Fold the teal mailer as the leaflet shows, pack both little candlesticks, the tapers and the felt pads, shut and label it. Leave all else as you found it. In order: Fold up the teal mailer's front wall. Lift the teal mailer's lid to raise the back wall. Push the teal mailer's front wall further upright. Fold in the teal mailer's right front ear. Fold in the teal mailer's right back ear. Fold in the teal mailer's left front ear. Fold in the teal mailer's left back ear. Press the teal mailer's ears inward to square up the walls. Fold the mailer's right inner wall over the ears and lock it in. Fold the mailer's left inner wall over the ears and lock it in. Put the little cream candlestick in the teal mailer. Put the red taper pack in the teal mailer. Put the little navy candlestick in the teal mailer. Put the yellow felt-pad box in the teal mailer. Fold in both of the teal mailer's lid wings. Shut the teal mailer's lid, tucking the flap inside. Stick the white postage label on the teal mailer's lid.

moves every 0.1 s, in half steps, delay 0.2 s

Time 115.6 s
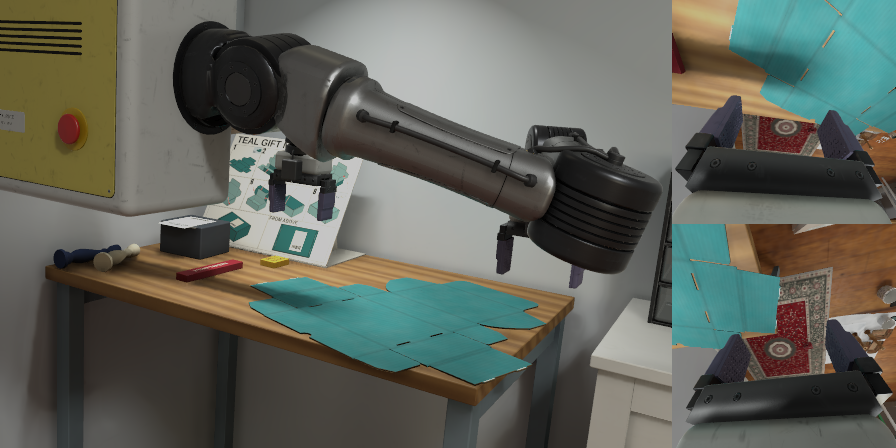C511 R573566500500600500585500448094e558528420 L483562572500600500585500448094e408523604

hold
B500500495
B500500481
B500500462
B500500447
B500500438
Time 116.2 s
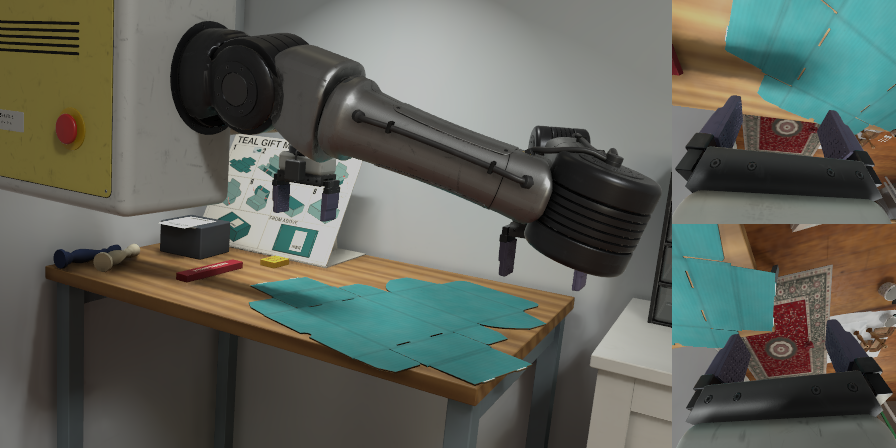C511 R573566495500600500583500445094e556528417 L486562570500600500583500445094e411523604

B500500436
B500500442
B500500455
B500500472
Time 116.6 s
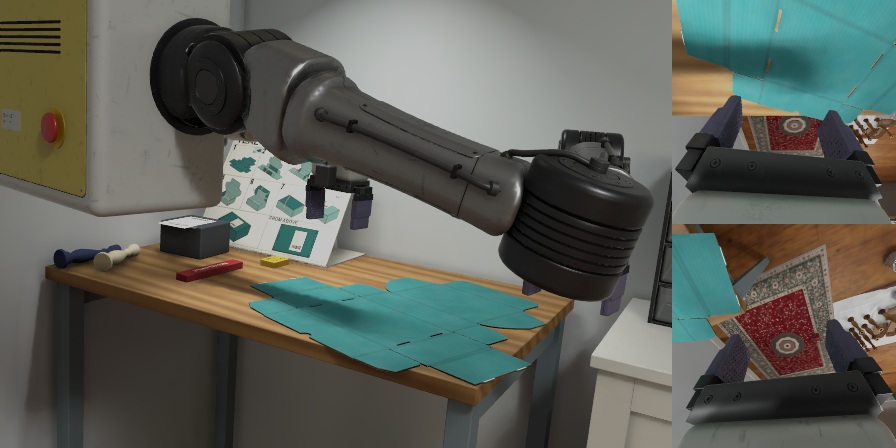C511 R574566467500600500572500431094e544528395 L501562556500600500572500431094e432523603

hold
hold
hold
hold
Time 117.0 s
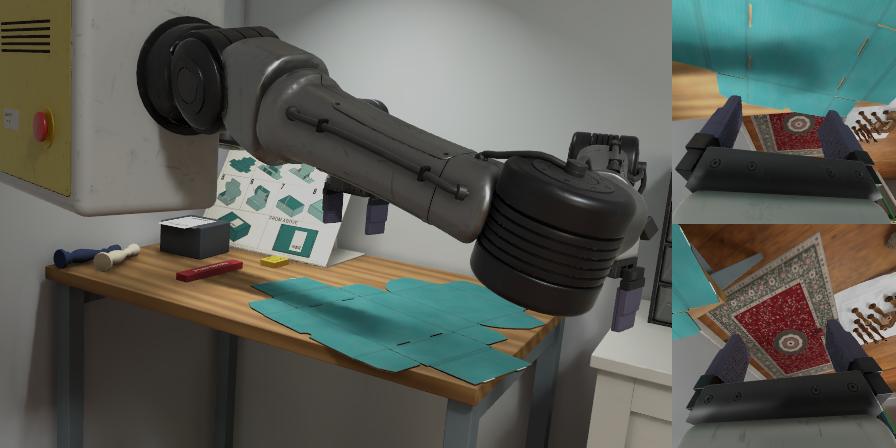C511 R573566456500600500567500426094e536528383 L506562550500600500567500426094e444523602

hold
hold
hold
R478500521500484500496 L504500513500524500476
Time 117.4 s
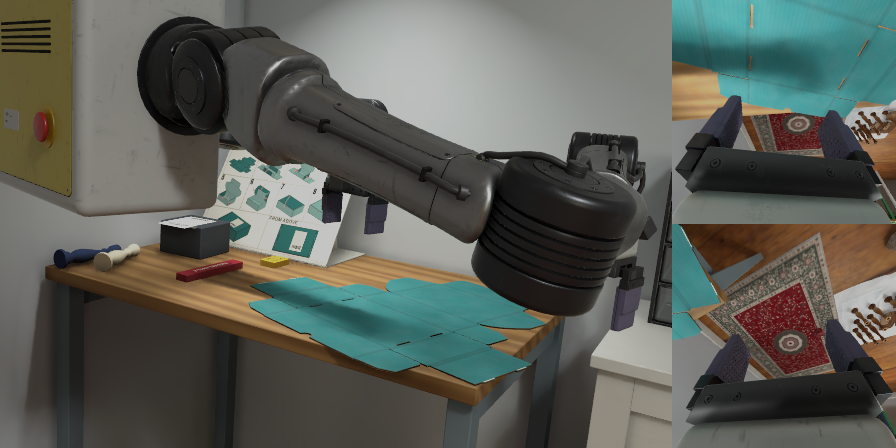C511 R573566456500600500567500426094e536528384 L506562551500600500567500426094e443523602

R455500539500466498500 L508502524500550500500
R438500557500456498500 L508502536500570500500
R433500562500450498500e516530539 L510502540500578500500
R428500567500446498500e521524544 L511504542500586500500
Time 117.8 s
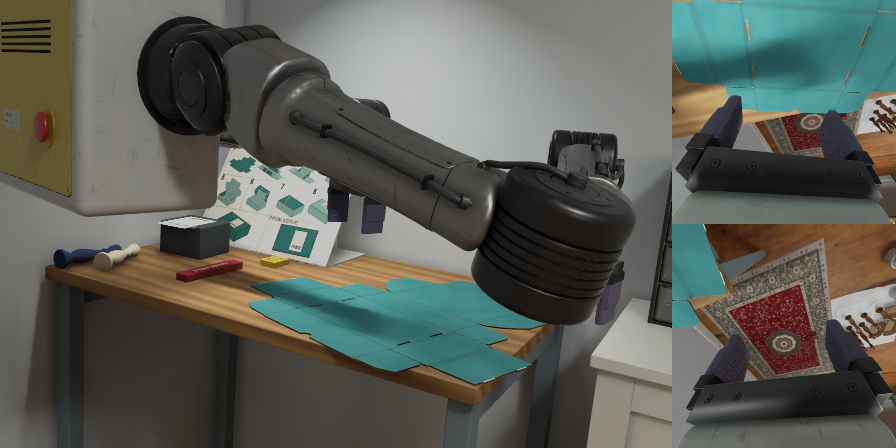C511 R567566462501600500578499437094e537530386 L507562554500600500548500412094e442523603

R424500571500442498500e526518551 L513506543500590500500
R419500574500438500500e530520562 L514514541500592500500
R414500579500436500500e535514573 L512522536500592498500
R412500581500436498500e539502581 L508530526500588498500
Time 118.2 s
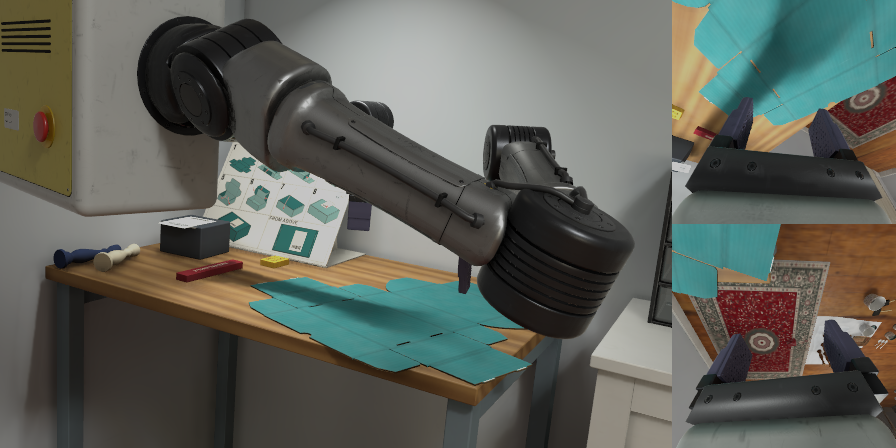C511 R551566476503600500596497473090e541536395 L510563562500600500488500401070e440520605

R412500581500434498500e540496592 L504536515500582500500
R412500579500434498500e536500599 L501546506502562500500
R414500577500436500500e533494607 L502548502500542500500
R416500577500438500500e530482612 L500532500500520500500
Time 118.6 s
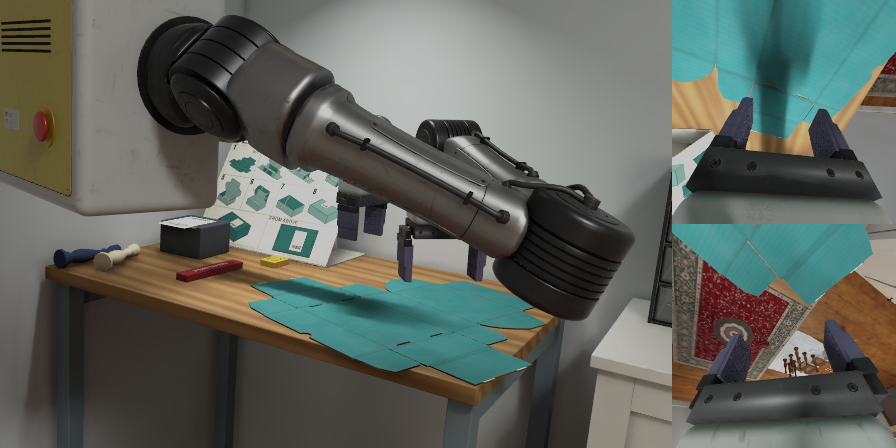C511 R533566493504600502598496520090e549537412 L511570567499600500433500426070e439520605

R421500574500442500500e522484613 L500512500
R426508567500458500500e509498607
R436522558500476500500e501502591 L498500500500500500500
R457542538502490500500e493512554
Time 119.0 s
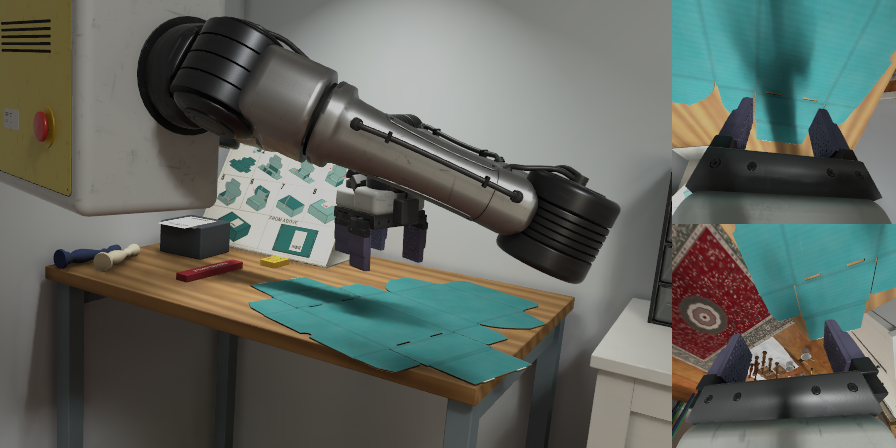C511 R516566508504600503580495559090e555535435 L511575567500600500424500435070e439523605

R479556519e491522519
R493542503
R498516500500500500500
hold
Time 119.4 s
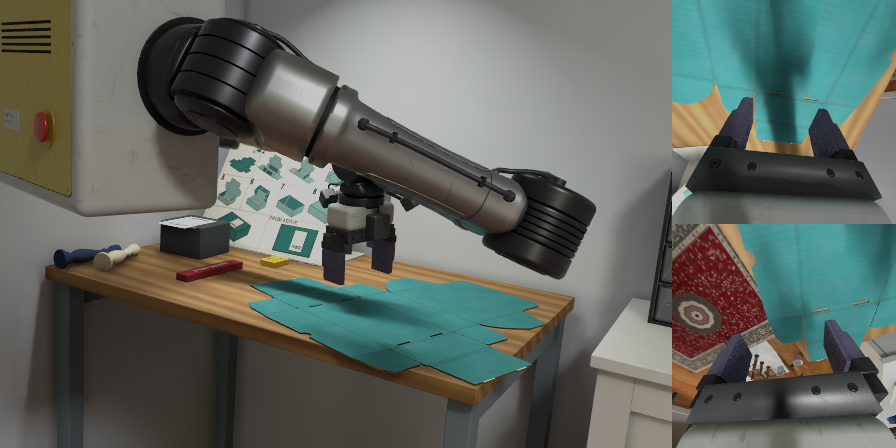C511 R508575515504600503576495565090e554538448 L511575567500600500424500435070e439523605

hold
hold
L500502500
R500508500e498510498 L500510500e500506500
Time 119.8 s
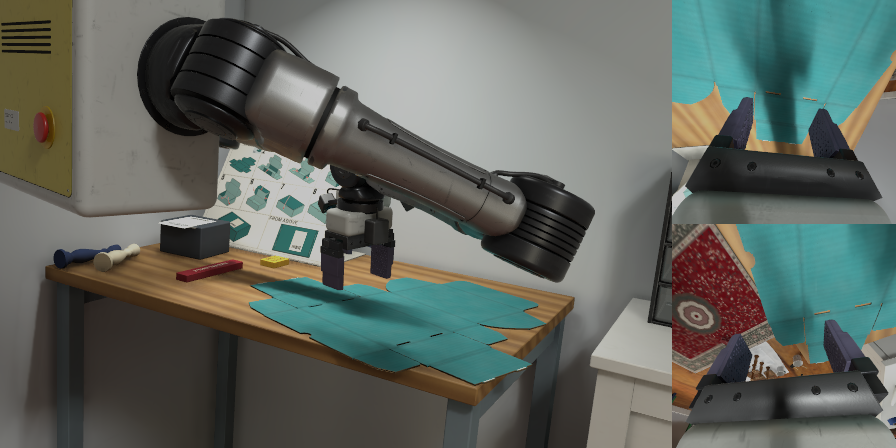C511 R508576515504600503576495565090e553539448 L511575567500600500424500435070e439523605

R500524500e498524498 L500524500e500522500
R500542500e498538498 L500540500e500538500
R500550500e500544498 L500550498e500546500
R500550500e500546498 L500550498e500546500
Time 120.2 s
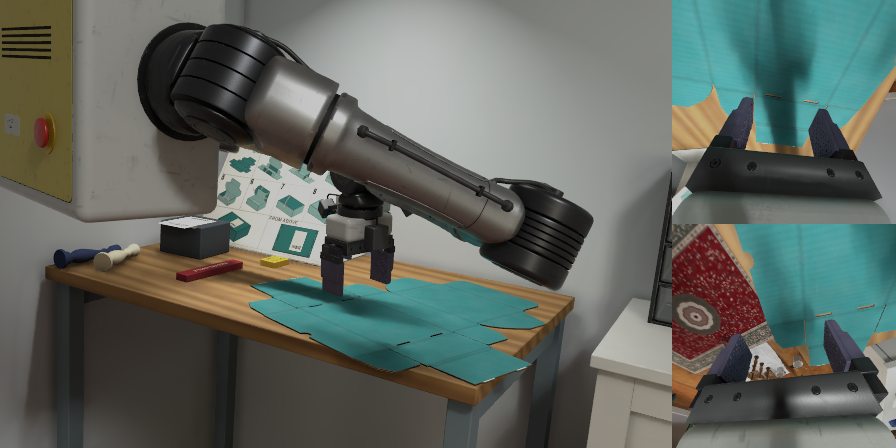C511 R508579515504600504576495565090e553541447 L511579567500600500424500435070e439525605

R500546500e500546500 L500546500e500544500
R500542500e500544500 L500542500e498542502
R500540500e500542500 L500540500e500542502
R500542500e500542500 L500542500e500544500
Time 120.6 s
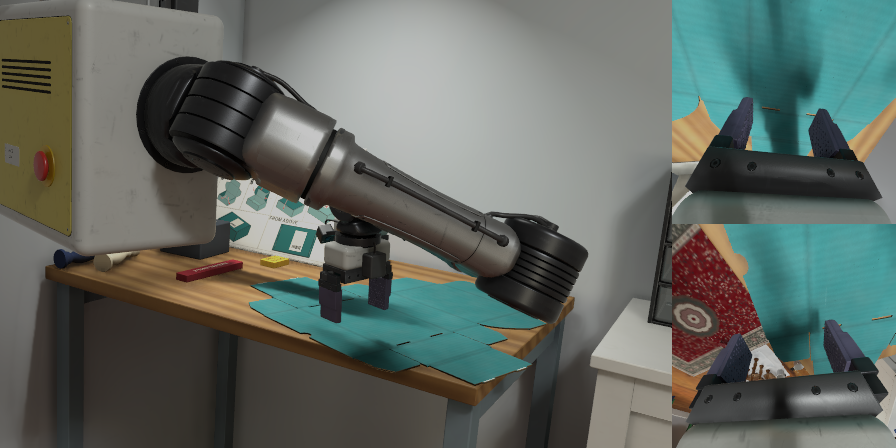C511 R508590515504600503576495565090e553550447 L511589567500600500424500435070e439535605

R500536500e502538500 L500534500e500540502
R500520500e502528502 L500520500e500526502
Re502512502
hold
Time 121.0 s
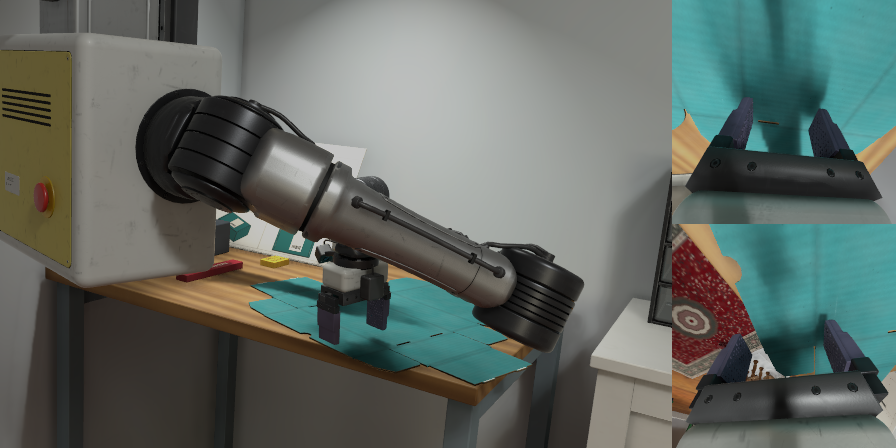C511 R508598515504600503576495565090e553559447 L511597567500600500424500435070e439544605

hold
hold
R500504500 L500504500
R500516500 L500518500
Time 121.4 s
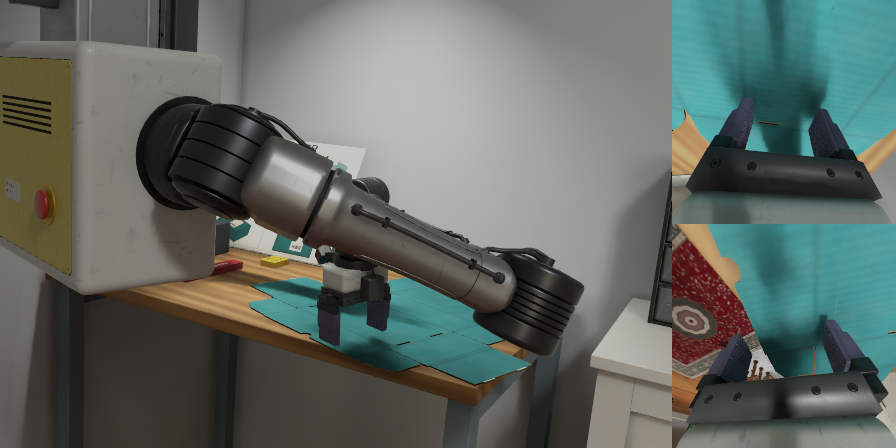C511 R508598515504600504576495565090e553561448 L511597567500600500424500435070e439545605

R502528502 L498532500500500498500
R503526505 L498538498
R507514507 L498532500
R511506508 L500524500
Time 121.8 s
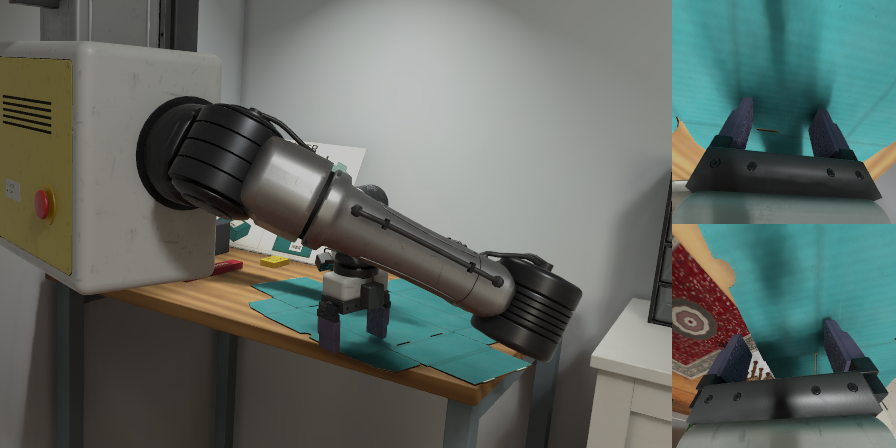C511 R508601516504600503576495565090e553562447 L511601567500600500424500435070e439547605

R513502508
R509500506
R511500508
R509500508500502500500
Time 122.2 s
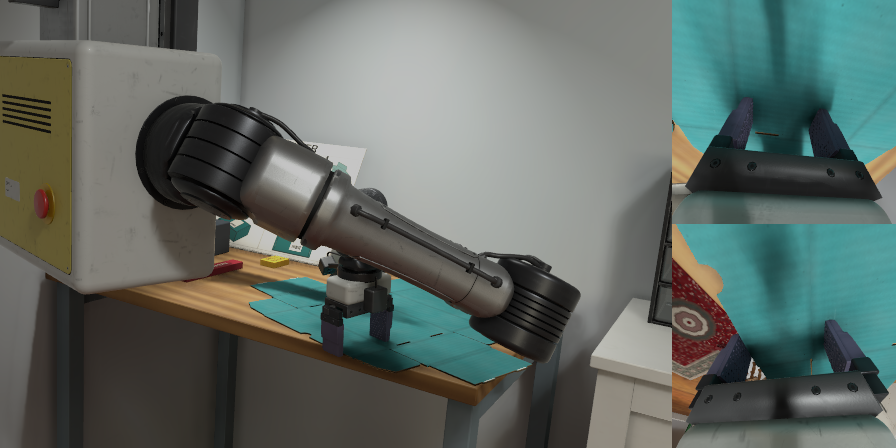C511 R510602517504600503576495565091e553562447 L511602567500600500424500435070e439548604

R509500508
R507494507
R507486507
R507478507
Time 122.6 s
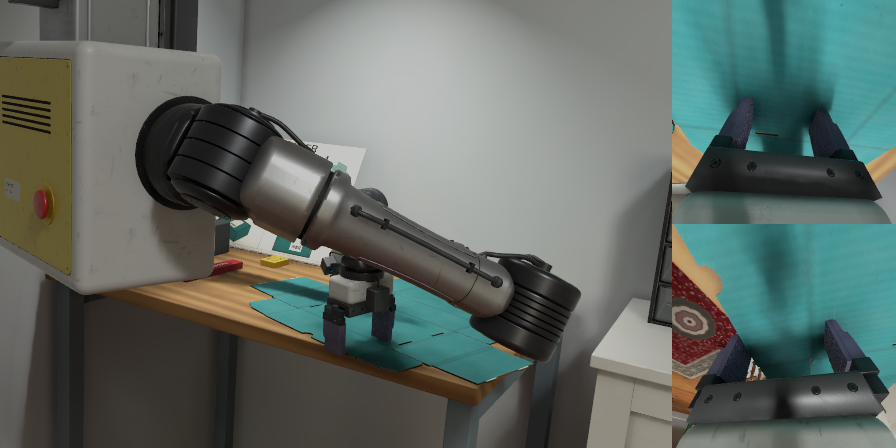C511 R511602518503600503576496565091e553562447 L511602567500600500424500434070e439548604

R509472510
R509468510
R510466512
R514464514
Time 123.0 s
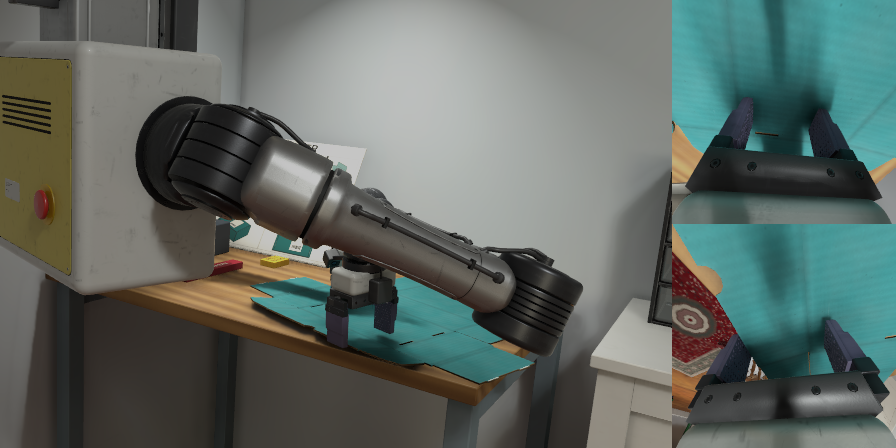C511 R512599518503600502576496565091e553561448 L511602568500600500425500434070e439548604

R517464517502502498460
R517470519502502498460
R517478517502502500460 L496524497500504500500
R514502514499502504500
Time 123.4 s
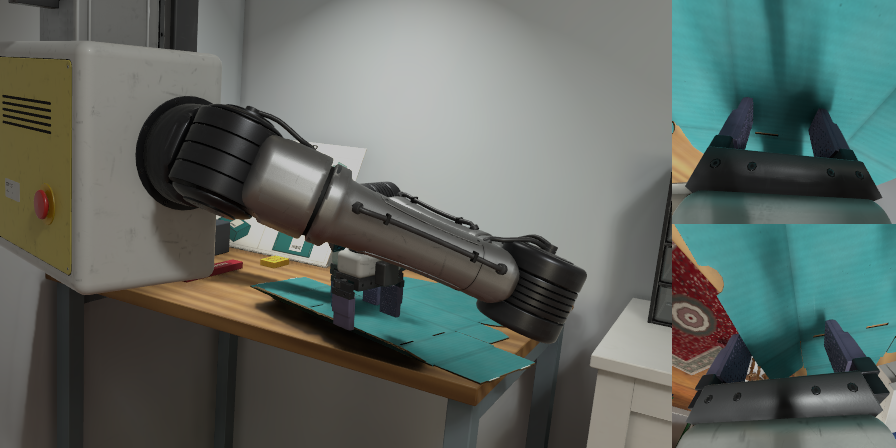C511 R514592520504600502575496566092e555557450 L511602568500600500425500434070e439548604

R511522510497504506460
R505532505497504504460
R504534503500502500460
R502530502500500498460
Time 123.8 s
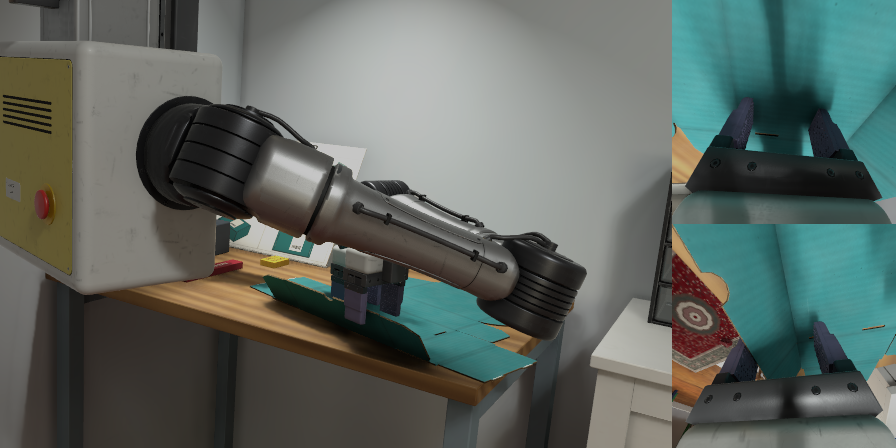C511 R516593522499600500576500565064e555557451 L512602568500600500425500434070e439548604

R502522500500502500460
R502514500500502500460
hold
hold
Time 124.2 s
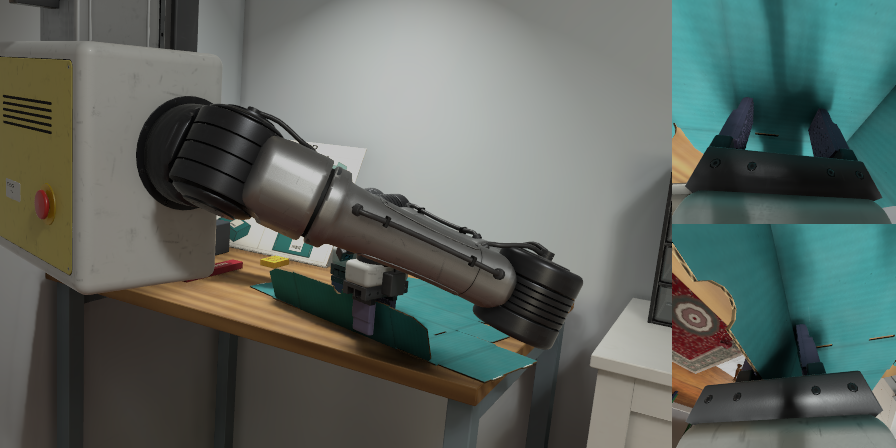C511 R516598522500600500576500565027e554559450 L512602568500600500425500434070e439548604

hold
hold
hold
hold
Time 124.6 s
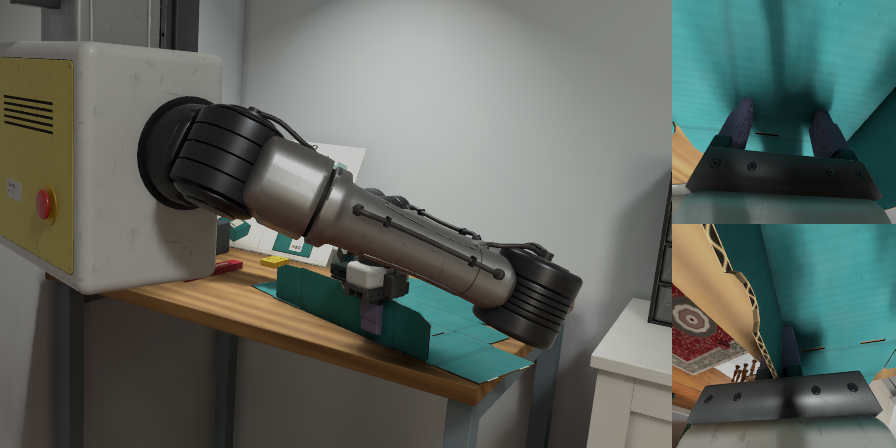C511 R517598524501600501576499565003e554560450 L512602568500600500424500435071e439548604

L494496497
R493500493 L492472499
R479500505 L480468509
R466500523 L468484523
R456502531 L458496534
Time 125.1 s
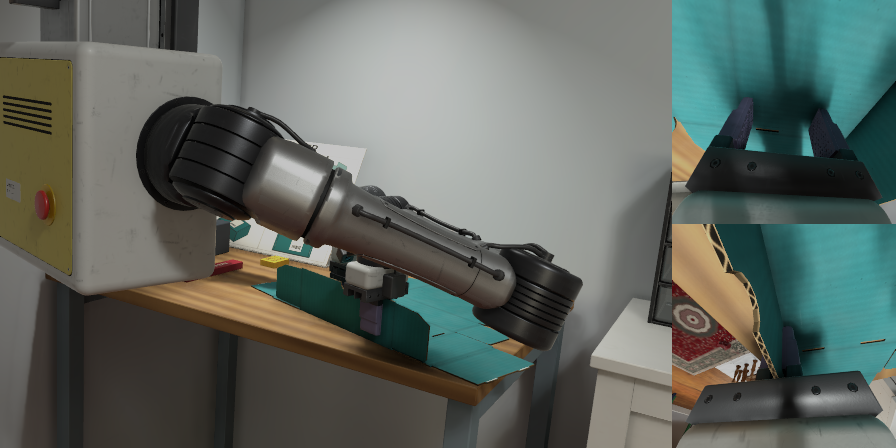C511 R516598523500600501576499565003e554560450 L511600567500600500424500435070e438547605

R456502531 L458502532
R473502518 L475516518
R491502505498498502528 L493530505e491508503
L502534498
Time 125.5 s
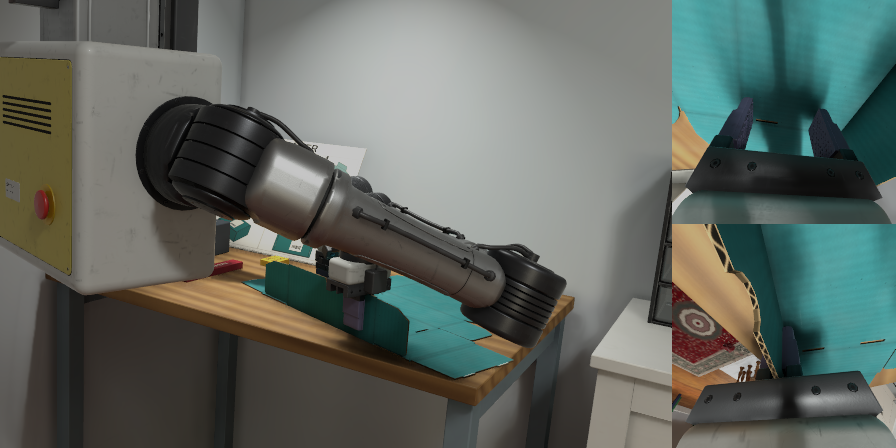C511 R509598528500600501577499564003e552562459 L503598573500600500424500435070e431546610

R500498498498498502540 L502528498
R495488495500498500540 L498520500
R489474492500500500540
R489450490500500500533e513464508
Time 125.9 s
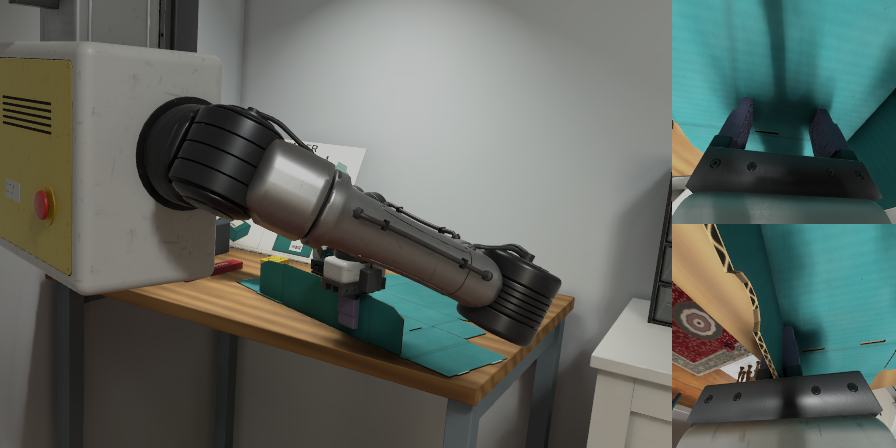C511 R508598529500600500576500565003e551562460 L502602574500600500424500435071e430547610

R490434488e520438511
R507426485e522434500
R529434484498502500540e523436483
R560452492498508502540e520450467
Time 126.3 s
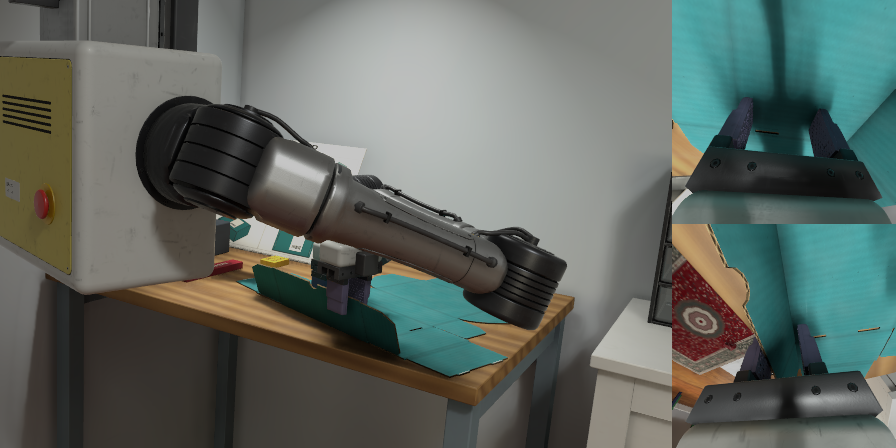C511 R505589527500600501576500565039e553555461 L503602574500600500424500435071e430547610

R585472502500520502540e515468456
R602492509500542502500e509486455
R611506514500562502500e506494463
R616514521500574502500
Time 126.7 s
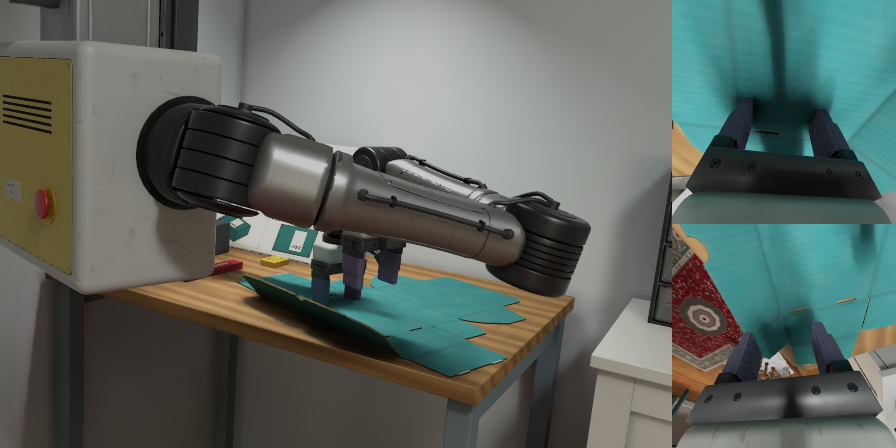C511 R516579525499600500580500560069e557545455 L503602574500600500424500435070e430547610

R616516531500580502500
R611516551500582502500
R602518571502582502500
R591520588502582502500
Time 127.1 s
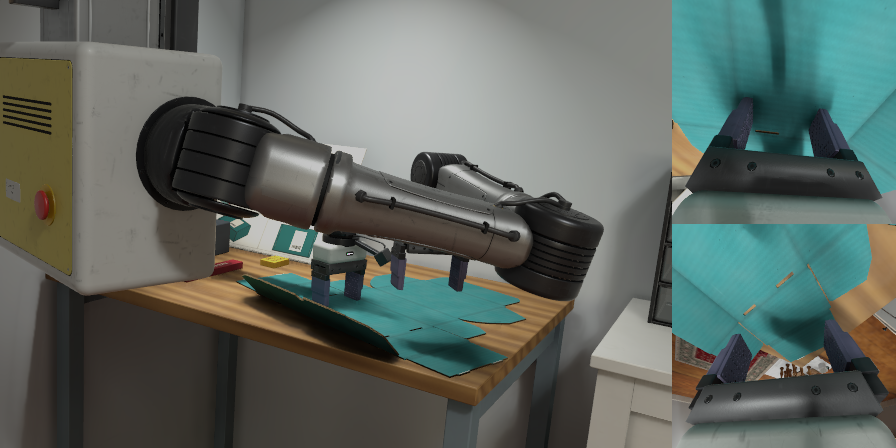C511 R540581530497600500599503514091e558545450 L503602574500600500424500435070e430547610

R584522593500582500500
R578520594500578500500
R575520589500572500500e469488600
R568524582500552500500
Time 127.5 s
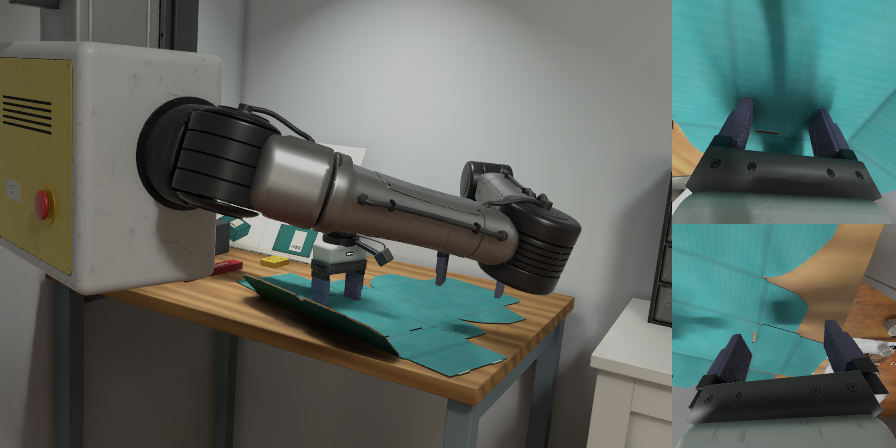C511 R560585547496600502590505456091e555546465 L503602574500600500424500435070e430547610

R561530573500532498500
R542548552502514498500
R523558530
R510544512500500498500
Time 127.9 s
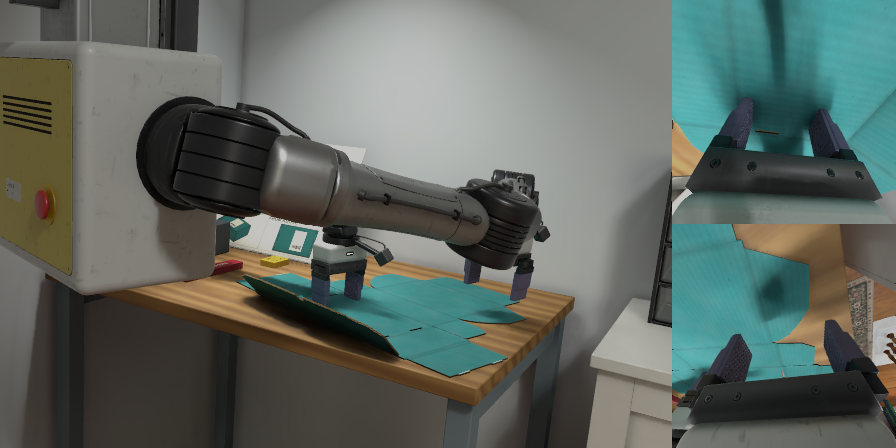C511 R575590564496600503566505425091e548544486 L503602574500600500424500435070e430547610

R501518506
hold
hold
hold
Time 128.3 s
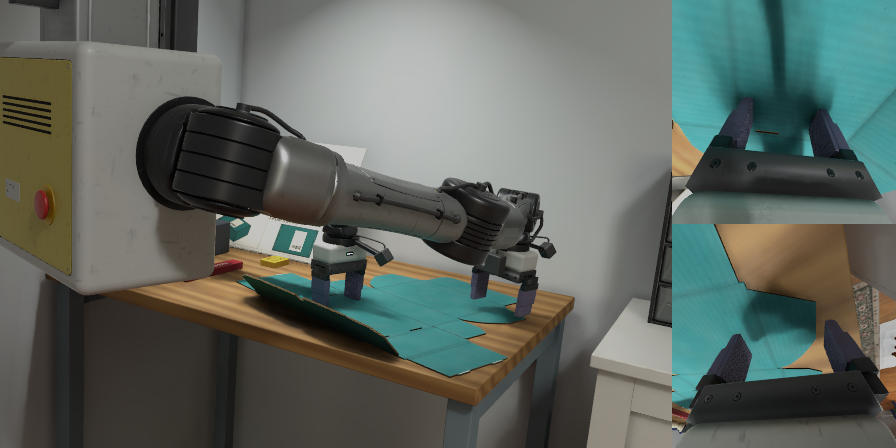C511 R579597568496600504565506424091e542546494 L503602574500600500424500435070e430547610

R498502498
R498510498
R501524496
R500528498
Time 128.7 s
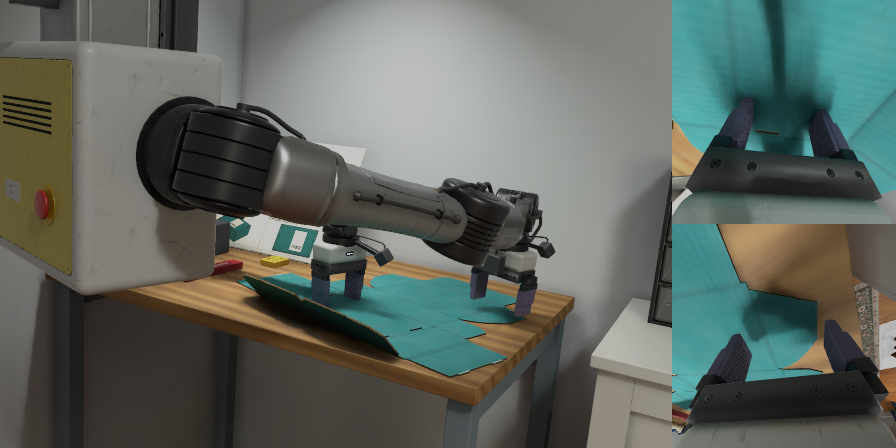C511 R579598568496600504565505424091e542546494 L503602574500600500424500435070e430547610

R498520500
R495510505
R490506511
R486506514
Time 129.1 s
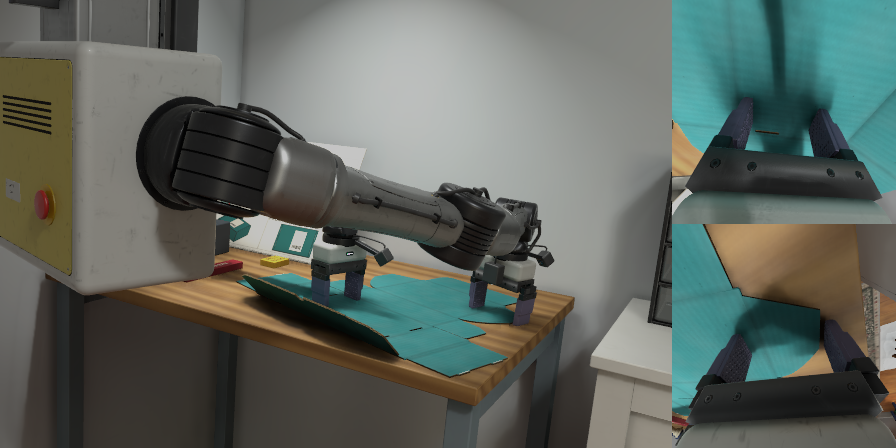C511 R579602568496600504565505424091e541548494 L503602574500600500424500435070e430547610

R483504515
R486504512
R486502512
R486498510
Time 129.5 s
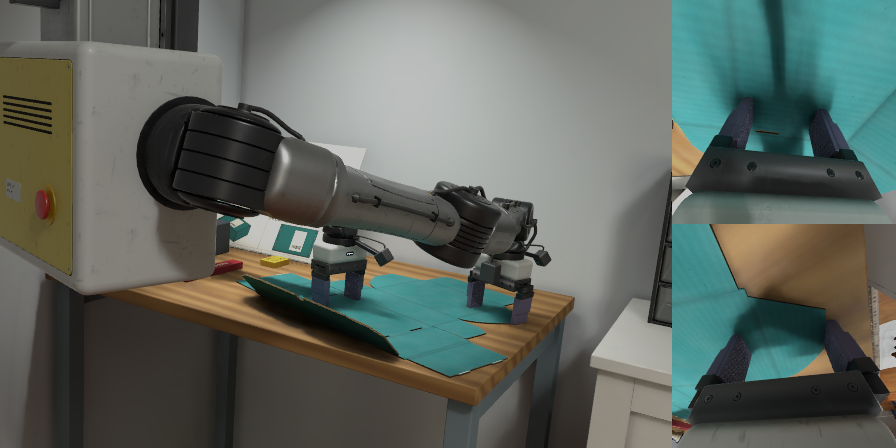C511 R578602569498600503564503424092e540548496 L503602574500600500424500435070e430547610

R486492510
R487486508
R485482508
R484478510
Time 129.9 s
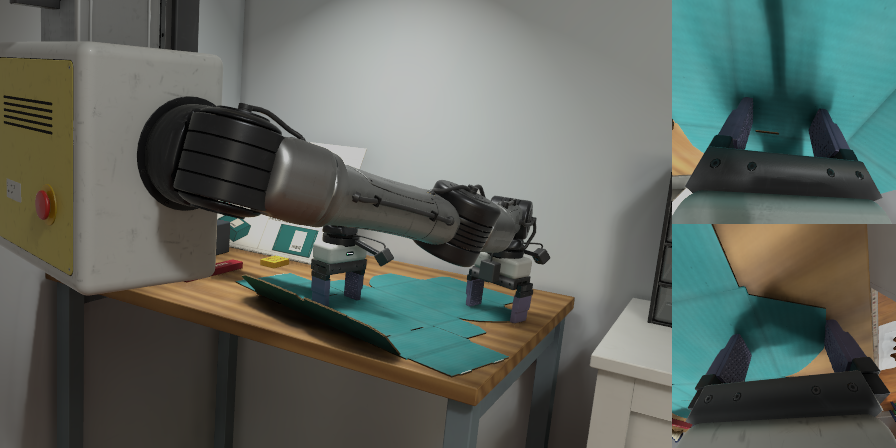C511 R578601570498600503565504424092e540547497 L503602574500600500424500435070e429547610

R484474510503502505500
R482472513507502507500
R480472513509502508500
R489478502516500515500 L498512498
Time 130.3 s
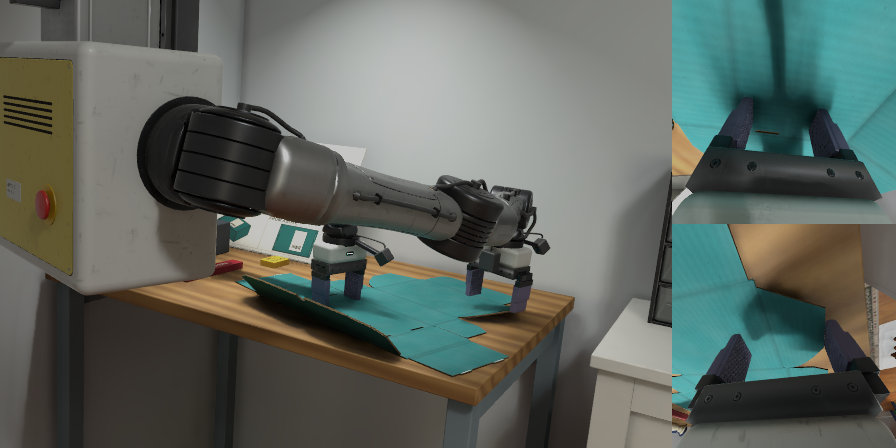C511 R577596571497600504565505424092e540545496 L503602574500600500424500434070e429547610

R509488481528500527500 L498496498
R519504469535502532500 L498488488500502500460
R521522473534502530500e519530446 L501486470500502498460
R512528488525500520500 L503492458500500498460
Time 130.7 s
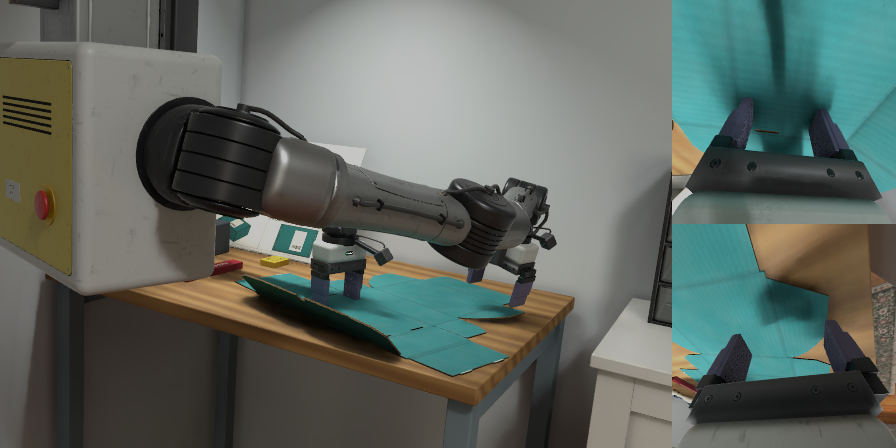C511 R577592569484597518563524426091e544546491 L502601574500600500424500435070e430547610

R505518497513500510500 L499498455500500500500
L497502455500500502460
L500504453500500500460
L502504452500500500460
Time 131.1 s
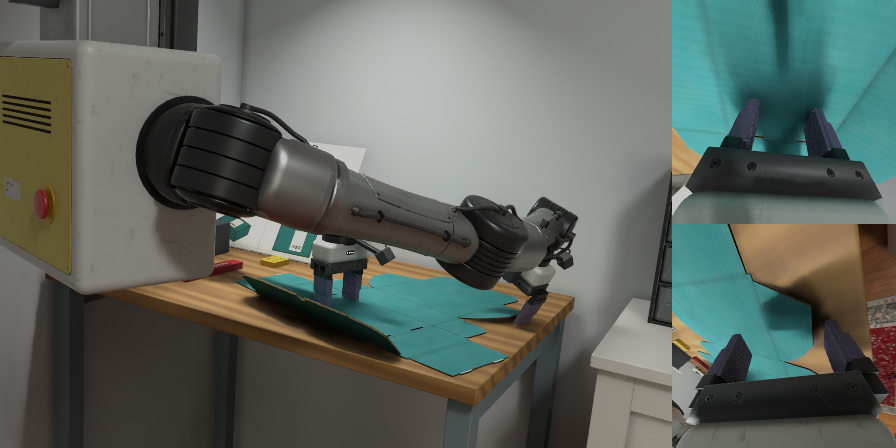C511 R579596567473591532559542431091e546551484 L502600565500600500424500435053e432547608

L502502452500500500460
L502502454
L499502455
L500508464
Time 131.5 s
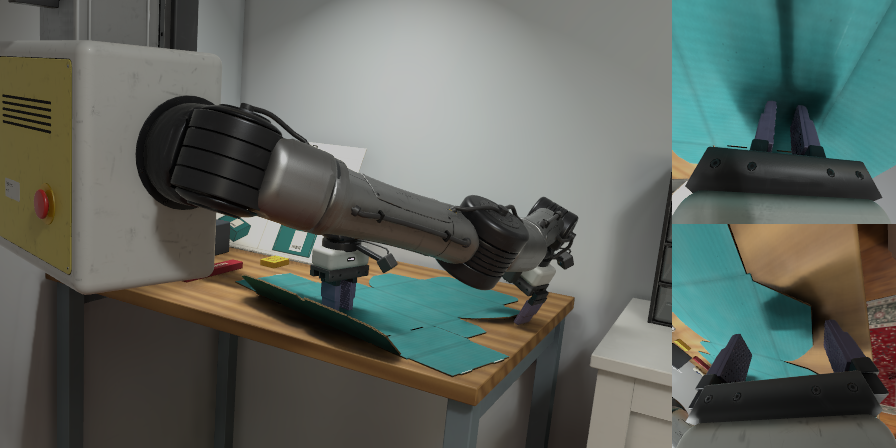C511 R579596567473591532559542431091e546551484 L502600555500600500424500435017e437549605

L501518480
L501520496508500487500
L500514502528500468500
L498514502542500452500
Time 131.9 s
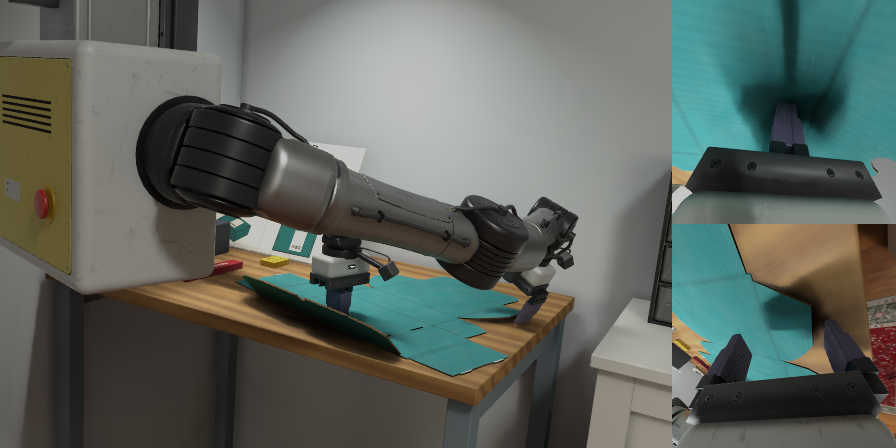C511 R579596567473591532559542431091e546551484 L503602549501600501424501435000e440551602

L496514499547500447500
L494514499548502445500e510508491
L494516497547502447500e515516484
L492518497535502459500e513520484
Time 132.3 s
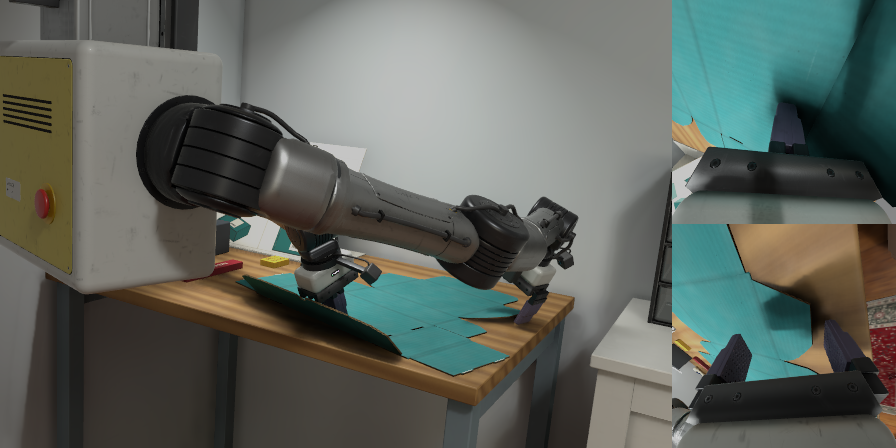C511 R580596567473591532559542431091e546551484 L503601549534589530433545442000e440550602

L494518497515502480500
L494520499
hold
hold
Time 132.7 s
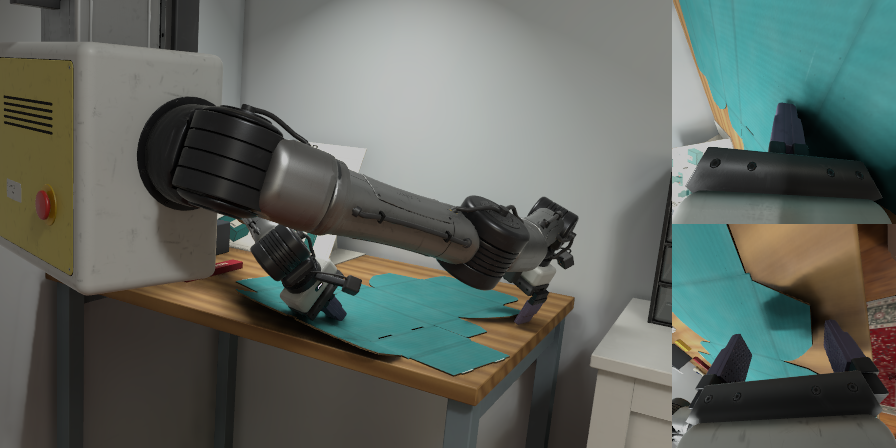C511 R580596567473591532559542431091e546551484 L503601549555569547448572454000e443552600

hold
hold
R495504495
R493504495
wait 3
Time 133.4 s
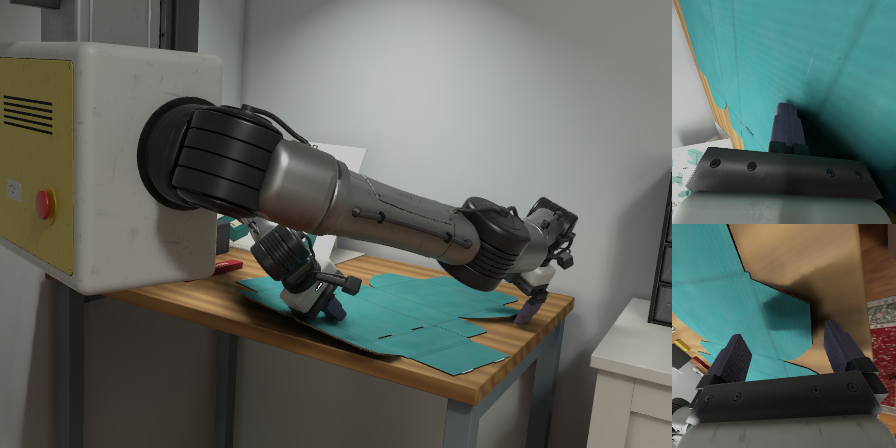C511 R579596567473591532559542431091e547552483 L503601549555569546448572454000e443552600

R494502509
R493502519502498502500
R488490522513496508500
R488478514526498516500
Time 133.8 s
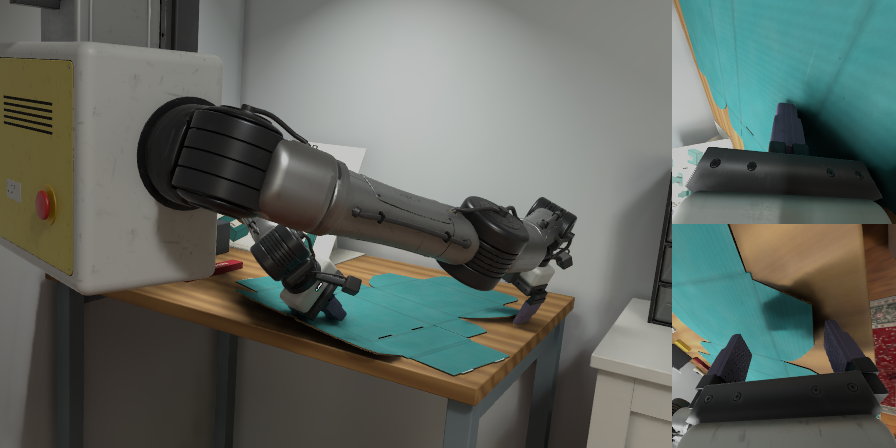C511 R579596568473591532559542431091e546551484 L503601549555569546448572454000e443552600

R487470504537498522500
R488466500542498525500
R488464496546496528500
R489464494548496526460
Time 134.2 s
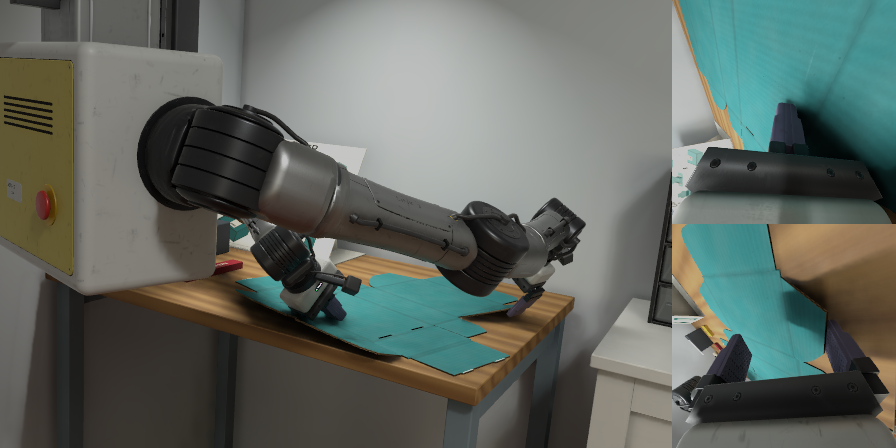C511 R577591571462579548554561443091e546553483 L503601549555569546448572454000e443552600

R485462493549494520460
R483464491548494514460e498538461
R486480490540494501500
R490500488530496491460
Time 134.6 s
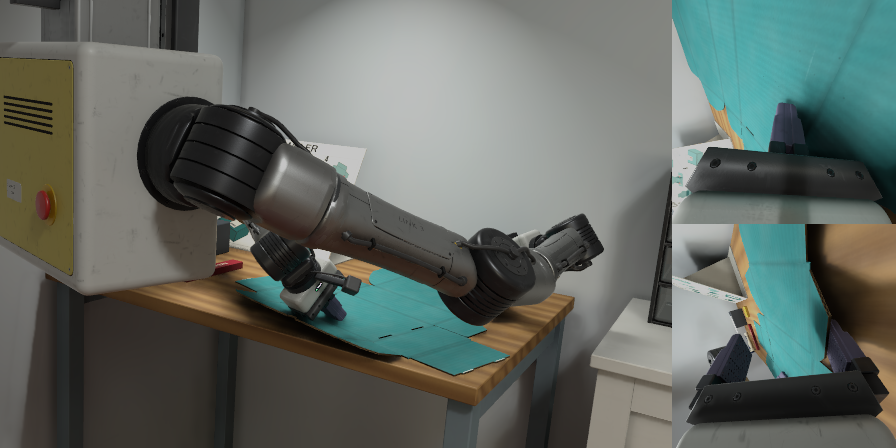C511 R576583570449551569544585470090e547561476 L503601549555569546448572454000e443551600

R493510491525498484460
R495510493521498483460 L494520499499500504500
R497508495512498490460
R496504497505500497465
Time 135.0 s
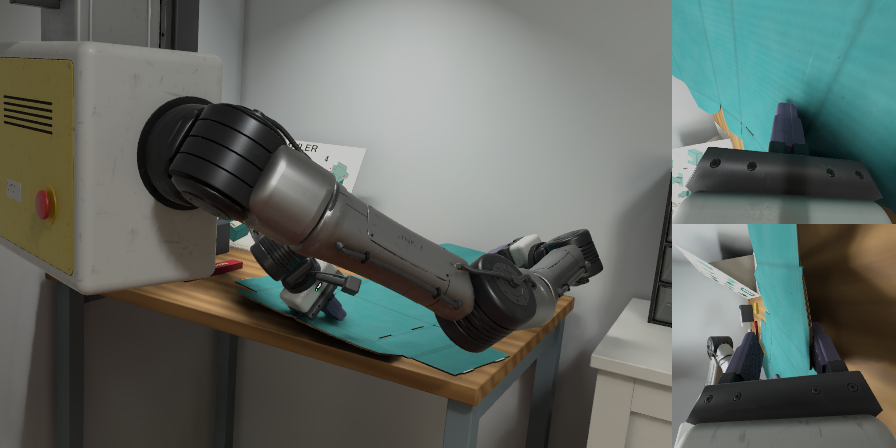C511 R574582568451539578551585490054e546568469 L503601549555569546448572454000e443551600

hold
hold
hold
R492498497502498500500
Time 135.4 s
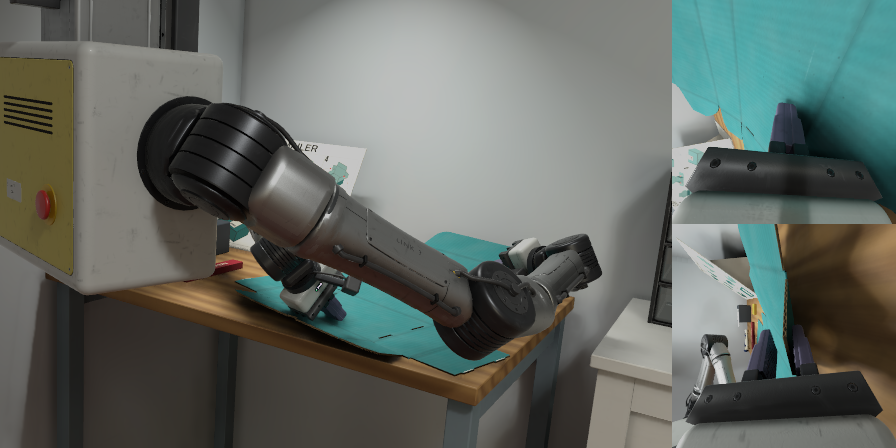C511 R575583568452538579554584493018e545570467 L503601549555569547448572455000e443551600

R484480489516496490500
R475460480530494481500
R466450470540490476500
R463450466545486475500
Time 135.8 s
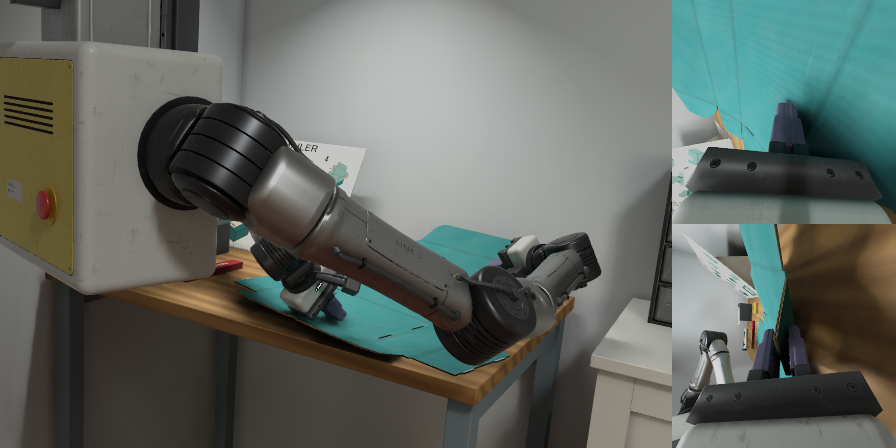C511 R573580567453534581558581500015e545571465 L503601549555569547448572455000e443551600

R456452460549482476500
R451454455549480472500
R445460450550480468500e480534462
R440464446551480464497
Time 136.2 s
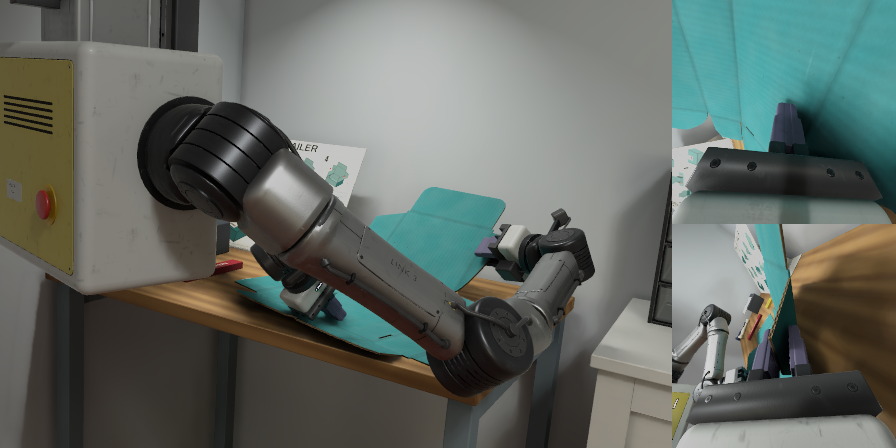C511 R566569560449516585571564531015e543578456 L503601549555569547448572455000e443551600

R432472442547482459509
R429480440546486455500
R425490437547492451500
R427496441544496453500
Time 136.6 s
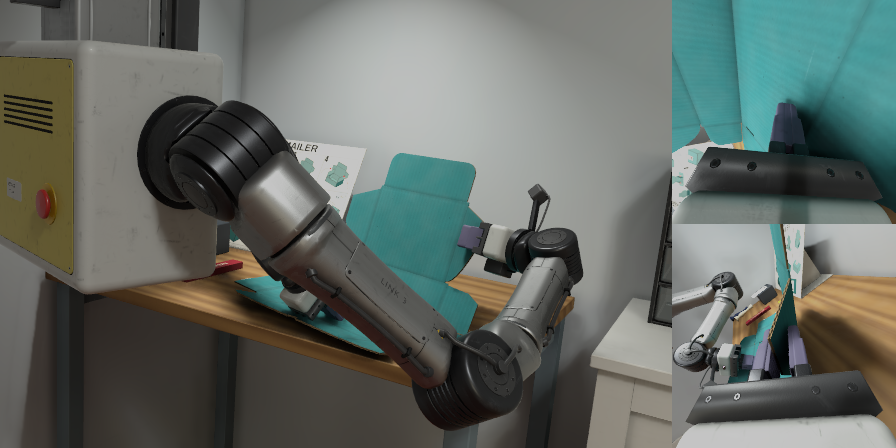C511 R554562548441503581579526556013e538586448 L503601549555569547448572455000e443551600

R451500464527498470500
R480502487
hold
hold
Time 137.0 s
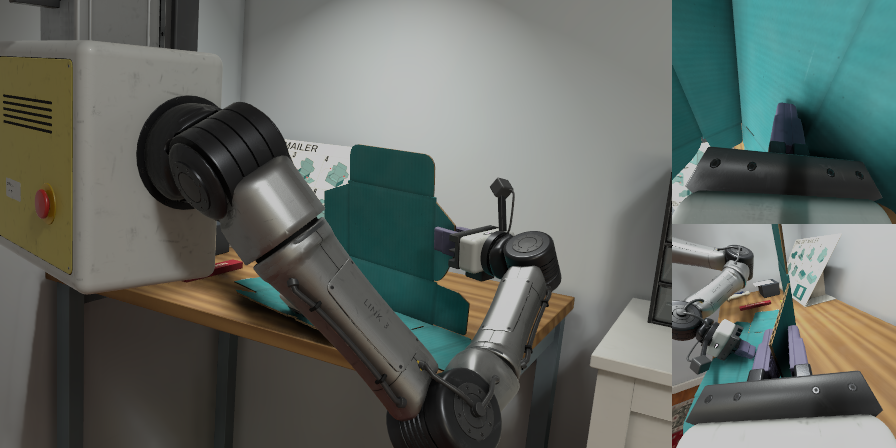C511 R543561539440499580580489560015e531594438 L503601549555569547448572455000e443551600

R496502497500500500500 L496502497500500500500
hold
hold
hold
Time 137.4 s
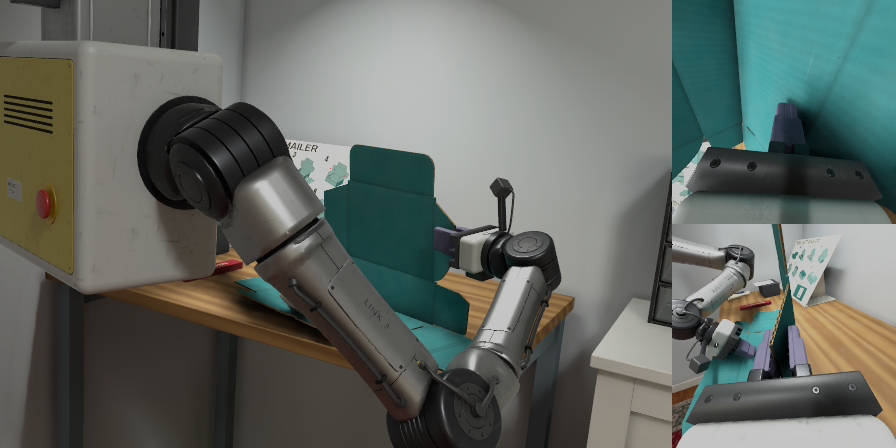C511 R543561539440499580579489560014e530594438 L502600549555569547448572455000e443551600

hold
R472508475518500479500 L498516500497500504500
R445516452535498457500 L496524499497500506500
R434526445545498449500 L496526499
R441530450545498451500
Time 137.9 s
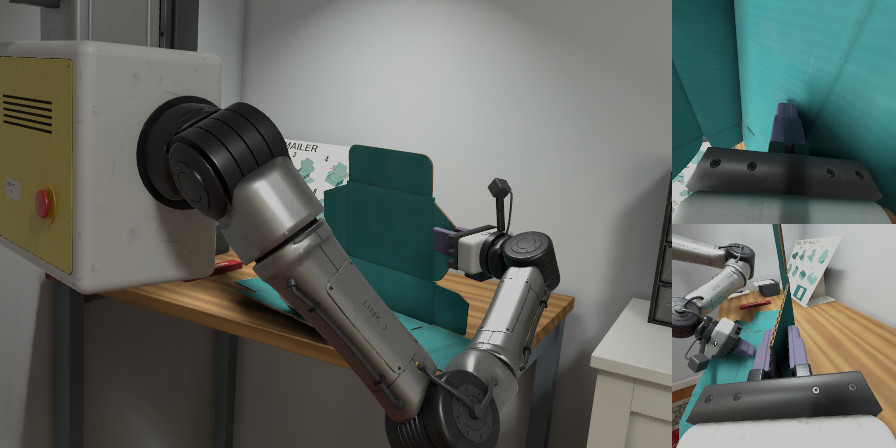C511 R541561537440499580579482559015e529595437 L502601549555570546448572454000e443551600

R447534455542498452500
R450538457540498452500
R456540462540500454500
R461542467537500457500
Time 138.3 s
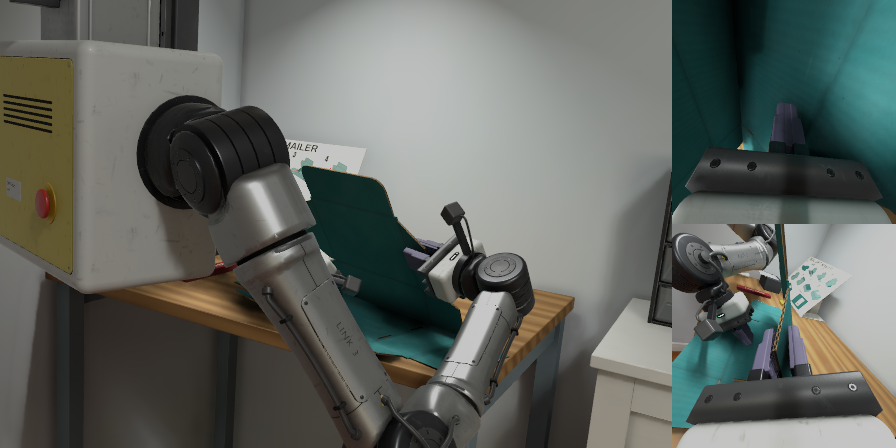C511 R529567527438496579564439547015e516604429 L502601549555570546447572454000e443552600

R466542470535498461500
R472540475530498466500
R479532480518498477500
hold
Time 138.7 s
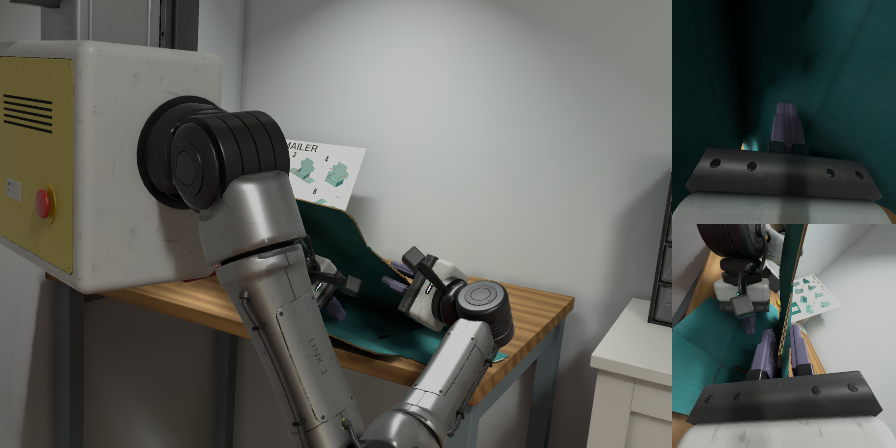C511 R522575521438493578541412526019e504610425 L502601549555570546447572454000e443552599

R487514490501494492494
hold
L487522496
hold
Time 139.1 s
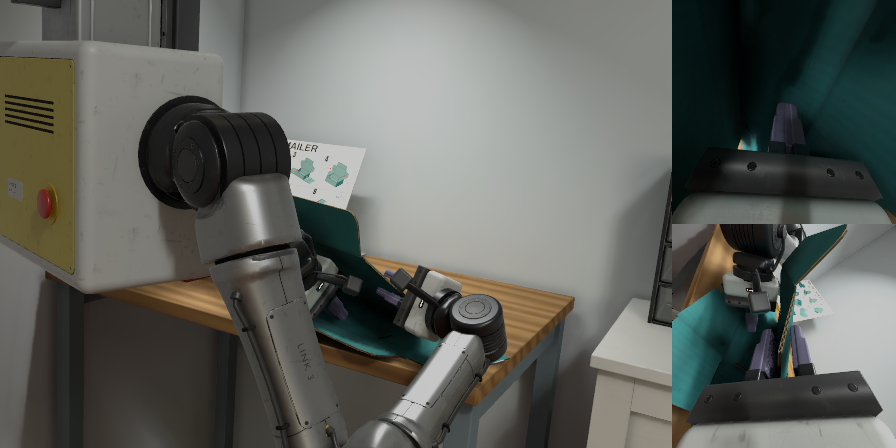C511 R521577519438491578535408517019e499611424 L503601549556569546447572455000e443552600

hold
hold
hold
hold
R489512492
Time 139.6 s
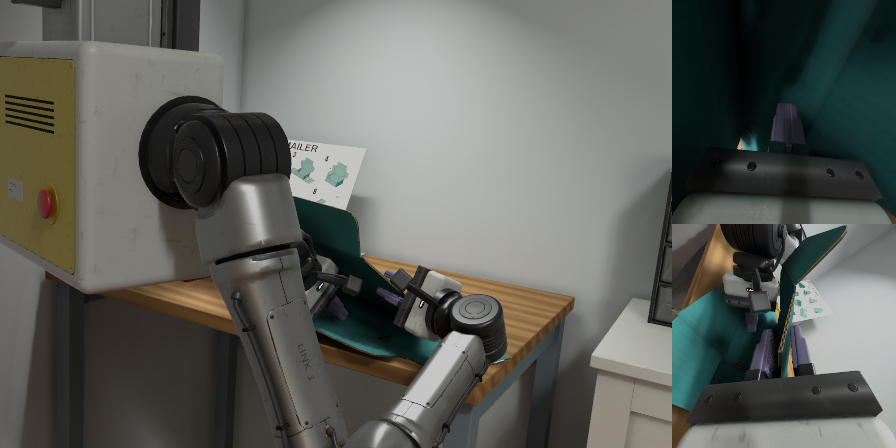C511 R521577519438491578534408517019e499611424 L503601549556569546447572455000e443552600

hold
hold
R511480508474498522510
R533450524451502551506e576466504
R554438541441502565500
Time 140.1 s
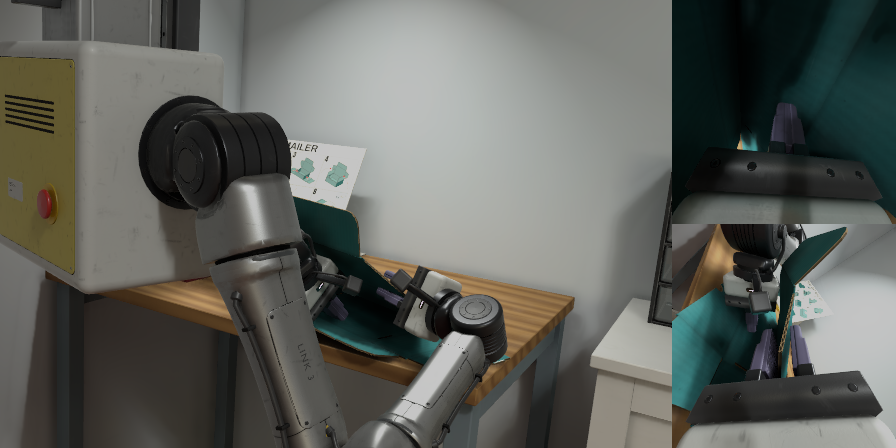C511 R521577519438491578536409518017e499611424 L503601549556569546448572455000e443552600

R563444549440500569500
R570454556442500572500
R575464559442500570500
R583478564442500568500
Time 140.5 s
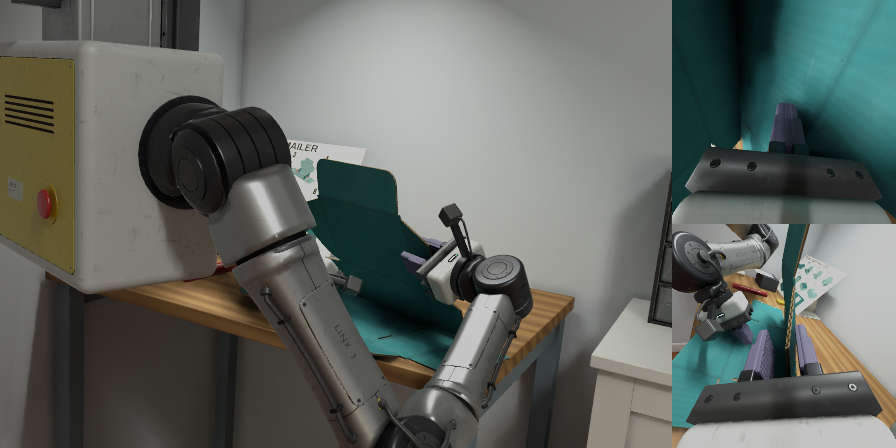C511 R533565529442496581571450549028e516604428 L503601549556569546448572455000e443551600

R586492569444502568500 L488520496497498508500
R587510573442506570500 L490504500490498514500
R585522565445510564500 L492488509482500523500
R572518518465510541500 L497484530474500534500
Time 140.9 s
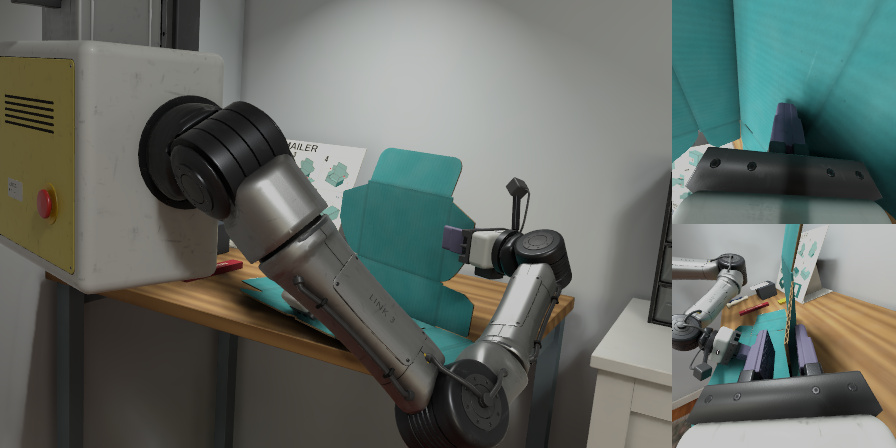C511 R551561543443501582581511557025e532592440 L503601549555570546446571454000e443551600

R560508467485506516500 L506486552467500539500
R550504429494502499500e516482450 L510494564462500544500
R534506416493498493476e515482436 L509498566460502546500
R485512417481492479500 L507500566462502544500
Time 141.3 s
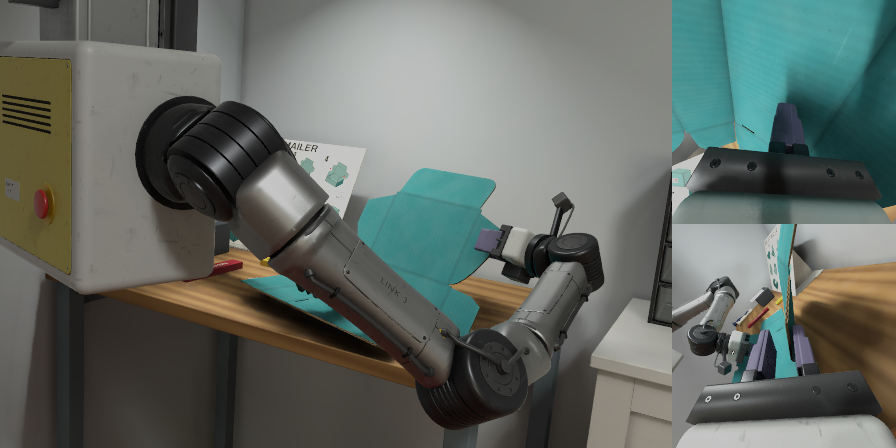C511 R565563544446505584577542547024e539584446 L503598557535589530432545443000e438547605

R436518423468484462500 L506502564465502541500
R402522431457480450500 L504512551475502530500
R389524433454480448500 L504522537485500518500
R385524433452480448500 L503530519492500509500
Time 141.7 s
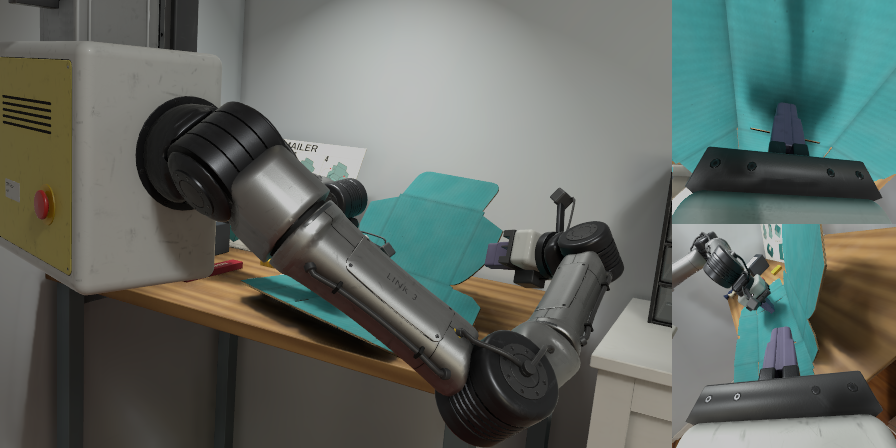C511 R559566527443530577581535547000e542580429 L505598570505600504423507437000e433543609

R383524432452480448500 L501530506
R383522434452478446500 L498520500
R382522442452478446500
R382528464452478448500 L498520502
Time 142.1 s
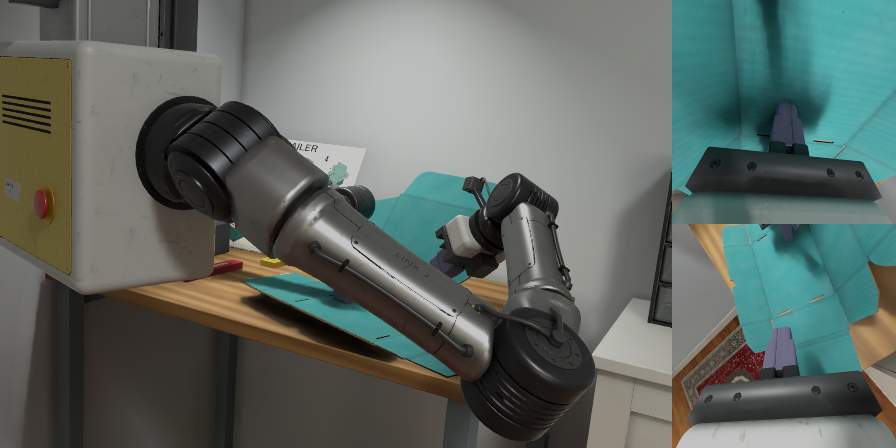C511 R535571513454572552585519549000e545569415 L505602574499600499422499437000e433545609

R384532489452480449500
R391532512455480450500e525496668
R397530524459482453500e523470684
R409536526473488469500e511458654
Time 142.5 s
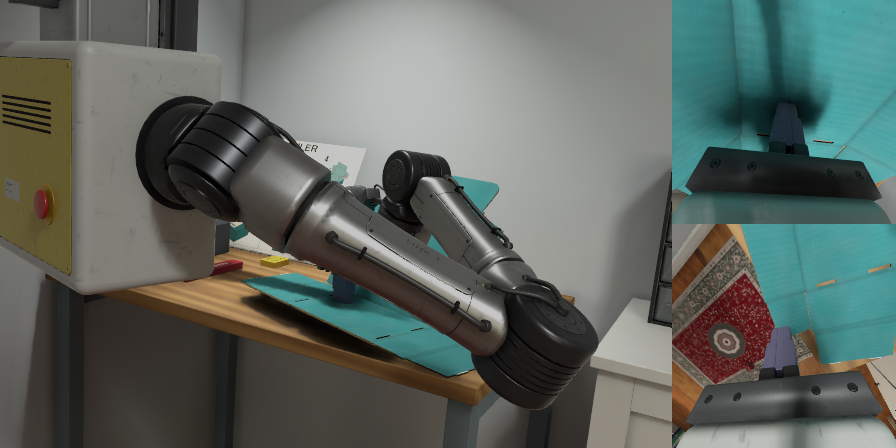C511 R511577507481597517582506557000e550566427 L505602574499600499422499437000e433545609

R419546523486494486500e502464610
R443560515e499476559
R468564509e500484524
R487544504e501492504
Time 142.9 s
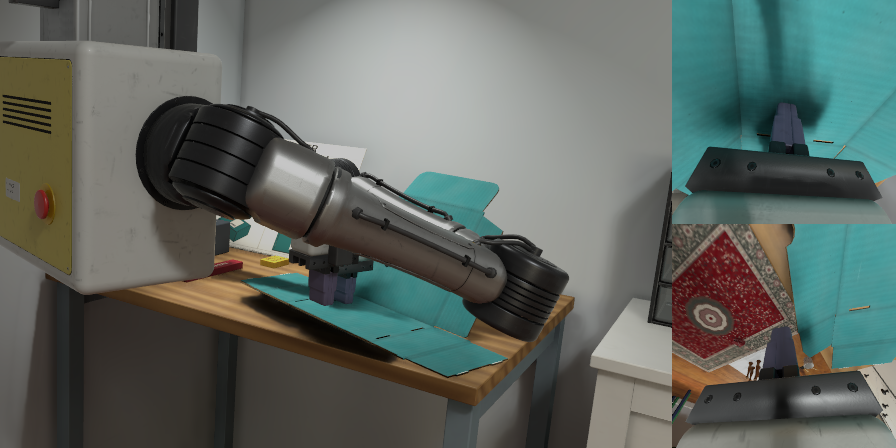C511 R493586512501600500578500563000e552560458 L505602574499600499422499437000e433545609

hold
hold
hold
hold
hold
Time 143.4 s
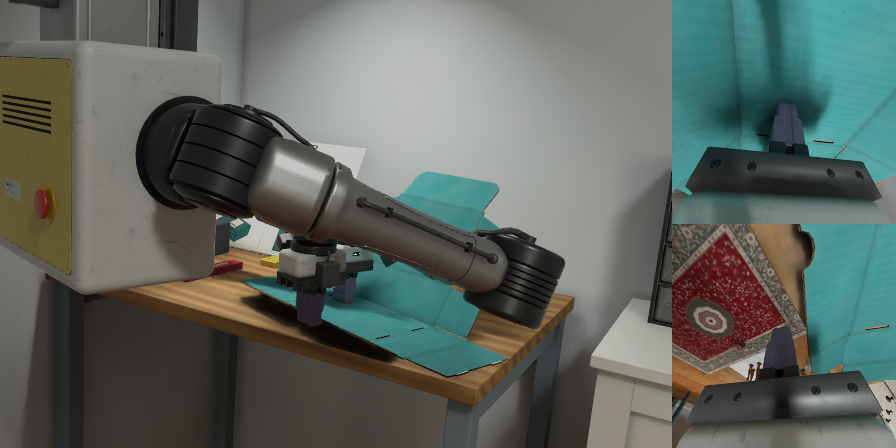C511 R490593513500600500578500563000e553557461 L505602574499600499422499437000e433545609

R500500500
R502498500
hold
R502500500
hold
R500500500
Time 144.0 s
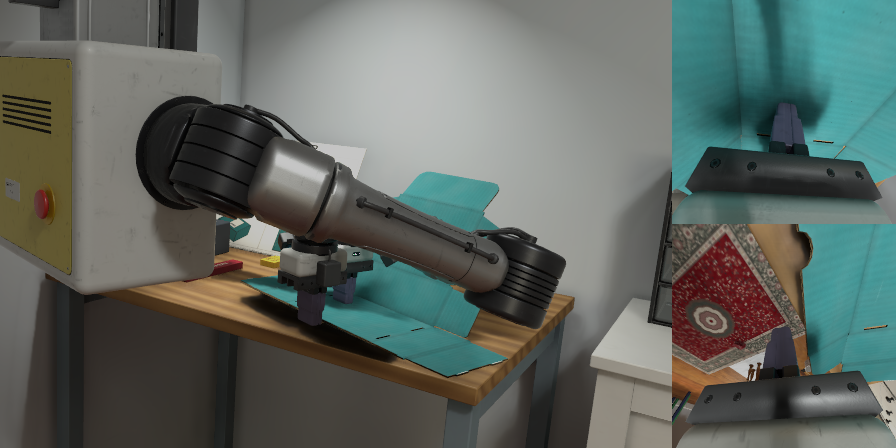C511 R491593513500600500578500563000e553557461 L505602574499600499422499437000e433545609

R502506502
R507518509500500498500
R512522512
R516510513
R520490515
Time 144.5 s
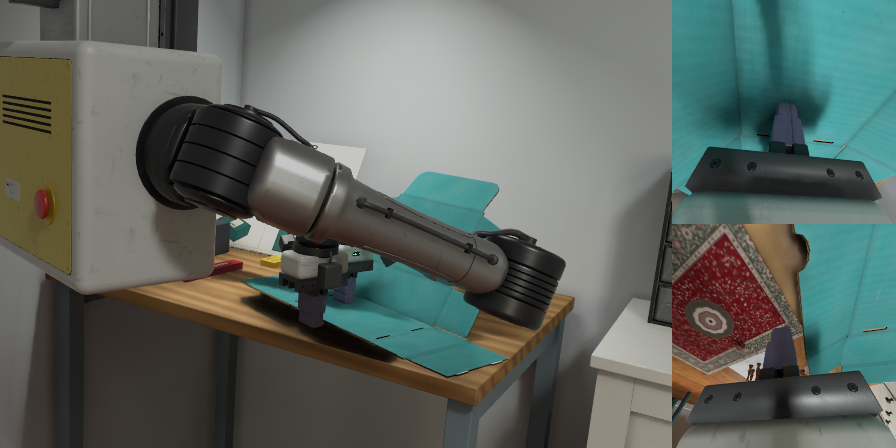C511 R491594514500600500578500563000e553558461 L505602574499600499422499437000e433545609

R525470520
R530462525
R539464533
R544476538 L498520500
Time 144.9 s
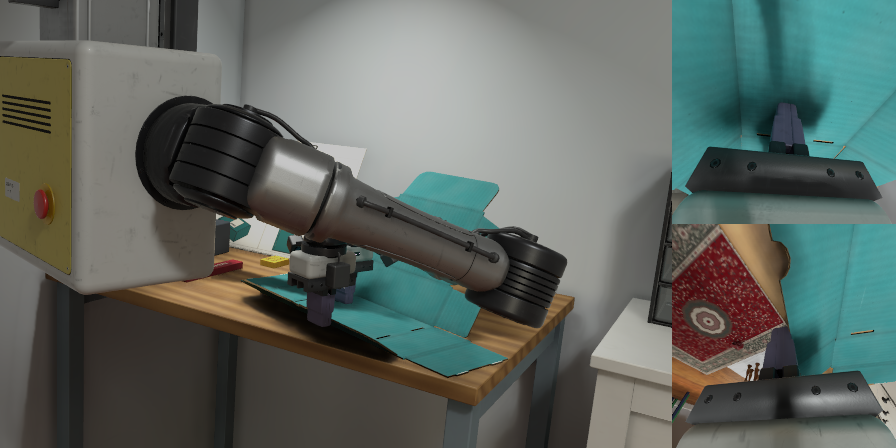C511 R495593517500600500578500563000e553556461 L506602574499600499422499437000e433545609

R548486540
R548498538
R548506538
R549514536
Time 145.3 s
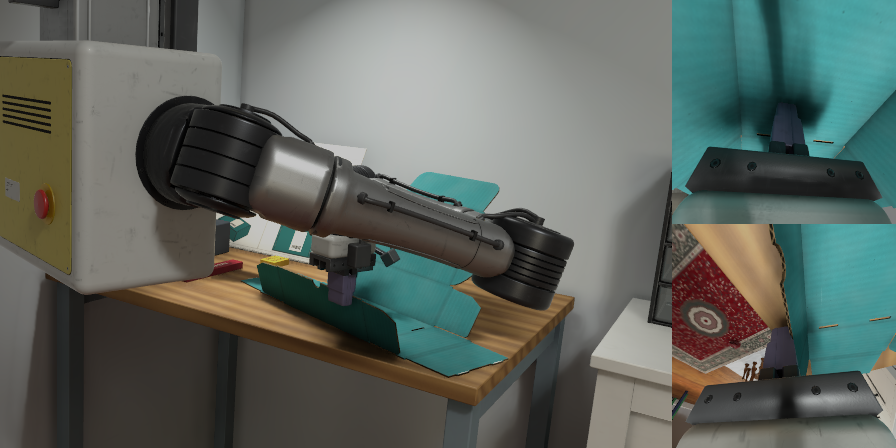C511 R503587524500600500578500563000e555551462 L506602574499600499422499437000e433545609

R545524534
R536528526
hold
R506508503
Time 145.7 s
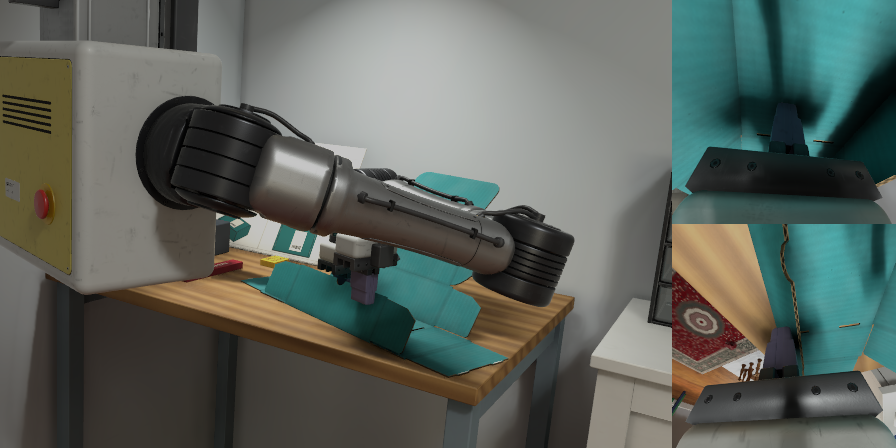C511 R513589532500600500578500563000e555551462 L506602574499600499422499437000e433545609

hold
hold
R482488485
R464474470
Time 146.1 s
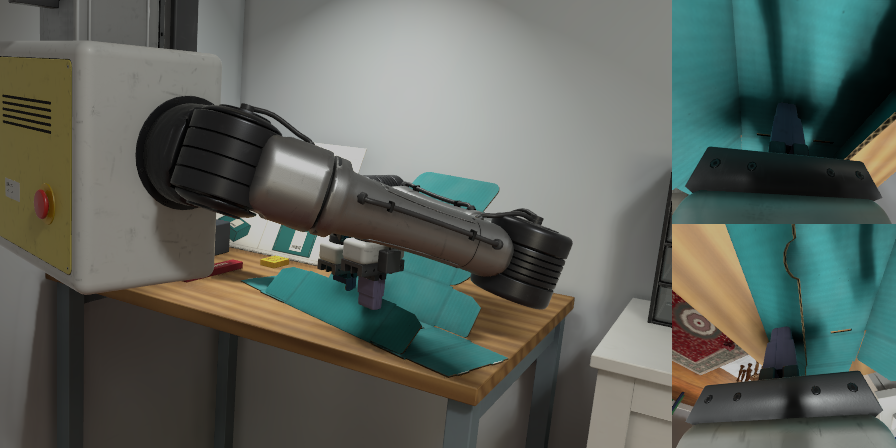C511 R515591534500600500578500563000e554551462 L506602574499600499422499437000e433545609

R450476457
R447488455
R445502454
R451512455500504500500
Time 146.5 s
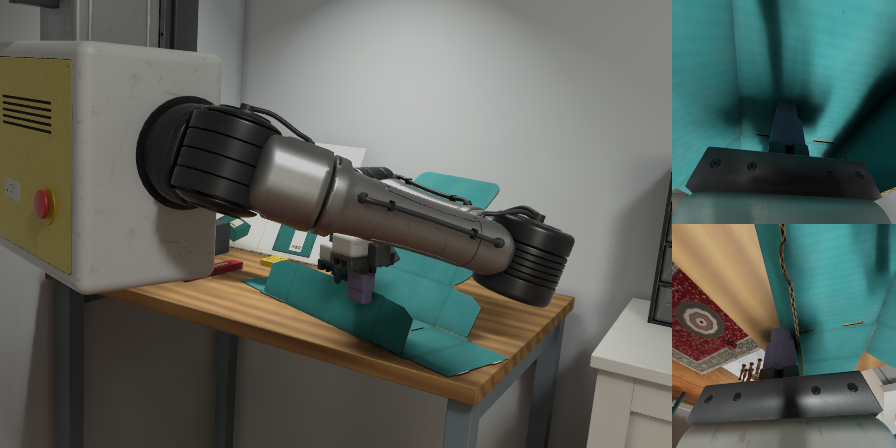C511 R509588529501600500578499563000e555551462 L506602574499600499422499437000e433545609

R474516459500530502500
R500514462500562502500
R517512460500582500500
R523512459500588500500
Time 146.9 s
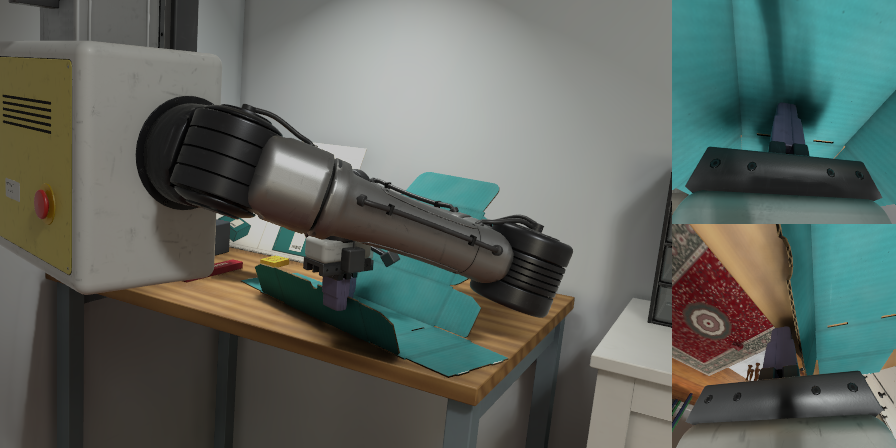C511 R500589520500600500583499556000e554554460 L506602574499600499422499437000e433545609

R525512458500592500500e501510441
R527510458500594500500e500508441
R527508460500592500500e500506441
R527508462500590502500e498504441
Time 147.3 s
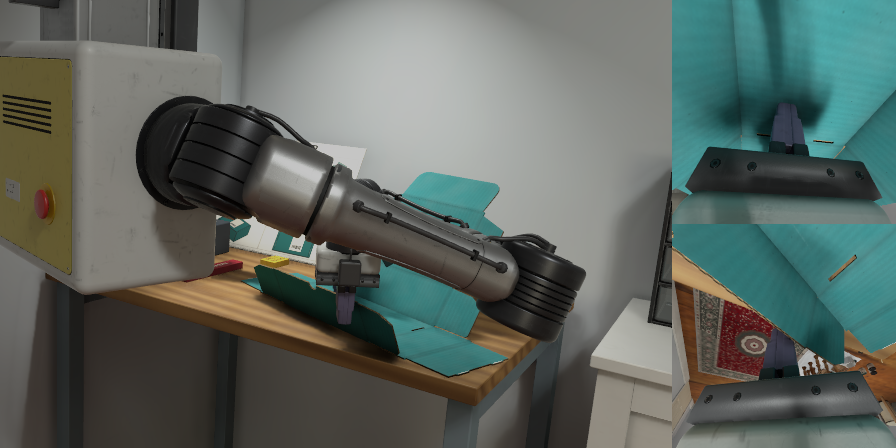C511 R504592512500600500600500497000e555557448 L506602574499600499422499437000e433545609

R526506464500586500500
R529506470500576500500
R550504494500546500500
R571502522500518500500
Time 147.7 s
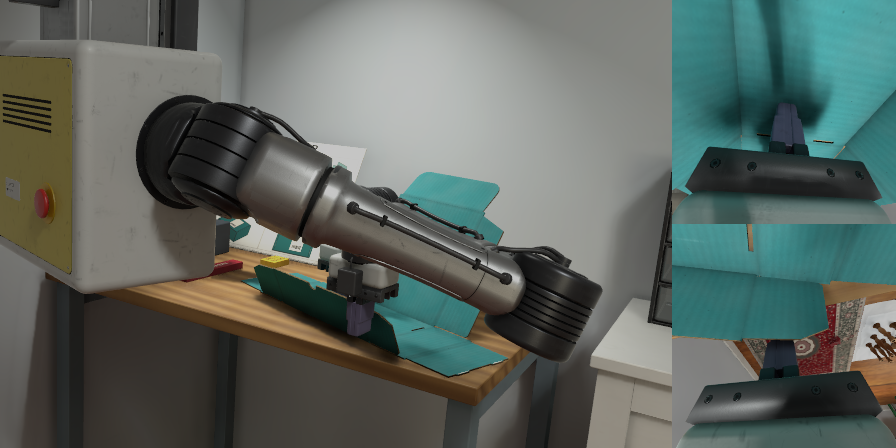C511 R510593504500600500578500437000e554558436 L506602574499600499422499437000e433545609

R570498542
R554498551
R530500562
R511500569
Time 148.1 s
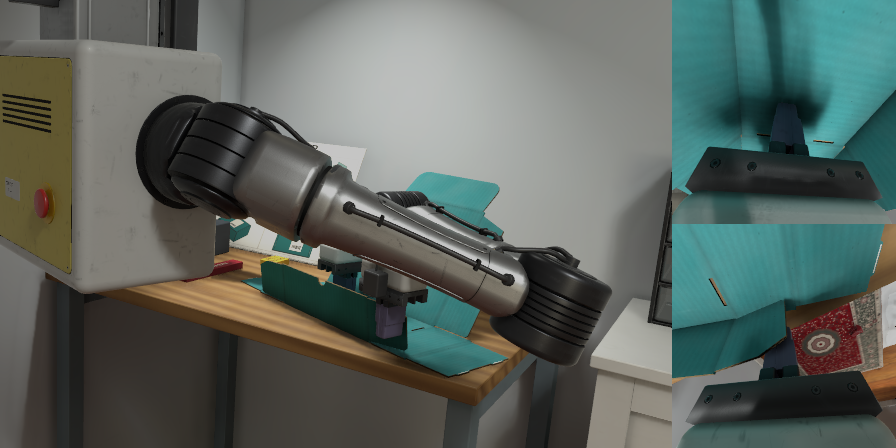C511 R523593507500600500562500422000e554556432 L506602574499600499422499437000e433545609

R492500572
R479500567
R468504562500500500500
R459508554e489508569
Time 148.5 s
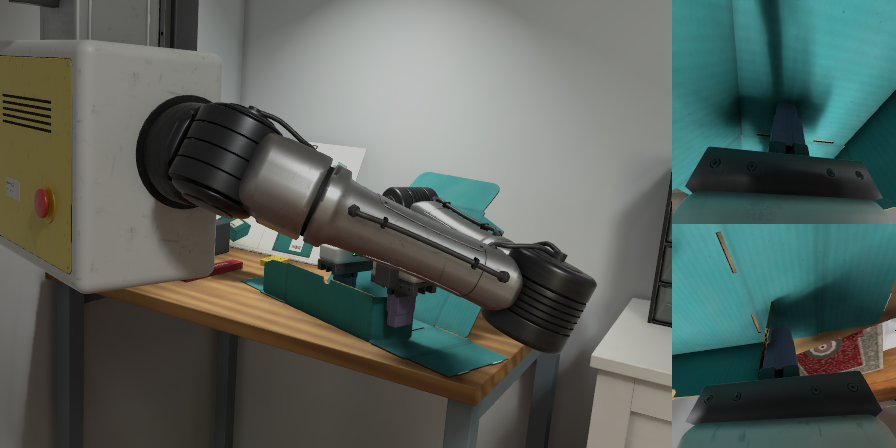C511 R526593521500600500563500422000e554558445 L506602574499600499422499437000e433545609

R446516544
R445520529
R461516514
hold
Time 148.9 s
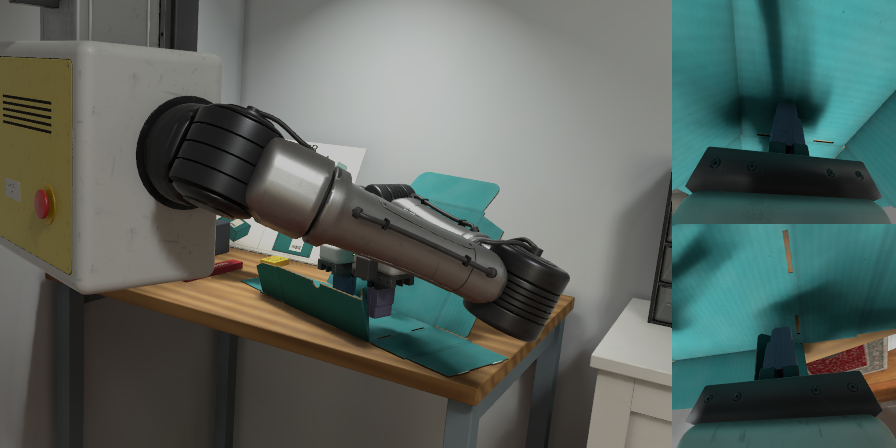C511 R518595533500600500563500422000e552560459 L506602574499600499422499437000e433545609

R498502498
hold
hold
hold
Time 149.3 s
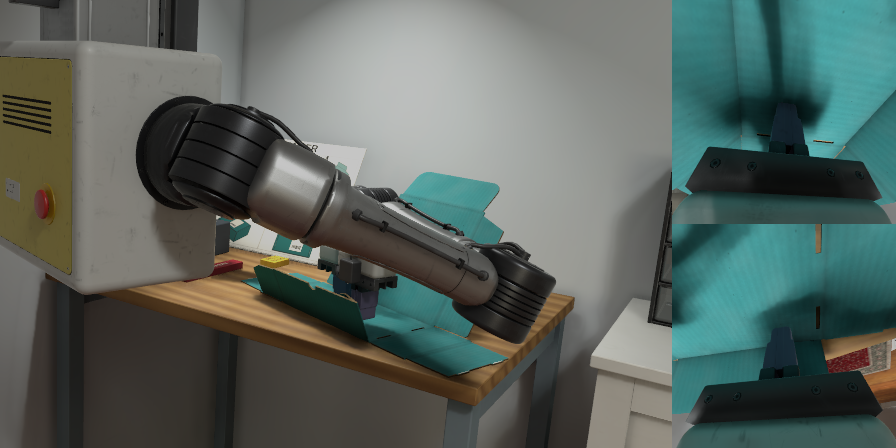C511 R513597535500600500563500422000e550562463 L506602574499600499422499437000e433545609

hold
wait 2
R527490484
R554480468
R563480450
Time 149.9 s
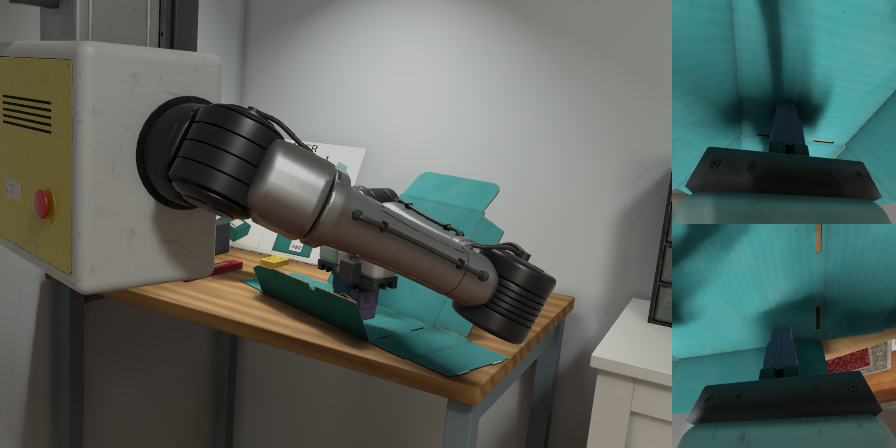C511 R513597535500600500563500422000e550562463 L506602574499600499422499437000e433545609

R554490440502500502500
R562500443514498510500
R579506450529498521500
R594508457540500527500
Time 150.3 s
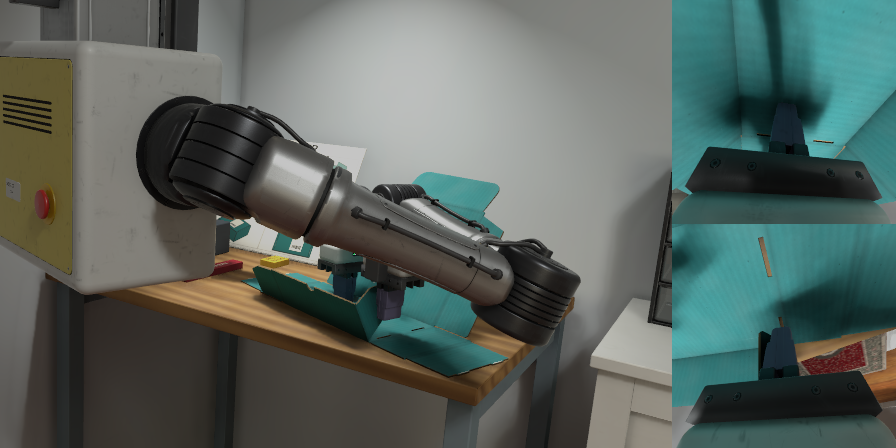C511 R524594526500600501563501422000e554559450 L506602574499600499422499437000e433545609

R601506468544500529500
R605504505546498530500
R604504545542498527500
R602506571528500517500e505516554
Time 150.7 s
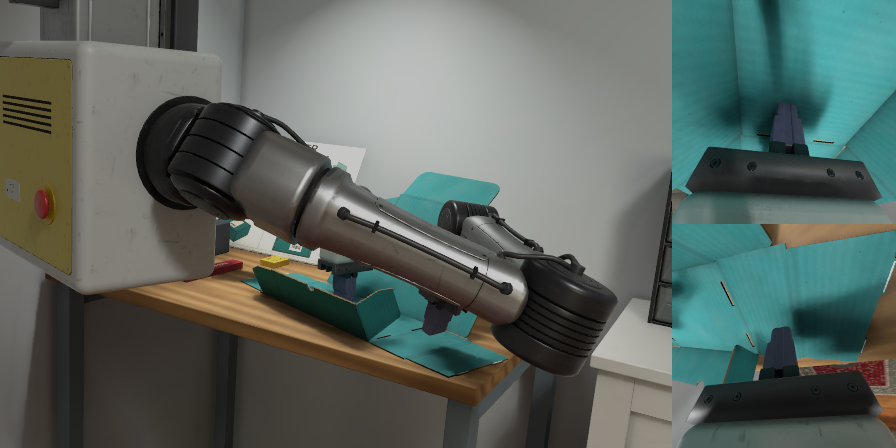C511 R542595517482595526560531427000e553557424 L506602574499600499422499437000e433545609

R591510578e510510585
R557518582e507510594
R516526576
R469518527501500496500
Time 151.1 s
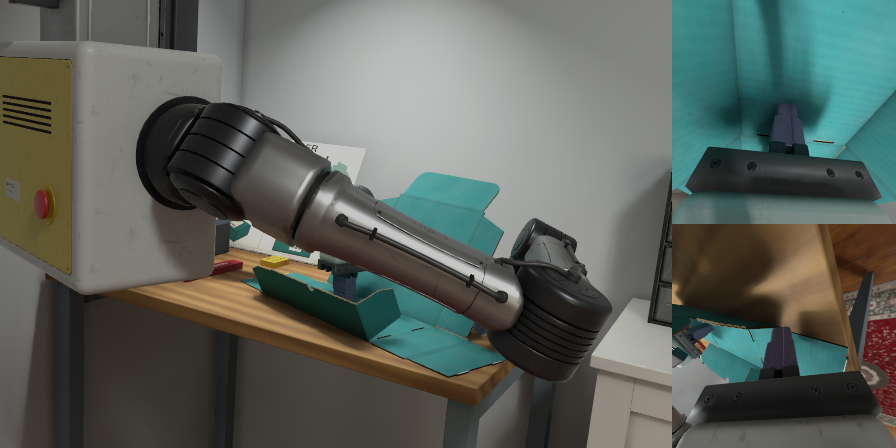C511 R564596529470584544555553436000e553559430 L506602574499600499422499437000e433545609

R437500476506500491500
R426490459507500483500
R424486479508500477500
R430480505501502472500
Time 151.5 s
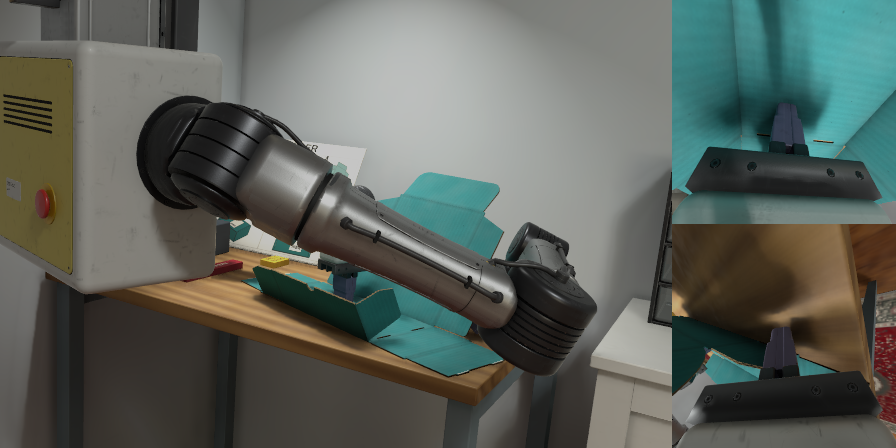C511 R561598535472584546557553437000e553561435 L506602574499600499422499437000e433545609

R436476518491506468500
R442476531478510464500
R449480536468514462500
R454488545465514464500
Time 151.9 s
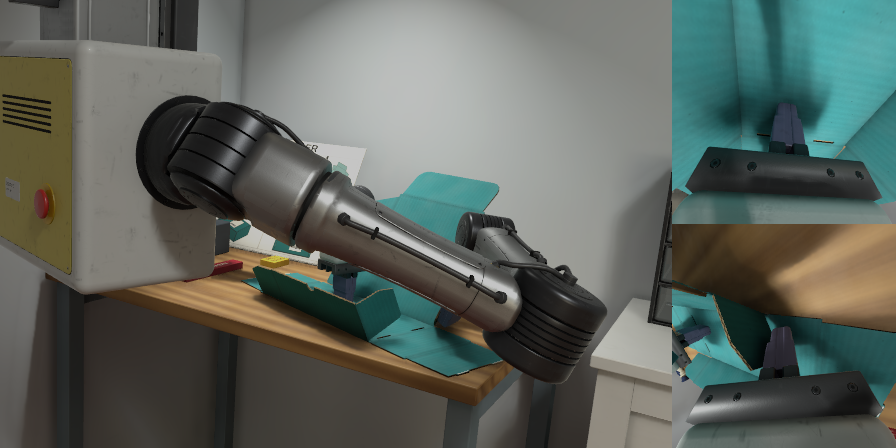C511 R547594534490588546565541436000e553560431 L506602574499600499422499437000e433545609

R459500550469512469500
R466516557477510478500
R475524555484502489500
R471518526484480501500e492492547
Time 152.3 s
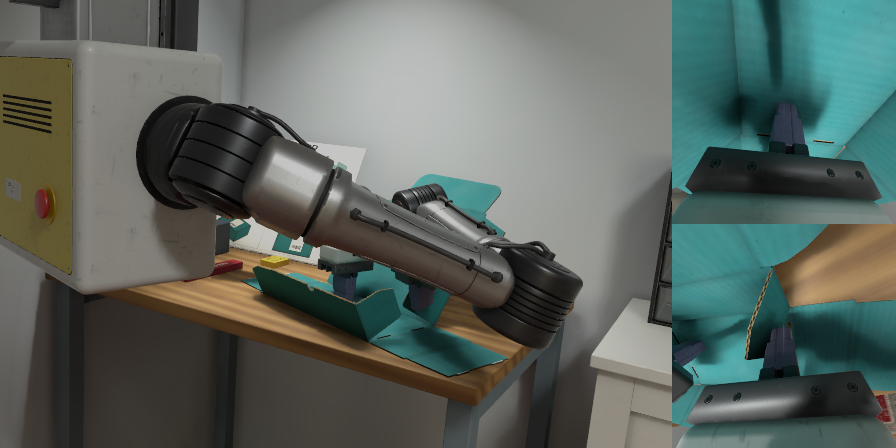C511 R537592543517595525565509424000e553559454 L506602574499600499422499437000e433545609

R467502493480458509500e501486516
R464494472477446515500e506484501
R462494470475444516500e506484503
R462492471477444517500
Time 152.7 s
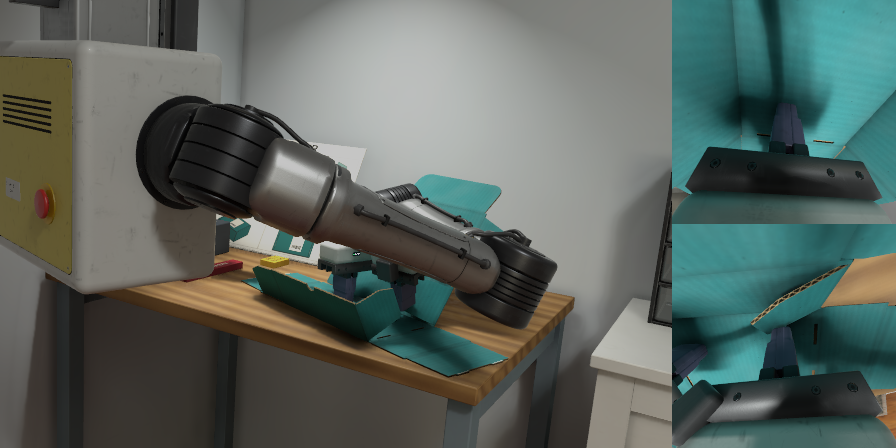C511 R531595549517597516574498433000e551558465 L506602574499600499422499437000e433545609

R464494474477448515500
R477496482486468510500
R491498492493488503500
hold
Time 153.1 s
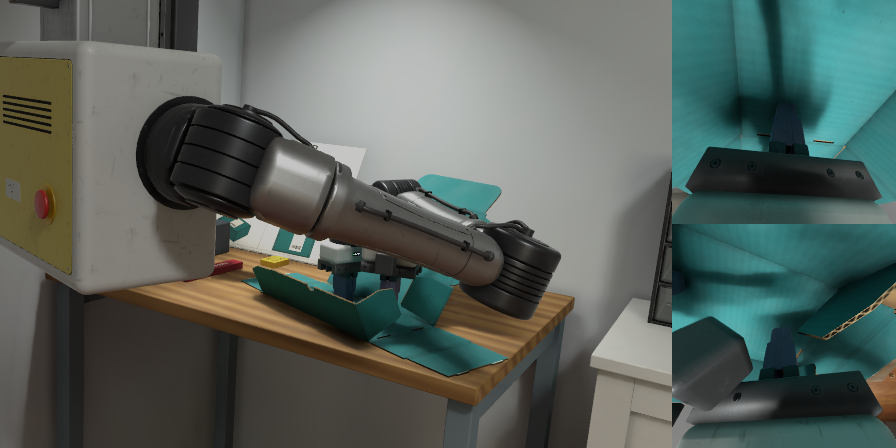C511 R524594543502600503594499467000e552555466 L506602574499600499422499437000e433545609

hold
hold
hold
hold
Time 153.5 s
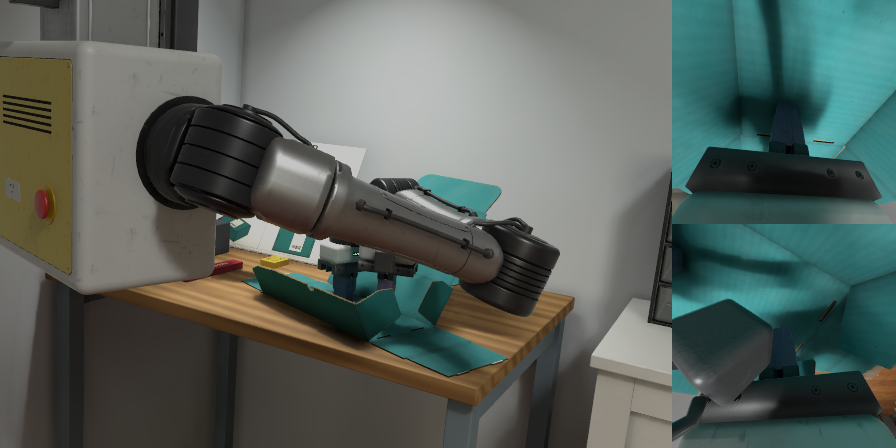C511 R523593543500600500596499473000e552555467 L506602574499600499422499437000e433545609

R500508498500464500500 L485484504500492500500e488484510
R500512498500430500500 L472446508500480500500
R498514498500414500500 L464414510500452498500
R500512500500412500500 L458408509502424500500
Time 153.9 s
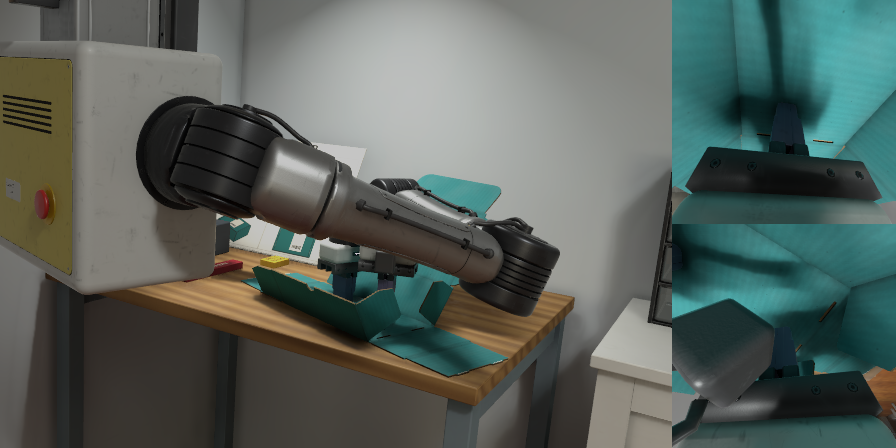C511 R523594542500600500598499481000e552555467 L505601574499600499424499436000e432544609

R502512500500412500500 L438430496500406502500
R502514498500418500500 L414456482500400500500e439482526
R498526498500446500500 L395478473500398500500e429490527
R496536499 L388486467500398502500
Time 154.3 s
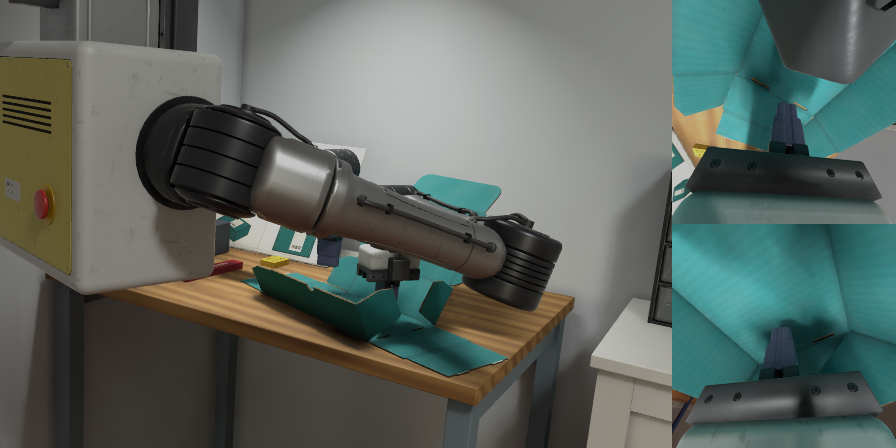C511 R523596542501600500590500543000e553553466 L495584575500600499462499408000e424537615

R498534500 L388492467500398502500
R500524500 L392494468500402502500
R502516498500500500500 L403512472500430502500
L419534477500464502500
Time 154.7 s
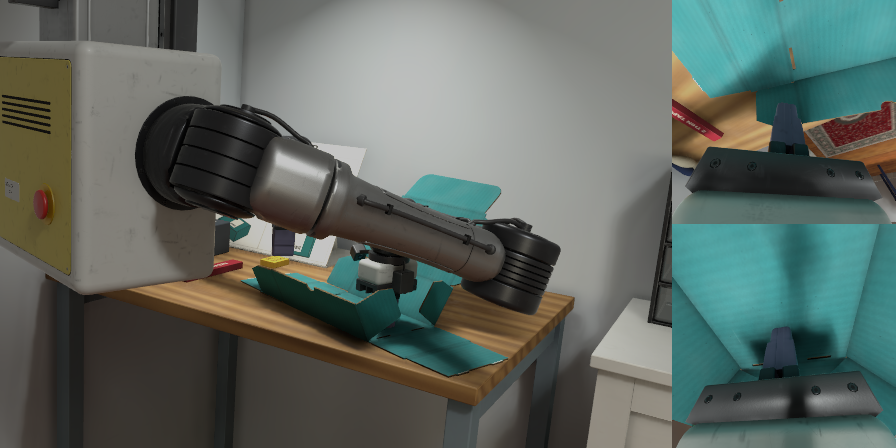C511 R522602542500600500578500563000e552555466 L473580569500600500533500406000e409536620

L453562488500486500500
L491578505
L524556536
L542520564e494496501
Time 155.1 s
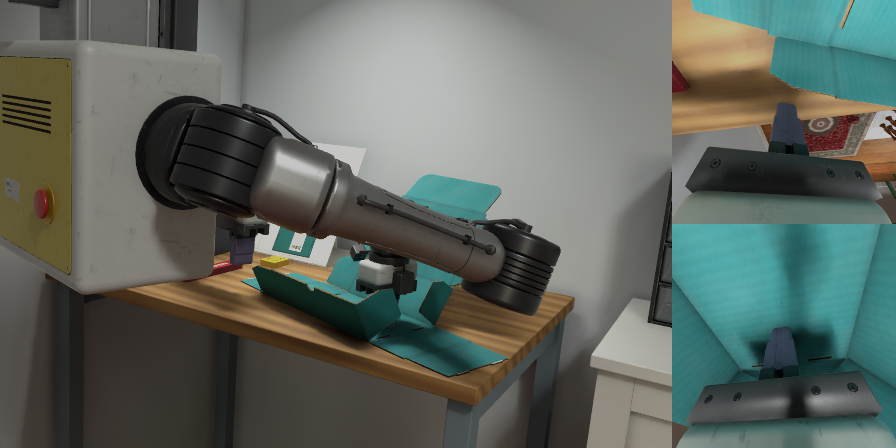C511 R522602542500600500578500563000e552555466 L457587565500600500563500422000e398541621

L554500564e512482502
L562500545
L568500517
L571500498500500500500
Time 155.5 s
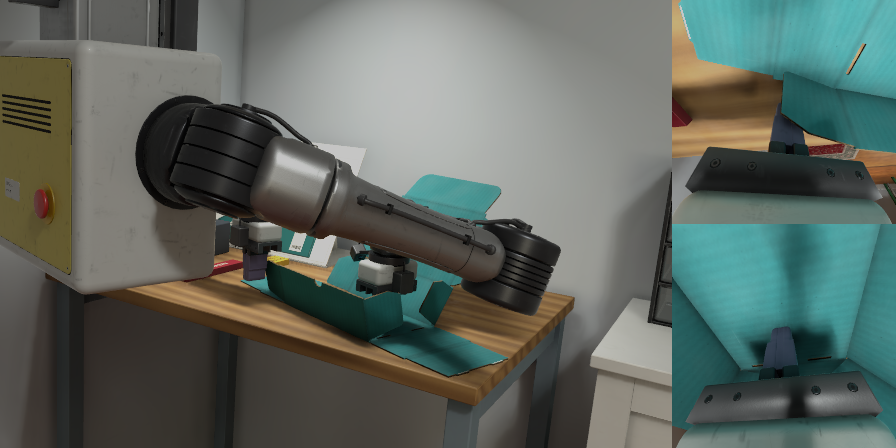C511 R522602542500600500578500563000e552555466 L465594575500600500563500422000e397543621

L570500479
L566500466
L558502455
L551506448
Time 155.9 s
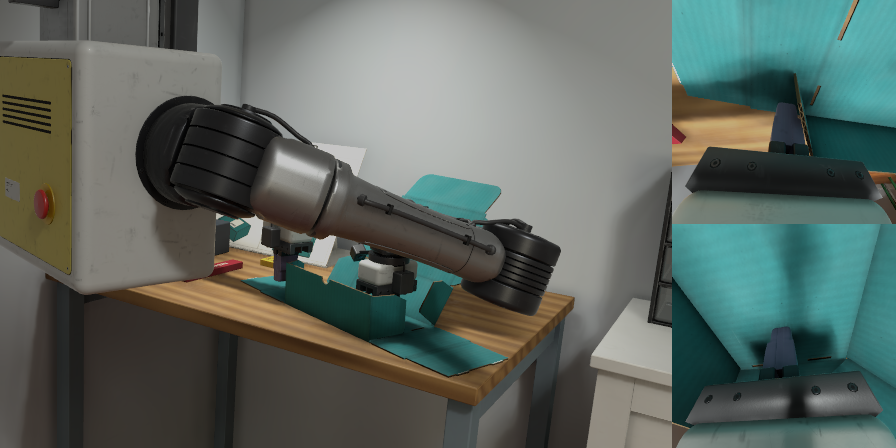C511 R522602542500600500578500563000e552555466 L479594576499600499563500422000e409543618

L536514439
L522520439
L509516459
hold
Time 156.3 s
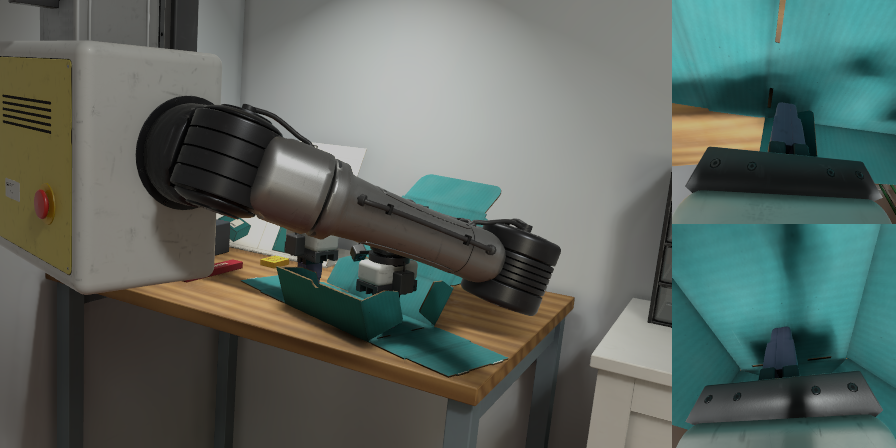C511 R522602542500600500578500563000e552555466 L490595565500600499563500422000e423546613

hold
hold
hold
L491490529e480484513
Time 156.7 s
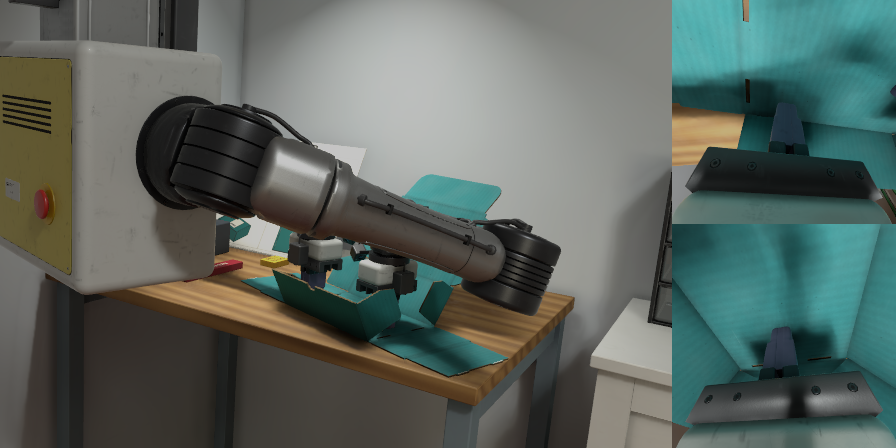C511 R522602542500600500578500563000e552555466 L491597560500600500563500422000e427548611

L480480558e457474525
L462480569
L453492561498500500500
L461498565489500490500
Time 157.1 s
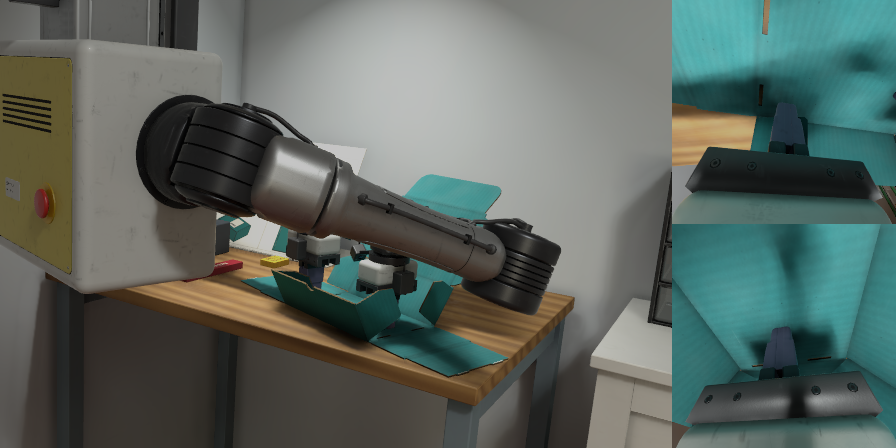C511 R523602542500600500578500563000e552555466 L489595566500600500563500422000e423545614

L476504575479502478500
L482506586474502471500
L487506591471500469500
L507506590469500467500
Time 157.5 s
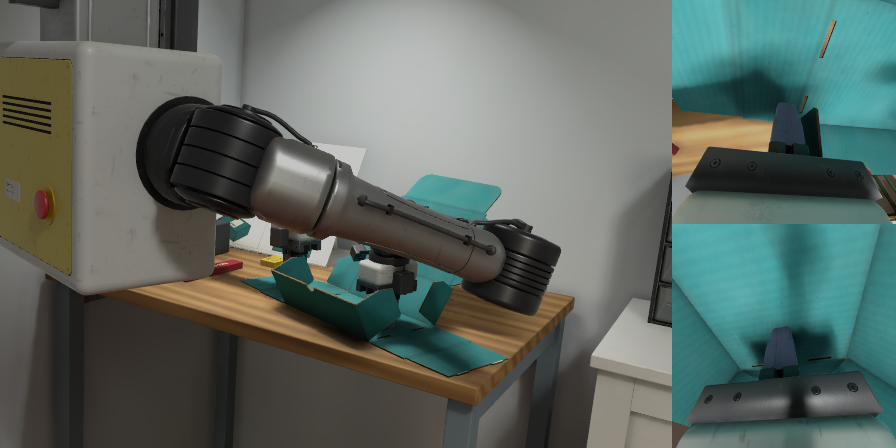C511 R523602542500600500578500563000e552555466 L482594580507599492562489422000e405545619

L532506590469502467500
L560504581474502471500e509518495
L577504571481500479500e546516493
L585504563490500488500e570512491
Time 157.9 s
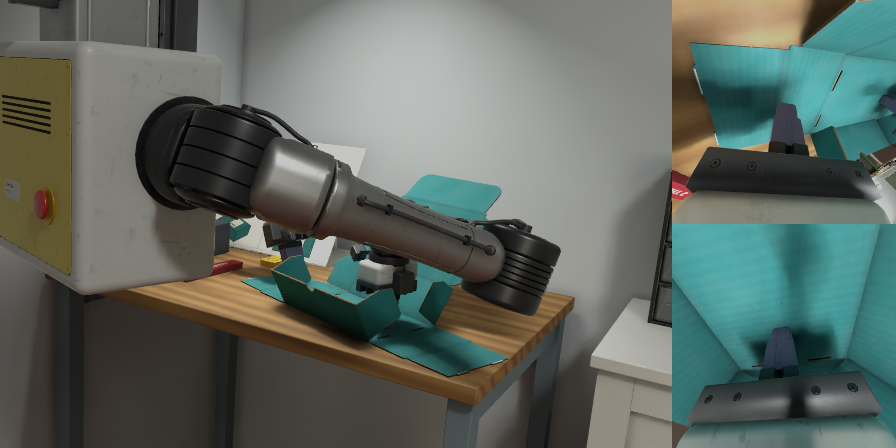C511 R523602542500600500578500563000e553555466 L483596599529591471555459428000e388548620

L582510554497500495500
L579518527
L564524492
L513514460502500500500
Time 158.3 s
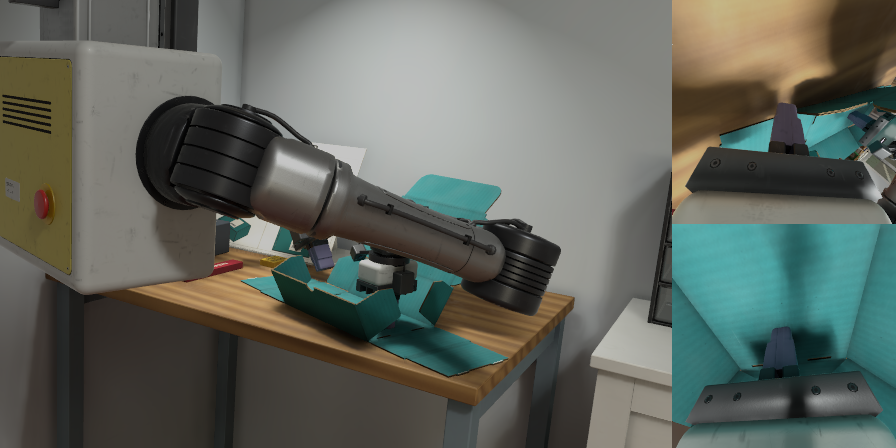C511 R523602542500600500577500563000e552555466 L499597613538584462550447432000e401551618

L461500441504500499500
L444490436511500494500
L463484431518500489500
L489480431528498492500
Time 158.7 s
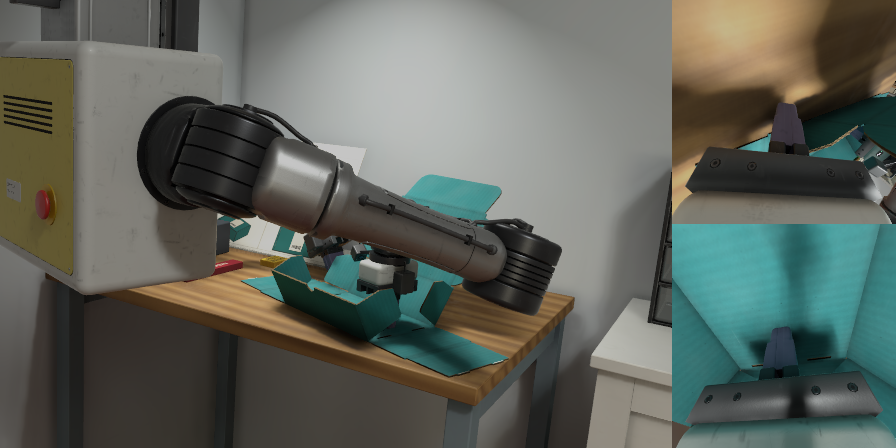C511 R523602542500600500578500563000e552555466 L503599608539585463550447431000e404553617

L507478430534494502500e519472505
L521476436540490513500e563464500
L528478442545488524500
L533486447542486527500
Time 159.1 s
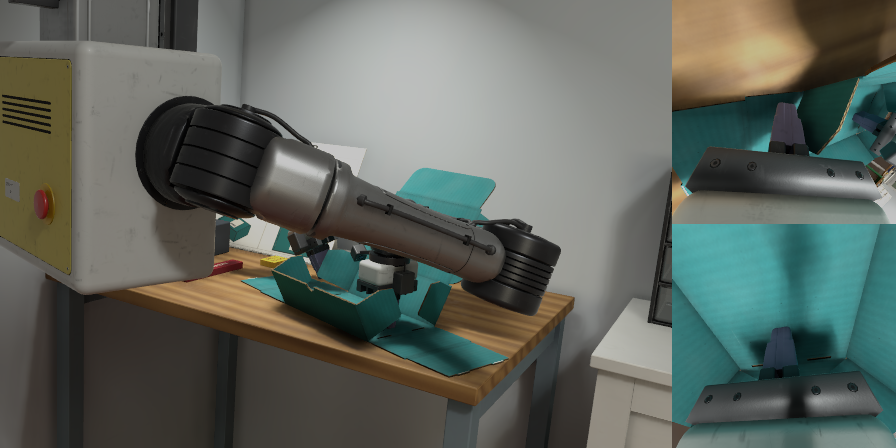C511 R523602542500600500577499563000e553555466 L499595594543588480550459424000e399550619

L541498448537488524500
L548514453525492518500
L551526462516494511500
L532520479507498505500
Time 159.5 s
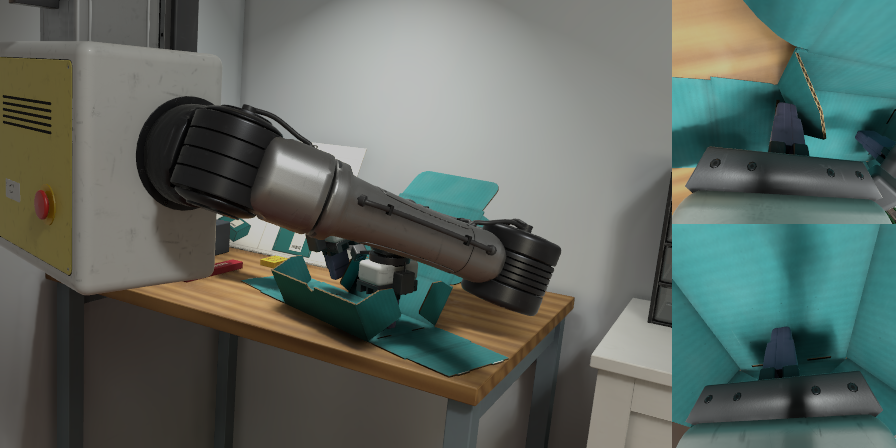C511 R523602542500600500577500563000e552555466 L505593583528595510561491421000e420544615

L511508492502500502500
hold
hold
hold
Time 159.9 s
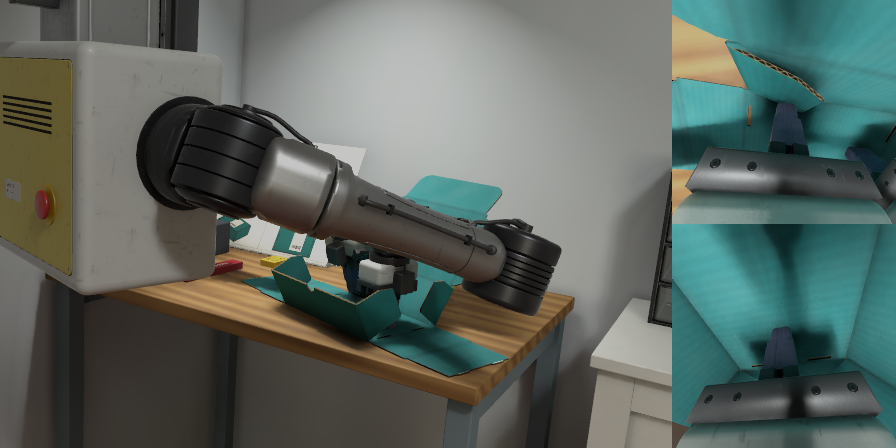C511 R523602542500600500577500563000e552555466 L513596578523596518563500422000e431545610

L478490511496502497500
L458478523493502495500e445486529
L449478538484504489500e419490537
R498512500 L455484537478508488500e416498533
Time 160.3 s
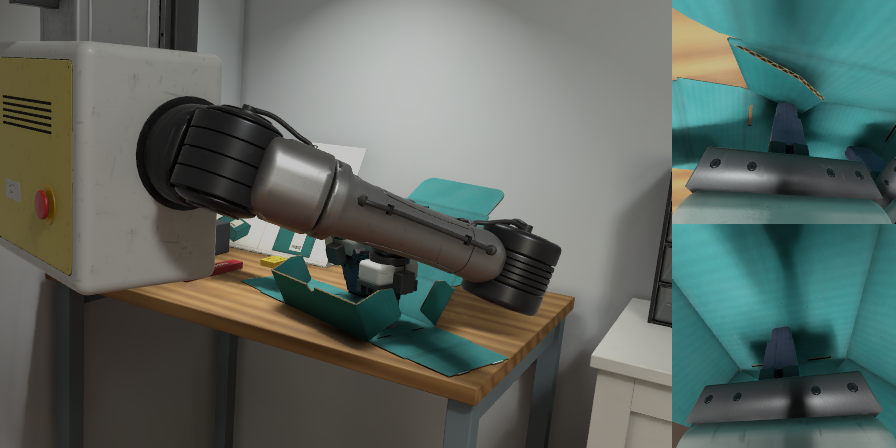C511 R523602542500600501577500563000e552555466 L511595579523596517562498422000e429545611

R498490498498502502500 L457478513481504507500
R498464498497502506500 L458462485489500531500
R502432498495500505500 L461450467493498543500
R504414499495500505540e511452510 L465454466493498543540
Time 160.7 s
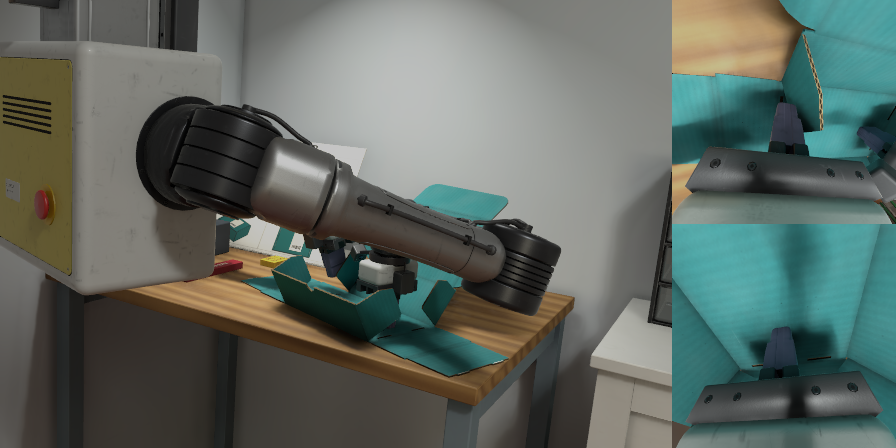C511 R522602542500600500578500563000e553555466 L501591585527596504560487421000e415543617

R500408500495500507540 L473476479495498528540
R503412496495500507540 L485500491498498512540
R523432483493500507540 L490514496499500504540
R547454473493500507540 L494516497500500502540
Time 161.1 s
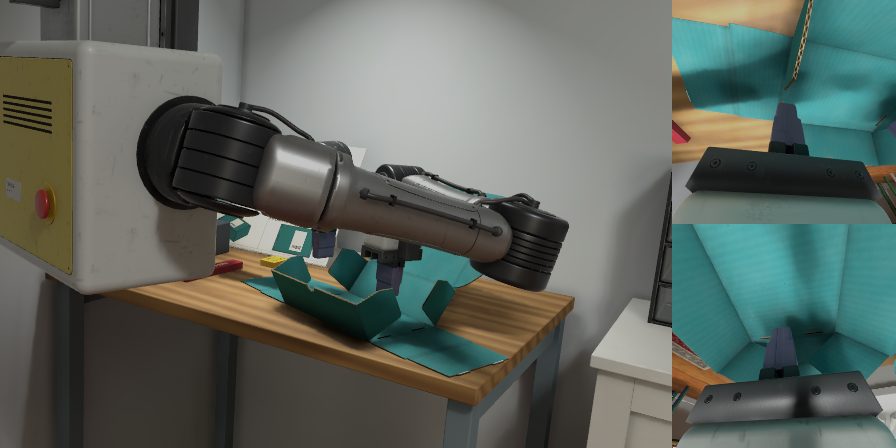C511 R523585542495600497578506563000e554546467 L494582579501600500563499422000e420537616

R560478467495500505540 L498528498500500500540
R555496471497500506540 L500544498500500500536
R533504481497500504540 L498552500
R511504494498500502540 L498550500
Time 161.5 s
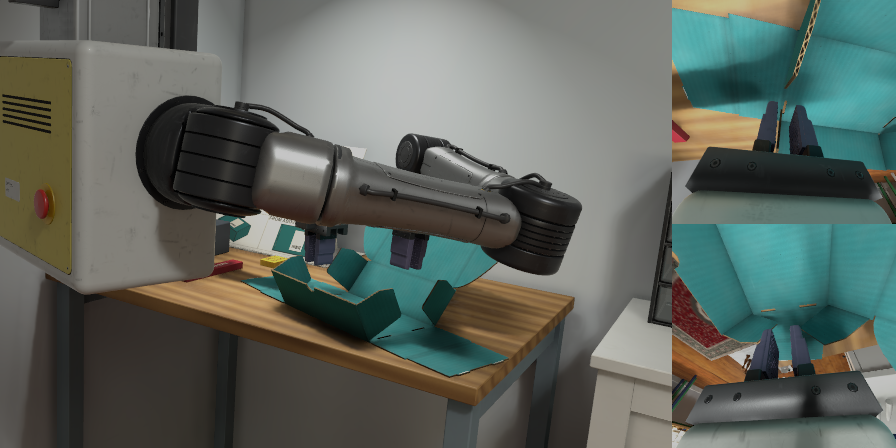C511 R531574537491599493577512562023e557541463 L493586579500600499563500422023e420539616

R500500500500500500540 L500532502
R500500502500500500536
hold
hold
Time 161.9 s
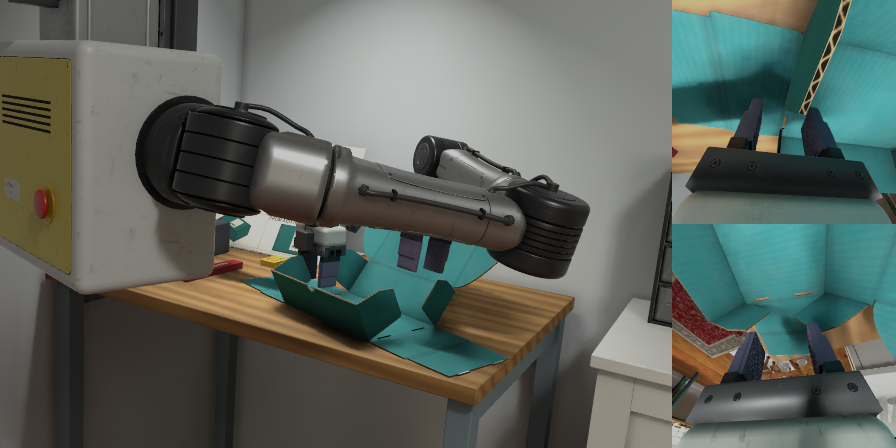C511 R535575535489599491577514562059e557541460 L493596579499600499563500422050e420544615

hold
hold
hold
hold
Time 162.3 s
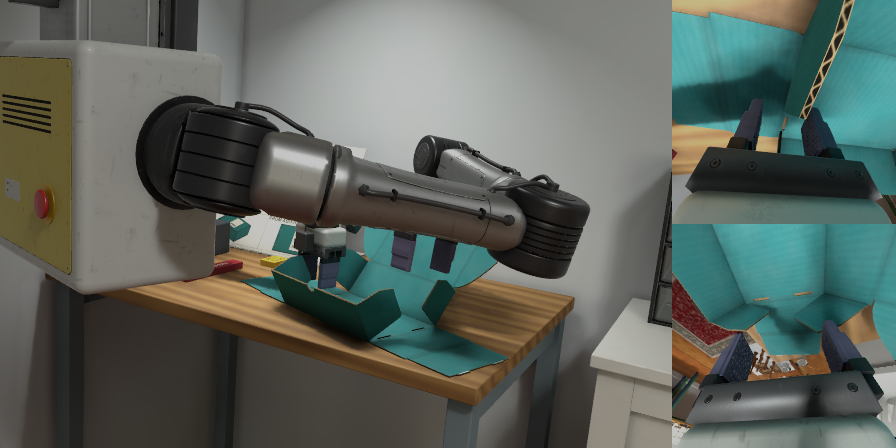C511 R535575535489599491577514562086e557541460 L493596579499600499563500422050e420544615

hold
R500500502
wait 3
R507508505 L500498500
R513516510 L502496500502500498500
R507520507 L502496500
R496516497
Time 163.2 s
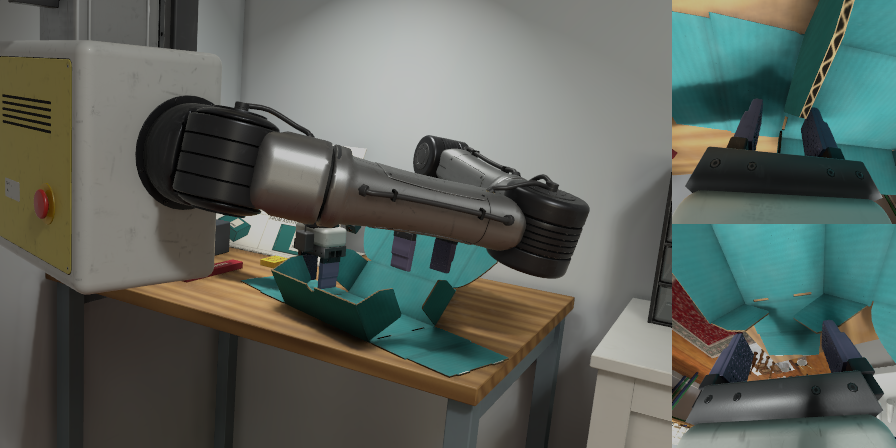C511 R535575536489599491577514562086e557541460 L493596579499600499563500422050e420544615

R489510492
R487506490500500498500
R486506488503500496500
R484508485505500497500
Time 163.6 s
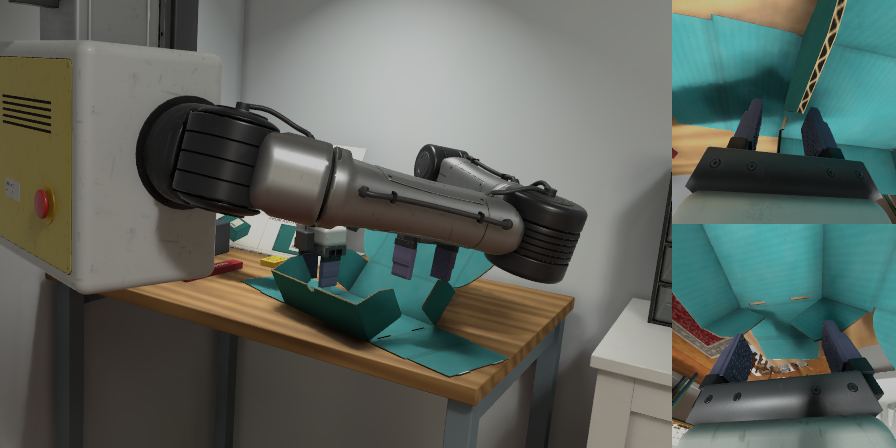C511 R535578536489599491577514562086e557542460 L493595579500600500563500422050e420544615

R482510485505500495500
R482510487505500495486
R489512492508500491500
R496510497510500487472
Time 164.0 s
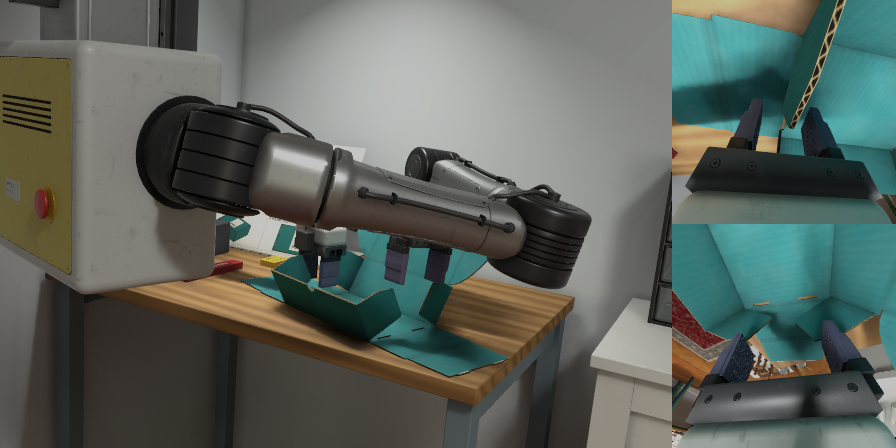C511 R532580533492600494577510563086e557543457 L493595579500600500563500422050e420544615

R500510500508500489500
R500510500503500496464
R500510500
R500510500500500500470
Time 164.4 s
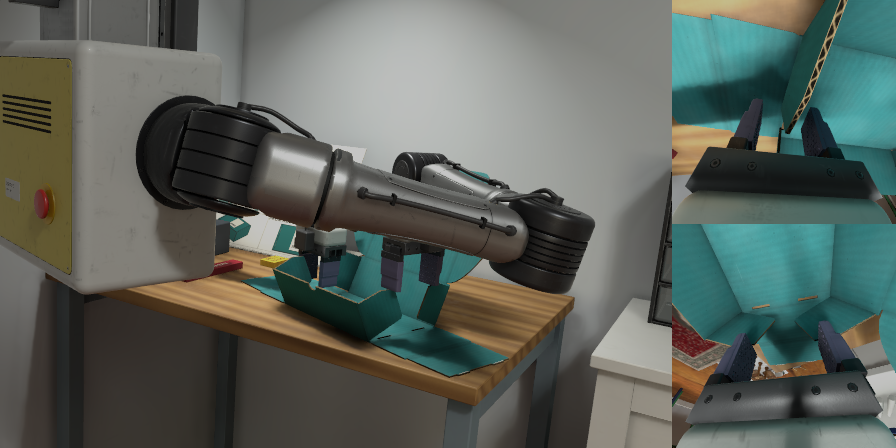C511 R531581532500600500578500563074e558544455 L493595579500600500563500422050e420544615

R500512500
R500514500500500500476 L500500500500500500462
R500514500
R500514500500500500482
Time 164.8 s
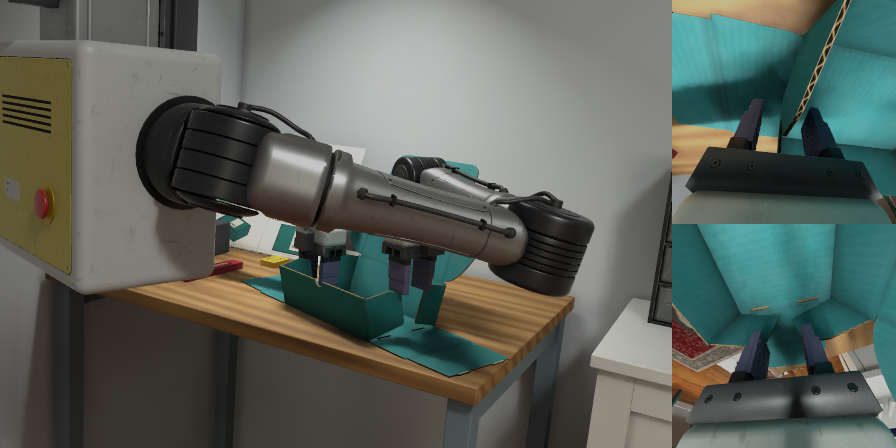C511 R531583532500600500578500563038e557545455 L493595579500600500563500422050e420544615

R500514500 L500504498
R498510500500500500495 L501508496
R498508500 L503510494
R498508500 L503510494500500500475
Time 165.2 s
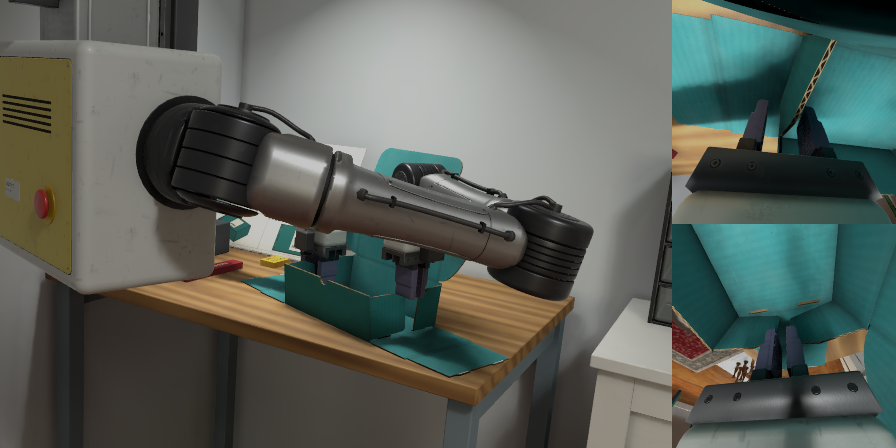C511 R531585532500600500578500563010e557546455 L493595579500600500563500422034e420544615

L501512496
R498508500 L500516498
R498508500 L498522500e502504498
L498528500
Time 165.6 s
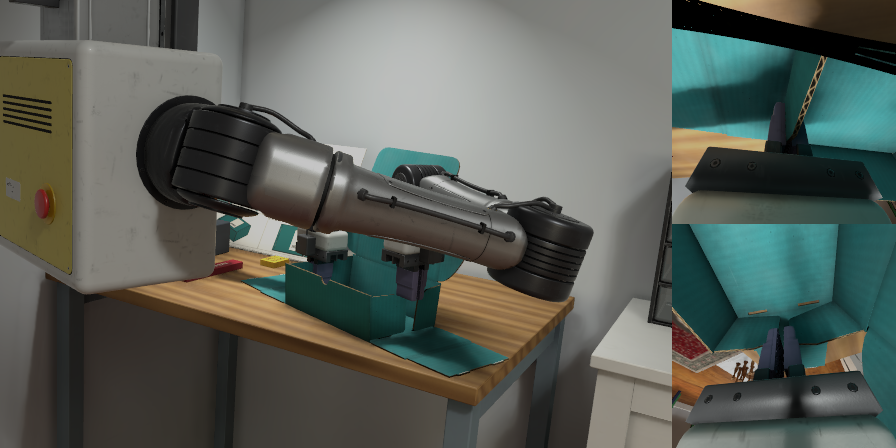C511 R531586532500600500578500563006e557546455 L494597578500600500563500422003e421545614

L498530500
hold
hold
hold
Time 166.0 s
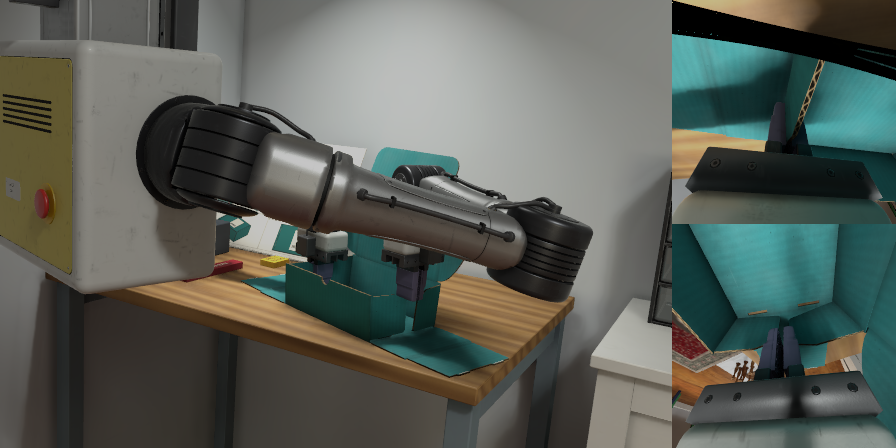C511 R531586532500600500578500563005e557547455 L494597578501600501563500422003e421544614

hold
R504476490e505480493
R513452480
R535454457500504500500
R553476436500516500500
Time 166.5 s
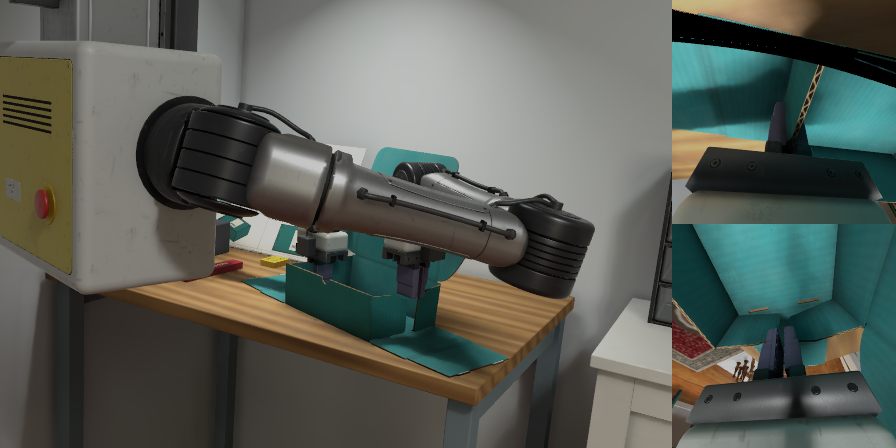C511 R532583531500600500578500563007e557545454 L494597578501600501563500422003e421544614

R557494426500548500500
R552504431500578500494
R549514437500594500500
R549522437500600500500
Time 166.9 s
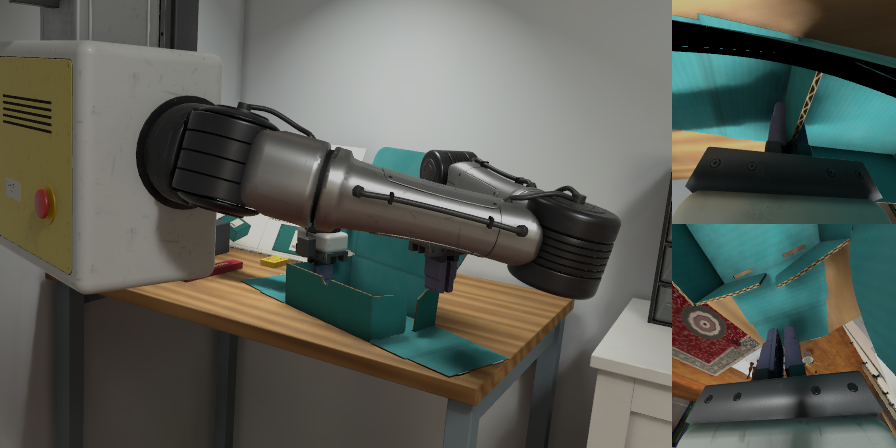C511 R542579519500600500590500543007e559541441 L494598578501600501563500422003e421544614

R546536441500598500500e490504436
R541546448500596500500e489506443
R534552455500592500500
R529556462500584502500
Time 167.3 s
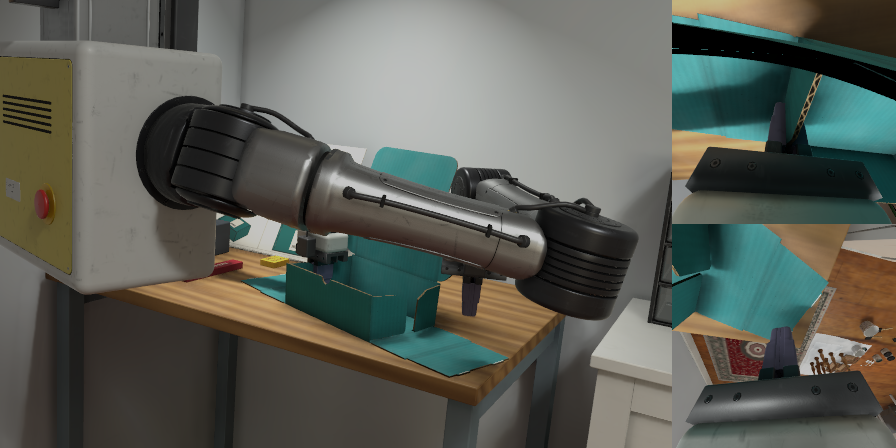C511 R552585507500600501597500474000e557542426 L494598578501600501563500422003e421544614

R526556468500566500500
R521548471500548500500
R513528480500526500500
R506510491
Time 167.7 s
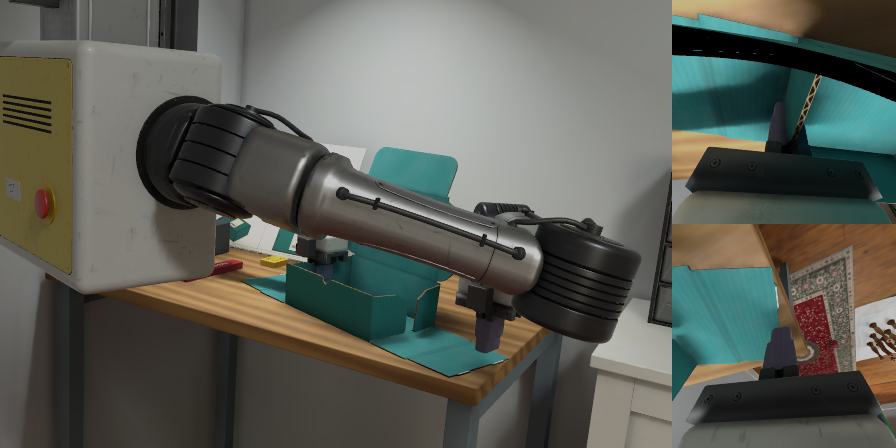C511 R558596499500600500569500427000e555546418 L494598578501600500563500422003e421544614

hold
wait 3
R498500498
hold
hold
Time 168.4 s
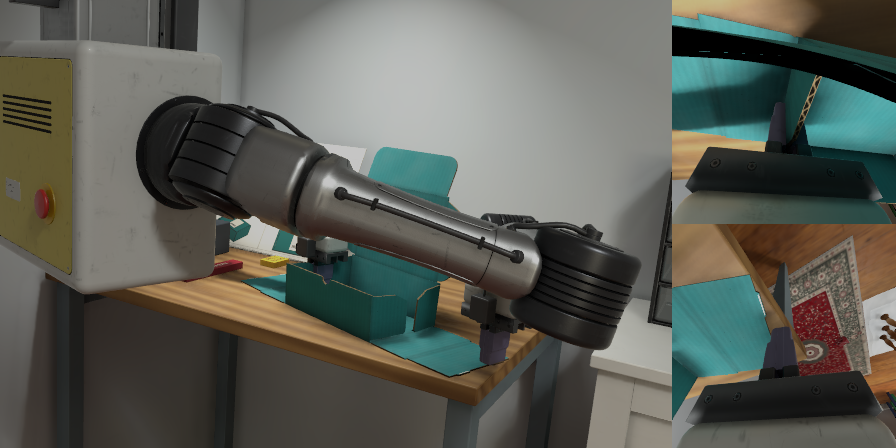C511 R559598498500600501563500422000e554547416 L494598578501600500563500422003e421544614

hold
R497516495
R495528495498502500500
R494528499
R495514503500500500500
R493506507
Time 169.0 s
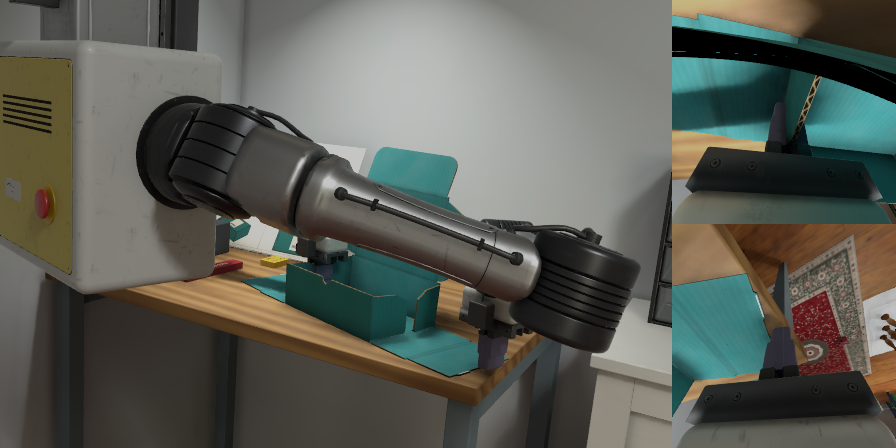C511 R558601497500600500563500422000e554548416 L494598578501600500563500422003e421544614

R490504509
R488504510
R488502510
hold
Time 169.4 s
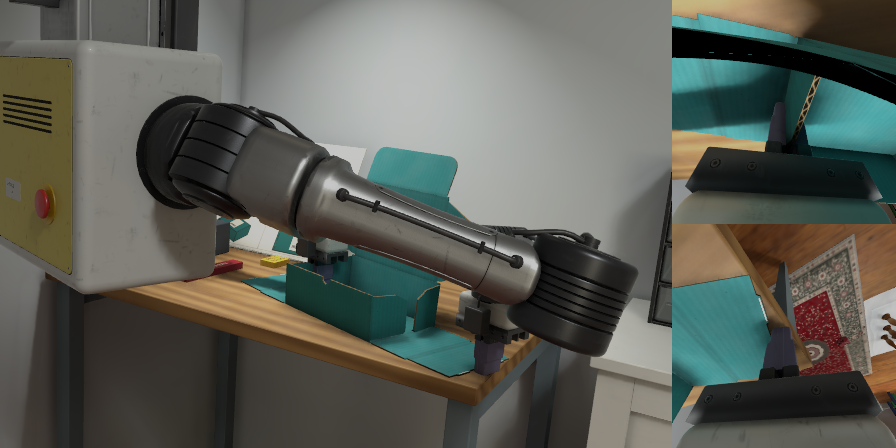C511 R558603499500600500563500422000e554549417 L494598578501600500563500422003e421544614

R491500507
R491496507
R491490507
R490476509
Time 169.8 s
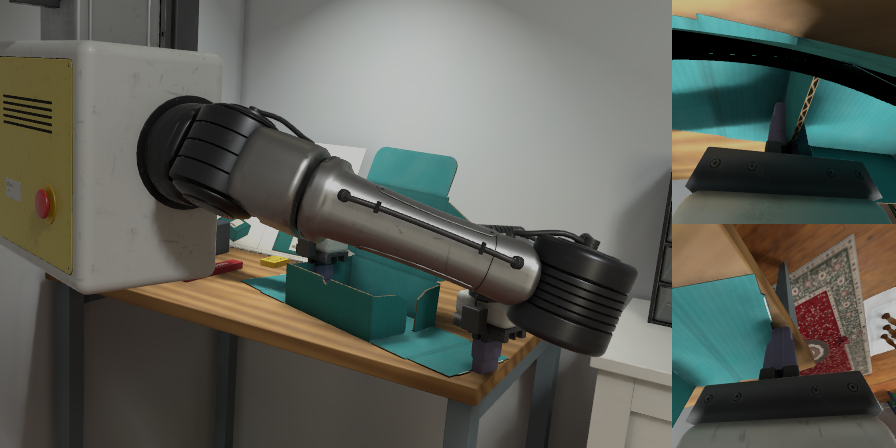C511 R557603499501600499563499422000e554549418 L494598578501600500563500422003e421544614

R488464510
R486458514
R485460518
R482462521
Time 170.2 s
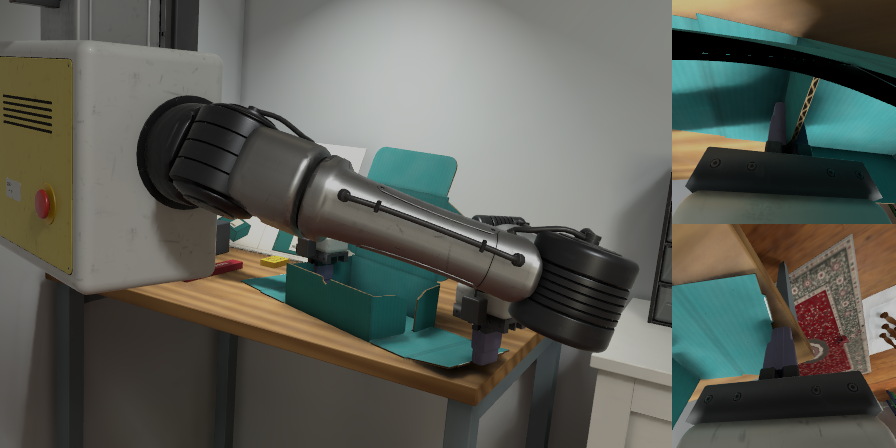C511 R557598500501600499563499422000e555548419 L494598578501600500563500422003e421544614

R480468523506500503500e507484517
R475488528516500513500e502494500
R472510532529500523500e494510485
R470528536536500528500e488526476
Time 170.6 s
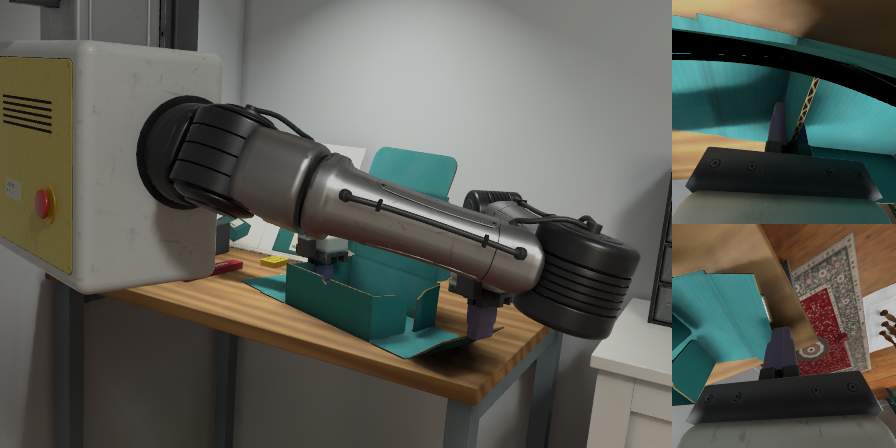C511 R554590503500600500562500422000e556545421 L494598578501600500563500422003e421544614

R468536533536500528500e486530475
R473534528536500528500e486526475
R473546526530500525500
R481534519520500515500
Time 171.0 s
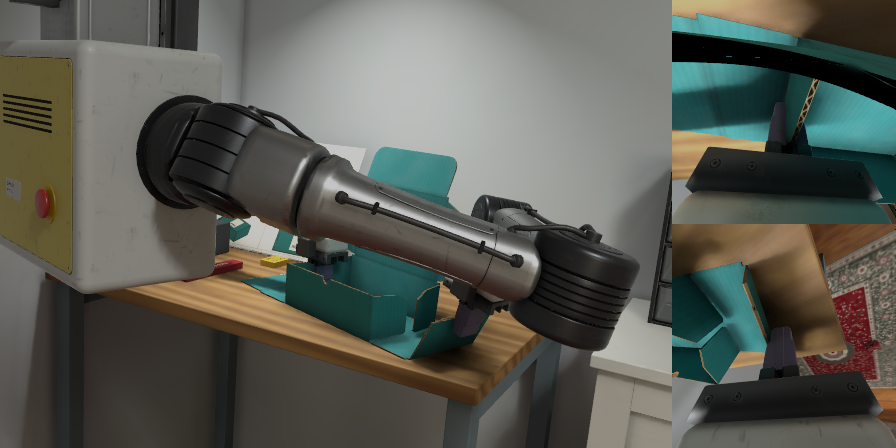C511 R550592509483596522560527425000e554548417 L494598578501600500563500422003e421544614

hold
R500498498
hold
R498498500502500502510
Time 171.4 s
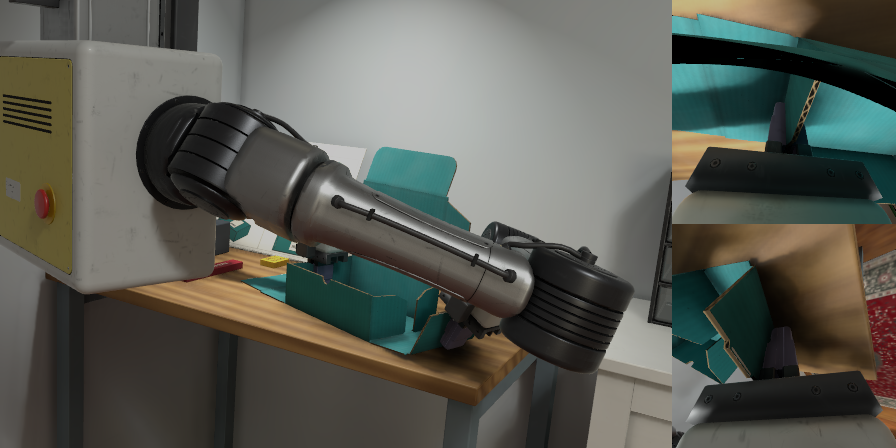C511 R546598512472589535556545431000e552552415 L494598578501600500563500422003e421544614

R495488503514500510500
R495476507527500521527
R490476511534500526500
R487484516536500528537
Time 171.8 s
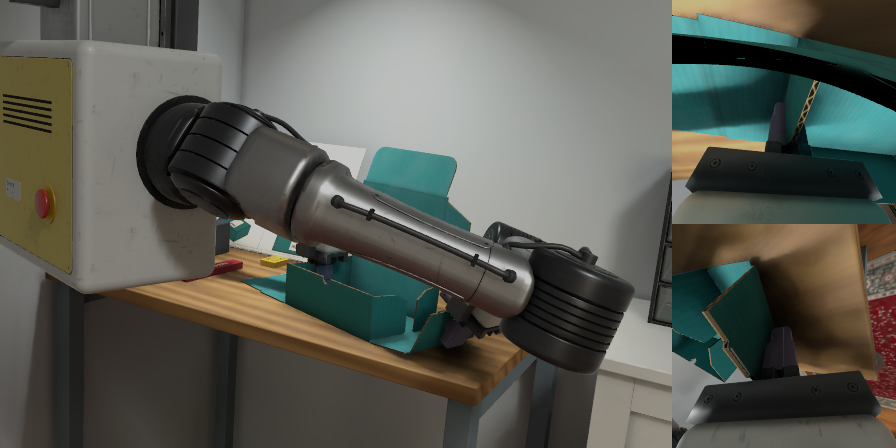C511 R546597513469587538555549432000e552552414 L494598578501600500563500422003e421544614

R485490518534500528500
R482494521532502526535
R478496525527502521500
R475498528520500515500
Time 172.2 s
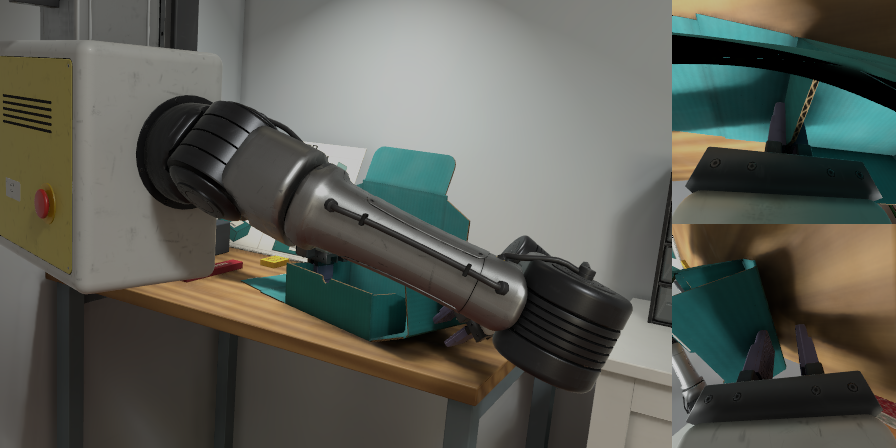C511 R544593515454568557543573447034e549555409 L494598578501600499563499422003e420545615

R473494530505500505500
R473490530493500495500
R475482528484500487500
R478480525480500485500
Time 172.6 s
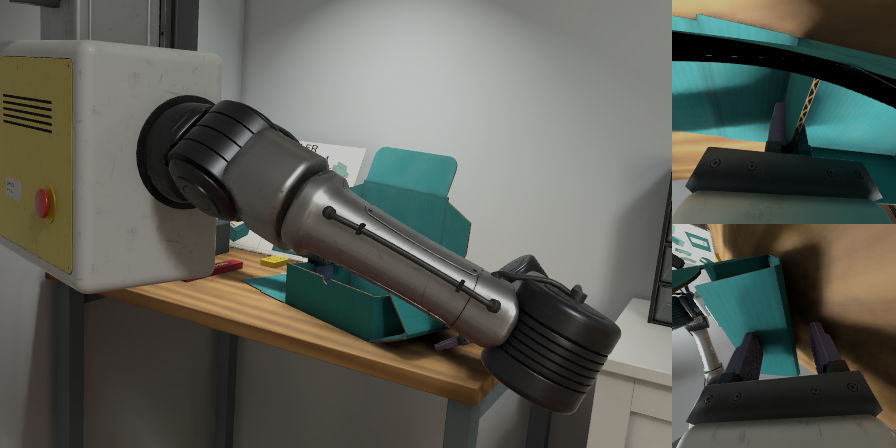C511 R540592521448555565534584457060e548560410 L494598578501600501563500422003e421544614

R478478523481500483500
R475476528482500485500
R472480532480500485500
R473486528479500482500e519480558
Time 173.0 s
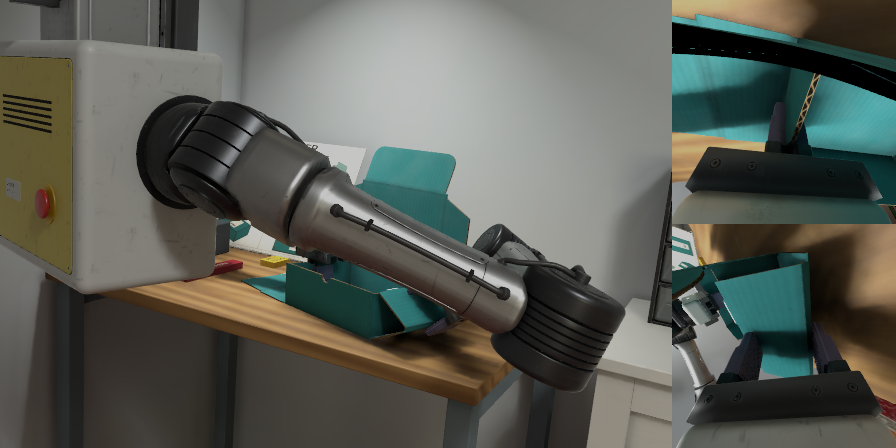C511 R536588525454568558542574447061e551556417 L494598578502600500563499423003e420545615

R475490526475500480500
R476496524471500479495
R478504525470500475500
R481512519468500472487
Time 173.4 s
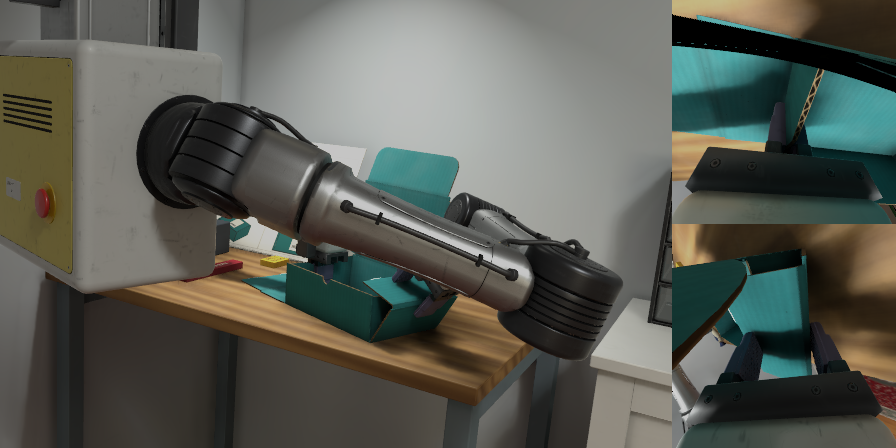C511 R531585532463581546551559437061e555553429 L494598578501600501563500422003e421544614

R488522512468500474500
R495528503468500474489
R501528496470500475500
R501528494471500477490
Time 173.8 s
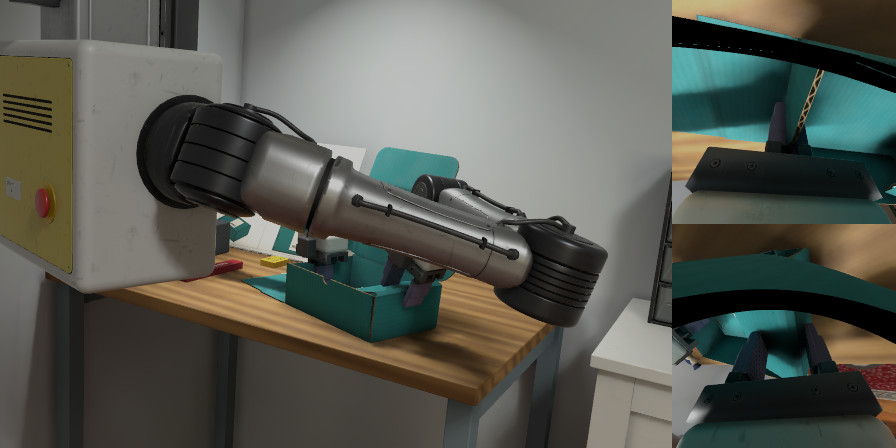C511 R527587536479594527559534427048e557550445 L494598578501600501563500422003e421544614

R504530490473502479489
R501528492478500484490
R501522492487500490490
R499516494494500497490
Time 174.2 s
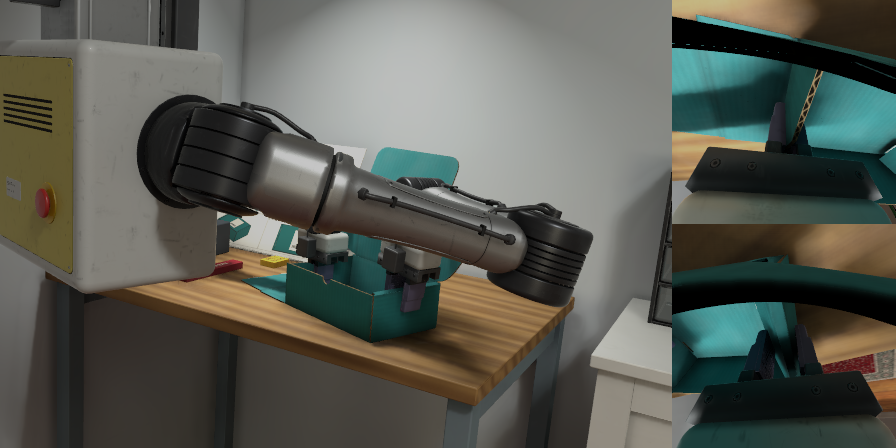C511 R529591535496600506563507422028e557548455 L494598578501600501563500422003e421544614

R499512494500500500491
R499512492
R499514494498500500494
R499512494
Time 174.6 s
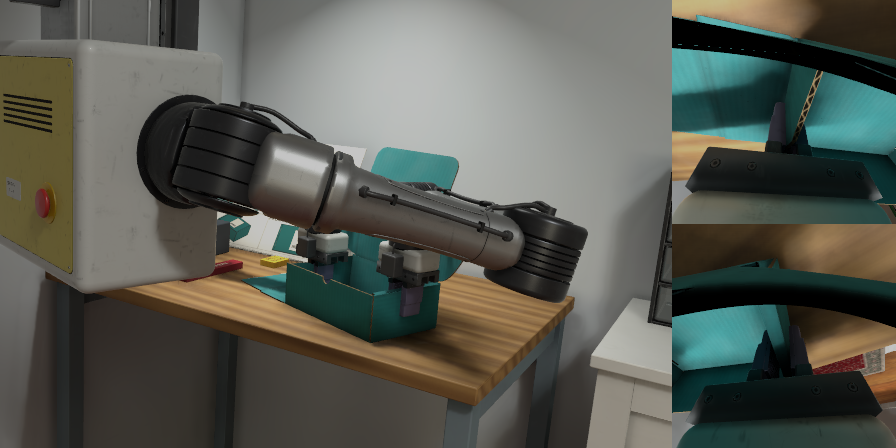C511 R530593534500600501563500422014e556548456 L494598578501600501563500422003e421544614

hold
hold
R497510495
hold
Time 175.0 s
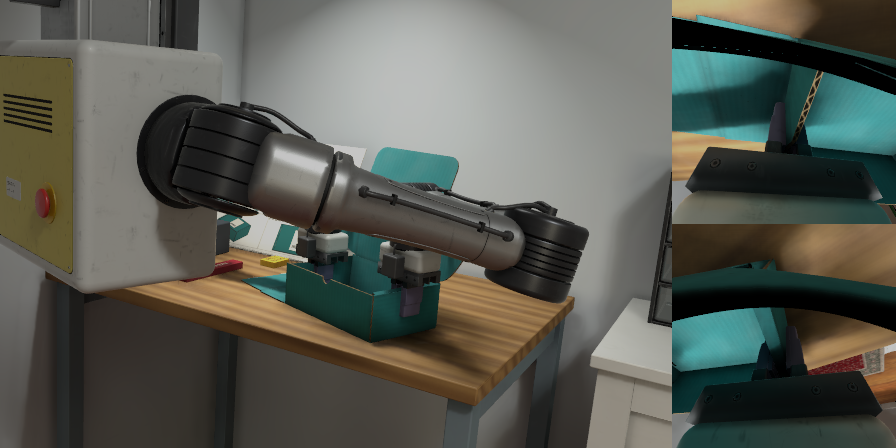C511 R530593534501600500563500422009e557548456 L494598578501600501563500422003e421544614

hold
R497520495e500502498
R497530495
R497540495
R497546495
R497546493
R495544493
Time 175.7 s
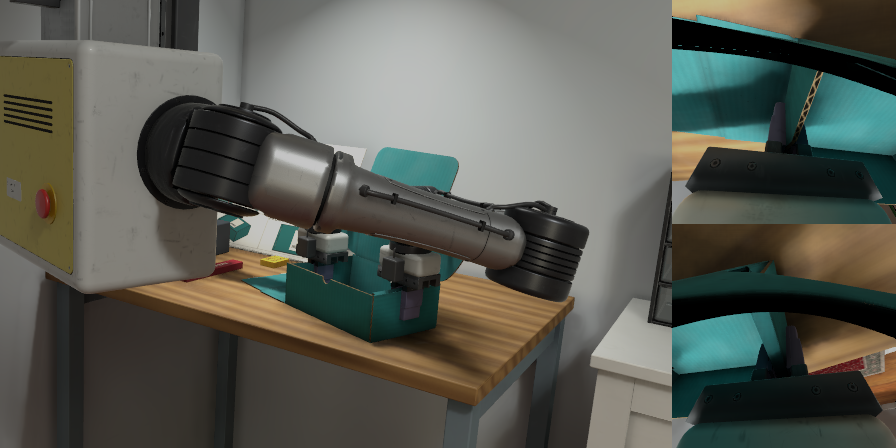C511 R530595534501600500563500422009e557548456 L494598578501600501563500422003e421544614

R495540493
hold
hold
R495532493 L495514495498500502517
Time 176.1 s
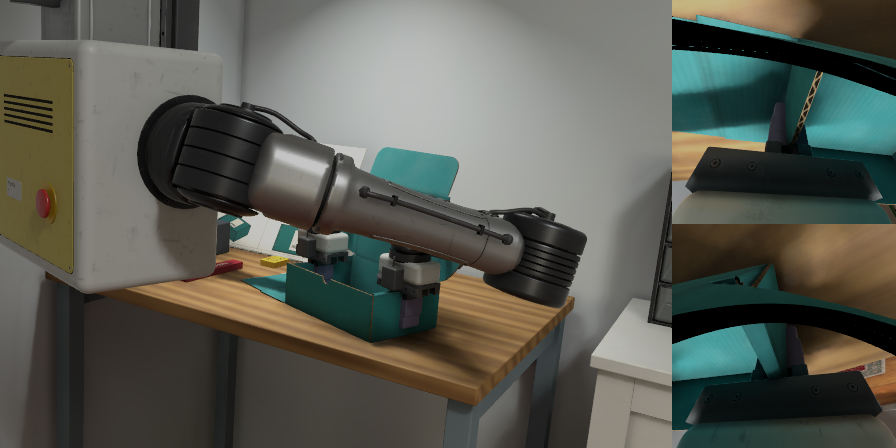C511 R530598534501600500563500422010e556549456 L494598578501600501563500422003e421544614

R495526493 L495500495
R495522493 L494474497
R495516493 L494444499
L491422507
L483416515
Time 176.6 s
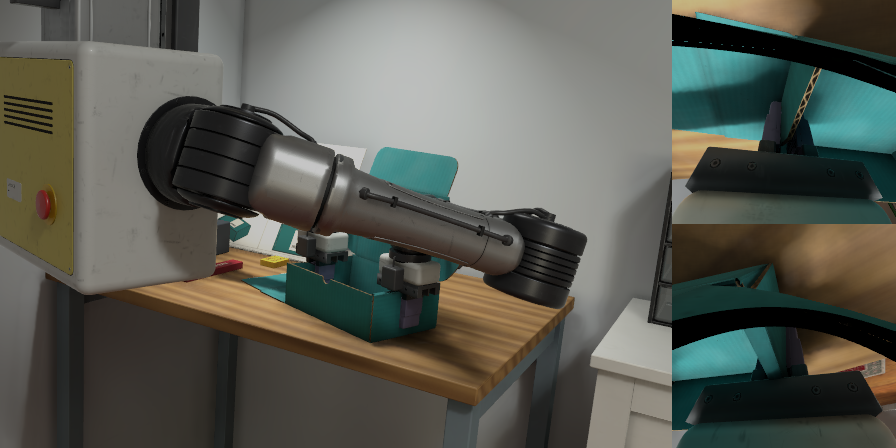C511 R530598534501600501563500422009e556550456 L494596578500600500563500422016e421544615

L465434539
L445460564500500500480e433468524
L430488580
L426506583
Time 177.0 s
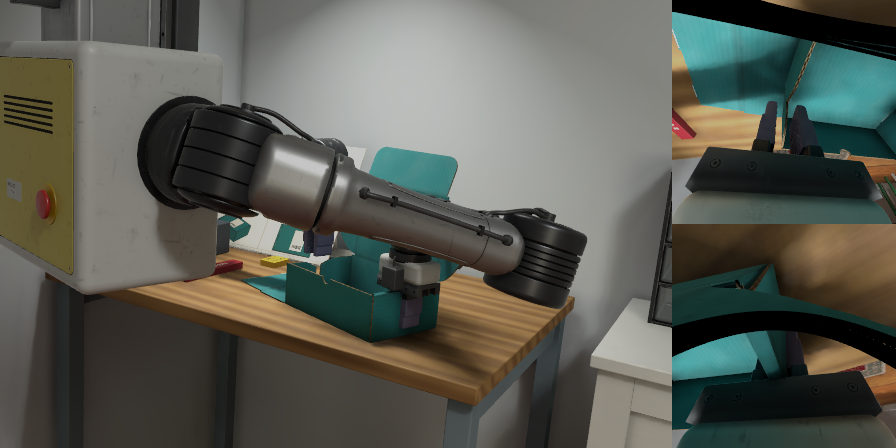C511 R530598534501600501563500422009e556550456 L491580582501600500563500422020e417536617

L428530581500500502500
L435544574
L445560562
L455570551
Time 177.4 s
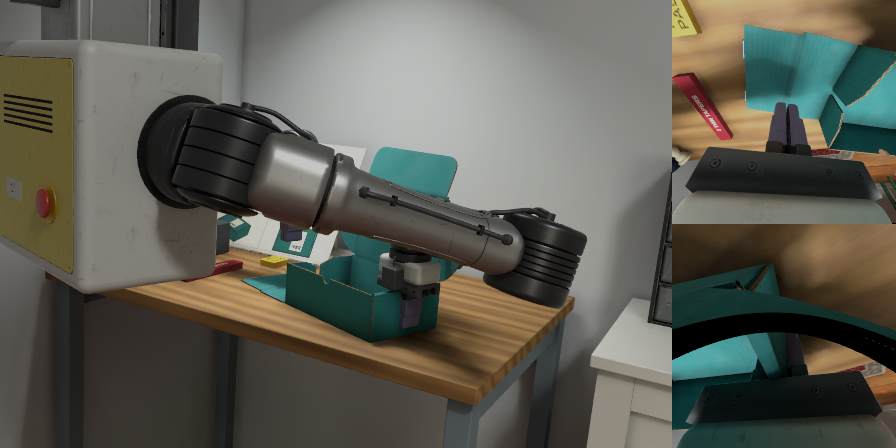C511 R530598534501600501563500422009e556549456 L477580599501600500563499422000e398534622

L463570541
L469560531
L479538517e482506499
hold
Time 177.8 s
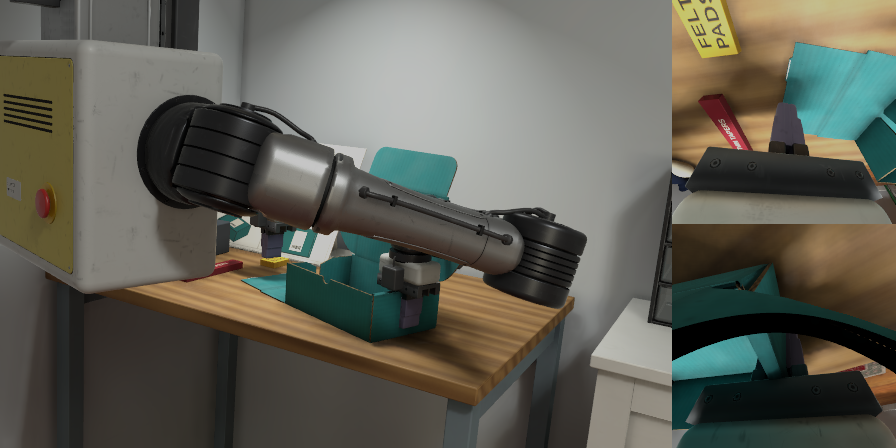C511 R530598534501600501563500422009e556549456 L467593611500600500563500422000e386539622

hold
hold
hold
hold
L496502497
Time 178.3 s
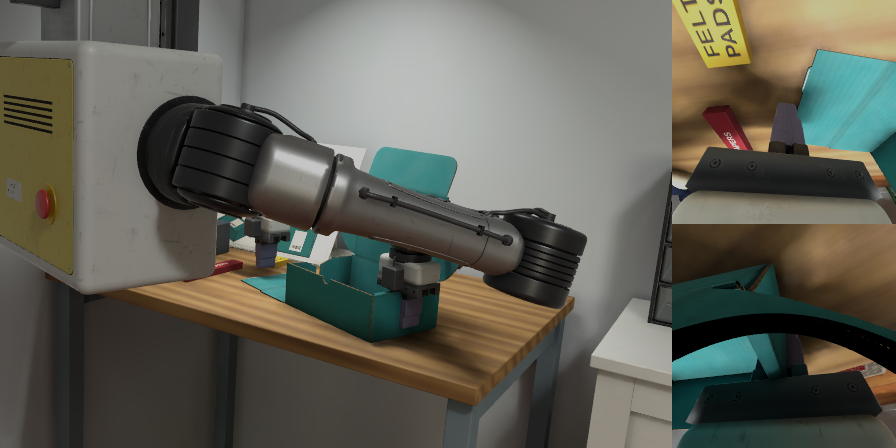C511 R530598534501600501563500422009e556550456 L465598613500600500563500422000e384540621

L495504495
hold
L496502497
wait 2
L498516498
L498528498
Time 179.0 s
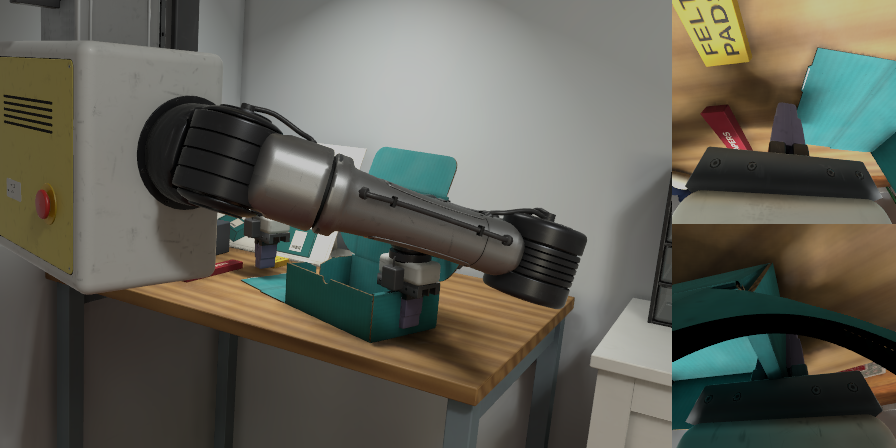C511 R530598534501600501563500422009e556550456 L465598613500600500563500422000e384540621

L499526496
L501514494
L504508490
L506504487
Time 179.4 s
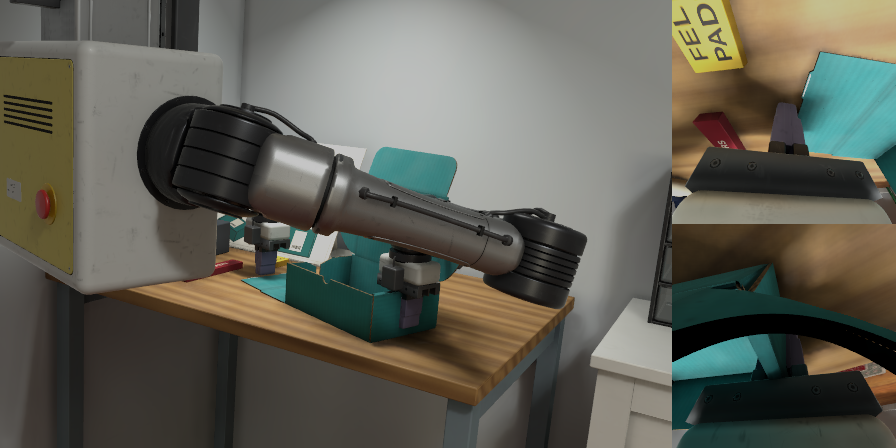C511 R530598534501600501563500422009e556550456 L465602613500600500563500422000e385542621

L506502487
L504502488
L504500488
L504498488
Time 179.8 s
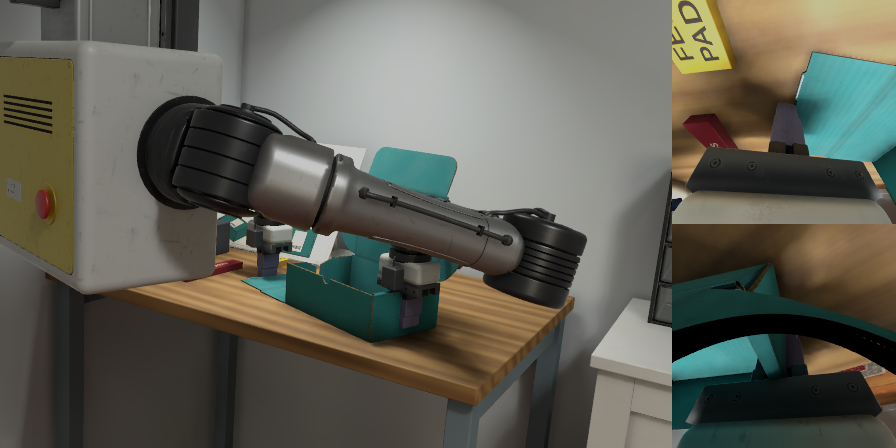C511 R530598534501600500563500422009e556549456 L466603612500600500563500422000e386543621

L504494488
L506488487
L506476487
L507466485
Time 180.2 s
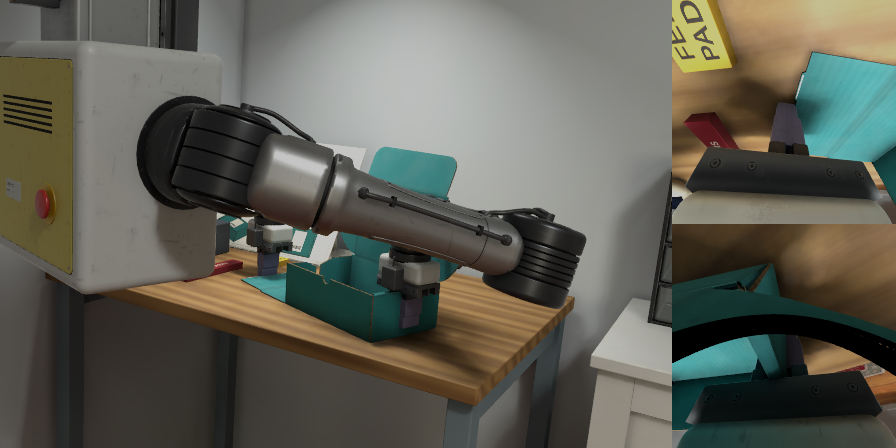C511 R530598534501600500563499422009e556549456 L467602612499600501563501422000e387542621

L509460481
L511460480
L514464476
L516468474496500497500
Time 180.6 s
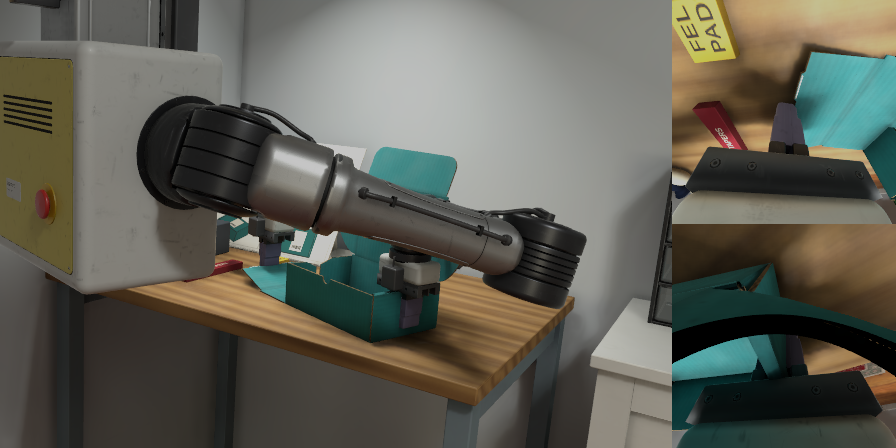C511 R530598534501600500563499422009e556549456 L468595610499600501563501422000e387540622

L519488469486500488500
L522510465471500477500e486514498
L525528461464500472500e476524496
R495516493500500502500 L525536461464500470500
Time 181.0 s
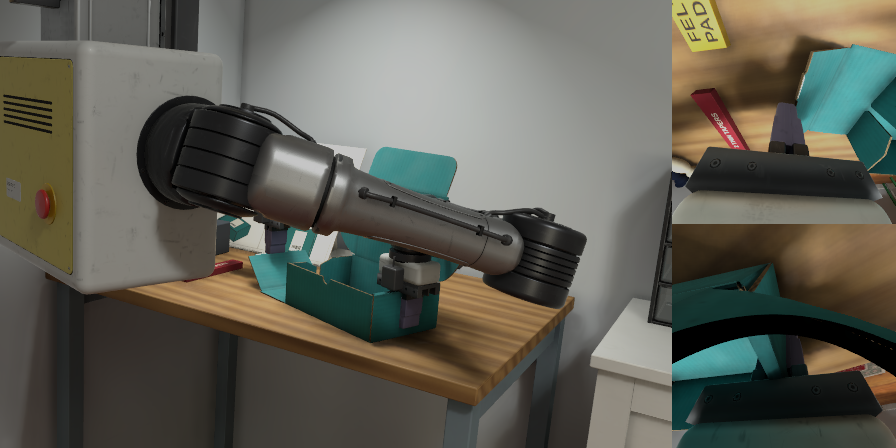C511 R530598534501600500563499422009e556549456 L471589607502600497563496422000e389538622

L519536469466500472500
L517546468469500477500
L515546472480500487500
hold
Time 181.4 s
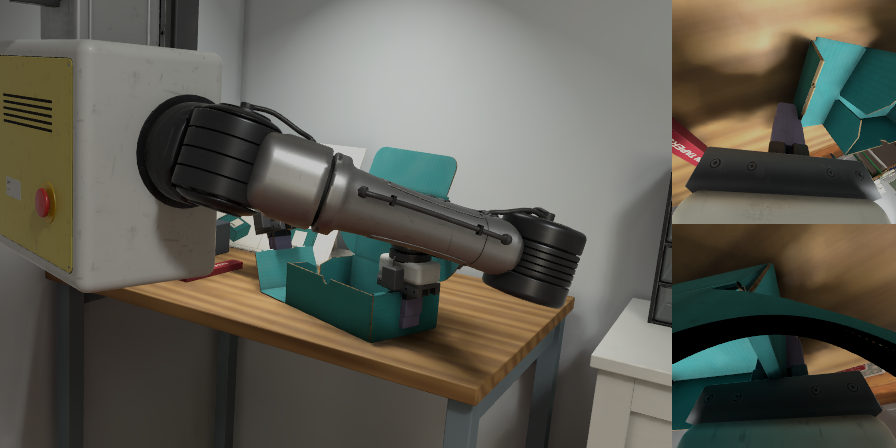C511 R530598534501600500563499422009e556549455 L475591601523594473559465427000e383543621

L512546476498500502500
hold
hold
R495516495
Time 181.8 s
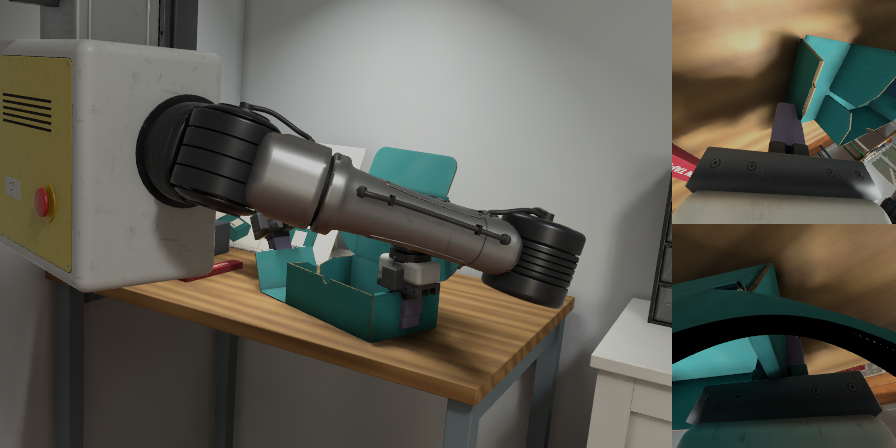C511 R530598534501600500563500422009e556549455 L475592601530589465555454431000e380545620

R496516497 L514546478 B499500500
R500516500 L515546480 B497499500
R501516504 L517546485 B495498500
R505516507 L520546489 B493498500
R506516511 L522546491 B491498500
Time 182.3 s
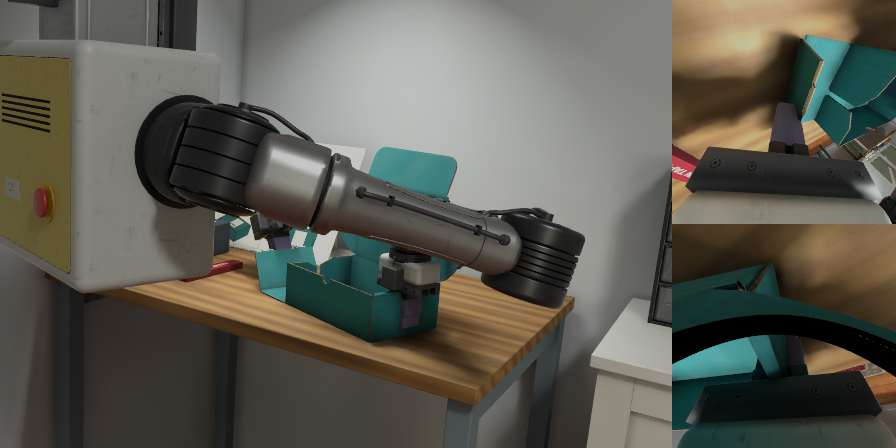C511 R530598534501600500563500422009e556549455 L475592601530588464555453431000e380545620

R508516513 L525546496 B489497500
R509516518 L527544498 B488496500
R511516520 L527544498 B487496500
R513516520 L528544501 B486496500
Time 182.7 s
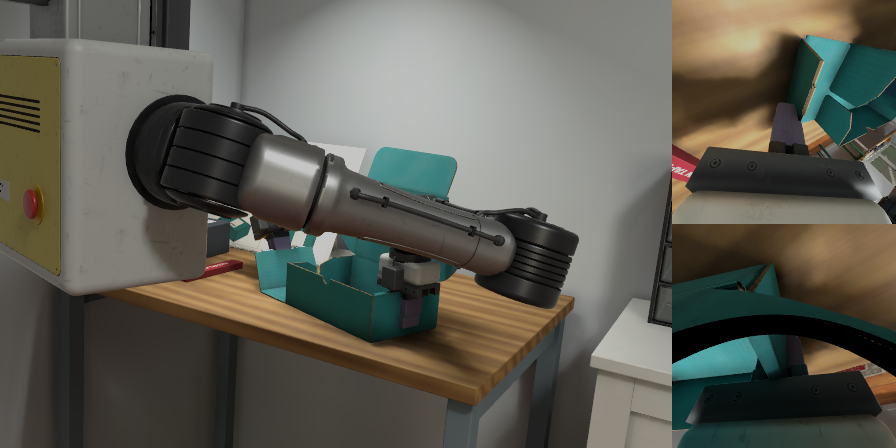C511 R530598534501600500563500422009e554549454 L475592601530588464555453431000e380546617

R513516522 L530546503 B485496500
R515516523 L530546505 B484496500
R514516525 L530546505 B484495500
R512516524 L530544505 B484495500
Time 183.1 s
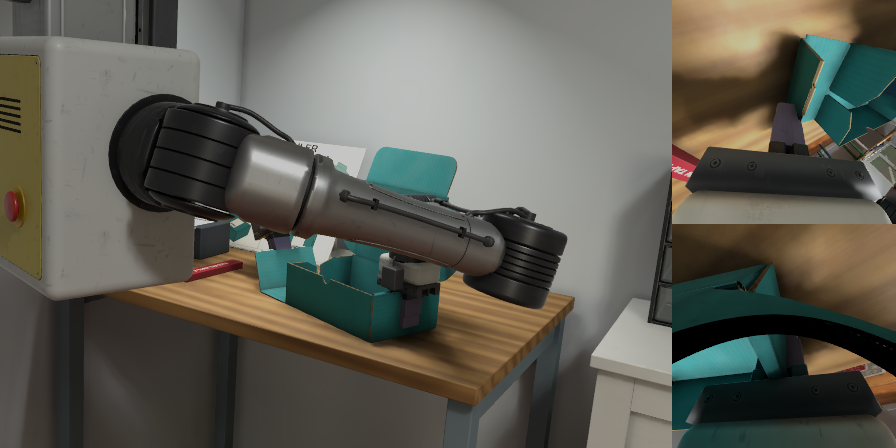C511 R530598534501600500563500422009e550549453 L475592601530588464555453431000e380546612

R513516522 L530544501 B484496500
R511516520 L528546501 B486496500
R509516518 L525546498 B487496500
R510516516 L525544496 B488497500
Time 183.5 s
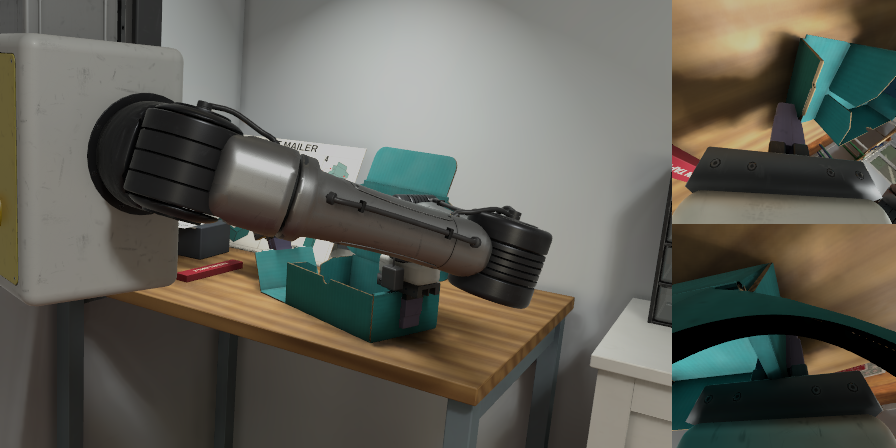C511 R530598534501600500563500422009e545549452 L475592601530588464555453431000e381546606

R508516513 L523546494 B489497499
R504516511e495498517 L522546491 B491497500
R503516507e495500515 L520544487e525508496 B493498500
R502516502 L517544483 B495498500
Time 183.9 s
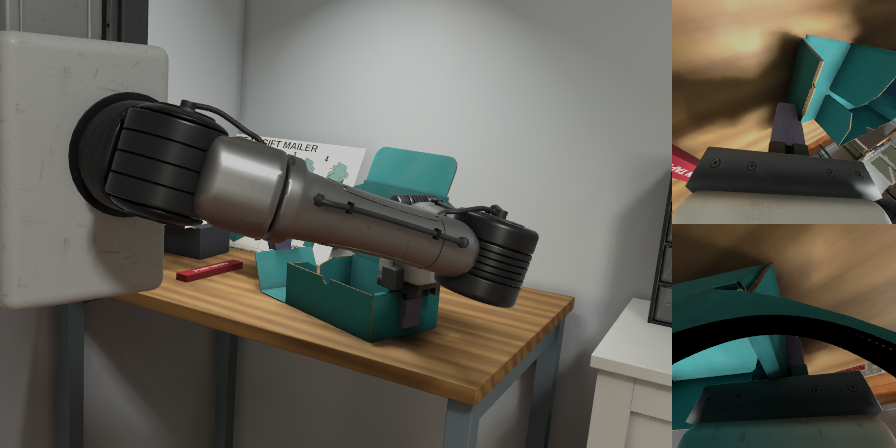C511 R530598534501600500563500422009e541549452 L475592601530588464555453431000e382547601

R498516500 L513546480 B497499500
L514546476
hold
hold
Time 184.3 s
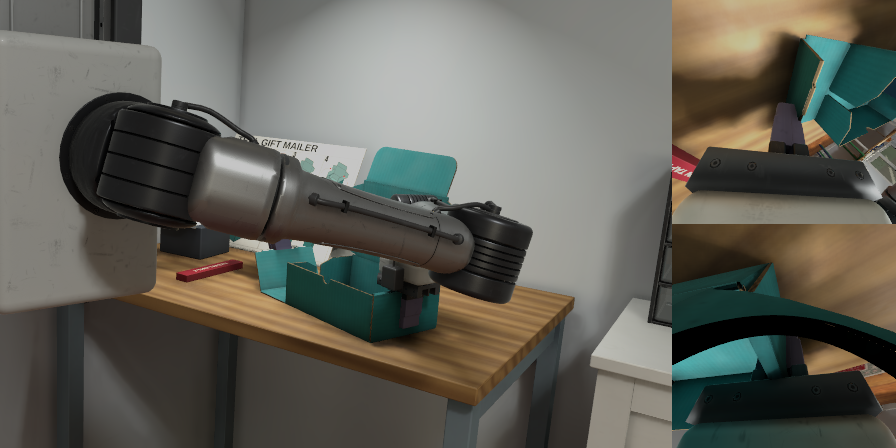C511 R530598534501600500563500422009e539548451 L475592601530588464555453431000e382546599

R493524491500500502500 L521554461489500494510
R492530489499500504500 L529560448474500486527
L526530456467500478500
L512502474468500474540
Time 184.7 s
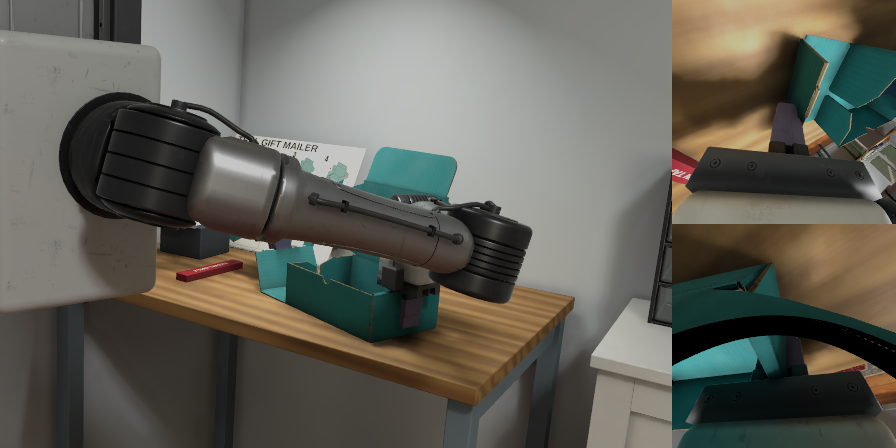C511 R530598534501600500563500422009e539548451 L477595599531587462554451432000e383548598

L510496477468500474540
L512498474468500474540
L515502468473500479540
L520506463480500485536
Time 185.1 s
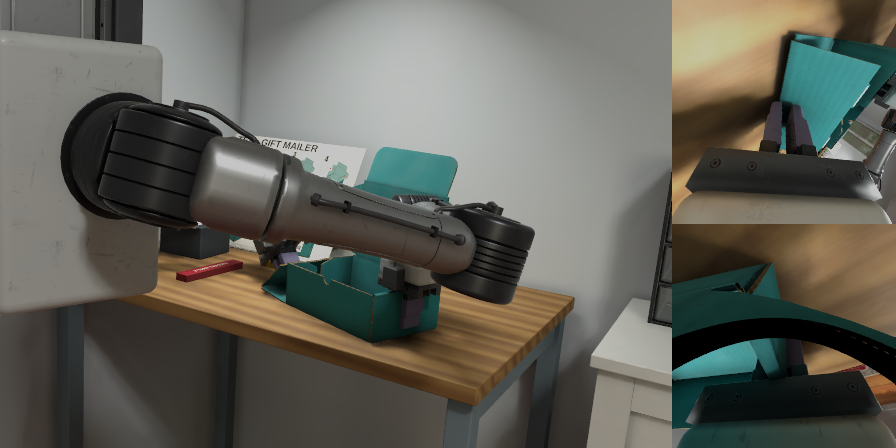C511 R531598533500600501563500422009e539548451 L481598593545569444544428446015e382557596

L526504454493502495500
L533504445504502503500
L536502439511502510500e530484503
L539500435513504510500e536478504
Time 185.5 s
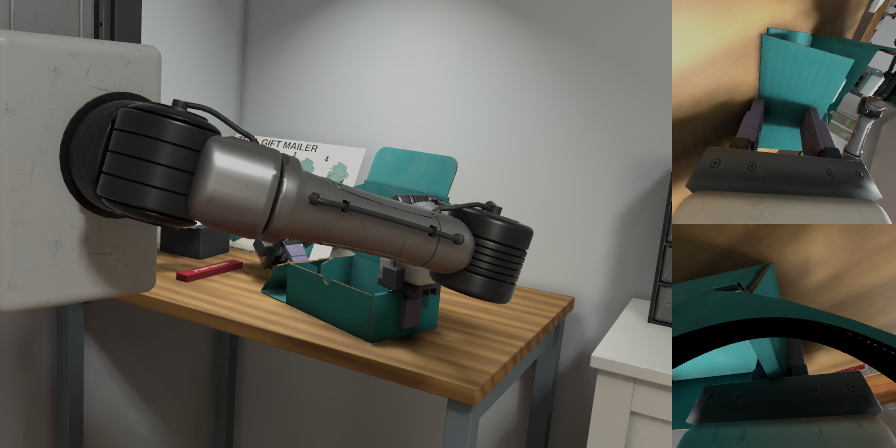C511 R531598533501600500563500422009e539548451 L483595591551558437537419455052e382560594

L544490430511504510500
L542482430509504508500
R477532504 L539482433509502508500
L536490439511502510500
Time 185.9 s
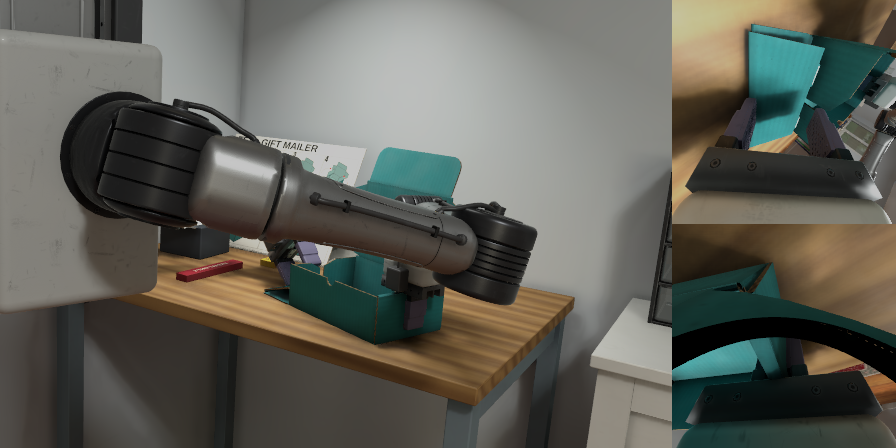C511 R532598532501600500563500422010e540548450 L487594586543573447547431444064e387553596

L520494467518500515500
L512496474525502520494
L512504474531502523500
L512514478532500526487
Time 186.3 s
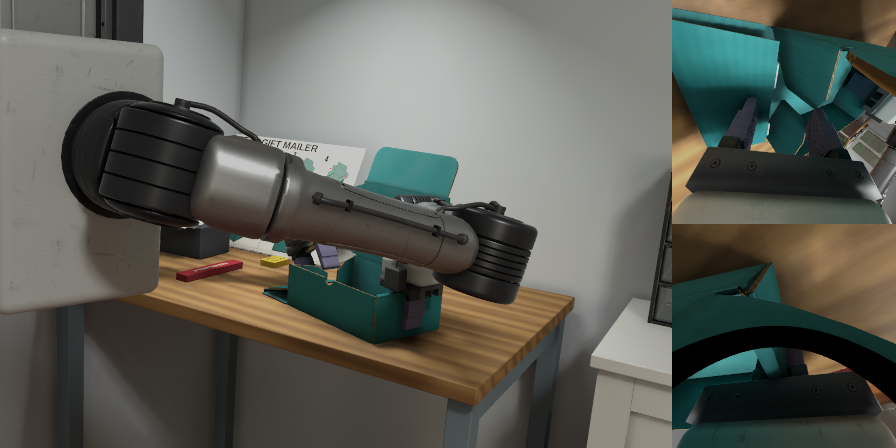C511 R531598532501600500563500422009e539548451 L495591576535582455552443437061e396549596

L504522487532500526500
L497526495530500525480
L489526502528500525500
L487526506527500523487e541478486
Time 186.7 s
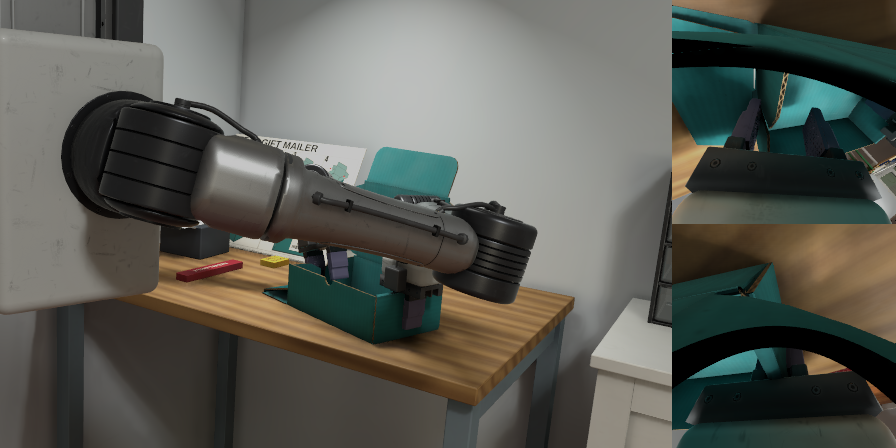C511 R531598532501600500563500422009e539548451 L498593571519595475559468426049e408543593

L486524510525500520500
L486522510523500518479
L485518508514500512500
L487512504
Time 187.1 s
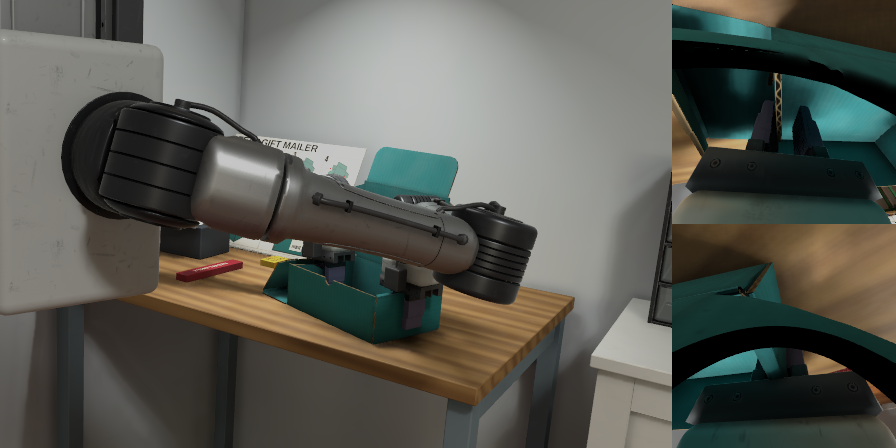C511 R531598532501600500563500422009e539548451 L498598572504600494563493422027e416539590

L487510506
L487508506
L487506506
L487506506
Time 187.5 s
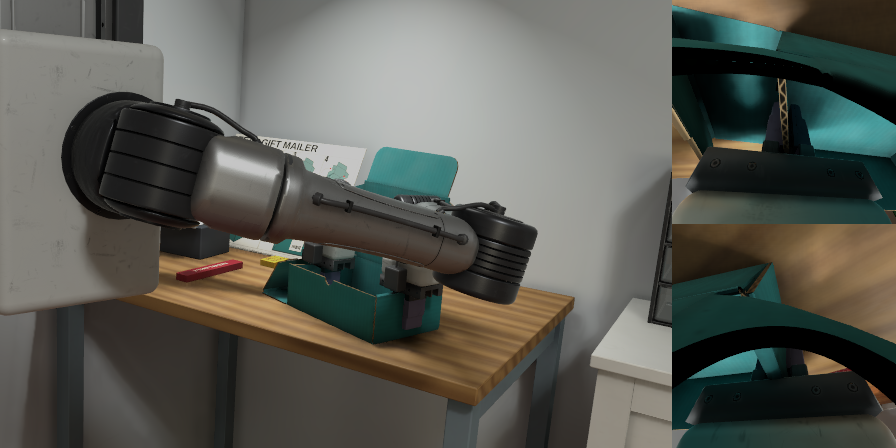C511 R531598532501600500563500422009e539548451 L497600574498600500563501422007e418539590

L489504504
hold
hold
L492502501
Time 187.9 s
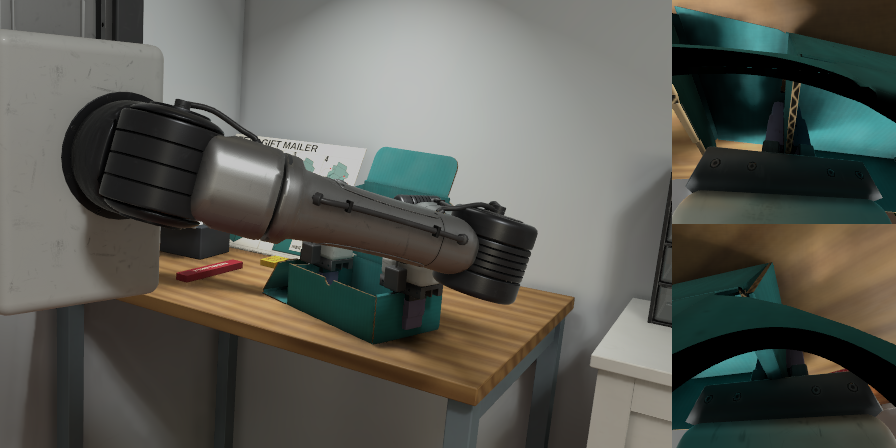C511 R531598532501600500563500422009e539548451 L496600575498600501563501422006e417539590

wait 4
L488504502
hold
L488504502
hold
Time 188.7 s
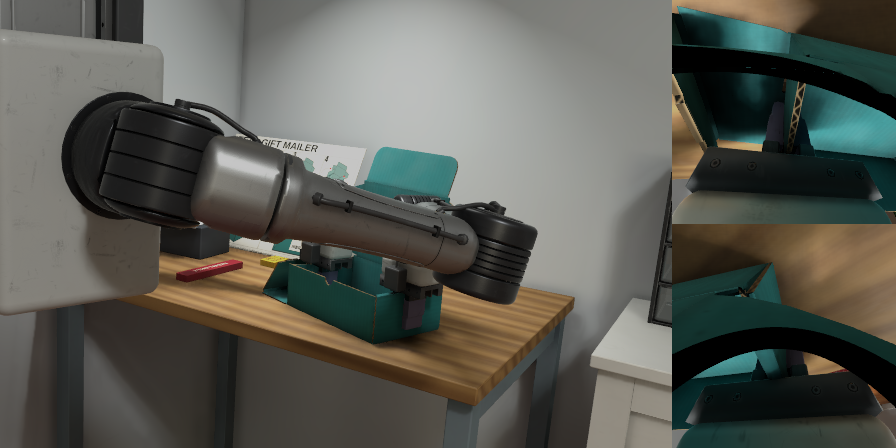C511 R531598532501600500563500422009e539548451 L496600575499600500563501422006e417539590

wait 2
R484526499 L490500500500500500524
R484522499 L489496502500500498500
L489494504
L491488505500500498500
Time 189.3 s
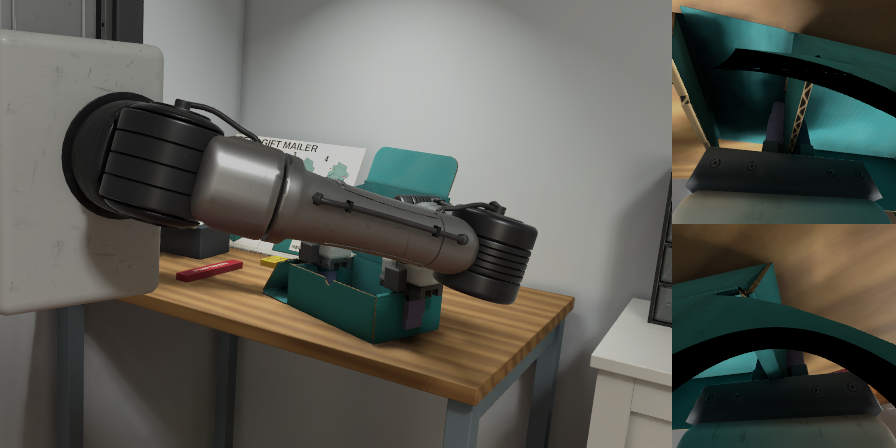C511 R531598532501600500563500422009e539548451 L495600575498600500563501422006e416539590

L495472503
L496456501
L496440499
L494432501
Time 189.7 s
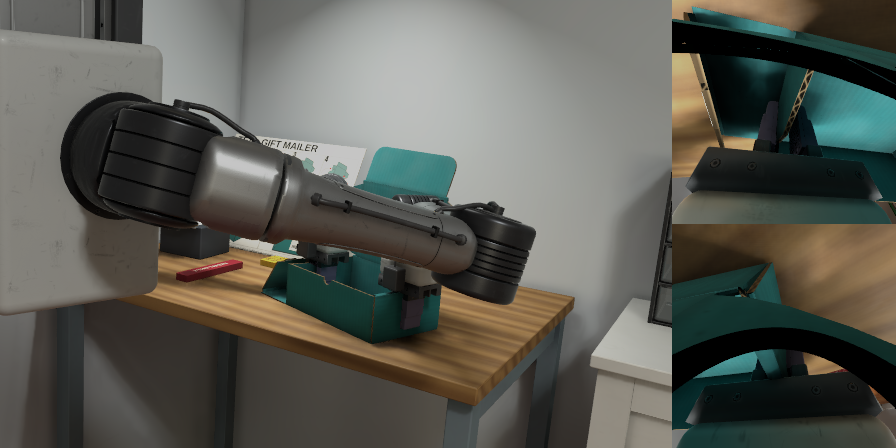C511 R531598532501600500563500422009e539548451 L494597576500600500563500422022e415537591

L489426506
L481428515500500500520e484458510
L473436526e473458514
L466446535
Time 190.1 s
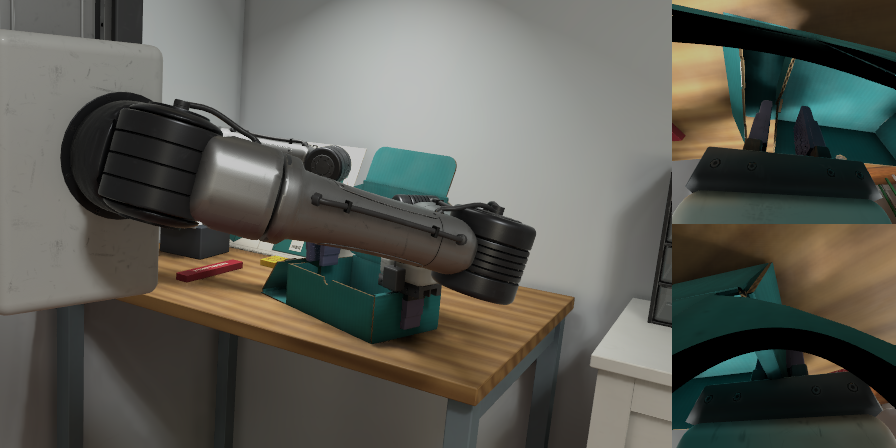C511 R531598532501600500563500422009e539548451 L494582577500600500563500422030e414531593

L464460537
L468464533
L479482519
hold
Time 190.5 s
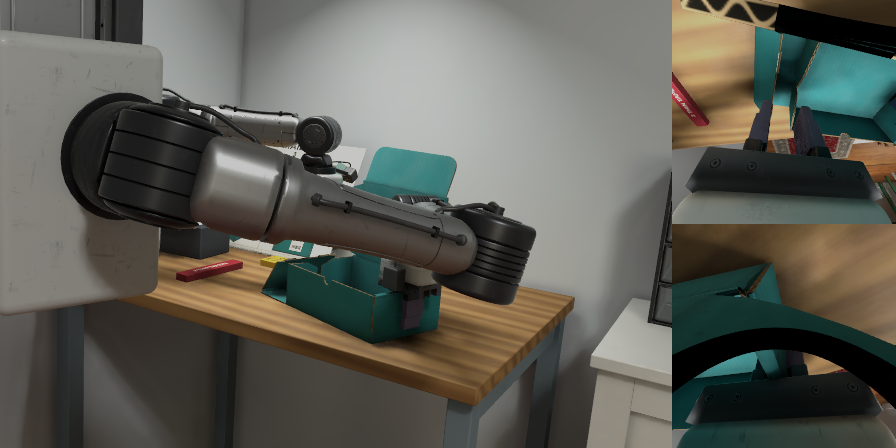C511 R531598532501600500563500422009e539548451 L489570583500600500563500422030e407523595

hold
L496502499
hold
hold
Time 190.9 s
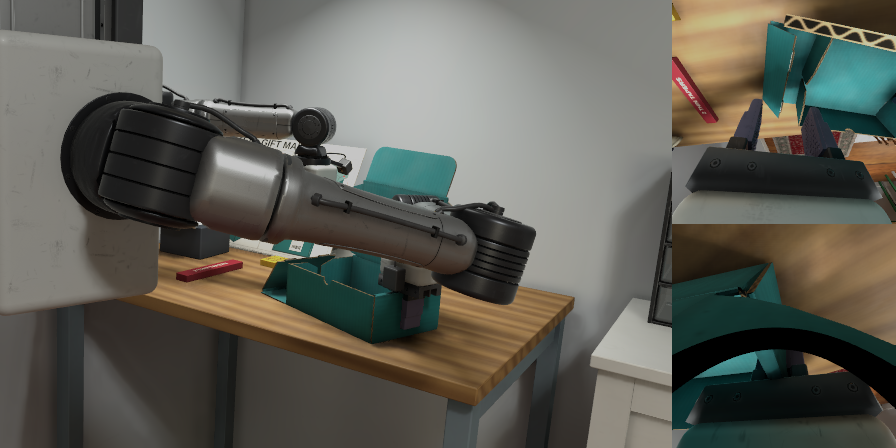C511 R531598532501600500563500422009e539548451 L487568585500600500563500422050e405522596

hold
hold
L496502499
L498502500
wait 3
L491522503
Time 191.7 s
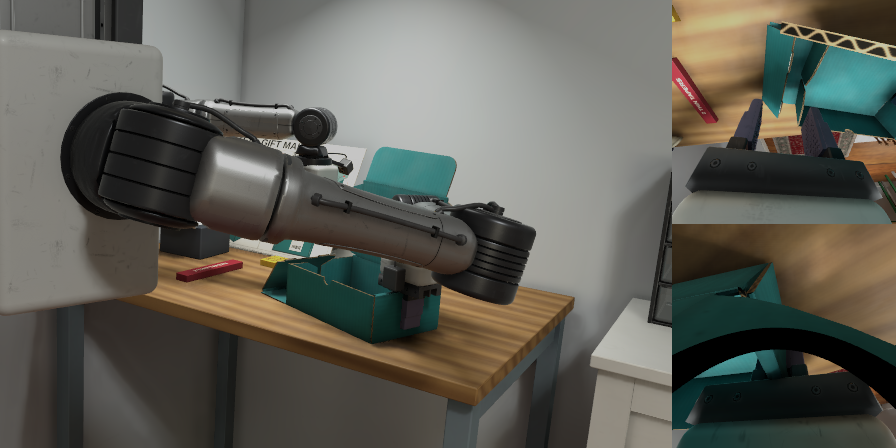C511 R531598532501600500563500422009e539548451 L487568585500600500563500422050e406522596

L487542506
L487556508
L489560506
L491564505
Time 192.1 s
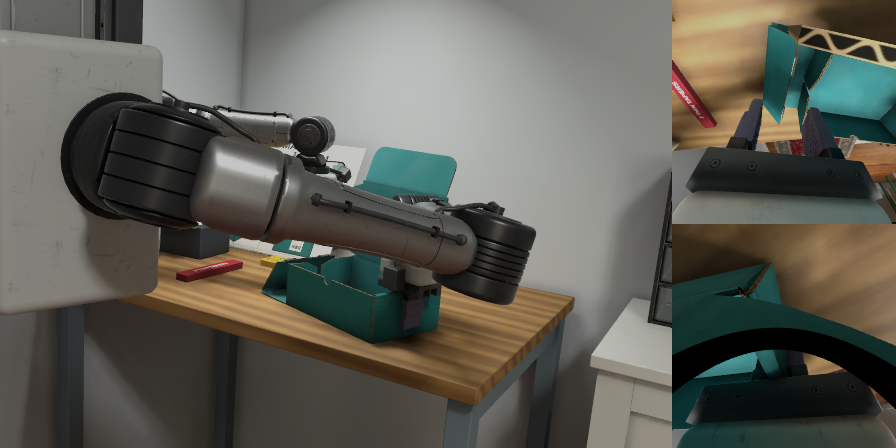C511 R531598532501600500563500422009e539548451 L486573586500600500563500422050e405525596

L491562503
L492558501e502522498
L492554501500500502470
L486542510
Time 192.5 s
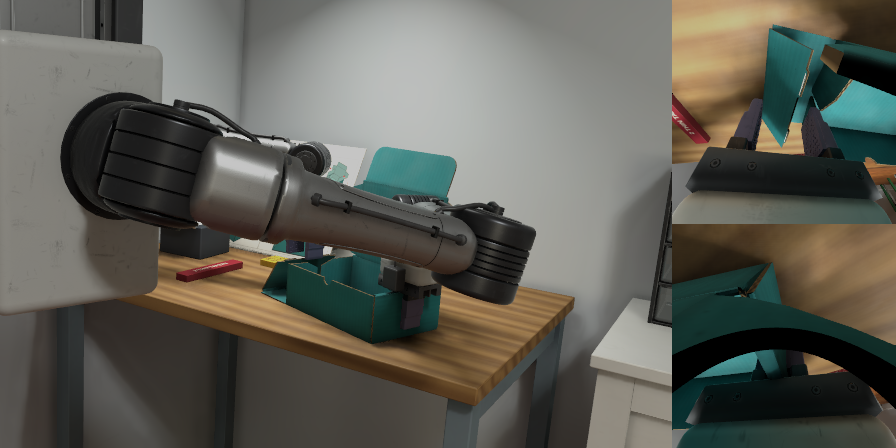C511 R531598532501600500563500422009e539548451 L485586587500600500563500422050e404531596

L481534519500500500460
L478518521502500500460
L481510517504500503460
L482506513504500503460
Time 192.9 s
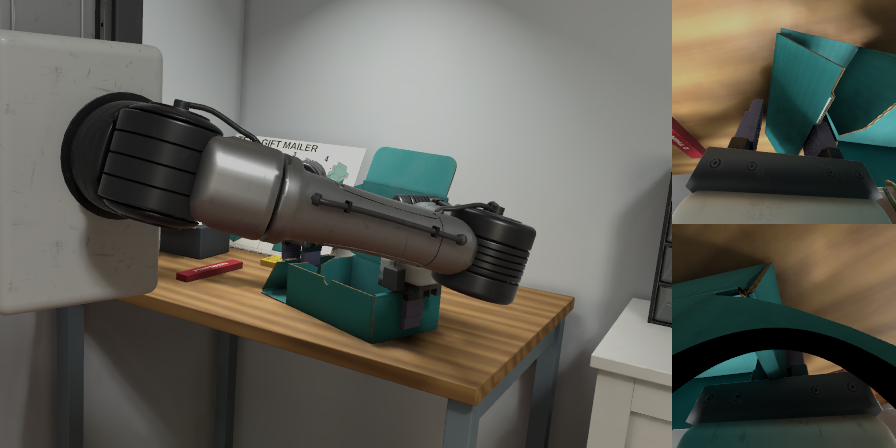C511 R531598532501600500563500422009e539548451 L483594590500600500563500422044e403535596

L482506513504500503500
L486506510
hold
L494504499
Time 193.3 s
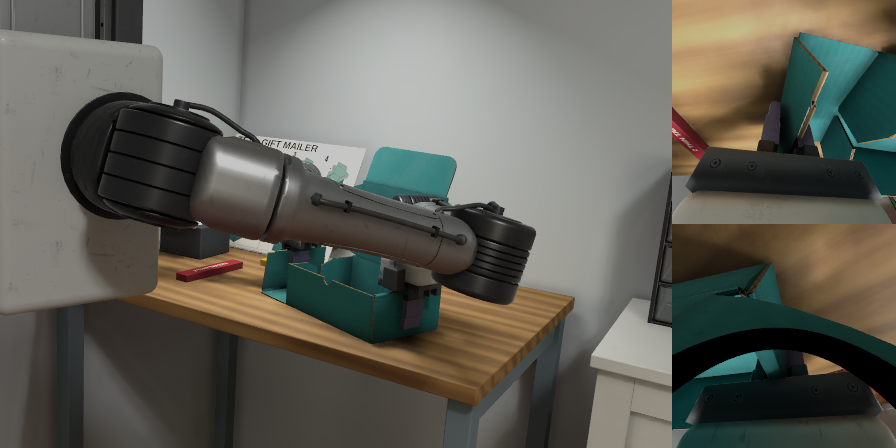C511 R531598532501600500563500422009e539548451 L481595593498600503563503422008e401535597

hold
hold
L497492495503500505500
L499478494507500507500
L502466490509500510500
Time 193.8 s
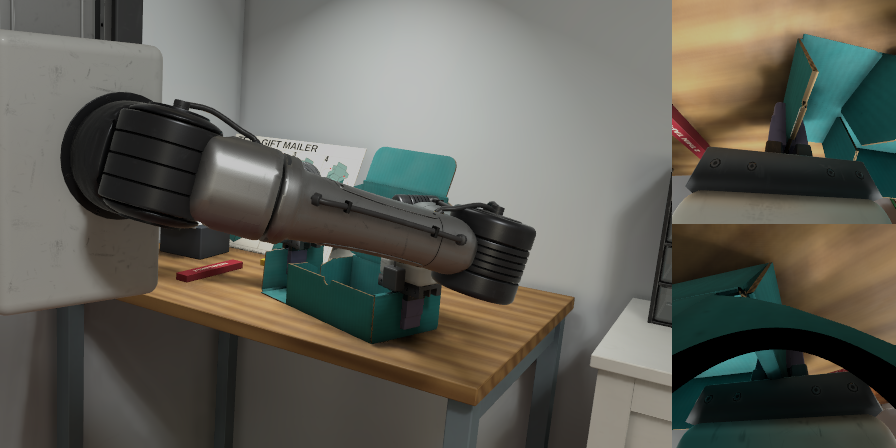C511 R531598532501600500563500422009e539548451 L481595593498600503563504422002e401535597

L504462488511502510500
L507462485511502510500
L509462481511500510500e534470489
L512466478511500510500e536468488
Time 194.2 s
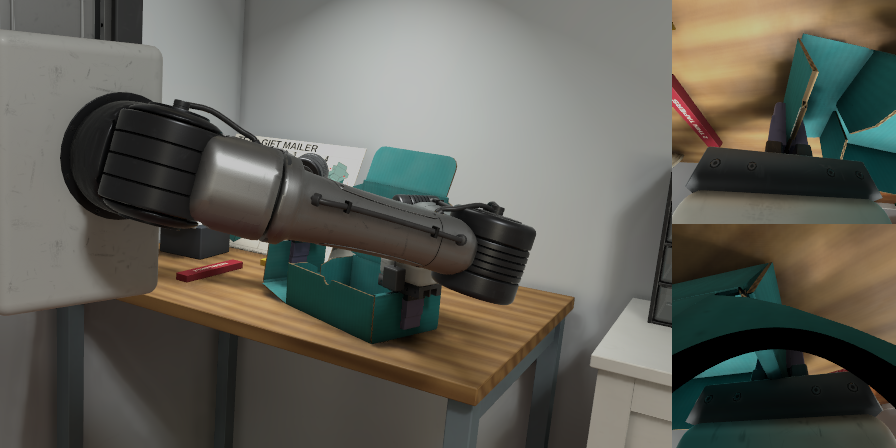C511 R531598532500600500563500422009e539548451 L482589592492599510562513423002e404531596

L516468474511500510500e541472484
L517472472511502510500e541484482
L517474470511500510500e537484482
L514482474509500510500e535484481
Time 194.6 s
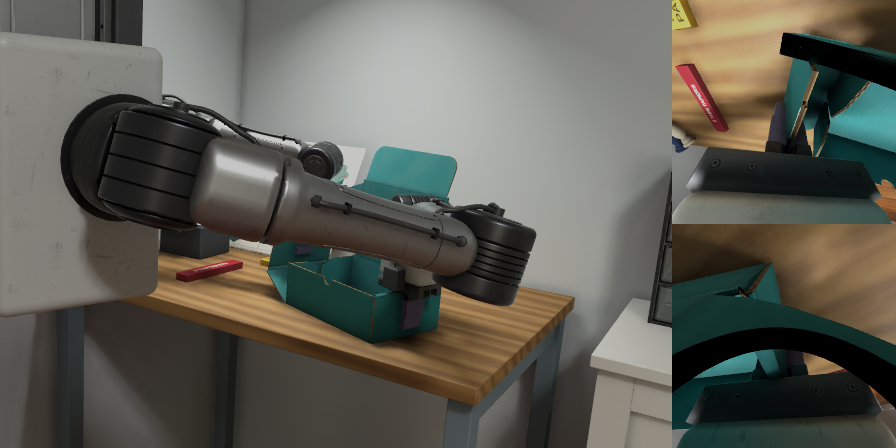C511 R531598533500600500563500422009e539548451 L485582588485597519561525425002e412526594

L512486478505500507500e529488484
L499498494496500497500
L484510512486500490500
L476520524480500487500
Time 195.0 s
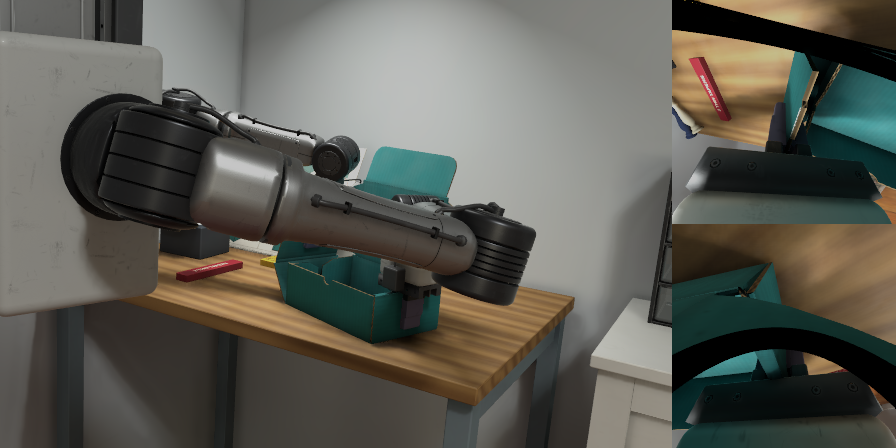C511 R531598533500600500563500422009e539548451 L489578583479594526559534427002e419523590

L476518522482500487528
L484512514489500492500
L491506505494500497500
hold
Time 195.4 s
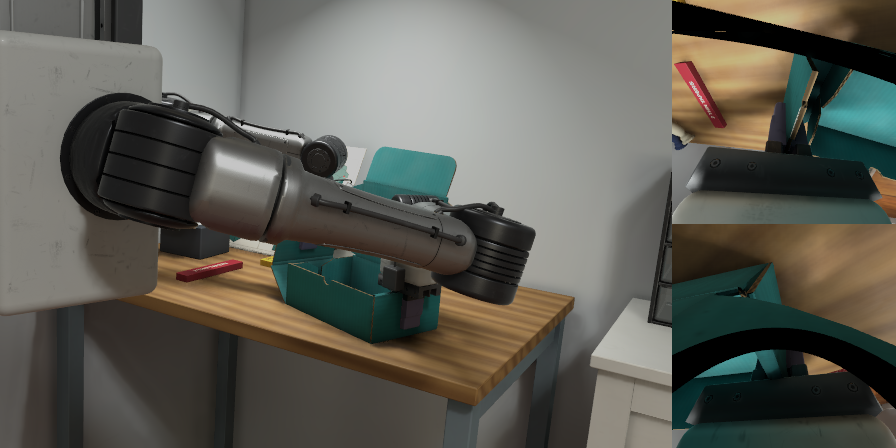C511 R531598533501600500563500422009e539548451 L486580587488598516561520424002e411526594

hold
hold
hold
hold
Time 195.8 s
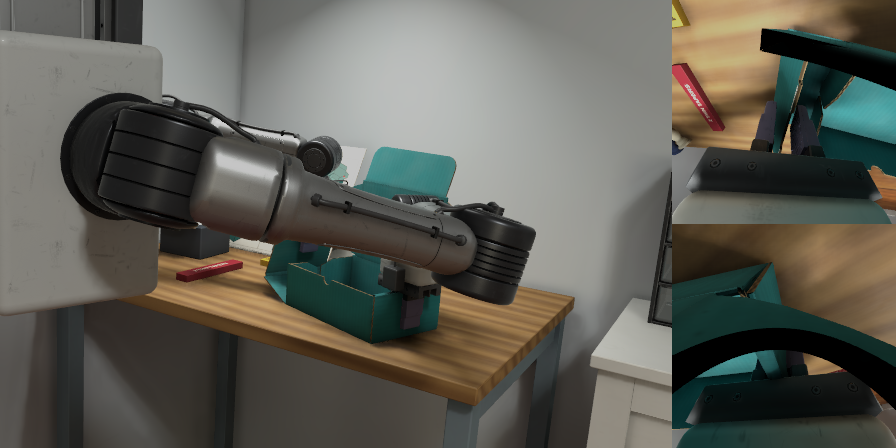C511 R531598533500600500563500422009e539548451 L485581588489599513562517423026e409526595

hold
hold
L494498499
L494480499496500497500
L494458501493500495500
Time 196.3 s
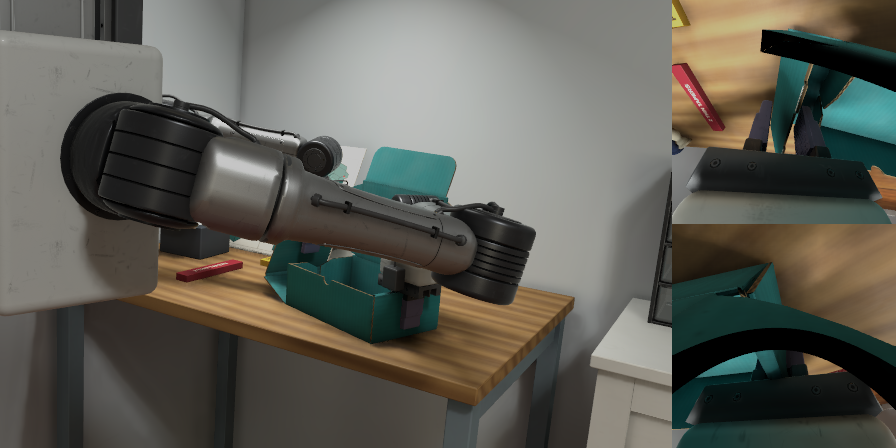C511 R531598533500600500563500422009e539548451 L485581588489598514562517423030e409526595

L491448503489500492500
L491448505489500492500
L491448505489500492500
L489450506489500492530e479480507
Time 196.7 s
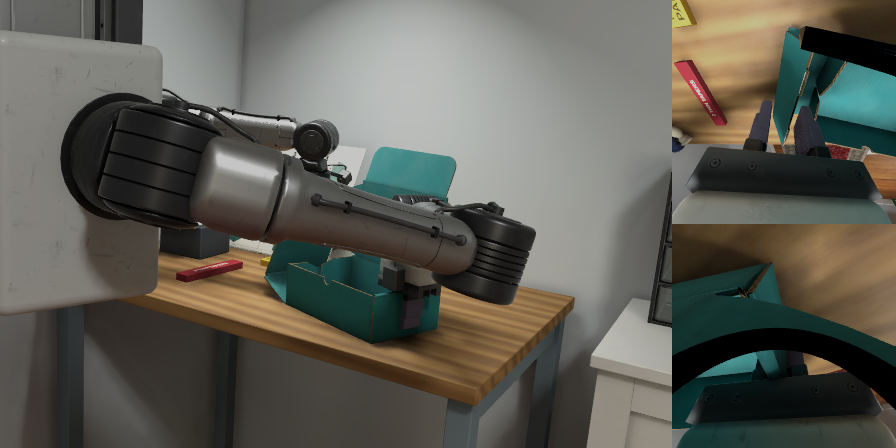C511 R531598533500600500563500422009e539548451 L485572588494599508562510422030e407524595

L474470524480500485500e453492515
L458488546470500475500
L443500566458500469500
L438504571453500464500
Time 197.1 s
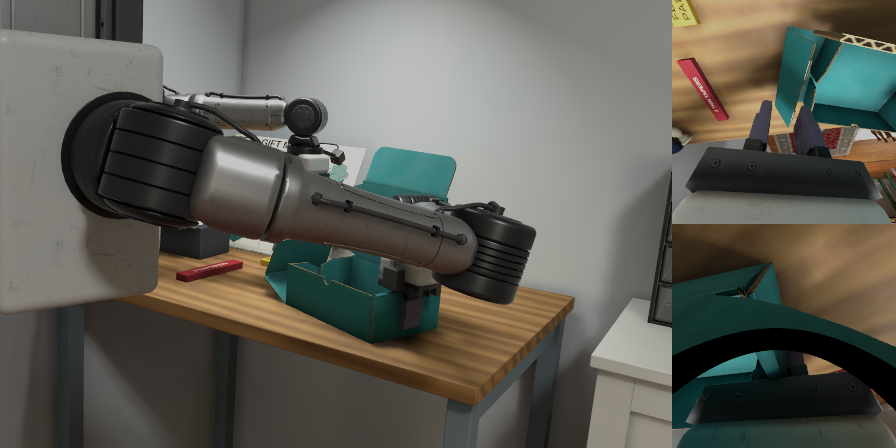C511 R531598533500600500563500422009e539548451 L482563592503600496562495422030e401521597

L443532562448500459500
L458562544448500457500
L486586512448500459500
L509594483450500461500e484586485
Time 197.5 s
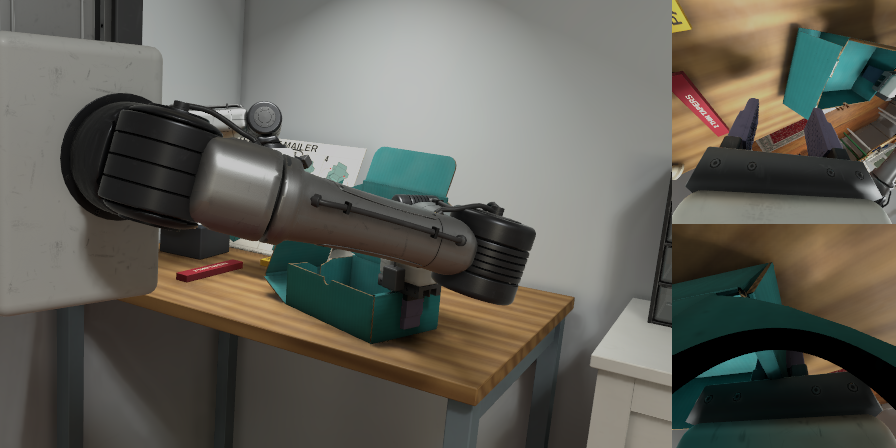C511 R531598533501600500563500422009e539548451 L471567605529588463555453431060e380530601

L519590469455500464500e501580484
L515576472464498470500
L507544485479498482500
L499516494
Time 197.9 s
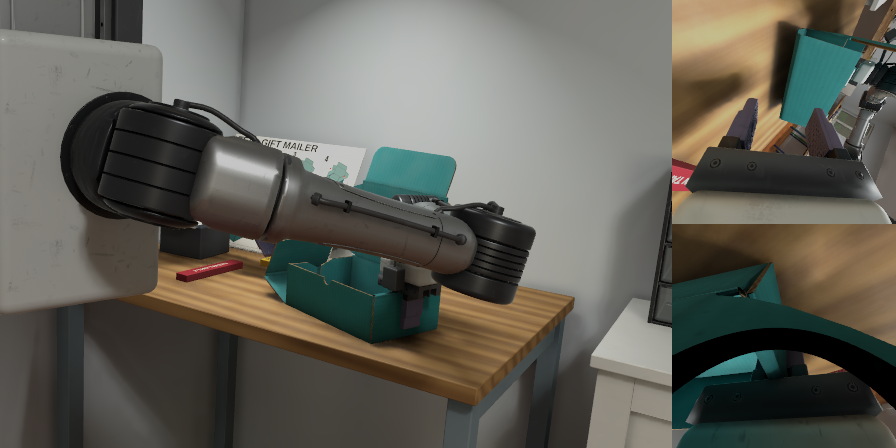C511 R531598533501600500563500422009e539548451 L473585602550560437537420453060e375547599

hold
hold
L504508487
L512512476
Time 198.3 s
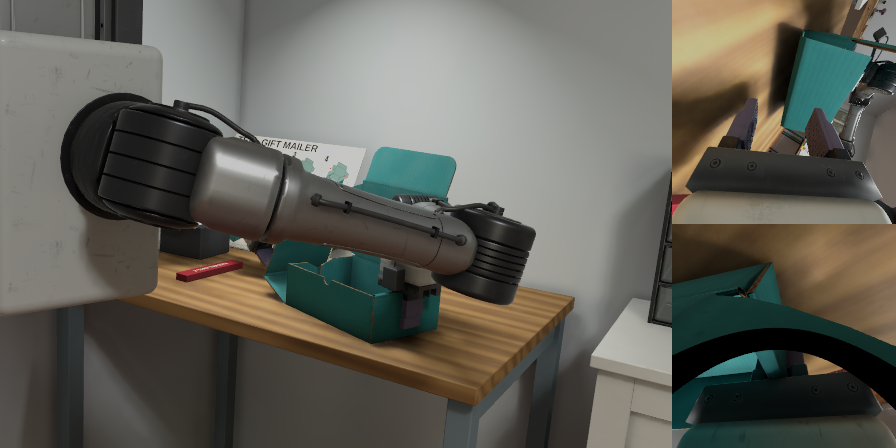C511 R531598533500600500563500422009e539548451 L474588601553553434533415459060e376553597

L517514468
L517510472
L517510472
L517510472
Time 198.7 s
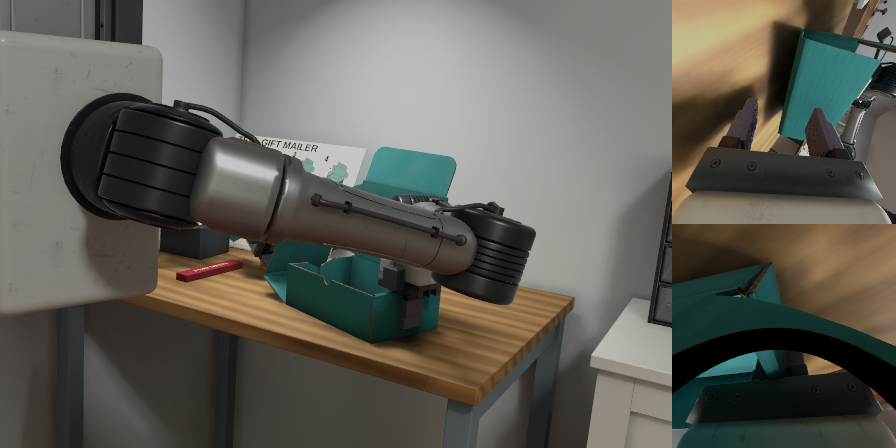C511 R531598533500600500563500422009e539548451 L478590597553553434533415458060e377555597

L517512470
L517510472
L517500470505502505500
L517490470511500510500e519474507
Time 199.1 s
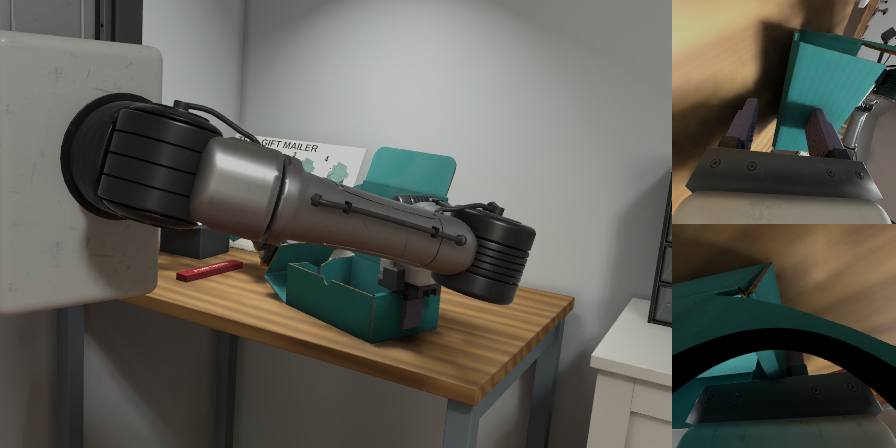C511 R531598533500600500563500422009e539548451 L482592591553553434533415458060e380556596

L517482472516500513500e519464509
L514480476520500515500
L514478476520500515500
L516478474518500515500
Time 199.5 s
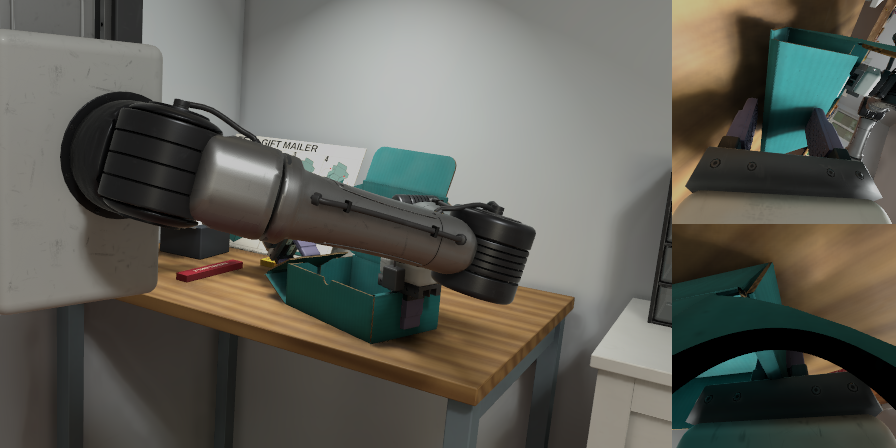C511 R531598533500600500563500422009e539548451 L487590585549562439539422451060e384553597

L517482472519500517500
L517486472521500518500
L517492468525500520500
L519496469527502523494
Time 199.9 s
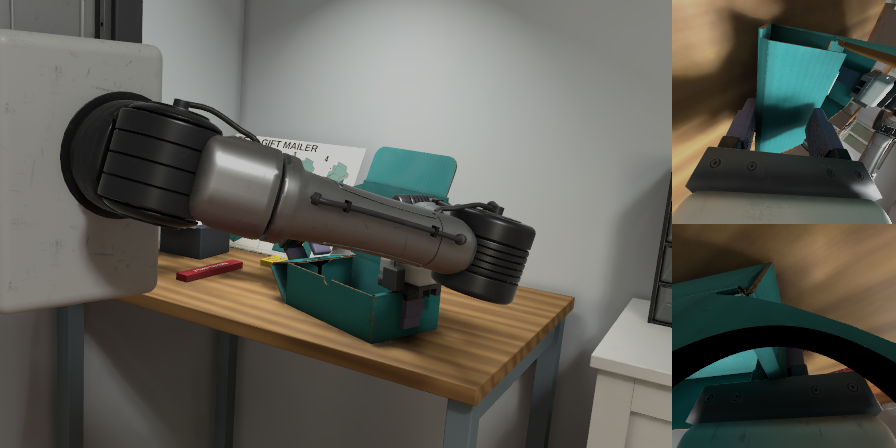C511 R531598533500600500563500422009e539548451 L491586580541576449548435441061e389546598

L517504470530502525500
L514514476532500526487e561462488
L507522485532500526500e559468485
L501526494530500525477e551474484
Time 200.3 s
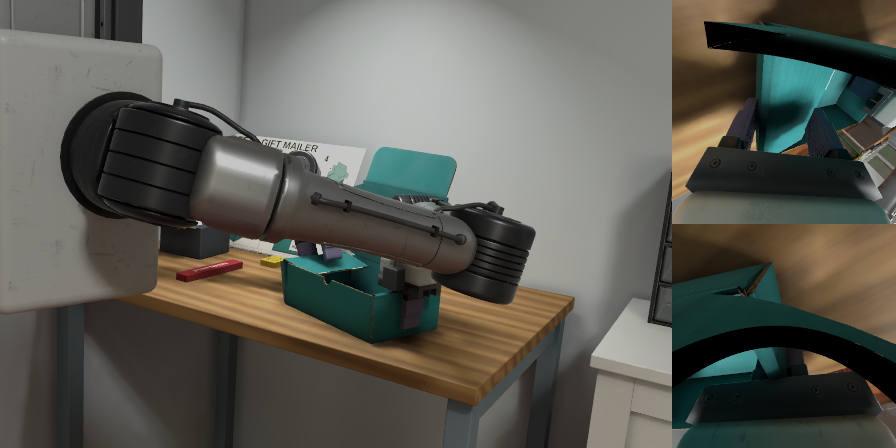C511 R531598533500600500563500422009e539548451 L495585575527590466556457429061e400538597

L494528499528500525500e543478485
L491528503527500523483
L492530501525502520500
L492530499521502518490
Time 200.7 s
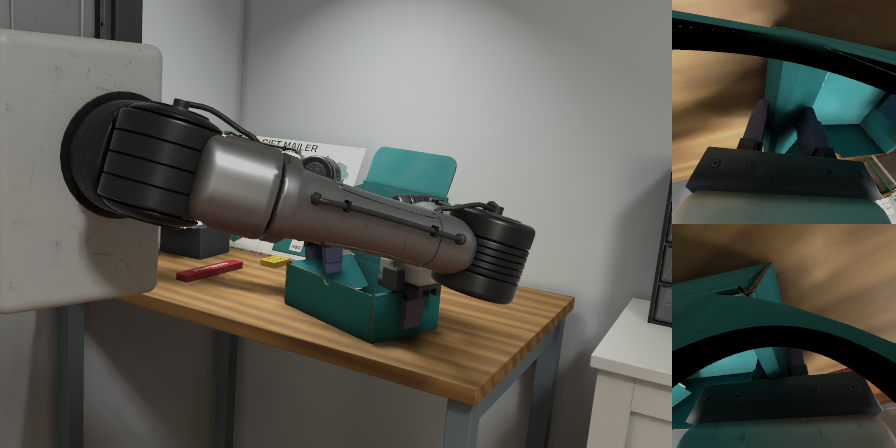C511 R531598533501600500563500422009e539548451 L496589574510599488562484423034e410532594

L492524499512500512490
L492518497501500504490
L492516497498502500490
L492518499
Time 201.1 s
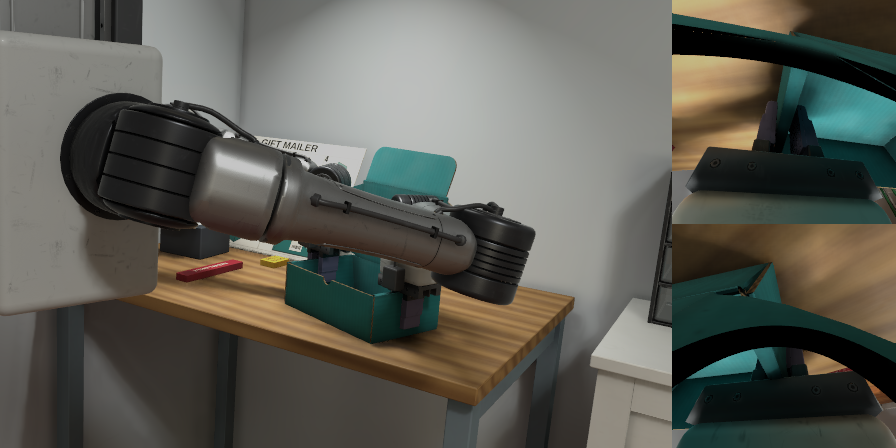C511 R531598533501600500563500422009e539548451 L495593576500600501563501422019e416530591

L492518499
L490518498500500502495
L490516498
hold
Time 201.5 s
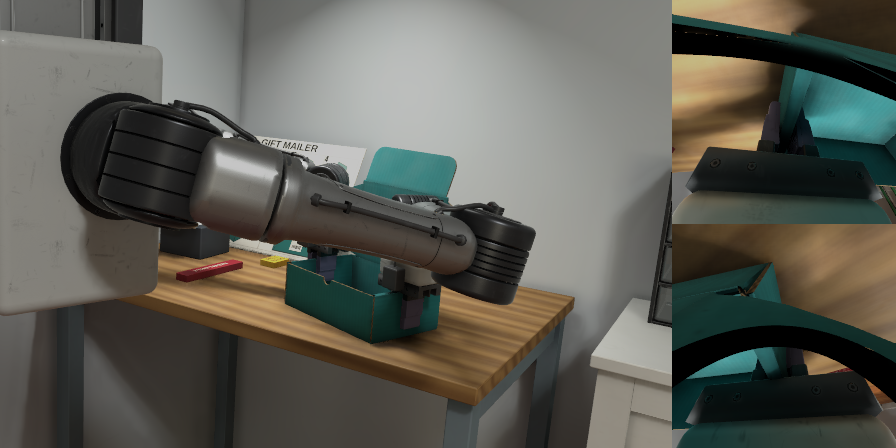C511 R531598533501600500563500422009e539548451 L494593577501600500563500422012e415530592

hold
L492514497500502502497
hold
hold
L494524497
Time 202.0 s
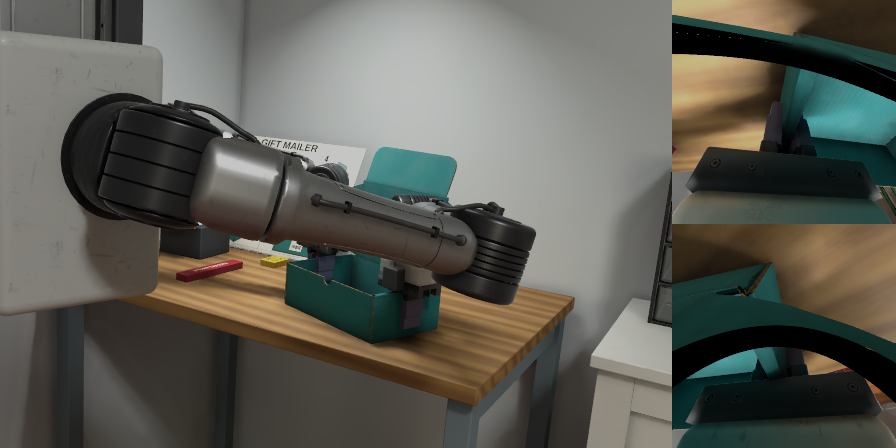C511 R531598533501600500563500422009e539548451 L494593577500600500563500422009e415530592

L492536497
L492546497
L493554495
L491556494498500502506
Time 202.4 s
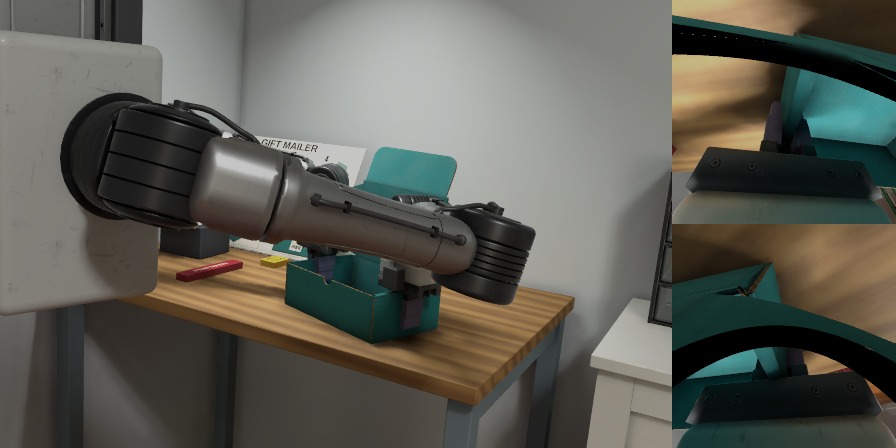C511 R531598533501600500563500422009e539548451 L494593577501600501563500422009e415530592

L491558494
L491550492
R495502495500500500500 L495502495500500500500
hold
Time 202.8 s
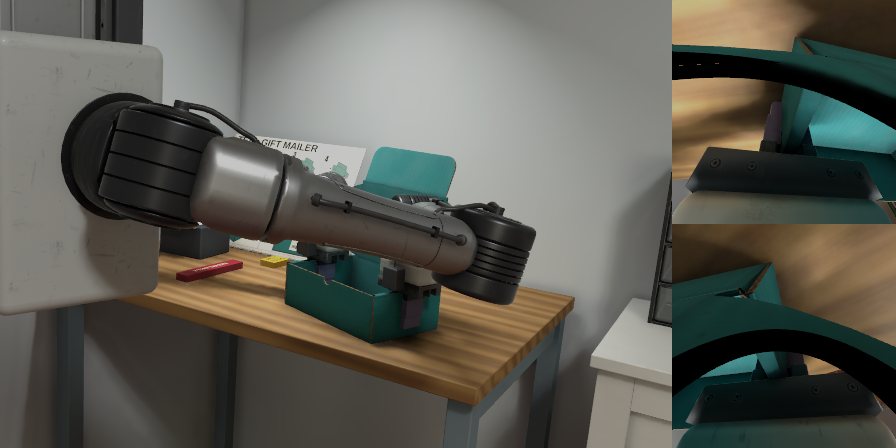C511 R531598533500600500563500422009e539548451 L494598577501600501563500422010e415533592

L496502497
hold
hold
R500502500500500500521 L500502500500500500521
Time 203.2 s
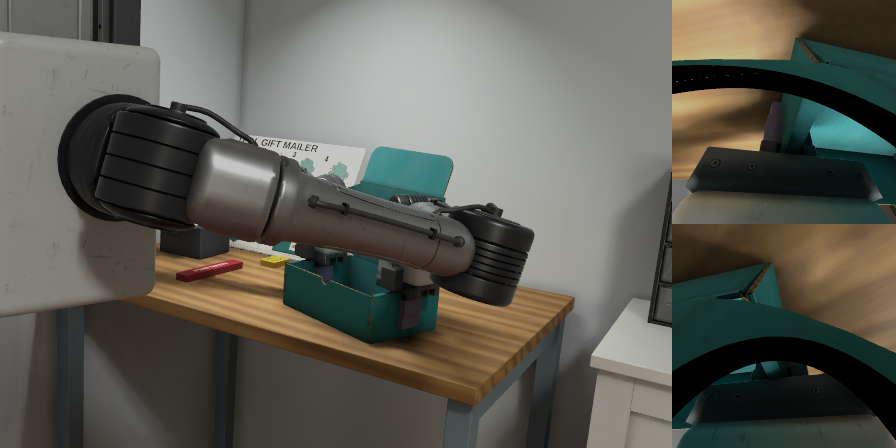C511 R530598532500600500563500422010e539548451 L494598577501600501563500422009e415533592

R498502498 L498500498
R497500495500500502500 L498498498498502502500
L498498498
R498492498 L498492500
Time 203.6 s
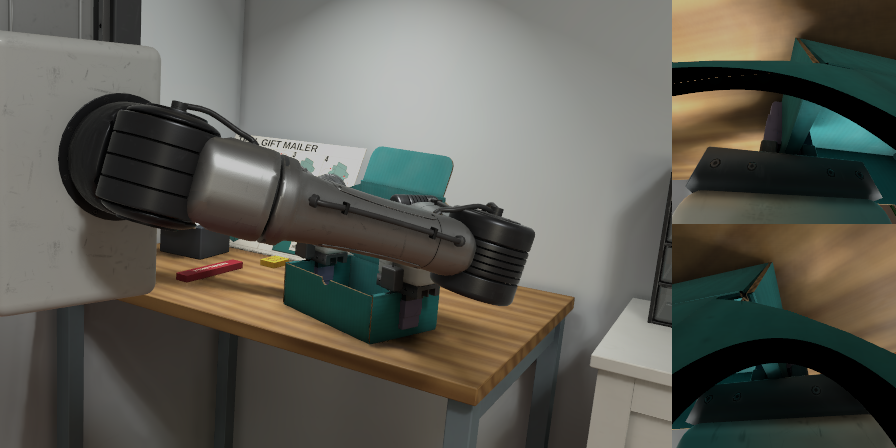C511 R530598532500600500563500422009e539548451 L494598577501600501563500422009e415533592

R500456500 L500456500
R502414500 L500416500
R504392503e506470501 L502392502e493442505
R504396499500498500510e510446500 L495396503e491442507
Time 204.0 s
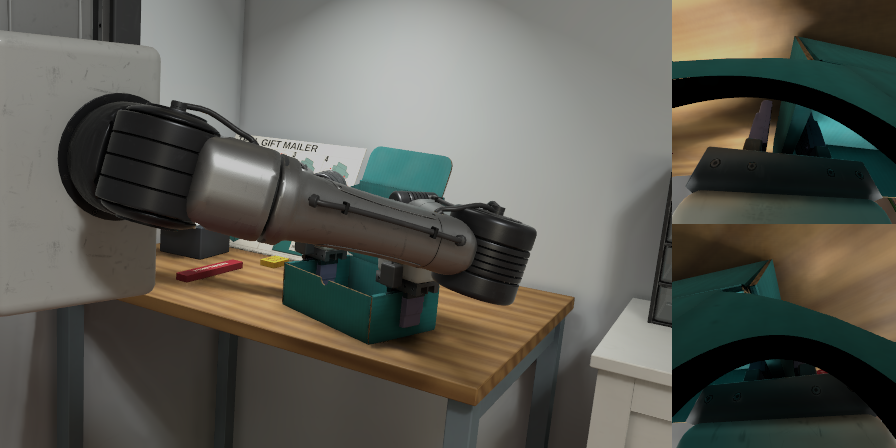C511 R529595531500600500563500422025e540547450 L493594576500600500562500422030e415531592

R508420487504476499500 L466418511e463452514
R520440475511452498500 L430446521
R526454464512434500500 L402458531
R529448460514422498500 L391456533
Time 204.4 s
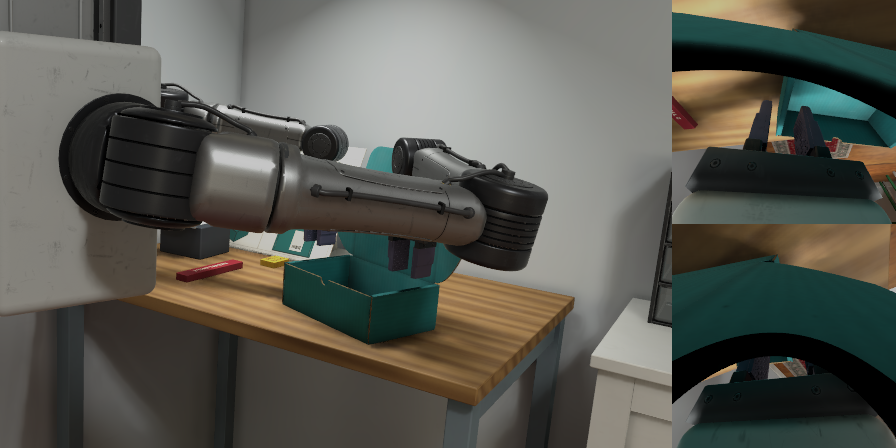C511 R531573531500600502568501426040e542536449 L491573577500600500562500421030e411520594

R533442457517414497500 L397456534
R536440455519412497500 L414460529
R536440455516414499500 L449478516
R533444459516418499500 L481494505
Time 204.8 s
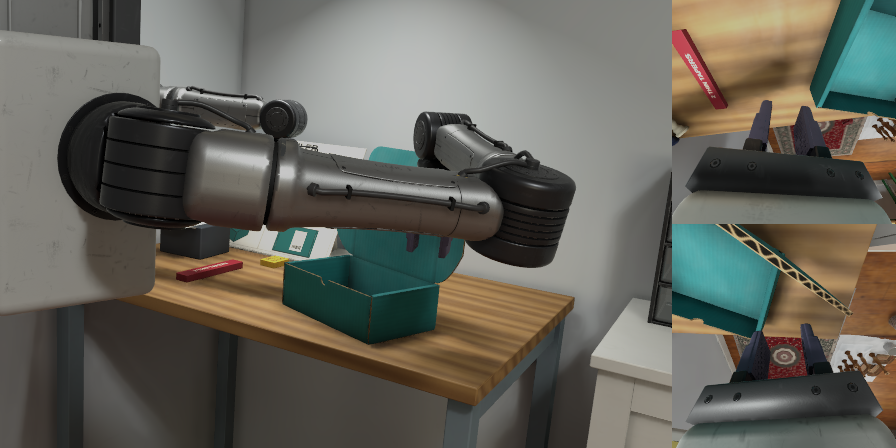C511 R536563523498599512596505472040e546532437 L470564584501600500562500422030e390516600

R530448462514426498500e503482454
R526456468512438498500
R513476482509462497500
R503496494
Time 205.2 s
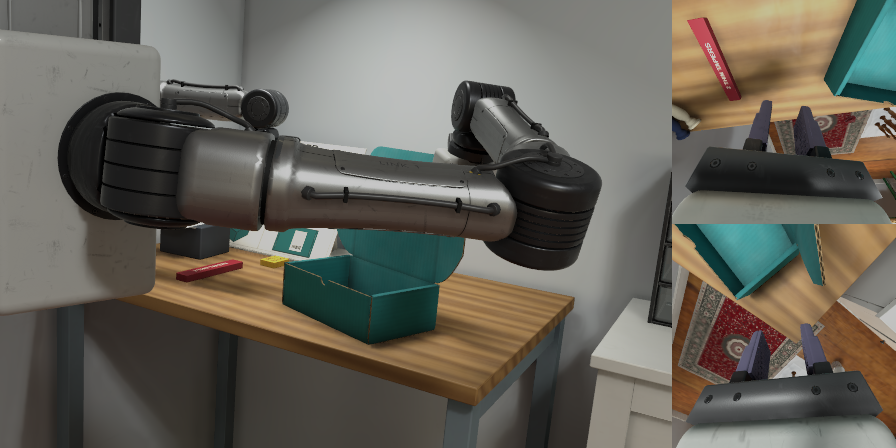C511 R543551514489597521595504530040e547529426 L463561586500600500562500421030e383515600

hold
hold
hold
hold
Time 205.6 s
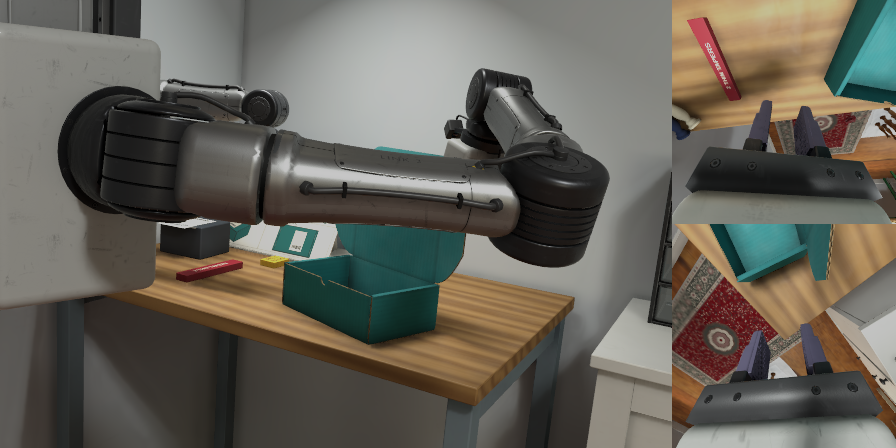C511 R545547511487597522589502546040e547528423 L463561586500600500562500422030e383514600

L502500500
R502502500 L504498501
L504498501
hold
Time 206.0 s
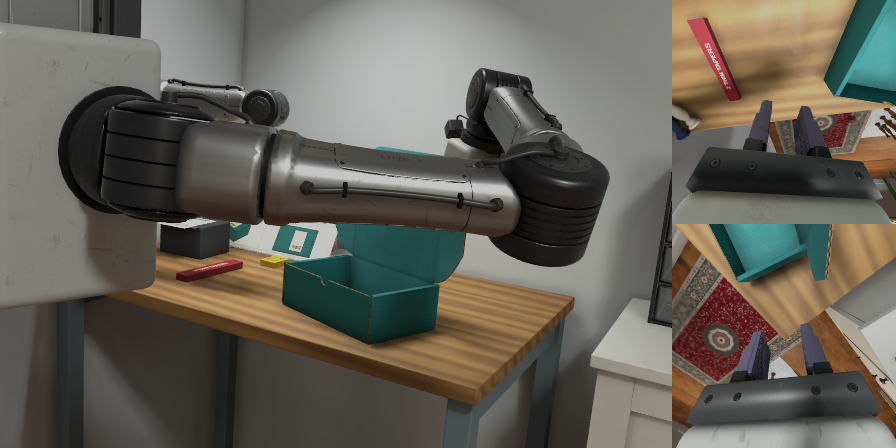C511 R545547511487597522589502546040e547528423 L464561586500600500562500422030e383514600

hold
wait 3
Re500496500 L500502500e500496500
Re500492500 Le502492500
Re500490498 Le500492502
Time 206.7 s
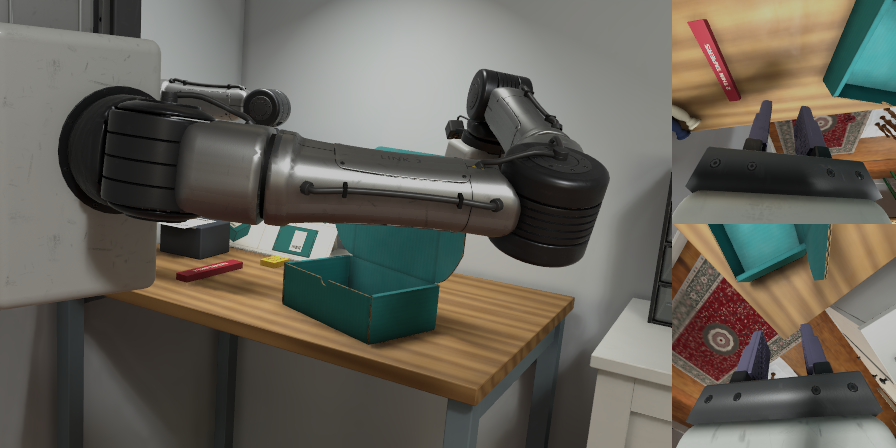C511 R545547511487597522589502546040e547528423 L464561586500600500562500421030e384514600

R500502500e500490498 Le500492502
Re500490498 Le500490502
Re498488498 Le500486500
Re498484498 Le500484500
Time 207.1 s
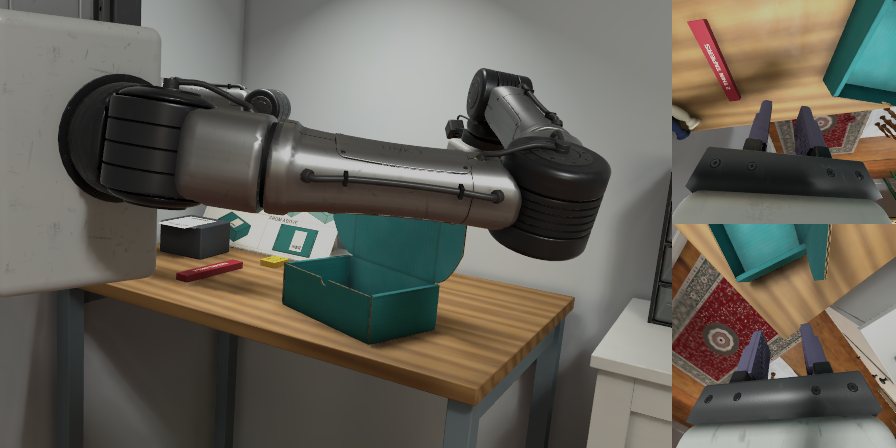C511 R545547512487597522589501546040e547526423 L464561586500600500562500422030e384513601

Re499482496 Le502482500
R500502500e499480496 Le502480500
R500502500e499478496 Le502480500
Re499478496 L500502500e502478500
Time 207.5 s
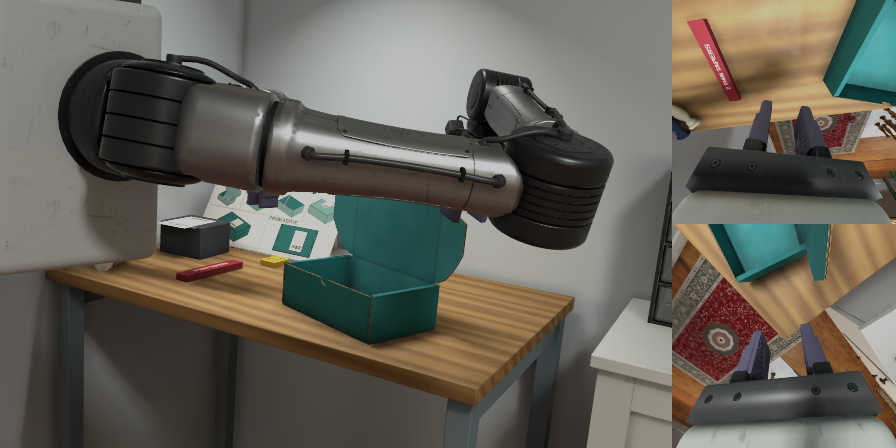C511 R545548512487597522589502546040e547523422 L464561586500600500562500422030e384509601

Re498480498 Le502480500
Re498480498 Le502480500
Re498480498 Le502482500
Re498482498 Le502484498
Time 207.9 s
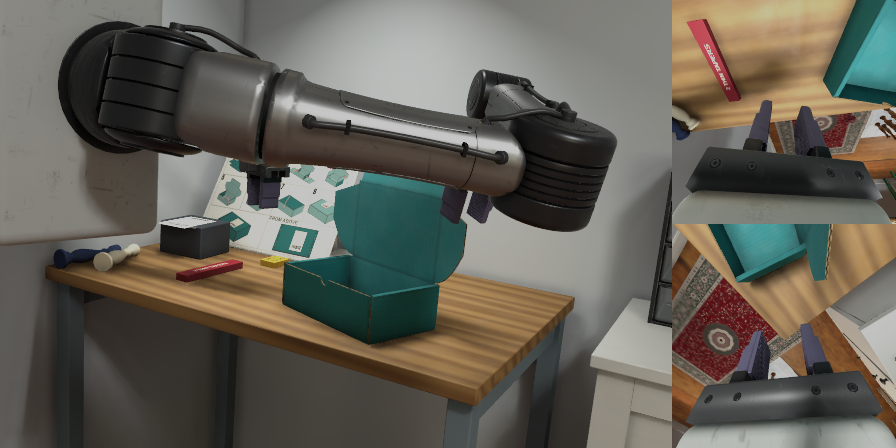C511 R545548512487597522589502546040e547519421 L464561586500600500562500421030e384505601

Re498482500 Le502484500
Re496482499 Le502482498
Re496478499 Le504478499
Re496474499 Le504476499
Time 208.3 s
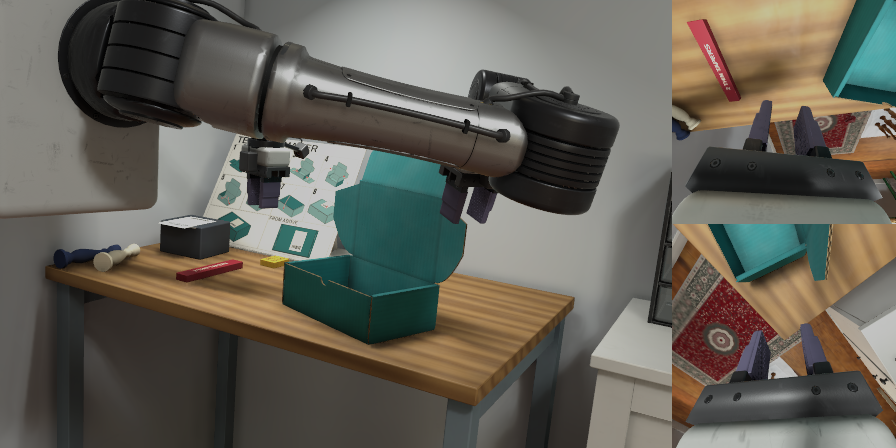C511 R545548512487597522589502546040e546515421 L464561586500600500562500422030e385501601

Re496474499 Le504476499
Re496474499 Le504476499
Re496474499 Le507476497
Re496474499 Le507476497
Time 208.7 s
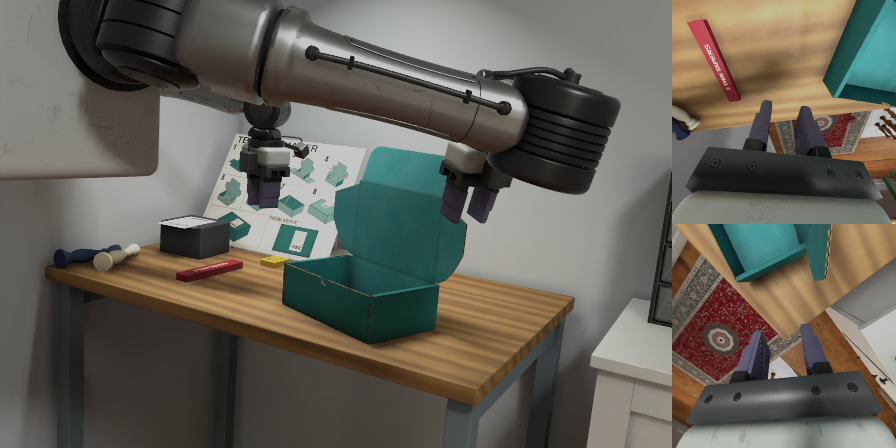C511 R545548512487597522589502546040e545510420 L464561586500600500562500422030e386497600

Re496474501 Le505476497
R500500500e496474501 Le505476497
Re496474501 Le507478497
Re496476501 Le507478497
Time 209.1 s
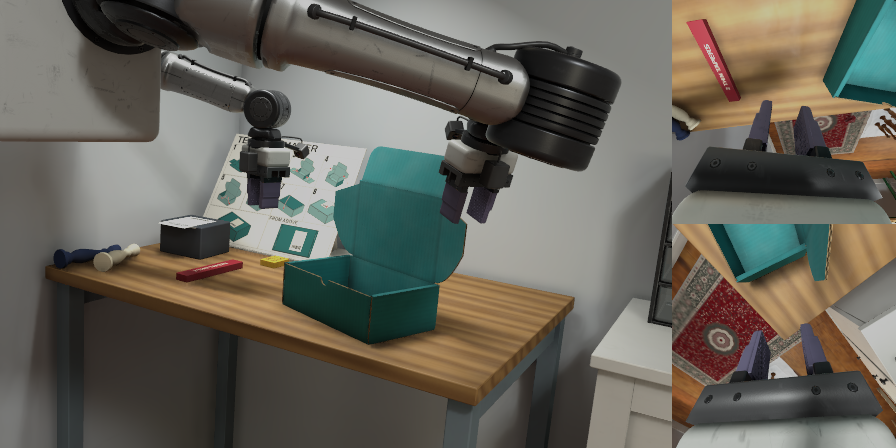C511 R545548512487597522589502546040e544504420 L464561586500600500562500421030e387492600

Re496476501 L500498500e507480497
Re496478501 Le505480497
Re495478503 Le505480495
Re493478503 Le507480495
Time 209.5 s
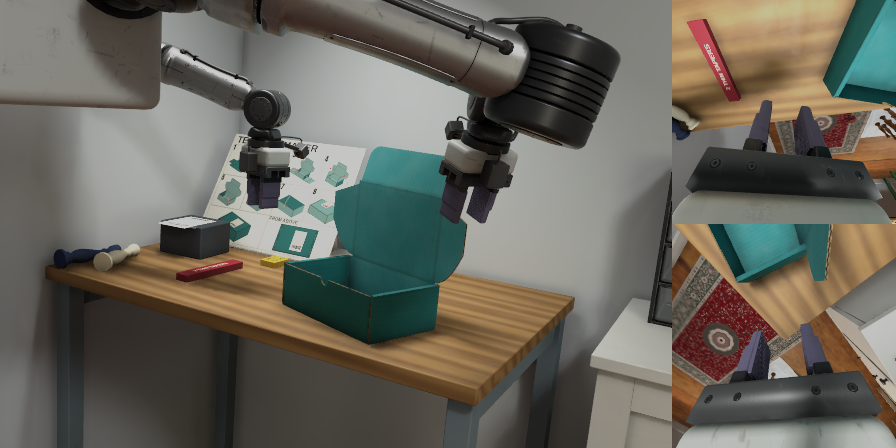C511 R545548512487597522589502546040e544499420 L464561586500600500562500421030e388487599

R500498500e495482503 Le505484497
Re498486502 Le505488497
Re498488502 Le502492498
hold
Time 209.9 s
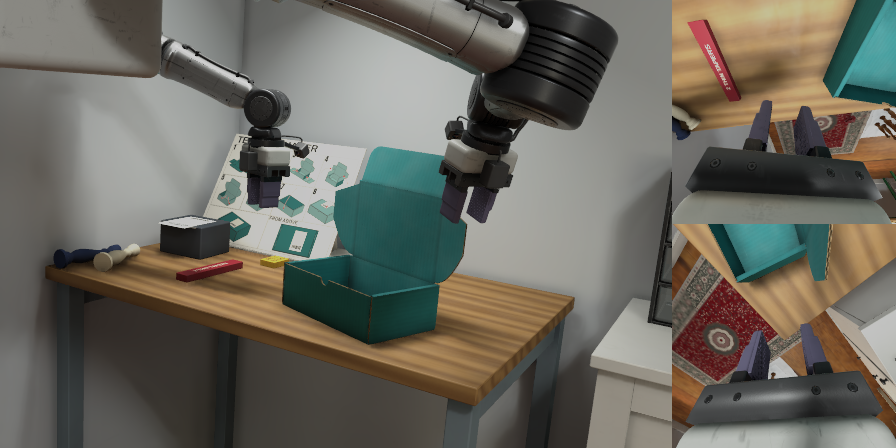C511 R545548512487597522589502546040e542495421 L464561586500600500562500422030e390483598

R500498500e498494502 Le502492498
Re500492502 L500498500
hold
hold
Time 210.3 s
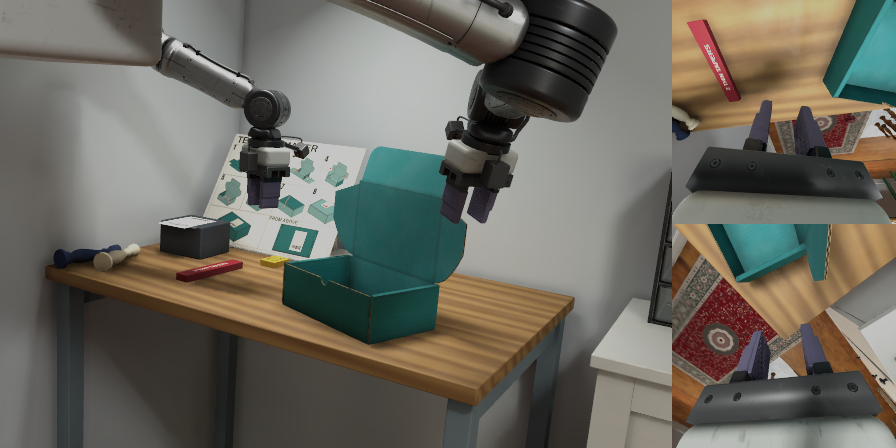C511 R545548512487597522589502546040e542493421 L464561586500600500562500422030e390482598

hold
hold
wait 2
R498500502 L496500499500498500500 B500500499
R497500506 L494500501 B501500497
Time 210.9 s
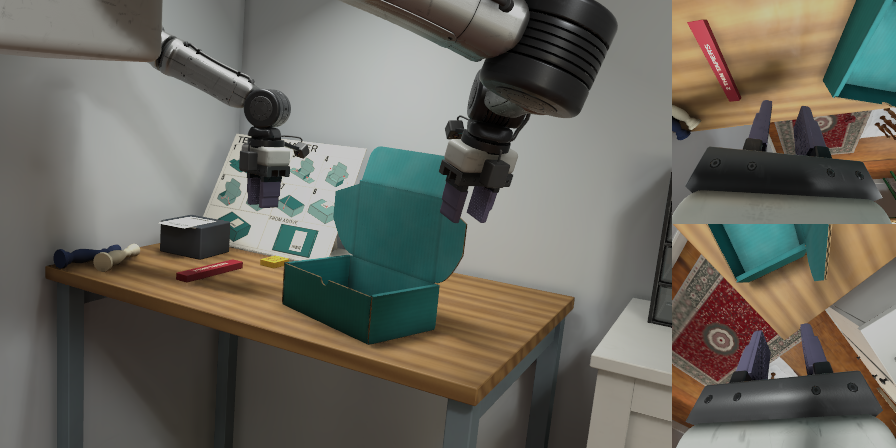C511 R545548512487597522589502546040e542492421 L464561586500600500562500422030e390481598

R495500507500498500500 L489500502500498500500 B501500495
R494498509500496500500 L489498504500498500500 B501501494
R492498511 L485500504500498500500 B501501493
R490500514500496500500 L481500503500496500500 B502500492
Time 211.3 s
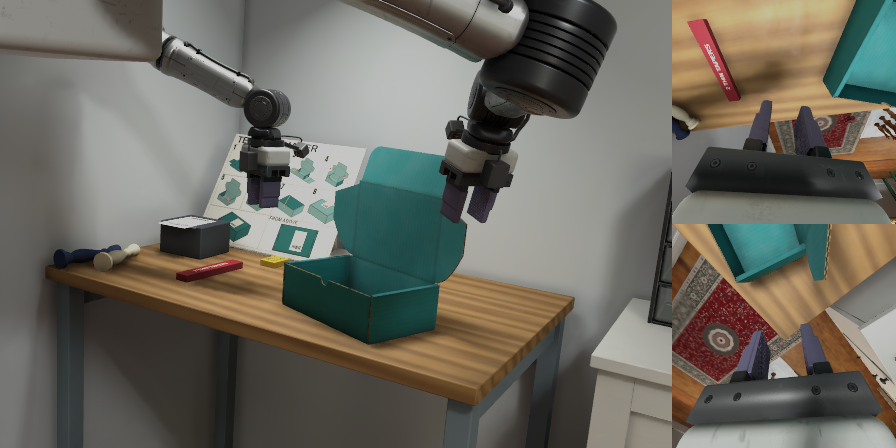C511 R545547512487597522589501546040e542492421 L464561586500600500562500422030e391481598

R491500515500496500500 L481500503500496500500 B502500491
R491500517500496500500 L479500503500496500500 B502501489
R487500520500496500500 L473500506500494500500 B503501488
R484500522500494500500 L471500505500494500500 B503501486
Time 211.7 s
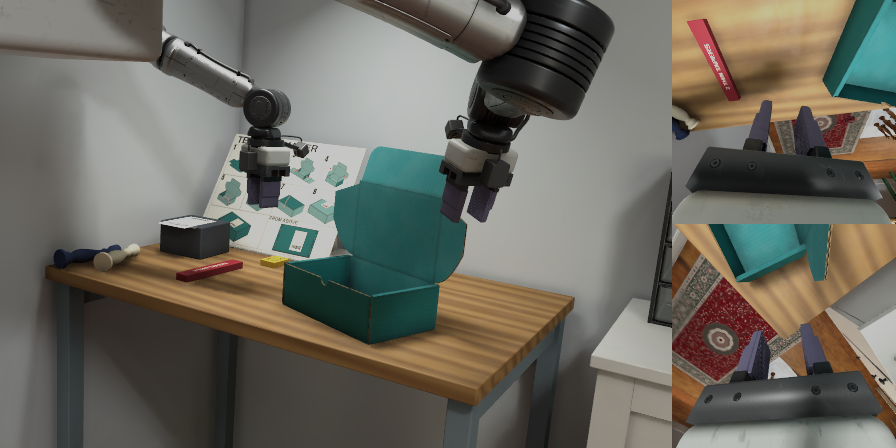C511 R545547512487597522589502546040e541493421 L464561586500600500562500422030e391481600

R488498524500494500500 L473498506500494500500 B503501485
R486500524500494500500 L468500507500494500500 B503501484
R482500525500492500500 L465500506500494500500 B504501483
R481500527500492500500 L464500508500492500500 B504502482
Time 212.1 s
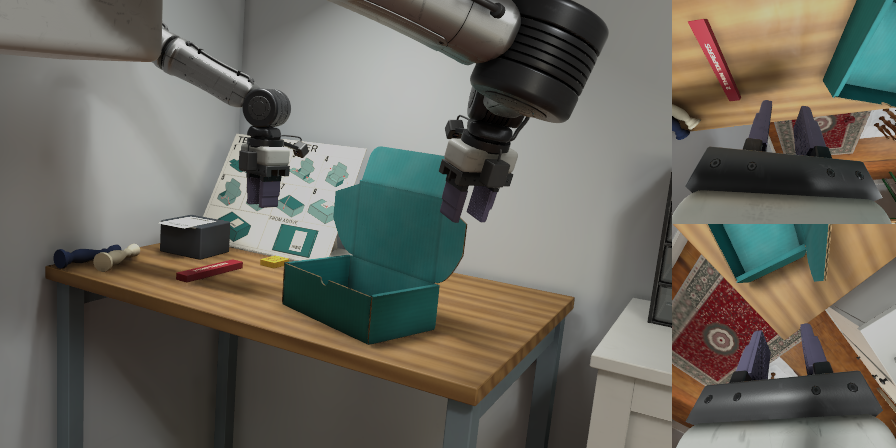C511 R545547512487597522589502546040e540493421 L464561586500600500562500422030e391480602

R481500529500492500500 L463500506500492500500 B504502481
R479500531500492500500 L458500507500492500500 B504501481
R481500531500492500500 L458500507500492500500 B504501480
R481498531500492500500 L458500507500492500500 B504502478
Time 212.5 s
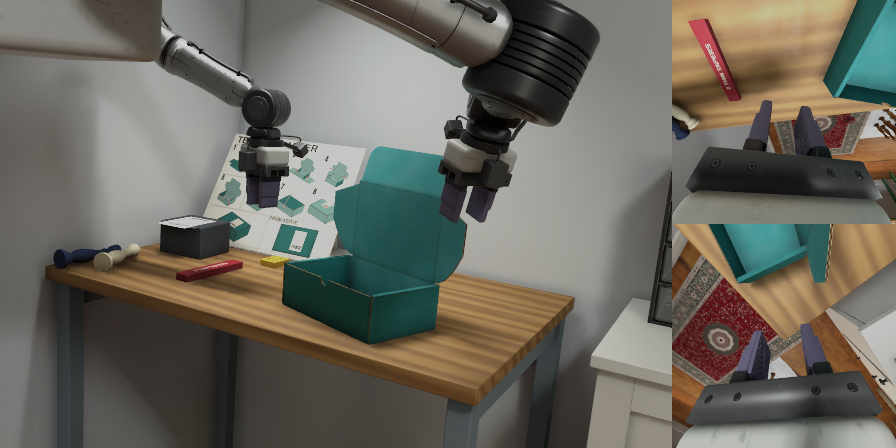C511 R545548512487597522589502546040e538494421 L464561586500600500562500422030e392480606

R478500535500492500500 L454500509500490502500 B505503477
R476500535500490500500 L452500508500490502500e461490504 B505503477
R478500537500490500500 L454500509500490500500e459490503 B505502477
R478500535500490500500 L452500506500492500500e457490503 B505502476
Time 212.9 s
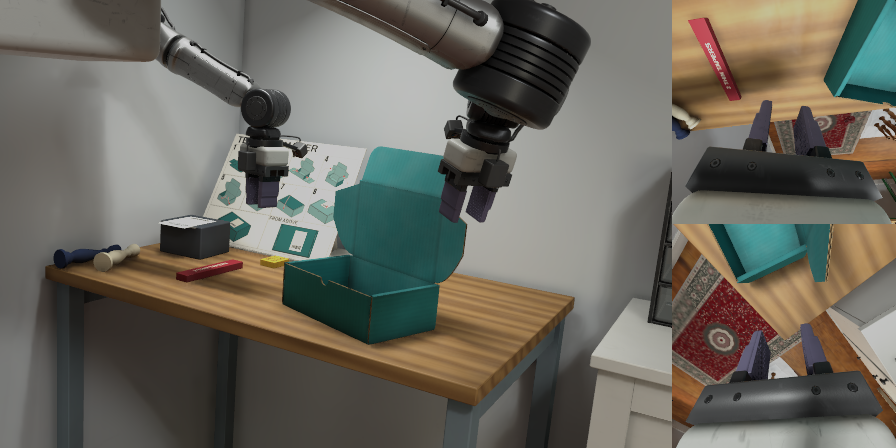C511 R545548512487597522589502546040e536495422 L463561586500600500563500422030e394479609

R476500535500490500500 L451500504498490500500 B505503475
R475500539500490500500 L450500508500490500500 B505503475
R475500539500490500500 L450500510500490500500 B505503475
R478500537500490500500 L450500506500490500500 B505503474
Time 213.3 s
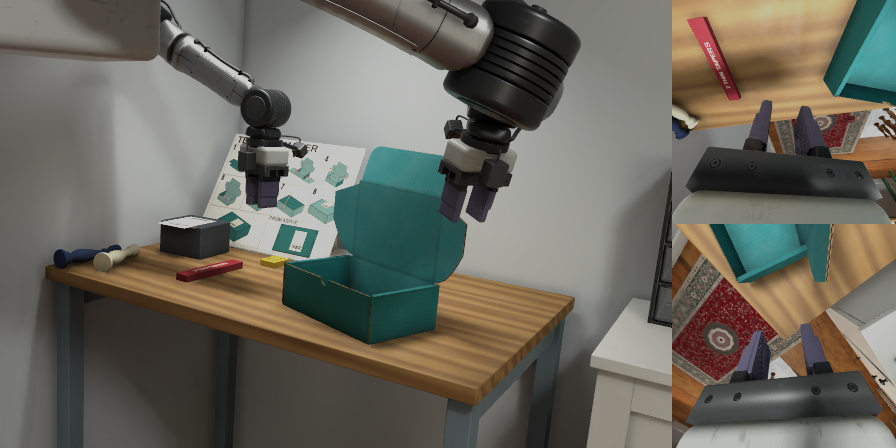C511 R545547512486597522589502546040e534496422 L463561586500600500563500422030e396477613

R476500537500490500500 L450500508500488500500 B505503474
R476500537500490500500 L450500508500490500500 B505503474
R475498539500490500500 L450500506500490500500 B505504474
R478500537500490500500 L450500506500490500500 B505504474
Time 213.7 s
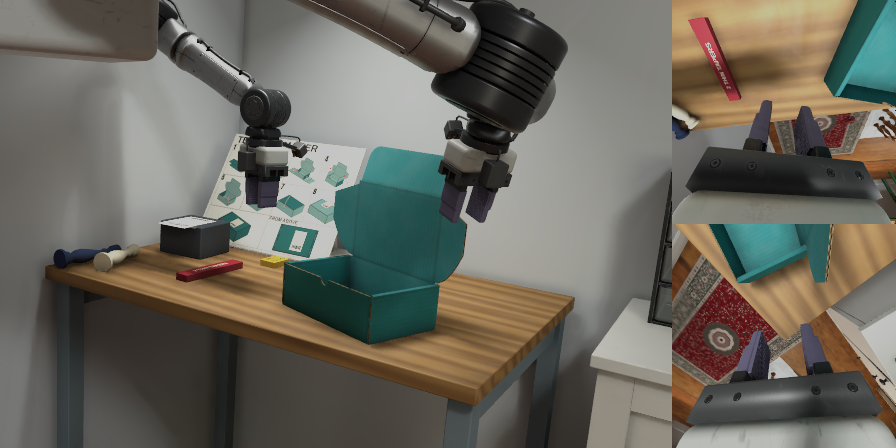C511 R545548512486597522589502546040e531496423 L463561586500600500563500422030e398475617

R478500537500490500500 L450500508500490500500 B505503474
R478500535500490500500 L452500506500490500500 B504503475
R478500535500490500500e498494534 L453500504500490500500 B504504475
R476500537500490500500 L452500508500490502500 B504504476
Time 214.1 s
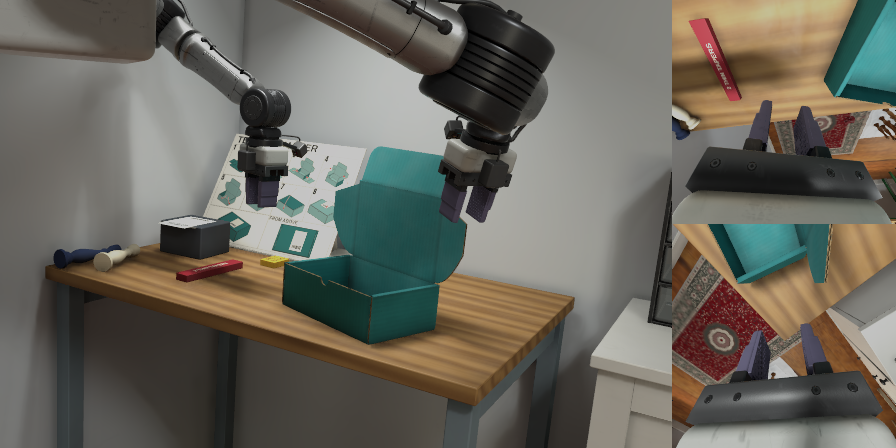C511 R545547512487597522589502546040e529497424 L464561586501600500562500422030e401474620

R480498537500490500500 L456500507500490500500 B505504476
R480500533500490500500 L457500505500490500500 B504503476
R481502531500490500500 L457500505500490500500 B504503476
R481502531500490500500 L457500505500490500500 B503504477
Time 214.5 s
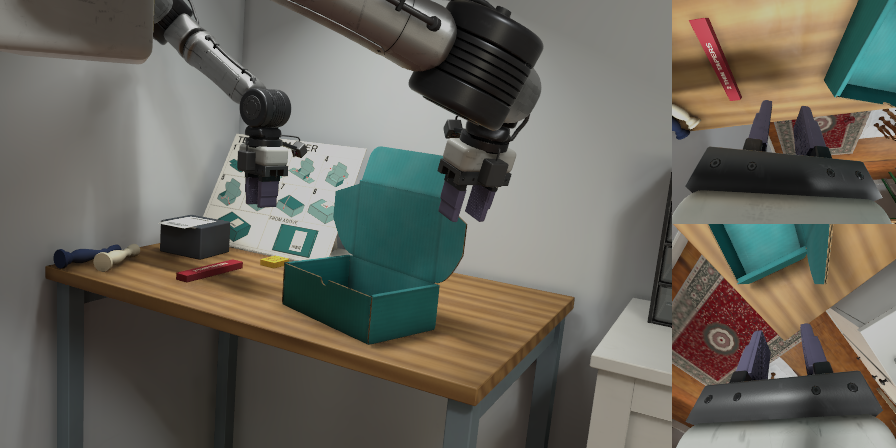C511 R545547513486597522589502546040e526496425 L463561586500600500563500422030e404471623

R483500532500490500500 L461500506500492500500 B503504478
R481498531500492500500 L460500508500492500500 B504503479
R484500526500492500500 L465500504500492500500 B504503480
R486500526500492500500 L465500502500492500500 B503504481
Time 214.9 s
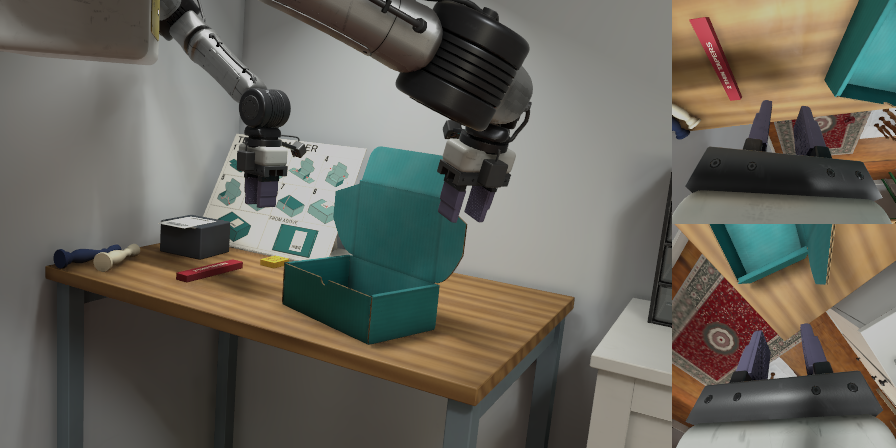C511 R545548513486597522588502547040e523496426 L463561587500600500563500422030e408469625

R483500528500492500500 L465500506500492500500 B502503482
R486500526500494500500 L467500505500494502500 B502503483
R491500519500494500500 L473500502500494500500 B502503484
R491500521500494500500 L473500502500494500500 B502503485
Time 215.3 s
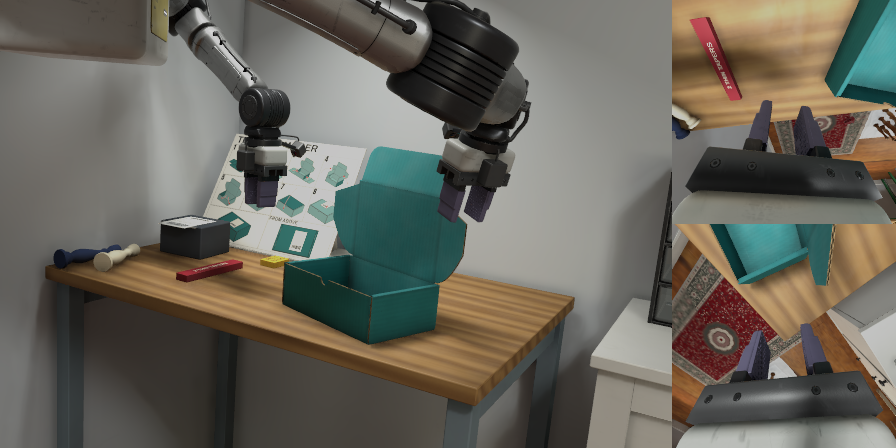C511 R544547513486597522588502547040e521497426 L463561587500600500563500422030e411467627

R488500522500494500500 L475500504500494500500 B502502486
R489500518500496500500 L477500502500494500500 B502502487
R492500513500496500500 L481500503 B502502489
R492500513500496500500 L481500503500496500500 B501502490
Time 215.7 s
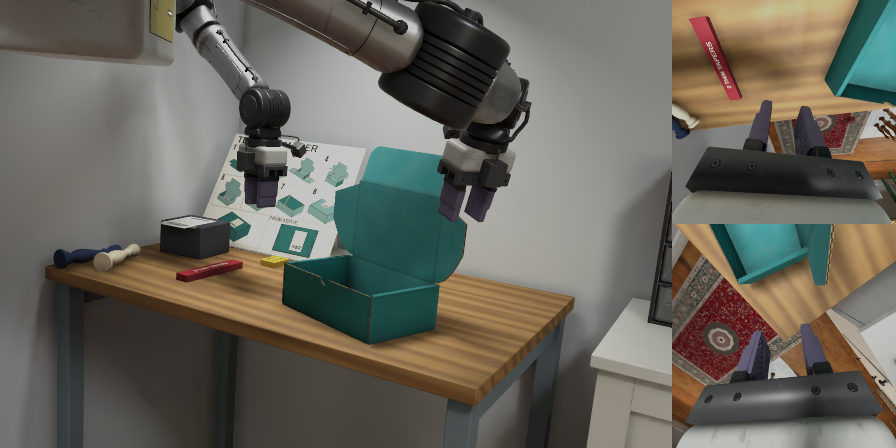C511 R545548512486597522588502547040e519497427 L463561586500600500563500422030e414465628

R492500513500496500500 L483500503 B501501491
R494500509 L486500502500498500500 B501501493
R497500506500498500500 L492500499498498500500 B501501494
R497500508500498500500 L492500501 B501501495
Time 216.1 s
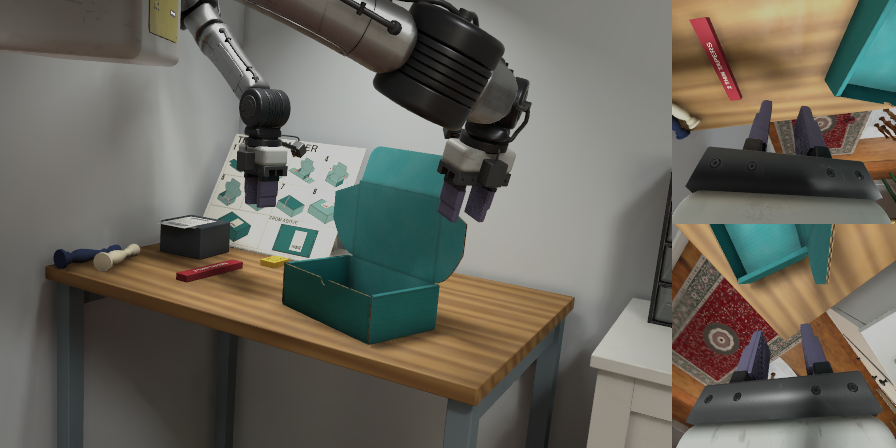C511 R545547512486597522588502547040e518497427 L463561586500600500563500422030e416463629

R497500506 L494500501500498500500
R500500502 B500501499
hold
L500500502
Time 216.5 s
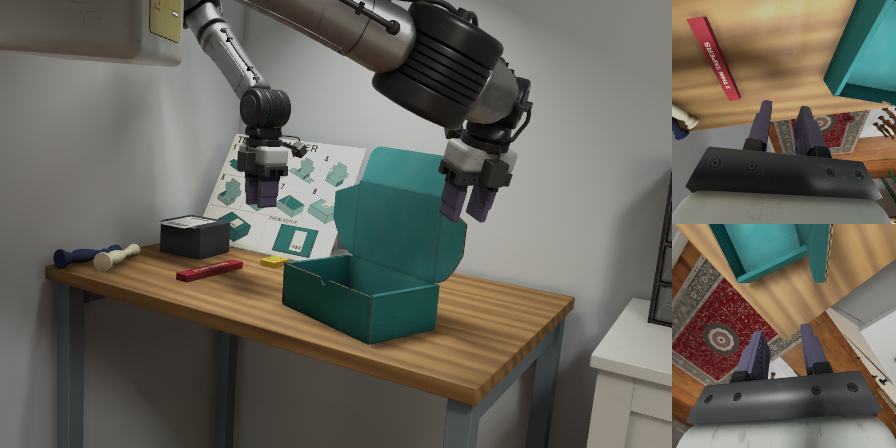C511 R545547512486597522589502546040e518497428 L463561586501600500563499422030e417462629

hold
hold
hold
hold
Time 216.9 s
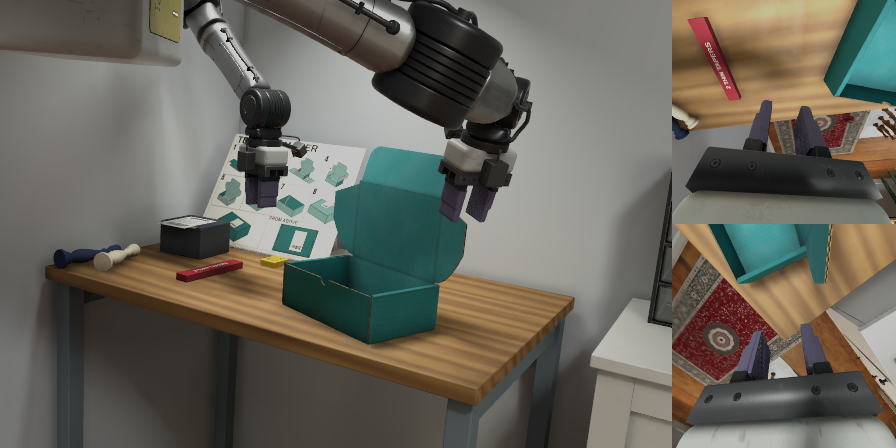C511 R545547512486597522589502546040e518497428 L463561586501600500563499422030e417462629

hold
hold
L497504504500504500500
L494510511502512498500
L487518518506520499500
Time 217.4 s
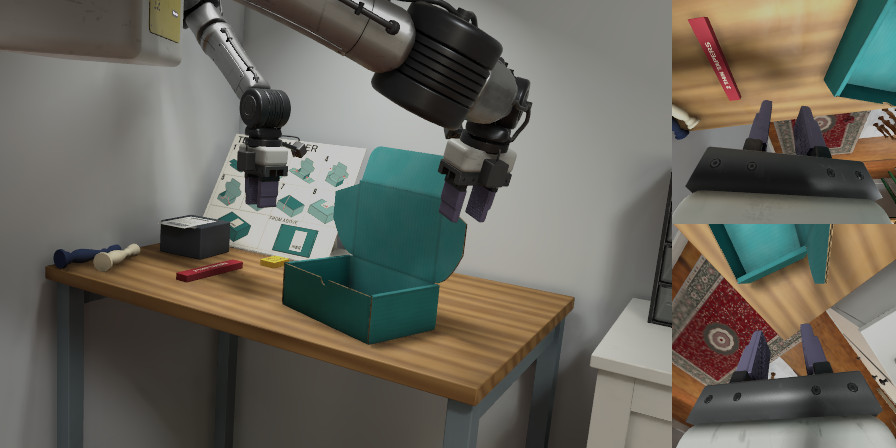C511 R545547512486597522589502546040e518497428 L463561586501600500563499422030e417462629

L482526525509528497500
L475532530509536497500
L468536537510546500500
Re500500500 L459540542512556502500e504494501
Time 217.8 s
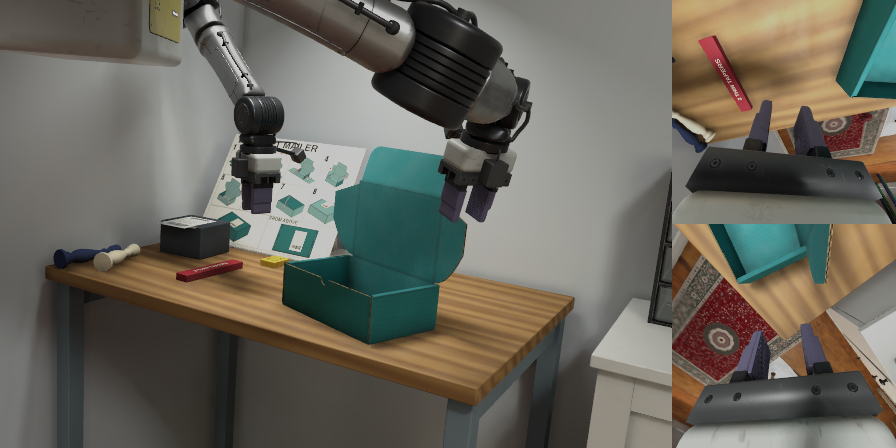C511 R545547512486597522589502546040e518497428 L460565591502600504549502413030e417462629

L450542546512564502500e502492500
L440542547512572504500e500496500
Re500500500 L429540547511578508500e502494500
L420538544511582510500
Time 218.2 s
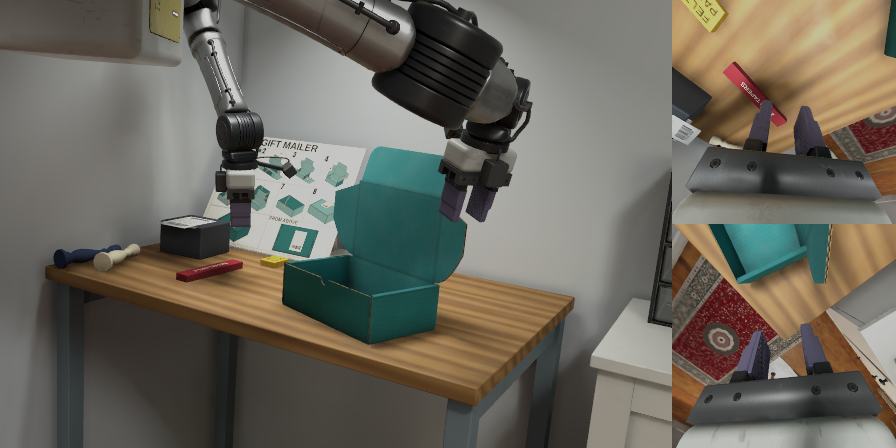C511 R545547512486597522589502546040e518497428 L451574600504599510509510401030e417461629

L412534540506586513500
L407528537503590517500
L401522534501590518500
Re500500500 L398516530497588520500e508496501
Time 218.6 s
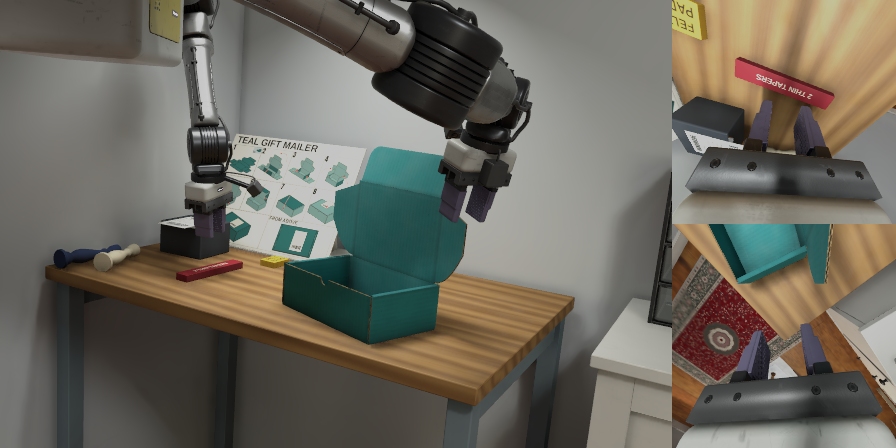C511 R545547512486597522589502546040e518497428 L434582609504599513449514415030e417460629

L394510527494586521500
L395504523492582523500
L404498519491574521500
L412492516489564520500
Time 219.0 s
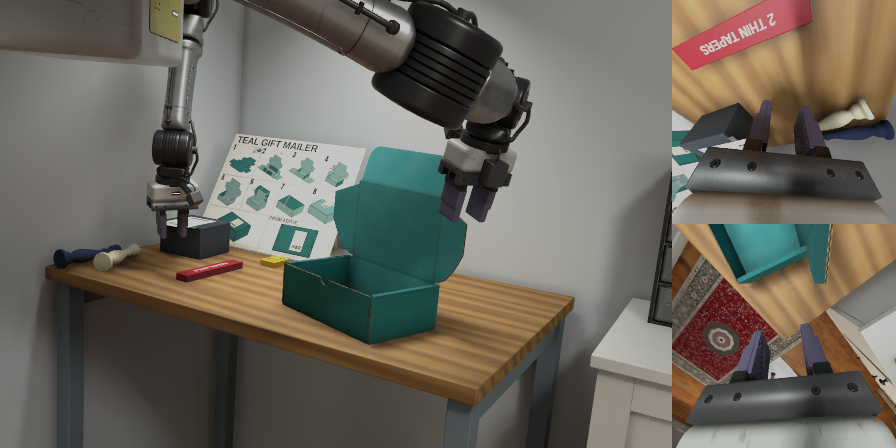C511 R545547512486597522589502546040e517497428 L412585615497599510407501463030e418459629

L421490513489554518500
L436490510490544514500
L452492508490532511500
L469494505494522509500
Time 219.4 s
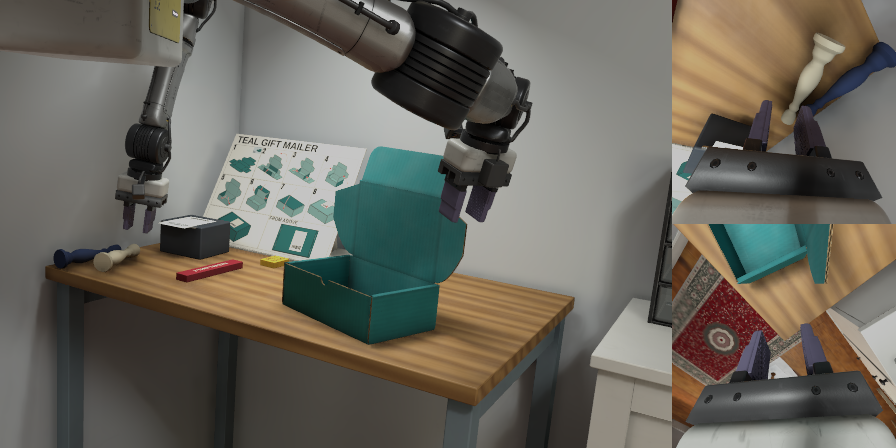C511 R545547512486597522589502546040e518497428 L395583618487599506401487507030e417458629

L485496504
L496500499500502502500
hold
L500500500
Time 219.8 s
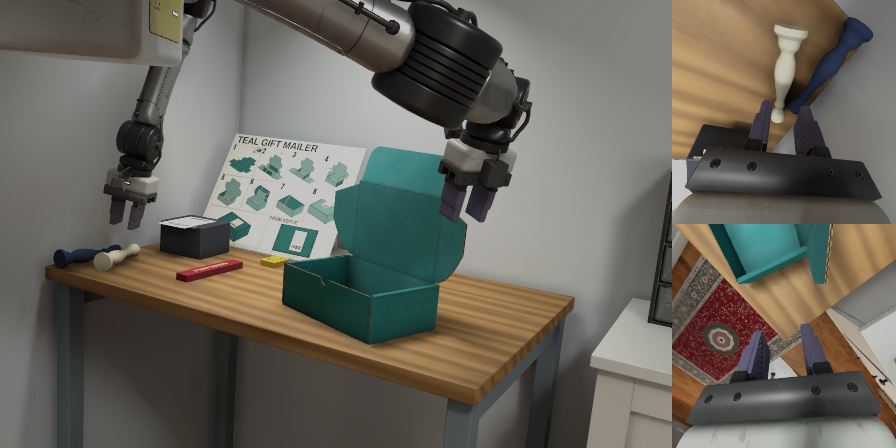C511 R545547512486597522589502546040e518497428 L389582619483598504404482521030e417458629

hold
L500500500500500500514
hold
hold
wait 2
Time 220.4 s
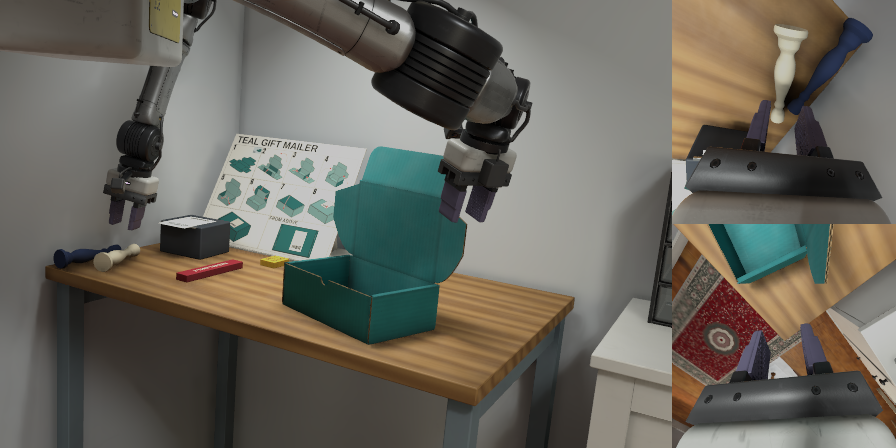C511 R545547512486597522589502546040e518497428 L389582619483598504404482521037e417458629

hold
L497510493
L493528483500498500500
L488550472
L487564469498496500500
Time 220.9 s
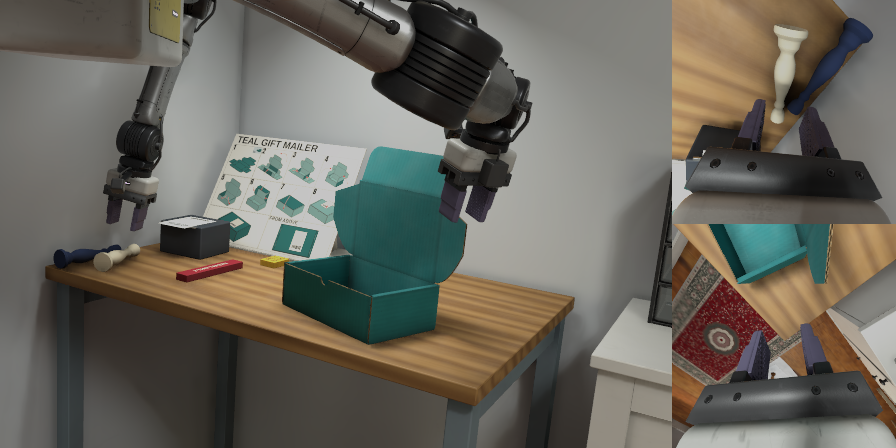C511 R545547512486597522589502546040e518497428 L389583618483598504404482521044e418459629

L487566478
L487562490500496500500
L490546496
L496522499
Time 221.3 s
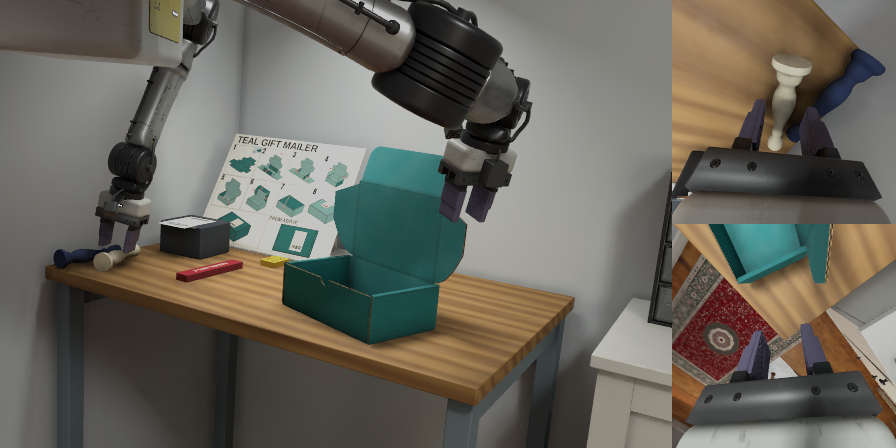C511 R545547512486597522589502546040e518497428 L387595613483598503403483519044e419473629

hold
hold
L500500500500500500496
hold
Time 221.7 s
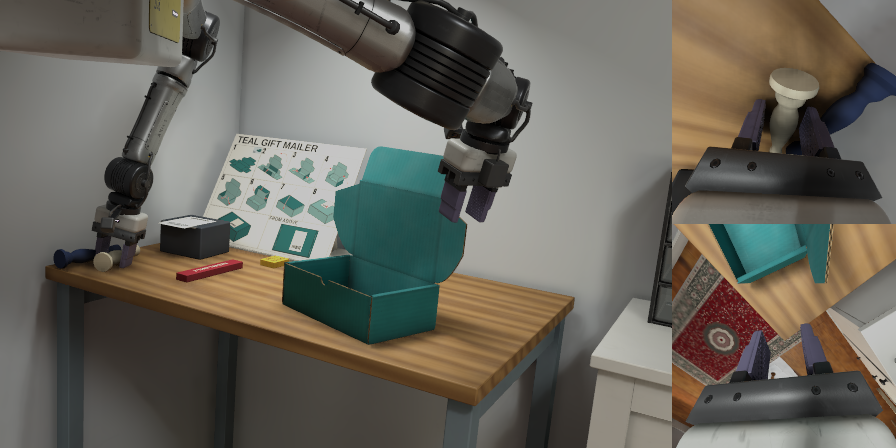C511 R545547512486597522589502546040e518497428 L386601613483598503403483517044e419479628

hold
hold
hold
L500500500500500500496
hold
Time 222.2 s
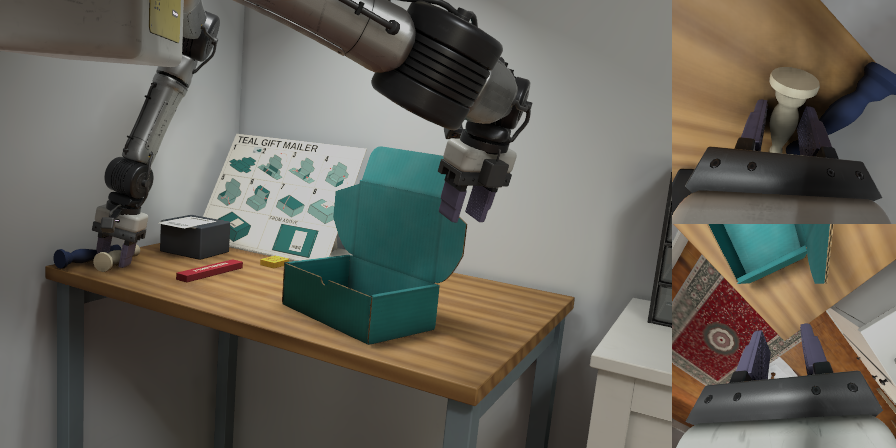C511 R545547512486597522589502546040e518497428 L386601613483598503403483517040e419479628

L500500500500500500496
hold
L500500500500500500496
hold
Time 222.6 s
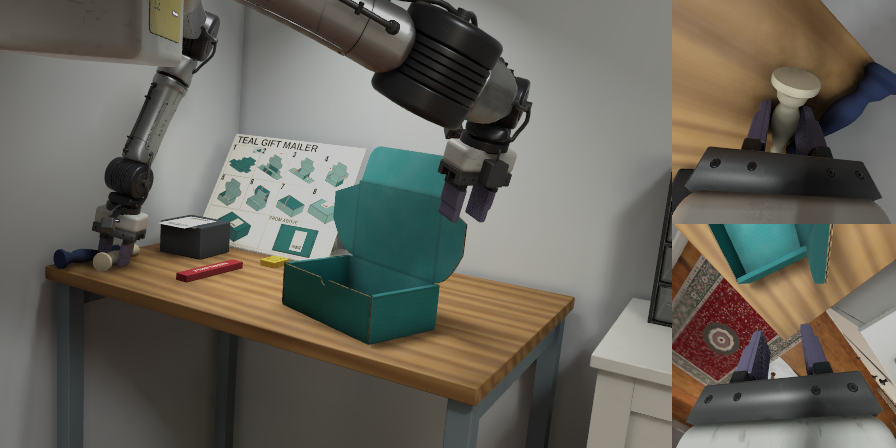C511 R545547512486597522589502546040e518497428 L386601613483598503403483517032e419479628

L500500500500500500496
hold
L500500500500500500496
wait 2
L504470501
L506440499
L506418503
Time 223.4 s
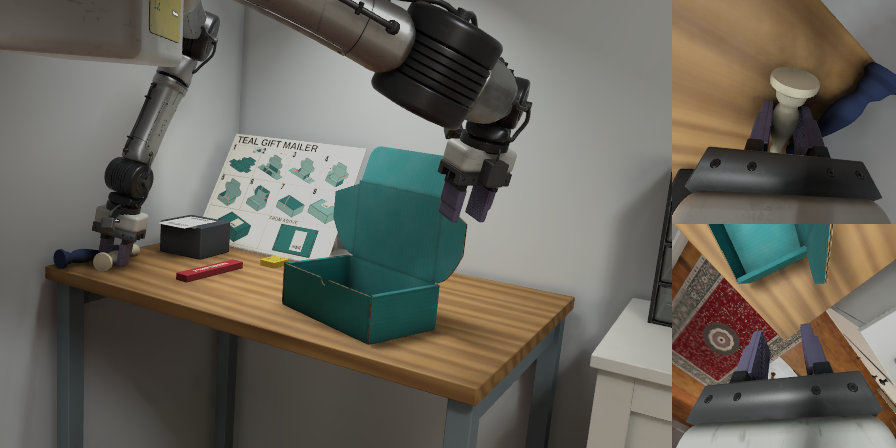C511 R545547512486597522589502546040e518497428 L386601613483598503403483517028e419479628

L504414501
L505408497
L515406494e505406497
L549426486500498498500
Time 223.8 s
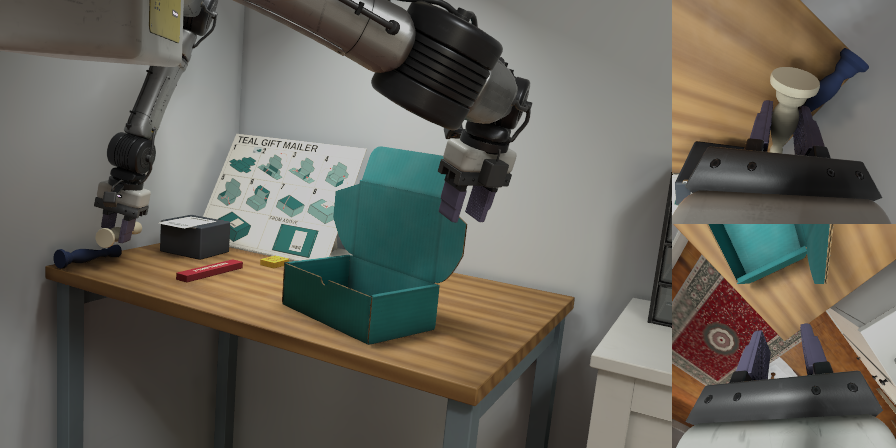C511 R545547512486597522589502546040e518497428 L387586613483598503403483517028e418464629

L583452475501494496500
L611480466502484490500
L620496463502476486500
L626502464503470482500
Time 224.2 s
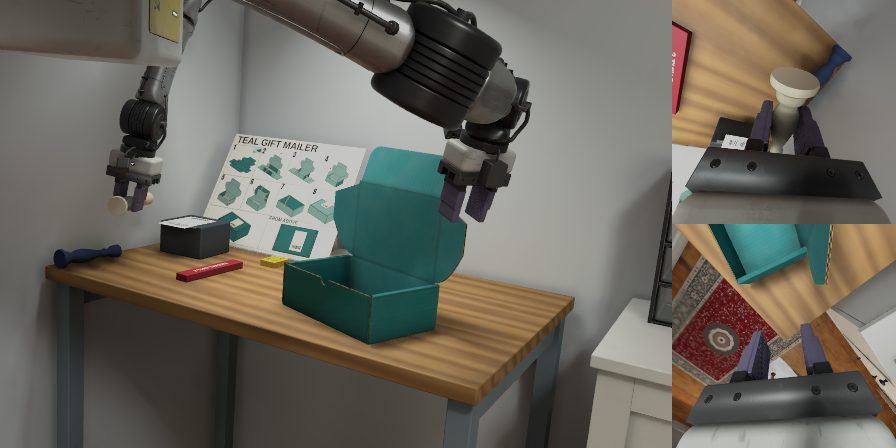C511 R545548513486597522589502546040e517497428 L396570610484599503403484515028e420447628

L632502463503468480500
L634502461506466479500
L636502460506466479500
L636502460506466479500
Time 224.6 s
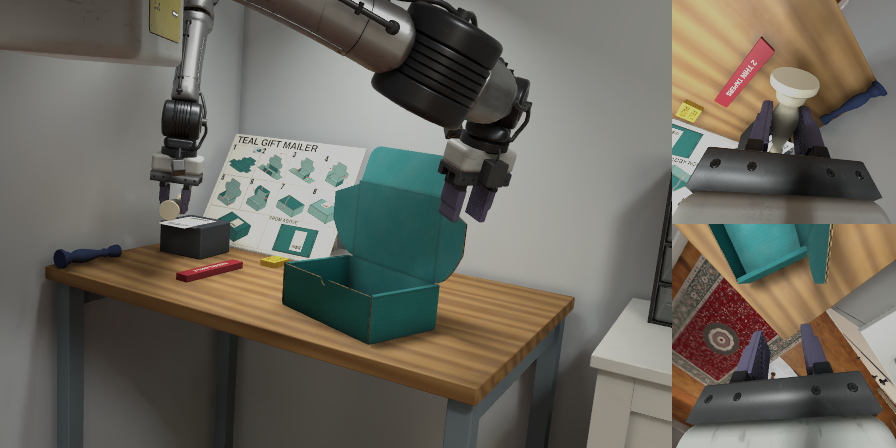C511 R545547512486597522589502546040e518497428 L422570602495600503400495495028e423447628

L638500462506466479500
L638500460506466479500
L638500460506466479500
L635502455504464478500
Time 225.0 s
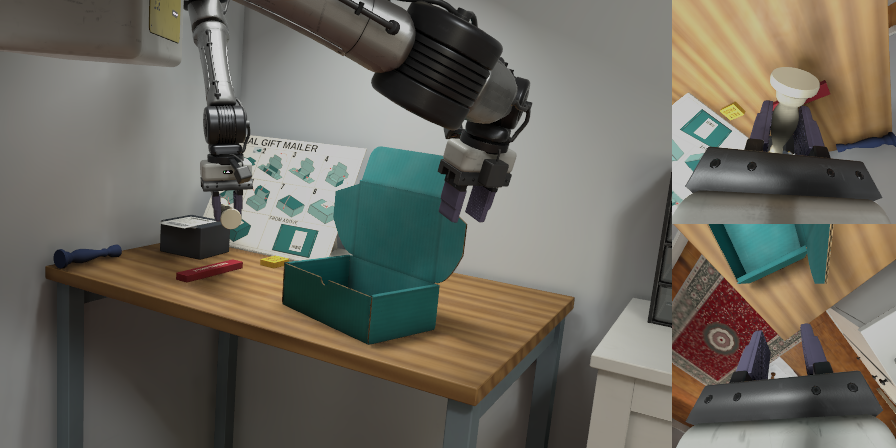C511 R545547512486597522589502546040e518497428 L450570594508599508405510471028e423456629

L630502448504466478500
L620504437505472483500
L610504425504478487500
L599504415503486492500e564620454
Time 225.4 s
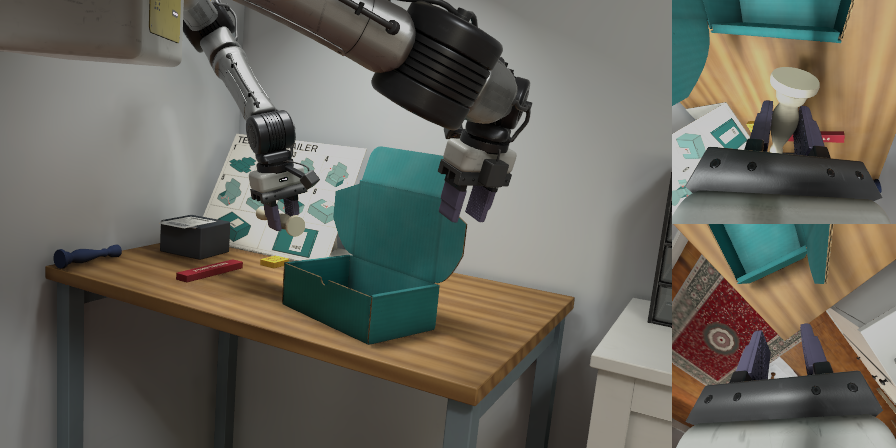C511 R545547512486597522589502546040e518497428 L478570584520597515418525449028e427477628

L591506414e572606447
L589508415500500498500e575594439
L584512421e571580437
L577530436
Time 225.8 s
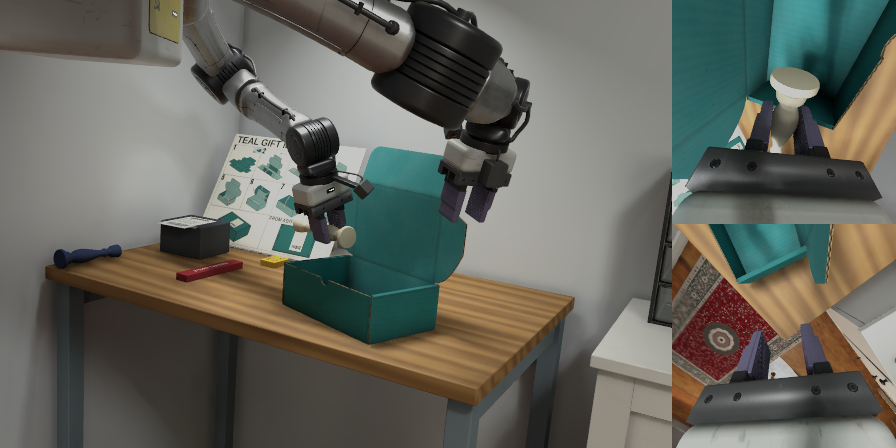C511 R545548512486597522589502546040e518497428 L500571568524595519426531441028e440502619

L568552454
L550570482
L532578501
L522578516
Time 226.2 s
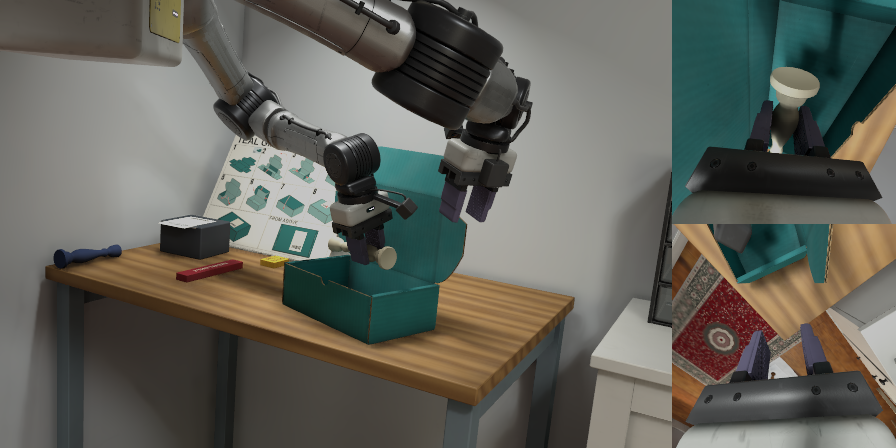C511 R545547512486597522589502546040e517497428 L516577554524595519426531441028e453517606

L516572515
L512556512
L509540510500500500510
L503520507
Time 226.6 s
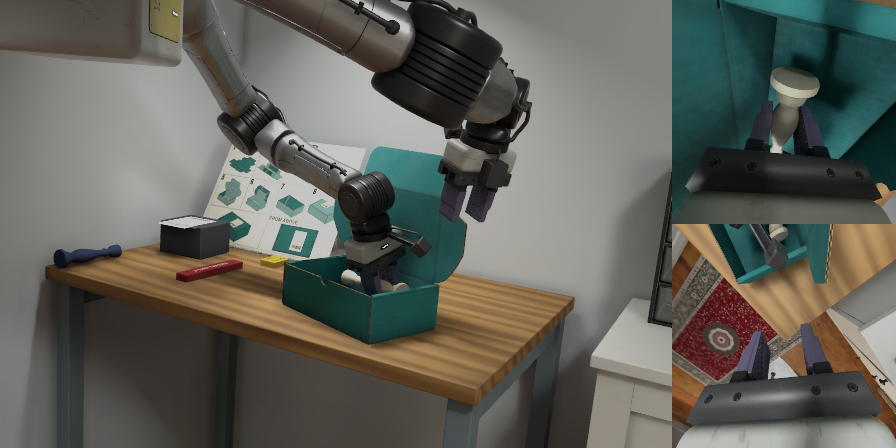C511 R545547512486597522589502546040e518497428 L522593555524595519426531441028e455523600

hold
L500500502
hold
hold
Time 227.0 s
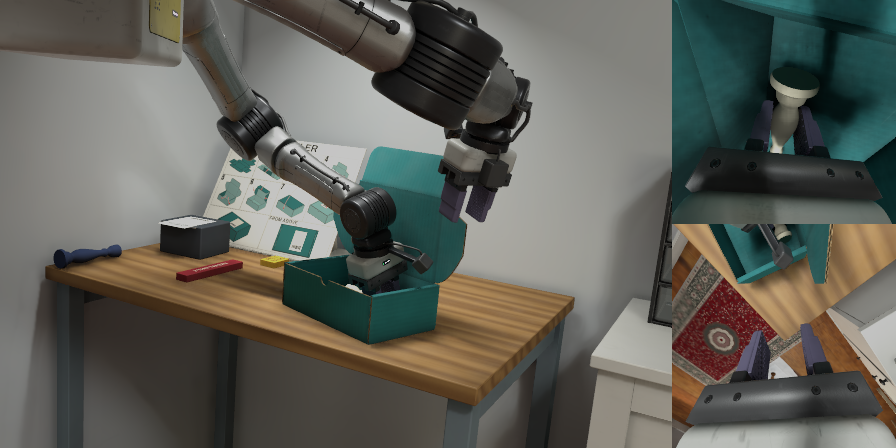C511 R545547512486597522589502546040e518497428 L524598556524595519426531441028e455524598

hold
hold
L498496500
L493470495
L484442489
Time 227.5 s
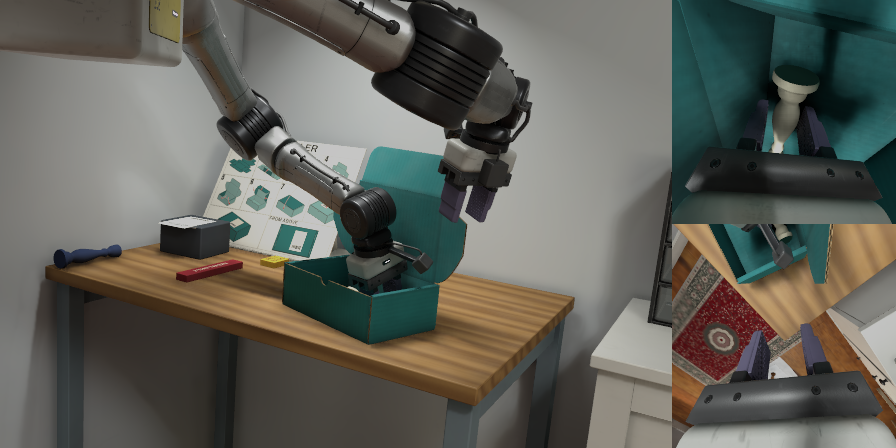C511 R545547512486597522589502546040e518497428 L524598556524595519426531441038e455524598

L478420484
L471412489500500500520
L456416507
L439428528
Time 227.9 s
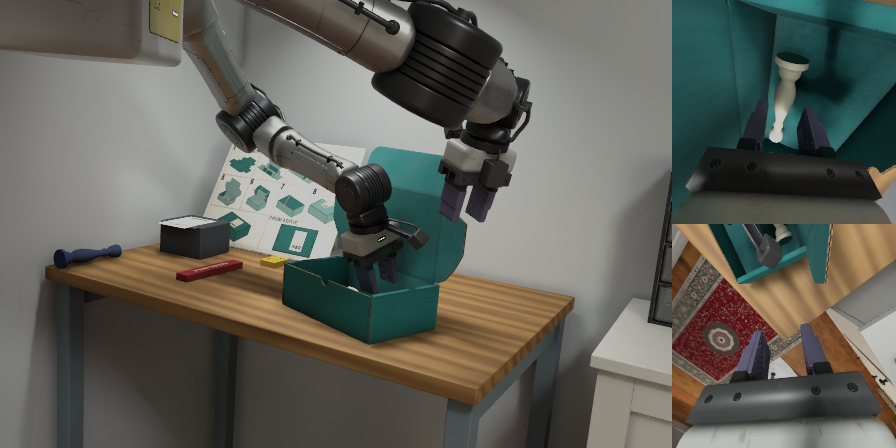C511 R545547512486597522589502546040e518497428 L520586554525595519426531441038e454521602

L422452556500506502500
L413474575501516506500
L407488586500532510500
L405492588500546512500
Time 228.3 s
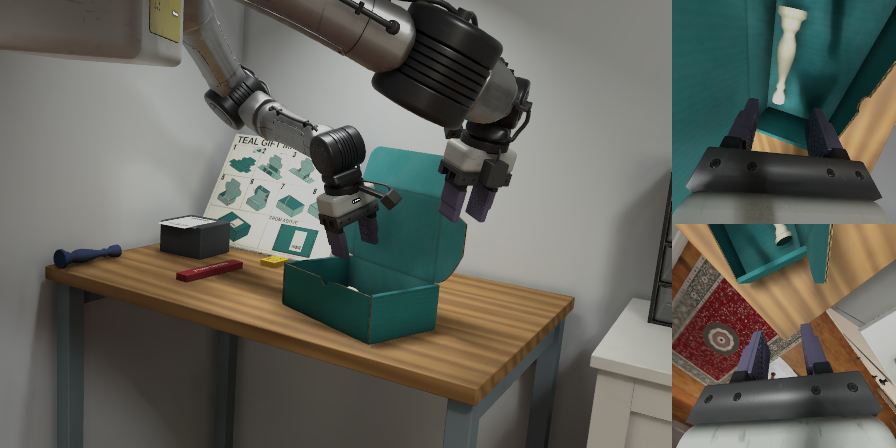C511 R545547512486597522589502546040e518497428 L507572562525595518424531443058e446511612

L400492589500552514500
L401494587500554514500
L400498581498554514500
L396500576498552514500
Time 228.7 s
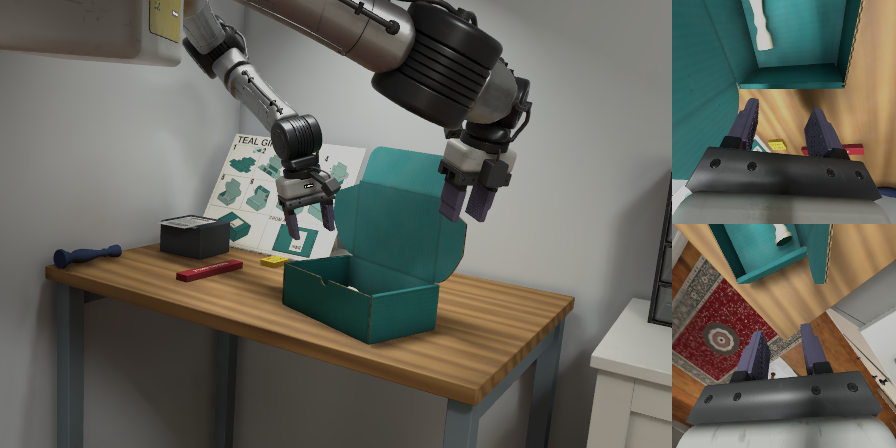C511 R545547512486597522589502546040e518497428 L486571580521597511407523471058e432487626

L395502574500550514500
L397502572500550514500
L402504569500548514500
L406506566500546512500
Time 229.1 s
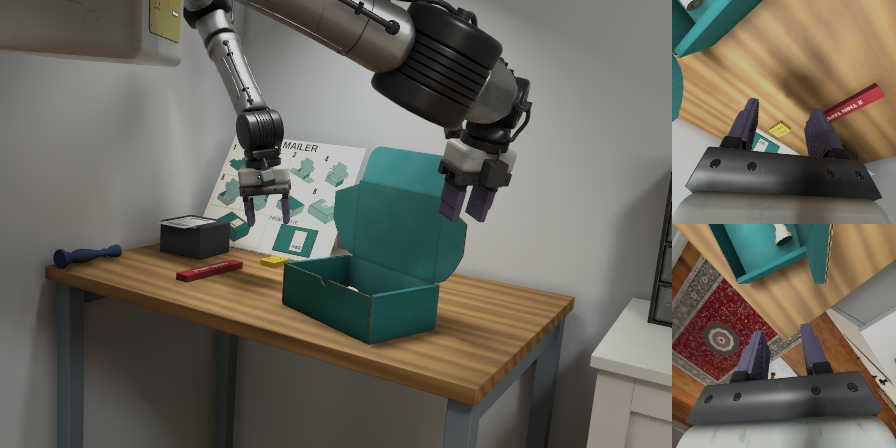C511 R545547512486597522589502546040e518497428 L465571596514599504401513508058e424462629

L413516561500542512500
L425530551500540512500
L448550534500536510500
L469562517501530508500
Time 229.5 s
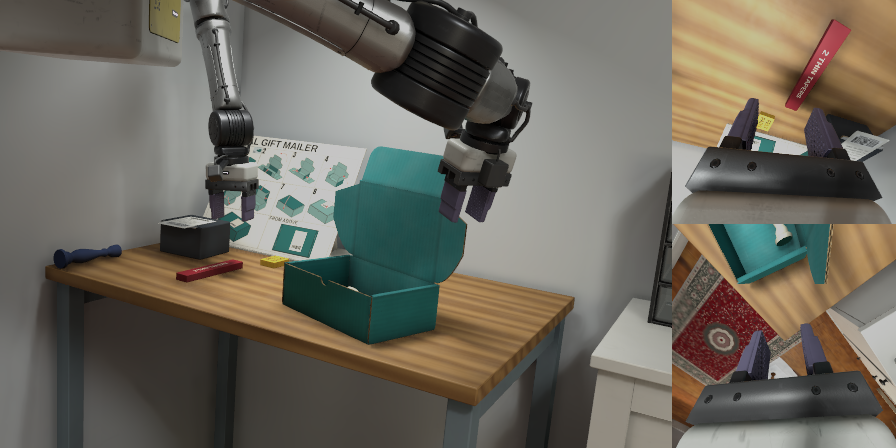C511 R545547512486597522589502546040e518497428 L446573609505600500408505539058e423450629

L487544506499518506500
hold
hold
hold
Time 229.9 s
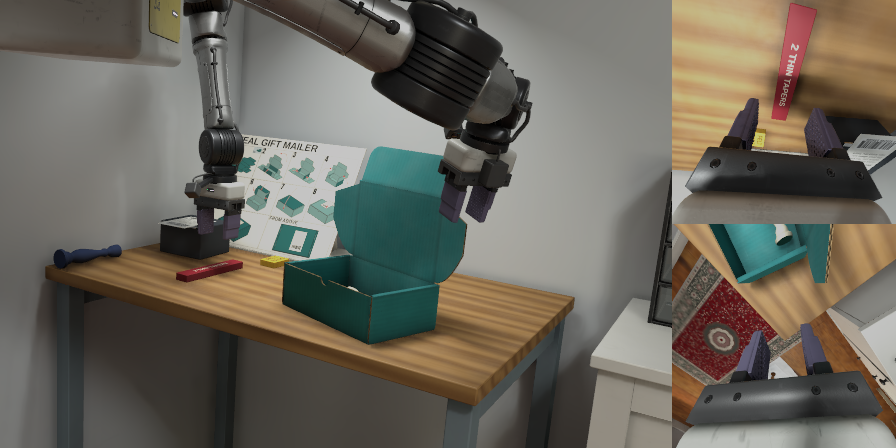C511 R545548512486597522589502546040e518497428 L440583613500600499417501556058e424458629

L497522493502500500500
L492544487
L487562482
L488566486
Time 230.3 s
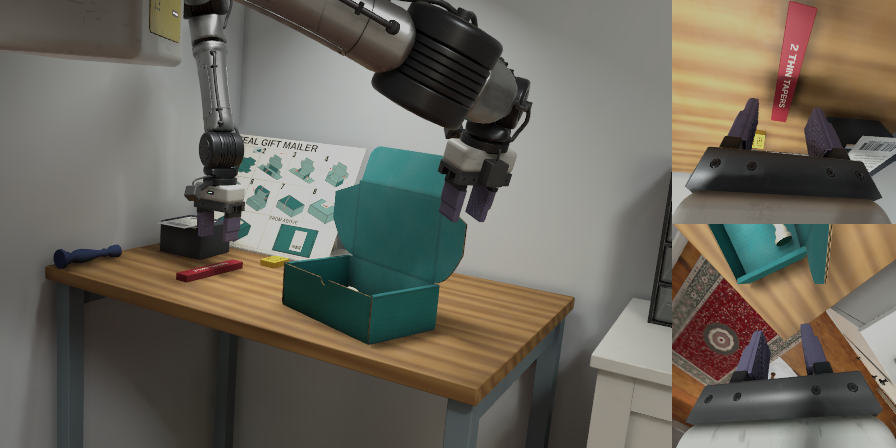C511 R545547513486597522589502546040e518497428 L439586612500600500417500556058e423459629

L493564493
L498556498
L500532500
L500510500
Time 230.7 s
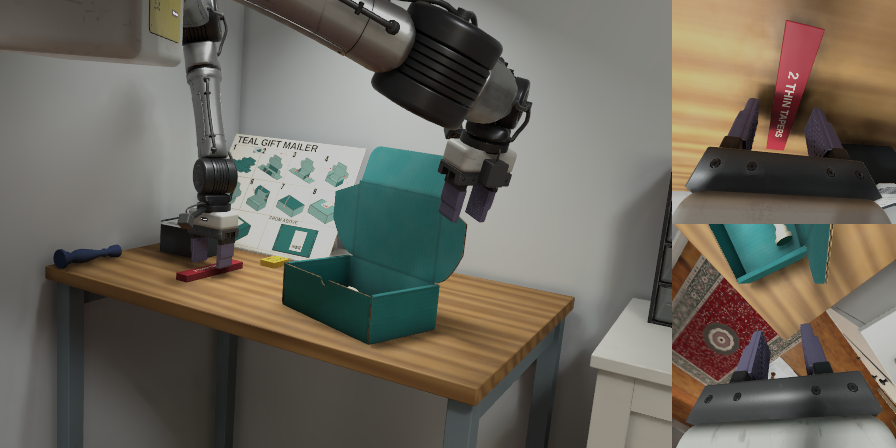C511 R545547512486597522589502546040e518497428 L437599610500600500417500555058e422473629

hold
L500500500500500500496
hold
hold
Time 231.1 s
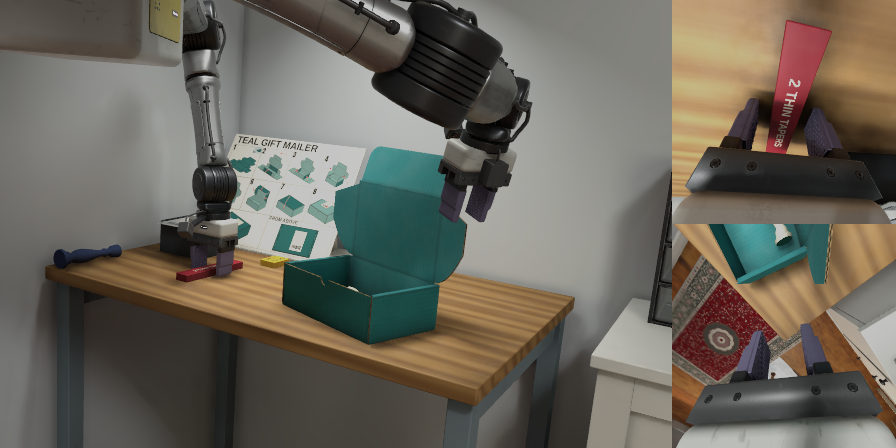C511 R545547512486597522589502546040e518497428 L437601610500600500417500555058e421477628

hold
L500500500500500500496
hold
L500500500500500500496
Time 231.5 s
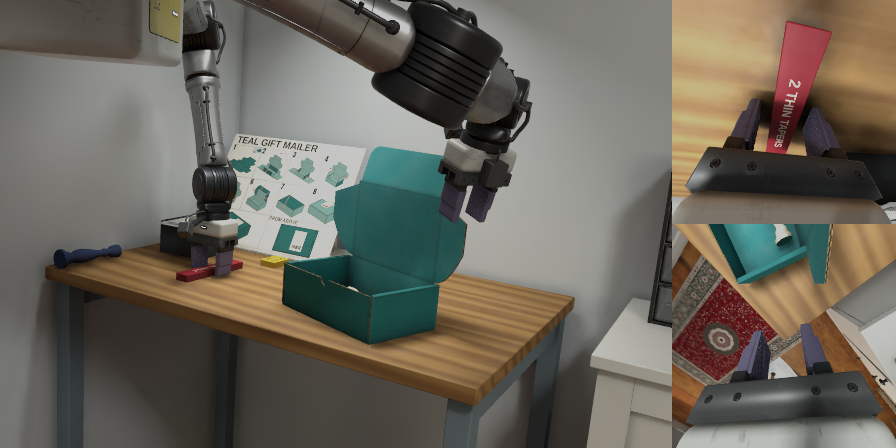C511 R545547512486597522589502546040e518497428 L437602610500600500417500555051e421477628

hold
L500500500500500500496
hold
L500500500500500500496
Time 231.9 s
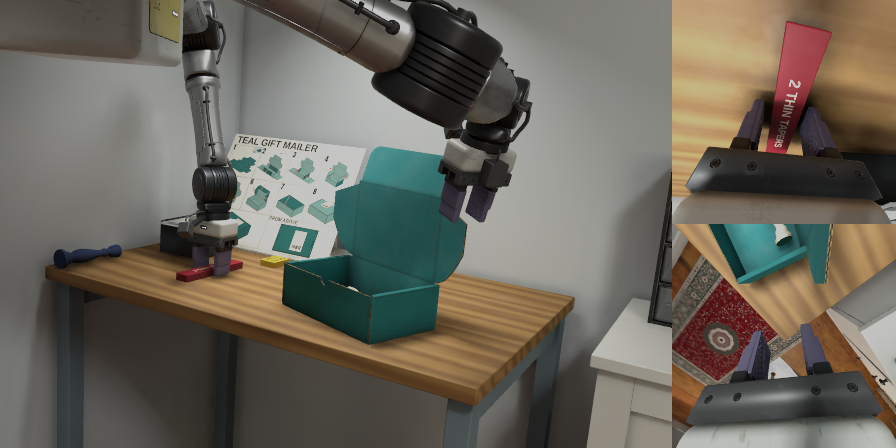C511 R545547512486597522589502546040e518497428 L437602610500600500417500555043e421477628

hold
L500500500500500500496
hold
L500500500500500500496
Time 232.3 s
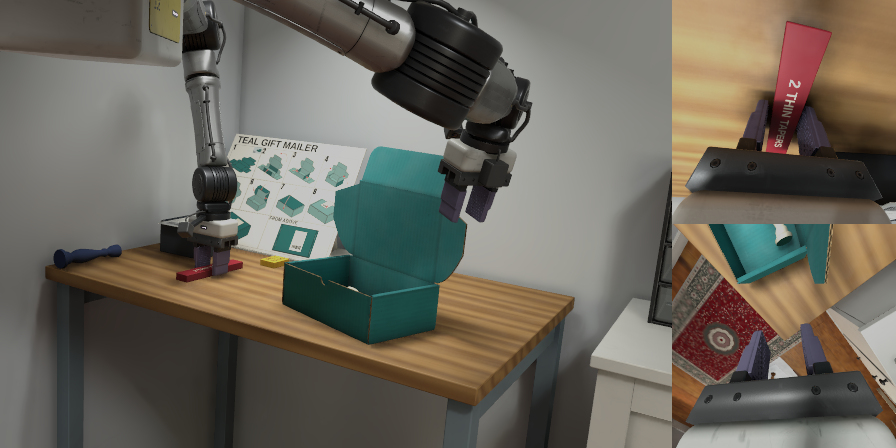C511 R545547512486597522589502546040e518497428 L437602610500600500417500555035e421477628

hold
L500500500500500500496
hold
L500500500500500500496
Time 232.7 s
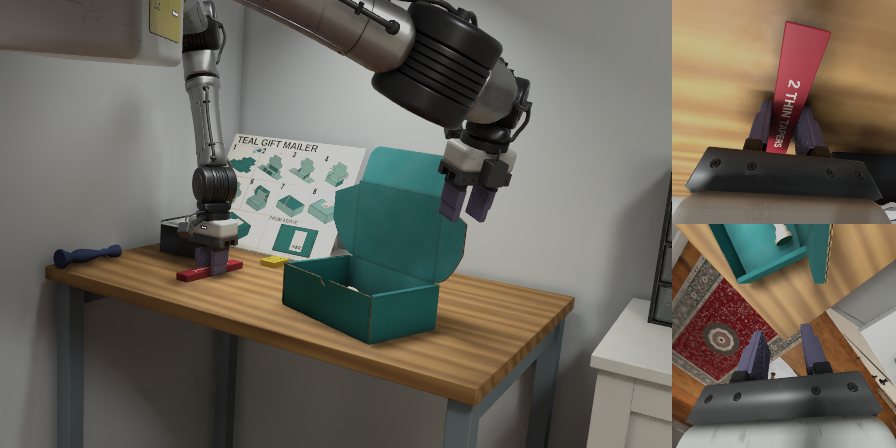C511 R545547512486597522589502546040e518497428 L437602610500600500417500555030e421477628

hold
L500500500500500500505
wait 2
L500470500
L500438500
L502416502
L502410500
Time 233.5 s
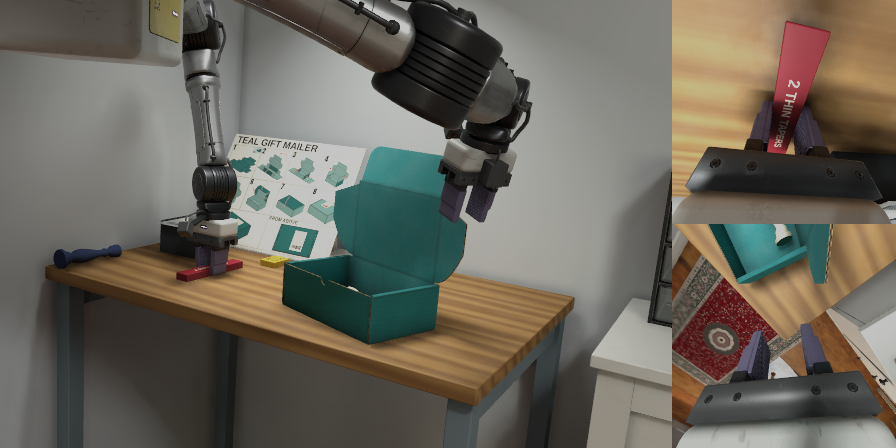C511 R545548512486597522589502546040e518497428 L437600610500600500417500555029e421475628

L507402495500498500500e508406499
L520402487500492500500e507408495
L552426470500470500500e501442496
L583456451498448500500
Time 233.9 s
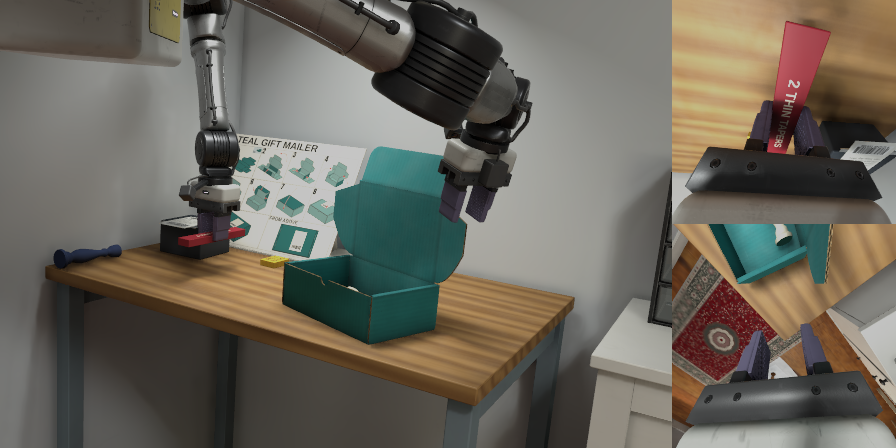C511 R545547512486597522589502546040e518497428 L438581609500600500417500555029e423457629

L606482434498436500500
L613496429498434500500
L615504430500432500500
L615504430500430500500
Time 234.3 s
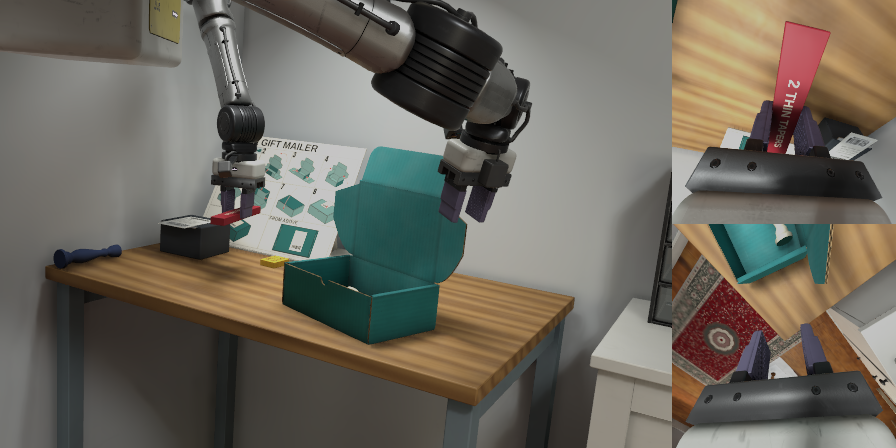C511 R545547512486597522589502546040e518497428 L453570601500600500403500526029e424453629

L616504424500430498500
L613506419500430498500
L605508414500430500500
L598508411500436500500
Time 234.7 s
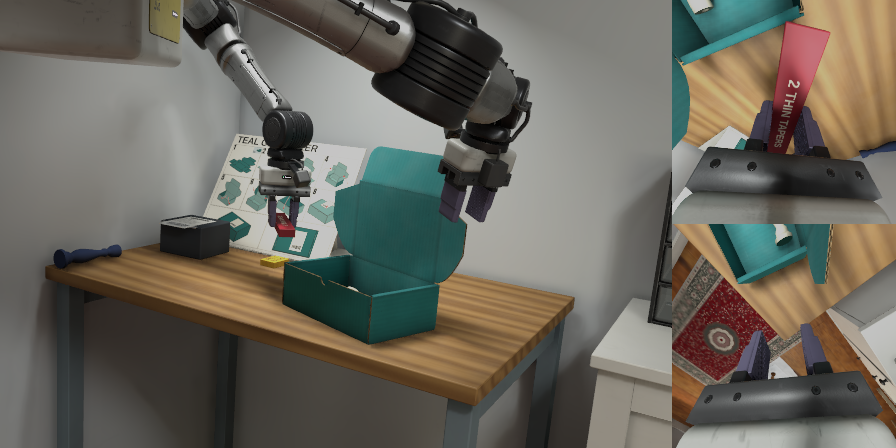C511 R545547512486597522589502546040e518497428 L477570586500600500403500477029e427475628

L593508412500460498500
L589512415
L577532425
L561556439
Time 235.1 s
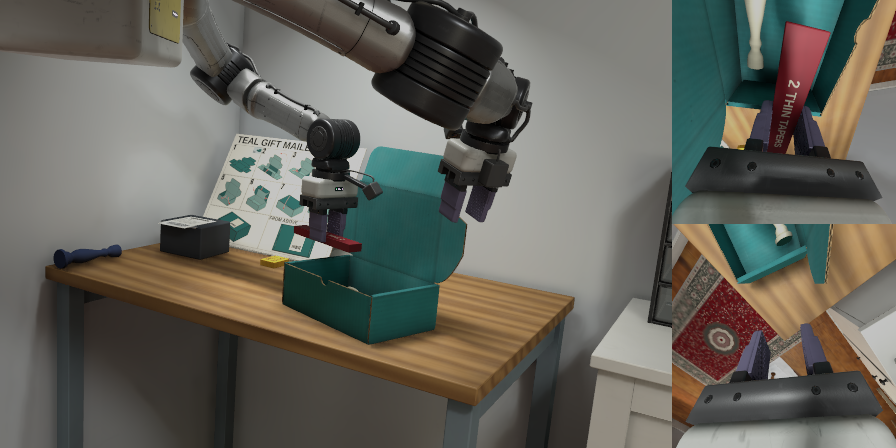C511 R545547512486597522589502546040e518497428 L498572567500600500421500438029e439502619

L536578463
L515588484
L502586498
L498576502
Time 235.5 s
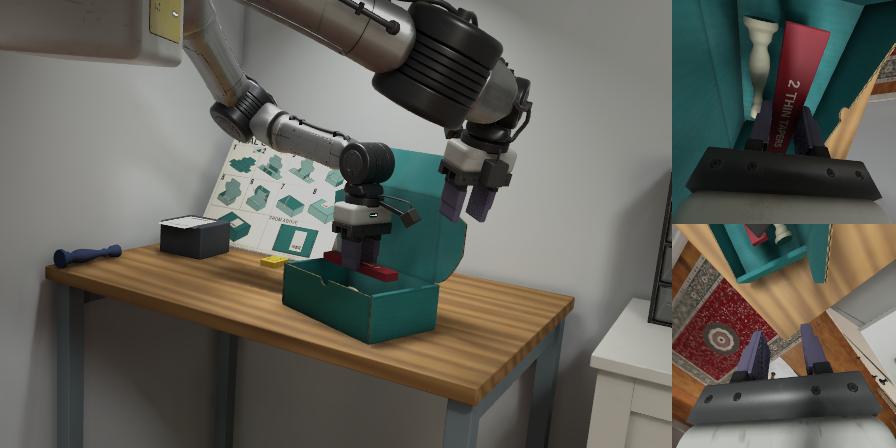C511 R545547512486597522589502546040e518497428 L511582554500600500422500438029e451518606

L498560502
L500542502500500500510
L500522502
hold
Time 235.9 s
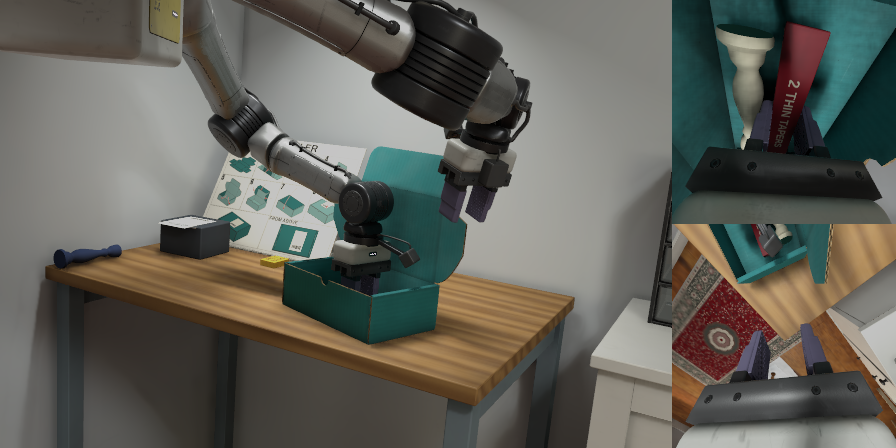C511 R545547512486597522589502546040e518497428 L512598554500600500422500438029e450524601

hold
hold
hold
hold
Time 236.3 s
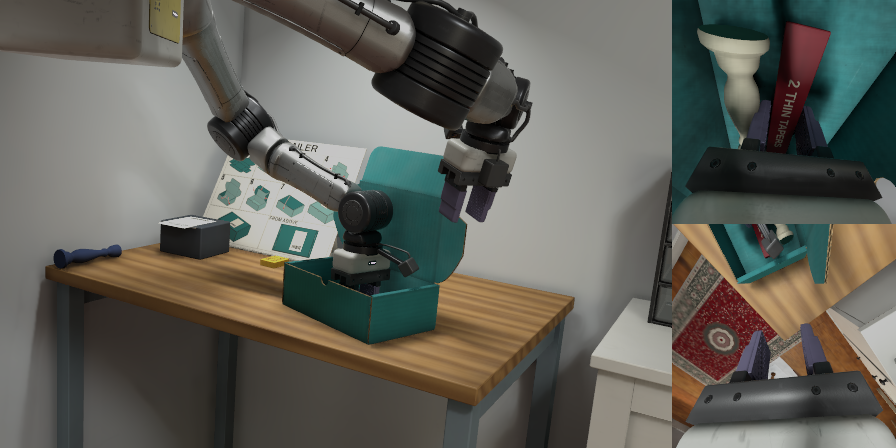C511 R545547512486597522589502546040e518497428 L512601554500600500422500438038e451525600

hold
L500496500
L500470500
L500438500e504472525
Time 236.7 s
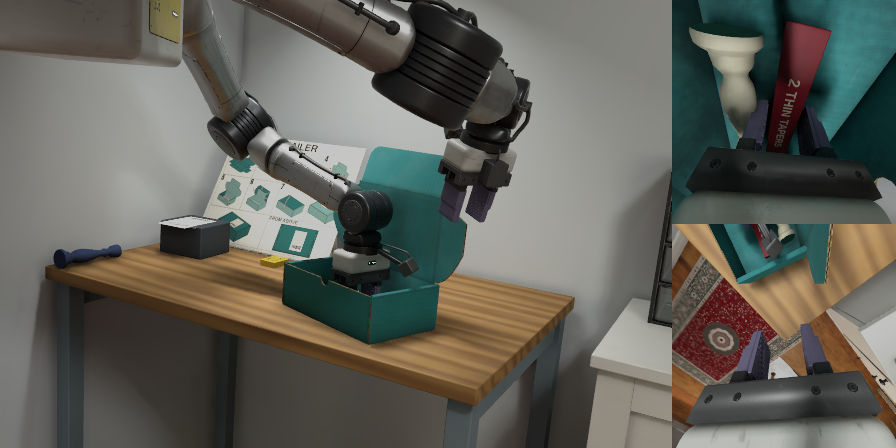C511 R545547512486597522589502546040e518497428 L512601554500600500422500438039e450525600

L500416502
L497412506500500500511
L481414517
L462422534
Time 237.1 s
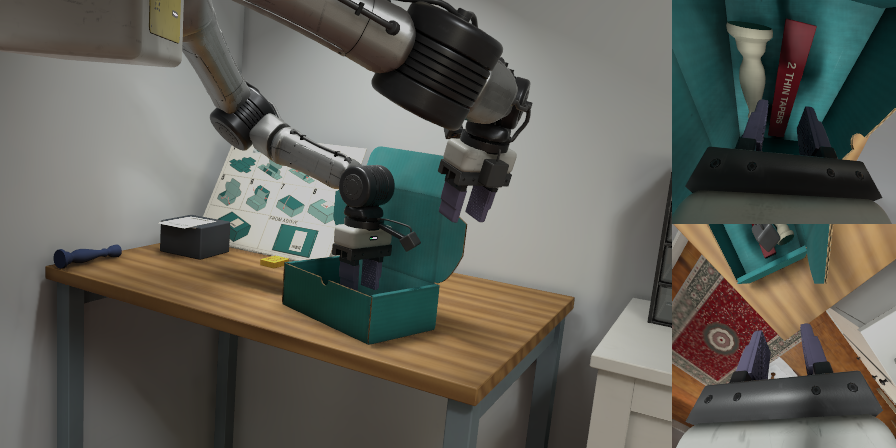C511 R545547512486597522589502546040e518497428 L512587554501600500422501438039e451520604

L442444557
L425468573
L413484583
L409490584500504502500
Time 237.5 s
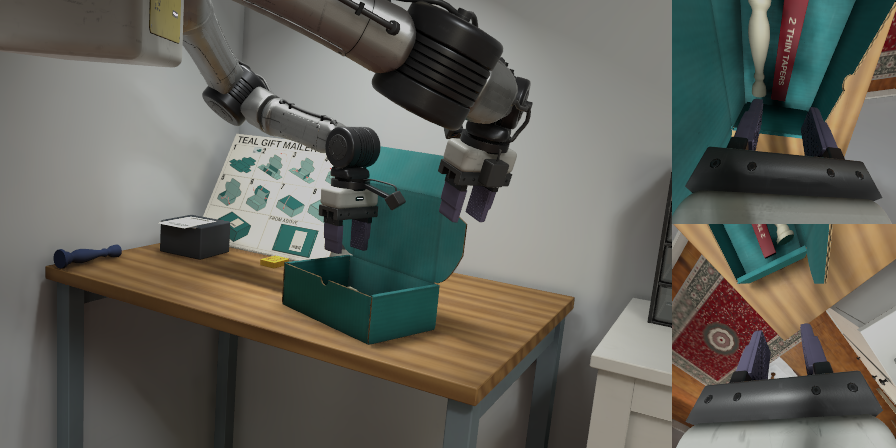C511 R545547512486597522589502546040e518497428 L503573563501600500422501438050e445509614

L401492583499516504500
L394492576499530508500
L384494564500536510500
L376498551500538510500
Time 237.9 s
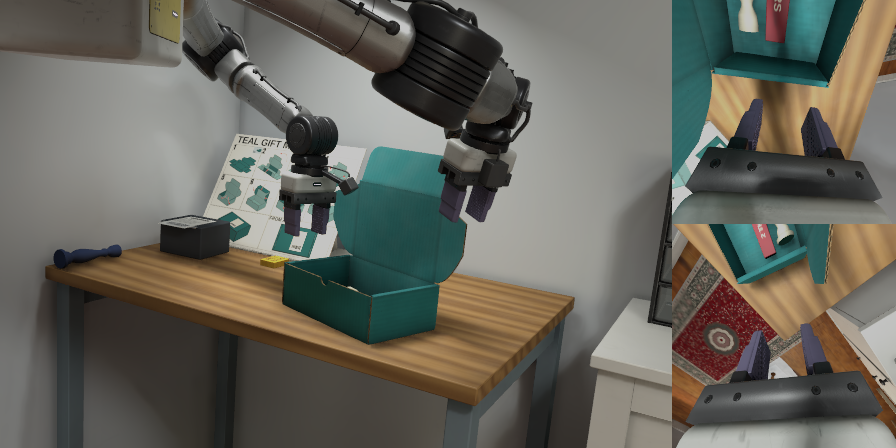C511 R545547512486597522589502546040e518497428 L483571580499600500417499444050e431488625

L370502541498538510500
L368502539498538510500
L368502539500538510500
L370500538500538510500
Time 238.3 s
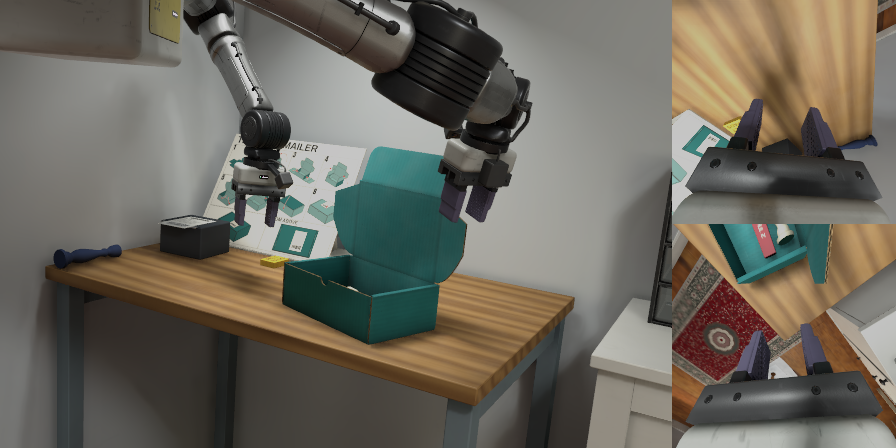C511 R545547512486597522589502546040e518497428 L457571591492600501405493469050e425465629

L370502538500538510500
L370502538500538510500
L374502536500536510500
L379500535498534510500
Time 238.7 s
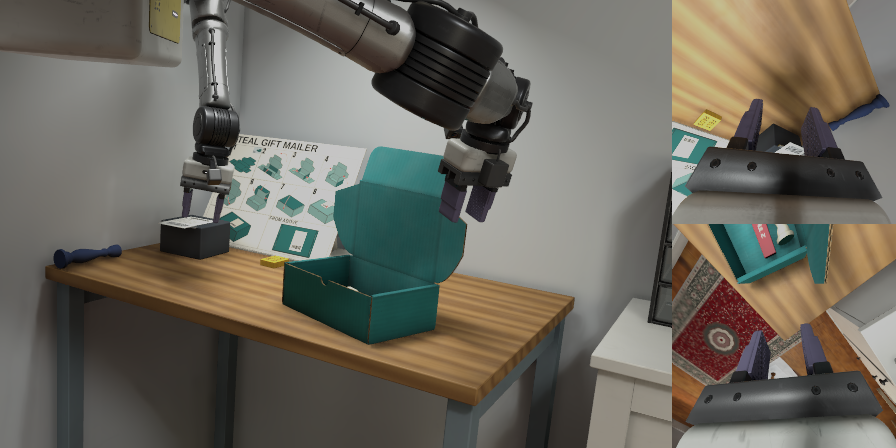C511 R545547512486597522589502546040e518497428 L429571599486599504401486496050e425452629

L383500535499534508500
L385500534501534508500
L392502531501532508500
L398504530501530508500
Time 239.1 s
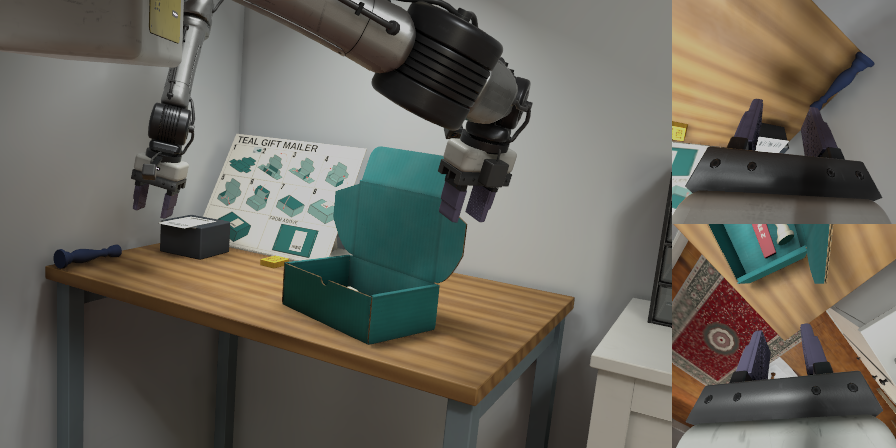C511 R545547512486597522589502546040e518497428 L404571606482598508404480521050e424449629

L406512529499528508500
L417524525499526506500
L441544517501524506500
L464556510501522506500
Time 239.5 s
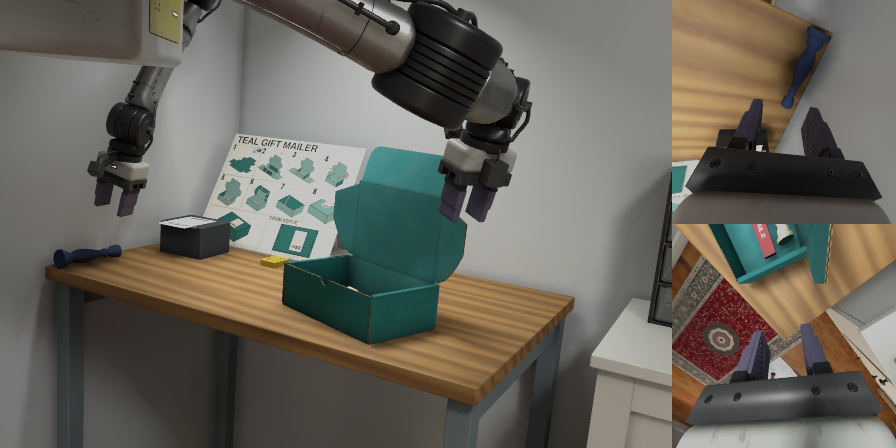C511 R545547512486597522589502546040e518497428 L383573613478597512412475541050e421454629

L485540504
hold
L502500502
hold
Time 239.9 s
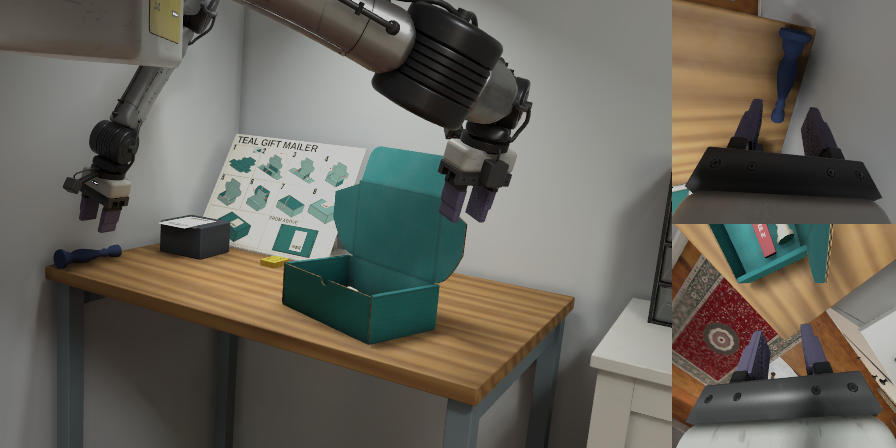C511 R545547512486597522589502546040e518497428 L376582614477596515419473551050e418465629

L500504498
L489520492500502500500
L480540489
L472556487502500502500
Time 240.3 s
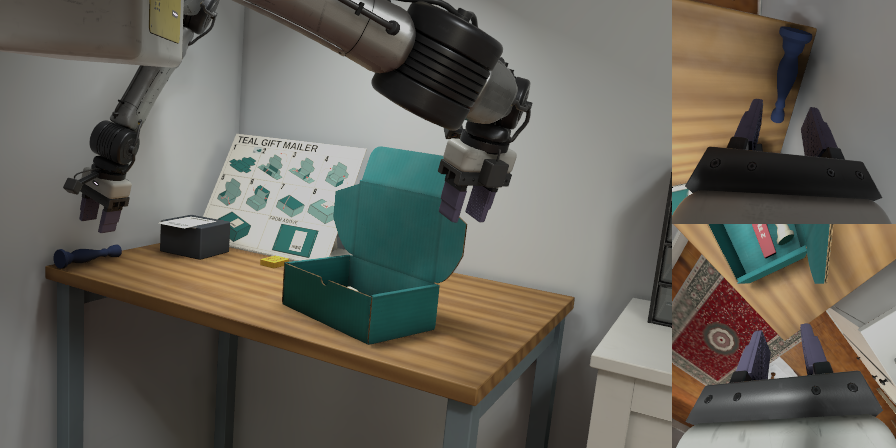C511 R545547512486597522589502546040e518497428 L376582614477596515419473551050e418465629

L473564492
L478562498
L483552503
L491532505
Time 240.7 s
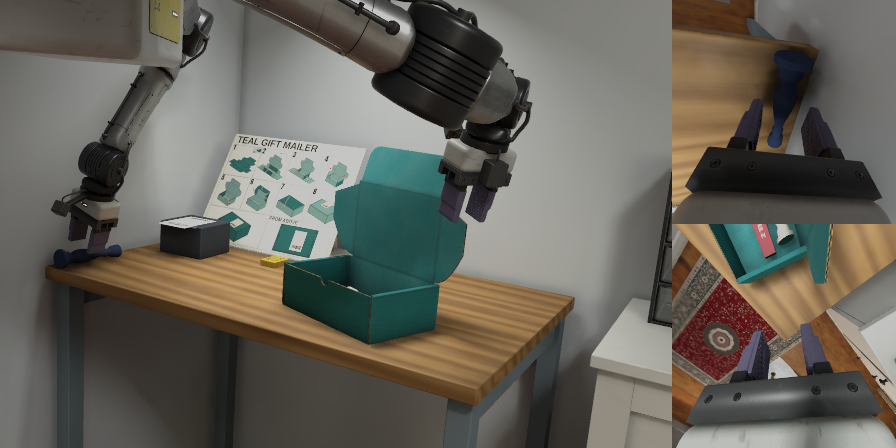C511 R545547512486597522589502546040e518497428 L371594612476596515419472551050e415477628

hold
hold
L502498500502500502496
hold
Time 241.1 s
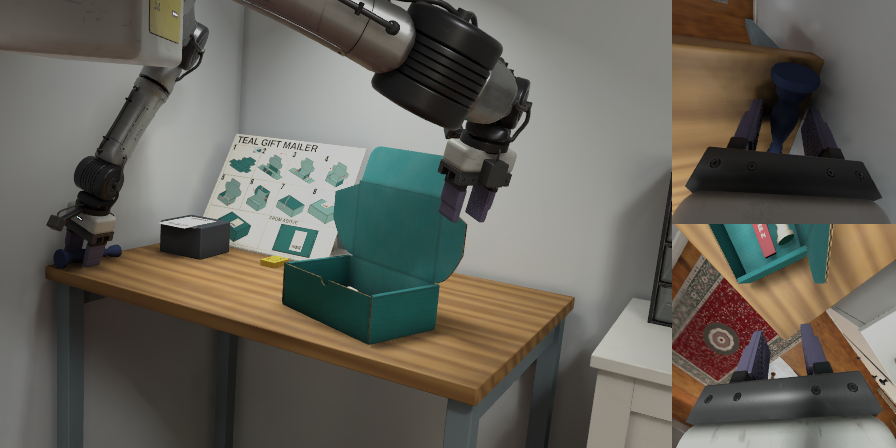C511 R545547512486597522589502546040e518497428 L369600613476596515419472551050e413484626

L500500500500500500500
hold
hold
L500500500500500500496
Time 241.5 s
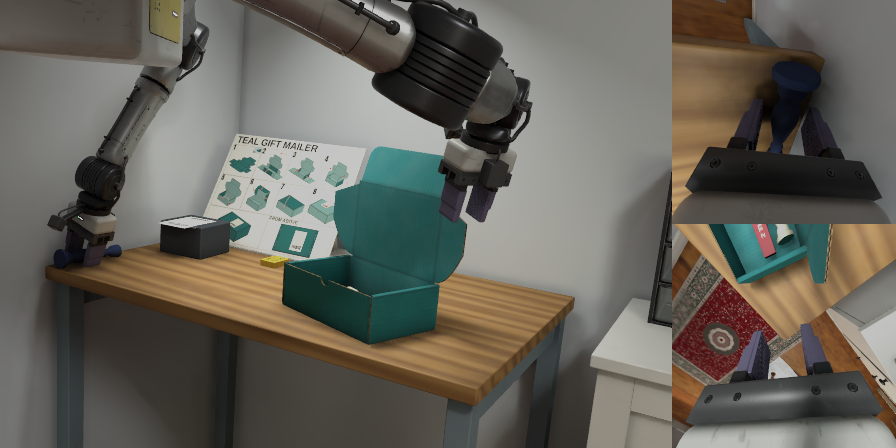C511 R545547512486597522589502546040e518497428 L369600613475596516419471551046e414484626

hold
L500500500500500500496
hold
L500500500500500500496
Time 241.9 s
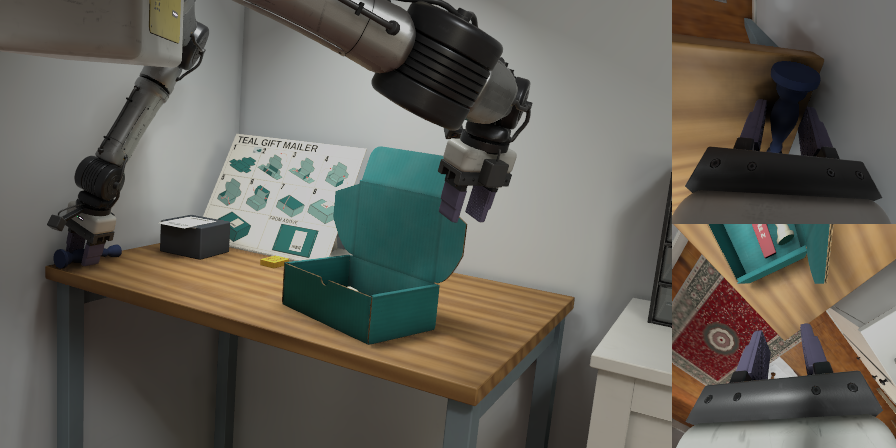C511 R545547512486597522589502546040e518497428 L369600613476596516419471551038e413484626

hold
L500500500500500500496
hold
L500500500500500500496
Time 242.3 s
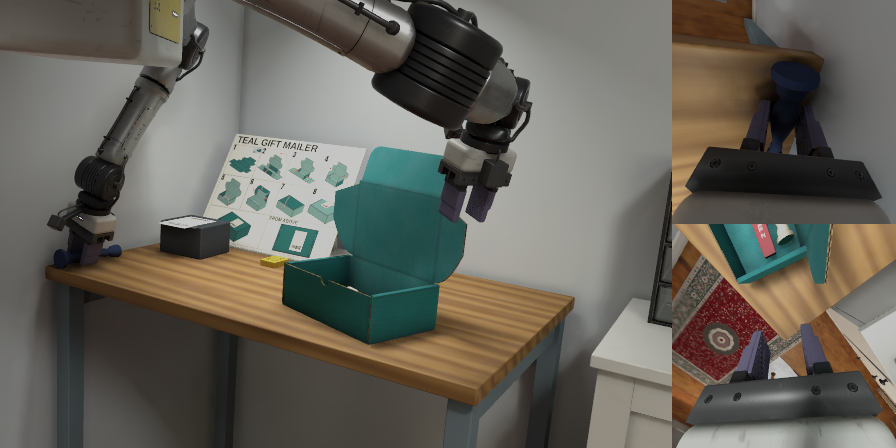C511 R545547512486597522589502546040e518497428 L369600613476596516419471551030e413484626

hold
L500500500500500500496
hold
L500500500500500500496
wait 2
L505472497
L509442493
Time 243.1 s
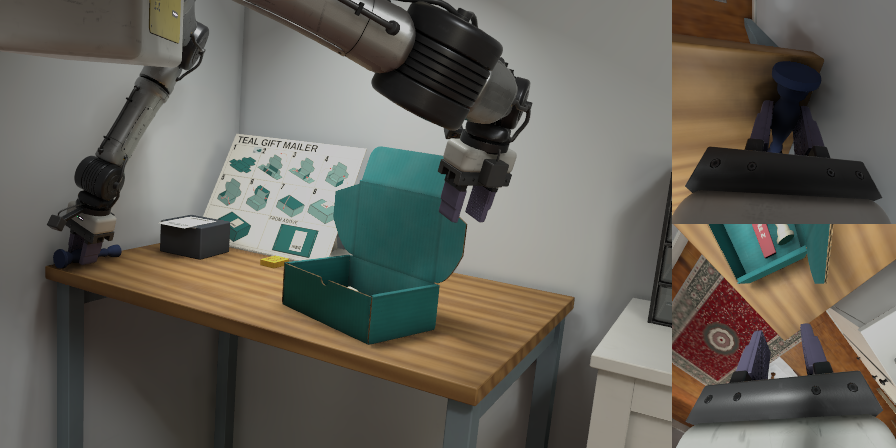C511 R545547512486597522589502546040e518497428 L369600613476596516419471551028e413484626

L509422497
L506416499
L504408499
L512408498
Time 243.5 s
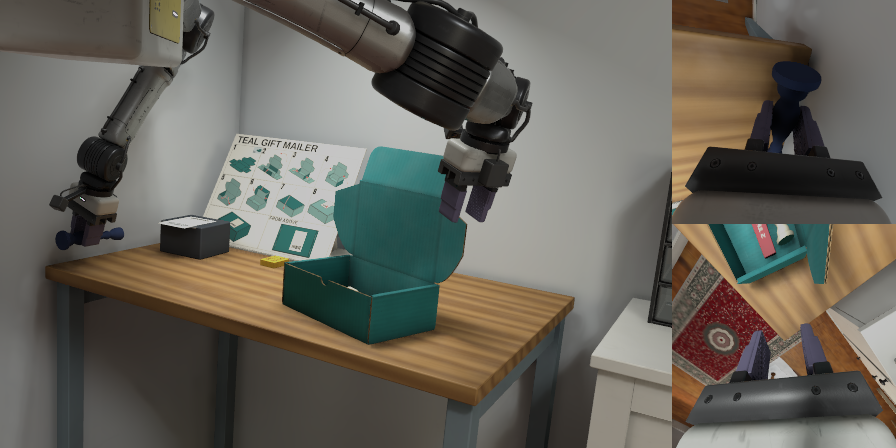C511 R545547512486597522589502546040e518497428 L371588612475596516419471551028e415475628

L546430491
L580456483500498500500e516434499
L608482473499486496500
L617496468499470492500
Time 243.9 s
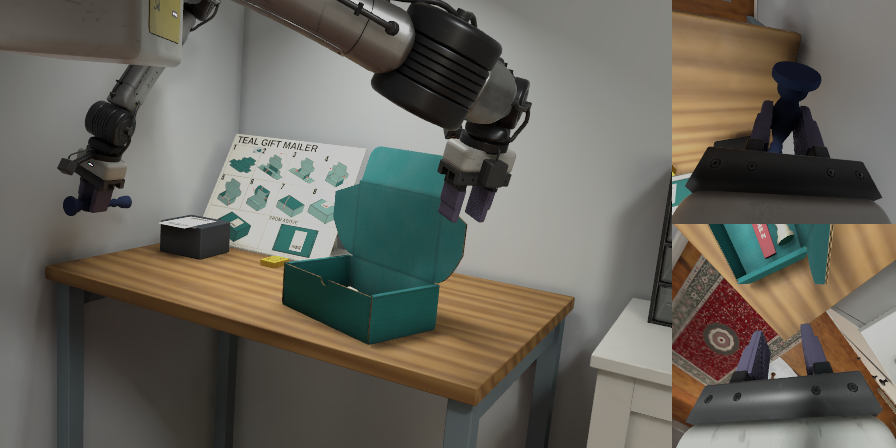C511 R545548513486597522589502546040e518497428 L377571611475596516419471551028e420458629

L621502467500460490500
L625502466500456488500
L631502465500454486500
L633502465500454488500
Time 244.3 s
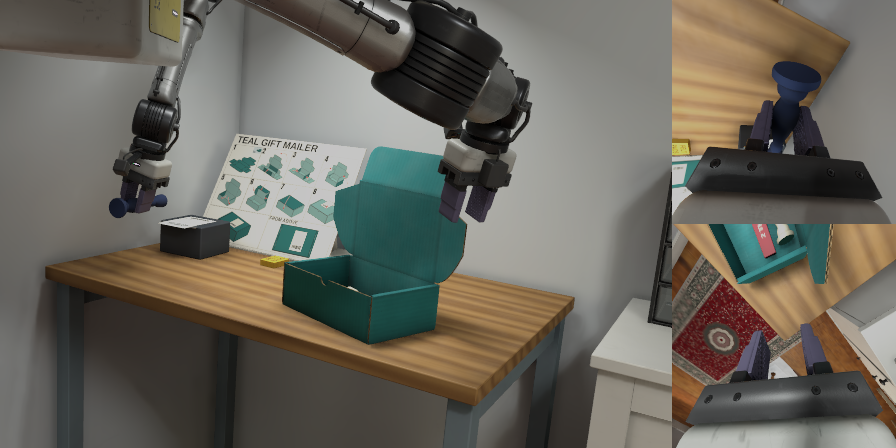C511 R545548512486597522589502546040e517497428 L401570604478597511409475532028e423450629

L633502465500454488500
L636502463500452488500
L636502463500452486500
L635502465500452486500
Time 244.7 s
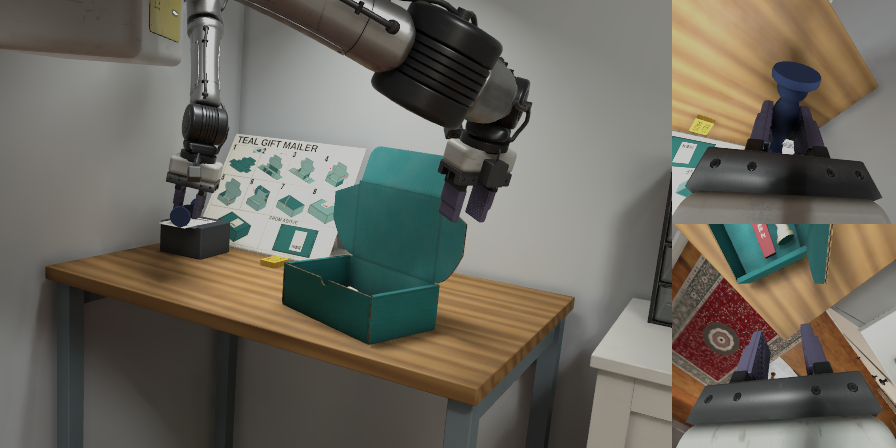C511 R545547512486597522589502546040e517497428 L429570597484599505401484500028e424451629

L637502466500452488500
L636502463500452488500
L634502459500452486500
L627502452502454488500
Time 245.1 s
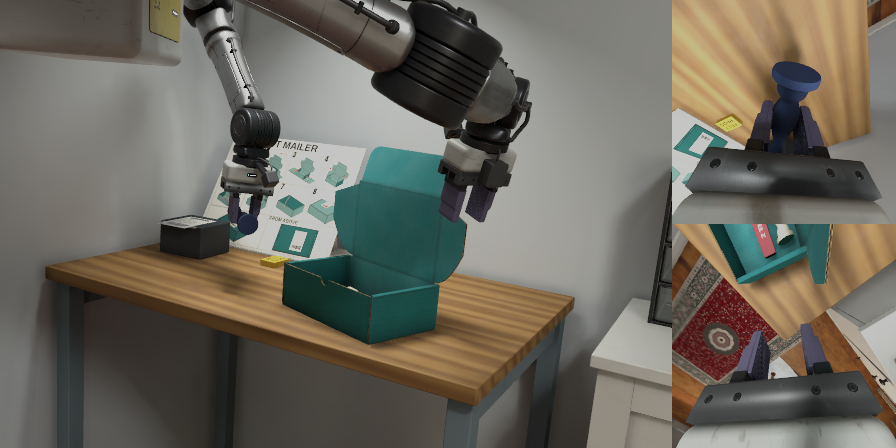C511 R545547512486597522589502546040e517497428 L458570590492600501407492465028e424462629

L614504436502466490500
L602506419501478494500e548616469
L586506409501490496500
L579506403
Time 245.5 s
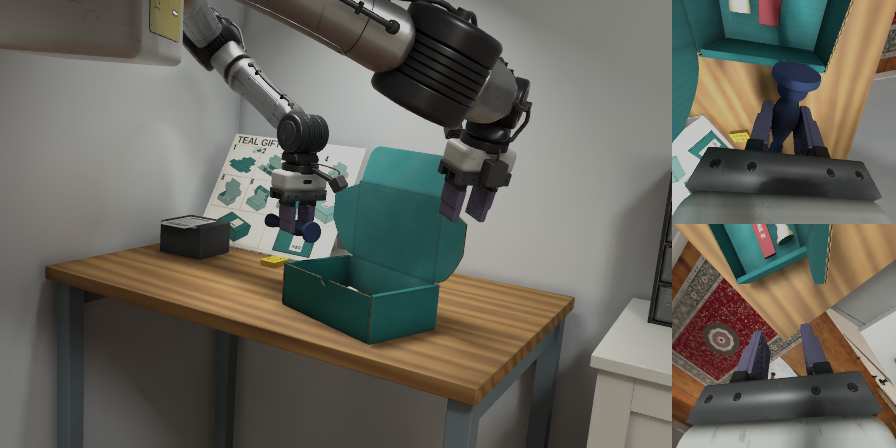C511 R545547512486597522589502546040e517497428 L483571578499600500420499440028e429483627

L569508402
L564512407
L556526418498500502500
L544546430495500505500
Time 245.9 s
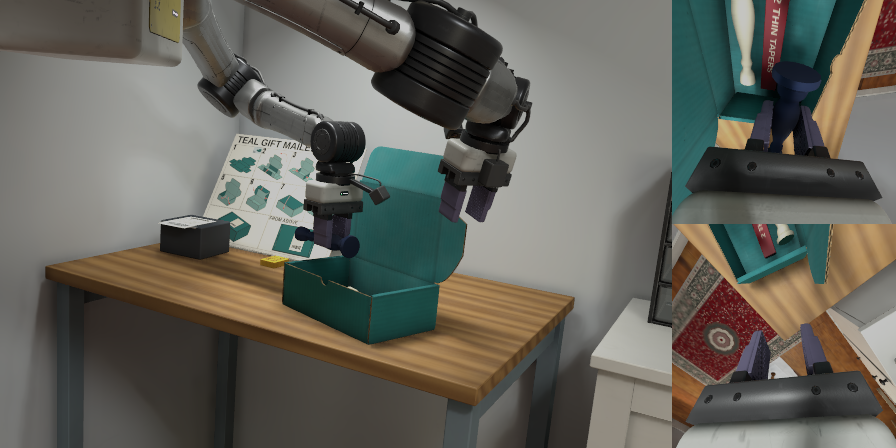C511 R545547512486597522589502546040e517497428 L499573558500600500422500438028e442505617

L523566449487500516500
L503576468480500523500
L492576485477500527500
L489570492480500523500
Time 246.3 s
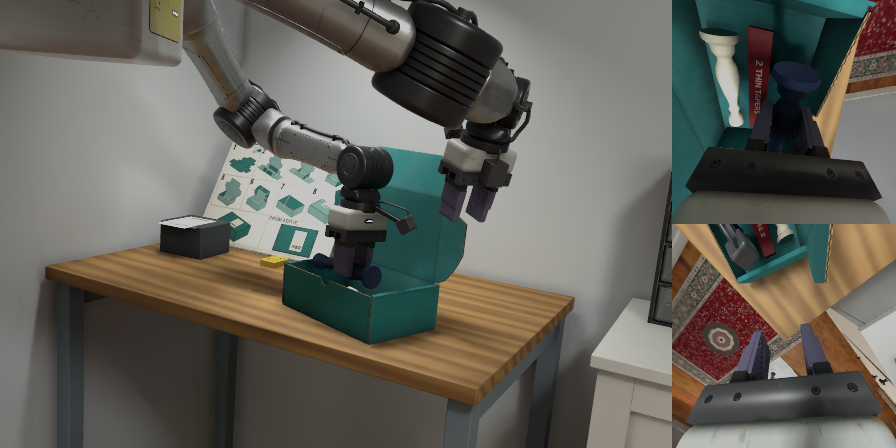C511 R545547512486597522589502546040e517497428 L507583545492599494422490438028e452519604

L493556495488500514500
L496540497497500504510
L498520498
L498506500
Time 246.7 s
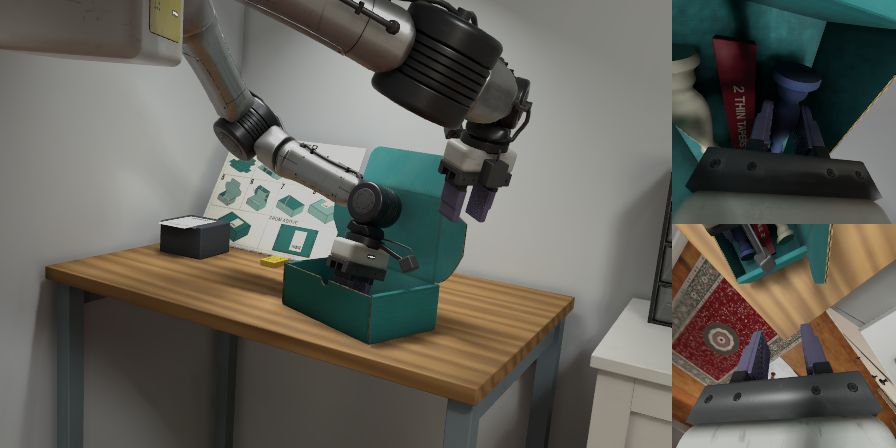C511 R545547512486597522589502546040e517497428 L505597543478596482425472440028e454525598

L500500500500500500500
hold
L500500500
hold
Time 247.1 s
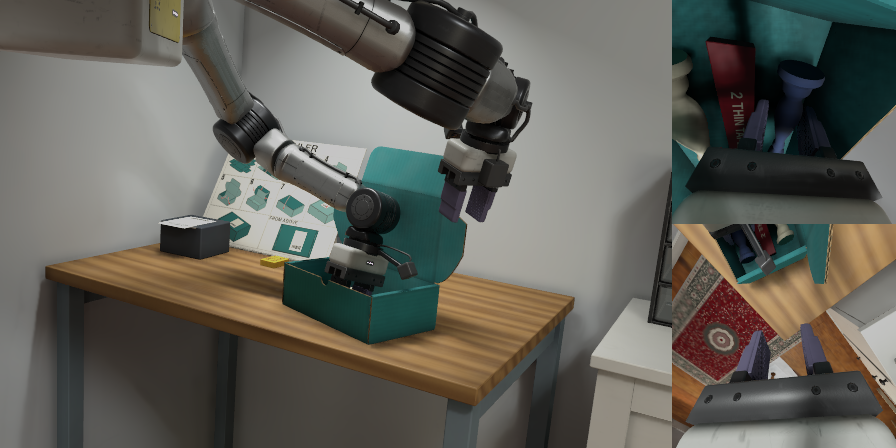C511 R545547512486597522589502546040e517497428 L505598543479596483425473440038e454526597

hold
L500494500
L502464502505500493500
L503430505513500484500
L499406516521500473500
L491400529526500468500
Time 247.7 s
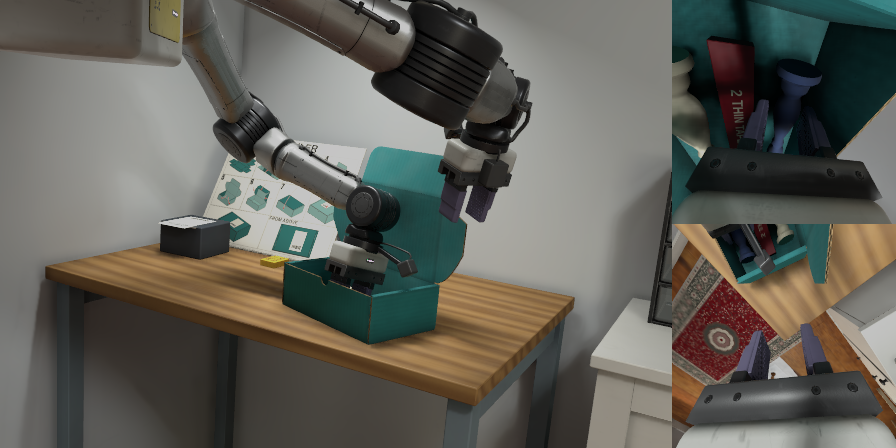C511 R545548512486597522589502546040e517497428 L505596543480597484424475440038e453525598

L470418558520500477500
L447444589510500489500
L431468610
L424482617
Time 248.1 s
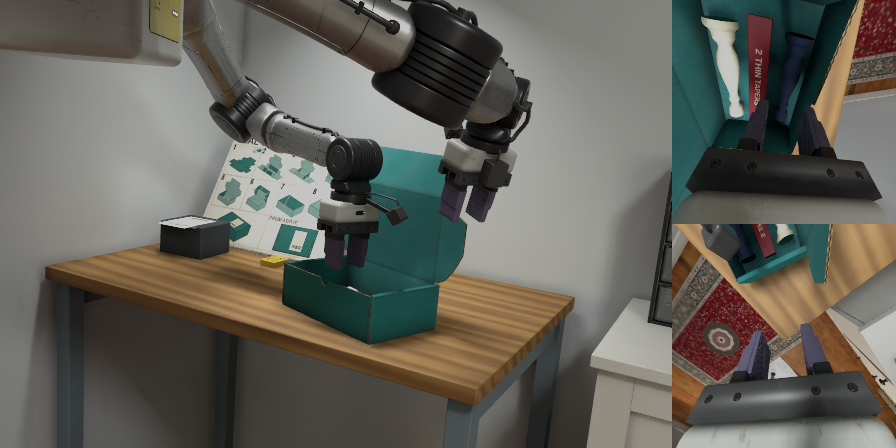C511 R545547512486597522589502546040e517497428 L503577549499600499422499438038e449515609

L423486611
L418482602
L412470579
L408460554
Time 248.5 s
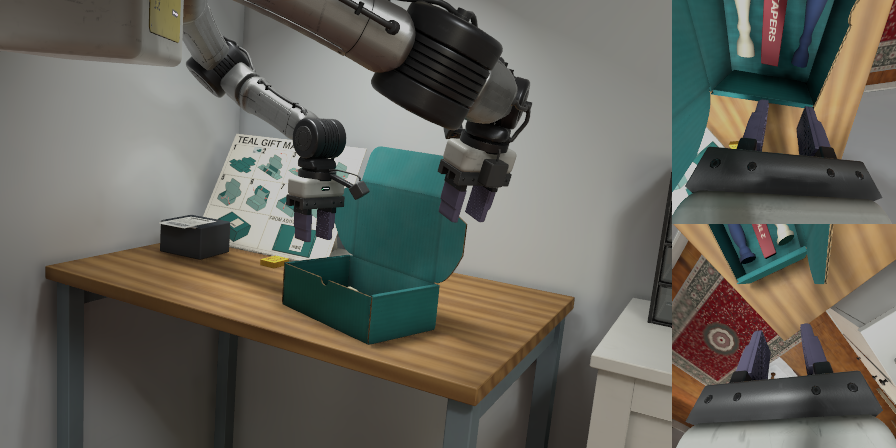C511 R545547512486597522589502546040e518497428 L487572572500600500422501438038e433492624

L412456530
L424458516
L455474505
L484490501
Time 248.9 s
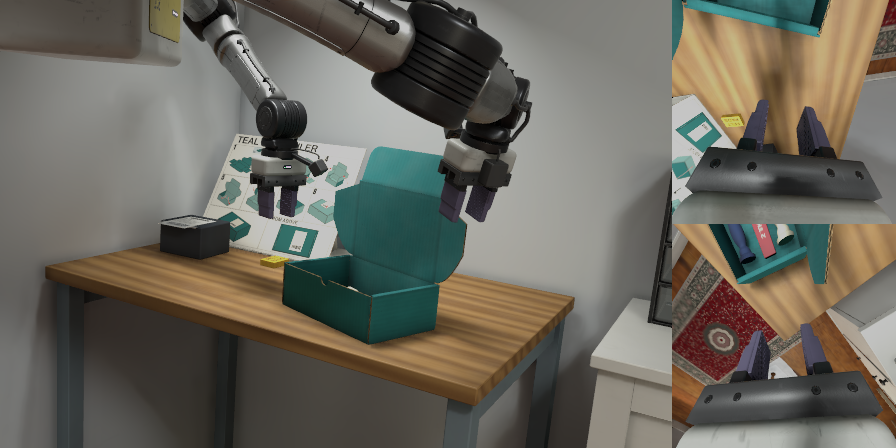C511 R545547512486597522589502546040e517497428 L469564585501600500422501438038e425465629

hold
hold
hold
hold
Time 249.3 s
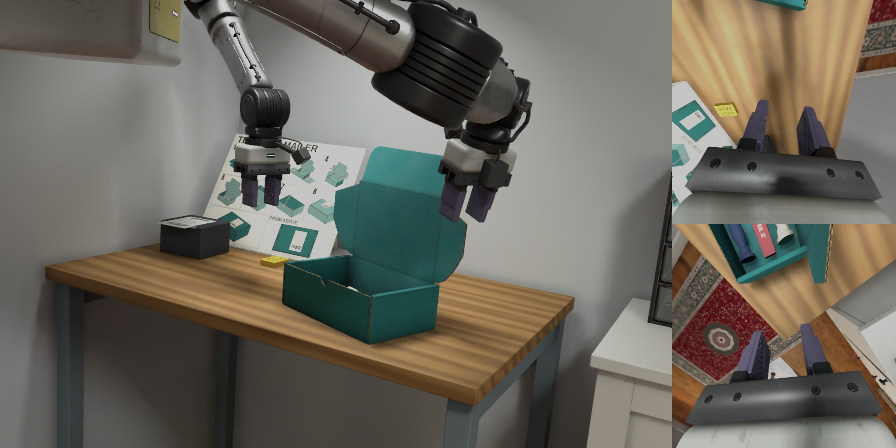C511 R545547512486597522589502546040e517497428 L463560586500600500422500438038e425457629

hold
R500500498 L504502501 B500500501
R503500494500502500500 L506502499500502500500 B500499503
R505500493 L509500497 B499499505
R506500491500502500500 L512500498500502500500 B499499507
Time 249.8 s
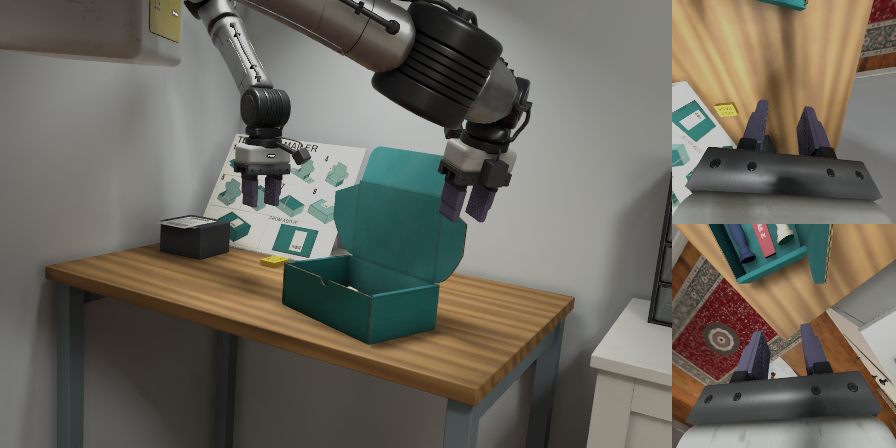C511 R545547512486597522589502546040e518497428 L463561586500600500422500438038e425457629

R504500490500504500500 L512500500500504500500 B499498509
R509500485500504500500 L521500497 B499498510
R509500481500504500500 L521500495500504500500 B498498511
R509500481500506500500 L521500497500506500500 B498497512
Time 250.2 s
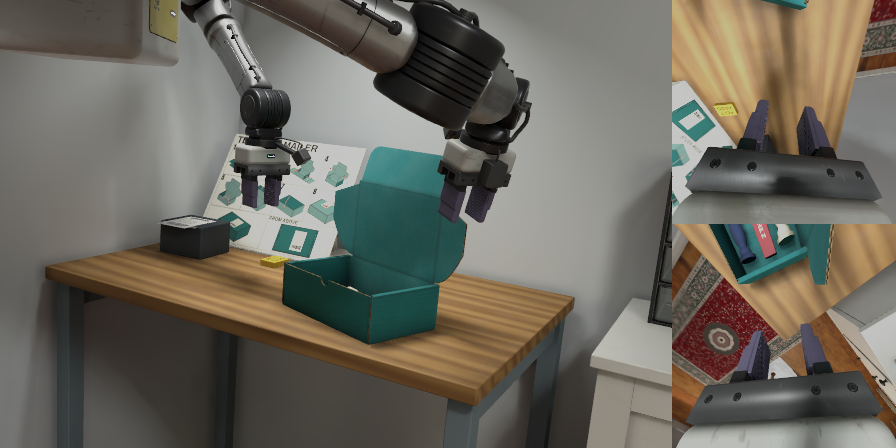C511 R545547513486597522589502546040e518497428 L463561586500600500422500438038e422459629

R511500482500506500500 L525500498500508500500 B498497514
R514500478500506500500 L531500495500506500500 B498497516
R512500478500506500500 L531500495500506500500 B497497517
R512500476500508500500 L533500495500508500500 B497496518
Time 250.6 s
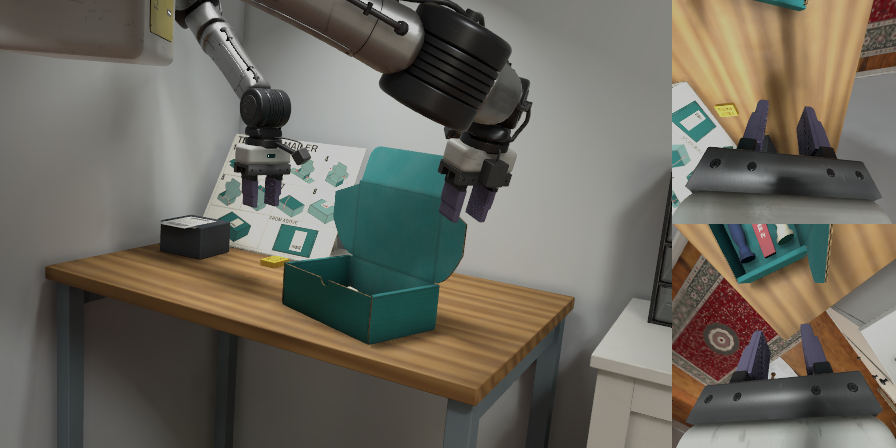C511 R545547512487597522589502546040e520497427 L463561586500600500421500438038e416463628

R515500472500508500500 L533500495500508500500 B497496520
R519500469500508500500 L540500492500508500500 B497496521
R517500470500508500500 L539500494500508500500 B496496522
R515502468500510500500 L541502495500508500500 B496496522
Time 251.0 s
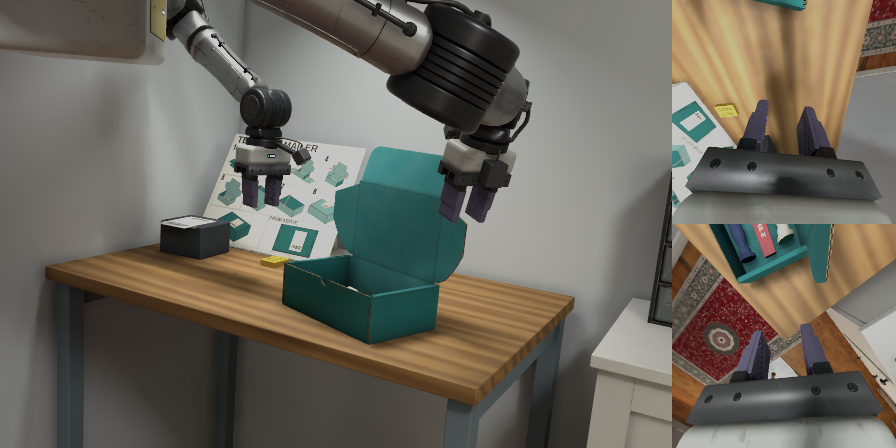C511 R545548512487597522589502546040e522497426 L463561586500600500421500438038e408469626

R517500468500510500500 L542500493500510500500 B496496523
R522500467500510500500 L546500491500510500500 B496496524
R522498467500510500500 L546500493500510500500 B496496524
R518500464500510500500 L546500493500510500500 B496495525
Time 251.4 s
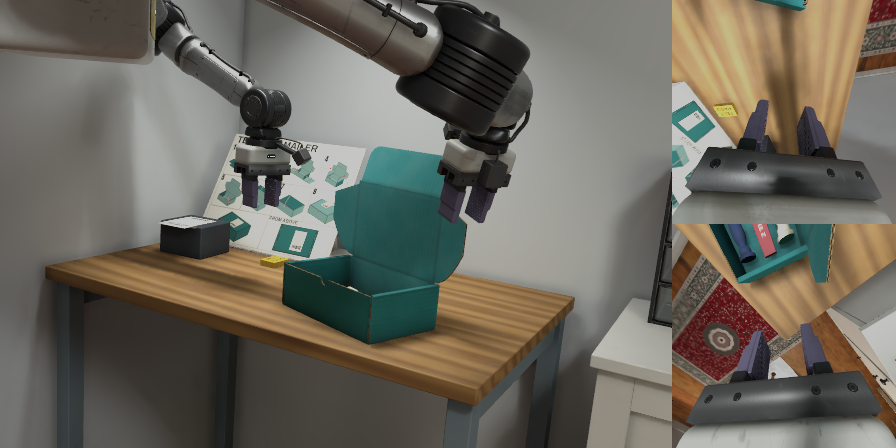C511 R545548512487597522589502546040e524497425 L463561586500600500421500438038e400478622

R520500463500510500500 L548500492500510498500 B495495525
R523500461500510500500 L550500490500510498500 B495496526
R520500465500510500500 L546500491502510500500 B495496526
R522500465500510500500e505492466 L548500492502510500500 B495496526
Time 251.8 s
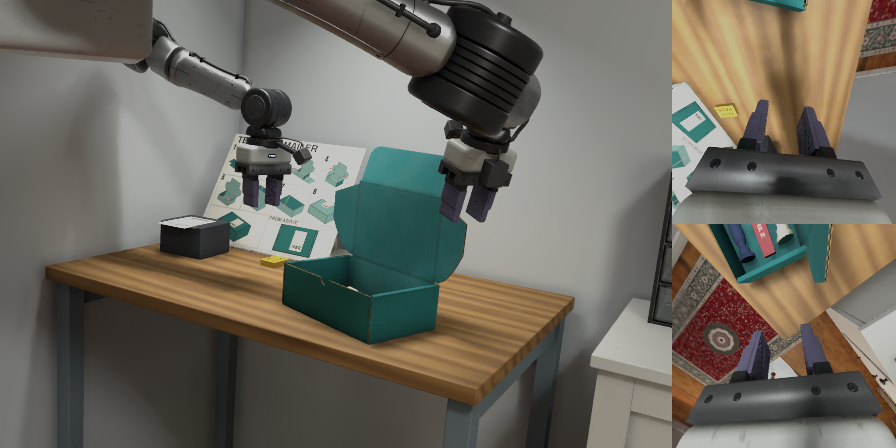C511 R545547512487597522589502546040e526497424 L464561585500600500421500438038e393488617

R524500463500510500500 L550500492500510500500e540532492 B495496525
R522500463500510500500 L548502492500510500500 B495496525
R522500463500510500500 L548500492500510500500 B495496525
R520500463500510500500 L546500491500510500500 B495496524
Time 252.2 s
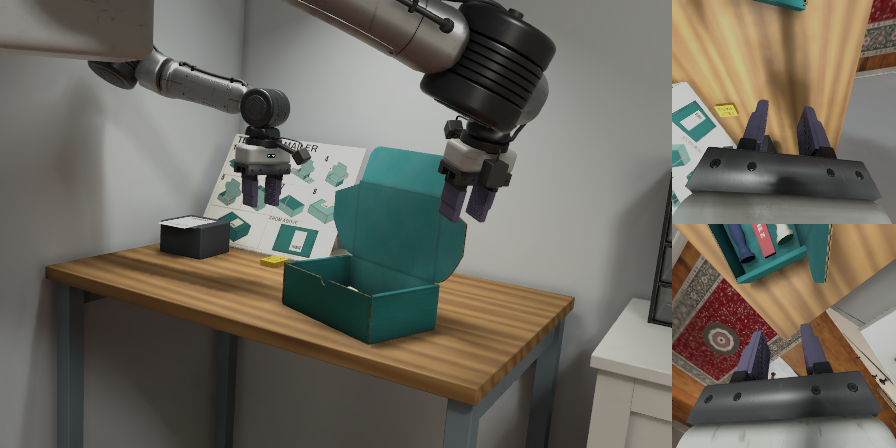C511 R545548512487597522589502546040e529496424 L463561585500600500421500438038e388496611

R520500465500510500500 L546500491500510500500 B495497524
R522500467500510500500 L546500491500508500500 B495497523
R519500471500508500500 L542500493500508500500 B496497523
R520500467500508500500 L542500491500508500500 B496497522
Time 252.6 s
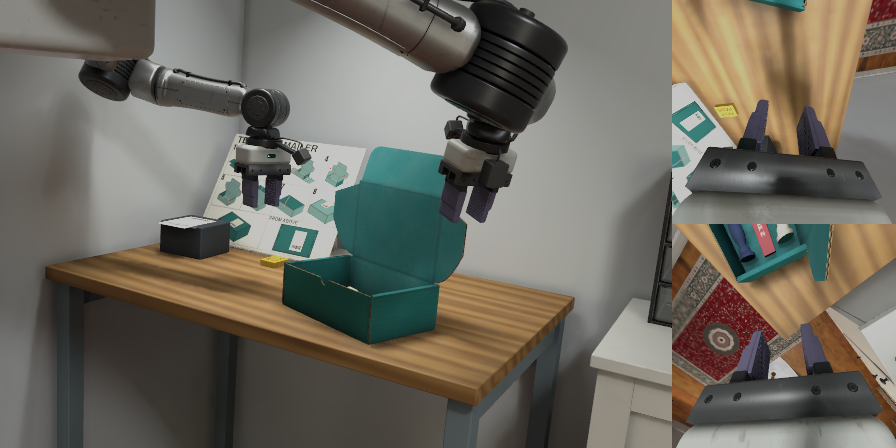C511 R545547512487597522589502546040e532496423 L463561585500600500421500438038e385502606

R519500469500508500500 L540502492500508500500 B496497521
R517502470500508500500 L539500494500508498500 B495497519
R517500472500508500500 L535500494500508500500 B496498518
R516500474500506500500 L534498493502508500500 B496498517
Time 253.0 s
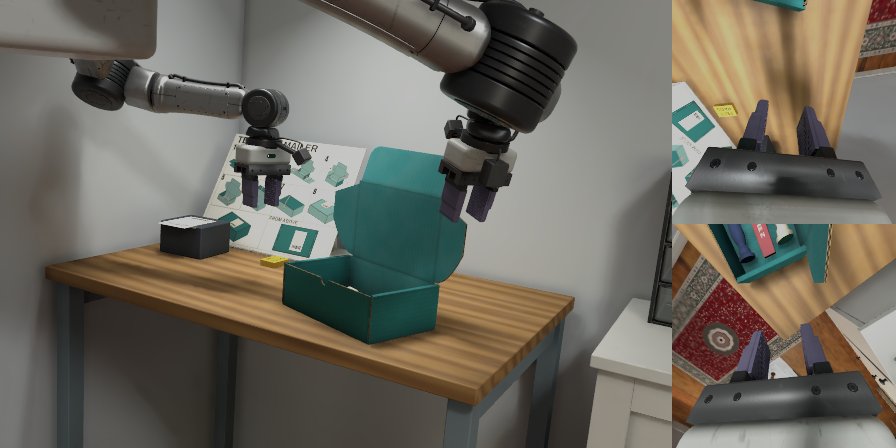C511 R545547512487597522589502546040e534496422 L463561585500600500422500438038e383506601

R516498478500506500500 L531500495502506500500 B497498516
R513498480500506500500 L529500495500506500500 B497498515
R511500480500506500500 L525502494 B497499513
R511500484 L523498498500504500500 B497499511
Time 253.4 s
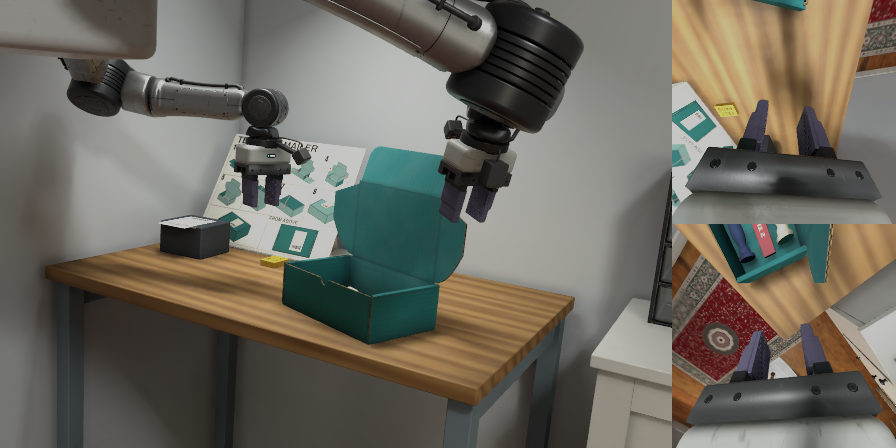C511 R545547512487597522589502546040e535496422 L463561586500600500421500438038e383509596

R509500485500504500500 L519498497500504500500 B498499510
R510500487 L517500495500504498500 B498499508
R508500491500502500500 L512500498 B499499507
R503502492500502500500 L510500500500502500500 B499499505
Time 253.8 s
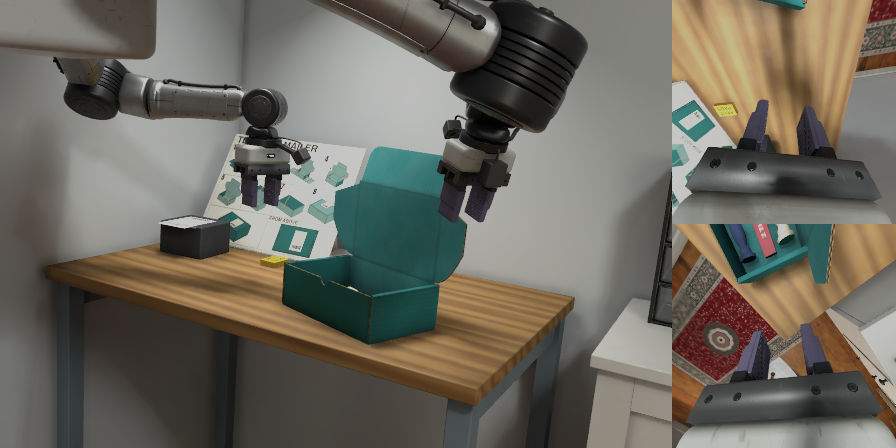C511 R545547512487597522589502546040e536496422 L463561586500600500422500438038e382511594

R503500494 B499500504
R503500496 L504500499
hold
hold
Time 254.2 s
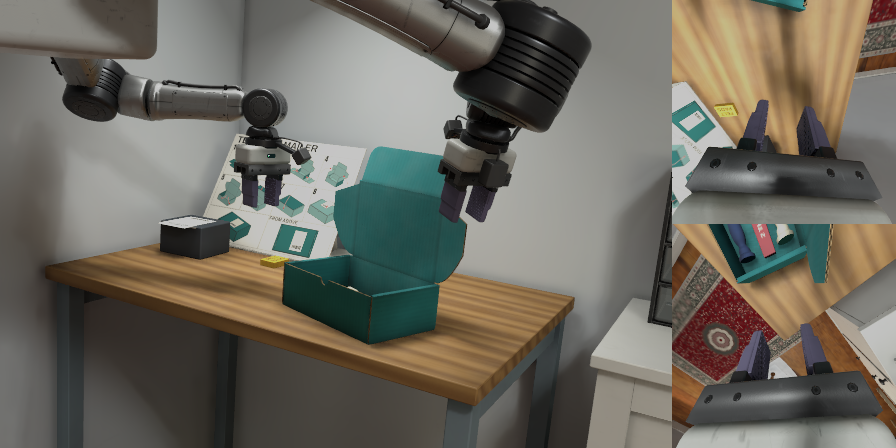C511 R545547512487597522589501546040e537496422 L463561585500600500422500438038e382511593

hold
hold
hold
L502502502
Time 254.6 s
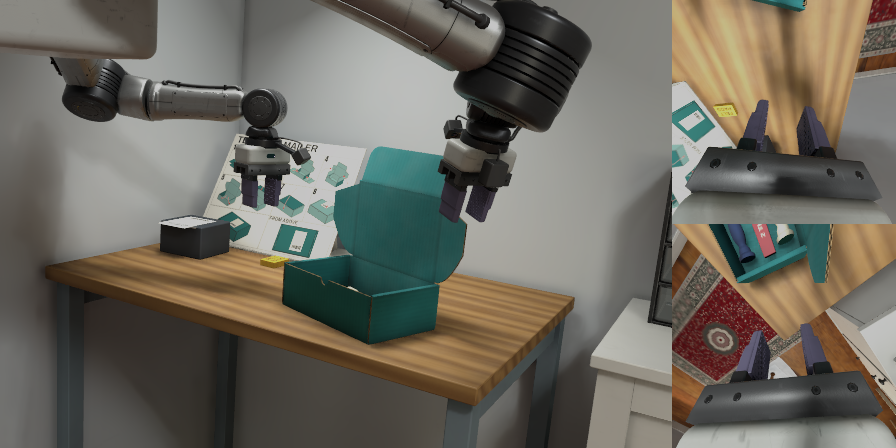C511 R545547512487597522589502547040e537496422 L463561585500600500422500438038e382511593

L505510509500498500500
L508520524498496500500e508494503
L512532538498494498500e511488508
L515542557498490498500e514484510
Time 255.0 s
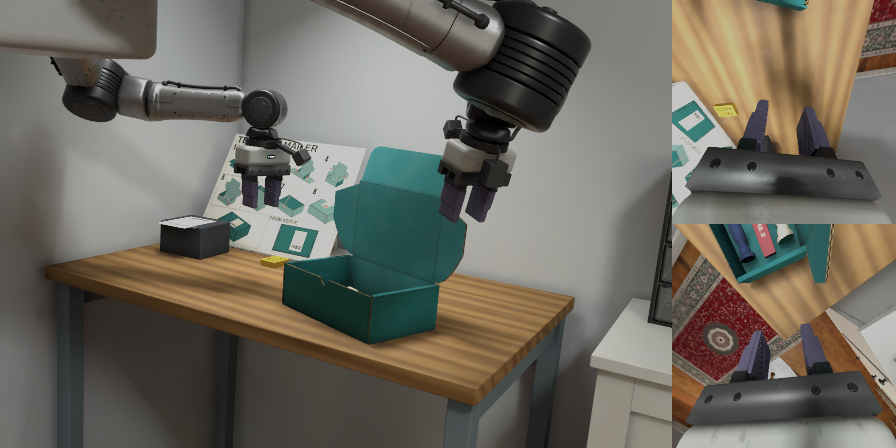C511 R545547512487597522589502547040e537496422 L463562586500600500422500437038e382511592

L513550571499486496500e519484509
L510552587501484494500e519482509
L504550600505484493500e520478511
L498544609509484493500e520478511
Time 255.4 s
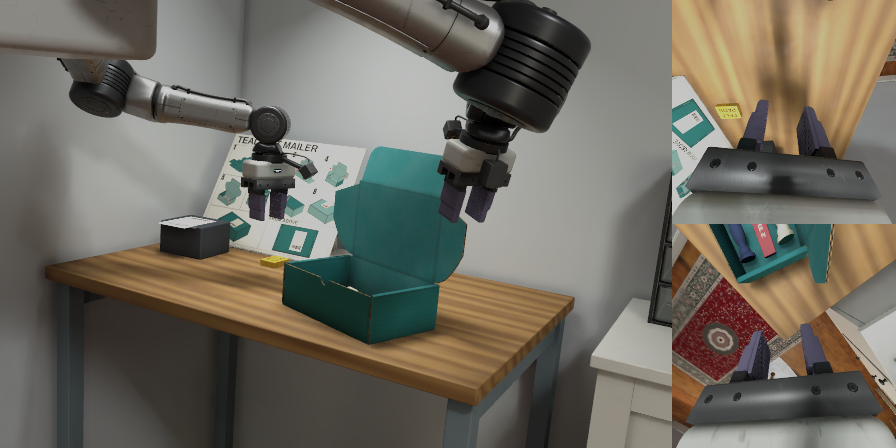C511 R545547512487597522588502547040e537496422 L466570597502600498426500432038e385509594

L492534612513484492500e518478511
L486524607513484492500e515480509
L484514597513486492500e513482508
L485508579513488494500e509484508
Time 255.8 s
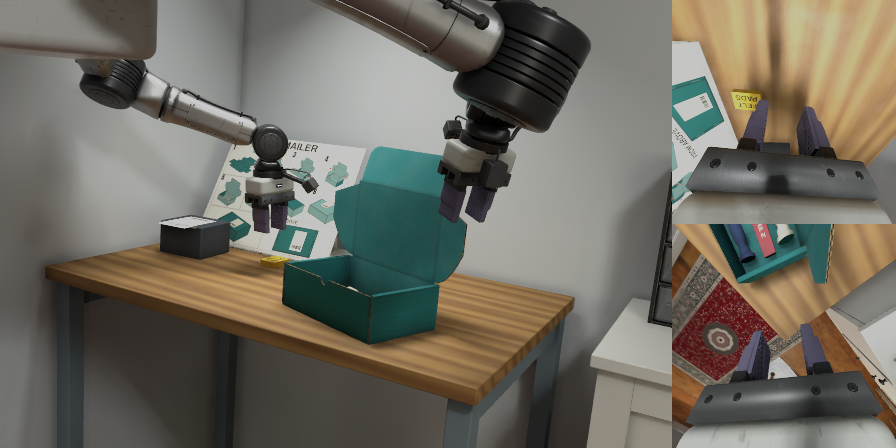C511 R545548512487597522588502547040e537496422 L466579619506600504435507424038e390504596

L489504553509492495500e505490505
L493500527
L496500510502500500500
L500500502502500500500
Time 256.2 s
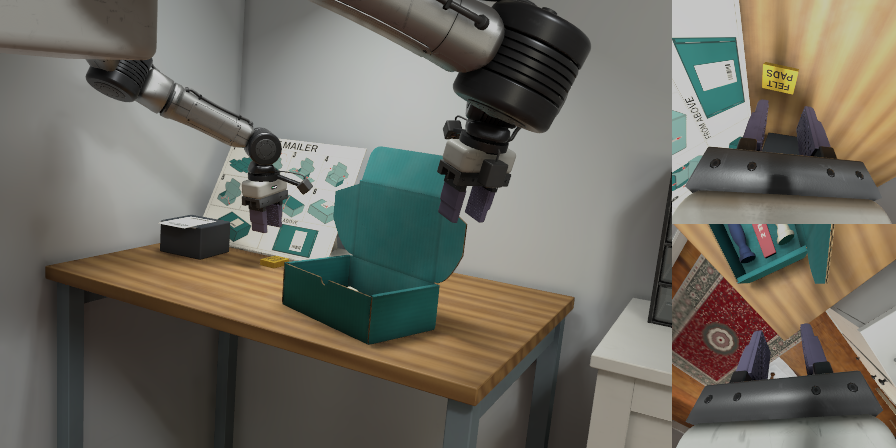C511 R545548512487597522588502547040e537496422 L463582636510599513442516420038e392501598

hold
hold
L500500498500500500536
hold
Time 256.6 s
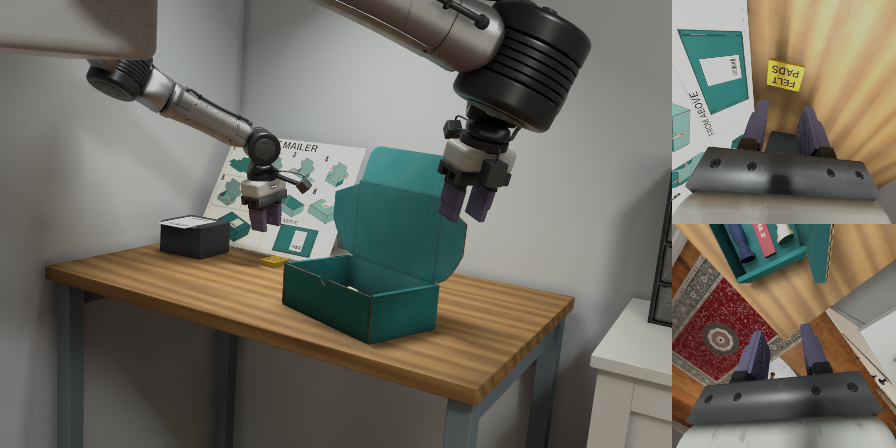C511 R545547512487597522588502547040e537496422 L463582637510598514443517420038e392501598

hold
hold
hold
hold
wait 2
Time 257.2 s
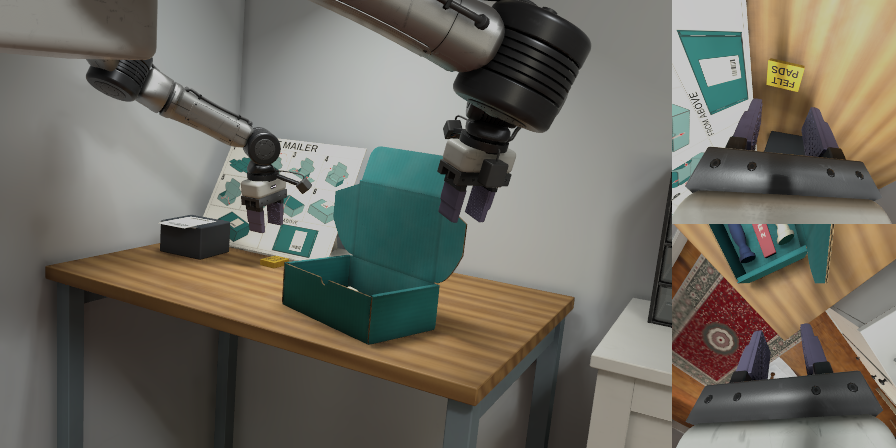C511 R545547512487597522588502547040e537496422 L463581637510598514443517420056e392501598

hold
hold
L504510501
L510528500
L518550499
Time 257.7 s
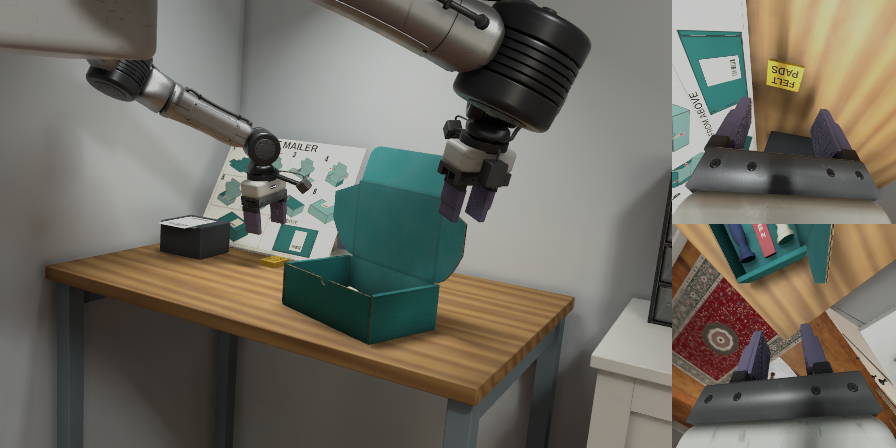C511 R545547512487597522588502547040e537496422 L463582637510598514443517420074e392501598

L522564500
L520566501
L513560506
L505546507502500500500
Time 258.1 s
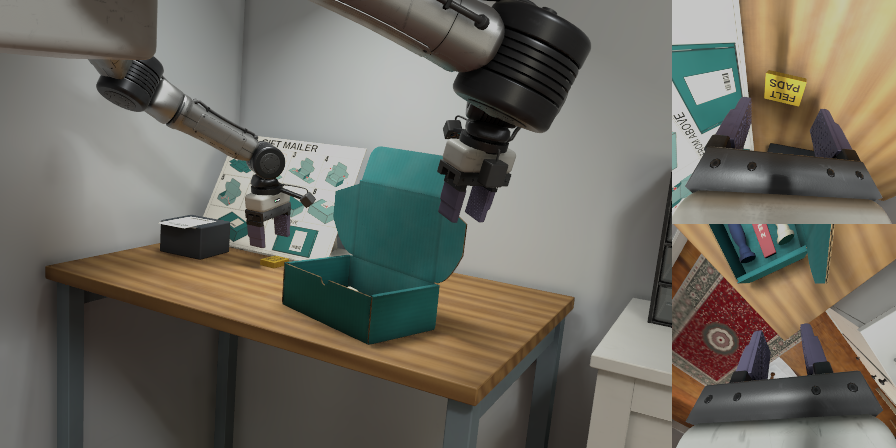C511 R545548512487597522588502547040e537496422 L466591637510599514443517420074e399506594

L501524504
hold
hold
L500498500500500500496
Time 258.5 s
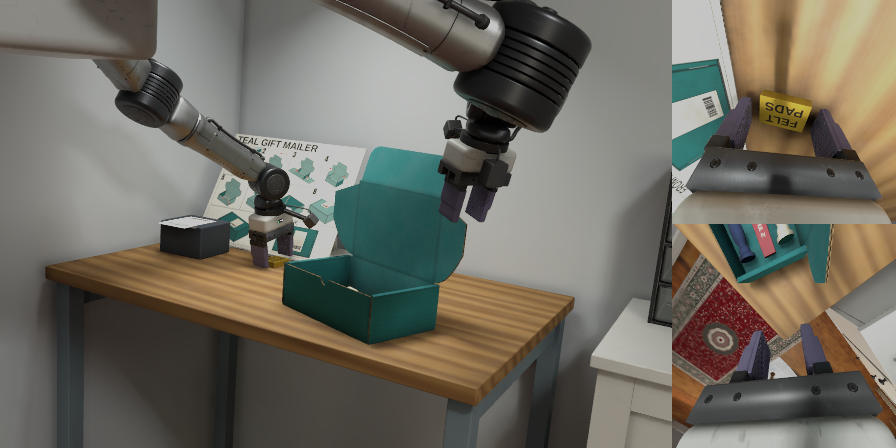C511 R545547512487597522588502547040e537496422 L468600638510598514442517420074e409512588

hold
hold
L502500500500500500496
hold
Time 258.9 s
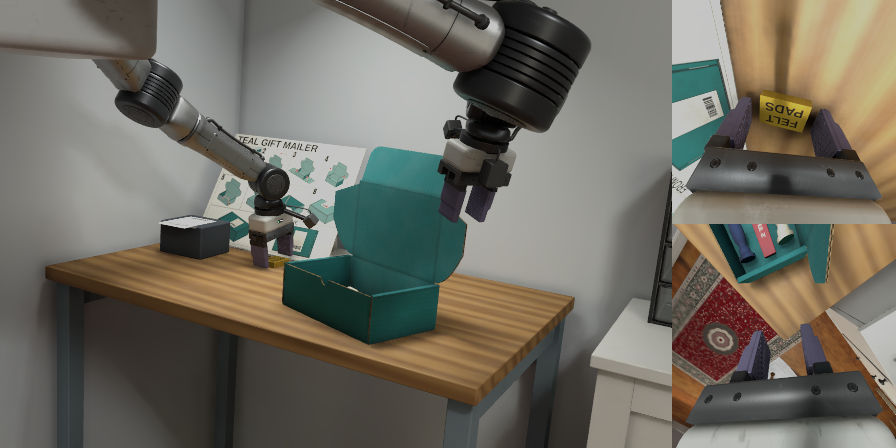C511 R545547512487597522588502547040e537496422 L468600638510598514442517420071e408512588

L500500500500500500496
hold
L498500500500500500496
hold
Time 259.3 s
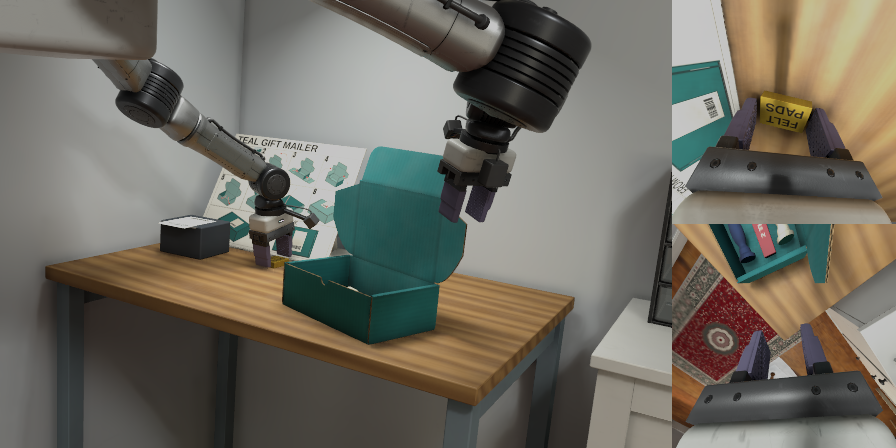C511 R545547512487597522588502547040e537496422 L468600638510598514442517420063e409512588

L502500500500500500496
hold
L500500500500500500496
hold
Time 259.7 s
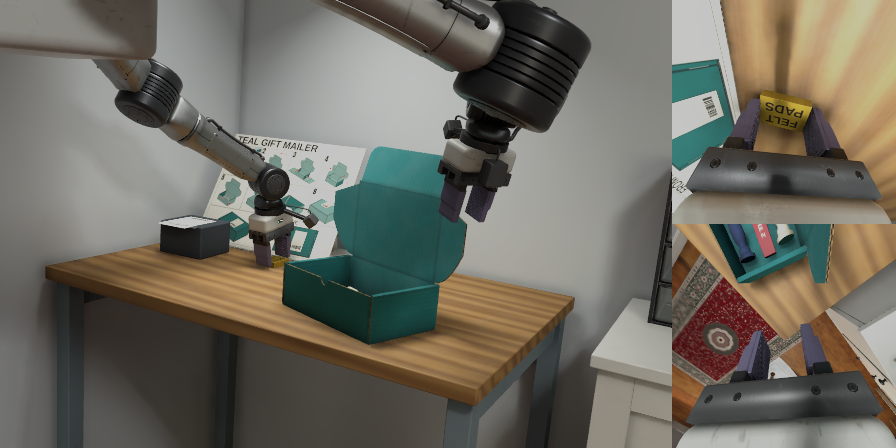C511 R545547512487597522588502547040e537496422 L468600638510598514442517420055e409512588

L498500500500500500496
L500500500
L502500500500500500496
L502500500
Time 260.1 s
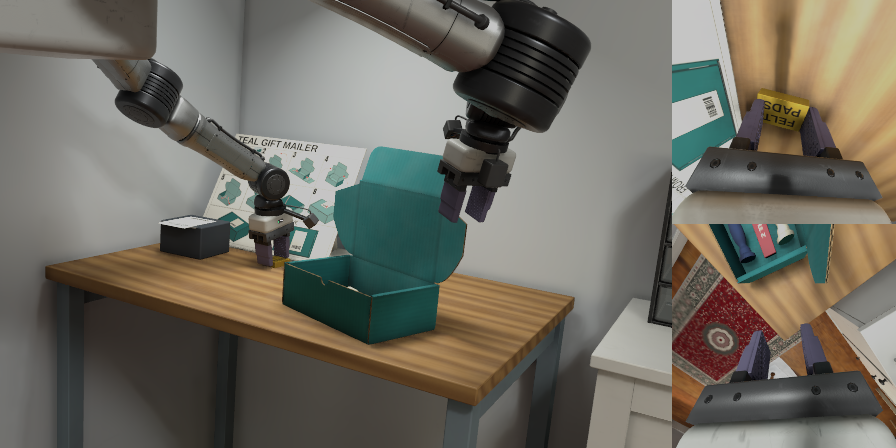C511 R545547512487597522588502547040e537496422 L468600638510598514442517420047e409512588

L500500500500500500496
hold
L498502500500500500496
hold
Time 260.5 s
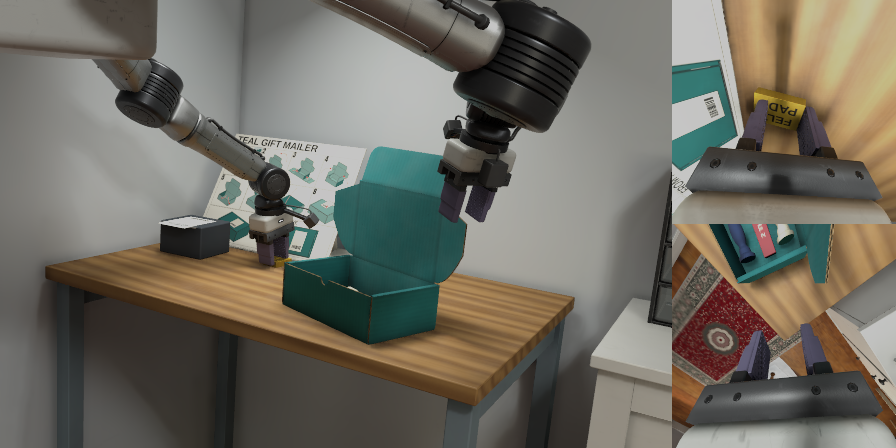C511 R545547512487597522588502547040e537496422 L468600638510598514442518420039e409512588

L500502500500500500496
hold
L500502498500500500496
hold
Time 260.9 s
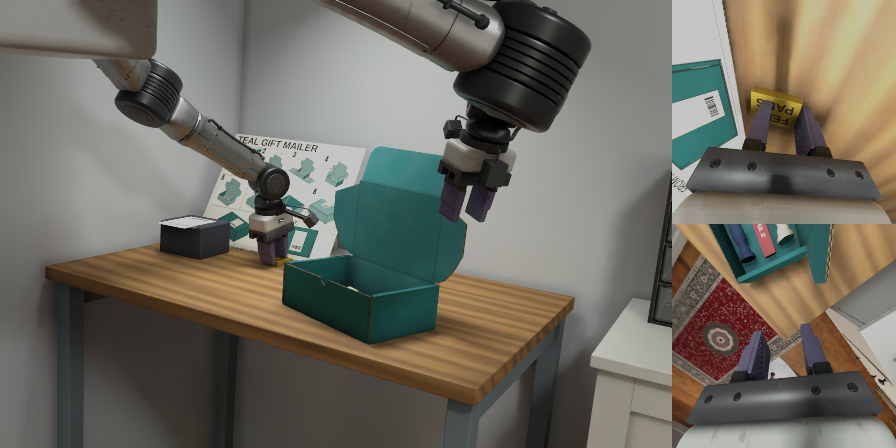C511 R545547512487597522588502547040e537496422 L468600638510598514442518420031e408512588

L498502498500500502496
hold
L500504500500500500496
hold
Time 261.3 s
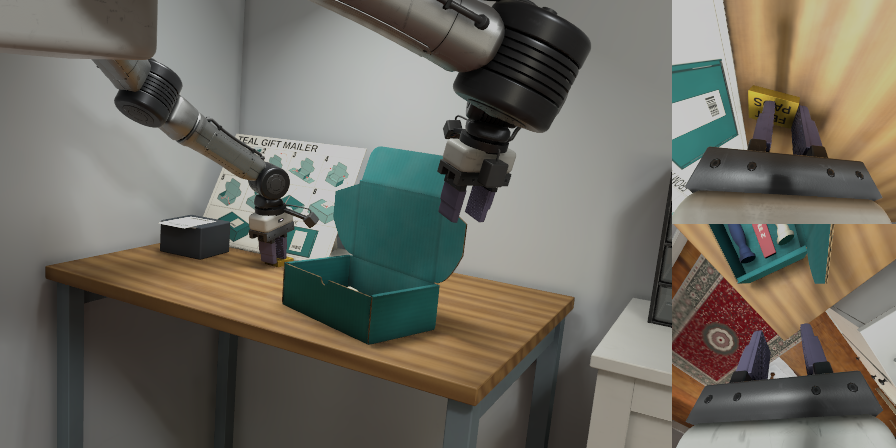C511 R545547512487597522588502547040e537496422 L468600638510598515443518420024e408512588

L500504498500500500496
hold
L498504498500500502496
hold
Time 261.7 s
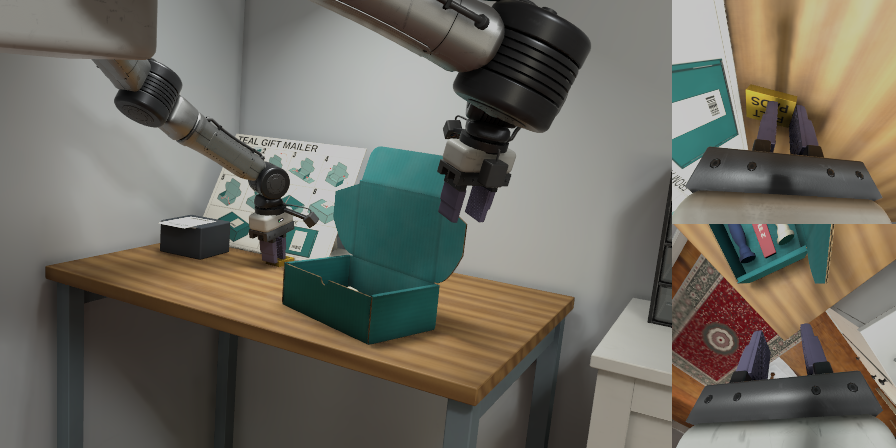C511 R545547512487597522588502547040e537496422 L468600638510598515443518420016e408512588

L500504500500500500497
hold
L500506500500500500497
hold
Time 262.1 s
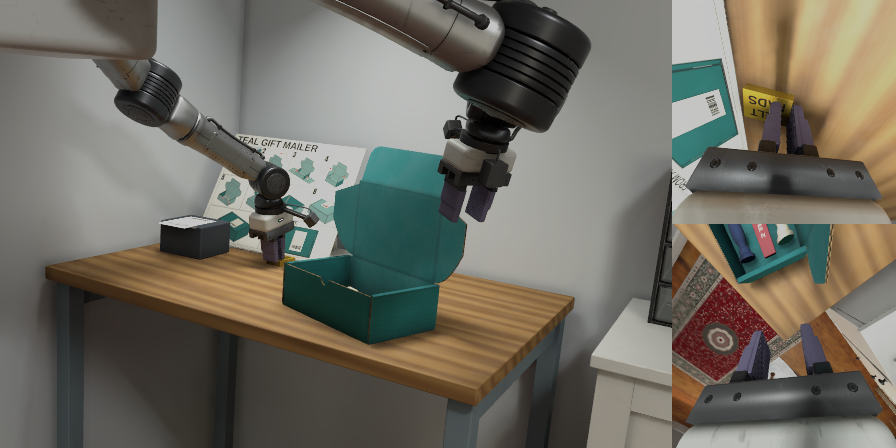C511 R545547512487597522588502547040e537496422 L468599638510598515443518420009e408511588

L498506498500500502497
hold
hold
hold
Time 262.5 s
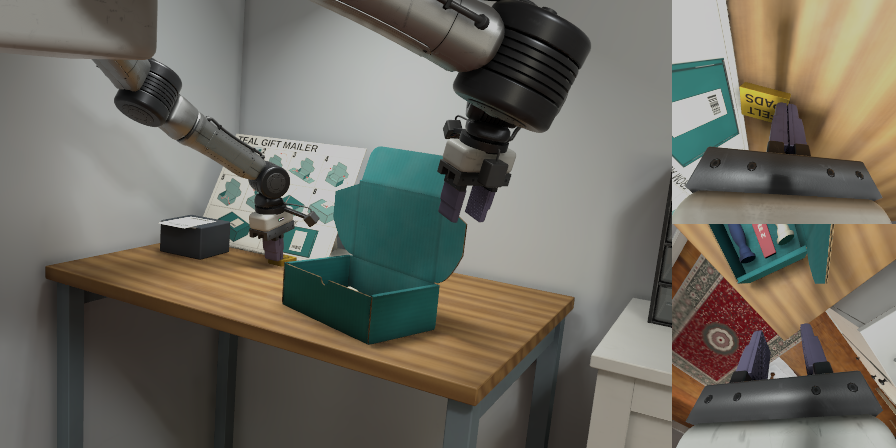C511 R545547512487597522588502547040e537496422 L468599638510598515443518420000e408511588

L497492495498492498500
L495480493499482496500
L496476497497462491500
L500480498494444487540
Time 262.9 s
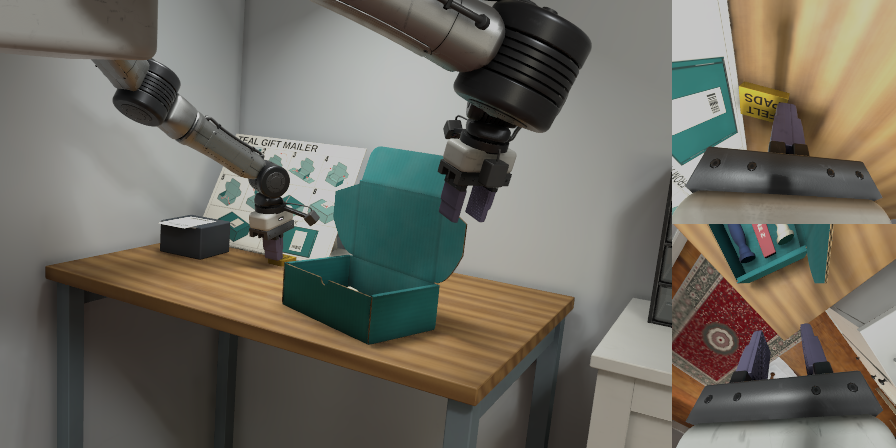C511 R545547512487597522588502547040e537496422 L468598637511598514446518418000e407511589

L500484498492434485540e480492511
L499484496492430485540
L498484498492426485540
L499484496493424483540
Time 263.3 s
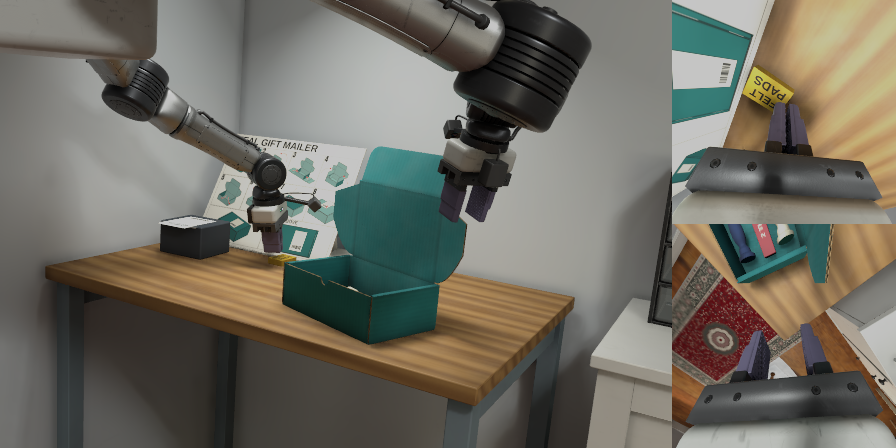C511 R545547512487597522588502547040e537496422 L467594637513598516484518403008e401509592

L497486495493424483540
L497484495495426483534
L497486495494430485500
L497488495494434487500
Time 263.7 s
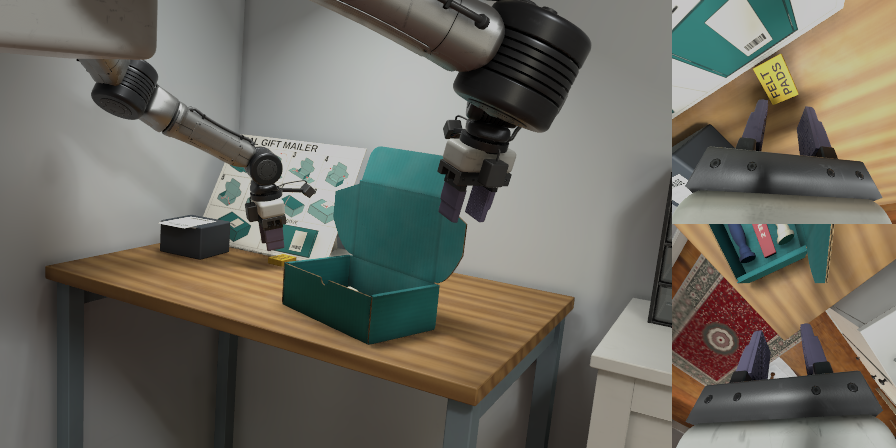C511 R545547512487597522588502547040e537496422 L467591636516597519539511409044e396509593

L497490493494442487500e487498504
L497492493496452489500
L498496498497470493500
hold
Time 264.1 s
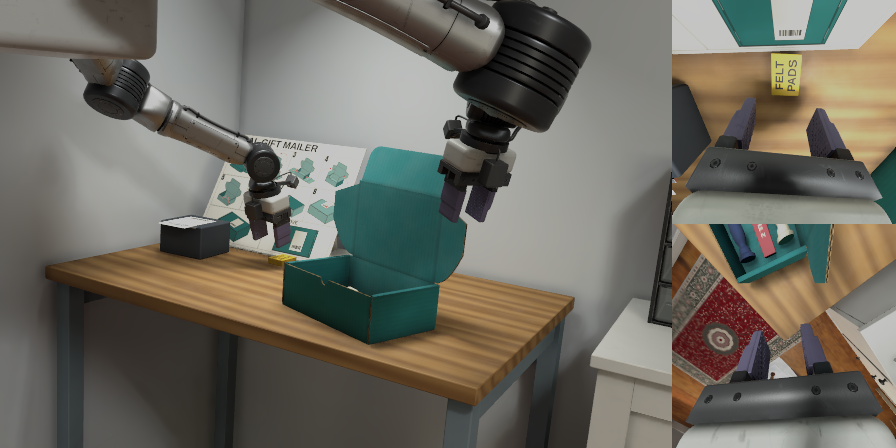C511 R545547512487597522588502547040e537496422 L466588635516596522576503435064e392510593

L500500500
hold
L502500502
L508512511
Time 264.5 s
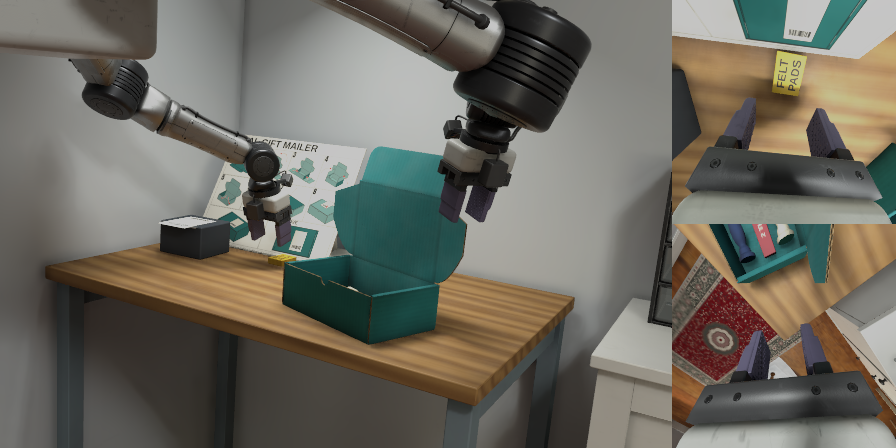C511 R545547512487597522588502547040e537496422 L466588635516596523581501442064e391510593

L519524521
L524536526
L524544524
L517548519
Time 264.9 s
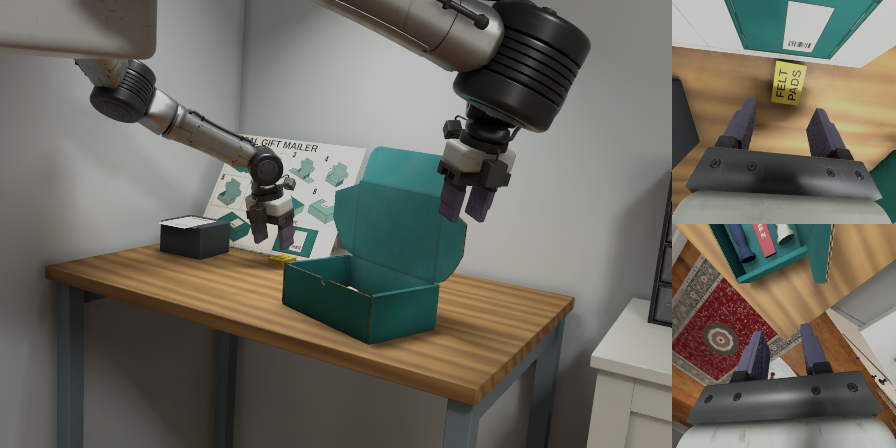C511 R545548512487597522588502547040e537496422 L468591638516596523581500442064e395511592

L510542512500498498500
L503526507
hold
L500502502
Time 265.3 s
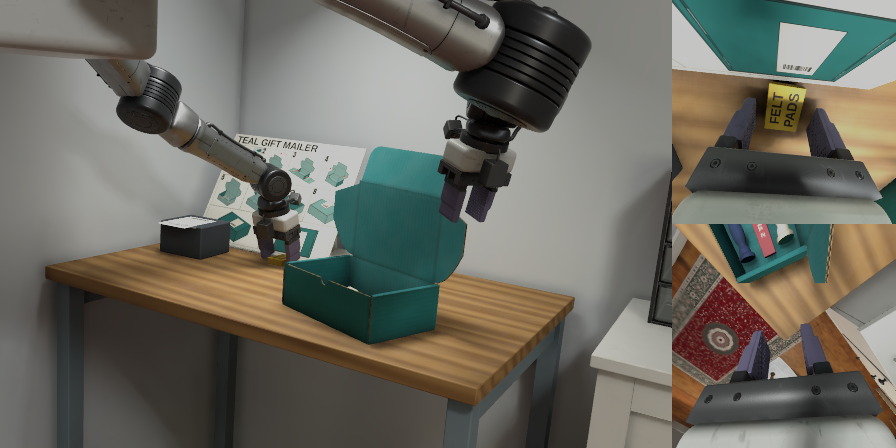C511 R545547512487597522589501547040e537496422 L472600641516596522582500442064e409515586

L500500502500500502496
hold
hold
hold
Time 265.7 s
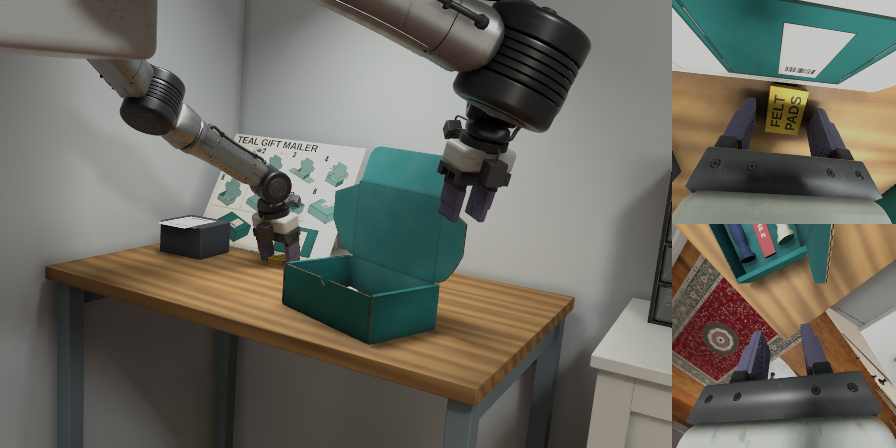C511 R545547512487597522588502547040e537496422 L471601642516596522582500443064e411515585

L500500498500500498496
hold
L500502500500500500496
hold
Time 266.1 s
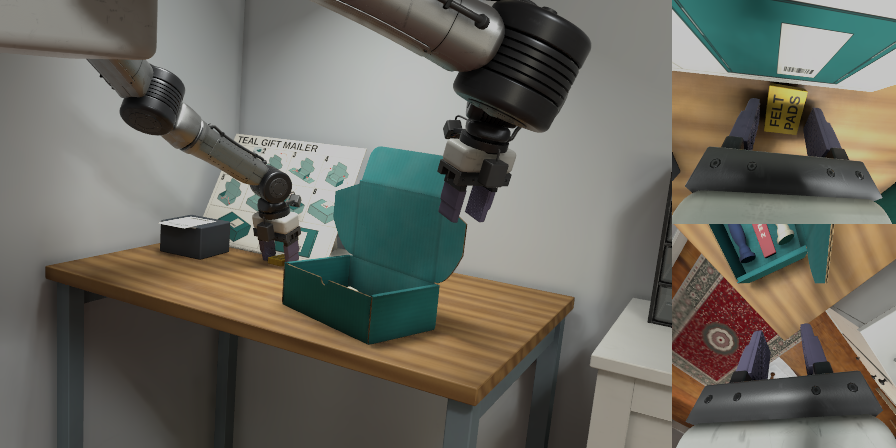C511 R545547512487597522588502547040e537496422 L472601641516596522582499443056e411515585

L500500500500500500496
hold
L498500500500500500496
L500500500
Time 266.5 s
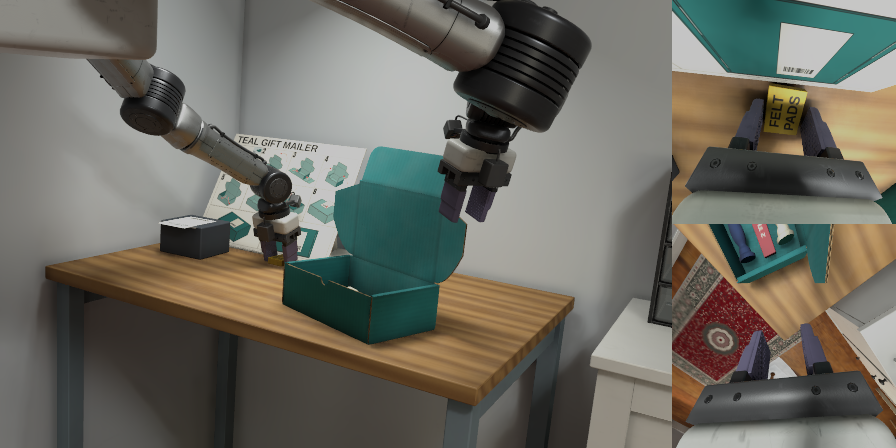C511 R545547512487597522588502547040e537496422 L472601641516596522582500443048e411515584

L500500500500500500496
hold
L500500500500500500496
hold
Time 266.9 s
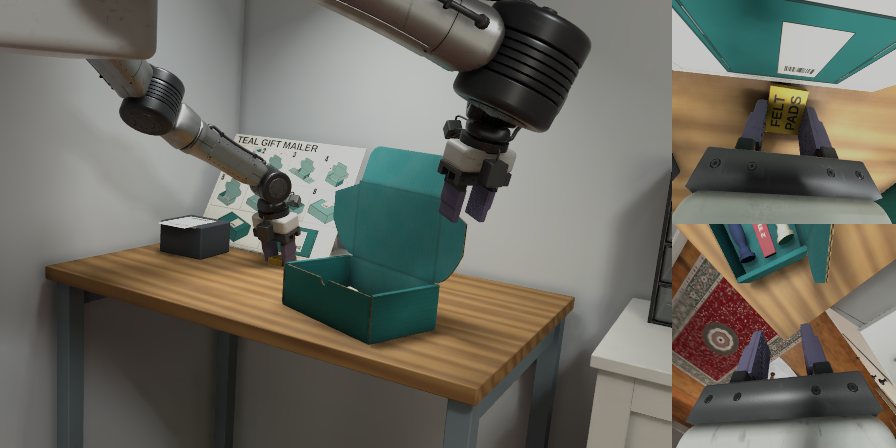C511 R545547512487597522588502547040e537496422 L472601641516596522582500443040e411515585

L500500500500500500496
hold
L500500500500500500505
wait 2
L497472495
L492440487
R500500502 L486416486
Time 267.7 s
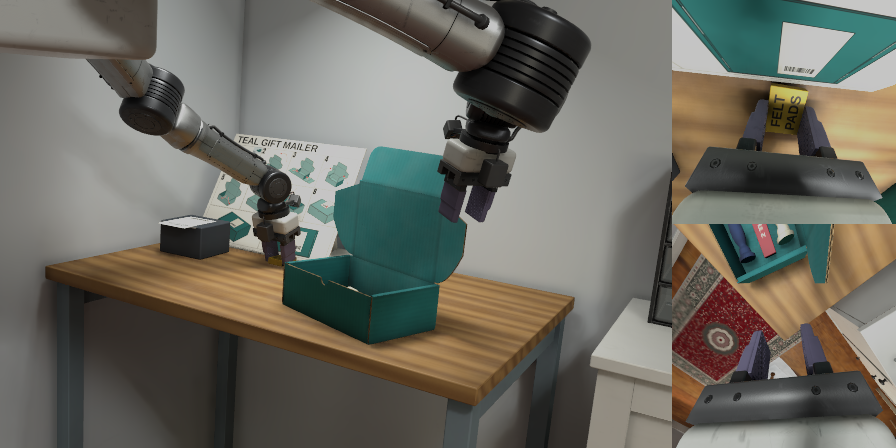C511 R545547512487597522588502547040e537496422 L472601641516596522582500443039e411515585

L487406482500502502500
L494398473e435452538
L501400458500504500500e444452533
L510428427498510500500
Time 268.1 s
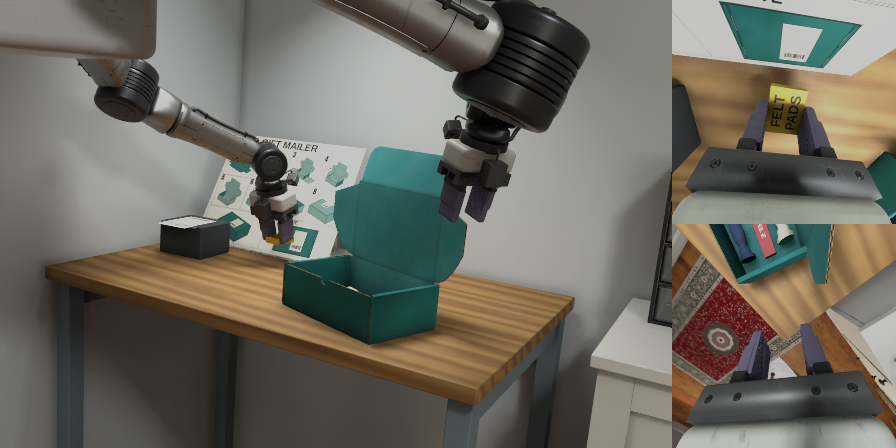C511 R545548512487597522588502547040e537496422 L469585638516596523582500442039e396509593

L524462392498514500500
L534488370498516500500
L536498364500518500500
L536504364500518500500
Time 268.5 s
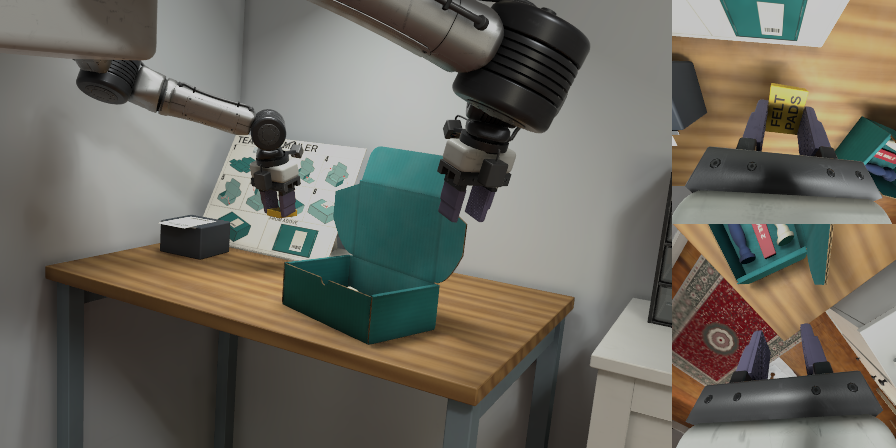C511 R545547512487597522588502547040e537496422 L471570624517596522578500437039e387503597

L541504363500518500500e535524483
L548506366498518502500e550526478
L557506374498516502500e564530470
L568508383500512500500e575534462
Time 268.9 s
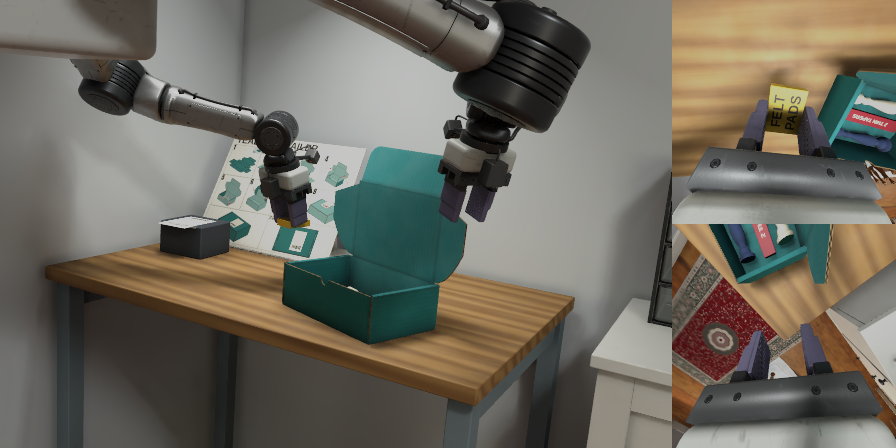C511 R545547512487597522588502547040e537496422 L479570596520596520569500428039e390508594

L575510391500508500500e584532457
L575516403e585530449
L569528414e578530444
L555552438e560530445
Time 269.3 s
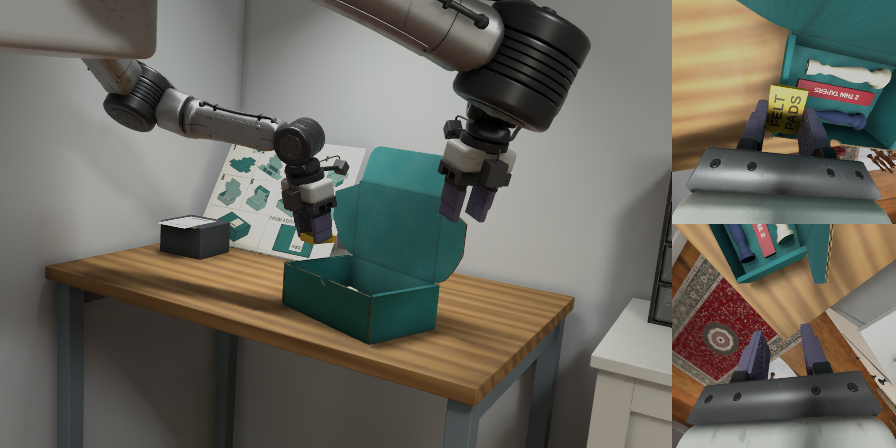C511 R545548512487597522588502547040e537496422 L493572571521596517562500422039e406515587

L538576464e541532450
L522582487e523528459
L512576500e513522468
L505560507
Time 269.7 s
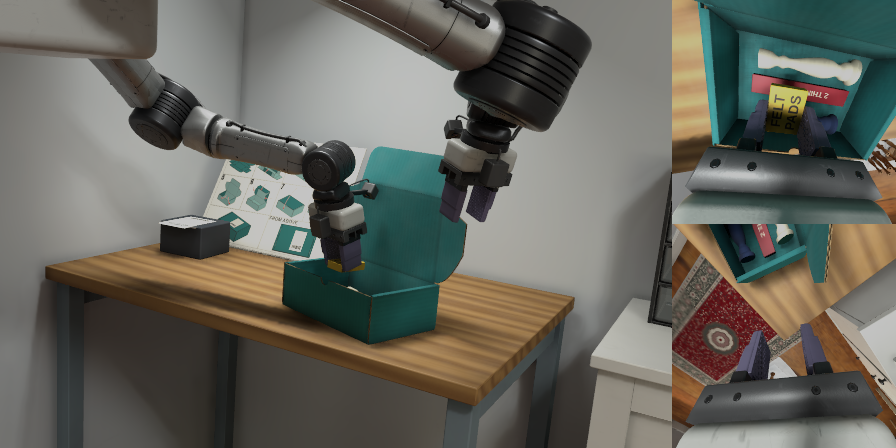C511 R545547512487597522588502547040e537496422 L505582557521596517562501422039e419521575

L501542506500500498512
L501520504
L500508502
hold
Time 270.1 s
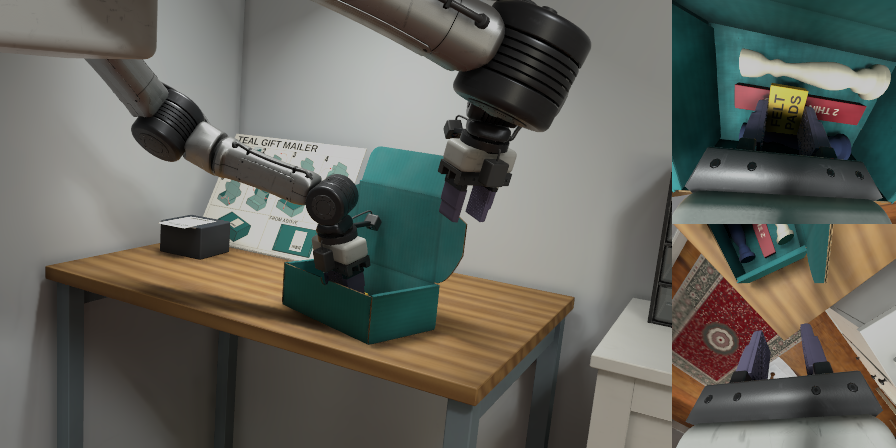C511 R545547512487597522588502547040e537496422 L507595557521596517562500422039e422525570

hold
hold
hold
hold
L498494500
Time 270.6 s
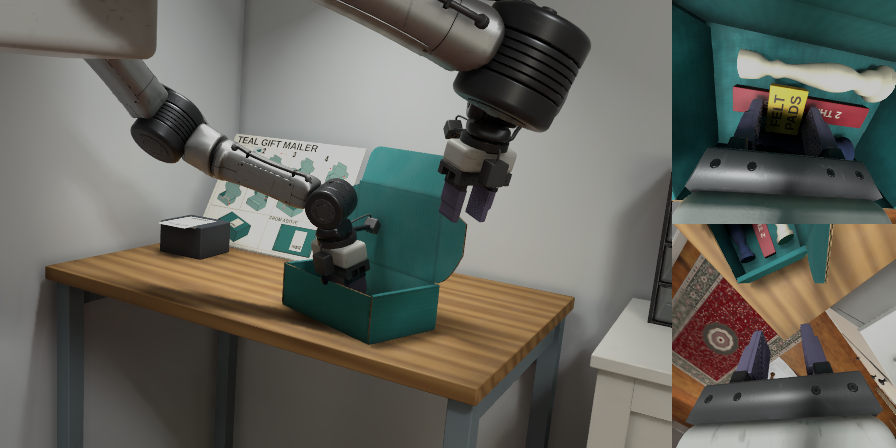C511 R545547512487597522588502547040e537496422 L507596557522596517562500422051e422525569

L493470495
L487442492
L479420494
L471414503500500500496
L456424531500502500500e459466554
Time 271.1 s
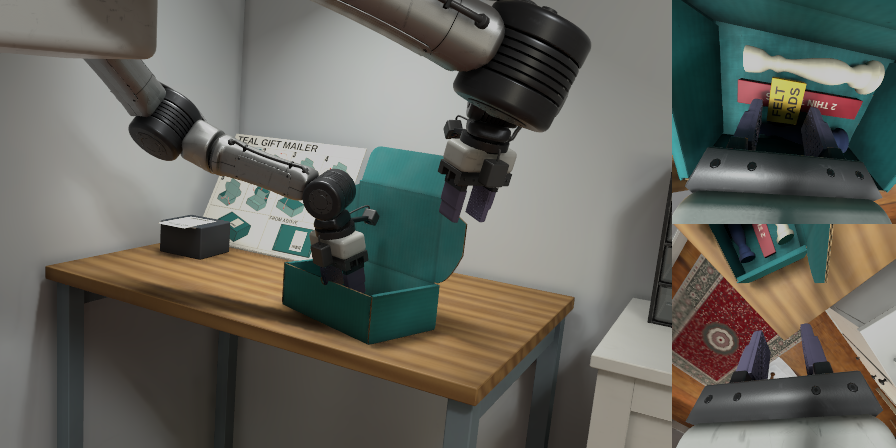C511 R545547512487597522588502547040e537496422 L505590556522596517562500422051e420524572

L445442562500508498500e437460563
L439464587498532488500e405454572
R501500506 L440478596496560475496
R508500536 L441478598495574471500
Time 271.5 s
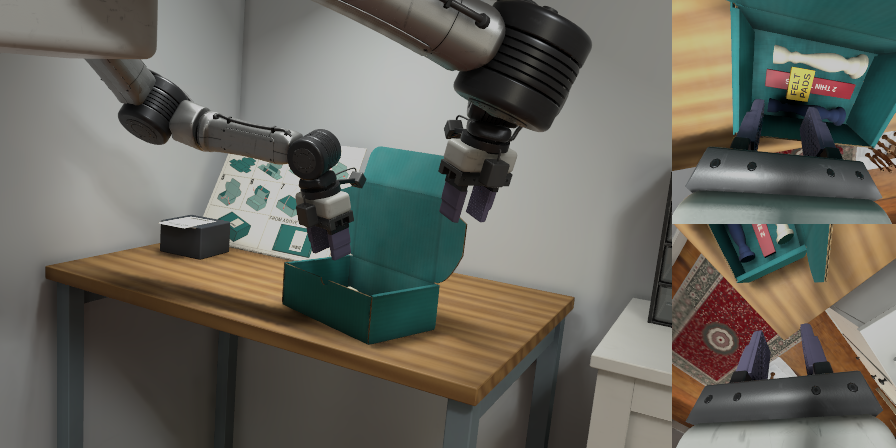C511 R545547512487597522589501547040e537496422 L497575562523596517560500420047e410518583

R517498570 L446472595495576469500e396424556
R522496579 L459464587497566471500e422426544
R519496568 L468460572496556475500
R517498556 L475462557495550479500
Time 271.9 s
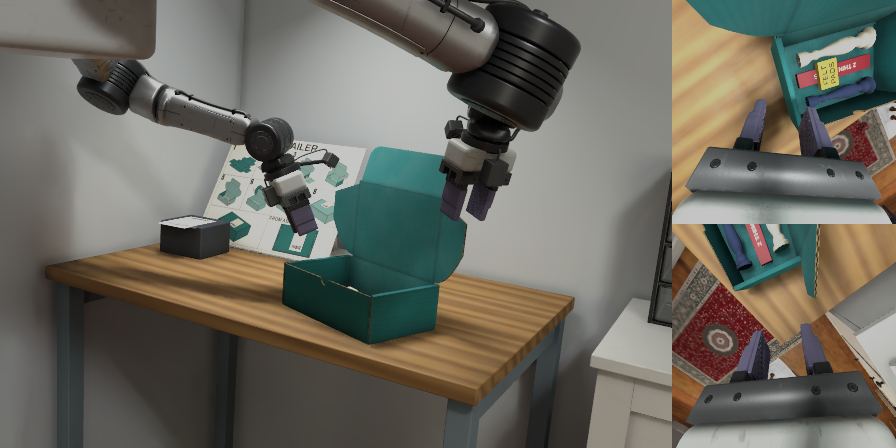C511 R547548519486597522588502547040e536496430 L485570581544590497515489402043e387505596

R512498540 L480460558497550479497
L490456563498550477500e484498499
L500454559496552477500e502522490
L529466543496556475500e547536485
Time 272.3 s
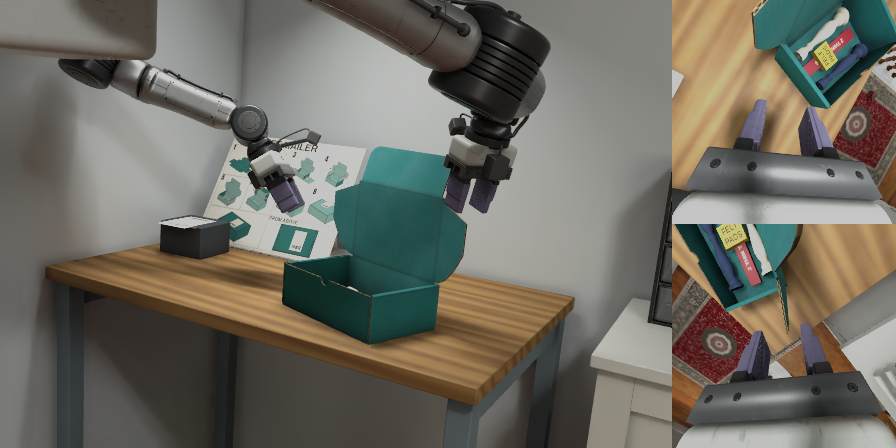C511 R550547531486597522588502547040e533495443 L479561595553581476476487404043e378496600

L564476529496560475500
L583486514498558475500
L581492501498550477500
R500500500 L549498496498530486500
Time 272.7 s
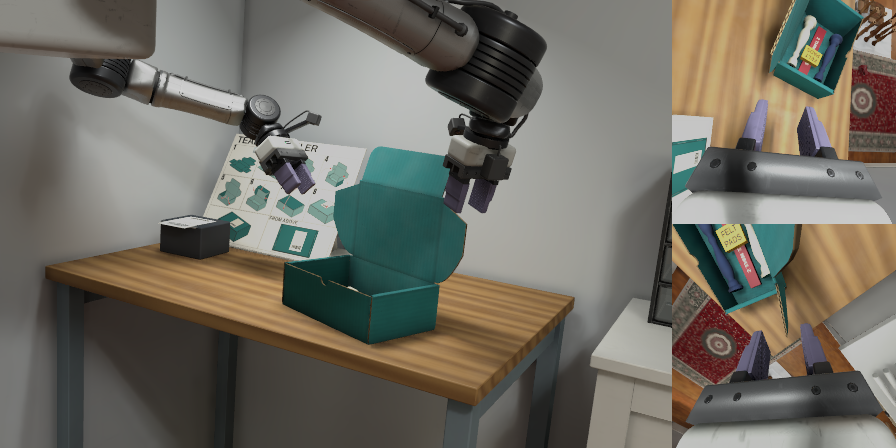C511 R550547532487597522588502547040e533494444 L484554605552571452439492421040e387501598

L519500497501512496500
hold
hold
R499518504 L510512487
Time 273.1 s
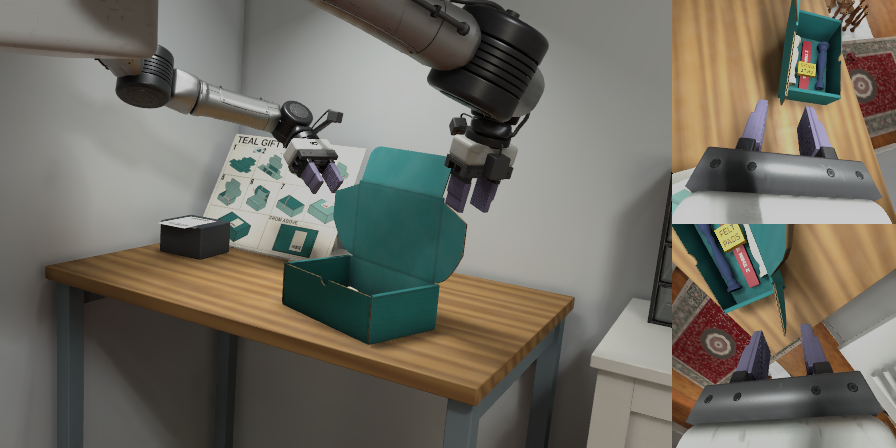C511 R550547532487597522588502547040e533494444 L495552605546564439421498439040e405503594

R497536508500502500500 L518522477
R492546509 L521530471
R494542511500502500460 L519530473500498500461
R494540511 L520528475
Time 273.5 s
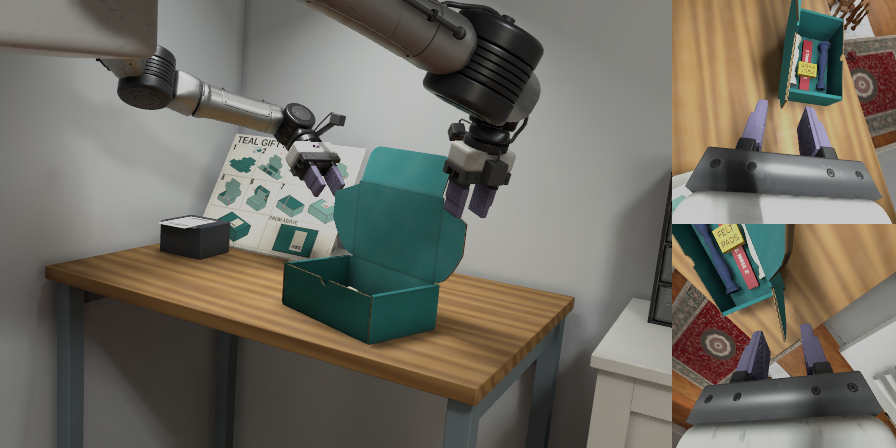C511 R550551533487597522589502546040e532496445 L497555603546565439421498439040e406505593

R494538509500502500500 L518526475
R497526506 L513516484
hold
hold
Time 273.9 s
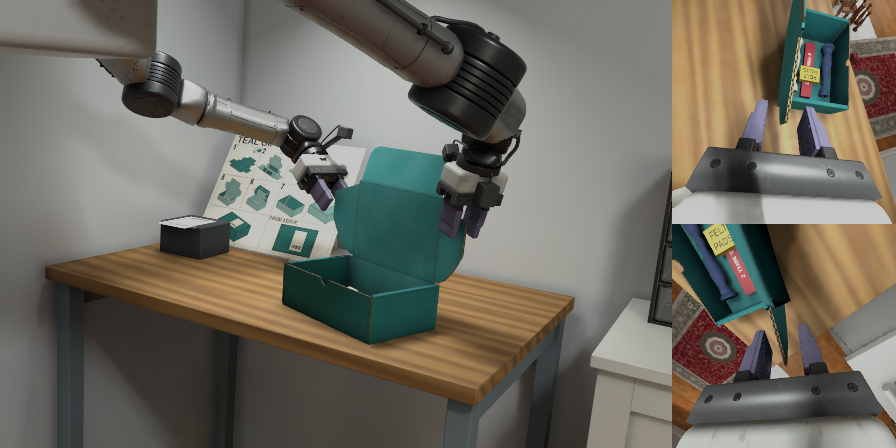C511 R549559535487597522589502545031e529500448 L501560598547564439422498438040e410508590

hold
hold
R498500500500504500500 L498500498500496502500
R490500496500520500500 L493502493500476500500
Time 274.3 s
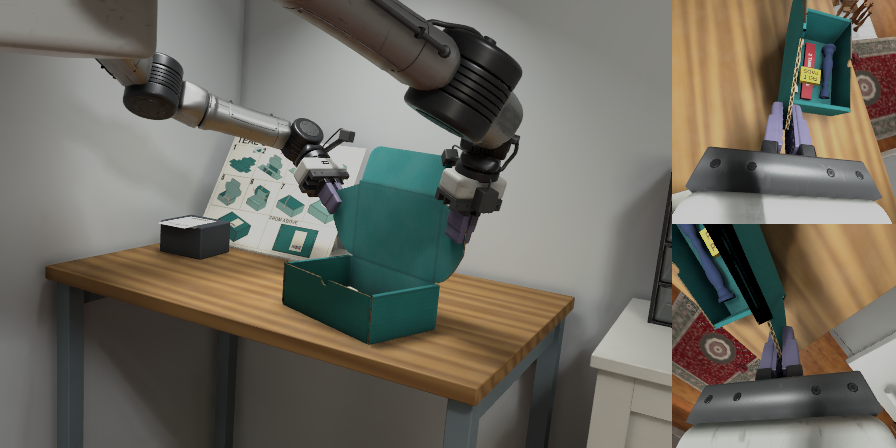C511 R549560535487597522589502545003e528501449 L501561597547565440422498438004e410508589

R483500493500540498500 L484502485502454498500e407508521
R475500492501552496500 L478502476504442499500e393500523
R475500494502554498500 L478502474502438498500e405490521
R480500497502546498500e503504482 L486502475502446498500
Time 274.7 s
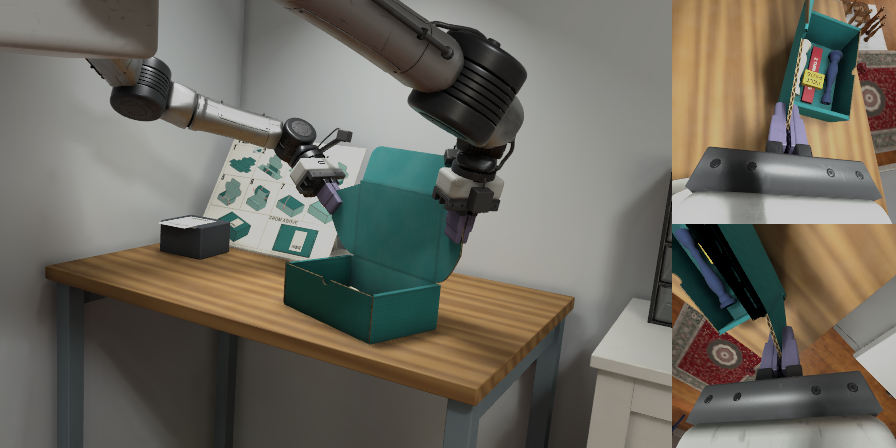C511 R547560534491597524595501531002e529502446 L500561596556565448433499426002e401509592

R484500499500536498500 L489502480502458498500
R488500500500532500500 L493502483500464498500
R486500500500532500500 L493502483500466498500
R486500500502532500500 L495504479500466498500
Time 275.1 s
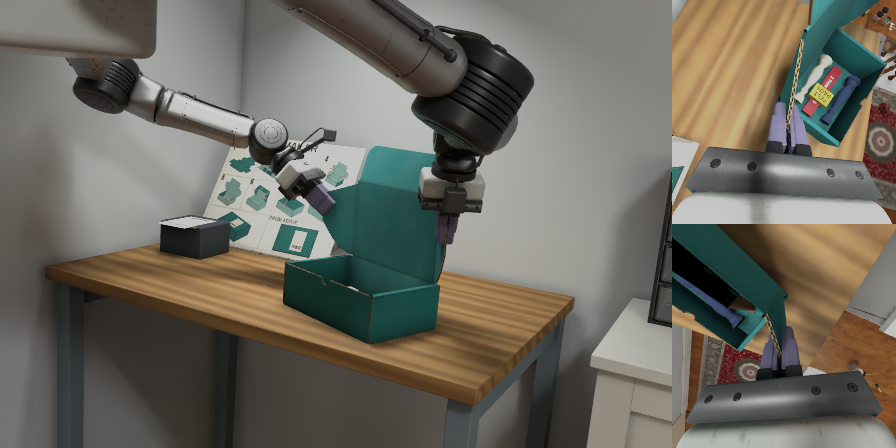C511 R543560533502596527600499499002e530503441 L497561591573564475466501406002e386507595

R488502500502532500500 L497504479500466498500
R488502502502532500500 L499504480500466498500
R485500504502532498500 L499504480500462498500
R481500505502542498500 L502504474501450496500
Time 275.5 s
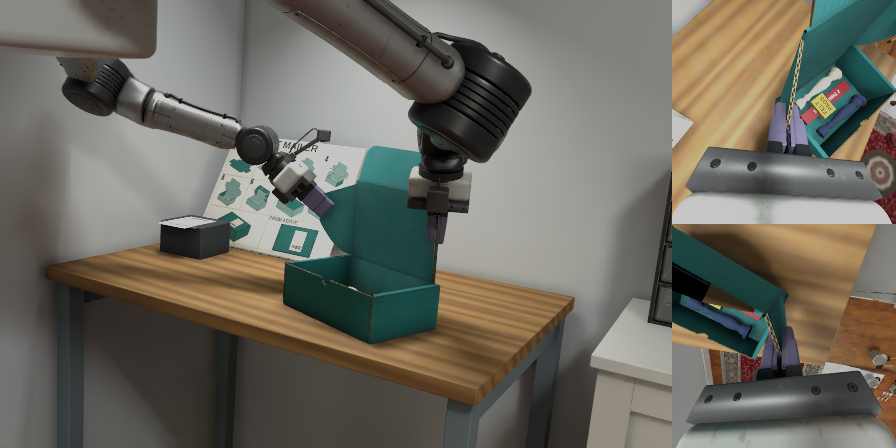C511 R540561534509596527597498475002e529505440 L496561587578563494491502400002e381510593

R478502509504554499500 L505506468501438496500
R478502511504558501500 L507506467501434494500
R480502513504556501500e482516525 L511504471499434494500e537586397
R481502515504554501500e483512528 L512504476499438494500e550566405
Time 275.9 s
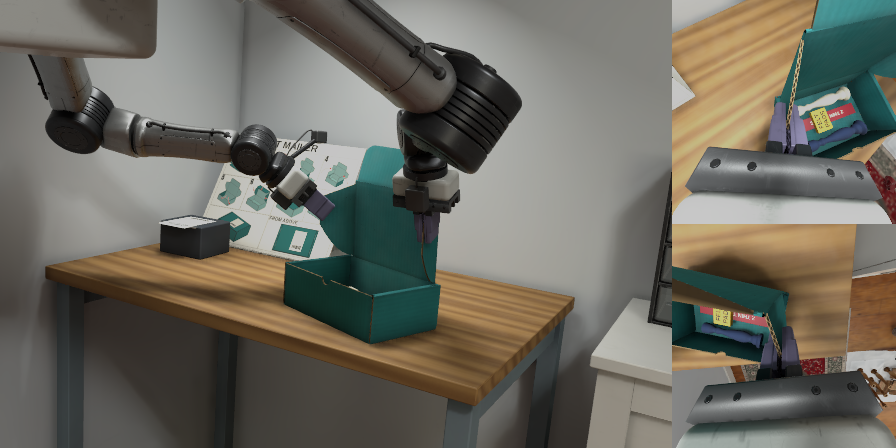C511 R536561535518595525584498447002e526509441 L496562582576561522527502404002e380528578

R484504514506548499500 L511506480501446494500
R484510501512528490500 L501512484509468485500
R480516489520508477500 L488520486518488475500
R477522482523498471500 L478526486523500471500
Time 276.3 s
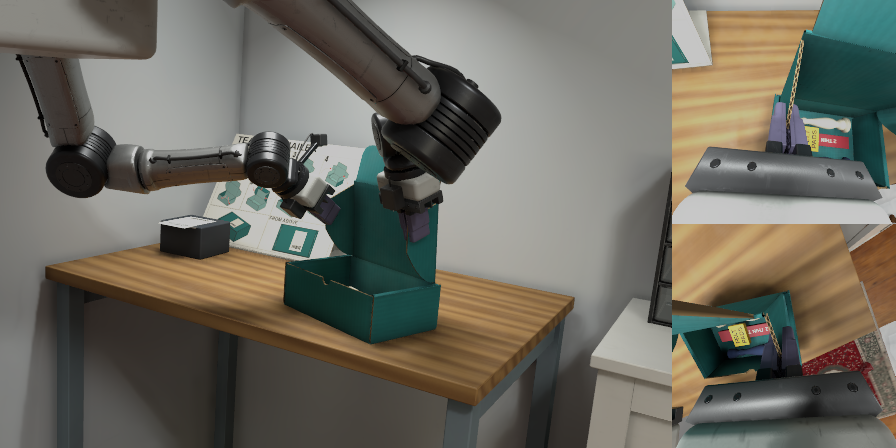C511 R532561537528594520557500418002e522512447 L498562577562557554566500425002e388543558

R479524482523498471500 L478528486525502472500
R484524485523498471500 L482528487525502472500e466516458
R484526485523498471500 L484528489525500472500e475516457
R484530485523498469500 L484532489525500472500e483514457
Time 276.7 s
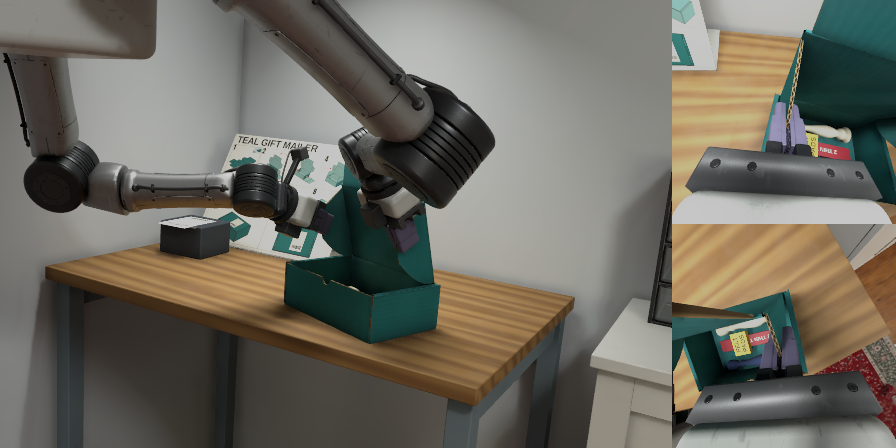C511 R528565535545583533556503417002e520518439 L495566574569536563568497427002e382548549

R486528486521498473500 L486530490523500473500e492512464
R491518492513500482500 L491520494515500484500e499506480
L498508498505500495500
R500500500500500500500
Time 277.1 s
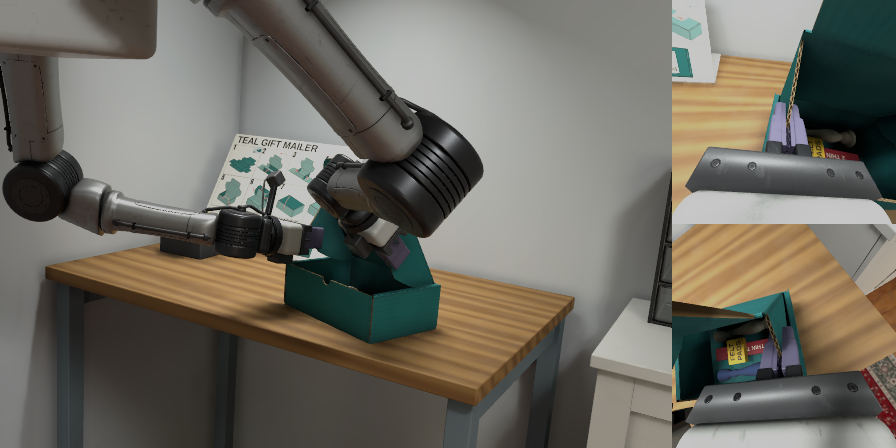C511 R525571532561565546558504418002e516525433 L492572572574510566567496426002e378550541

R500500500
R500500500500500500528 L500502500
R500500500
R497496493 L500500502
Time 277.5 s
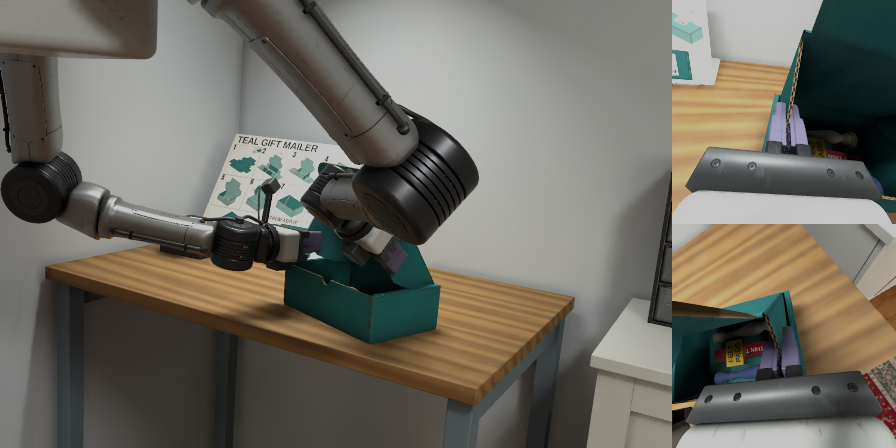C511 R525571532562562547558504418002e515526432 L492573571575506566566496425002e378551540

R481472470
R468448446498496500500e524484453
R486440427488480502500e546458431
R515442421473460502500e566426420
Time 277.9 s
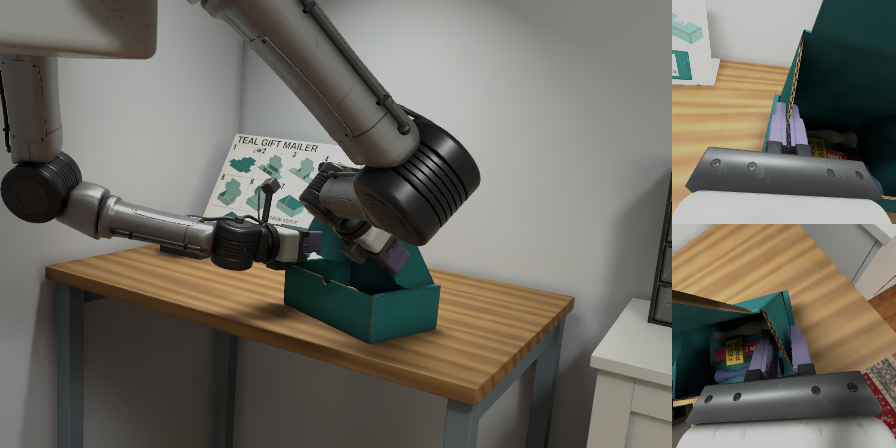C511 R523569529562562547558504418024e516526430 L492573572575506566566496425002e378551540

R542444432461440504500e577394425
R556446454451426504500e579370448
R562446494448422506500
R562446528448422506540
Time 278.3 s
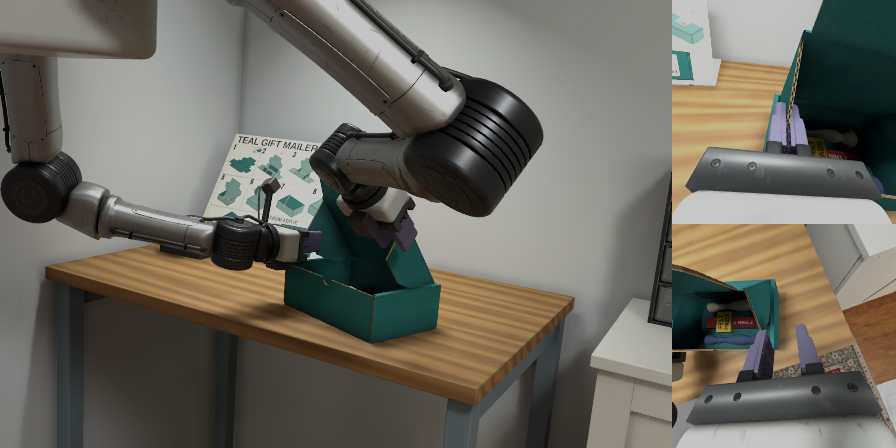C511 R524557514549571550577493436030e528512415 L492573572574506566567496426002e378551540

R559446550448422506540
R555446558448422506540
R538452567448420506540e504418626
R511458581446418507538
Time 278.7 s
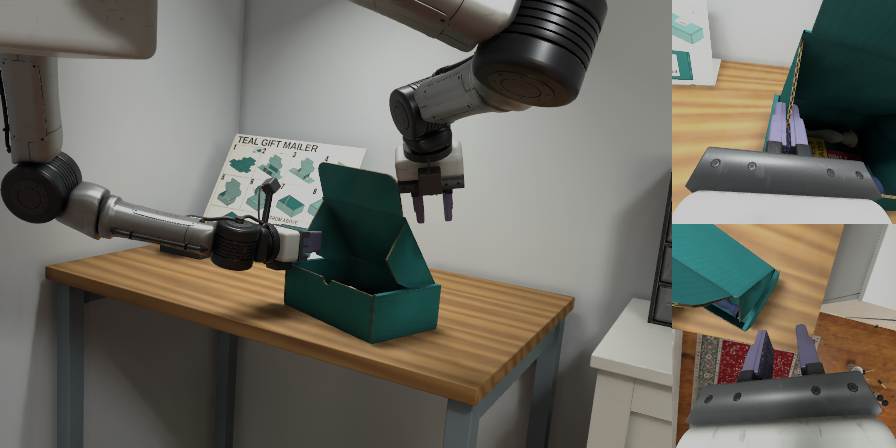C511 R537547518520590539598482492030e540487421 L492573572575506566567497426002e378551540

R475470589452428506500
R442486592465446504500
R425498589480468501500 L498502500
R418504590492486499500e440502604
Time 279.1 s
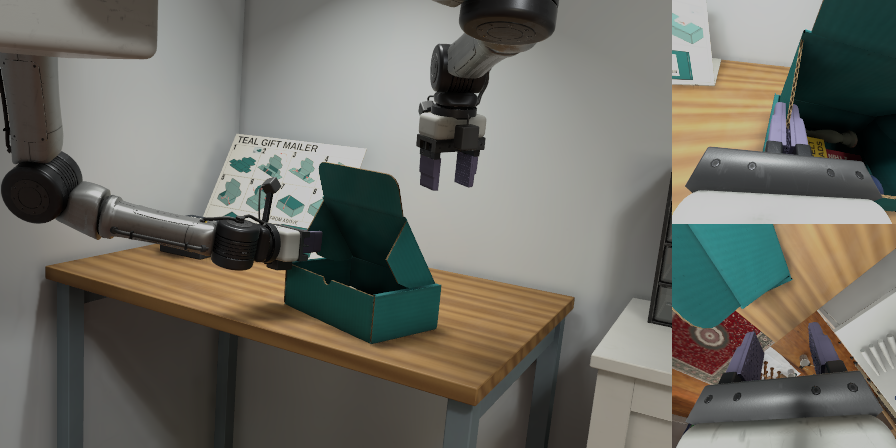C511 R540538534501600509586494550062e537474449 L492573572575507566567496426002e378551540

R419506586e441504590
R420508580e438510581
R424516542e462512544
R430524493e498512502
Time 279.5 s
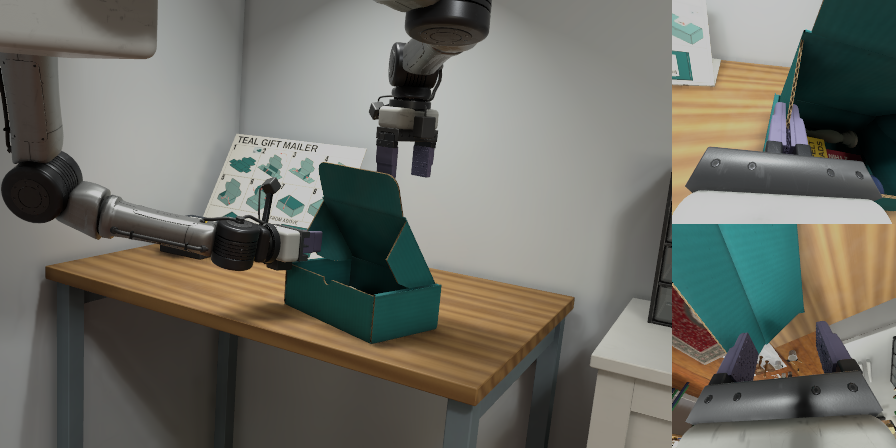C511 R524538552500600500578500563073e524475472 L492573572575506566567497425002e378551540

R445534463e518514477
R459540463
R472546475
R480552485
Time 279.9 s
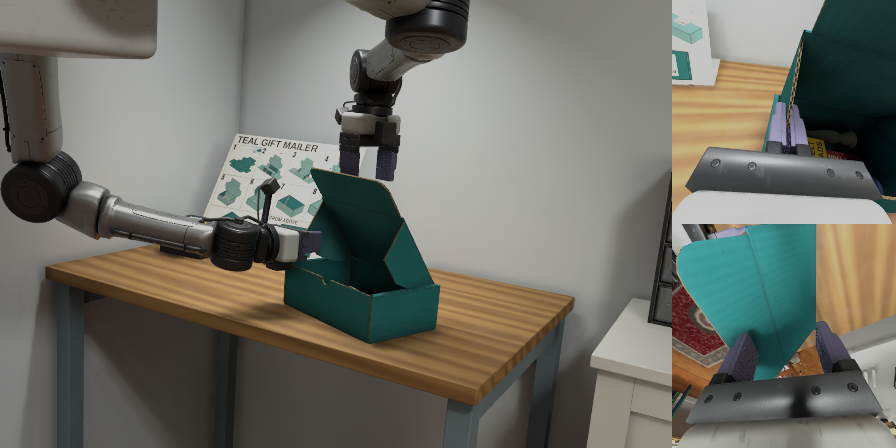C511 R510542555501600501578499562072e521477476 L492573571575506566566496425002e378551540

R491558492
R500560498498500502490
R511558508
R522554516
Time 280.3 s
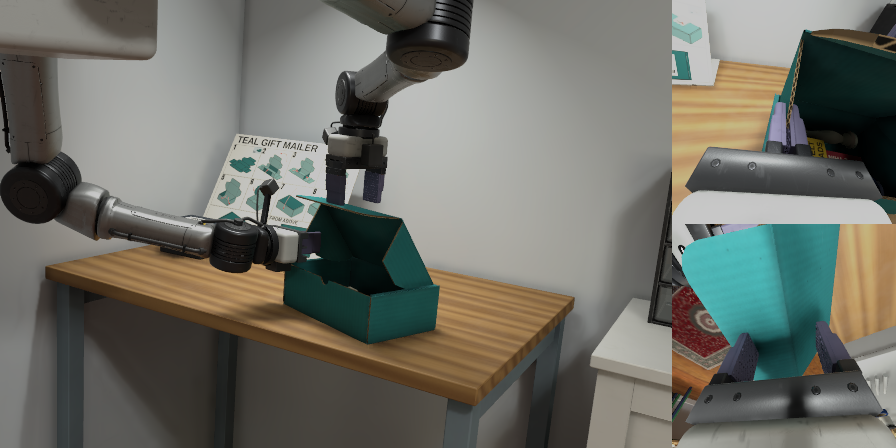C511 R506552551500600500578499562073e521483474 L492573571575505566566496425002e377551540

R518540513
R507520505502500498500 L500500502498498502516
R500506498
hold
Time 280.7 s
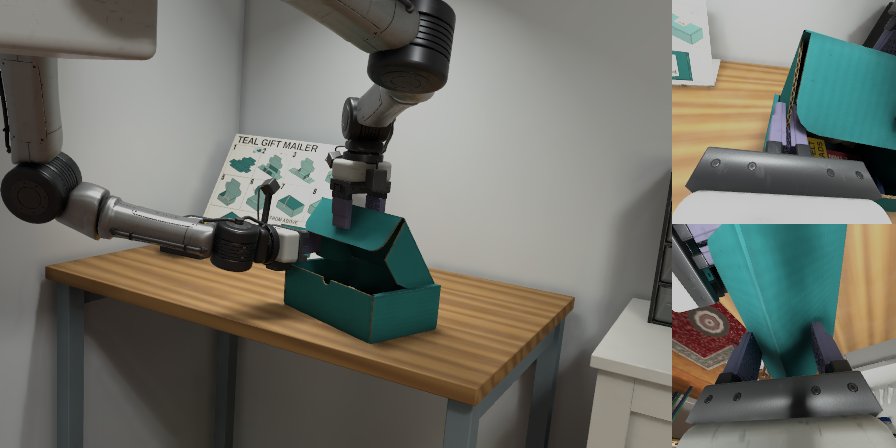C511 R509562554499600499578501562063e516489477 L492573572575506566566497425002e378551540

hold
hold
L500500498500500500500
hold
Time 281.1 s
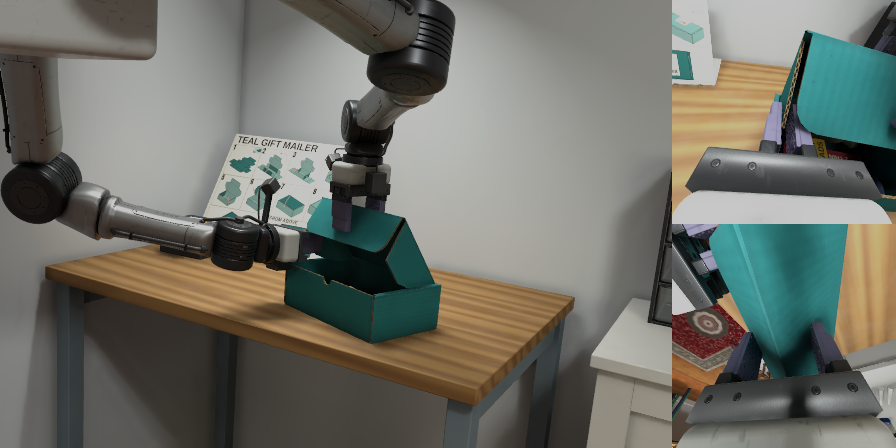C511 R508563553500600500578500563063e516489477 L492573572574506567567496426015e378551540

L491498490
L475498478
L463498468
L459498463
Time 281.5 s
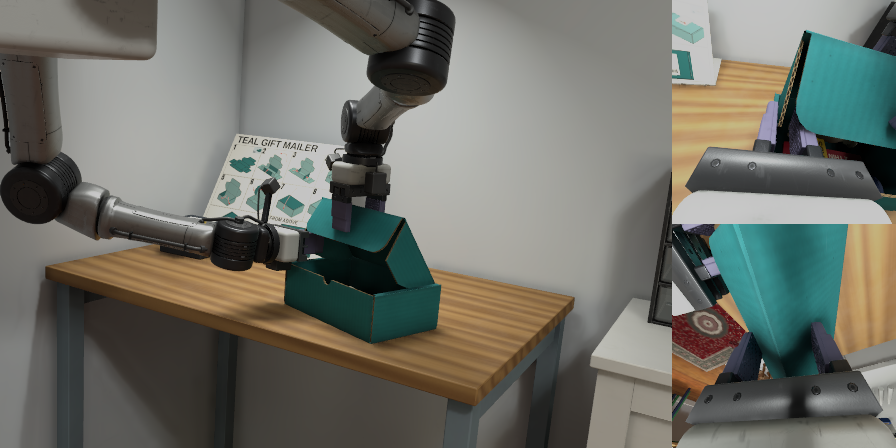C511 R508563553500600500578500563063e516489477 L491573571574506567567496426018e377551539

L462504484494502509500
L463514516484504522482
L476514535477504531500e477482543
L498512524474506534500e501480557
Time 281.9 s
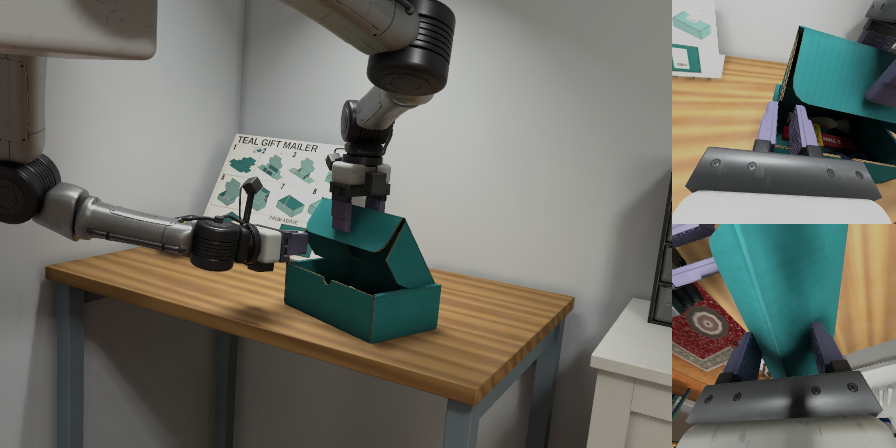C511 R508563553500600500578500563063e516489477 L483573565575509566567496425018e369551537

L514508512473506538500e520480564
L516510511471506540500e532480566
L511512508479506531500e526484549
L504518503e513492518
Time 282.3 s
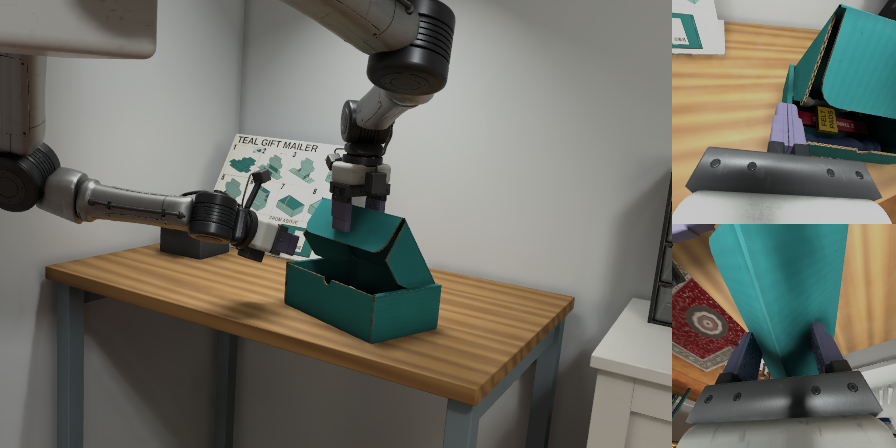C511 R508563553500600500578500563063e516489477 L481576570571538559564499423000e368547547

L501524496495500503500e504500499
L498526498
R502508500503500496500 L500520498
R502514500505500493500 L500520498
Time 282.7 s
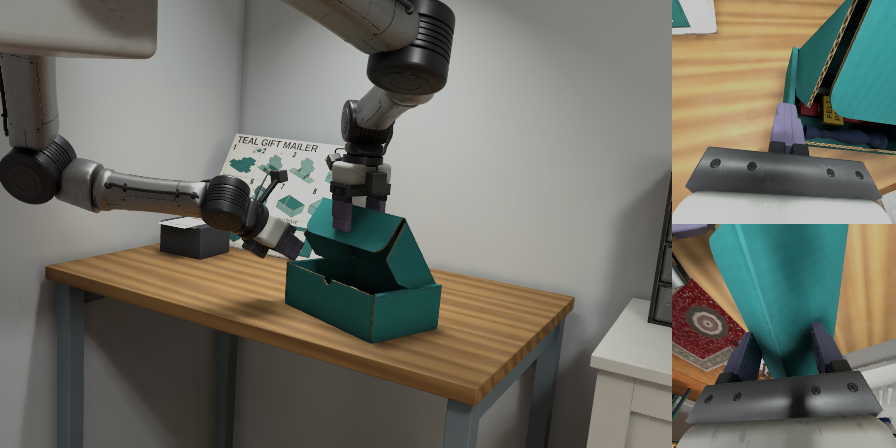C511 R509563553500600500578500562063e516489477 L483579571566553553563500422000e371545553

R498522498510500486500 L500518498500500502500
R495528493518500479500e512500488
R490530488520500475500
R490530486520500475500
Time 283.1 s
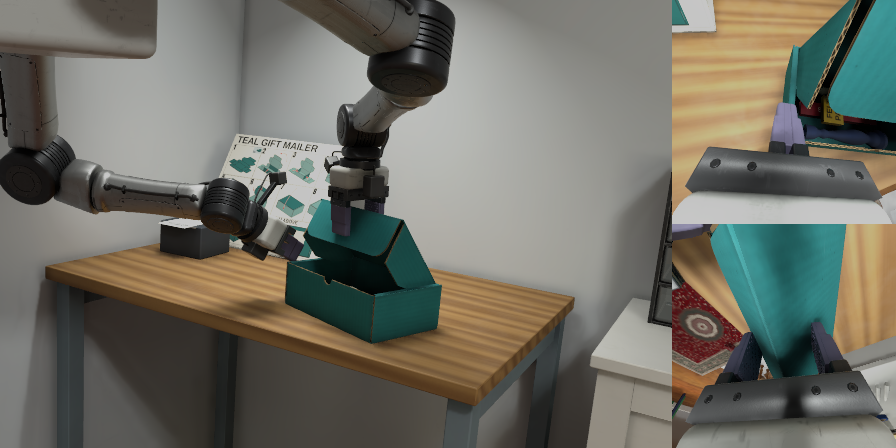C511 R508565554505600504578494562063e517490476 L483579571567552553562500422000e371545552

R490532486520500475500
R492532489520500475500
R494532489520500475500
R495532491518500475500
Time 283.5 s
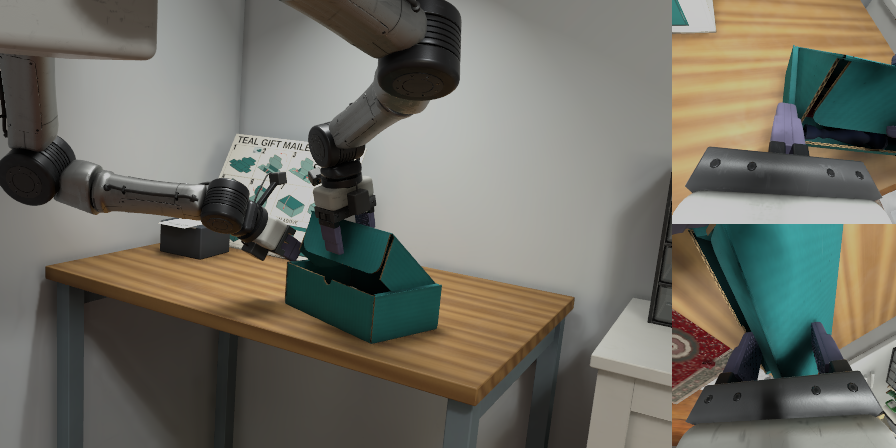C511 R506570552523596519575470560063e519491473 L483579571567552553562500422000e371546552

R497526493513500482500
R499514496508500491500
hold
hold
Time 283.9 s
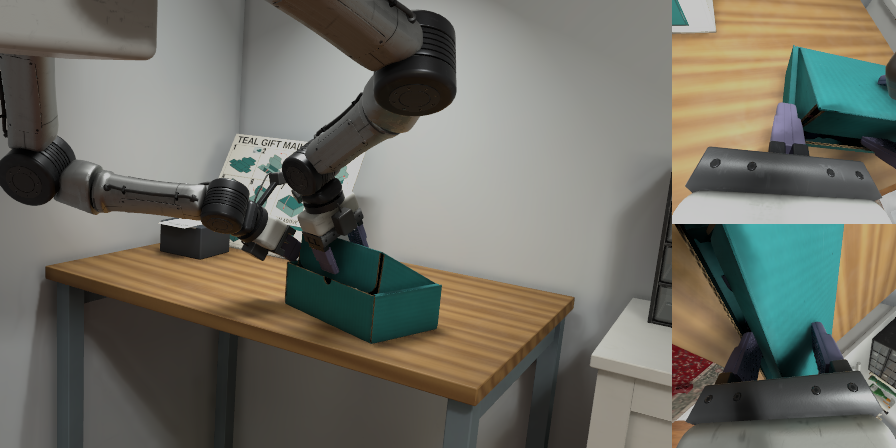C511 R504576550538587531568451555063e518495472 L483579571567552553562500422000e371546552

R501502496498500502513
R497502493488500514500e501490504
R494504489479500527517
R492506489474500532500
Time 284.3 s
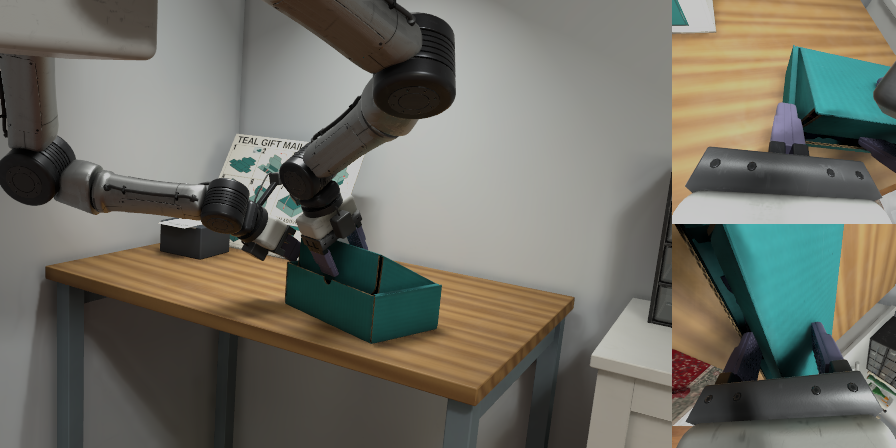C511 R504577550539587532568450554063e517496472 L483579571567552553562500422000e371546552

R490510488472500532500
R488516488472500532500
R488524488475500530500
R490532488480500525500
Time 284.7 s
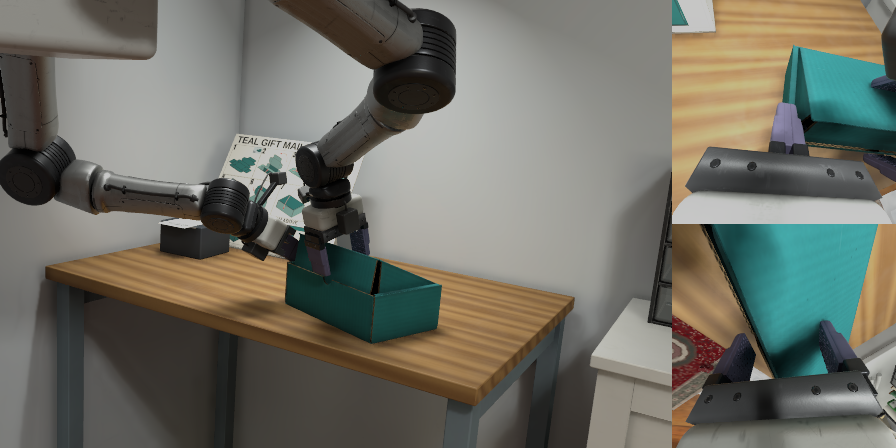C511 R503577549520597516575474560080e517494473 L483579571567552553562500422000e371546552

R493534491485500520500
R495522493490500513500
hold
L500516500
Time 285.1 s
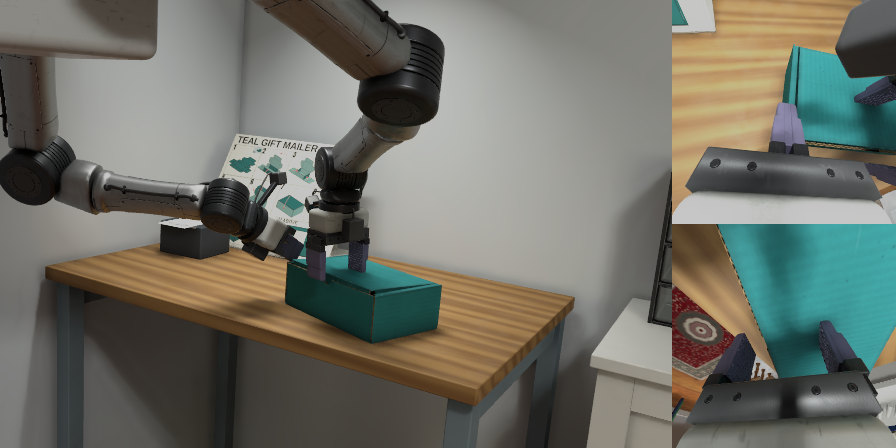C511 R501583547502600502578497563080e513499474 L483579571567552553562500422000e371546552

hold
R499500496 L498512500
R498470498e514476498 L496492501
R501434496500500502460e531452495 L491466505500500502530
R517420495500500500460e536450488 L480442513
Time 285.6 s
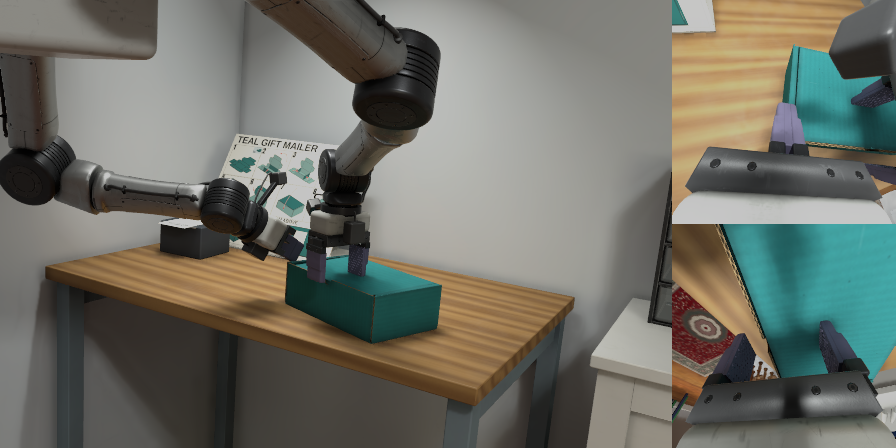C511 R501583547501600501578499563080e513500475 L483579571567552553562500422000e371546552

R538434490500500500460e536458478 L466436523
R566460478 L458446523
R593482467498500502500 L460456520
R608494461498500502460 L478474511
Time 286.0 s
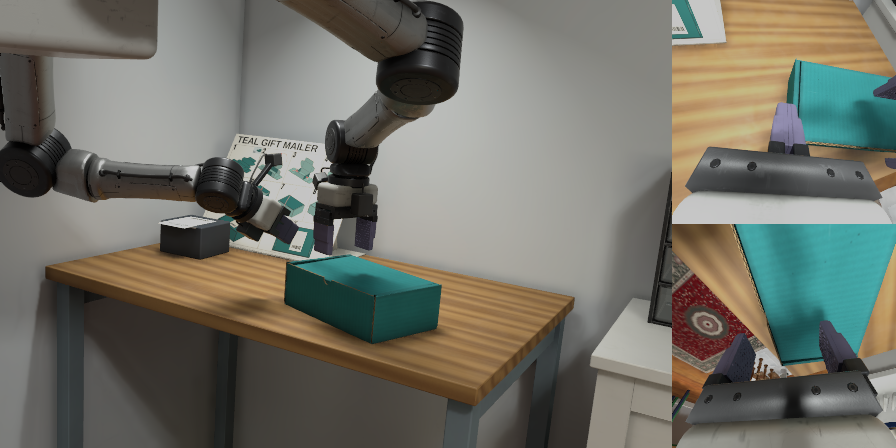C511 R504570546500600500578499563080e520491472 L478570574566553553562500422003e366542558

R607500465500500502460
R595502467500500500460
R579502472500500500460 L500502500
R545500483500500500460
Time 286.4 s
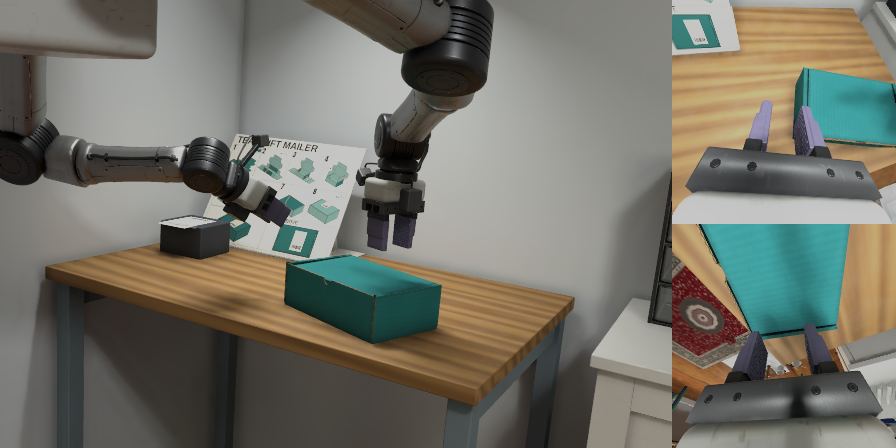C511 R525567539499600500578501563043e526489463 L473564576567553553562500422030e361539561

hold
R500500500
hold
hold
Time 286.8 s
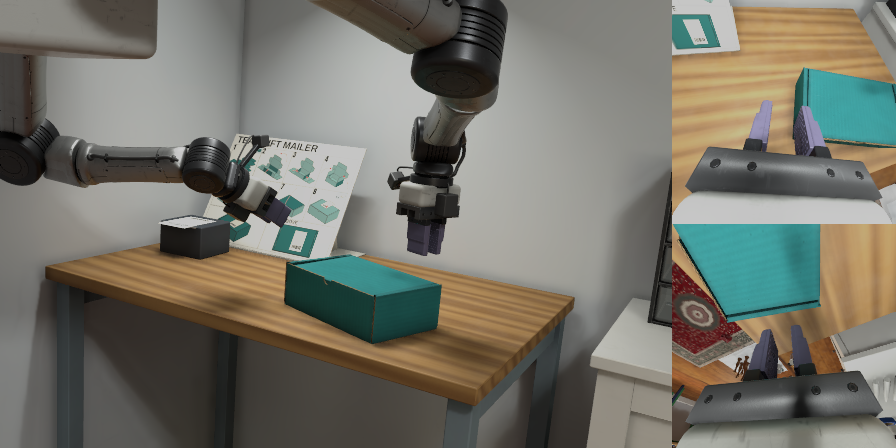C511 R536567534499600500578501563016e528489460 L473564576566553553562500422030e361539561

hold
hold
hold
L500500502502500502500
L499500506504502503500e499502496
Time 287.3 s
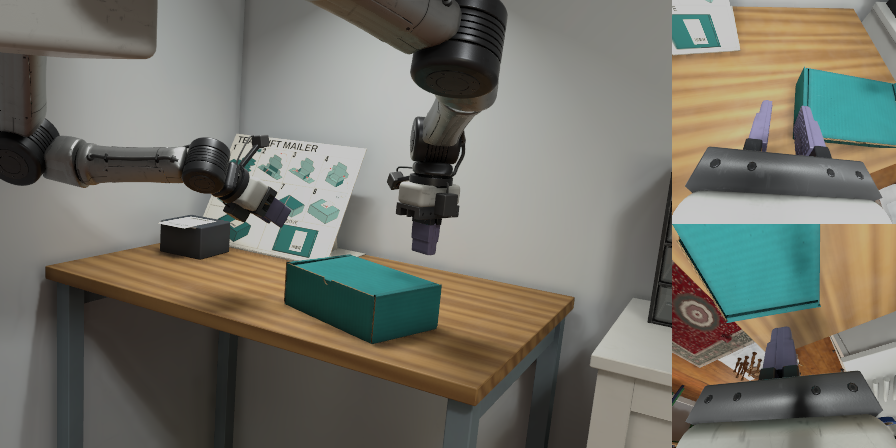C511 R535567535499600500578501563000e528489460 L473564576566553553562500422030e361539561

L498500512505504505500e495504491
L497500518509508508500e494506487
L494500521513510510500e492508485
L492500527514510512500e491510480
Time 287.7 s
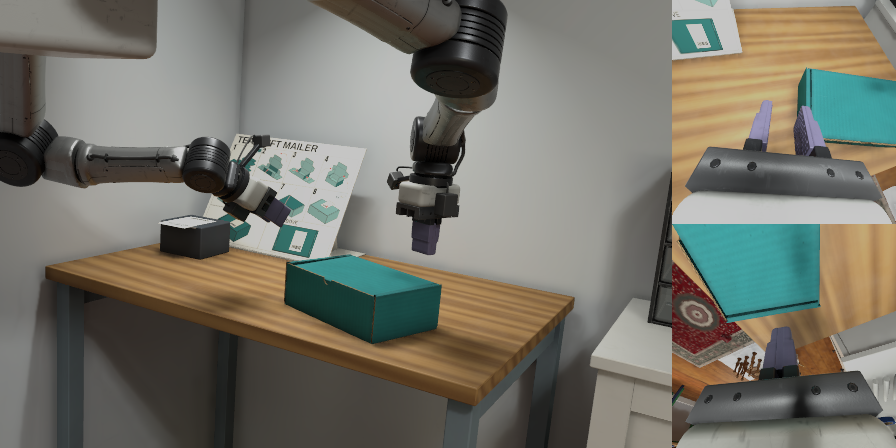C511 R535567535499600500578501563000e528489460 L473564578566553553561504421030e361539560

L489502533516512513500e489510478
Re499494506 L484502538520514515500e488510474
L479502543522514516500e487510469
L472504548523514518500e485510467
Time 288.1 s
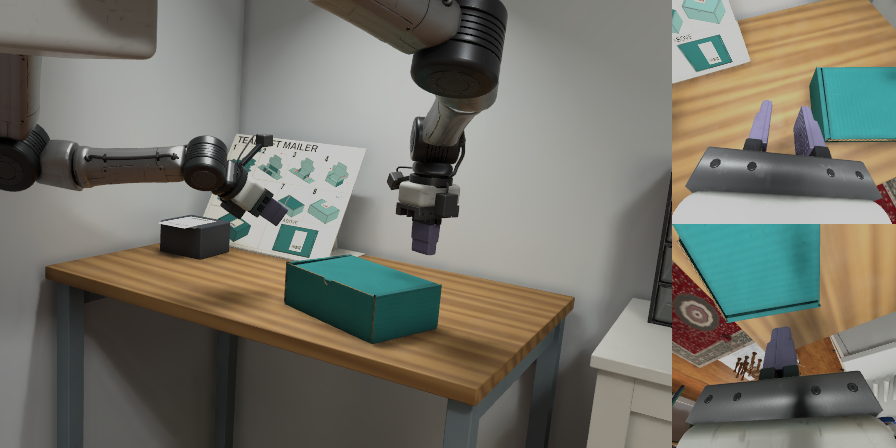C511 R535567535499600500578501563000e528489460 L471564584566553553553518417030e359541557

L465504553525514518500e483512465
R500502500 L456506556527514521500e482512463
L448506558529514523500e480510460
L440508559531512523500e478508460
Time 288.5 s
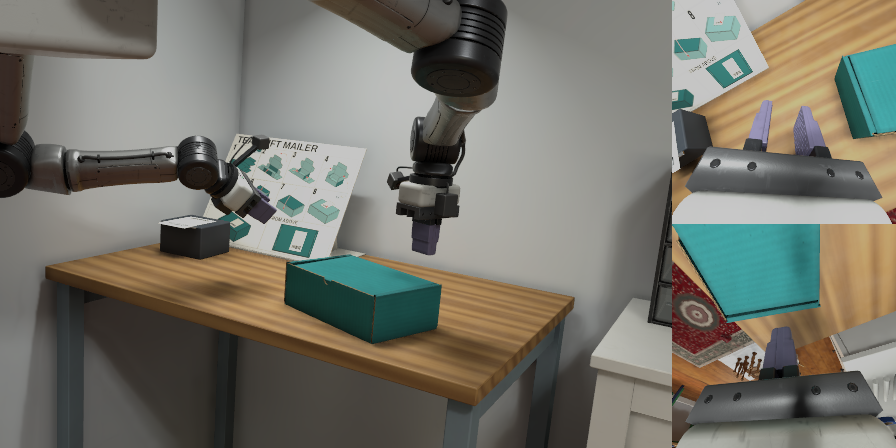C511 R535567535499600500578501563000e528488460 L465565595565552555540539417030e356543550

L433508560533512524500e477508458
L426508559532510526500e479506458
L418508557532508526500e479504456
L412508554532508528500e479504458
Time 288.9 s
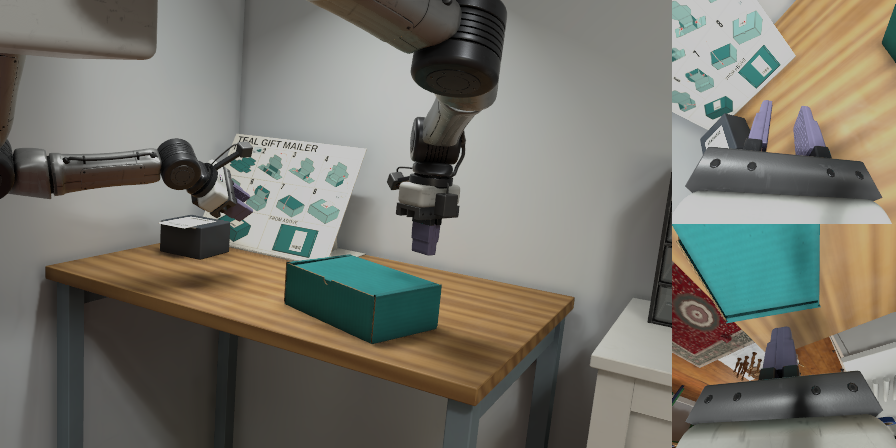C511 R535567535499600500578501563000e528489460 L452566607561550561524562425030e351544543

L409510550530506527500e479502458
L409508546530504527500e480502460
L410506540528502527500e482500463
L413504534524502526500e483500465
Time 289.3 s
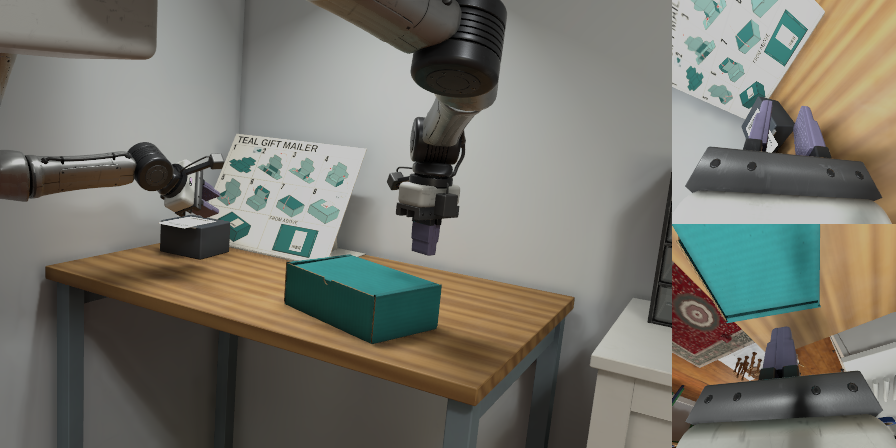C511 R535567535499600500578501563000e528489460 L433568618556547568506580440030e346545534

L418502529522500524500e485498469
L427502525519500521500e488498474
L436502518515500519500e490498476
L449500514512500516500e493500481
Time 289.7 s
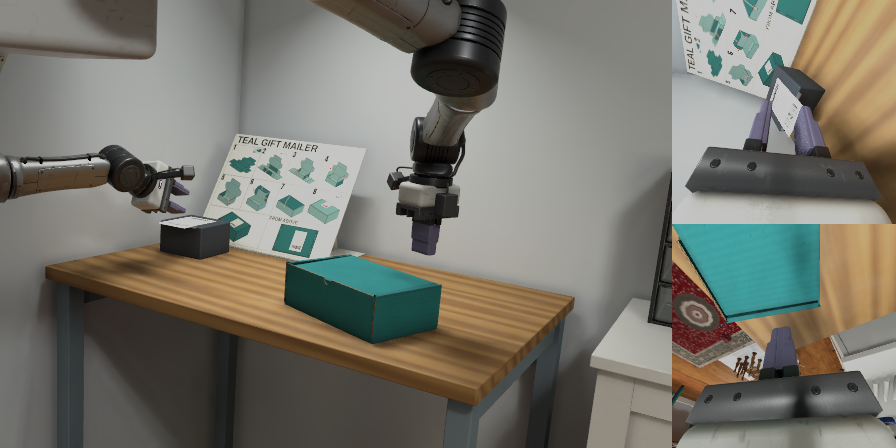C511 R535567535499600500578501563000e528489460 L416569625548544576490589455030e342544528

L460500510510498512500e494500485
L475500506507498507500e498500489
L489500502503500505500e501500494
hold
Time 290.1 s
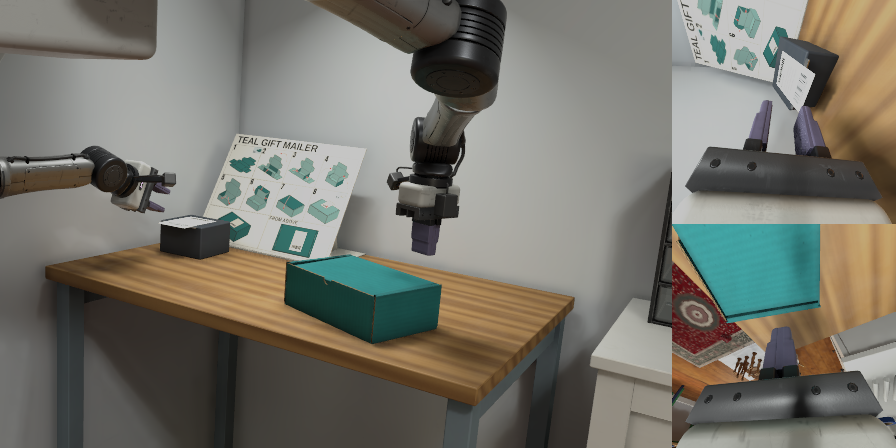C511 R535567535499600500578501563000e528489460 L405569628543542579481591462030e340544524

hold
hold
L503518507511500492500
L506536513525500484500
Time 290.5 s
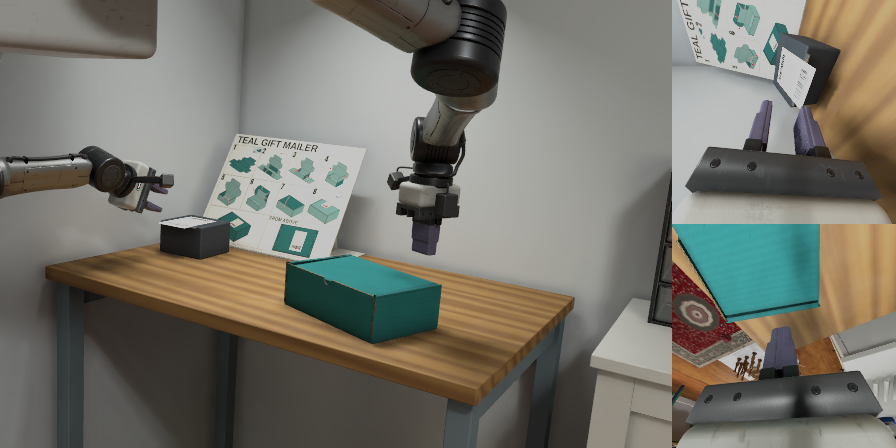C511 R536567535499600500578501563000e528489460 L405569628543542580480591463030e340544523

L508550513533500481500
L510552514535500481500
L515548523529500484500
L519540533520498489470
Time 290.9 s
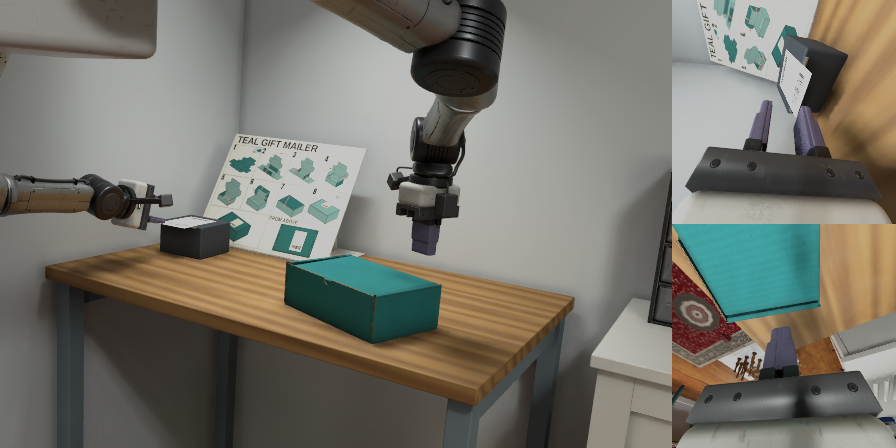C511 R536567535499600500578501563000e528489460 L406576630547523585489597480030e346547521

L523524542
L523512542502500498500
L514504529
hold
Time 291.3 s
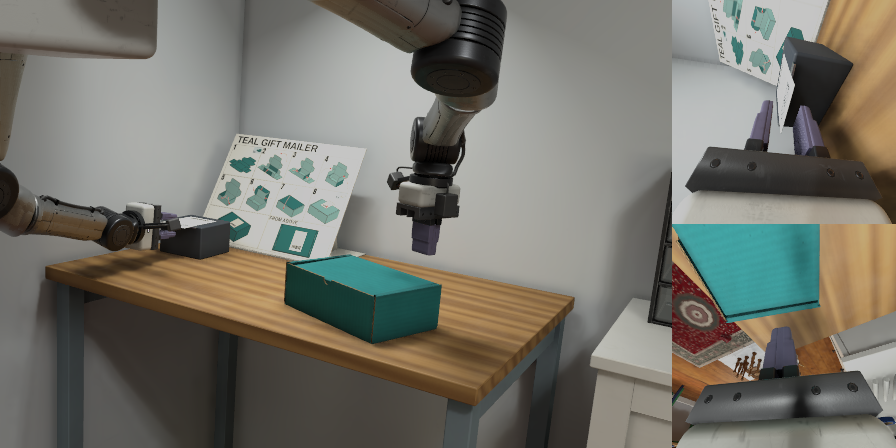C511 R536567535499600500578501563000e528489460 L410583637547509588496600492024e357550526

hold
hold
hold
L495478491
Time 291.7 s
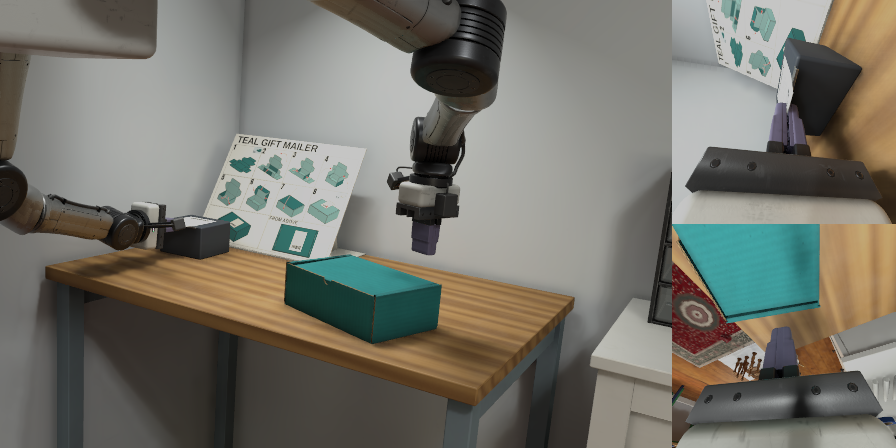C511 R535567535499600500578501563000e528489460 L411583640548508588496600492000e358550530

L492450485
L489428480500500500500
L493420483
L499414484
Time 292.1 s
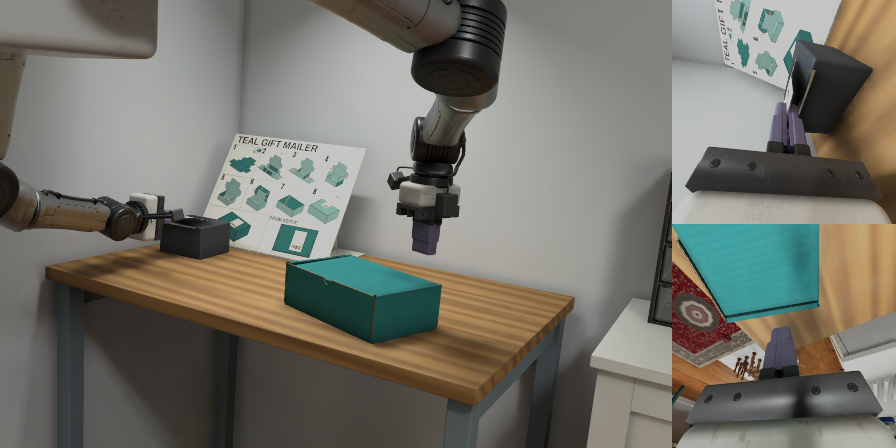C511 R536567535499600500578501563000e528489460 L410577638547509588496600492000e356550527

L507418481
L519436473
L528458468
L522480477
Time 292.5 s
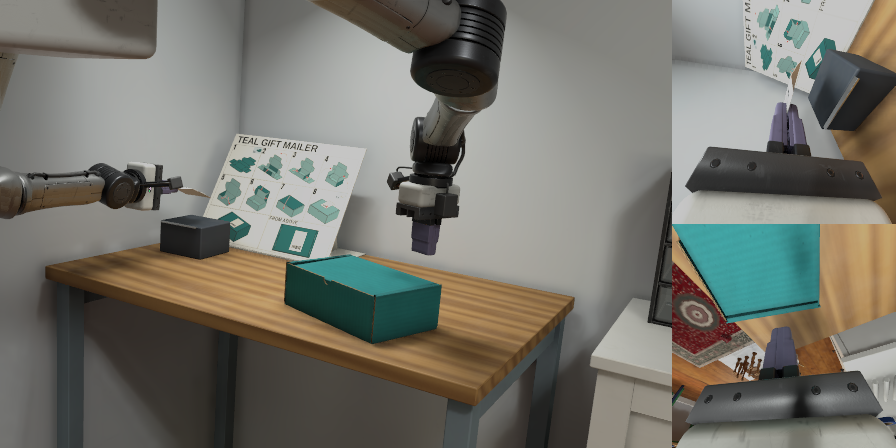C511 R535567535499600500578501563000e528489460 L411560634547509588496600492000e351549522

L510492491
hold
hold
L502500500
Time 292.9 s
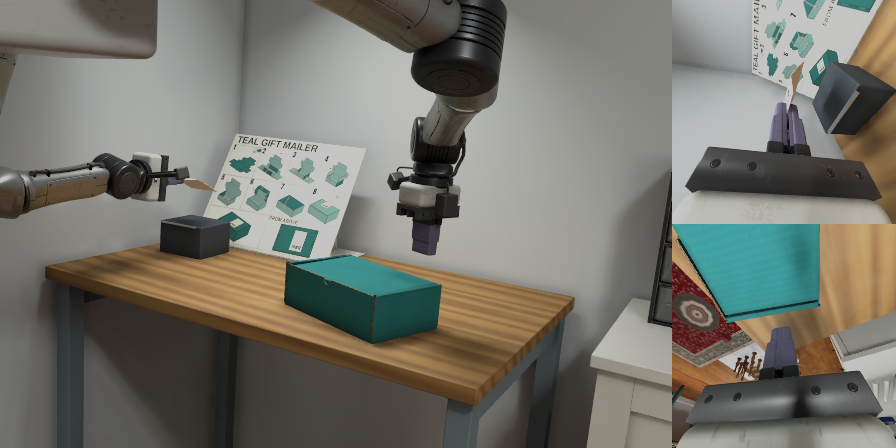C511 R536567535499600500578501563000e528489460 L414556630547509588496600492000e353550518

L506502499
L519504495500502500500
L540510488500506500500
L566514480500510500500
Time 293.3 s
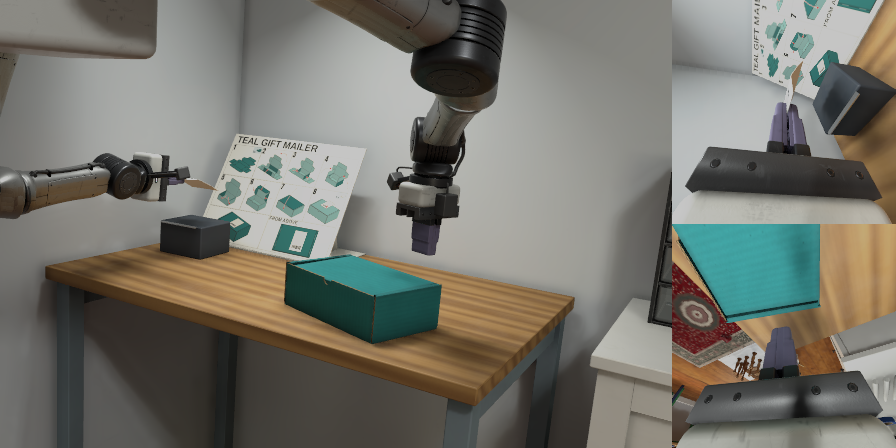C511 R535567535499600500578501563000e528489460 L415556630548509588496600492000e353550518

L587516474500514500500
L605518463500516500500e539510506
L617520452500516500500e546512503
L625518443500518500500e553512499
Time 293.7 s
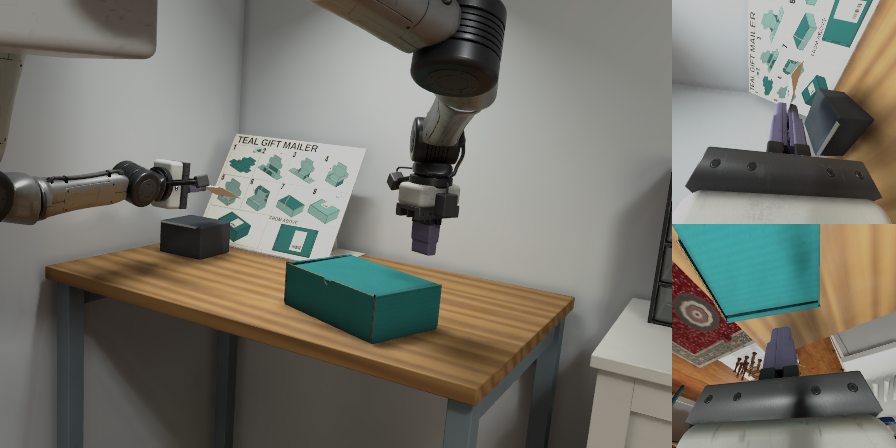C511 R536567535499600500578501563000e528489460 L430559626554509583495600493000e358551519

L630514436500518500500e555510497
L627508432500516500500e556508493
L619506426500516500500e552506490
L612502423500514500500e549504488
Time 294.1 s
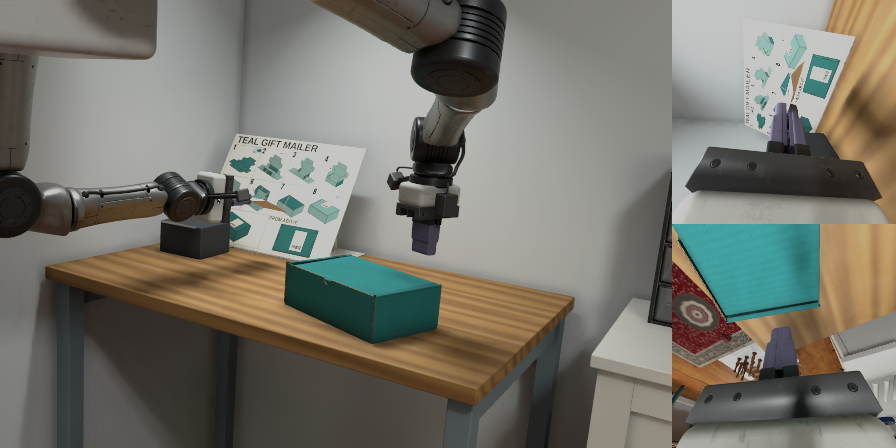C511 R536567535499600500578501563000e528489460 L456562614564508576495600494000e369554519

L604498422500512500500e544502489
L596494421500510500500e538500492
L591490418498510500500e526500504
L581488416500508500500e514500527
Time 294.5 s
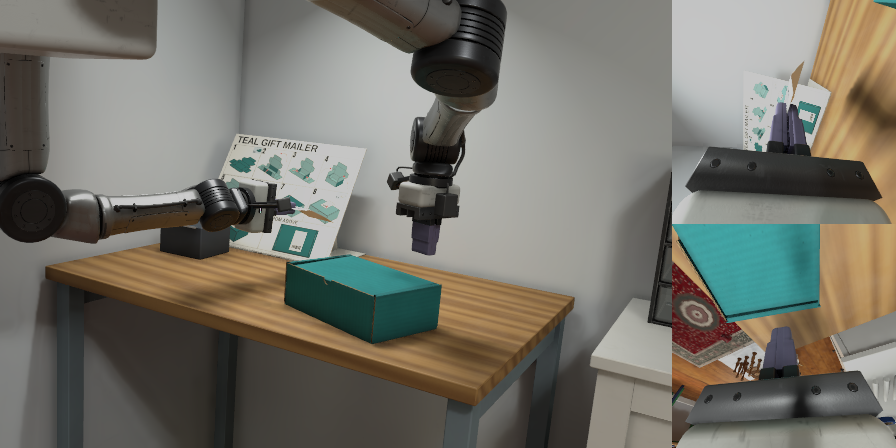C511 R536567535499600500578501563000e528489460 L479562598571508570494600494000e380555516

L569486422500506500500e502498547
L556484430500504500500e500494561
L547484437500504500500e505492568
L541484438e512490565
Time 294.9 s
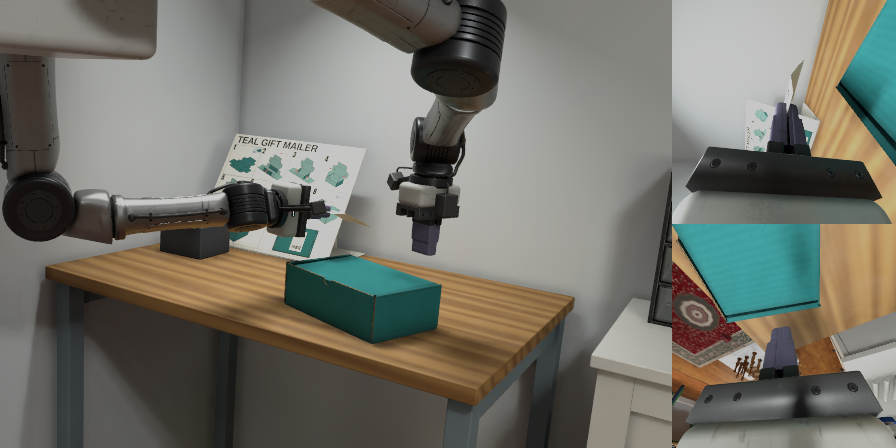C511 R535567535499600500578501563000e528489460 L495560581574508567494600494000e384555520

L537484437500504502500e519488560
L535482437e523486555
L530482440e526486549
L524482441500502500500e530488541
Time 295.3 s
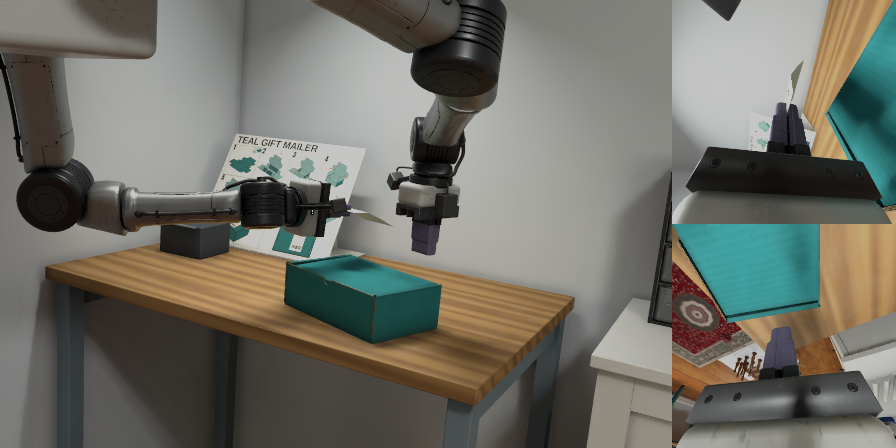C511 R536567535499600500578501563000e528489460 L504556567575509565493600494000e386553533

L519484444e527488533
L515484448500502500500e526488527
L511484455500502500500e525488522
L508486461500502500500e519492517
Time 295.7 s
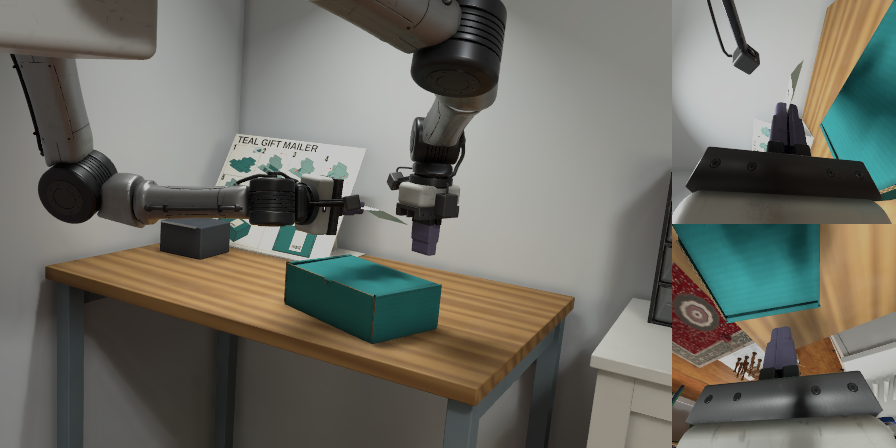C511 R535567535499600500578501563000e528489460 L508553555576509565493600494000e392550541

L505490468500502500500e516494513
L502492478e511496508
L502494488500502500500e505496505
hold
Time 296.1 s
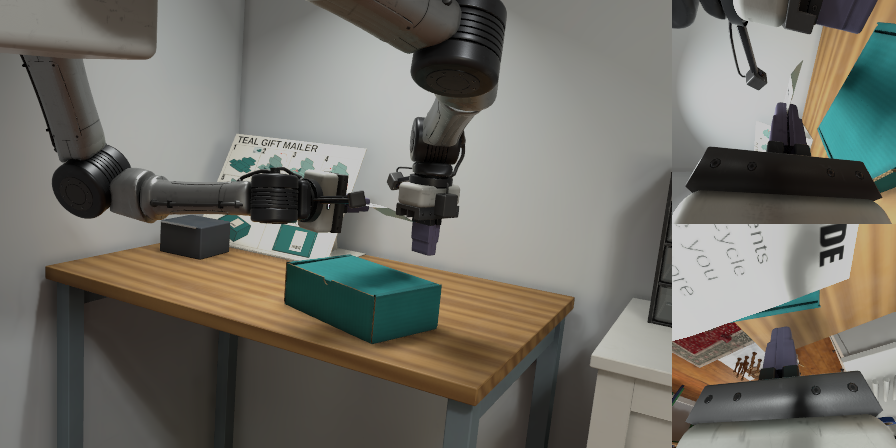C511 R535567535499600500578501563000e528489460 L510550547577509564493600495000e397548545

hold
L500504500
L498514500
R500500502498500500500 L498528500
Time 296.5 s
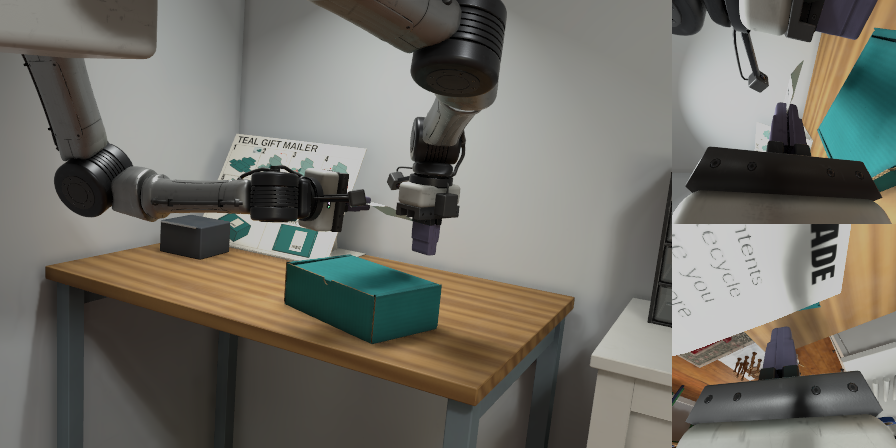C511 R536567535499600500578501563000e528489460 L510550547577509563493600495000e398548546

L498540498
L500548500
L500552498
L498554498
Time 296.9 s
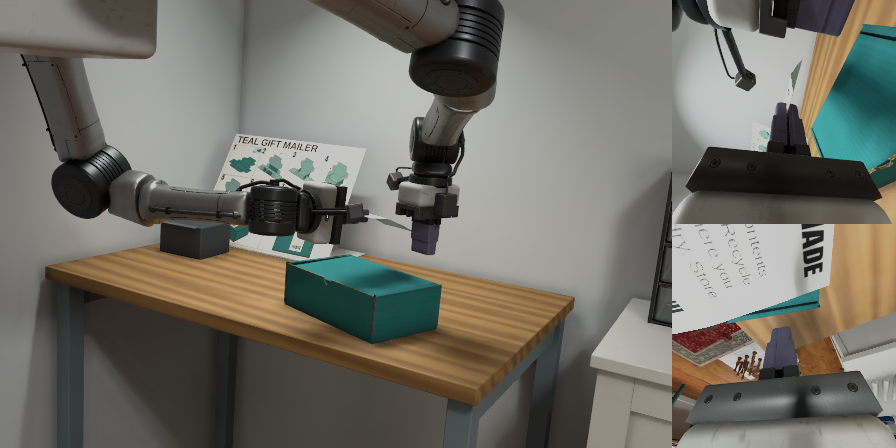C511 R535567535499600499578501563000e528489461 L509556546577509563493600495000e397548544

L496554497
R497500506 L494550497
R483504532502500498500 L493544495
R468510562505500495500 L493536495
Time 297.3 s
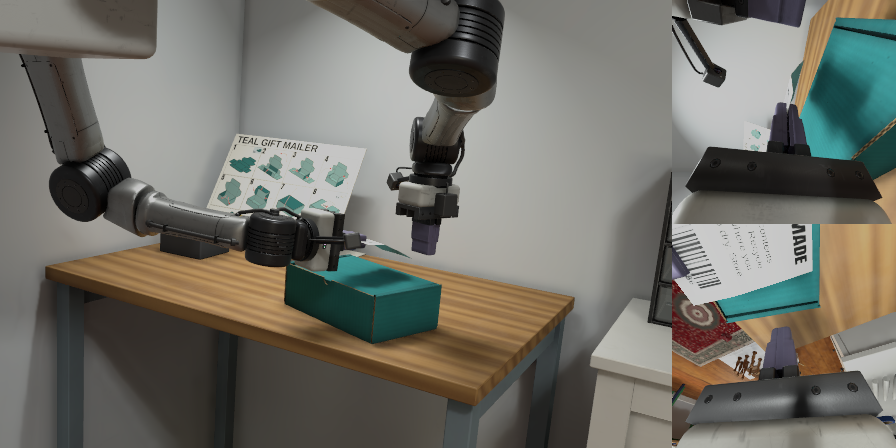C511 R535567535499600499578501563000e528489461 L509567546577508563493600495000e397549542

R456522586508498491500e442516570 L492532497
R453532590510498489500e430522580 L492528497
R457548574510500489500 L495526495
R467558551508500491500 L497524495
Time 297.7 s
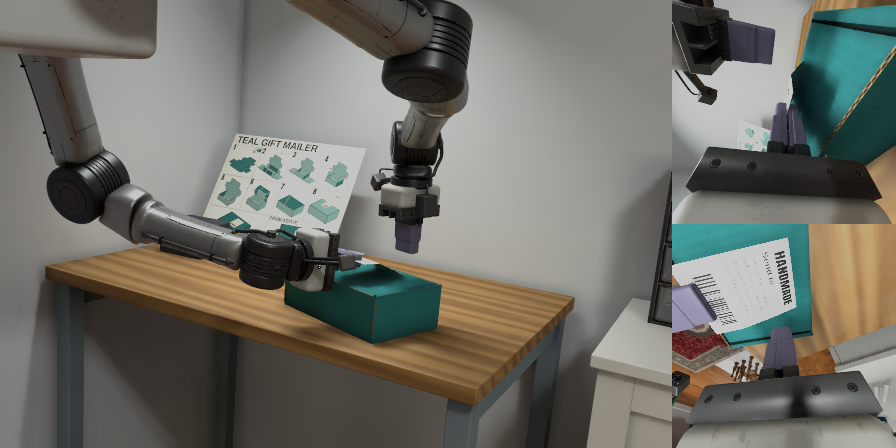C511 R529570548503600503577496563000e521491470 L508575545577509563493600495000e397550540

R482548525 L499514496
R494530509
R504520501
R502520500500500498500 L502498500500500500513
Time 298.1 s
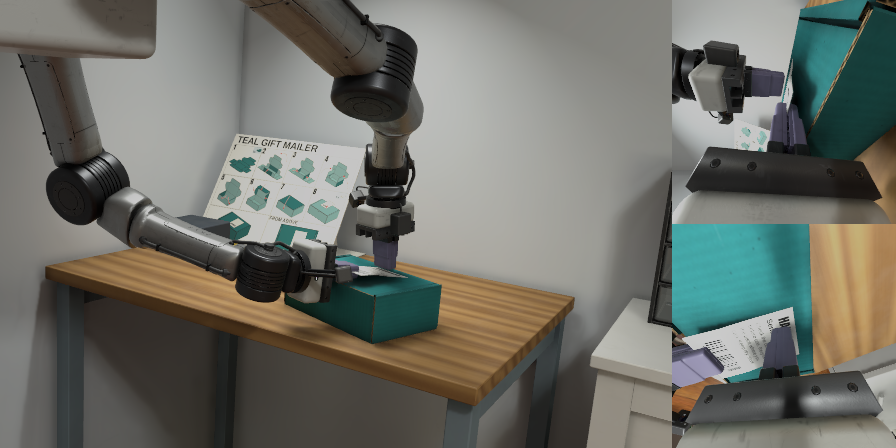C511 R523580558508599507577490563000e506498482 L507579544577509563493600495000e397550538

L500496502
R498508500502500500528 L494492497
L475492482e481504503
R498506500500500502500 L455494466
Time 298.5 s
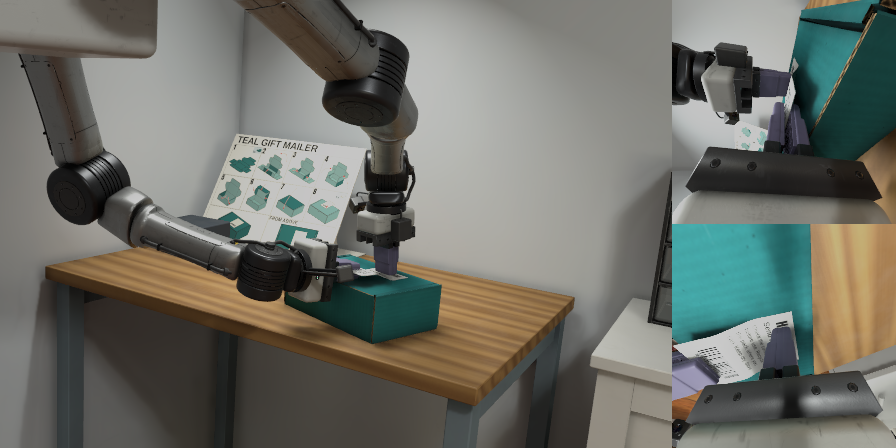C511 R523582557509599506577489563000e503500483 L507578544577509563493600495009e397550539

R498502500500500500505 L502502502
hold
hold
hold
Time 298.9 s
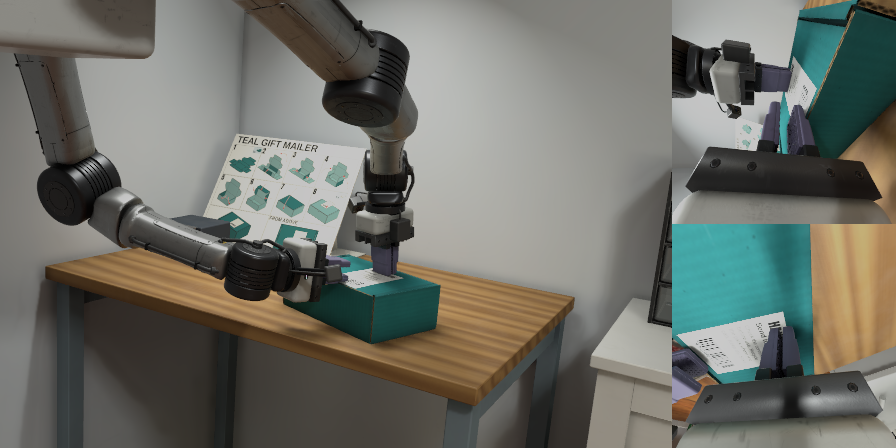C511 R522582557508599507577490563009e504500483 L505578543577509563493600495013e394550539

hold
hold
hold
hold
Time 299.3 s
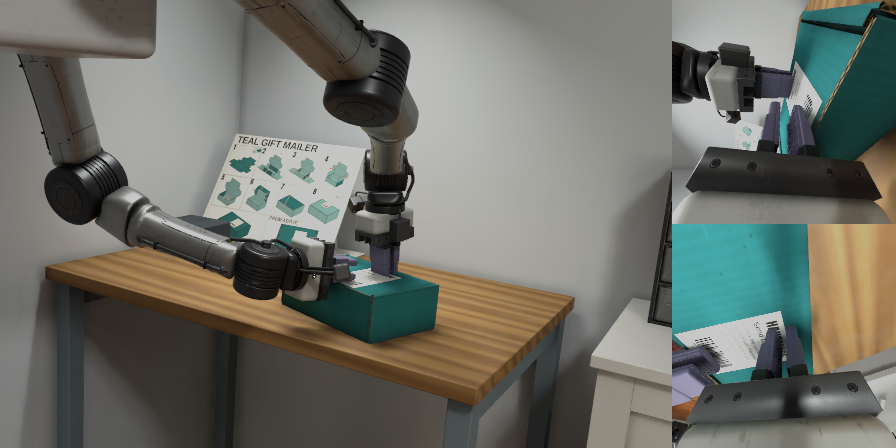C511 R522582557508599506577490563005e504500483 L506578543577509563493600495013e396550539

hold
R502502500 L480496485
R504504501 L460490471
R504504503 L442484470497500504500
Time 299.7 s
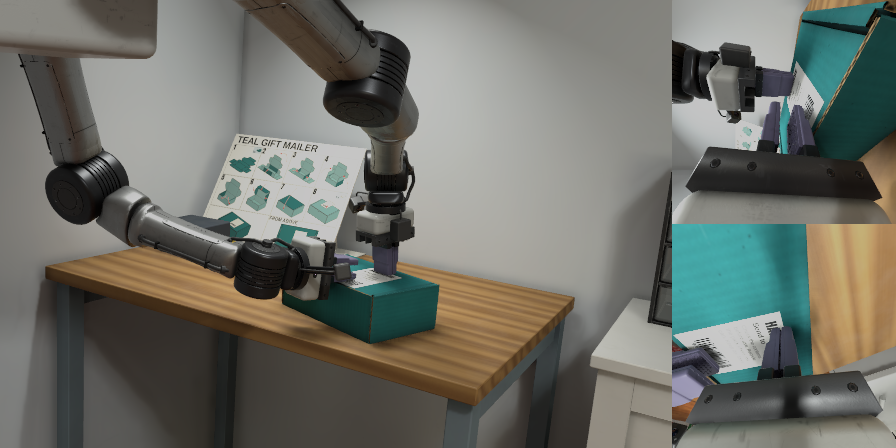C511 R523582558508599507577490563000e504500483 L506577544577509563493600495013e396550539

R503504505 L439474488495500507500
R503504507 L442464521487500516500
R503504507 L447460550480498525500
R505504509 L453456563475498528500
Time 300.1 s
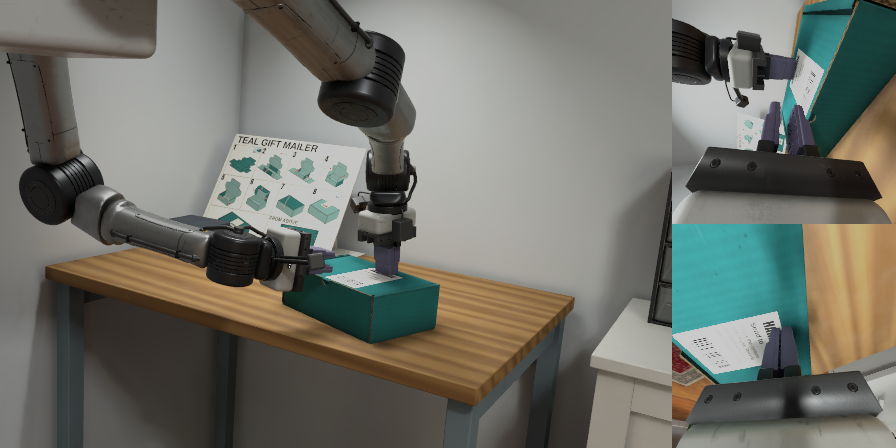C511 R524582558508599506577490563000e502500484 L494573539577514563489599492013e386551539

R503504507 L453456563475500528500e461472567
R501504504 L454456559477500527500e468466570
R500502502 L456458556480500525500e475466565
R500490500 L462464546482500523500e481468556
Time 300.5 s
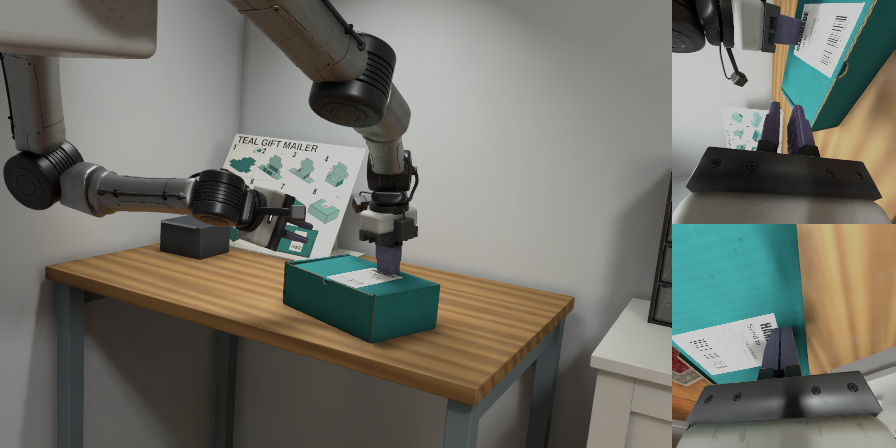C511 R524582559508599507577490563000e499501486 L484564552571539558470592475013e375547550

R500474500 L467472539485500520500e486472548
R500464500 L482482523490498513500
R502466498 L494494509
R502478498
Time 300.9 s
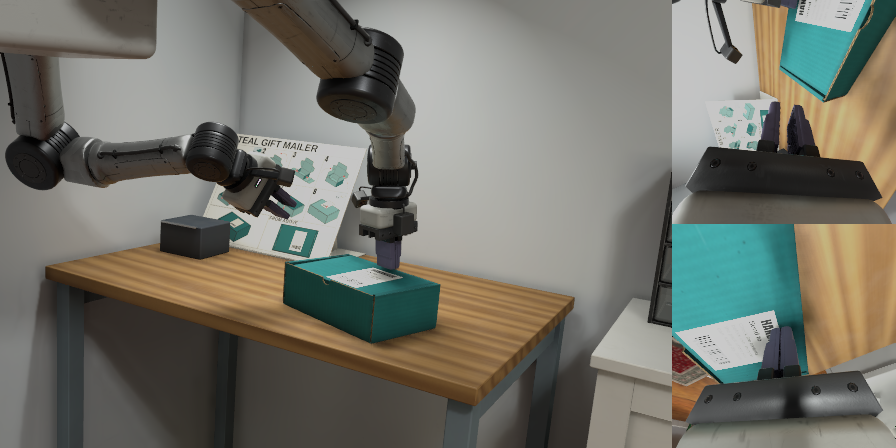C511 R524579560508599507577489563000e502499485 L476557561564557553456582464013e371540562

hold
hold
hold
R486502488498500502528
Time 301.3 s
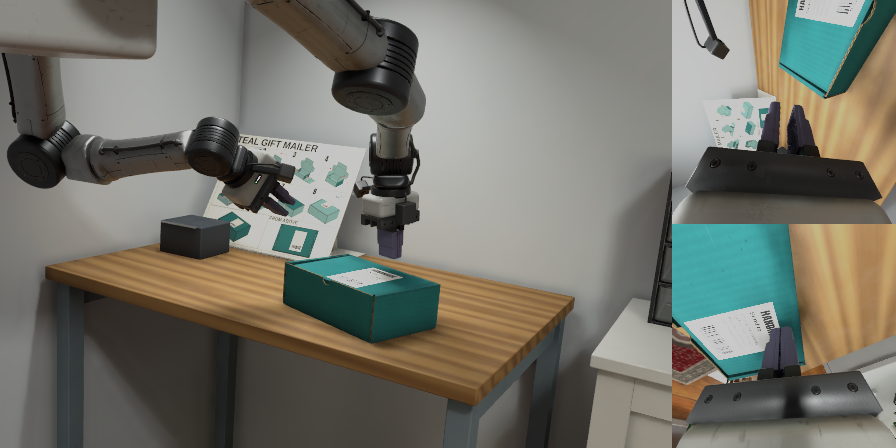C511 R525575560508599507577489563000e506496483 L476557561563558552456582463013e371539563

R472504475497500504500
R461504463495500505500
R458504461495500507500
R454506458495498507500e531492471
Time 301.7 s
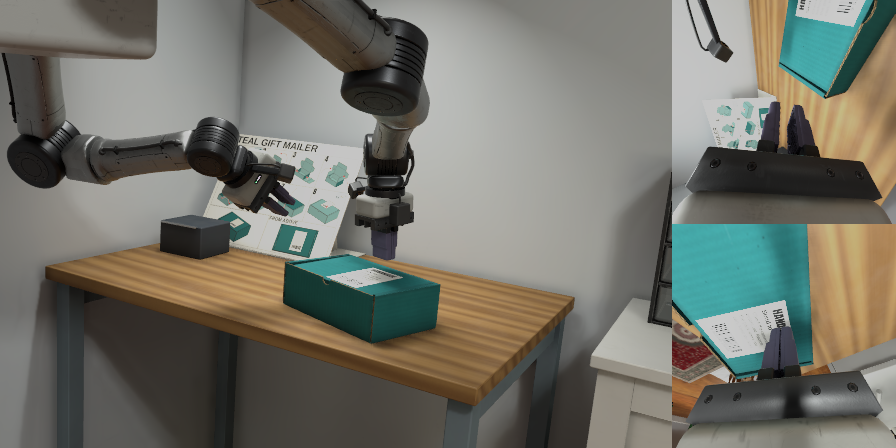C511 R521576556507600506577491563000e509496481 L476557561563558553456582463013e371540563

R456508460495498507500e524496476
R467518468495500507500
R477528480495500505500
R487528490497500504500
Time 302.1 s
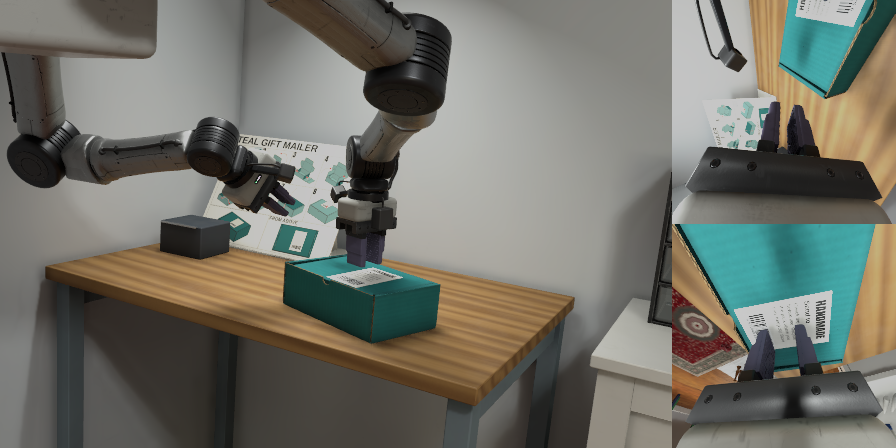C511 R512577548502600502577497564028e516495474 L476557561563558552456582463013e371539563

R494520497
R502518500
R502516500
R500510500
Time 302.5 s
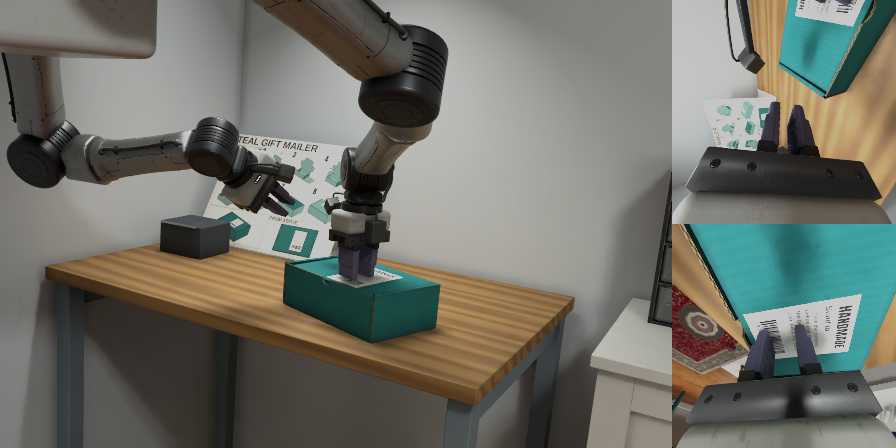C511 R509582546500600500577500564028e515499473 L476557561563558553456582463013e371539563

R498510500
hold
R498506500
R500486498
R503460494
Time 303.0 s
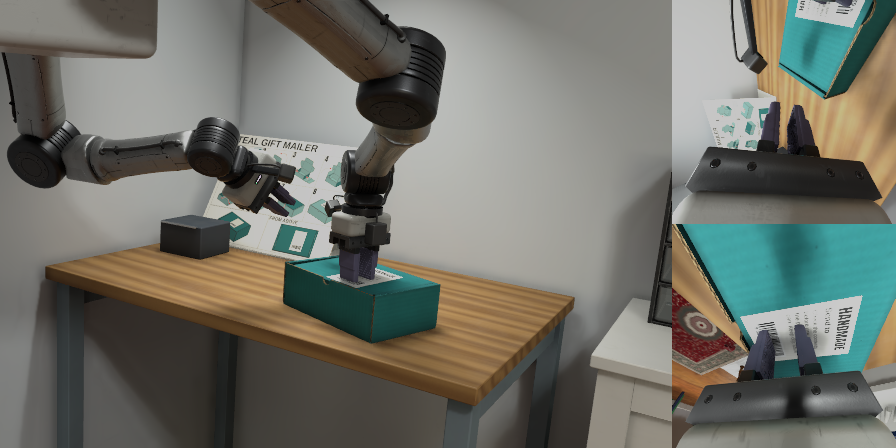C511 R510583546500600500577500564028e514500473 L476557561563558553456582463013e371539563

R515440482
R526438468500500500532e550452466
R536450451
R545460438
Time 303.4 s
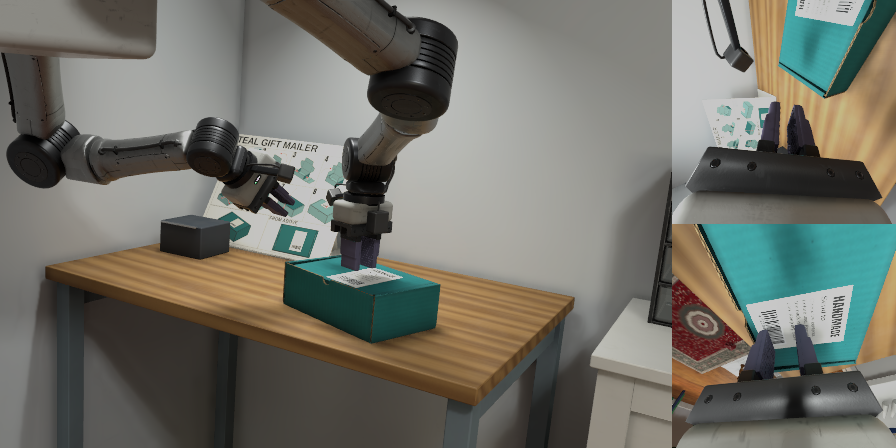C511 R511576545500600501577500564028e518496471 L476557561563558553456582463013e371539563

R552468429
R554470428
R552474429
R550474431e534474429
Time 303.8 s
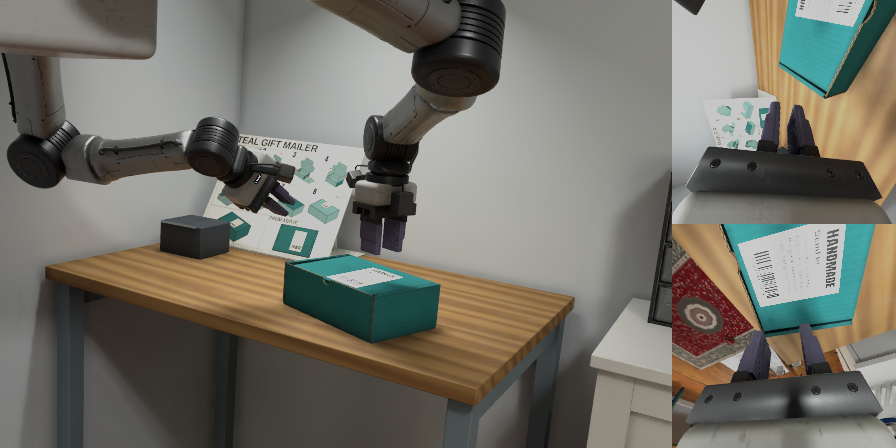C511 R520567533500600501577499564043e529488458 L476557561563558552456582463013e371540563

R547474433e529474434
R547476439e524474439
R541480446e519478446
R534482455
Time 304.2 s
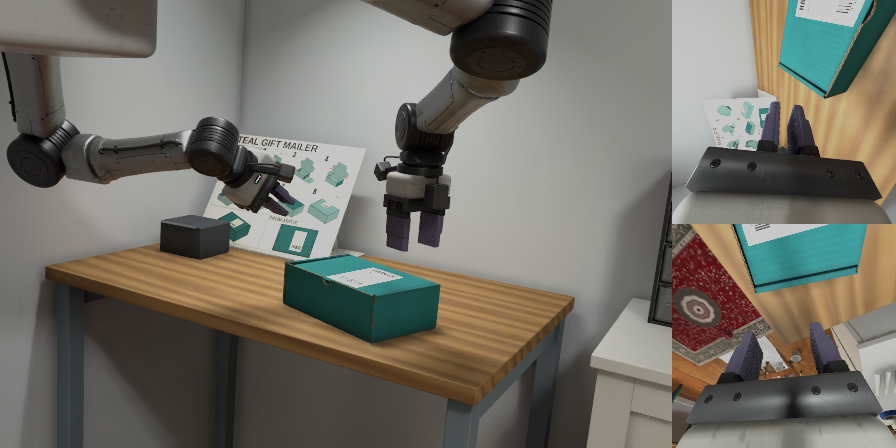C511 R530561518500600501577500564060e537482443 L476557561563558552456582463013e370539563

R519488473
hold
hold
hold
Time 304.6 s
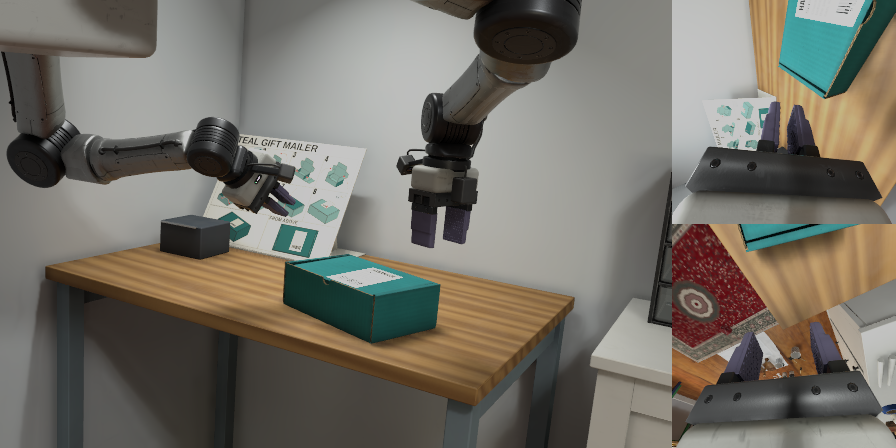C511 R537557509500600500577500564060e540479434 L476557561563558552456582463013e370539563

L502498502500500500540
L504498503500502498540
L504498503500502498540
L502500500500500500540
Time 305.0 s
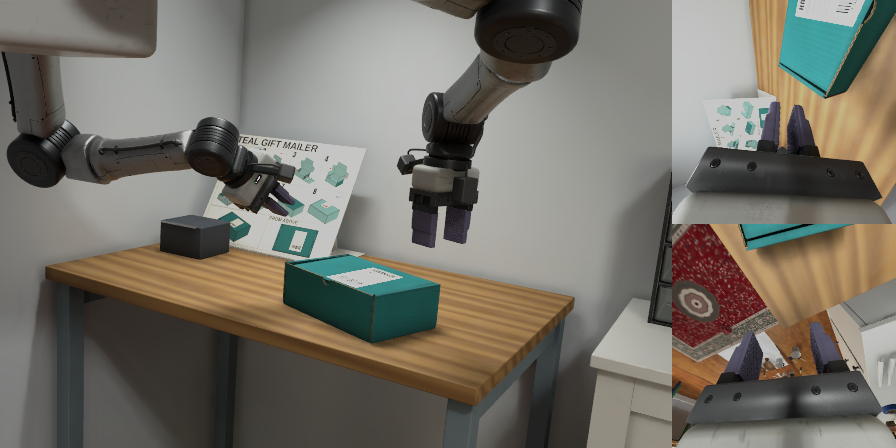C511 R537557509500600500577500564060e540479434 L476557561563558553456582463013e371539563

L500500500500500500540
L500500500500500500532
hold
hold
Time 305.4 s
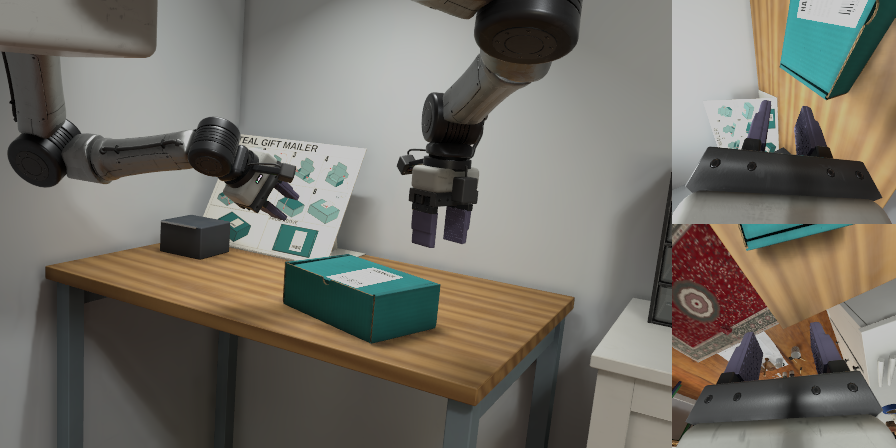C511 R537557509500600500577500564060e540479434 L477556561563557552456582464037e371539563

hold
hold
hold
hold
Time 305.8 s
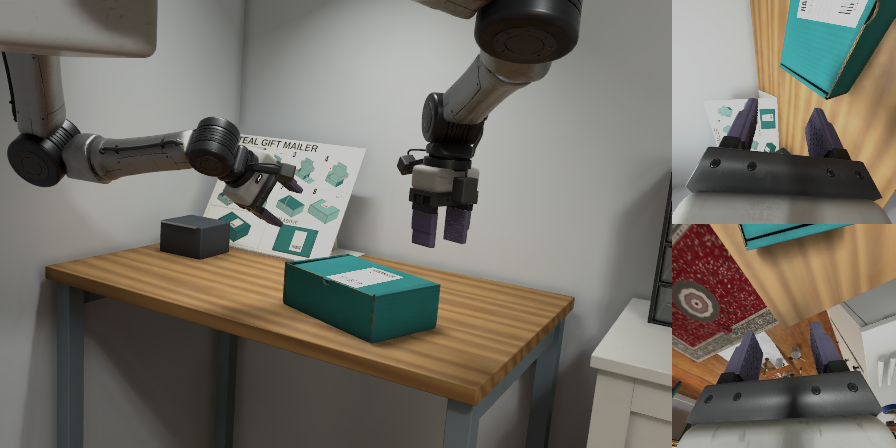C511 R537557509500600500577500564060e540479434 L477556562563557552456582464060e371539563

hold
hold
hold
hold
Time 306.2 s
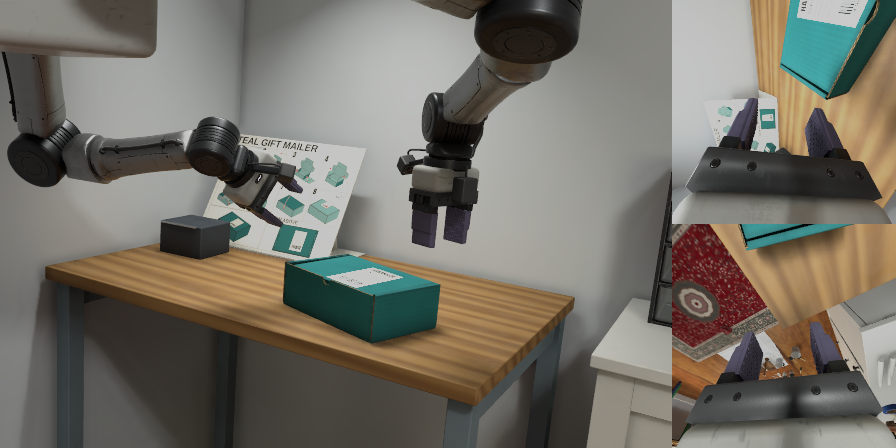C511 R537557509500600500577500564060e540479434 L477556562563557552456582464060e371539563

hold
hold
hold
hold
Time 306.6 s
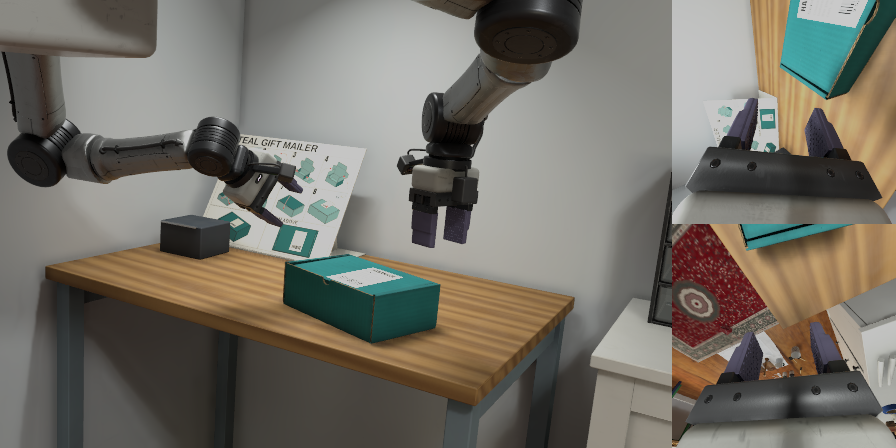C511 R537557509500600500577500564060e540479434 L477556562563557552456582464060e371539563

done
